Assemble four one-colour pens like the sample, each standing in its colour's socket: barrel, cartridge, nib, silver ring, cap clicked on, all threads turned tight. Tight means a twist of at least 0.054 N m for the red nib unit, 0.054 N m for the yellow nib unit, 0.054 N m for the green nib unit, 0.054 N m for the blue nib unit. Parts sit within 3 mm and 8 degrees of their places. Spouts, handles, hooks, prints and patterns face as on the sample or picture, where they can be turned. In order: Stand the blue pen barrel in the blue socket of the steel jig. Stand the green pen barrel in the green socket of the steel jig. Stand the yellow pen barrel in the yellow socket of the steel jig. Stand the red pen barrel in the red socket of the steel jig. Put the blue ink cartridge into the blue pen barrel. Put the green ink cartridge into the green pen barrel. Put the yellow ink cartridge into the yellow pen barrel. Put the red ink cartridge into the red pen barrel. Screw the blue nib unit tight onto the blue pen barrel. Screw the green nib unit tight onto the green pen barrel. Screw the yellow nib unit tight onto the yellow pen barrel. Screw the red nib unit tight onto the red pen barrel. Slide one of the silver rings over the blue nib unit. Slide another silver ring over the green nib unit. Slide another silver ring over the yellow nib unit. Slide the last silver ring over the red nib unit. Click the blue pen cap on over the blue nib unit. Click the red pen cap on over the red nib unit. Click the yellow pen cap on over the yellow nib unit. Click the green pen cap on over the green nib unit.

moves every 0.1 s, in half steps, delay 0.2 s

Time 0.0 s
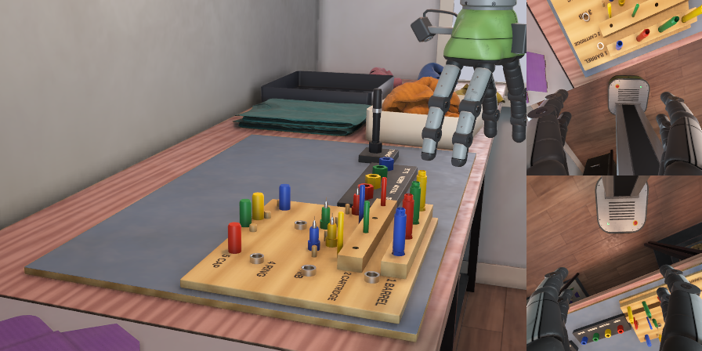C516 R610547485500600500431500428126t518426647i518574647m482574647r482426647e680512466 L561547448500600500569500572126t518574647i518426647m482426647r482574647e608511393

hold
R502498504 L496500504
R501498510502502502500 L487498511
R503494525505504507500 L472498521
R503492543509506509500 L453498529
R505490561513510511500 L432496533
R505488579518512516500 L416494531
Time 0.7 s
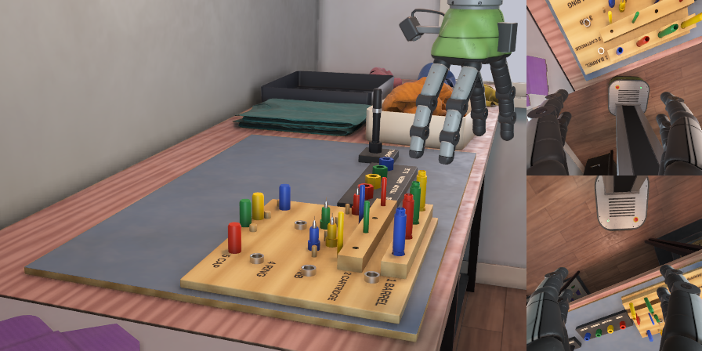C516 R611546488497600502430500429126t518426647i518574647m482574647r482426647e680513465 L557547451500600500569500572126t518574647i518426647m482426647r482574647e605510396

R504484587520512518500 L403492522
R506484589522514517500 L392492508
R507484579521512514500 L386490489
R505488565517510512500 L386488471
R503490547513508509500e494510501 L393488452e436492511
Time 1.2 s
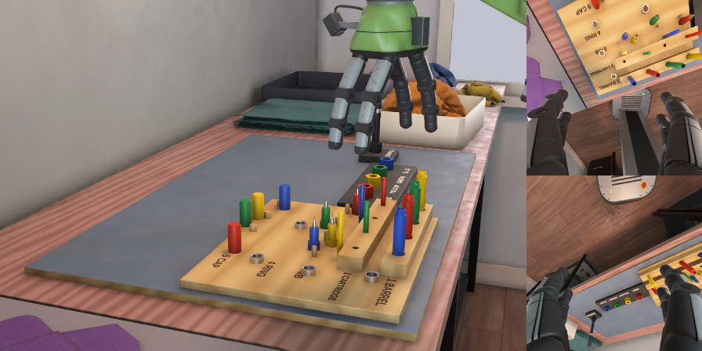C516 R612543510484597519423500437126t518426647i518574647m482574647r482426647e679520464 L534546457501600499569500572126t518574647i518426647m482426647r482574647e590507409

R503494528509506507500e498506500 L401488435e444488500
R505496513e498506500 L416488422e455482489
R504498504 L431488416e466480480
Re498502502 L446488420e476476477
L462490427
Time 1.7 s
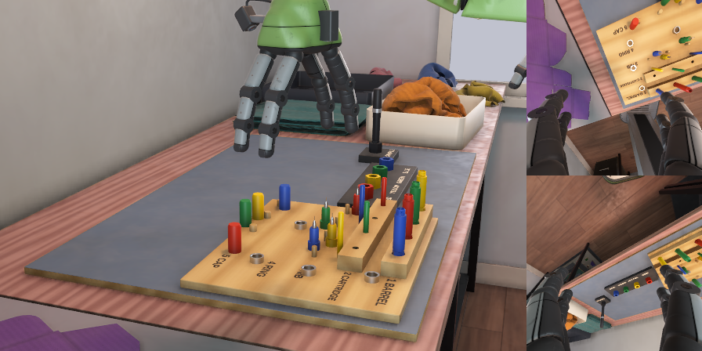C516 R612541519479594527420499440126t518426647i518574647m482574647r482426647e678523464 L508543443501600500569499572126t518574647i518426647m482426647r482574647e575503411

L474492443
L484496460
L492496477
hold
hold
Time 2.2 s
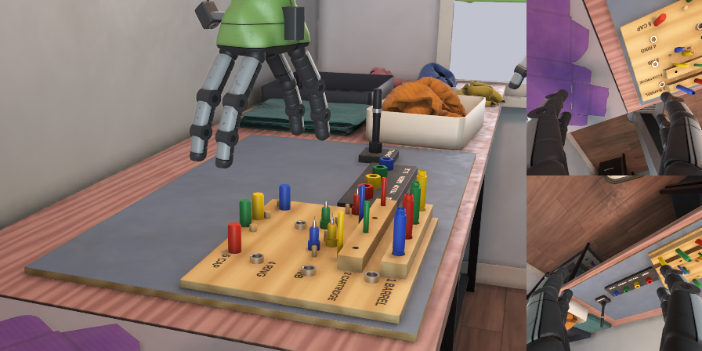C516 R612541519480594527420500441126t518426647i518574647m482574647r482426647e678524464 L499542428501600500569499572126t518574647i518426647m482426647r482574647e571497406

hold
hold
hold
R504498498
hold
R504498498
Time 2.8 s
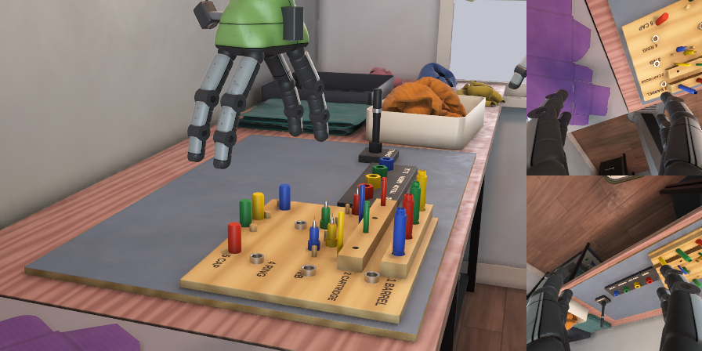C516 R612541519480594527420500440126t518426647i518574647m482574647r482426647e678524464 L499542427500600500569500572126t518574647i518426647m482426647r482574647e571497406

hold
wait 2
B502500505
B506502517
B512504534
B517506550
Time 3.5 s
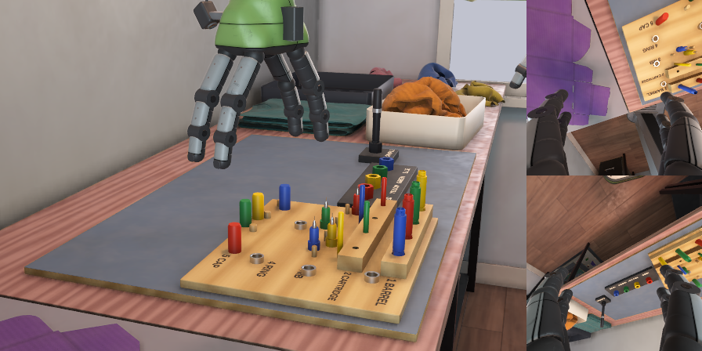C516 R612541519479594527420500440126t518426647i518574647m482574647r482426647e677524464 L499541427500600500569500573126t518574647i518426647m482426647r482574647e571497406

B521507562
B524509570
B525509572
B524509570
B521508562
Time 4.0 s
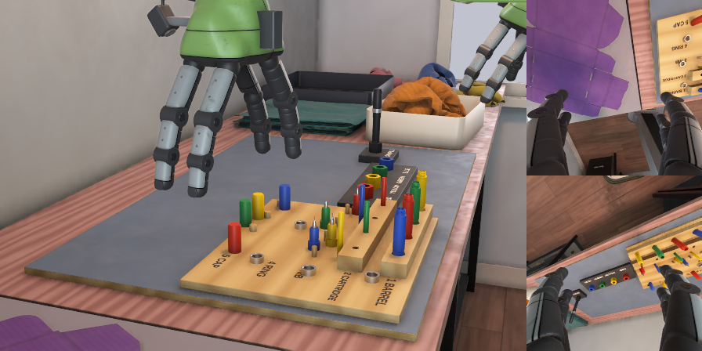C516 R586541514475594523432500427126t518426647i518574647m482574647r482426647e660524471 L492541403500600500555500584126t518574647i518426647m482426647r482574647e566497395

B517506551
B512504536
B506502519
hold
hold
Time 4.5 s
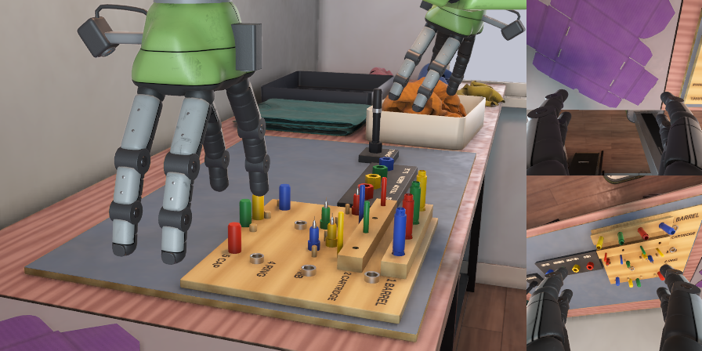C516 R557541501471594518448500415126t518426647i518574647m482574647r482426647e640523475 L487542374500600500537500593126t518574647i518426647m482426647r482574647e563497381

hold
hold
hold
hold
hold
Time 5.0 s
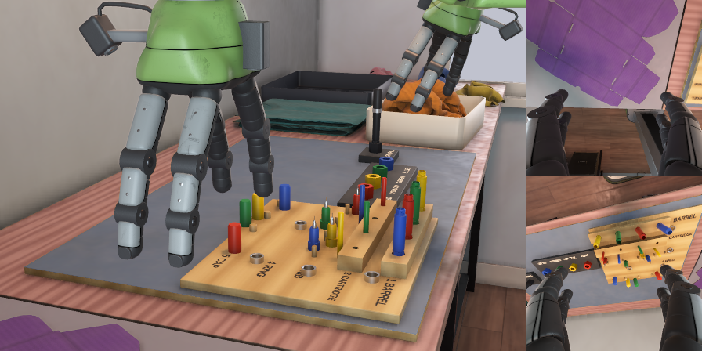C516 R557541501471594517449500414126t518426647i518574647m482574647r482426647e638524475 L488541373500600500536500593126t518574647i518426647m482426647r482574647e562497381

hold
hold
L504498500
hold
hold
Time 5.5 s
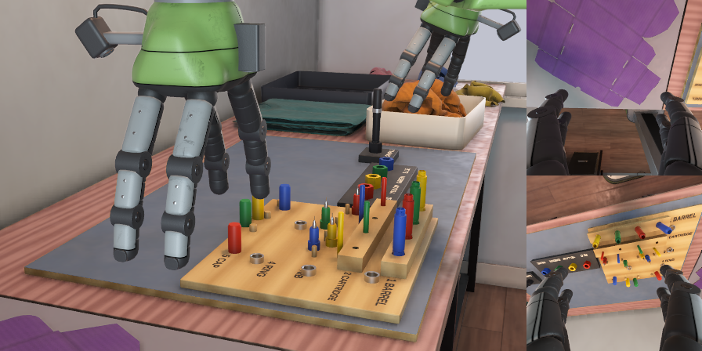C516 R557541501471594517449500414126t518426647i518574647m482574647r482426647e638524475 L488542372500600500536500593126t518574647i518426647m482426647r482574647e562497381

hold
L502498500
hold
R502500498t500503500i500497500m500497500r500503500
R499506492t500509500i500491500m500491500r500509500
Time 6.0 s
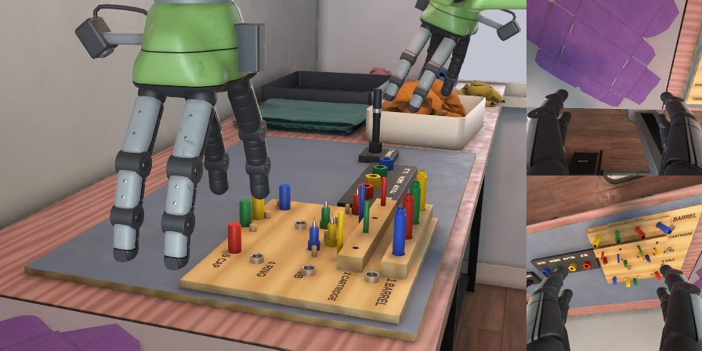C516 R556541501471594517449500414126t518426647i518574647m482574647r482426647e638524475 L488542373500600500536500593126t518574647i518426647m482426647r482574647e562497381

R496512485t500512500i500488500m500488500r500512500
R492516479t500510500i500489500m500489500r500511500
R491518475t500507500i500489500m500489500r500511500
R489520473t500505500i500489500m500489500r500511500
R489520475t500505500i500489500m500489500r500511500
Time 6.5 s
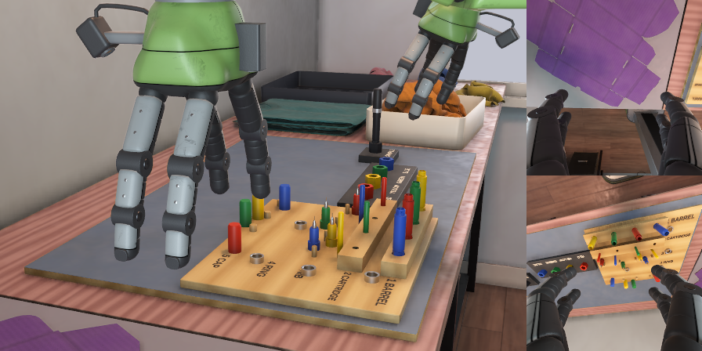C516 R555544497471594517449500414104t518440647i518560647m482560647r482440647e638525476 L488542373500600500536500593126t518574647i518426647m482426647r482574647e562497381

R491522475500498500500t500506500i500489500m500489500r500511500
R491520475t500508500i500489500m500489500r500511500
R489520475t500508500i500489500m500489500r500511500
R489520475t500509500i500489500m500489500r500511500
R489520473t500509500i500488500m500488500r500512500
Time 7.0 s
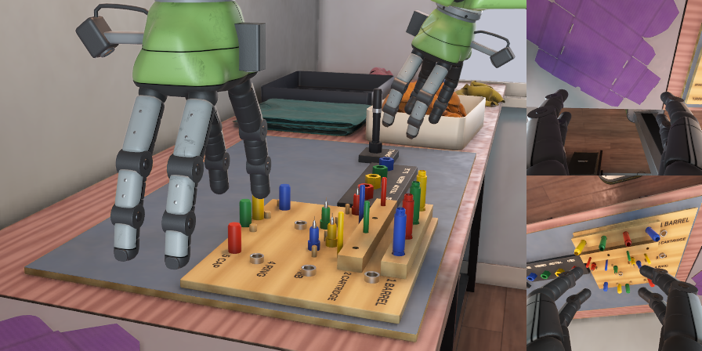C516 R552549491471594517449500414077t518450647i518543647m482543647r482457647e637527476 L488542373500600500536500593126t518574647i518426647m482426647r482574647e562497381

R491520473t500509500i500488500m500488500r500512500
R491520475t500510500i500487500m500487500r500513500
R491520475t500512499i500494499m500494499r500506499
R489518475500498502500t500512499i500494499m500494499r500506499
R489518475t500512500
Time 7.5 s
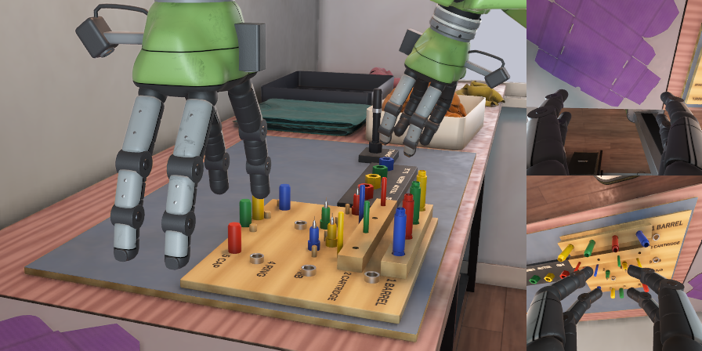C516 R548555484471594517449500414044t518465647i518525647m482525647r482475647e636530477 L488542373500600500536500593126t518574647i518426647m482426647r482574647e562497381

R491520475t500504499i500491498m500491498r500509498
R491520475t500515495i500473490m500473490r500527490
R491520475t500503501i500500501m500500501r500500501
R489520473t500509498i500492497m500492497r500508497
R489520473t500496502i500514504m500513504r500487504
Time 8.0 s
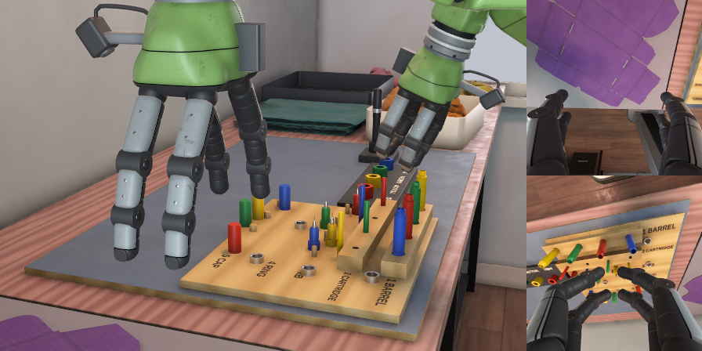C516 R545560477470594517450500413008t518483644i518507642m482507642r482493642e634532477 L488542373500600500536500593126t518574647i518426647m482426647r482574647e562497381

R491520475500498500500i500510503
R492516479t500495502
R494514483
hold
hold
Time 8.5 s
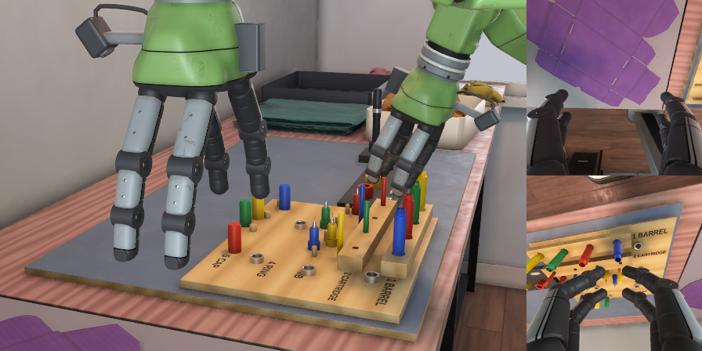C516 R542565471470594517451501413024t518480646i518520647m482519646r482481646e631534476 L488542372500600500536500593126t518574647i518426647m482426647r482574647e562497381

R504498500
hold
hold
R502500500
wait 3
R502510500500498500500
R500522500500496500500
R500534500
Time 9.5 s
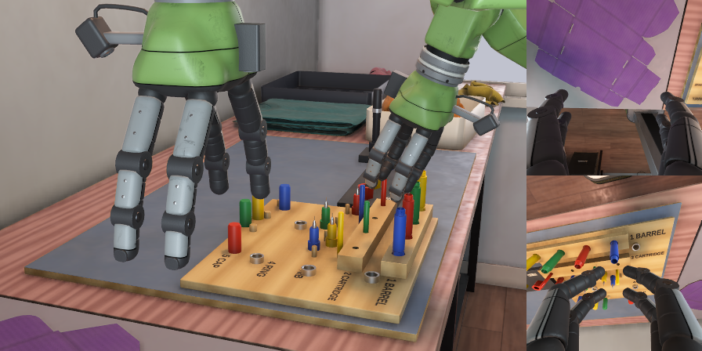C516 R541566470470594517451500413025t518480647i518520647m482520646r482480646e630534476 L488542372500600500536500593126t518574647i518426647m482426647r482574647e562497381

R500538500t500503500i500497500m500498500r500502500
R502538500498498500500t500505500i500495500m500496500r500504500
R502530498t500505500i500494500m500496500r500504500
R504518500t500504500i500495500m500496500r500504500
R502506500500500502500t500501500i500498499m500499500r500501500
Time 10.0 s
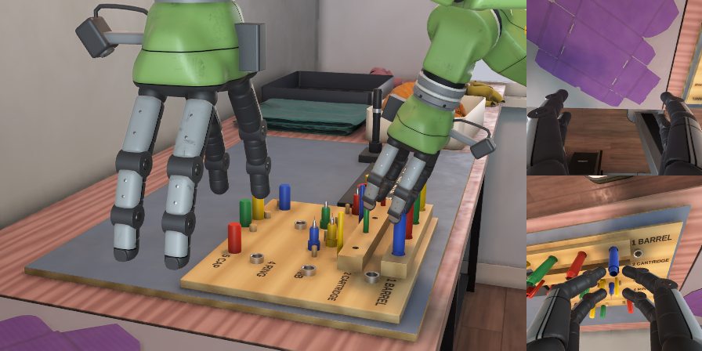C516 R541574470470594516453500412020t518482647i518518647m482519646r482481646e632536477 L488542372500600500536500593126t518574647i518426647m482426647r482574647e562497381

Rt500505498i500493497m500494498r500506498
Rt500509496i500487494m500488495r500512495
Rt500511496i500484494m500485494r500515494
Rt500510496
Rt500511496
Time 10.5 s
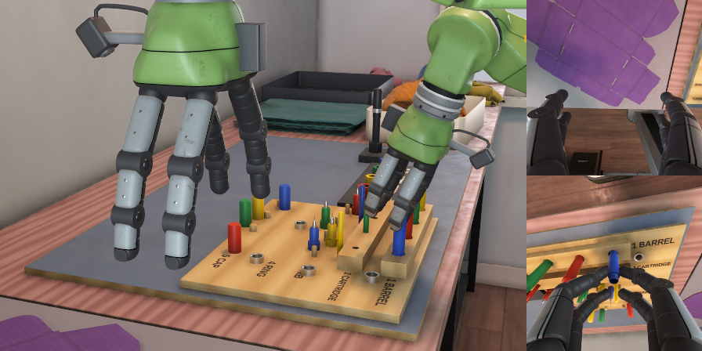C516 R541577469470594516453500412011t518487646i518513646m482511644r482489644e633536477 L488542372500600500536500593126t518574647i518426647m482426647r482574647e562497381

Rm500494498r500506498
R504496500
R504486500
R502474500
R502460502
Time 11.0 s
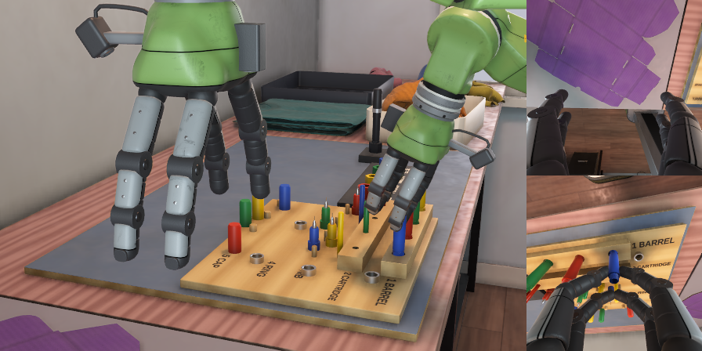C516 R541576469470594516453500412010t518487646i518513646m482506643r482494643e633536477 L488542372500600500536500593126t518574647i518426647m482426647r482574647e562497381

R502448502
R502428502
R502412504
R505410527500506500500
R508424553500512498500
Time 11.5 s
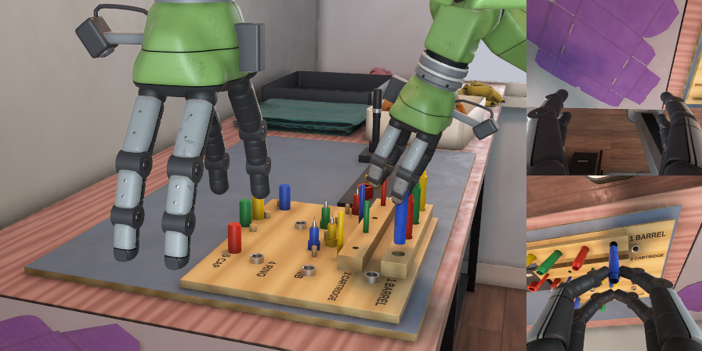C516 R541565470469594516453499412010t518487646i518513646m482506643r482494643e630534476 L488542372500600500536500593126t518574647i518426647m482426647r482574647e562497381

R513458586500520498500
R518492611500524498500e509492507
R520512625500528500500e513502507
R520516629502528500500e507504507
R520518629502530500500
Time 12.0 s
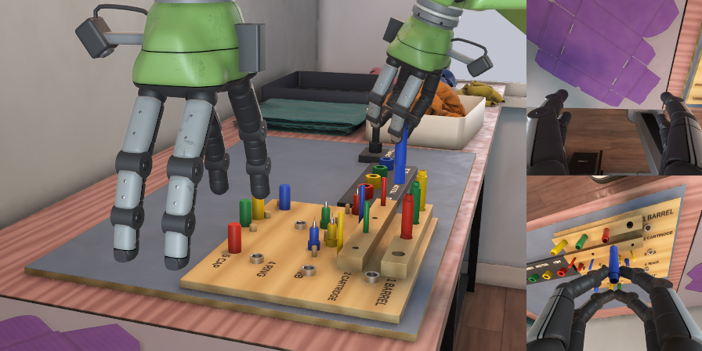C516 R543551485472594518443499418010t518487646i518513646m482506643r482494643e628529477 L488542372500600500536500593126t518574647i518426647m482426647r482574647e562497381

R520518629502530500500
R522518631502530500500
R522518631502528498500
R522518629502528500500
R522518631502530500500
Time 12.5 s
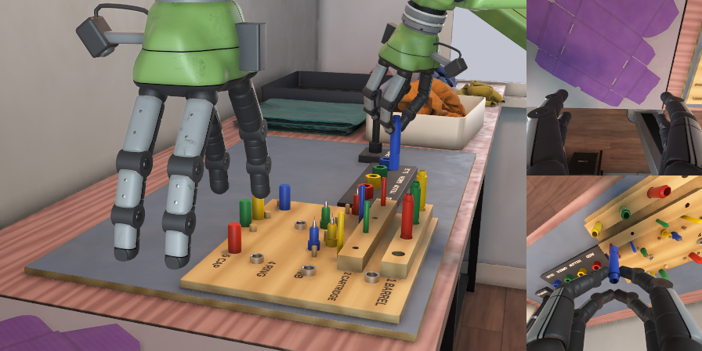C516 R548555519478594525424499435010t518487646i518513646m482506643r482494643e627530479 L488542372500600500536500593126t518574647i518426647m482426647r482574647e562497381

R524518629502530500500
R522518629502530500500
R522518629502530500500
R524516629502530500500
R522516627502528500500
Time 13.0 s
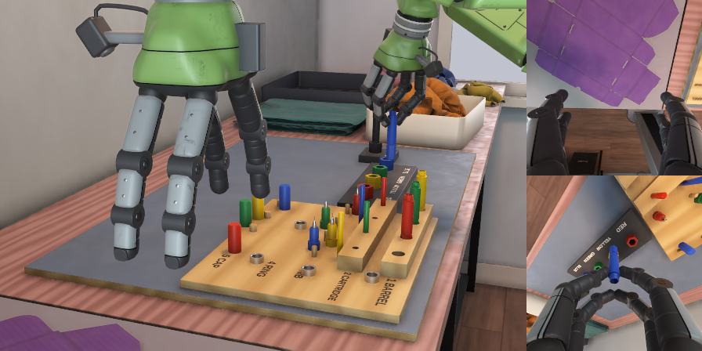C516 R554560552485594529410499456010t518487646i518513646m482506643r482494643e618531488 L488542373500600500536500593126t518574647i518426647m482426647r482574647e562497381

R521516619504528500500
R519514601504524500500
R515512580502518500500
R509516549502512502500
R506520523
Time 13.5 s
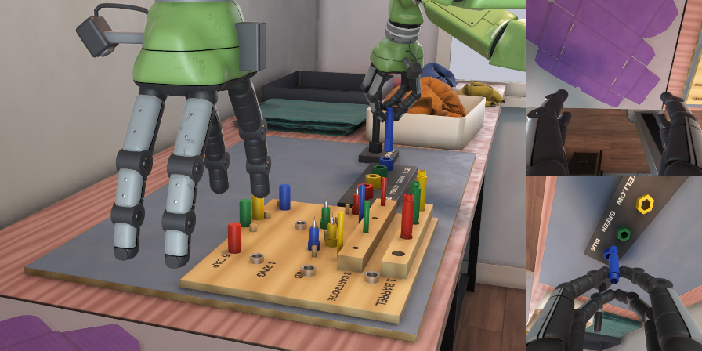C516 R559564582493594532402500479010t518487646i518513646m482506643r482494643e610528504 L488542373500600500536500593126t518574647i518426647m482426647r482574647e562497381

R503516506
hold
hold
hold
hold
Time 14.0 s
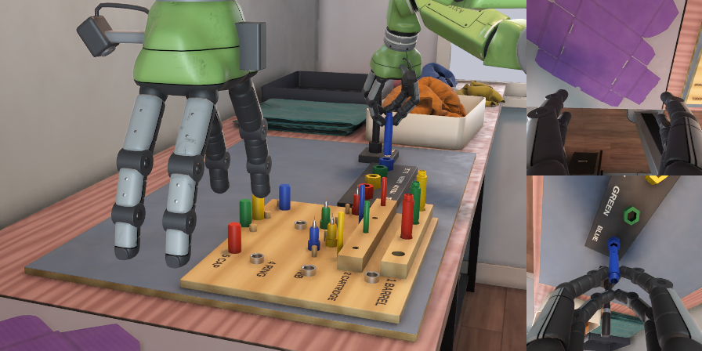C516 R561568590494594533401499484010t518487646i518513646m482506643r482494643e609527508 L488541373500600500536500593126t518574647i518426647m482426647r482574647e563497381

R500498498
hold
R500498498
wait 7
R502504498500494500500
R502510498500488500500
R502514498500490500500
R502514498
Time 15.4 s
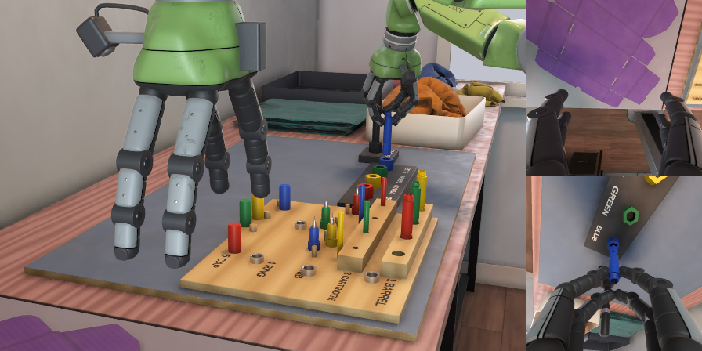C516 R560568589493594533402499483010t518487646i518513646m482506643r482494643e609527508 L488542373500600500536500593126t518574647i518426647m482426647r482574647e562497381

R502520498
R502526498
R500522498
R502514500
hold
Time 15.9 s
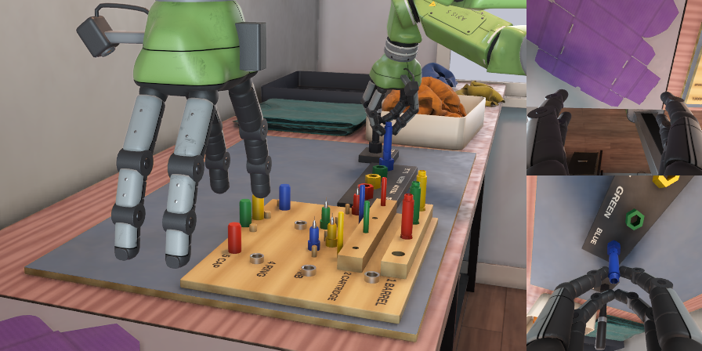C516 R560573589492594533402499478010t518487646i518513646m482506643r482494643e610529507 L488542373500600500536500593126t518574647i518426647m482426647r482574647e562497381

R502500498
hold
hold
Rt500508497i500488496m500495498r500505498
R502500500t500503499i500496499m500498499r500502499
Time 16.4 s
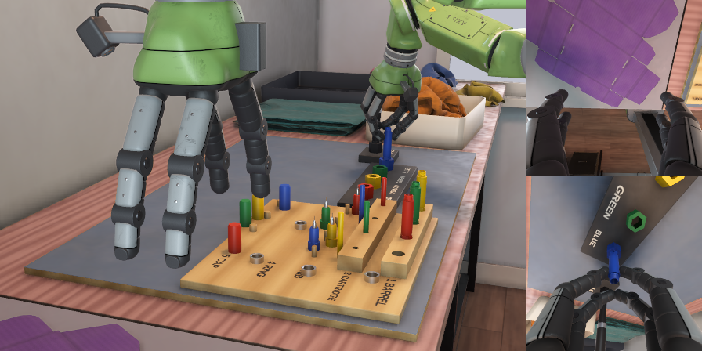C516 R560575589492594533402499478010t518487646i518513646m482506643r482494643e610529507 L488541373500600500536500593126t518574647i518426647m482426647r482574647e562497381

Rt500499500i500501500m500501500r500499500
Rt500499500m500501500r500499500
Rt500498500i500502500m500502500r500498500
R502498498t500498500i500502500m500502500r500498500
R500486498t500495500i500505500m500507501r500493501
R500472498t500495500m500509502r500491502
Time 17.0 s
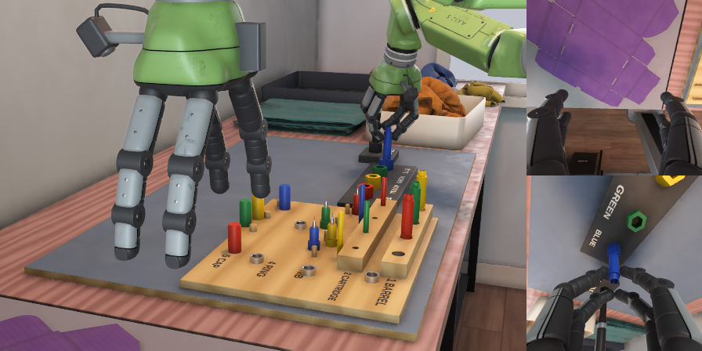C516 R560575589492594533402499478014t518485646i518515647m482508643r482492643e610529507 L488542373500600500536500593126t518574647i518426647m482426647r482574647e562497381

R501458492500498500500m500509502r500491502
R500454482500496500500i500502500m500506502r500494502
R493466455498490500500m500504501r500496501
R488486428496484498500
R483498398496478498500
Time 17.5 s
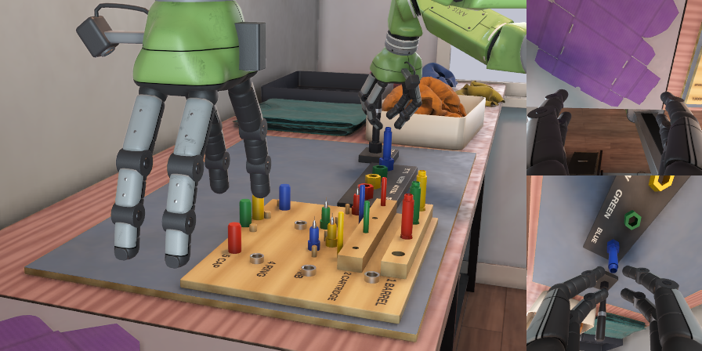C516 R560568588491594533403499477024t518480646i518520647m482518646r482482646e610528507 L488541373500600500536500593126t518574647i518426647m482426647r482574647e562497381

R479498379494474497500
R478498367494470497500
R477498365494470497500
R477500363494470497500
R477500363492470497500
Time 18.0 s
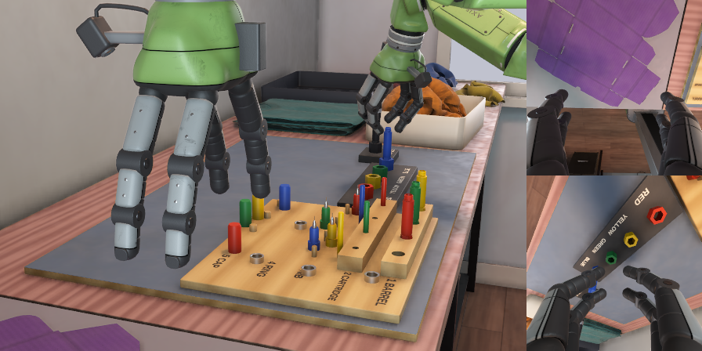C516 R555566562487595528409500458025t518480646i518521647m482520646r482480646e616531493 L488542373500600500536500593126t518574647i518426647m482426647r482574647e562497381

R479500363494468497500e533496457 Le498502500
R485498364496470500500
R499498365500472502500
R512498369504474504500
R521498386505478509500
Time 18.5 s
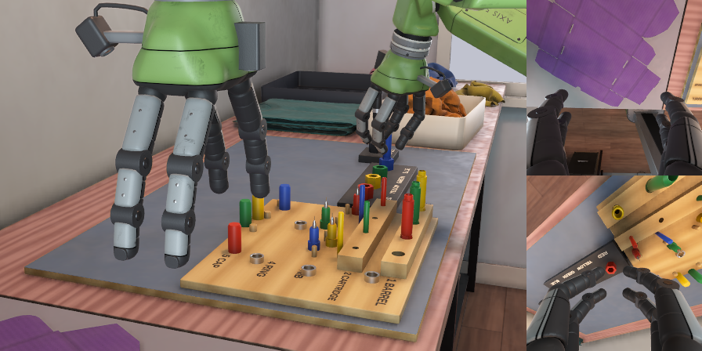C516 R549566527483596521423500436025t518480646i518521647m482520646r482480646e625532481 L488541373500600500536500593126t518574647i518426647m482426647r482574647e562497381

R522502410505484509500
R516512443503490506500
R507520473
R503516490
hold
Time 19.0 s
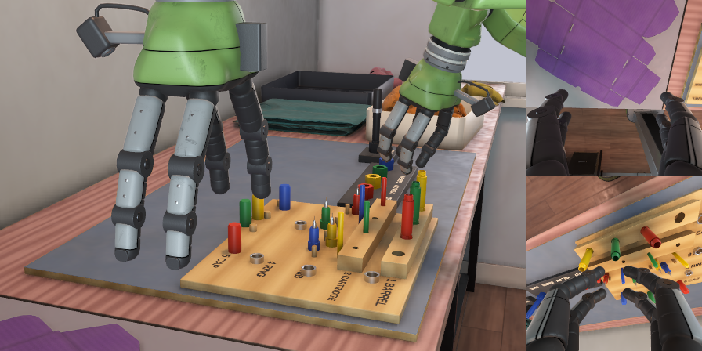C516 R553566501474594523435501424025t518480646i518521647m482520646r482480646e640534476 L488541372500600500536500593126t518574647i518426647m482426647r482574647e562497381

hold
hold
hold
hold
R502500502
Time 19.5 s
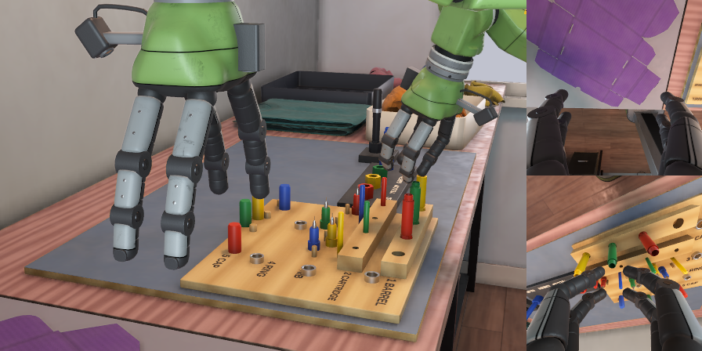C516 R553569499474594522435500424025t518480646i518521647m482520646r482480646e641534475 L488542373500600500536500593126t518574647i518426647m482426647r482574647e562497381

hold
R502500502500498500500
hold
hold
hold
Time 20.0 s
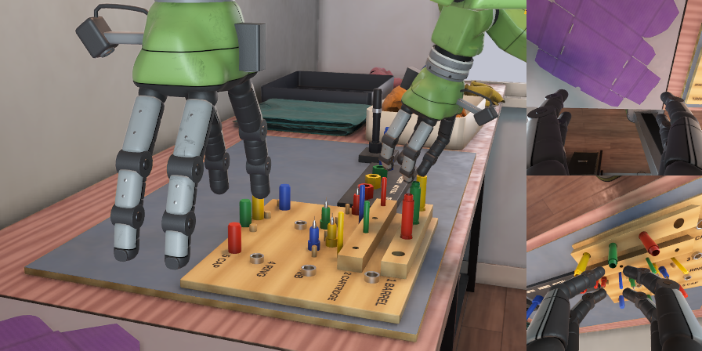C516 R553569500474594522436500423025t518480646i518521647m482520646r482480646e641534475 L488542373500600500536500593126t518574647i518426647m482426647r482574647e562497381

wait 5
R502500500500498500500
R502502500500492500500
R502506500500486500500
R502510500500482502500
R502518500500484502500
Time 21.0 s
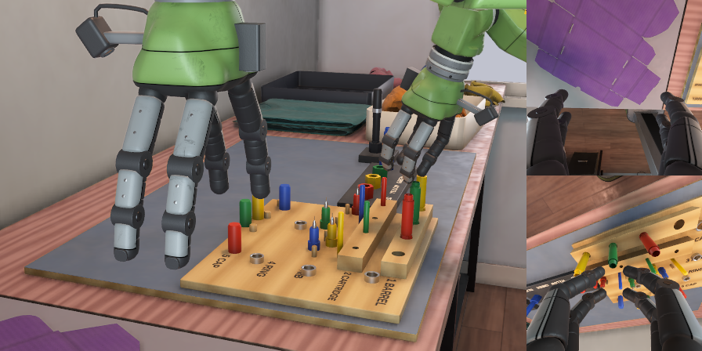C516 R553569500474594521438500422025t518480646i518521647m482520646r482480646e642534475 L488542373500600500536500593126t518574647i518426647m482426647r482574647e562497381

R504526500500490500500t500503500i500497500m500498500r500502500
R504530498t500505500i500495500m500496500r500504500
R502528500500498500500i500495500
R502516500t500504500i500495500m500496500r500504500
R502506500t500501500i500499500m500499500r500501500
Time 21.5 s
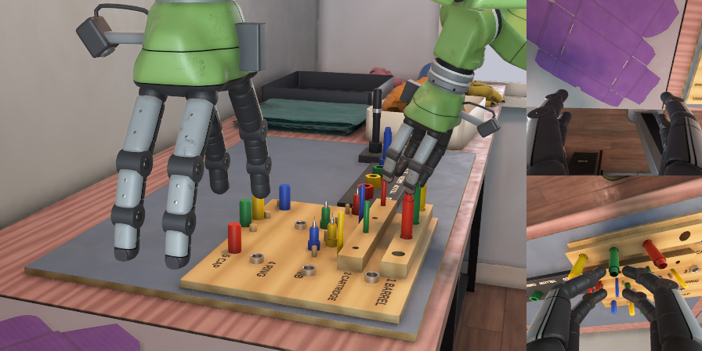C516 R553574500471594518446500416020t518482646i518518647m482518646r482482646e644535475 L488542373500600500536500593126t518574647i518426647m482426647r482574647e562497381

Rt500504499i500494498m500495499r500505499
Rt500508497i500488495m500490496r500510496
Rt500511495i500484493m500485494r500515494
Rm500489495r500511495
Rt500511495i500484493m500493497r500507497
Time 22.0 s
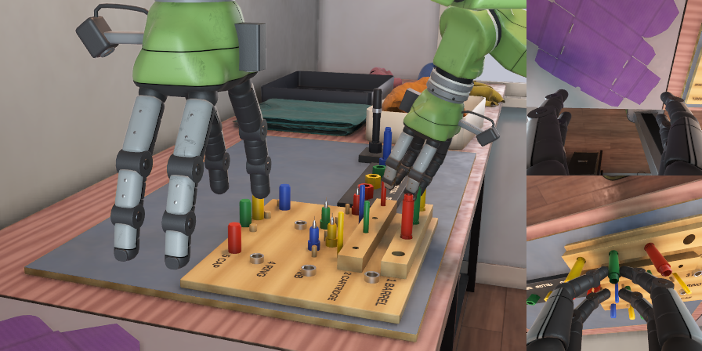C516 R553576499471594518447500415012t518486646i518514646m482511645r482489645e644535474 L488542373500600500536500593126t518574647i518426647m482426647r482574647e562497381

Rt500509497i500486495m500496499r500504499
R502496500t500505499i500491498m500501501r500499501
R502484500t500504499i500493498m500502501r500498501
R502472500t500505498
R502458500
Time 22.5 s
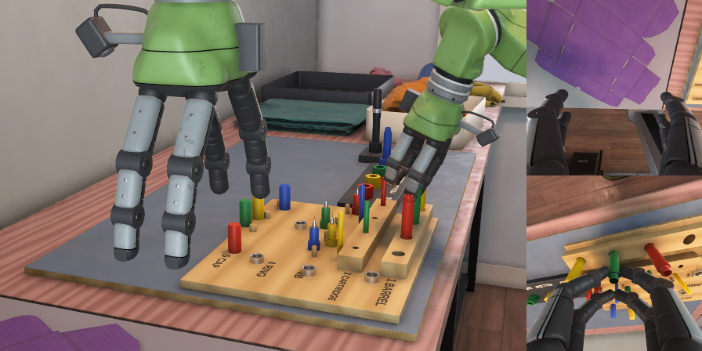C516 R553576499471594518447500415011t518486646i518513646m482507643r482493643e644535474 L488542373500600500536500593126t518574647i518426647m482426647r482574647e562497381

R502442500
R502420502
R497404510498500498500t500506498i500492497m500499500r500501500
R482412532497498494500t500507497i500490496m500498499r500502499
R465436559493498487500t500508497i500489496m500496499r500504499
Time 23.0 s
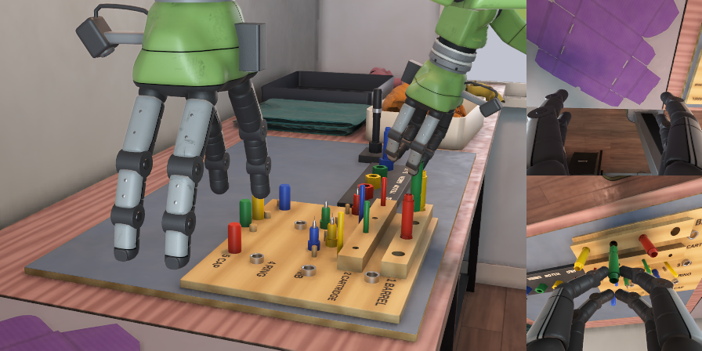C516 R553564499471594518447500415012t518486646i518514646m482508644r482492644e641533475 L488542373500600500536500593126t518574647i518426647m482426647r482574647e562497381

R454476588490496483500t500507497i500491496m500498499r500502499
R453508612490494483500t500505498i500493497m500501500r500499500
R472530628495490489500t500506498i500492497r500499500
R493534632500490498500t500507498i500490497m500499500r500501500
R516536633503490506500t500508497i500489496m500496499r500504499
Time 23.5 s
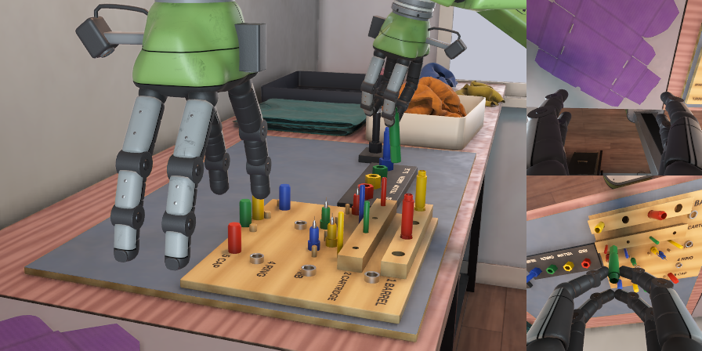C516 R544552516481598511450500414011t518486646i518514646m482507644r482493644e619526482 L488542372500600500536500593126t518574647i518426647m482426647r482574647e562497381

R530536630507490511500t500509496i500487495m500495498r500505498
R536536627507488513500t500510496i500485494m500494497r500506497
R535536625509490513500t500511495i500483493m500493496r500507496
R528532614507492513500m500493497r500507497
R524530595507492511500i500484493
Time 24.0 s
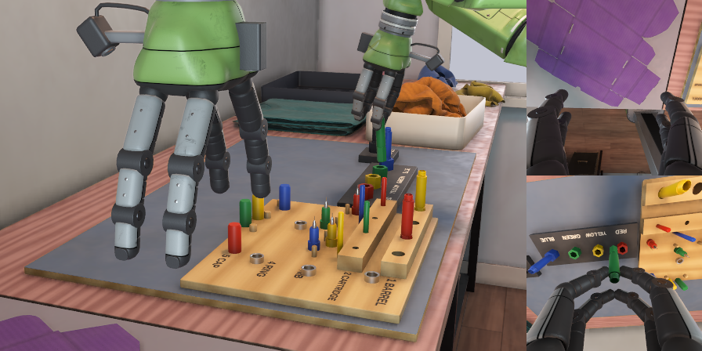C516 R547561549477597510458499409011t518487646i518514646m482506643r482494643e614527494 L488541373500600500536500593126t518574647i518426647m482426647r482574647e563497381

R519520566505494509500
R514514540
R508504517
Rt500507497i500489495m500498499r500502499
R500498498502500500500t500504499i500493498m500502501r500498501
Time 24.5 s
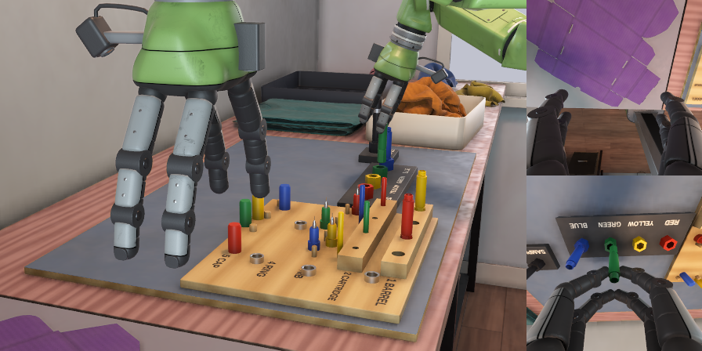C516 R552568571469594511464499407010t518487646i518513646m482506643r482494643e615528503 L488542373500600500536500593126t518574647i518426647m482426647r482574647e562497381

R500500498
Rt500505498i500493498
hold
hold
hold
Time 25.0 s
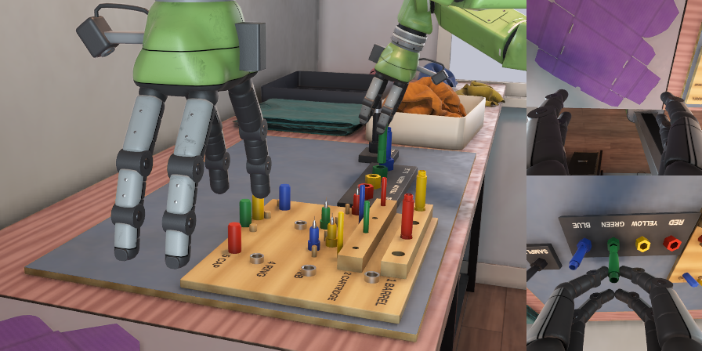C516 R552568572469594512464500407011t518486647i518514647m482508644r482492644e615528503 L488542373500600500536500593126t518574647i518426647m482426647r482574647e562497381

hold
R500504500500504500500
R498510502498508500500
R498514502498508500500
R500514502
R502520500
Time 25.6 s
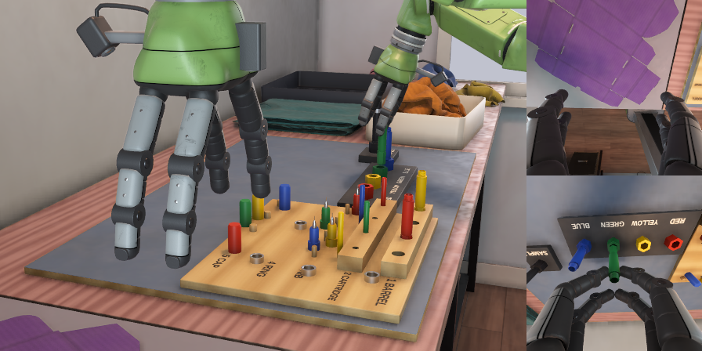C516 R552569572469594512462499408011t518487646i518514647m482508644r482492644e614528503 L488542373500600500536500593126t518574647i518426647m482426647r482574647e562497381

R502524500
R502522498
R502512498
R502504498
hold
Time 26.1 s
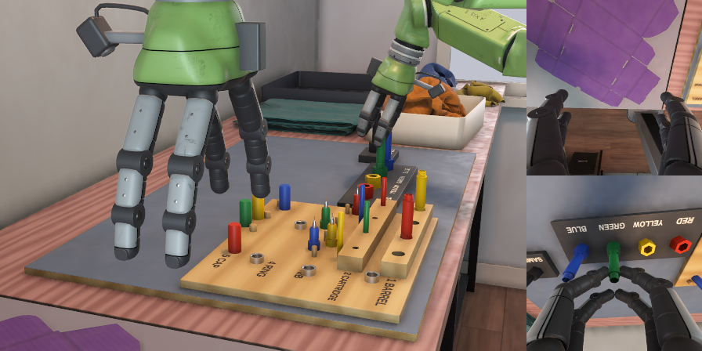C516 R552574572469594512460499408011t518487646i518514647m482508644r482492644e615529502 L488541373500600500536500593126t518574647i518426647m482426647r482574647e562497381

hold
R502500500t500504499i500494498
Rt500501499i500498499
R502500498t500499500i500501500
R502500498t500499500i500501500m500502500r500498500
Rt500498500i500502500m500503500r500497500
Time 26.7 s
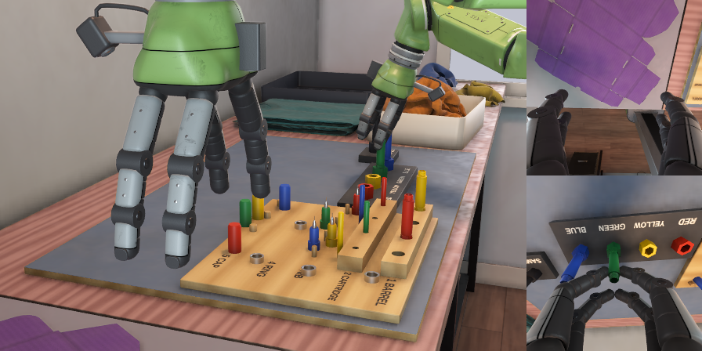C516 R552575572469594513460499408012t518486647i518514647m482508644r482492644e615529502 L488542373500600500536500593126t518574647i518426647m482426647r482574647e562497381

R502498498t500498500i500502500m500503500r500497500
R502486498t500495500i500505500m500507501r500493501
R502472498m500508502r500492502
R500452496m500507502r500492502
R501444488500504500500m500505502
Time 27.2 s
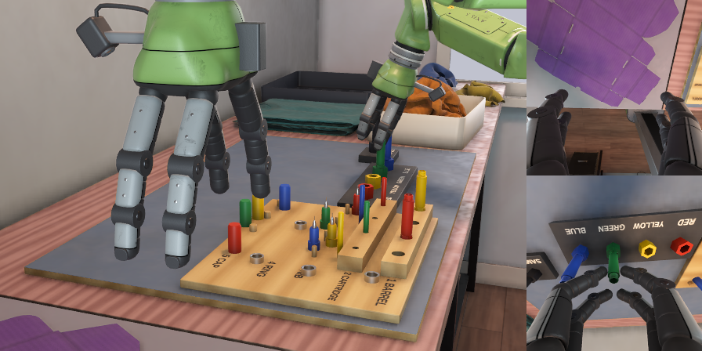C516 R552575572469594512460499408019t518482647i518517647m482512644r482488644e615529502 L488542373500600500536500593126t518574647i518426647m482426647r482574647e562497381

R500456466498514498500m500503501r500497501
R501480438498526496500
R502498410497538494500
R502506390497546494500m500501500r500499500
R503512378496550496500
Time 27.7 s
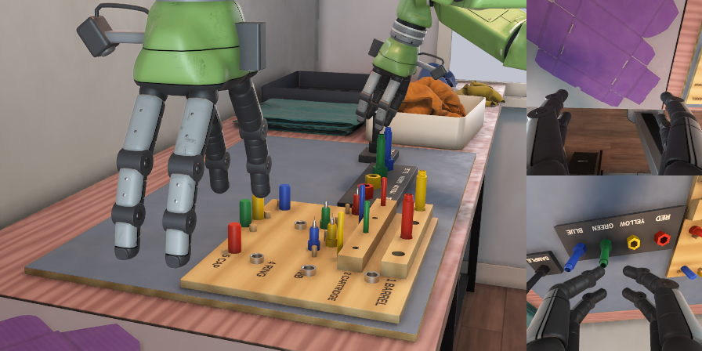C516 R552565566472595515451499413025t518480647i518520647m482519647r482480646e615528499 L488541373500600500536500593126t518574647i518426647m482426647r482574647e562497381

R506512372496550496500
R516512373498548498500
R525510380502544502500
R534510395506536505500
R533506417506526505500
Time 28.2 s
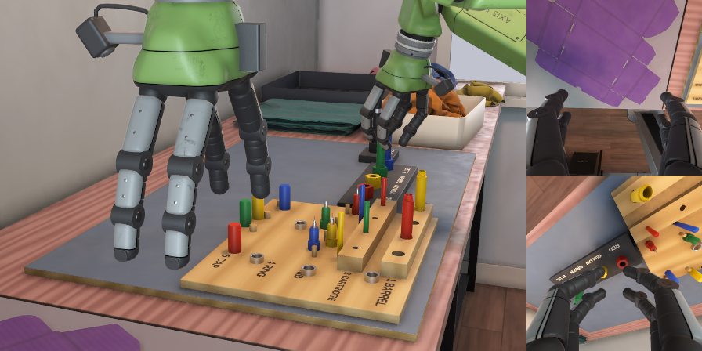C516 R553567535484596523419501441025t518480647i518520647m482520647r482480646e625533482 L488542372500600500536500593126t518574647i518426647m482426647r482574647e562497381

R526504443504516502500
R516502466504510502500
R508502485
hold
R502500500
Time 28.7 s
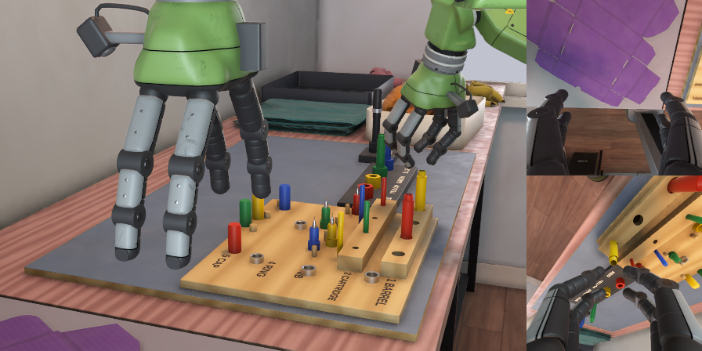C516 R560568516486594531408500460025t518480647i518520647m482520647r482479646e638534475 L488542372500600500536500593126t518574647i518426647m482426647r482574647e562497381

hold
hold
hold
hold
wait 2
R502508500
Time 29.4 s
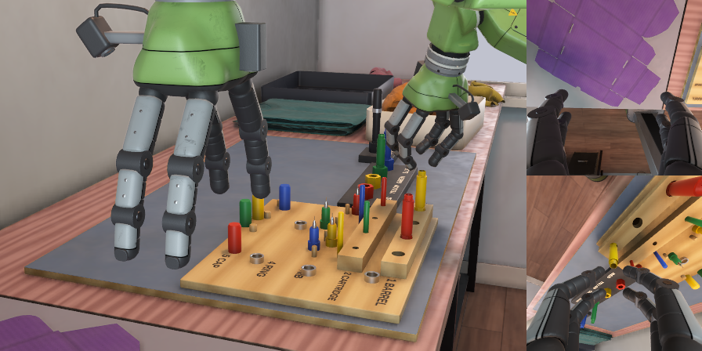C516 R560569516486594531408500460025t518480647i518520647m482520647r482479646e639534475 L488542373500600500536500593126t518574647i518426647m482426647r482574647e562497381

R502516500
R504526502500498500500
R504530502t500503500i500496500m500497500r500503500
R502528500t500505500i500494500m500495500r500505500
R502522498t500505500m500495500
R502512500t500504500i500496500m500495500r500505500
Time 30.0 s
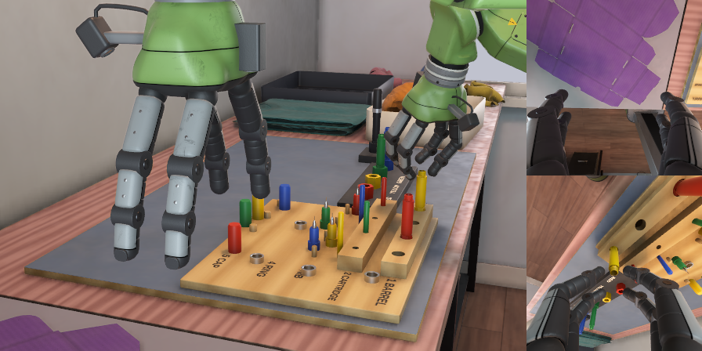C516 R560573516486594531409500459024t518480647i518520647m482520647r482480646e640535475 L488542373500600500536500593126t518574647i518426647m482426647r482574647e562497381

Rt500503499i500494498m500495499r500505499
Rt500507497i500489495m500490496r500510496
Rt500511495i500483492m500485493r500514493
Ri500485494m500489495r500511495
Rt500509496i500487495m500495498r500505498
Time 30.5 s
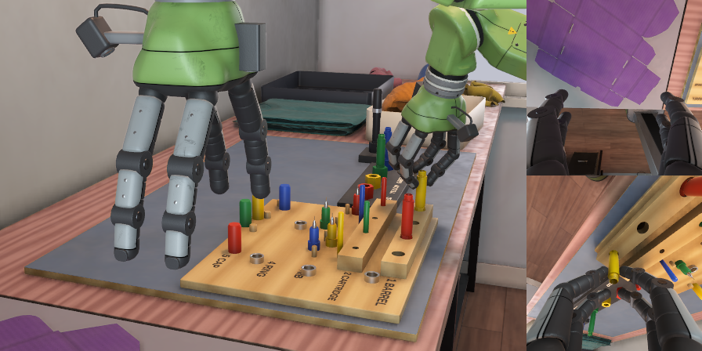C516 R560576516486594531409500459012t518486646i518514646m482511645r482489645e640536474 L488542373500600500536500593126t518574647i518426647m482426647r482574647e562497381

R502496500t500506499i500492498m500500501r500500501
R502488500t500505499i500494498m500502501r500499501
R502476500i500493498
R502462500
R498454504498500500500
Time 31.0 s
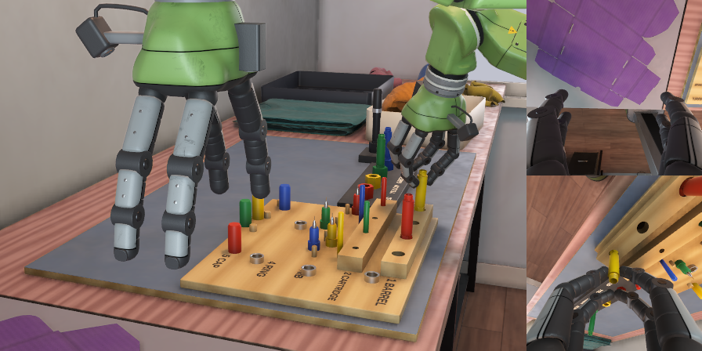C516 R560576516486594531409500459011t518486647i518513646m482507644r482492644e640536474 L488542373500600500536500593126t518574647i518426647m482426647r482574647e562497381

R484464518494496497500
R466478538489490495500
R449490565485480490500
R438494588483468490500
R446496605489454493500t500506497i500491497m500498499r500501499
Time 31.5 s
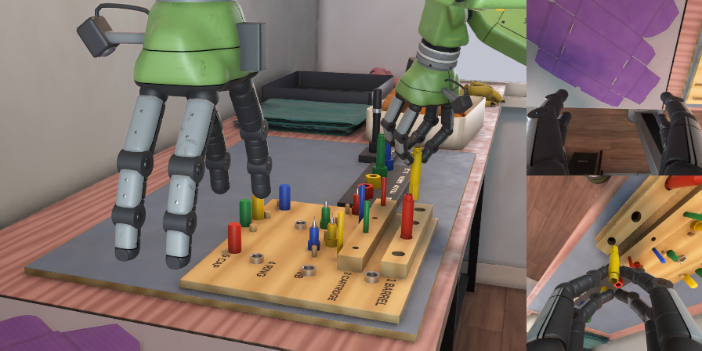C516 R557567519487595527410500456012t518486647i518514646m482508644r482492644e632534477 L488542372500600500536500593126t518574647i518426647m482426647r482574647e562497381

R462494610498442500500t500507497i500489496m500496499r500503499
R487492601507436509500t500509496i500488495m500495498r500504498
R506490589512436515500i500486495m500494498r500506498
R516492572512446515500t500511496i500485494m500493497r500507497
R514496556508458515500t500511495i500484493m500492496
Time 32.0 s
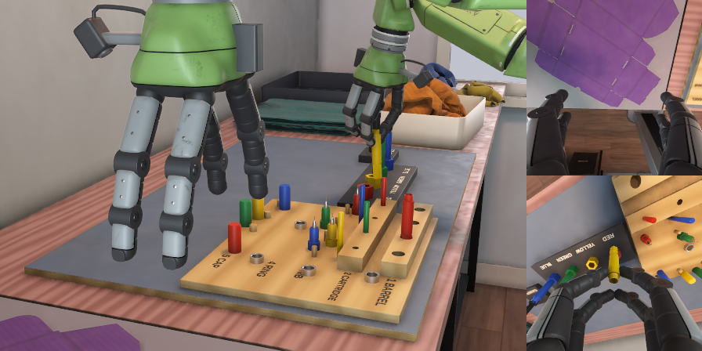C516 R544566544482597514436500423011t518486646i518513646m482506644r482493643e614530491 L487542373500600500536500593126t518574647i518426647m482426647r482574647e562497381

R506510533505474509500
R502518516504486504500t500509496i500487495m500495498r500505498
R502514504t500505498i500492497m500501500r500500501
Rt500504499i500493498m500502501r500498501
Rt500505498r500499500
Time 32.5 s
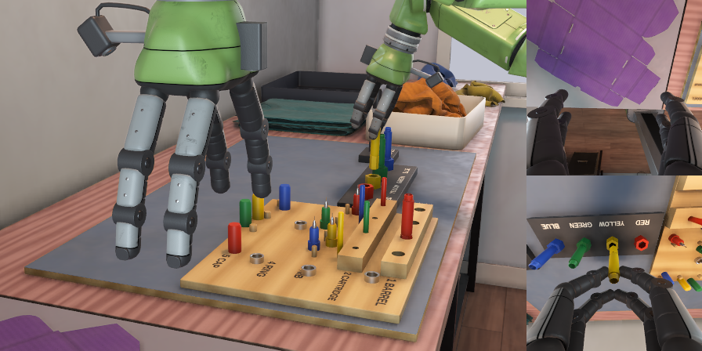C516 R546567557469594512464500407010t518487646i518513646m482506643r482494643e616530495 L488541373500600500536500593126t518574647i518426647m482426647r482574647e562497381

hold
hold
hold
hold
hold
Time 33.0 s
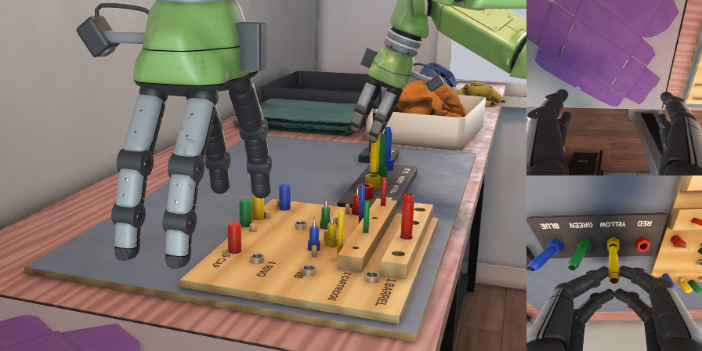C516 R546568557468594512464500407011t518486646i518514647m482508644r482492644e616531494 L488541373500600500536500593126t518574647i518426647m482426647r482574647e562497381

hold
R502498500
hold
R502500502500506500500
R502506504496520500500
R499510506494524499500
R500508504
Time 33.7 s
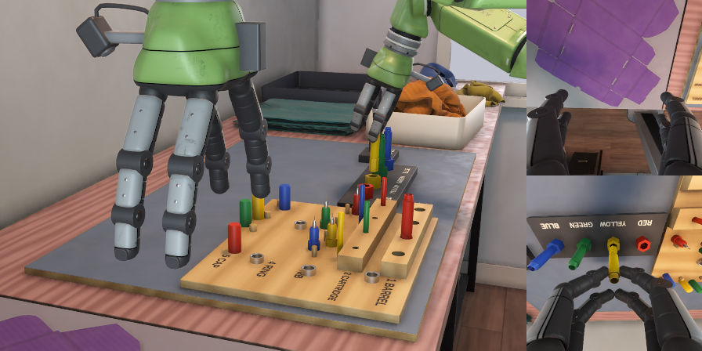C516 R546568557469594513463500407011t518486646i518514647m482508644r482492644e616531495 L488542373500600500536500593126t518574647i518426647m482426647r482574647e562497381

R502506500
R504506498500502500500
R504512498
R502522498
R500524500
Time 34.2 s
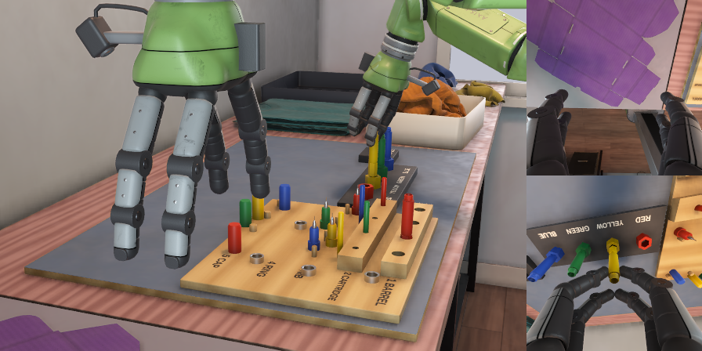C516 R546570558470595513453498412011t518486646i518514647m482508644r482492644e616531495 L488542373500600500536500593126t518574647i518426647m482426647r482574647e562497381

R502518500
R502510500
hold
hold
hold
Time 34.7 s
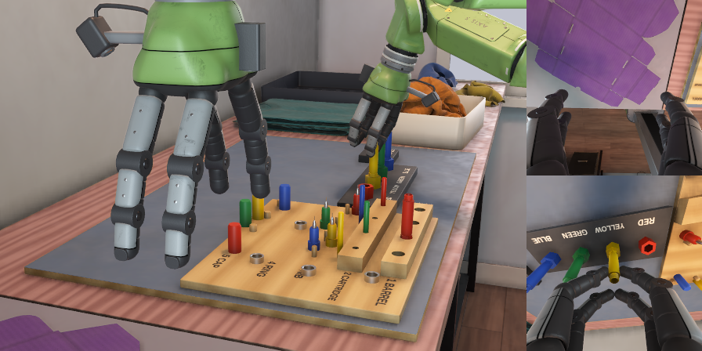C516 R546575558471595514452498412011t518486646i518514647m482508644r482492644e616532494 L488542373500600500536500593126t518574647i518426647m482426647r482574647e562497381

Rt500503499i500496499
R502500500t500501500i500499500
Rt500499500i500501500m500501500r500499500
Rt500498500i500501500m500502500r500498500
R502500498t500498499i500502499m500503500r500497500
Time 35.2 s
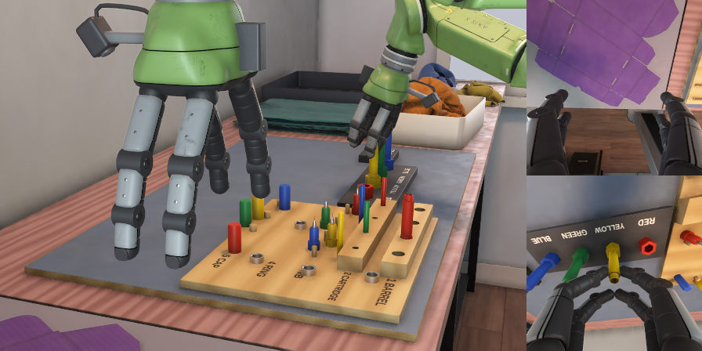C516 R546575558470595514453498412012t518486646i518514647m482508644r482492644e616532494 L488542373500600500536500593126t518574647i518426647m482426647r482574647e562497381

R502498498t500497499i500503499m500504500r500496500
R502488498t500496500i500506500m500508501r500493501
R502474500i500505500m500508502r500492502
R500456498t500498501i500503500m500507502r500493502
R501446488
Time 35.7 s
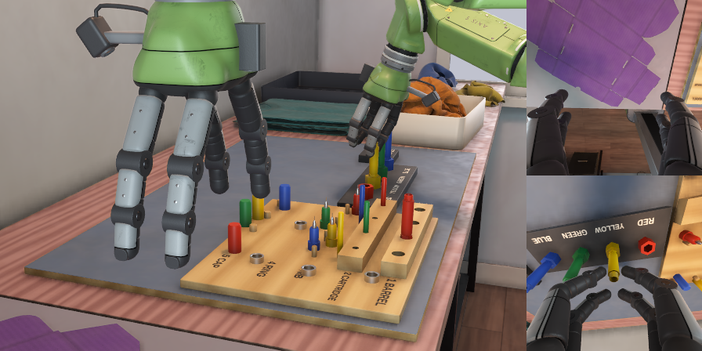C516 R546574558470595513452498412022t518481646i518519647m482514645r482486644e616532494 L488542373500600500536500593126t518574647i518426647m482426647r482574647e562497381

R498454460500500498500t500499500m500503500r500497501
R496470427m500502500
R493486397498500496500
R493498379498500496500
R494504371
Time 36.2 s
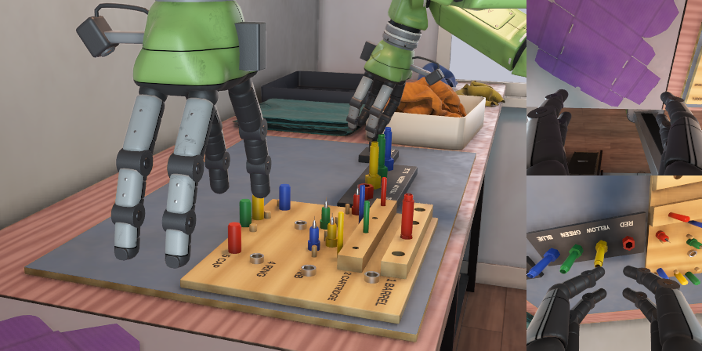C516 R545564548471595514452499412025t518479646i518521646m482520646r482480646e617531492 L488542373500600500536500593126t518574647i518426647m482426647r482574647e562497381

R498504369
R502504371500500500500
R506504372500500502500
R510504370500500504500
R514504373502500504500
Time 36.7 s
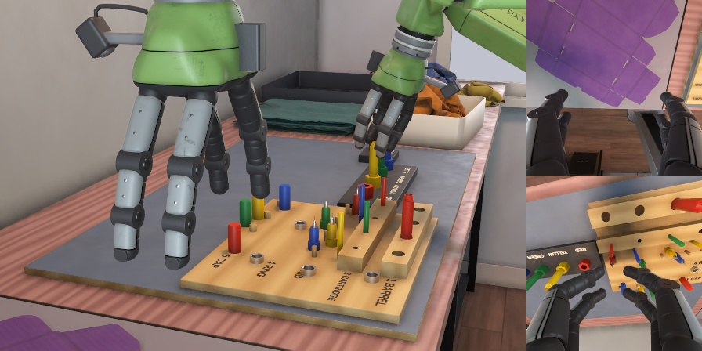C516 R544565515473595515452500412026t518479646i518521646m482520646r482480646e627533479 L488542372500600500536500593126t518574647i518426647m482426647r482574647e562497381

R514504387502500504500
R512508407
R507514440500500502500
R503520470
R501516490
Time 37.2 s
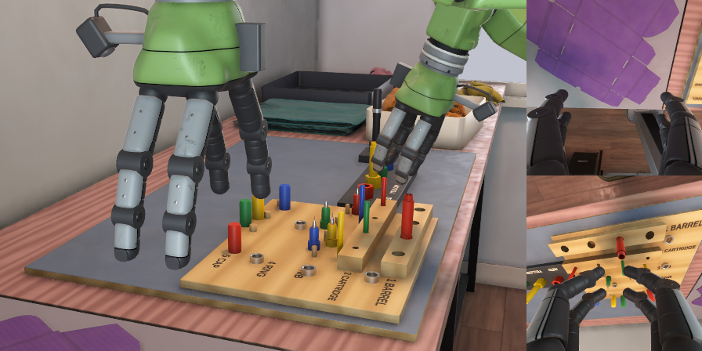C516 R547566486470594517451500413026t518479646i518521646m482520646r482480646e637534477 L488542372500600500536500593126t518574647i518426647m482426647r482574647e562497381

R502506498
hold
hold
hold
hold
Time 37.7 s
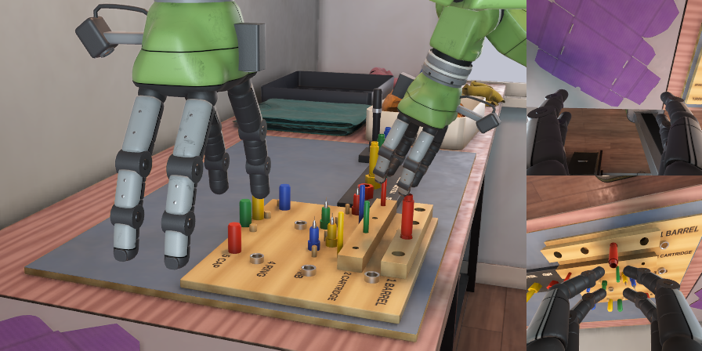C516 R547569484470594517451500413026t518479646i518521646m482520646r482480646e638535477 L488542373500600500536500593126t518574647i518426647m482426647r482574647e562497381

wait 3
R502504500500496500500
R502510500500494500500
R502520500500492500500
R500528502500494502500t500502500i500498500m500498500r500502500
R502532502t500504500i500495500m500496500r500505500
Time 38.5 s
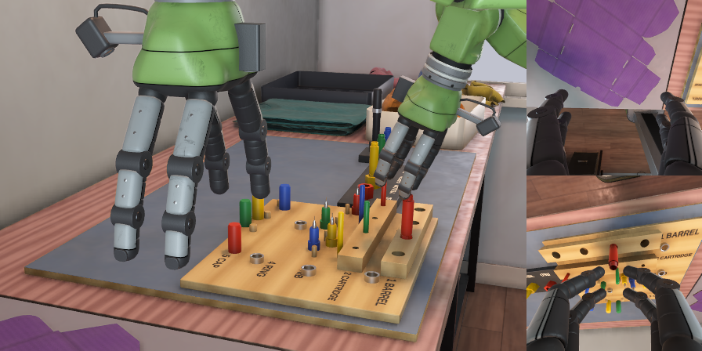C516 R547570484470594516454500411026t518479646i518521646m482520646r482480646e639535477 L488542372500600500536500593126t518574647i518426647m482426647r482574647e562497381

R502528500t500504500
R502516500t500504500i500495500m500496500r500505500
Rt500504500i500496500m500496500
Rt500503499i500495498m500496498r500505498
R504500500t500501500i500498500m500499500r500501500
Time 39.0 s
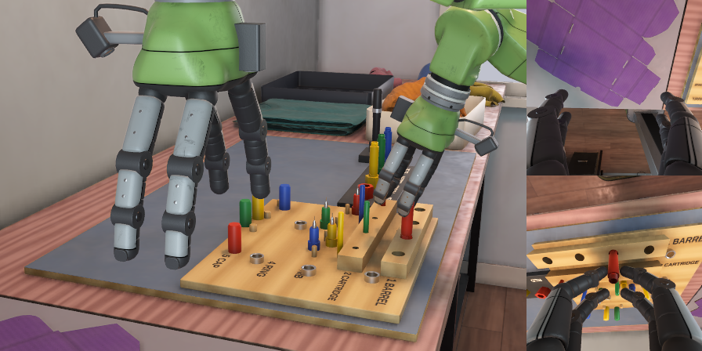C516 R546576484469594515456500410015t518485646i518515647m482516646r482485646e641536477 L488542373500600500536500593126t518574647i518426647m482426647r482574647e562497381

Rt500502499i500496499m500497499r500503499
Rt500507498i500490497m500492498r500508497
Rt500511496i500484494m500486495r500514494
Rm500488495r500512495
Rm500492497r500508497
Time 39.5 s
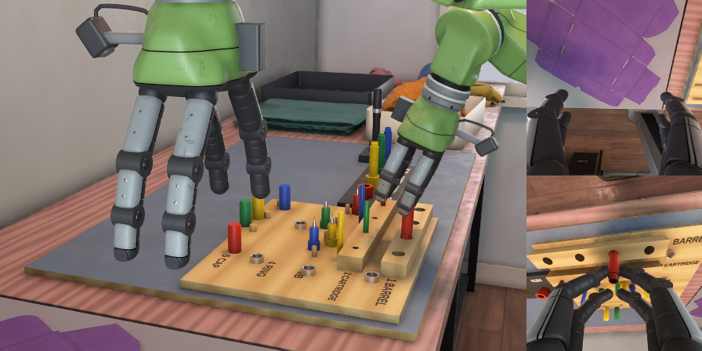C516 R547576484469594515456500410011t518486646i518513646m482509644r482492644e641536477 L488542373500600500536500593126t518574647i518426647m482426647r482574647e562497381

R502496500t500511496i500486494
R502486500i500485493m500492496
R502474500t500511495r500508496
R502462500m500491496
R502450502
R499432510500498498500
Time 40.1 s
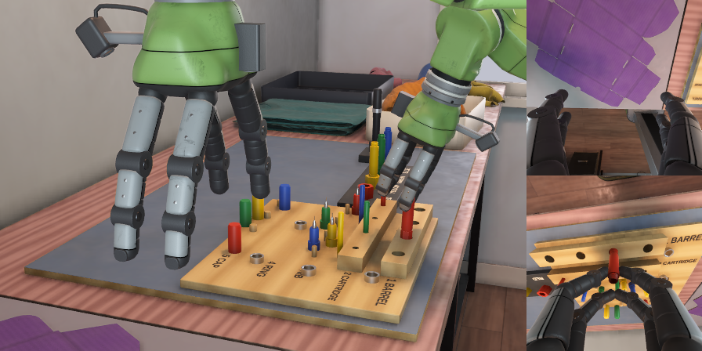C516 R547574484469594515456500410010t518487646i518512646m482506644r482495643e641536477 L488542373500600500536500593126t518574647i518426647m482426647r482574647e562497381

R493420523
R482432554497498494500
R470458587495498491500
R463482613495496489500
R464498623497494492500
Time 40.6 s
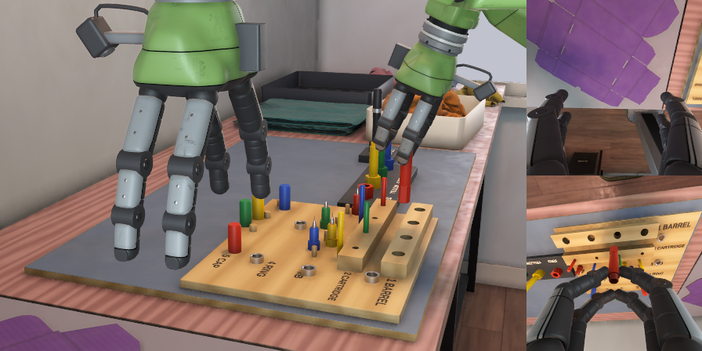C516 R545558489470594514457500410009t518487646i518513646m482506644r482495643e633532477 L488542372500600500536500593126t518574647i518426647m482426647r482574647e562497381

R476506630500494496500
R490506630502494502500
R506506627503494506500
R517512621507494511500
R520532595507496511500
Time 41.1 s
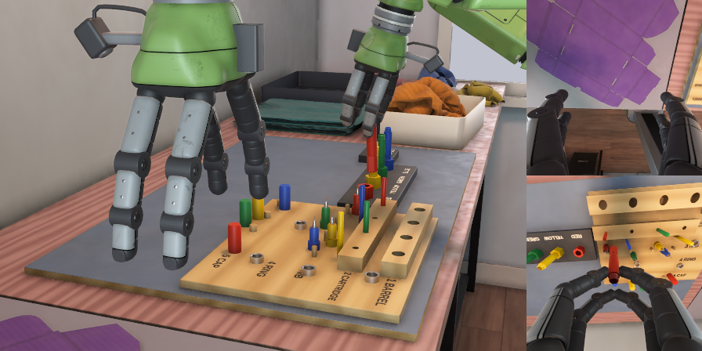C516 R537557520475596510461499408009t518487646i518513646m482506644r482495643e617529484 L488542373500600500536500593126t518574647i518426647m482426647r482574647e562497381

R515550564505498509500
R508550533
R503538512
R502520502
R502506498502500502500
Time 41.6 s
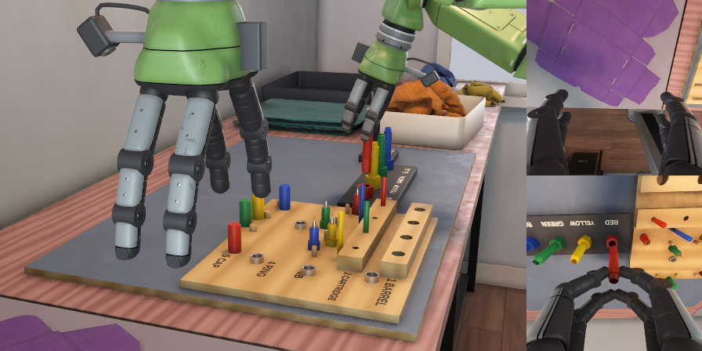C516 R540565542468594511465499407009t518487646i518513646m482506644r482495643e617532489 L488541373500600500536500593126t518574647i518426647m482426647r482574647e562497381

hold
hold
hold
hold
hold
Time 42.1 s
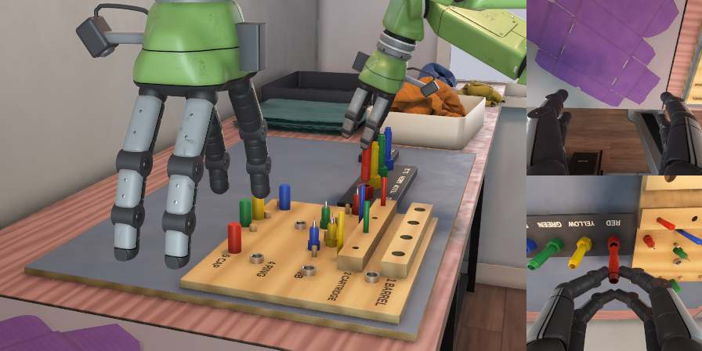C516 R541568542467594512464500407009t518487646i518513646m482506644r482495643e618532488 L488542373500600500536500593126t518574647i518426647m482426647r482574647e562497381

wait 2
R500506500500512498500
R500514502500522496500
R502516502
R502514500500506498500
R502520500
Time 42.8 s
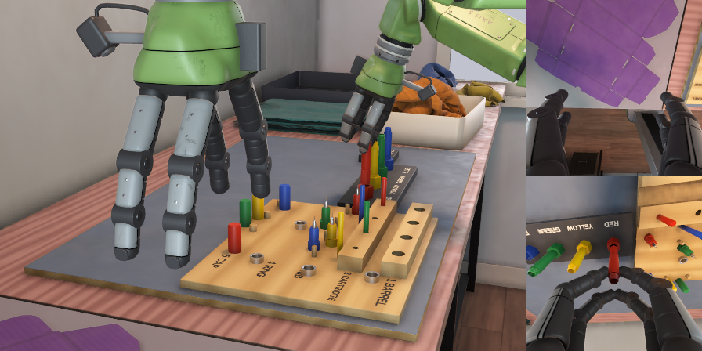C516 R540570543470594515456501410009t518487646i518513646m482506644r482495643e618533488 L488542373500600500536500593126t518574647i518426647m482426647r482574647e562497381

R502526500
R504522498
R502512498
R502506500
R502502500
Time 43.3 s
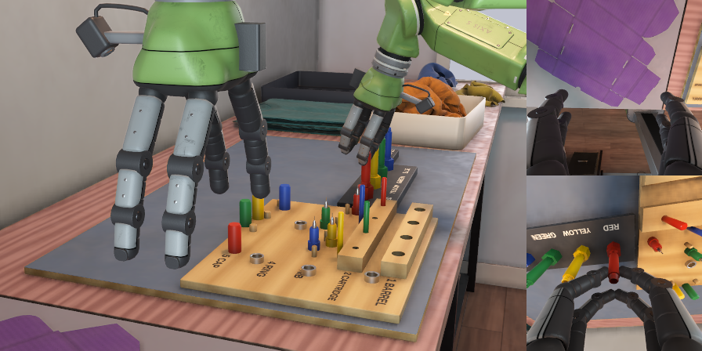C516 R540575543471595516455501411009t518487646i518513646m482506644r482495643e618534488 L488542373500600500536500593126t518574647i518426647m482426647r482574647e562497381

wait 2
Rt500506498i500492497m500496498r500504498
R502500500t500501500i500499500m500499500r500501500
Rt500499500i500501500m500501500r500499500
Rt500498500i500501500m500502500r500498500
Rt500498500i500502500m500502500r500498500
Rt500497500i500502500m500503500r500497500
R502488498t500495500i500505500m500508501r500491501
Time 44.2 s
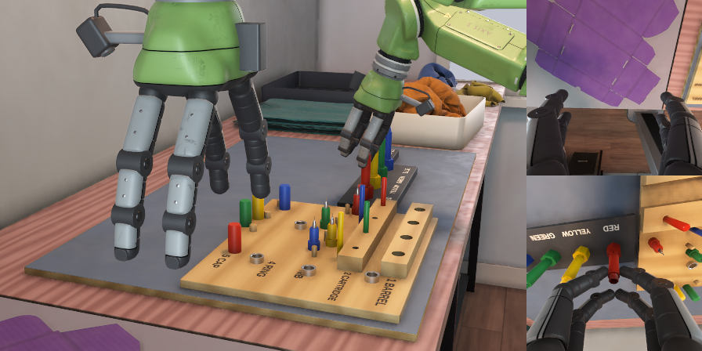C516 R540576543471595516455501411014t518485646i518515646m482508644r482493644e618534488 L488542373500600500536500593126t518574647i518426647m482426647r482574647e562497381

R502472498t500499500i500501500m500505502r500494502
R500456496t500501500m500504502r500495502
R499448488m500502501r500497502
R494460459500502502500
R490480428
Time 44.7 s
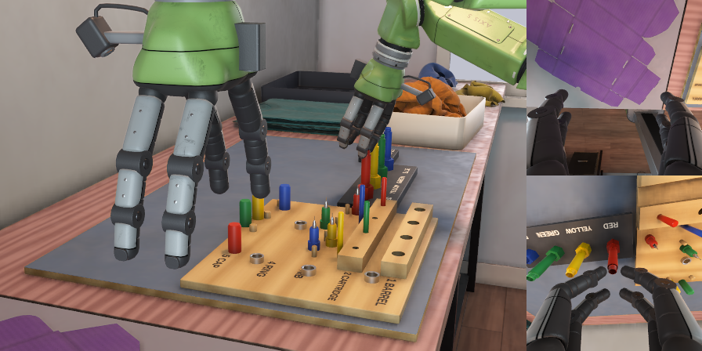C516 R540570542471594516455501411018t518483646i518517647m482515646r482485646e618533488 L488542373500600500536500593126t518574647i518426647m482426647r482574647e562497381

R485502398m500501500e522502466
R480514385500502502500e524504466
R482522387e523508472
R486522406e518508480
R492524441498500502500
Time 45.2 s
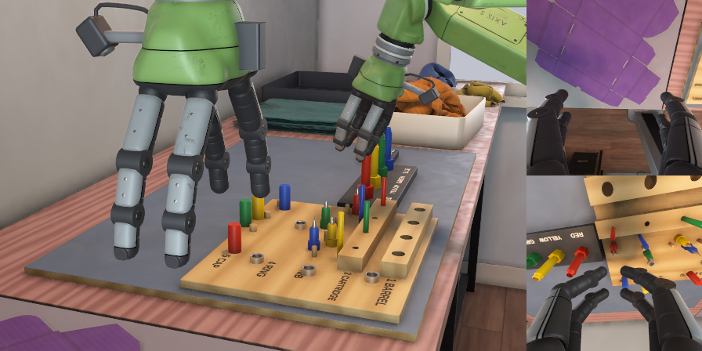C516 R536568520470594517453501412018t518483646i518517646m482516646r482484647e622533482 L488542373500600500536500593126t518574647i518426647m482426647r482574647e562497381

R497524473
R501516492
hold
R502500500
hold
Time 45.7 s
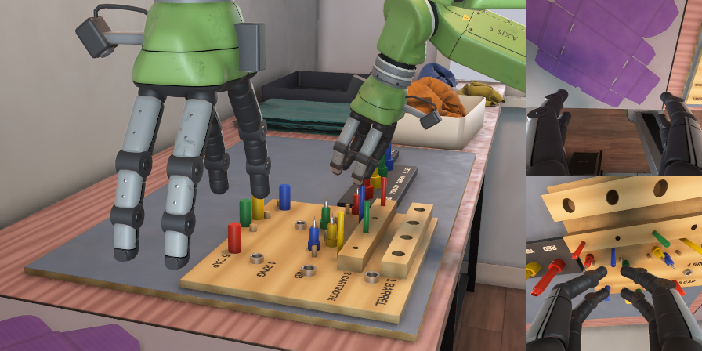C516 R534573509470594516453500412018t518483646i518517647m482517646r482484647e625535479 L488542373500600500536500593126t518574647i518426647m482426647r482574647e562497381

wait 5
R502508500
R502518502t500502500i500497500m500498500r500503500
R504524502t500505500i500495500m500496500r500505500
R504522502i500495500r500505500
R502512500t500505500i500495500m500496500r500505500
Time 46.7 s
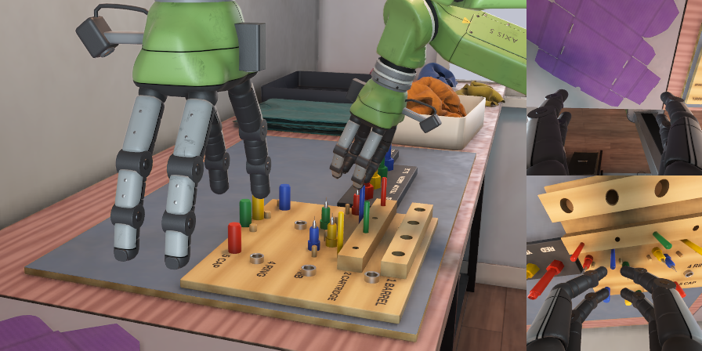C516 R534575509470594516453500412017t518484646i518516647m482516646r482484647e625535479 L488542373500600500536500593126t518574647i518426647m482426647r482574647e562497381

R502504500m500496500r500503500
Rt500503499i500496498m500497499r500504498
Rt500505497i500491496m500493497r500508496
Rt500508496i500487494m500489495r500512494
hold
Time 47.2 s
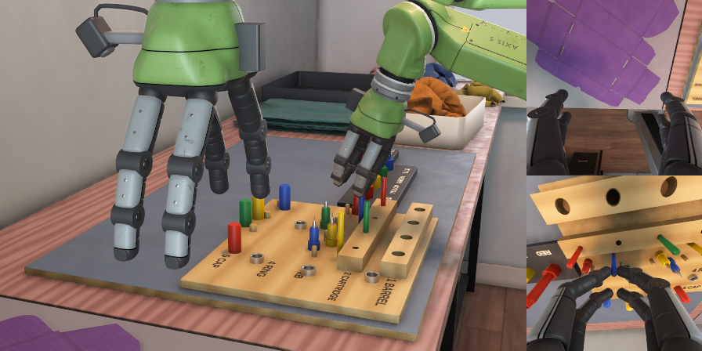C516 R534578509470594516453500412006t518489647i518511647m482511646r482491646e626536479 L488542373500600500536500593126t518574647i518426647m482426647r482574647e562497381

Rt500508497r500508497
hold
hold
hold
R502496500
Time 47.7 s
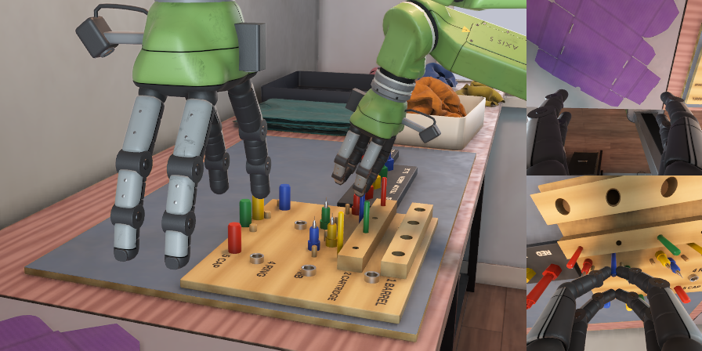C516 R534578509470594516453500412003t518490646i518509646m482507644r482495644e626536479 L488542373500600500536500593126t518574647i518426647m482426647r482574647e562497381

R502486500
R502474500
R502460500
R502446502
R507426513
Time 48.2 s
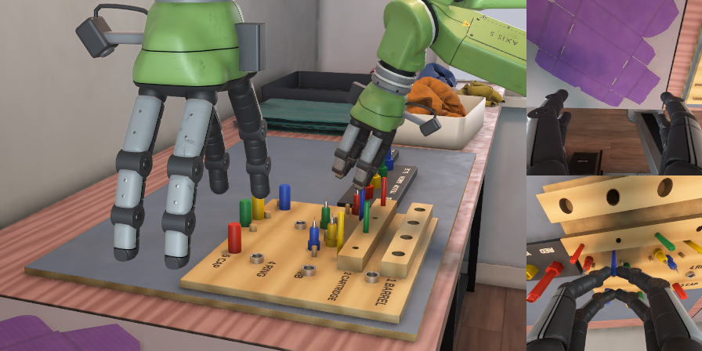C516 R534575509470594516453500412003t518490646i518509646m482507644r482495644e626535479 L488542373500600500536500593126t518574647i518426647m482426647r482574647e562497381

R511412529
R521424565
R531444600
R537464621500502498500
R540476629
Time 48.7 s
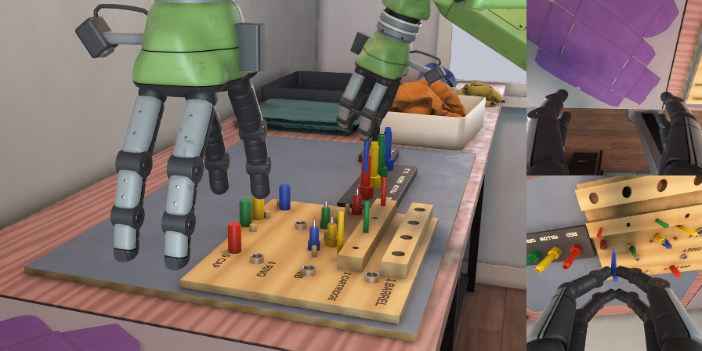C516 R537557518469594516453500411003t518490646i518509646m482507644r482495644e621531481 L488542372500600500536500593126t518574647i518426647m482426647r482574647e562497381

R540482631
R540484629
R540482629502502500500
R540482629
R542482629
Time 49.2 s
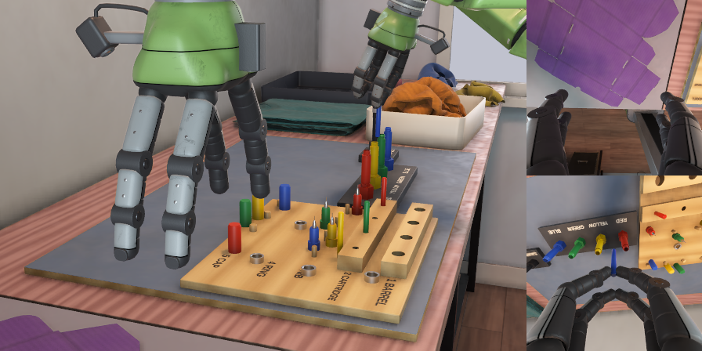C516 R547551551470594515453499412003t518490646i518509646m482507644r482495644e616527492 L488542373500600500536500593126t518574647i518426647m482426647r482574647e562497381

R540484627
R536496611
R528508590
R516522552
R508526521
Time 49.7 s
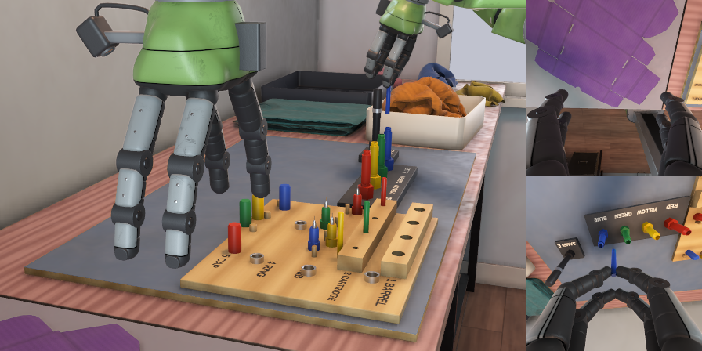C516 R556548582470594515452499412003t518490646i518509646m482507644r482495644e612520510 L488541373500600500536500593126t518574647i518426647m482426647r482574647e562497381

R502518502
hold
hold
hold
hold
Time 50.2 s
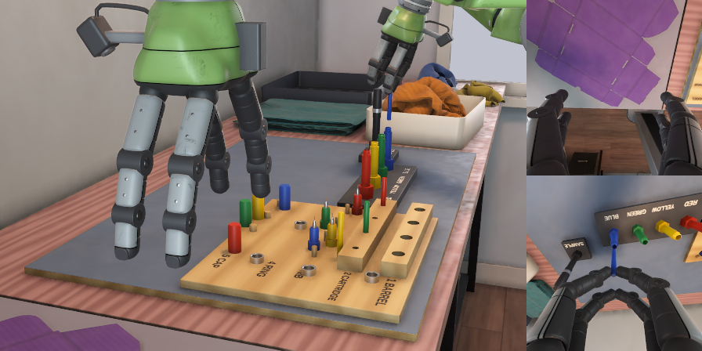C516 R558552587470594516452500412003t518490646i518509646m482507644r482495644e612520514 L488541373500600500536500593126t518574647i518426647m482426647r482574647e563497381

hold
hold
R500498496
hold
hold
hold
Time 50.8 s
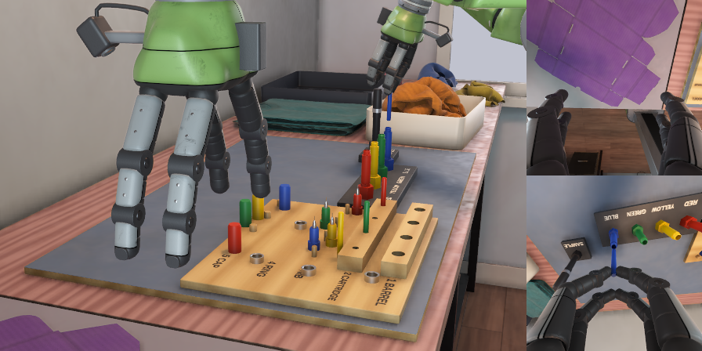C516 R558552587470594516452500412003t518490646i518509646m482507644r482495644e612520514 L488541373500600500536500593126t518574647i518426647m482426647r482574647e562497381

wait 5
R502510498
R502520500
R502522500
R502516500
R502522498
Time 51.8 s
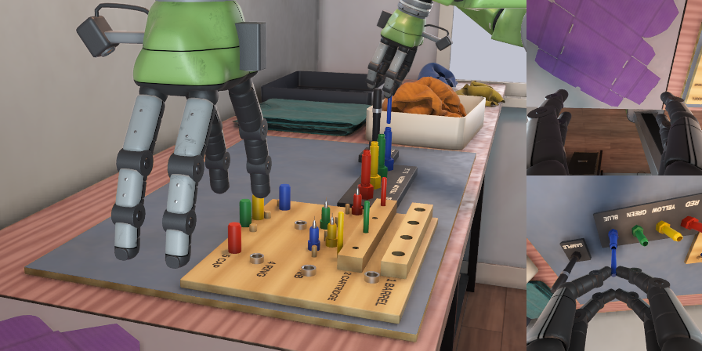C516 R558555587470594516452500412003t518490646i518509646m482507644r482495644e612521513 L488541373500600500536500593126t518574647i518426647m482426647r482574647e562497381

R502530498
R500534498
R502534498
R502534498
R502534498
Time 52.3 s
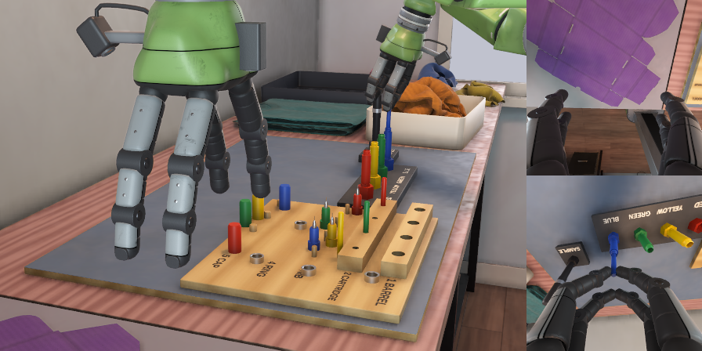C516 R558562587470594516452500412003t518490646i518509646m482507644r482495644e613523512 L488541373500600500536500593126t518574647i518426647m482426647r482574647e562497381

R500524498
R500514498
hold
hold
R502498498
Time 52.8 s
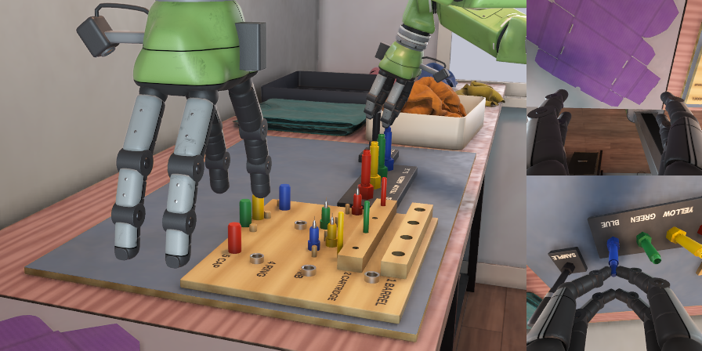C516 R557569587470594516452500412003t518490646i518509646m482507644r482495644e613525511 L488541373500600500536500593126t518574647i518426647m482426647r482574647e562497381

hold
Rt500506498i500492497m500494498r500506498
Rt500502499i500497499m500498499r500502499
R502500500t500499500i500501500m500501500r500499500
Rt500499500i500501500m500501500
R502500498t500498500i500502500m500502500r500498500
Rt500498500i500502500m500502500r500497500
R502498498t500496500i500504500m500503500r500496500
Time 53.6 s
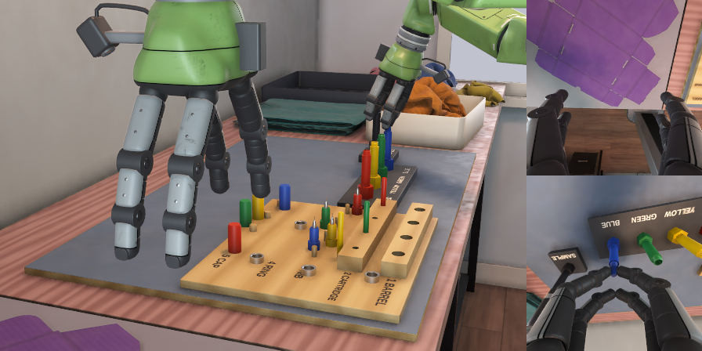C516 R557569587470594516452500412006t518489646i518511646m482509645r482494645e613525511 L488541373500600500536500593126t518574647i518426647m482426647r482574647e562497381

R502486500m500504501r500494501
R500470496t500497500i500503500m500504501r500493501
R496456479i500502500m500504501r500494501
R491454455m500503501r500496501
R483472420
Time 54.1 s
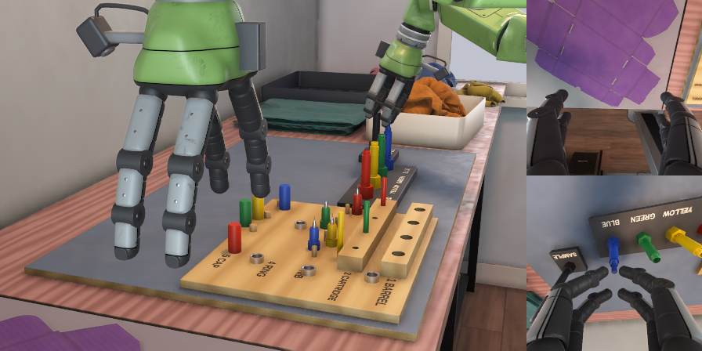C516 R558567587470594517452500412015t518484646i518515646m482513646r482488645e613525511 L488541373500600500536500593126t518574647i518426647m482426647r482574647e562497381

R474496388
R470512370498498500500m500501500
R469514366r500499500
R470512368
R468514368500498502500
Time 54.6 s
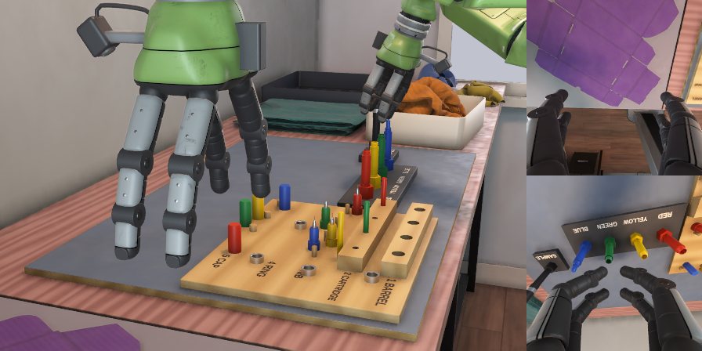C516 R552562566470594517452500412017t518483646i518516646m482516646r482484646e616529498 L488541373500600500536500593126t518574647i518426647m482426647r482574647e562497381

R468514368
R470516368498498500500
R470514368498498500500e526500465 Le498502500
R468512368
R468512368498496502500
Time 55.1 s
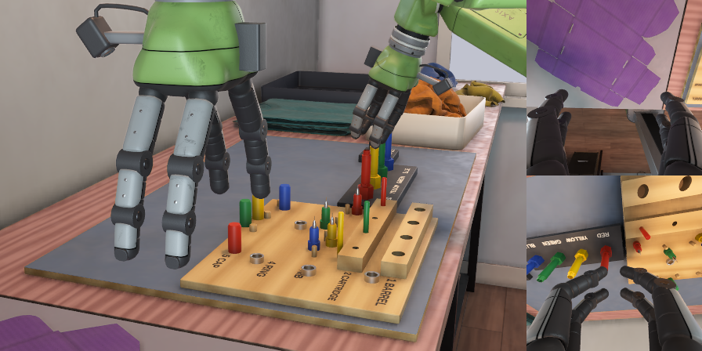C516 R544565532470594517453501412017t518483646i518516646m482516646r482483646e624533482 L488542373500600500536500593126t518574647i518426647m482426647r482574647e562497381

R468514370
R471514380
R475514399
R485518434498498500500
R494522465
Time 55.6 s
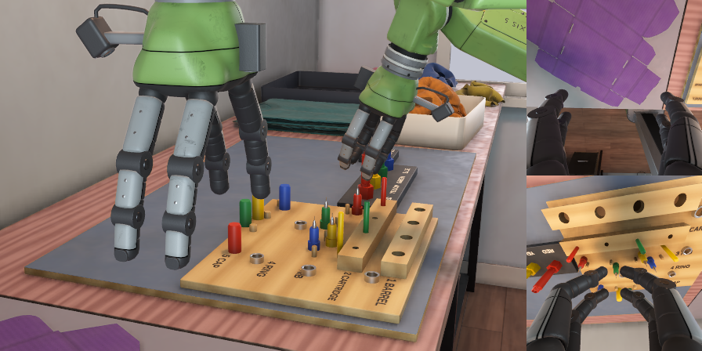C516 R535569499469594516455501411017t518483646i518516646m482516646r482483646e627533477 L488542372500600500536500593126t518574647i518426647m482426647r482574647e562497381

R499516490
R500506498
hold
hold
hold
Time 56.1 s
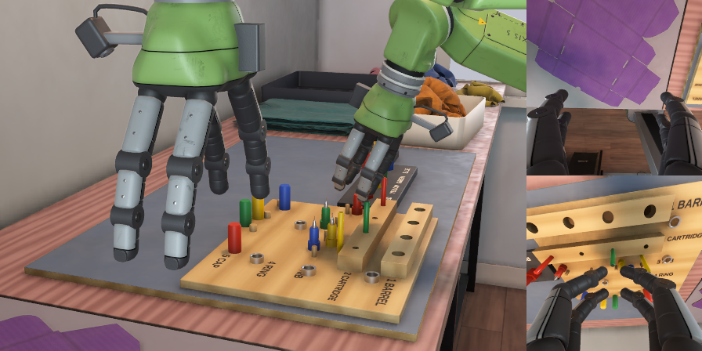C516 R533573489470594515455500411017t518483646i518516646m482516646r482483646e627534477 L488542372500600500536500593126t518574647i518426647m482426647r482574647e562497381

hold
R502498502
hold
R504498502
hold
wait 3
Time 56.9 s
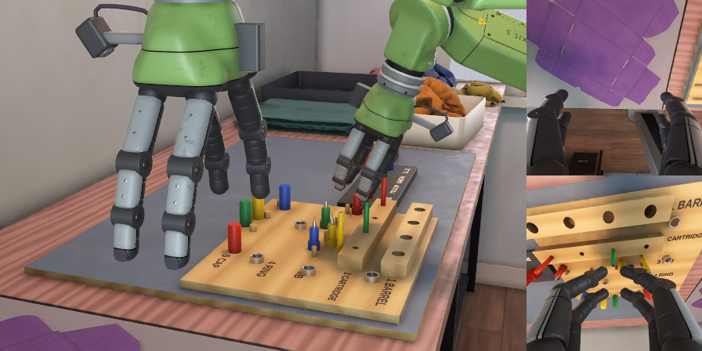C516 R533573489469594515455500410017t518483646i518516646m482516646r482483646e627534477 L488542372500600500536500593126t518574647i518426647m482426647r482574647e562497381

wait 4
R502510502
R502520502t500502500i500498500m500498500r500502500
R502526502t500504500i500496500m500496500r500504500
R502522500t500504500m500496500
R504514500t500504500i500496500m500496500r500504500
Rt500504500i500496500m500496500r500504500
R502500500t500502499i500497499m500497499r500503499
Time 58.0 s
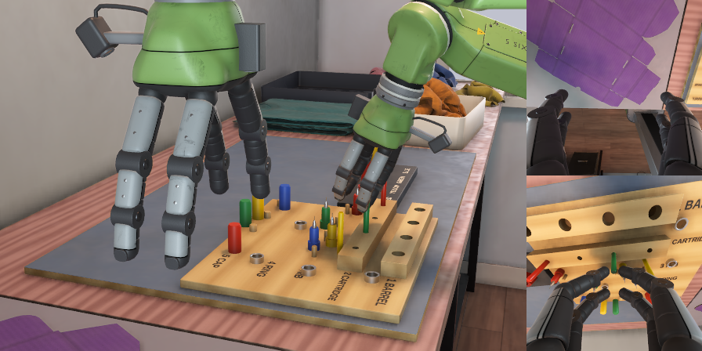C516 R533577490470594515455500410010t518487646i518513646m482513646r482486646e627535477 L488542373500600500536500593126t518574647i518426647m482426647r482574647e562497381

R502500500t500505498i500492497m500492497r500507497
Rt500508497i500488495m500488495r500511495
Rt500507498i500490496m500492497r500508497
Rt500507497i500490496m500493497r500507498
Ri500489496
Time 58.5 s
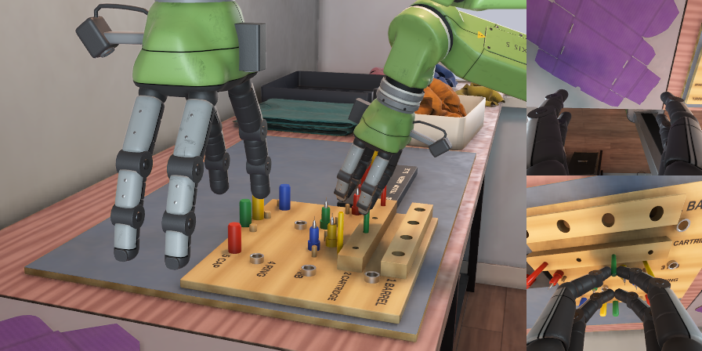C516 R533578490470594515455500410004t518490646i518510646m482506644r482493644e628535477 L488542372500600500536500593126t518574647i518426647m482426647r482574647e562497381

R502496500t500507497r500507497
R502486500i500489495m500493497
R502472500r500507497
R504458502t500508497i500488495m500492497r500508497
R503450510m500492496
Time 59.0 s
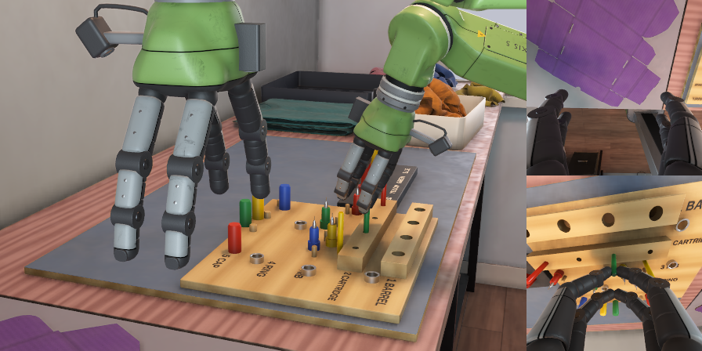C516 R533577490469594515455500410003t518491646i518510646m482506644r482494644e628535477 L488542373500600500536500593126t518574647i518426647m482426647r482574647e562497381

R508452539
R514458570
R521462601498502498500
R523462619
R526460630
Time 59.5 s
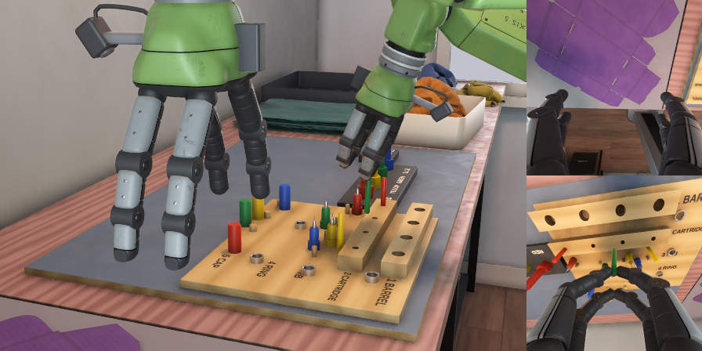C516 R534566497469594515456500410003t518491646i518510646m482506644r482494645e626533478 L488542372500600500536500593126t518574647i518426647m482426647r482574647e562497381

R530460630
R530458628502502498500
R530460628
R532458628
R534458629502502500500
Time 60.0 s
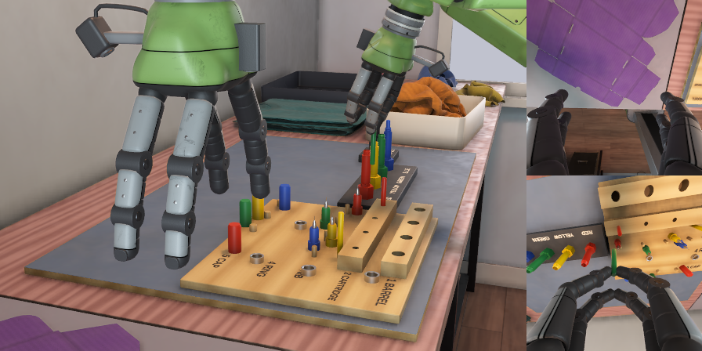C516 R541556528470594514455499411003t518491646i518510646m482506644r482494645e620529484 L488542373500600500536500593126t518574647i518426647m482426647r482574647e562497381

R536458627
R535464623502502502500
R531490604
R523518579
R513534546
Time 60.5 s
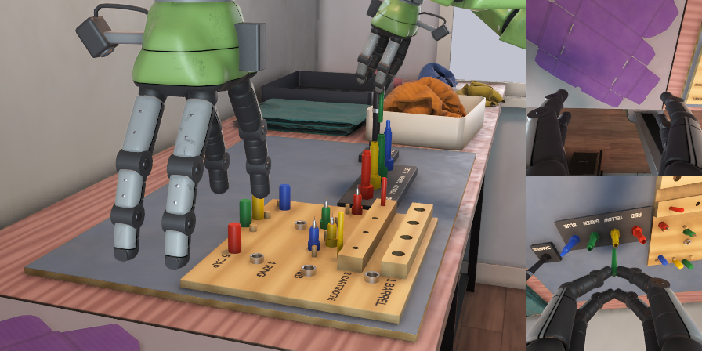C516 R549546561470594515454499411003t518491646i518510646m482506644r482494645e613522500 L488542373500600500536500593126t518574647i518426647m482426647r482574647e562497381

R504532517
R502520500
hold
hold
hold
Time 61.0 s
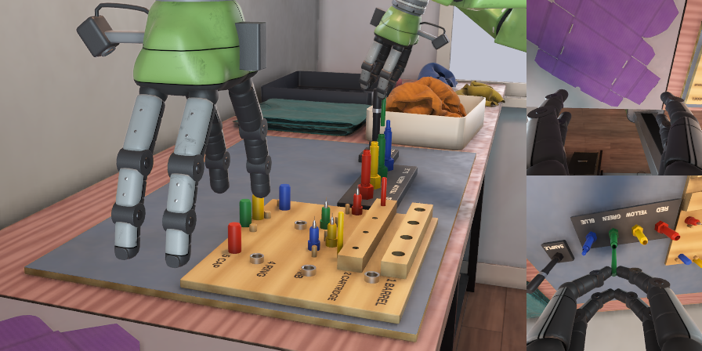C516 R552552573470594515454499411003t518491646i518510646m482506644r482494645e613523505 L488541373500600500536500593126t518574647i518426647m482426647r482574647e562497381

hold
hold
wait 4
R502500498
R502504498502500500500
R500514498504500500500
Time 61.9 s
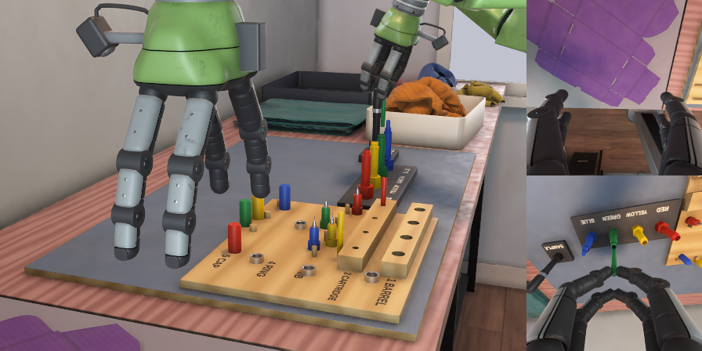C516 R552552572470594515454500411003t518491646i518510646m482506644r482494645e613523505 L488542373500600500536500593126t518574647i518426647m482426647r482574647e562497381

R498520498504500500500
R500520498
R502520498
R502526498
R502532498
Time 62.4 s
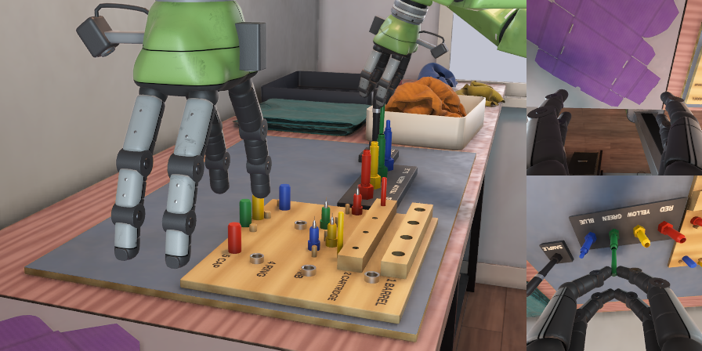C516 R552556572470594517454501411003t518491646i518510646m482506644r482494645e613525503 L488542373500600500536500593126t518574647i518426647m482426647r482574647e562497381

R502534500
R502534500
R502534500
R502530498
R502520498
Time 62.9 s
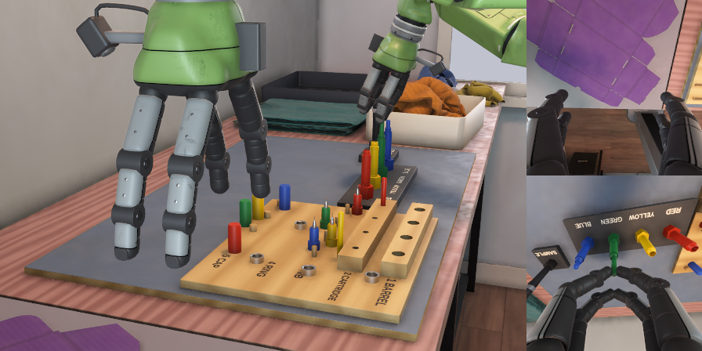C516 R552564572470594517454501411003t518491646i518510646m482506644r482494645e614527502 L488542373500600500536500593126t518574647i518426647m482426647r482574647e562497381

R502512498
hold
hold
hold
Rt500507497i500491496m500494497r500506497
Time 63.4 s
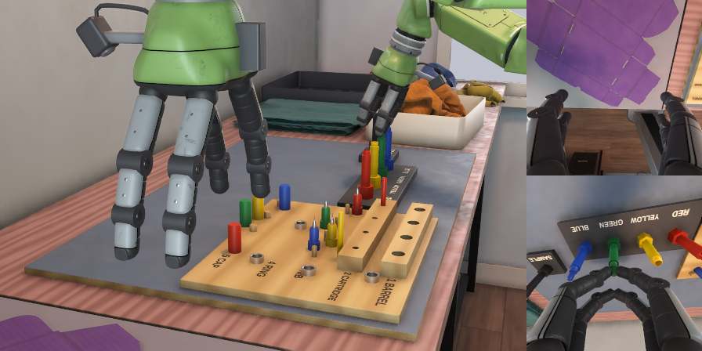C516 R552569572470594517454501411003t518491646i518510646m482506644r482494645e615529501 L488542373500600500536500593126t518574647i518426647m482426647r482574647e562497381

R502500500t500503499i500496499m500498499r500502499
Rt500499500i500501500m500501500r500499500
Ri500501500m500501500r500499500
Rt500498500i500502500m500501500r500498500
R502498498t500498500i500502500m500502500r500498500
R502486498t500495500i500505500m500505500r500495500
R500472496i500504500m500507501r500494501
R496458481t500497500m500506501r500494501
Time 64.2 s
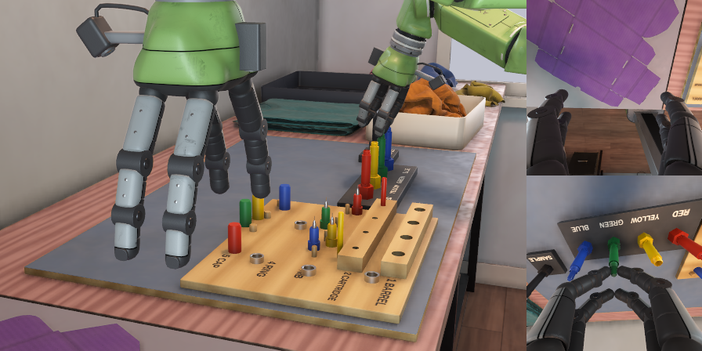C516 R552569572470594517454501411008t518488646i518512646m482508645r482492645e615529501 L488542373500600500536500593126t518574647i518426647m482426647r482574647e562497381

R488456458m500505501r500496501
R478472423t500499500i500501500m500503501r500497501
R469496394
R465510377498502500500
R462512373
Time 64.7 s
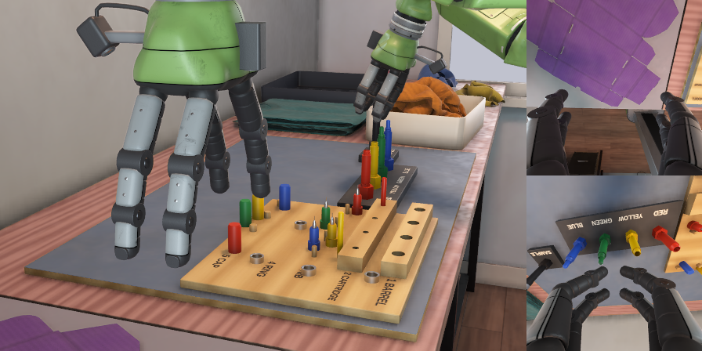C516 R549561564470594518453502411017t518484646i518516646m482516646r482485646e615528497 L488541373500600500536500593126t518574647i518426647m482426647r482574647e562497381

R462514373498502500500
R464514373
R464514371
R464514373498500502500
R464514373
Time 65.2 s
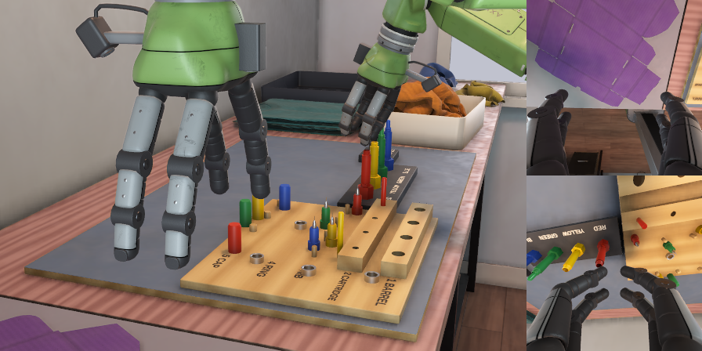C516 R539564532471594518452502412018t518483646i518517646m482516646r482484646e620532484 L488542373500600500536500593126t518574647i518426647m482426647r482574647e562497381

R462512373498502502500
R462514371
R463514375
R466512386
R472512404496500500500
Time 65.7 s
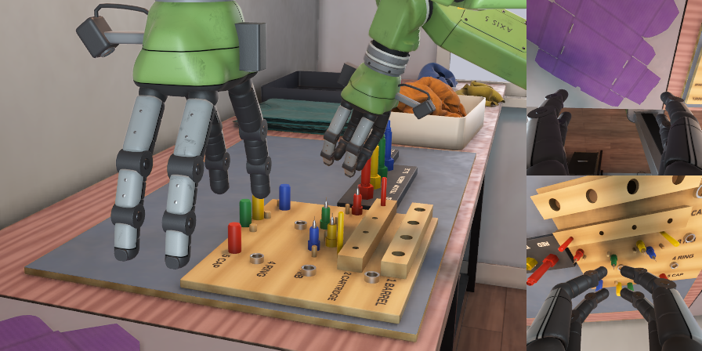C516 R529568499470594518451501413018t518483646i518517646m482516646r482484646e621533478 L488542373500600500536500593126t518574647i518426647m482426647r482574647e562497381

R483518438
R493522471
R499516492
hold
R502500502500500502500
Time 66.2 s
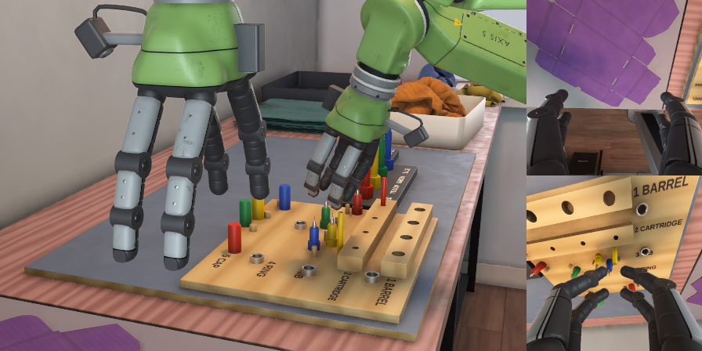C516 R523572478471594517450501413018t518483646i518517646m482516646r482484646e616534475 L488542372500600500536500593126t518574647i518426647m482426647r482574647e562497381

hold
hold
R502498500
hold
hold
hold
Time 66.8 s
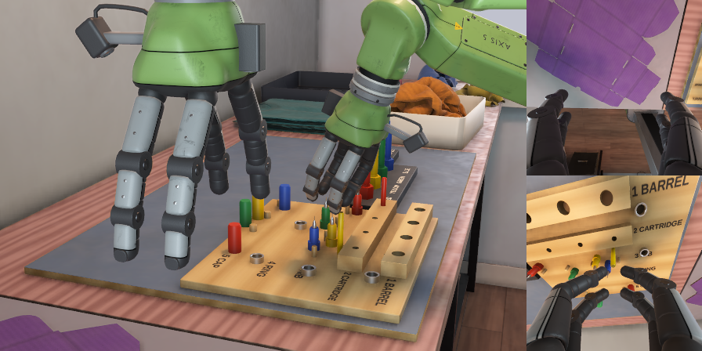C516 R523573478470594517450500413018t518483646i518517646m482516646r482484646e616534475 L488542372500600500536500593126t518574647i518426647m482426647r482574647e562497381

hold
R504508500
R504518502t500502500i500498500m500498500r500502500
R504524502t500505500i500496500m500496500r500505500
R502520502i500496500m500495500
R502512500t500505500i500495500m500495500r500505500
Rt500501500i500498500m500499500r500501500
Rt500504499i500495498m500495498r500506498
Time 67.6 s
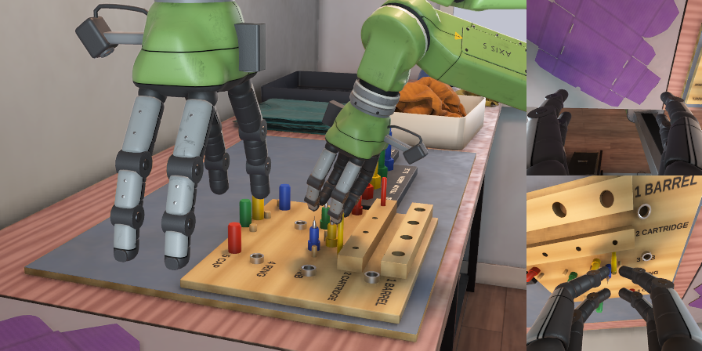C516 R523577478470594517450500413011t518487646i518514646m482513646r482487647e617535475 L488542372500600500536500593126t518574647i518426647m482426647r482574647e562497381

Rt500507497i500490496m500490496r500511496
Rt500509496i500487494m500487494r500513494
Ri500488495m500491496r500509496
Rm500491496
Rt500508497
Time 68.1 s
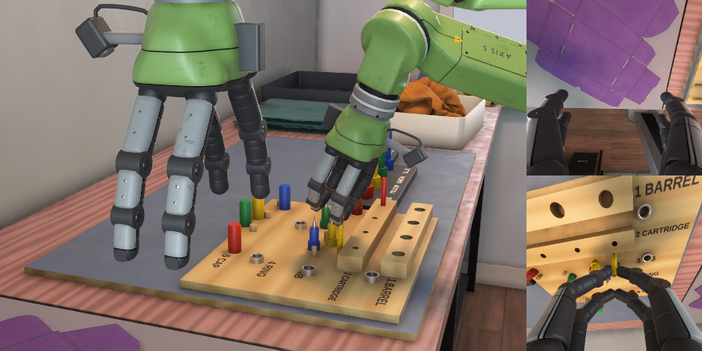C516 R523578478470594517450500413003t518491646i518510645m482506644r482495644e617535475 L488542372500600500536500593126t518574647i518426647m482426647r482574647e562497381

hold
R504488502
R504474502
R502460502
R503452506
R511454531
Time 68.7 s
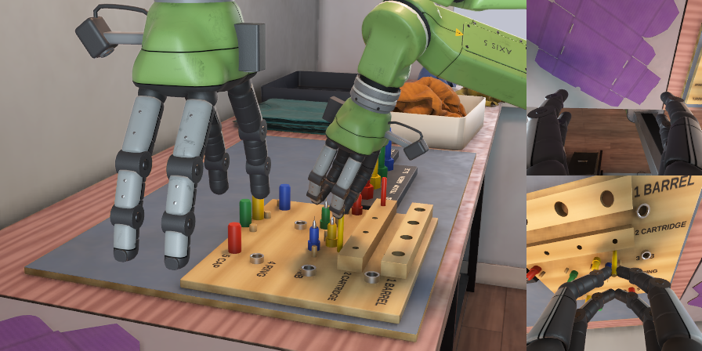C516 R523575478470594517450500413003t518491646i518510645m482506644r482495644e617534475 L488542372500600500536500593126t518574647i518426647m482426647r482574647e562497381

R521462561
R530466592
R536466611
R537464623500502500500
R537466625
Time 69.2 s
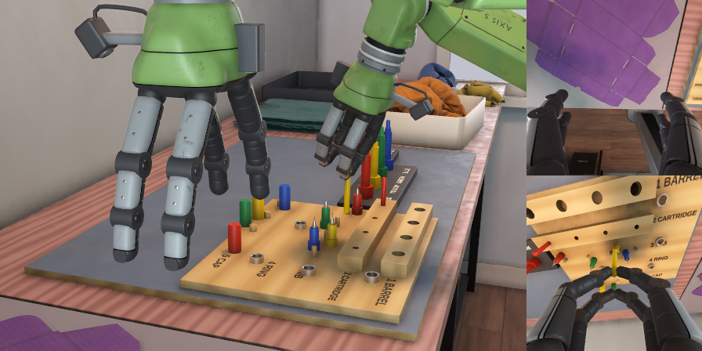C516 R527564492470594517451500413003t518491646i518510645m482506644r482495644e618533477 L488542372500600500536500593126t518574647i518426647m482426647r482574647e562497381

R539466623
R539466623
R539464623502502498500
R537464623
R537466623
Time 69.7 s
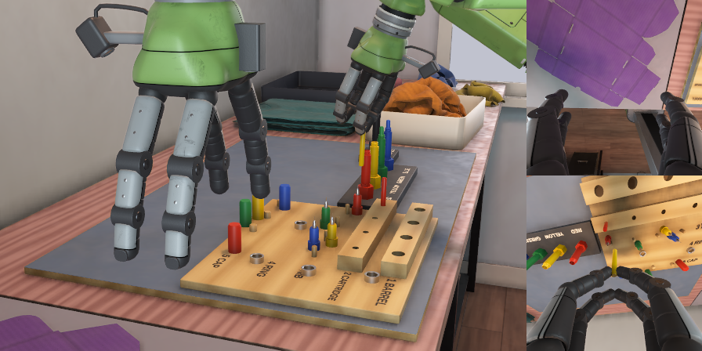C516 R537556524470594516450499413003t518491646i518510645m482506644r482495644e619531483 L488542373500600500536500593126t518574647i518426647m482426647r482574647e562497381

R537468621502502500500
R533482604
R527498581
R519514550
R508522521
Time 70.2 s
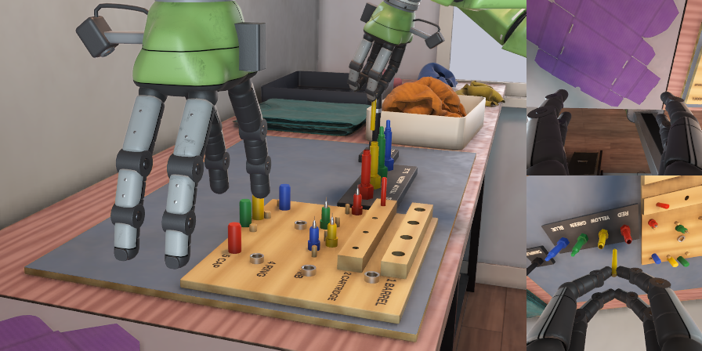C516 R545549553470594517449499414003t518491646i518510645m482506644r482495645e614526494 L488542373500600500536500593126t518574647i518426647m482426647r482574647e562497381

R504516502
hold
hold
hold
hold
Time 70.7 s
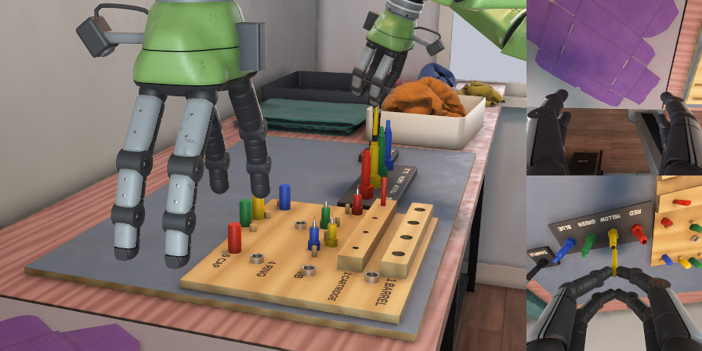C516 R547552557470594518449500414003t518491646i518510645m482506644r482495645e614527496 L488542373500600500536500593126t518574647i518426647m482426647r482574647e562497381

hold
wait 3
R500510502502500498500
R500518504506500499500
R500516502
R502510500
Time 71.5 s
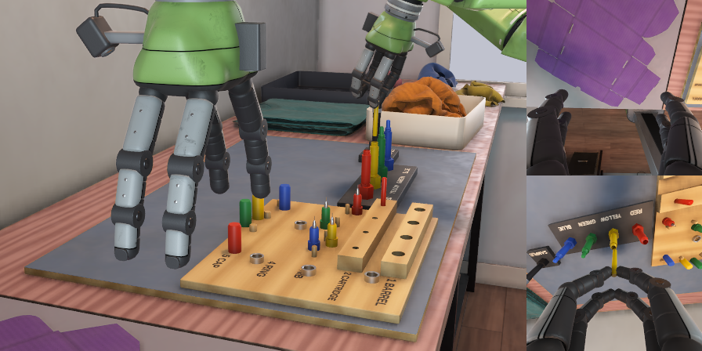C516 R546554558471594519449501414003t518491646i518510645m482506644r482495645e614527496 L488542373500600500536500593126t518574647i518426647m482426647r482574647e562497381

R502506500
R504510500
R502520498
R502530498
R502534500
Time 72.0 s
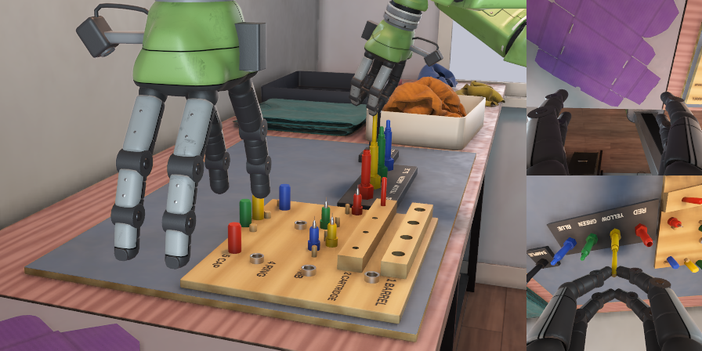C516 R546557558471593520449503414003t518491646i518510645m482506644r482495645e615528495 L488542373500600500536500593126t518574647i518426647m482426647r482574647e562497381

R502534500
R502534500
R502534498
R502524498
R502514498
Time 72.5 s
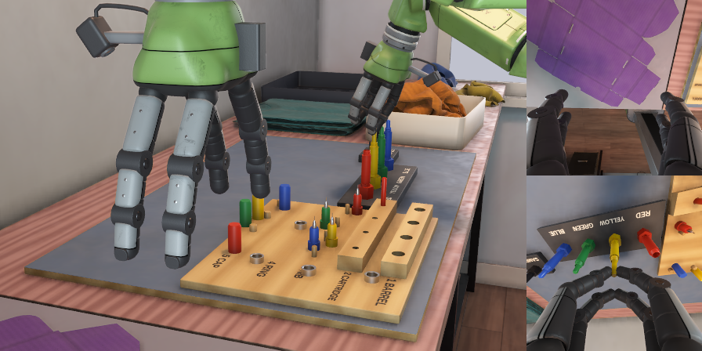C516 R546566558471594520449503414003t518491646i518510645m482506644r482495645e616531493 L488542373500600500536500593126t518574647i518426647m482426647r482574647e562497381

R502506500
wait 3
Rt500504498i500495498m500496498r500504498
Rt500501500i500499500m500499500r500501500
Rt500499500i500501500m500501500r500499500
Rt500498500i500501500m500502500r500498500
Rt500498500i500502500m500502500r500498500
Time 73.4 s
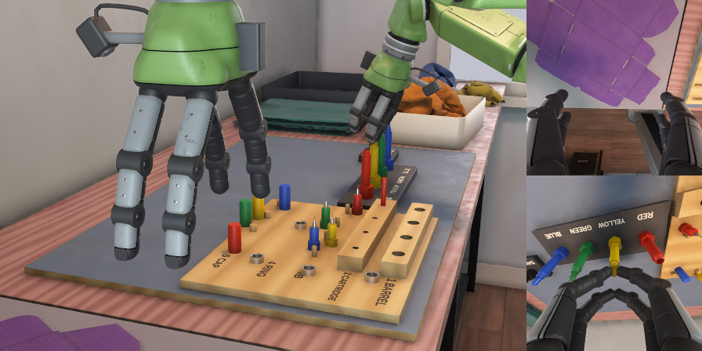C516 R546569558471593520449503414006t518489646i518512646m482508645r482493645e617532493 L488542373500600500536500593126t518574647i518426647m482426647r482574647e562497381

Rt500497500i500503500m500503500r500497500
R502488500t500495500i500505500m500505501r500494501
R502472496i500503500m500506501r500493501
R502460482500504500500m500505501r500494501
R500458464498508500500i500501501m500504501
R499482434498512500500
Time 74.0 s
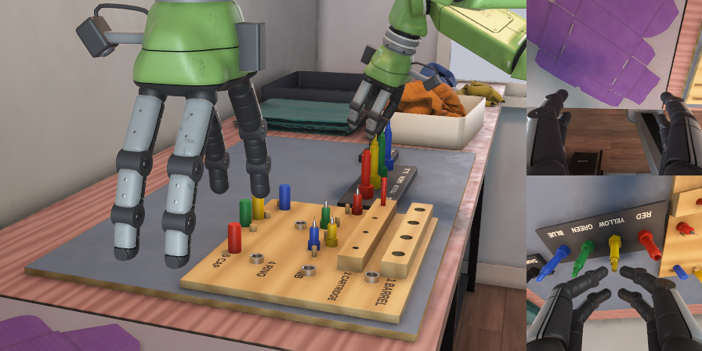C516 R546566557471593520449503414016t518484646i518516646m482513646r482486646e617531493 L488542373500600500536500593126t518574647i518426647m482426647r482574647e562497381

R498510405498518500500
R499528385498522500500r500499500
R497532379498524502500
R498530391496520502500
R499526413496516502500
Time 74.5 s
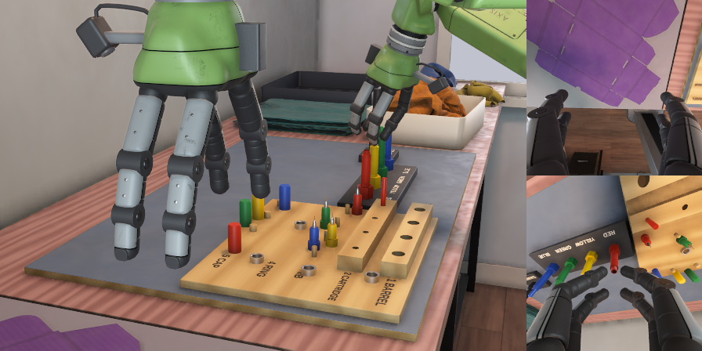C516 R546565536474594524436502423017t518484646i518517647m482516646r482484646e622533484 L488542373500600500536500593126t518574647i518426647m482426647r482574647e562497381

R500526448498510502500
R501528476498506502500
R501518492
R502506498
hold
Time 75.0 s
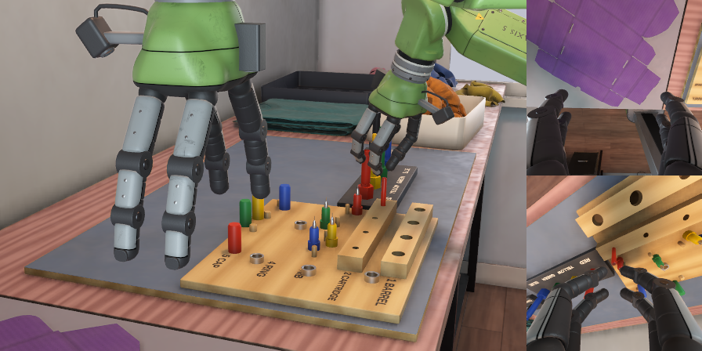C516 R545573520476594525428500430017t518484646i518517647m482516646r482483646e629535478 L488542373500600500536500593126t518574647i518426647m482426647r482574647e562497381

hold
hold
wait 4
R502508500
R504518502t500502500i500496499m500498500r500502500
R504524502t500504500i500494499m500496500r500504500
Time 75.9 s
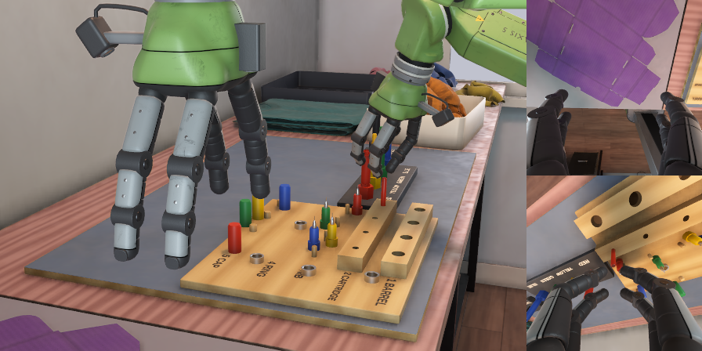C516 R545573520476594524428500430017t518484646i518517647m482516646r482483646e629535478 L488542373500600500536500593126t518574647i518426647m482426647r482574647e562497381

R502522500t500504500i500495500m500496500
R502514500t500504500i500496500m500496500r500504500
Rt500504500i500497500m500496500r500504500
Rt500502499i500497499m500497499r500503499
Rt500505498i500492497m500493497r500507497
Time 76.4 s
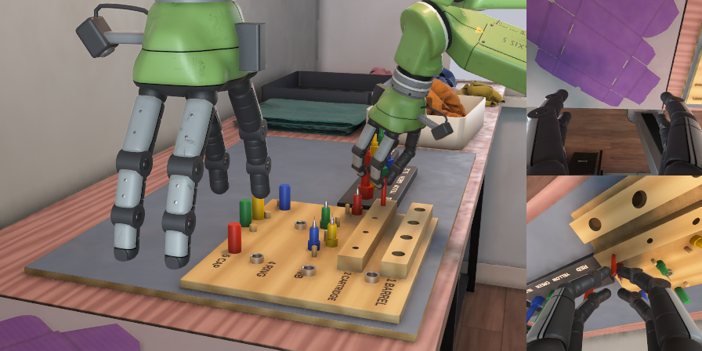C516 R545578520476594524428500430007t518488646i518511647m482512646r482488646e630536478 L488542373500600500536500593126t518574647i518426647m482426647r482574647e562497381

Rt500507496i500487494m500489495r500510495
Rt500508497r500509496
Rt500508497i500488495m500492497r500508497
hold
R502496500
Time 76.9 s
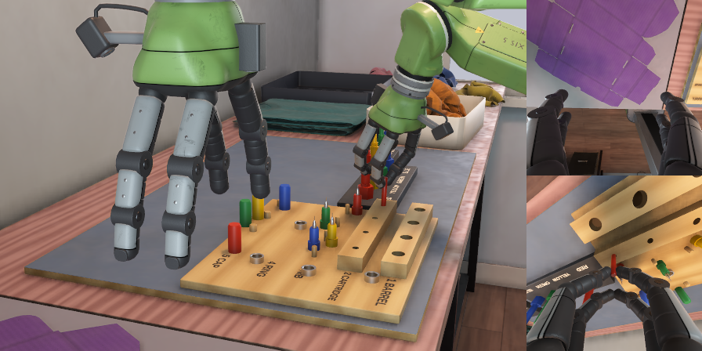C516 R545578520476594524428500430003t518490646i518509646m482506644r482493644e631536478 L488542373500600500536500593126t518574647i518426647m482426647r482574647e562497381

R502488500
R502476500
R502462500
R502452504
R497444524500498500500
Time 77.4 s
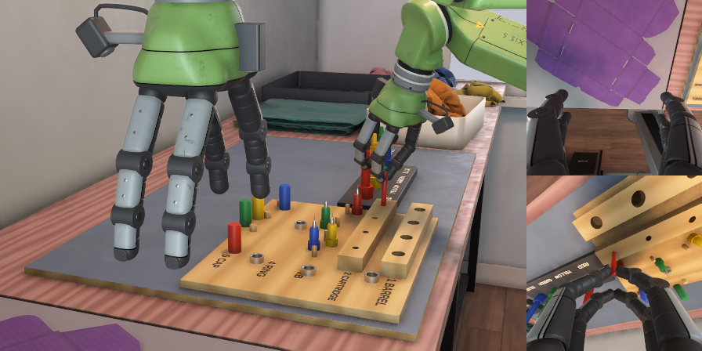C516 R545575520476594524428500430003t518490646i518509646m482506644r482494644e630536478 L488542373500600500536500593126t518574647i518426647m482426647r482574647e562497381

R493438546
R488430571500496500500
R487428585500494500500
R489434581
R491450565500496500500
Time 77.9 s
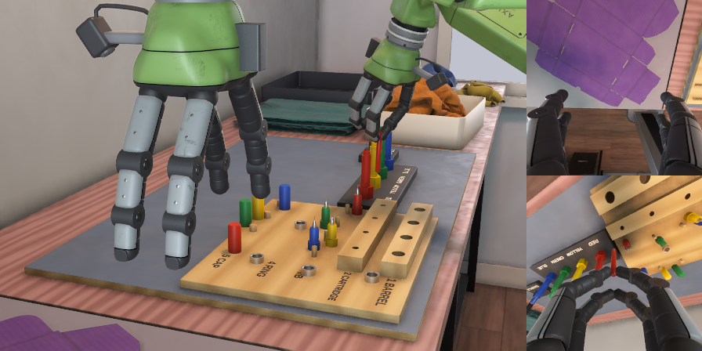C516 R543559531475594524430499429003t518490646i518509646m482506644r482494644e623533482 L488542372500600500536500593126t518574647i518426647m482426647r482574647e562497381

R495476542
R500498522
R501508508
hold
R502500498
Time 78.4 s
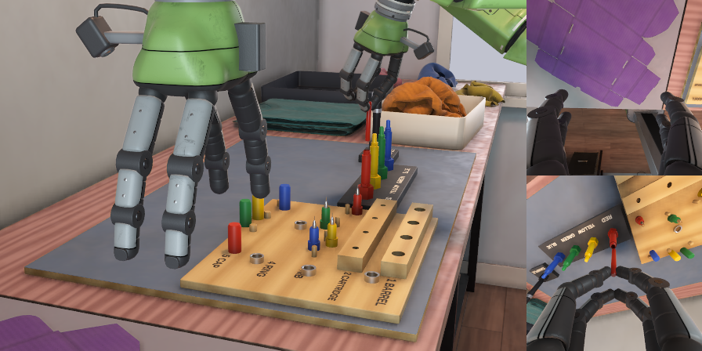C516 R541552544475594523432499427003t518490646i518509646m482506644r482494644e614528490 L488542373500600500536500593126t518574647i518426647m482426647r482574647e562497381

hold
hold
hold
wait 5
R502510500502500498500
R502520500504500498500
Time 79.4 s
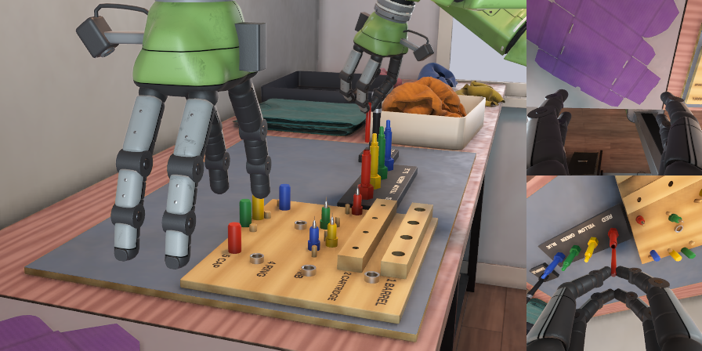C516 R541552544474594523432499427003t518490646i518509646m482506644r482494644e614528490 L488542373500600500536500593126t518574647i518426647m482426647r482574647e562497381

R502522498
R502518498
R502524500
R502530500
R502534500
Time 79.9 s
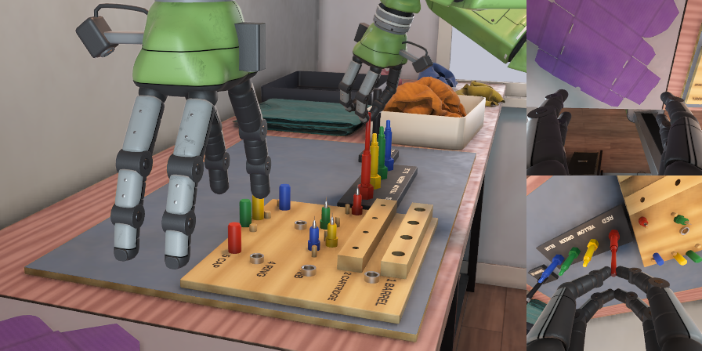C516 R541557543475594525432501427003t518490646i518509646m482506644r482494644e615530489 L488542373500600500536500593126t518574647i518426647m482426647r482574647e562497381

R502534500
R502534500
R502532500
R502524500
R502514498
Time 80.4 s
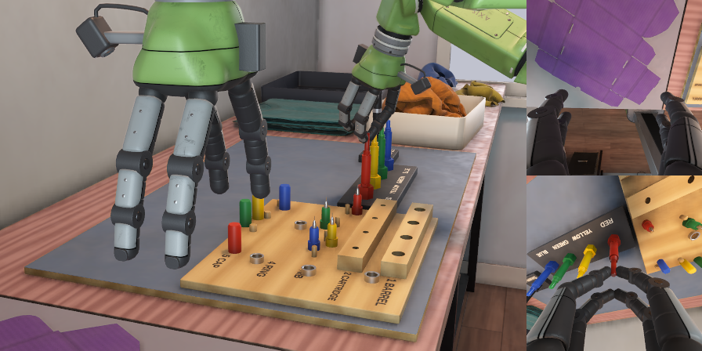C516 R541566544475594525432501427003t518490646i518509646m482506644r482494644e617532487 L488542373500600500536500593126t518574647i518426647m482426647r482574647e562497381

R502506498
hold
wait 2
R502500500t500504498i500494498m500496498r500504498
Rt500501500i500499500m500499500r500501500
Rt500499500i500501500m500501500r500499500
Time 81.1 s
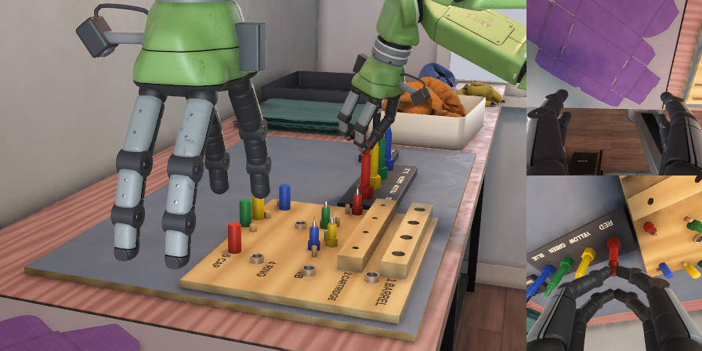C516 R541569543475594525432501427003t518490646i518509646m482506644r482494644e618533487 L488542373500600500536500593126t518574647i518426647m482426647r482574647e562497381

Rt500498500i500502500m500502500r500498500
Rt500498500i500502500m500502500r500498500
R502498500t500501500i500499500m500499500r500501500
R502486500t500495500i500505500m500506500r500495500
R500472498500498500500t500493500i500507500m500510501r500491501
R494458485500488500500i500507500r500491501
R486458466498476498500m500507501r500493501
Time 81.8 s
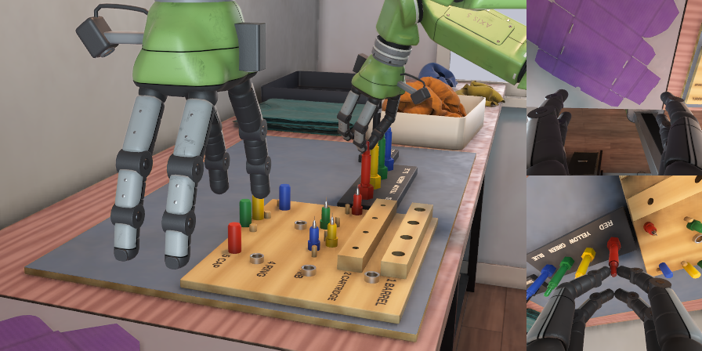C516 R541568543475594525432501427009t518487646i518512646m482508645r482491645e618533487 L488542373500600500536500593126t518574647i518426647m482426647r482574647e562497381

R471478436496456496500r500496501
R460504411495438491500i500501500m500502501
R450520390495424489500
R447522381495416489500
R447522377497414490500
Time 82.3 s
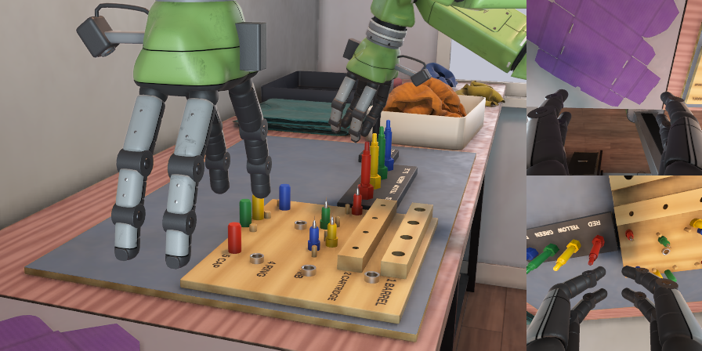C516 R535562531473595515456502410022t518481646i518519646m482519646r482481646e615531487 L488542373500600500536500593126t518574647i518426647m482426647r482574647e562497381

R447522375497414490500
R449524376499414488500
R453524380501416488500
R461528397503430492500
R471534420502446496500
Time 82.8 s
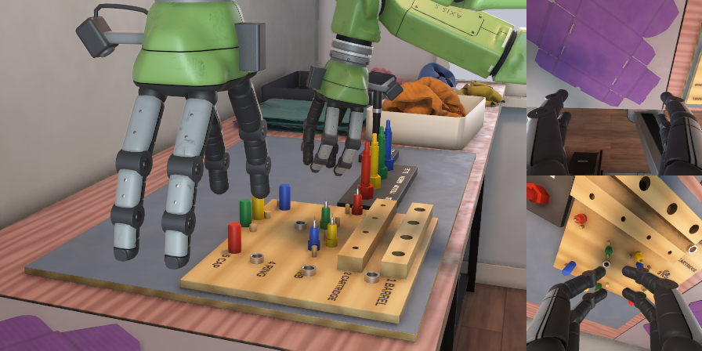C516 R521569500480598495529501404022t518481646i518519646m482519647r482481646e606528484 L488542373500600500536500593126t518574647i518426647m482426647r482574647e562497381

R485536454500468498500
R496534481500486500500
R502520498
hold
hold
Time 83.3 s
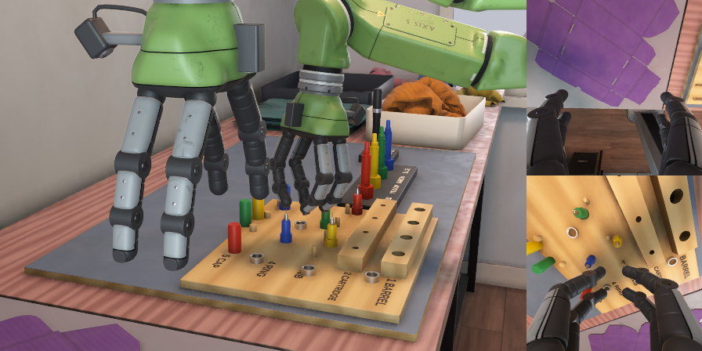C516 R514577482488599490565500424022t518481646i518519646m482519647r482481646e598527480 L488542372500600500536500593126t518574647i518426647m482426647r482574647e563497381

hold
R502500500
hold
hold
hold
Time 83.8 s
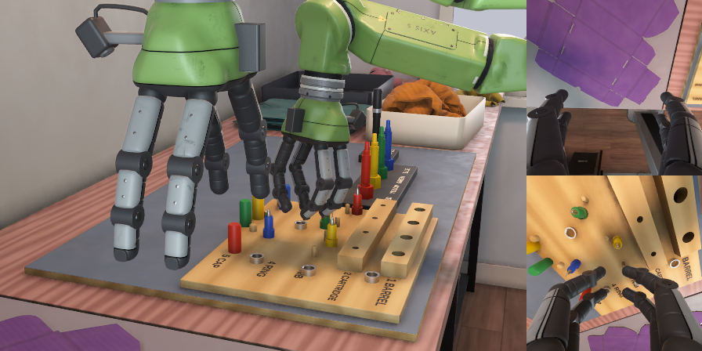C516 R515578482488599490565501424022t518481646i518519646m482519647r482481646e598527480 L488542372500600500536500593126t518574647i518426647m482426647r482574647e563497381

hold
R500488502500498500500
R495480506500492500500
R484482514500478500500
R471490525500462500500
R458496534500448500500
R451498539500440500500
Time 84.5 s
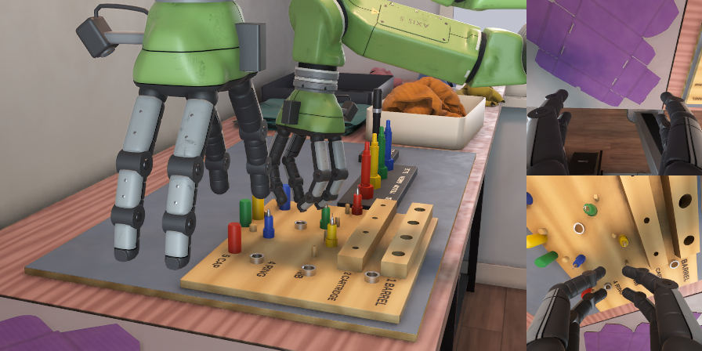C516 R512576484489599489573501432022t518481646i518519646m482519647r482481646e596525481 L488542372500600500536500593126t518574647i518426647m482426647r482574647e563497381

R456498537500442500500
R466500532500452500500
R482510520500470502500
R493516511500484502500
R502514504
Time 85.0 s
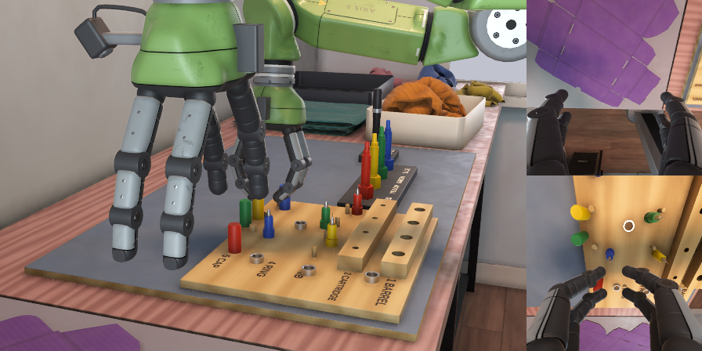C516 R501576492496599485596499472022t518481646i518519646m482519647r482481646e581516487 L488542373500600500536500593126t518574647i518426647m482426647r482574647e563497381

hold
hold
R502498500
hold
hold
hold
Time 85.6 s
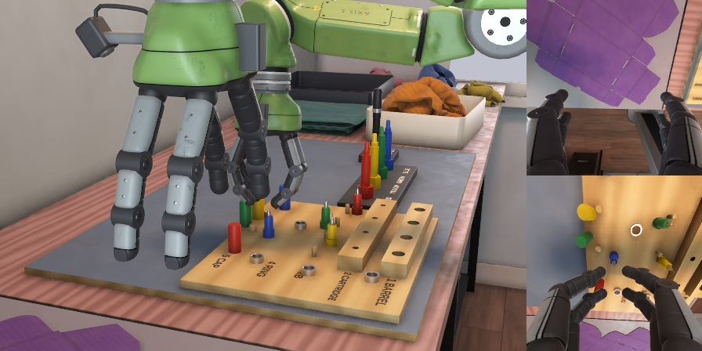C516 R501578493496599485597500476022t518481646i518519646m482519647r482481646e579515487 L488542372500600500536500593126t518574647i518426647m482426647r482574647e563497381

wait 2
R502500500500496500500
R504502500500490500500
R504504500500482500500
R506506499500476500500
R506506499500474500500
R506508501500476500500
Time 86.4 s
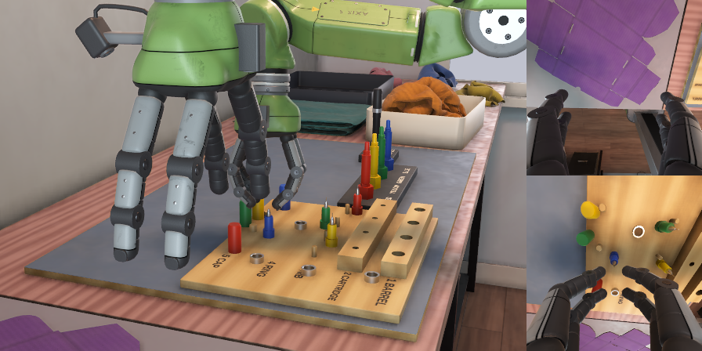C516 R501579493498599485599500484022t518481646i518519646m482519647r482481646e579515488 L488542372500600500536500593126t518574647i518426647m482426647r482574647e563497381

R506520501500484500500
R504532500t500502500i500498500m500497500r500502500
R504538500500498500500t500504500i500495500m500495500r500504500
R502530500t500504500m500495500
R502516500500500502500t500504500i500495500m500495500r500504500
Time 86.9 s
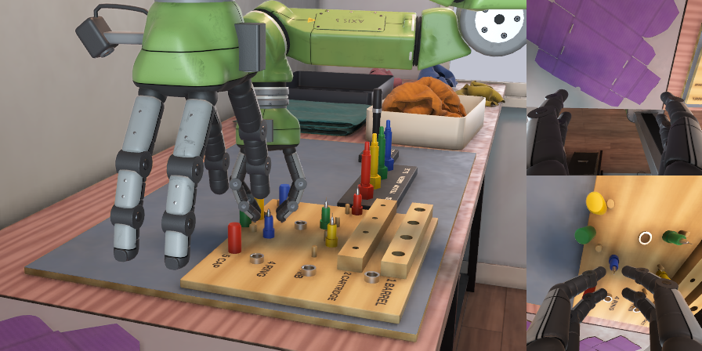C516 R502585493500599484600499499020t518482646i518518646m482518647r482482646e577515488 L488542372500600500536500593126t518574647i518426647m482426647r482574647e563497381

Rt500502500i500499500m500499500r500502500
Rt500503499i500495498m500494498r500505498
Rt500507497i500489495m500489495r500510496
Rt500505498i500492497m500492497r500507498
Rt500503499i500496499m500498499r500502500
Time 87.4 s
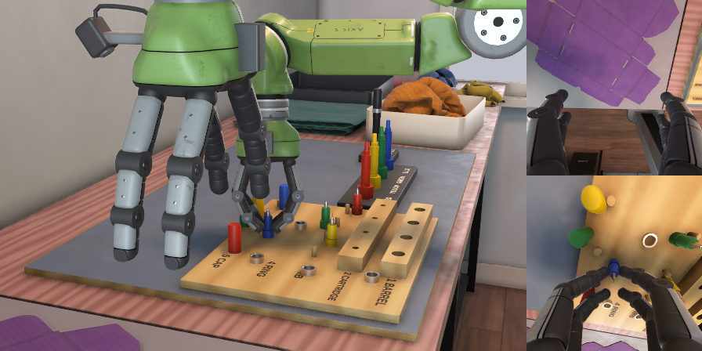C516 R502588493500599484600500499011t518486646i518513646m482511646r482488645e577515488 L488542372500600500536500593126t518574647i518426647m482426647r482574647e563497381

Rt500504499i500496499
Ri500494499m500499500r500501500
Rt500505499i500493498
R504486502t500505498m500498499r500502499
R504472502t500506498i500492497m500497499r500503499
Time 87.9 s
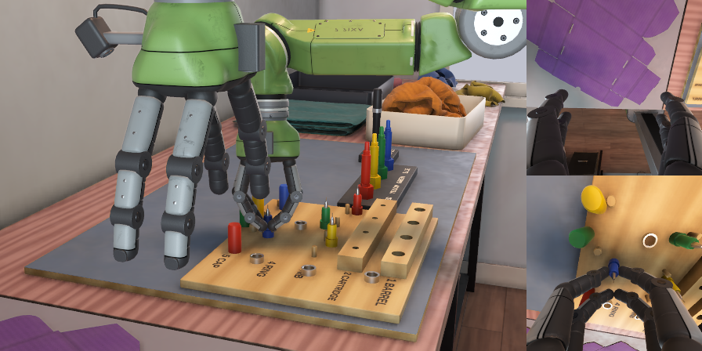C516 R501588493500599484600500499010t518487646i518513646m482507644r482492644e577515488 L488542372500600500536500593126t518574647i518426647m482426647r482574647e563497381

R504454502
R509442509500498500500i500491497m500497499r500503499
R525436529500492500500t500507498i500490497m500496499r500504499
R540440555500486500500t500508497i500489496m500495498r500505498
R558454579500482498500t500509496i500487495m500493497r500507497
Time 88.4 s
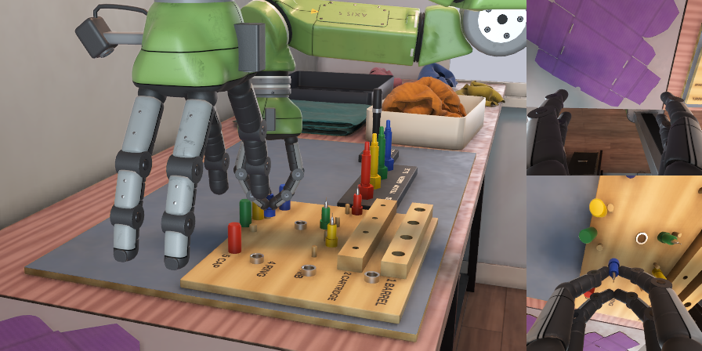C516 R502578494499599484600501500009t518487646i518512646m482506644r482492644e578515488 L488542372500600500536500593126t518574647i518426647m482426647r482574647e563497381

R570468598500478498500t500510496i500486494m500492497r500508497
R577476607500474498500i500485493m500492496r500509496
R579478609500474498500
R577478607500474498500r500508496
R577478607500474498500
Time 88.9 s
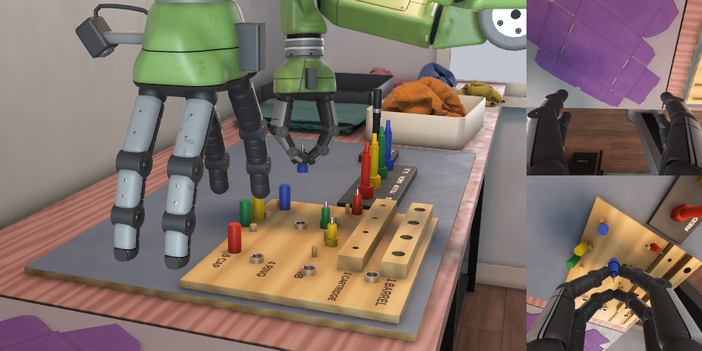C516 R518568516502599485598501518008t518488646i518512646m482505644r482493644e587514495 L488542373500600500536500593126t518574647i518426647m482426647r482574647e563497381

R577478607500474498500
R577478607500474498500
R577476607500474500500
R577476607500476500500
R577476605500476498500
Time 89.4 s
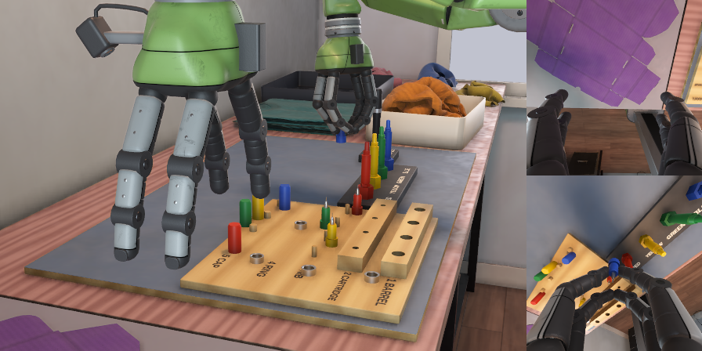C516 R537563543506599485592501540008t518488646i518511646m482505644r482493644e594508505 L488542373500600500536500593126t518574647i518426647m482426647r482574647e563497381

R575476605502474498500
R573478603502474498500
R568480598502478500500e510458553 Le498502500
R557492581502482500500
R544508561502484500500
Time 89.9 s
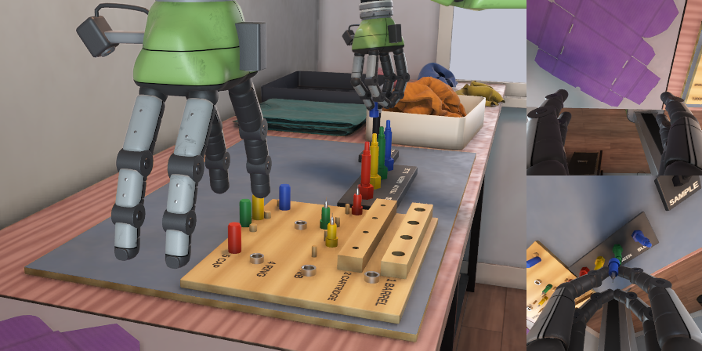C516 R556557571509599487581500559008t518488646i518512646m482505644r482493644e599500517 L488542373500600500536500593126t518574647i518426647m482426647r482574647e563497381

R527522533
R511522513
R504516500
hold
hold
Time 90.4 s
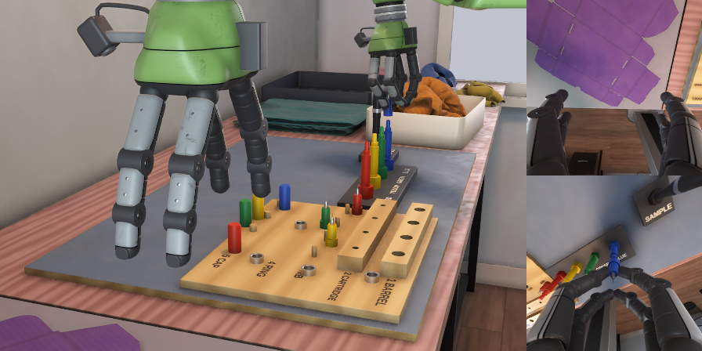C516 R564561582510599488576500565008t518488646i518511646m482505644r482493644e601497525 L488541373500600500536500593126t518574647i518426647m482426647r482574647e563497381

hold
hold
hold
R500498496t500510495i500486494
hold
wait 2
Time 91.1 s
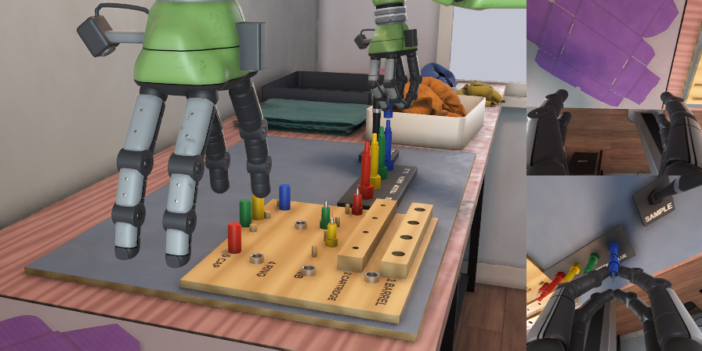C516 R564561582510599488576500565008t518488646i518512646m482505644r482493644e601497525 L488541373500600500536500593126t518574647i518426647m482426647r482574647e563497381

hold
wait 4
R504500498
R504504496
R504508496
R502512496
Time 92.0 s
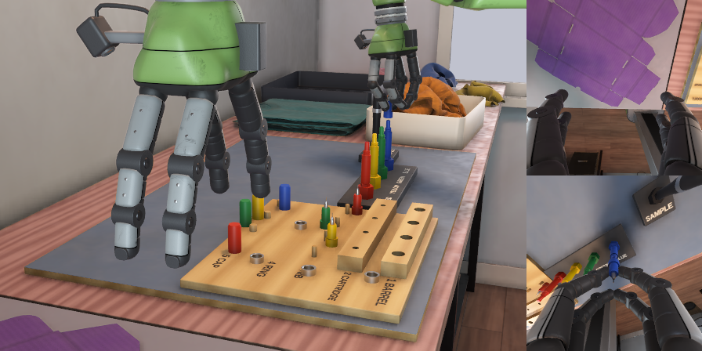C516 R564561582510599488576500565008t518488646i518512646m482505644r482493644e601497525 L488541373500600500536500593126t518574647i518426647m482426647r482574647e563497381

R502520498
R502528498
R502524498
R502514498
hold
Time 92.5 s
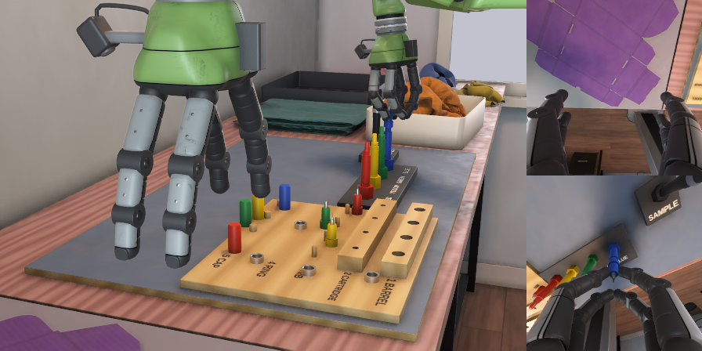C516 R565567581510599488576500565008t518488646i518512646m482505644r482493644e601500525 L488541373500600500536500593126t518574647i518426647m482426647r482574647e563497381

hold
hold
R498500496500522500500t500511496i500485494m500490496r500510496
R494500495500550500500t500512495i500483493m500489495r500511495
R490500495500582500500
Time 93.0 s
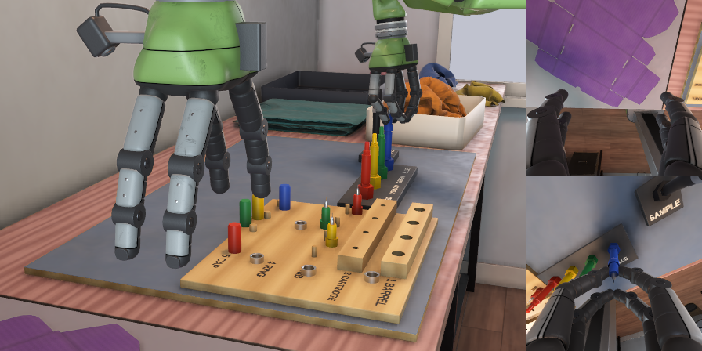C516 R564567581510599488576500565007t518488646i518512646m482505644r482493644e601501524 L488541373500600500536500593126t518574647i518426647m482426647r482574647e563497381

R489500495500604500500
R487500494498616500500
R486500498500618500500
R486500502500620500500
R485500506500620500500
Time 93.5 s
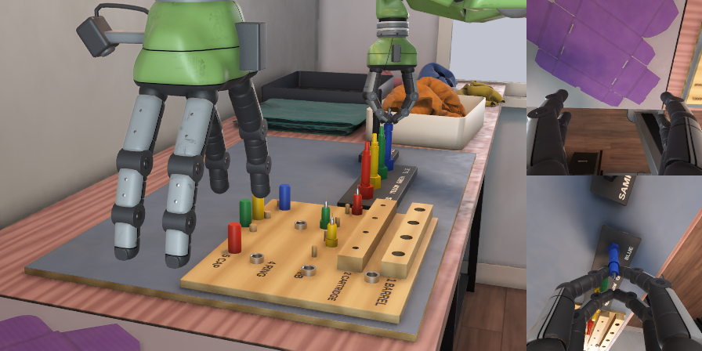C516 R561567580498599484599500488007t518488646i518511646m482505644r482493644e603505525 L488541373500600500536500593126t518574647i518426647m482426647r482574647e563497381

R489500509500618502500
R491500511500618502500
R494500513500620500500
R496500514500620500500
R500500514500620500500
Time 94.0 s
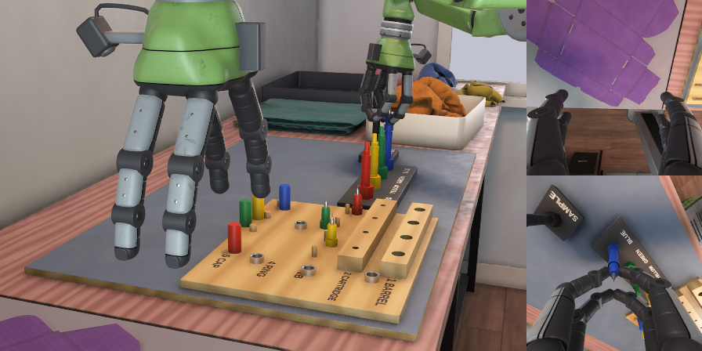C516 R557567583485599494539500408007t518488646i518511646m482505644r482493644e606514522 L488541373500600500536500593126t518574647i518426647m482426647r482574647e563497381

R502500514500620502500
R506500515500620500500
R510500515500618500500
R515500512500620500500
R515500508500620502500
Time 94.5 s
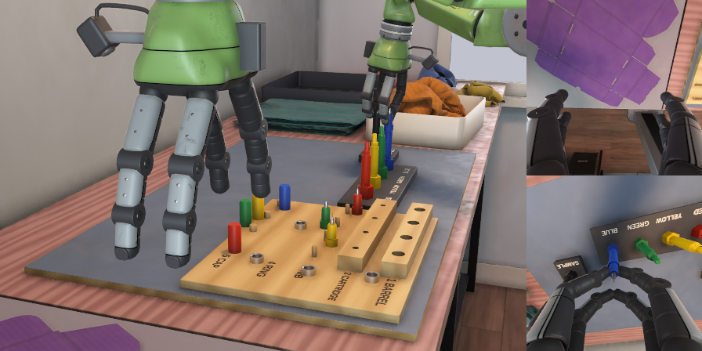C516 R557568588488599510439500421007t518488646i518511646m482505644r482493644e606519518 L488541373500600500536500593126t518574647i518426647m482426647r482574647e562497381

R518500504500620502500
R520500502500618500500
R518500498500618500500
R517500494500620500500
R517500492500620500500
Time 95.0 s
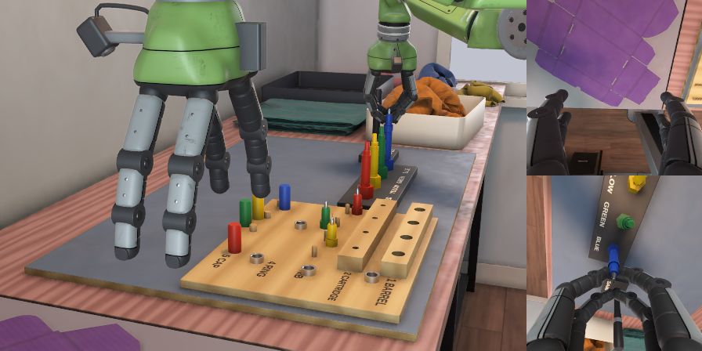C516 R562568590502599515401500514007t518488646i518511646m482505644r482493644e604520518 L488541373500600500536500593126t518574647i518426647m482426647r482574647e562497381

R515500490500620500500
R514500485500618500500
R510500483500614500500
R507500487500596500500
R503500488500572500500t500509496i500487495m500492496r500509496
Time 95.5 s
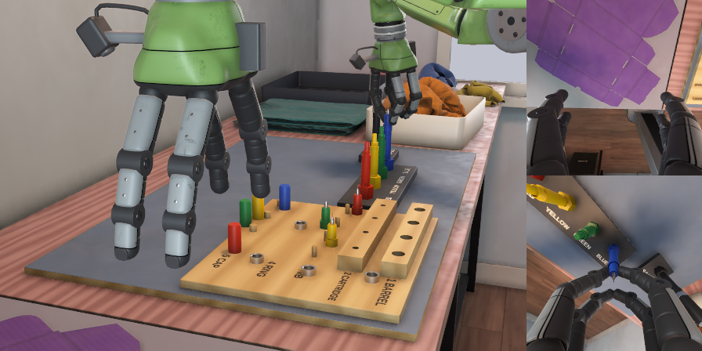C516 R566568587514599506463500593007t518489646i518511646m482505644r482493644e601518521 L488542373500600500536500593126t518574647i518426647m482426647r482574647e563497381

R503500492500546500500t500503499i500496499m500497499r500503499
R503500494500526500500t500499500i500501500m500501500r500499500
R502500496500512500500t500499500i500501500m500501500r500499500
Rt500498500i500501500m500502500r500498500
Rt500498500i500502500m500502500r500498500
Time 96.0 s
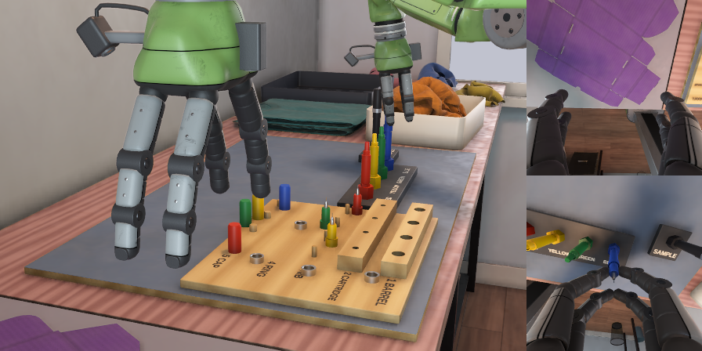C516 R566568585515599498511500599010t518487646i518513646m482506644r482492645e600517523 L488541373500600500536500593126t518574647i518426647m482426647r482574647e563497381

Rt500495500i500505500m500507500r500494500
Rm500509501r500493501
Rm500509502r500493501
R500496500500496500500r500496501
R496496502500476500500r500497501
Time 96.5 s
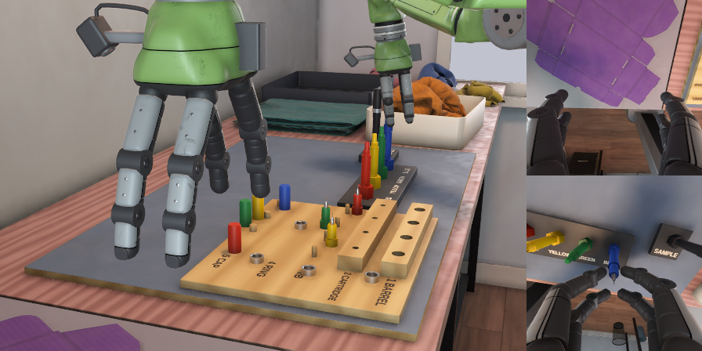C516 R566568585515599498512500599020t518482646i518517646m482513645r482486645e600517523 L488541373500600500536500593126t518574647i518426647m482426647r482574647e563497381

R490498503500452500500
R486498502500422500500m500501500
R486498500500400500500
R492498499500388500500
R496498500500384500500
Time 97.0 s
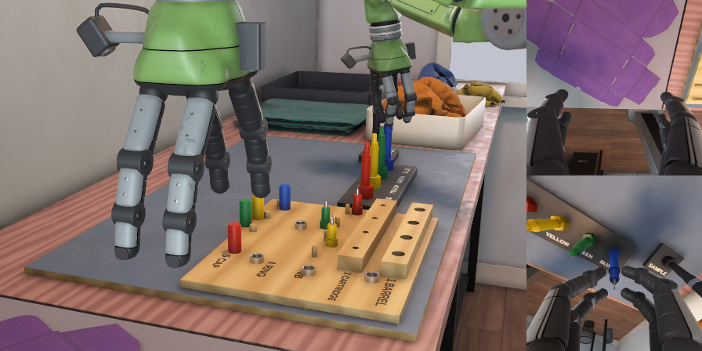C516 R563568586515599504471500596021t518482646i518518646m482518646r482482646e600517522 L488541373500600500536500593126t518574647i518426647m482426647r482574647e563497381

R498498502500384500500
R498498502500386500500
R498498500500386500500
R498498500500384500500
R498498500500384502500
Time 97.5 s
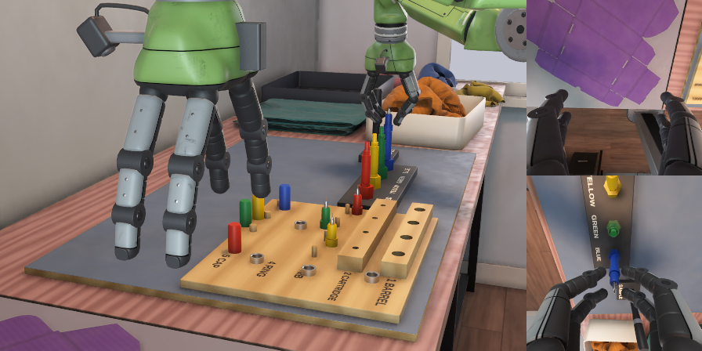C516 R562568587504599515403500526021t518482646i518518646m482518646r482482646e603520517 L488541373500600500536500593126t518574647i518426647m482426647r482574647e563497381

R498500498500384502500
R498498496500386500500
R498498496500386500500
R498498496500384500500
R500498496500384500500
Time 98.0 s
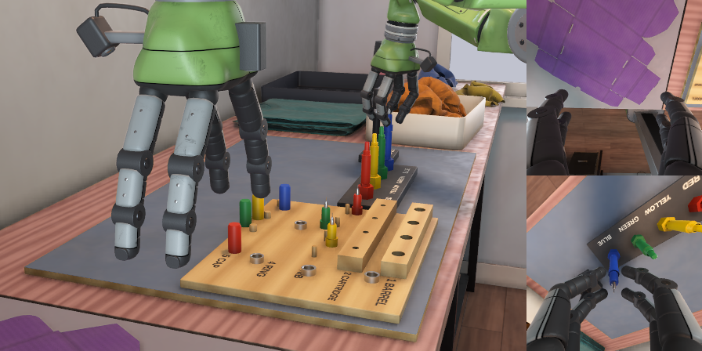C516 R560568586489599511428500431021t518482646i518518646m482518646r482482646e608521515 L488541373500600500536500593126t518574647i518426647m482426647r482574647e562497381

R501498494500384500500
R501498494500384502500
R503498494500386502500
R504496496502386500500
R505498494502384500500
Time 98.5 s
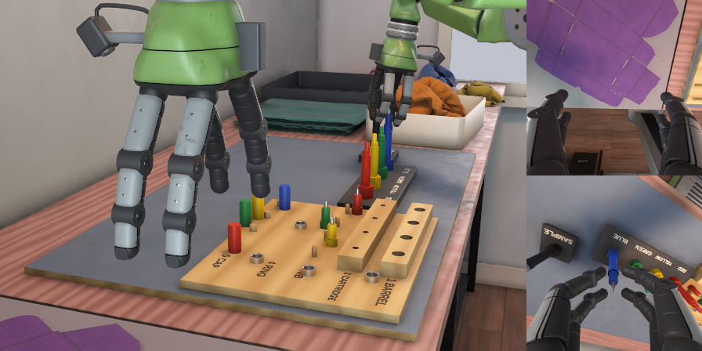C516 R560568585485599496521499402021t518482646i518518646m482518646r482482646e608517520 L488541373500600500536500593126t518574647i518426647m482426647r482574647e562497381

R505498494500384500500
R505498494500384500500
R504496496500384500500
R507496493500384500500
R509498489500388502500
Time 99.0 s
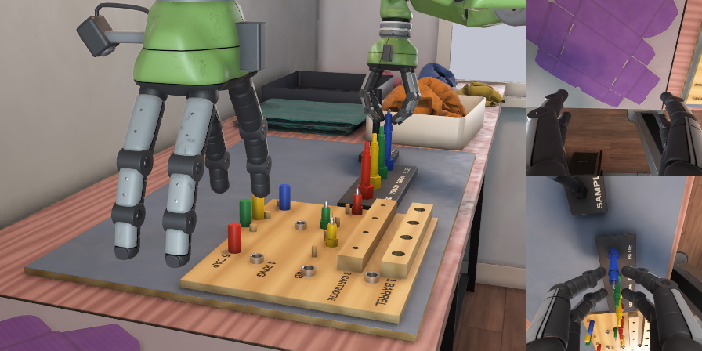C516 R561568584495599485594500467021t518482646i518518646m482518646r482482646e604508526 L488541373500600500536500593126t518574647i518426647m482426647r482574647e563497381

R512498485500408502500
R513498487500432500500t500502500i500498500m500498500r500502500
R509498493502456500500t500504500i500495500m500496500r500504500
R504500496500474500500
R502500498500488500500t500504500i500496500m500496500r500504500
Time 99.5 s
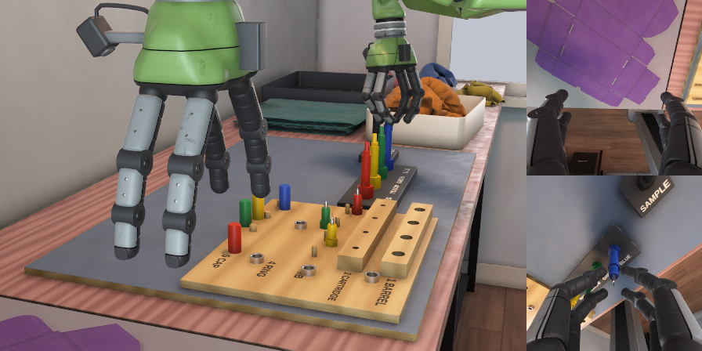C516 R563568581507599486589500545019t518483646i518517646m482517646r482483646e601503526 L488541373500600500536500593126t518574647i518426647m482426647r482574647e563497381

Rt500501500i500497499m500497499r500503499
Rt500506498i500491497m500491497r500509497
Rt500510496i500485493m500486494r500514494
R502498498t500512495i500483493m500486494r500515494
Rt500512495i500483493m500489495r500511495
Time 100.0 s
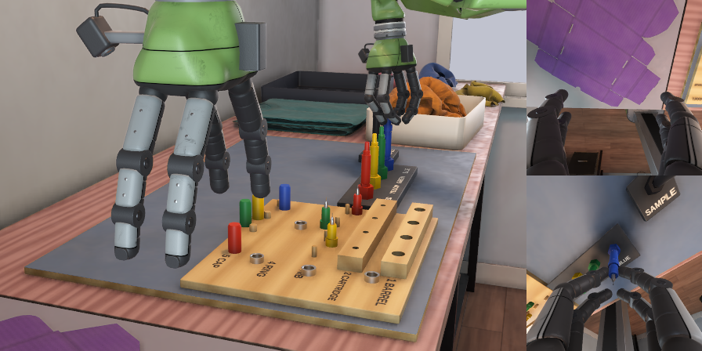C516 R563568581508599487585500552009t518487646i518512646m482509644r482491644e601503525 L488542373500600500536500593126t518574647i518426647m482426647r482574647e563497381

R502498498500504500500
R498498498500522500500
R496498496500546500500
R492498495500578500500e506508501
R489500495500602500500e510516497
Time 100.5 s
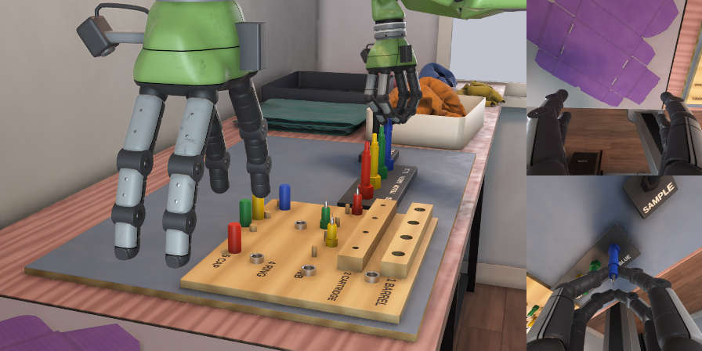C516 R563568581507599486590500543007t518488646i518511646m482506643r482494643e601503525 L488541373500600500536500593126t518574647i518426647m482426647r482574647e563497381

R486498496500612500500
R488498499500614500500
R487498505500616500500
R489500507500616500500
R491500509500616500500
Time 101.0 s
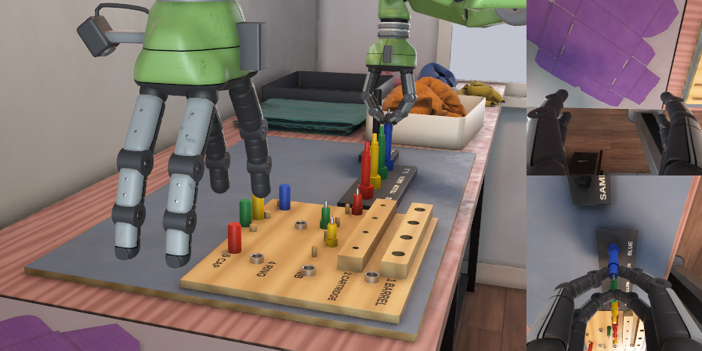C516 R559568581493599486590500455007t518488646i518511646m482506643r482494643e604508524 L488541373500600500536500593126t518574647i518426647m482426647r482574647e563497381

R493500511500616500500
R497498512500616500500
R499498512500616500500
R502498514500614500500
R504498515500614500500
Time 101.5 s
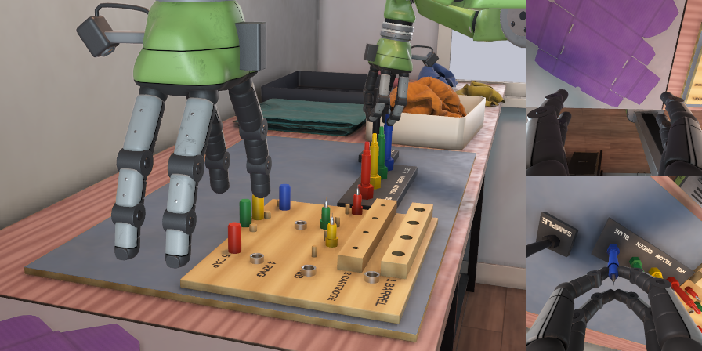C516 R557568585484599498508500400007t518488646i518511646m482506643r482494643e606516521 L488541373500600500536500593126t518574647i518426647m482426647r482574647e563497381

R509498513500616500500
R511498511500616500500
R513498507500616500500
R515498506500616500500
R516498504500616500500
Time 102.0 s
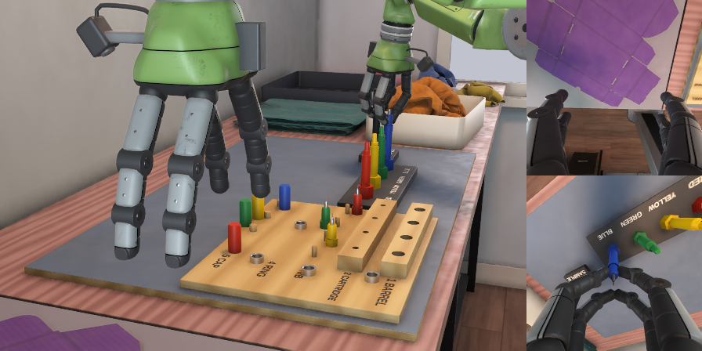C516 R558568589490599512420500441007t518488646i518511646m482506643r482494643e606520518 L488541373500600500536500593126t518574647i518426647m482426647r482574647e563497381

R518498502500616500500
R517498496500616500500
R517498494500616498500
R515498490500616498500
R513500487500616500500
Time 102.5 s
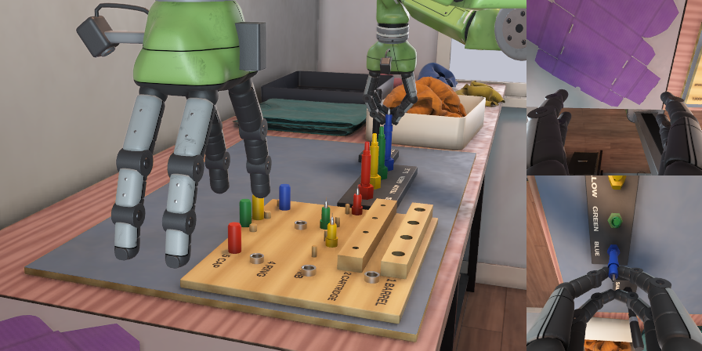C516 R563568589506599514408500538007t518488646i518511646m482506643r482494643e604520518 L488541373500600500536500593126t518574647i518426647m482426647r482574647e563497381

R512498485500614500500
R510498485500612500500
R507500487500592500500
R503498490500570500500t501509497i500488495m500492497r500508497
R503498492500544500500t500503499i500496499m500497499r500503499
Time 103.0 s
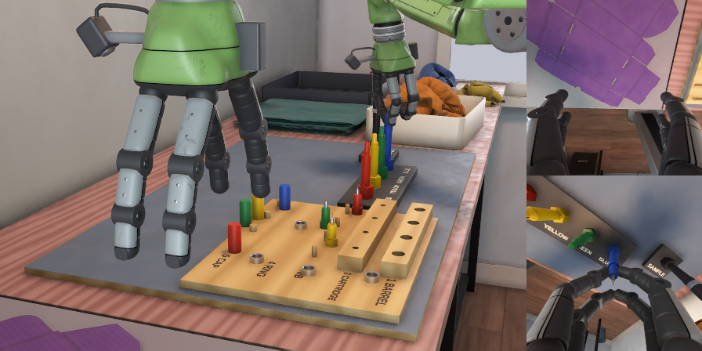C516 R566568586516599503482500598007t518488646i518511646m482506643r482494643e601518522 L488541373500600500536500593126t518574647i518426647m482426647r482574647e563497381

R503498494500526500500t500499500i500501500m500501500r500499500
Rt500499500i500501500
Rt500498500i500501500m500502500r500498500
R500498498500500500500t500498500i500502500m500502500r500498500
Rt500497500i500503500m500503500r500497500
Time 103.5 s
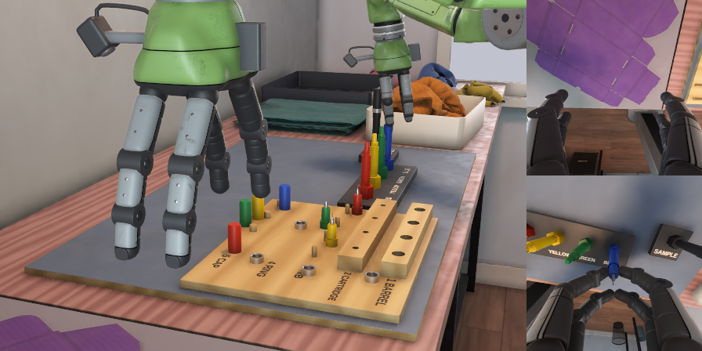C516 R566568585516599498512500599011t518486646i518513646m482507644r482493644e600517523 L488541373500600500536500593126t518574647i518426647m482426647r482574647e563497381

hold
R502498498i500503500m500505501r500495501
Rt500499500i500503500m500506502r500494502
R502498498500496500500m500506502r500494502
R496498502500472500500m500505501r500495501
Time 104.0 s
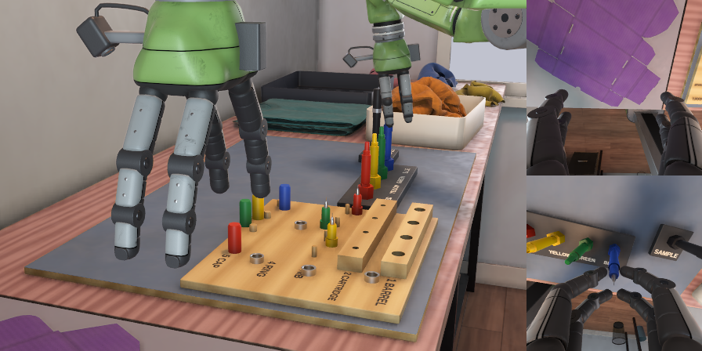C516 R566568585516599498512500599018t518483646i518516646m482512644r482488644e600517523 L488541373500600500536500593126t518574647i518426647m482426647r482574647e563497381

R490498503500444500500m500503501r500497501
R488498503500412500500t501499500m500502501r500498501
R488498501500390502500
R492498501500378502500
R496498502500376500500
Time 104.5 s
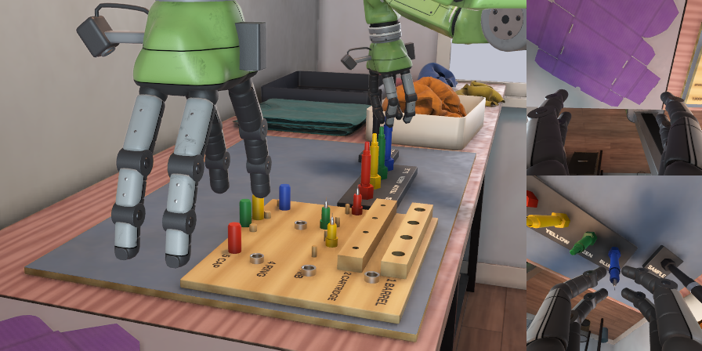C516 R563568586515599505466501594021t518482646i518518646m482518646r482482646e600517522 L488542373500600500536500593126t518574647i518426647m482426647r482574647e563497381

R498498500502376500500
R498498500500376500500
R496500500500376500500
R496498500500376500500
R498500498500374500500
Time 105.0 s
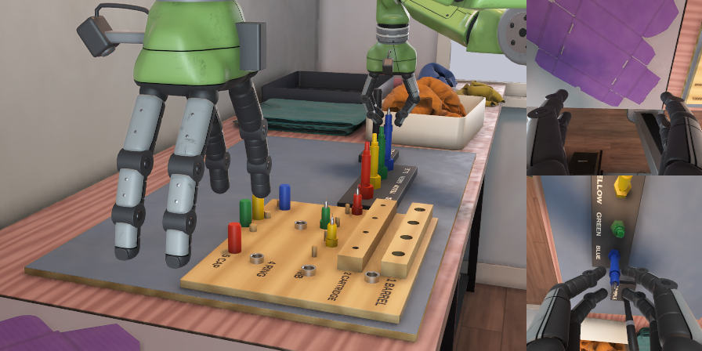C516 R561568587502599515401500513021t519481646i518518646m482518647r482482647e604522516 L488541373500600500536500593126t518574647i518426647m482426647r482574647e563497381

R498498496500376500500
R498498496500376500500
R499498494500376500500
R500498496500374500500
R503498494500374500500
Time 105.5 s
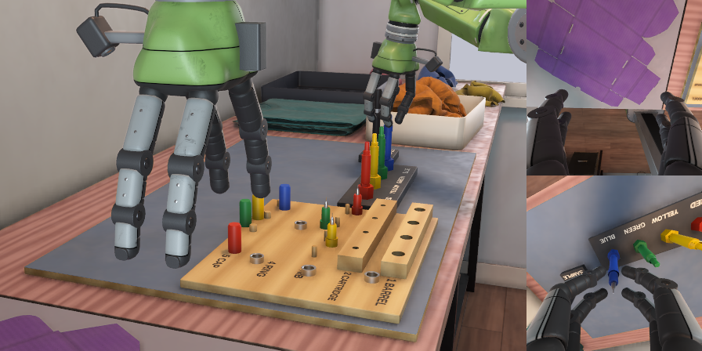C516 R560568586487599509444500417021t519481646i518518646m482518647r482482647e608522516 L488541373500600500536500593126t518574647i518426647m482426647r482574647e562497381

R503496494500374500500
R503498494500376500500
R503498494500376500500
R505498494500376502500
R505496494500374502500
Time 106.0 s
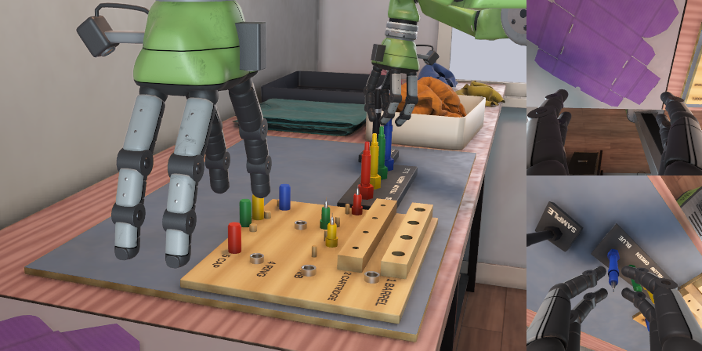C516 R560568584487599492549500413021t519481646i518518646m482518647r482482647e607515522 L488541373500600500536500593126t518574647i518426647m482426647r482574647e562497381

R506498497500374500500
R506496497500374500500
R506498497500376500500
R509496495502376500500
R513498493502380500500
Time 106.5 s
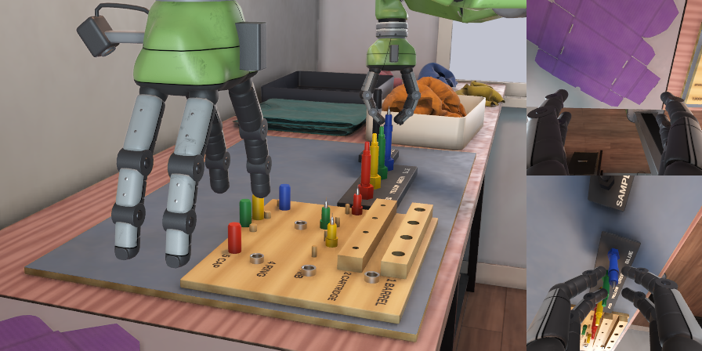C516 R561568584501599484600500505021t519481646i518518646m482518647r482482647e602505528 L488541373500600500536500593126t518574647i518426647m482426647r482574647e563497381

R515498492500400500500
R515498492500426500500t500502500i500498500m500497500r500503500
R512498497500452500500t500504500i500495500m500495500r500505500
R506500499500472500500t500504500m500495500r500505500
R502500500500488500500t500504500i500496500m500496500r500504500
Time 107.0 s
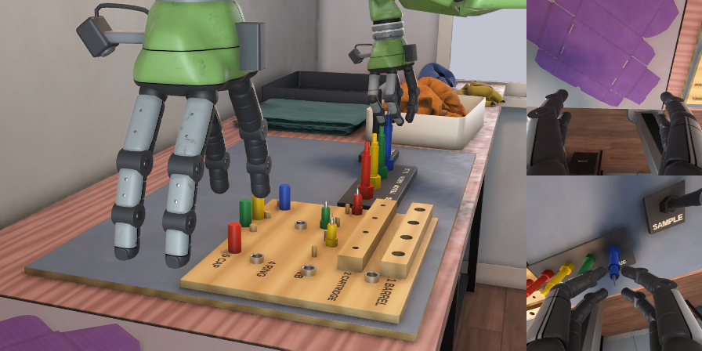C516 R564568583513599491561500579019t519483646i518517646m482517647r482483647e600501525 L488541373500600500536500593126t518574647i518426647m482426647r482574647e563497381

Ri500496499m500496499r500504499
Rt500506498i500490496m500490496r500510496
Rt500510495i500485493m500485493r500515493e495484506
Rt500508497i500489496m500491496r500509496e495482506
Rm500494498r500506498
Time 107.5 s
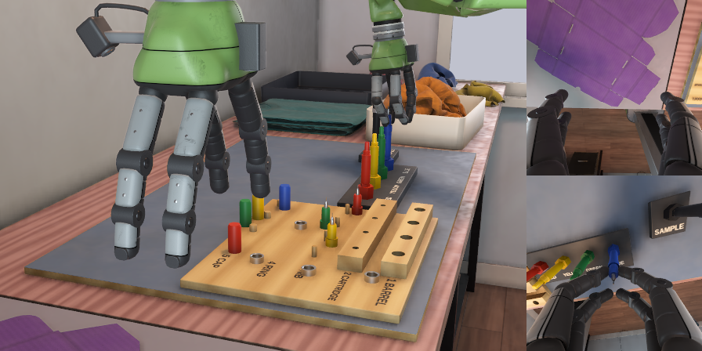C516 R565568583513599492554500584009t519487646i518512646m482507644r482493644e600501524 L488542373500600500536500593126t518574647i518426647m482426647r482574647e563497381

Rt500508497i500489496m500493498r500507498
Rr500507497
R502498498500504500500i500488496m500493497
R501498494500526500500t500509496i500487495m500492496r500509496
R497500492500556500500t500510496i500486494m500490496r500510496
R493500489500588502500t500511496i500485494
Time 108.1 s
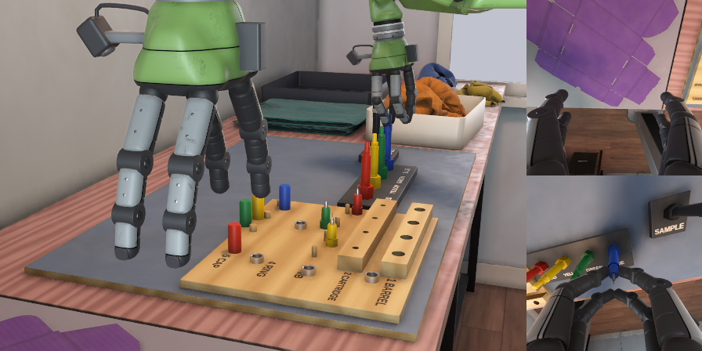C516 R565568583513599491555500584008t519487646i518512646m482506644r482494644e600499525 L488541373500600500536500593126t518574647i518426647m482426647r482574647e563497381

R491500489500610502500t500511495i500484493m500489495r500511495
R489500491500622500500t500512495i500483493m500488494r500512494
R485498494500624500500
R484498498500624500500
R486498502500626500500
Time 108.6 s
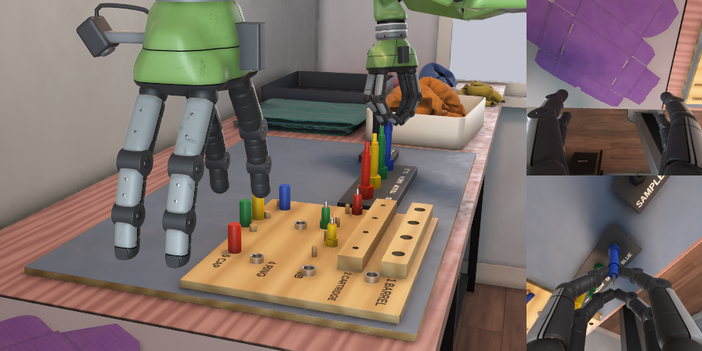C516 R562568581503599485598500521007t519488646i518511646m482506645r482494645e602504525 L488541373500600500536500593126t518574647i518426647m482426647r482574647e563497381

R487498505500626500500
R489500509500624500500
R491500511500624500500
R493498513500626500500
R498498514500626500500
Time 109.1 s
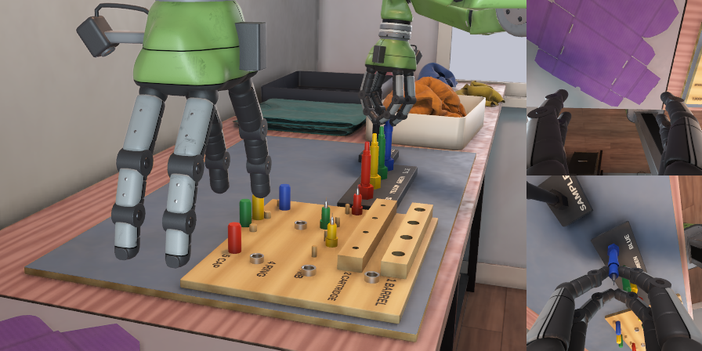C516 R558568582488599490563500422007t519488646i518511646m482506644r482494645e605513522 L488541373500600500536500593126t518574647i518426647m482426647r482574647e563497381

R500500516500624500500
R504500515500624500500
R508498515500626500500
R513498511502626500500
R515498510502626500500
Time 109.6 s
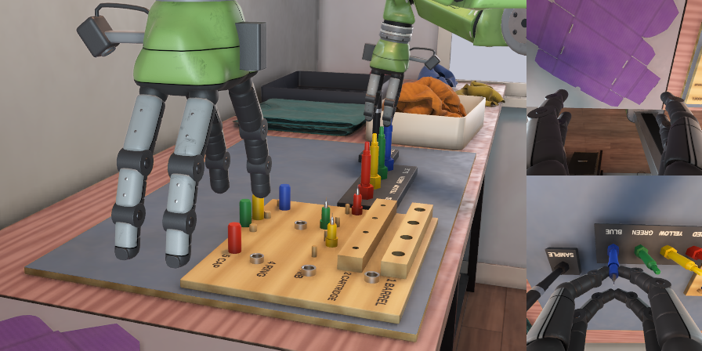C516 R557568587486599506459500409007t519488646i518511646m482506644r482494645e606519519 L488541373500600500536500593126t518574647i518426647m482426647r482574647e563497381

R517500506500624500500
R518498504500624502500
R518498500500626500500
R519498496500624500500
R517498492500624500500
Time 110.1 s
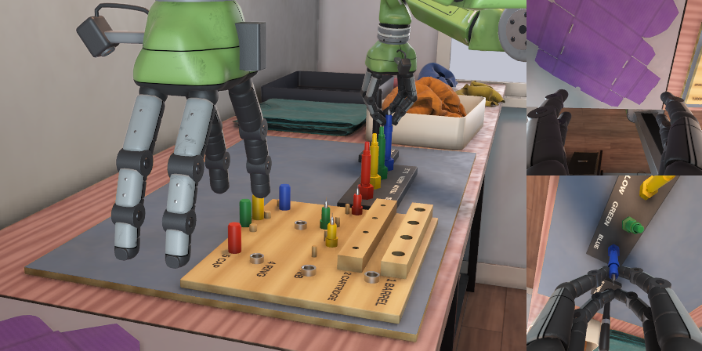C516 R561568590499599515400500496007t519488646i518511646m482506644r482494645e605521518 L488541373500600500536500593126t518574647i518426647m482426647r482574647e563497381

R517500488500624500500
R514498485500624500500
R510498483500622500500
R508500485500600500500
R505498489500574500500t500509496i500487494m500491495r500509495
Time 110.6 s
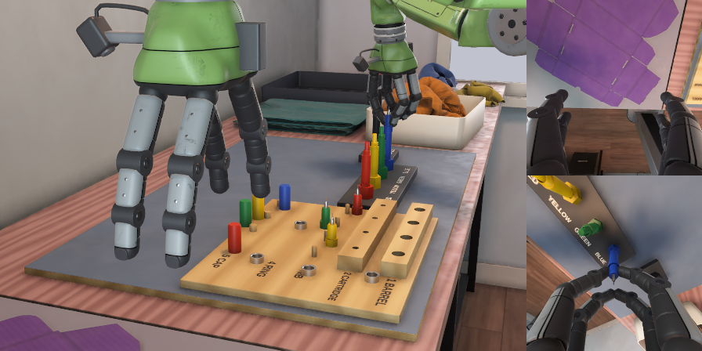C516 R565568588513599508451500587007t519488646i518511646m482506644r482494645e601518521 L488541373500600500536500593126t518574647i518426647m482426647r482574647e563497381

R503498492500548500500t500503499i500495499m500497499r500503499
R501498494500528500500t500499500i500501500m500501500r500499500
R500498496500512500500t500499500i500501500m500501500r500499500
Rt500499500i500502500m500502500r500498500
Rt500498500i500502500m500502500r500498500
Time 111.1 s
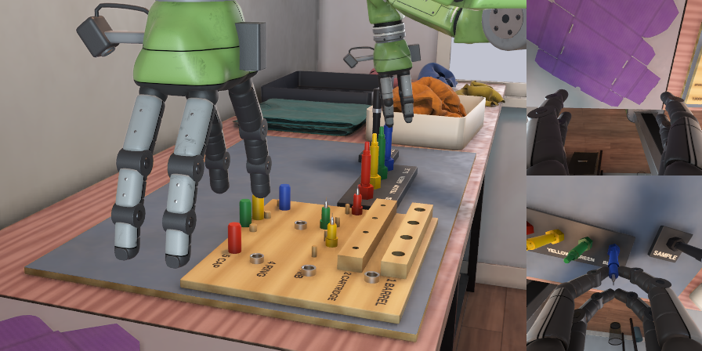C516 R566568585516599498510500599009t519487646i518512647m482507645r482493645e600517523 L488541373500600500536500593126t518574647i518426647m482426647r482574647e563497381

Rt500495500i500505500m500507501r500493501
R502498498m500508501r500492501
Rt500498500m500508501r500492501
R502498498500496500500m500505501
R496498502500476500500
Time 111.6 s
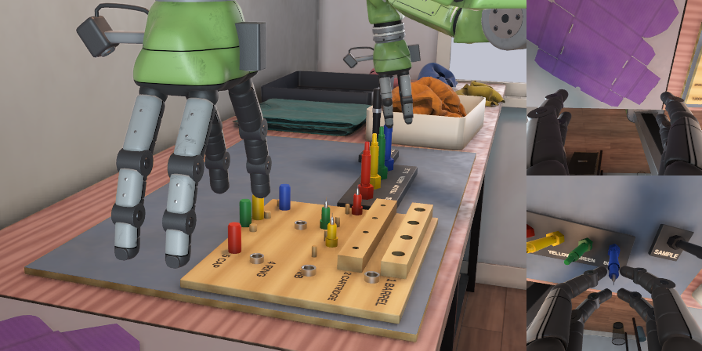C516 R566569585516599498512500599019t519482647i518517647m482513646r482487646e600517523 L488541373500600500536500593126t518574647i518426647m482426647r482574647e563497381

R490498503500452500500
R486498502500420500500m500501500
R488498501500396500500r500499500
R492498501500384500500
R496498502500382502500
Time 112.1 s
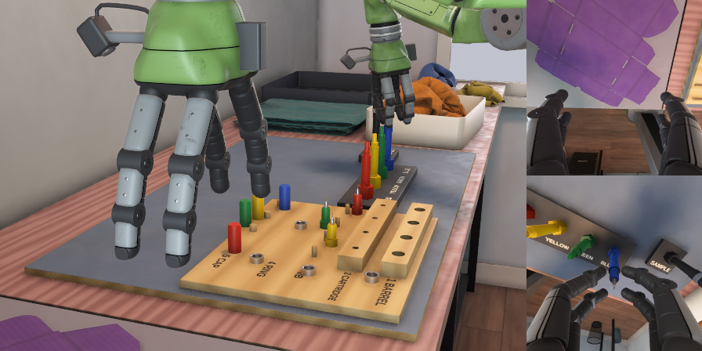C516 R564568586516599503479500598021t519482647i518518647m482518646r482482646e599517522 L488541373500600500536500593126t518574647i518426647m482426647r482574647e563497381

R498498500500382502500
R498498500500382500500
R498498500502382500500
R498498500500380500500
R498498498500382500500
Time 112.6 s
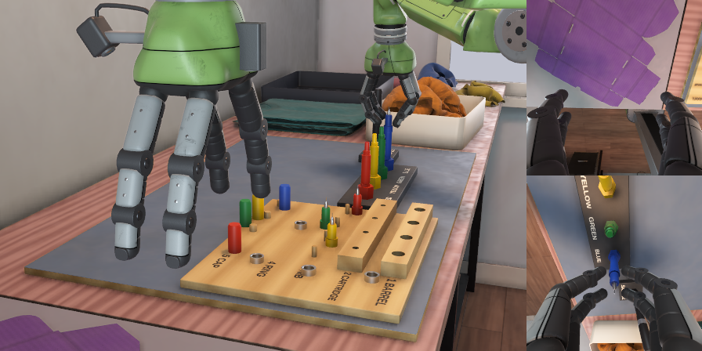C516 R562568586505599514405500532021t519482647i518518647m482518646r482481646e604521516 L488541373500600500536500593126t518574647i518426647m482426647r482574647e563497381

R496498498500382500500
R498500496500382500500
R498498498500380500500
R500498496500380500500
R501498494500382500500
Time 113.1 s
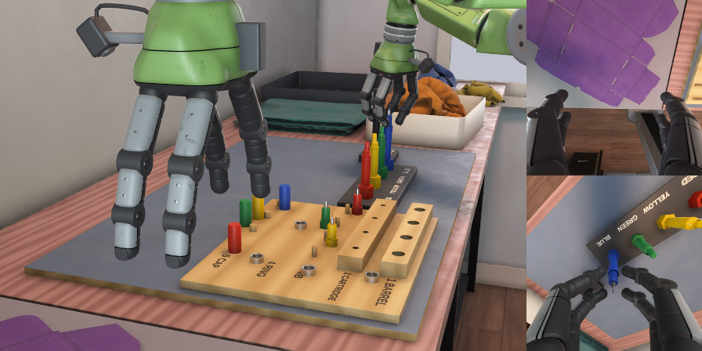C516 R560568586490599512425500434021t519482647i518518647m482518646r482481646e608522516 L488542373500600500536500593126t518574647i518426647m482426647r482574647e562497381

R501498494500382500500
R501496494500382502500
R505498494500380502500
R505498494500380500500
R505498494502382500500
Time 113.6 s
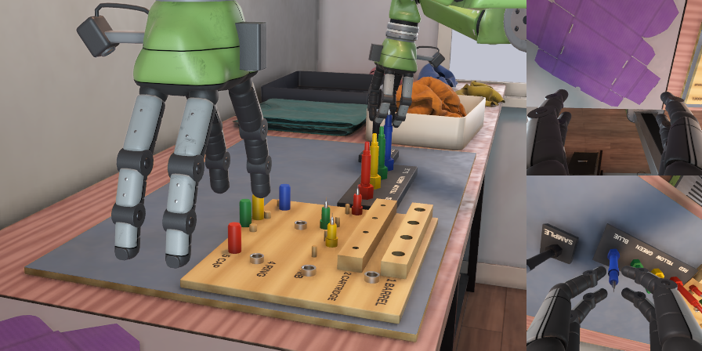C516 R559568585485599496521500402021t519482647i518518647m482518646r482481646e607517521 L488541373500600500536500593126t518574647i518426647m482426647r482574647e562497381

R504496496502382500500
R506498497500380500500
R506496497500380500500
R507498493500382500500
R509498489500386500500
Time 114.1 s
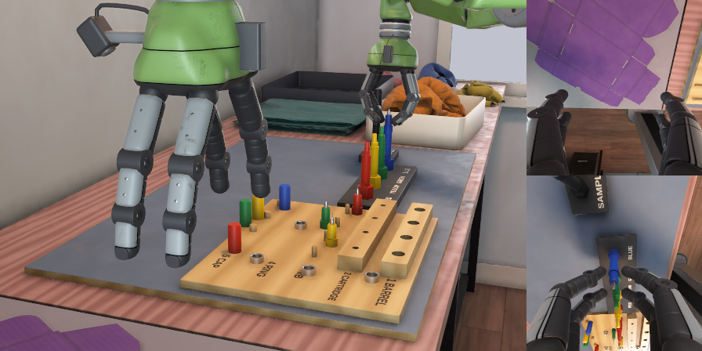C516 R561568584495599485595500470021t519482647i518518647m482518646r482481646e603508527 L488541373500600500536500593126t518574647i518426647m482426647r482574647e563497381

R513498487500404500500
R513498489500428500500t500503500i500497500m500498500r500502500
R511498493500454500500t500505500i500495500m500496500r500504500
R506500497500474500500t500505500i500495500m500496500
R504500500500488500500i500496500m500496500r500504500
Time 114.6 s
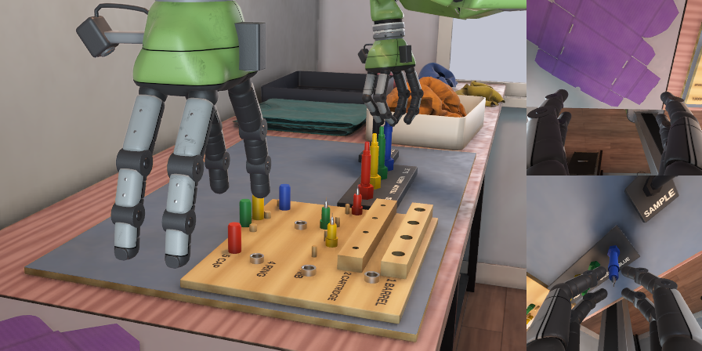C516 R563568582509599487583500556019t519482647i518518647m482518646r482482646e600503526 L488542373500600500536500593126t518574647i518426647m482426647r482574647e563497381

Ri500497499r500502499
Rt500506497i500491496m500492497r500508497
Rt500511495i500485493m500486494r500514494e500482500
Rt500512495i500483493m500485493r500515494e500482500
Rt500512495i500483493
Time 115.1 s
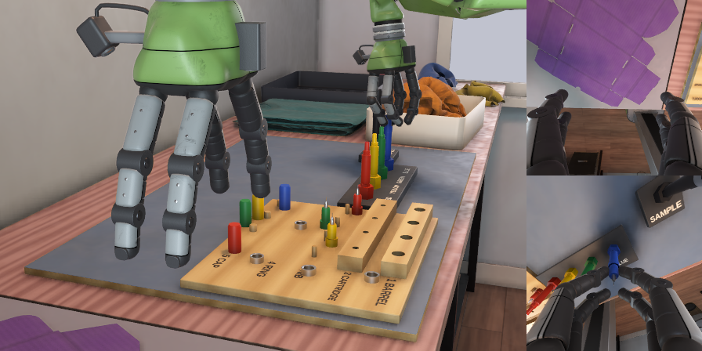C516 R564568582511599488575500566010t519487646i518513646m482512646r482488645e600502525 L488541373500600500536500593126t518574647i518426647m482426647r482574647e563497381

hold
Rm500491496
R500498496500504500500
R498498496500522500500
R497500494500546500500
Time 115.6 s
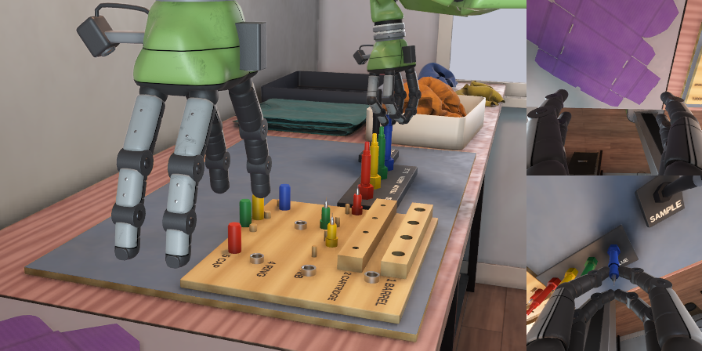C516 R564568582511599488576500565007t519488646i518512646m482506643r482494643e600501525 L488541373500600500536500593126t518574647i518426647m482426647r482574647e563497381

R493500493500578502500
R491498493500600500500
R489498495500612500500
R488498499500614500500
R488498501500614500500
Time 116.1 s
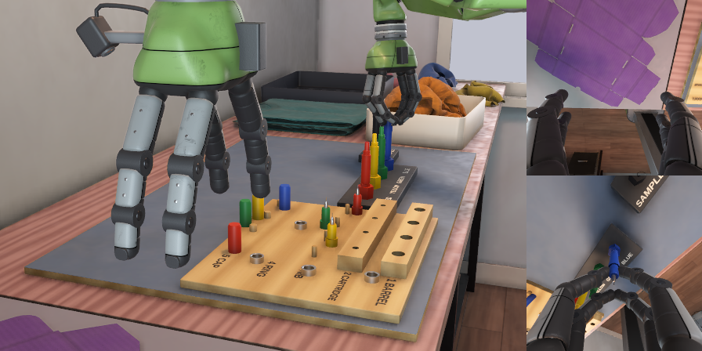C516 R562569581503599484598500521007t519488646i518512646m482506643r482494643e602504525 L488541373500600500536500593126t518574647i518426647m482426647r482574647e563497381

R488498503500610500500
R489498505500592500500
R494498503500568500500
R498498502500544500500
R500498500500526500500
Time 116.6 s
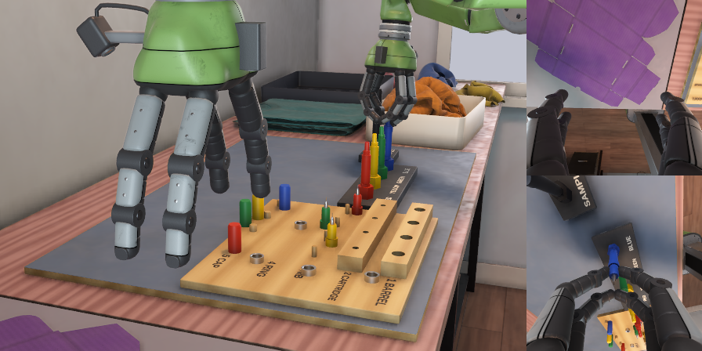C516 R558569582489599488574500432007t519488646i518512646m482506643r482494643e605511523 L488541373500600500536500593126t518574647i518426647m482426647r482574647e563497381

R500498500502512500500
hold
R502498498500500500500
hold
hold
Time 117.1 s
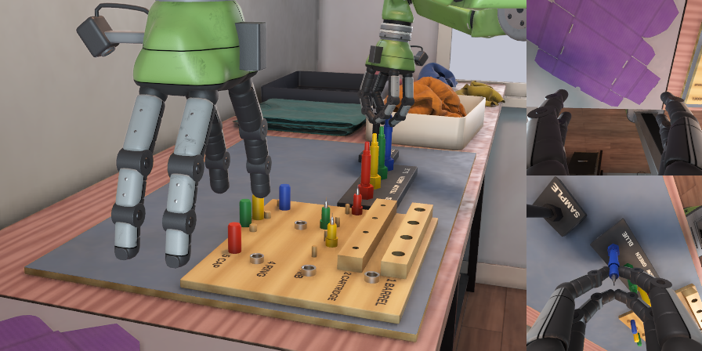C516 R557569582487599491557500418007t519488646i518512646m482506643r482494643e605513522 L488541373500600500536500593126t518574647i518426647m482426647r482574647e563497381

R500500502500532500500t500515493i500479490m500486493r500513494
R497500506500560500500t500525486i500465478m500473482r500526483
R497498506500554500500t500532480i500457468m500465473r500534474
R500498502500532500500t500532479r500534474
R500498500500514500500i500456468m500465473r500535474
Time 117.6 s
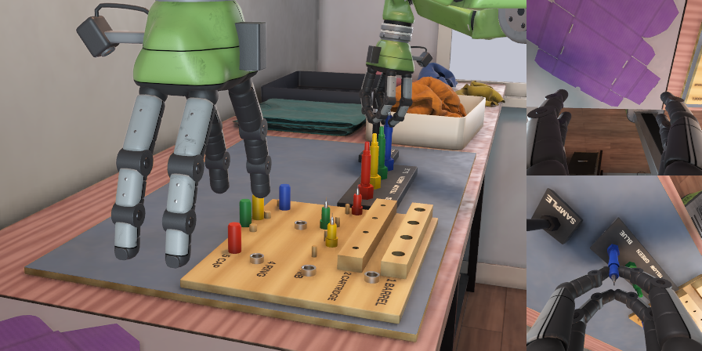C516 R557569583486599494539500408006t519489646i518511646m482505643r482495643e606515521 L488541373500600500536500593126t518574647i518426647m482426647r482574647e563497381

hold
Ri500456467
hold
R502498500502506500500
R502498504502534500500
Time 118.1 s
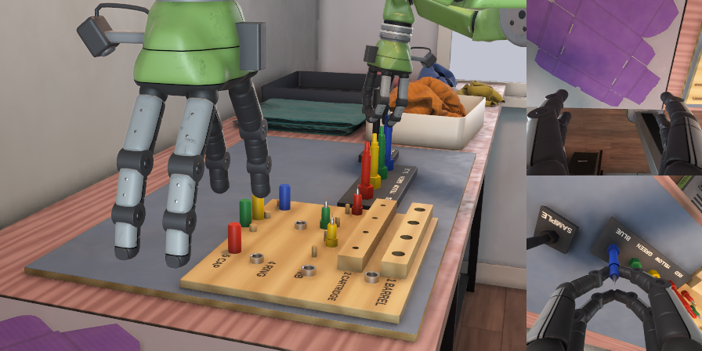C516 R557569584485599496525500403005t519490645i518511646m482505643r482495642e606516521 L488541373500600500536500593126t518574647i518426647m482426647r482574647e563497381

R501498506500562500500
R501498506500558500500
R502498504500536500500
hold
hold
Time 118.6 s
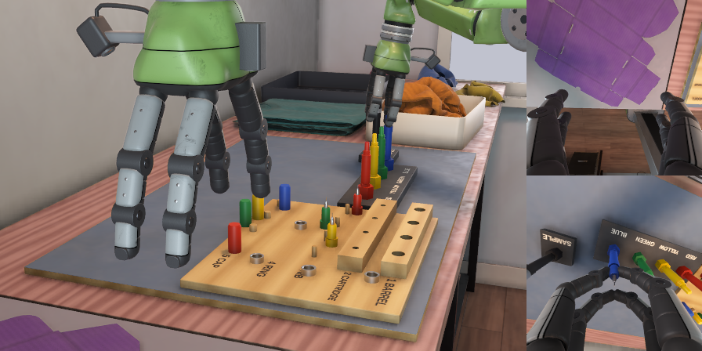C516 R557569586485599501493500400006t518490645i518511646m482505643r482495642e606517520 L488541373500600500536500593126t518574647i518426647m482426647r482574647e563497381

R500498498502502500500
hold
hold
R502498500500516502500
R502498502500532502500
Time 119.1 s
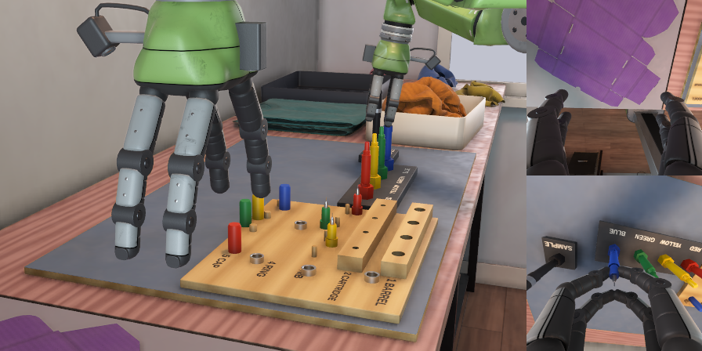C516 R557569586485599502486500401006t518490645i518511646m482505643r482495642e606518519 L488541373500600500536500593126t518574647i518426647m482426647r482574647e562497381

R502498502500530500500
R502498500500518500500
R502498500500508500500
hold
hold
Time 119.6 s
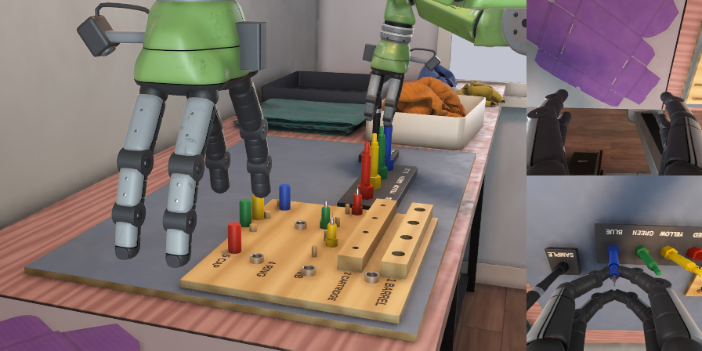C516 R557569587485599504469499405005t518490645i518511645m482505643r482495642e607518519 L488541373500600500536500593126t518574647i518426647m482426647r482574647e562497381

R502498498502512500500
R502498500502522500500
R502498500500520500500
R502498500500512500500
hold
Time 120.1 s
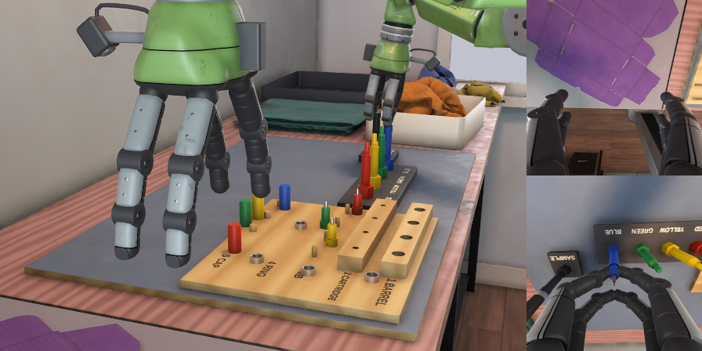C516 R557569587485599506461500408006t518490645i518511645m482505643r482495642e607519518 L488541373500600500536500593126t518574647i518426647m482426647r482574647e562497381

hold
Rt501525486i499464478m500472482r500527482
R500500498t500509496i500486494m500489495r500510495
Rt500499500i500500501m500500501r500500501
Rt500499500i500501500m500501500r500499500
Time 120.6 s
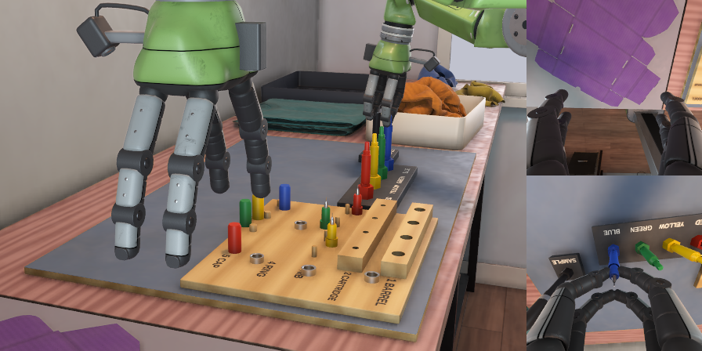C516 R557569587486599506457500410006t517489645i518511646m482505643r482495642e607519519 L488541373500600500536500593126t518574647i518426647m482426647r482574647e562497381

Rt500499499i500502499m500501499r500499499
R502498498t500499499i500502499m500501499r500499499
R502488498t501496500i500505500m500506500r500495500
R502474498t501494501i500506501m500509502r500492502
R502458498t501496501m500509503r500491503
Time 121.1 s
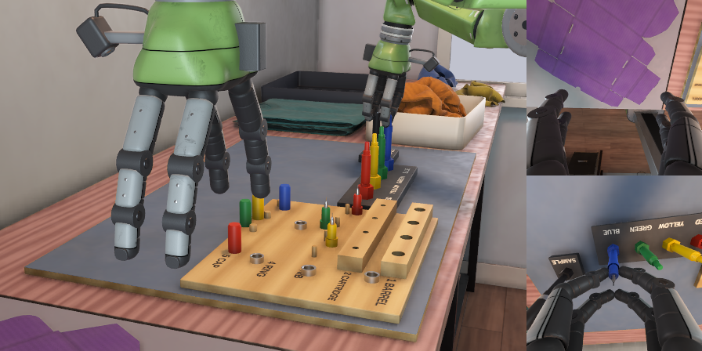C516 R557569587486599507457500410012t517486645i518514645m482508643r482492643e607519518 L488542373500600500536500593126t518574647i518426647m482426647r482574647e562497381

R500448496m500507503r500493503
R496444485
R488450466500498500500r500497501
R473474437500494500500m500502500
R458500407500490500500m500501500
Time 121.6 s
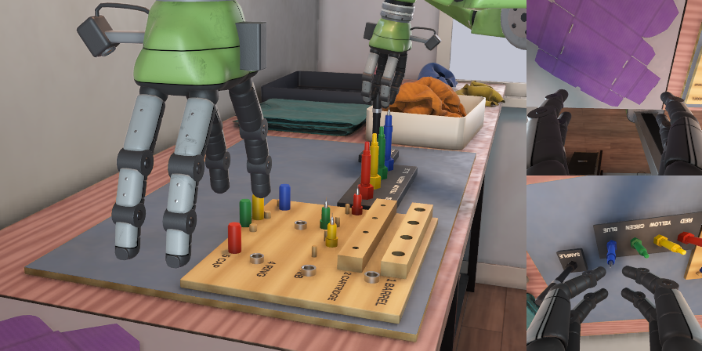C516 R556557585486599507457500410022t518481646i518519646m482518647r482482646e606516519 L488541373500600500536500593126t518574647i518426647m482426647r482574647e563497381

R450516388500488500500
R448520384498488500500
R449520382498488500500e498516441 Le498502500
R449520382498488500500
R449520382498488500500t500499500
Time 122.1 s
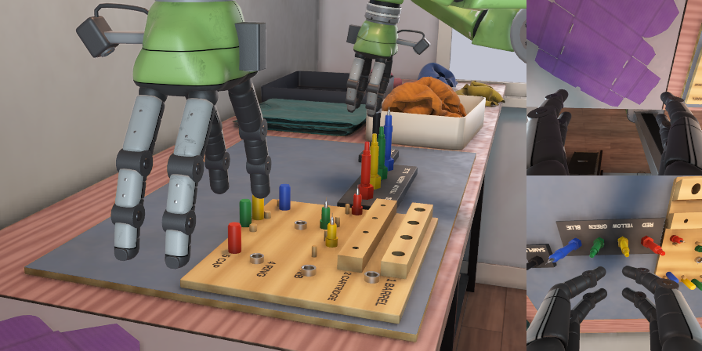C516 R544559560485599506465500406023t518481646i518519646m482519647r482481646e605521506 L488542373500600500536500593126t518574647i518426647m482426647r482574647e562497381

R448520384500488500500
R448520384500488500500
R449520382498488502500
R448522384498490502500
R452526390498490502500
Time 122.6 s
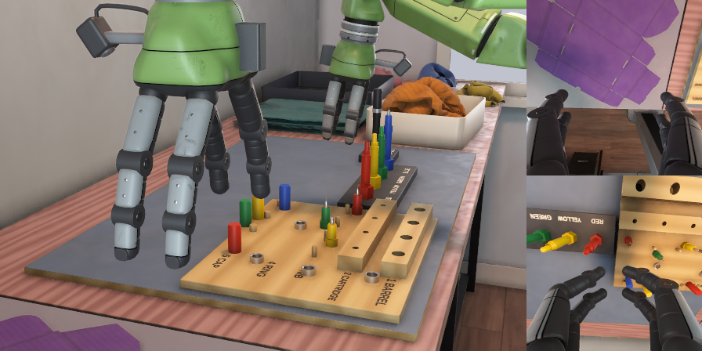C516 R530564530486599505475501403023t518480646i518519646m482519647r482481646e605525493 L488542373500600500536500593126t518574647i518426647m482426647r482574647e562497381

R461540411498490502500
R475554439
R487552468
R497538490500498502500
R502518500
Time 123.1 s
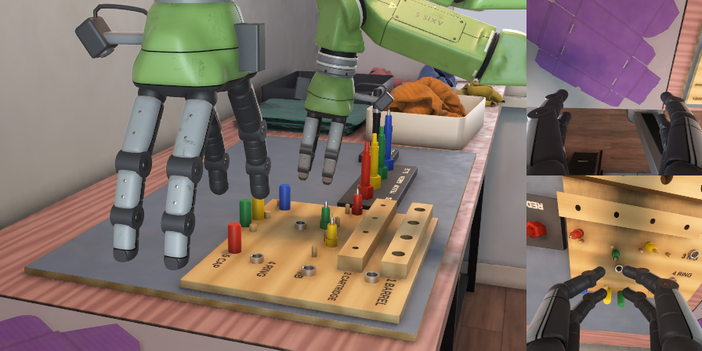C516 R520574507485599503482500402023t518480646i518519646m482519647r482481646e602528485 L488542372500600500536500593126t518574647i518426647m482426647r482574647e562497381

R504506502
hold
hold
hold
hold
hold
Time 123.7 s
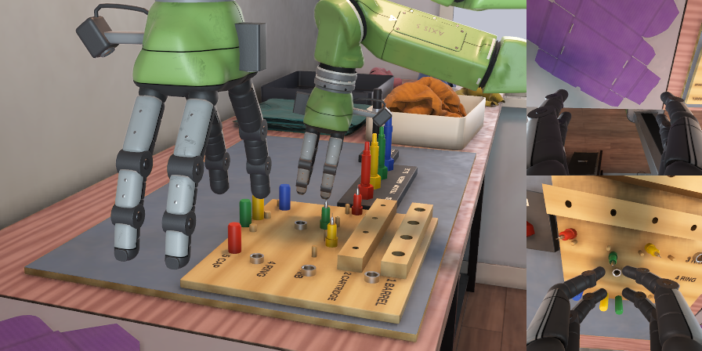C516 R520578507484599503483500402023t518480646i518519646m482519647r482481646e603529485 L488542372500600500536500593126t518574647i518426647m482426647r482574647e563497381

R504500502
hold
hold
R502498500
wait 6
R502502500500498500500
R502506500500494500500
R500514500500492500500
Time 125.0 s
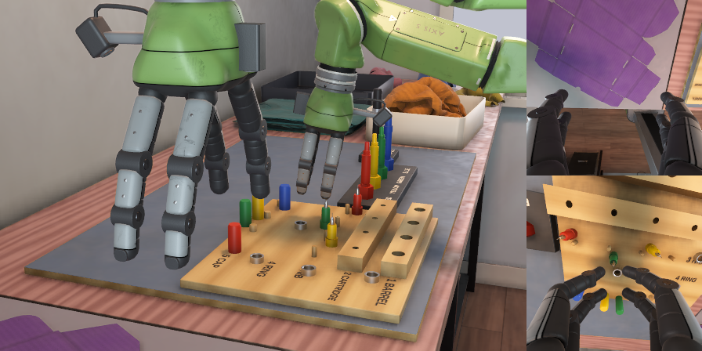C516 R520578507484599503483500402023t518480646i518519646m482519647r482481646e603529485 L488542373500600500536500593126t518574647i518426647m482426647r482574647e562497381

R500522500500492500500
R502528500500494500500
R502532500t500502500i500498500m500497500r500502500
R502530500t500505500i500496500m500495500r500505500
R502524500i500496500m500495500
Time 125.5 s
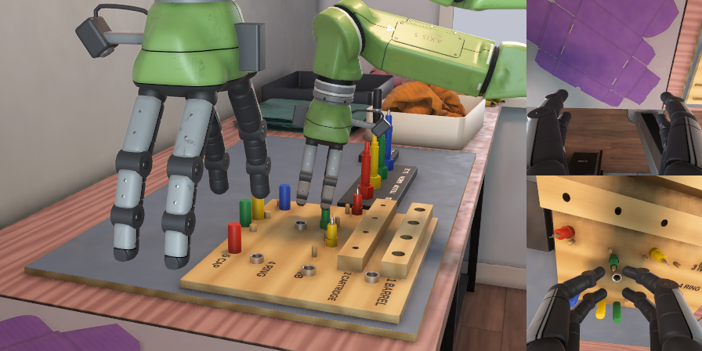C516 R520584507485599502489500401023t518480646i518519646m482519647r482481646e603530485 L488542373500600500536500593126t518574647i518426647m482426647r482574647e562497381

R502512500t500505500i500496500m500495500r500505500
Rt500504500i500496500
R502498500t500503499i500495498m500495498r500505498
Rt500506497i500490496m500490496r500510496
Rt500510496i500486494m500486494r500514494
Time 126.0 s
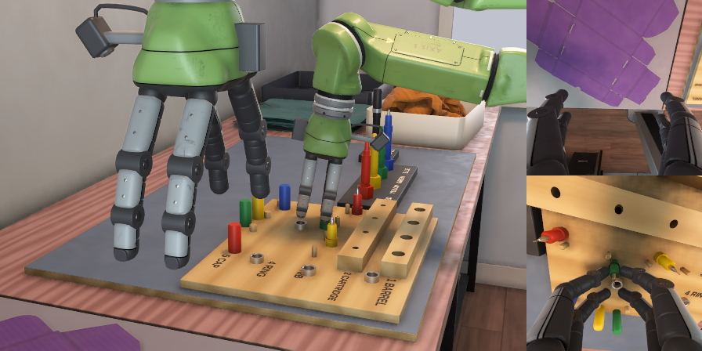C516 R519588507485599502488500401012t518487647i518514647m482512647r482487646e604531485 L488542373500600500536500593126t518574647i518426647m482426647r482574647e563497381

hold
R502496500i500487495
R502486500
R502472500
R502454500
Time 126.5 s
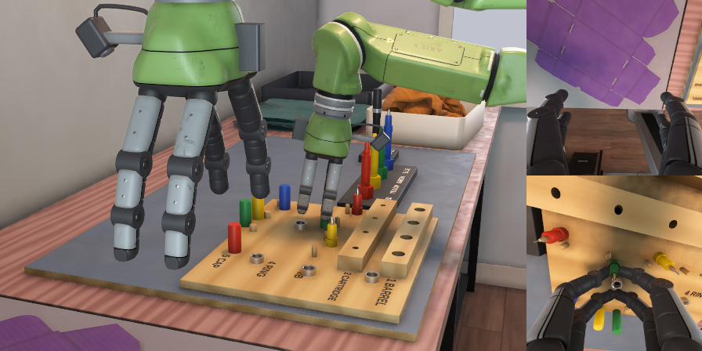C516 R520588507484599502488500401009t518488646i518513646m482506644r482494644e604531485 L488542373500600500536500593126t518574647i518426647m482426647r482574647e562497381

R504436502500498500500
R505410507500492500500
R511396513500482500500
R521412532500456498500
R534442554500430498500
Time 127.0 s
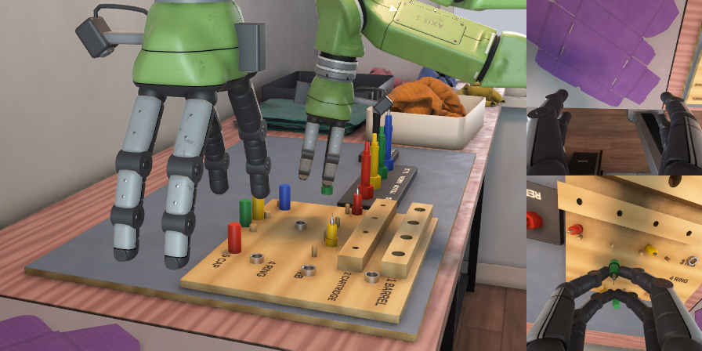C516 R520571508484599502492500400009t518488646i518513646m482506644r482494644e603528485 L488542373500600500536500593126t518574647i518426647m482426647r482574647e562497381

R546468574498408498500
R553482582498394500500
R559486587500388500500
R561488587502388500500
R563488589502390500500
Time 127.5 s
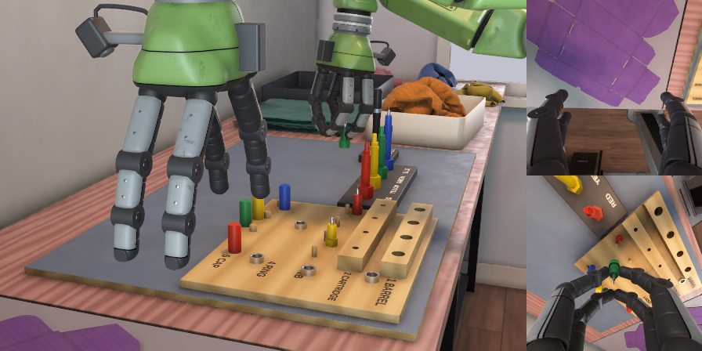C516 R530560523487599490560500420009t518488646i518513646m482506644r482494644e603521492 L488542373500600500536500593126t518574647i518426647m482426647r482574647e562497381

R563488589502388500500
R564486594502388500500
R564486596502388500500
R562488595502392500500
R558492591502398498500
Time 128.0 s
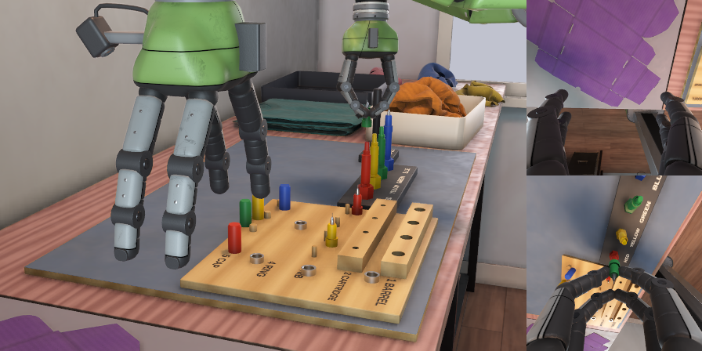C516 R546557547500599484600501505009t518488646i518513646m482506644r482494644e602508504 L488542373500600500536500593126t518574647i518426647m482426647r482574647e563497381

R548502578502416498500
R536512558500436500500
R523524533500462500500
R511526513502482500500
R504520500
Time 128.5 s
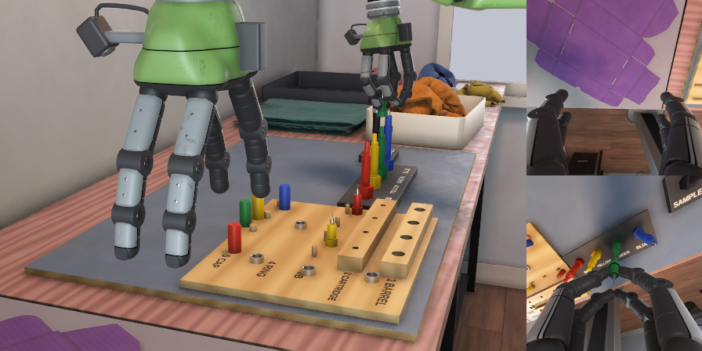C516 R559558567511599488570501571009t518488646i518513646m482506644r482494644e601498514 L488541373500600500536500593126t518574647i518426647m482426647r482574647e563497381

R500506498
hold
hold
hold
hold
hold
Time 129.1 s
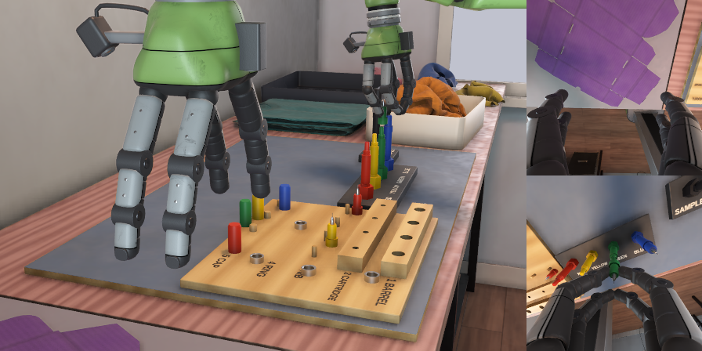C516 R559561568511599489567500574009t518488646i518513646m482506644r482494644e601499515 L488542373500600500536500593126t518574647i518426647m482426647r482574647e563497381

R502498496
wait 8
R502502500500500502500
R500506500
R500510500500500502500
R500512500
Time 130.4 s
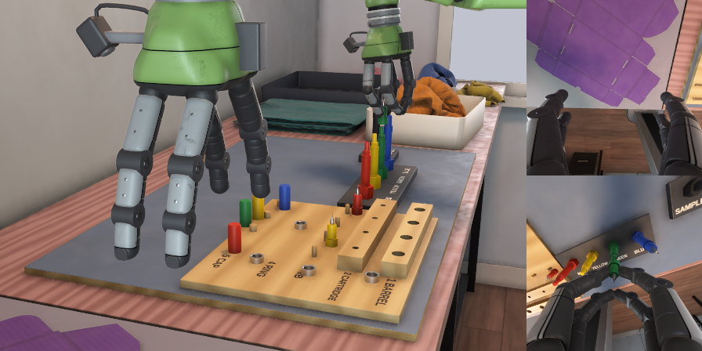C516 R559561567511599489567500574009t518488646i518513646m482506644r482494644e601499515 L488542373500600500536500593126t518574647i518426647m482426647r482574647e563497381

R502520498
R502526498
R502524498
R502514498
Rt500510496
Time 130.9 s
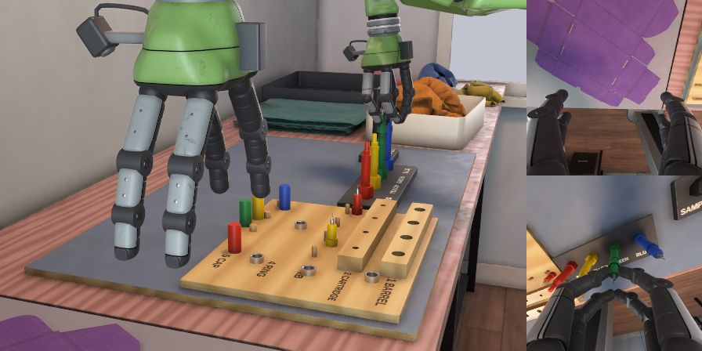C516 R559566568510599489567501574009t518488646i518513646m482506644r482494644e601502515 L488542373500600500536500593126t518574647i518426647m482426647r482574647e563497381

R504502498
hold
hold
R498502496500524500500i500486495m500490496r500510496
R496502496500552500500t500511495i500484494m500489495r500511495
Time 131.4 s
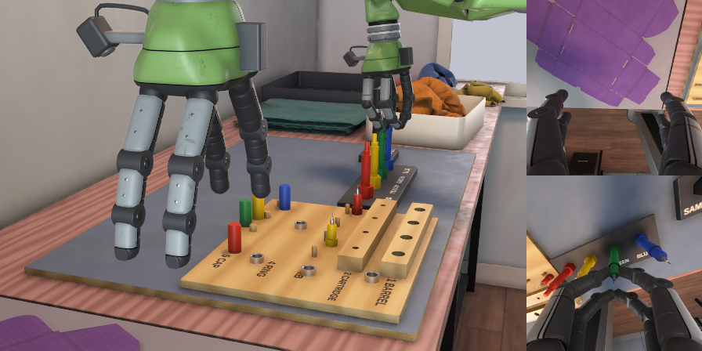C516 R559567567510599489567501574008t518488646i518513646m482506644r482494644e602503515 L488542373500600500536500593126t518574647i518426647m482426647r482574647e563497381

R493502493500584500500e506512503
R491502493498606502500
R489502495498620500500
R486502496498622500500
R486502500500622500500
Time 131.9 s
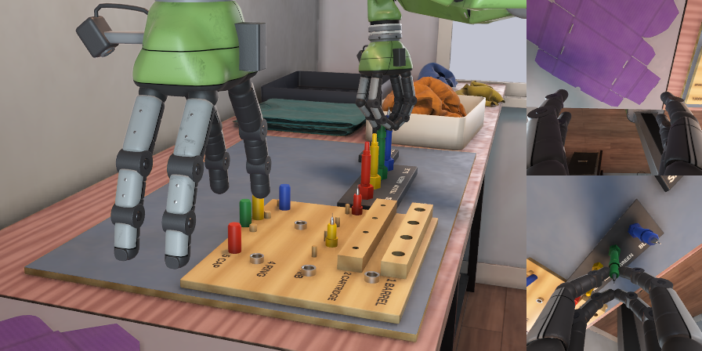C516 R557568566503599486595502530008t518489646i518513646m482505644r482494644e603505515 L488542373500600500536500593126t518574647i518426647m482426647r482574647e562497381

R487502505500622500500
R489502507500624500500
R489502509500624502500
R493502511500622502500
R496502514498622502500
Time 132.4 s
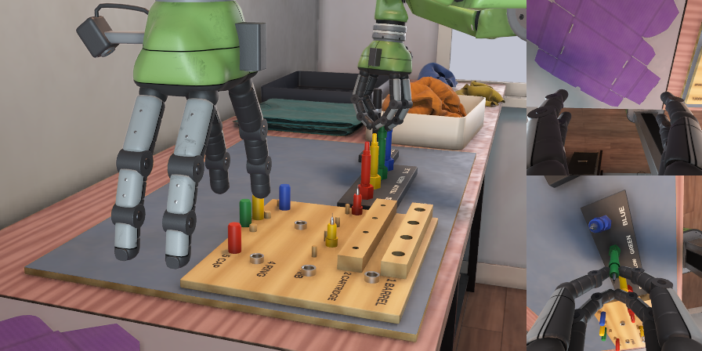C516 R553568567489599491572501431008t518489646i518513646m482505644r482494644e606514512 L488542373500600500536500593126t518574647i518426647m482426647r482574647e562497381

R500502514498622500500
R502502514500622500500
R506502515500622500500
R509502513500622502500
R511502511500624500500
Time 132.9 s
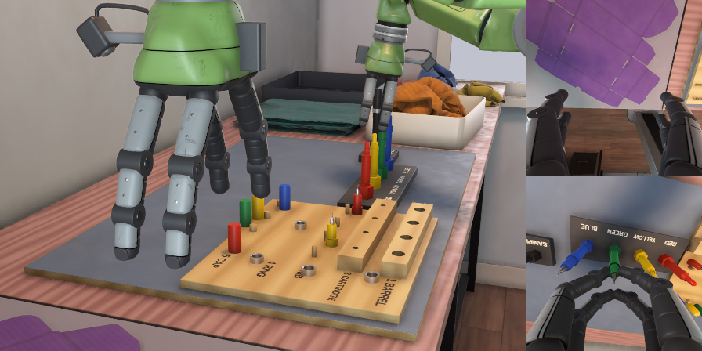C516 R551568571486599505474502403008t518489646i518513646m482505644r482494644e607520509 L488542373500600500536500593126t518574647i518426647m482426647r482574647e562497381

R515502510500624500500
R517502506500622500500
R518500502500622500500
R516502498500622500500
R517502496500622500500
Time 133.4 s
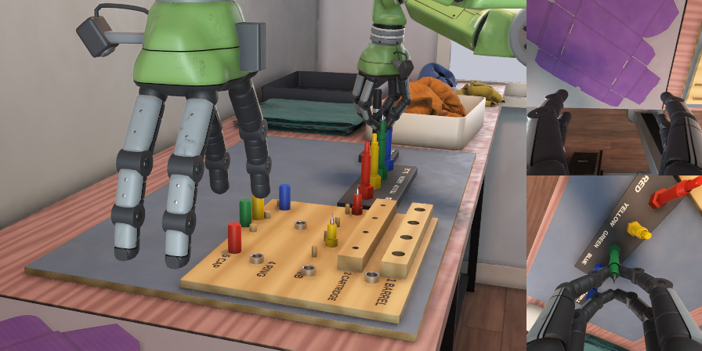C516 R555568575498599515403501477008t518489646i518513646m482505644r482494644e605522508 L488542373500600500536500593126t518574647i518426647m482426647r482574647e562497381

R517502492500622500500
R515500490500622500500
R511500487500620500500
R509502487500616498500
R507502487500598498500
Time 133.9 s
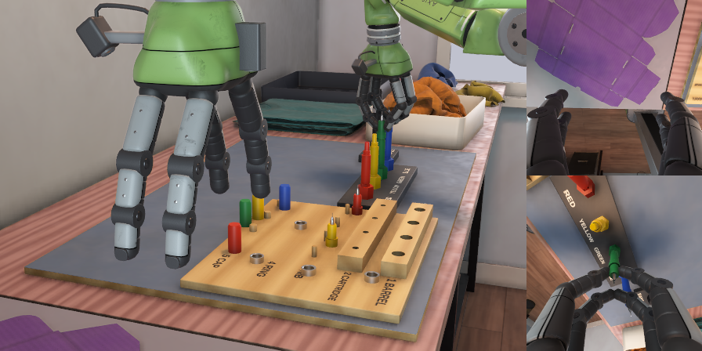C516 R559568573511599509433501575008t518489646i518513646m482505644r482494644e602521511 L488542373500600500536500593126t518574647i518426647m482426647r482574647e562497381

R505500489500574500500t500509496i500488495m500491496r500508496
R503500492500546500500t500503499i500496499m500497499r500503499
R502500496498526500500t500499500i500501500m500501500r500499500
R502502498498512500500t500499500i500501500m500501500r500499500
R502502498500500500500t500498500i500502500m500502500r500498500
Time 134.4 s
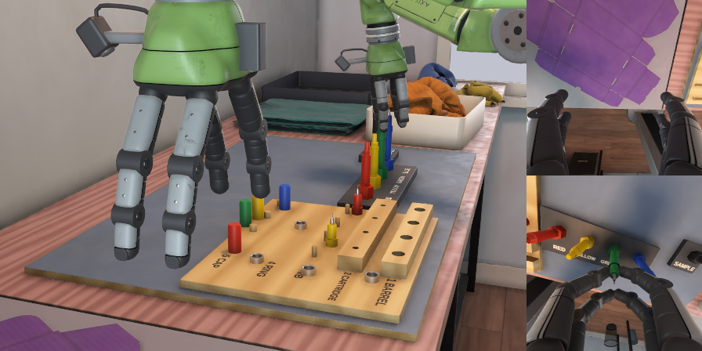C516 R560568570515599499504501600009t518488646i518513646m482506644r482494644e600521514 L488542373500600500536500593126t518574647i518426647m482426647r482574647e563497381

R496500502500476500500t500498500i500502500m500502500r500498500
R492498503500450500500t500496500i500504500m500504500r500496500
R487498505500418500500m500505500r500495500
R488498501500392500500i500502500m500507501r500494501
R490498501500380500500m500507502r500494502
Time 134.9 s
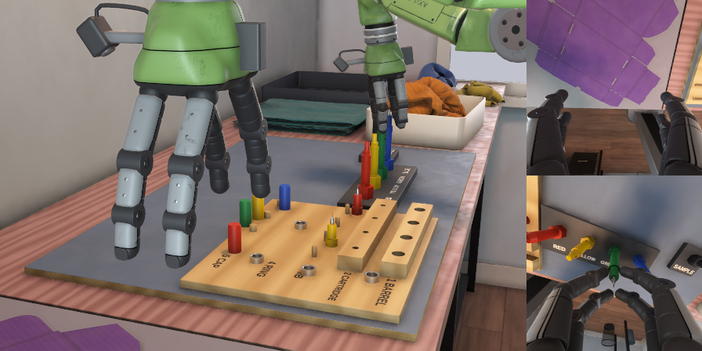C516 R559568571515599500492502600016t518485646i518516646m482509644r482490644e600520514 L488541373500600500536500593126t518574647i518426647m482426647r482574647e563497381

R494496501500378502500t500499501r500495502
R498496502500380502500m500503501
R500498502500378500500
R498500500502378500500
R496500500500378500500m500501500r500499500
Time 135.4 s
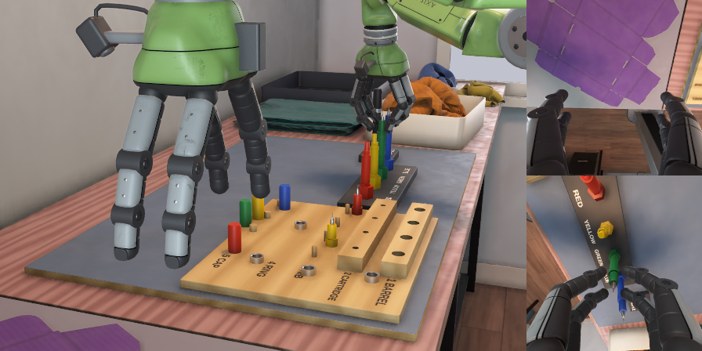C516 R556568572508599512411501546020t518482647i518518646m482517646r482483646e603523509 L488542373500600500536500593126t518574647i518426647m482426647r482574647e563497381

R496498498500380500500
R498498498500380500500
R500498496500380500500
R500498496500378500500
R501498494500378500500
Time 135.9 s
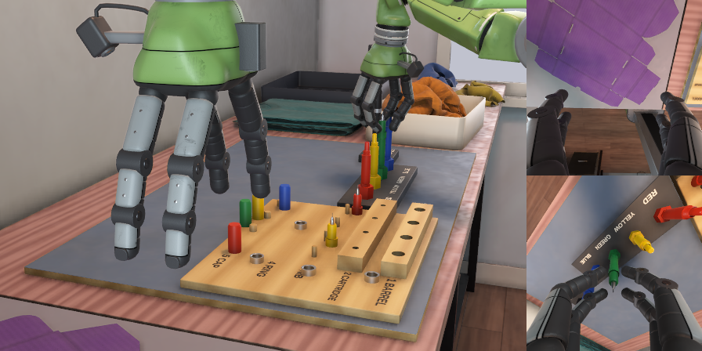C516 R555568572493599513417501444020t518482647i518518646m482518646r482482646e608524506 L488542373500600500536500593126t518574647i518426647m482426647r482574647e562497381

R501498494500378500500
R501498494500378502500
R503498494500378502500
R503498494500378500500
R504498496500378500500
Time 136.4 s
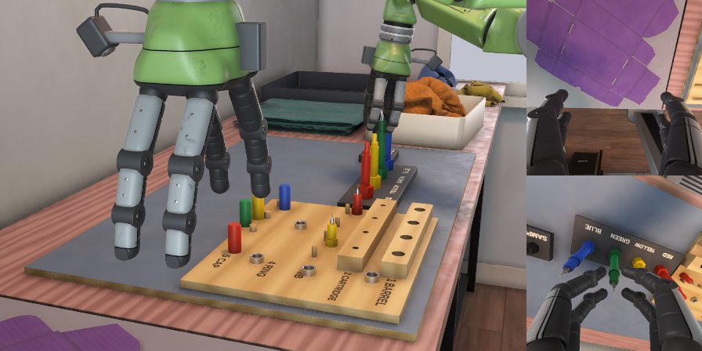C516 R554568570485599500510501401020t518482647i518518646m482518646r482482646e609520510 L488541373500600500536500593126t518574647i518426647m482426647r482574647e562497381

R505498492500378500500
R504498486500382500500
R504498482502402500500
R506498485500426502500t501504499i500499500m500498500r500502500
R507498489500454500500t501506499i500497500m500496500r500504500
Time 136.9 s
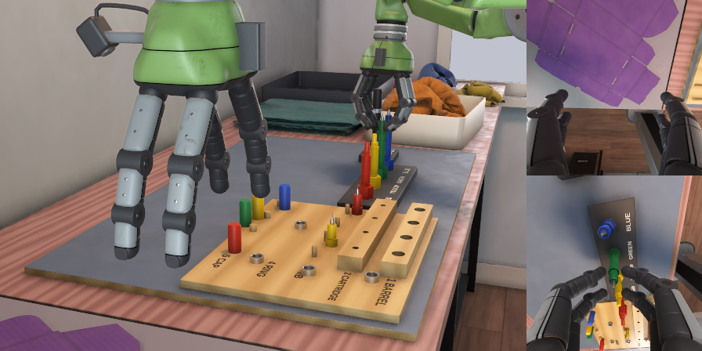C516 R555568568493599486592501462020t518482647i518518646m482518646r482482646e605512515 L488541373500600500536500593126t518574647i518426647m482426647r482574647e563497381

R505498494500474500500m500496500r500504500
R504500498500488500500t500503500i500497500m500496500r500504500
R502500500i500496500m500497500r500503500
Rt500501499i500498499m500497499r500503499
Rt500506497i500491496m500491496r500509496
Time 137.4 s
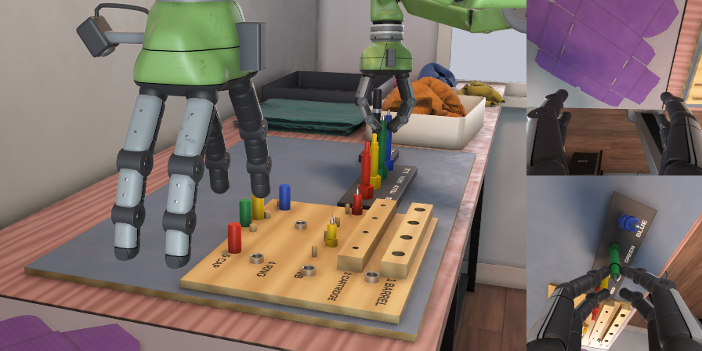C516 R556568566499599485600501501012t519487646i518516646m482514646r482486646e604510514 L488541373500600500536500593126t518574647i518426647m482426647r482574647e563497381

Rt500511495i500486494m500485493r500514493
Rt500512495i500485494m500486494r500513494
Ri500485494r500510496
R502498500500504500500i500484494
R498500500500524500500
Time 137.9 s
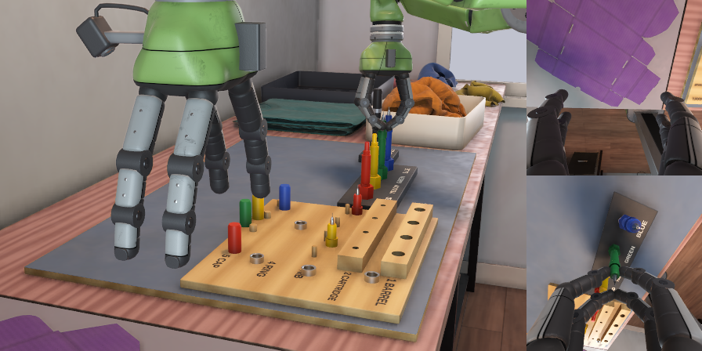C516 R556568566499599485600501501009t519489645i518514645m482506643r482494643e604510515 L488542373500600500536500593126t518574647i518426647m482426647r482574647e563497381

R494500499500550500500
R492500501500582500500
R490500503500606500500
R489500507500618500500
R491498509500622500500
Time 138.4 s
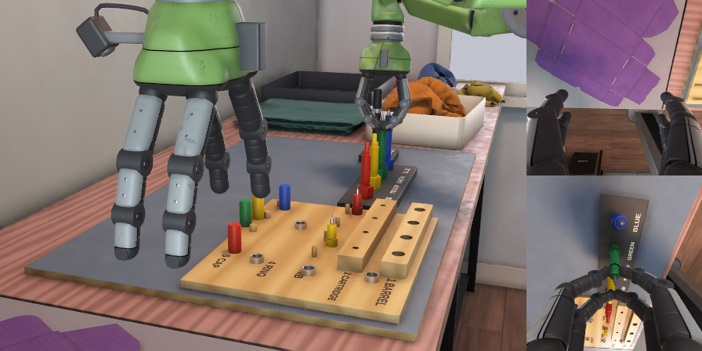C516 R554568566494599486595501468008t519489645i518513645m482506643r482494643e604513514 L488542373500600500536500593126t518574647i518426647m482426647r482574647e563497381

R494498513500622500500
R496500514500622500500
R498500514500622500500
R502498514500622500500
R506498515500622500500
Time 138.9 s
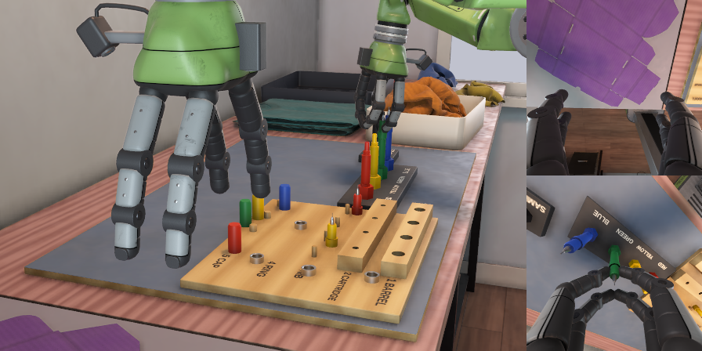C516 R551568570485599498519501402008t519489645i518513645m482506643r482494643e607520511 L488541373500600500536500593126t518574647i518426647m482426647r482574647e563497381

R509498513500624500500
R513500509500622500500
R515500508500622500500
R516498504500622500500
R516498502500622500500
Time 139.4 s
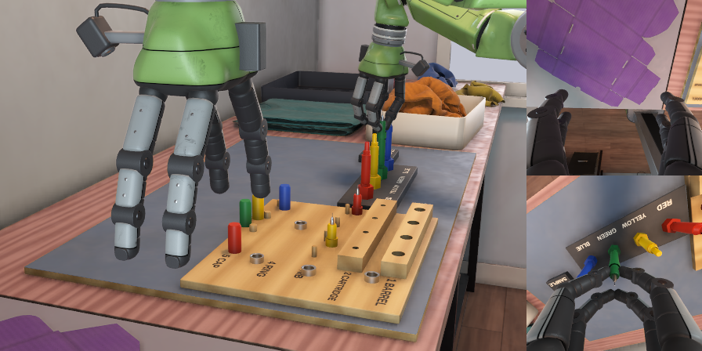C516 R553568574492599512422501437008t519489645i518513645m482506643r482494643e606524508 L488542373500600500536500593126t518574647i518426647m482426647r482574647e563497381

R518500498500622500500
R519498496500622500500
R515498492500622500500
R513498489500622500500
R511498487500622500500
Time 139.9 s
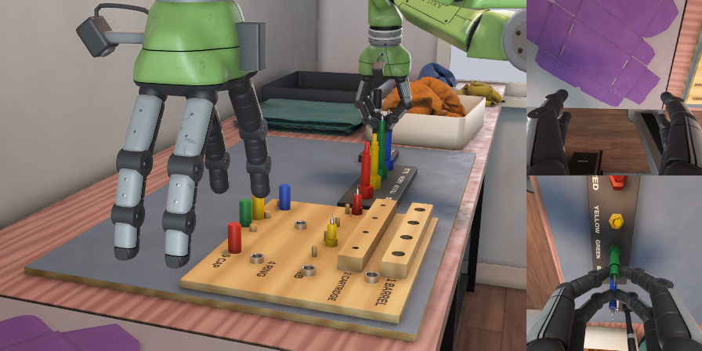C516 R557568574507599513408501539008t519489645i518513645m482506643r482494643e603523510 L488542373500600500536500593126t518574647i518426647m482426647r482574647e563497381

R510500485500618500500
R506498487500596500500
R503498488500572500500t500508497i500489496m500493497r500507497
R503500492498546500500t500503499i500496499m500498499r500502499
R502498496500528500500t500499500i500501500m500501500r500499500
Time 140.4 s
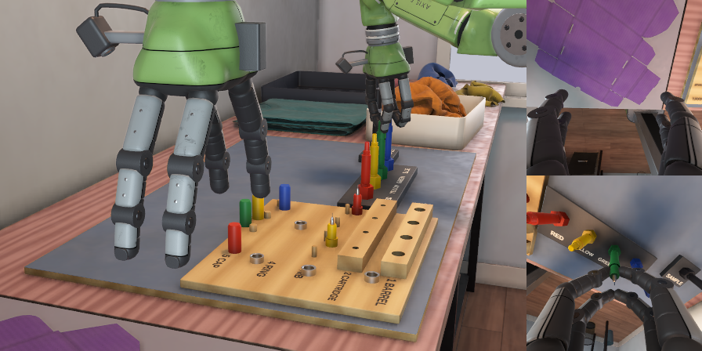C516 R560568571515599501485501599008t519489645i518513645m482506643r482494643e601522513 L488541373500600500536500593126t518574647i518426647m482426647r482574647e563497381

R502498498500512500500t500499500i500501500m500501500r500499500
R500500498500500500500t500498500i500502500m500502500r500498500
R496500502500476500500t500498500i500502500m500502500r500498500
R492498503500448500500t500497500i500503500m500503500r500497500
R488496503500416500500m500505501r500495501
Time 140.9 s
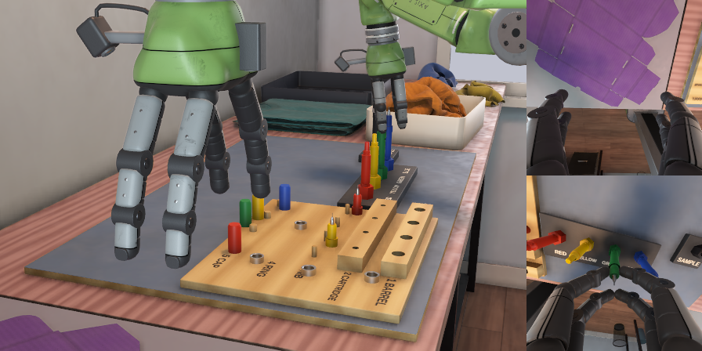C516 R560568570515599497508501600012t518487646i518515646m482508644r482492644e600521514 L488542373500600500536500593126t518574647i518426647m482426647r482574647e563497381

R488498503500392500500t500497500m500507502r500493502
R492498501500382500500m500507502r500493502
R498498502500378500500i500501501
R498498502500378502500m500503501r500497501
R498498502500378500500m500502501
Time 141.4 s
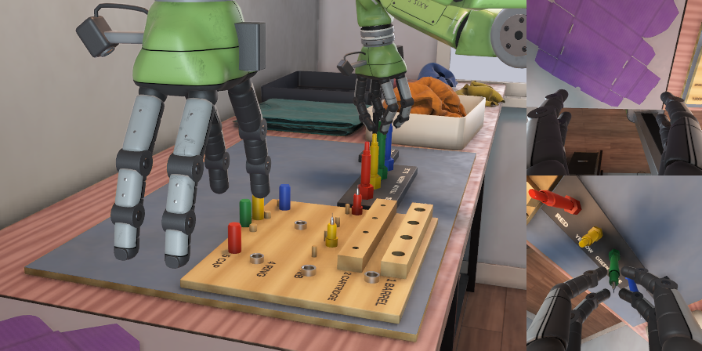C516 R557568571513599508438502578019t518483646i518517646m482515645r482485645e601522511 L488542373500600500536500593126t518574647i518426647m482426647r482574647e563497381

R498498500500378500500
R498498500500378500500t500499501
R498498498500378500500
R496498498500378500500r500499500
R498498496500378500500
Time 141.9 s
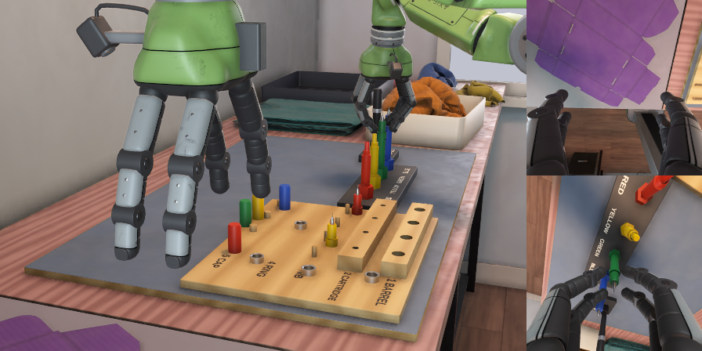C516 R555568572499599515402501482021t518482646i518518647m482518647r482482646e606525507 L488542373500600500536500593126t518574647i518426647m482426647r482574647e563497381

R498498496500378502500
R501500494500376500500
R501498494500376500500
R503498494500378500500
R505498494500378502500
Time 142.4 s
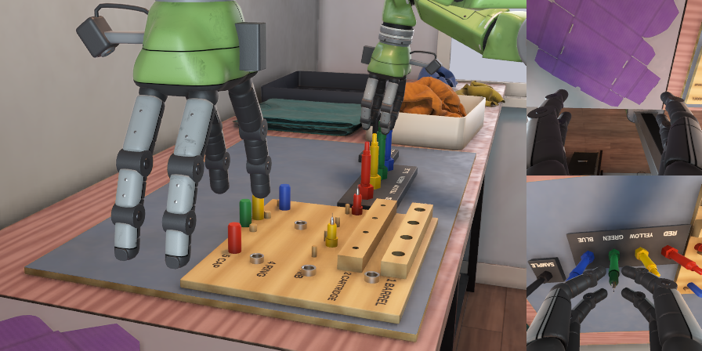C516 R554568571486599505470501404021t518481647i518518647m482518647r482481646e609524508 L488542373500600500536500593126t518574647i518426647m482426647r482574647e562497381

R505498494500378500500
R505496494500376500500
R503496492500376500500
R504498486500382502500
R504498484500402502500
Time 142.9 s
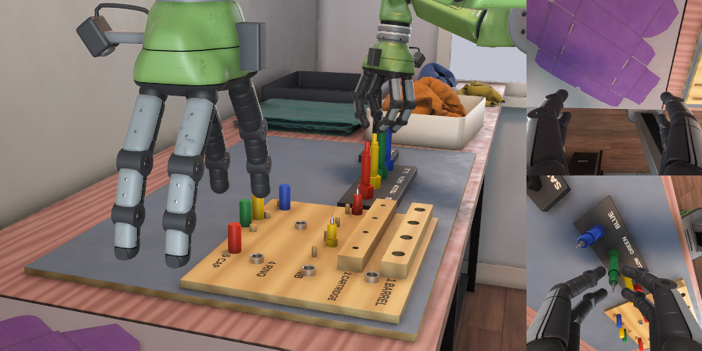C516 R554568569489599490571501429021t518481647i518518647m482518647r482481646e606517513 L488541373500600500536500593126t518574647i518426647m482426647r482574647e562497381

R506498485500426500500t500504500i500497500m500497500r500502500
R507498491502452500500t500506500i500495500m500495500r500504500
R507500495502472500500t500506500i500495500m500495500
R504500498500488500500i500496500m500496500r500504501
Rt500503498i500496498m500496498r500503499
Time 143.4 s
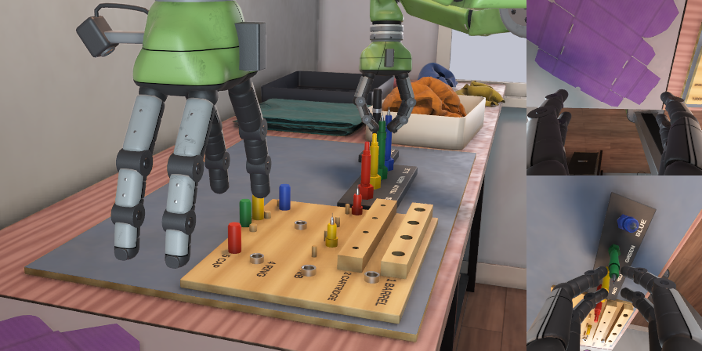C516 R555568566499599485600501499016t518485647i518516647m482516647r482483646e604512515 L488542373500600500536500593126t518574647i518426647m482426647r482574647e563497381

Rt500507496i500489495m500491496r500509496
Rt500509496i500487494m500488495r500511495
Rt500510496i500486494m500490495r500510495
Rt500511495i500484493m500491496r500509496
R502498498500504500500
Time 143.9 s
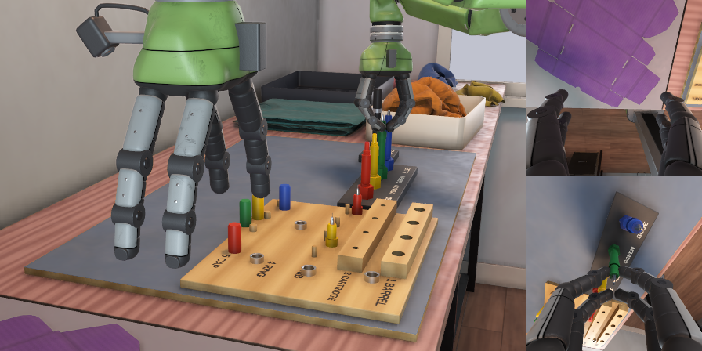C516 R556568566500599485600501505008t518488646i518512646m482506643r482492644e603511515 L488542373500600500536500593126t518574647i518426647m482426647r482574647e563497381

R498500500500524500500t500512495i500483493m500491496r500509496
R494500499500550500500
R490498503502582500500
R490500503502608500500
R489498507500620502500
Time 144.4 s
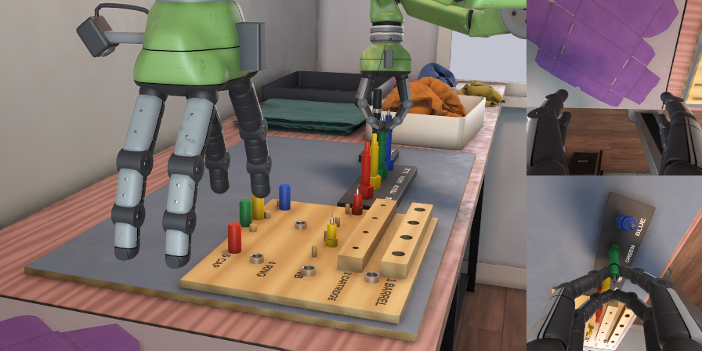C516 R555568566497599485599501488007t518489646i518512646m482505643r482493643e604512514 L488541373500600500536500593126t518574647i518426647m482426647r482574647e563497381

R491498509500622502500
R493500511500622500500
R494500513500624500500
R498498514500624500500
R502498514500624500500
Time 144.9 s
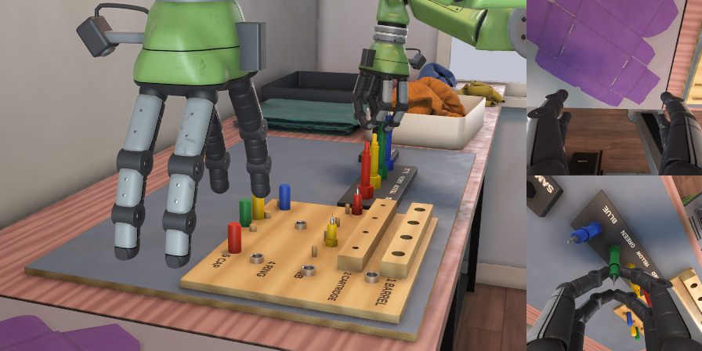C516 R552568569486599495542501409007t518489646i518512646m482505643r482493643e607520511 L488541373500600500536500593126t518574647i518426647m482426647r482574647e563497381

R506498515500624500500
R509498513500622500500
R513498509500622500500
R515498508500624500500
R515498506500624500500
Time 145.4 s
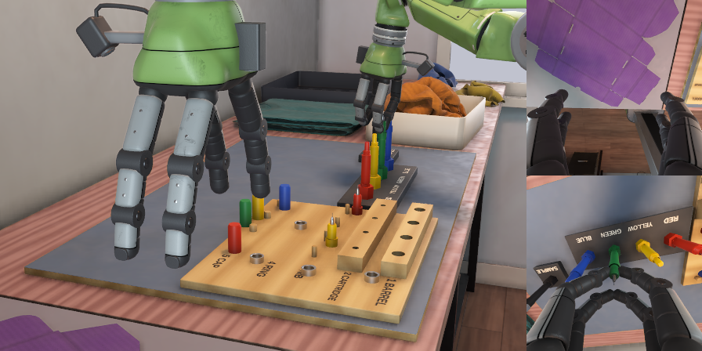C516 R552568573489599510439501421007t518489646i518512646m482505643r482493643e607524509 L488542373500600500536500593126t518574647i518426647m482426647r482574647e563497381

R516500502500622500500
R518498500500622500500
R519498496500624500500
R517500492500624500500
R515500490500624500500
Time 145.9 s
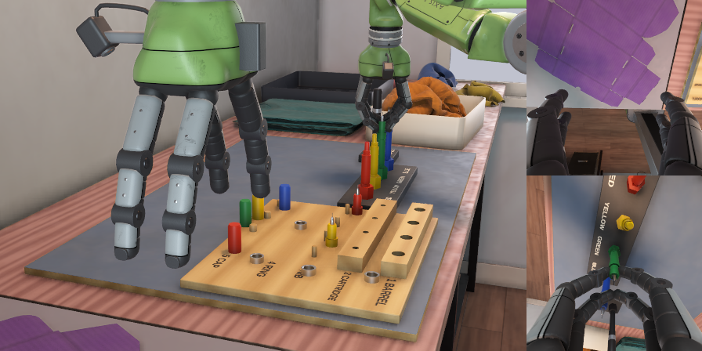C516 R556568575504599514401501517007t518489646i518512646m482505643r482493643e604524509 L488542373500600500536500593126t518574647i518426647m482426647r482574647e563497381

R512500485500622500500
R510498485500618500500
R506498487500598500500
R503498490500572500500t500509497i500487495m500493497r500507497
R503498492500546500500t500503499i500495499m500498499r500502499
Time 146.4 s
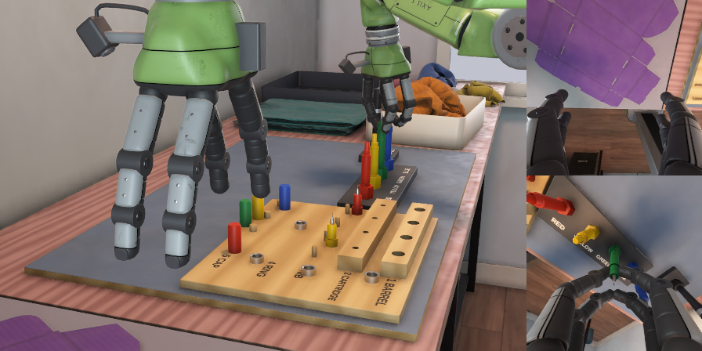C516 R560568572514599503469501595007t518489646i518512646m482505643r482493643e601523513 L488542373500600500536500593126t518574647i518426647m482426647r482574647e563497381

R503498494500528500500t500499500i500501500m500501500r500499500
Ri500501500m500501500r500499500
R502498500500500500500t500498500i500502500m500502500r500498500
R496498502500476500500t500498500i500502500m500502500r500498500
R492498503500450500500t500496500i500504500m500503500r500497500
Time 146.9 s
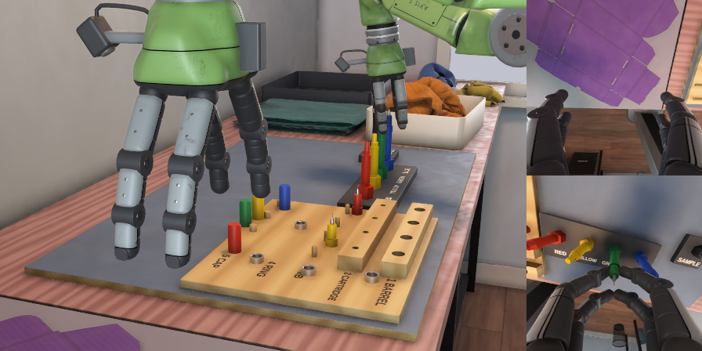C516 R560568570515599497509501600011t518487646i518514646m482506643r482492643e600522514 L488541373500600500536500593126t518574647i518426647m482426647r482574647e563497381

R488498503500420500500i500502500m500505501r500497501
R488498503500396500500t500497500i500502500m500507502r500495502
R492498501500384500500m500507502r500494502
R496498502500382500500i500501500m500506502r500495502
R498498502500380500500i500501500
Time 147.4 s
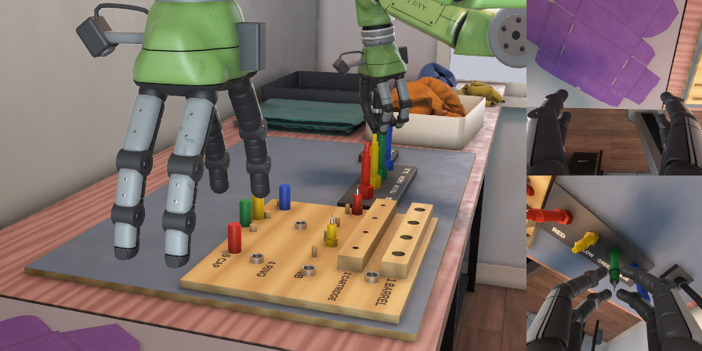C516 R557568571514599505458502591018t518483646i518517646m482512644r482487644e600522513 L488542373500600500536500593126t518574647i518426647m482426647r482574647e563497381

R498498500500380502500m500503501r500498501
R498500500500382500500
R498500500500382500500
R496498498500380500500r500499500
R498498498500382500500
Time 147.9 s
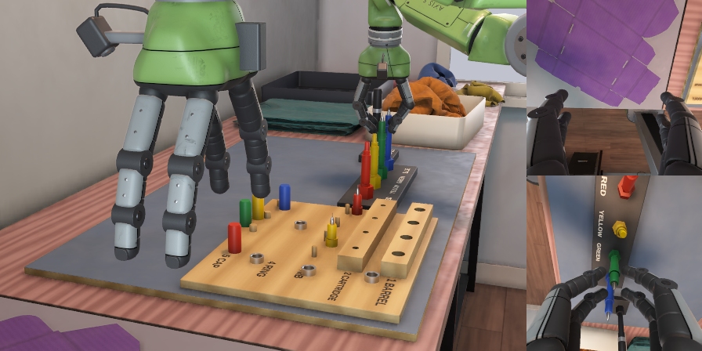C516 R556568572503599515400501508020t518482646i518518646m482518646r482482646e605525508 L488541373500600500536500593126t518574647i518426647m482426647r482574647e563497381

R498498496500382500500
R500498496500382500500
R500498496500380502500
R501500494500380500500
R501498494500380500500
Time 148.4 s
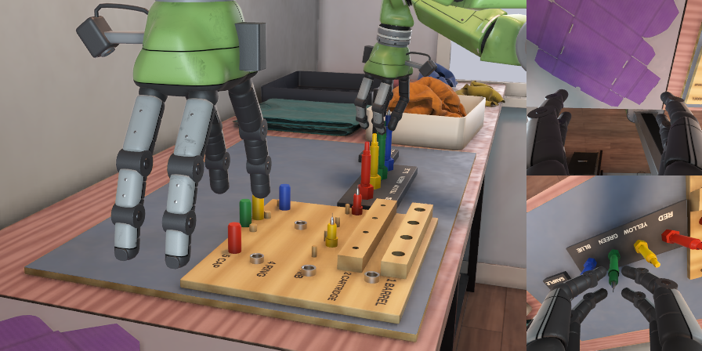C516 R554568571489599510444502417020t518482646i518518646m482518646r482482646e608525507 L488542373500600500536500593126t518574647i518426647m482426647r482574647e562497381

R503498494500382500500
R503498494500382500500
R504498496500380500500
R506496497500380500500
R506496497500380502500
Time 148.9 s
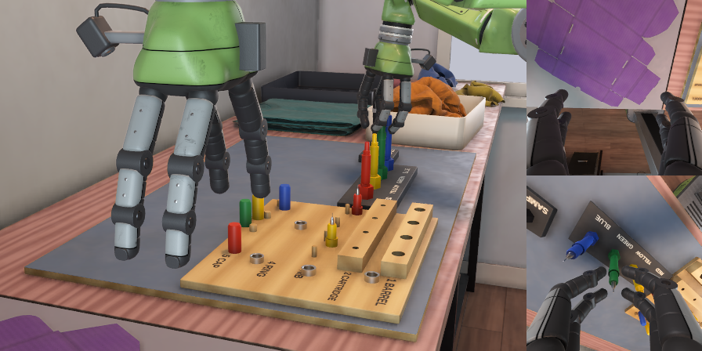C516 R554568570486599495544501410020t518482646i518518646m482518646r482481646e607520512 L488542373500600500536500593126t518574647i518426647m482426647r482574647e562497381

R507498491500380502500
R507498487500384500500
R508498485502404500500
R507498487500428500500t500503500i500498500m500498500r500502500
R509500491500454500500t500505500i500495500m500495500r500505500
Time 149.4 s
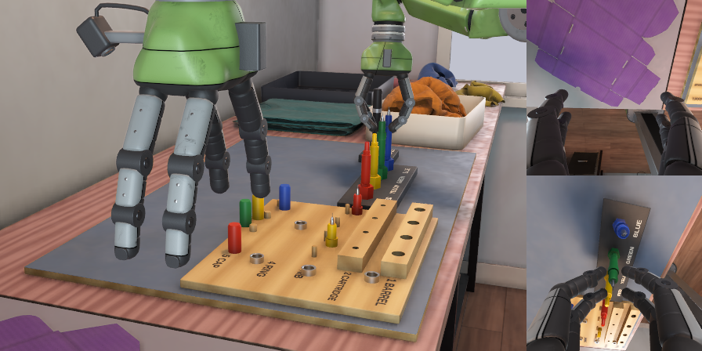C516 R556568568498599485600501494020t518482646i518518646m482518646r482481646e603512516 L488541373500600500536500593126t518574647i518426647m482426647r482574647e563497381

R506500497500474500500e498486500 Le498502500
R504500498500488500500t500503500i500496500m500496500r500505500
Rt500504499i500494498m500495498r500506498
Rt500508496i500488495m500489495r500511495
Rt500512494i500483492m500484492r500515492
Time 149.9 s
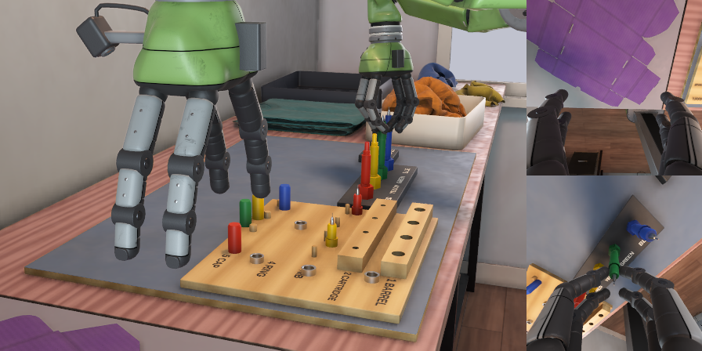C516 R557568566504599485595501533012t518486647i518514647m482514646r482486647e603509515 L488541373500600500536500593126t518574647i518426647m482426647r482574647e563497381

Rt500511495i500484493m500488495r500511495
Rt500511496i500483493r500509496
Rt500507498i500489496m500496499r500504499
Rt500504499i500494498m500500501r500500501
R500498498500504500500
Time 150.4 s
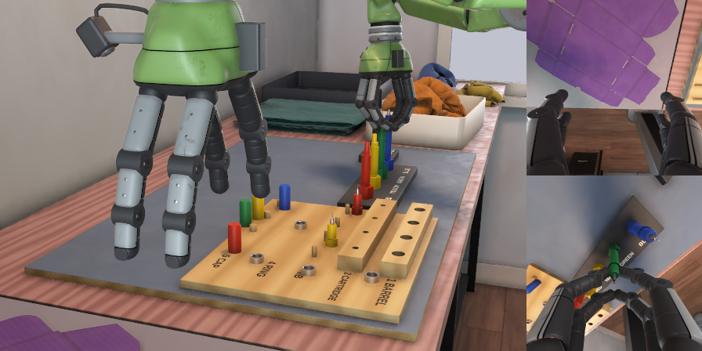C516 R557568566504599485594501533008t518489646i518512646m482506643r482494643e603509515 L488542373500600500536500593126t518574647i518426647m482426647r482574647e563497381

R498500498500522500500
R494500497500546500500m500499499
R492500497500576502500
R488500499500600502500
R488500501500610500500t501506498i500492497m500498499r500502499
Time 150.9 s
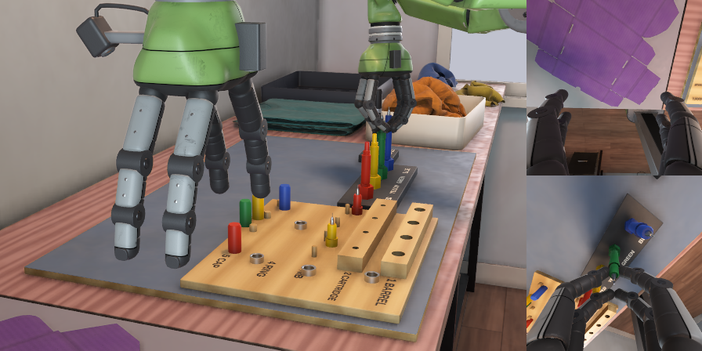C516 R556568566502599485598501518009t518488646i518513646m482507644r482493644e603510515 L488542373500600500536500593126t518574647i518426647m482426647r482574647e563497381

R487498505500614500500t501507497i500491496m500496498r500504498
R489500507500614500500t500508496i500489495m500494497r500506497
R491500511500614500500t500509496i500487495m500493497r500507497
R494498513500612500500t500510495i500486494m500492496r500508496
R496498514500612500500t500511495i500484493m500490495r500510495
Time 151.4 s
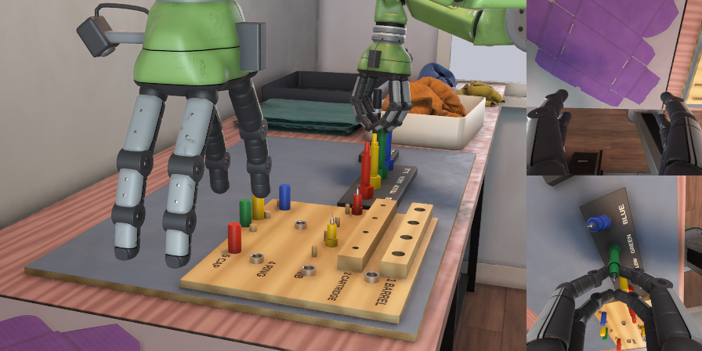C516 R552569567488599490572502431008t518488646i518512646m482506643r482494644e606518512 L488542373500600500536500593126t518574647i518426647m482426647r482574647e563497381

R500498514500614500500
R502498514500614500500t500511495m500490496
R505498513500614500500i500484493
R509498513500614500500
R511498511500612500500
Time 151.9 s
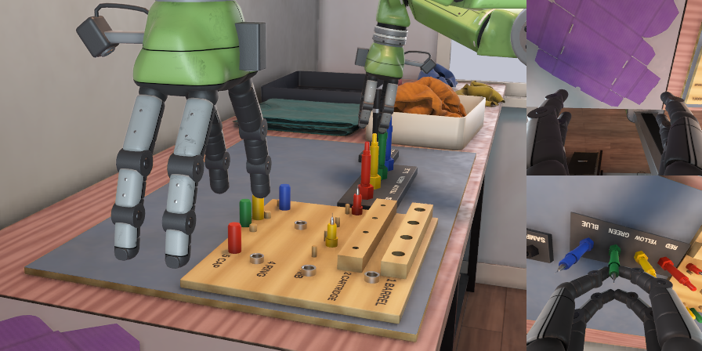C516 R551569571486599504481501402007t518489646i518512645m482506643r482494643e607523509 L488541373500600500536500593126t518574647i518426647m482426647r482574647e563497381

R513498509500612500500
R515500506500614500500
R516498504500610500500
R514498502500590500500
R512498499500568500500
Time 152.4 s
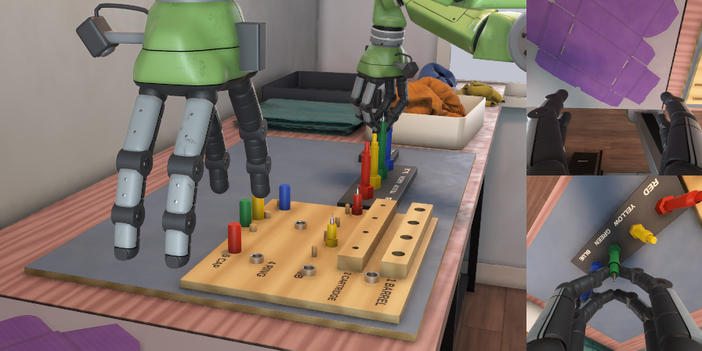C516 R554569575496599514407501464007t518489646i518512645m482505643r482494643e606524509 L488542373500600500536500593126t518574647i518426647m482426647r482574647e563497381

R508500499500544500500
R506500499500526500500t500508497i500489496m500495498r500505498
Rt500505498i500494498m500500501r500501500
R502498498
R502498498500500500500t501505498m500499499
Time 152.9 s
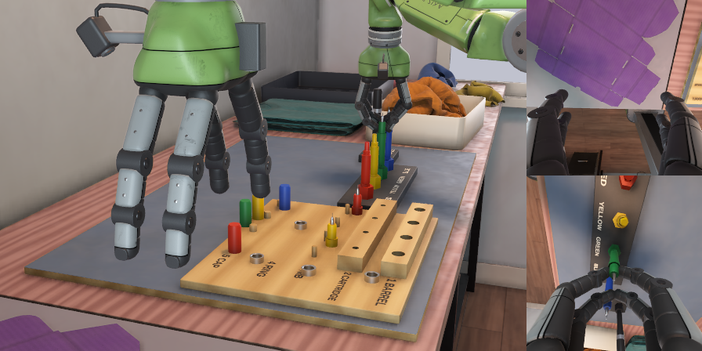C516 R556569575504599514402501518007t518489646i518512645m482506644r482494643e604524509 L488541373500600500536500593126t518574647i518426647m482426647r482574647e563497381

hold
Rt500504498i500495498m500499499r500501499
Rt500501500i500498500m500500501r500501500
R502496498t499500500i500501500m500500501r500499500
Rt500499500i500501500m500501500r500498500
Rt500498500i500502500m500502500r500498500
Rt500498500i500502500m500503500r500497500
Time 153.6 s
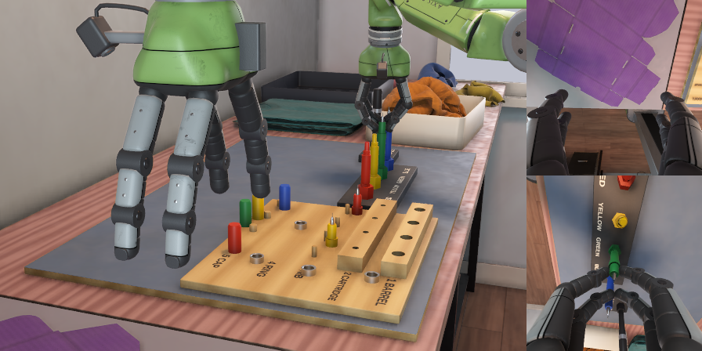C516 R557568575504599514402501519011t518487646i518514646m482508645r482493644e604524509 L488542373500600500536500593126t518574647i518426647m482426647r482574647e563497381

Rt500496499i500503499m500504500r500496500
Rt500497500i500502500m500507501r500493501
R500498500500498500500t501503501i500498501m500502502r500498503
R498500498500486500500t501503501i500497501
R498500498500476500500t500504500i500495500r500502501
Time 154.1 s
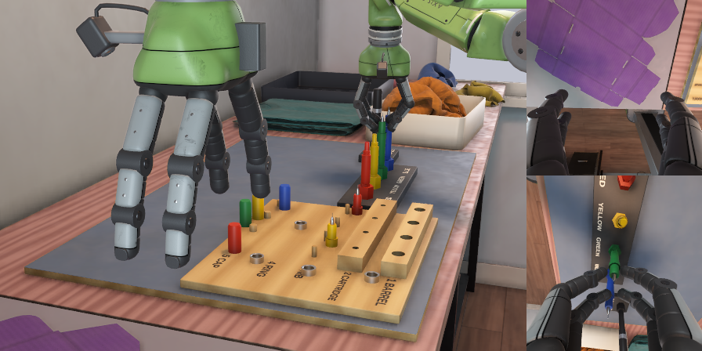C516 R557568575504599514402501519018t518483646i518517646m482513645r482487645e604524509 L488542373500600500536500593126t518574647i518426647m482426647r482574647e563497381

R498500498500480500500t500504498i500494498m500494498r500505498
R500498498t500508497i500490496m500490496r500509496
Rt500509496i500488495m500489495r500510495
Rt500508497r500507497
Ri500489496m500495498
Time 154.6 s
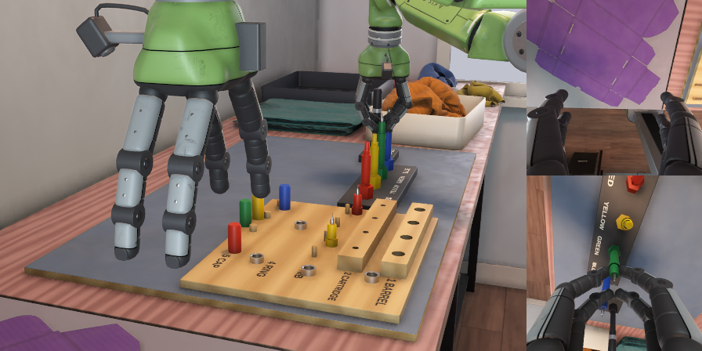C516 R556569575503599515400502507009t518488646i518513646m482507644r482493644e604524509 L488542373500600500536500593126t518574647i518426647m482426647r482574647e563497381

Rt500506498i500490496m500496499r500504499
Rt500504499i500493498m500499500r500501500
Rt500503500i500495499m500501501r500499501
Rt500502499i500496499
Rt500501499i500499499
R502498500t500500499i500500499m500500499r500500499
Rt500499499i500501499m500501499r500499499
R502496498t500498500i500502500r500498500
Rt500498500i500502500m500503500r500497500
R502498498t500496500i500504500m500507501r500495501
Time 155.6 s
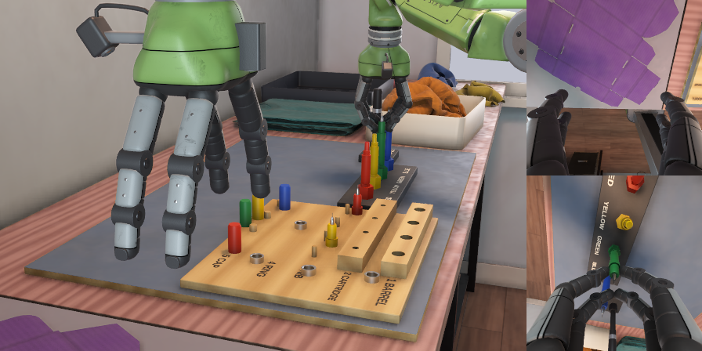C516 R556568575503599515400502507012t518487646i518514646m482507644r482492644e604524509 L488542373500600500536500593126t518574647i518426647m482426647r482574647e563497381

Ri500503500m500508501r500493501
R502500500500498500500t500503500i500497500m500502502r500499502
R500500498500490500500
R498500498500480500500i500496500
Ri500497499m500498499r500503499
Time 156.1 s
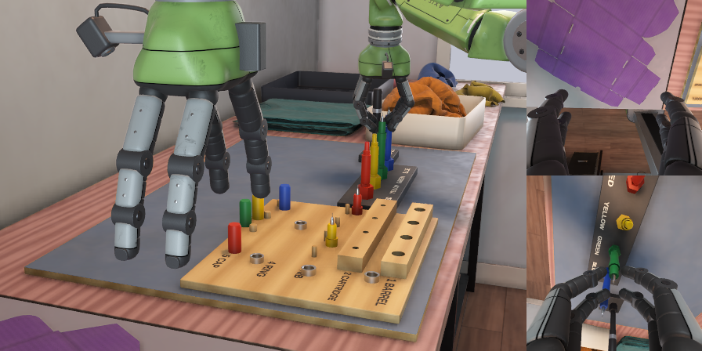C516 R556568575503599515400502507018t518483646i518517646m482514646r482486646e604524509 L488542373500600500536500593126t518574647i518426647m482426647r482574647e563497381

R502498498500494502500t500506498i500491497m500491497r500509497
Rt500511495i500484493m500485493r500515493
Rt500512495i500483493m500485493r500515493
Rm500489495r500511495
Rt500509497i500488495m500493497r500507497
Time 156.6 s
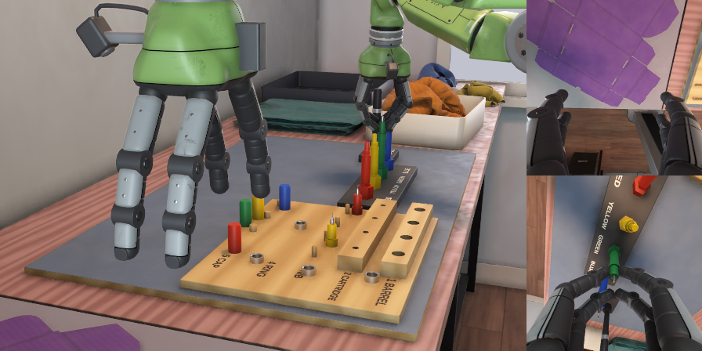C516 R555568574501599515400501497009t518488646i518513646m482506644r482494644e605524509 L488542373500600500536500593126t518574647i518426647m482426647r482574647e563497381

Rt500504499i500493498m500498500r500502500
Rt500503499i500495499m500500501r500500501
Rt500503499i500497499
Rt500501499i500498499m500499499r500501499
Rt500500499i500500499m500499499r500501499
Rt500499500i500500499m500501499r500499499
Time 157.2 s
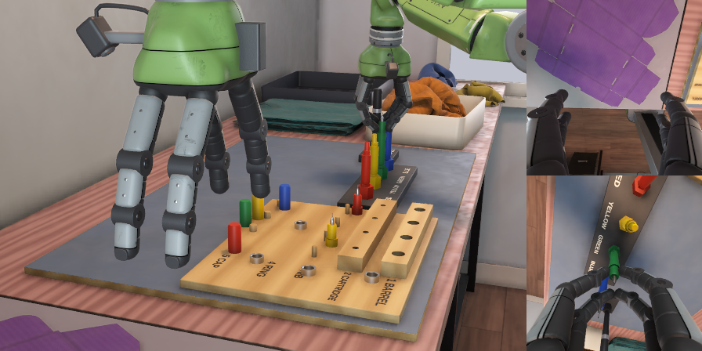C516 R555568574501599515400501497010t518488646i518513646m482507645r482493645e605524509 L488542373500600500536500593126t518574647i518426647m482426647r482574647e563497381

Rt500499500i500501500
Rt500498500i500502500m500502500r500498500
Rt500496500i500504500m500504500r500496500
Rt500497500i500503500m500505501r500494501
R500498500500498500500t500503500i500498500m500503502r500497502
R500498500500492500500m500501502
R500500500500488500500t500504500i500496500
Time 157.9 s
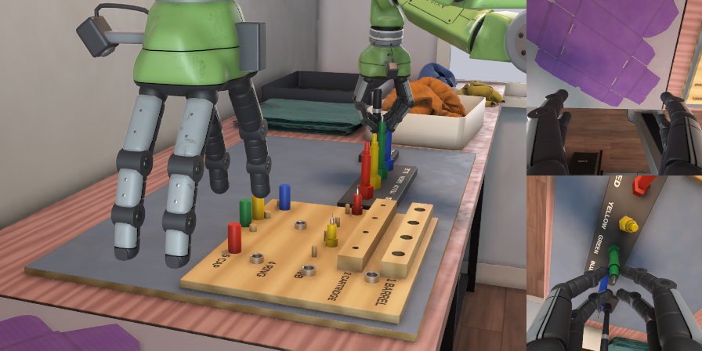C516 R555568574501599515400501497018t518483646i518517646m482511644r482489644e605524509 L488542373500600500536500593126t518574647i518426647m482426647r482574647e563497381

Rt500501500i500499500r500501500
R502500498500496500500t500505498i500493497m500492497r500508497
Rt500508496i500488495m500488495r500512495
Rt500504498i500493498m500494498r500506498
R502498500t500504498
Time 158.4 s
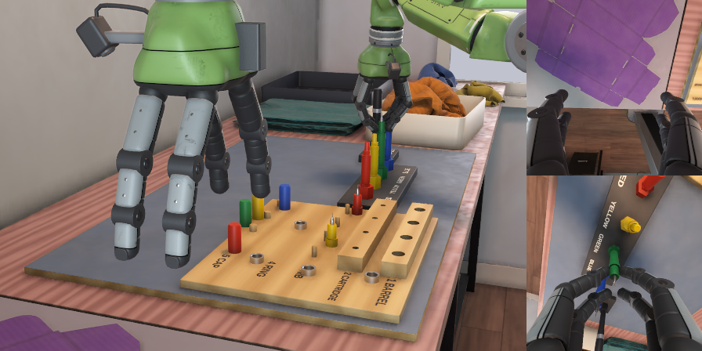C516 R555569575500599515400501491011t518487646i518514646m482511646r482490646e605524509 L488542373500600500536500593126t518574647i518426647m482426647r482574647e563497381

Rt500505499m500497499r500503499
Ri500493498
Ri500492497
R502498498500504500500t500507497i500489496m500494497r500506497
R504500498500520500500t500514494i500481491m500485493r500515493
R506500499500540500500t500520490i500472485m500477487r500523487
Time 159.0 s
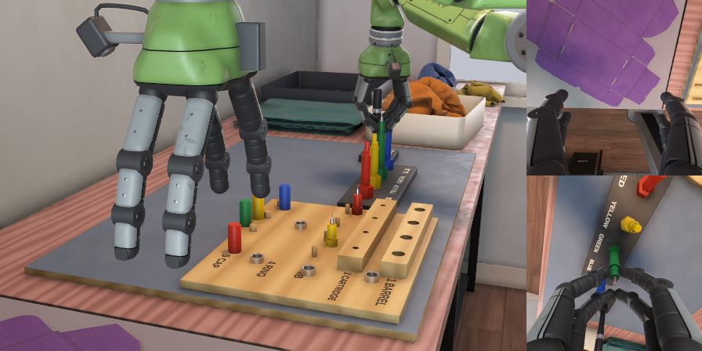C516 R555568575500599515400501491009t518488646i518513646m482507644r482494644e605524509 L488542373500600500536500593126t518574647i518426647m482426647r482574647e563497381

R510500497500564500500m500477486r500523486
R512500497500582500500t500515493i500479490m500483491r500517491
R510500497500576500500
R508500497500558500500
R508500497500536500500t500517492i500477489m500481490r500519490
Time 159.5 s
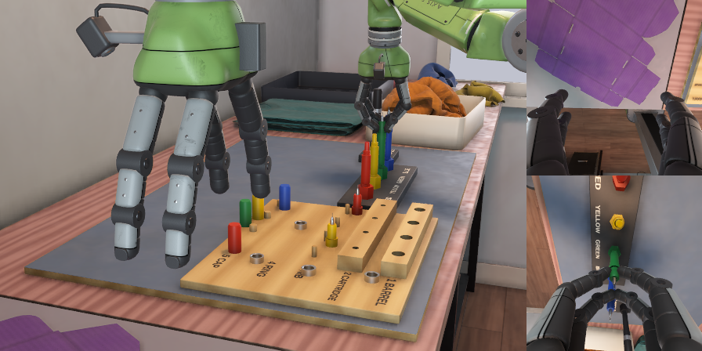C516 R557569574506599513406501533006t518490646i518511645m482505644r482495644e603524510 L488542373500600500536500593126t518574647i518426647m482426647r482574647e563497381

R506500499500522500500t501520489i500472485m500476486r500524486
Rt501523487i500468481m500472482r500528482
Rt501526484i500464477m500469478r500531478
Rt501529482i500461473m500465474r500534474
Rt501531479i500458469m500462470r500537470
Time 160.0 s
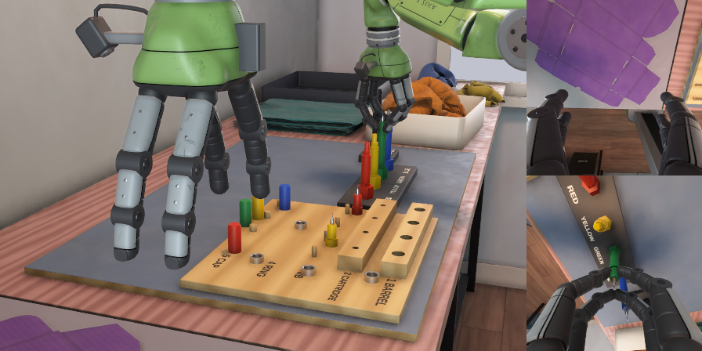C516 R558569574510599511421501561005t518490646i518511645m482505644r482495644e602523511 L488542373500600500536500593126t518574647i518426647m482426647r482574647e563497381

hold
hold
R504498500t500524486i500466479m500470480r500530480
R504496500t500508497i500487495m500489495r500511495
Rt500499500i500500501m500500501r500500501
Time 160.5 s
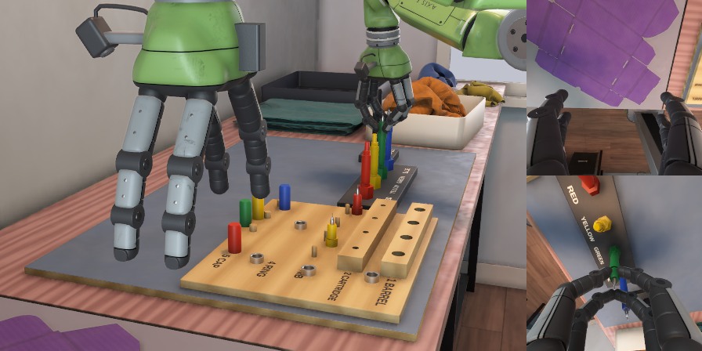C516 R558569574510599511421501561004t519491645i518511645m482505643r482496643e602523511 L488542373500600500536500593126t518574647i518426647m482426647r482574647e563497381

Rt500499500i500501500m500501500r500499500
Rt500499499i500501499m500501499r500499499
Rt500499499i500501499m500501499r500499499
Rt500496500i500504500m500506500r500494500
Rt500495500i500506500m500508501r500492501
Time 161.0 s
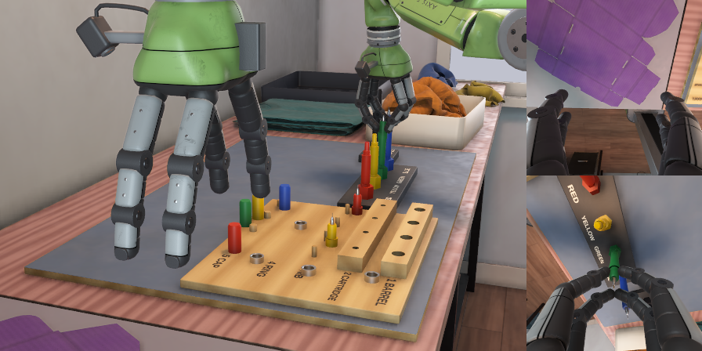C516 R558569574510599511420501561010t518487646i518513646m482507645r482493644e602523511 L488541373500600500536500593126t518574647i518426647m482426647r482574647e563497381

Rt500496501i500505501m500508502r500491502
R500498498500498500500i500502501m500506502
R496498496500482500500r500496501
R493498493502460500500r500498501
R490498495502432500500m500501500
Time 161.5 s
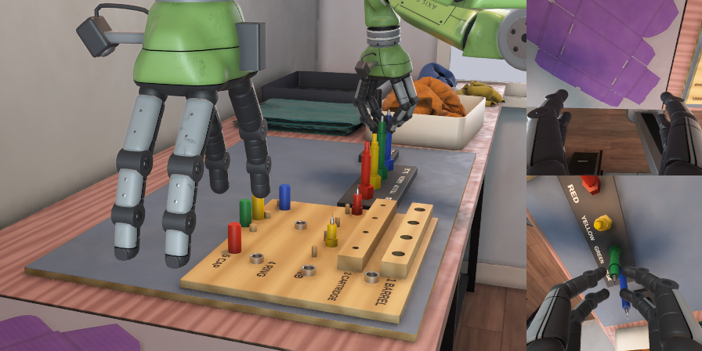C516 R558569574510599511420501560021t518482646i518519646m482516646r482484646e602523511 L488542373500600500536500593126t518574647i518426647m482426647r482574647e563497381

R492498499500416500500m500501500
R495496506500424500500
R499498510500442500500t500502500i500498500m500498500r500503500
R499500508500462500500t500505500i500495500m500495500r500505500
R500500504500478500500r500505500
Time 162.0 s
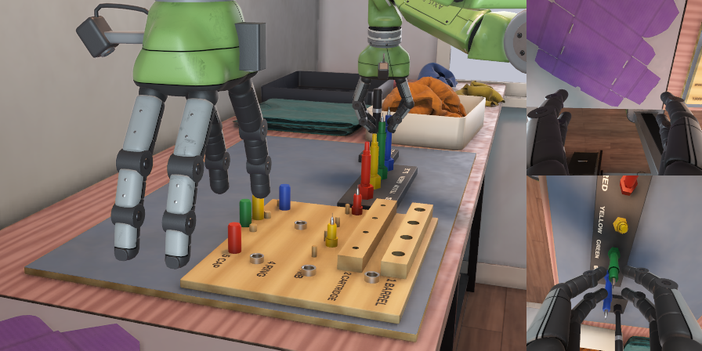C516 R556568574503599515400501509021t518482646i518519646m482518646r482482647e604524509 L488542373500600500536500593126t518574647i518426647m482426647r482574647e563497381

R500500500500490500500t500504500i500495500m500496500r500504500
Rt500503499i500495498m500495498r500506498
Rt500508497i500488495m500489495r500512495
R502498498t500512495i500483493m500484493r500516493
Rt500511495i500485494m500488495r500512495
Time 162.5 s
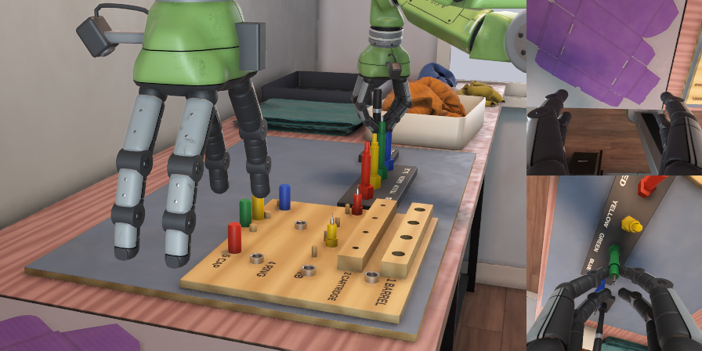C516 R555569575500599515401502490011t518487646i518514646m482512646r482488646e605524509 L488542373500600500536500593126t518574647i518426647m482426647r482574647e562497381

Rr500509496
Rt500507498i500491497m500496499r500504499
Rt500505498i500493497m500498499r500502499
R502498498500506500500t500508496i500488495m500493497r500507497
R506500499500534500500t500519490i500474486m500479488r500521488
R510500499500560500500t500529482i500460473m500466476r500534475
R510500499500556500500t500532479i500456468m500463471r500537470
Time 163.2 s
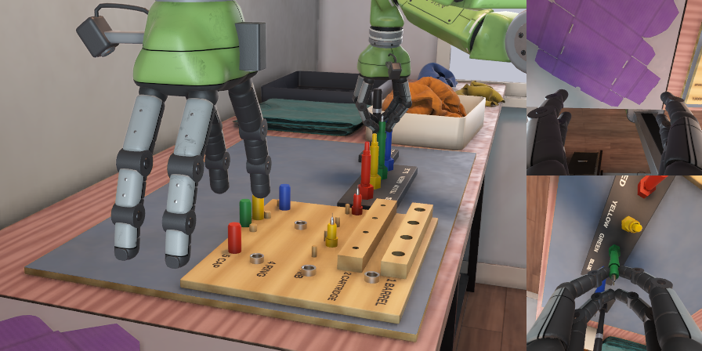C516 R555569575500599515400502491008t518488646i518512646m482507644r482494644e605524509 L488542373500600500536500593126t518574647i518426647m482426647r482574647e563497381

R506500501500534500500
R504500500500516500500
Rm500464472
hold
hold
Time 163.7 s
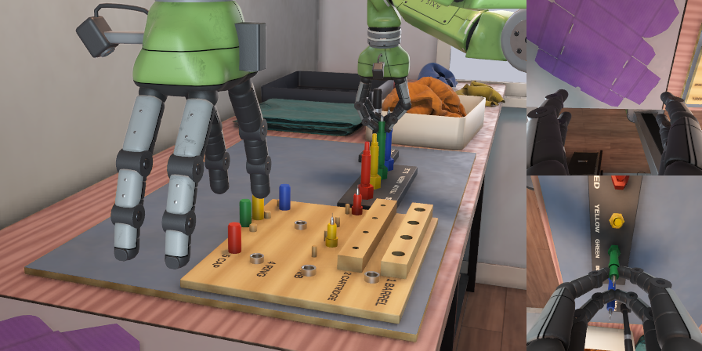C516 R557569575505599514404502527006t517489645i518511645m482505643r482496643e603524510 L488542373500600500536500593126t518574647i518426647m482426647r482574647e563497381

R504500500500508500500
R504500498500514500500
R504498500500514500500
hold
R504500500500504500500
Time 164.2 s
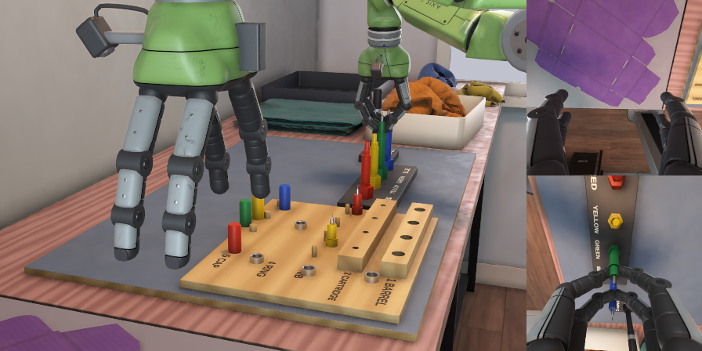C516 R557569575506599513405501532006t517489645i518511645m482505643r482496643e603524510 L488542373500600500536500593126t518574647i518426647m482426647r482574647e562497381

hold
hold
R502500500t501525486i499466479m500471481r500529480
Rt501509496i500487495m500489495r500511495
Rt500499500i500500501m500500501r500500501
Rt500499500i500501500m500501500r500499500
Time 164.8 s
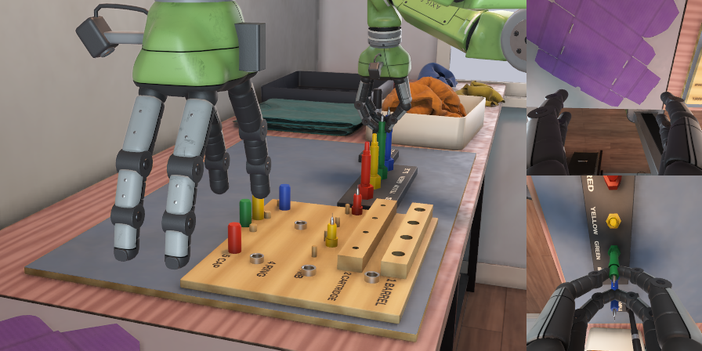C516 R557569575506599513406501535006t517489645i518511645m482505643r482495643e603524510 L488542373500600500536500593126t518574647i518426647m482426647r482574647e563497381

Rt500499499i500502499m500501499r500499499
Rt500499500m500501499r500499499
R502488498t500495500i500505500m500506500r500493500
R502472498t501493501i500507501m500509502r500491502
R502456498t501495500i500505501m500509502r500491502
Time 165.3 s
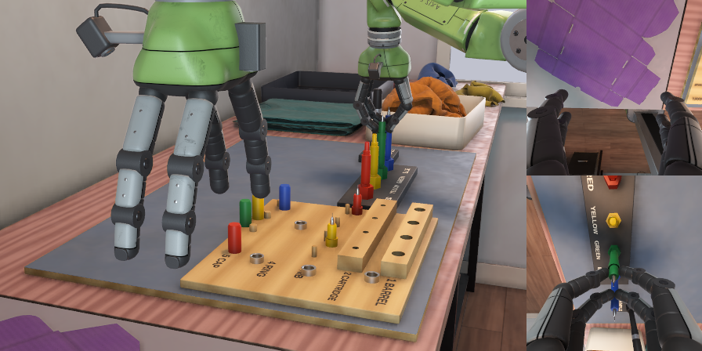C516 R557569575506599513406501535012t517486646i518514645m482508644r482492644e603523510 L488542373500600500536500593126t518574647i518426647m482426647r482574647e562497381

R500448496t501498501m500507502r500494502
R496446485500494500500r500496501
R488452466500488500500
R477478439500476498500
R465504414500466500500r500499500
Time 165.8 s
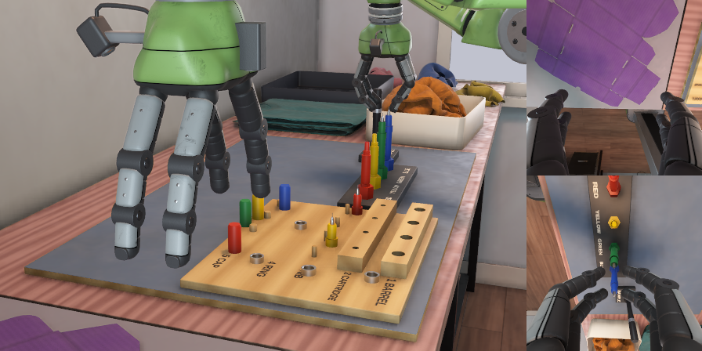C516 R556558573506599514405501533023t518480647i518519646m482518646r482482646e602521511 L488541373500600500536500593126t518574647i518426647m482426647r482574647e563497381

R458522393500458500500
R451524382500454500500
R449526378500452500500
R449526376500452502500
R451526376498452502500
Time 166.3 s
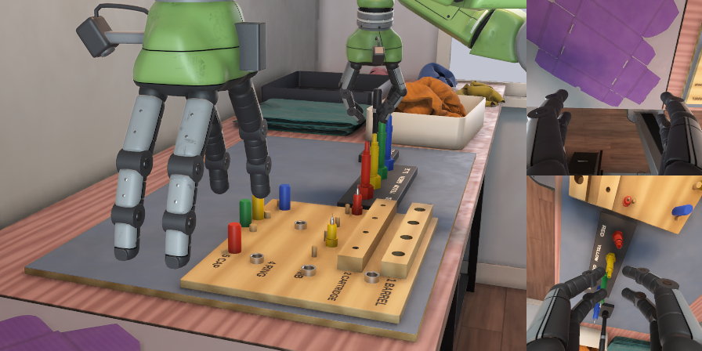C516 R545560548501599516400501500023t518480647i518519646m482519646r482481646e604524499 L488542373500600500536500593126t518574647i518426647m482426647r482574647e563497381

R451526378498452502500
R451526378498452500500
R453526378500454502500
R453524380500454502500
R456524387498456502500
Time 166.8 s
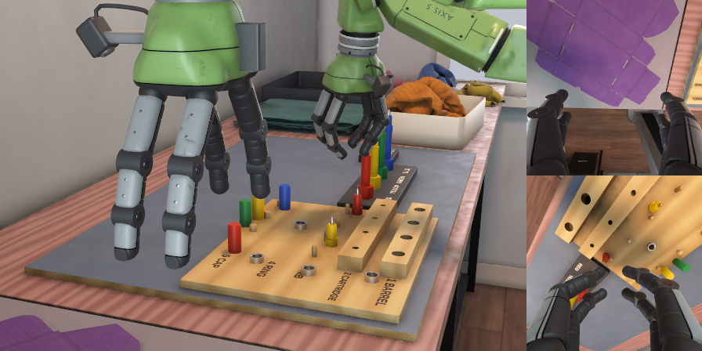C516 R532567517495599515409501458023t518480647i518519646m482519646r482481646e605529486 L488542373500600500536500593126t518574647i518426647m482426647r482574647e562497381

R464528406498464502500
R474536429498474502500
R486536460498484502500
R496532485
R500518500
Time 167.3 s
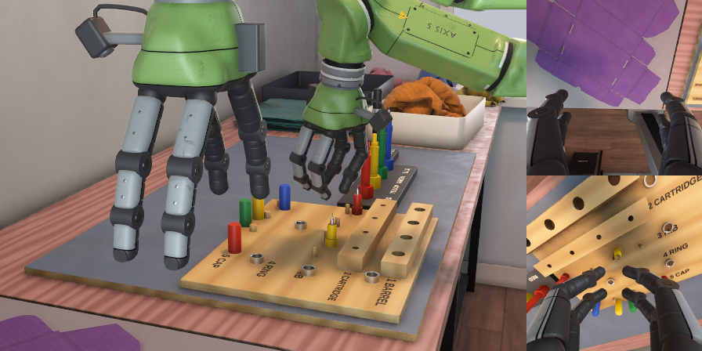C516 R522575492490599512427501432023t518480647i518519646m482519646r482481646e604531479 L488542372500600500536500593126t518574647i518426647m482426647r482574647e562497381

R502506502
hold
hold
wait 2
R504500504
hold
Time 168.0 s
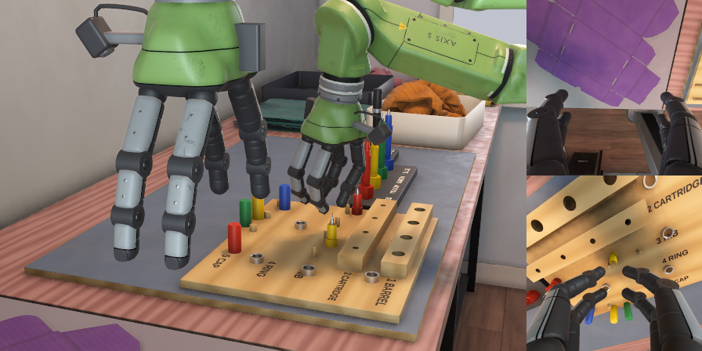C516 R522578491489599511428500431023t518480647i518519646m482519646r482481646e604531479 L488542372500600500536500593126t518574647i518426647m482426647r482574647e562497381

hold
R502498500
hold
hold
hold
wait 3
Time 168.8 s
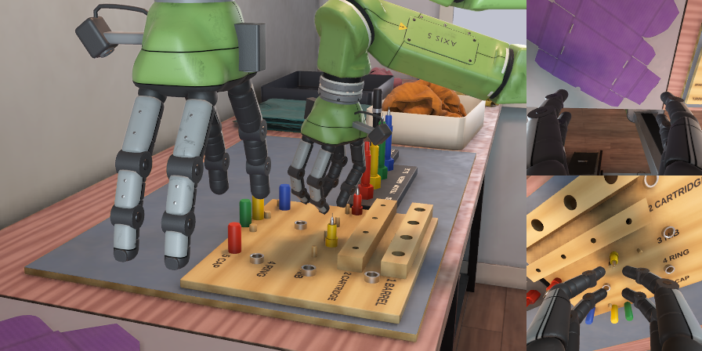C516 R522578492489599511428500431023t518480647i518519646m482519646r482481646e604532479 L488542372500600500536500593126t518574647i518426647m482426647r482574647e562497381

R502508500
R502520500500502500500
R502530500
R502536500500502500500t500504499i500498500m500498500r500502500
R502534500t500506499i500496500m500496500r500504500
R502528500r500504500
R502516500t500504500i500496500m500496500r500504500
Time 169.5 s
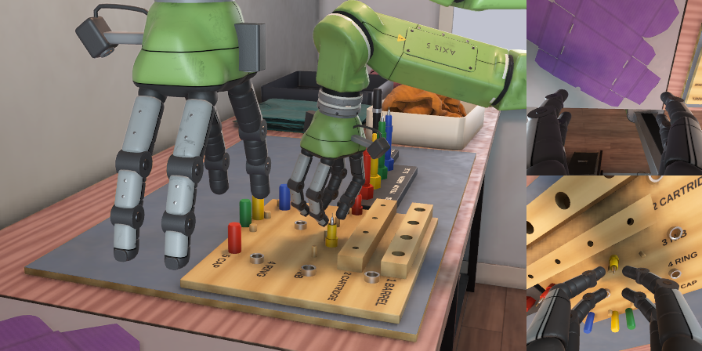C516 R522584492490599512427500432022t518481647i518519646m482518646r482481646e604532479 L488542372500600500536500593126t518574647i518426647m482426647r482574647e562497381

Ri500496500m500496500r500504500
R504498502t500501500i500498500m500498500r500503500
Rt500505498i500493497m500493497r500508497
Rt500509496i500487495m500488495r500512495
Ri500487494m500488495r500512494
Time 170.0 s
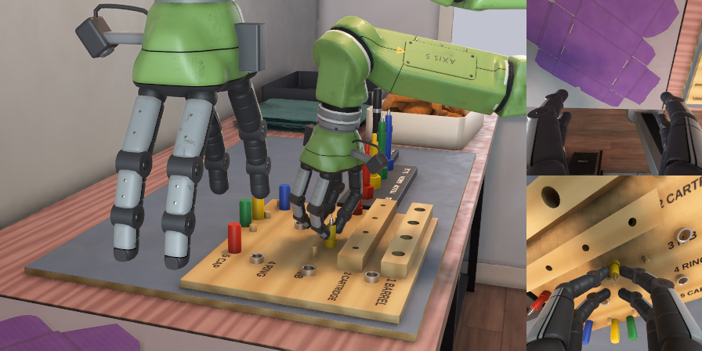C516 R522588491490599512427500432012t518487646i518515647m482513646r482487646e605533479 L488542372500600500536500593126t518574647i518426647m482426647r482574647e562497381

R502496500t500509497i500486495
R502486500r500507497
R502474502500498500500t500509496
R503462506500490500500
R505456513500480500500
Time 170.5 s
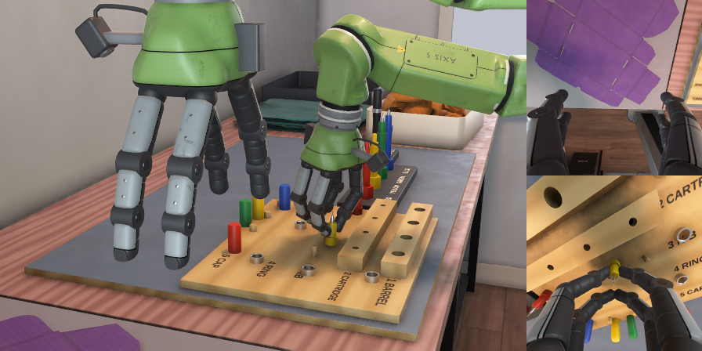C516 R522587492489599512427500432009t518488646i518513646m482506643r482494643e605533479 L488542372500600500536500593126t518574647i518426647m482426647r482574647e562497381

R511460527500456500500
R515468542500430500500
R522470557500408500500
R527468563500394500500
R531466564500388500500
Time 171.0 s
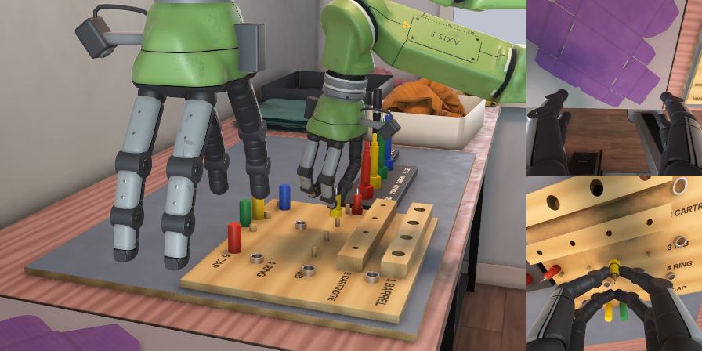C516 R523578497486599508450500413008t518488646i518513646m482506643r482494643e607532481 L488542372500600500536500593126t518574647i518426647m482426647r482574647e562497381

R531464564500386500500
R535464564502386498500
R537466564502388500500
R541466567500386500500
R543464569500386500500
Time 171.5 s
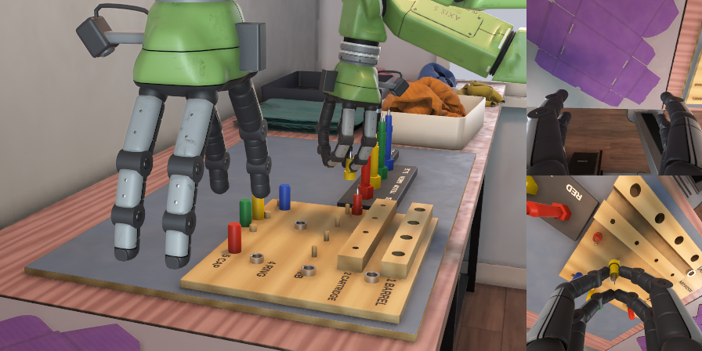C516 R530569512486599493543500410008t518488646i518513646m482506643r482494643e608528487 L488542373500600500536500593126t518574647i518426647m482426647r482574647e562497381

R544464571502386500500
R546466575502386500500
R546464577502386500500
R546464579502386500500
R544466579502390500500
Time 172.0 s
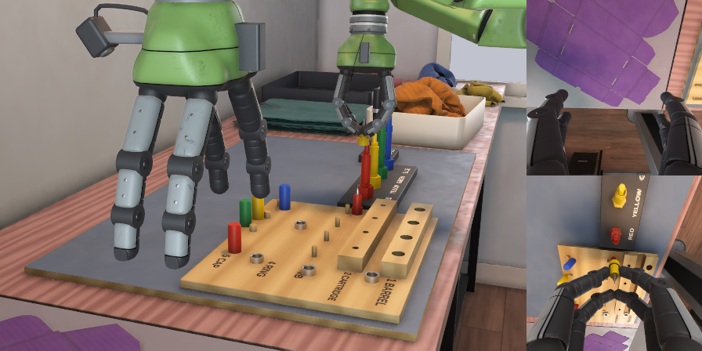C516 R541560530498599484599500487008t518488646i518513646m482506643r482494643e605516497 L488542373500600500536500593126t518574647i518426647m482426647r482574647e562497381

R542472577500396500500
R533498564500414500500
R525526547502436498500
R515540526502464500500
R507534509502486500500
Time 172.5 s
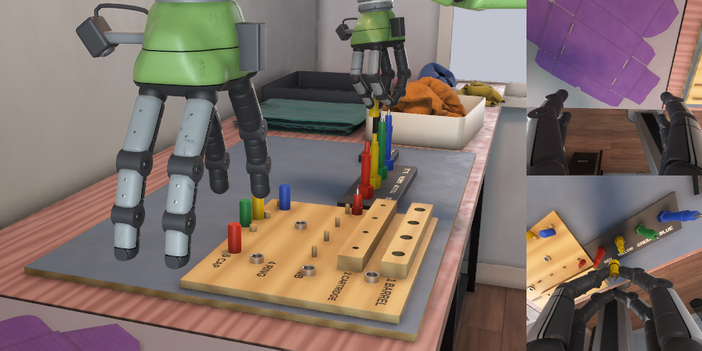C516 R552554550510599488571501571008t518488646i518513646m482506643r482494643e602500505 L488542373500600500536500593126t518574647i518426647m482426647r482574647e562497381

R504520500
hold
R502500498
hold
hold
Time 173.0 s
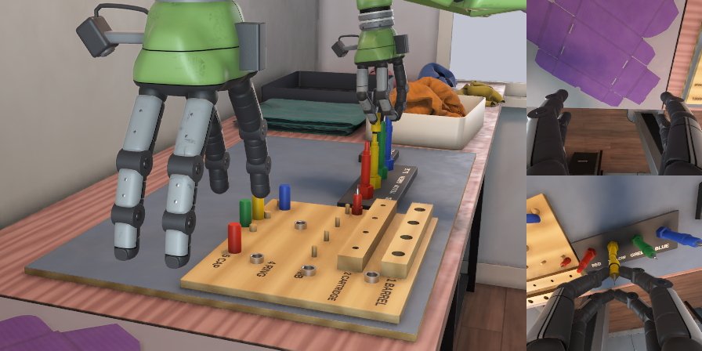C516 R554561554513599491558500581008t518488646i518513646m482506643r482494643e602503506 L488542373500600500536500593126t518574647i518426647m482426647r482574647e563497381

hold
R500498498
hold
hold
hold
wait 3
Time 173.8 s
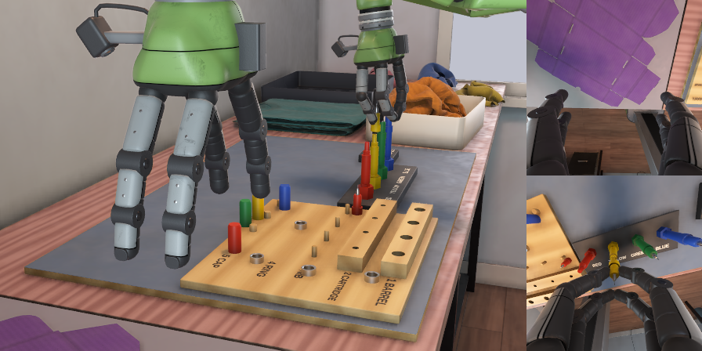C516 R554561553513599491559500581008t518488646i518513646m482506643r482494643e602503506 L488542373500600500536500593126t518574647i518426647m482426647r482574647e563497381

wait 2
R502502498
R500504496
R500510496
R502514498
R502522500
R502526500
R502522500
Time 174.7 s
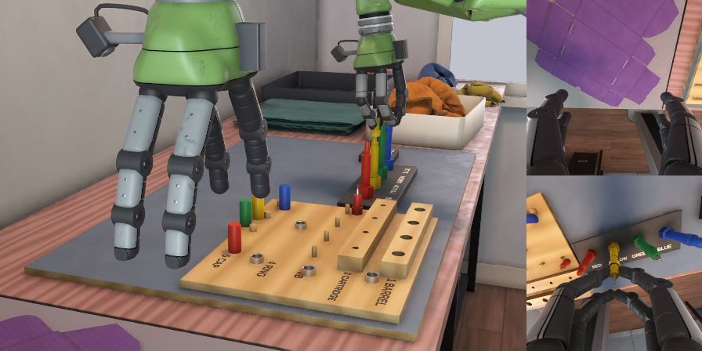C516 R553564553513599491559500581008t518488646i518513646m482506643r482494643e602504506 L488542373500600500536500593126t518574647i518426647m482426647r482574647e563497381

R502514498
hold
hold
hold
R500502496500524500500t500510496i500484493m500491496r500509496
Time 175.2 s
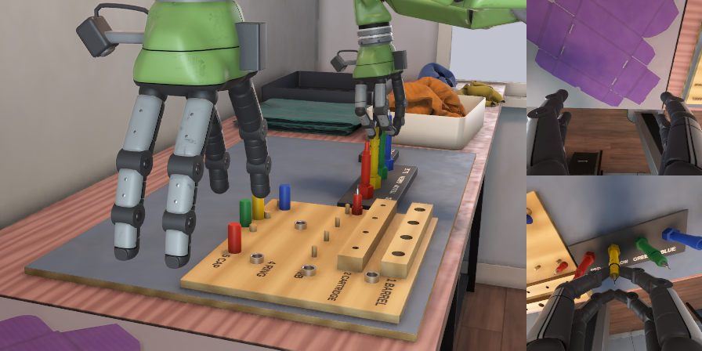C516 R553567553512599491559500581008t518489646i518513646m482506643r482494643e602506506 L488541373500600500536500593126t518574647i518426647m482426647r482574647e563497381

R498502496498552500500i500483493m500490496r500510496
R495502493498584500500t500511496
R491502493500608500500i500483493
R487502493500622500500
R487502494500624500500
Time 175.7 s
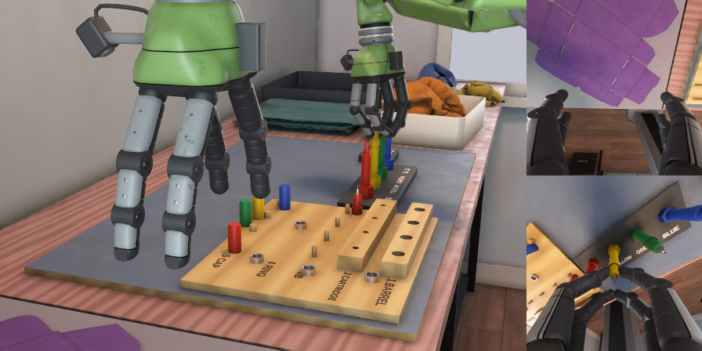C516 R552568552507599487587500550008t518489646i518512646m482506644r482494644e602508506 L488542373500600500536500593126t518574647i518426647m482426647r482574647e562497381

R488502499498624500500
R488502503498624500500
R489502507498624500500
R489502509500624500500
R493502511500624500500
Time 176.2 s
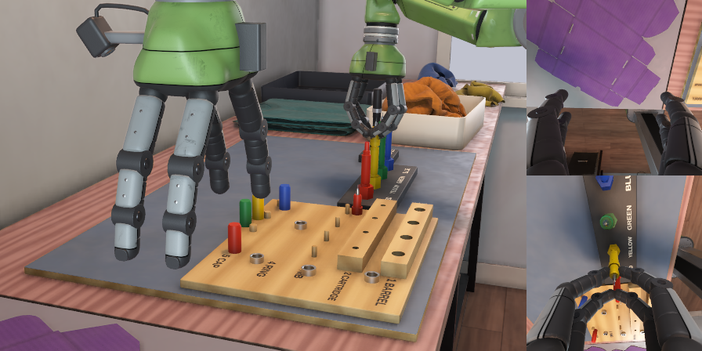C516 R548568552492599487585500447008t518489646i518512646m482506644r482494644e605517505 L488542373500600500536500593126t518574647i518426647m482426647r482574647e562497381

R494502513500624500500
R498502514500624502500
R502502514500624502500
R506502515500624500500
R509502513498624500500
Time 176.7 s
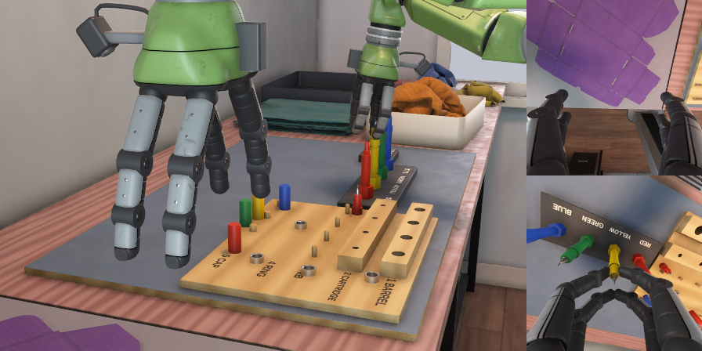C516 R546568556485599502493501400008t518489646i518512646m482506644r482494644e608524502 L488542373500600500536500593126t518574647i518426647m482426647r482574647e562497381

R511502511500624500500
R513502509500624500500
R517502508500624500500
R518502504500624500500
R518502500500624500500
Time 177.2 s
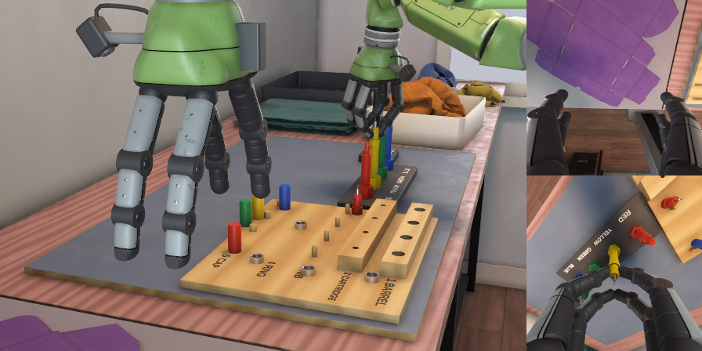C516 R548568559494599514408500460008t518489646i518512646m482506644r482494644e607526500 L488542373500600500536500593126t518574647i518426647m482426647r482574647e562497381

R519502496500624500500
R517502492500624500500
R515502490500624500500
R513502487500624500500
R511502487500620498500m500490495r500510495
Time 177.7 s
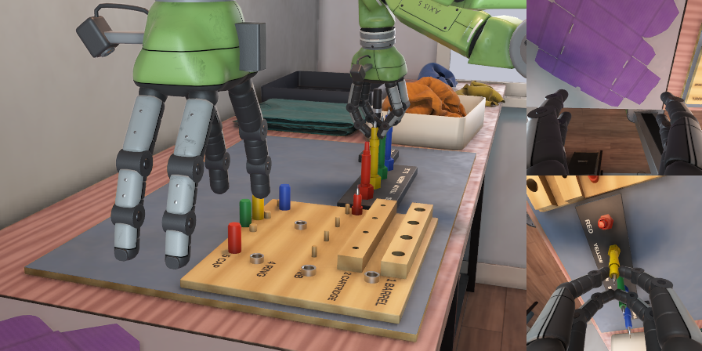C516 R553568559509599512422500563008t518489646i518512646m482506644r482494644e603526502 L488542373500600500536500593126t518574647i518426647m482426647r482574647e562497381

R507502487500600498500
R505502490500574500500t500508497i500487495m500493497r500508497
R503502492500548500500t500503499i500496499m500497499r500503499
R502502496500530500500t500499500i500501500m500501500r500499500
R502502496t500499500i500501500m500501500r500499500
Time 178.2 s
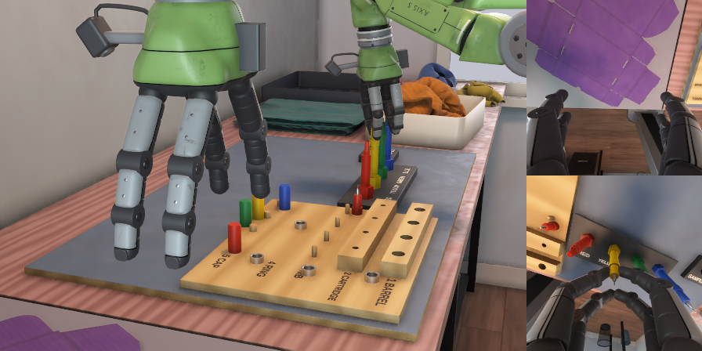C516 R554568556515599501496500600008t518488646i518513646m482506644r482494644e601525505 L488542373500600500536500593126t518574647i518426647m482426647r482574647e562497381

R502500498498500500500t500498500i500501500m500502500r500498500
R498500502498476500500t500498500i500502500m500502500r500498500
R492500503500450500500t500496500i500504500m500504500r500496500
R488498503502418500500i500504500
R488498503502394500500i500502500m500506501r500494501
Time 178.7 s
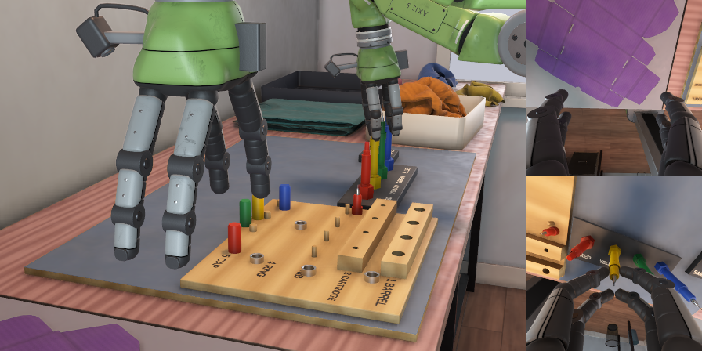C516 R554568556515599500494501600014t518485646i518515646m482509644r482491644e600524506 L488542373500600500536500593126t518574647i518426647m482426647r482574647e562497381

R492498501500380500500t500499500m500506501r500494501
R496498502500378500500m500506502r500494502
R500498502500378500500t501499500
R500498502500378500500
R498498500500378500500
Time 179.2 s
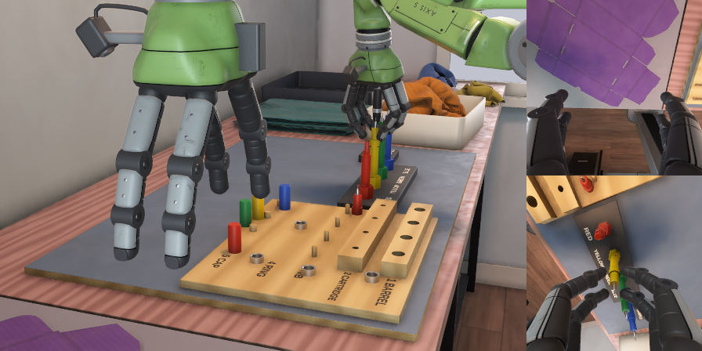C516 R551568557508599513414500552020t518482646i518518646m482517646r482483646e603526502 L488542373500600500536500593126t518574647i518426647m482426647r482574647e563497381

R496498500500380500500m500501500r500499500
R496498500500378500500
R498500498500378500500
R500498496500378500500
R500498496500378502500
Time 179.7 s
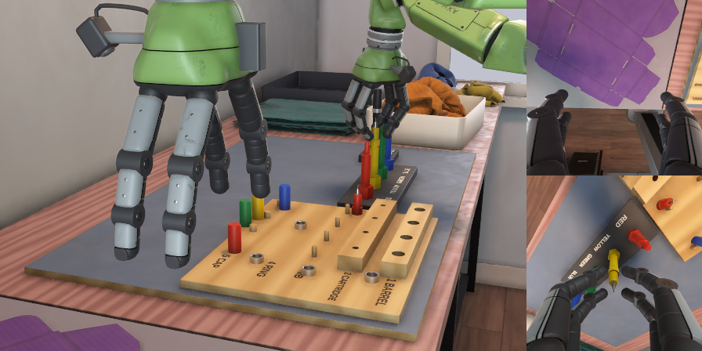C516 R549568557492599513414500449020t519482646i518518646m482518646r482482646e608528499 L488542373500600500536500593126t518574647i518426647m482426647r482574647e562497381

R500498496500378502500
R500500496500378500500
R503498494500378500500
R503498494500378500500
R505498494500378500500
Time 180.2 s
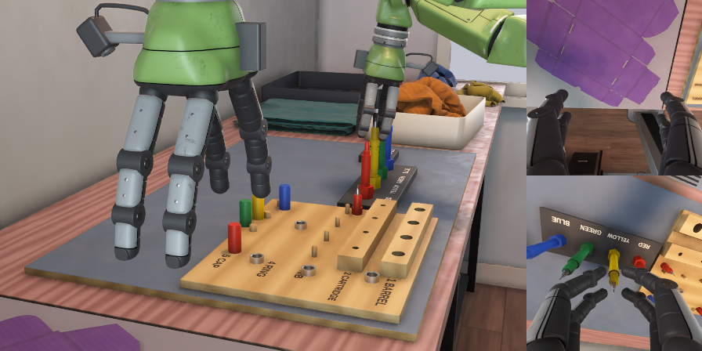C516 R548568555485599499505500400020t519482646i518518646m482518646r482482646e610525501 L488541373500600500536500593126t518574647i518426647m482426647r482574647e562497381

R505498494502378500500
R505498490500378502500
R504498486500380502500
R504498486500400500500
R506498487500426500500t500502500i500498500m500498500r500502500
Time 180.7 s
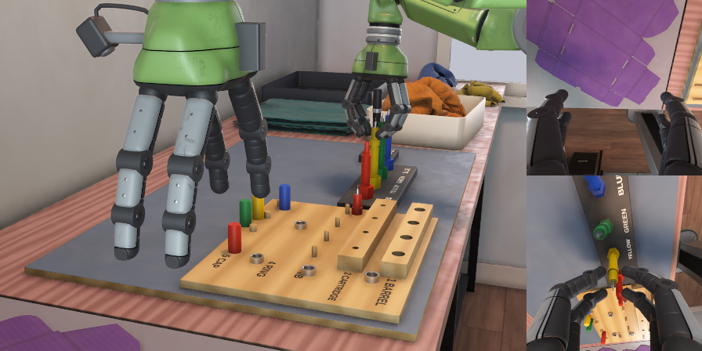C516 R549568553493599486590500457020t519482646i518518646m482518646r482482646e606518506 L488542373500600500536500593126t518574647i518426647m482426647r482574647e562497381

R505498490500454500500t500504500i500496500m500496500r500505500
R507500495500472500500t500504500
Rt500504500i500496500m500496500r500505500
Rt500501499m500498499r500503499
Rt500506498i500492497m500492497r500509497e502488498
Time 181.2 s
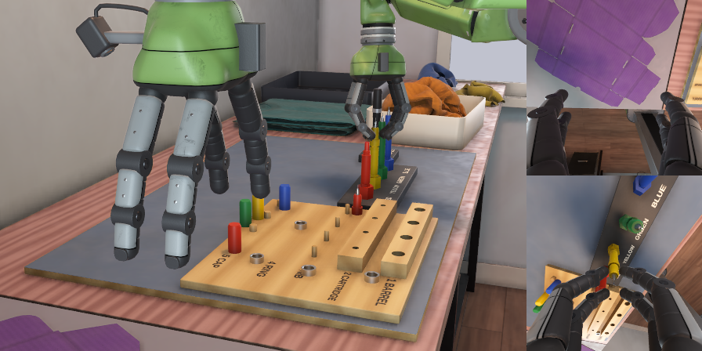C516 R550568551501599484600500506013t519486646i518515646m482515646r482486647e604514506 L488542373500600500536500593126t518574647i518426647m482426647r482574647e563497381

Rt500510496i500486494m500486494r500514494
Rt500512495i500484492m500485493r500515493
Ri500483493m500489495
R502498500500504500500
R498498500500524500500m500490496
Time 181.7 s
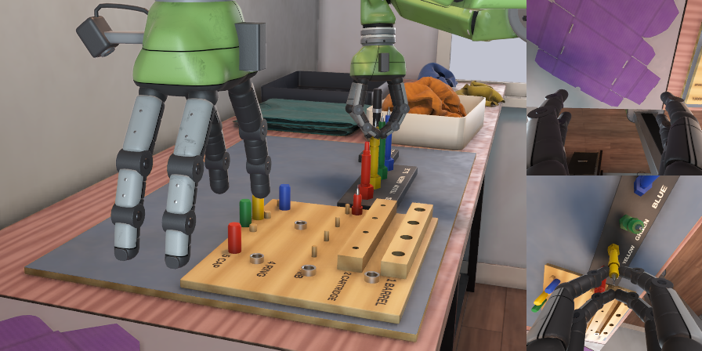C516 R550568551501599484600500506008t519488646i518512645m482506643r482495643e604513506 L488542373500600500536500593126t518574647i518426647m482426647r482574647e563497381

R494500499502550500500i500484493
R492500501502582500500
R490500503500606502500
R489500507500620502500
R489500509500622500500
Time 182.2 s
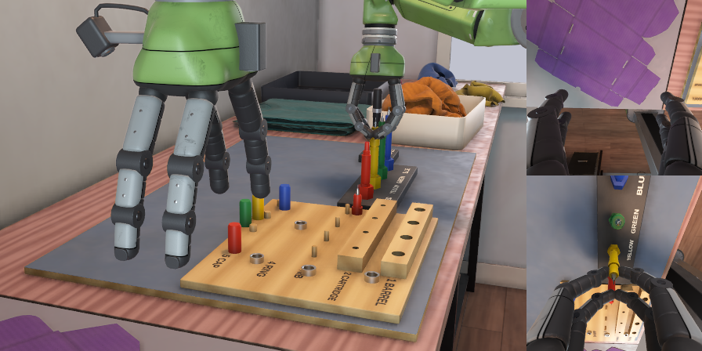C516 R548568551495599486593500464008t519488646i518512646m482506643r482495643e605516506 L488542373500600500536500593126t518574647i518426647m482426647r482574647e563497381

R491498511500622500500
R494498513500622500500
R498500516500624500500
R502500516500624500500
R506498515500622500500
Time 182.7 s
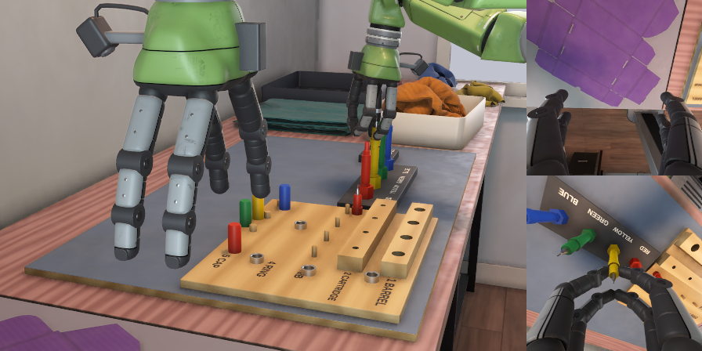C516 R545568555485599498513500401008t519488646i518512645m482506643r482495643e608523503 L488542373500600500536500593126t518574647i518426647m482426647r482574647e562497381

R510498515500622500500
R513500513500622500500
R515500510500622500500
R515498506500622500500
R518498504500622500500
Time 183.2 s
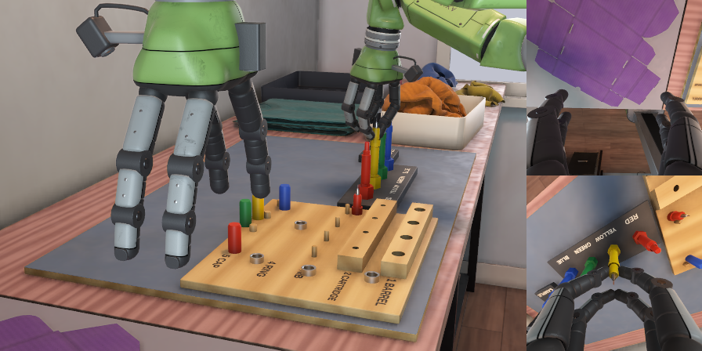C516 R547568559491599513418500442008t519488646i518512645m482506643r482495643e607527501 L488542373500600500536500593126t518574647i518426647m482426647r482574647e562497381

R518500500500622500500
R519500496500624500500
R517498492500622500500
R517498490500622500500
R513498487500622500500
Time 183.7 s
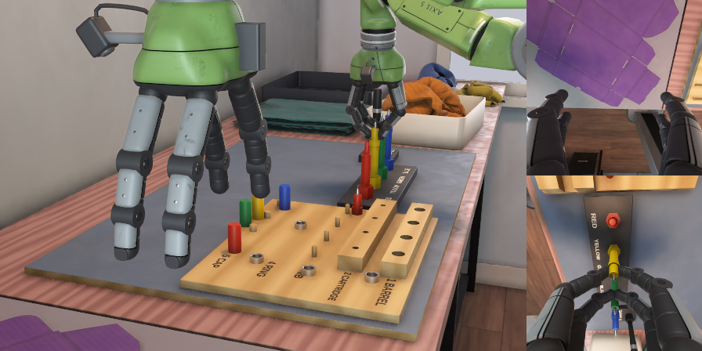C516 R552568560507599513411500546008t519488646i518512645m482506643r482495643e604526502 L488542373500600500536500593126t518574647i518426647m482426647r482574647e563497381

R510500485500618500500
R507498487500598500500
R505498490500572500500t500508497i500488495m500492497r500507497
R503500492500546500500t500503499i500496499m500497499r500503499
R503498494500526500500t500499500i500501500m500501500r500499500
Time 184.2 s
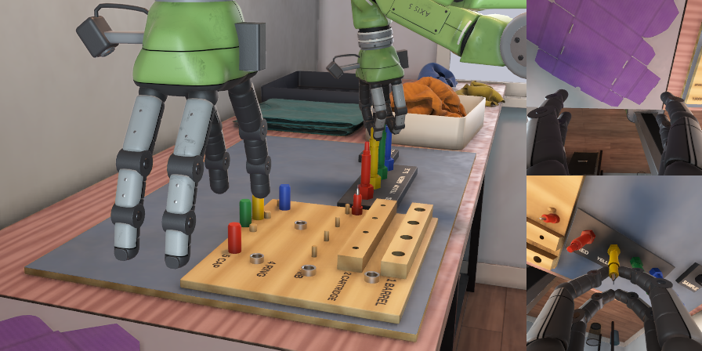C516 R554568556515599502488500599008t519488646i518512645m482506643r482495643e601525505 L488542373500600500536500593126t518574647i518426647m482426647r482574647e563497381

R502498496500512500500t500499500i500501500m500501500r500499500
R500500500500500500500t500498500i500501500m500502500r500498500
R496498502500476500500t500498500i500502500m500502500r500498500
R492498503500450500500t500497500i500503500m500503500r500497500
R488498503500418500500
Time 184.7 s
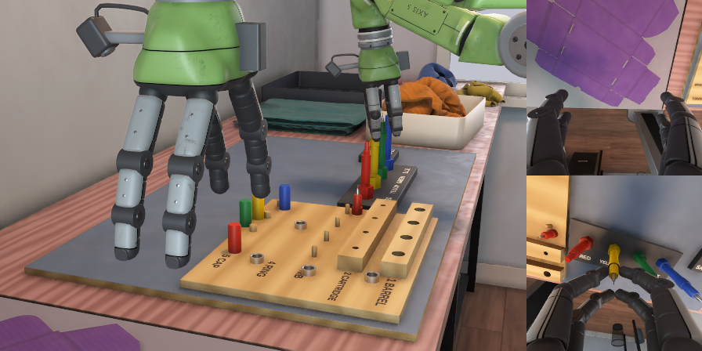C516 R554568556515599500503500600013t519486646i518514646m482508644r482492644e601525506 L488542373500600500536500593126t518574647i518426647m482426647r482574647e563497381

R486498502500394500500i500502500m500505501r500494501
R490498501500382500500t500499500i500502500m500506502r500493502
R496498502500380500500m500506502r500493502
R500498502500378502500t500499501
R500498502500380502500i500501501m500503501
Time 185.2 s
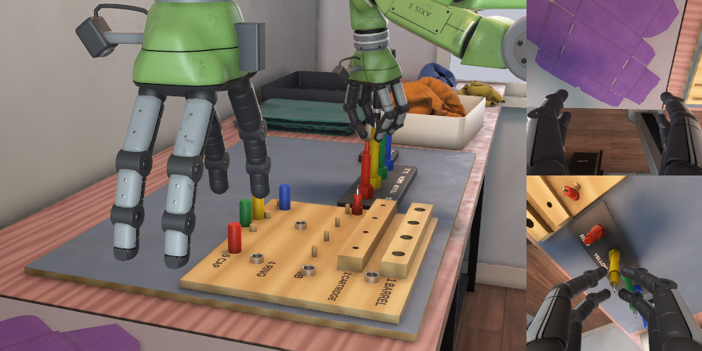C516 R551568557511599511428500570019t519483646i518517646m482515645r482485645e601526503 L488542373500600500536500593126t518574647i518426647m482426647r482574647e563497381

R498498500500380500500
R496498500500380500500
R496500498500378500500
R498500498500378500500
R500498498500380500500r500499501
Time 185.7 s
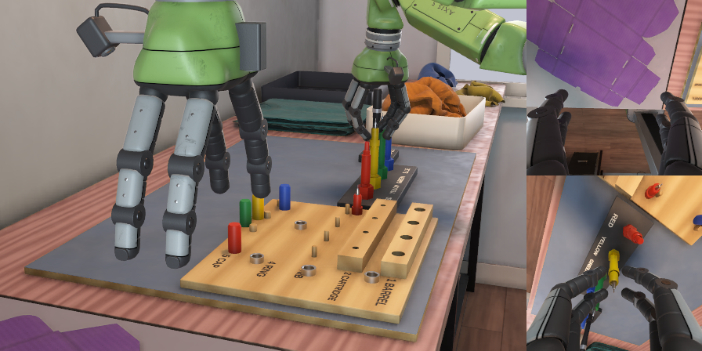C516 R549568557495599514404500470021t519482647i518519647m482518646r482482646e607528499 L488542373500600500536500593126t518574647i518426647m482426647r482574647e562497381

R500498496500380500500
R500498496500380502500
R501498494500378502500
R503498494500378500500
R503498494502378500500
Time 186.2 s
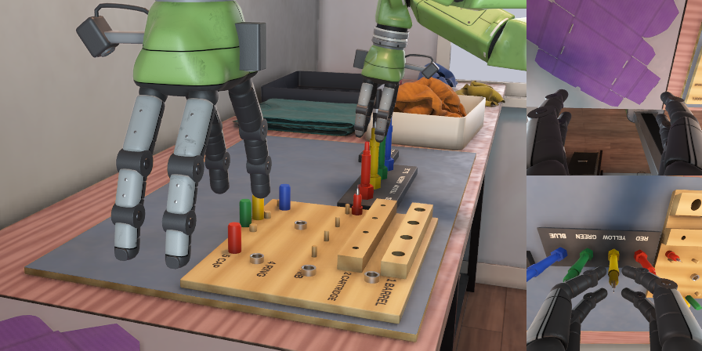C516 R548568556485599503480500402021t519482647i518519647m482518646r482481647e610527500 L488542373500600500536500593126t518574647i518426647m482426647r482574647e562497381

R504498496502378500500
R505498494500380500500
R503498490500378500500
R502498486500382502500
R504498484500402502500
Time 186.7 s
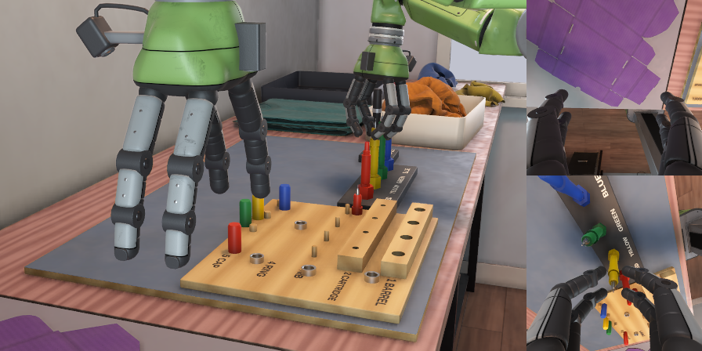C516 R549568554490599488577500436021t519482647i518519647m482518646r482481647e607521505 L488542373500600500536500593126t518574647i518426647m482426647r482574647e562497381

R506498487500428500500t500504500i500496500m500498501r500504500
R507500491500454500500t500506500i500494500m500496501r500506500
R507500495500472500500i500494500m500495500
R504500498t500503499i500496499m500495499r500505499
Ri500497499r500502499
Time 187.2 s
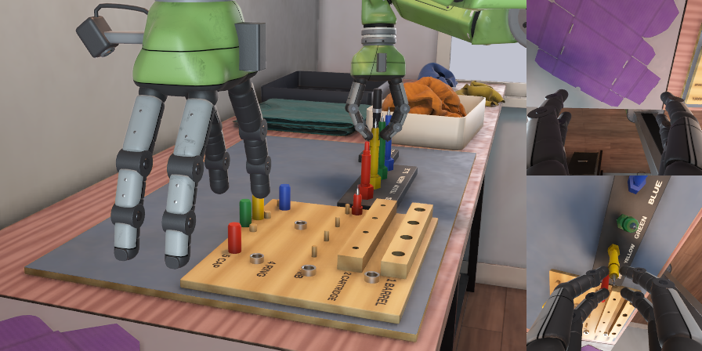C516 R550568551500599484600500499013t519486647i518515647m482516647r482485647e604515506 L488542373500600500536500593126t518574647i518426647m482426647r482574647e563497381

R502498500500500500500r500501500
hold
Rt499502500i500497499
hold
Ri500496499
hold
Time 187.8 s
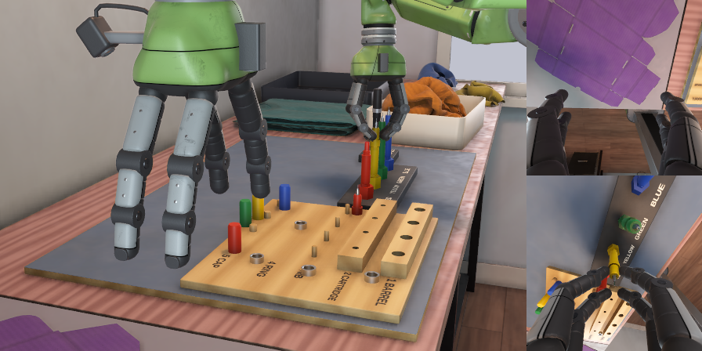C516 R550568551500599484600500502011t519487647i518514647m482512646r482488647e604515506 L488542373500600500536500593126t518574647i518426647m482426647r482574647e562497381

Rt500503499
Ri500496499
Ri500495499
Rt501503499
Ri500495498
Rt501503498i500495498
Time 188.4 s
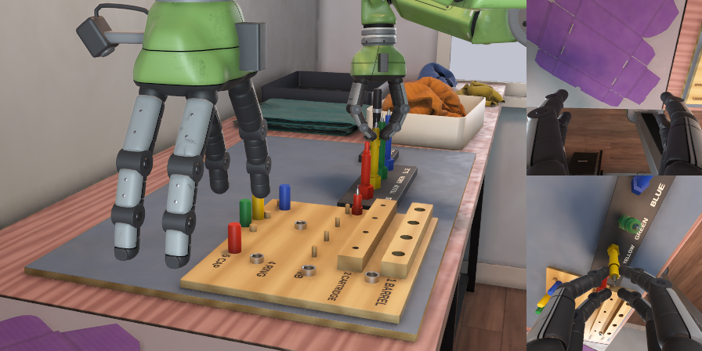C516 R550568551500599484600500502010t518487647i518513647m482512646r482488647e604515506 L488542373500600500536500593126t518574647i518426647m482426647r482574647e563497381

Rt500504498
Ri500495498
Rt500503499r500502500
R498500500500516500500t500501500i500498499m500496500r500506500
R496500500500540500500
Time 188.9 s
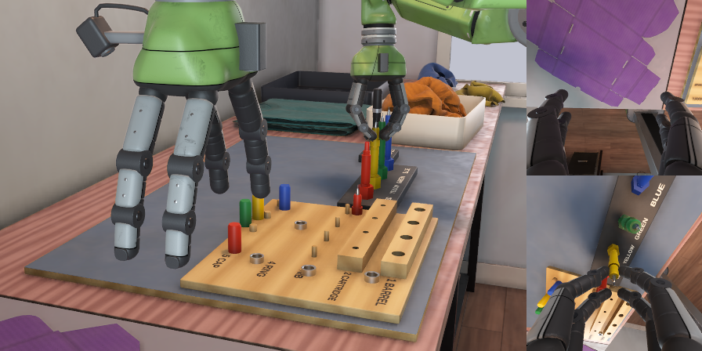C516 R550568551500599484600500502010t519487647i518513647m482512646r482488647e604515506 L488542373500600500536500593126t518574647i518426647m482426647r482574647e563497381

R492500501500574500500t500501500i500499500m500496501r500506500e509506495
R492500503500600500500m500495500e513512491
R489500507500616500500t500503499i500497499m500498499r500502499
R491500509500622500500t500507497i500490496m500492496r500509495
R493498511500622500500t500512495i500484493m500486493r500516492
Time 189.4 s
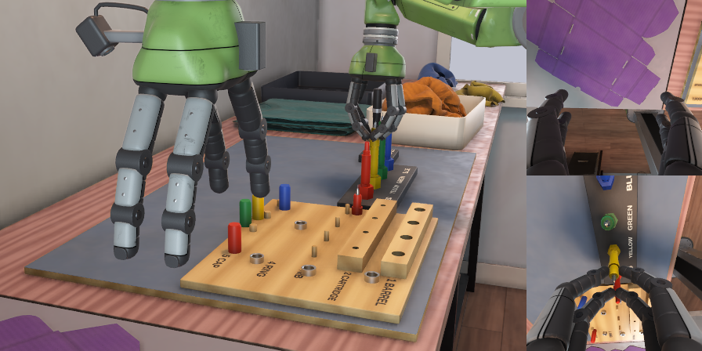C516 R548568552492599487585500448011t519486647i518514647m482508647r482494648e605516505 L488542373500600500536500593126t518574647i518426647m482426647r482574647e563497381

R495500511500622500500t500514494i500481491m500483491r500518490
R498500514500622500500t500513494
R502498514500622500500
R506498515500622500500
R509498513500622500500
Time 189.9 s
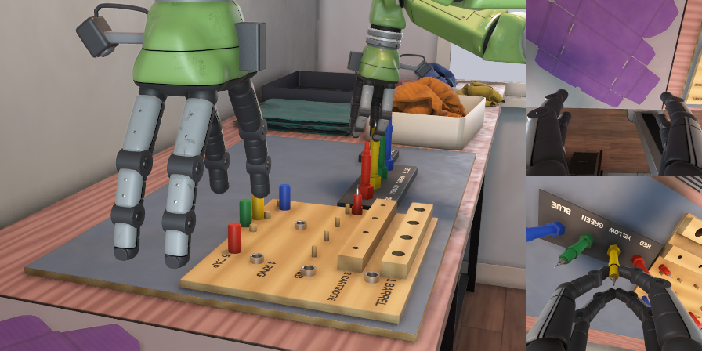C516 R546568556484599501495500400007t519489646i518512646m482507646r482496646e608524502 L488542373500600500536500593126t518574647i518426647m482426647r482574647e562497381

R511498511500622500500
R513498509500620500500
R513498507500620500500
R516498504500620500500
R518500500500622500500
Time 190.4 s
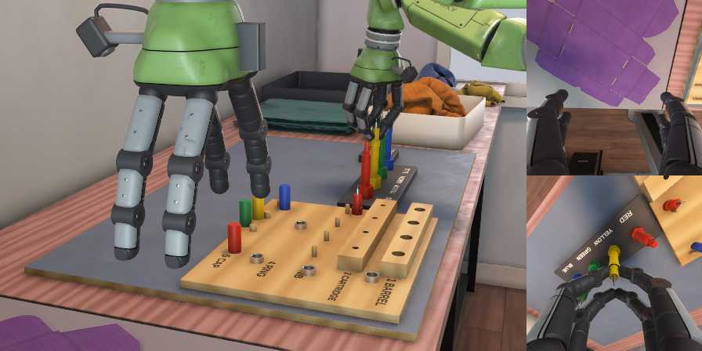C516 R548568559493599514410500457007t519489646i518512646m482507646r482496646e608527500 L488542373500600500536500593126t518574647i518426647m482426647r482574647e562497381

R519500496500622500500
R517498494500622500500
R515498492500622500500
R511498489500620500500
R510500485498620500500
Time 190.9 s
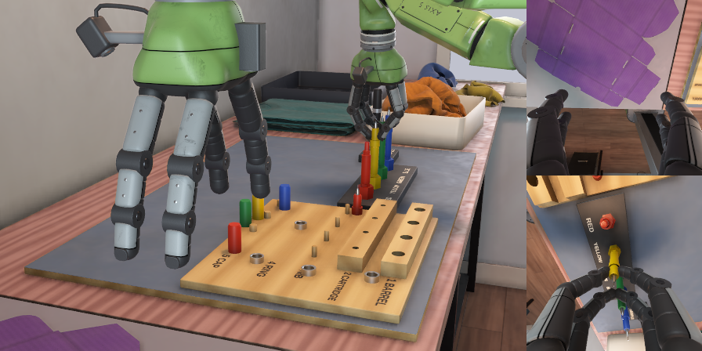C516 R553568559509599513420500559007t519489646i518512646m482507646r482496646e604526502 L488542373500600500536500593126t518574647i518426647m482426647r482574647e563497381

R507500487500604500500
R505498490500580500500t500511495i500483492m500485492r500515492
R503498492500552500500t500505498i500492497m500493497r500507497
R503498494500532500500t500499500i500501500m500501500r500499500
R502498496500516500500
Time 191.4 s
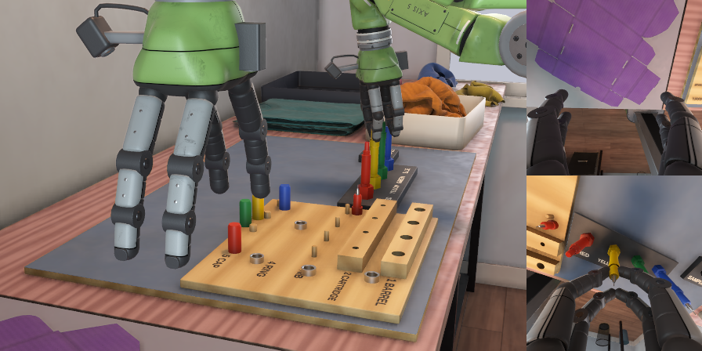C516 R554568556515599501495500600007t518488646i518512646m482507646r482496646e601525505 L488542373500600500536500593126t518574647i518426647m482426647r482574647e563497381

Rt500499500i500501500m500501500r500499500
R498498502500482500500t500498500i500502500m500502500r500498500
R494498503500458500500t500496500i500503500m500503500r500497500
R490498503500426500500t500494500i500506500m500509500r500489500
R488498503500400502500t500497500i500504500r500489500
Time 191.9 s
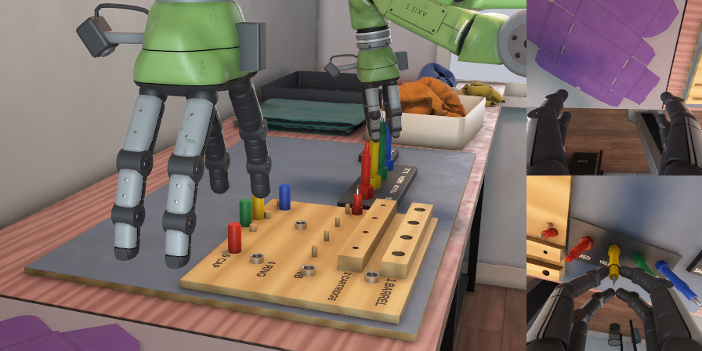C516 R554568556516599500498500600013t518486647i518515647m482510646r482493646e600524506 L488542373500600500536500593126t518574647i518426647m482426647r482574647e563497381

R490498501500384502500i500502500
R496498502500380500500
R498498502500378500500
R498498502500378500500
R498498500500380500500
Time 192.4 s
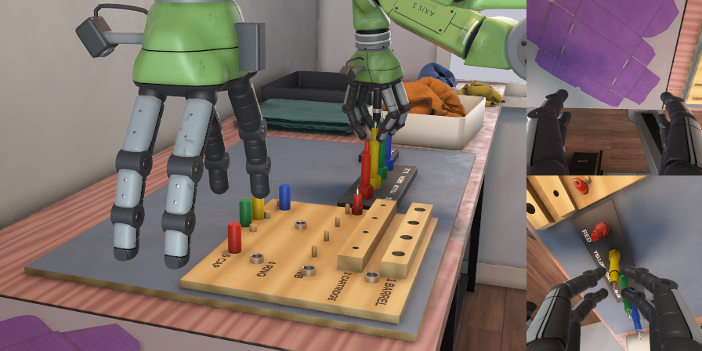C516 R551568557509599512418500558021t518482647i518519647m482518646r482482646e602526502 L488542373500600500536500593126t518574647i518426647m482426647r482574647e563497381

R498500500500380500500
R498500500500380500500
R498498498500378502500
R498498496500378502500
R498498496500378500500
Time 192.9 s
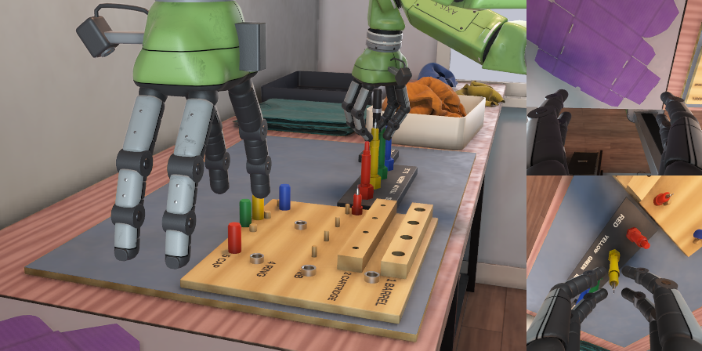C516 R549568557494599514410500456021t518482647i518519647m482518646r482482646e608528499 L488542373500600500536500593126t518574647i518426647m482426647r482574647e562497381

R500500496500380500500
R500498496500380500500
R502498496500378500500
R503498494500378502500
R505498494500378502500
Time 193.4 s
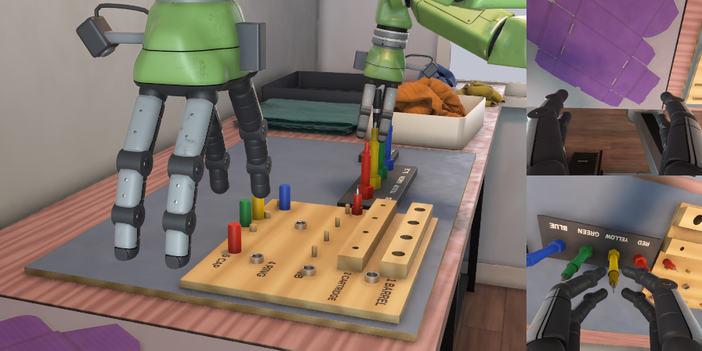C516 R548568556485599500496500400021t518482647i518519647m482518646r482482646e610526501 L488542373500600500536500593126t518574647i518426647m482426647r482574647e562497381

R505498494502378500500
R503498492502378500500
R503498488500380500500
R504498484500396500500
R506498485500418500500t500501500i500499500r500501500
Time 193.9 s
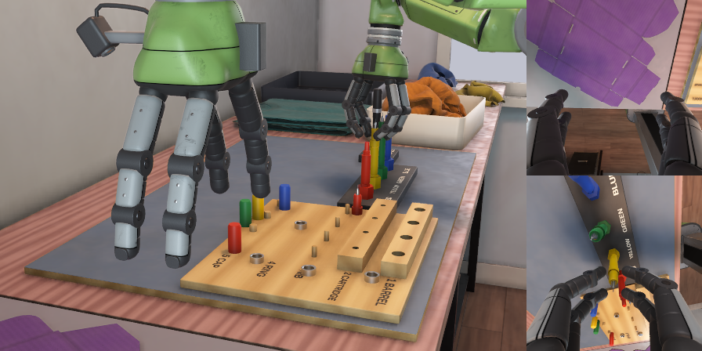C516 R549568554492599487586500449021t518482647i518519647m482518646r482482646e606519506 L488541373500600500536500593126t518574647i518426647m482426647r482574647e562497381

R507498489500446500500t500505500i500495500m500496500r500505500
R505498494500466502500t500505500
R504500498500484502500t500505500i500495500m500496500r500505500
R504500500500494500500t500502499i500497499m500498499r500502499
Rt500506498i500491497m500492497r500508497
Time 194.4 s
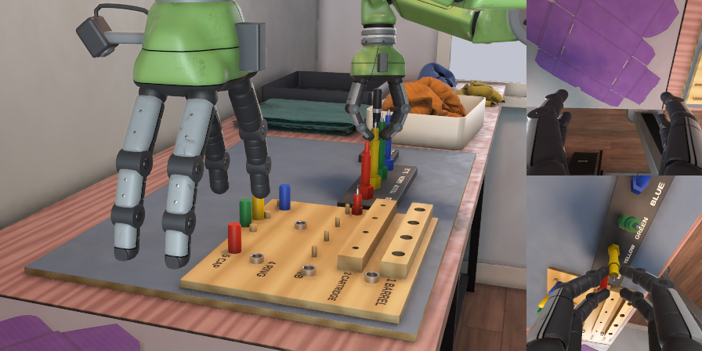C516 R550568551500599484600500502013t518486647i518515647m482515646r482486646e604514506 L488542373500600500536500593126t518574647i518426647m482426647r482574647e563497381

Rt500510496i500485494m500486495r500513495e498488500 Le498502500
Rt500512494i500482492m500484493r500515493
Rt500511495i500485493m500491496r500509496
Rt500507498i500490496m500497499r500503499
Rt500506499i500491497m500498500
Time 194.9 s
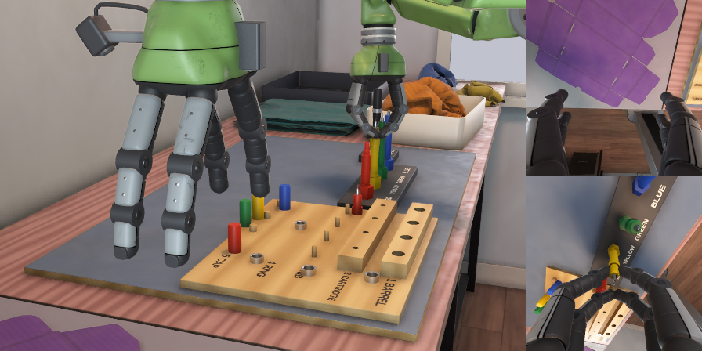C516 R550568551501599484600500503007t518489646i518512646m482506643r482494643e604513506 L488542373500600500536500593126t518574647i518426647m482426647r482574647e563497381

R500498498500508500500t500509497i500487495m500494498r500506498
R496500498500528500500t500513494i500482492m500489495r500511495
R494500499500556500500
R492500503500586500500t500513494i500481492m500489495r500512495
R489500505500608500500
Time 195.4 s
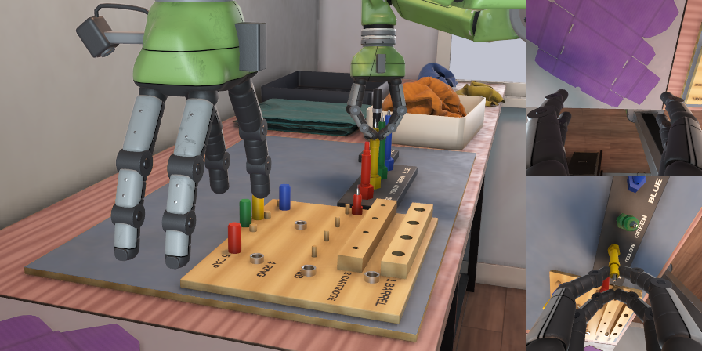C516 R549568551499599485600500490007t518489646i518512646m482506644r482495644e604513506 L488542373500600500536500593126t518574647i518426647m482426647r482574647e563497381

R489500509500618500500
R491500511500620500500
R493500513500622500500
R496500514500622500500
R500500514500622500500
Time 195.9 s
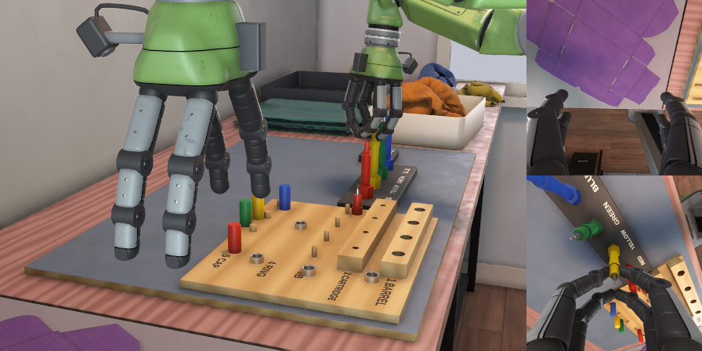C516 R546568554487599492549500413007t518489646i518512646m482506644r482495644e607520504 L488542373500600500536500593126t518574647i518426647m482426647r482574647e563497381

R502500514500620500500
R506500515500620500500
R511500513500620500500
R513500511500620500500
R513500509500614500500
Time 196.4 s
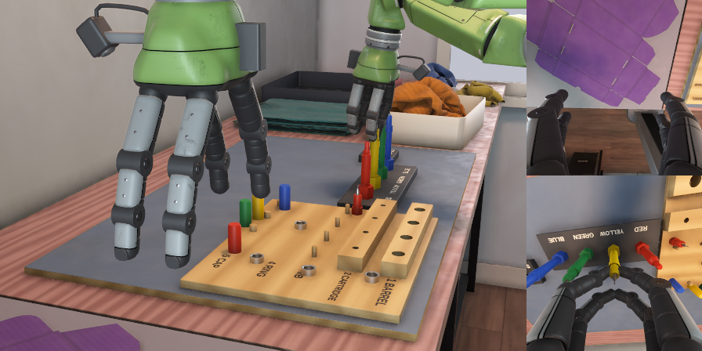C516 R546568558487599508447500415007t518489646i518512646m482506644r482495644e608525501 L488542373500600500536500593126t518574647i518426647m482426647r482574647e562497381

R513500506500592500500
R512500503500566500500
R508500501500542500500
R504500500500524500500
R504500498500510500500
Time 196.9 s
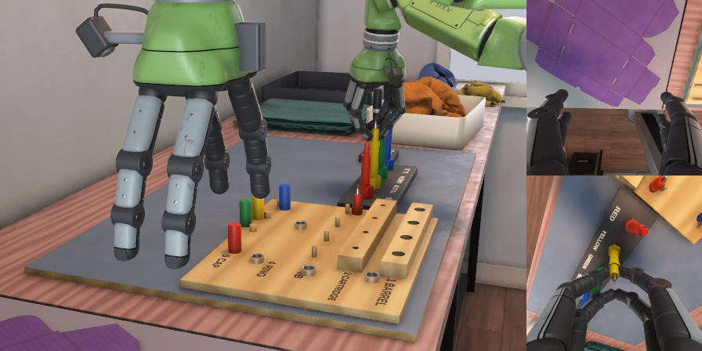C516 R549569560497599515402500480007t518489646i518512646m482506644r482495644e607526501 L488542373500600500536500593126t518574647i518426647m482426647r482574647e562497381

hold
hold
R504500500500516500500
R506500501500536500500t500521489i500470483m500477487r500522486
R510500499500556500500t500531480i500457469m500465473r500535473
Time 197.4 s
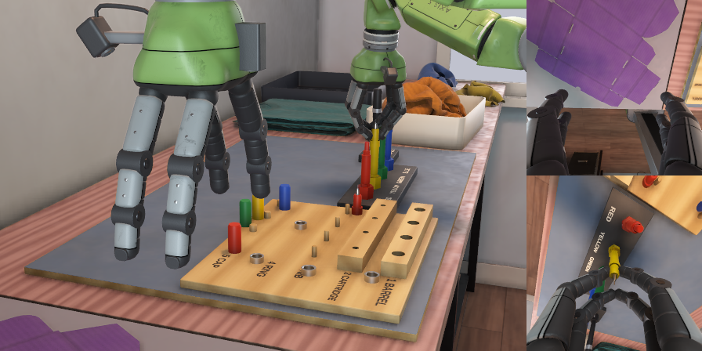C516 R550569560498599515401500488007t518489646i518512646m482506644r482495644e606526501 L488542373500600500536500593126t518574647i518426647m482426647r482574647e562497381

R512500499502568500500t500533478i500455466m500463471r500537470
R512500497502564500500m500463471
R508498497500550500500
R506498499500532500500
R504498498500518500500
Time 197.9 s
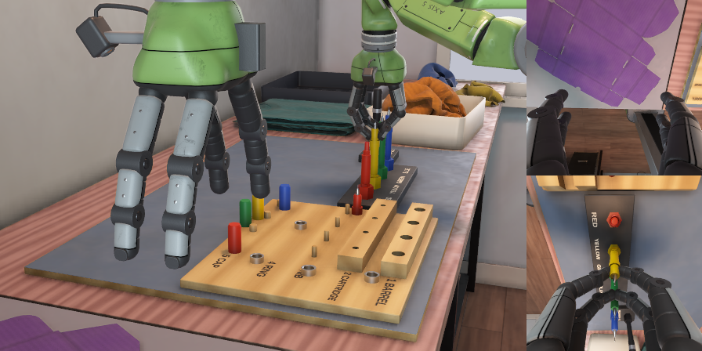C516 R552569560506599514407500538005t518490646i518512646m482505643r482496643e605526501 L488542373500600500536500593126t518574647i518426647m482426647r482574647e562497381

hold
hold
R504500498500516500500
R506500497500532500500
R506498497500530500500
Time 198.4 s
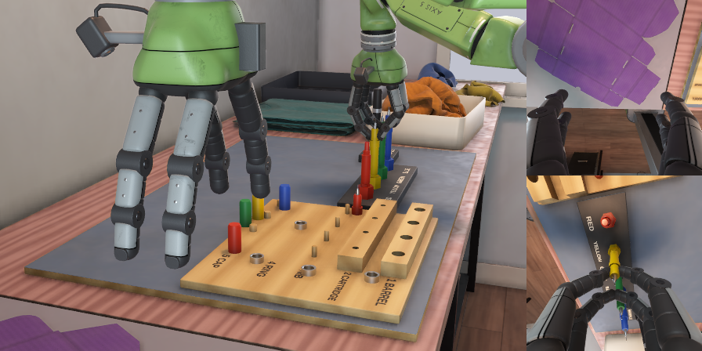C516 R552569560507599514413500549005t518490646i518512646m482505643r482496643e604526502 L488542373500600500536500593126t518574647i518426647m482426647r482574647e563497381

R504498498500518500500
R504498500500508500500
hold
hold
hold
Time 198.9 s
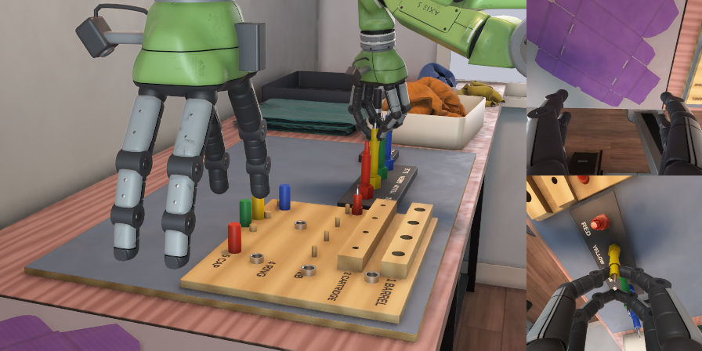C516 R553569559510599512423500564005t518490646i518512646m482505643r482496643e604525502 L488542373500600500536500593126t518574647i518426647m482426647r482574647e563497381

R504500498500518500500
R506500497500532500500
R506498497498530500500
R504498498498518500500
R504498498500508500500
hold
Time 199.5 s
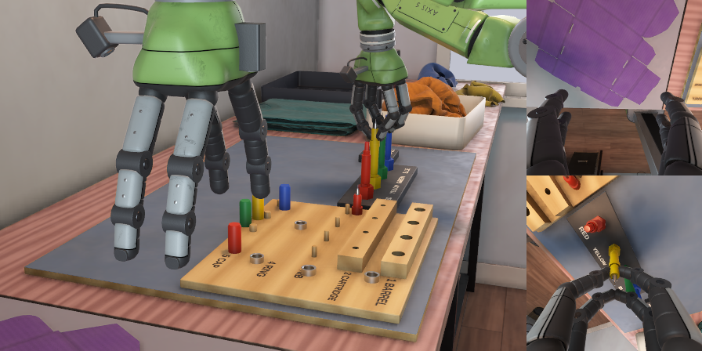C516 R554569559511599510434500575005t518490646i518512646m482505643r482496643e603525503 L488542373500600500536500593126t518574647i518426647m482426647r482574647e563497381

hold
Rt501532479i499454465
R502500500500504500500
R504500498500518500500i499454465
R505498494500530500500i499455465
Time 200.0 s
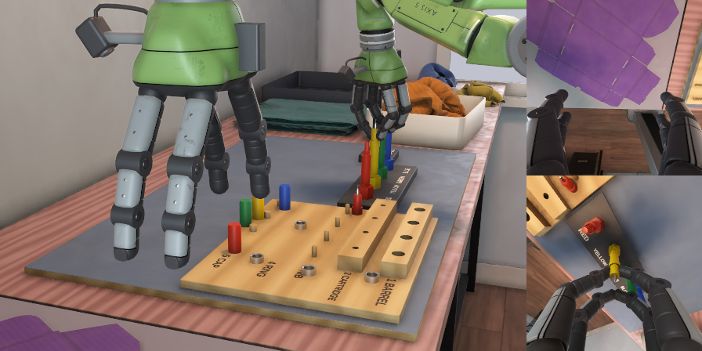C516 R554569558512599510437500577005t518490646i518512646m482505643r482496643e603525503 L488542373500600500536500593126t518574647i518426647m482426647r482574647e563497381

R504498496500528500500i499455465
R504500498498518500500i499455465
Ri499455466
R504498498500504500500
Ri499455466
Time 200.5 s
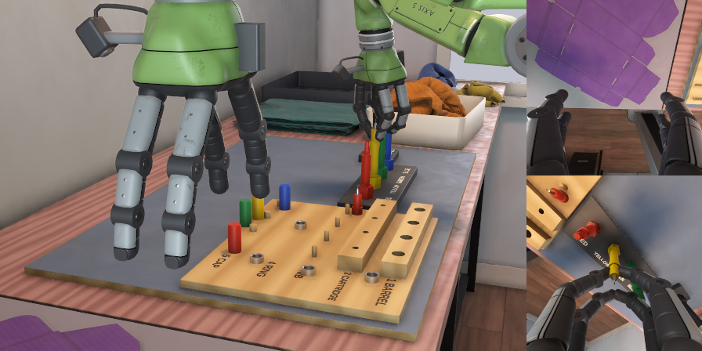C516 R554569558513599507452500588005t518490646i518511646m482505643r482496643e602525504 L488542373500600500536500593126t518574647i518426647m482426647r482574647e563497381

Ri499455466
Rt501525486i499463477m500471480r500529480
R502500498t500509496i499486494m500489495r500511495
Rt500499500i500500501m500500501r500500501
Rt500499500i500501500m500501500r500499500
Rt500499499i500501499m500501499r500499499
Rt500499499i500501499m500501499r500499499
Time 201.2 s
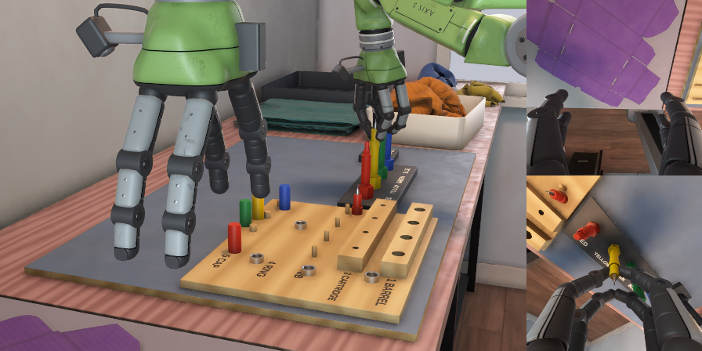C516 R554569558513599507453500588008t518489646i518513646m482506644r482495644e602525504 L488542373500600500536500593126t518574647i518426647m482426647r482574647e563497381

Rt500495500i500505500m500506500r500493500
R502486500t501492501i500507501m500508502r500490502
R502472500t501495501i500505501m500509502r500490502
R502454500i500502500
R502446498500496500500m500504501r500496501
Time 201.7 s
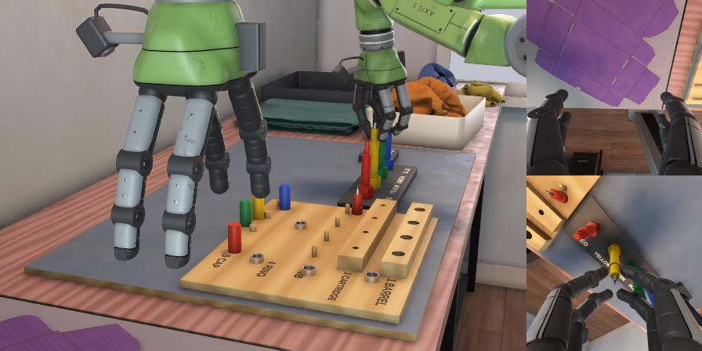C516 R554568558513599507453500588019t518483646i518518646m482512644r482488644e602525504 L488542373500600500536500593126t518574647i518426647m482426647r482574647e563497381

R499444494500482500500
R494454485500462500500m500502501
R485474476500434498500
R477498467500410498500
R474510461500394500500
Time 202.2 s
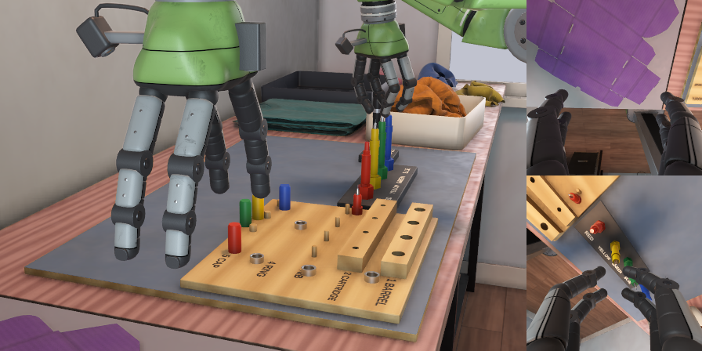C516 R553556557512599509442500581023t519481647i518520646m482519646r482481646e602519503 L488542373500600500536500593126t518574647i518426647m482426647r482574647e563497381

R471512457500388500500
R469512452500388500500
R469514450500388500500
R472512447498388502500
R472512445498388502500
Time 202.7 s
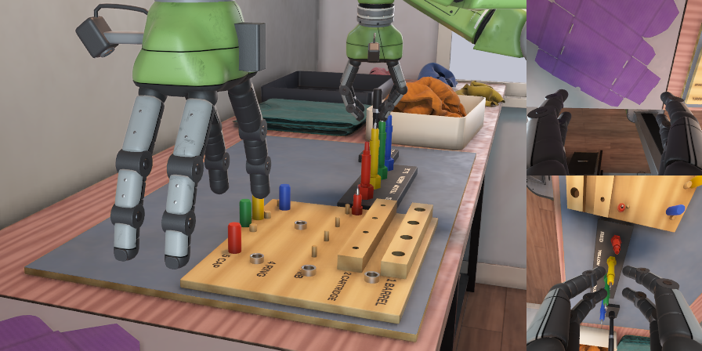C516 R546558547501599516400500504023t519481647i518520646m482519647r482481646e605523496 L488542373500600500536500593126t518574647i518426647m482426647r482574647e562497381

R472512443500388500500
R474514441500388500500
R479522439500390500500
R482532444500396502500
R489558456500422502500
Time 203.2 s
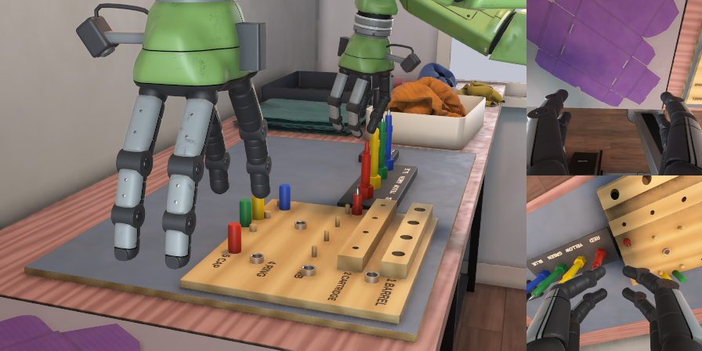C516 R538561532488599509443500418023t519481647i518520646m482519647r482481646e609524490 L488542373500600500536500593126t518574647i518426647m482426647r482574647e562497381

R493572475500454502500
R499566488498480500500
R502544498
R504522500
hold
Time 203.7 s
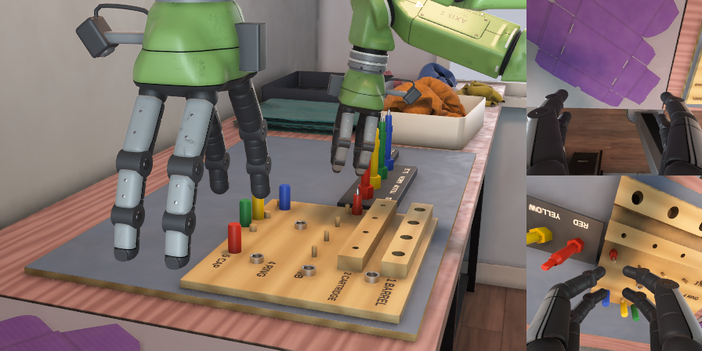C516 R534575522485599500498500400023t519481647i518520646m482519647r482481646e611528488 L488542373500600500536500593126t518574647i518426647m482426647r482574647e562497381

hold
R502498500
hold
hold
hold
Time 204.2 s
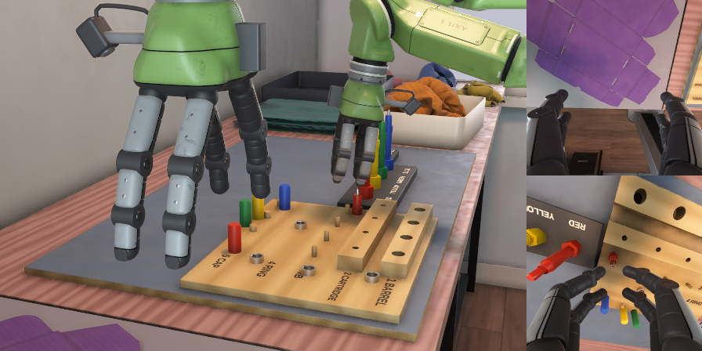C516 R534578522485599500498500400023t519481647i518520646m482519647r482481646e612528488 L488542373500600500536500593126t518574647i518426647m482426647r482574647e562497381

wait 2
R502508500
R500520502502502500500
R500532502
R502536502500502502500t500503500i500498500m500497500r500502500
R502534500t500505500i500496500m500495500r500504500
R504528500t500505500i500496500m500495500
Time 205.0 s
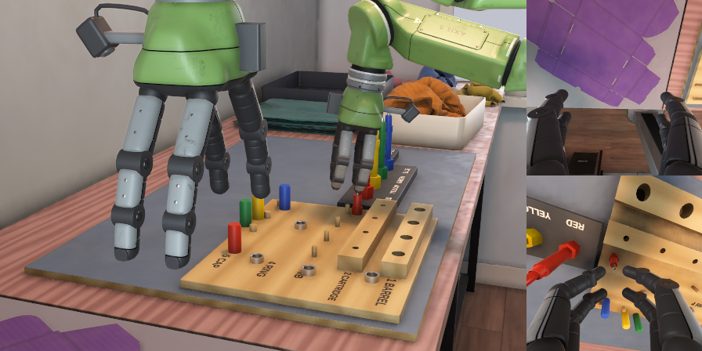C516 R534582523485599501497500400023t519481647i518520646m482519647r482481646e612529487 L488542373500600500536500593126t518574647i518426647m482426647r482574647e562497381

R502516500t500504500i500496500m500495500r500504500
Ri500496500r500504500
Rt500502499i500497499m500496498r500503499
Rt500506497i500491497m500491496r500508497
Rt500510496i500487494m500487494r500512495
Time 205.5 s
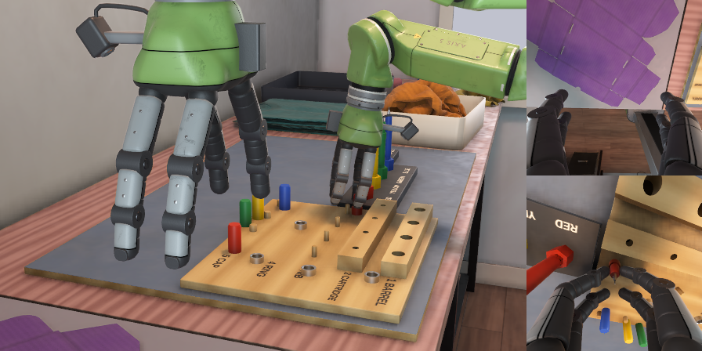C516 R534588523484599500497500400012t519487647i518515647m482513647r482486646e612530487 L488542373500600500536500593126t518574647i518426647m482426647r482574647e562497381

Rt500510496i500486494m500488495r500511495
Rm500492497
R502486500i500487495
R502470500r500507497
R504450500500496500500
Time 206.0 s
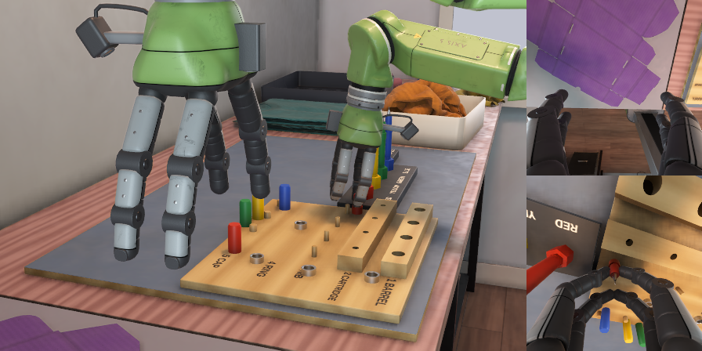C516 R534588523484599500497500400008t519489646i518513646m482505643r482493644e612530487 L488542373500600500536500593126t518574647i518426647m482426647r482574647e562497381

R506438501500486498500
R506432505500458500500
R507438507500426500500
R513452509500402500500
R517464514500392500500
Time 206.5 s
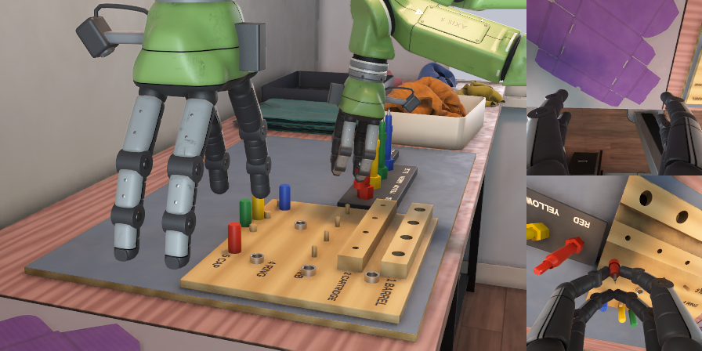C516 R534575523484599499510500400008t519489646i518513646m482505643r482493644e611528488 L488542373500600500536500593126t518574647i518426647m482426647r482574647e562497381

R521470514500386500500
R522472517500384500500
R524472519500384500500
R526470523500384500500
R525470525500384500500
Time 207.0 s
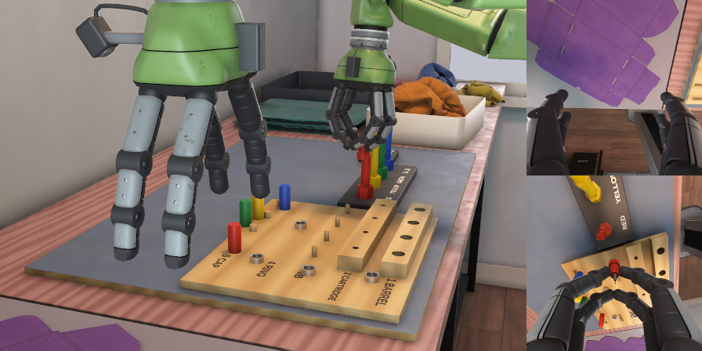C516 R538566526492599486586500449008t519489646i518513646m482505643r482493644e607520493 L488542373500600500536500593126t518574647i518426647m482426647r482574647e562497381

R527472527500384500500
R525472531502384500500
R523474533502388500500
R519484530500400500500
R517498524500418498500
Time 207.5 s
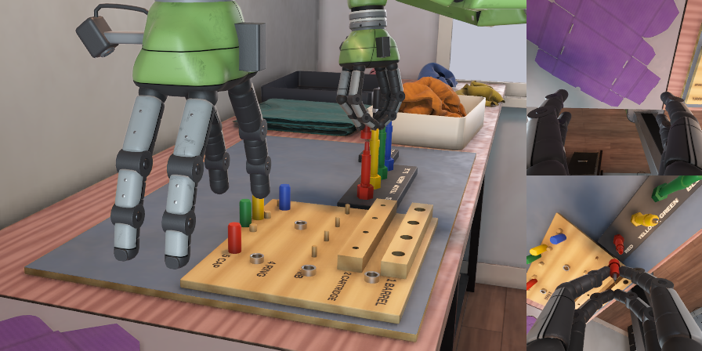C516 R545559533507599486589500546008t519489646i518513646m482505643r482493644e603506498 L488542373500600500536500593126t518574647i518426647m482426647r482574647e562497381

R510516515500450500500
R505526507500478500500
R502520502
R502506500502498500500
hold
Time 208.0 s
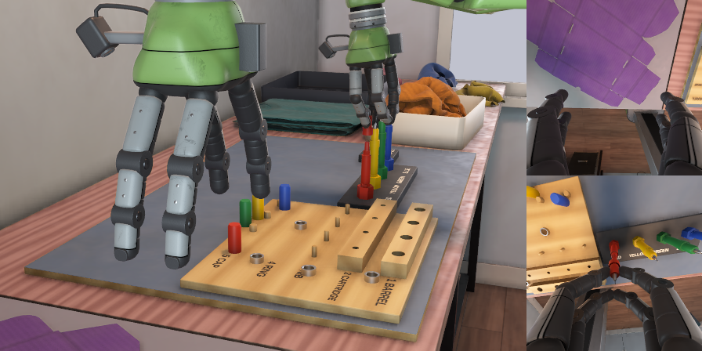C516 R548560538514599492548500588008t519489646i518513646m482505643r482493644e602502499 L488542373500600500536500593126t518574647i518426647m482426647r482574647e562497381

hold
hold
hold
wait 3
R502502498
R502506498502500498500
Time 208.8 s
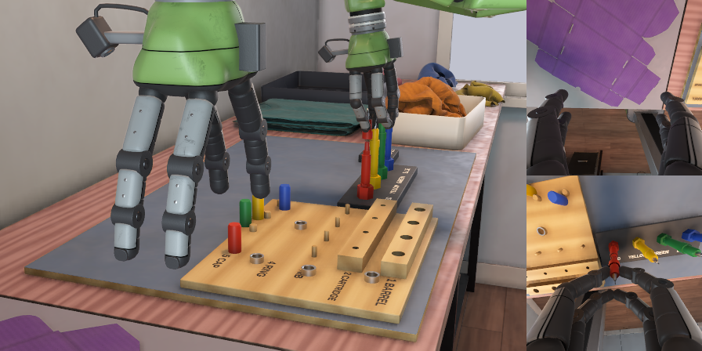C516 R548561539514599493547499588008t519489646i518513646m482505643r482493644e602502498 L488542373500600500536500593126t518574647i518426647m482426647r482574647e562497381

R502510498
R502514498
R502522500
R502528500
R502524500
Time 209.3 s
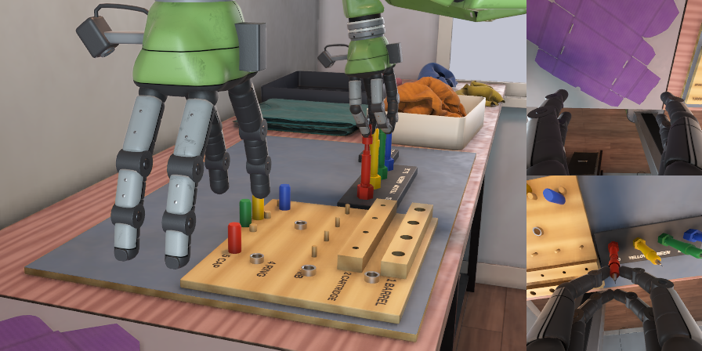C516 R548564538515599494547498588008t519489646i518513646m482505643r482493644e602503498 L488542373500600500536500593126t518574647i518426647m482426647r482574647e563497381

R502514500
hold
R502502498
hold
hold
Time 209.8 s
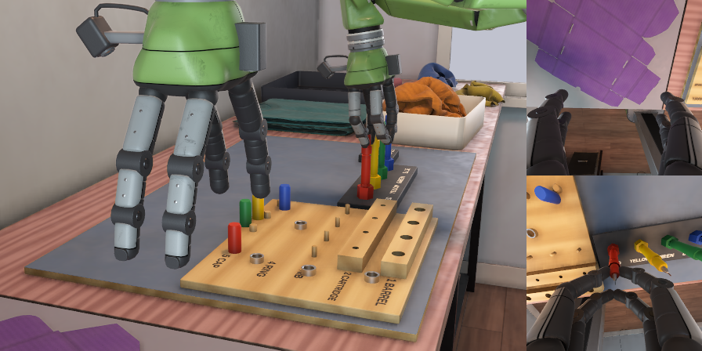C516 R548568538515599494547498588008t519489646i518513646m482505643r482493644e602506498 L488542373500600500536500593126t518574647i518426647m482426647r482574647e563497381

R500502496500524500500t500510496i500485494m500492496r500509496
R499502494500552500500i500484493m500490495r500510495
R495502491500586500500t500511496i500483493
R491502491500610500500
R489502493498622500500
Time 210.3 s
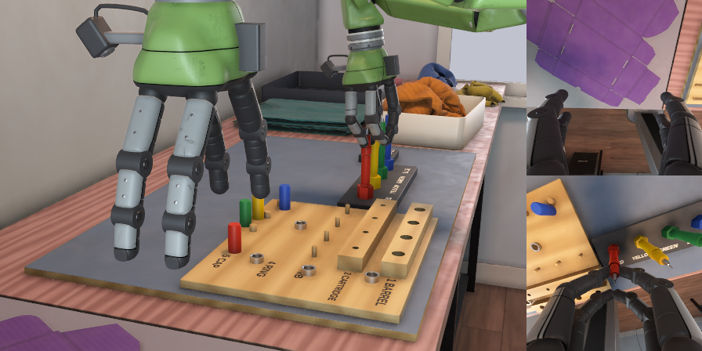C516 R547568538513599491566498575008t519489646i518513645m482505643r482493644e602507498 L488542373500600500536500593126t518574647i518426647m482426647r482574647e562497381

R487502494498624500500
R486502498498626500500
R486502502500626498500
R487502507498626500500
R489502509498626500500
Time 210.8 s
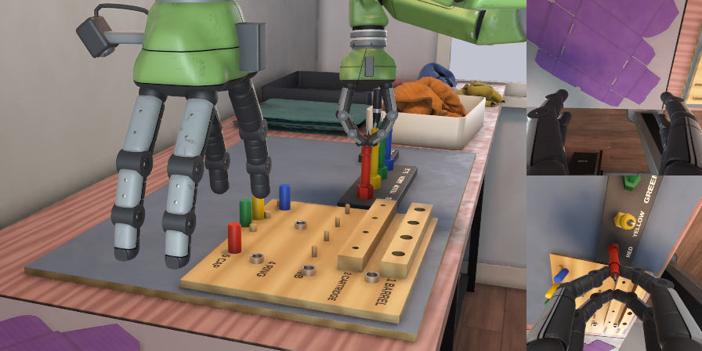C516 R543568536498599484598498478008t518489646i518513646m482505643r482493643e604514499 L488542373500600500536500593126t518574647i518426647m482426647r482574647e562497381

R493502513498624500500
R494502515500624500500e515522488
R498502516500626500500
R502502514500626500500
R506502515500626500500
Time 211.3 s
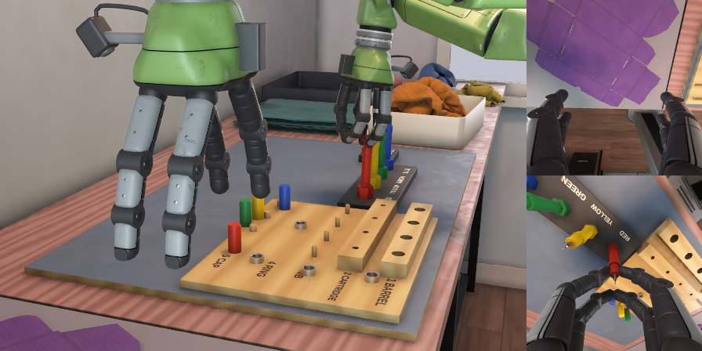C516 R540568540485599494526498403008t518489646i518513645m482505643r482493643e608522497 L488542373500600500536500593126t518574647i518426647m482426647r482574647e562497381

R508502515500626500500
R511502513500626500500
R515502512500624500500
R517502508500624500500
R520502504500624500500
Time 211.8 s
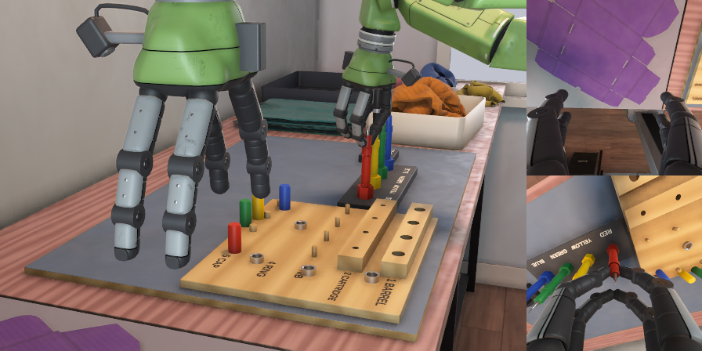C516 R541568544488599510425498433008t518489646i518513645m482505643r482493643e609526494 L488542373500600500536500593126t518574647i518426647m482426647r482574647e562497381

R520502500500626500500
R520502498500626500500
R519502494500626500500
R517502490500624500500
R513502487500624500500
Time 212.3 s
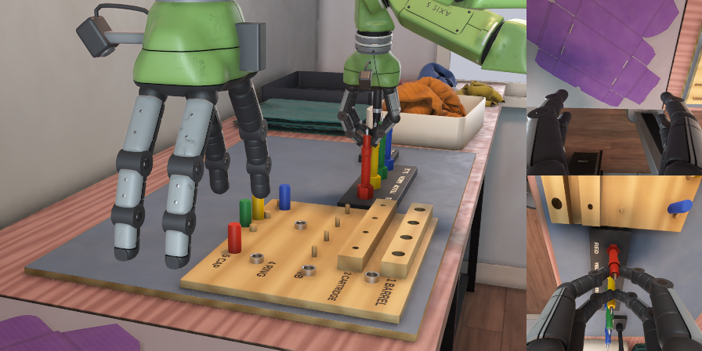C516 R546568545503599515407498536008t518489646i518513645m482505643r482493643e606526494 L488542373500600500536500593126t518574647i518426647m482426647r482574647e562497381

R512502485500620498500t500511495
R507502487500600498500
R505502490500574500500t500508497i500488496m500493497r500508497
R503502492500548500500t500503499i500496499m500497499r500503499
R505502494500528500500t500499500i500501500m500501500r500499500
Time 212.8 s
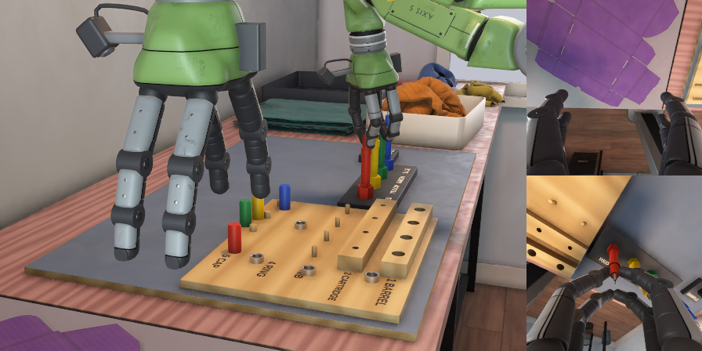C516 R549568542515599506479497598008t518489646i518513645m482505643r482493643e602525497 L488542373500600500536500593126t518574647i518426647m482426647r482574647e562497381

R504502498498512500500t500499500m500501500r500499500
R502500500498500500500t500498500i500501500m500502500r500498500
R496500502500478500500t500498500i500502500m500502500r500498500
R490500501500450500500t500496500i500504500m500504500r500497500
R488500503500418500500t500496500
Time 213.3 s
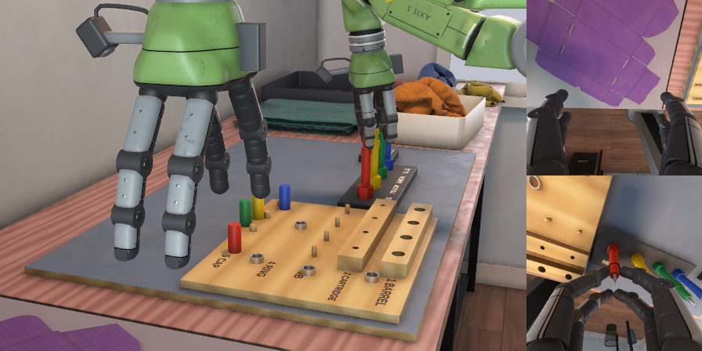C516 R549568541515599503495498600012t518487646i518515646m482507644r482491644e601525498 L488542373500600500536500593126t518574647i518426647m482426647r482574647e562497381

R488496503500394500500m500506501r500496501
R492496501500384500500t500498500i500500501m500507502r500495502
R496498502500382500500m500507502r500495502
R498500502500380502500r500496501
R498498502500380502500m500503501r500497501
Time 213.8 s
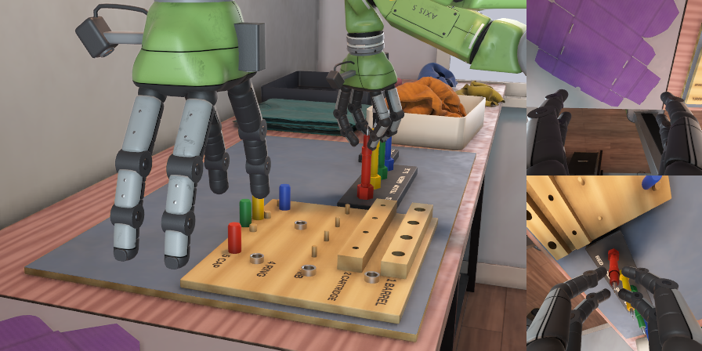C516 R545568542509599513423498564020t518482646i518518646m482514645r482485645e603526495 L488542373500600500536500593126t518574647i518426647m482426647r482574647e563497381

R498498502500380500500i500501500
R498498502502382500500
R498500500500382500500
R498498498500380500500
R498498496500380500500
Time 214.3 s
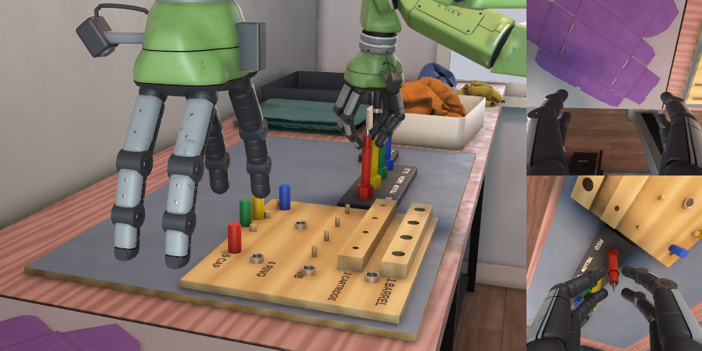C516 R544568542492599514407498464021t518482646i518519647m482518646r482482647e609528492 L488542373500600500536500593126t518574647i518426647m482426647r482574647e562497381

R500500496500380502500
R500498496500380502500
R502498496500380500500
R502498496500380500500
R500498496500380500500
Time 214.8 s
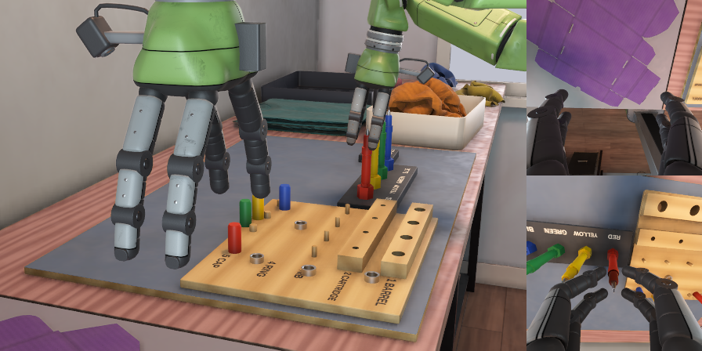C516 R543568541483599500486497401021t518482646i518519647m482518646r482482647e611526494 L488542373500600500536500593126t518574647i518426647m482426647r482574647e562497381

R502498496500380500500
R505498494500380502500
R505498490500380502500
R504496486502384502500
R504498484502404500500
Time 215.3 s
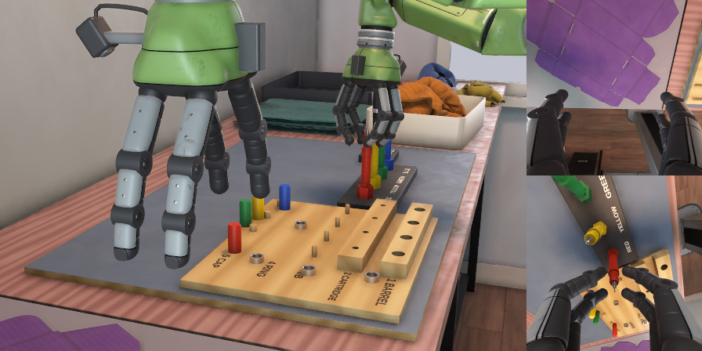C516 R543568539492599485580497440021t518482646i518519647m482518646r482482647e607520499 L488542373500600500536500593126t518574647i518426647m482426647r482574647e562497381

R506498485500428500500t500502500i500497500m500498500r500503500
R507500491500454500500t500504500i500495500m500496500r500505500
R506500497500472500500t500504500i500495500m500496500r500505500
Rt500504500i500495500m500496500
Rt500503499i500495498m500496499r500505498
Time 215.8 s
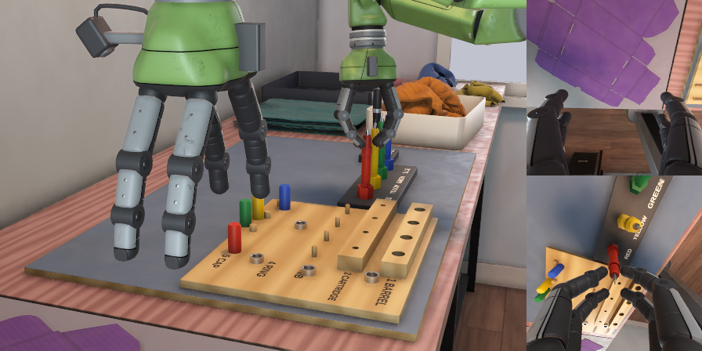C516 R544568536503599484600497503015t518485646i518516647m482516646r482485647e603514500 L488542373500600500536500593126t518574647i518426647m482426647r482574647e563497381

Rt500507497i500488495m500489496r500511495
Rt500510496i500484493m500486494r500515494
Rt500510496
Rt500510496m500491496
Rt500506498i500492497m500497499r500503499
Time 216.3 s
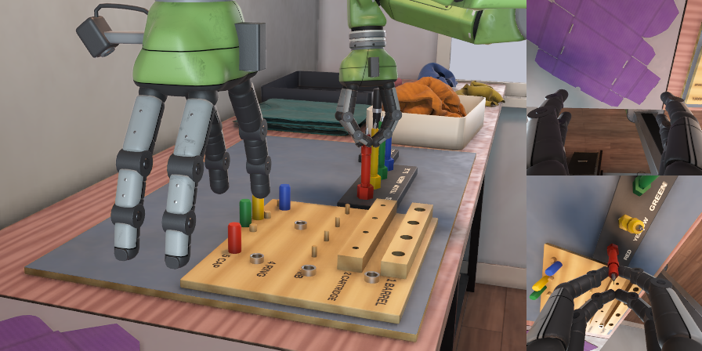C516 R544568536504599484600497506008t518488646i518511646m482507644r482495643e603513500 L488542373500600500536500593126t518574647i518426647m482426647r482574647e563497381

Rt500504499i500494498m500499500r500501500
R502500500500504500500
R498500500500522500500t500505498
R496500500500548500500
R492500501500580500500
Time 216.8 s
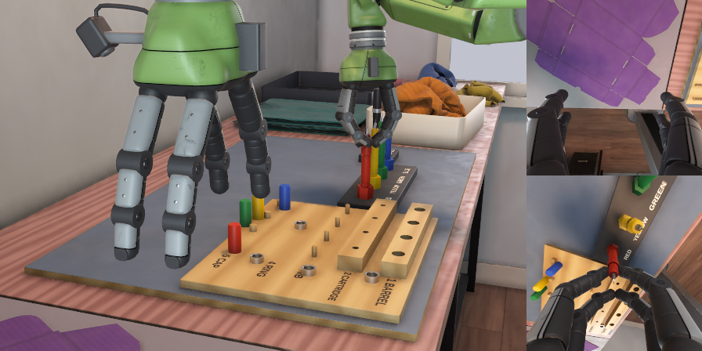C516 R544568536503599484600497504009t518487646i518512646m482508645r482494644e603514500 L488542373500600500536500593126t518574647i518426647m482426647r482574647e563497381

R490500503500606500500
R489500507500618500500t500506498i500492498m500497499r500503499
R491500509500620500500t500507497i500490496m500495498r500505498
R493500511500620500500t500508497i500488495m500493497r500506497
R494500513500620500500t500509496i500487494m500492496r500508496
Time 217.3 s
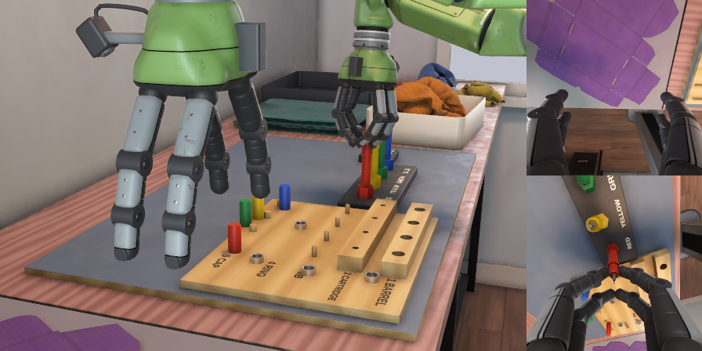C516 R541568538490599487571497430008t518488646i518512646m482508645r482494644e606520498 L488542373500600500536500593126t518574647i518426647m482426647r482574647e563497381

R498500516500620500500t501511495i500485493m500490495r500509495
R500500516500620500500t501512495i500484493m500489495r500511495
R504498515500620500500m500489495
R508498515500622500500t500511495
R513498513500620500500
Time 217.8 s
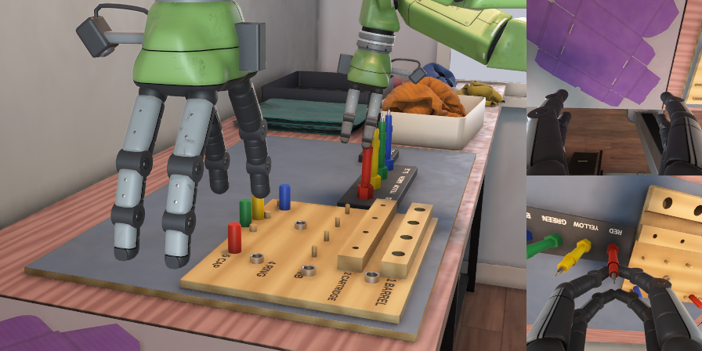C516 R540568542484599502473498404007t519488646i518511646m482507644r482495644e609526495 L488542373500600500536500593126t518574647i518426647m482426647r482574647e562497381

R515498512500620500500
R517498508500620500500
R518500504500620500500
R518500500500620500500
R518500498500620500500
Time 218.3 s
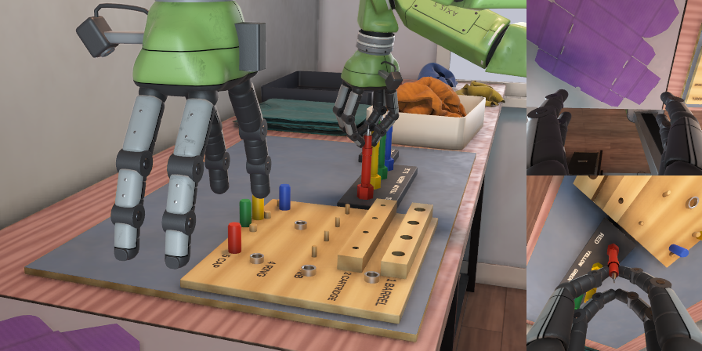C516 R543568545494599515403498477007t518488646i518511646m482507644r482496644e608528494 L488542373500600500536500593126t518574647i518426647m482426647r482574647e562497381

R517498494500620500500
R517498492500620500500
R513498489500620500500
R511500487500616500500
R507498487500596500500
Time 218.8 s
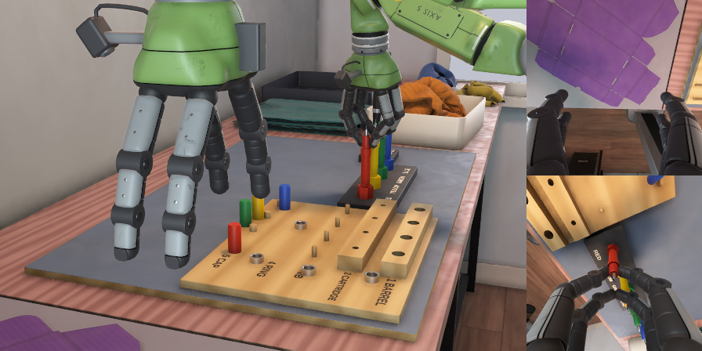C516 R548568544510599513432498574007t518489646i518511646m482507644r482496644e604527495 L488542373500600500536500593126t518574647i518426647m482426647r482574647e563497381

R507498489500572500500t500508496i500488495m500492496r500508496
R505500492500546500500t500503499i500496499m500497499r500503499
R502500496500526500500t500499500i500501500m500501500r500499500
R502498498500512500500t500499500i500501500m500501500r500499500
R502498500500500500500t500498500i500501500m500502500r500498500
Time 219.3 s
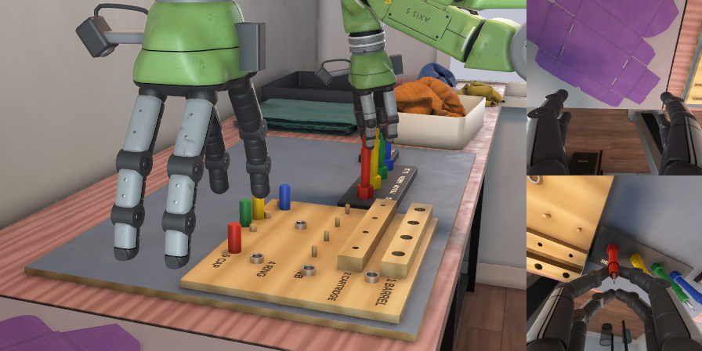C516 R549568541516599503494498600008t518488646i518512646m482508644r482495644e601526498 L488542373500600500536500593126t518574647i518426647m482426647r482574647e563497381

R496498502500476500500t500498500i500502500m500502500r500498500
R490498503500448500500t500496500i500504500m500504500r500496500
R486498500500416502500m500503500
R488498501500392502500t500499500m500504501r500494501
R492498499500382500500t500499500i500502500m500504501r500493501
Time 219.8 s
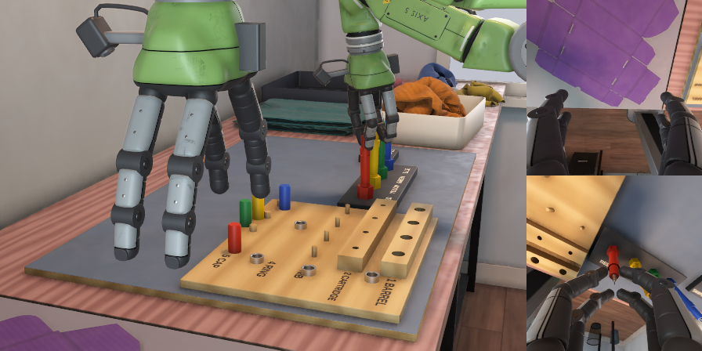C516 R547568542515599507473498596016t518483646i518516646m482511644r482491644e601526497 L488542373500600500536500593126t518574647i518426647m482426647r482574647e563497381

R496498502500380500500m500505501r500493501
R498498502500378500500m500504501r500495501
R498500502500378500500m500503501r500497501
R498498502500378500500
R498500500500380500500r500499501
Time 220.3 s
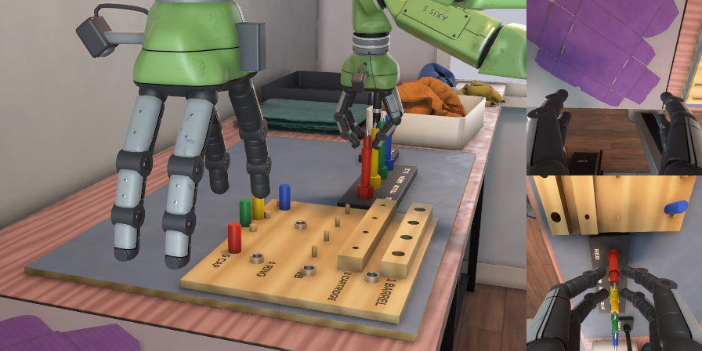C516 R545568542502599516403498524020t518482646i518518646m482517646r482483646e606528493 L488542373500600500536500593126t518574647i518426647m482426647r482574647e563497381

R498498500500380502500
R498500498500378502500
R498498498500378500500
R500500496500378500500
R500498496500378500500
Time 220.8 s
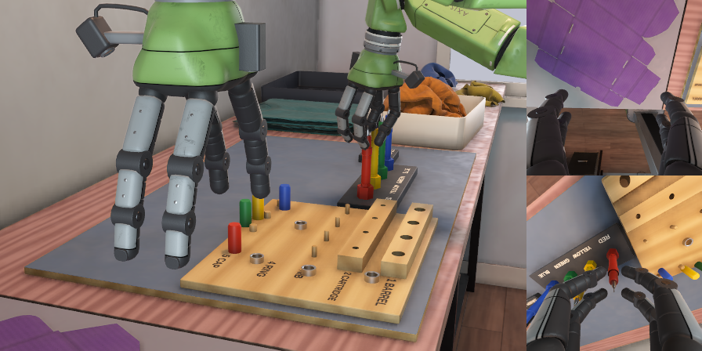C516 R543568542486599509433497426020t518482646i518518646m482518646r482482647e611529492 L488542373500600500536500593126t518574647i518426647m482426647r482574647e562497381

R500498496500378500500
R500498496500378502500
R503498494500378502500
R505498494502378500500
R505498494502378500500
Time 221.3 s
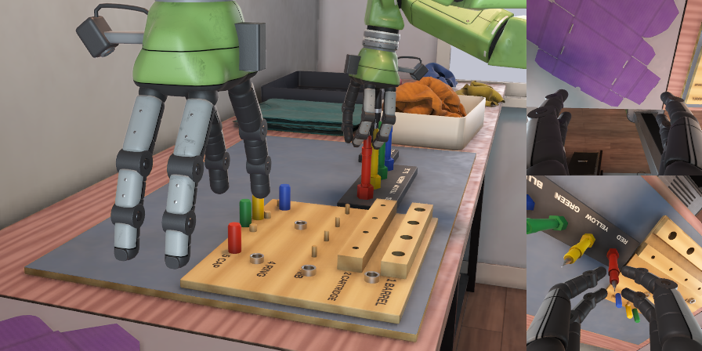C516 R543568540486599492534497406020t518482646i518518646m482518646r482482647e609525497 L488542373500600500536500593126t518574647i518426647m482426647r482574647e562497381

R505498490500378500500
R506498487500382500500
R506498485500402502500
R507498487500426502500t500501500i500498500m500498500r500503500
R507498491500452500500t500504500i500496500m500496500r500505500
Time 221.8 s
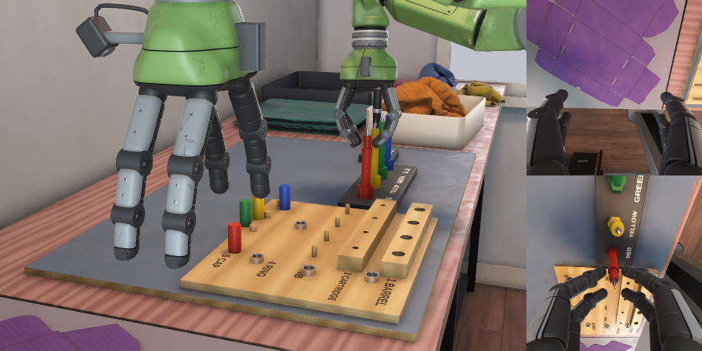C516 R544568538500599484598497482020t518482646i518518646m482518646r482482647e604517500 L488542373500600500536500593126t518574647i518426647m482426647r482574647e563497381

R506500497500472500500i500496500m500496500r500505500
R504500500500488500500t500504501i500496500m500496500r500504500
Rt500501500i500498499r500503499
Rt500505498i500491497m500492497r500509497
R502500498t500509496i500485494m500486494r500515494
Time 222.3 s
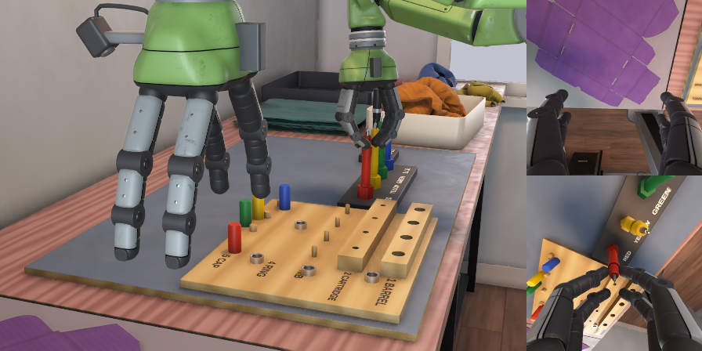C516 R545568537505599484599498514012t518486647i518514646m482514646r482487647e603515500 L488542373500600500536500593126t518574647i518426647m482426647r482574647e563497381

Rt500510496i500485494m500487494r500514494
Rt500511496m500490496
Rt500508497i500489496m500494498r500506497
Rt500504498i500494498m500499500r500501499
R502498500500504500500t500504499r500501500
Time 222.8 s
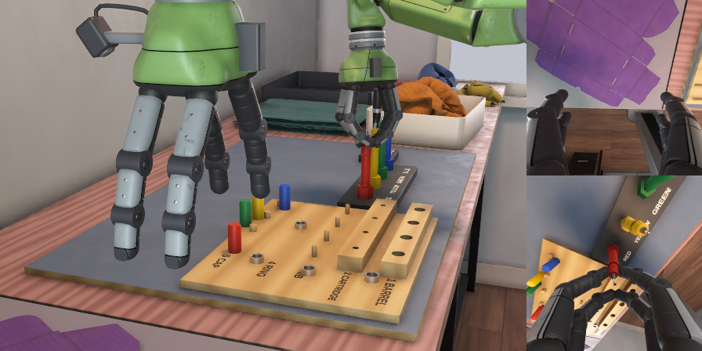C516 R545568536505599484599498514008t518488646i518511646m482506644r482495644e603515500 L488542373500600500536500593126t518574647i518426647m482426647r482574647e563497381

R498500500500524500500
R496500500500550500500t500505498m500498499r500503499
R492500501500582500500
R490500503500606500500
R487500505500618500500t500506498i500493498m500497499
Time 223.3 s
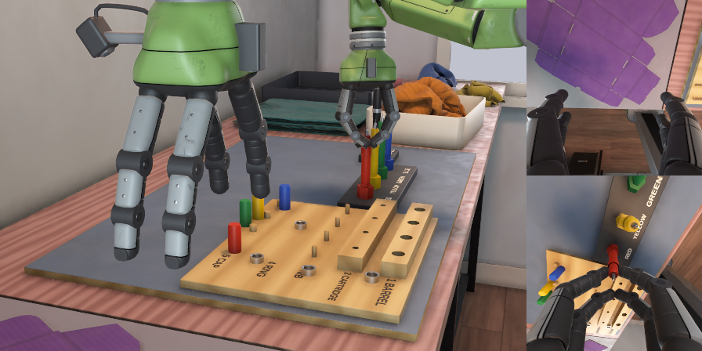C516 R544568536501599484599497490009t518487646i518512646m482507644r482494645e603516500 L488542373500600500536500593126t518574647i518426647m482426647r482574647e563497381

R489500509500622500500t500507497i500491496m500495498r500505497
R491500511500622500500t500508497i500489496m500493498r500507497
R494500513500622500500t500509496i500487494m500492496r500509496
R498500516500622500500t501510496i500485494m500490496r500510496
R502500516500624500500t501512495i500484493m500489494r500512494
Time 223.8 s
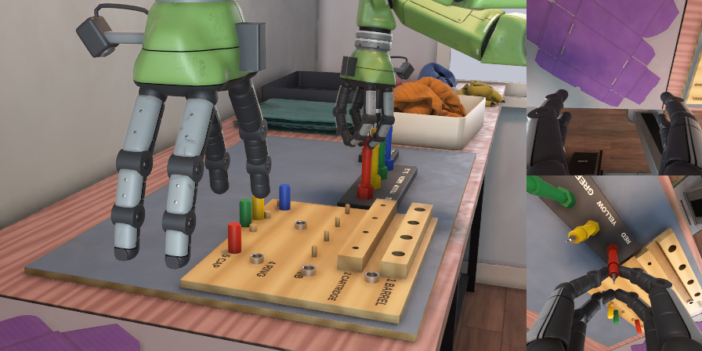C516 R540568539486599491541497409008t518488646i518511646m482507644r482494644e607524498 L488542373500600500536500593126t518574647i518426647m482426647r482574647e563497381

R504498517500624500500
R508498515500622500500t500512495i500484493m500488494
R511498513500622500500
R513500511500622500500
R515500508500622500500
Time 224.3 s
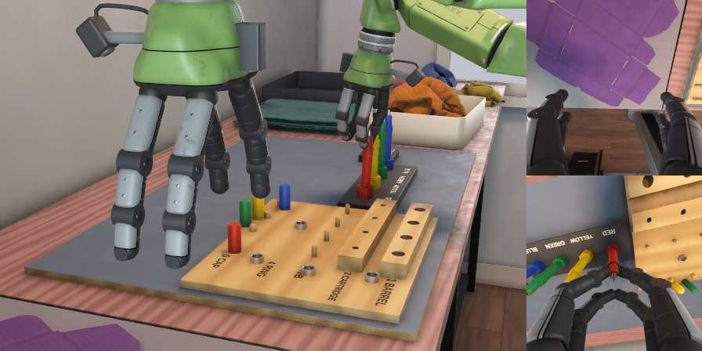C516 R541568543486599508439498421007t518488646i518511646m482506644r482495644e609528495 L488542373500600500536500593126t518574647i518426647m482426647r482574647e562497381

R518500504500622500500
R518498500500622500500
R518498498500622500500
R517500496500622500500
R517500492500622500500
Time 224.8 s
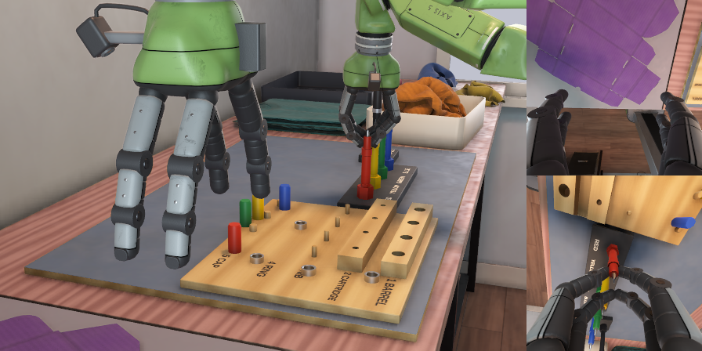C516 R545568545501599516402498517007t518488646i518511646m482506644r482495644e607529494 L488542373500600500536500593126t518574647i518426647m482426647r482574647e562497381

R515498488500622500500
R511498487500616500500
R507498489500596500500
R505500490500572500500t500509496i500487495m500491496r500509496
R503500492500546500500t500503499i500496499m500497499r500503499
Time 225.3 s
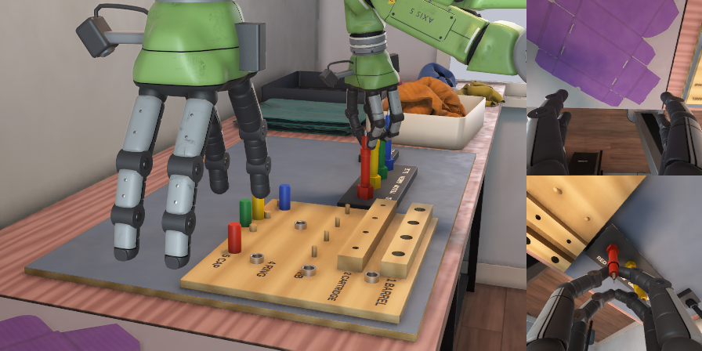C516 R548568542514599507466498594007t518488646i518511646m482506644r482495644e602527497 L488542373500600500536500593126t518574647i518426647m482426647r482574647e563497381

R502498496500528500500t500499500i500501500m500501500r500499500
R504498498t500499500m500501500r500499500
R502500498500500500500t500498500i500501500m500502500r500498500
R496500500500478500500t500498500i500502500m500502500r500498500
R490498501500452500500t500496500i500504500m500504500r500496500
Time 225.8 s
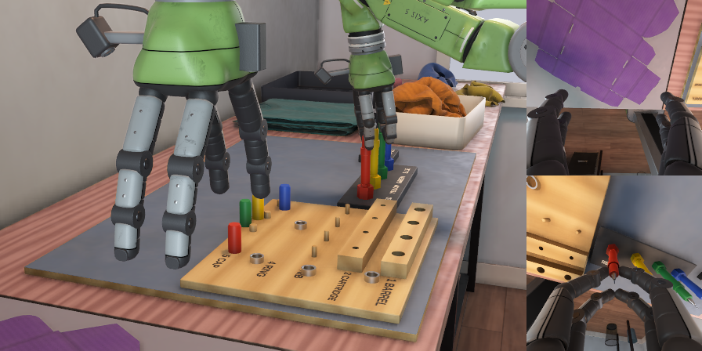C516 R549568541516599503497498600011t518486646i518513646m482508644r482493645e601526498 L488542373500600500536500593126t518574647i518426647m482426647r482574647e563497381

R488498503500422500500m500503500
R488498501500400500500t500499500m500503500r500497500
R492498501500388500500m500504501r500494501
R496498502500386502500t500499500i500501500m500505501r500494501
R498498502500386502500m500505502r500494502
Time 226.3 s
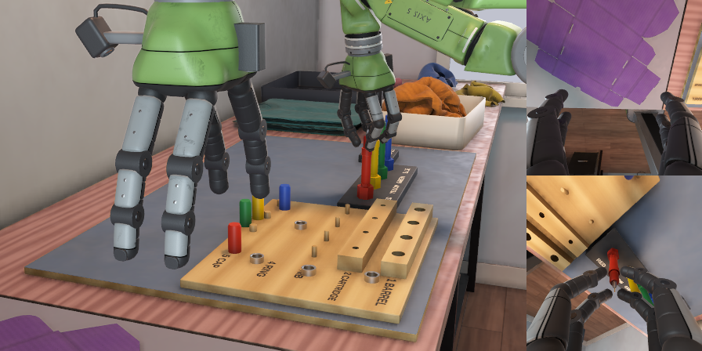C516 R546569542512599511441498580018t518483646i518517646m482512644r482489645e601527496 L488542373500600500536500593126t518574647i518426647m482426647r482574647e563497381

R500498502500386500500i500501500
R500498502500386500500m500502501
R498498500500386500500
R498500500500386500500m500501500
R498500500500386500500
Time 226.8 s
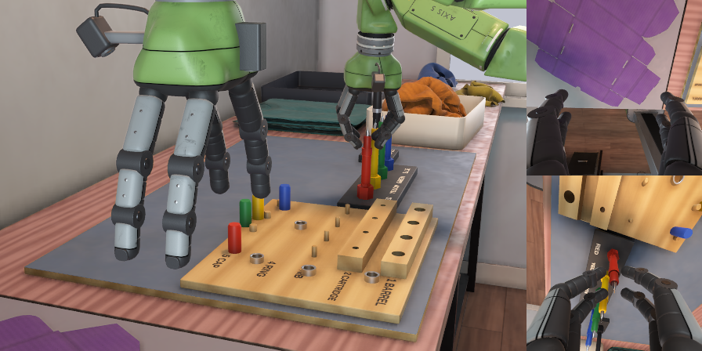C516 R544568542496599515400498492020t518482646i518518646m482517646r482482647e608530493 L488542373500600500536500593126t518574647i518426647m482426647r482574647e563497381

R498498498500386502500
R498498496500386502500
R500498496500386500500
R500498496500386500500
R500498496500386500500
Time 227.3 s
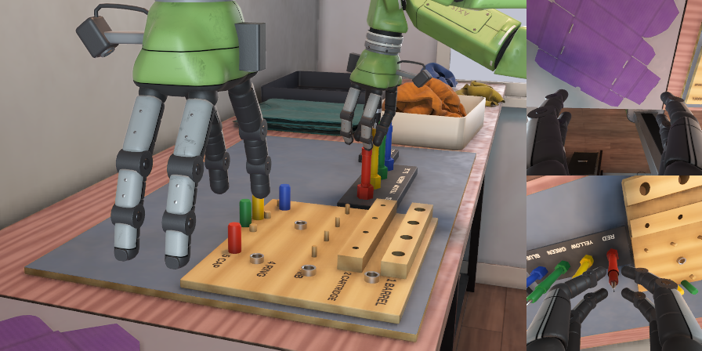C516 R543568541484599505454497411020t518482646i518518646m482518646r482482647e611529493 L488542373500600500536500593126t518574647i518426647m482426647r482574647e562497381

R502500496500386500500
R502498496500386502500
R504498496500384502500
R504498496502384502500
R505498494502386500500
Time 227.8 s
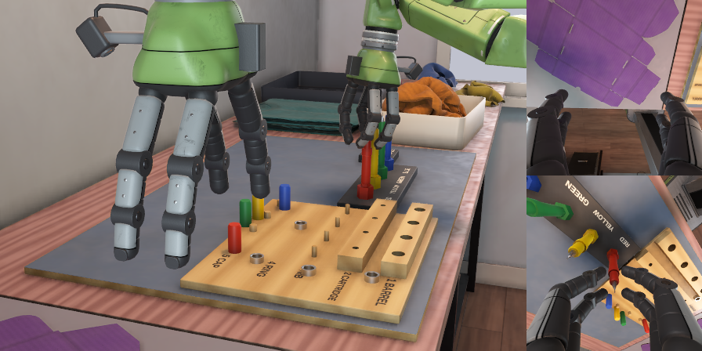C516 R543568540487599489551497414020t518482646i518518646m482518646r482482647e608525498 L488542373500600500536500593126t518574647i518426647m482426647r482574647e562497381

R505498490500386500500
R506498487500388500500
R507498487500408500500
R509498487500432500500t500502500i500498500m500498500r500503500
R509500491500456500500t500504500i500496500m500496500r500505500
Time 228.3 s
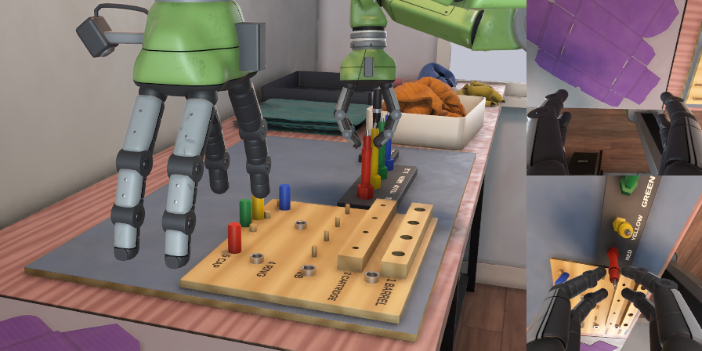C516 R544568538502599483600498496020t518482646i518518646m482518646r482482647e603517501 L488542373500600500536500593126t518574647i518426647m482426647r482574647e563497381

R506500497500474502500m500496500r500505500
R502500500500488502500t500504500i500496500m500495500
Rt500502500i500497499m500496499r500504499
Rt500506498i500490497m500490497r500510496
Rt500510495i500484493m500485493r500516492
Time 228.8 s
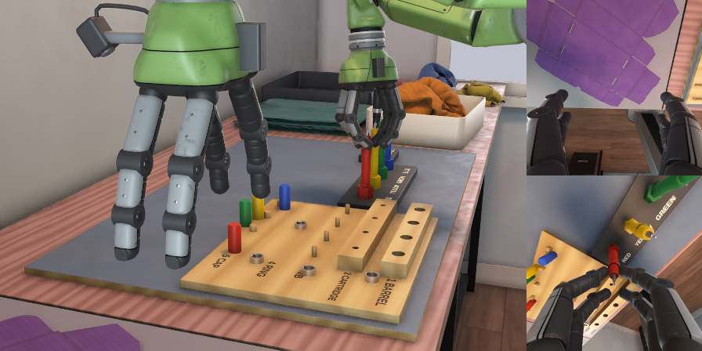C516 R545568537506599485597498525012t518486646i518514646m482513646r482487647e603515500 L488542373500600500536500593126t518574647i518426647m482426647r482574647e563497381

Rt500510496i500486494m500488495r500513494
Rt500510496i500486494m500491496
R502498498500504500500t500510496i500485494m500491496r500510496
R500498498500522500500t500511496m500490496
R496500500500546500500
R492500501500574500500i500484493m500489495r500511495e506512499
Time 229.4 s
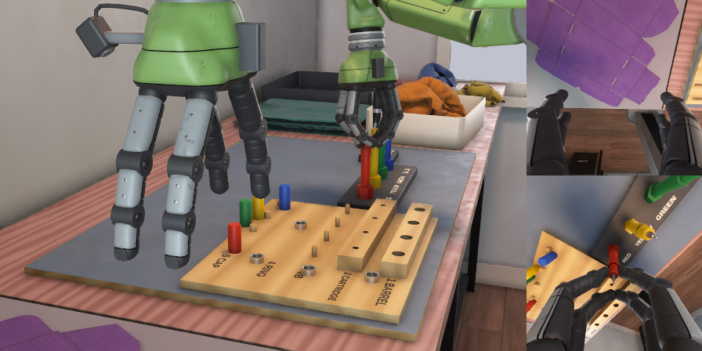C516 R545568537506599484597498524008t518488646i518512646m482506644r482495643e603515500 L488542373500600500536500593126t518574647i518426647m482426647r482574647e563497381

R490500501500596500500t500511495
R490500503500608500500
R491500507500612500500
R491500509500612500500
R493498511500612500500
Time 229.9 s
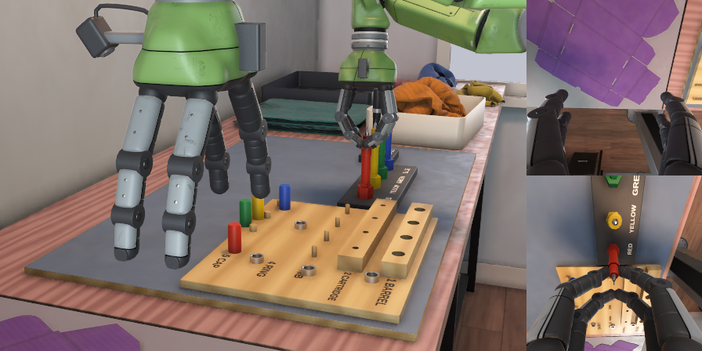C516 R542568537495599484591498458008t518488646i518512646m482506644r482495644e605519499 L488542373500600500536500593126t518574647i518426647m482426647r482574647e563497381

R495498511500612500500
R498500514500612500500
R500500514500612500500
R504498515498612500500
R507498513498612500500
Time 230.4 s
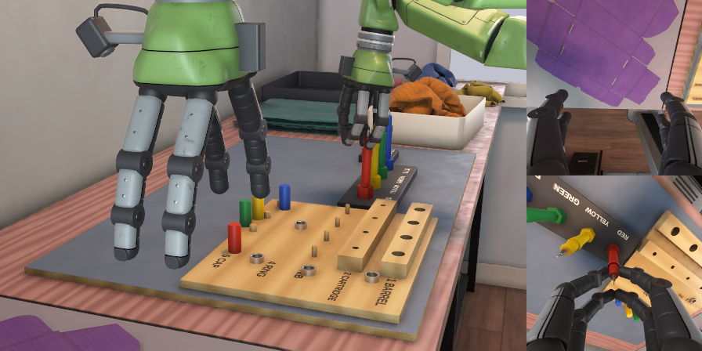C516 R540569540484599496515498401008t518488646i518512646m482506644r482495644e608526496 L488542373500600500536500593126t518574647i518426647m482426647r482574647e562497381

R509500513500610500500
R511500511500612500500
R513500507500608500500
R511498505500590500500
R510498503500566500500
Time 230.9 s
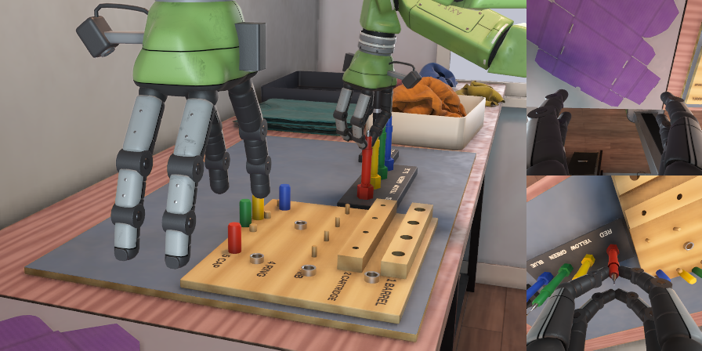C516 R541569544487599510426497433008t518488646i518512646m482506644r482495644e609528494 L488542373500600500536500593126t518574647i518426647m482426647r482574647e562497381

R508500501500542500500
R506500501500526500500t501509496i500486494m500491496r500508496
Rt501505498i500492497m500497499r500503499
Rt500504499i500493498m500499500r500501500
R502498498500500500500m500498499
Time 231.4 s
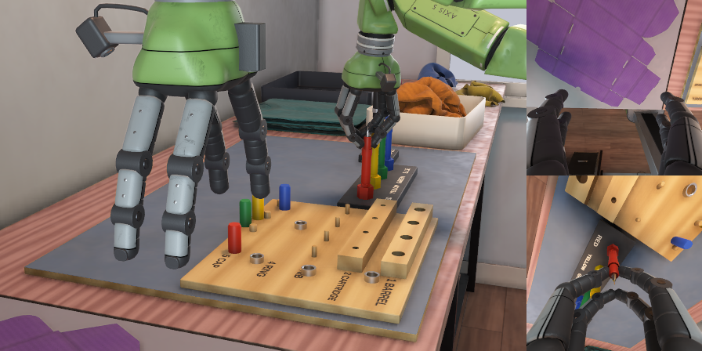C516 R543569545494599515402497481008t518488646i518512646m482507644r482495644e608529494 L488542373500600500536500593126t518574647i518426647m482426647r482574647e562497381

Rt500505498r500502499
hold
R502500500t500504498i500495498m500498499r500502499
Rt500501500i500498500m500499500r500501500
R502498500t500499500i500501500m500501500r500499500
Rt500499500i500501500m500501500
Rt500498500i500502500m500502500r500498500
Rt500497500i500502500m500503500r500497500
Rt500495500i500505500m500506501r500493501
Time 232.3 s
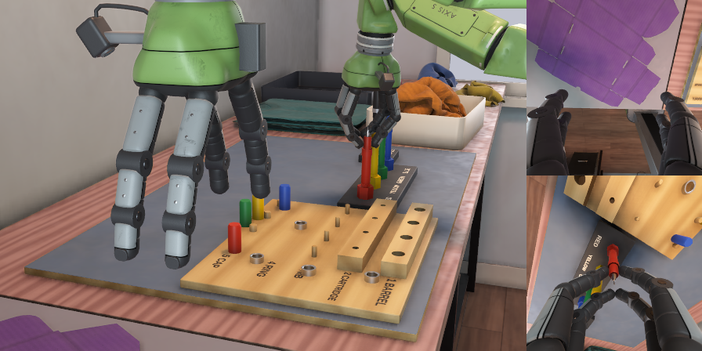C516 R543568545495599515402498482012t518486646i518514647m482509645r482493645e608529494 L488542373500600500536500593126t518574647i518426647m482426647r482574647e562497381

Rt500497500i500503500m500507501r500492501
Ri500502500m500506501r500492501
R502498498500504500500i500501500m500504501r500495501
R504498498500506500500t500503500i500497500m500499501r500501501
Rt500505500i500495500m500496501r500503501
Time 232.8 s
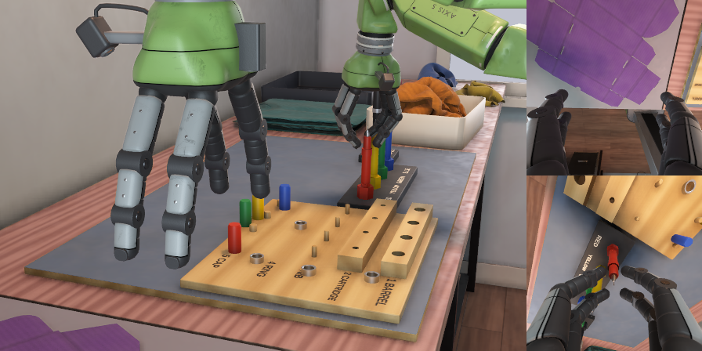C516 R543568545495599515402498482020t518482647i518518647m482516646r482484646e608529494 L488542373500600500536500593126t518574647i518426647m482426647r482574647e563497381

R502500500500504500500t500505500i500495500m500495500r500504500
R502500500t500502499i500496499m500496499r500503499
Rt500506497i500490496m500491496r500509496
Rt500511495i500484493m500485493r500515493
Rt500512495i500483492m500485493r500516493
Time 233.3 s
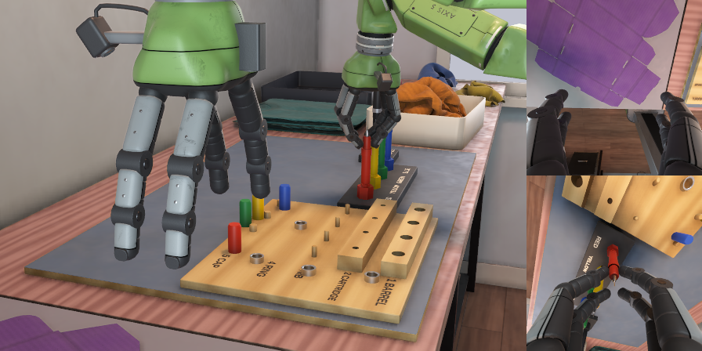C516 R544568545496599515401498486011t518486646i518513647m482512646r482487646e608529494 L488542373500600500536500593126t518574647i518426647m482426647r482574647e563497381

Rr500511496
Ri500484493
hold
Rt500509497i500487495m500492497r500507497
R502498500500502500500t500508497i500488495m500494497r500506497
R504498500500514500500t500513494i500481491m500487493r500513493
R506500501500530500500t500515493i500479490m500485492r500514492
R508500499500552500500t500516493i500478489m500484492r500515492
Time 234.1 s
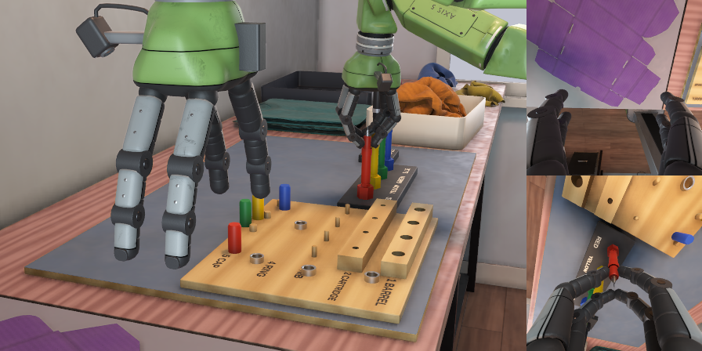C516 R544569545496599515401498487009t518487646i518512646m482506644r482494644e608529494 L488542373500600500536500593126t518574647i518426647m482426647r482574647e563497381

R510500499500564500500
R508500499500560500500
R506500499500546500500
R504498498500530500500
R504498498500516500500
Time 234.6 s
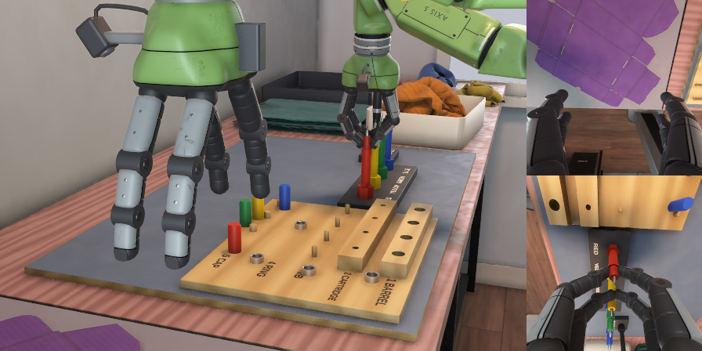C516 R545569545503599516405498532007t518488646i518511646m482505643r482495643e606528494 L488542373500600500536500593126t518574647i518426647m482426647r482574647e563497381

Rt501516492i500476488m500482490r500517491
R504500500500502502500t501520490i500472485m500478487r500522488
Rt501523487i500468480m500474483r500526484
R502498500t501526485i500464477m500470480r500529481
R502498500500502500500t501530481i500459470m500465473r500534474
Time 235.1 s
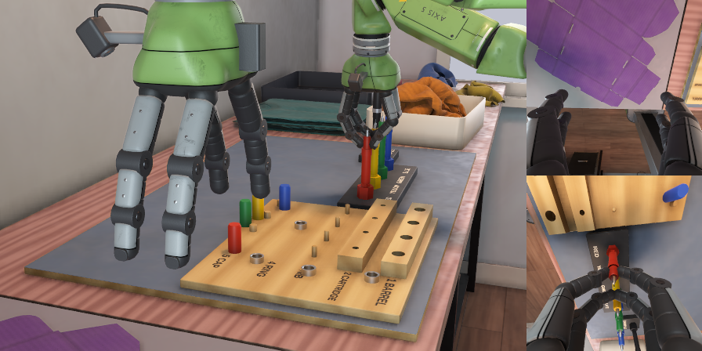C516 R546569545504599515409498542006t518488646i518511645m482505643r482495643e605528495 L488542373500600500536500593126t518574647i518426647m482426647r482574647e563497381

R504498498500518500500t501531480i500457468m500463471r500536472
R504498498500532500500m500464472
R504498498500528500500
R504498498500518500500
hold
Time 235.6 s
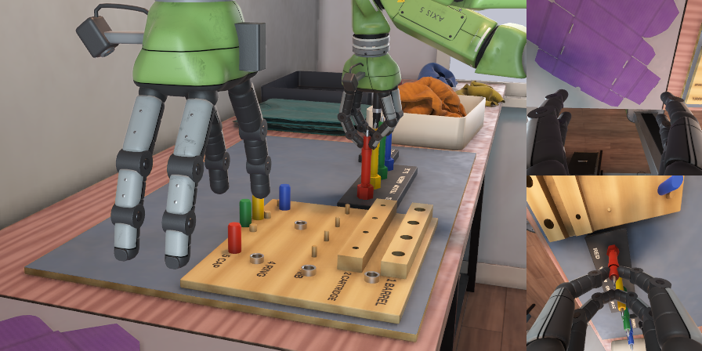C516 R546569544507599514416498554006t518489645i518511645m482505643r482496643e605528495 L488542373500600500536500593126t518574647i518426647m482426647r482574647e563497381

hold
R504498498500518500500
R504498496500532500500
R504498498500530500500
R504498498500518500500
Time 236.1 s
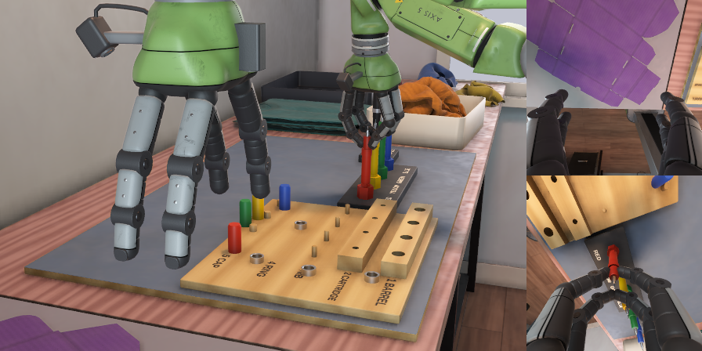C516 R547569544509599513424498565006t518489645i518511645m482505643r482496643e604528495 L488542373500600500536500593126t518574647i518426647m482426647r482574647e563497381

hold
R502498500500504500500
hold
hold
R504498498500518500500
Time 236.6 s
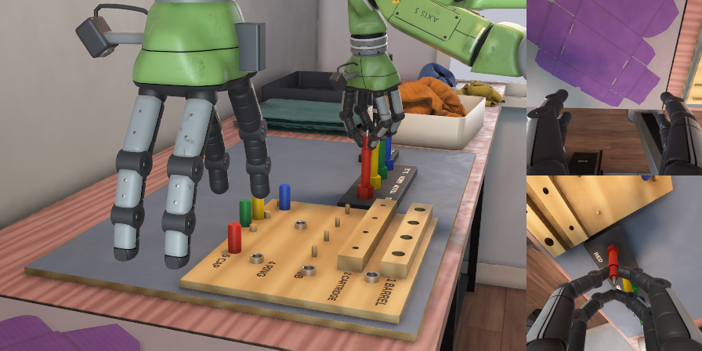C516 R547569544510599512432498573006t518489645i518510645m482505643r482496643e603528496 L488542373500600500536500593126t518574647i518426647m482426647r482574647e563497381

R504498496500532500500
R504498496500530500500
R504498498500518500500
R504498498500510502500
hold
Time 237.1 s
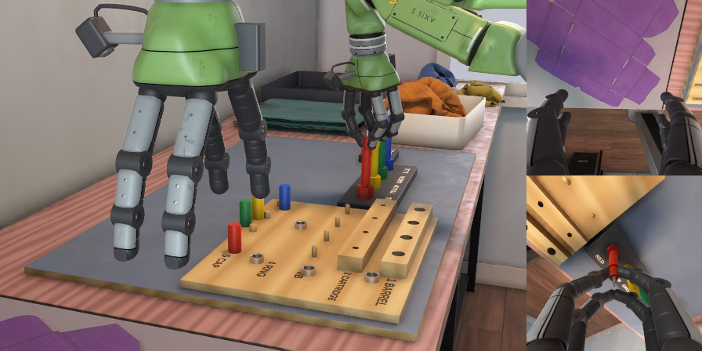C516 R548569543512599511445498583006t517489645i518510645m482505643r482496643e603527496 L488542373500600500536500593126t518574647i518426647m482426647r482574647e563497381

R502498500
hold
Rt501524486i499466479m500471480r500528481
R502500500t501509496i500487495m500489495r500511495
Rt500499500i500500501m500500501r500500501
Ri500501500m500501500r500499500
Rt501499499i500502499m500501499r500499499
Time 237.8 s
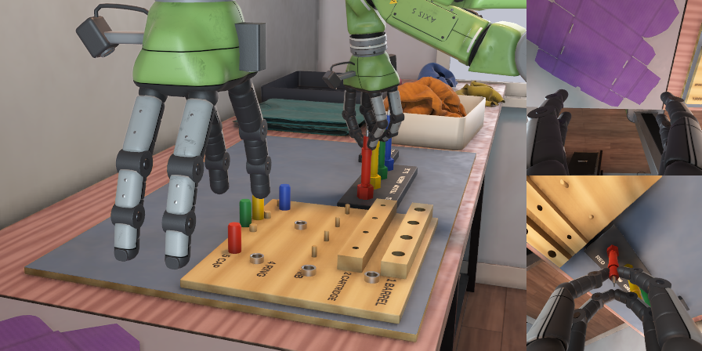C516 R548569543512599510447498585006t517488645i518511645m482505643r482495643e603527496 L488542373500600500536500593126t518574647i518426647m482426647r482574647e563497381

Rt501499500i500502500m500501499r500499499
Rt501495500i500505500m500506500r500494500
R502492500t501494501i500507501m500509502r500491502
R502482500m500509503r500491503
R502468500t501499501i500503501m500507502r500493502
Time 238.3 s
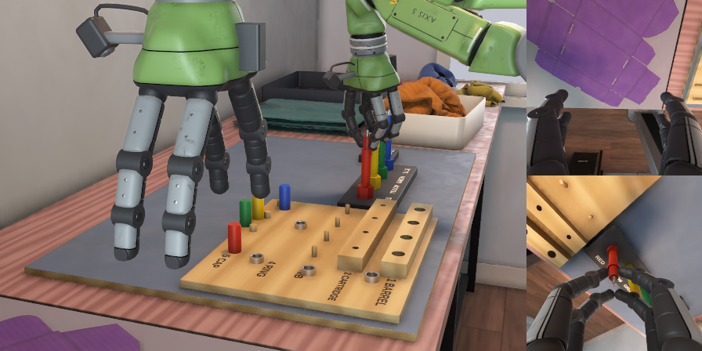C516 R548569543512599510447498585014t517484646i518514646m482509644r482492643e603527496 L488542373500600500536500593126t518574647i518426647m482426647r482574647e563497381

R502460498
R502464498
R502476498r500498500
R502486500
hold
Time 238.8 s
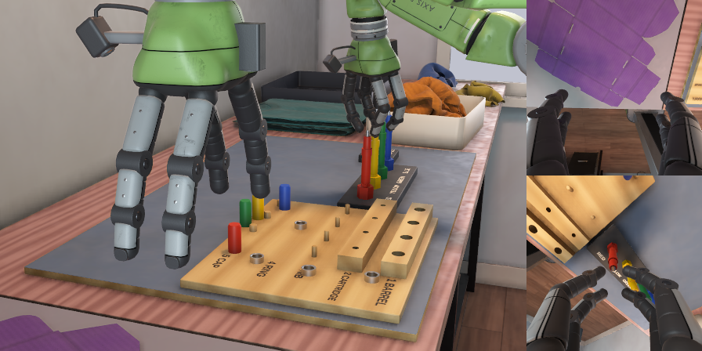C516 R548562543512599510447497585023t519481647i518520647m482519646r482482646e602524497 L488542373500600500536500593126t518574647i518426647m482426647r482574647e563497381

hold
hold
Rt500499500m500501501r500500501
Rt500492502i500508502m500508502r500492503
Rt500474505i500525505m500526505r500475505
Rt500460503i500542502m500543502r500458502
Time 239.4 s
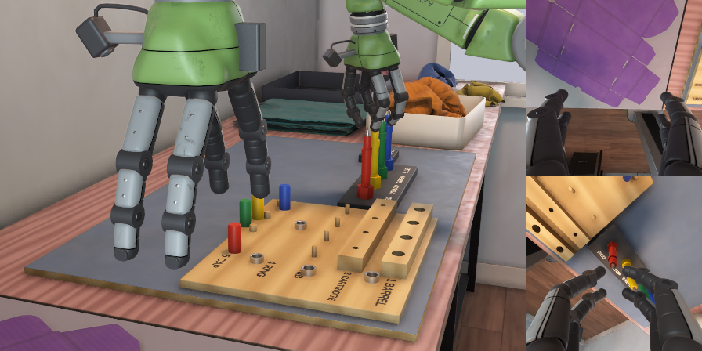C516 R548560543512599510447498585024t519480647i518520647m482520647r482480647e602523497 L488542373500600500536500593126t518574647i518426647m482426647r482574647e563497381

Rt500460498i500544497m500544497r500456497
Rt500471495i500531495m500530495r500470495
Rr500485496
hold
hold
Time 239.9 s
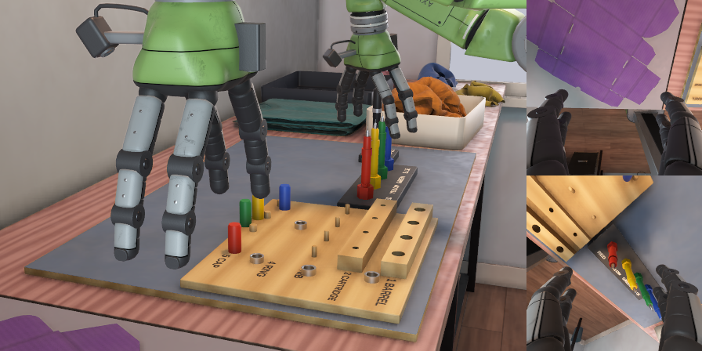C516 R548560543512599510447498585126t519429648i518571648m482571648r482429648e602523497 L488542373500600500536500593126t518574647i518426647m482426647r482574647e563497381

R500490496500496500500t500505500i500497500m500498500r500502500
R495484493500488500500t500513500i500492500m500492500r500508500
R484492484500472500500i500489500m500489500r500512500
R473508475500458498500t500509499i500490499m500490499r500511499
R465518468500450498500t500505499i500490499m500490499r500511499
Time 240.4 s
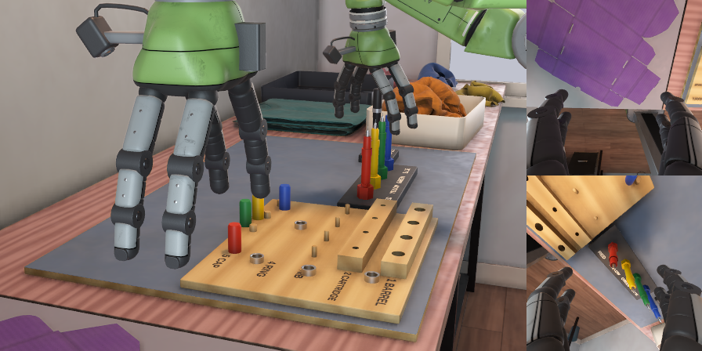C516 R547558542511599511442498582116t519436647i518568647m482567647r482433647e601522497 L488542373500600500536500593126t518574647i518426647m482426647r482574647e563497381

R462520466500446500500t500504500i500490500m500489500r500511500
R462522464500446500500t500505500i500488500m500488500r500512500
R462522464500446500500t500506500i500488500m500488499r500513498
R464522464500446500500t500507500i500489496m500488495r500512493
R462520466500446502500t500508500i500488490m500488489r500513487
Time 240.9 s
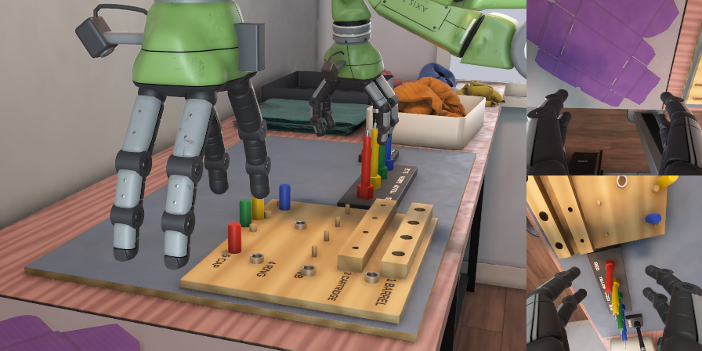C516 R537564534507599515412499548089t519445647i518550647m482550647r482451646e599525493 L488542373500600500536500593126t518574647i518426647m482426647r482574647e563497381

R462520464500448502500t500508499i500487485m500487486r500512487
R462522462500448500500t500509495i500489488m500489489r500511491
R460522461500446500500t500509491i500490493m500490494r500510496
R460522461500446500500t500510488i500491498m500492498r500506499
R462522460500446500500t500511489i500495500r500505500
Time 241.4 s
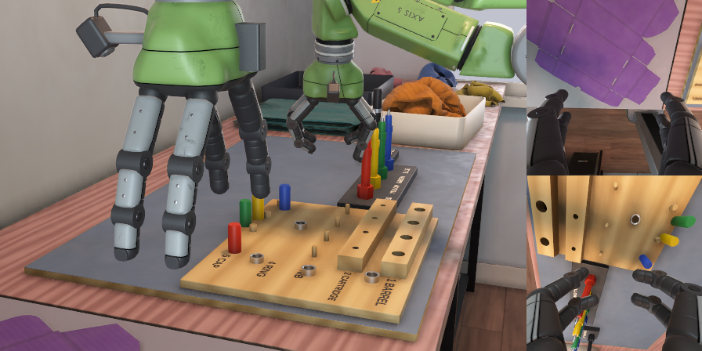C516 R526570525500599517400499502056t519459643i518530632m482530631r482471631e597526490 L488542373500600500536500593126t518574647i518426647m482426647r482574647e563497381

R462520460500446500500t500509493i500496500
R466526460500450502500t500508497
R470532464500456502500t500497502m500499500
R477540473500466502500t500503498i500492497m500492497r500508497
R482548480500474500500t500503499i500499500m500499500r500500499
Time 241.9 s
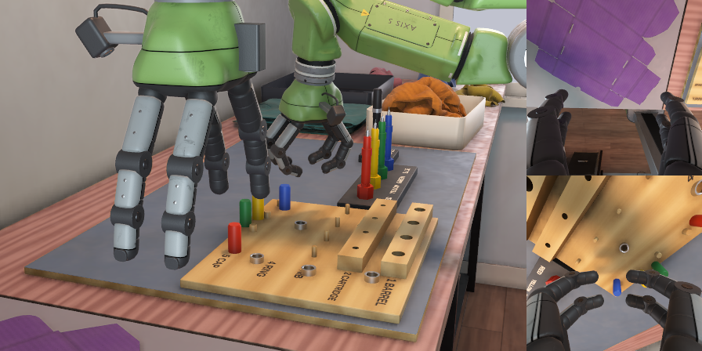C516 R515576514492599515410500457033t519474631i518523631m482523630r482478631e594526487 L488542373500600500536500593126t518574647i518426647m482426647r482574647e563497381

R491552487500484500500t500506498i500497499m500497499r500502499
R495550493500490502500t500503500i500504501m500504501r500496501
R500544498i500503501m500503501
R502534500
R504518500
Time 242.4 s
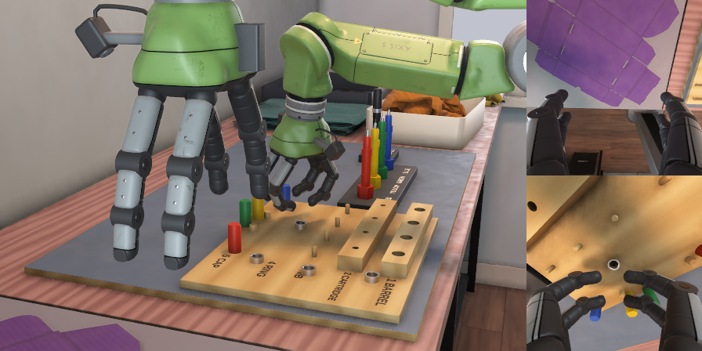C516 R511589510490599514419500441027t519477630i518521630m482521630r482479630e593527485 L488542373500600500536500593126t518574647i518426647m482426647r482574647e563497381

Re496482502
hold
R502498500
R502500500
R502504500
R502510500t500504500i500497500m500498500r500502500
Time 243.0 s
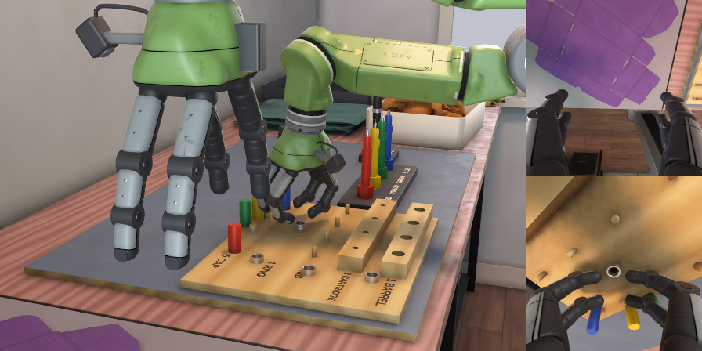C516 R511592510490598514419500441029t519477630i518522631m482522630r482478630e594528485 L488542372500600500536500593126t518574647i518426647m482426647r482574647e563497381

R502514500t500506500i500495500m500495500r500504500
R504512500i500495500r500504500
R504506502t500503500i500496500m500495500r500504500
R502502502t500502500i500497500r500504500
Rt500499499i500497498m500497499r500503499
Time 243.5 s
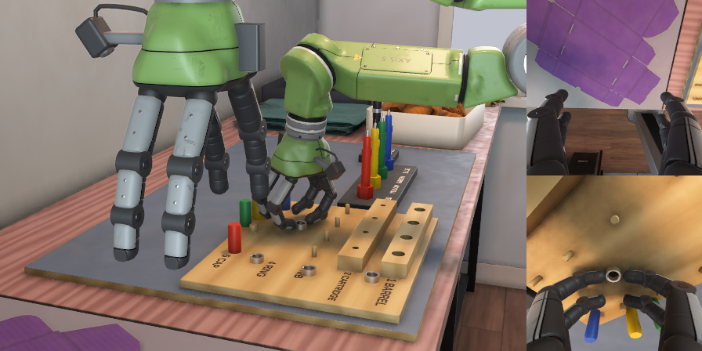C516 R511595510490599514419500441020t519483630i518518631m482519630r482481630e593528485 L488542373500600500536500593126t518574647i518426647m482426647r482574647e563497381

Rt500501499i500494497m500495498r500505498
Rt500501499m500496498r500503498
R502498500t500502500i500497500m500498500r500502500
Rt500503499m500499500
R502492500i500497500m500499500r500501500
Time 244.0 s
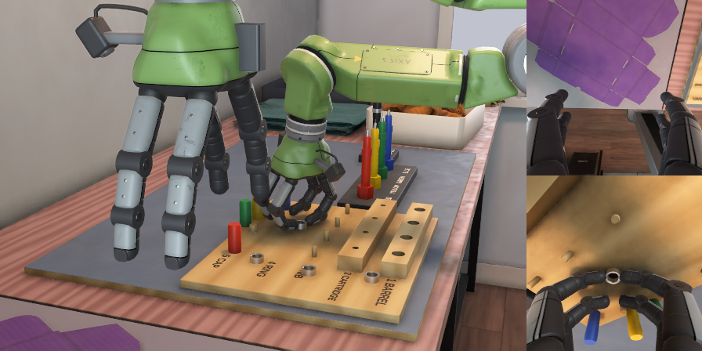C516 R511596510490598514419500441016t519483630i518514629m482513629r482486629e593528485 L488542372500600500536500593126t518574647i518426647m482426647r482574647e563497381

R502486500t500504499i500495499m500498500r500502500
R502480500
R504474500t500504499i500494498m500498500r500502500
R504454500
R502432502i500494497
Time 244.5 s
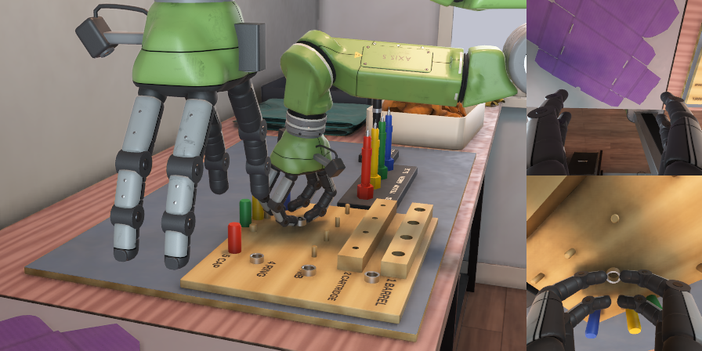C516 R511593510490598514419500441015t519484630i518515631m482511629r482488629e594528485 L488542373500600500536500593126t518574647i518426647m482426647r482574647e563497381

R502402504t500504498m500499499r500501499
R509386511t500505498i500493497m500498499r500502499
R526392539t500505497i500492496m500497499r500503499
R544416571t500506497i500491496m500497499r500503499
R559448599i500490495m500498499
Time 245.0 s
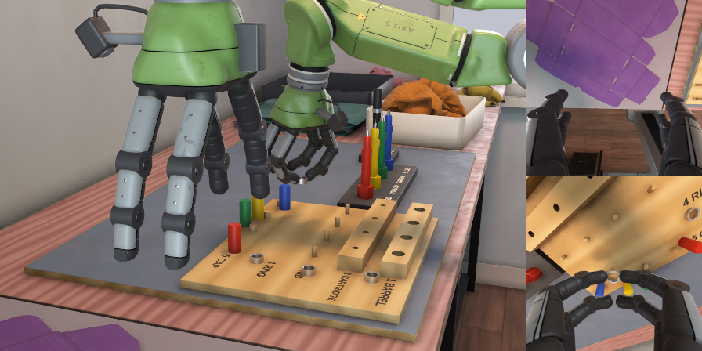C516 R512574511489598514419499441014t519484631i518514631m482509628r482490628e593526486 L488542372500600500536500593126t518574647i518426647m482426647r482574647e563497381

R568472614
R573486621r500501499
R571486621
R571488619
R572488617
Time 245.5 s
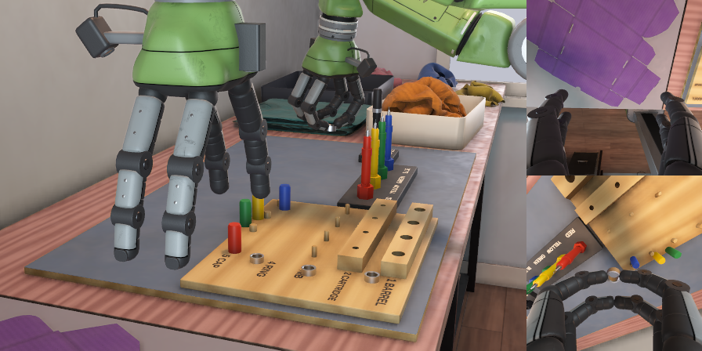C516 R526561535489598513419499441014t519485631i518514631m482507627r482492627e598524494 L488542373500600500536500593126t518574647i518426647m482426647r482574647e563497381

R571486619
R572486617
R571486619
R570488614
R561498601
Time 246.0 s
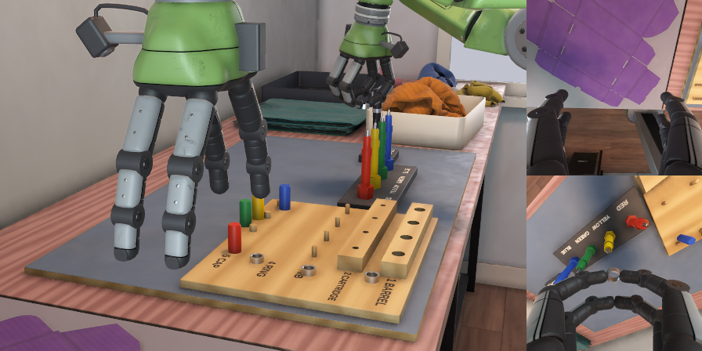C516 R544558566489599513419499441014t519485631i518514631m482507627r482492627e603522506 L488542373500600500536500593126t518574647i518426647m482426647r482574647e563497381

R550510580
R531522548
R514526520
R504518502
hold
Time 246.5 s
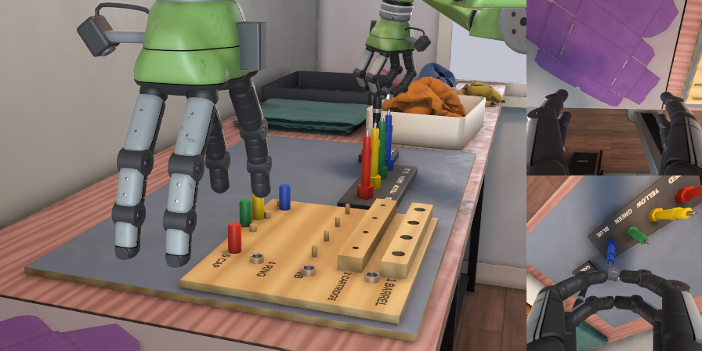C516 R558559589489599513419499441014t519485631i518514631m482507627r482492627e605518518 L488541373500600500536500593126t518574647i518426647m482426647r482574647e563497381

hold
hold
hold
hold
hold
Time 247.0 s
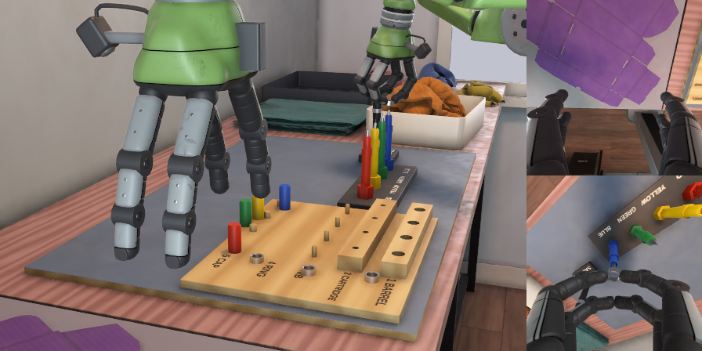C516 R558562589490598514419500441014t519485631i518514631m482507627r482492627e606519518 L488541373500600500536500593126t518574647i518426647m482426647r482574647e563497381

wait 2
R503498494507498495500
R503498492513498489500
R503498492511500491500
R502500496
R502506498
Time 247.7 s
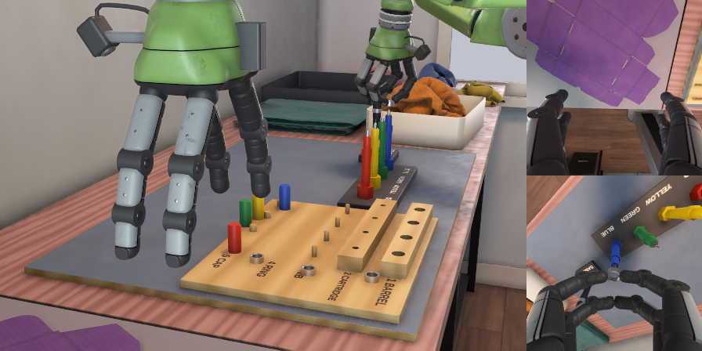C516 R558562589494598519420507441014t519485631i518514631m482507627r482492627e606520516 L488541373500600500536500593126t518574647i518426647m482426647r482574647e563497381

R502510500
R502520500
R502528500
R502534498
R502532498t500504498i500492496
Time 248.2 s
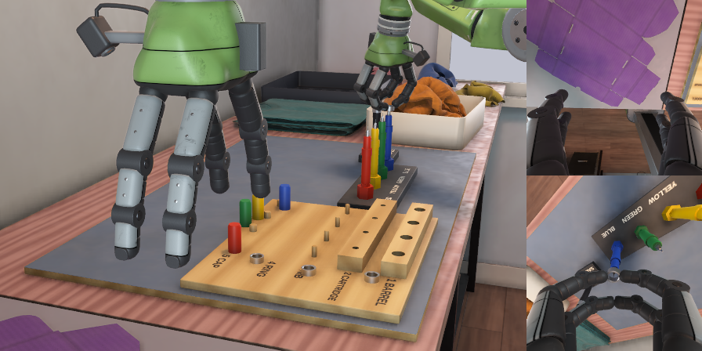C516 R559565589495598520419508441014t519485631i518514631m482507627r482492627e606520515 L488541373500600500536500593126t518574647i518426647m482426647r482574647e563497381

R500524496t500501499i500497499
R502514498t500499500i500501500m500501500r500499500
R502506498t500499500m500502500r500498500
Rt500498500i500502500m500503500r500498500
Rt500498500i500503500m500503500r500497500
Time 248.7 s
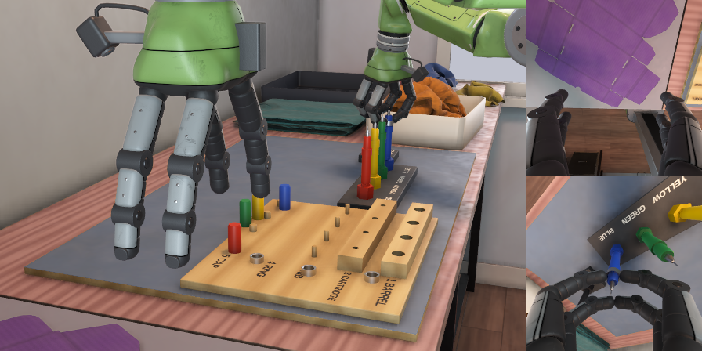C516 R559571589495598520419508441016t519483631i518515631m482507627r482492627e606522514 L488542373500600500536500593126t518574647i518426647m482426647r482574647e563497381

Rt500495500i500506500m500508501r500493501
Rt500495499i500506499m500511502r500489502
Rm500510502r500490502
Rt500499500m500507502r500493502
hold
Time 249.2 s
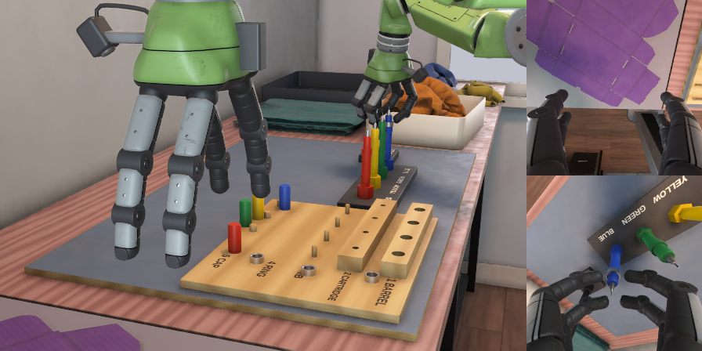C516 R559572589495598520419508441027t519478630i518521631m482517629r482483628e606522514 L488542373500600500536500593126t518574647i518426647m482426647r482574647e563497381

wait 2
R502496498
R502484498
R500470500
R500454500
R502440498
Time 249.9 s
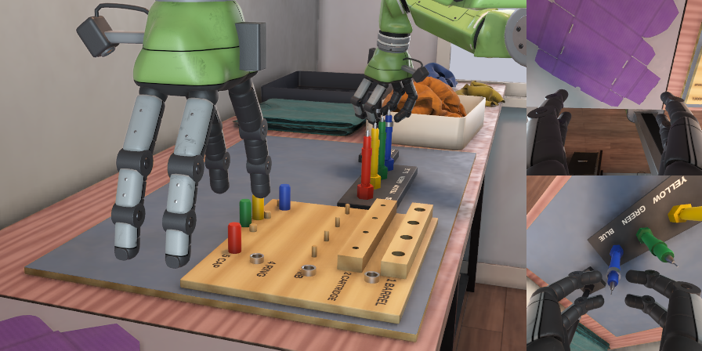C516 R559571589495598520419508441029t519477631i518523630m482522630r482478630e606522514 L488542373500600500536500593126t518574647i518426647m482426647r482574647e563497381

R502422498
R499410490500498500500
R488412466500496500500
R477436437500494500500
R466480408498492500500
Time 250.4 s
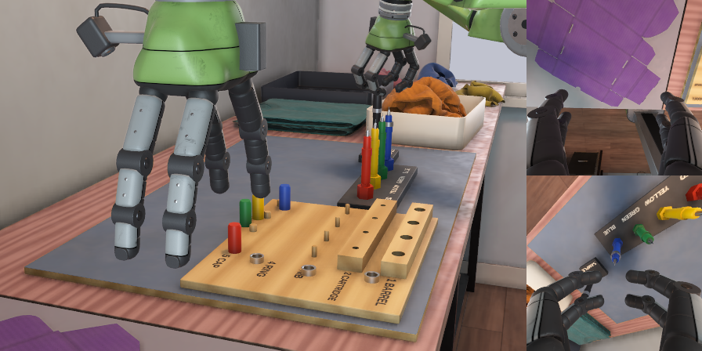C516 R558554588494598520420508441029t519477631i518523630m482522630r482478630e605518516 L488541373500600500536500593126t518574647i518426647m482426647r482574647e563497381

R458516387496488500500
R455536378496488502500
R455538378498488502500
R457540379498488502500
R455540378496486502500
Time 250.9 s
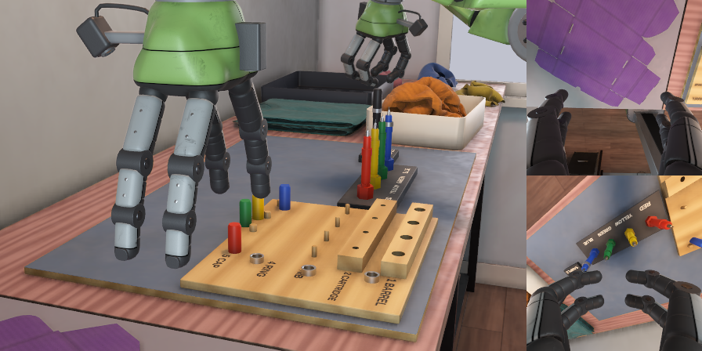C516 R549550565492598519425507435029t519477631i518523630m482522630r482478630e604521504 L488542373500600500536500593126t518574647i518426647m482426647r482574647e563497381

R455538380496486502500
R457538381496488502500
R457538381496488502500
R457538381496488502500
R457538381496486502500
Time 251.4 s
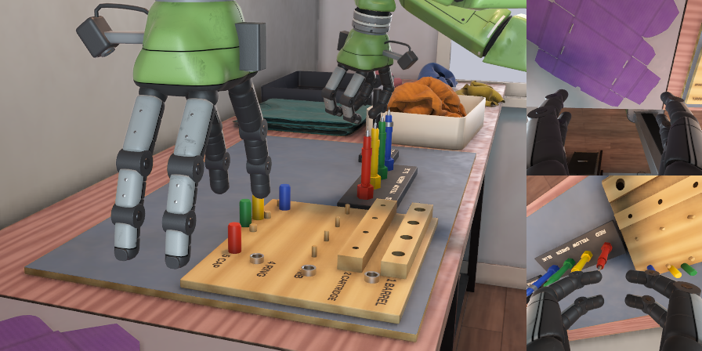C516 R537560534489598516432505427029t519477631i518523630m482522630r482478630e607527490 L488542373500600500536500593126t518574647i518426647m482426647r482574647e562497381

R457536381498486502500
R455536382496488502500
R455536382496488502500
R457536383496488502500
R457536381496486504500
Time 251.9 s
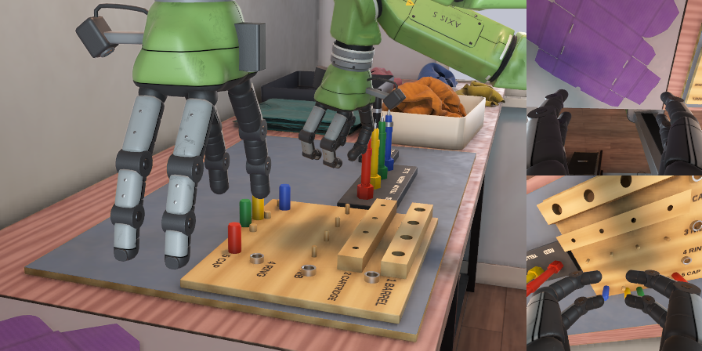C516 R525570503487598513441503420029t519477631i518523630m482522630r482478630e606530482 L488542373500600500536500593126t518574647i518426647m482426647r482574647e562497381

R457538383496488504500
R460544391496488502500
R469556416498490502500
R480564445498494502500
R491554475
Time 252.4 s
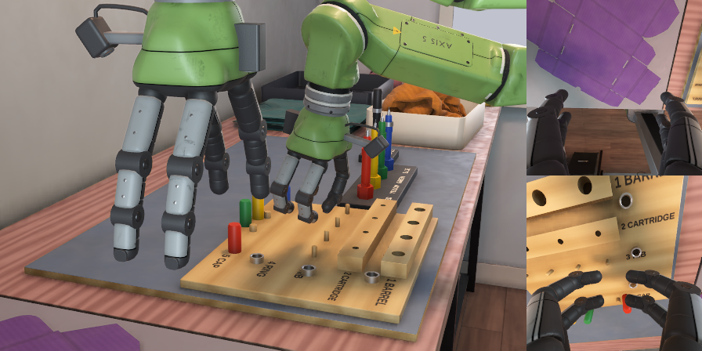C516 R513580473486599510450501414029t519477631i518523630m482522630r482478630e599530474 L488542372500600500536500593126t518574647i518426647m482426647r482574647e563497381

R499534494
R502516502
hold
hold
hold
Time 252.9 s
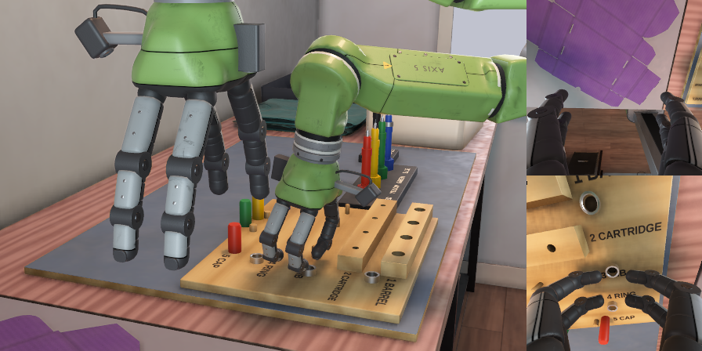C516 R510592465485599509452500412029t519477631i518523630m482522630r482478630e596530471 L488542372500600500536500593126t518574647i518426647m482426647r482574647e563497381

hold
hold
R502498504
hold
hold
hold
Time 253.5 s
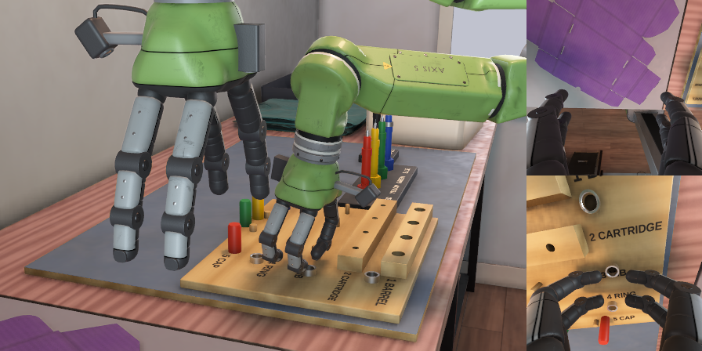C516 R510592466485599508452500412029t519477631i518523630m482522630r482478630e596530471 L488542372500600500536500593126t518574647i518426647m482426647r482574647e563497381

R504506502
R504512504t500504500i500497500m500498500r500502500
R502516504t500506500i500495500m500495500r500504500
R502514502i500495500
Rt500503500i500495500m500495500r500504500
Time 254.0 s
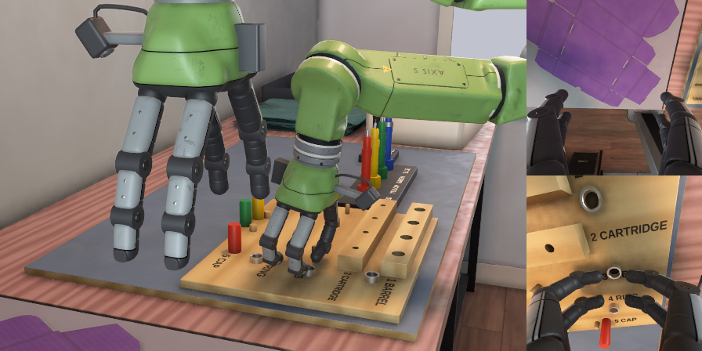C516 R510594466485598508452500412026t519480631i518521630m482521630r482479630e596530472 L488542372500600500536500593126t518574647i518426647m482426647r482574647e563497381

Rt500499500i500498500m500499500r500501500
R502500500t500501498i500495498m500496498r500504498
Rt500504497i500493496m500493497r500507497
Rt500505498i500492496m500493497r500508497
Rt500505498m500494498
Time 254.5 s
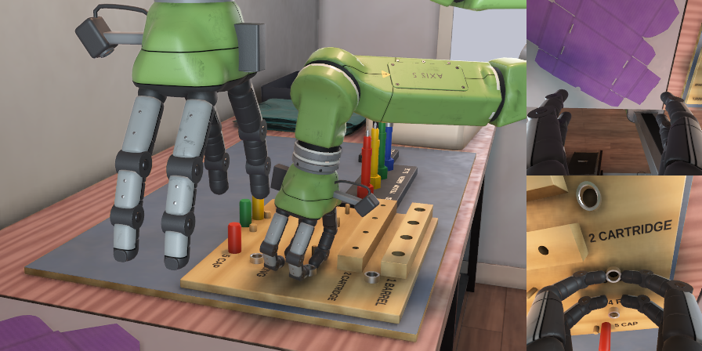C516 R510596466485599508452500412016t519483630i518515630m482515629r482484629e596530472 L488542372500600500536500593126t518574647i518426647m482426647r482574647e563497381

R504496502t500505498i500493498r500504499
R504492502t500506498i500492498m500497500
R502486502t500506498m500498500r500502500
R502480500t500507498i500491496m500498500r500502500
R502476502
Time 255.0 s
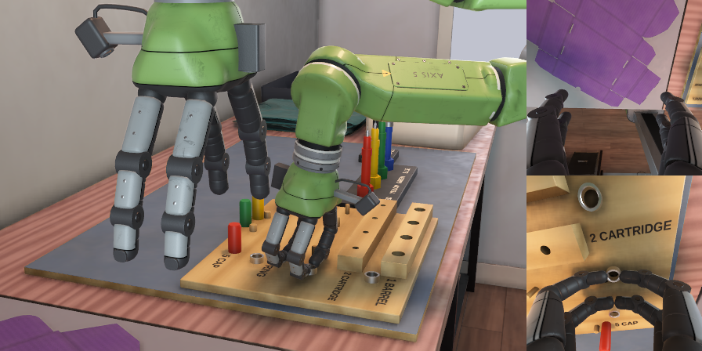C516 R510595466485599508452500412014t519485630i518514630m482507627r482492627e596530472 L488542372500600500536500593126t518574647i518426647m482426647r482574647e563497381

R505460507
R508442517500504500500
R519438544500514500500
R530442576500524500500
R541450601500532500500
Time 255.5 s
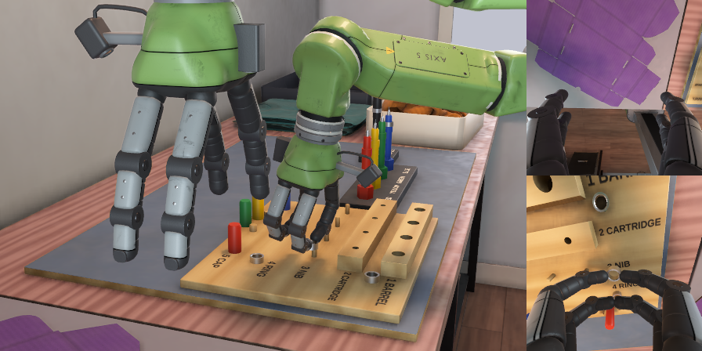C516 R511585469485598509450500413014t519485631i518515631m482507627r482493627e597530472 L488542372500600500536500593126t518574647i518426647m482426647r482574647e563497381

R548456616500536500500
R551460620500538498500
R551460622500538498500
R549460622502538498500
R551462620502538498500
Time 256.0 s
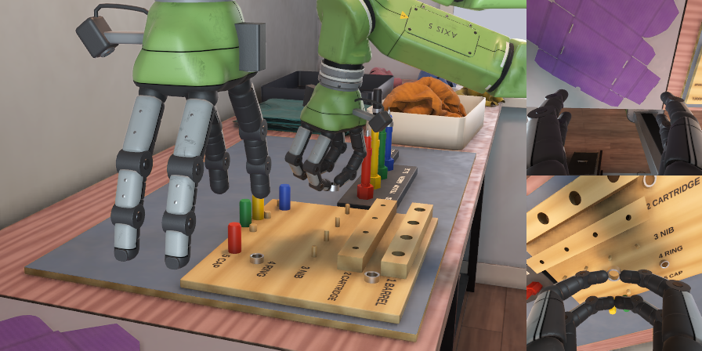C516 R522573495487599512427499431014t519485631i518515631m482507627r482493627e604531479 L488542373500600500536500593126t518574647i518426647m482426647r482574647e562497381

R551462620500538498500
R551460620500540498500
R551460622502540498500
R553460623502538498500
R553460621500538498500
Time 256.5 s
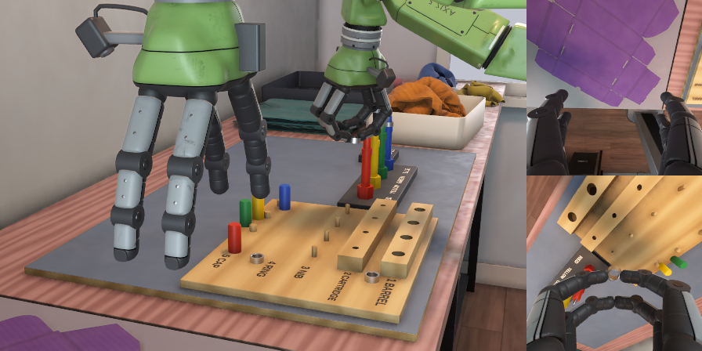C516 R535563526493599515409499459014t519485631i518515631m482507627r482493627e606529487 L488542372500600500536500593126t518574647i518426647m482426647r482574647e562497381

R553458619500538500500
R553460619502538500500
R551460618502538498500
R548470608502536498500
R544486595502532498500
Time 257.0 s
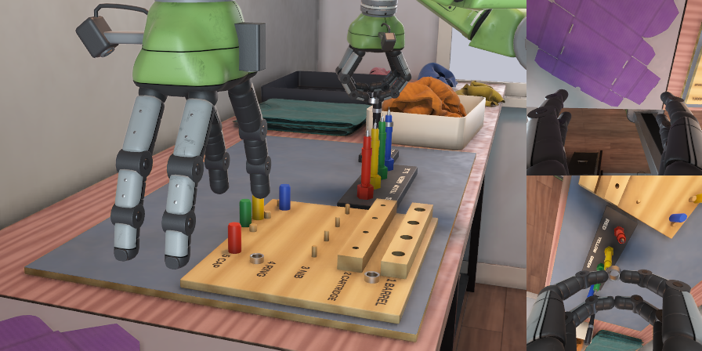C516 R548553557498599517400499492014t519485631i518515631m482507627r482493627e604523500 L488542373500600500536500593126t518574647i518426647m482426647r482574647e563497381

R533524566502522500500
R520556540500514500500
R508560515
R502542502502502500500
R500520496
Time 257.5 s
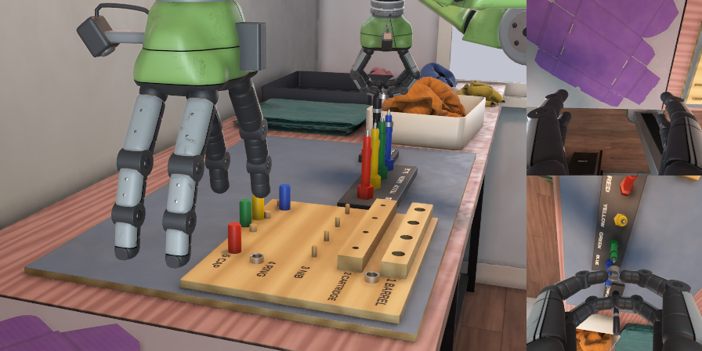C516 R556557576503599516401501513014t519485631i518515631m482507627r482493627e603521511 L488541373500600500536500593126t518574647i518426647m482426647r482574647e563497381

hold
hold
hold
hold
hold
R502498498
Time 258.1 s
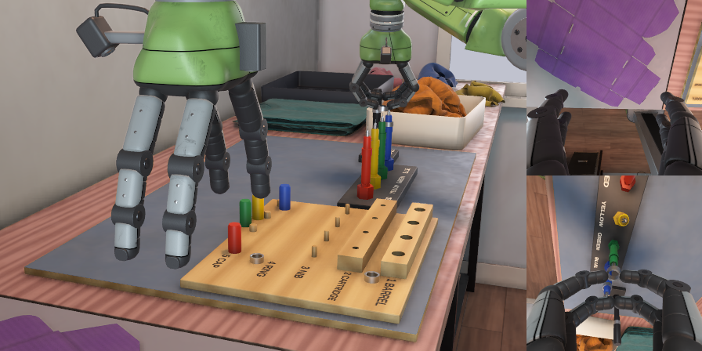C516 R556561575502599517401500513014t519485631i518515631m482507627r482493627e603523510 L488542373500600500536500593126t518574647i518426647m482426647r482574647e563497381

R502498496
hold
hold
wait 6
R502500500501500490500
R500502500500500482500
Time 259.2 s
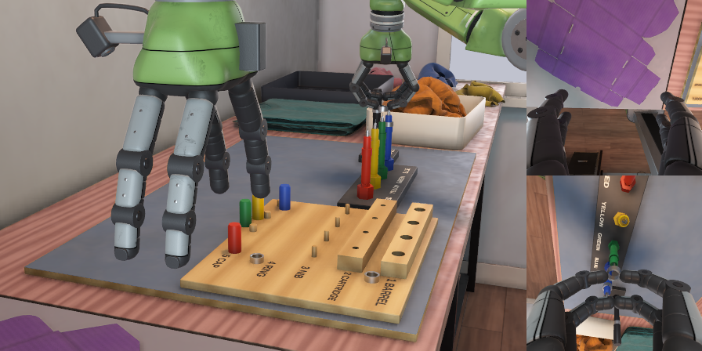C516 R556561575502599517401500513014t519485631i518515631m482507627r482493627e604523510 L488542373500600500536500593126t518574647i518426647m482426647r482574647e563497381

R500506500500500484500
R500510500
R502522498
R502528498
R504534498
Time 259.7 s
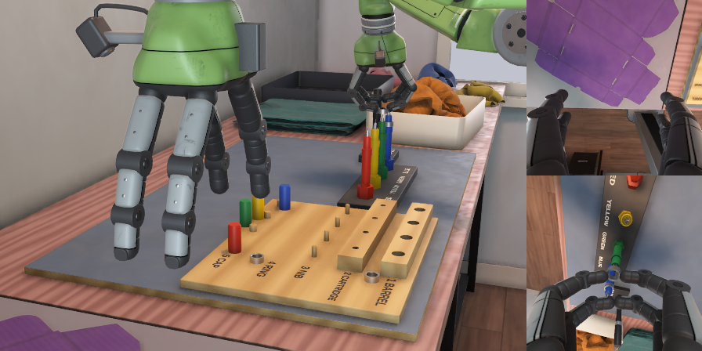C516 R556563575512598517401510513014t519485631i518515631m482507627r482493627e600521511 L488542373500600500536500593126t518574647i518426647m482426647r482574647e563497381

R502532498t500504498i500492497
R500524498t500501499i500497499
R500514500t500499500i500501500m500501500r500499500
Rt500499500m500502500r500498500
Rt500498500i500502500m500503500r500497500
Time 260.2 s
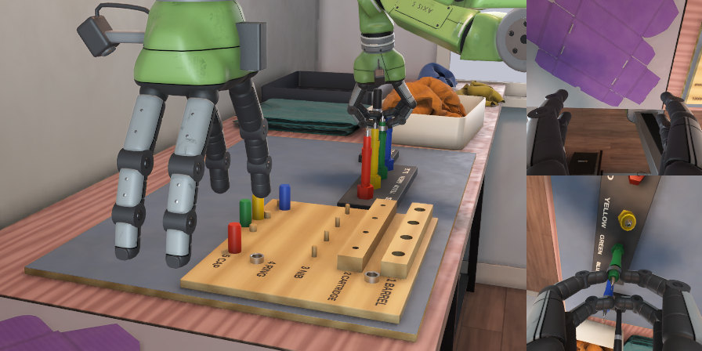C516 R556571575512598517401510513014t519485631i518515631m482507627r482493627e601523510 L488541373500600500536500593126t518574647i518426647m482426647r482574647e563497381

Ri500502499m500503500r500497500
Rt500495500i500506500m500508501r500493501
Rt500494499i500506499m500511502r500490502
Rt500496500i500504500m500510503r500490503
Rm500507502
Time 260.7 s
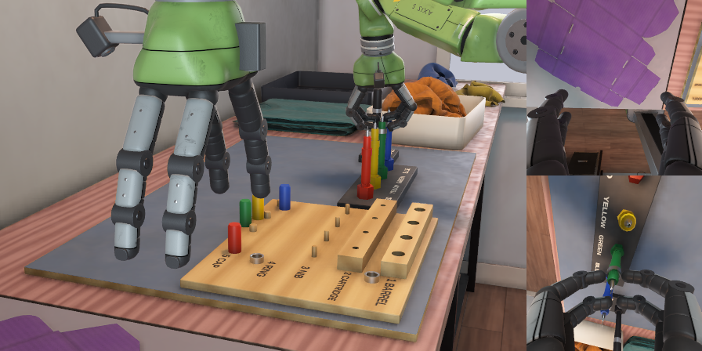C516 R556572575512598517401509513021t519481631i518518631m482511628r482488627e601524510 L488541373500600500536500593126t518574647i518426647m482426647r482574647e563497381

hold
Rr500498501
R502500498
R502494498
R502482498
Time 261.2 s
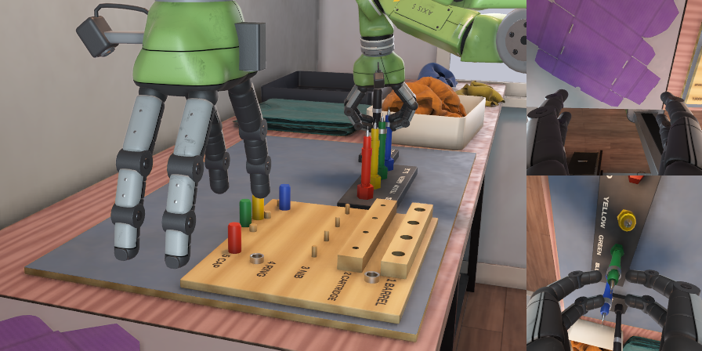C516 R556572575512598517401509513029t519477631i518522631m482522630r482478630e601524510 L488542373500600500536500593126t518574647i518426647m482426647r482574647e563497381

R502464500
R502450498
R499440490500494500500
R495434473500480500500
R486446446500460502500
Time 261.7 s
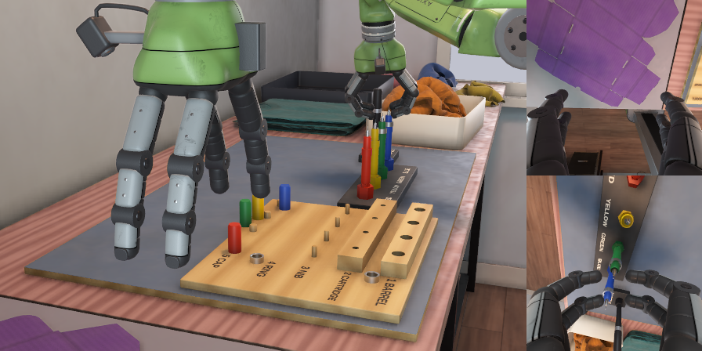C516 R556564575511598517401509513029t519477631i518522631m482522630r482478631e601522510 L488542373500600500536500593126t518574647i518426647m482426647r482574647e563497381

R477476415500438502500
R472504388498420502500
R468516372498410502500
R466518368498406502500
R468520368498406502500
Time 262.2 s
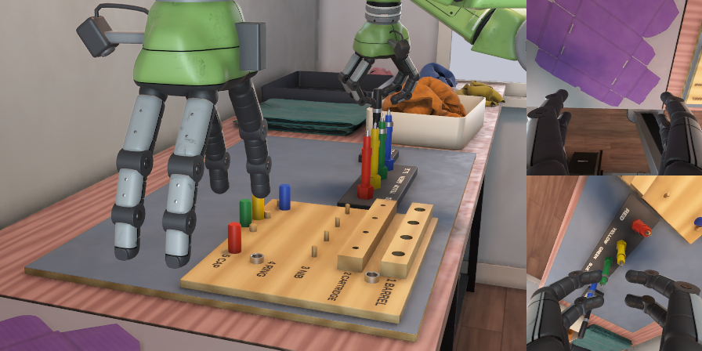C516 R550557556500598520407507465029t519477631i518522631m482522630r482478631e605524501 L488542373500600500536500593126t518574647i518426647m482426647r482574647e563497381

R470520368496408502500
R472520366496408502500
R474518366496408502500
R477518365496408502500
R479518365494408499500
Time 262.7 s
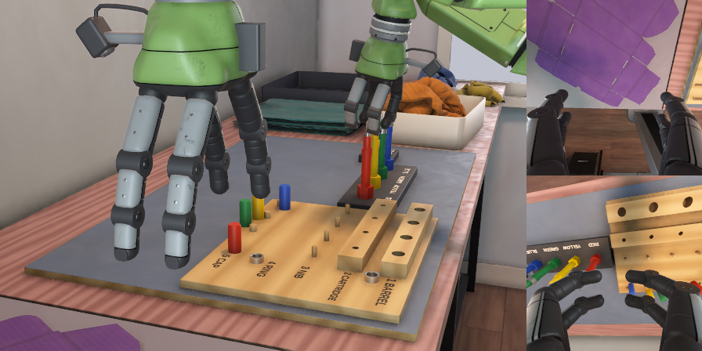C516 R542562522485598512462506408029t519477631i518522631m482522630r482478631e615530486 L488542373500600500536500593126t518574647i518426647m482426647r482574647e562497381

R481520365494408499500
R483520365494408499500
R485518366496408500500
R487518364496406498500
R489518364496406498500
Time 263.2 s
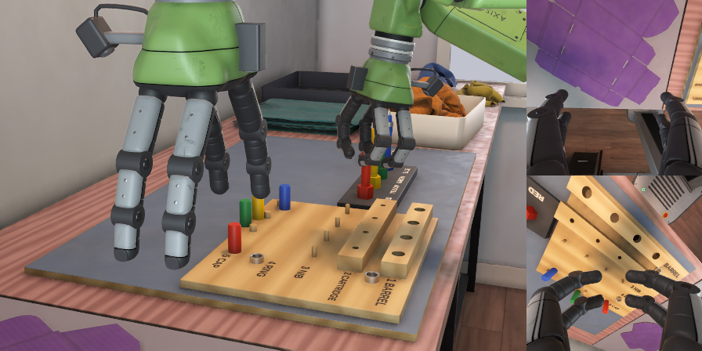C516 R536566487483598496542503409029t519477631i518522631m482522630r482478631e619531479 L488542373500600500536500593126t518574647i518426647m482426647r482574647e562497381

R491530376496412498500
R493554399496428500500
R496578429496450500500
R500592464496474500500
R501586488498490500500
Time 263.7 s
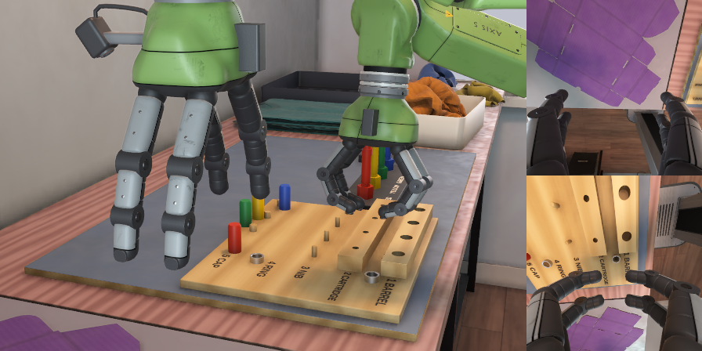C516 R533576456493599485592501460029t519477631i518522631m482522630r482478631e613530475 L488542372500600500536500593126t518574647i518426647m482426647r482574647e562497381

R502564498
R502538502
hold
R504504500
hold
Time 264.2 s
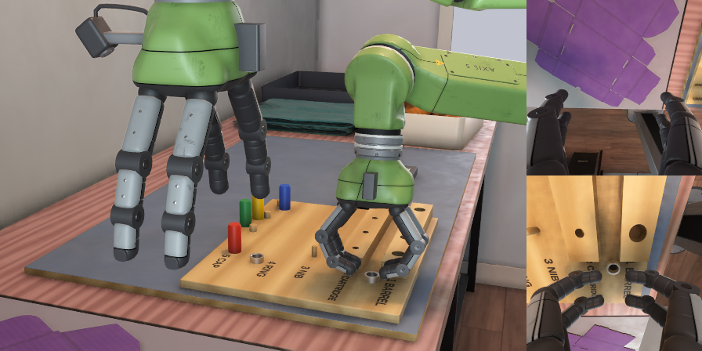C516 R533592453495599484595499467029t519477631i518522631m482522630r482478631e613533474 L488542373500600500536500593126t518574647i518426647m482426647r482574647e562497381

hold
hold
hold
R502498504
hold
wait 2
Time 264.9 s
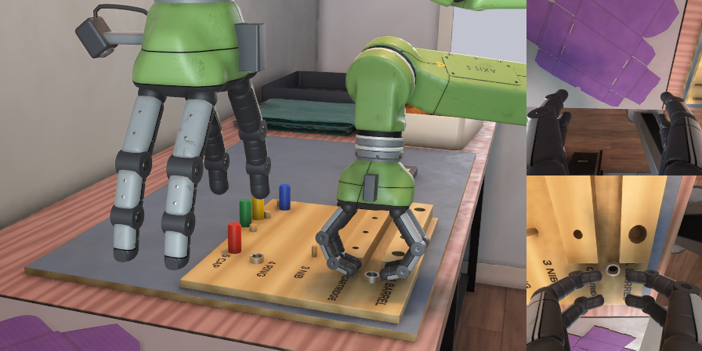C516 R533592453495599484594500467029t519477631i518522631m482522630r482478631e613533474 L488542372500600500536500593126t518574647i518426647m482426647r482574647e562497381

R502506502
R502512502t500504499i500497500m500498500r500503500
R502516502t500506499i500495500m500495500r500505500
R502514500i500495500r500505500
R502508500t500503500i500495500m500495500r500505500
Rt500502500i500497500r500503500
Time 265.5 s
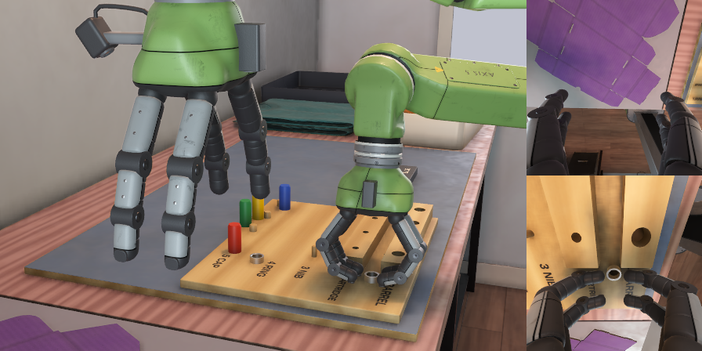C516 R533595454495599484595500467021t519482630i518519631m482519630r482481631e613533474 L488542372500600500536500593126t518574647i518426647m482426647r482574647e562497381

Rt500499500i500497499m500498499r500503499
Rt500501498i500494497m500496498r500505497
Rt500503498i500492496m500493497r500507496
Rt500504498i500494497
R502498502t500506498i500493497m500494498r500505498
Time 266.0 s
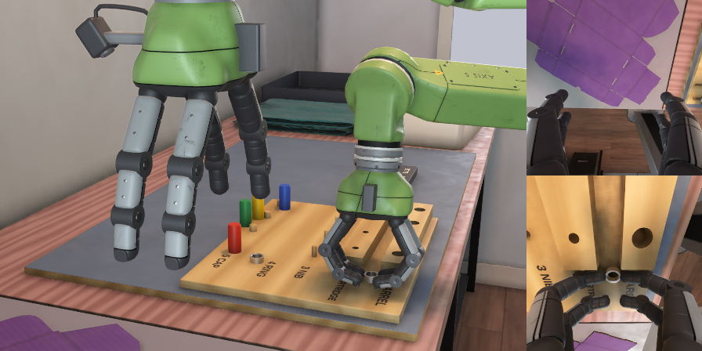C516 R533596454495599484594500467016t519483630i518514630m482514629r482487629e613533474 L488542372500600500536500593126t518574647i518426647m482426647r482574647e562497381

R502492502
R502486500t500507498i500492498r500503500
R502482500i500491497m500498500
R504478502
R505464513
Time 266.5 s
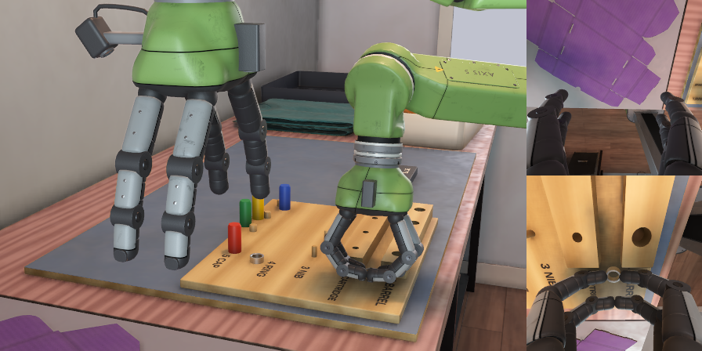C516 R533594454495599484594500467014t519485630i518515631m482507627r482493627e613533474 L488542372500600500536500593126t518574647i518426647m482426647r482574647e562497381

R507450527
R511446562
R516452594
R520454615
R521454623500502500500
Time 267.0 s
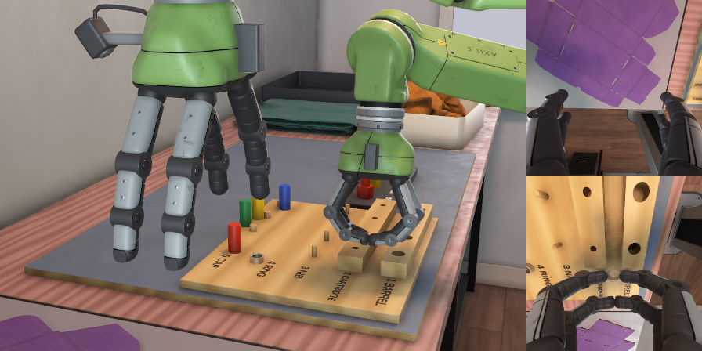C516 R534583462494598484594500467014t519485631i518514631m482507628r482493627e614532475 L488542372500600500536500593126t518574647i518426647m482426647r482574647e562497381

R522456625
R520456625
R520456625
R520456625
R522456625502502498500
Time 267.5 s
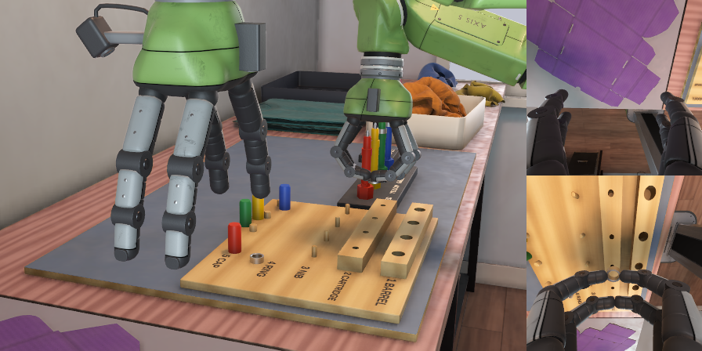C516 R539572493493598483594500466014t519485631i518514631m482507628r482493627e615529481 L488542373500600500536500593126t518574647i518426647m482426647r482574647e562497381

R522456625
R522456625
R520456625
R521456623
R519460619
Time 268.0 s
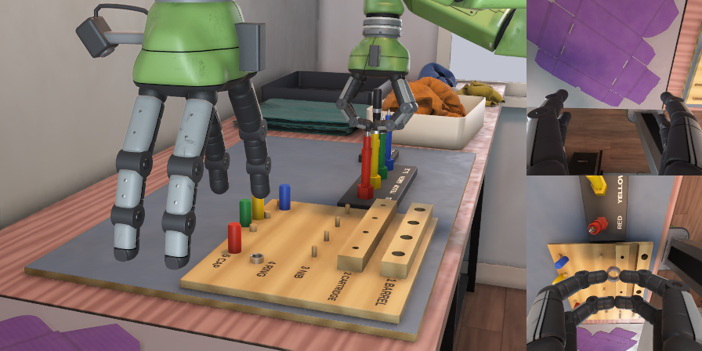C516 R544561525494598483594500465014t519485631i518514631m482507628r482493627e610521492 L488542373500600500536500593126t518574647i518426647m482426647r482574647e562497381

R517488598502502498500
R514518576
R510534541
R504530517
R502518500
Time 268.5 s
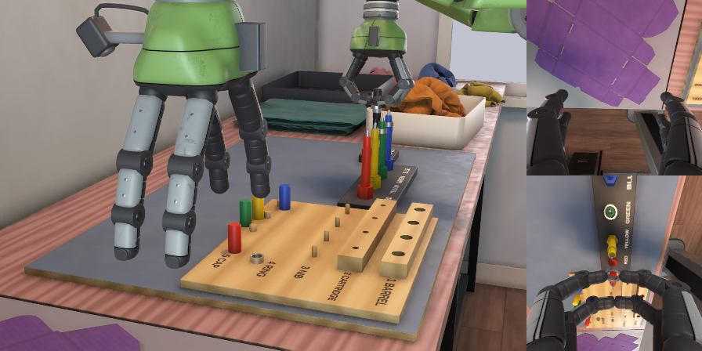C516 R548558550495598483594499465014t519485631i518514631m482507628r482493627e604513506 L488542373500600500536500593126t518574647i518426647m482426647r482574647e563497381

hold
Re505484494
Re504484496
hold
hold
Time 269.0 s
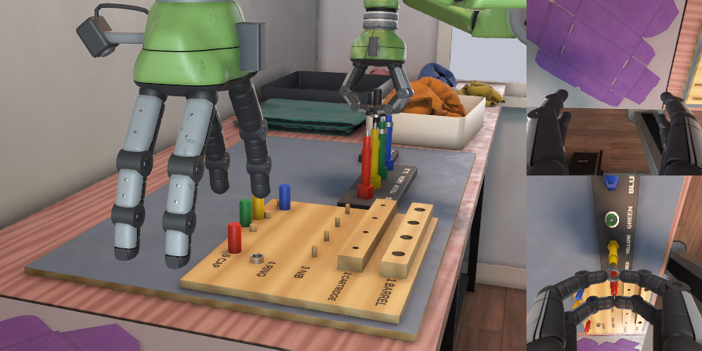C516 R548561551495599484594499465014t519485631i518514631m482507628r482493627e604514506 L488542373500600500536500593126t518574647i518426647m482426647r482574647e563497381

hold
hold
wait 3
R502500498503500508500
R502502498508500517500
R504508498
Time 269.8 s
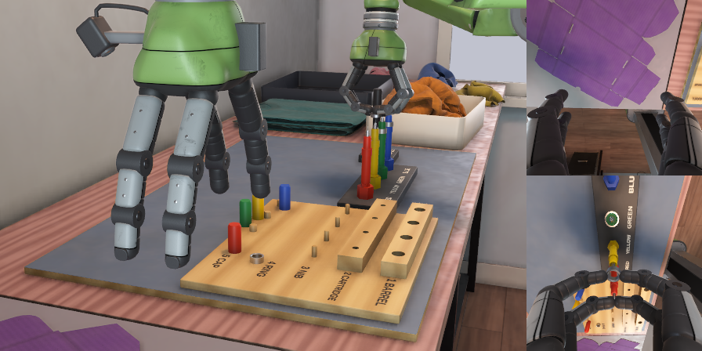C516 R548561551494599484594500465014t519485631i518514631m482507628r482493627e604513506 L488542373500600500536500593126t518574647i518426647m482426647r482574647e563497381

R504512498
R502522500
R500530500
R502536500
R502532500t500504497i500493496m500499499
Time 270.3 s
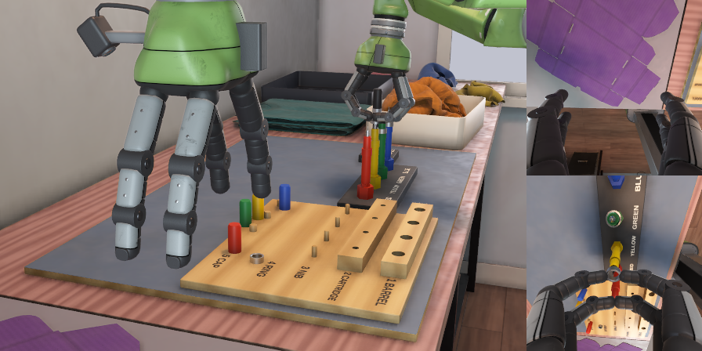C516 R548565551487598487593507465014t519485631i518514631m482507628r482493627e608518503 L488541373500600500536500593126t518574647i518426647m482426647r482574647e563497381

R504524498t500501499i500497499m500499500r500501500
R502514498t500499500i500501500m500501500r500499500
R502506498t500499500m500502500r500498500
Rt500498500i500502500m500502500r500498500
Rt500498500i500502500m500503500r500497500
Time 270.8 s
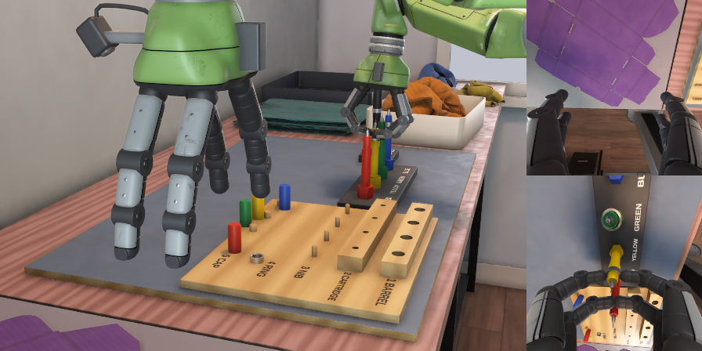C516 R548572551487598487593507465016t519483631i518516631m482508628r482493627e608520503 L488541373500600500536500593126t518574647i518426647m482426647r482574647e563497381

Rt500495500i500506500m500508501r500492501
Rt500495500m500511502r500489502
Ri500504499m500510502r500490502
R502498498t499499500m500507502r500493502
R502498496
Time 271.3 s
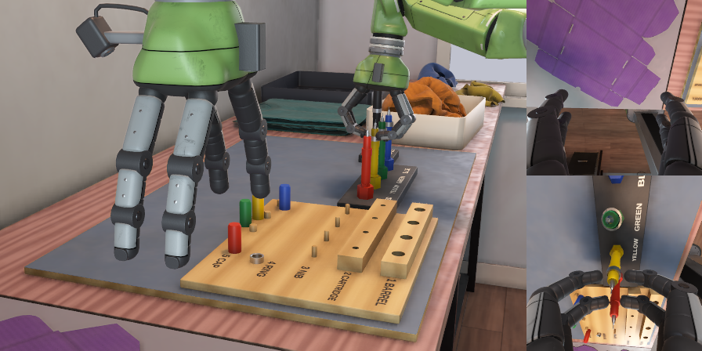C516 R548572551487598488593508465028t519478631i518521631m482517629r482483629e608521503 L488542373500600500536500593126t518574647i518426647m482426647r482574647e562497381

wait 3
R502500500
hold
R502488500
R502472498
R502458498
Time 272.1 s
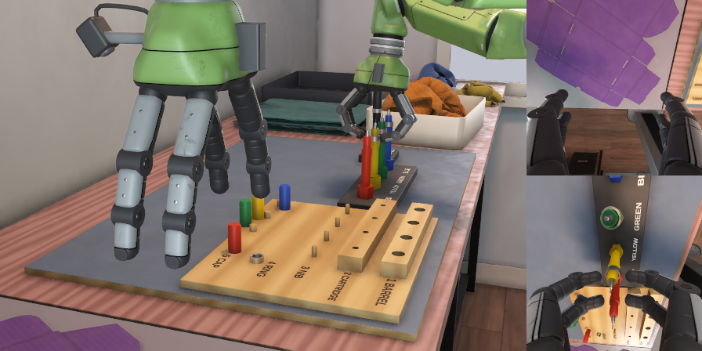C516 R548572551487598487593507465029t518477631i518522631m482522631r482478630e609521503 L488542373500600500536500593126t518574647i518426647m482426647r482574647e562497381

R502448496
R494438485500498500500
R483438468500496500500
R464466440498492498500
R447498414498488498500
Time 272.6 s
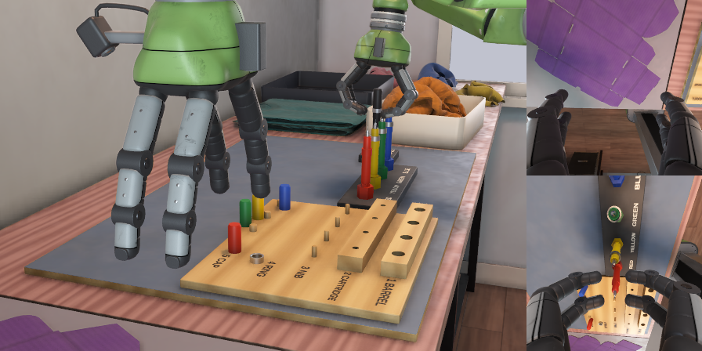C516 R547560549487598488594508465029t518477631i518522631m482522631r482478630e608517503 L488541373500600500536500593126t518574647i518426647m482426647r482574647e563497381

R437522396498486498500
R435526392498486498500
R436528390498484498500
R436528390498484498500
R436530390498486498500
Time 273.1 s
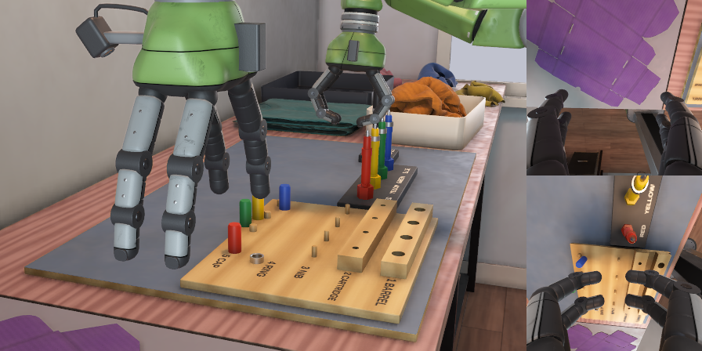C516 R533561525491599486597505476029t518477631i518522631m482522631r482478630e603517496 L488542373500600500536500593126t518574647i518426647m482426647r482574647e562497381

R436530390498486500500
R435528392498486500500
R433528392498486500500
R433528392498486500500
R435530392498486500500
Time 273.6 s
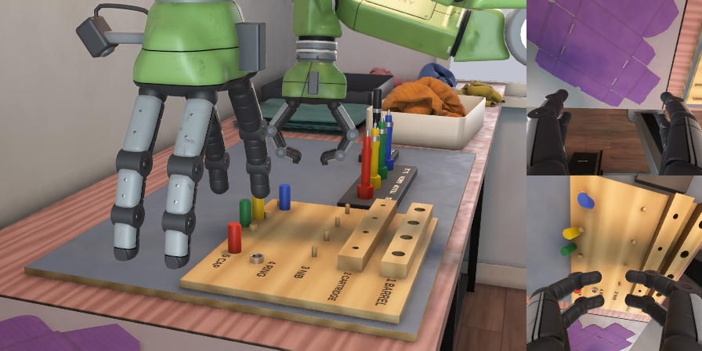C516 R516569497496599484599502489029t518477631i518522631m482522631r482478630e593519488 L488542373500600500536500593126t518574647i518426647m482426647r482574647e563497381

R439538399498486500500
R446550409498488500500
R461566437498492500500
R478576465
R493564487
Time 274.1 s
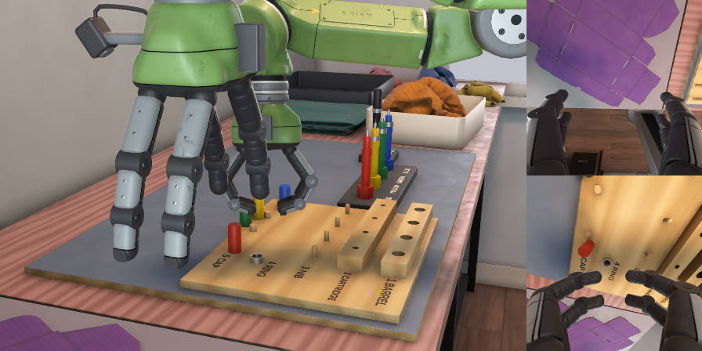C516 R500580471501599483600499501029t518477631i518522631m482522631r482478630e578514480 L488542372500600500536500593126t518574647i518426647m482426647r482574647e563497381

R500542498
R502518504
R504506504500500502500
hold
hold
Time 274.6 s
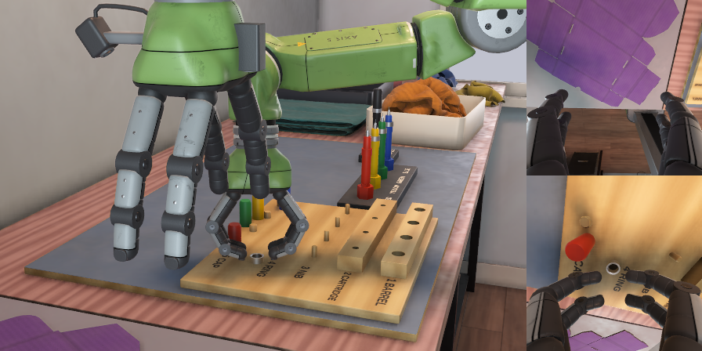C516 R498592468501598482600500502029t518477631i518522631m482522631r482478630e573512478 L488542373500600500536500593126t518574647i518426647m482426647r482574647e563497381

hold
hold
hold
R504498504
hold
hold
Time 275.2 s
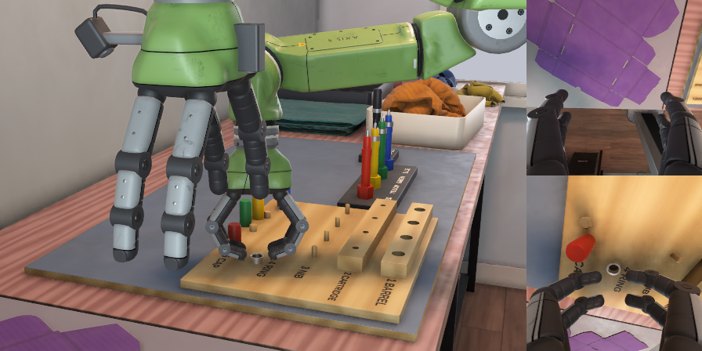C516 R498592468500598483600500502029t518477631i518522631m482522631r482478630e573512478 L488542372500600500536500593126t518574647i518426647m482426647r482574647e563497381

hold
R502504500
R502510502t500505500i500497500m500497500r500502500
R504514502t500507500i500495500m500495500r500505500
R504512502i500495500m500495500
Ri500496500m500496500r500505500
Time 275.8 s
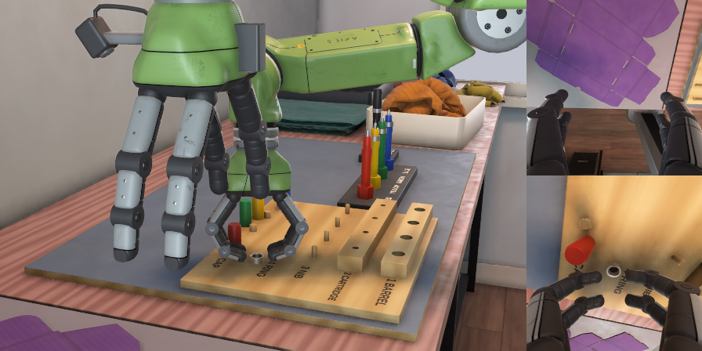C516 R497593469500598483600500502027t518478631i518522630m482521631r482479630e572512478 L488542372500600500536500593126t518574647i518426647m482426647r482574647e563497381

Rt500500499i500497499m500497499r500502499
R504500500t500502498i500495497m500495497r500505497
Rt500504497i500493496m500493496r500506496
hold
Rt500505499i500493498m500495499r500505499
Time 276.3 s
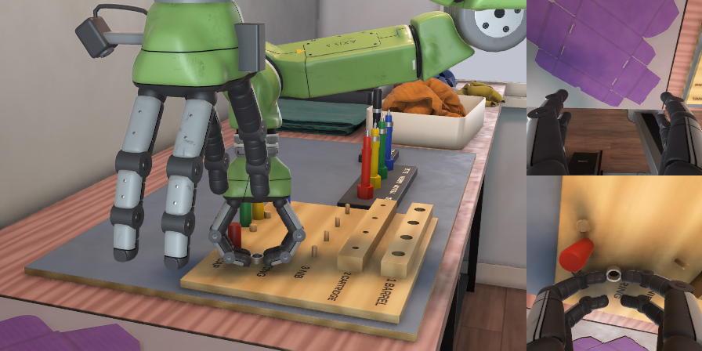C516 R498595469500598483600500502016t518484630i518516630m482515629r482485629e572512478 L488542372500600500536500593126t518574647i518426647m482426647r482574647e563497381

hold
R502492502i500492498
R504486502t500506498i500491497m500498500r500502500
R504480502i500490496m500497500r500502500
R506476503t500507497r500503500
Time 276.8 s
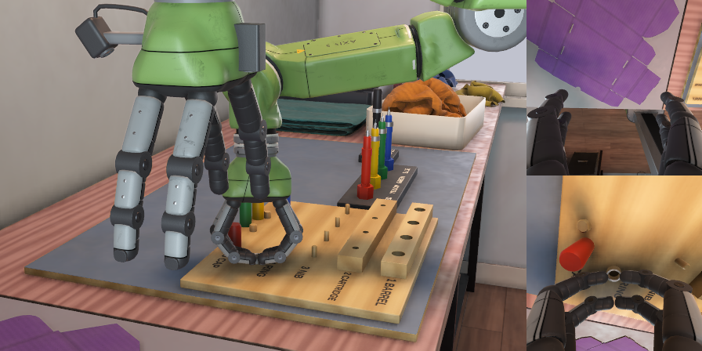C516 R497595469500598483600500502014t518485630i518515630m482508627r482492627e572512478 L488542372500600500536500593126t518574647i518426647m482426647r482574647e563497381

R509462511
R519450524
R540448555
R561454583
R573458603
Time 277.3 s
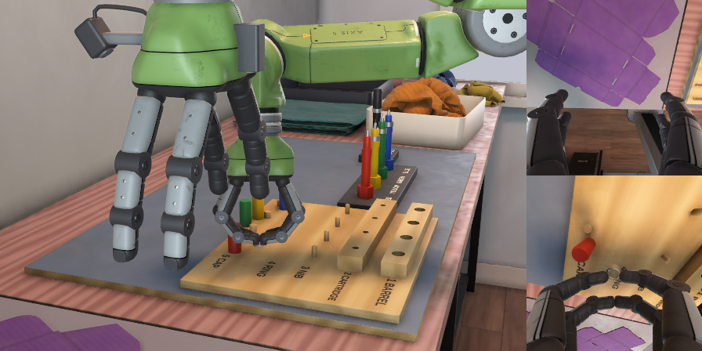C516 R499587471500598483600500502013t518486631i518514631m482506628r482493628e576514479 L488542372500600500536500593126t518574647i518426647m482426647r482574647e563497381

R577460607500498498500
R577460607500498498500
R577460607
R577460607
R577462607500498498500
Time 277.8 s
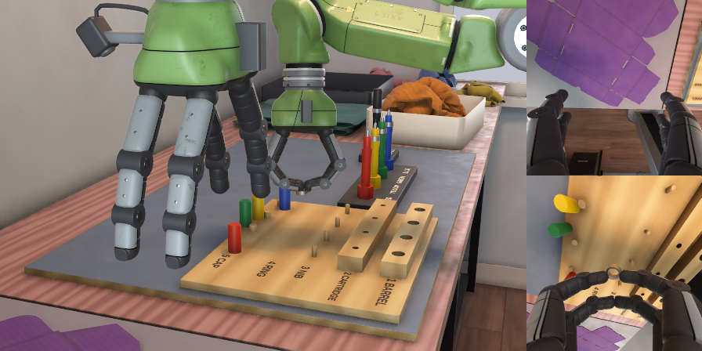C516 R516576495499598482600501502013t518485631i518514631m482507628r482493628e591520487 L488542373500600500536500593126t518574647i518426647m482426647r482574647e563497381

R577462607
R575462605
R570464596
R559470583
R544478561
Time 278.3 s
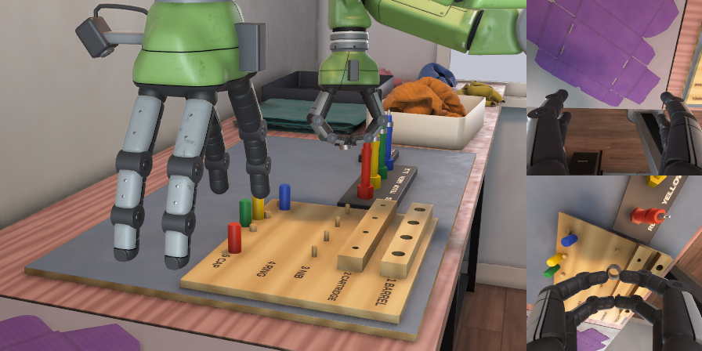C516 R535566522499598482600501503013t518485631i518514631m482507628r482493628e601517495 L488542373500600500536500593126t518574647i518426647m482426647r482574647e563497381

R528486537
R514492516
hold
R504500500
R502500500
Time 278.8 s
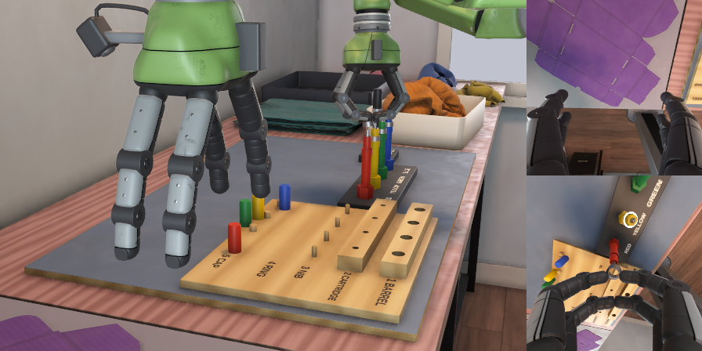C516 R545561535500598482600501503013t518485631i518514631m482507628r482493628e604513499 L488542373500600500536500593126t518574647i518426647m482426647r482574647e562497381

hold
hold
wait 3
R504500498504500521500e528518485
R506500499506500537500
R506504499505500529500
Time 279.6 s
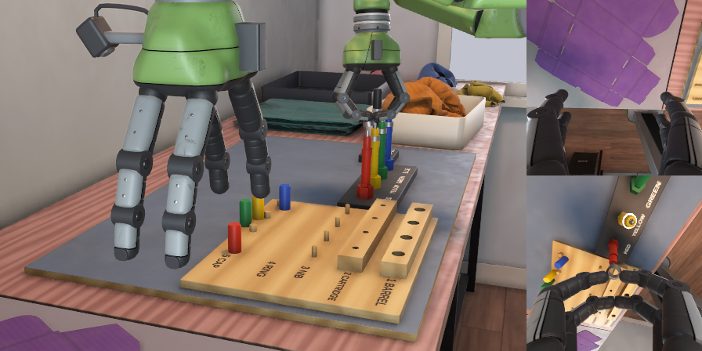C516 R545561536500598482600500503013t518485631i518514631m482507628r482493628e604513499 L488542373500600500536500593126t518574647i518426647m482426647r482574647e563497381

R504508498
R500522500500500502500
R500532500
R500536500
R502534498t501505497i500493497r500501499
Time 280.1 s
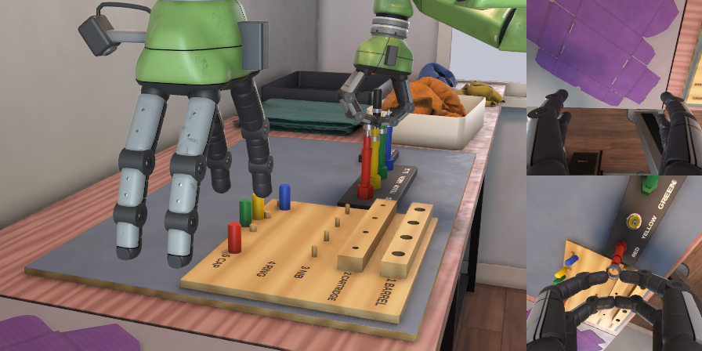C516 R545563535483598485598517504013t518485631i518514631m482507628r482493628e612520495 L488541372500600500536500593126t518574647i518426647m482426647r482574647e562497381

R504524500t500502499i500497499m500499500r500501500
R504512500t500499500i500501500m500501500r500499500
R504506500t500498500
Rt500497500i500502500m500502500r500498500
Rt500497500i500503500m500503500r500497500
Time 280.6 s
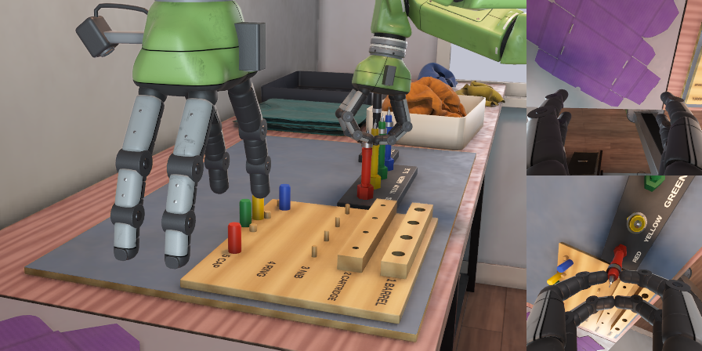C516 R545571536483598485598517504013t518485631i518515631m482507628r482493628e612522495 L488541373500600500536500593126t518574647i518426647m482426647r482574647e563497381

Rt500495500i500506500m500509501r500492501
Rt500494500i500508500m500512502r500488502
R502498498i500505500m500511502r500489502
R502498496t500499500i500502500
hold
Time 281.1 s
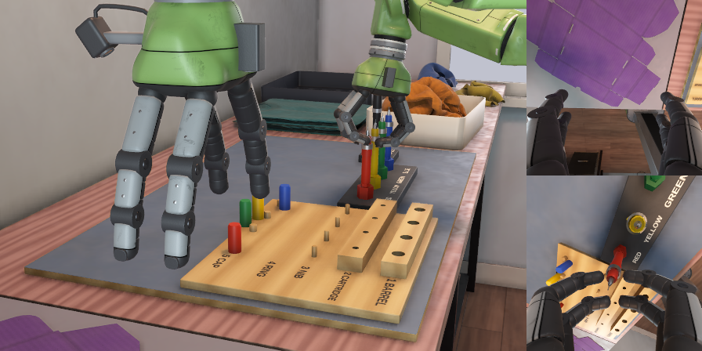C516 R545571536483598485598517504026t518479631i518521631m482515629r482485629e612522495 L488542373500600500536500593126t518574647i518426647m482426647r482574647e562497381

hold
Rr500499501
R502500498
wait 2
R502500500
R502494500
R502480500
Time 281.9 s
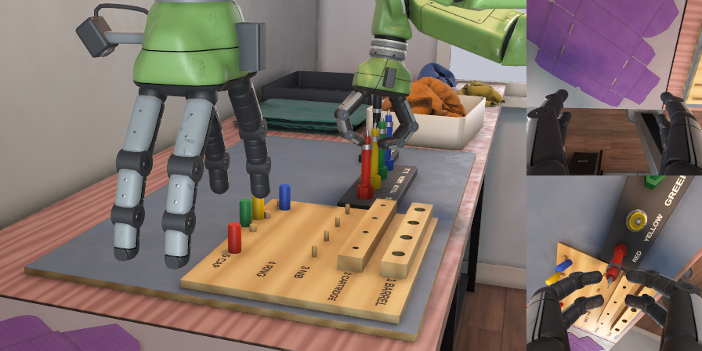C516 R545571535483598485598517504029t518478631i518523631m482522630r482478631e613522494 L488542373500600500536500593126t518574647i518426647m482426647r482574647e562497381

R500462500i500499500r500501500
R500448498
R492442495498512500500
R479446494496532498500
R457470489494560495500
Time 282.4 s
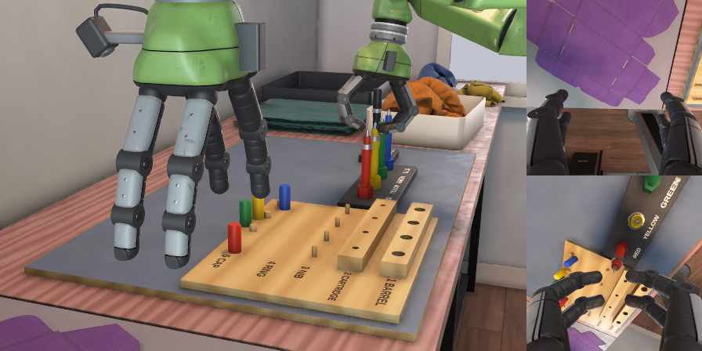C516 R544563535483597486598518503028t518478631i518522631m482522630r482478631e612520495 L488542373500600500536500593126t518574647i518426647m482426647r482574647e562497381

R437510487490584495500
R425538486488600497500
R421546487486610498500
R423548489488614501500
R426548492488614503500
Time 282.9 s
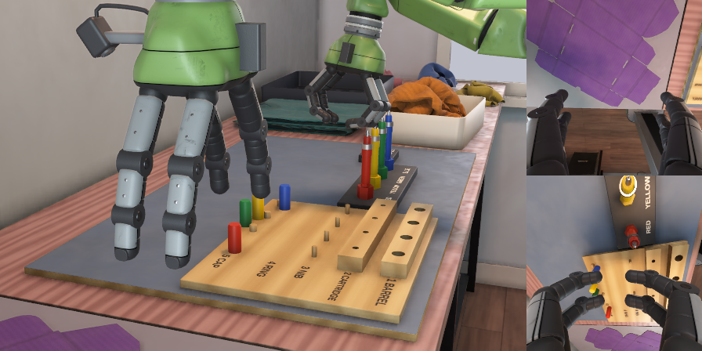C516 R530563532479597491580512441028t518478631i518522631m482522630r482479631e605521496 L488542373500600500536500593126t518574647i518426647m482426647r482574647e562497381

R430548494489614507500
R434546495491614511500
R442544494493604511500
R452540495495590511500
R466534498497566510500
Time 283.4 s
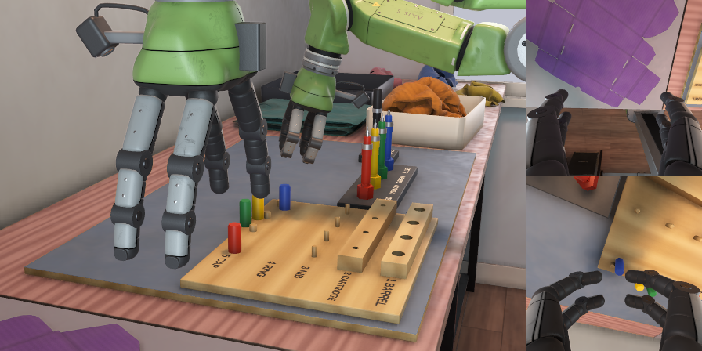C516 R511575531473596506492504400028t518478631i518522631m482522630r482479631e597525495 L488542373500600500536500593126t518574647i518426647m482426647r482574647e563497381

R482532500497538506500
R494524499500516504500
R502512500
hold
hold
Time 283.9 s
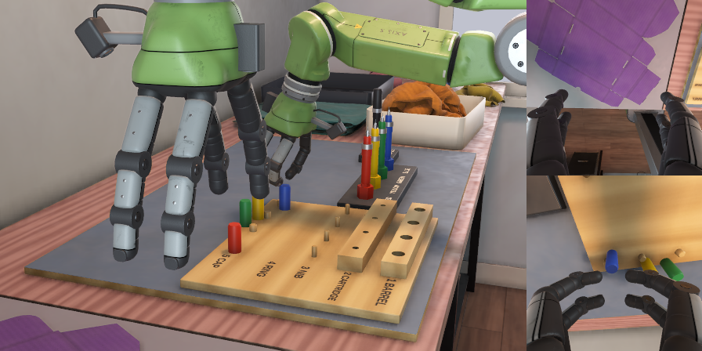C516 R504583531473595514453500412028t518478631i518522631m482522630r482479631e593525493 L488542373500600500536500593126t518574647i518426647m482426647r482574647e563497381

R502498500
hold
hold
R502500502
hold
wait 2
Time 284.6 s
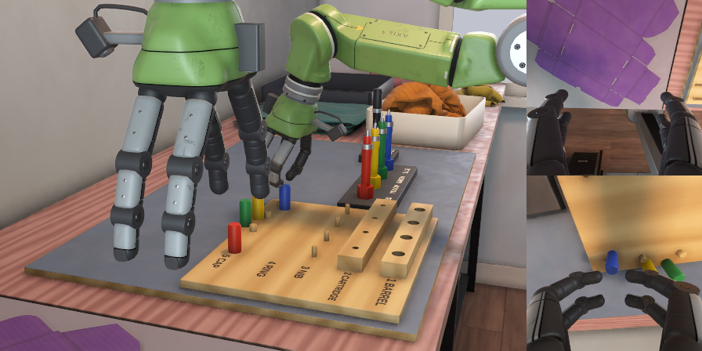C516 R504583531472595515453500412028t518478631i518522631m482522630r482479631e593525493 L488542373500600500536500593126t518574647i518426647m482426647r482574647e563497381

R502510502
R504520502t500503500i500497500m500498501r500503500
R504526502t500505500i500495500m500496501r500505500
R502524502t500505499i500495500m500495500r500505500
R502516500i500495500m500495500r500504500
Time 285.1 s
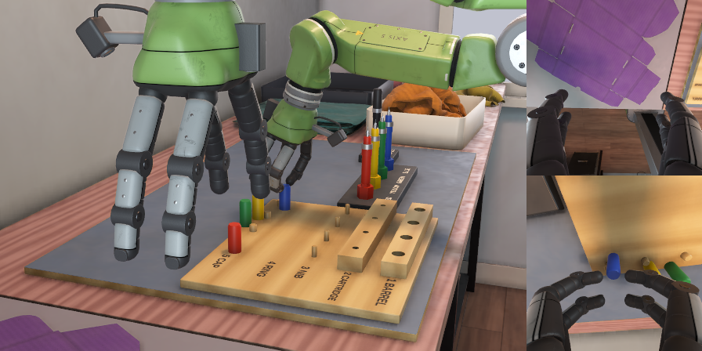C516 R504586531472595514453500412025t518479631i518520631m482521631r482480631e593526493 L488542373500600500536500593126t518574647i518426647m482426647r482574647e563497381

Rt500503500i500497500
Rt500500499i500497499m500497499r500503499
Rt500502498i500494497m500494497r500506497
Rt500504497i500491495m500492495r500509495
hold
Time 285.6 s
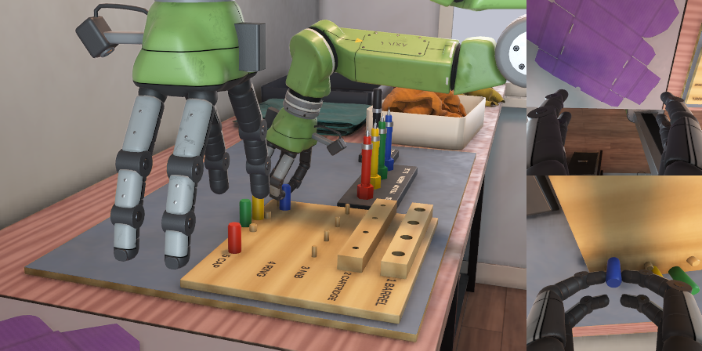C516 R504589531472595515453500412016t518483630i518515631m482515630r482486630e593526493 L488542373500600500536500593126t518574647i518426647m482426647r482574647e563497381

R502496500t500506498i500492497m500495498r500506498
R502486500i500491497m500496500
R504474502t500507498
R509458509i500490496r500503500
R520450520
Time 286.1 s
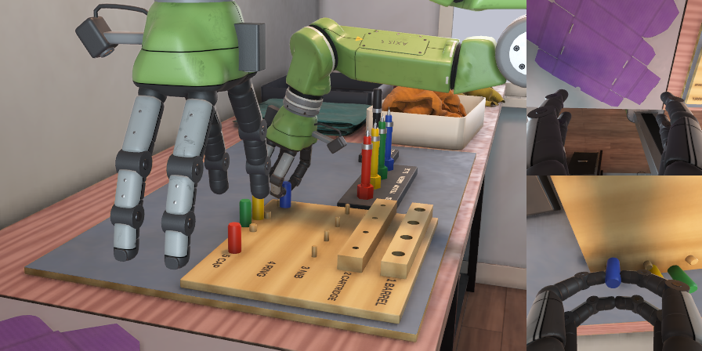C516 R504588532472595515453500412013t518485630i518513630m482507627r482494627e593526493 L488542373500600500536500593126t518574647i518426647m482426647r482574647e563497381

R543450545
R565456568
R581456585
R586454592
R588452592
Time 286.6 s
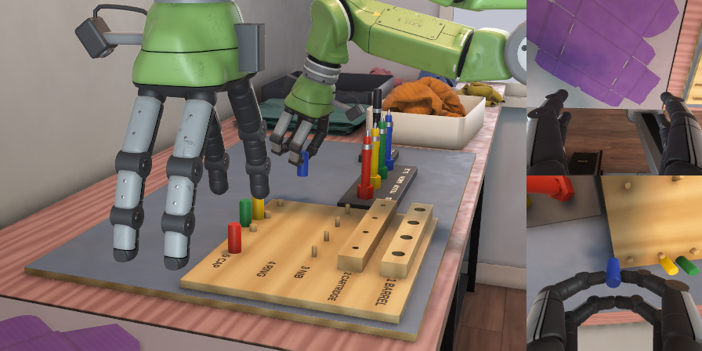C516 R514576542472595514453500412013t518485630i518514631m482507628r482494628e598526495 L488542372500600500536500593126t518574647i518426647m482426647r482574647e563497381

R586450592500502498500
R584450592
R586452592
R586452592
R584452592500502500500
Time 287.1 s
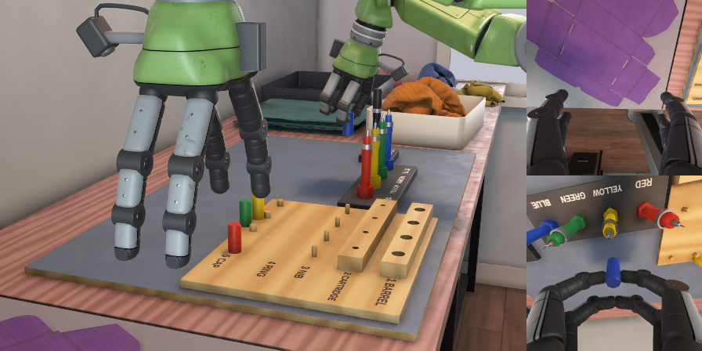C516 R536564565472595514453499412013t518485630i518514631m482507628r482494628e606525503 L488542373500600500536500593126t518574647i518426647m482426647r482574647e563497381

R576458581
R563468565
R542488543
R522504523
R510512505
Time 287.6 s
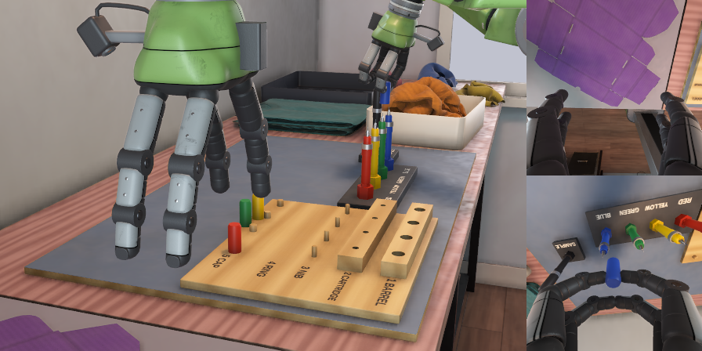C516 R555554586472595514452499412013t518485630i518514631m482507628r482494628e610520513 L488541373500600500536500593126t518574647i518426647m482426647r482574647e562497381

hold
hold
hold
hold
hold
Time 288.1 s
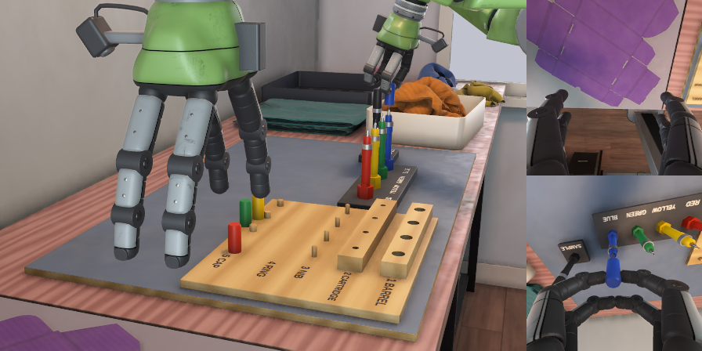C516 R556556588472595515452499412013t518485630i518514631m482507628r482494628e611520515 L488542373500600500536500593126t518574647i518426647m482426647r482574647e562497381

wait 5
R502502500
R502506500
R502512500
R502526498
R502538498t500505498i500492497r500502499
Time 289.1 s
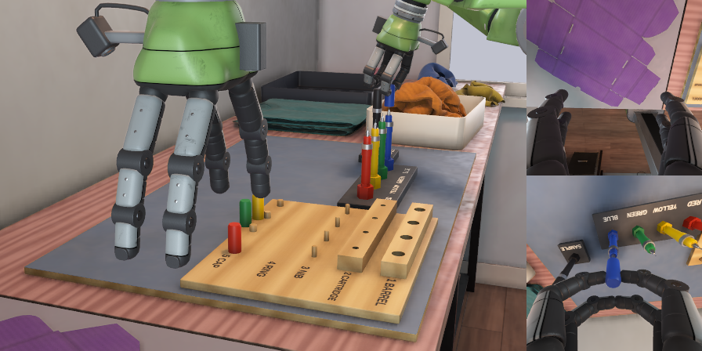C516 R557557588472595515452500412013t518485630i518514631m482507628r482494628e611520515 L488541373500600500536500593126t518574647i518426647m482426647r482574647e562497381

R502532498t500502499i500497499m500499500r500501500
R502518498t500499500i500501500m500501500r500499500
Rt500499500
Rt500498500i500501500m500502500r500498500
Rt500497500i500502500m500503500r500497500
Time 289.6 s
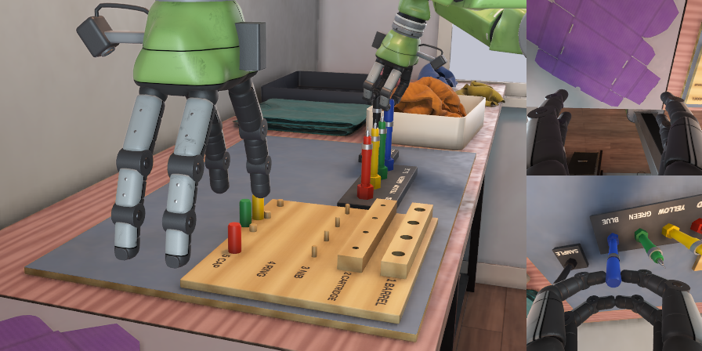C516 R557564588472595515452499412015t518484631i518515631m482508628r482493628e611522514 L488541373500600500536500593126t518574647i518426647m482426647r482574647e562497381

Rt500495500i500505500m500507501r500493501
Rt500497499i500504499m500508501r500491501
Rt501500500i500502499m500507502r500492502
Rt500502500
Rr500497501
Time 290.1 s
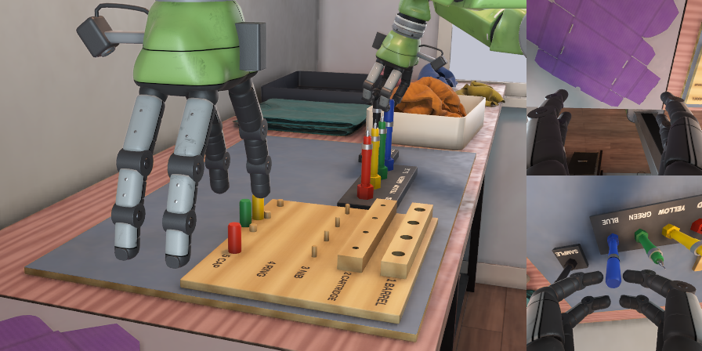C516 R557564588472595515452500412024t518479630i518519631m482515629r482486629e612522514 L488542373500600500536500593126t518574647i518426647m482426647r482574647e562497381

R502494498500500498500t500501500
R500486500495500491500
R500478500492500483500t500504500i500497500m500498500r500502500
R500474500488500479500t500505500i500495500m500496500r500504500
R500476500488500479500t500505500i500495500m500496500
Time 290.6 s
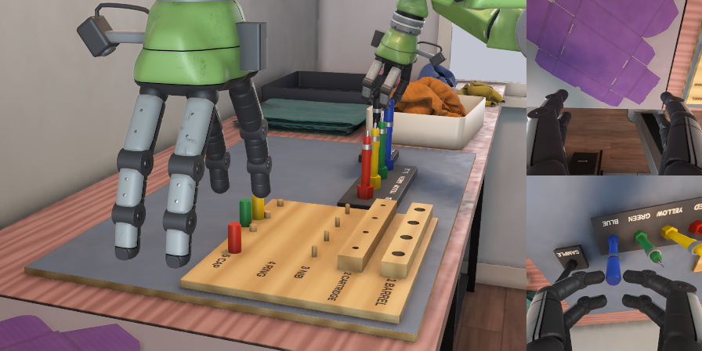C516 R557562588476596513452500412022t518481631i518519631m482518630r482482630e611521515 L488541373500600500536500593126t518574647i518426647m482426647r482574647e562497381

R500478500493500487500t500504500i500495500m500496500r500504500
Rt500503500i500495500m500496500r500504500
R504498496t500503500i500495500m500496500r500504500
R502506498t500503500i500495500m500496500r500504500
R502512498t500504500i500495500m500495500r500504500
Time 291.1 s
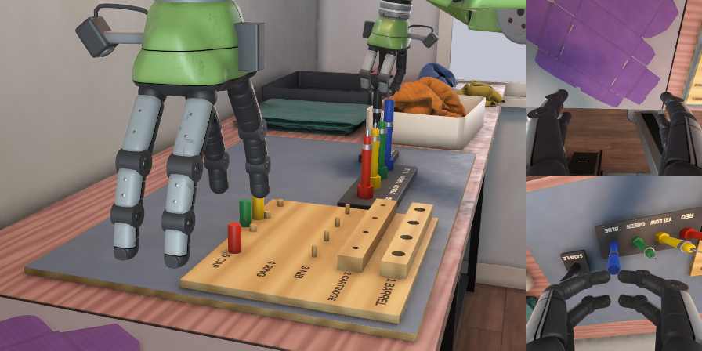C516 R557558588488599507452500412007t518488631i518512631m482512630r482488630e605514520 L488542373500600500536500593126t518574647i518426647m482426647r482574647e563497381

R500518498t500504500i500495500m500495500r500504500
R500520498t500504500i500496500m500495500r500504500
R502524498t500501500i500499500m500499500r500502500
R502534496t500506496i500488493m500489493r500511493
R502542498t500513490i500478484m500478482r500522483
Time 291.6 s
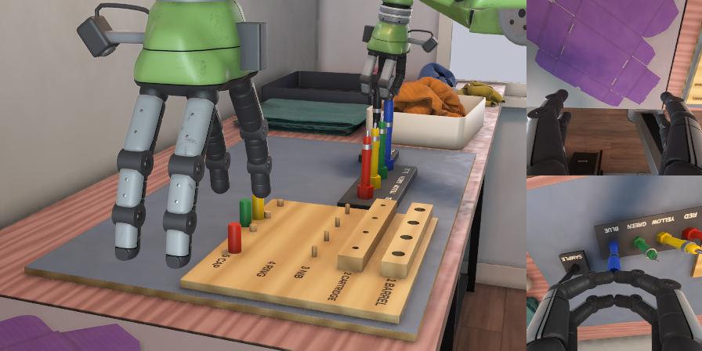C516 R557560588487599507452500412000t518493630i518506630m482506631r482493631e605515520 L488542372500600500536500593126t518574647i518426647m482426647r482574647e562497381

R504548498t500518487i500472477m500472474r500528475
R504550498i500472480m500473475
R504550496t500517490m500473476r500527477
Ri500472481
R506550499
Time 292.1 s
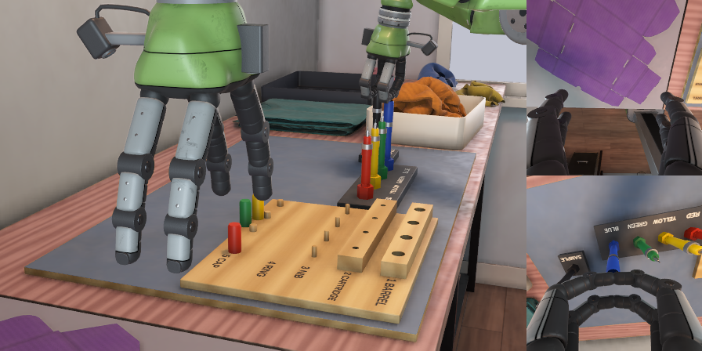C516 R556562588488599508452501412000t518495626i518506626m482505629r482495629e605515521 L488542371500600500536500593126t518574647i518426647m482426647r482574647e562497381

hold
R506548499
R504536496
R504520496i500473481m500474476r500526477
R504500498t500510495i500481489m500482485r500518485
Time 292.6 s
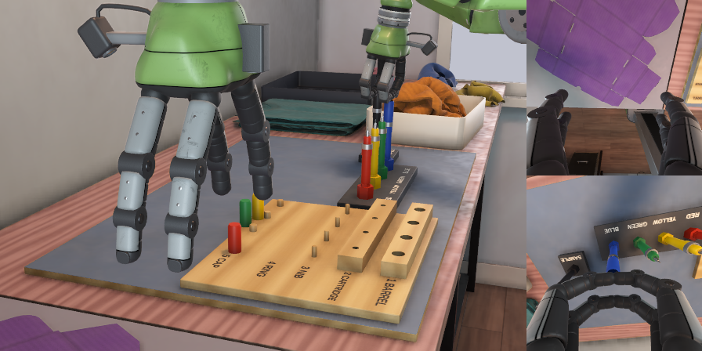C516 R556562588488599507452501412000t518495626i518505626m482505629r482495629e604515521 L488542372500600500536500593126t518574647i518426647m482426647r482574647e562497381

R502478498t500495501i500500499m500500496r500500497
R492460483502498502500t500485504i500515503m500515501r500486501
R478452461502494504500t500485504i500517503m500516502r500484503
R460478429502492504500t500490502
R442506405502490504500
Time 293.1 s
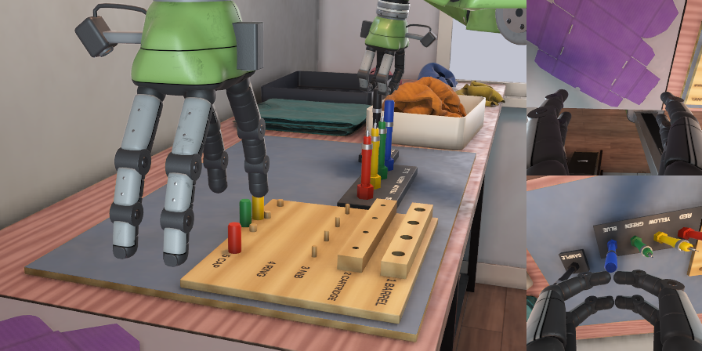C516 R555557586488599507453500412010t518485630i518511629m482512629r482488628e605514520 L488541373500600500536500593126t518574647i518426647m482426647r482574647e562497381

R429524392502488504500
R425528391501486506500r500499500
R424532389501486506500
R426530389501486506500
R428528389501486506500
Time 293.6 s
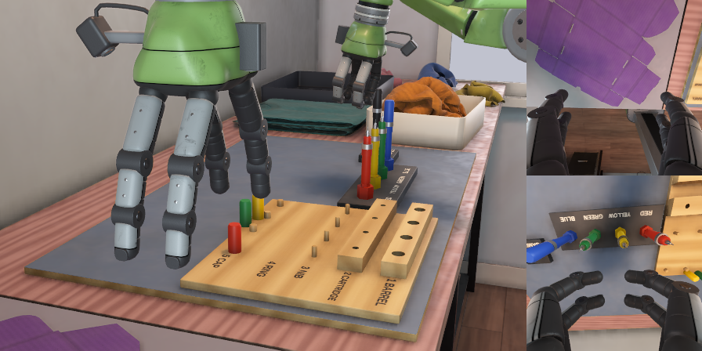C516 R538559561483598507462500408027t518479631i518521631m482521630r482479631e602520507 L488542372500600500536500593126t518574647i518426647m482426647r482574647e562497380

R428528387501486506500
R428528387501486506500
R426528387499486506500
R426528389499486506500
R426528389499486508500
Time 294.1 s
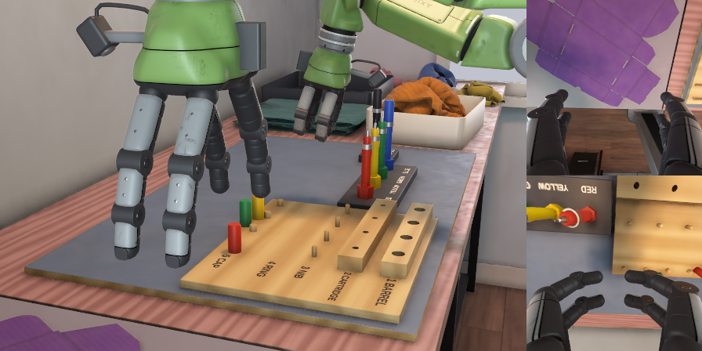C516 R519567533478597507473501404027t518479631i518521631m482521630r482479631e599525495 L488541373500600500536500593126t518574647i518426647m482426647r482574647e563497381

R426528389501486508500
R425528391501486508500
R428528389499486506500
R429526392499486506500
R434524402499488506500
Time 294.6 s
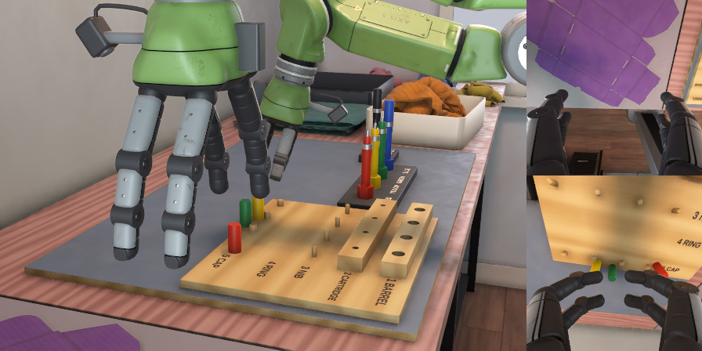C516 R499575504473596505485501401027t518479631i518521631m482521630r482479631e592525486 L488542373500600500536500593126t518574647i518426647m482426647r482574647e563497381

R444524419499490506500
R465524450499492506500
R485522476
R498514496
R502504502
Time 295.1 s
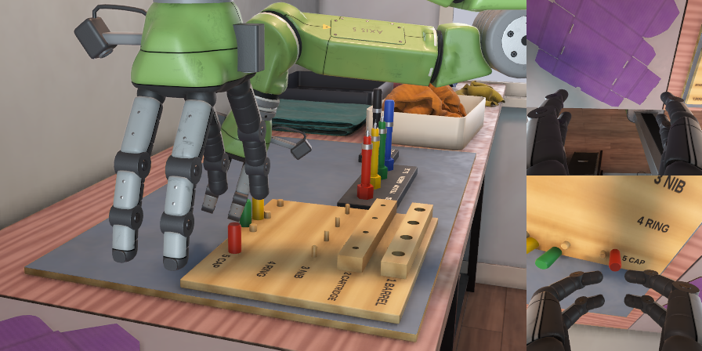C516 R485582483470595502494501400027t518479631i518521631m482521630r482479631e582520479 L488542372500600500536500593126t518574647i518426647m482426647r482574647e563497381

hold
hold
hold
hold
R502510504
R502522504t500503500i500497500m500498500r500503500
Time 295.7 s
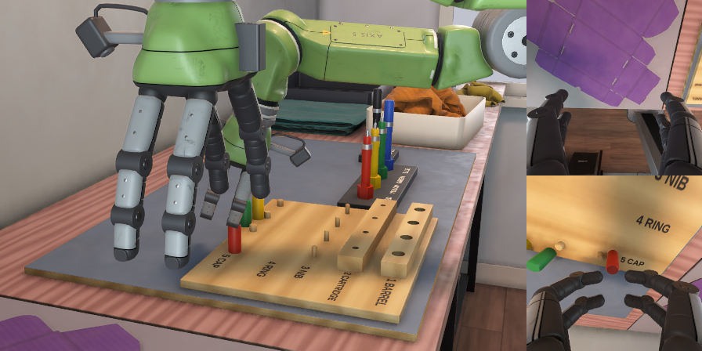C516 R484583483469595502495500400027t518479631i518521631m482521630r482479631e581520479 L488542372500600500536500593126t518574647i518426647m482426647r482574647e563497381

R502530504t500506500i500495500m500495500r500505500
R504526502i500495500r500505500
R504516502i500496500m500496500r500504500
R502504500t500500499i500497499m500498499r500503498
Rt500502498i500495497m500495497r500506497
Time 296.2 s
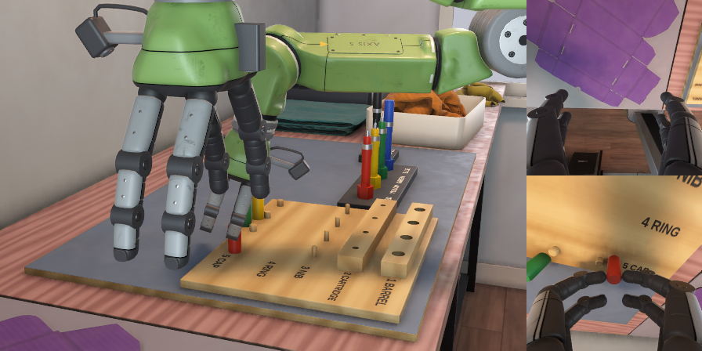C516 R484589484469595502495500400018t518484631i518517631m482517630r482482631e581520479 L488542372500600500536500593126t518574647i518426647m482426647r482574647e563497381

Rt500504497i500492496m500493496r500508495
Rr500506497
Rt500505498i500492497m500494498r500505498
R504492502t500506499
R504480500i500491497m500497500r500503500
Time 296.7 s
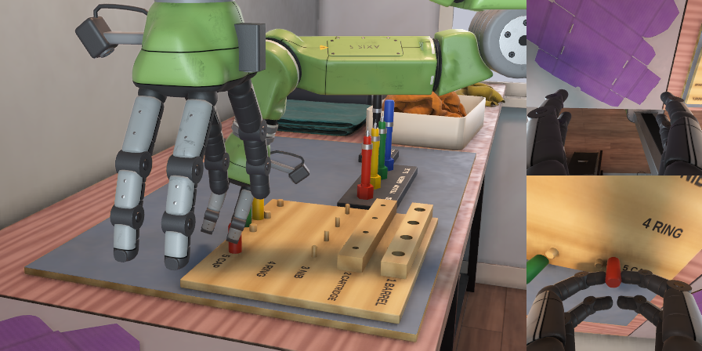C516 R484589483469595502495500400014t518485629i518514629m482510627r482491627e581520479 L488542372500600500536500593126t518574647i518426647m482426647r482574647e563497381

R507464507t500506498
R515452514
R534450536
R558452561
R578456581
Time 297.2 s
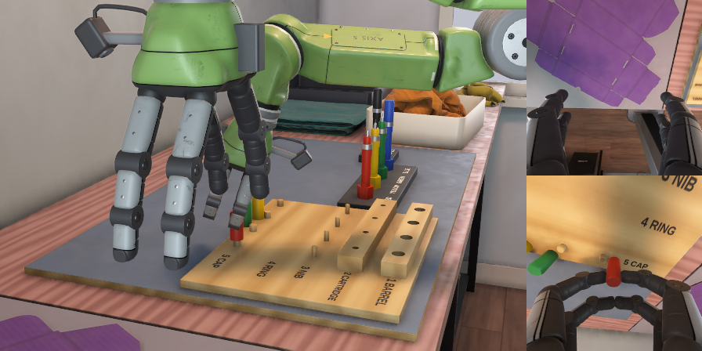C516 R485583485469595502494500400013t518485630i518514630m482507627r482493627e583521479 L488542372500600500536500593126t518574647i518426647m482426647r482574647e563497381

R588454592
R592452597
R590452594
R590452594
R590452594
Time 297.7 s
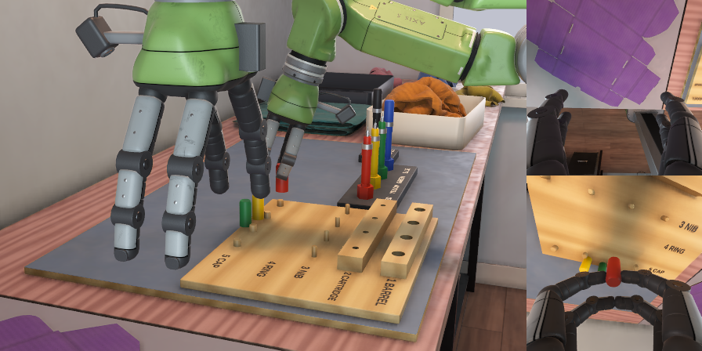C516 R504571504468595502495500400013t518485630i518514630m482507627r482493627e598527485 L488542373500600500536500593126t518574647i518426647m482426647r482574647e563497381

R590454596
R590452596
R587456590500502498500
R576462579
R558478561
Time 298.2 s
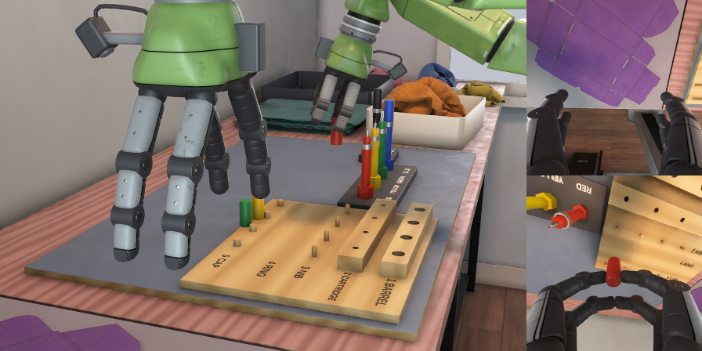C516 R526559528468595502495500400013t518485630i518514630m482507627r482493627e609528491 L488542373500600500536500593126t518574647i518426647m482426647r482574647e562497381

R534498536
R516510518
R507508507
hold
hold
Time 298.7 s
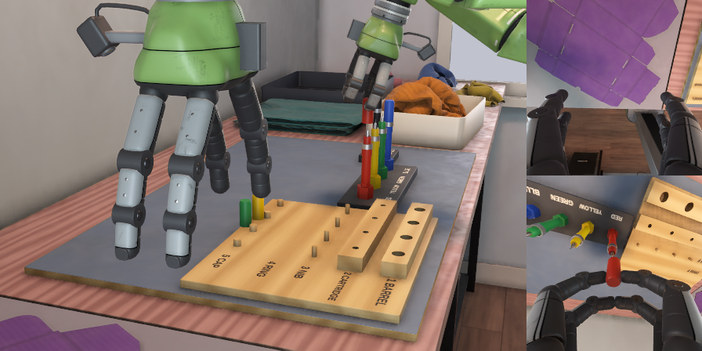C516 R539555541469595501494500400013t518485630i518514630m482507627r482493627e612526494 L488541373500600500536500593126t518574647i518426647m482426647r482574647e562497381

hold
hold
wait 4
R502500498502500500500
R500502498504500498500
R502508498504500498500
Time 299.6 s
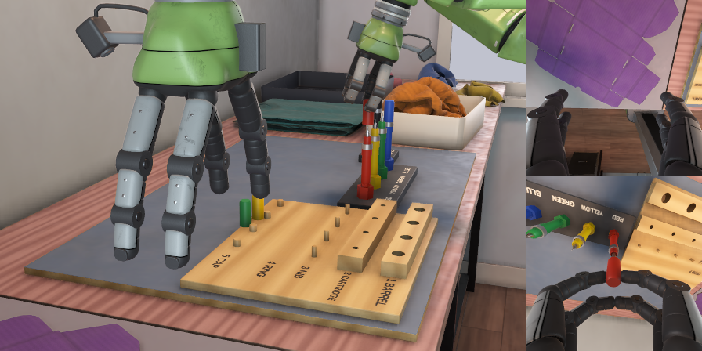C516 R539555541469595502494500400013t518485630i518514630m482507627r482493627e612526494 L488542373500600500536500593126t518574647i518426647m482426647r482574647e562497381

R502514500
R502528500
R502538500t500505497i500493497
R502532500t500502499i500497499m500499500r500501500
R502518498t500499500i500501500m500501500r500499500
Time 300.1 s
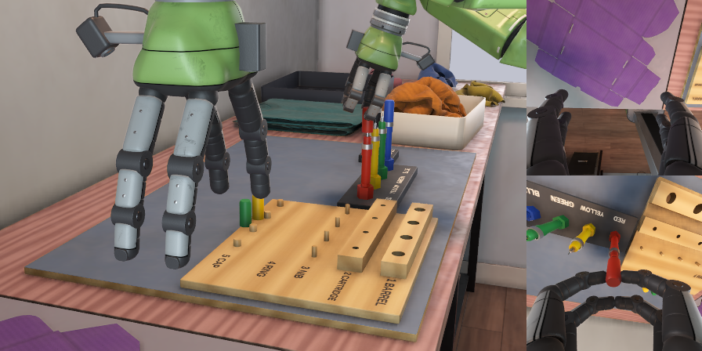C516 R539560541470595504494502400013t518485630i518514630m482507627r482493627e613528493 L488542373500600500536500593126t518574647i518426647m482426647r482574647e562497381

Rt500498500
Rt500498500i500502500m500502500r500498500
Rt500498500i500502500m500503500r500497500
R502500500t500496500i500504500m500505500r500495500
Rt500498500i500503500m500506501r500493501
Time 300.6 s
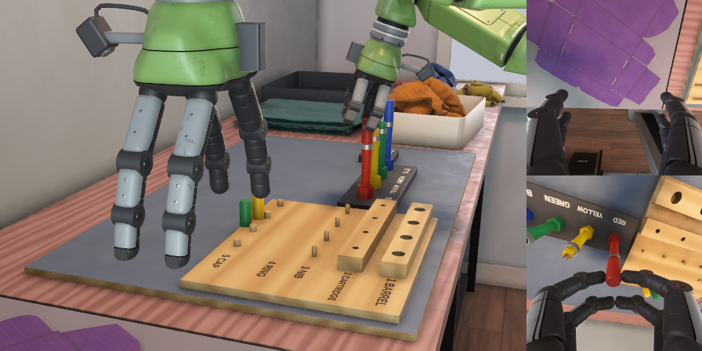C516 R539564541470595504494502400018t518483631i518516631m482509627r482492627e614529492 L488542373500600500536500593126t518574647i518426647m482426647r482574647e562497381

Ri500501500m500506502r500493502
Rt500501500m500505503r500494503
Rm500504502
R502496500
R502490500499500494500m500502501
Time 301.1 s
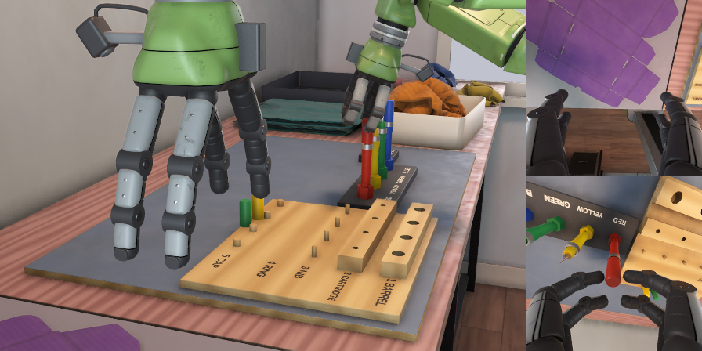C516 R539564541470595504494502400022t518481631i518519631m482516629r482483629e614529492 L488542373500600500536500593126t518574647i518426647m482426647r482574647e562497381

R504482500498500484500t500502500i500499500m500500501r500500501
R502478500496500477500t500506500i500495500m500496501r500504501
R500474502496500477500m500495500r500505500
R502478502496500483500t500504500i500495500m500495500r500505500
R502484500t500503500i500495500m500495500r500505500
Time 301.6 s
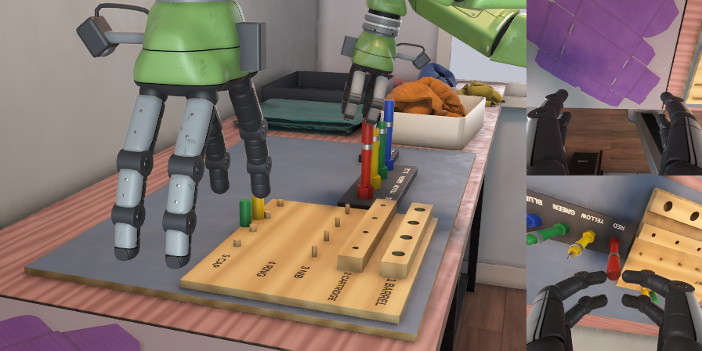C516 R539560541480598502494501400016t518485631i518516631m482516631r482484631e610526495 L488542373500600500536500593126t518574647i518426647m482426647r482574647e562497381

R504496498t500503500i500495500m500495500r500505500
R504504498t500503500i500495500m500495500r500505500
R504512498t500503500i500495500m500495500r500505500
R502516500t500504500i500495500m500495500r500505500
R500520500t500504500i500496500m500496500
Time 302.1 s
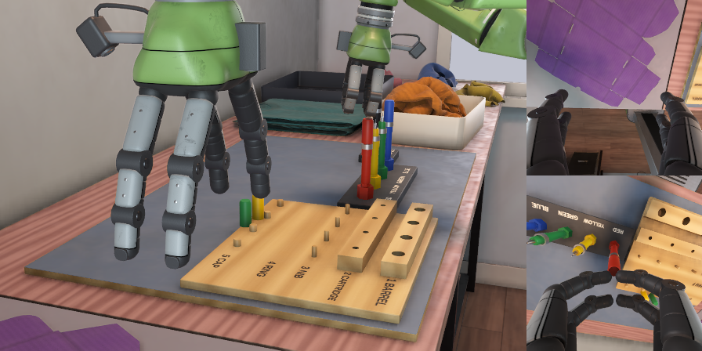C516 R540559541486599501494500400003t518490631i518509631m482509631r482491631e606523497 L488541373500600500536500593126t518574647i518426647m482426647r482574647e563497381

R500524500t500504500i500497500
R502532498t500503498i500492496m500491494r500509494
R504540498t500511492i500481487m500479484r500521484
R504546500t500517487i500473478m500471473r500529473
R504550500i500473479m500471472r500530472
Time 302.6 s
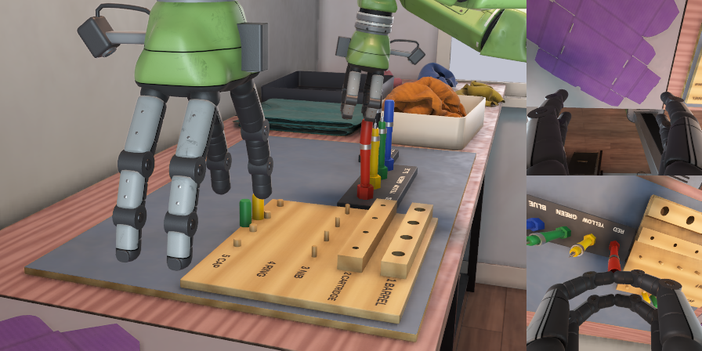C516 R539561541486599502494501400000t518494628i518506628m482506631r482494631e606524497 L488542372500600500536500593126t518574647i518426647m482426647r482574647e562497381

R506550501t500517490i500473481m500471473r500529473
R506550501t500516491
Ri500473482
R506550501498500500500m500472474
hold
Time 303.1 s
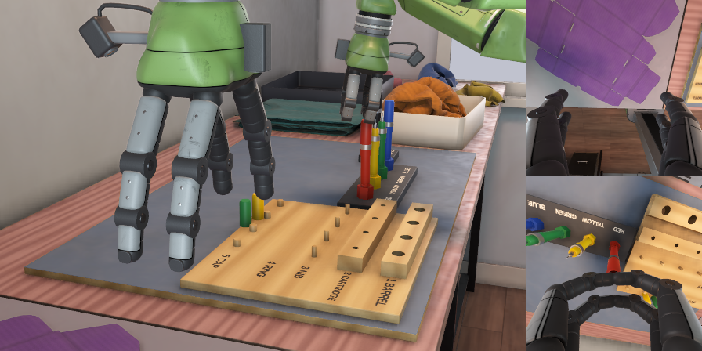C516 R539562541486599502494501400000t518495625i518506625m482505630r482495630e606524497 L489541372500600500536500593126t518574647i518426647m482426647r482574647e562497381

hold
R506540499
R506528501
R506508501
R506488501i500473482
R498470498500504504500t500513493i500478486m500477480r500524480
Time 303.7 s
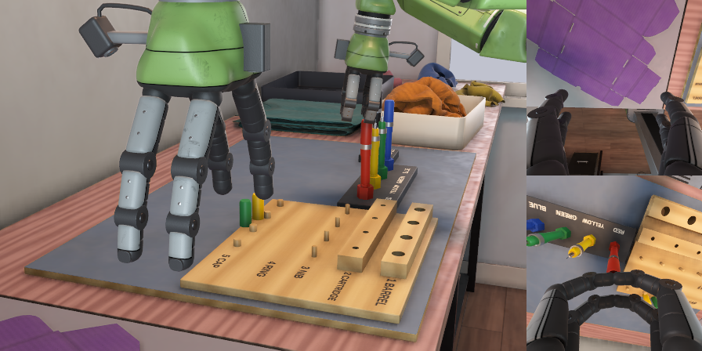C516 R539562541487599502494501400000t518495625i518505625m482505630r482495630e605524497 L488542372500600500536500593126t518574647i518426647m482426647r482574647e562497381

R487456493499512506500t500500499i500495496m500494493r500507493
R470472483501526506500t500488502i500513501m500512500r500488500
R451506474501542506500t500485503i500518502m500516501r500483501
R429538468503556508500
R413552464503566510500t500494500
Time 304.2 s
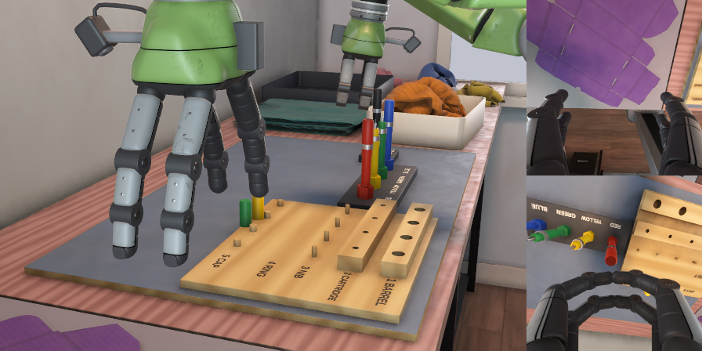C516 R536556540485599503485500401000t518491629i518506628m482507628r482494629e604522497 L488541373500600500536500593126t518574647i518426647m482426647r482574647e562497381

R408560460505574511500
R406560455507576511500
R411558454509574511500m500501500
R416556455509572511500
R428550460509562509500
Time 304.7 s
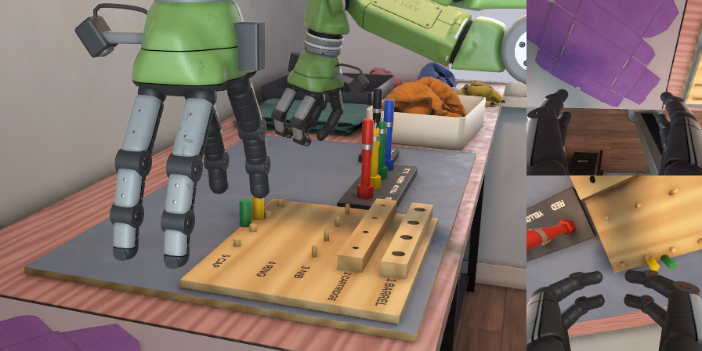C516 R514569531484597516433501426028t518478630i518522631m482521630r482478631e594525493 L488542373500600500536500593126t518574647i518426647m482426647r482574647e562497381

R441542467508550505500
R462534480506534505500
R483530490502518504500
R498522498500506502500
hold
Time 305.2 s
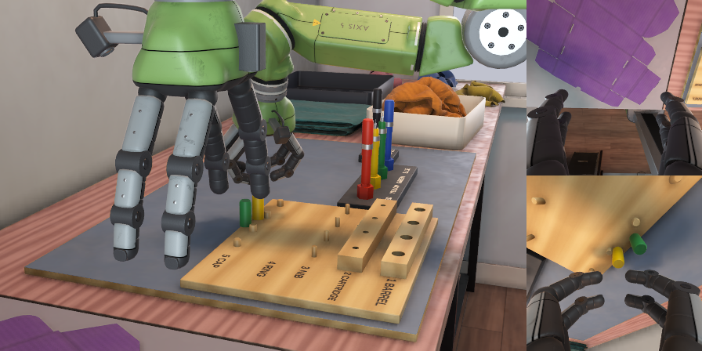C516 R497581523491595529406501467028t518478630i518522631m482522631r482478631e579518488 L488542372500600500536500593126t518574647i518426647m482426647r482574647e563497381

hold
hold
R502510500
R502522500t500503500i500497500m500497500r500503500
R502528500t500505500i500495500m500495500r500505500
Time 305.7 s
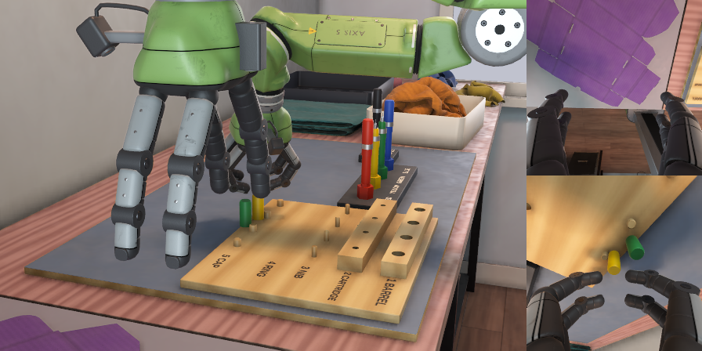C516 R496583522491595529405500470028t518478630i518522631m482522631r482478631e578518488 L488541372500600500536500593126t518574647i518426647m482426647r482574647e563497381

R504526500i500495500m500495500r500505500
R504516500t500503500i500495500m500496500r500504500
Rt500502500i500497500r500503500
Rt500499500i500498499m500498499r500502499
Rt500501499i500495498m500495498r500505498
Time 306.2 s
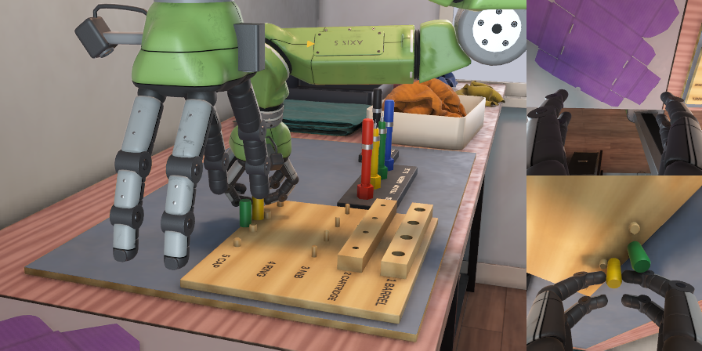C516 R496589522491595529405500470018t518483630i518517630m482517630r482483631e577517488 L488542373500600500536500593126t518574647i518426647m482426647r482574647e563497381

Rt500500499i500497498m500497498r500503498
Rt500503499i500496499m500496499r500504499
R502496502
R504486500i500496499
R504474500t500504499i500495499m500498500r500502500
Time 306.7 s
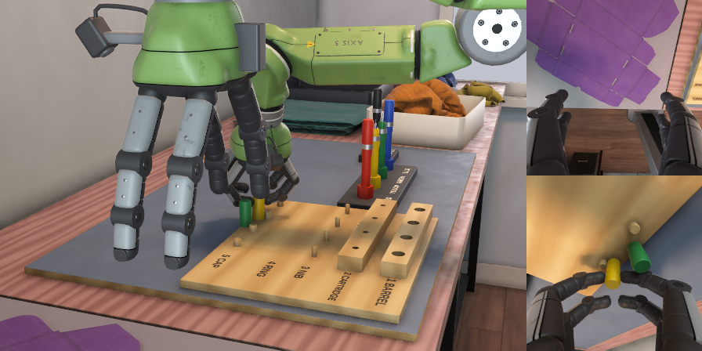C516 R496589522491595529405500470016t518483630i518514630m482512629r482488629e577517488 L488542372500600500536500593126t518574647i518426647m482426647r482574647e563497381

R504456500i500494498m500498500
R506440503t500505498m500498499r500503499
R521420514i500493497m500498499
R539410528i500492497m500497499r500503499
R565418547t501506498i500491496m500497499r500503499
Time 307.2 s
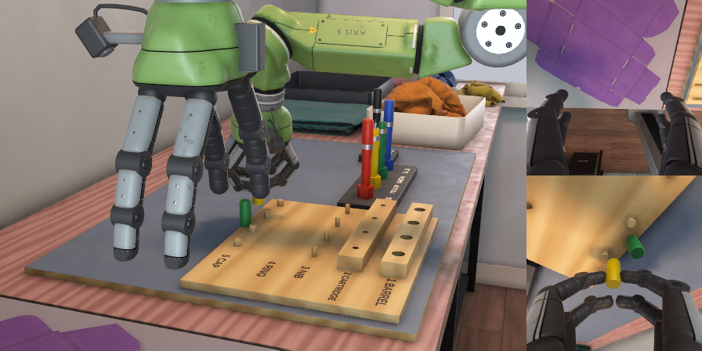C516 R496581522490595529405500470014t518484630i518514631m482509628r482491629e579518488 L488542372500600500536500593126t518574647i518426647m482426647r482574647e563497381

R588438564500498498500t501506497i500490495m500497498r500503498
R601454573t500507496i500489494m500497498r500503498
R602460576
R602462576500500498500t500506497m500497499
R602460576
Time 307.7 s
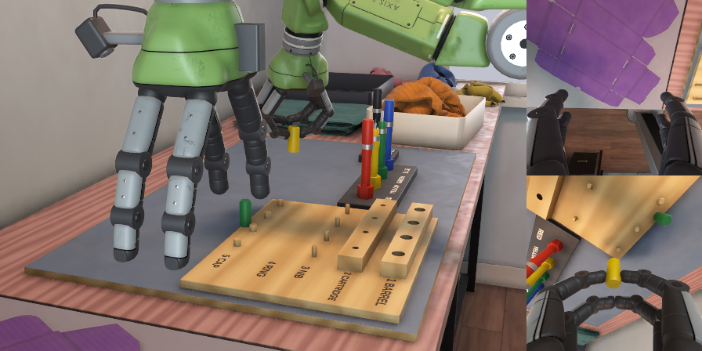C516 R513563535489595529405499468014t519485630i518514631m482507627r482494627e590523492 L488542372500600500536500593126t518574647i518426647m482426647r482574647e563497381

R601460573500500498500
R599464571
R586480564500498498500
R571496552
R543514531
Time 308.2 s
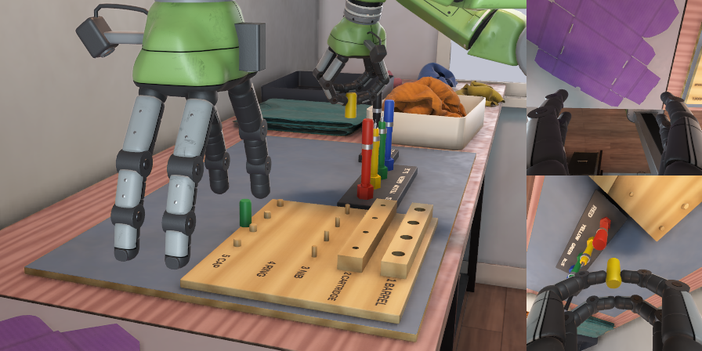C516 R538553553489595529405499468013t519485630i518514631m482506627r482494627e604526496 L488542373500600500536500593126t518574647i518426647m482426647r482574647e562497381

R521524512
R506518503
R502506500
hold
hold
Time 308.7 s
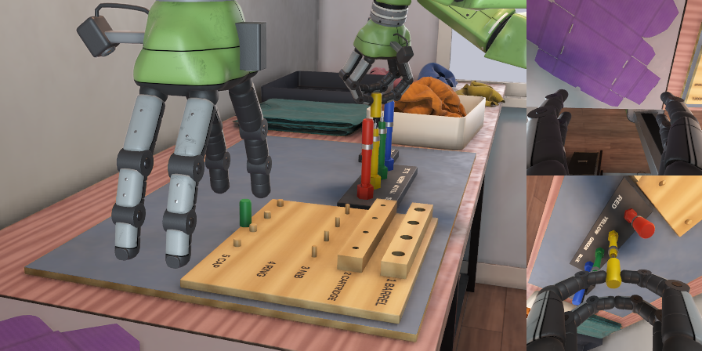C516 R548556560490595529406500467013t519485630i518514631m482506627r482494627e609527497 L488542373500600500536500593126t518574647i518426647m482426647r482574647e562497381

hold
hold
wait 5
R502500498502500502500
R502500498504500502500
R502506498
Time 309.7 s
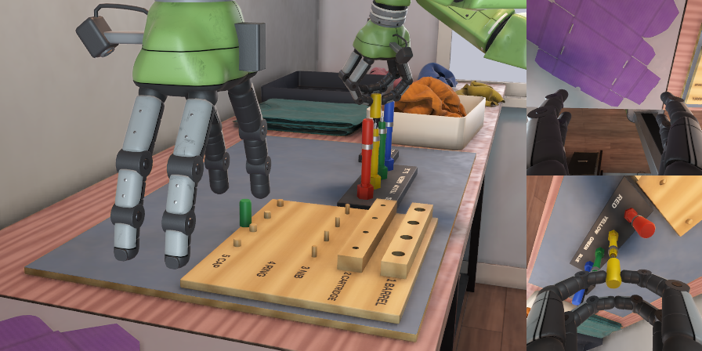C516 R548556560490595529406500467013t519485630i518514631m482506627r482494627e609527497 L488542373500600500536500593126t518574647i518426647m482426647r482574647e562497381

R502512500502500500500
R502528498i501489494
R502538500t500504498i501491495m500498499r500502499
R502532500t500501500i500497499m500499500r500501500
R502518500t500499500i500501500m500501500r500499500
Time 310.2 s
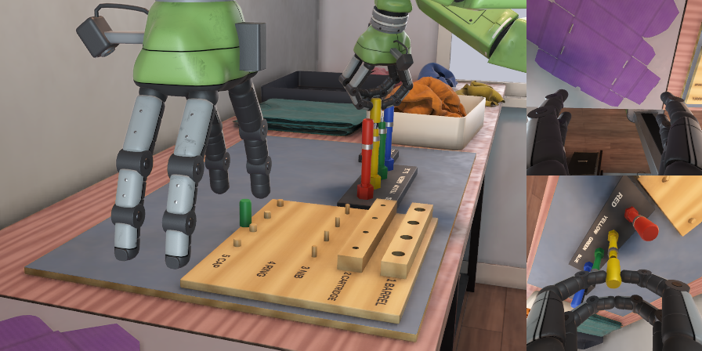C516 R548559560489594531406500467013t519485630i518514631m482506627r482494627e610529495 L488542373500600500536500593126t518574647i518426647m482426647r482574647e562497381

Rr500499500
Rt500499500i500502500m500502500r500498500
Rt500498500i500502500m500503500r500497500
Rt500495500i500504500m500507501r500493501
Rt500497500m500508502r500492502
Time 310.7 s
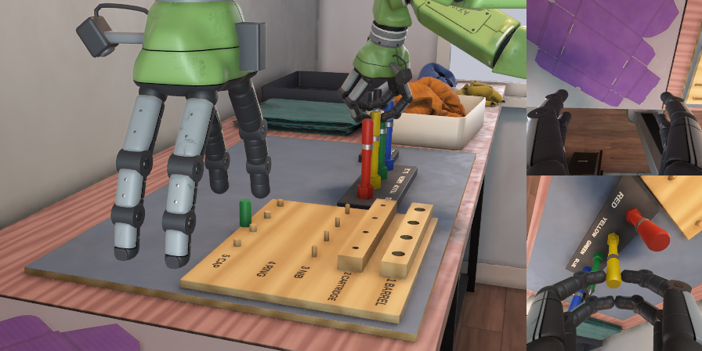C516 R548564560489595531406500467017t519483631i518516631m482508628r482492628e611530495 L488542373500600500536500593126t518574647i518426647m482426647r482574647e562497381

Rt499500500i500501499m500507502r500493502
Rt500502500m500505502r500495502
Rr500497501
R504496500498500500500
R504488500490500497500
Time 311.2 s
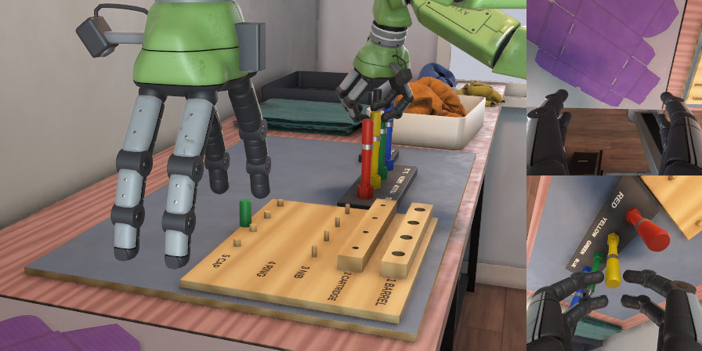C516 R548564560489595531406500467022t518481631i518519631m482517630r482483630e611530495 L488542373500600500536500593126t518574647i518426647m482426647r482574647e562497381

R504480502481500494500t500504500i500497500m500497500r500503500
R502474502475500491500t500506500i500495500m500495500r500505500
R502474504477500491500i500495500
R502480502485500494500t500503500i500495500m500495500r500505500
R502488500t500503500i500495500m500495500r500505500
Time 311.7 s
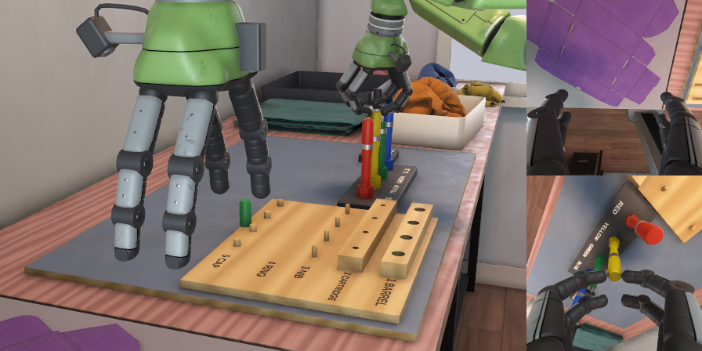C516 R548560560493598520406500467016t519485631i518516631m482516630r482484630e607526500 L488542373500600500536500593126t518574647i518426647m482426647r482574647e562497381

R502498498t500503500i500495500m500495500r500505500
R502506498t500504500i500495500m500495500r500505500
R502514498t500504500i500495500m500495500r500505500
R502516498t500504500i500495500m500495500r500505500
R502520498t500504500m500497500
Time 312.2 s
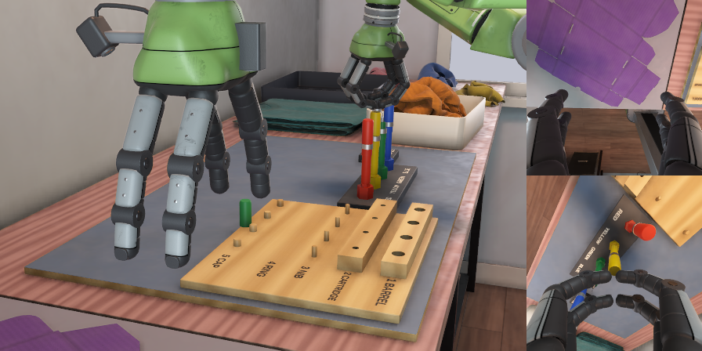C516 R548559560495599513406500467003t519490631i518509631m482509631r482491631e605524503 L488541373500600500536500593126t518574647i518426647m482426647r482574647e563497381

R502526498t500503498i500493497m500493496r500507496
R504534498t500511493i500482488m500481486r500519486
R504542498t500517487i500473478m500472475r500527475
R504546500t500518487i500472478m500471473r500529473
R506552501
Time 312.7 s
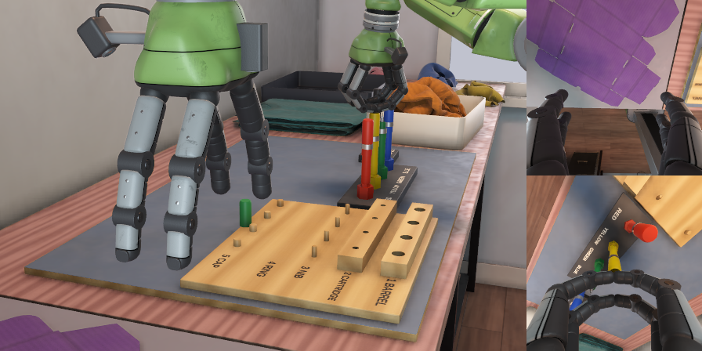C516 R548561560495599513406499467000t519494628i518505628m482506631r482494631e605524503 L488542372500600500536500593126t518574647i518426647m482426647r482574647e562497381

Rt500517489i500472480
hold
R508550501
hold
hold
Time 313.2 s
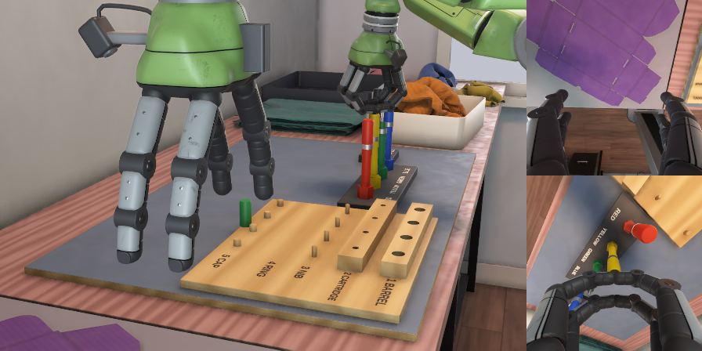C516 R548562560494599513406498467000t519494626i518505626m482505630r482495630e604524503 L489542372500600500536500593126t518574647i518426647m482426647r482574647e562497381

R510536499
R510520499t500517491i500473482m500472475r500528475
R506498501t500510495i500482489m500481483r500519483
R502476500t500496502i500501500m500500496r500500496
R489460489504494500500t500485504i500515503m500515501r500485501
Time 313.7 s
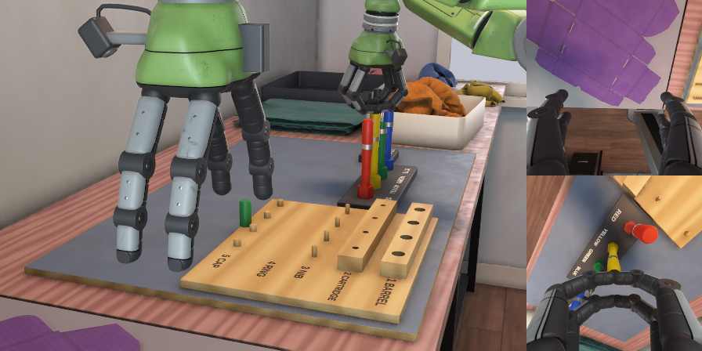C516 R548561560495599512406499467000t519494626i518505627m482505630r482495630e604524503 L488542372500600500536500593126t518574647i518426647m482426647r482574647e562497381

R475456473506486503500t500485504i500517503m500516502r500484502
R451482450506476503500t500489502
R429510436506468503500
R408528423508460505500
R398536418508456505500r500499500
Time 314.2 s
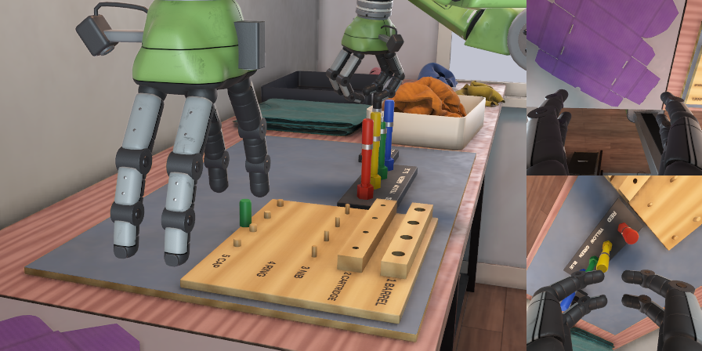C516 R542555556493599514409500458024t519479631i518519630m482519631r482481630e602523502 L488541373500600500536500593126t518574647i518426647m482426647r482574647e563497381

R395536414507454507500
R397536414505454509500
R399536412505454509500
R401534411505454509500
R401534411505454511500
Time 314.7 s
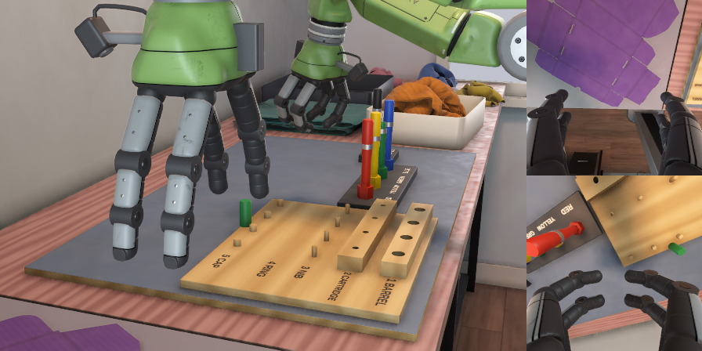C516 R516564535484597516431501428027t519478631i518521631m482521631r482479631e594524494 L488542373500600500536500593126t518574647i518426647m482426647r482574647e562497381

R407538417503456510500
R425552435501464508500
R449562456501476506500
R476558477499488506500
R493542491500494504500
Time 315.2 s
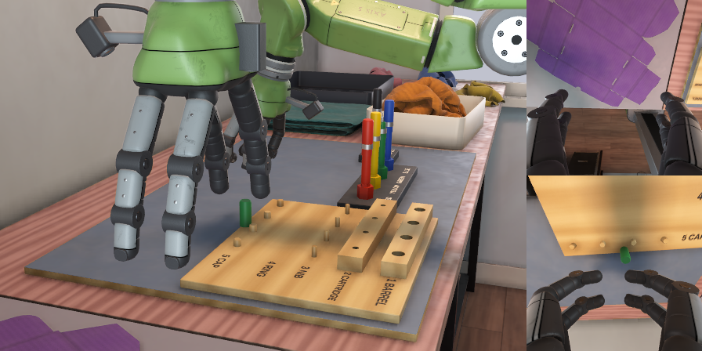C516 R492574514473596512462501407027t519478631i518521631m482521631r482479631e583521489 L488542372500600500536500593126t518574647i518426647m482426647r482574647e563497381

R502522500
hold
hold
hold
R502510502
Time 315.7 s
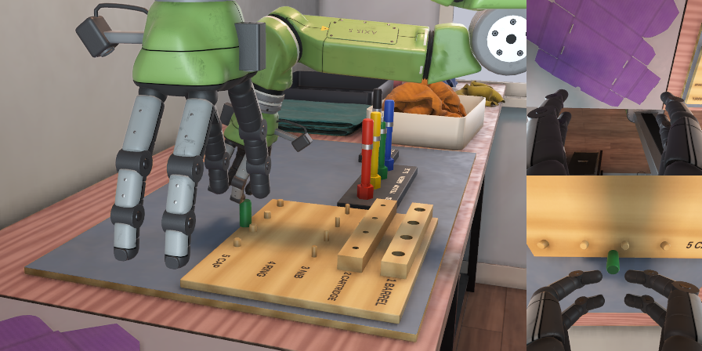C516 R488583511471595510468500405027t519478631i518521631m482521631r482479631e582521488 L488541373500600500536500593126t518574647i518426647m482426647r482574647e563497381

R504522502t499504500i500497500m500497500r500503500
R504528502t499506500i500495500m500495500r500505500
R504526500i500495500m500495500r500505500
R504514500t500504500i500496500m500496500r500504500
Rt500500499i500498499m500497499r500502499
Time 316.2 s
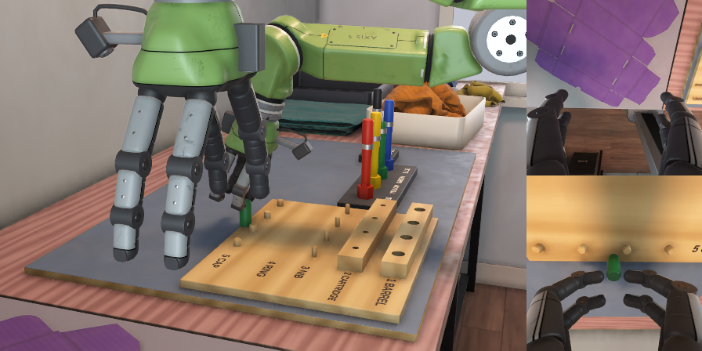C516 R488587511471595510468500405022t518481631i518519631m482519631r482481631e582521488 L488542372500600500536500593126t518574647i518426647m482426647r482574647e563497381

R504500500t500502498i500495497m500495497r500505497
Rt500504497i500491496m500492496r500508496
Rm500493496
Rt500506498i500491497m500494498r500506498
R502492500m500496499
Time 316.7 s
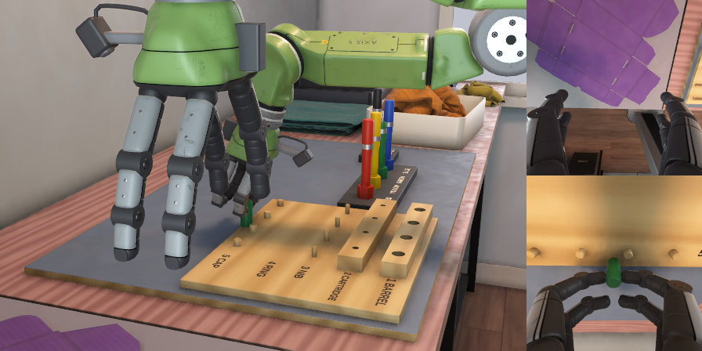C516 R488589511471595510468500405015t518484630i518515629m482511628r482488628e582521488 L488542372500600500536500593126t518574647i518426647m482426647r482574647e563497381

R502480500t500507498i500491497r500503500
R504462502500502500500t500507497i500490496
R507446507500504500500
R522442523500512500500
R544446543500526500500
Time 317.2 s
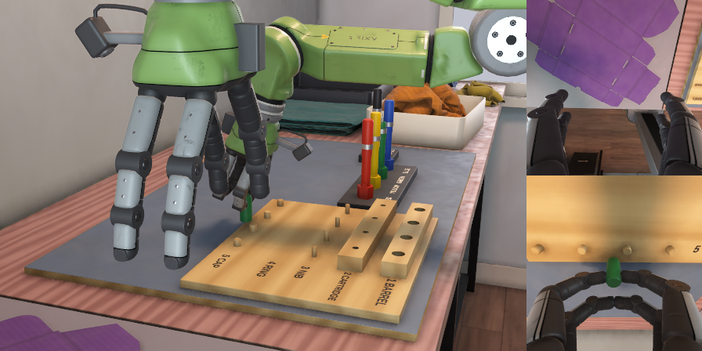C516 R488586511471595510468500405013t518485631i518514631m482506627r482493627e582521488 L488542373500600500536500593126t518574647i518426647m482426647r482574647e563497381

R567452566500538500500
R582454579500548500500
R589456588500552500500
R591456590500554498500
R591456590500554498500
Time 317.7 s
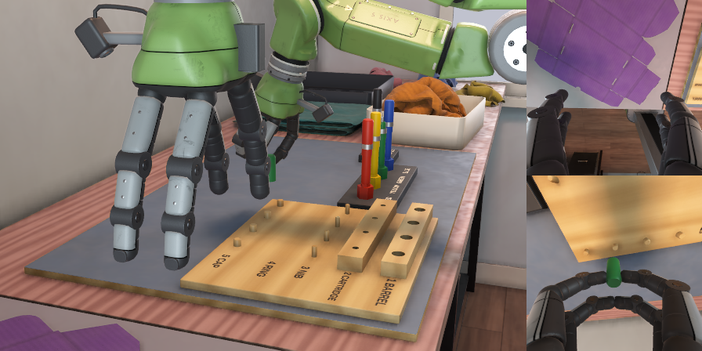C516 R500572523473595517445500416013t518485631i518514631m482507627r482493627e590525490 L488542372500600500536500593126t518574647i518426647m482426647r482574647e563497381

R591454588500556498500
R593456589500556498500
R593454589500554498500
R595456587500554498500
R595454587500556498500
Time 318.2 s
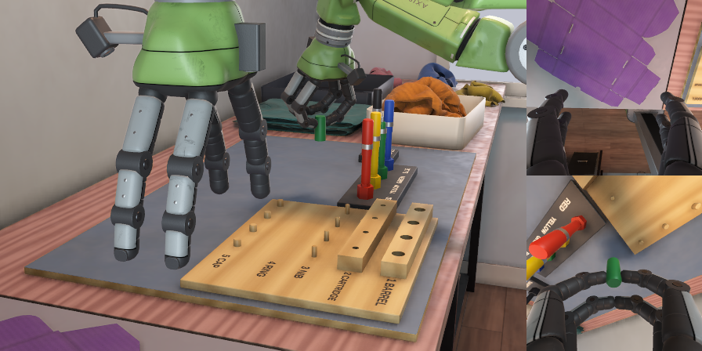C516 R523561546484595527413499451013t518485631i518514631m482507627r482493627e598526495 L488542373500600500536500593126t518574647i518426647m482426647r482574647e563497381

R595456585500556498500
R590458580500552498500
R579478569500544498500
R562508555500536498500
R540532535500524498500
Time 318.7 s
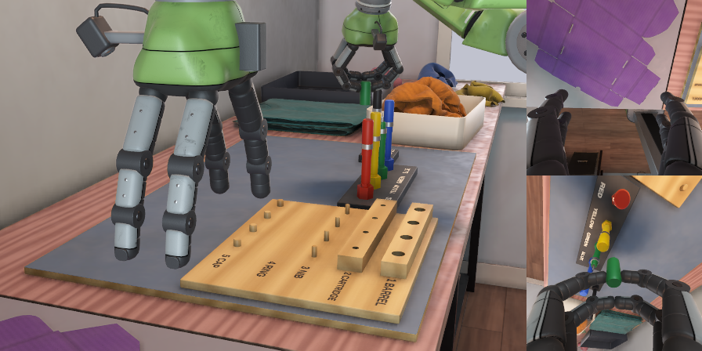C516 R547550567498595531400499495013t518485631i518514631m482507627r482493627e602523503 L488542373500600500536500593126t518574647i518426647m482426647r482574647e563497381

R518534516
R506526503
Rt501506497i500489494m500498499r500502499
R502502498502500500500
hold
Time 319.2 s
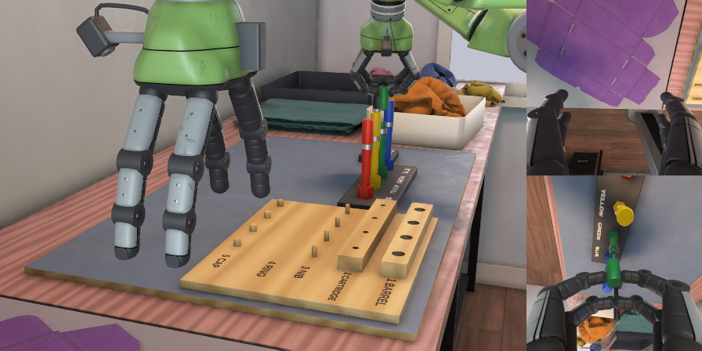C516 R556555576504595530401500513013t518485631i518514631m482507627r482493627e604524506 L488541373500600500536500593126t518574647i518426647m482426647r482574647e562497381

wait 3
R502498498
hold
hold
R502498500502500500500
R502500500504500500500
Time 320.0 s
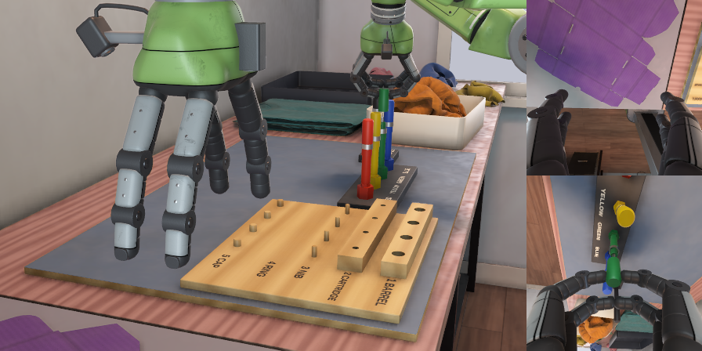C516 R556556575504595531401500513013t519485631i518514631m482507627r482493627e604524505 L488542373500600500536500593126t518574647i518426647m482426647r482574647e562497381

R502506498
R502512498
R500526498
R500536500t500504498i500492495
R502532498t500501500i500497499m500499500r500501500
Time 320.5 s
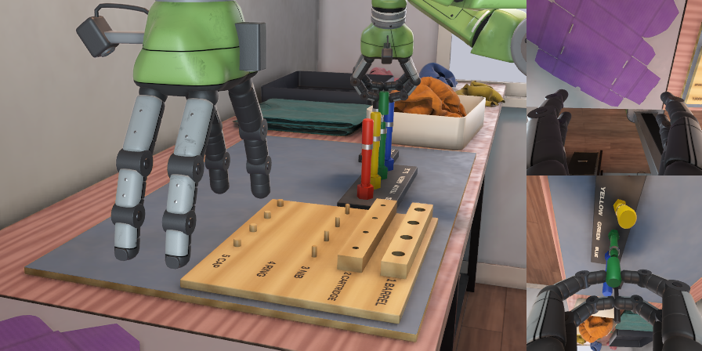C516 R556558576504594533401500513013t519485631i518514631m482507627r482493627e605525504 L488542373500600500536500593126t518574647i518426647m482426647r482574647e563497381

R502518500t500499500i500501500m500501500r500499500
Rt500499500
Rt500499499i500502500m500502500r500498500
Rt500498500i500502500m500503500r500497500
R502500498t500496500i500504500m500507501r500493501
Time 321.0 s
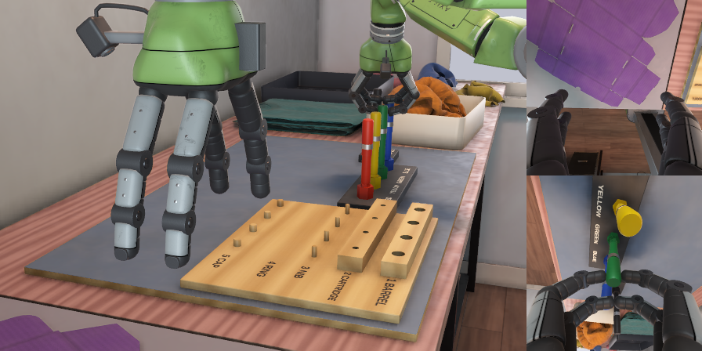C516 R556563576504594532401500513017t519483631i518516631m482508627r482492627e606527503 L488542373500600500536500593126t518574647i518426647m482426647r482574647e563497381

Rt500497500m500508502r500492502
Rt500499499i500501499m500507502r500493502
Rt500501500m500505502r500495502
Ri500499500
R502494498498500502500
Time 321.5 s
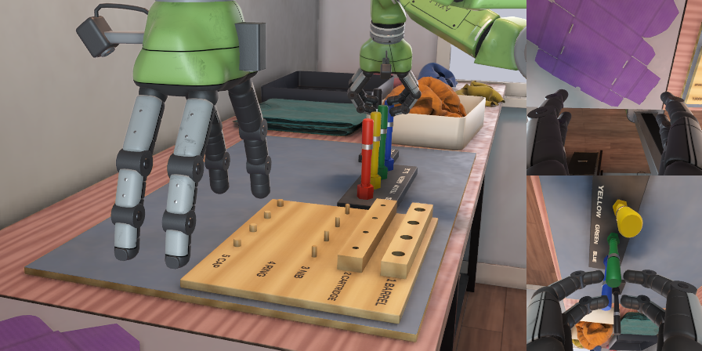C516 R556563576504594532401500513023t519480630i518519630m482516629r482484629e606527503 L488542373500600500536500593126t518574647i518426647m482426647r482574647e562497381

R502488500490500503500
R502480500480500502500t499504500i500497500m500498501r500502500
R504476502474500501500t499506500i500495500m500496501r500505501
R502476502473500503500i500495500m500495500r500505500
R502480500t500504500i500495500m500495500r500505500
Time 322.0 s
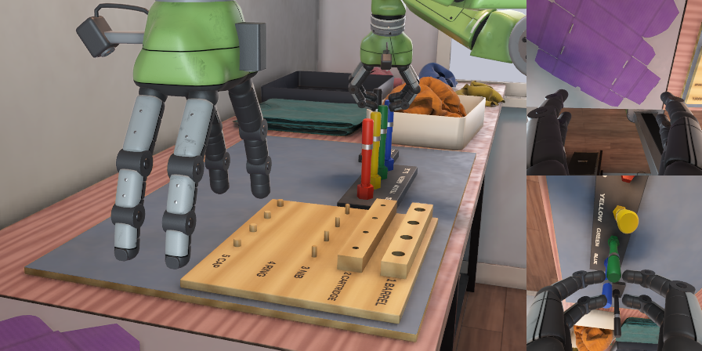C516 R556561575503597523401500513018t518483631i518517631m482517631r482483630e605525506 L488542373500600500536500593126t518574647i518426647m482426647r482574647e563497381

R502488498494500501500t500503500i500495500m500495500r500505500
R502498498t500503500i500495500m500495500r500505500
R502506498t500503500i500495500m500495500r500505500
R502512498t500504500i500495500m500495500r500505500
R502516498t500504500i500495500m500495500r500505500
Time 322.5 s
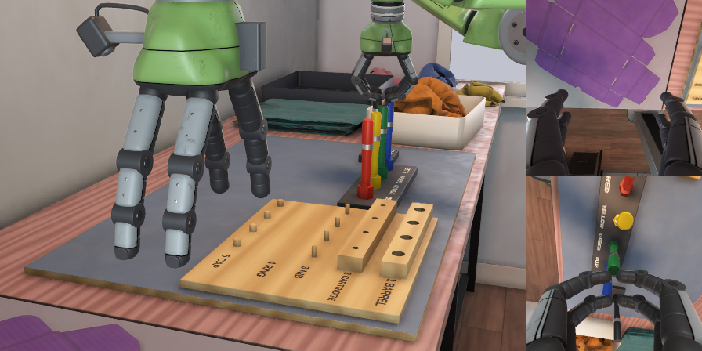C516 R556558575502599514401500513004t518489631i518510631m482510631r482490631e603521511 L488541373500600500536500593126t518574647i518426647m482426647r482574647e563497381

R502520500t500504500
R502526498t500503498i500494497m500493496r500507496
R504534498t500511493i500482488m500481486r500519486
R504542498t500517487i500473478m500472475r500527475
R504548498t500519486i500471476m500471472r500529472
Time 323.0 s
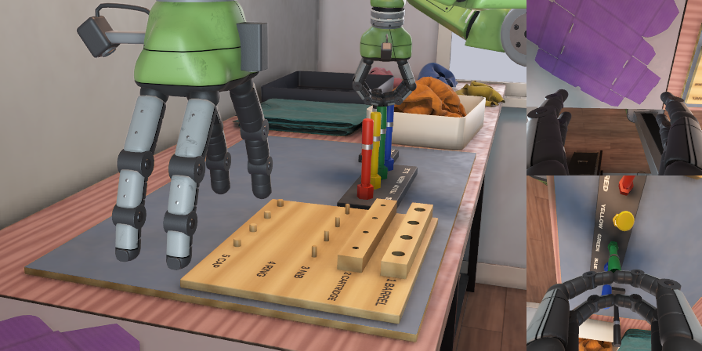C516 R556561575501599514401499513000t518494628i518506629m482506631r482494631e603522511 L488542372500600500536500593126t518574647i518426647m482426647r482574647e562497381

R506550499t500517489i500472479
R508550499m500472474r500528474
R510550501
hold
hold
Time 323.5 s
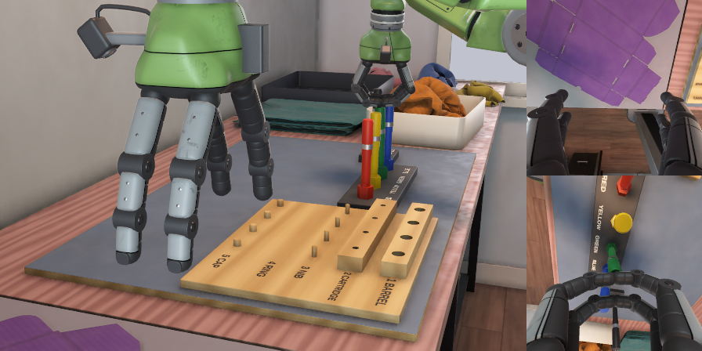C516 R555562575499599514401498513000t518495626i518506626m482505630r482495630e603522512 L488542371500600500536500593126t518574647i518426647m482426647r482574647e562497381

hold
R508538497
R508524497
R508504499
R508484499502498496500i500472480m500472475r500528475
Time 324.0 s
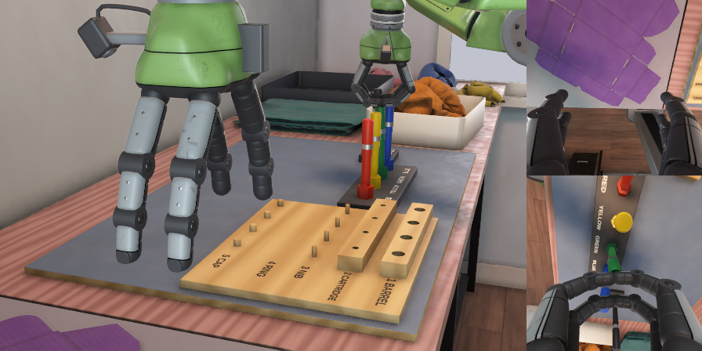C516 R555562575500599513401498513000t518495626i518505627m482505630r482495630e603522512 L488542372500600500536500593126t518574647i518426647m482426647r482574647e562497381

R511472495506488497500t500510494i500482487m500481484r500519484
R515464490508474499500t500495500i500501497m500500496r500500496
R527472477512452501500t500485502i500516501m500515501r500485501
R538484468516430502500t500484503i500518502m500517502r500483502
R545496461518412504500m500514502
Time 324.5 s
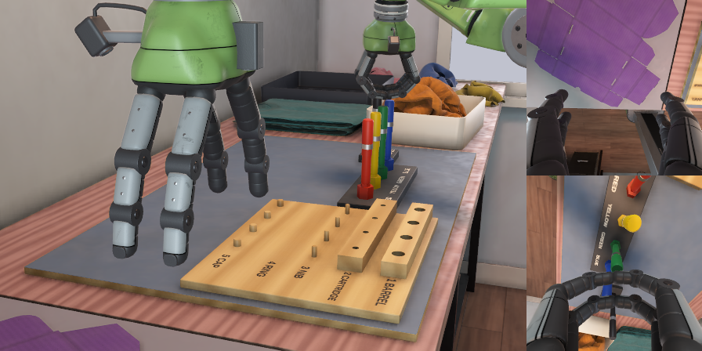C516 R558556575500599516400500501000t518492628i518505628m482506628r482494628e604522510 L488541373500600500536500593126t518574647i518426647m482426647r482574647e562497381

R549498457517402506500
R554498452519402512500i500502500e579524424
R556496446518406516500t501501500m500500501r500499500
R554496446516422518500t501495500i500505500m500505500r500495500
R548498451512440517500t500490500i500511501m500511501r500489501
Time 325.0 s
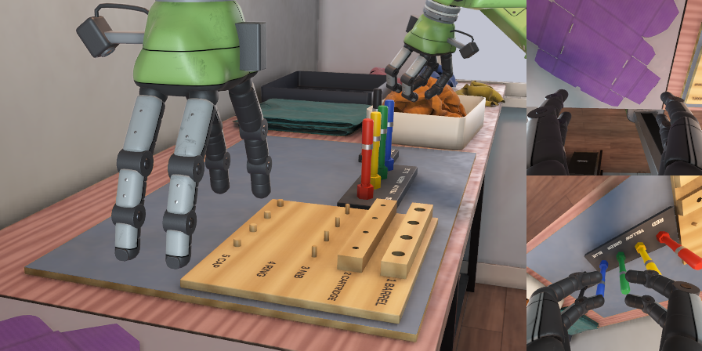C516 R569555563476594523430499429028t518478631i518522631m482522630r482478631e620529494 L488541373500600500536500593126t518574647i518426647m482426647r482574647e562497380

R534498464507462513500t500487505i500515508m500515508r500485508
R523500476503478508500t500486512i500517515m500517515r500483515
R511500491502490504500t500484514i500513512m500513512r500487512
Rt500483509i500517507m500517507r500483507
R502500500t500483504i500518503m500518503r500482503
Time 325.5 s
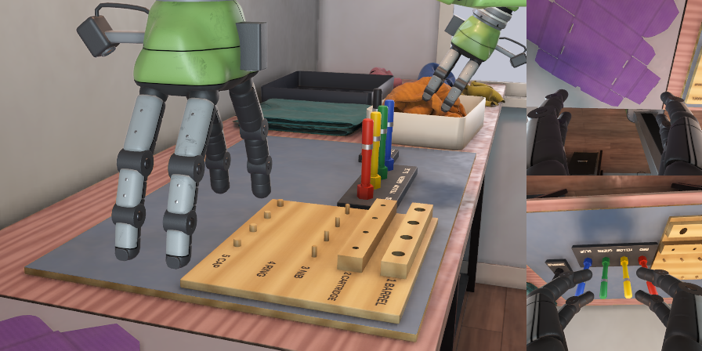C516 R577554553457588517464500407064t519461640i518541642m482541643r482459642e631532479 L488541373500600500536500593126t518574647i518426647m482426647r482574647e562497381

Rt500482500i500519501m500519501r500481501
Rt500483500i500518500m500518500r500482500
Rt500486500i500513500m500513500r500487500
hold
Rm500502500r500498500
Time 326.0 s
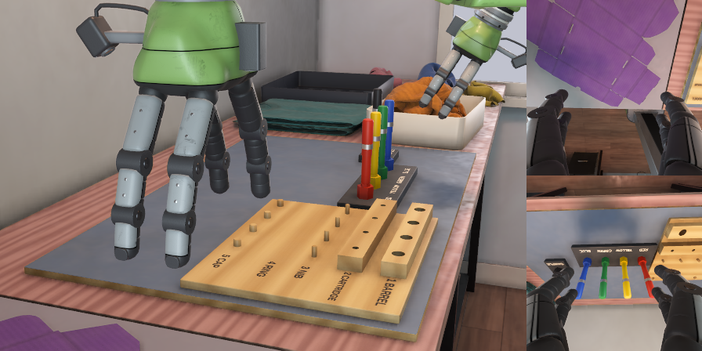C516 R577554554456588517464500407120t519432647i518569647m482569647r482431647e632532479 L488541373500600500536500593126t518574647i518426647m482426647r482574647e562497381

hold
hold
hold
hold
hold
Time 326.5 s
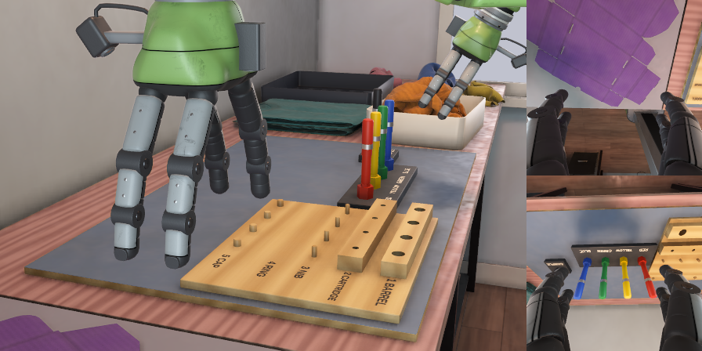C516 R577554554456588517464500407126t519427647i518573647m482573647r482427647e632532479 L488542373500600500536500593126t518574647i518426647m482426647r482574647e562497381

hold
hold
hold
hold
hold
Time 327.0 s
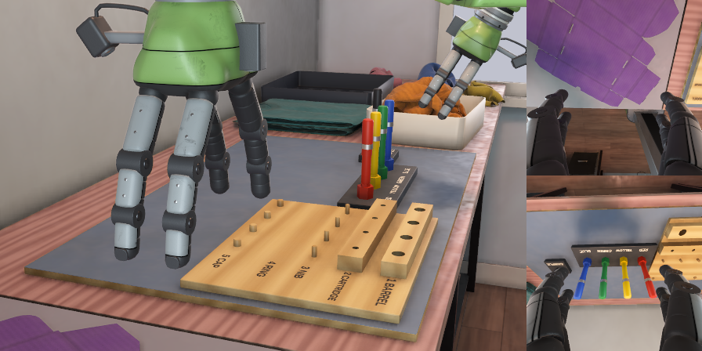C516 R577554554456588517464500407126t519427647i518573647m482573647r482427647e632532479 L488542373500600500536500593126t518574647i518426647m482426647r482574647e562497381

done
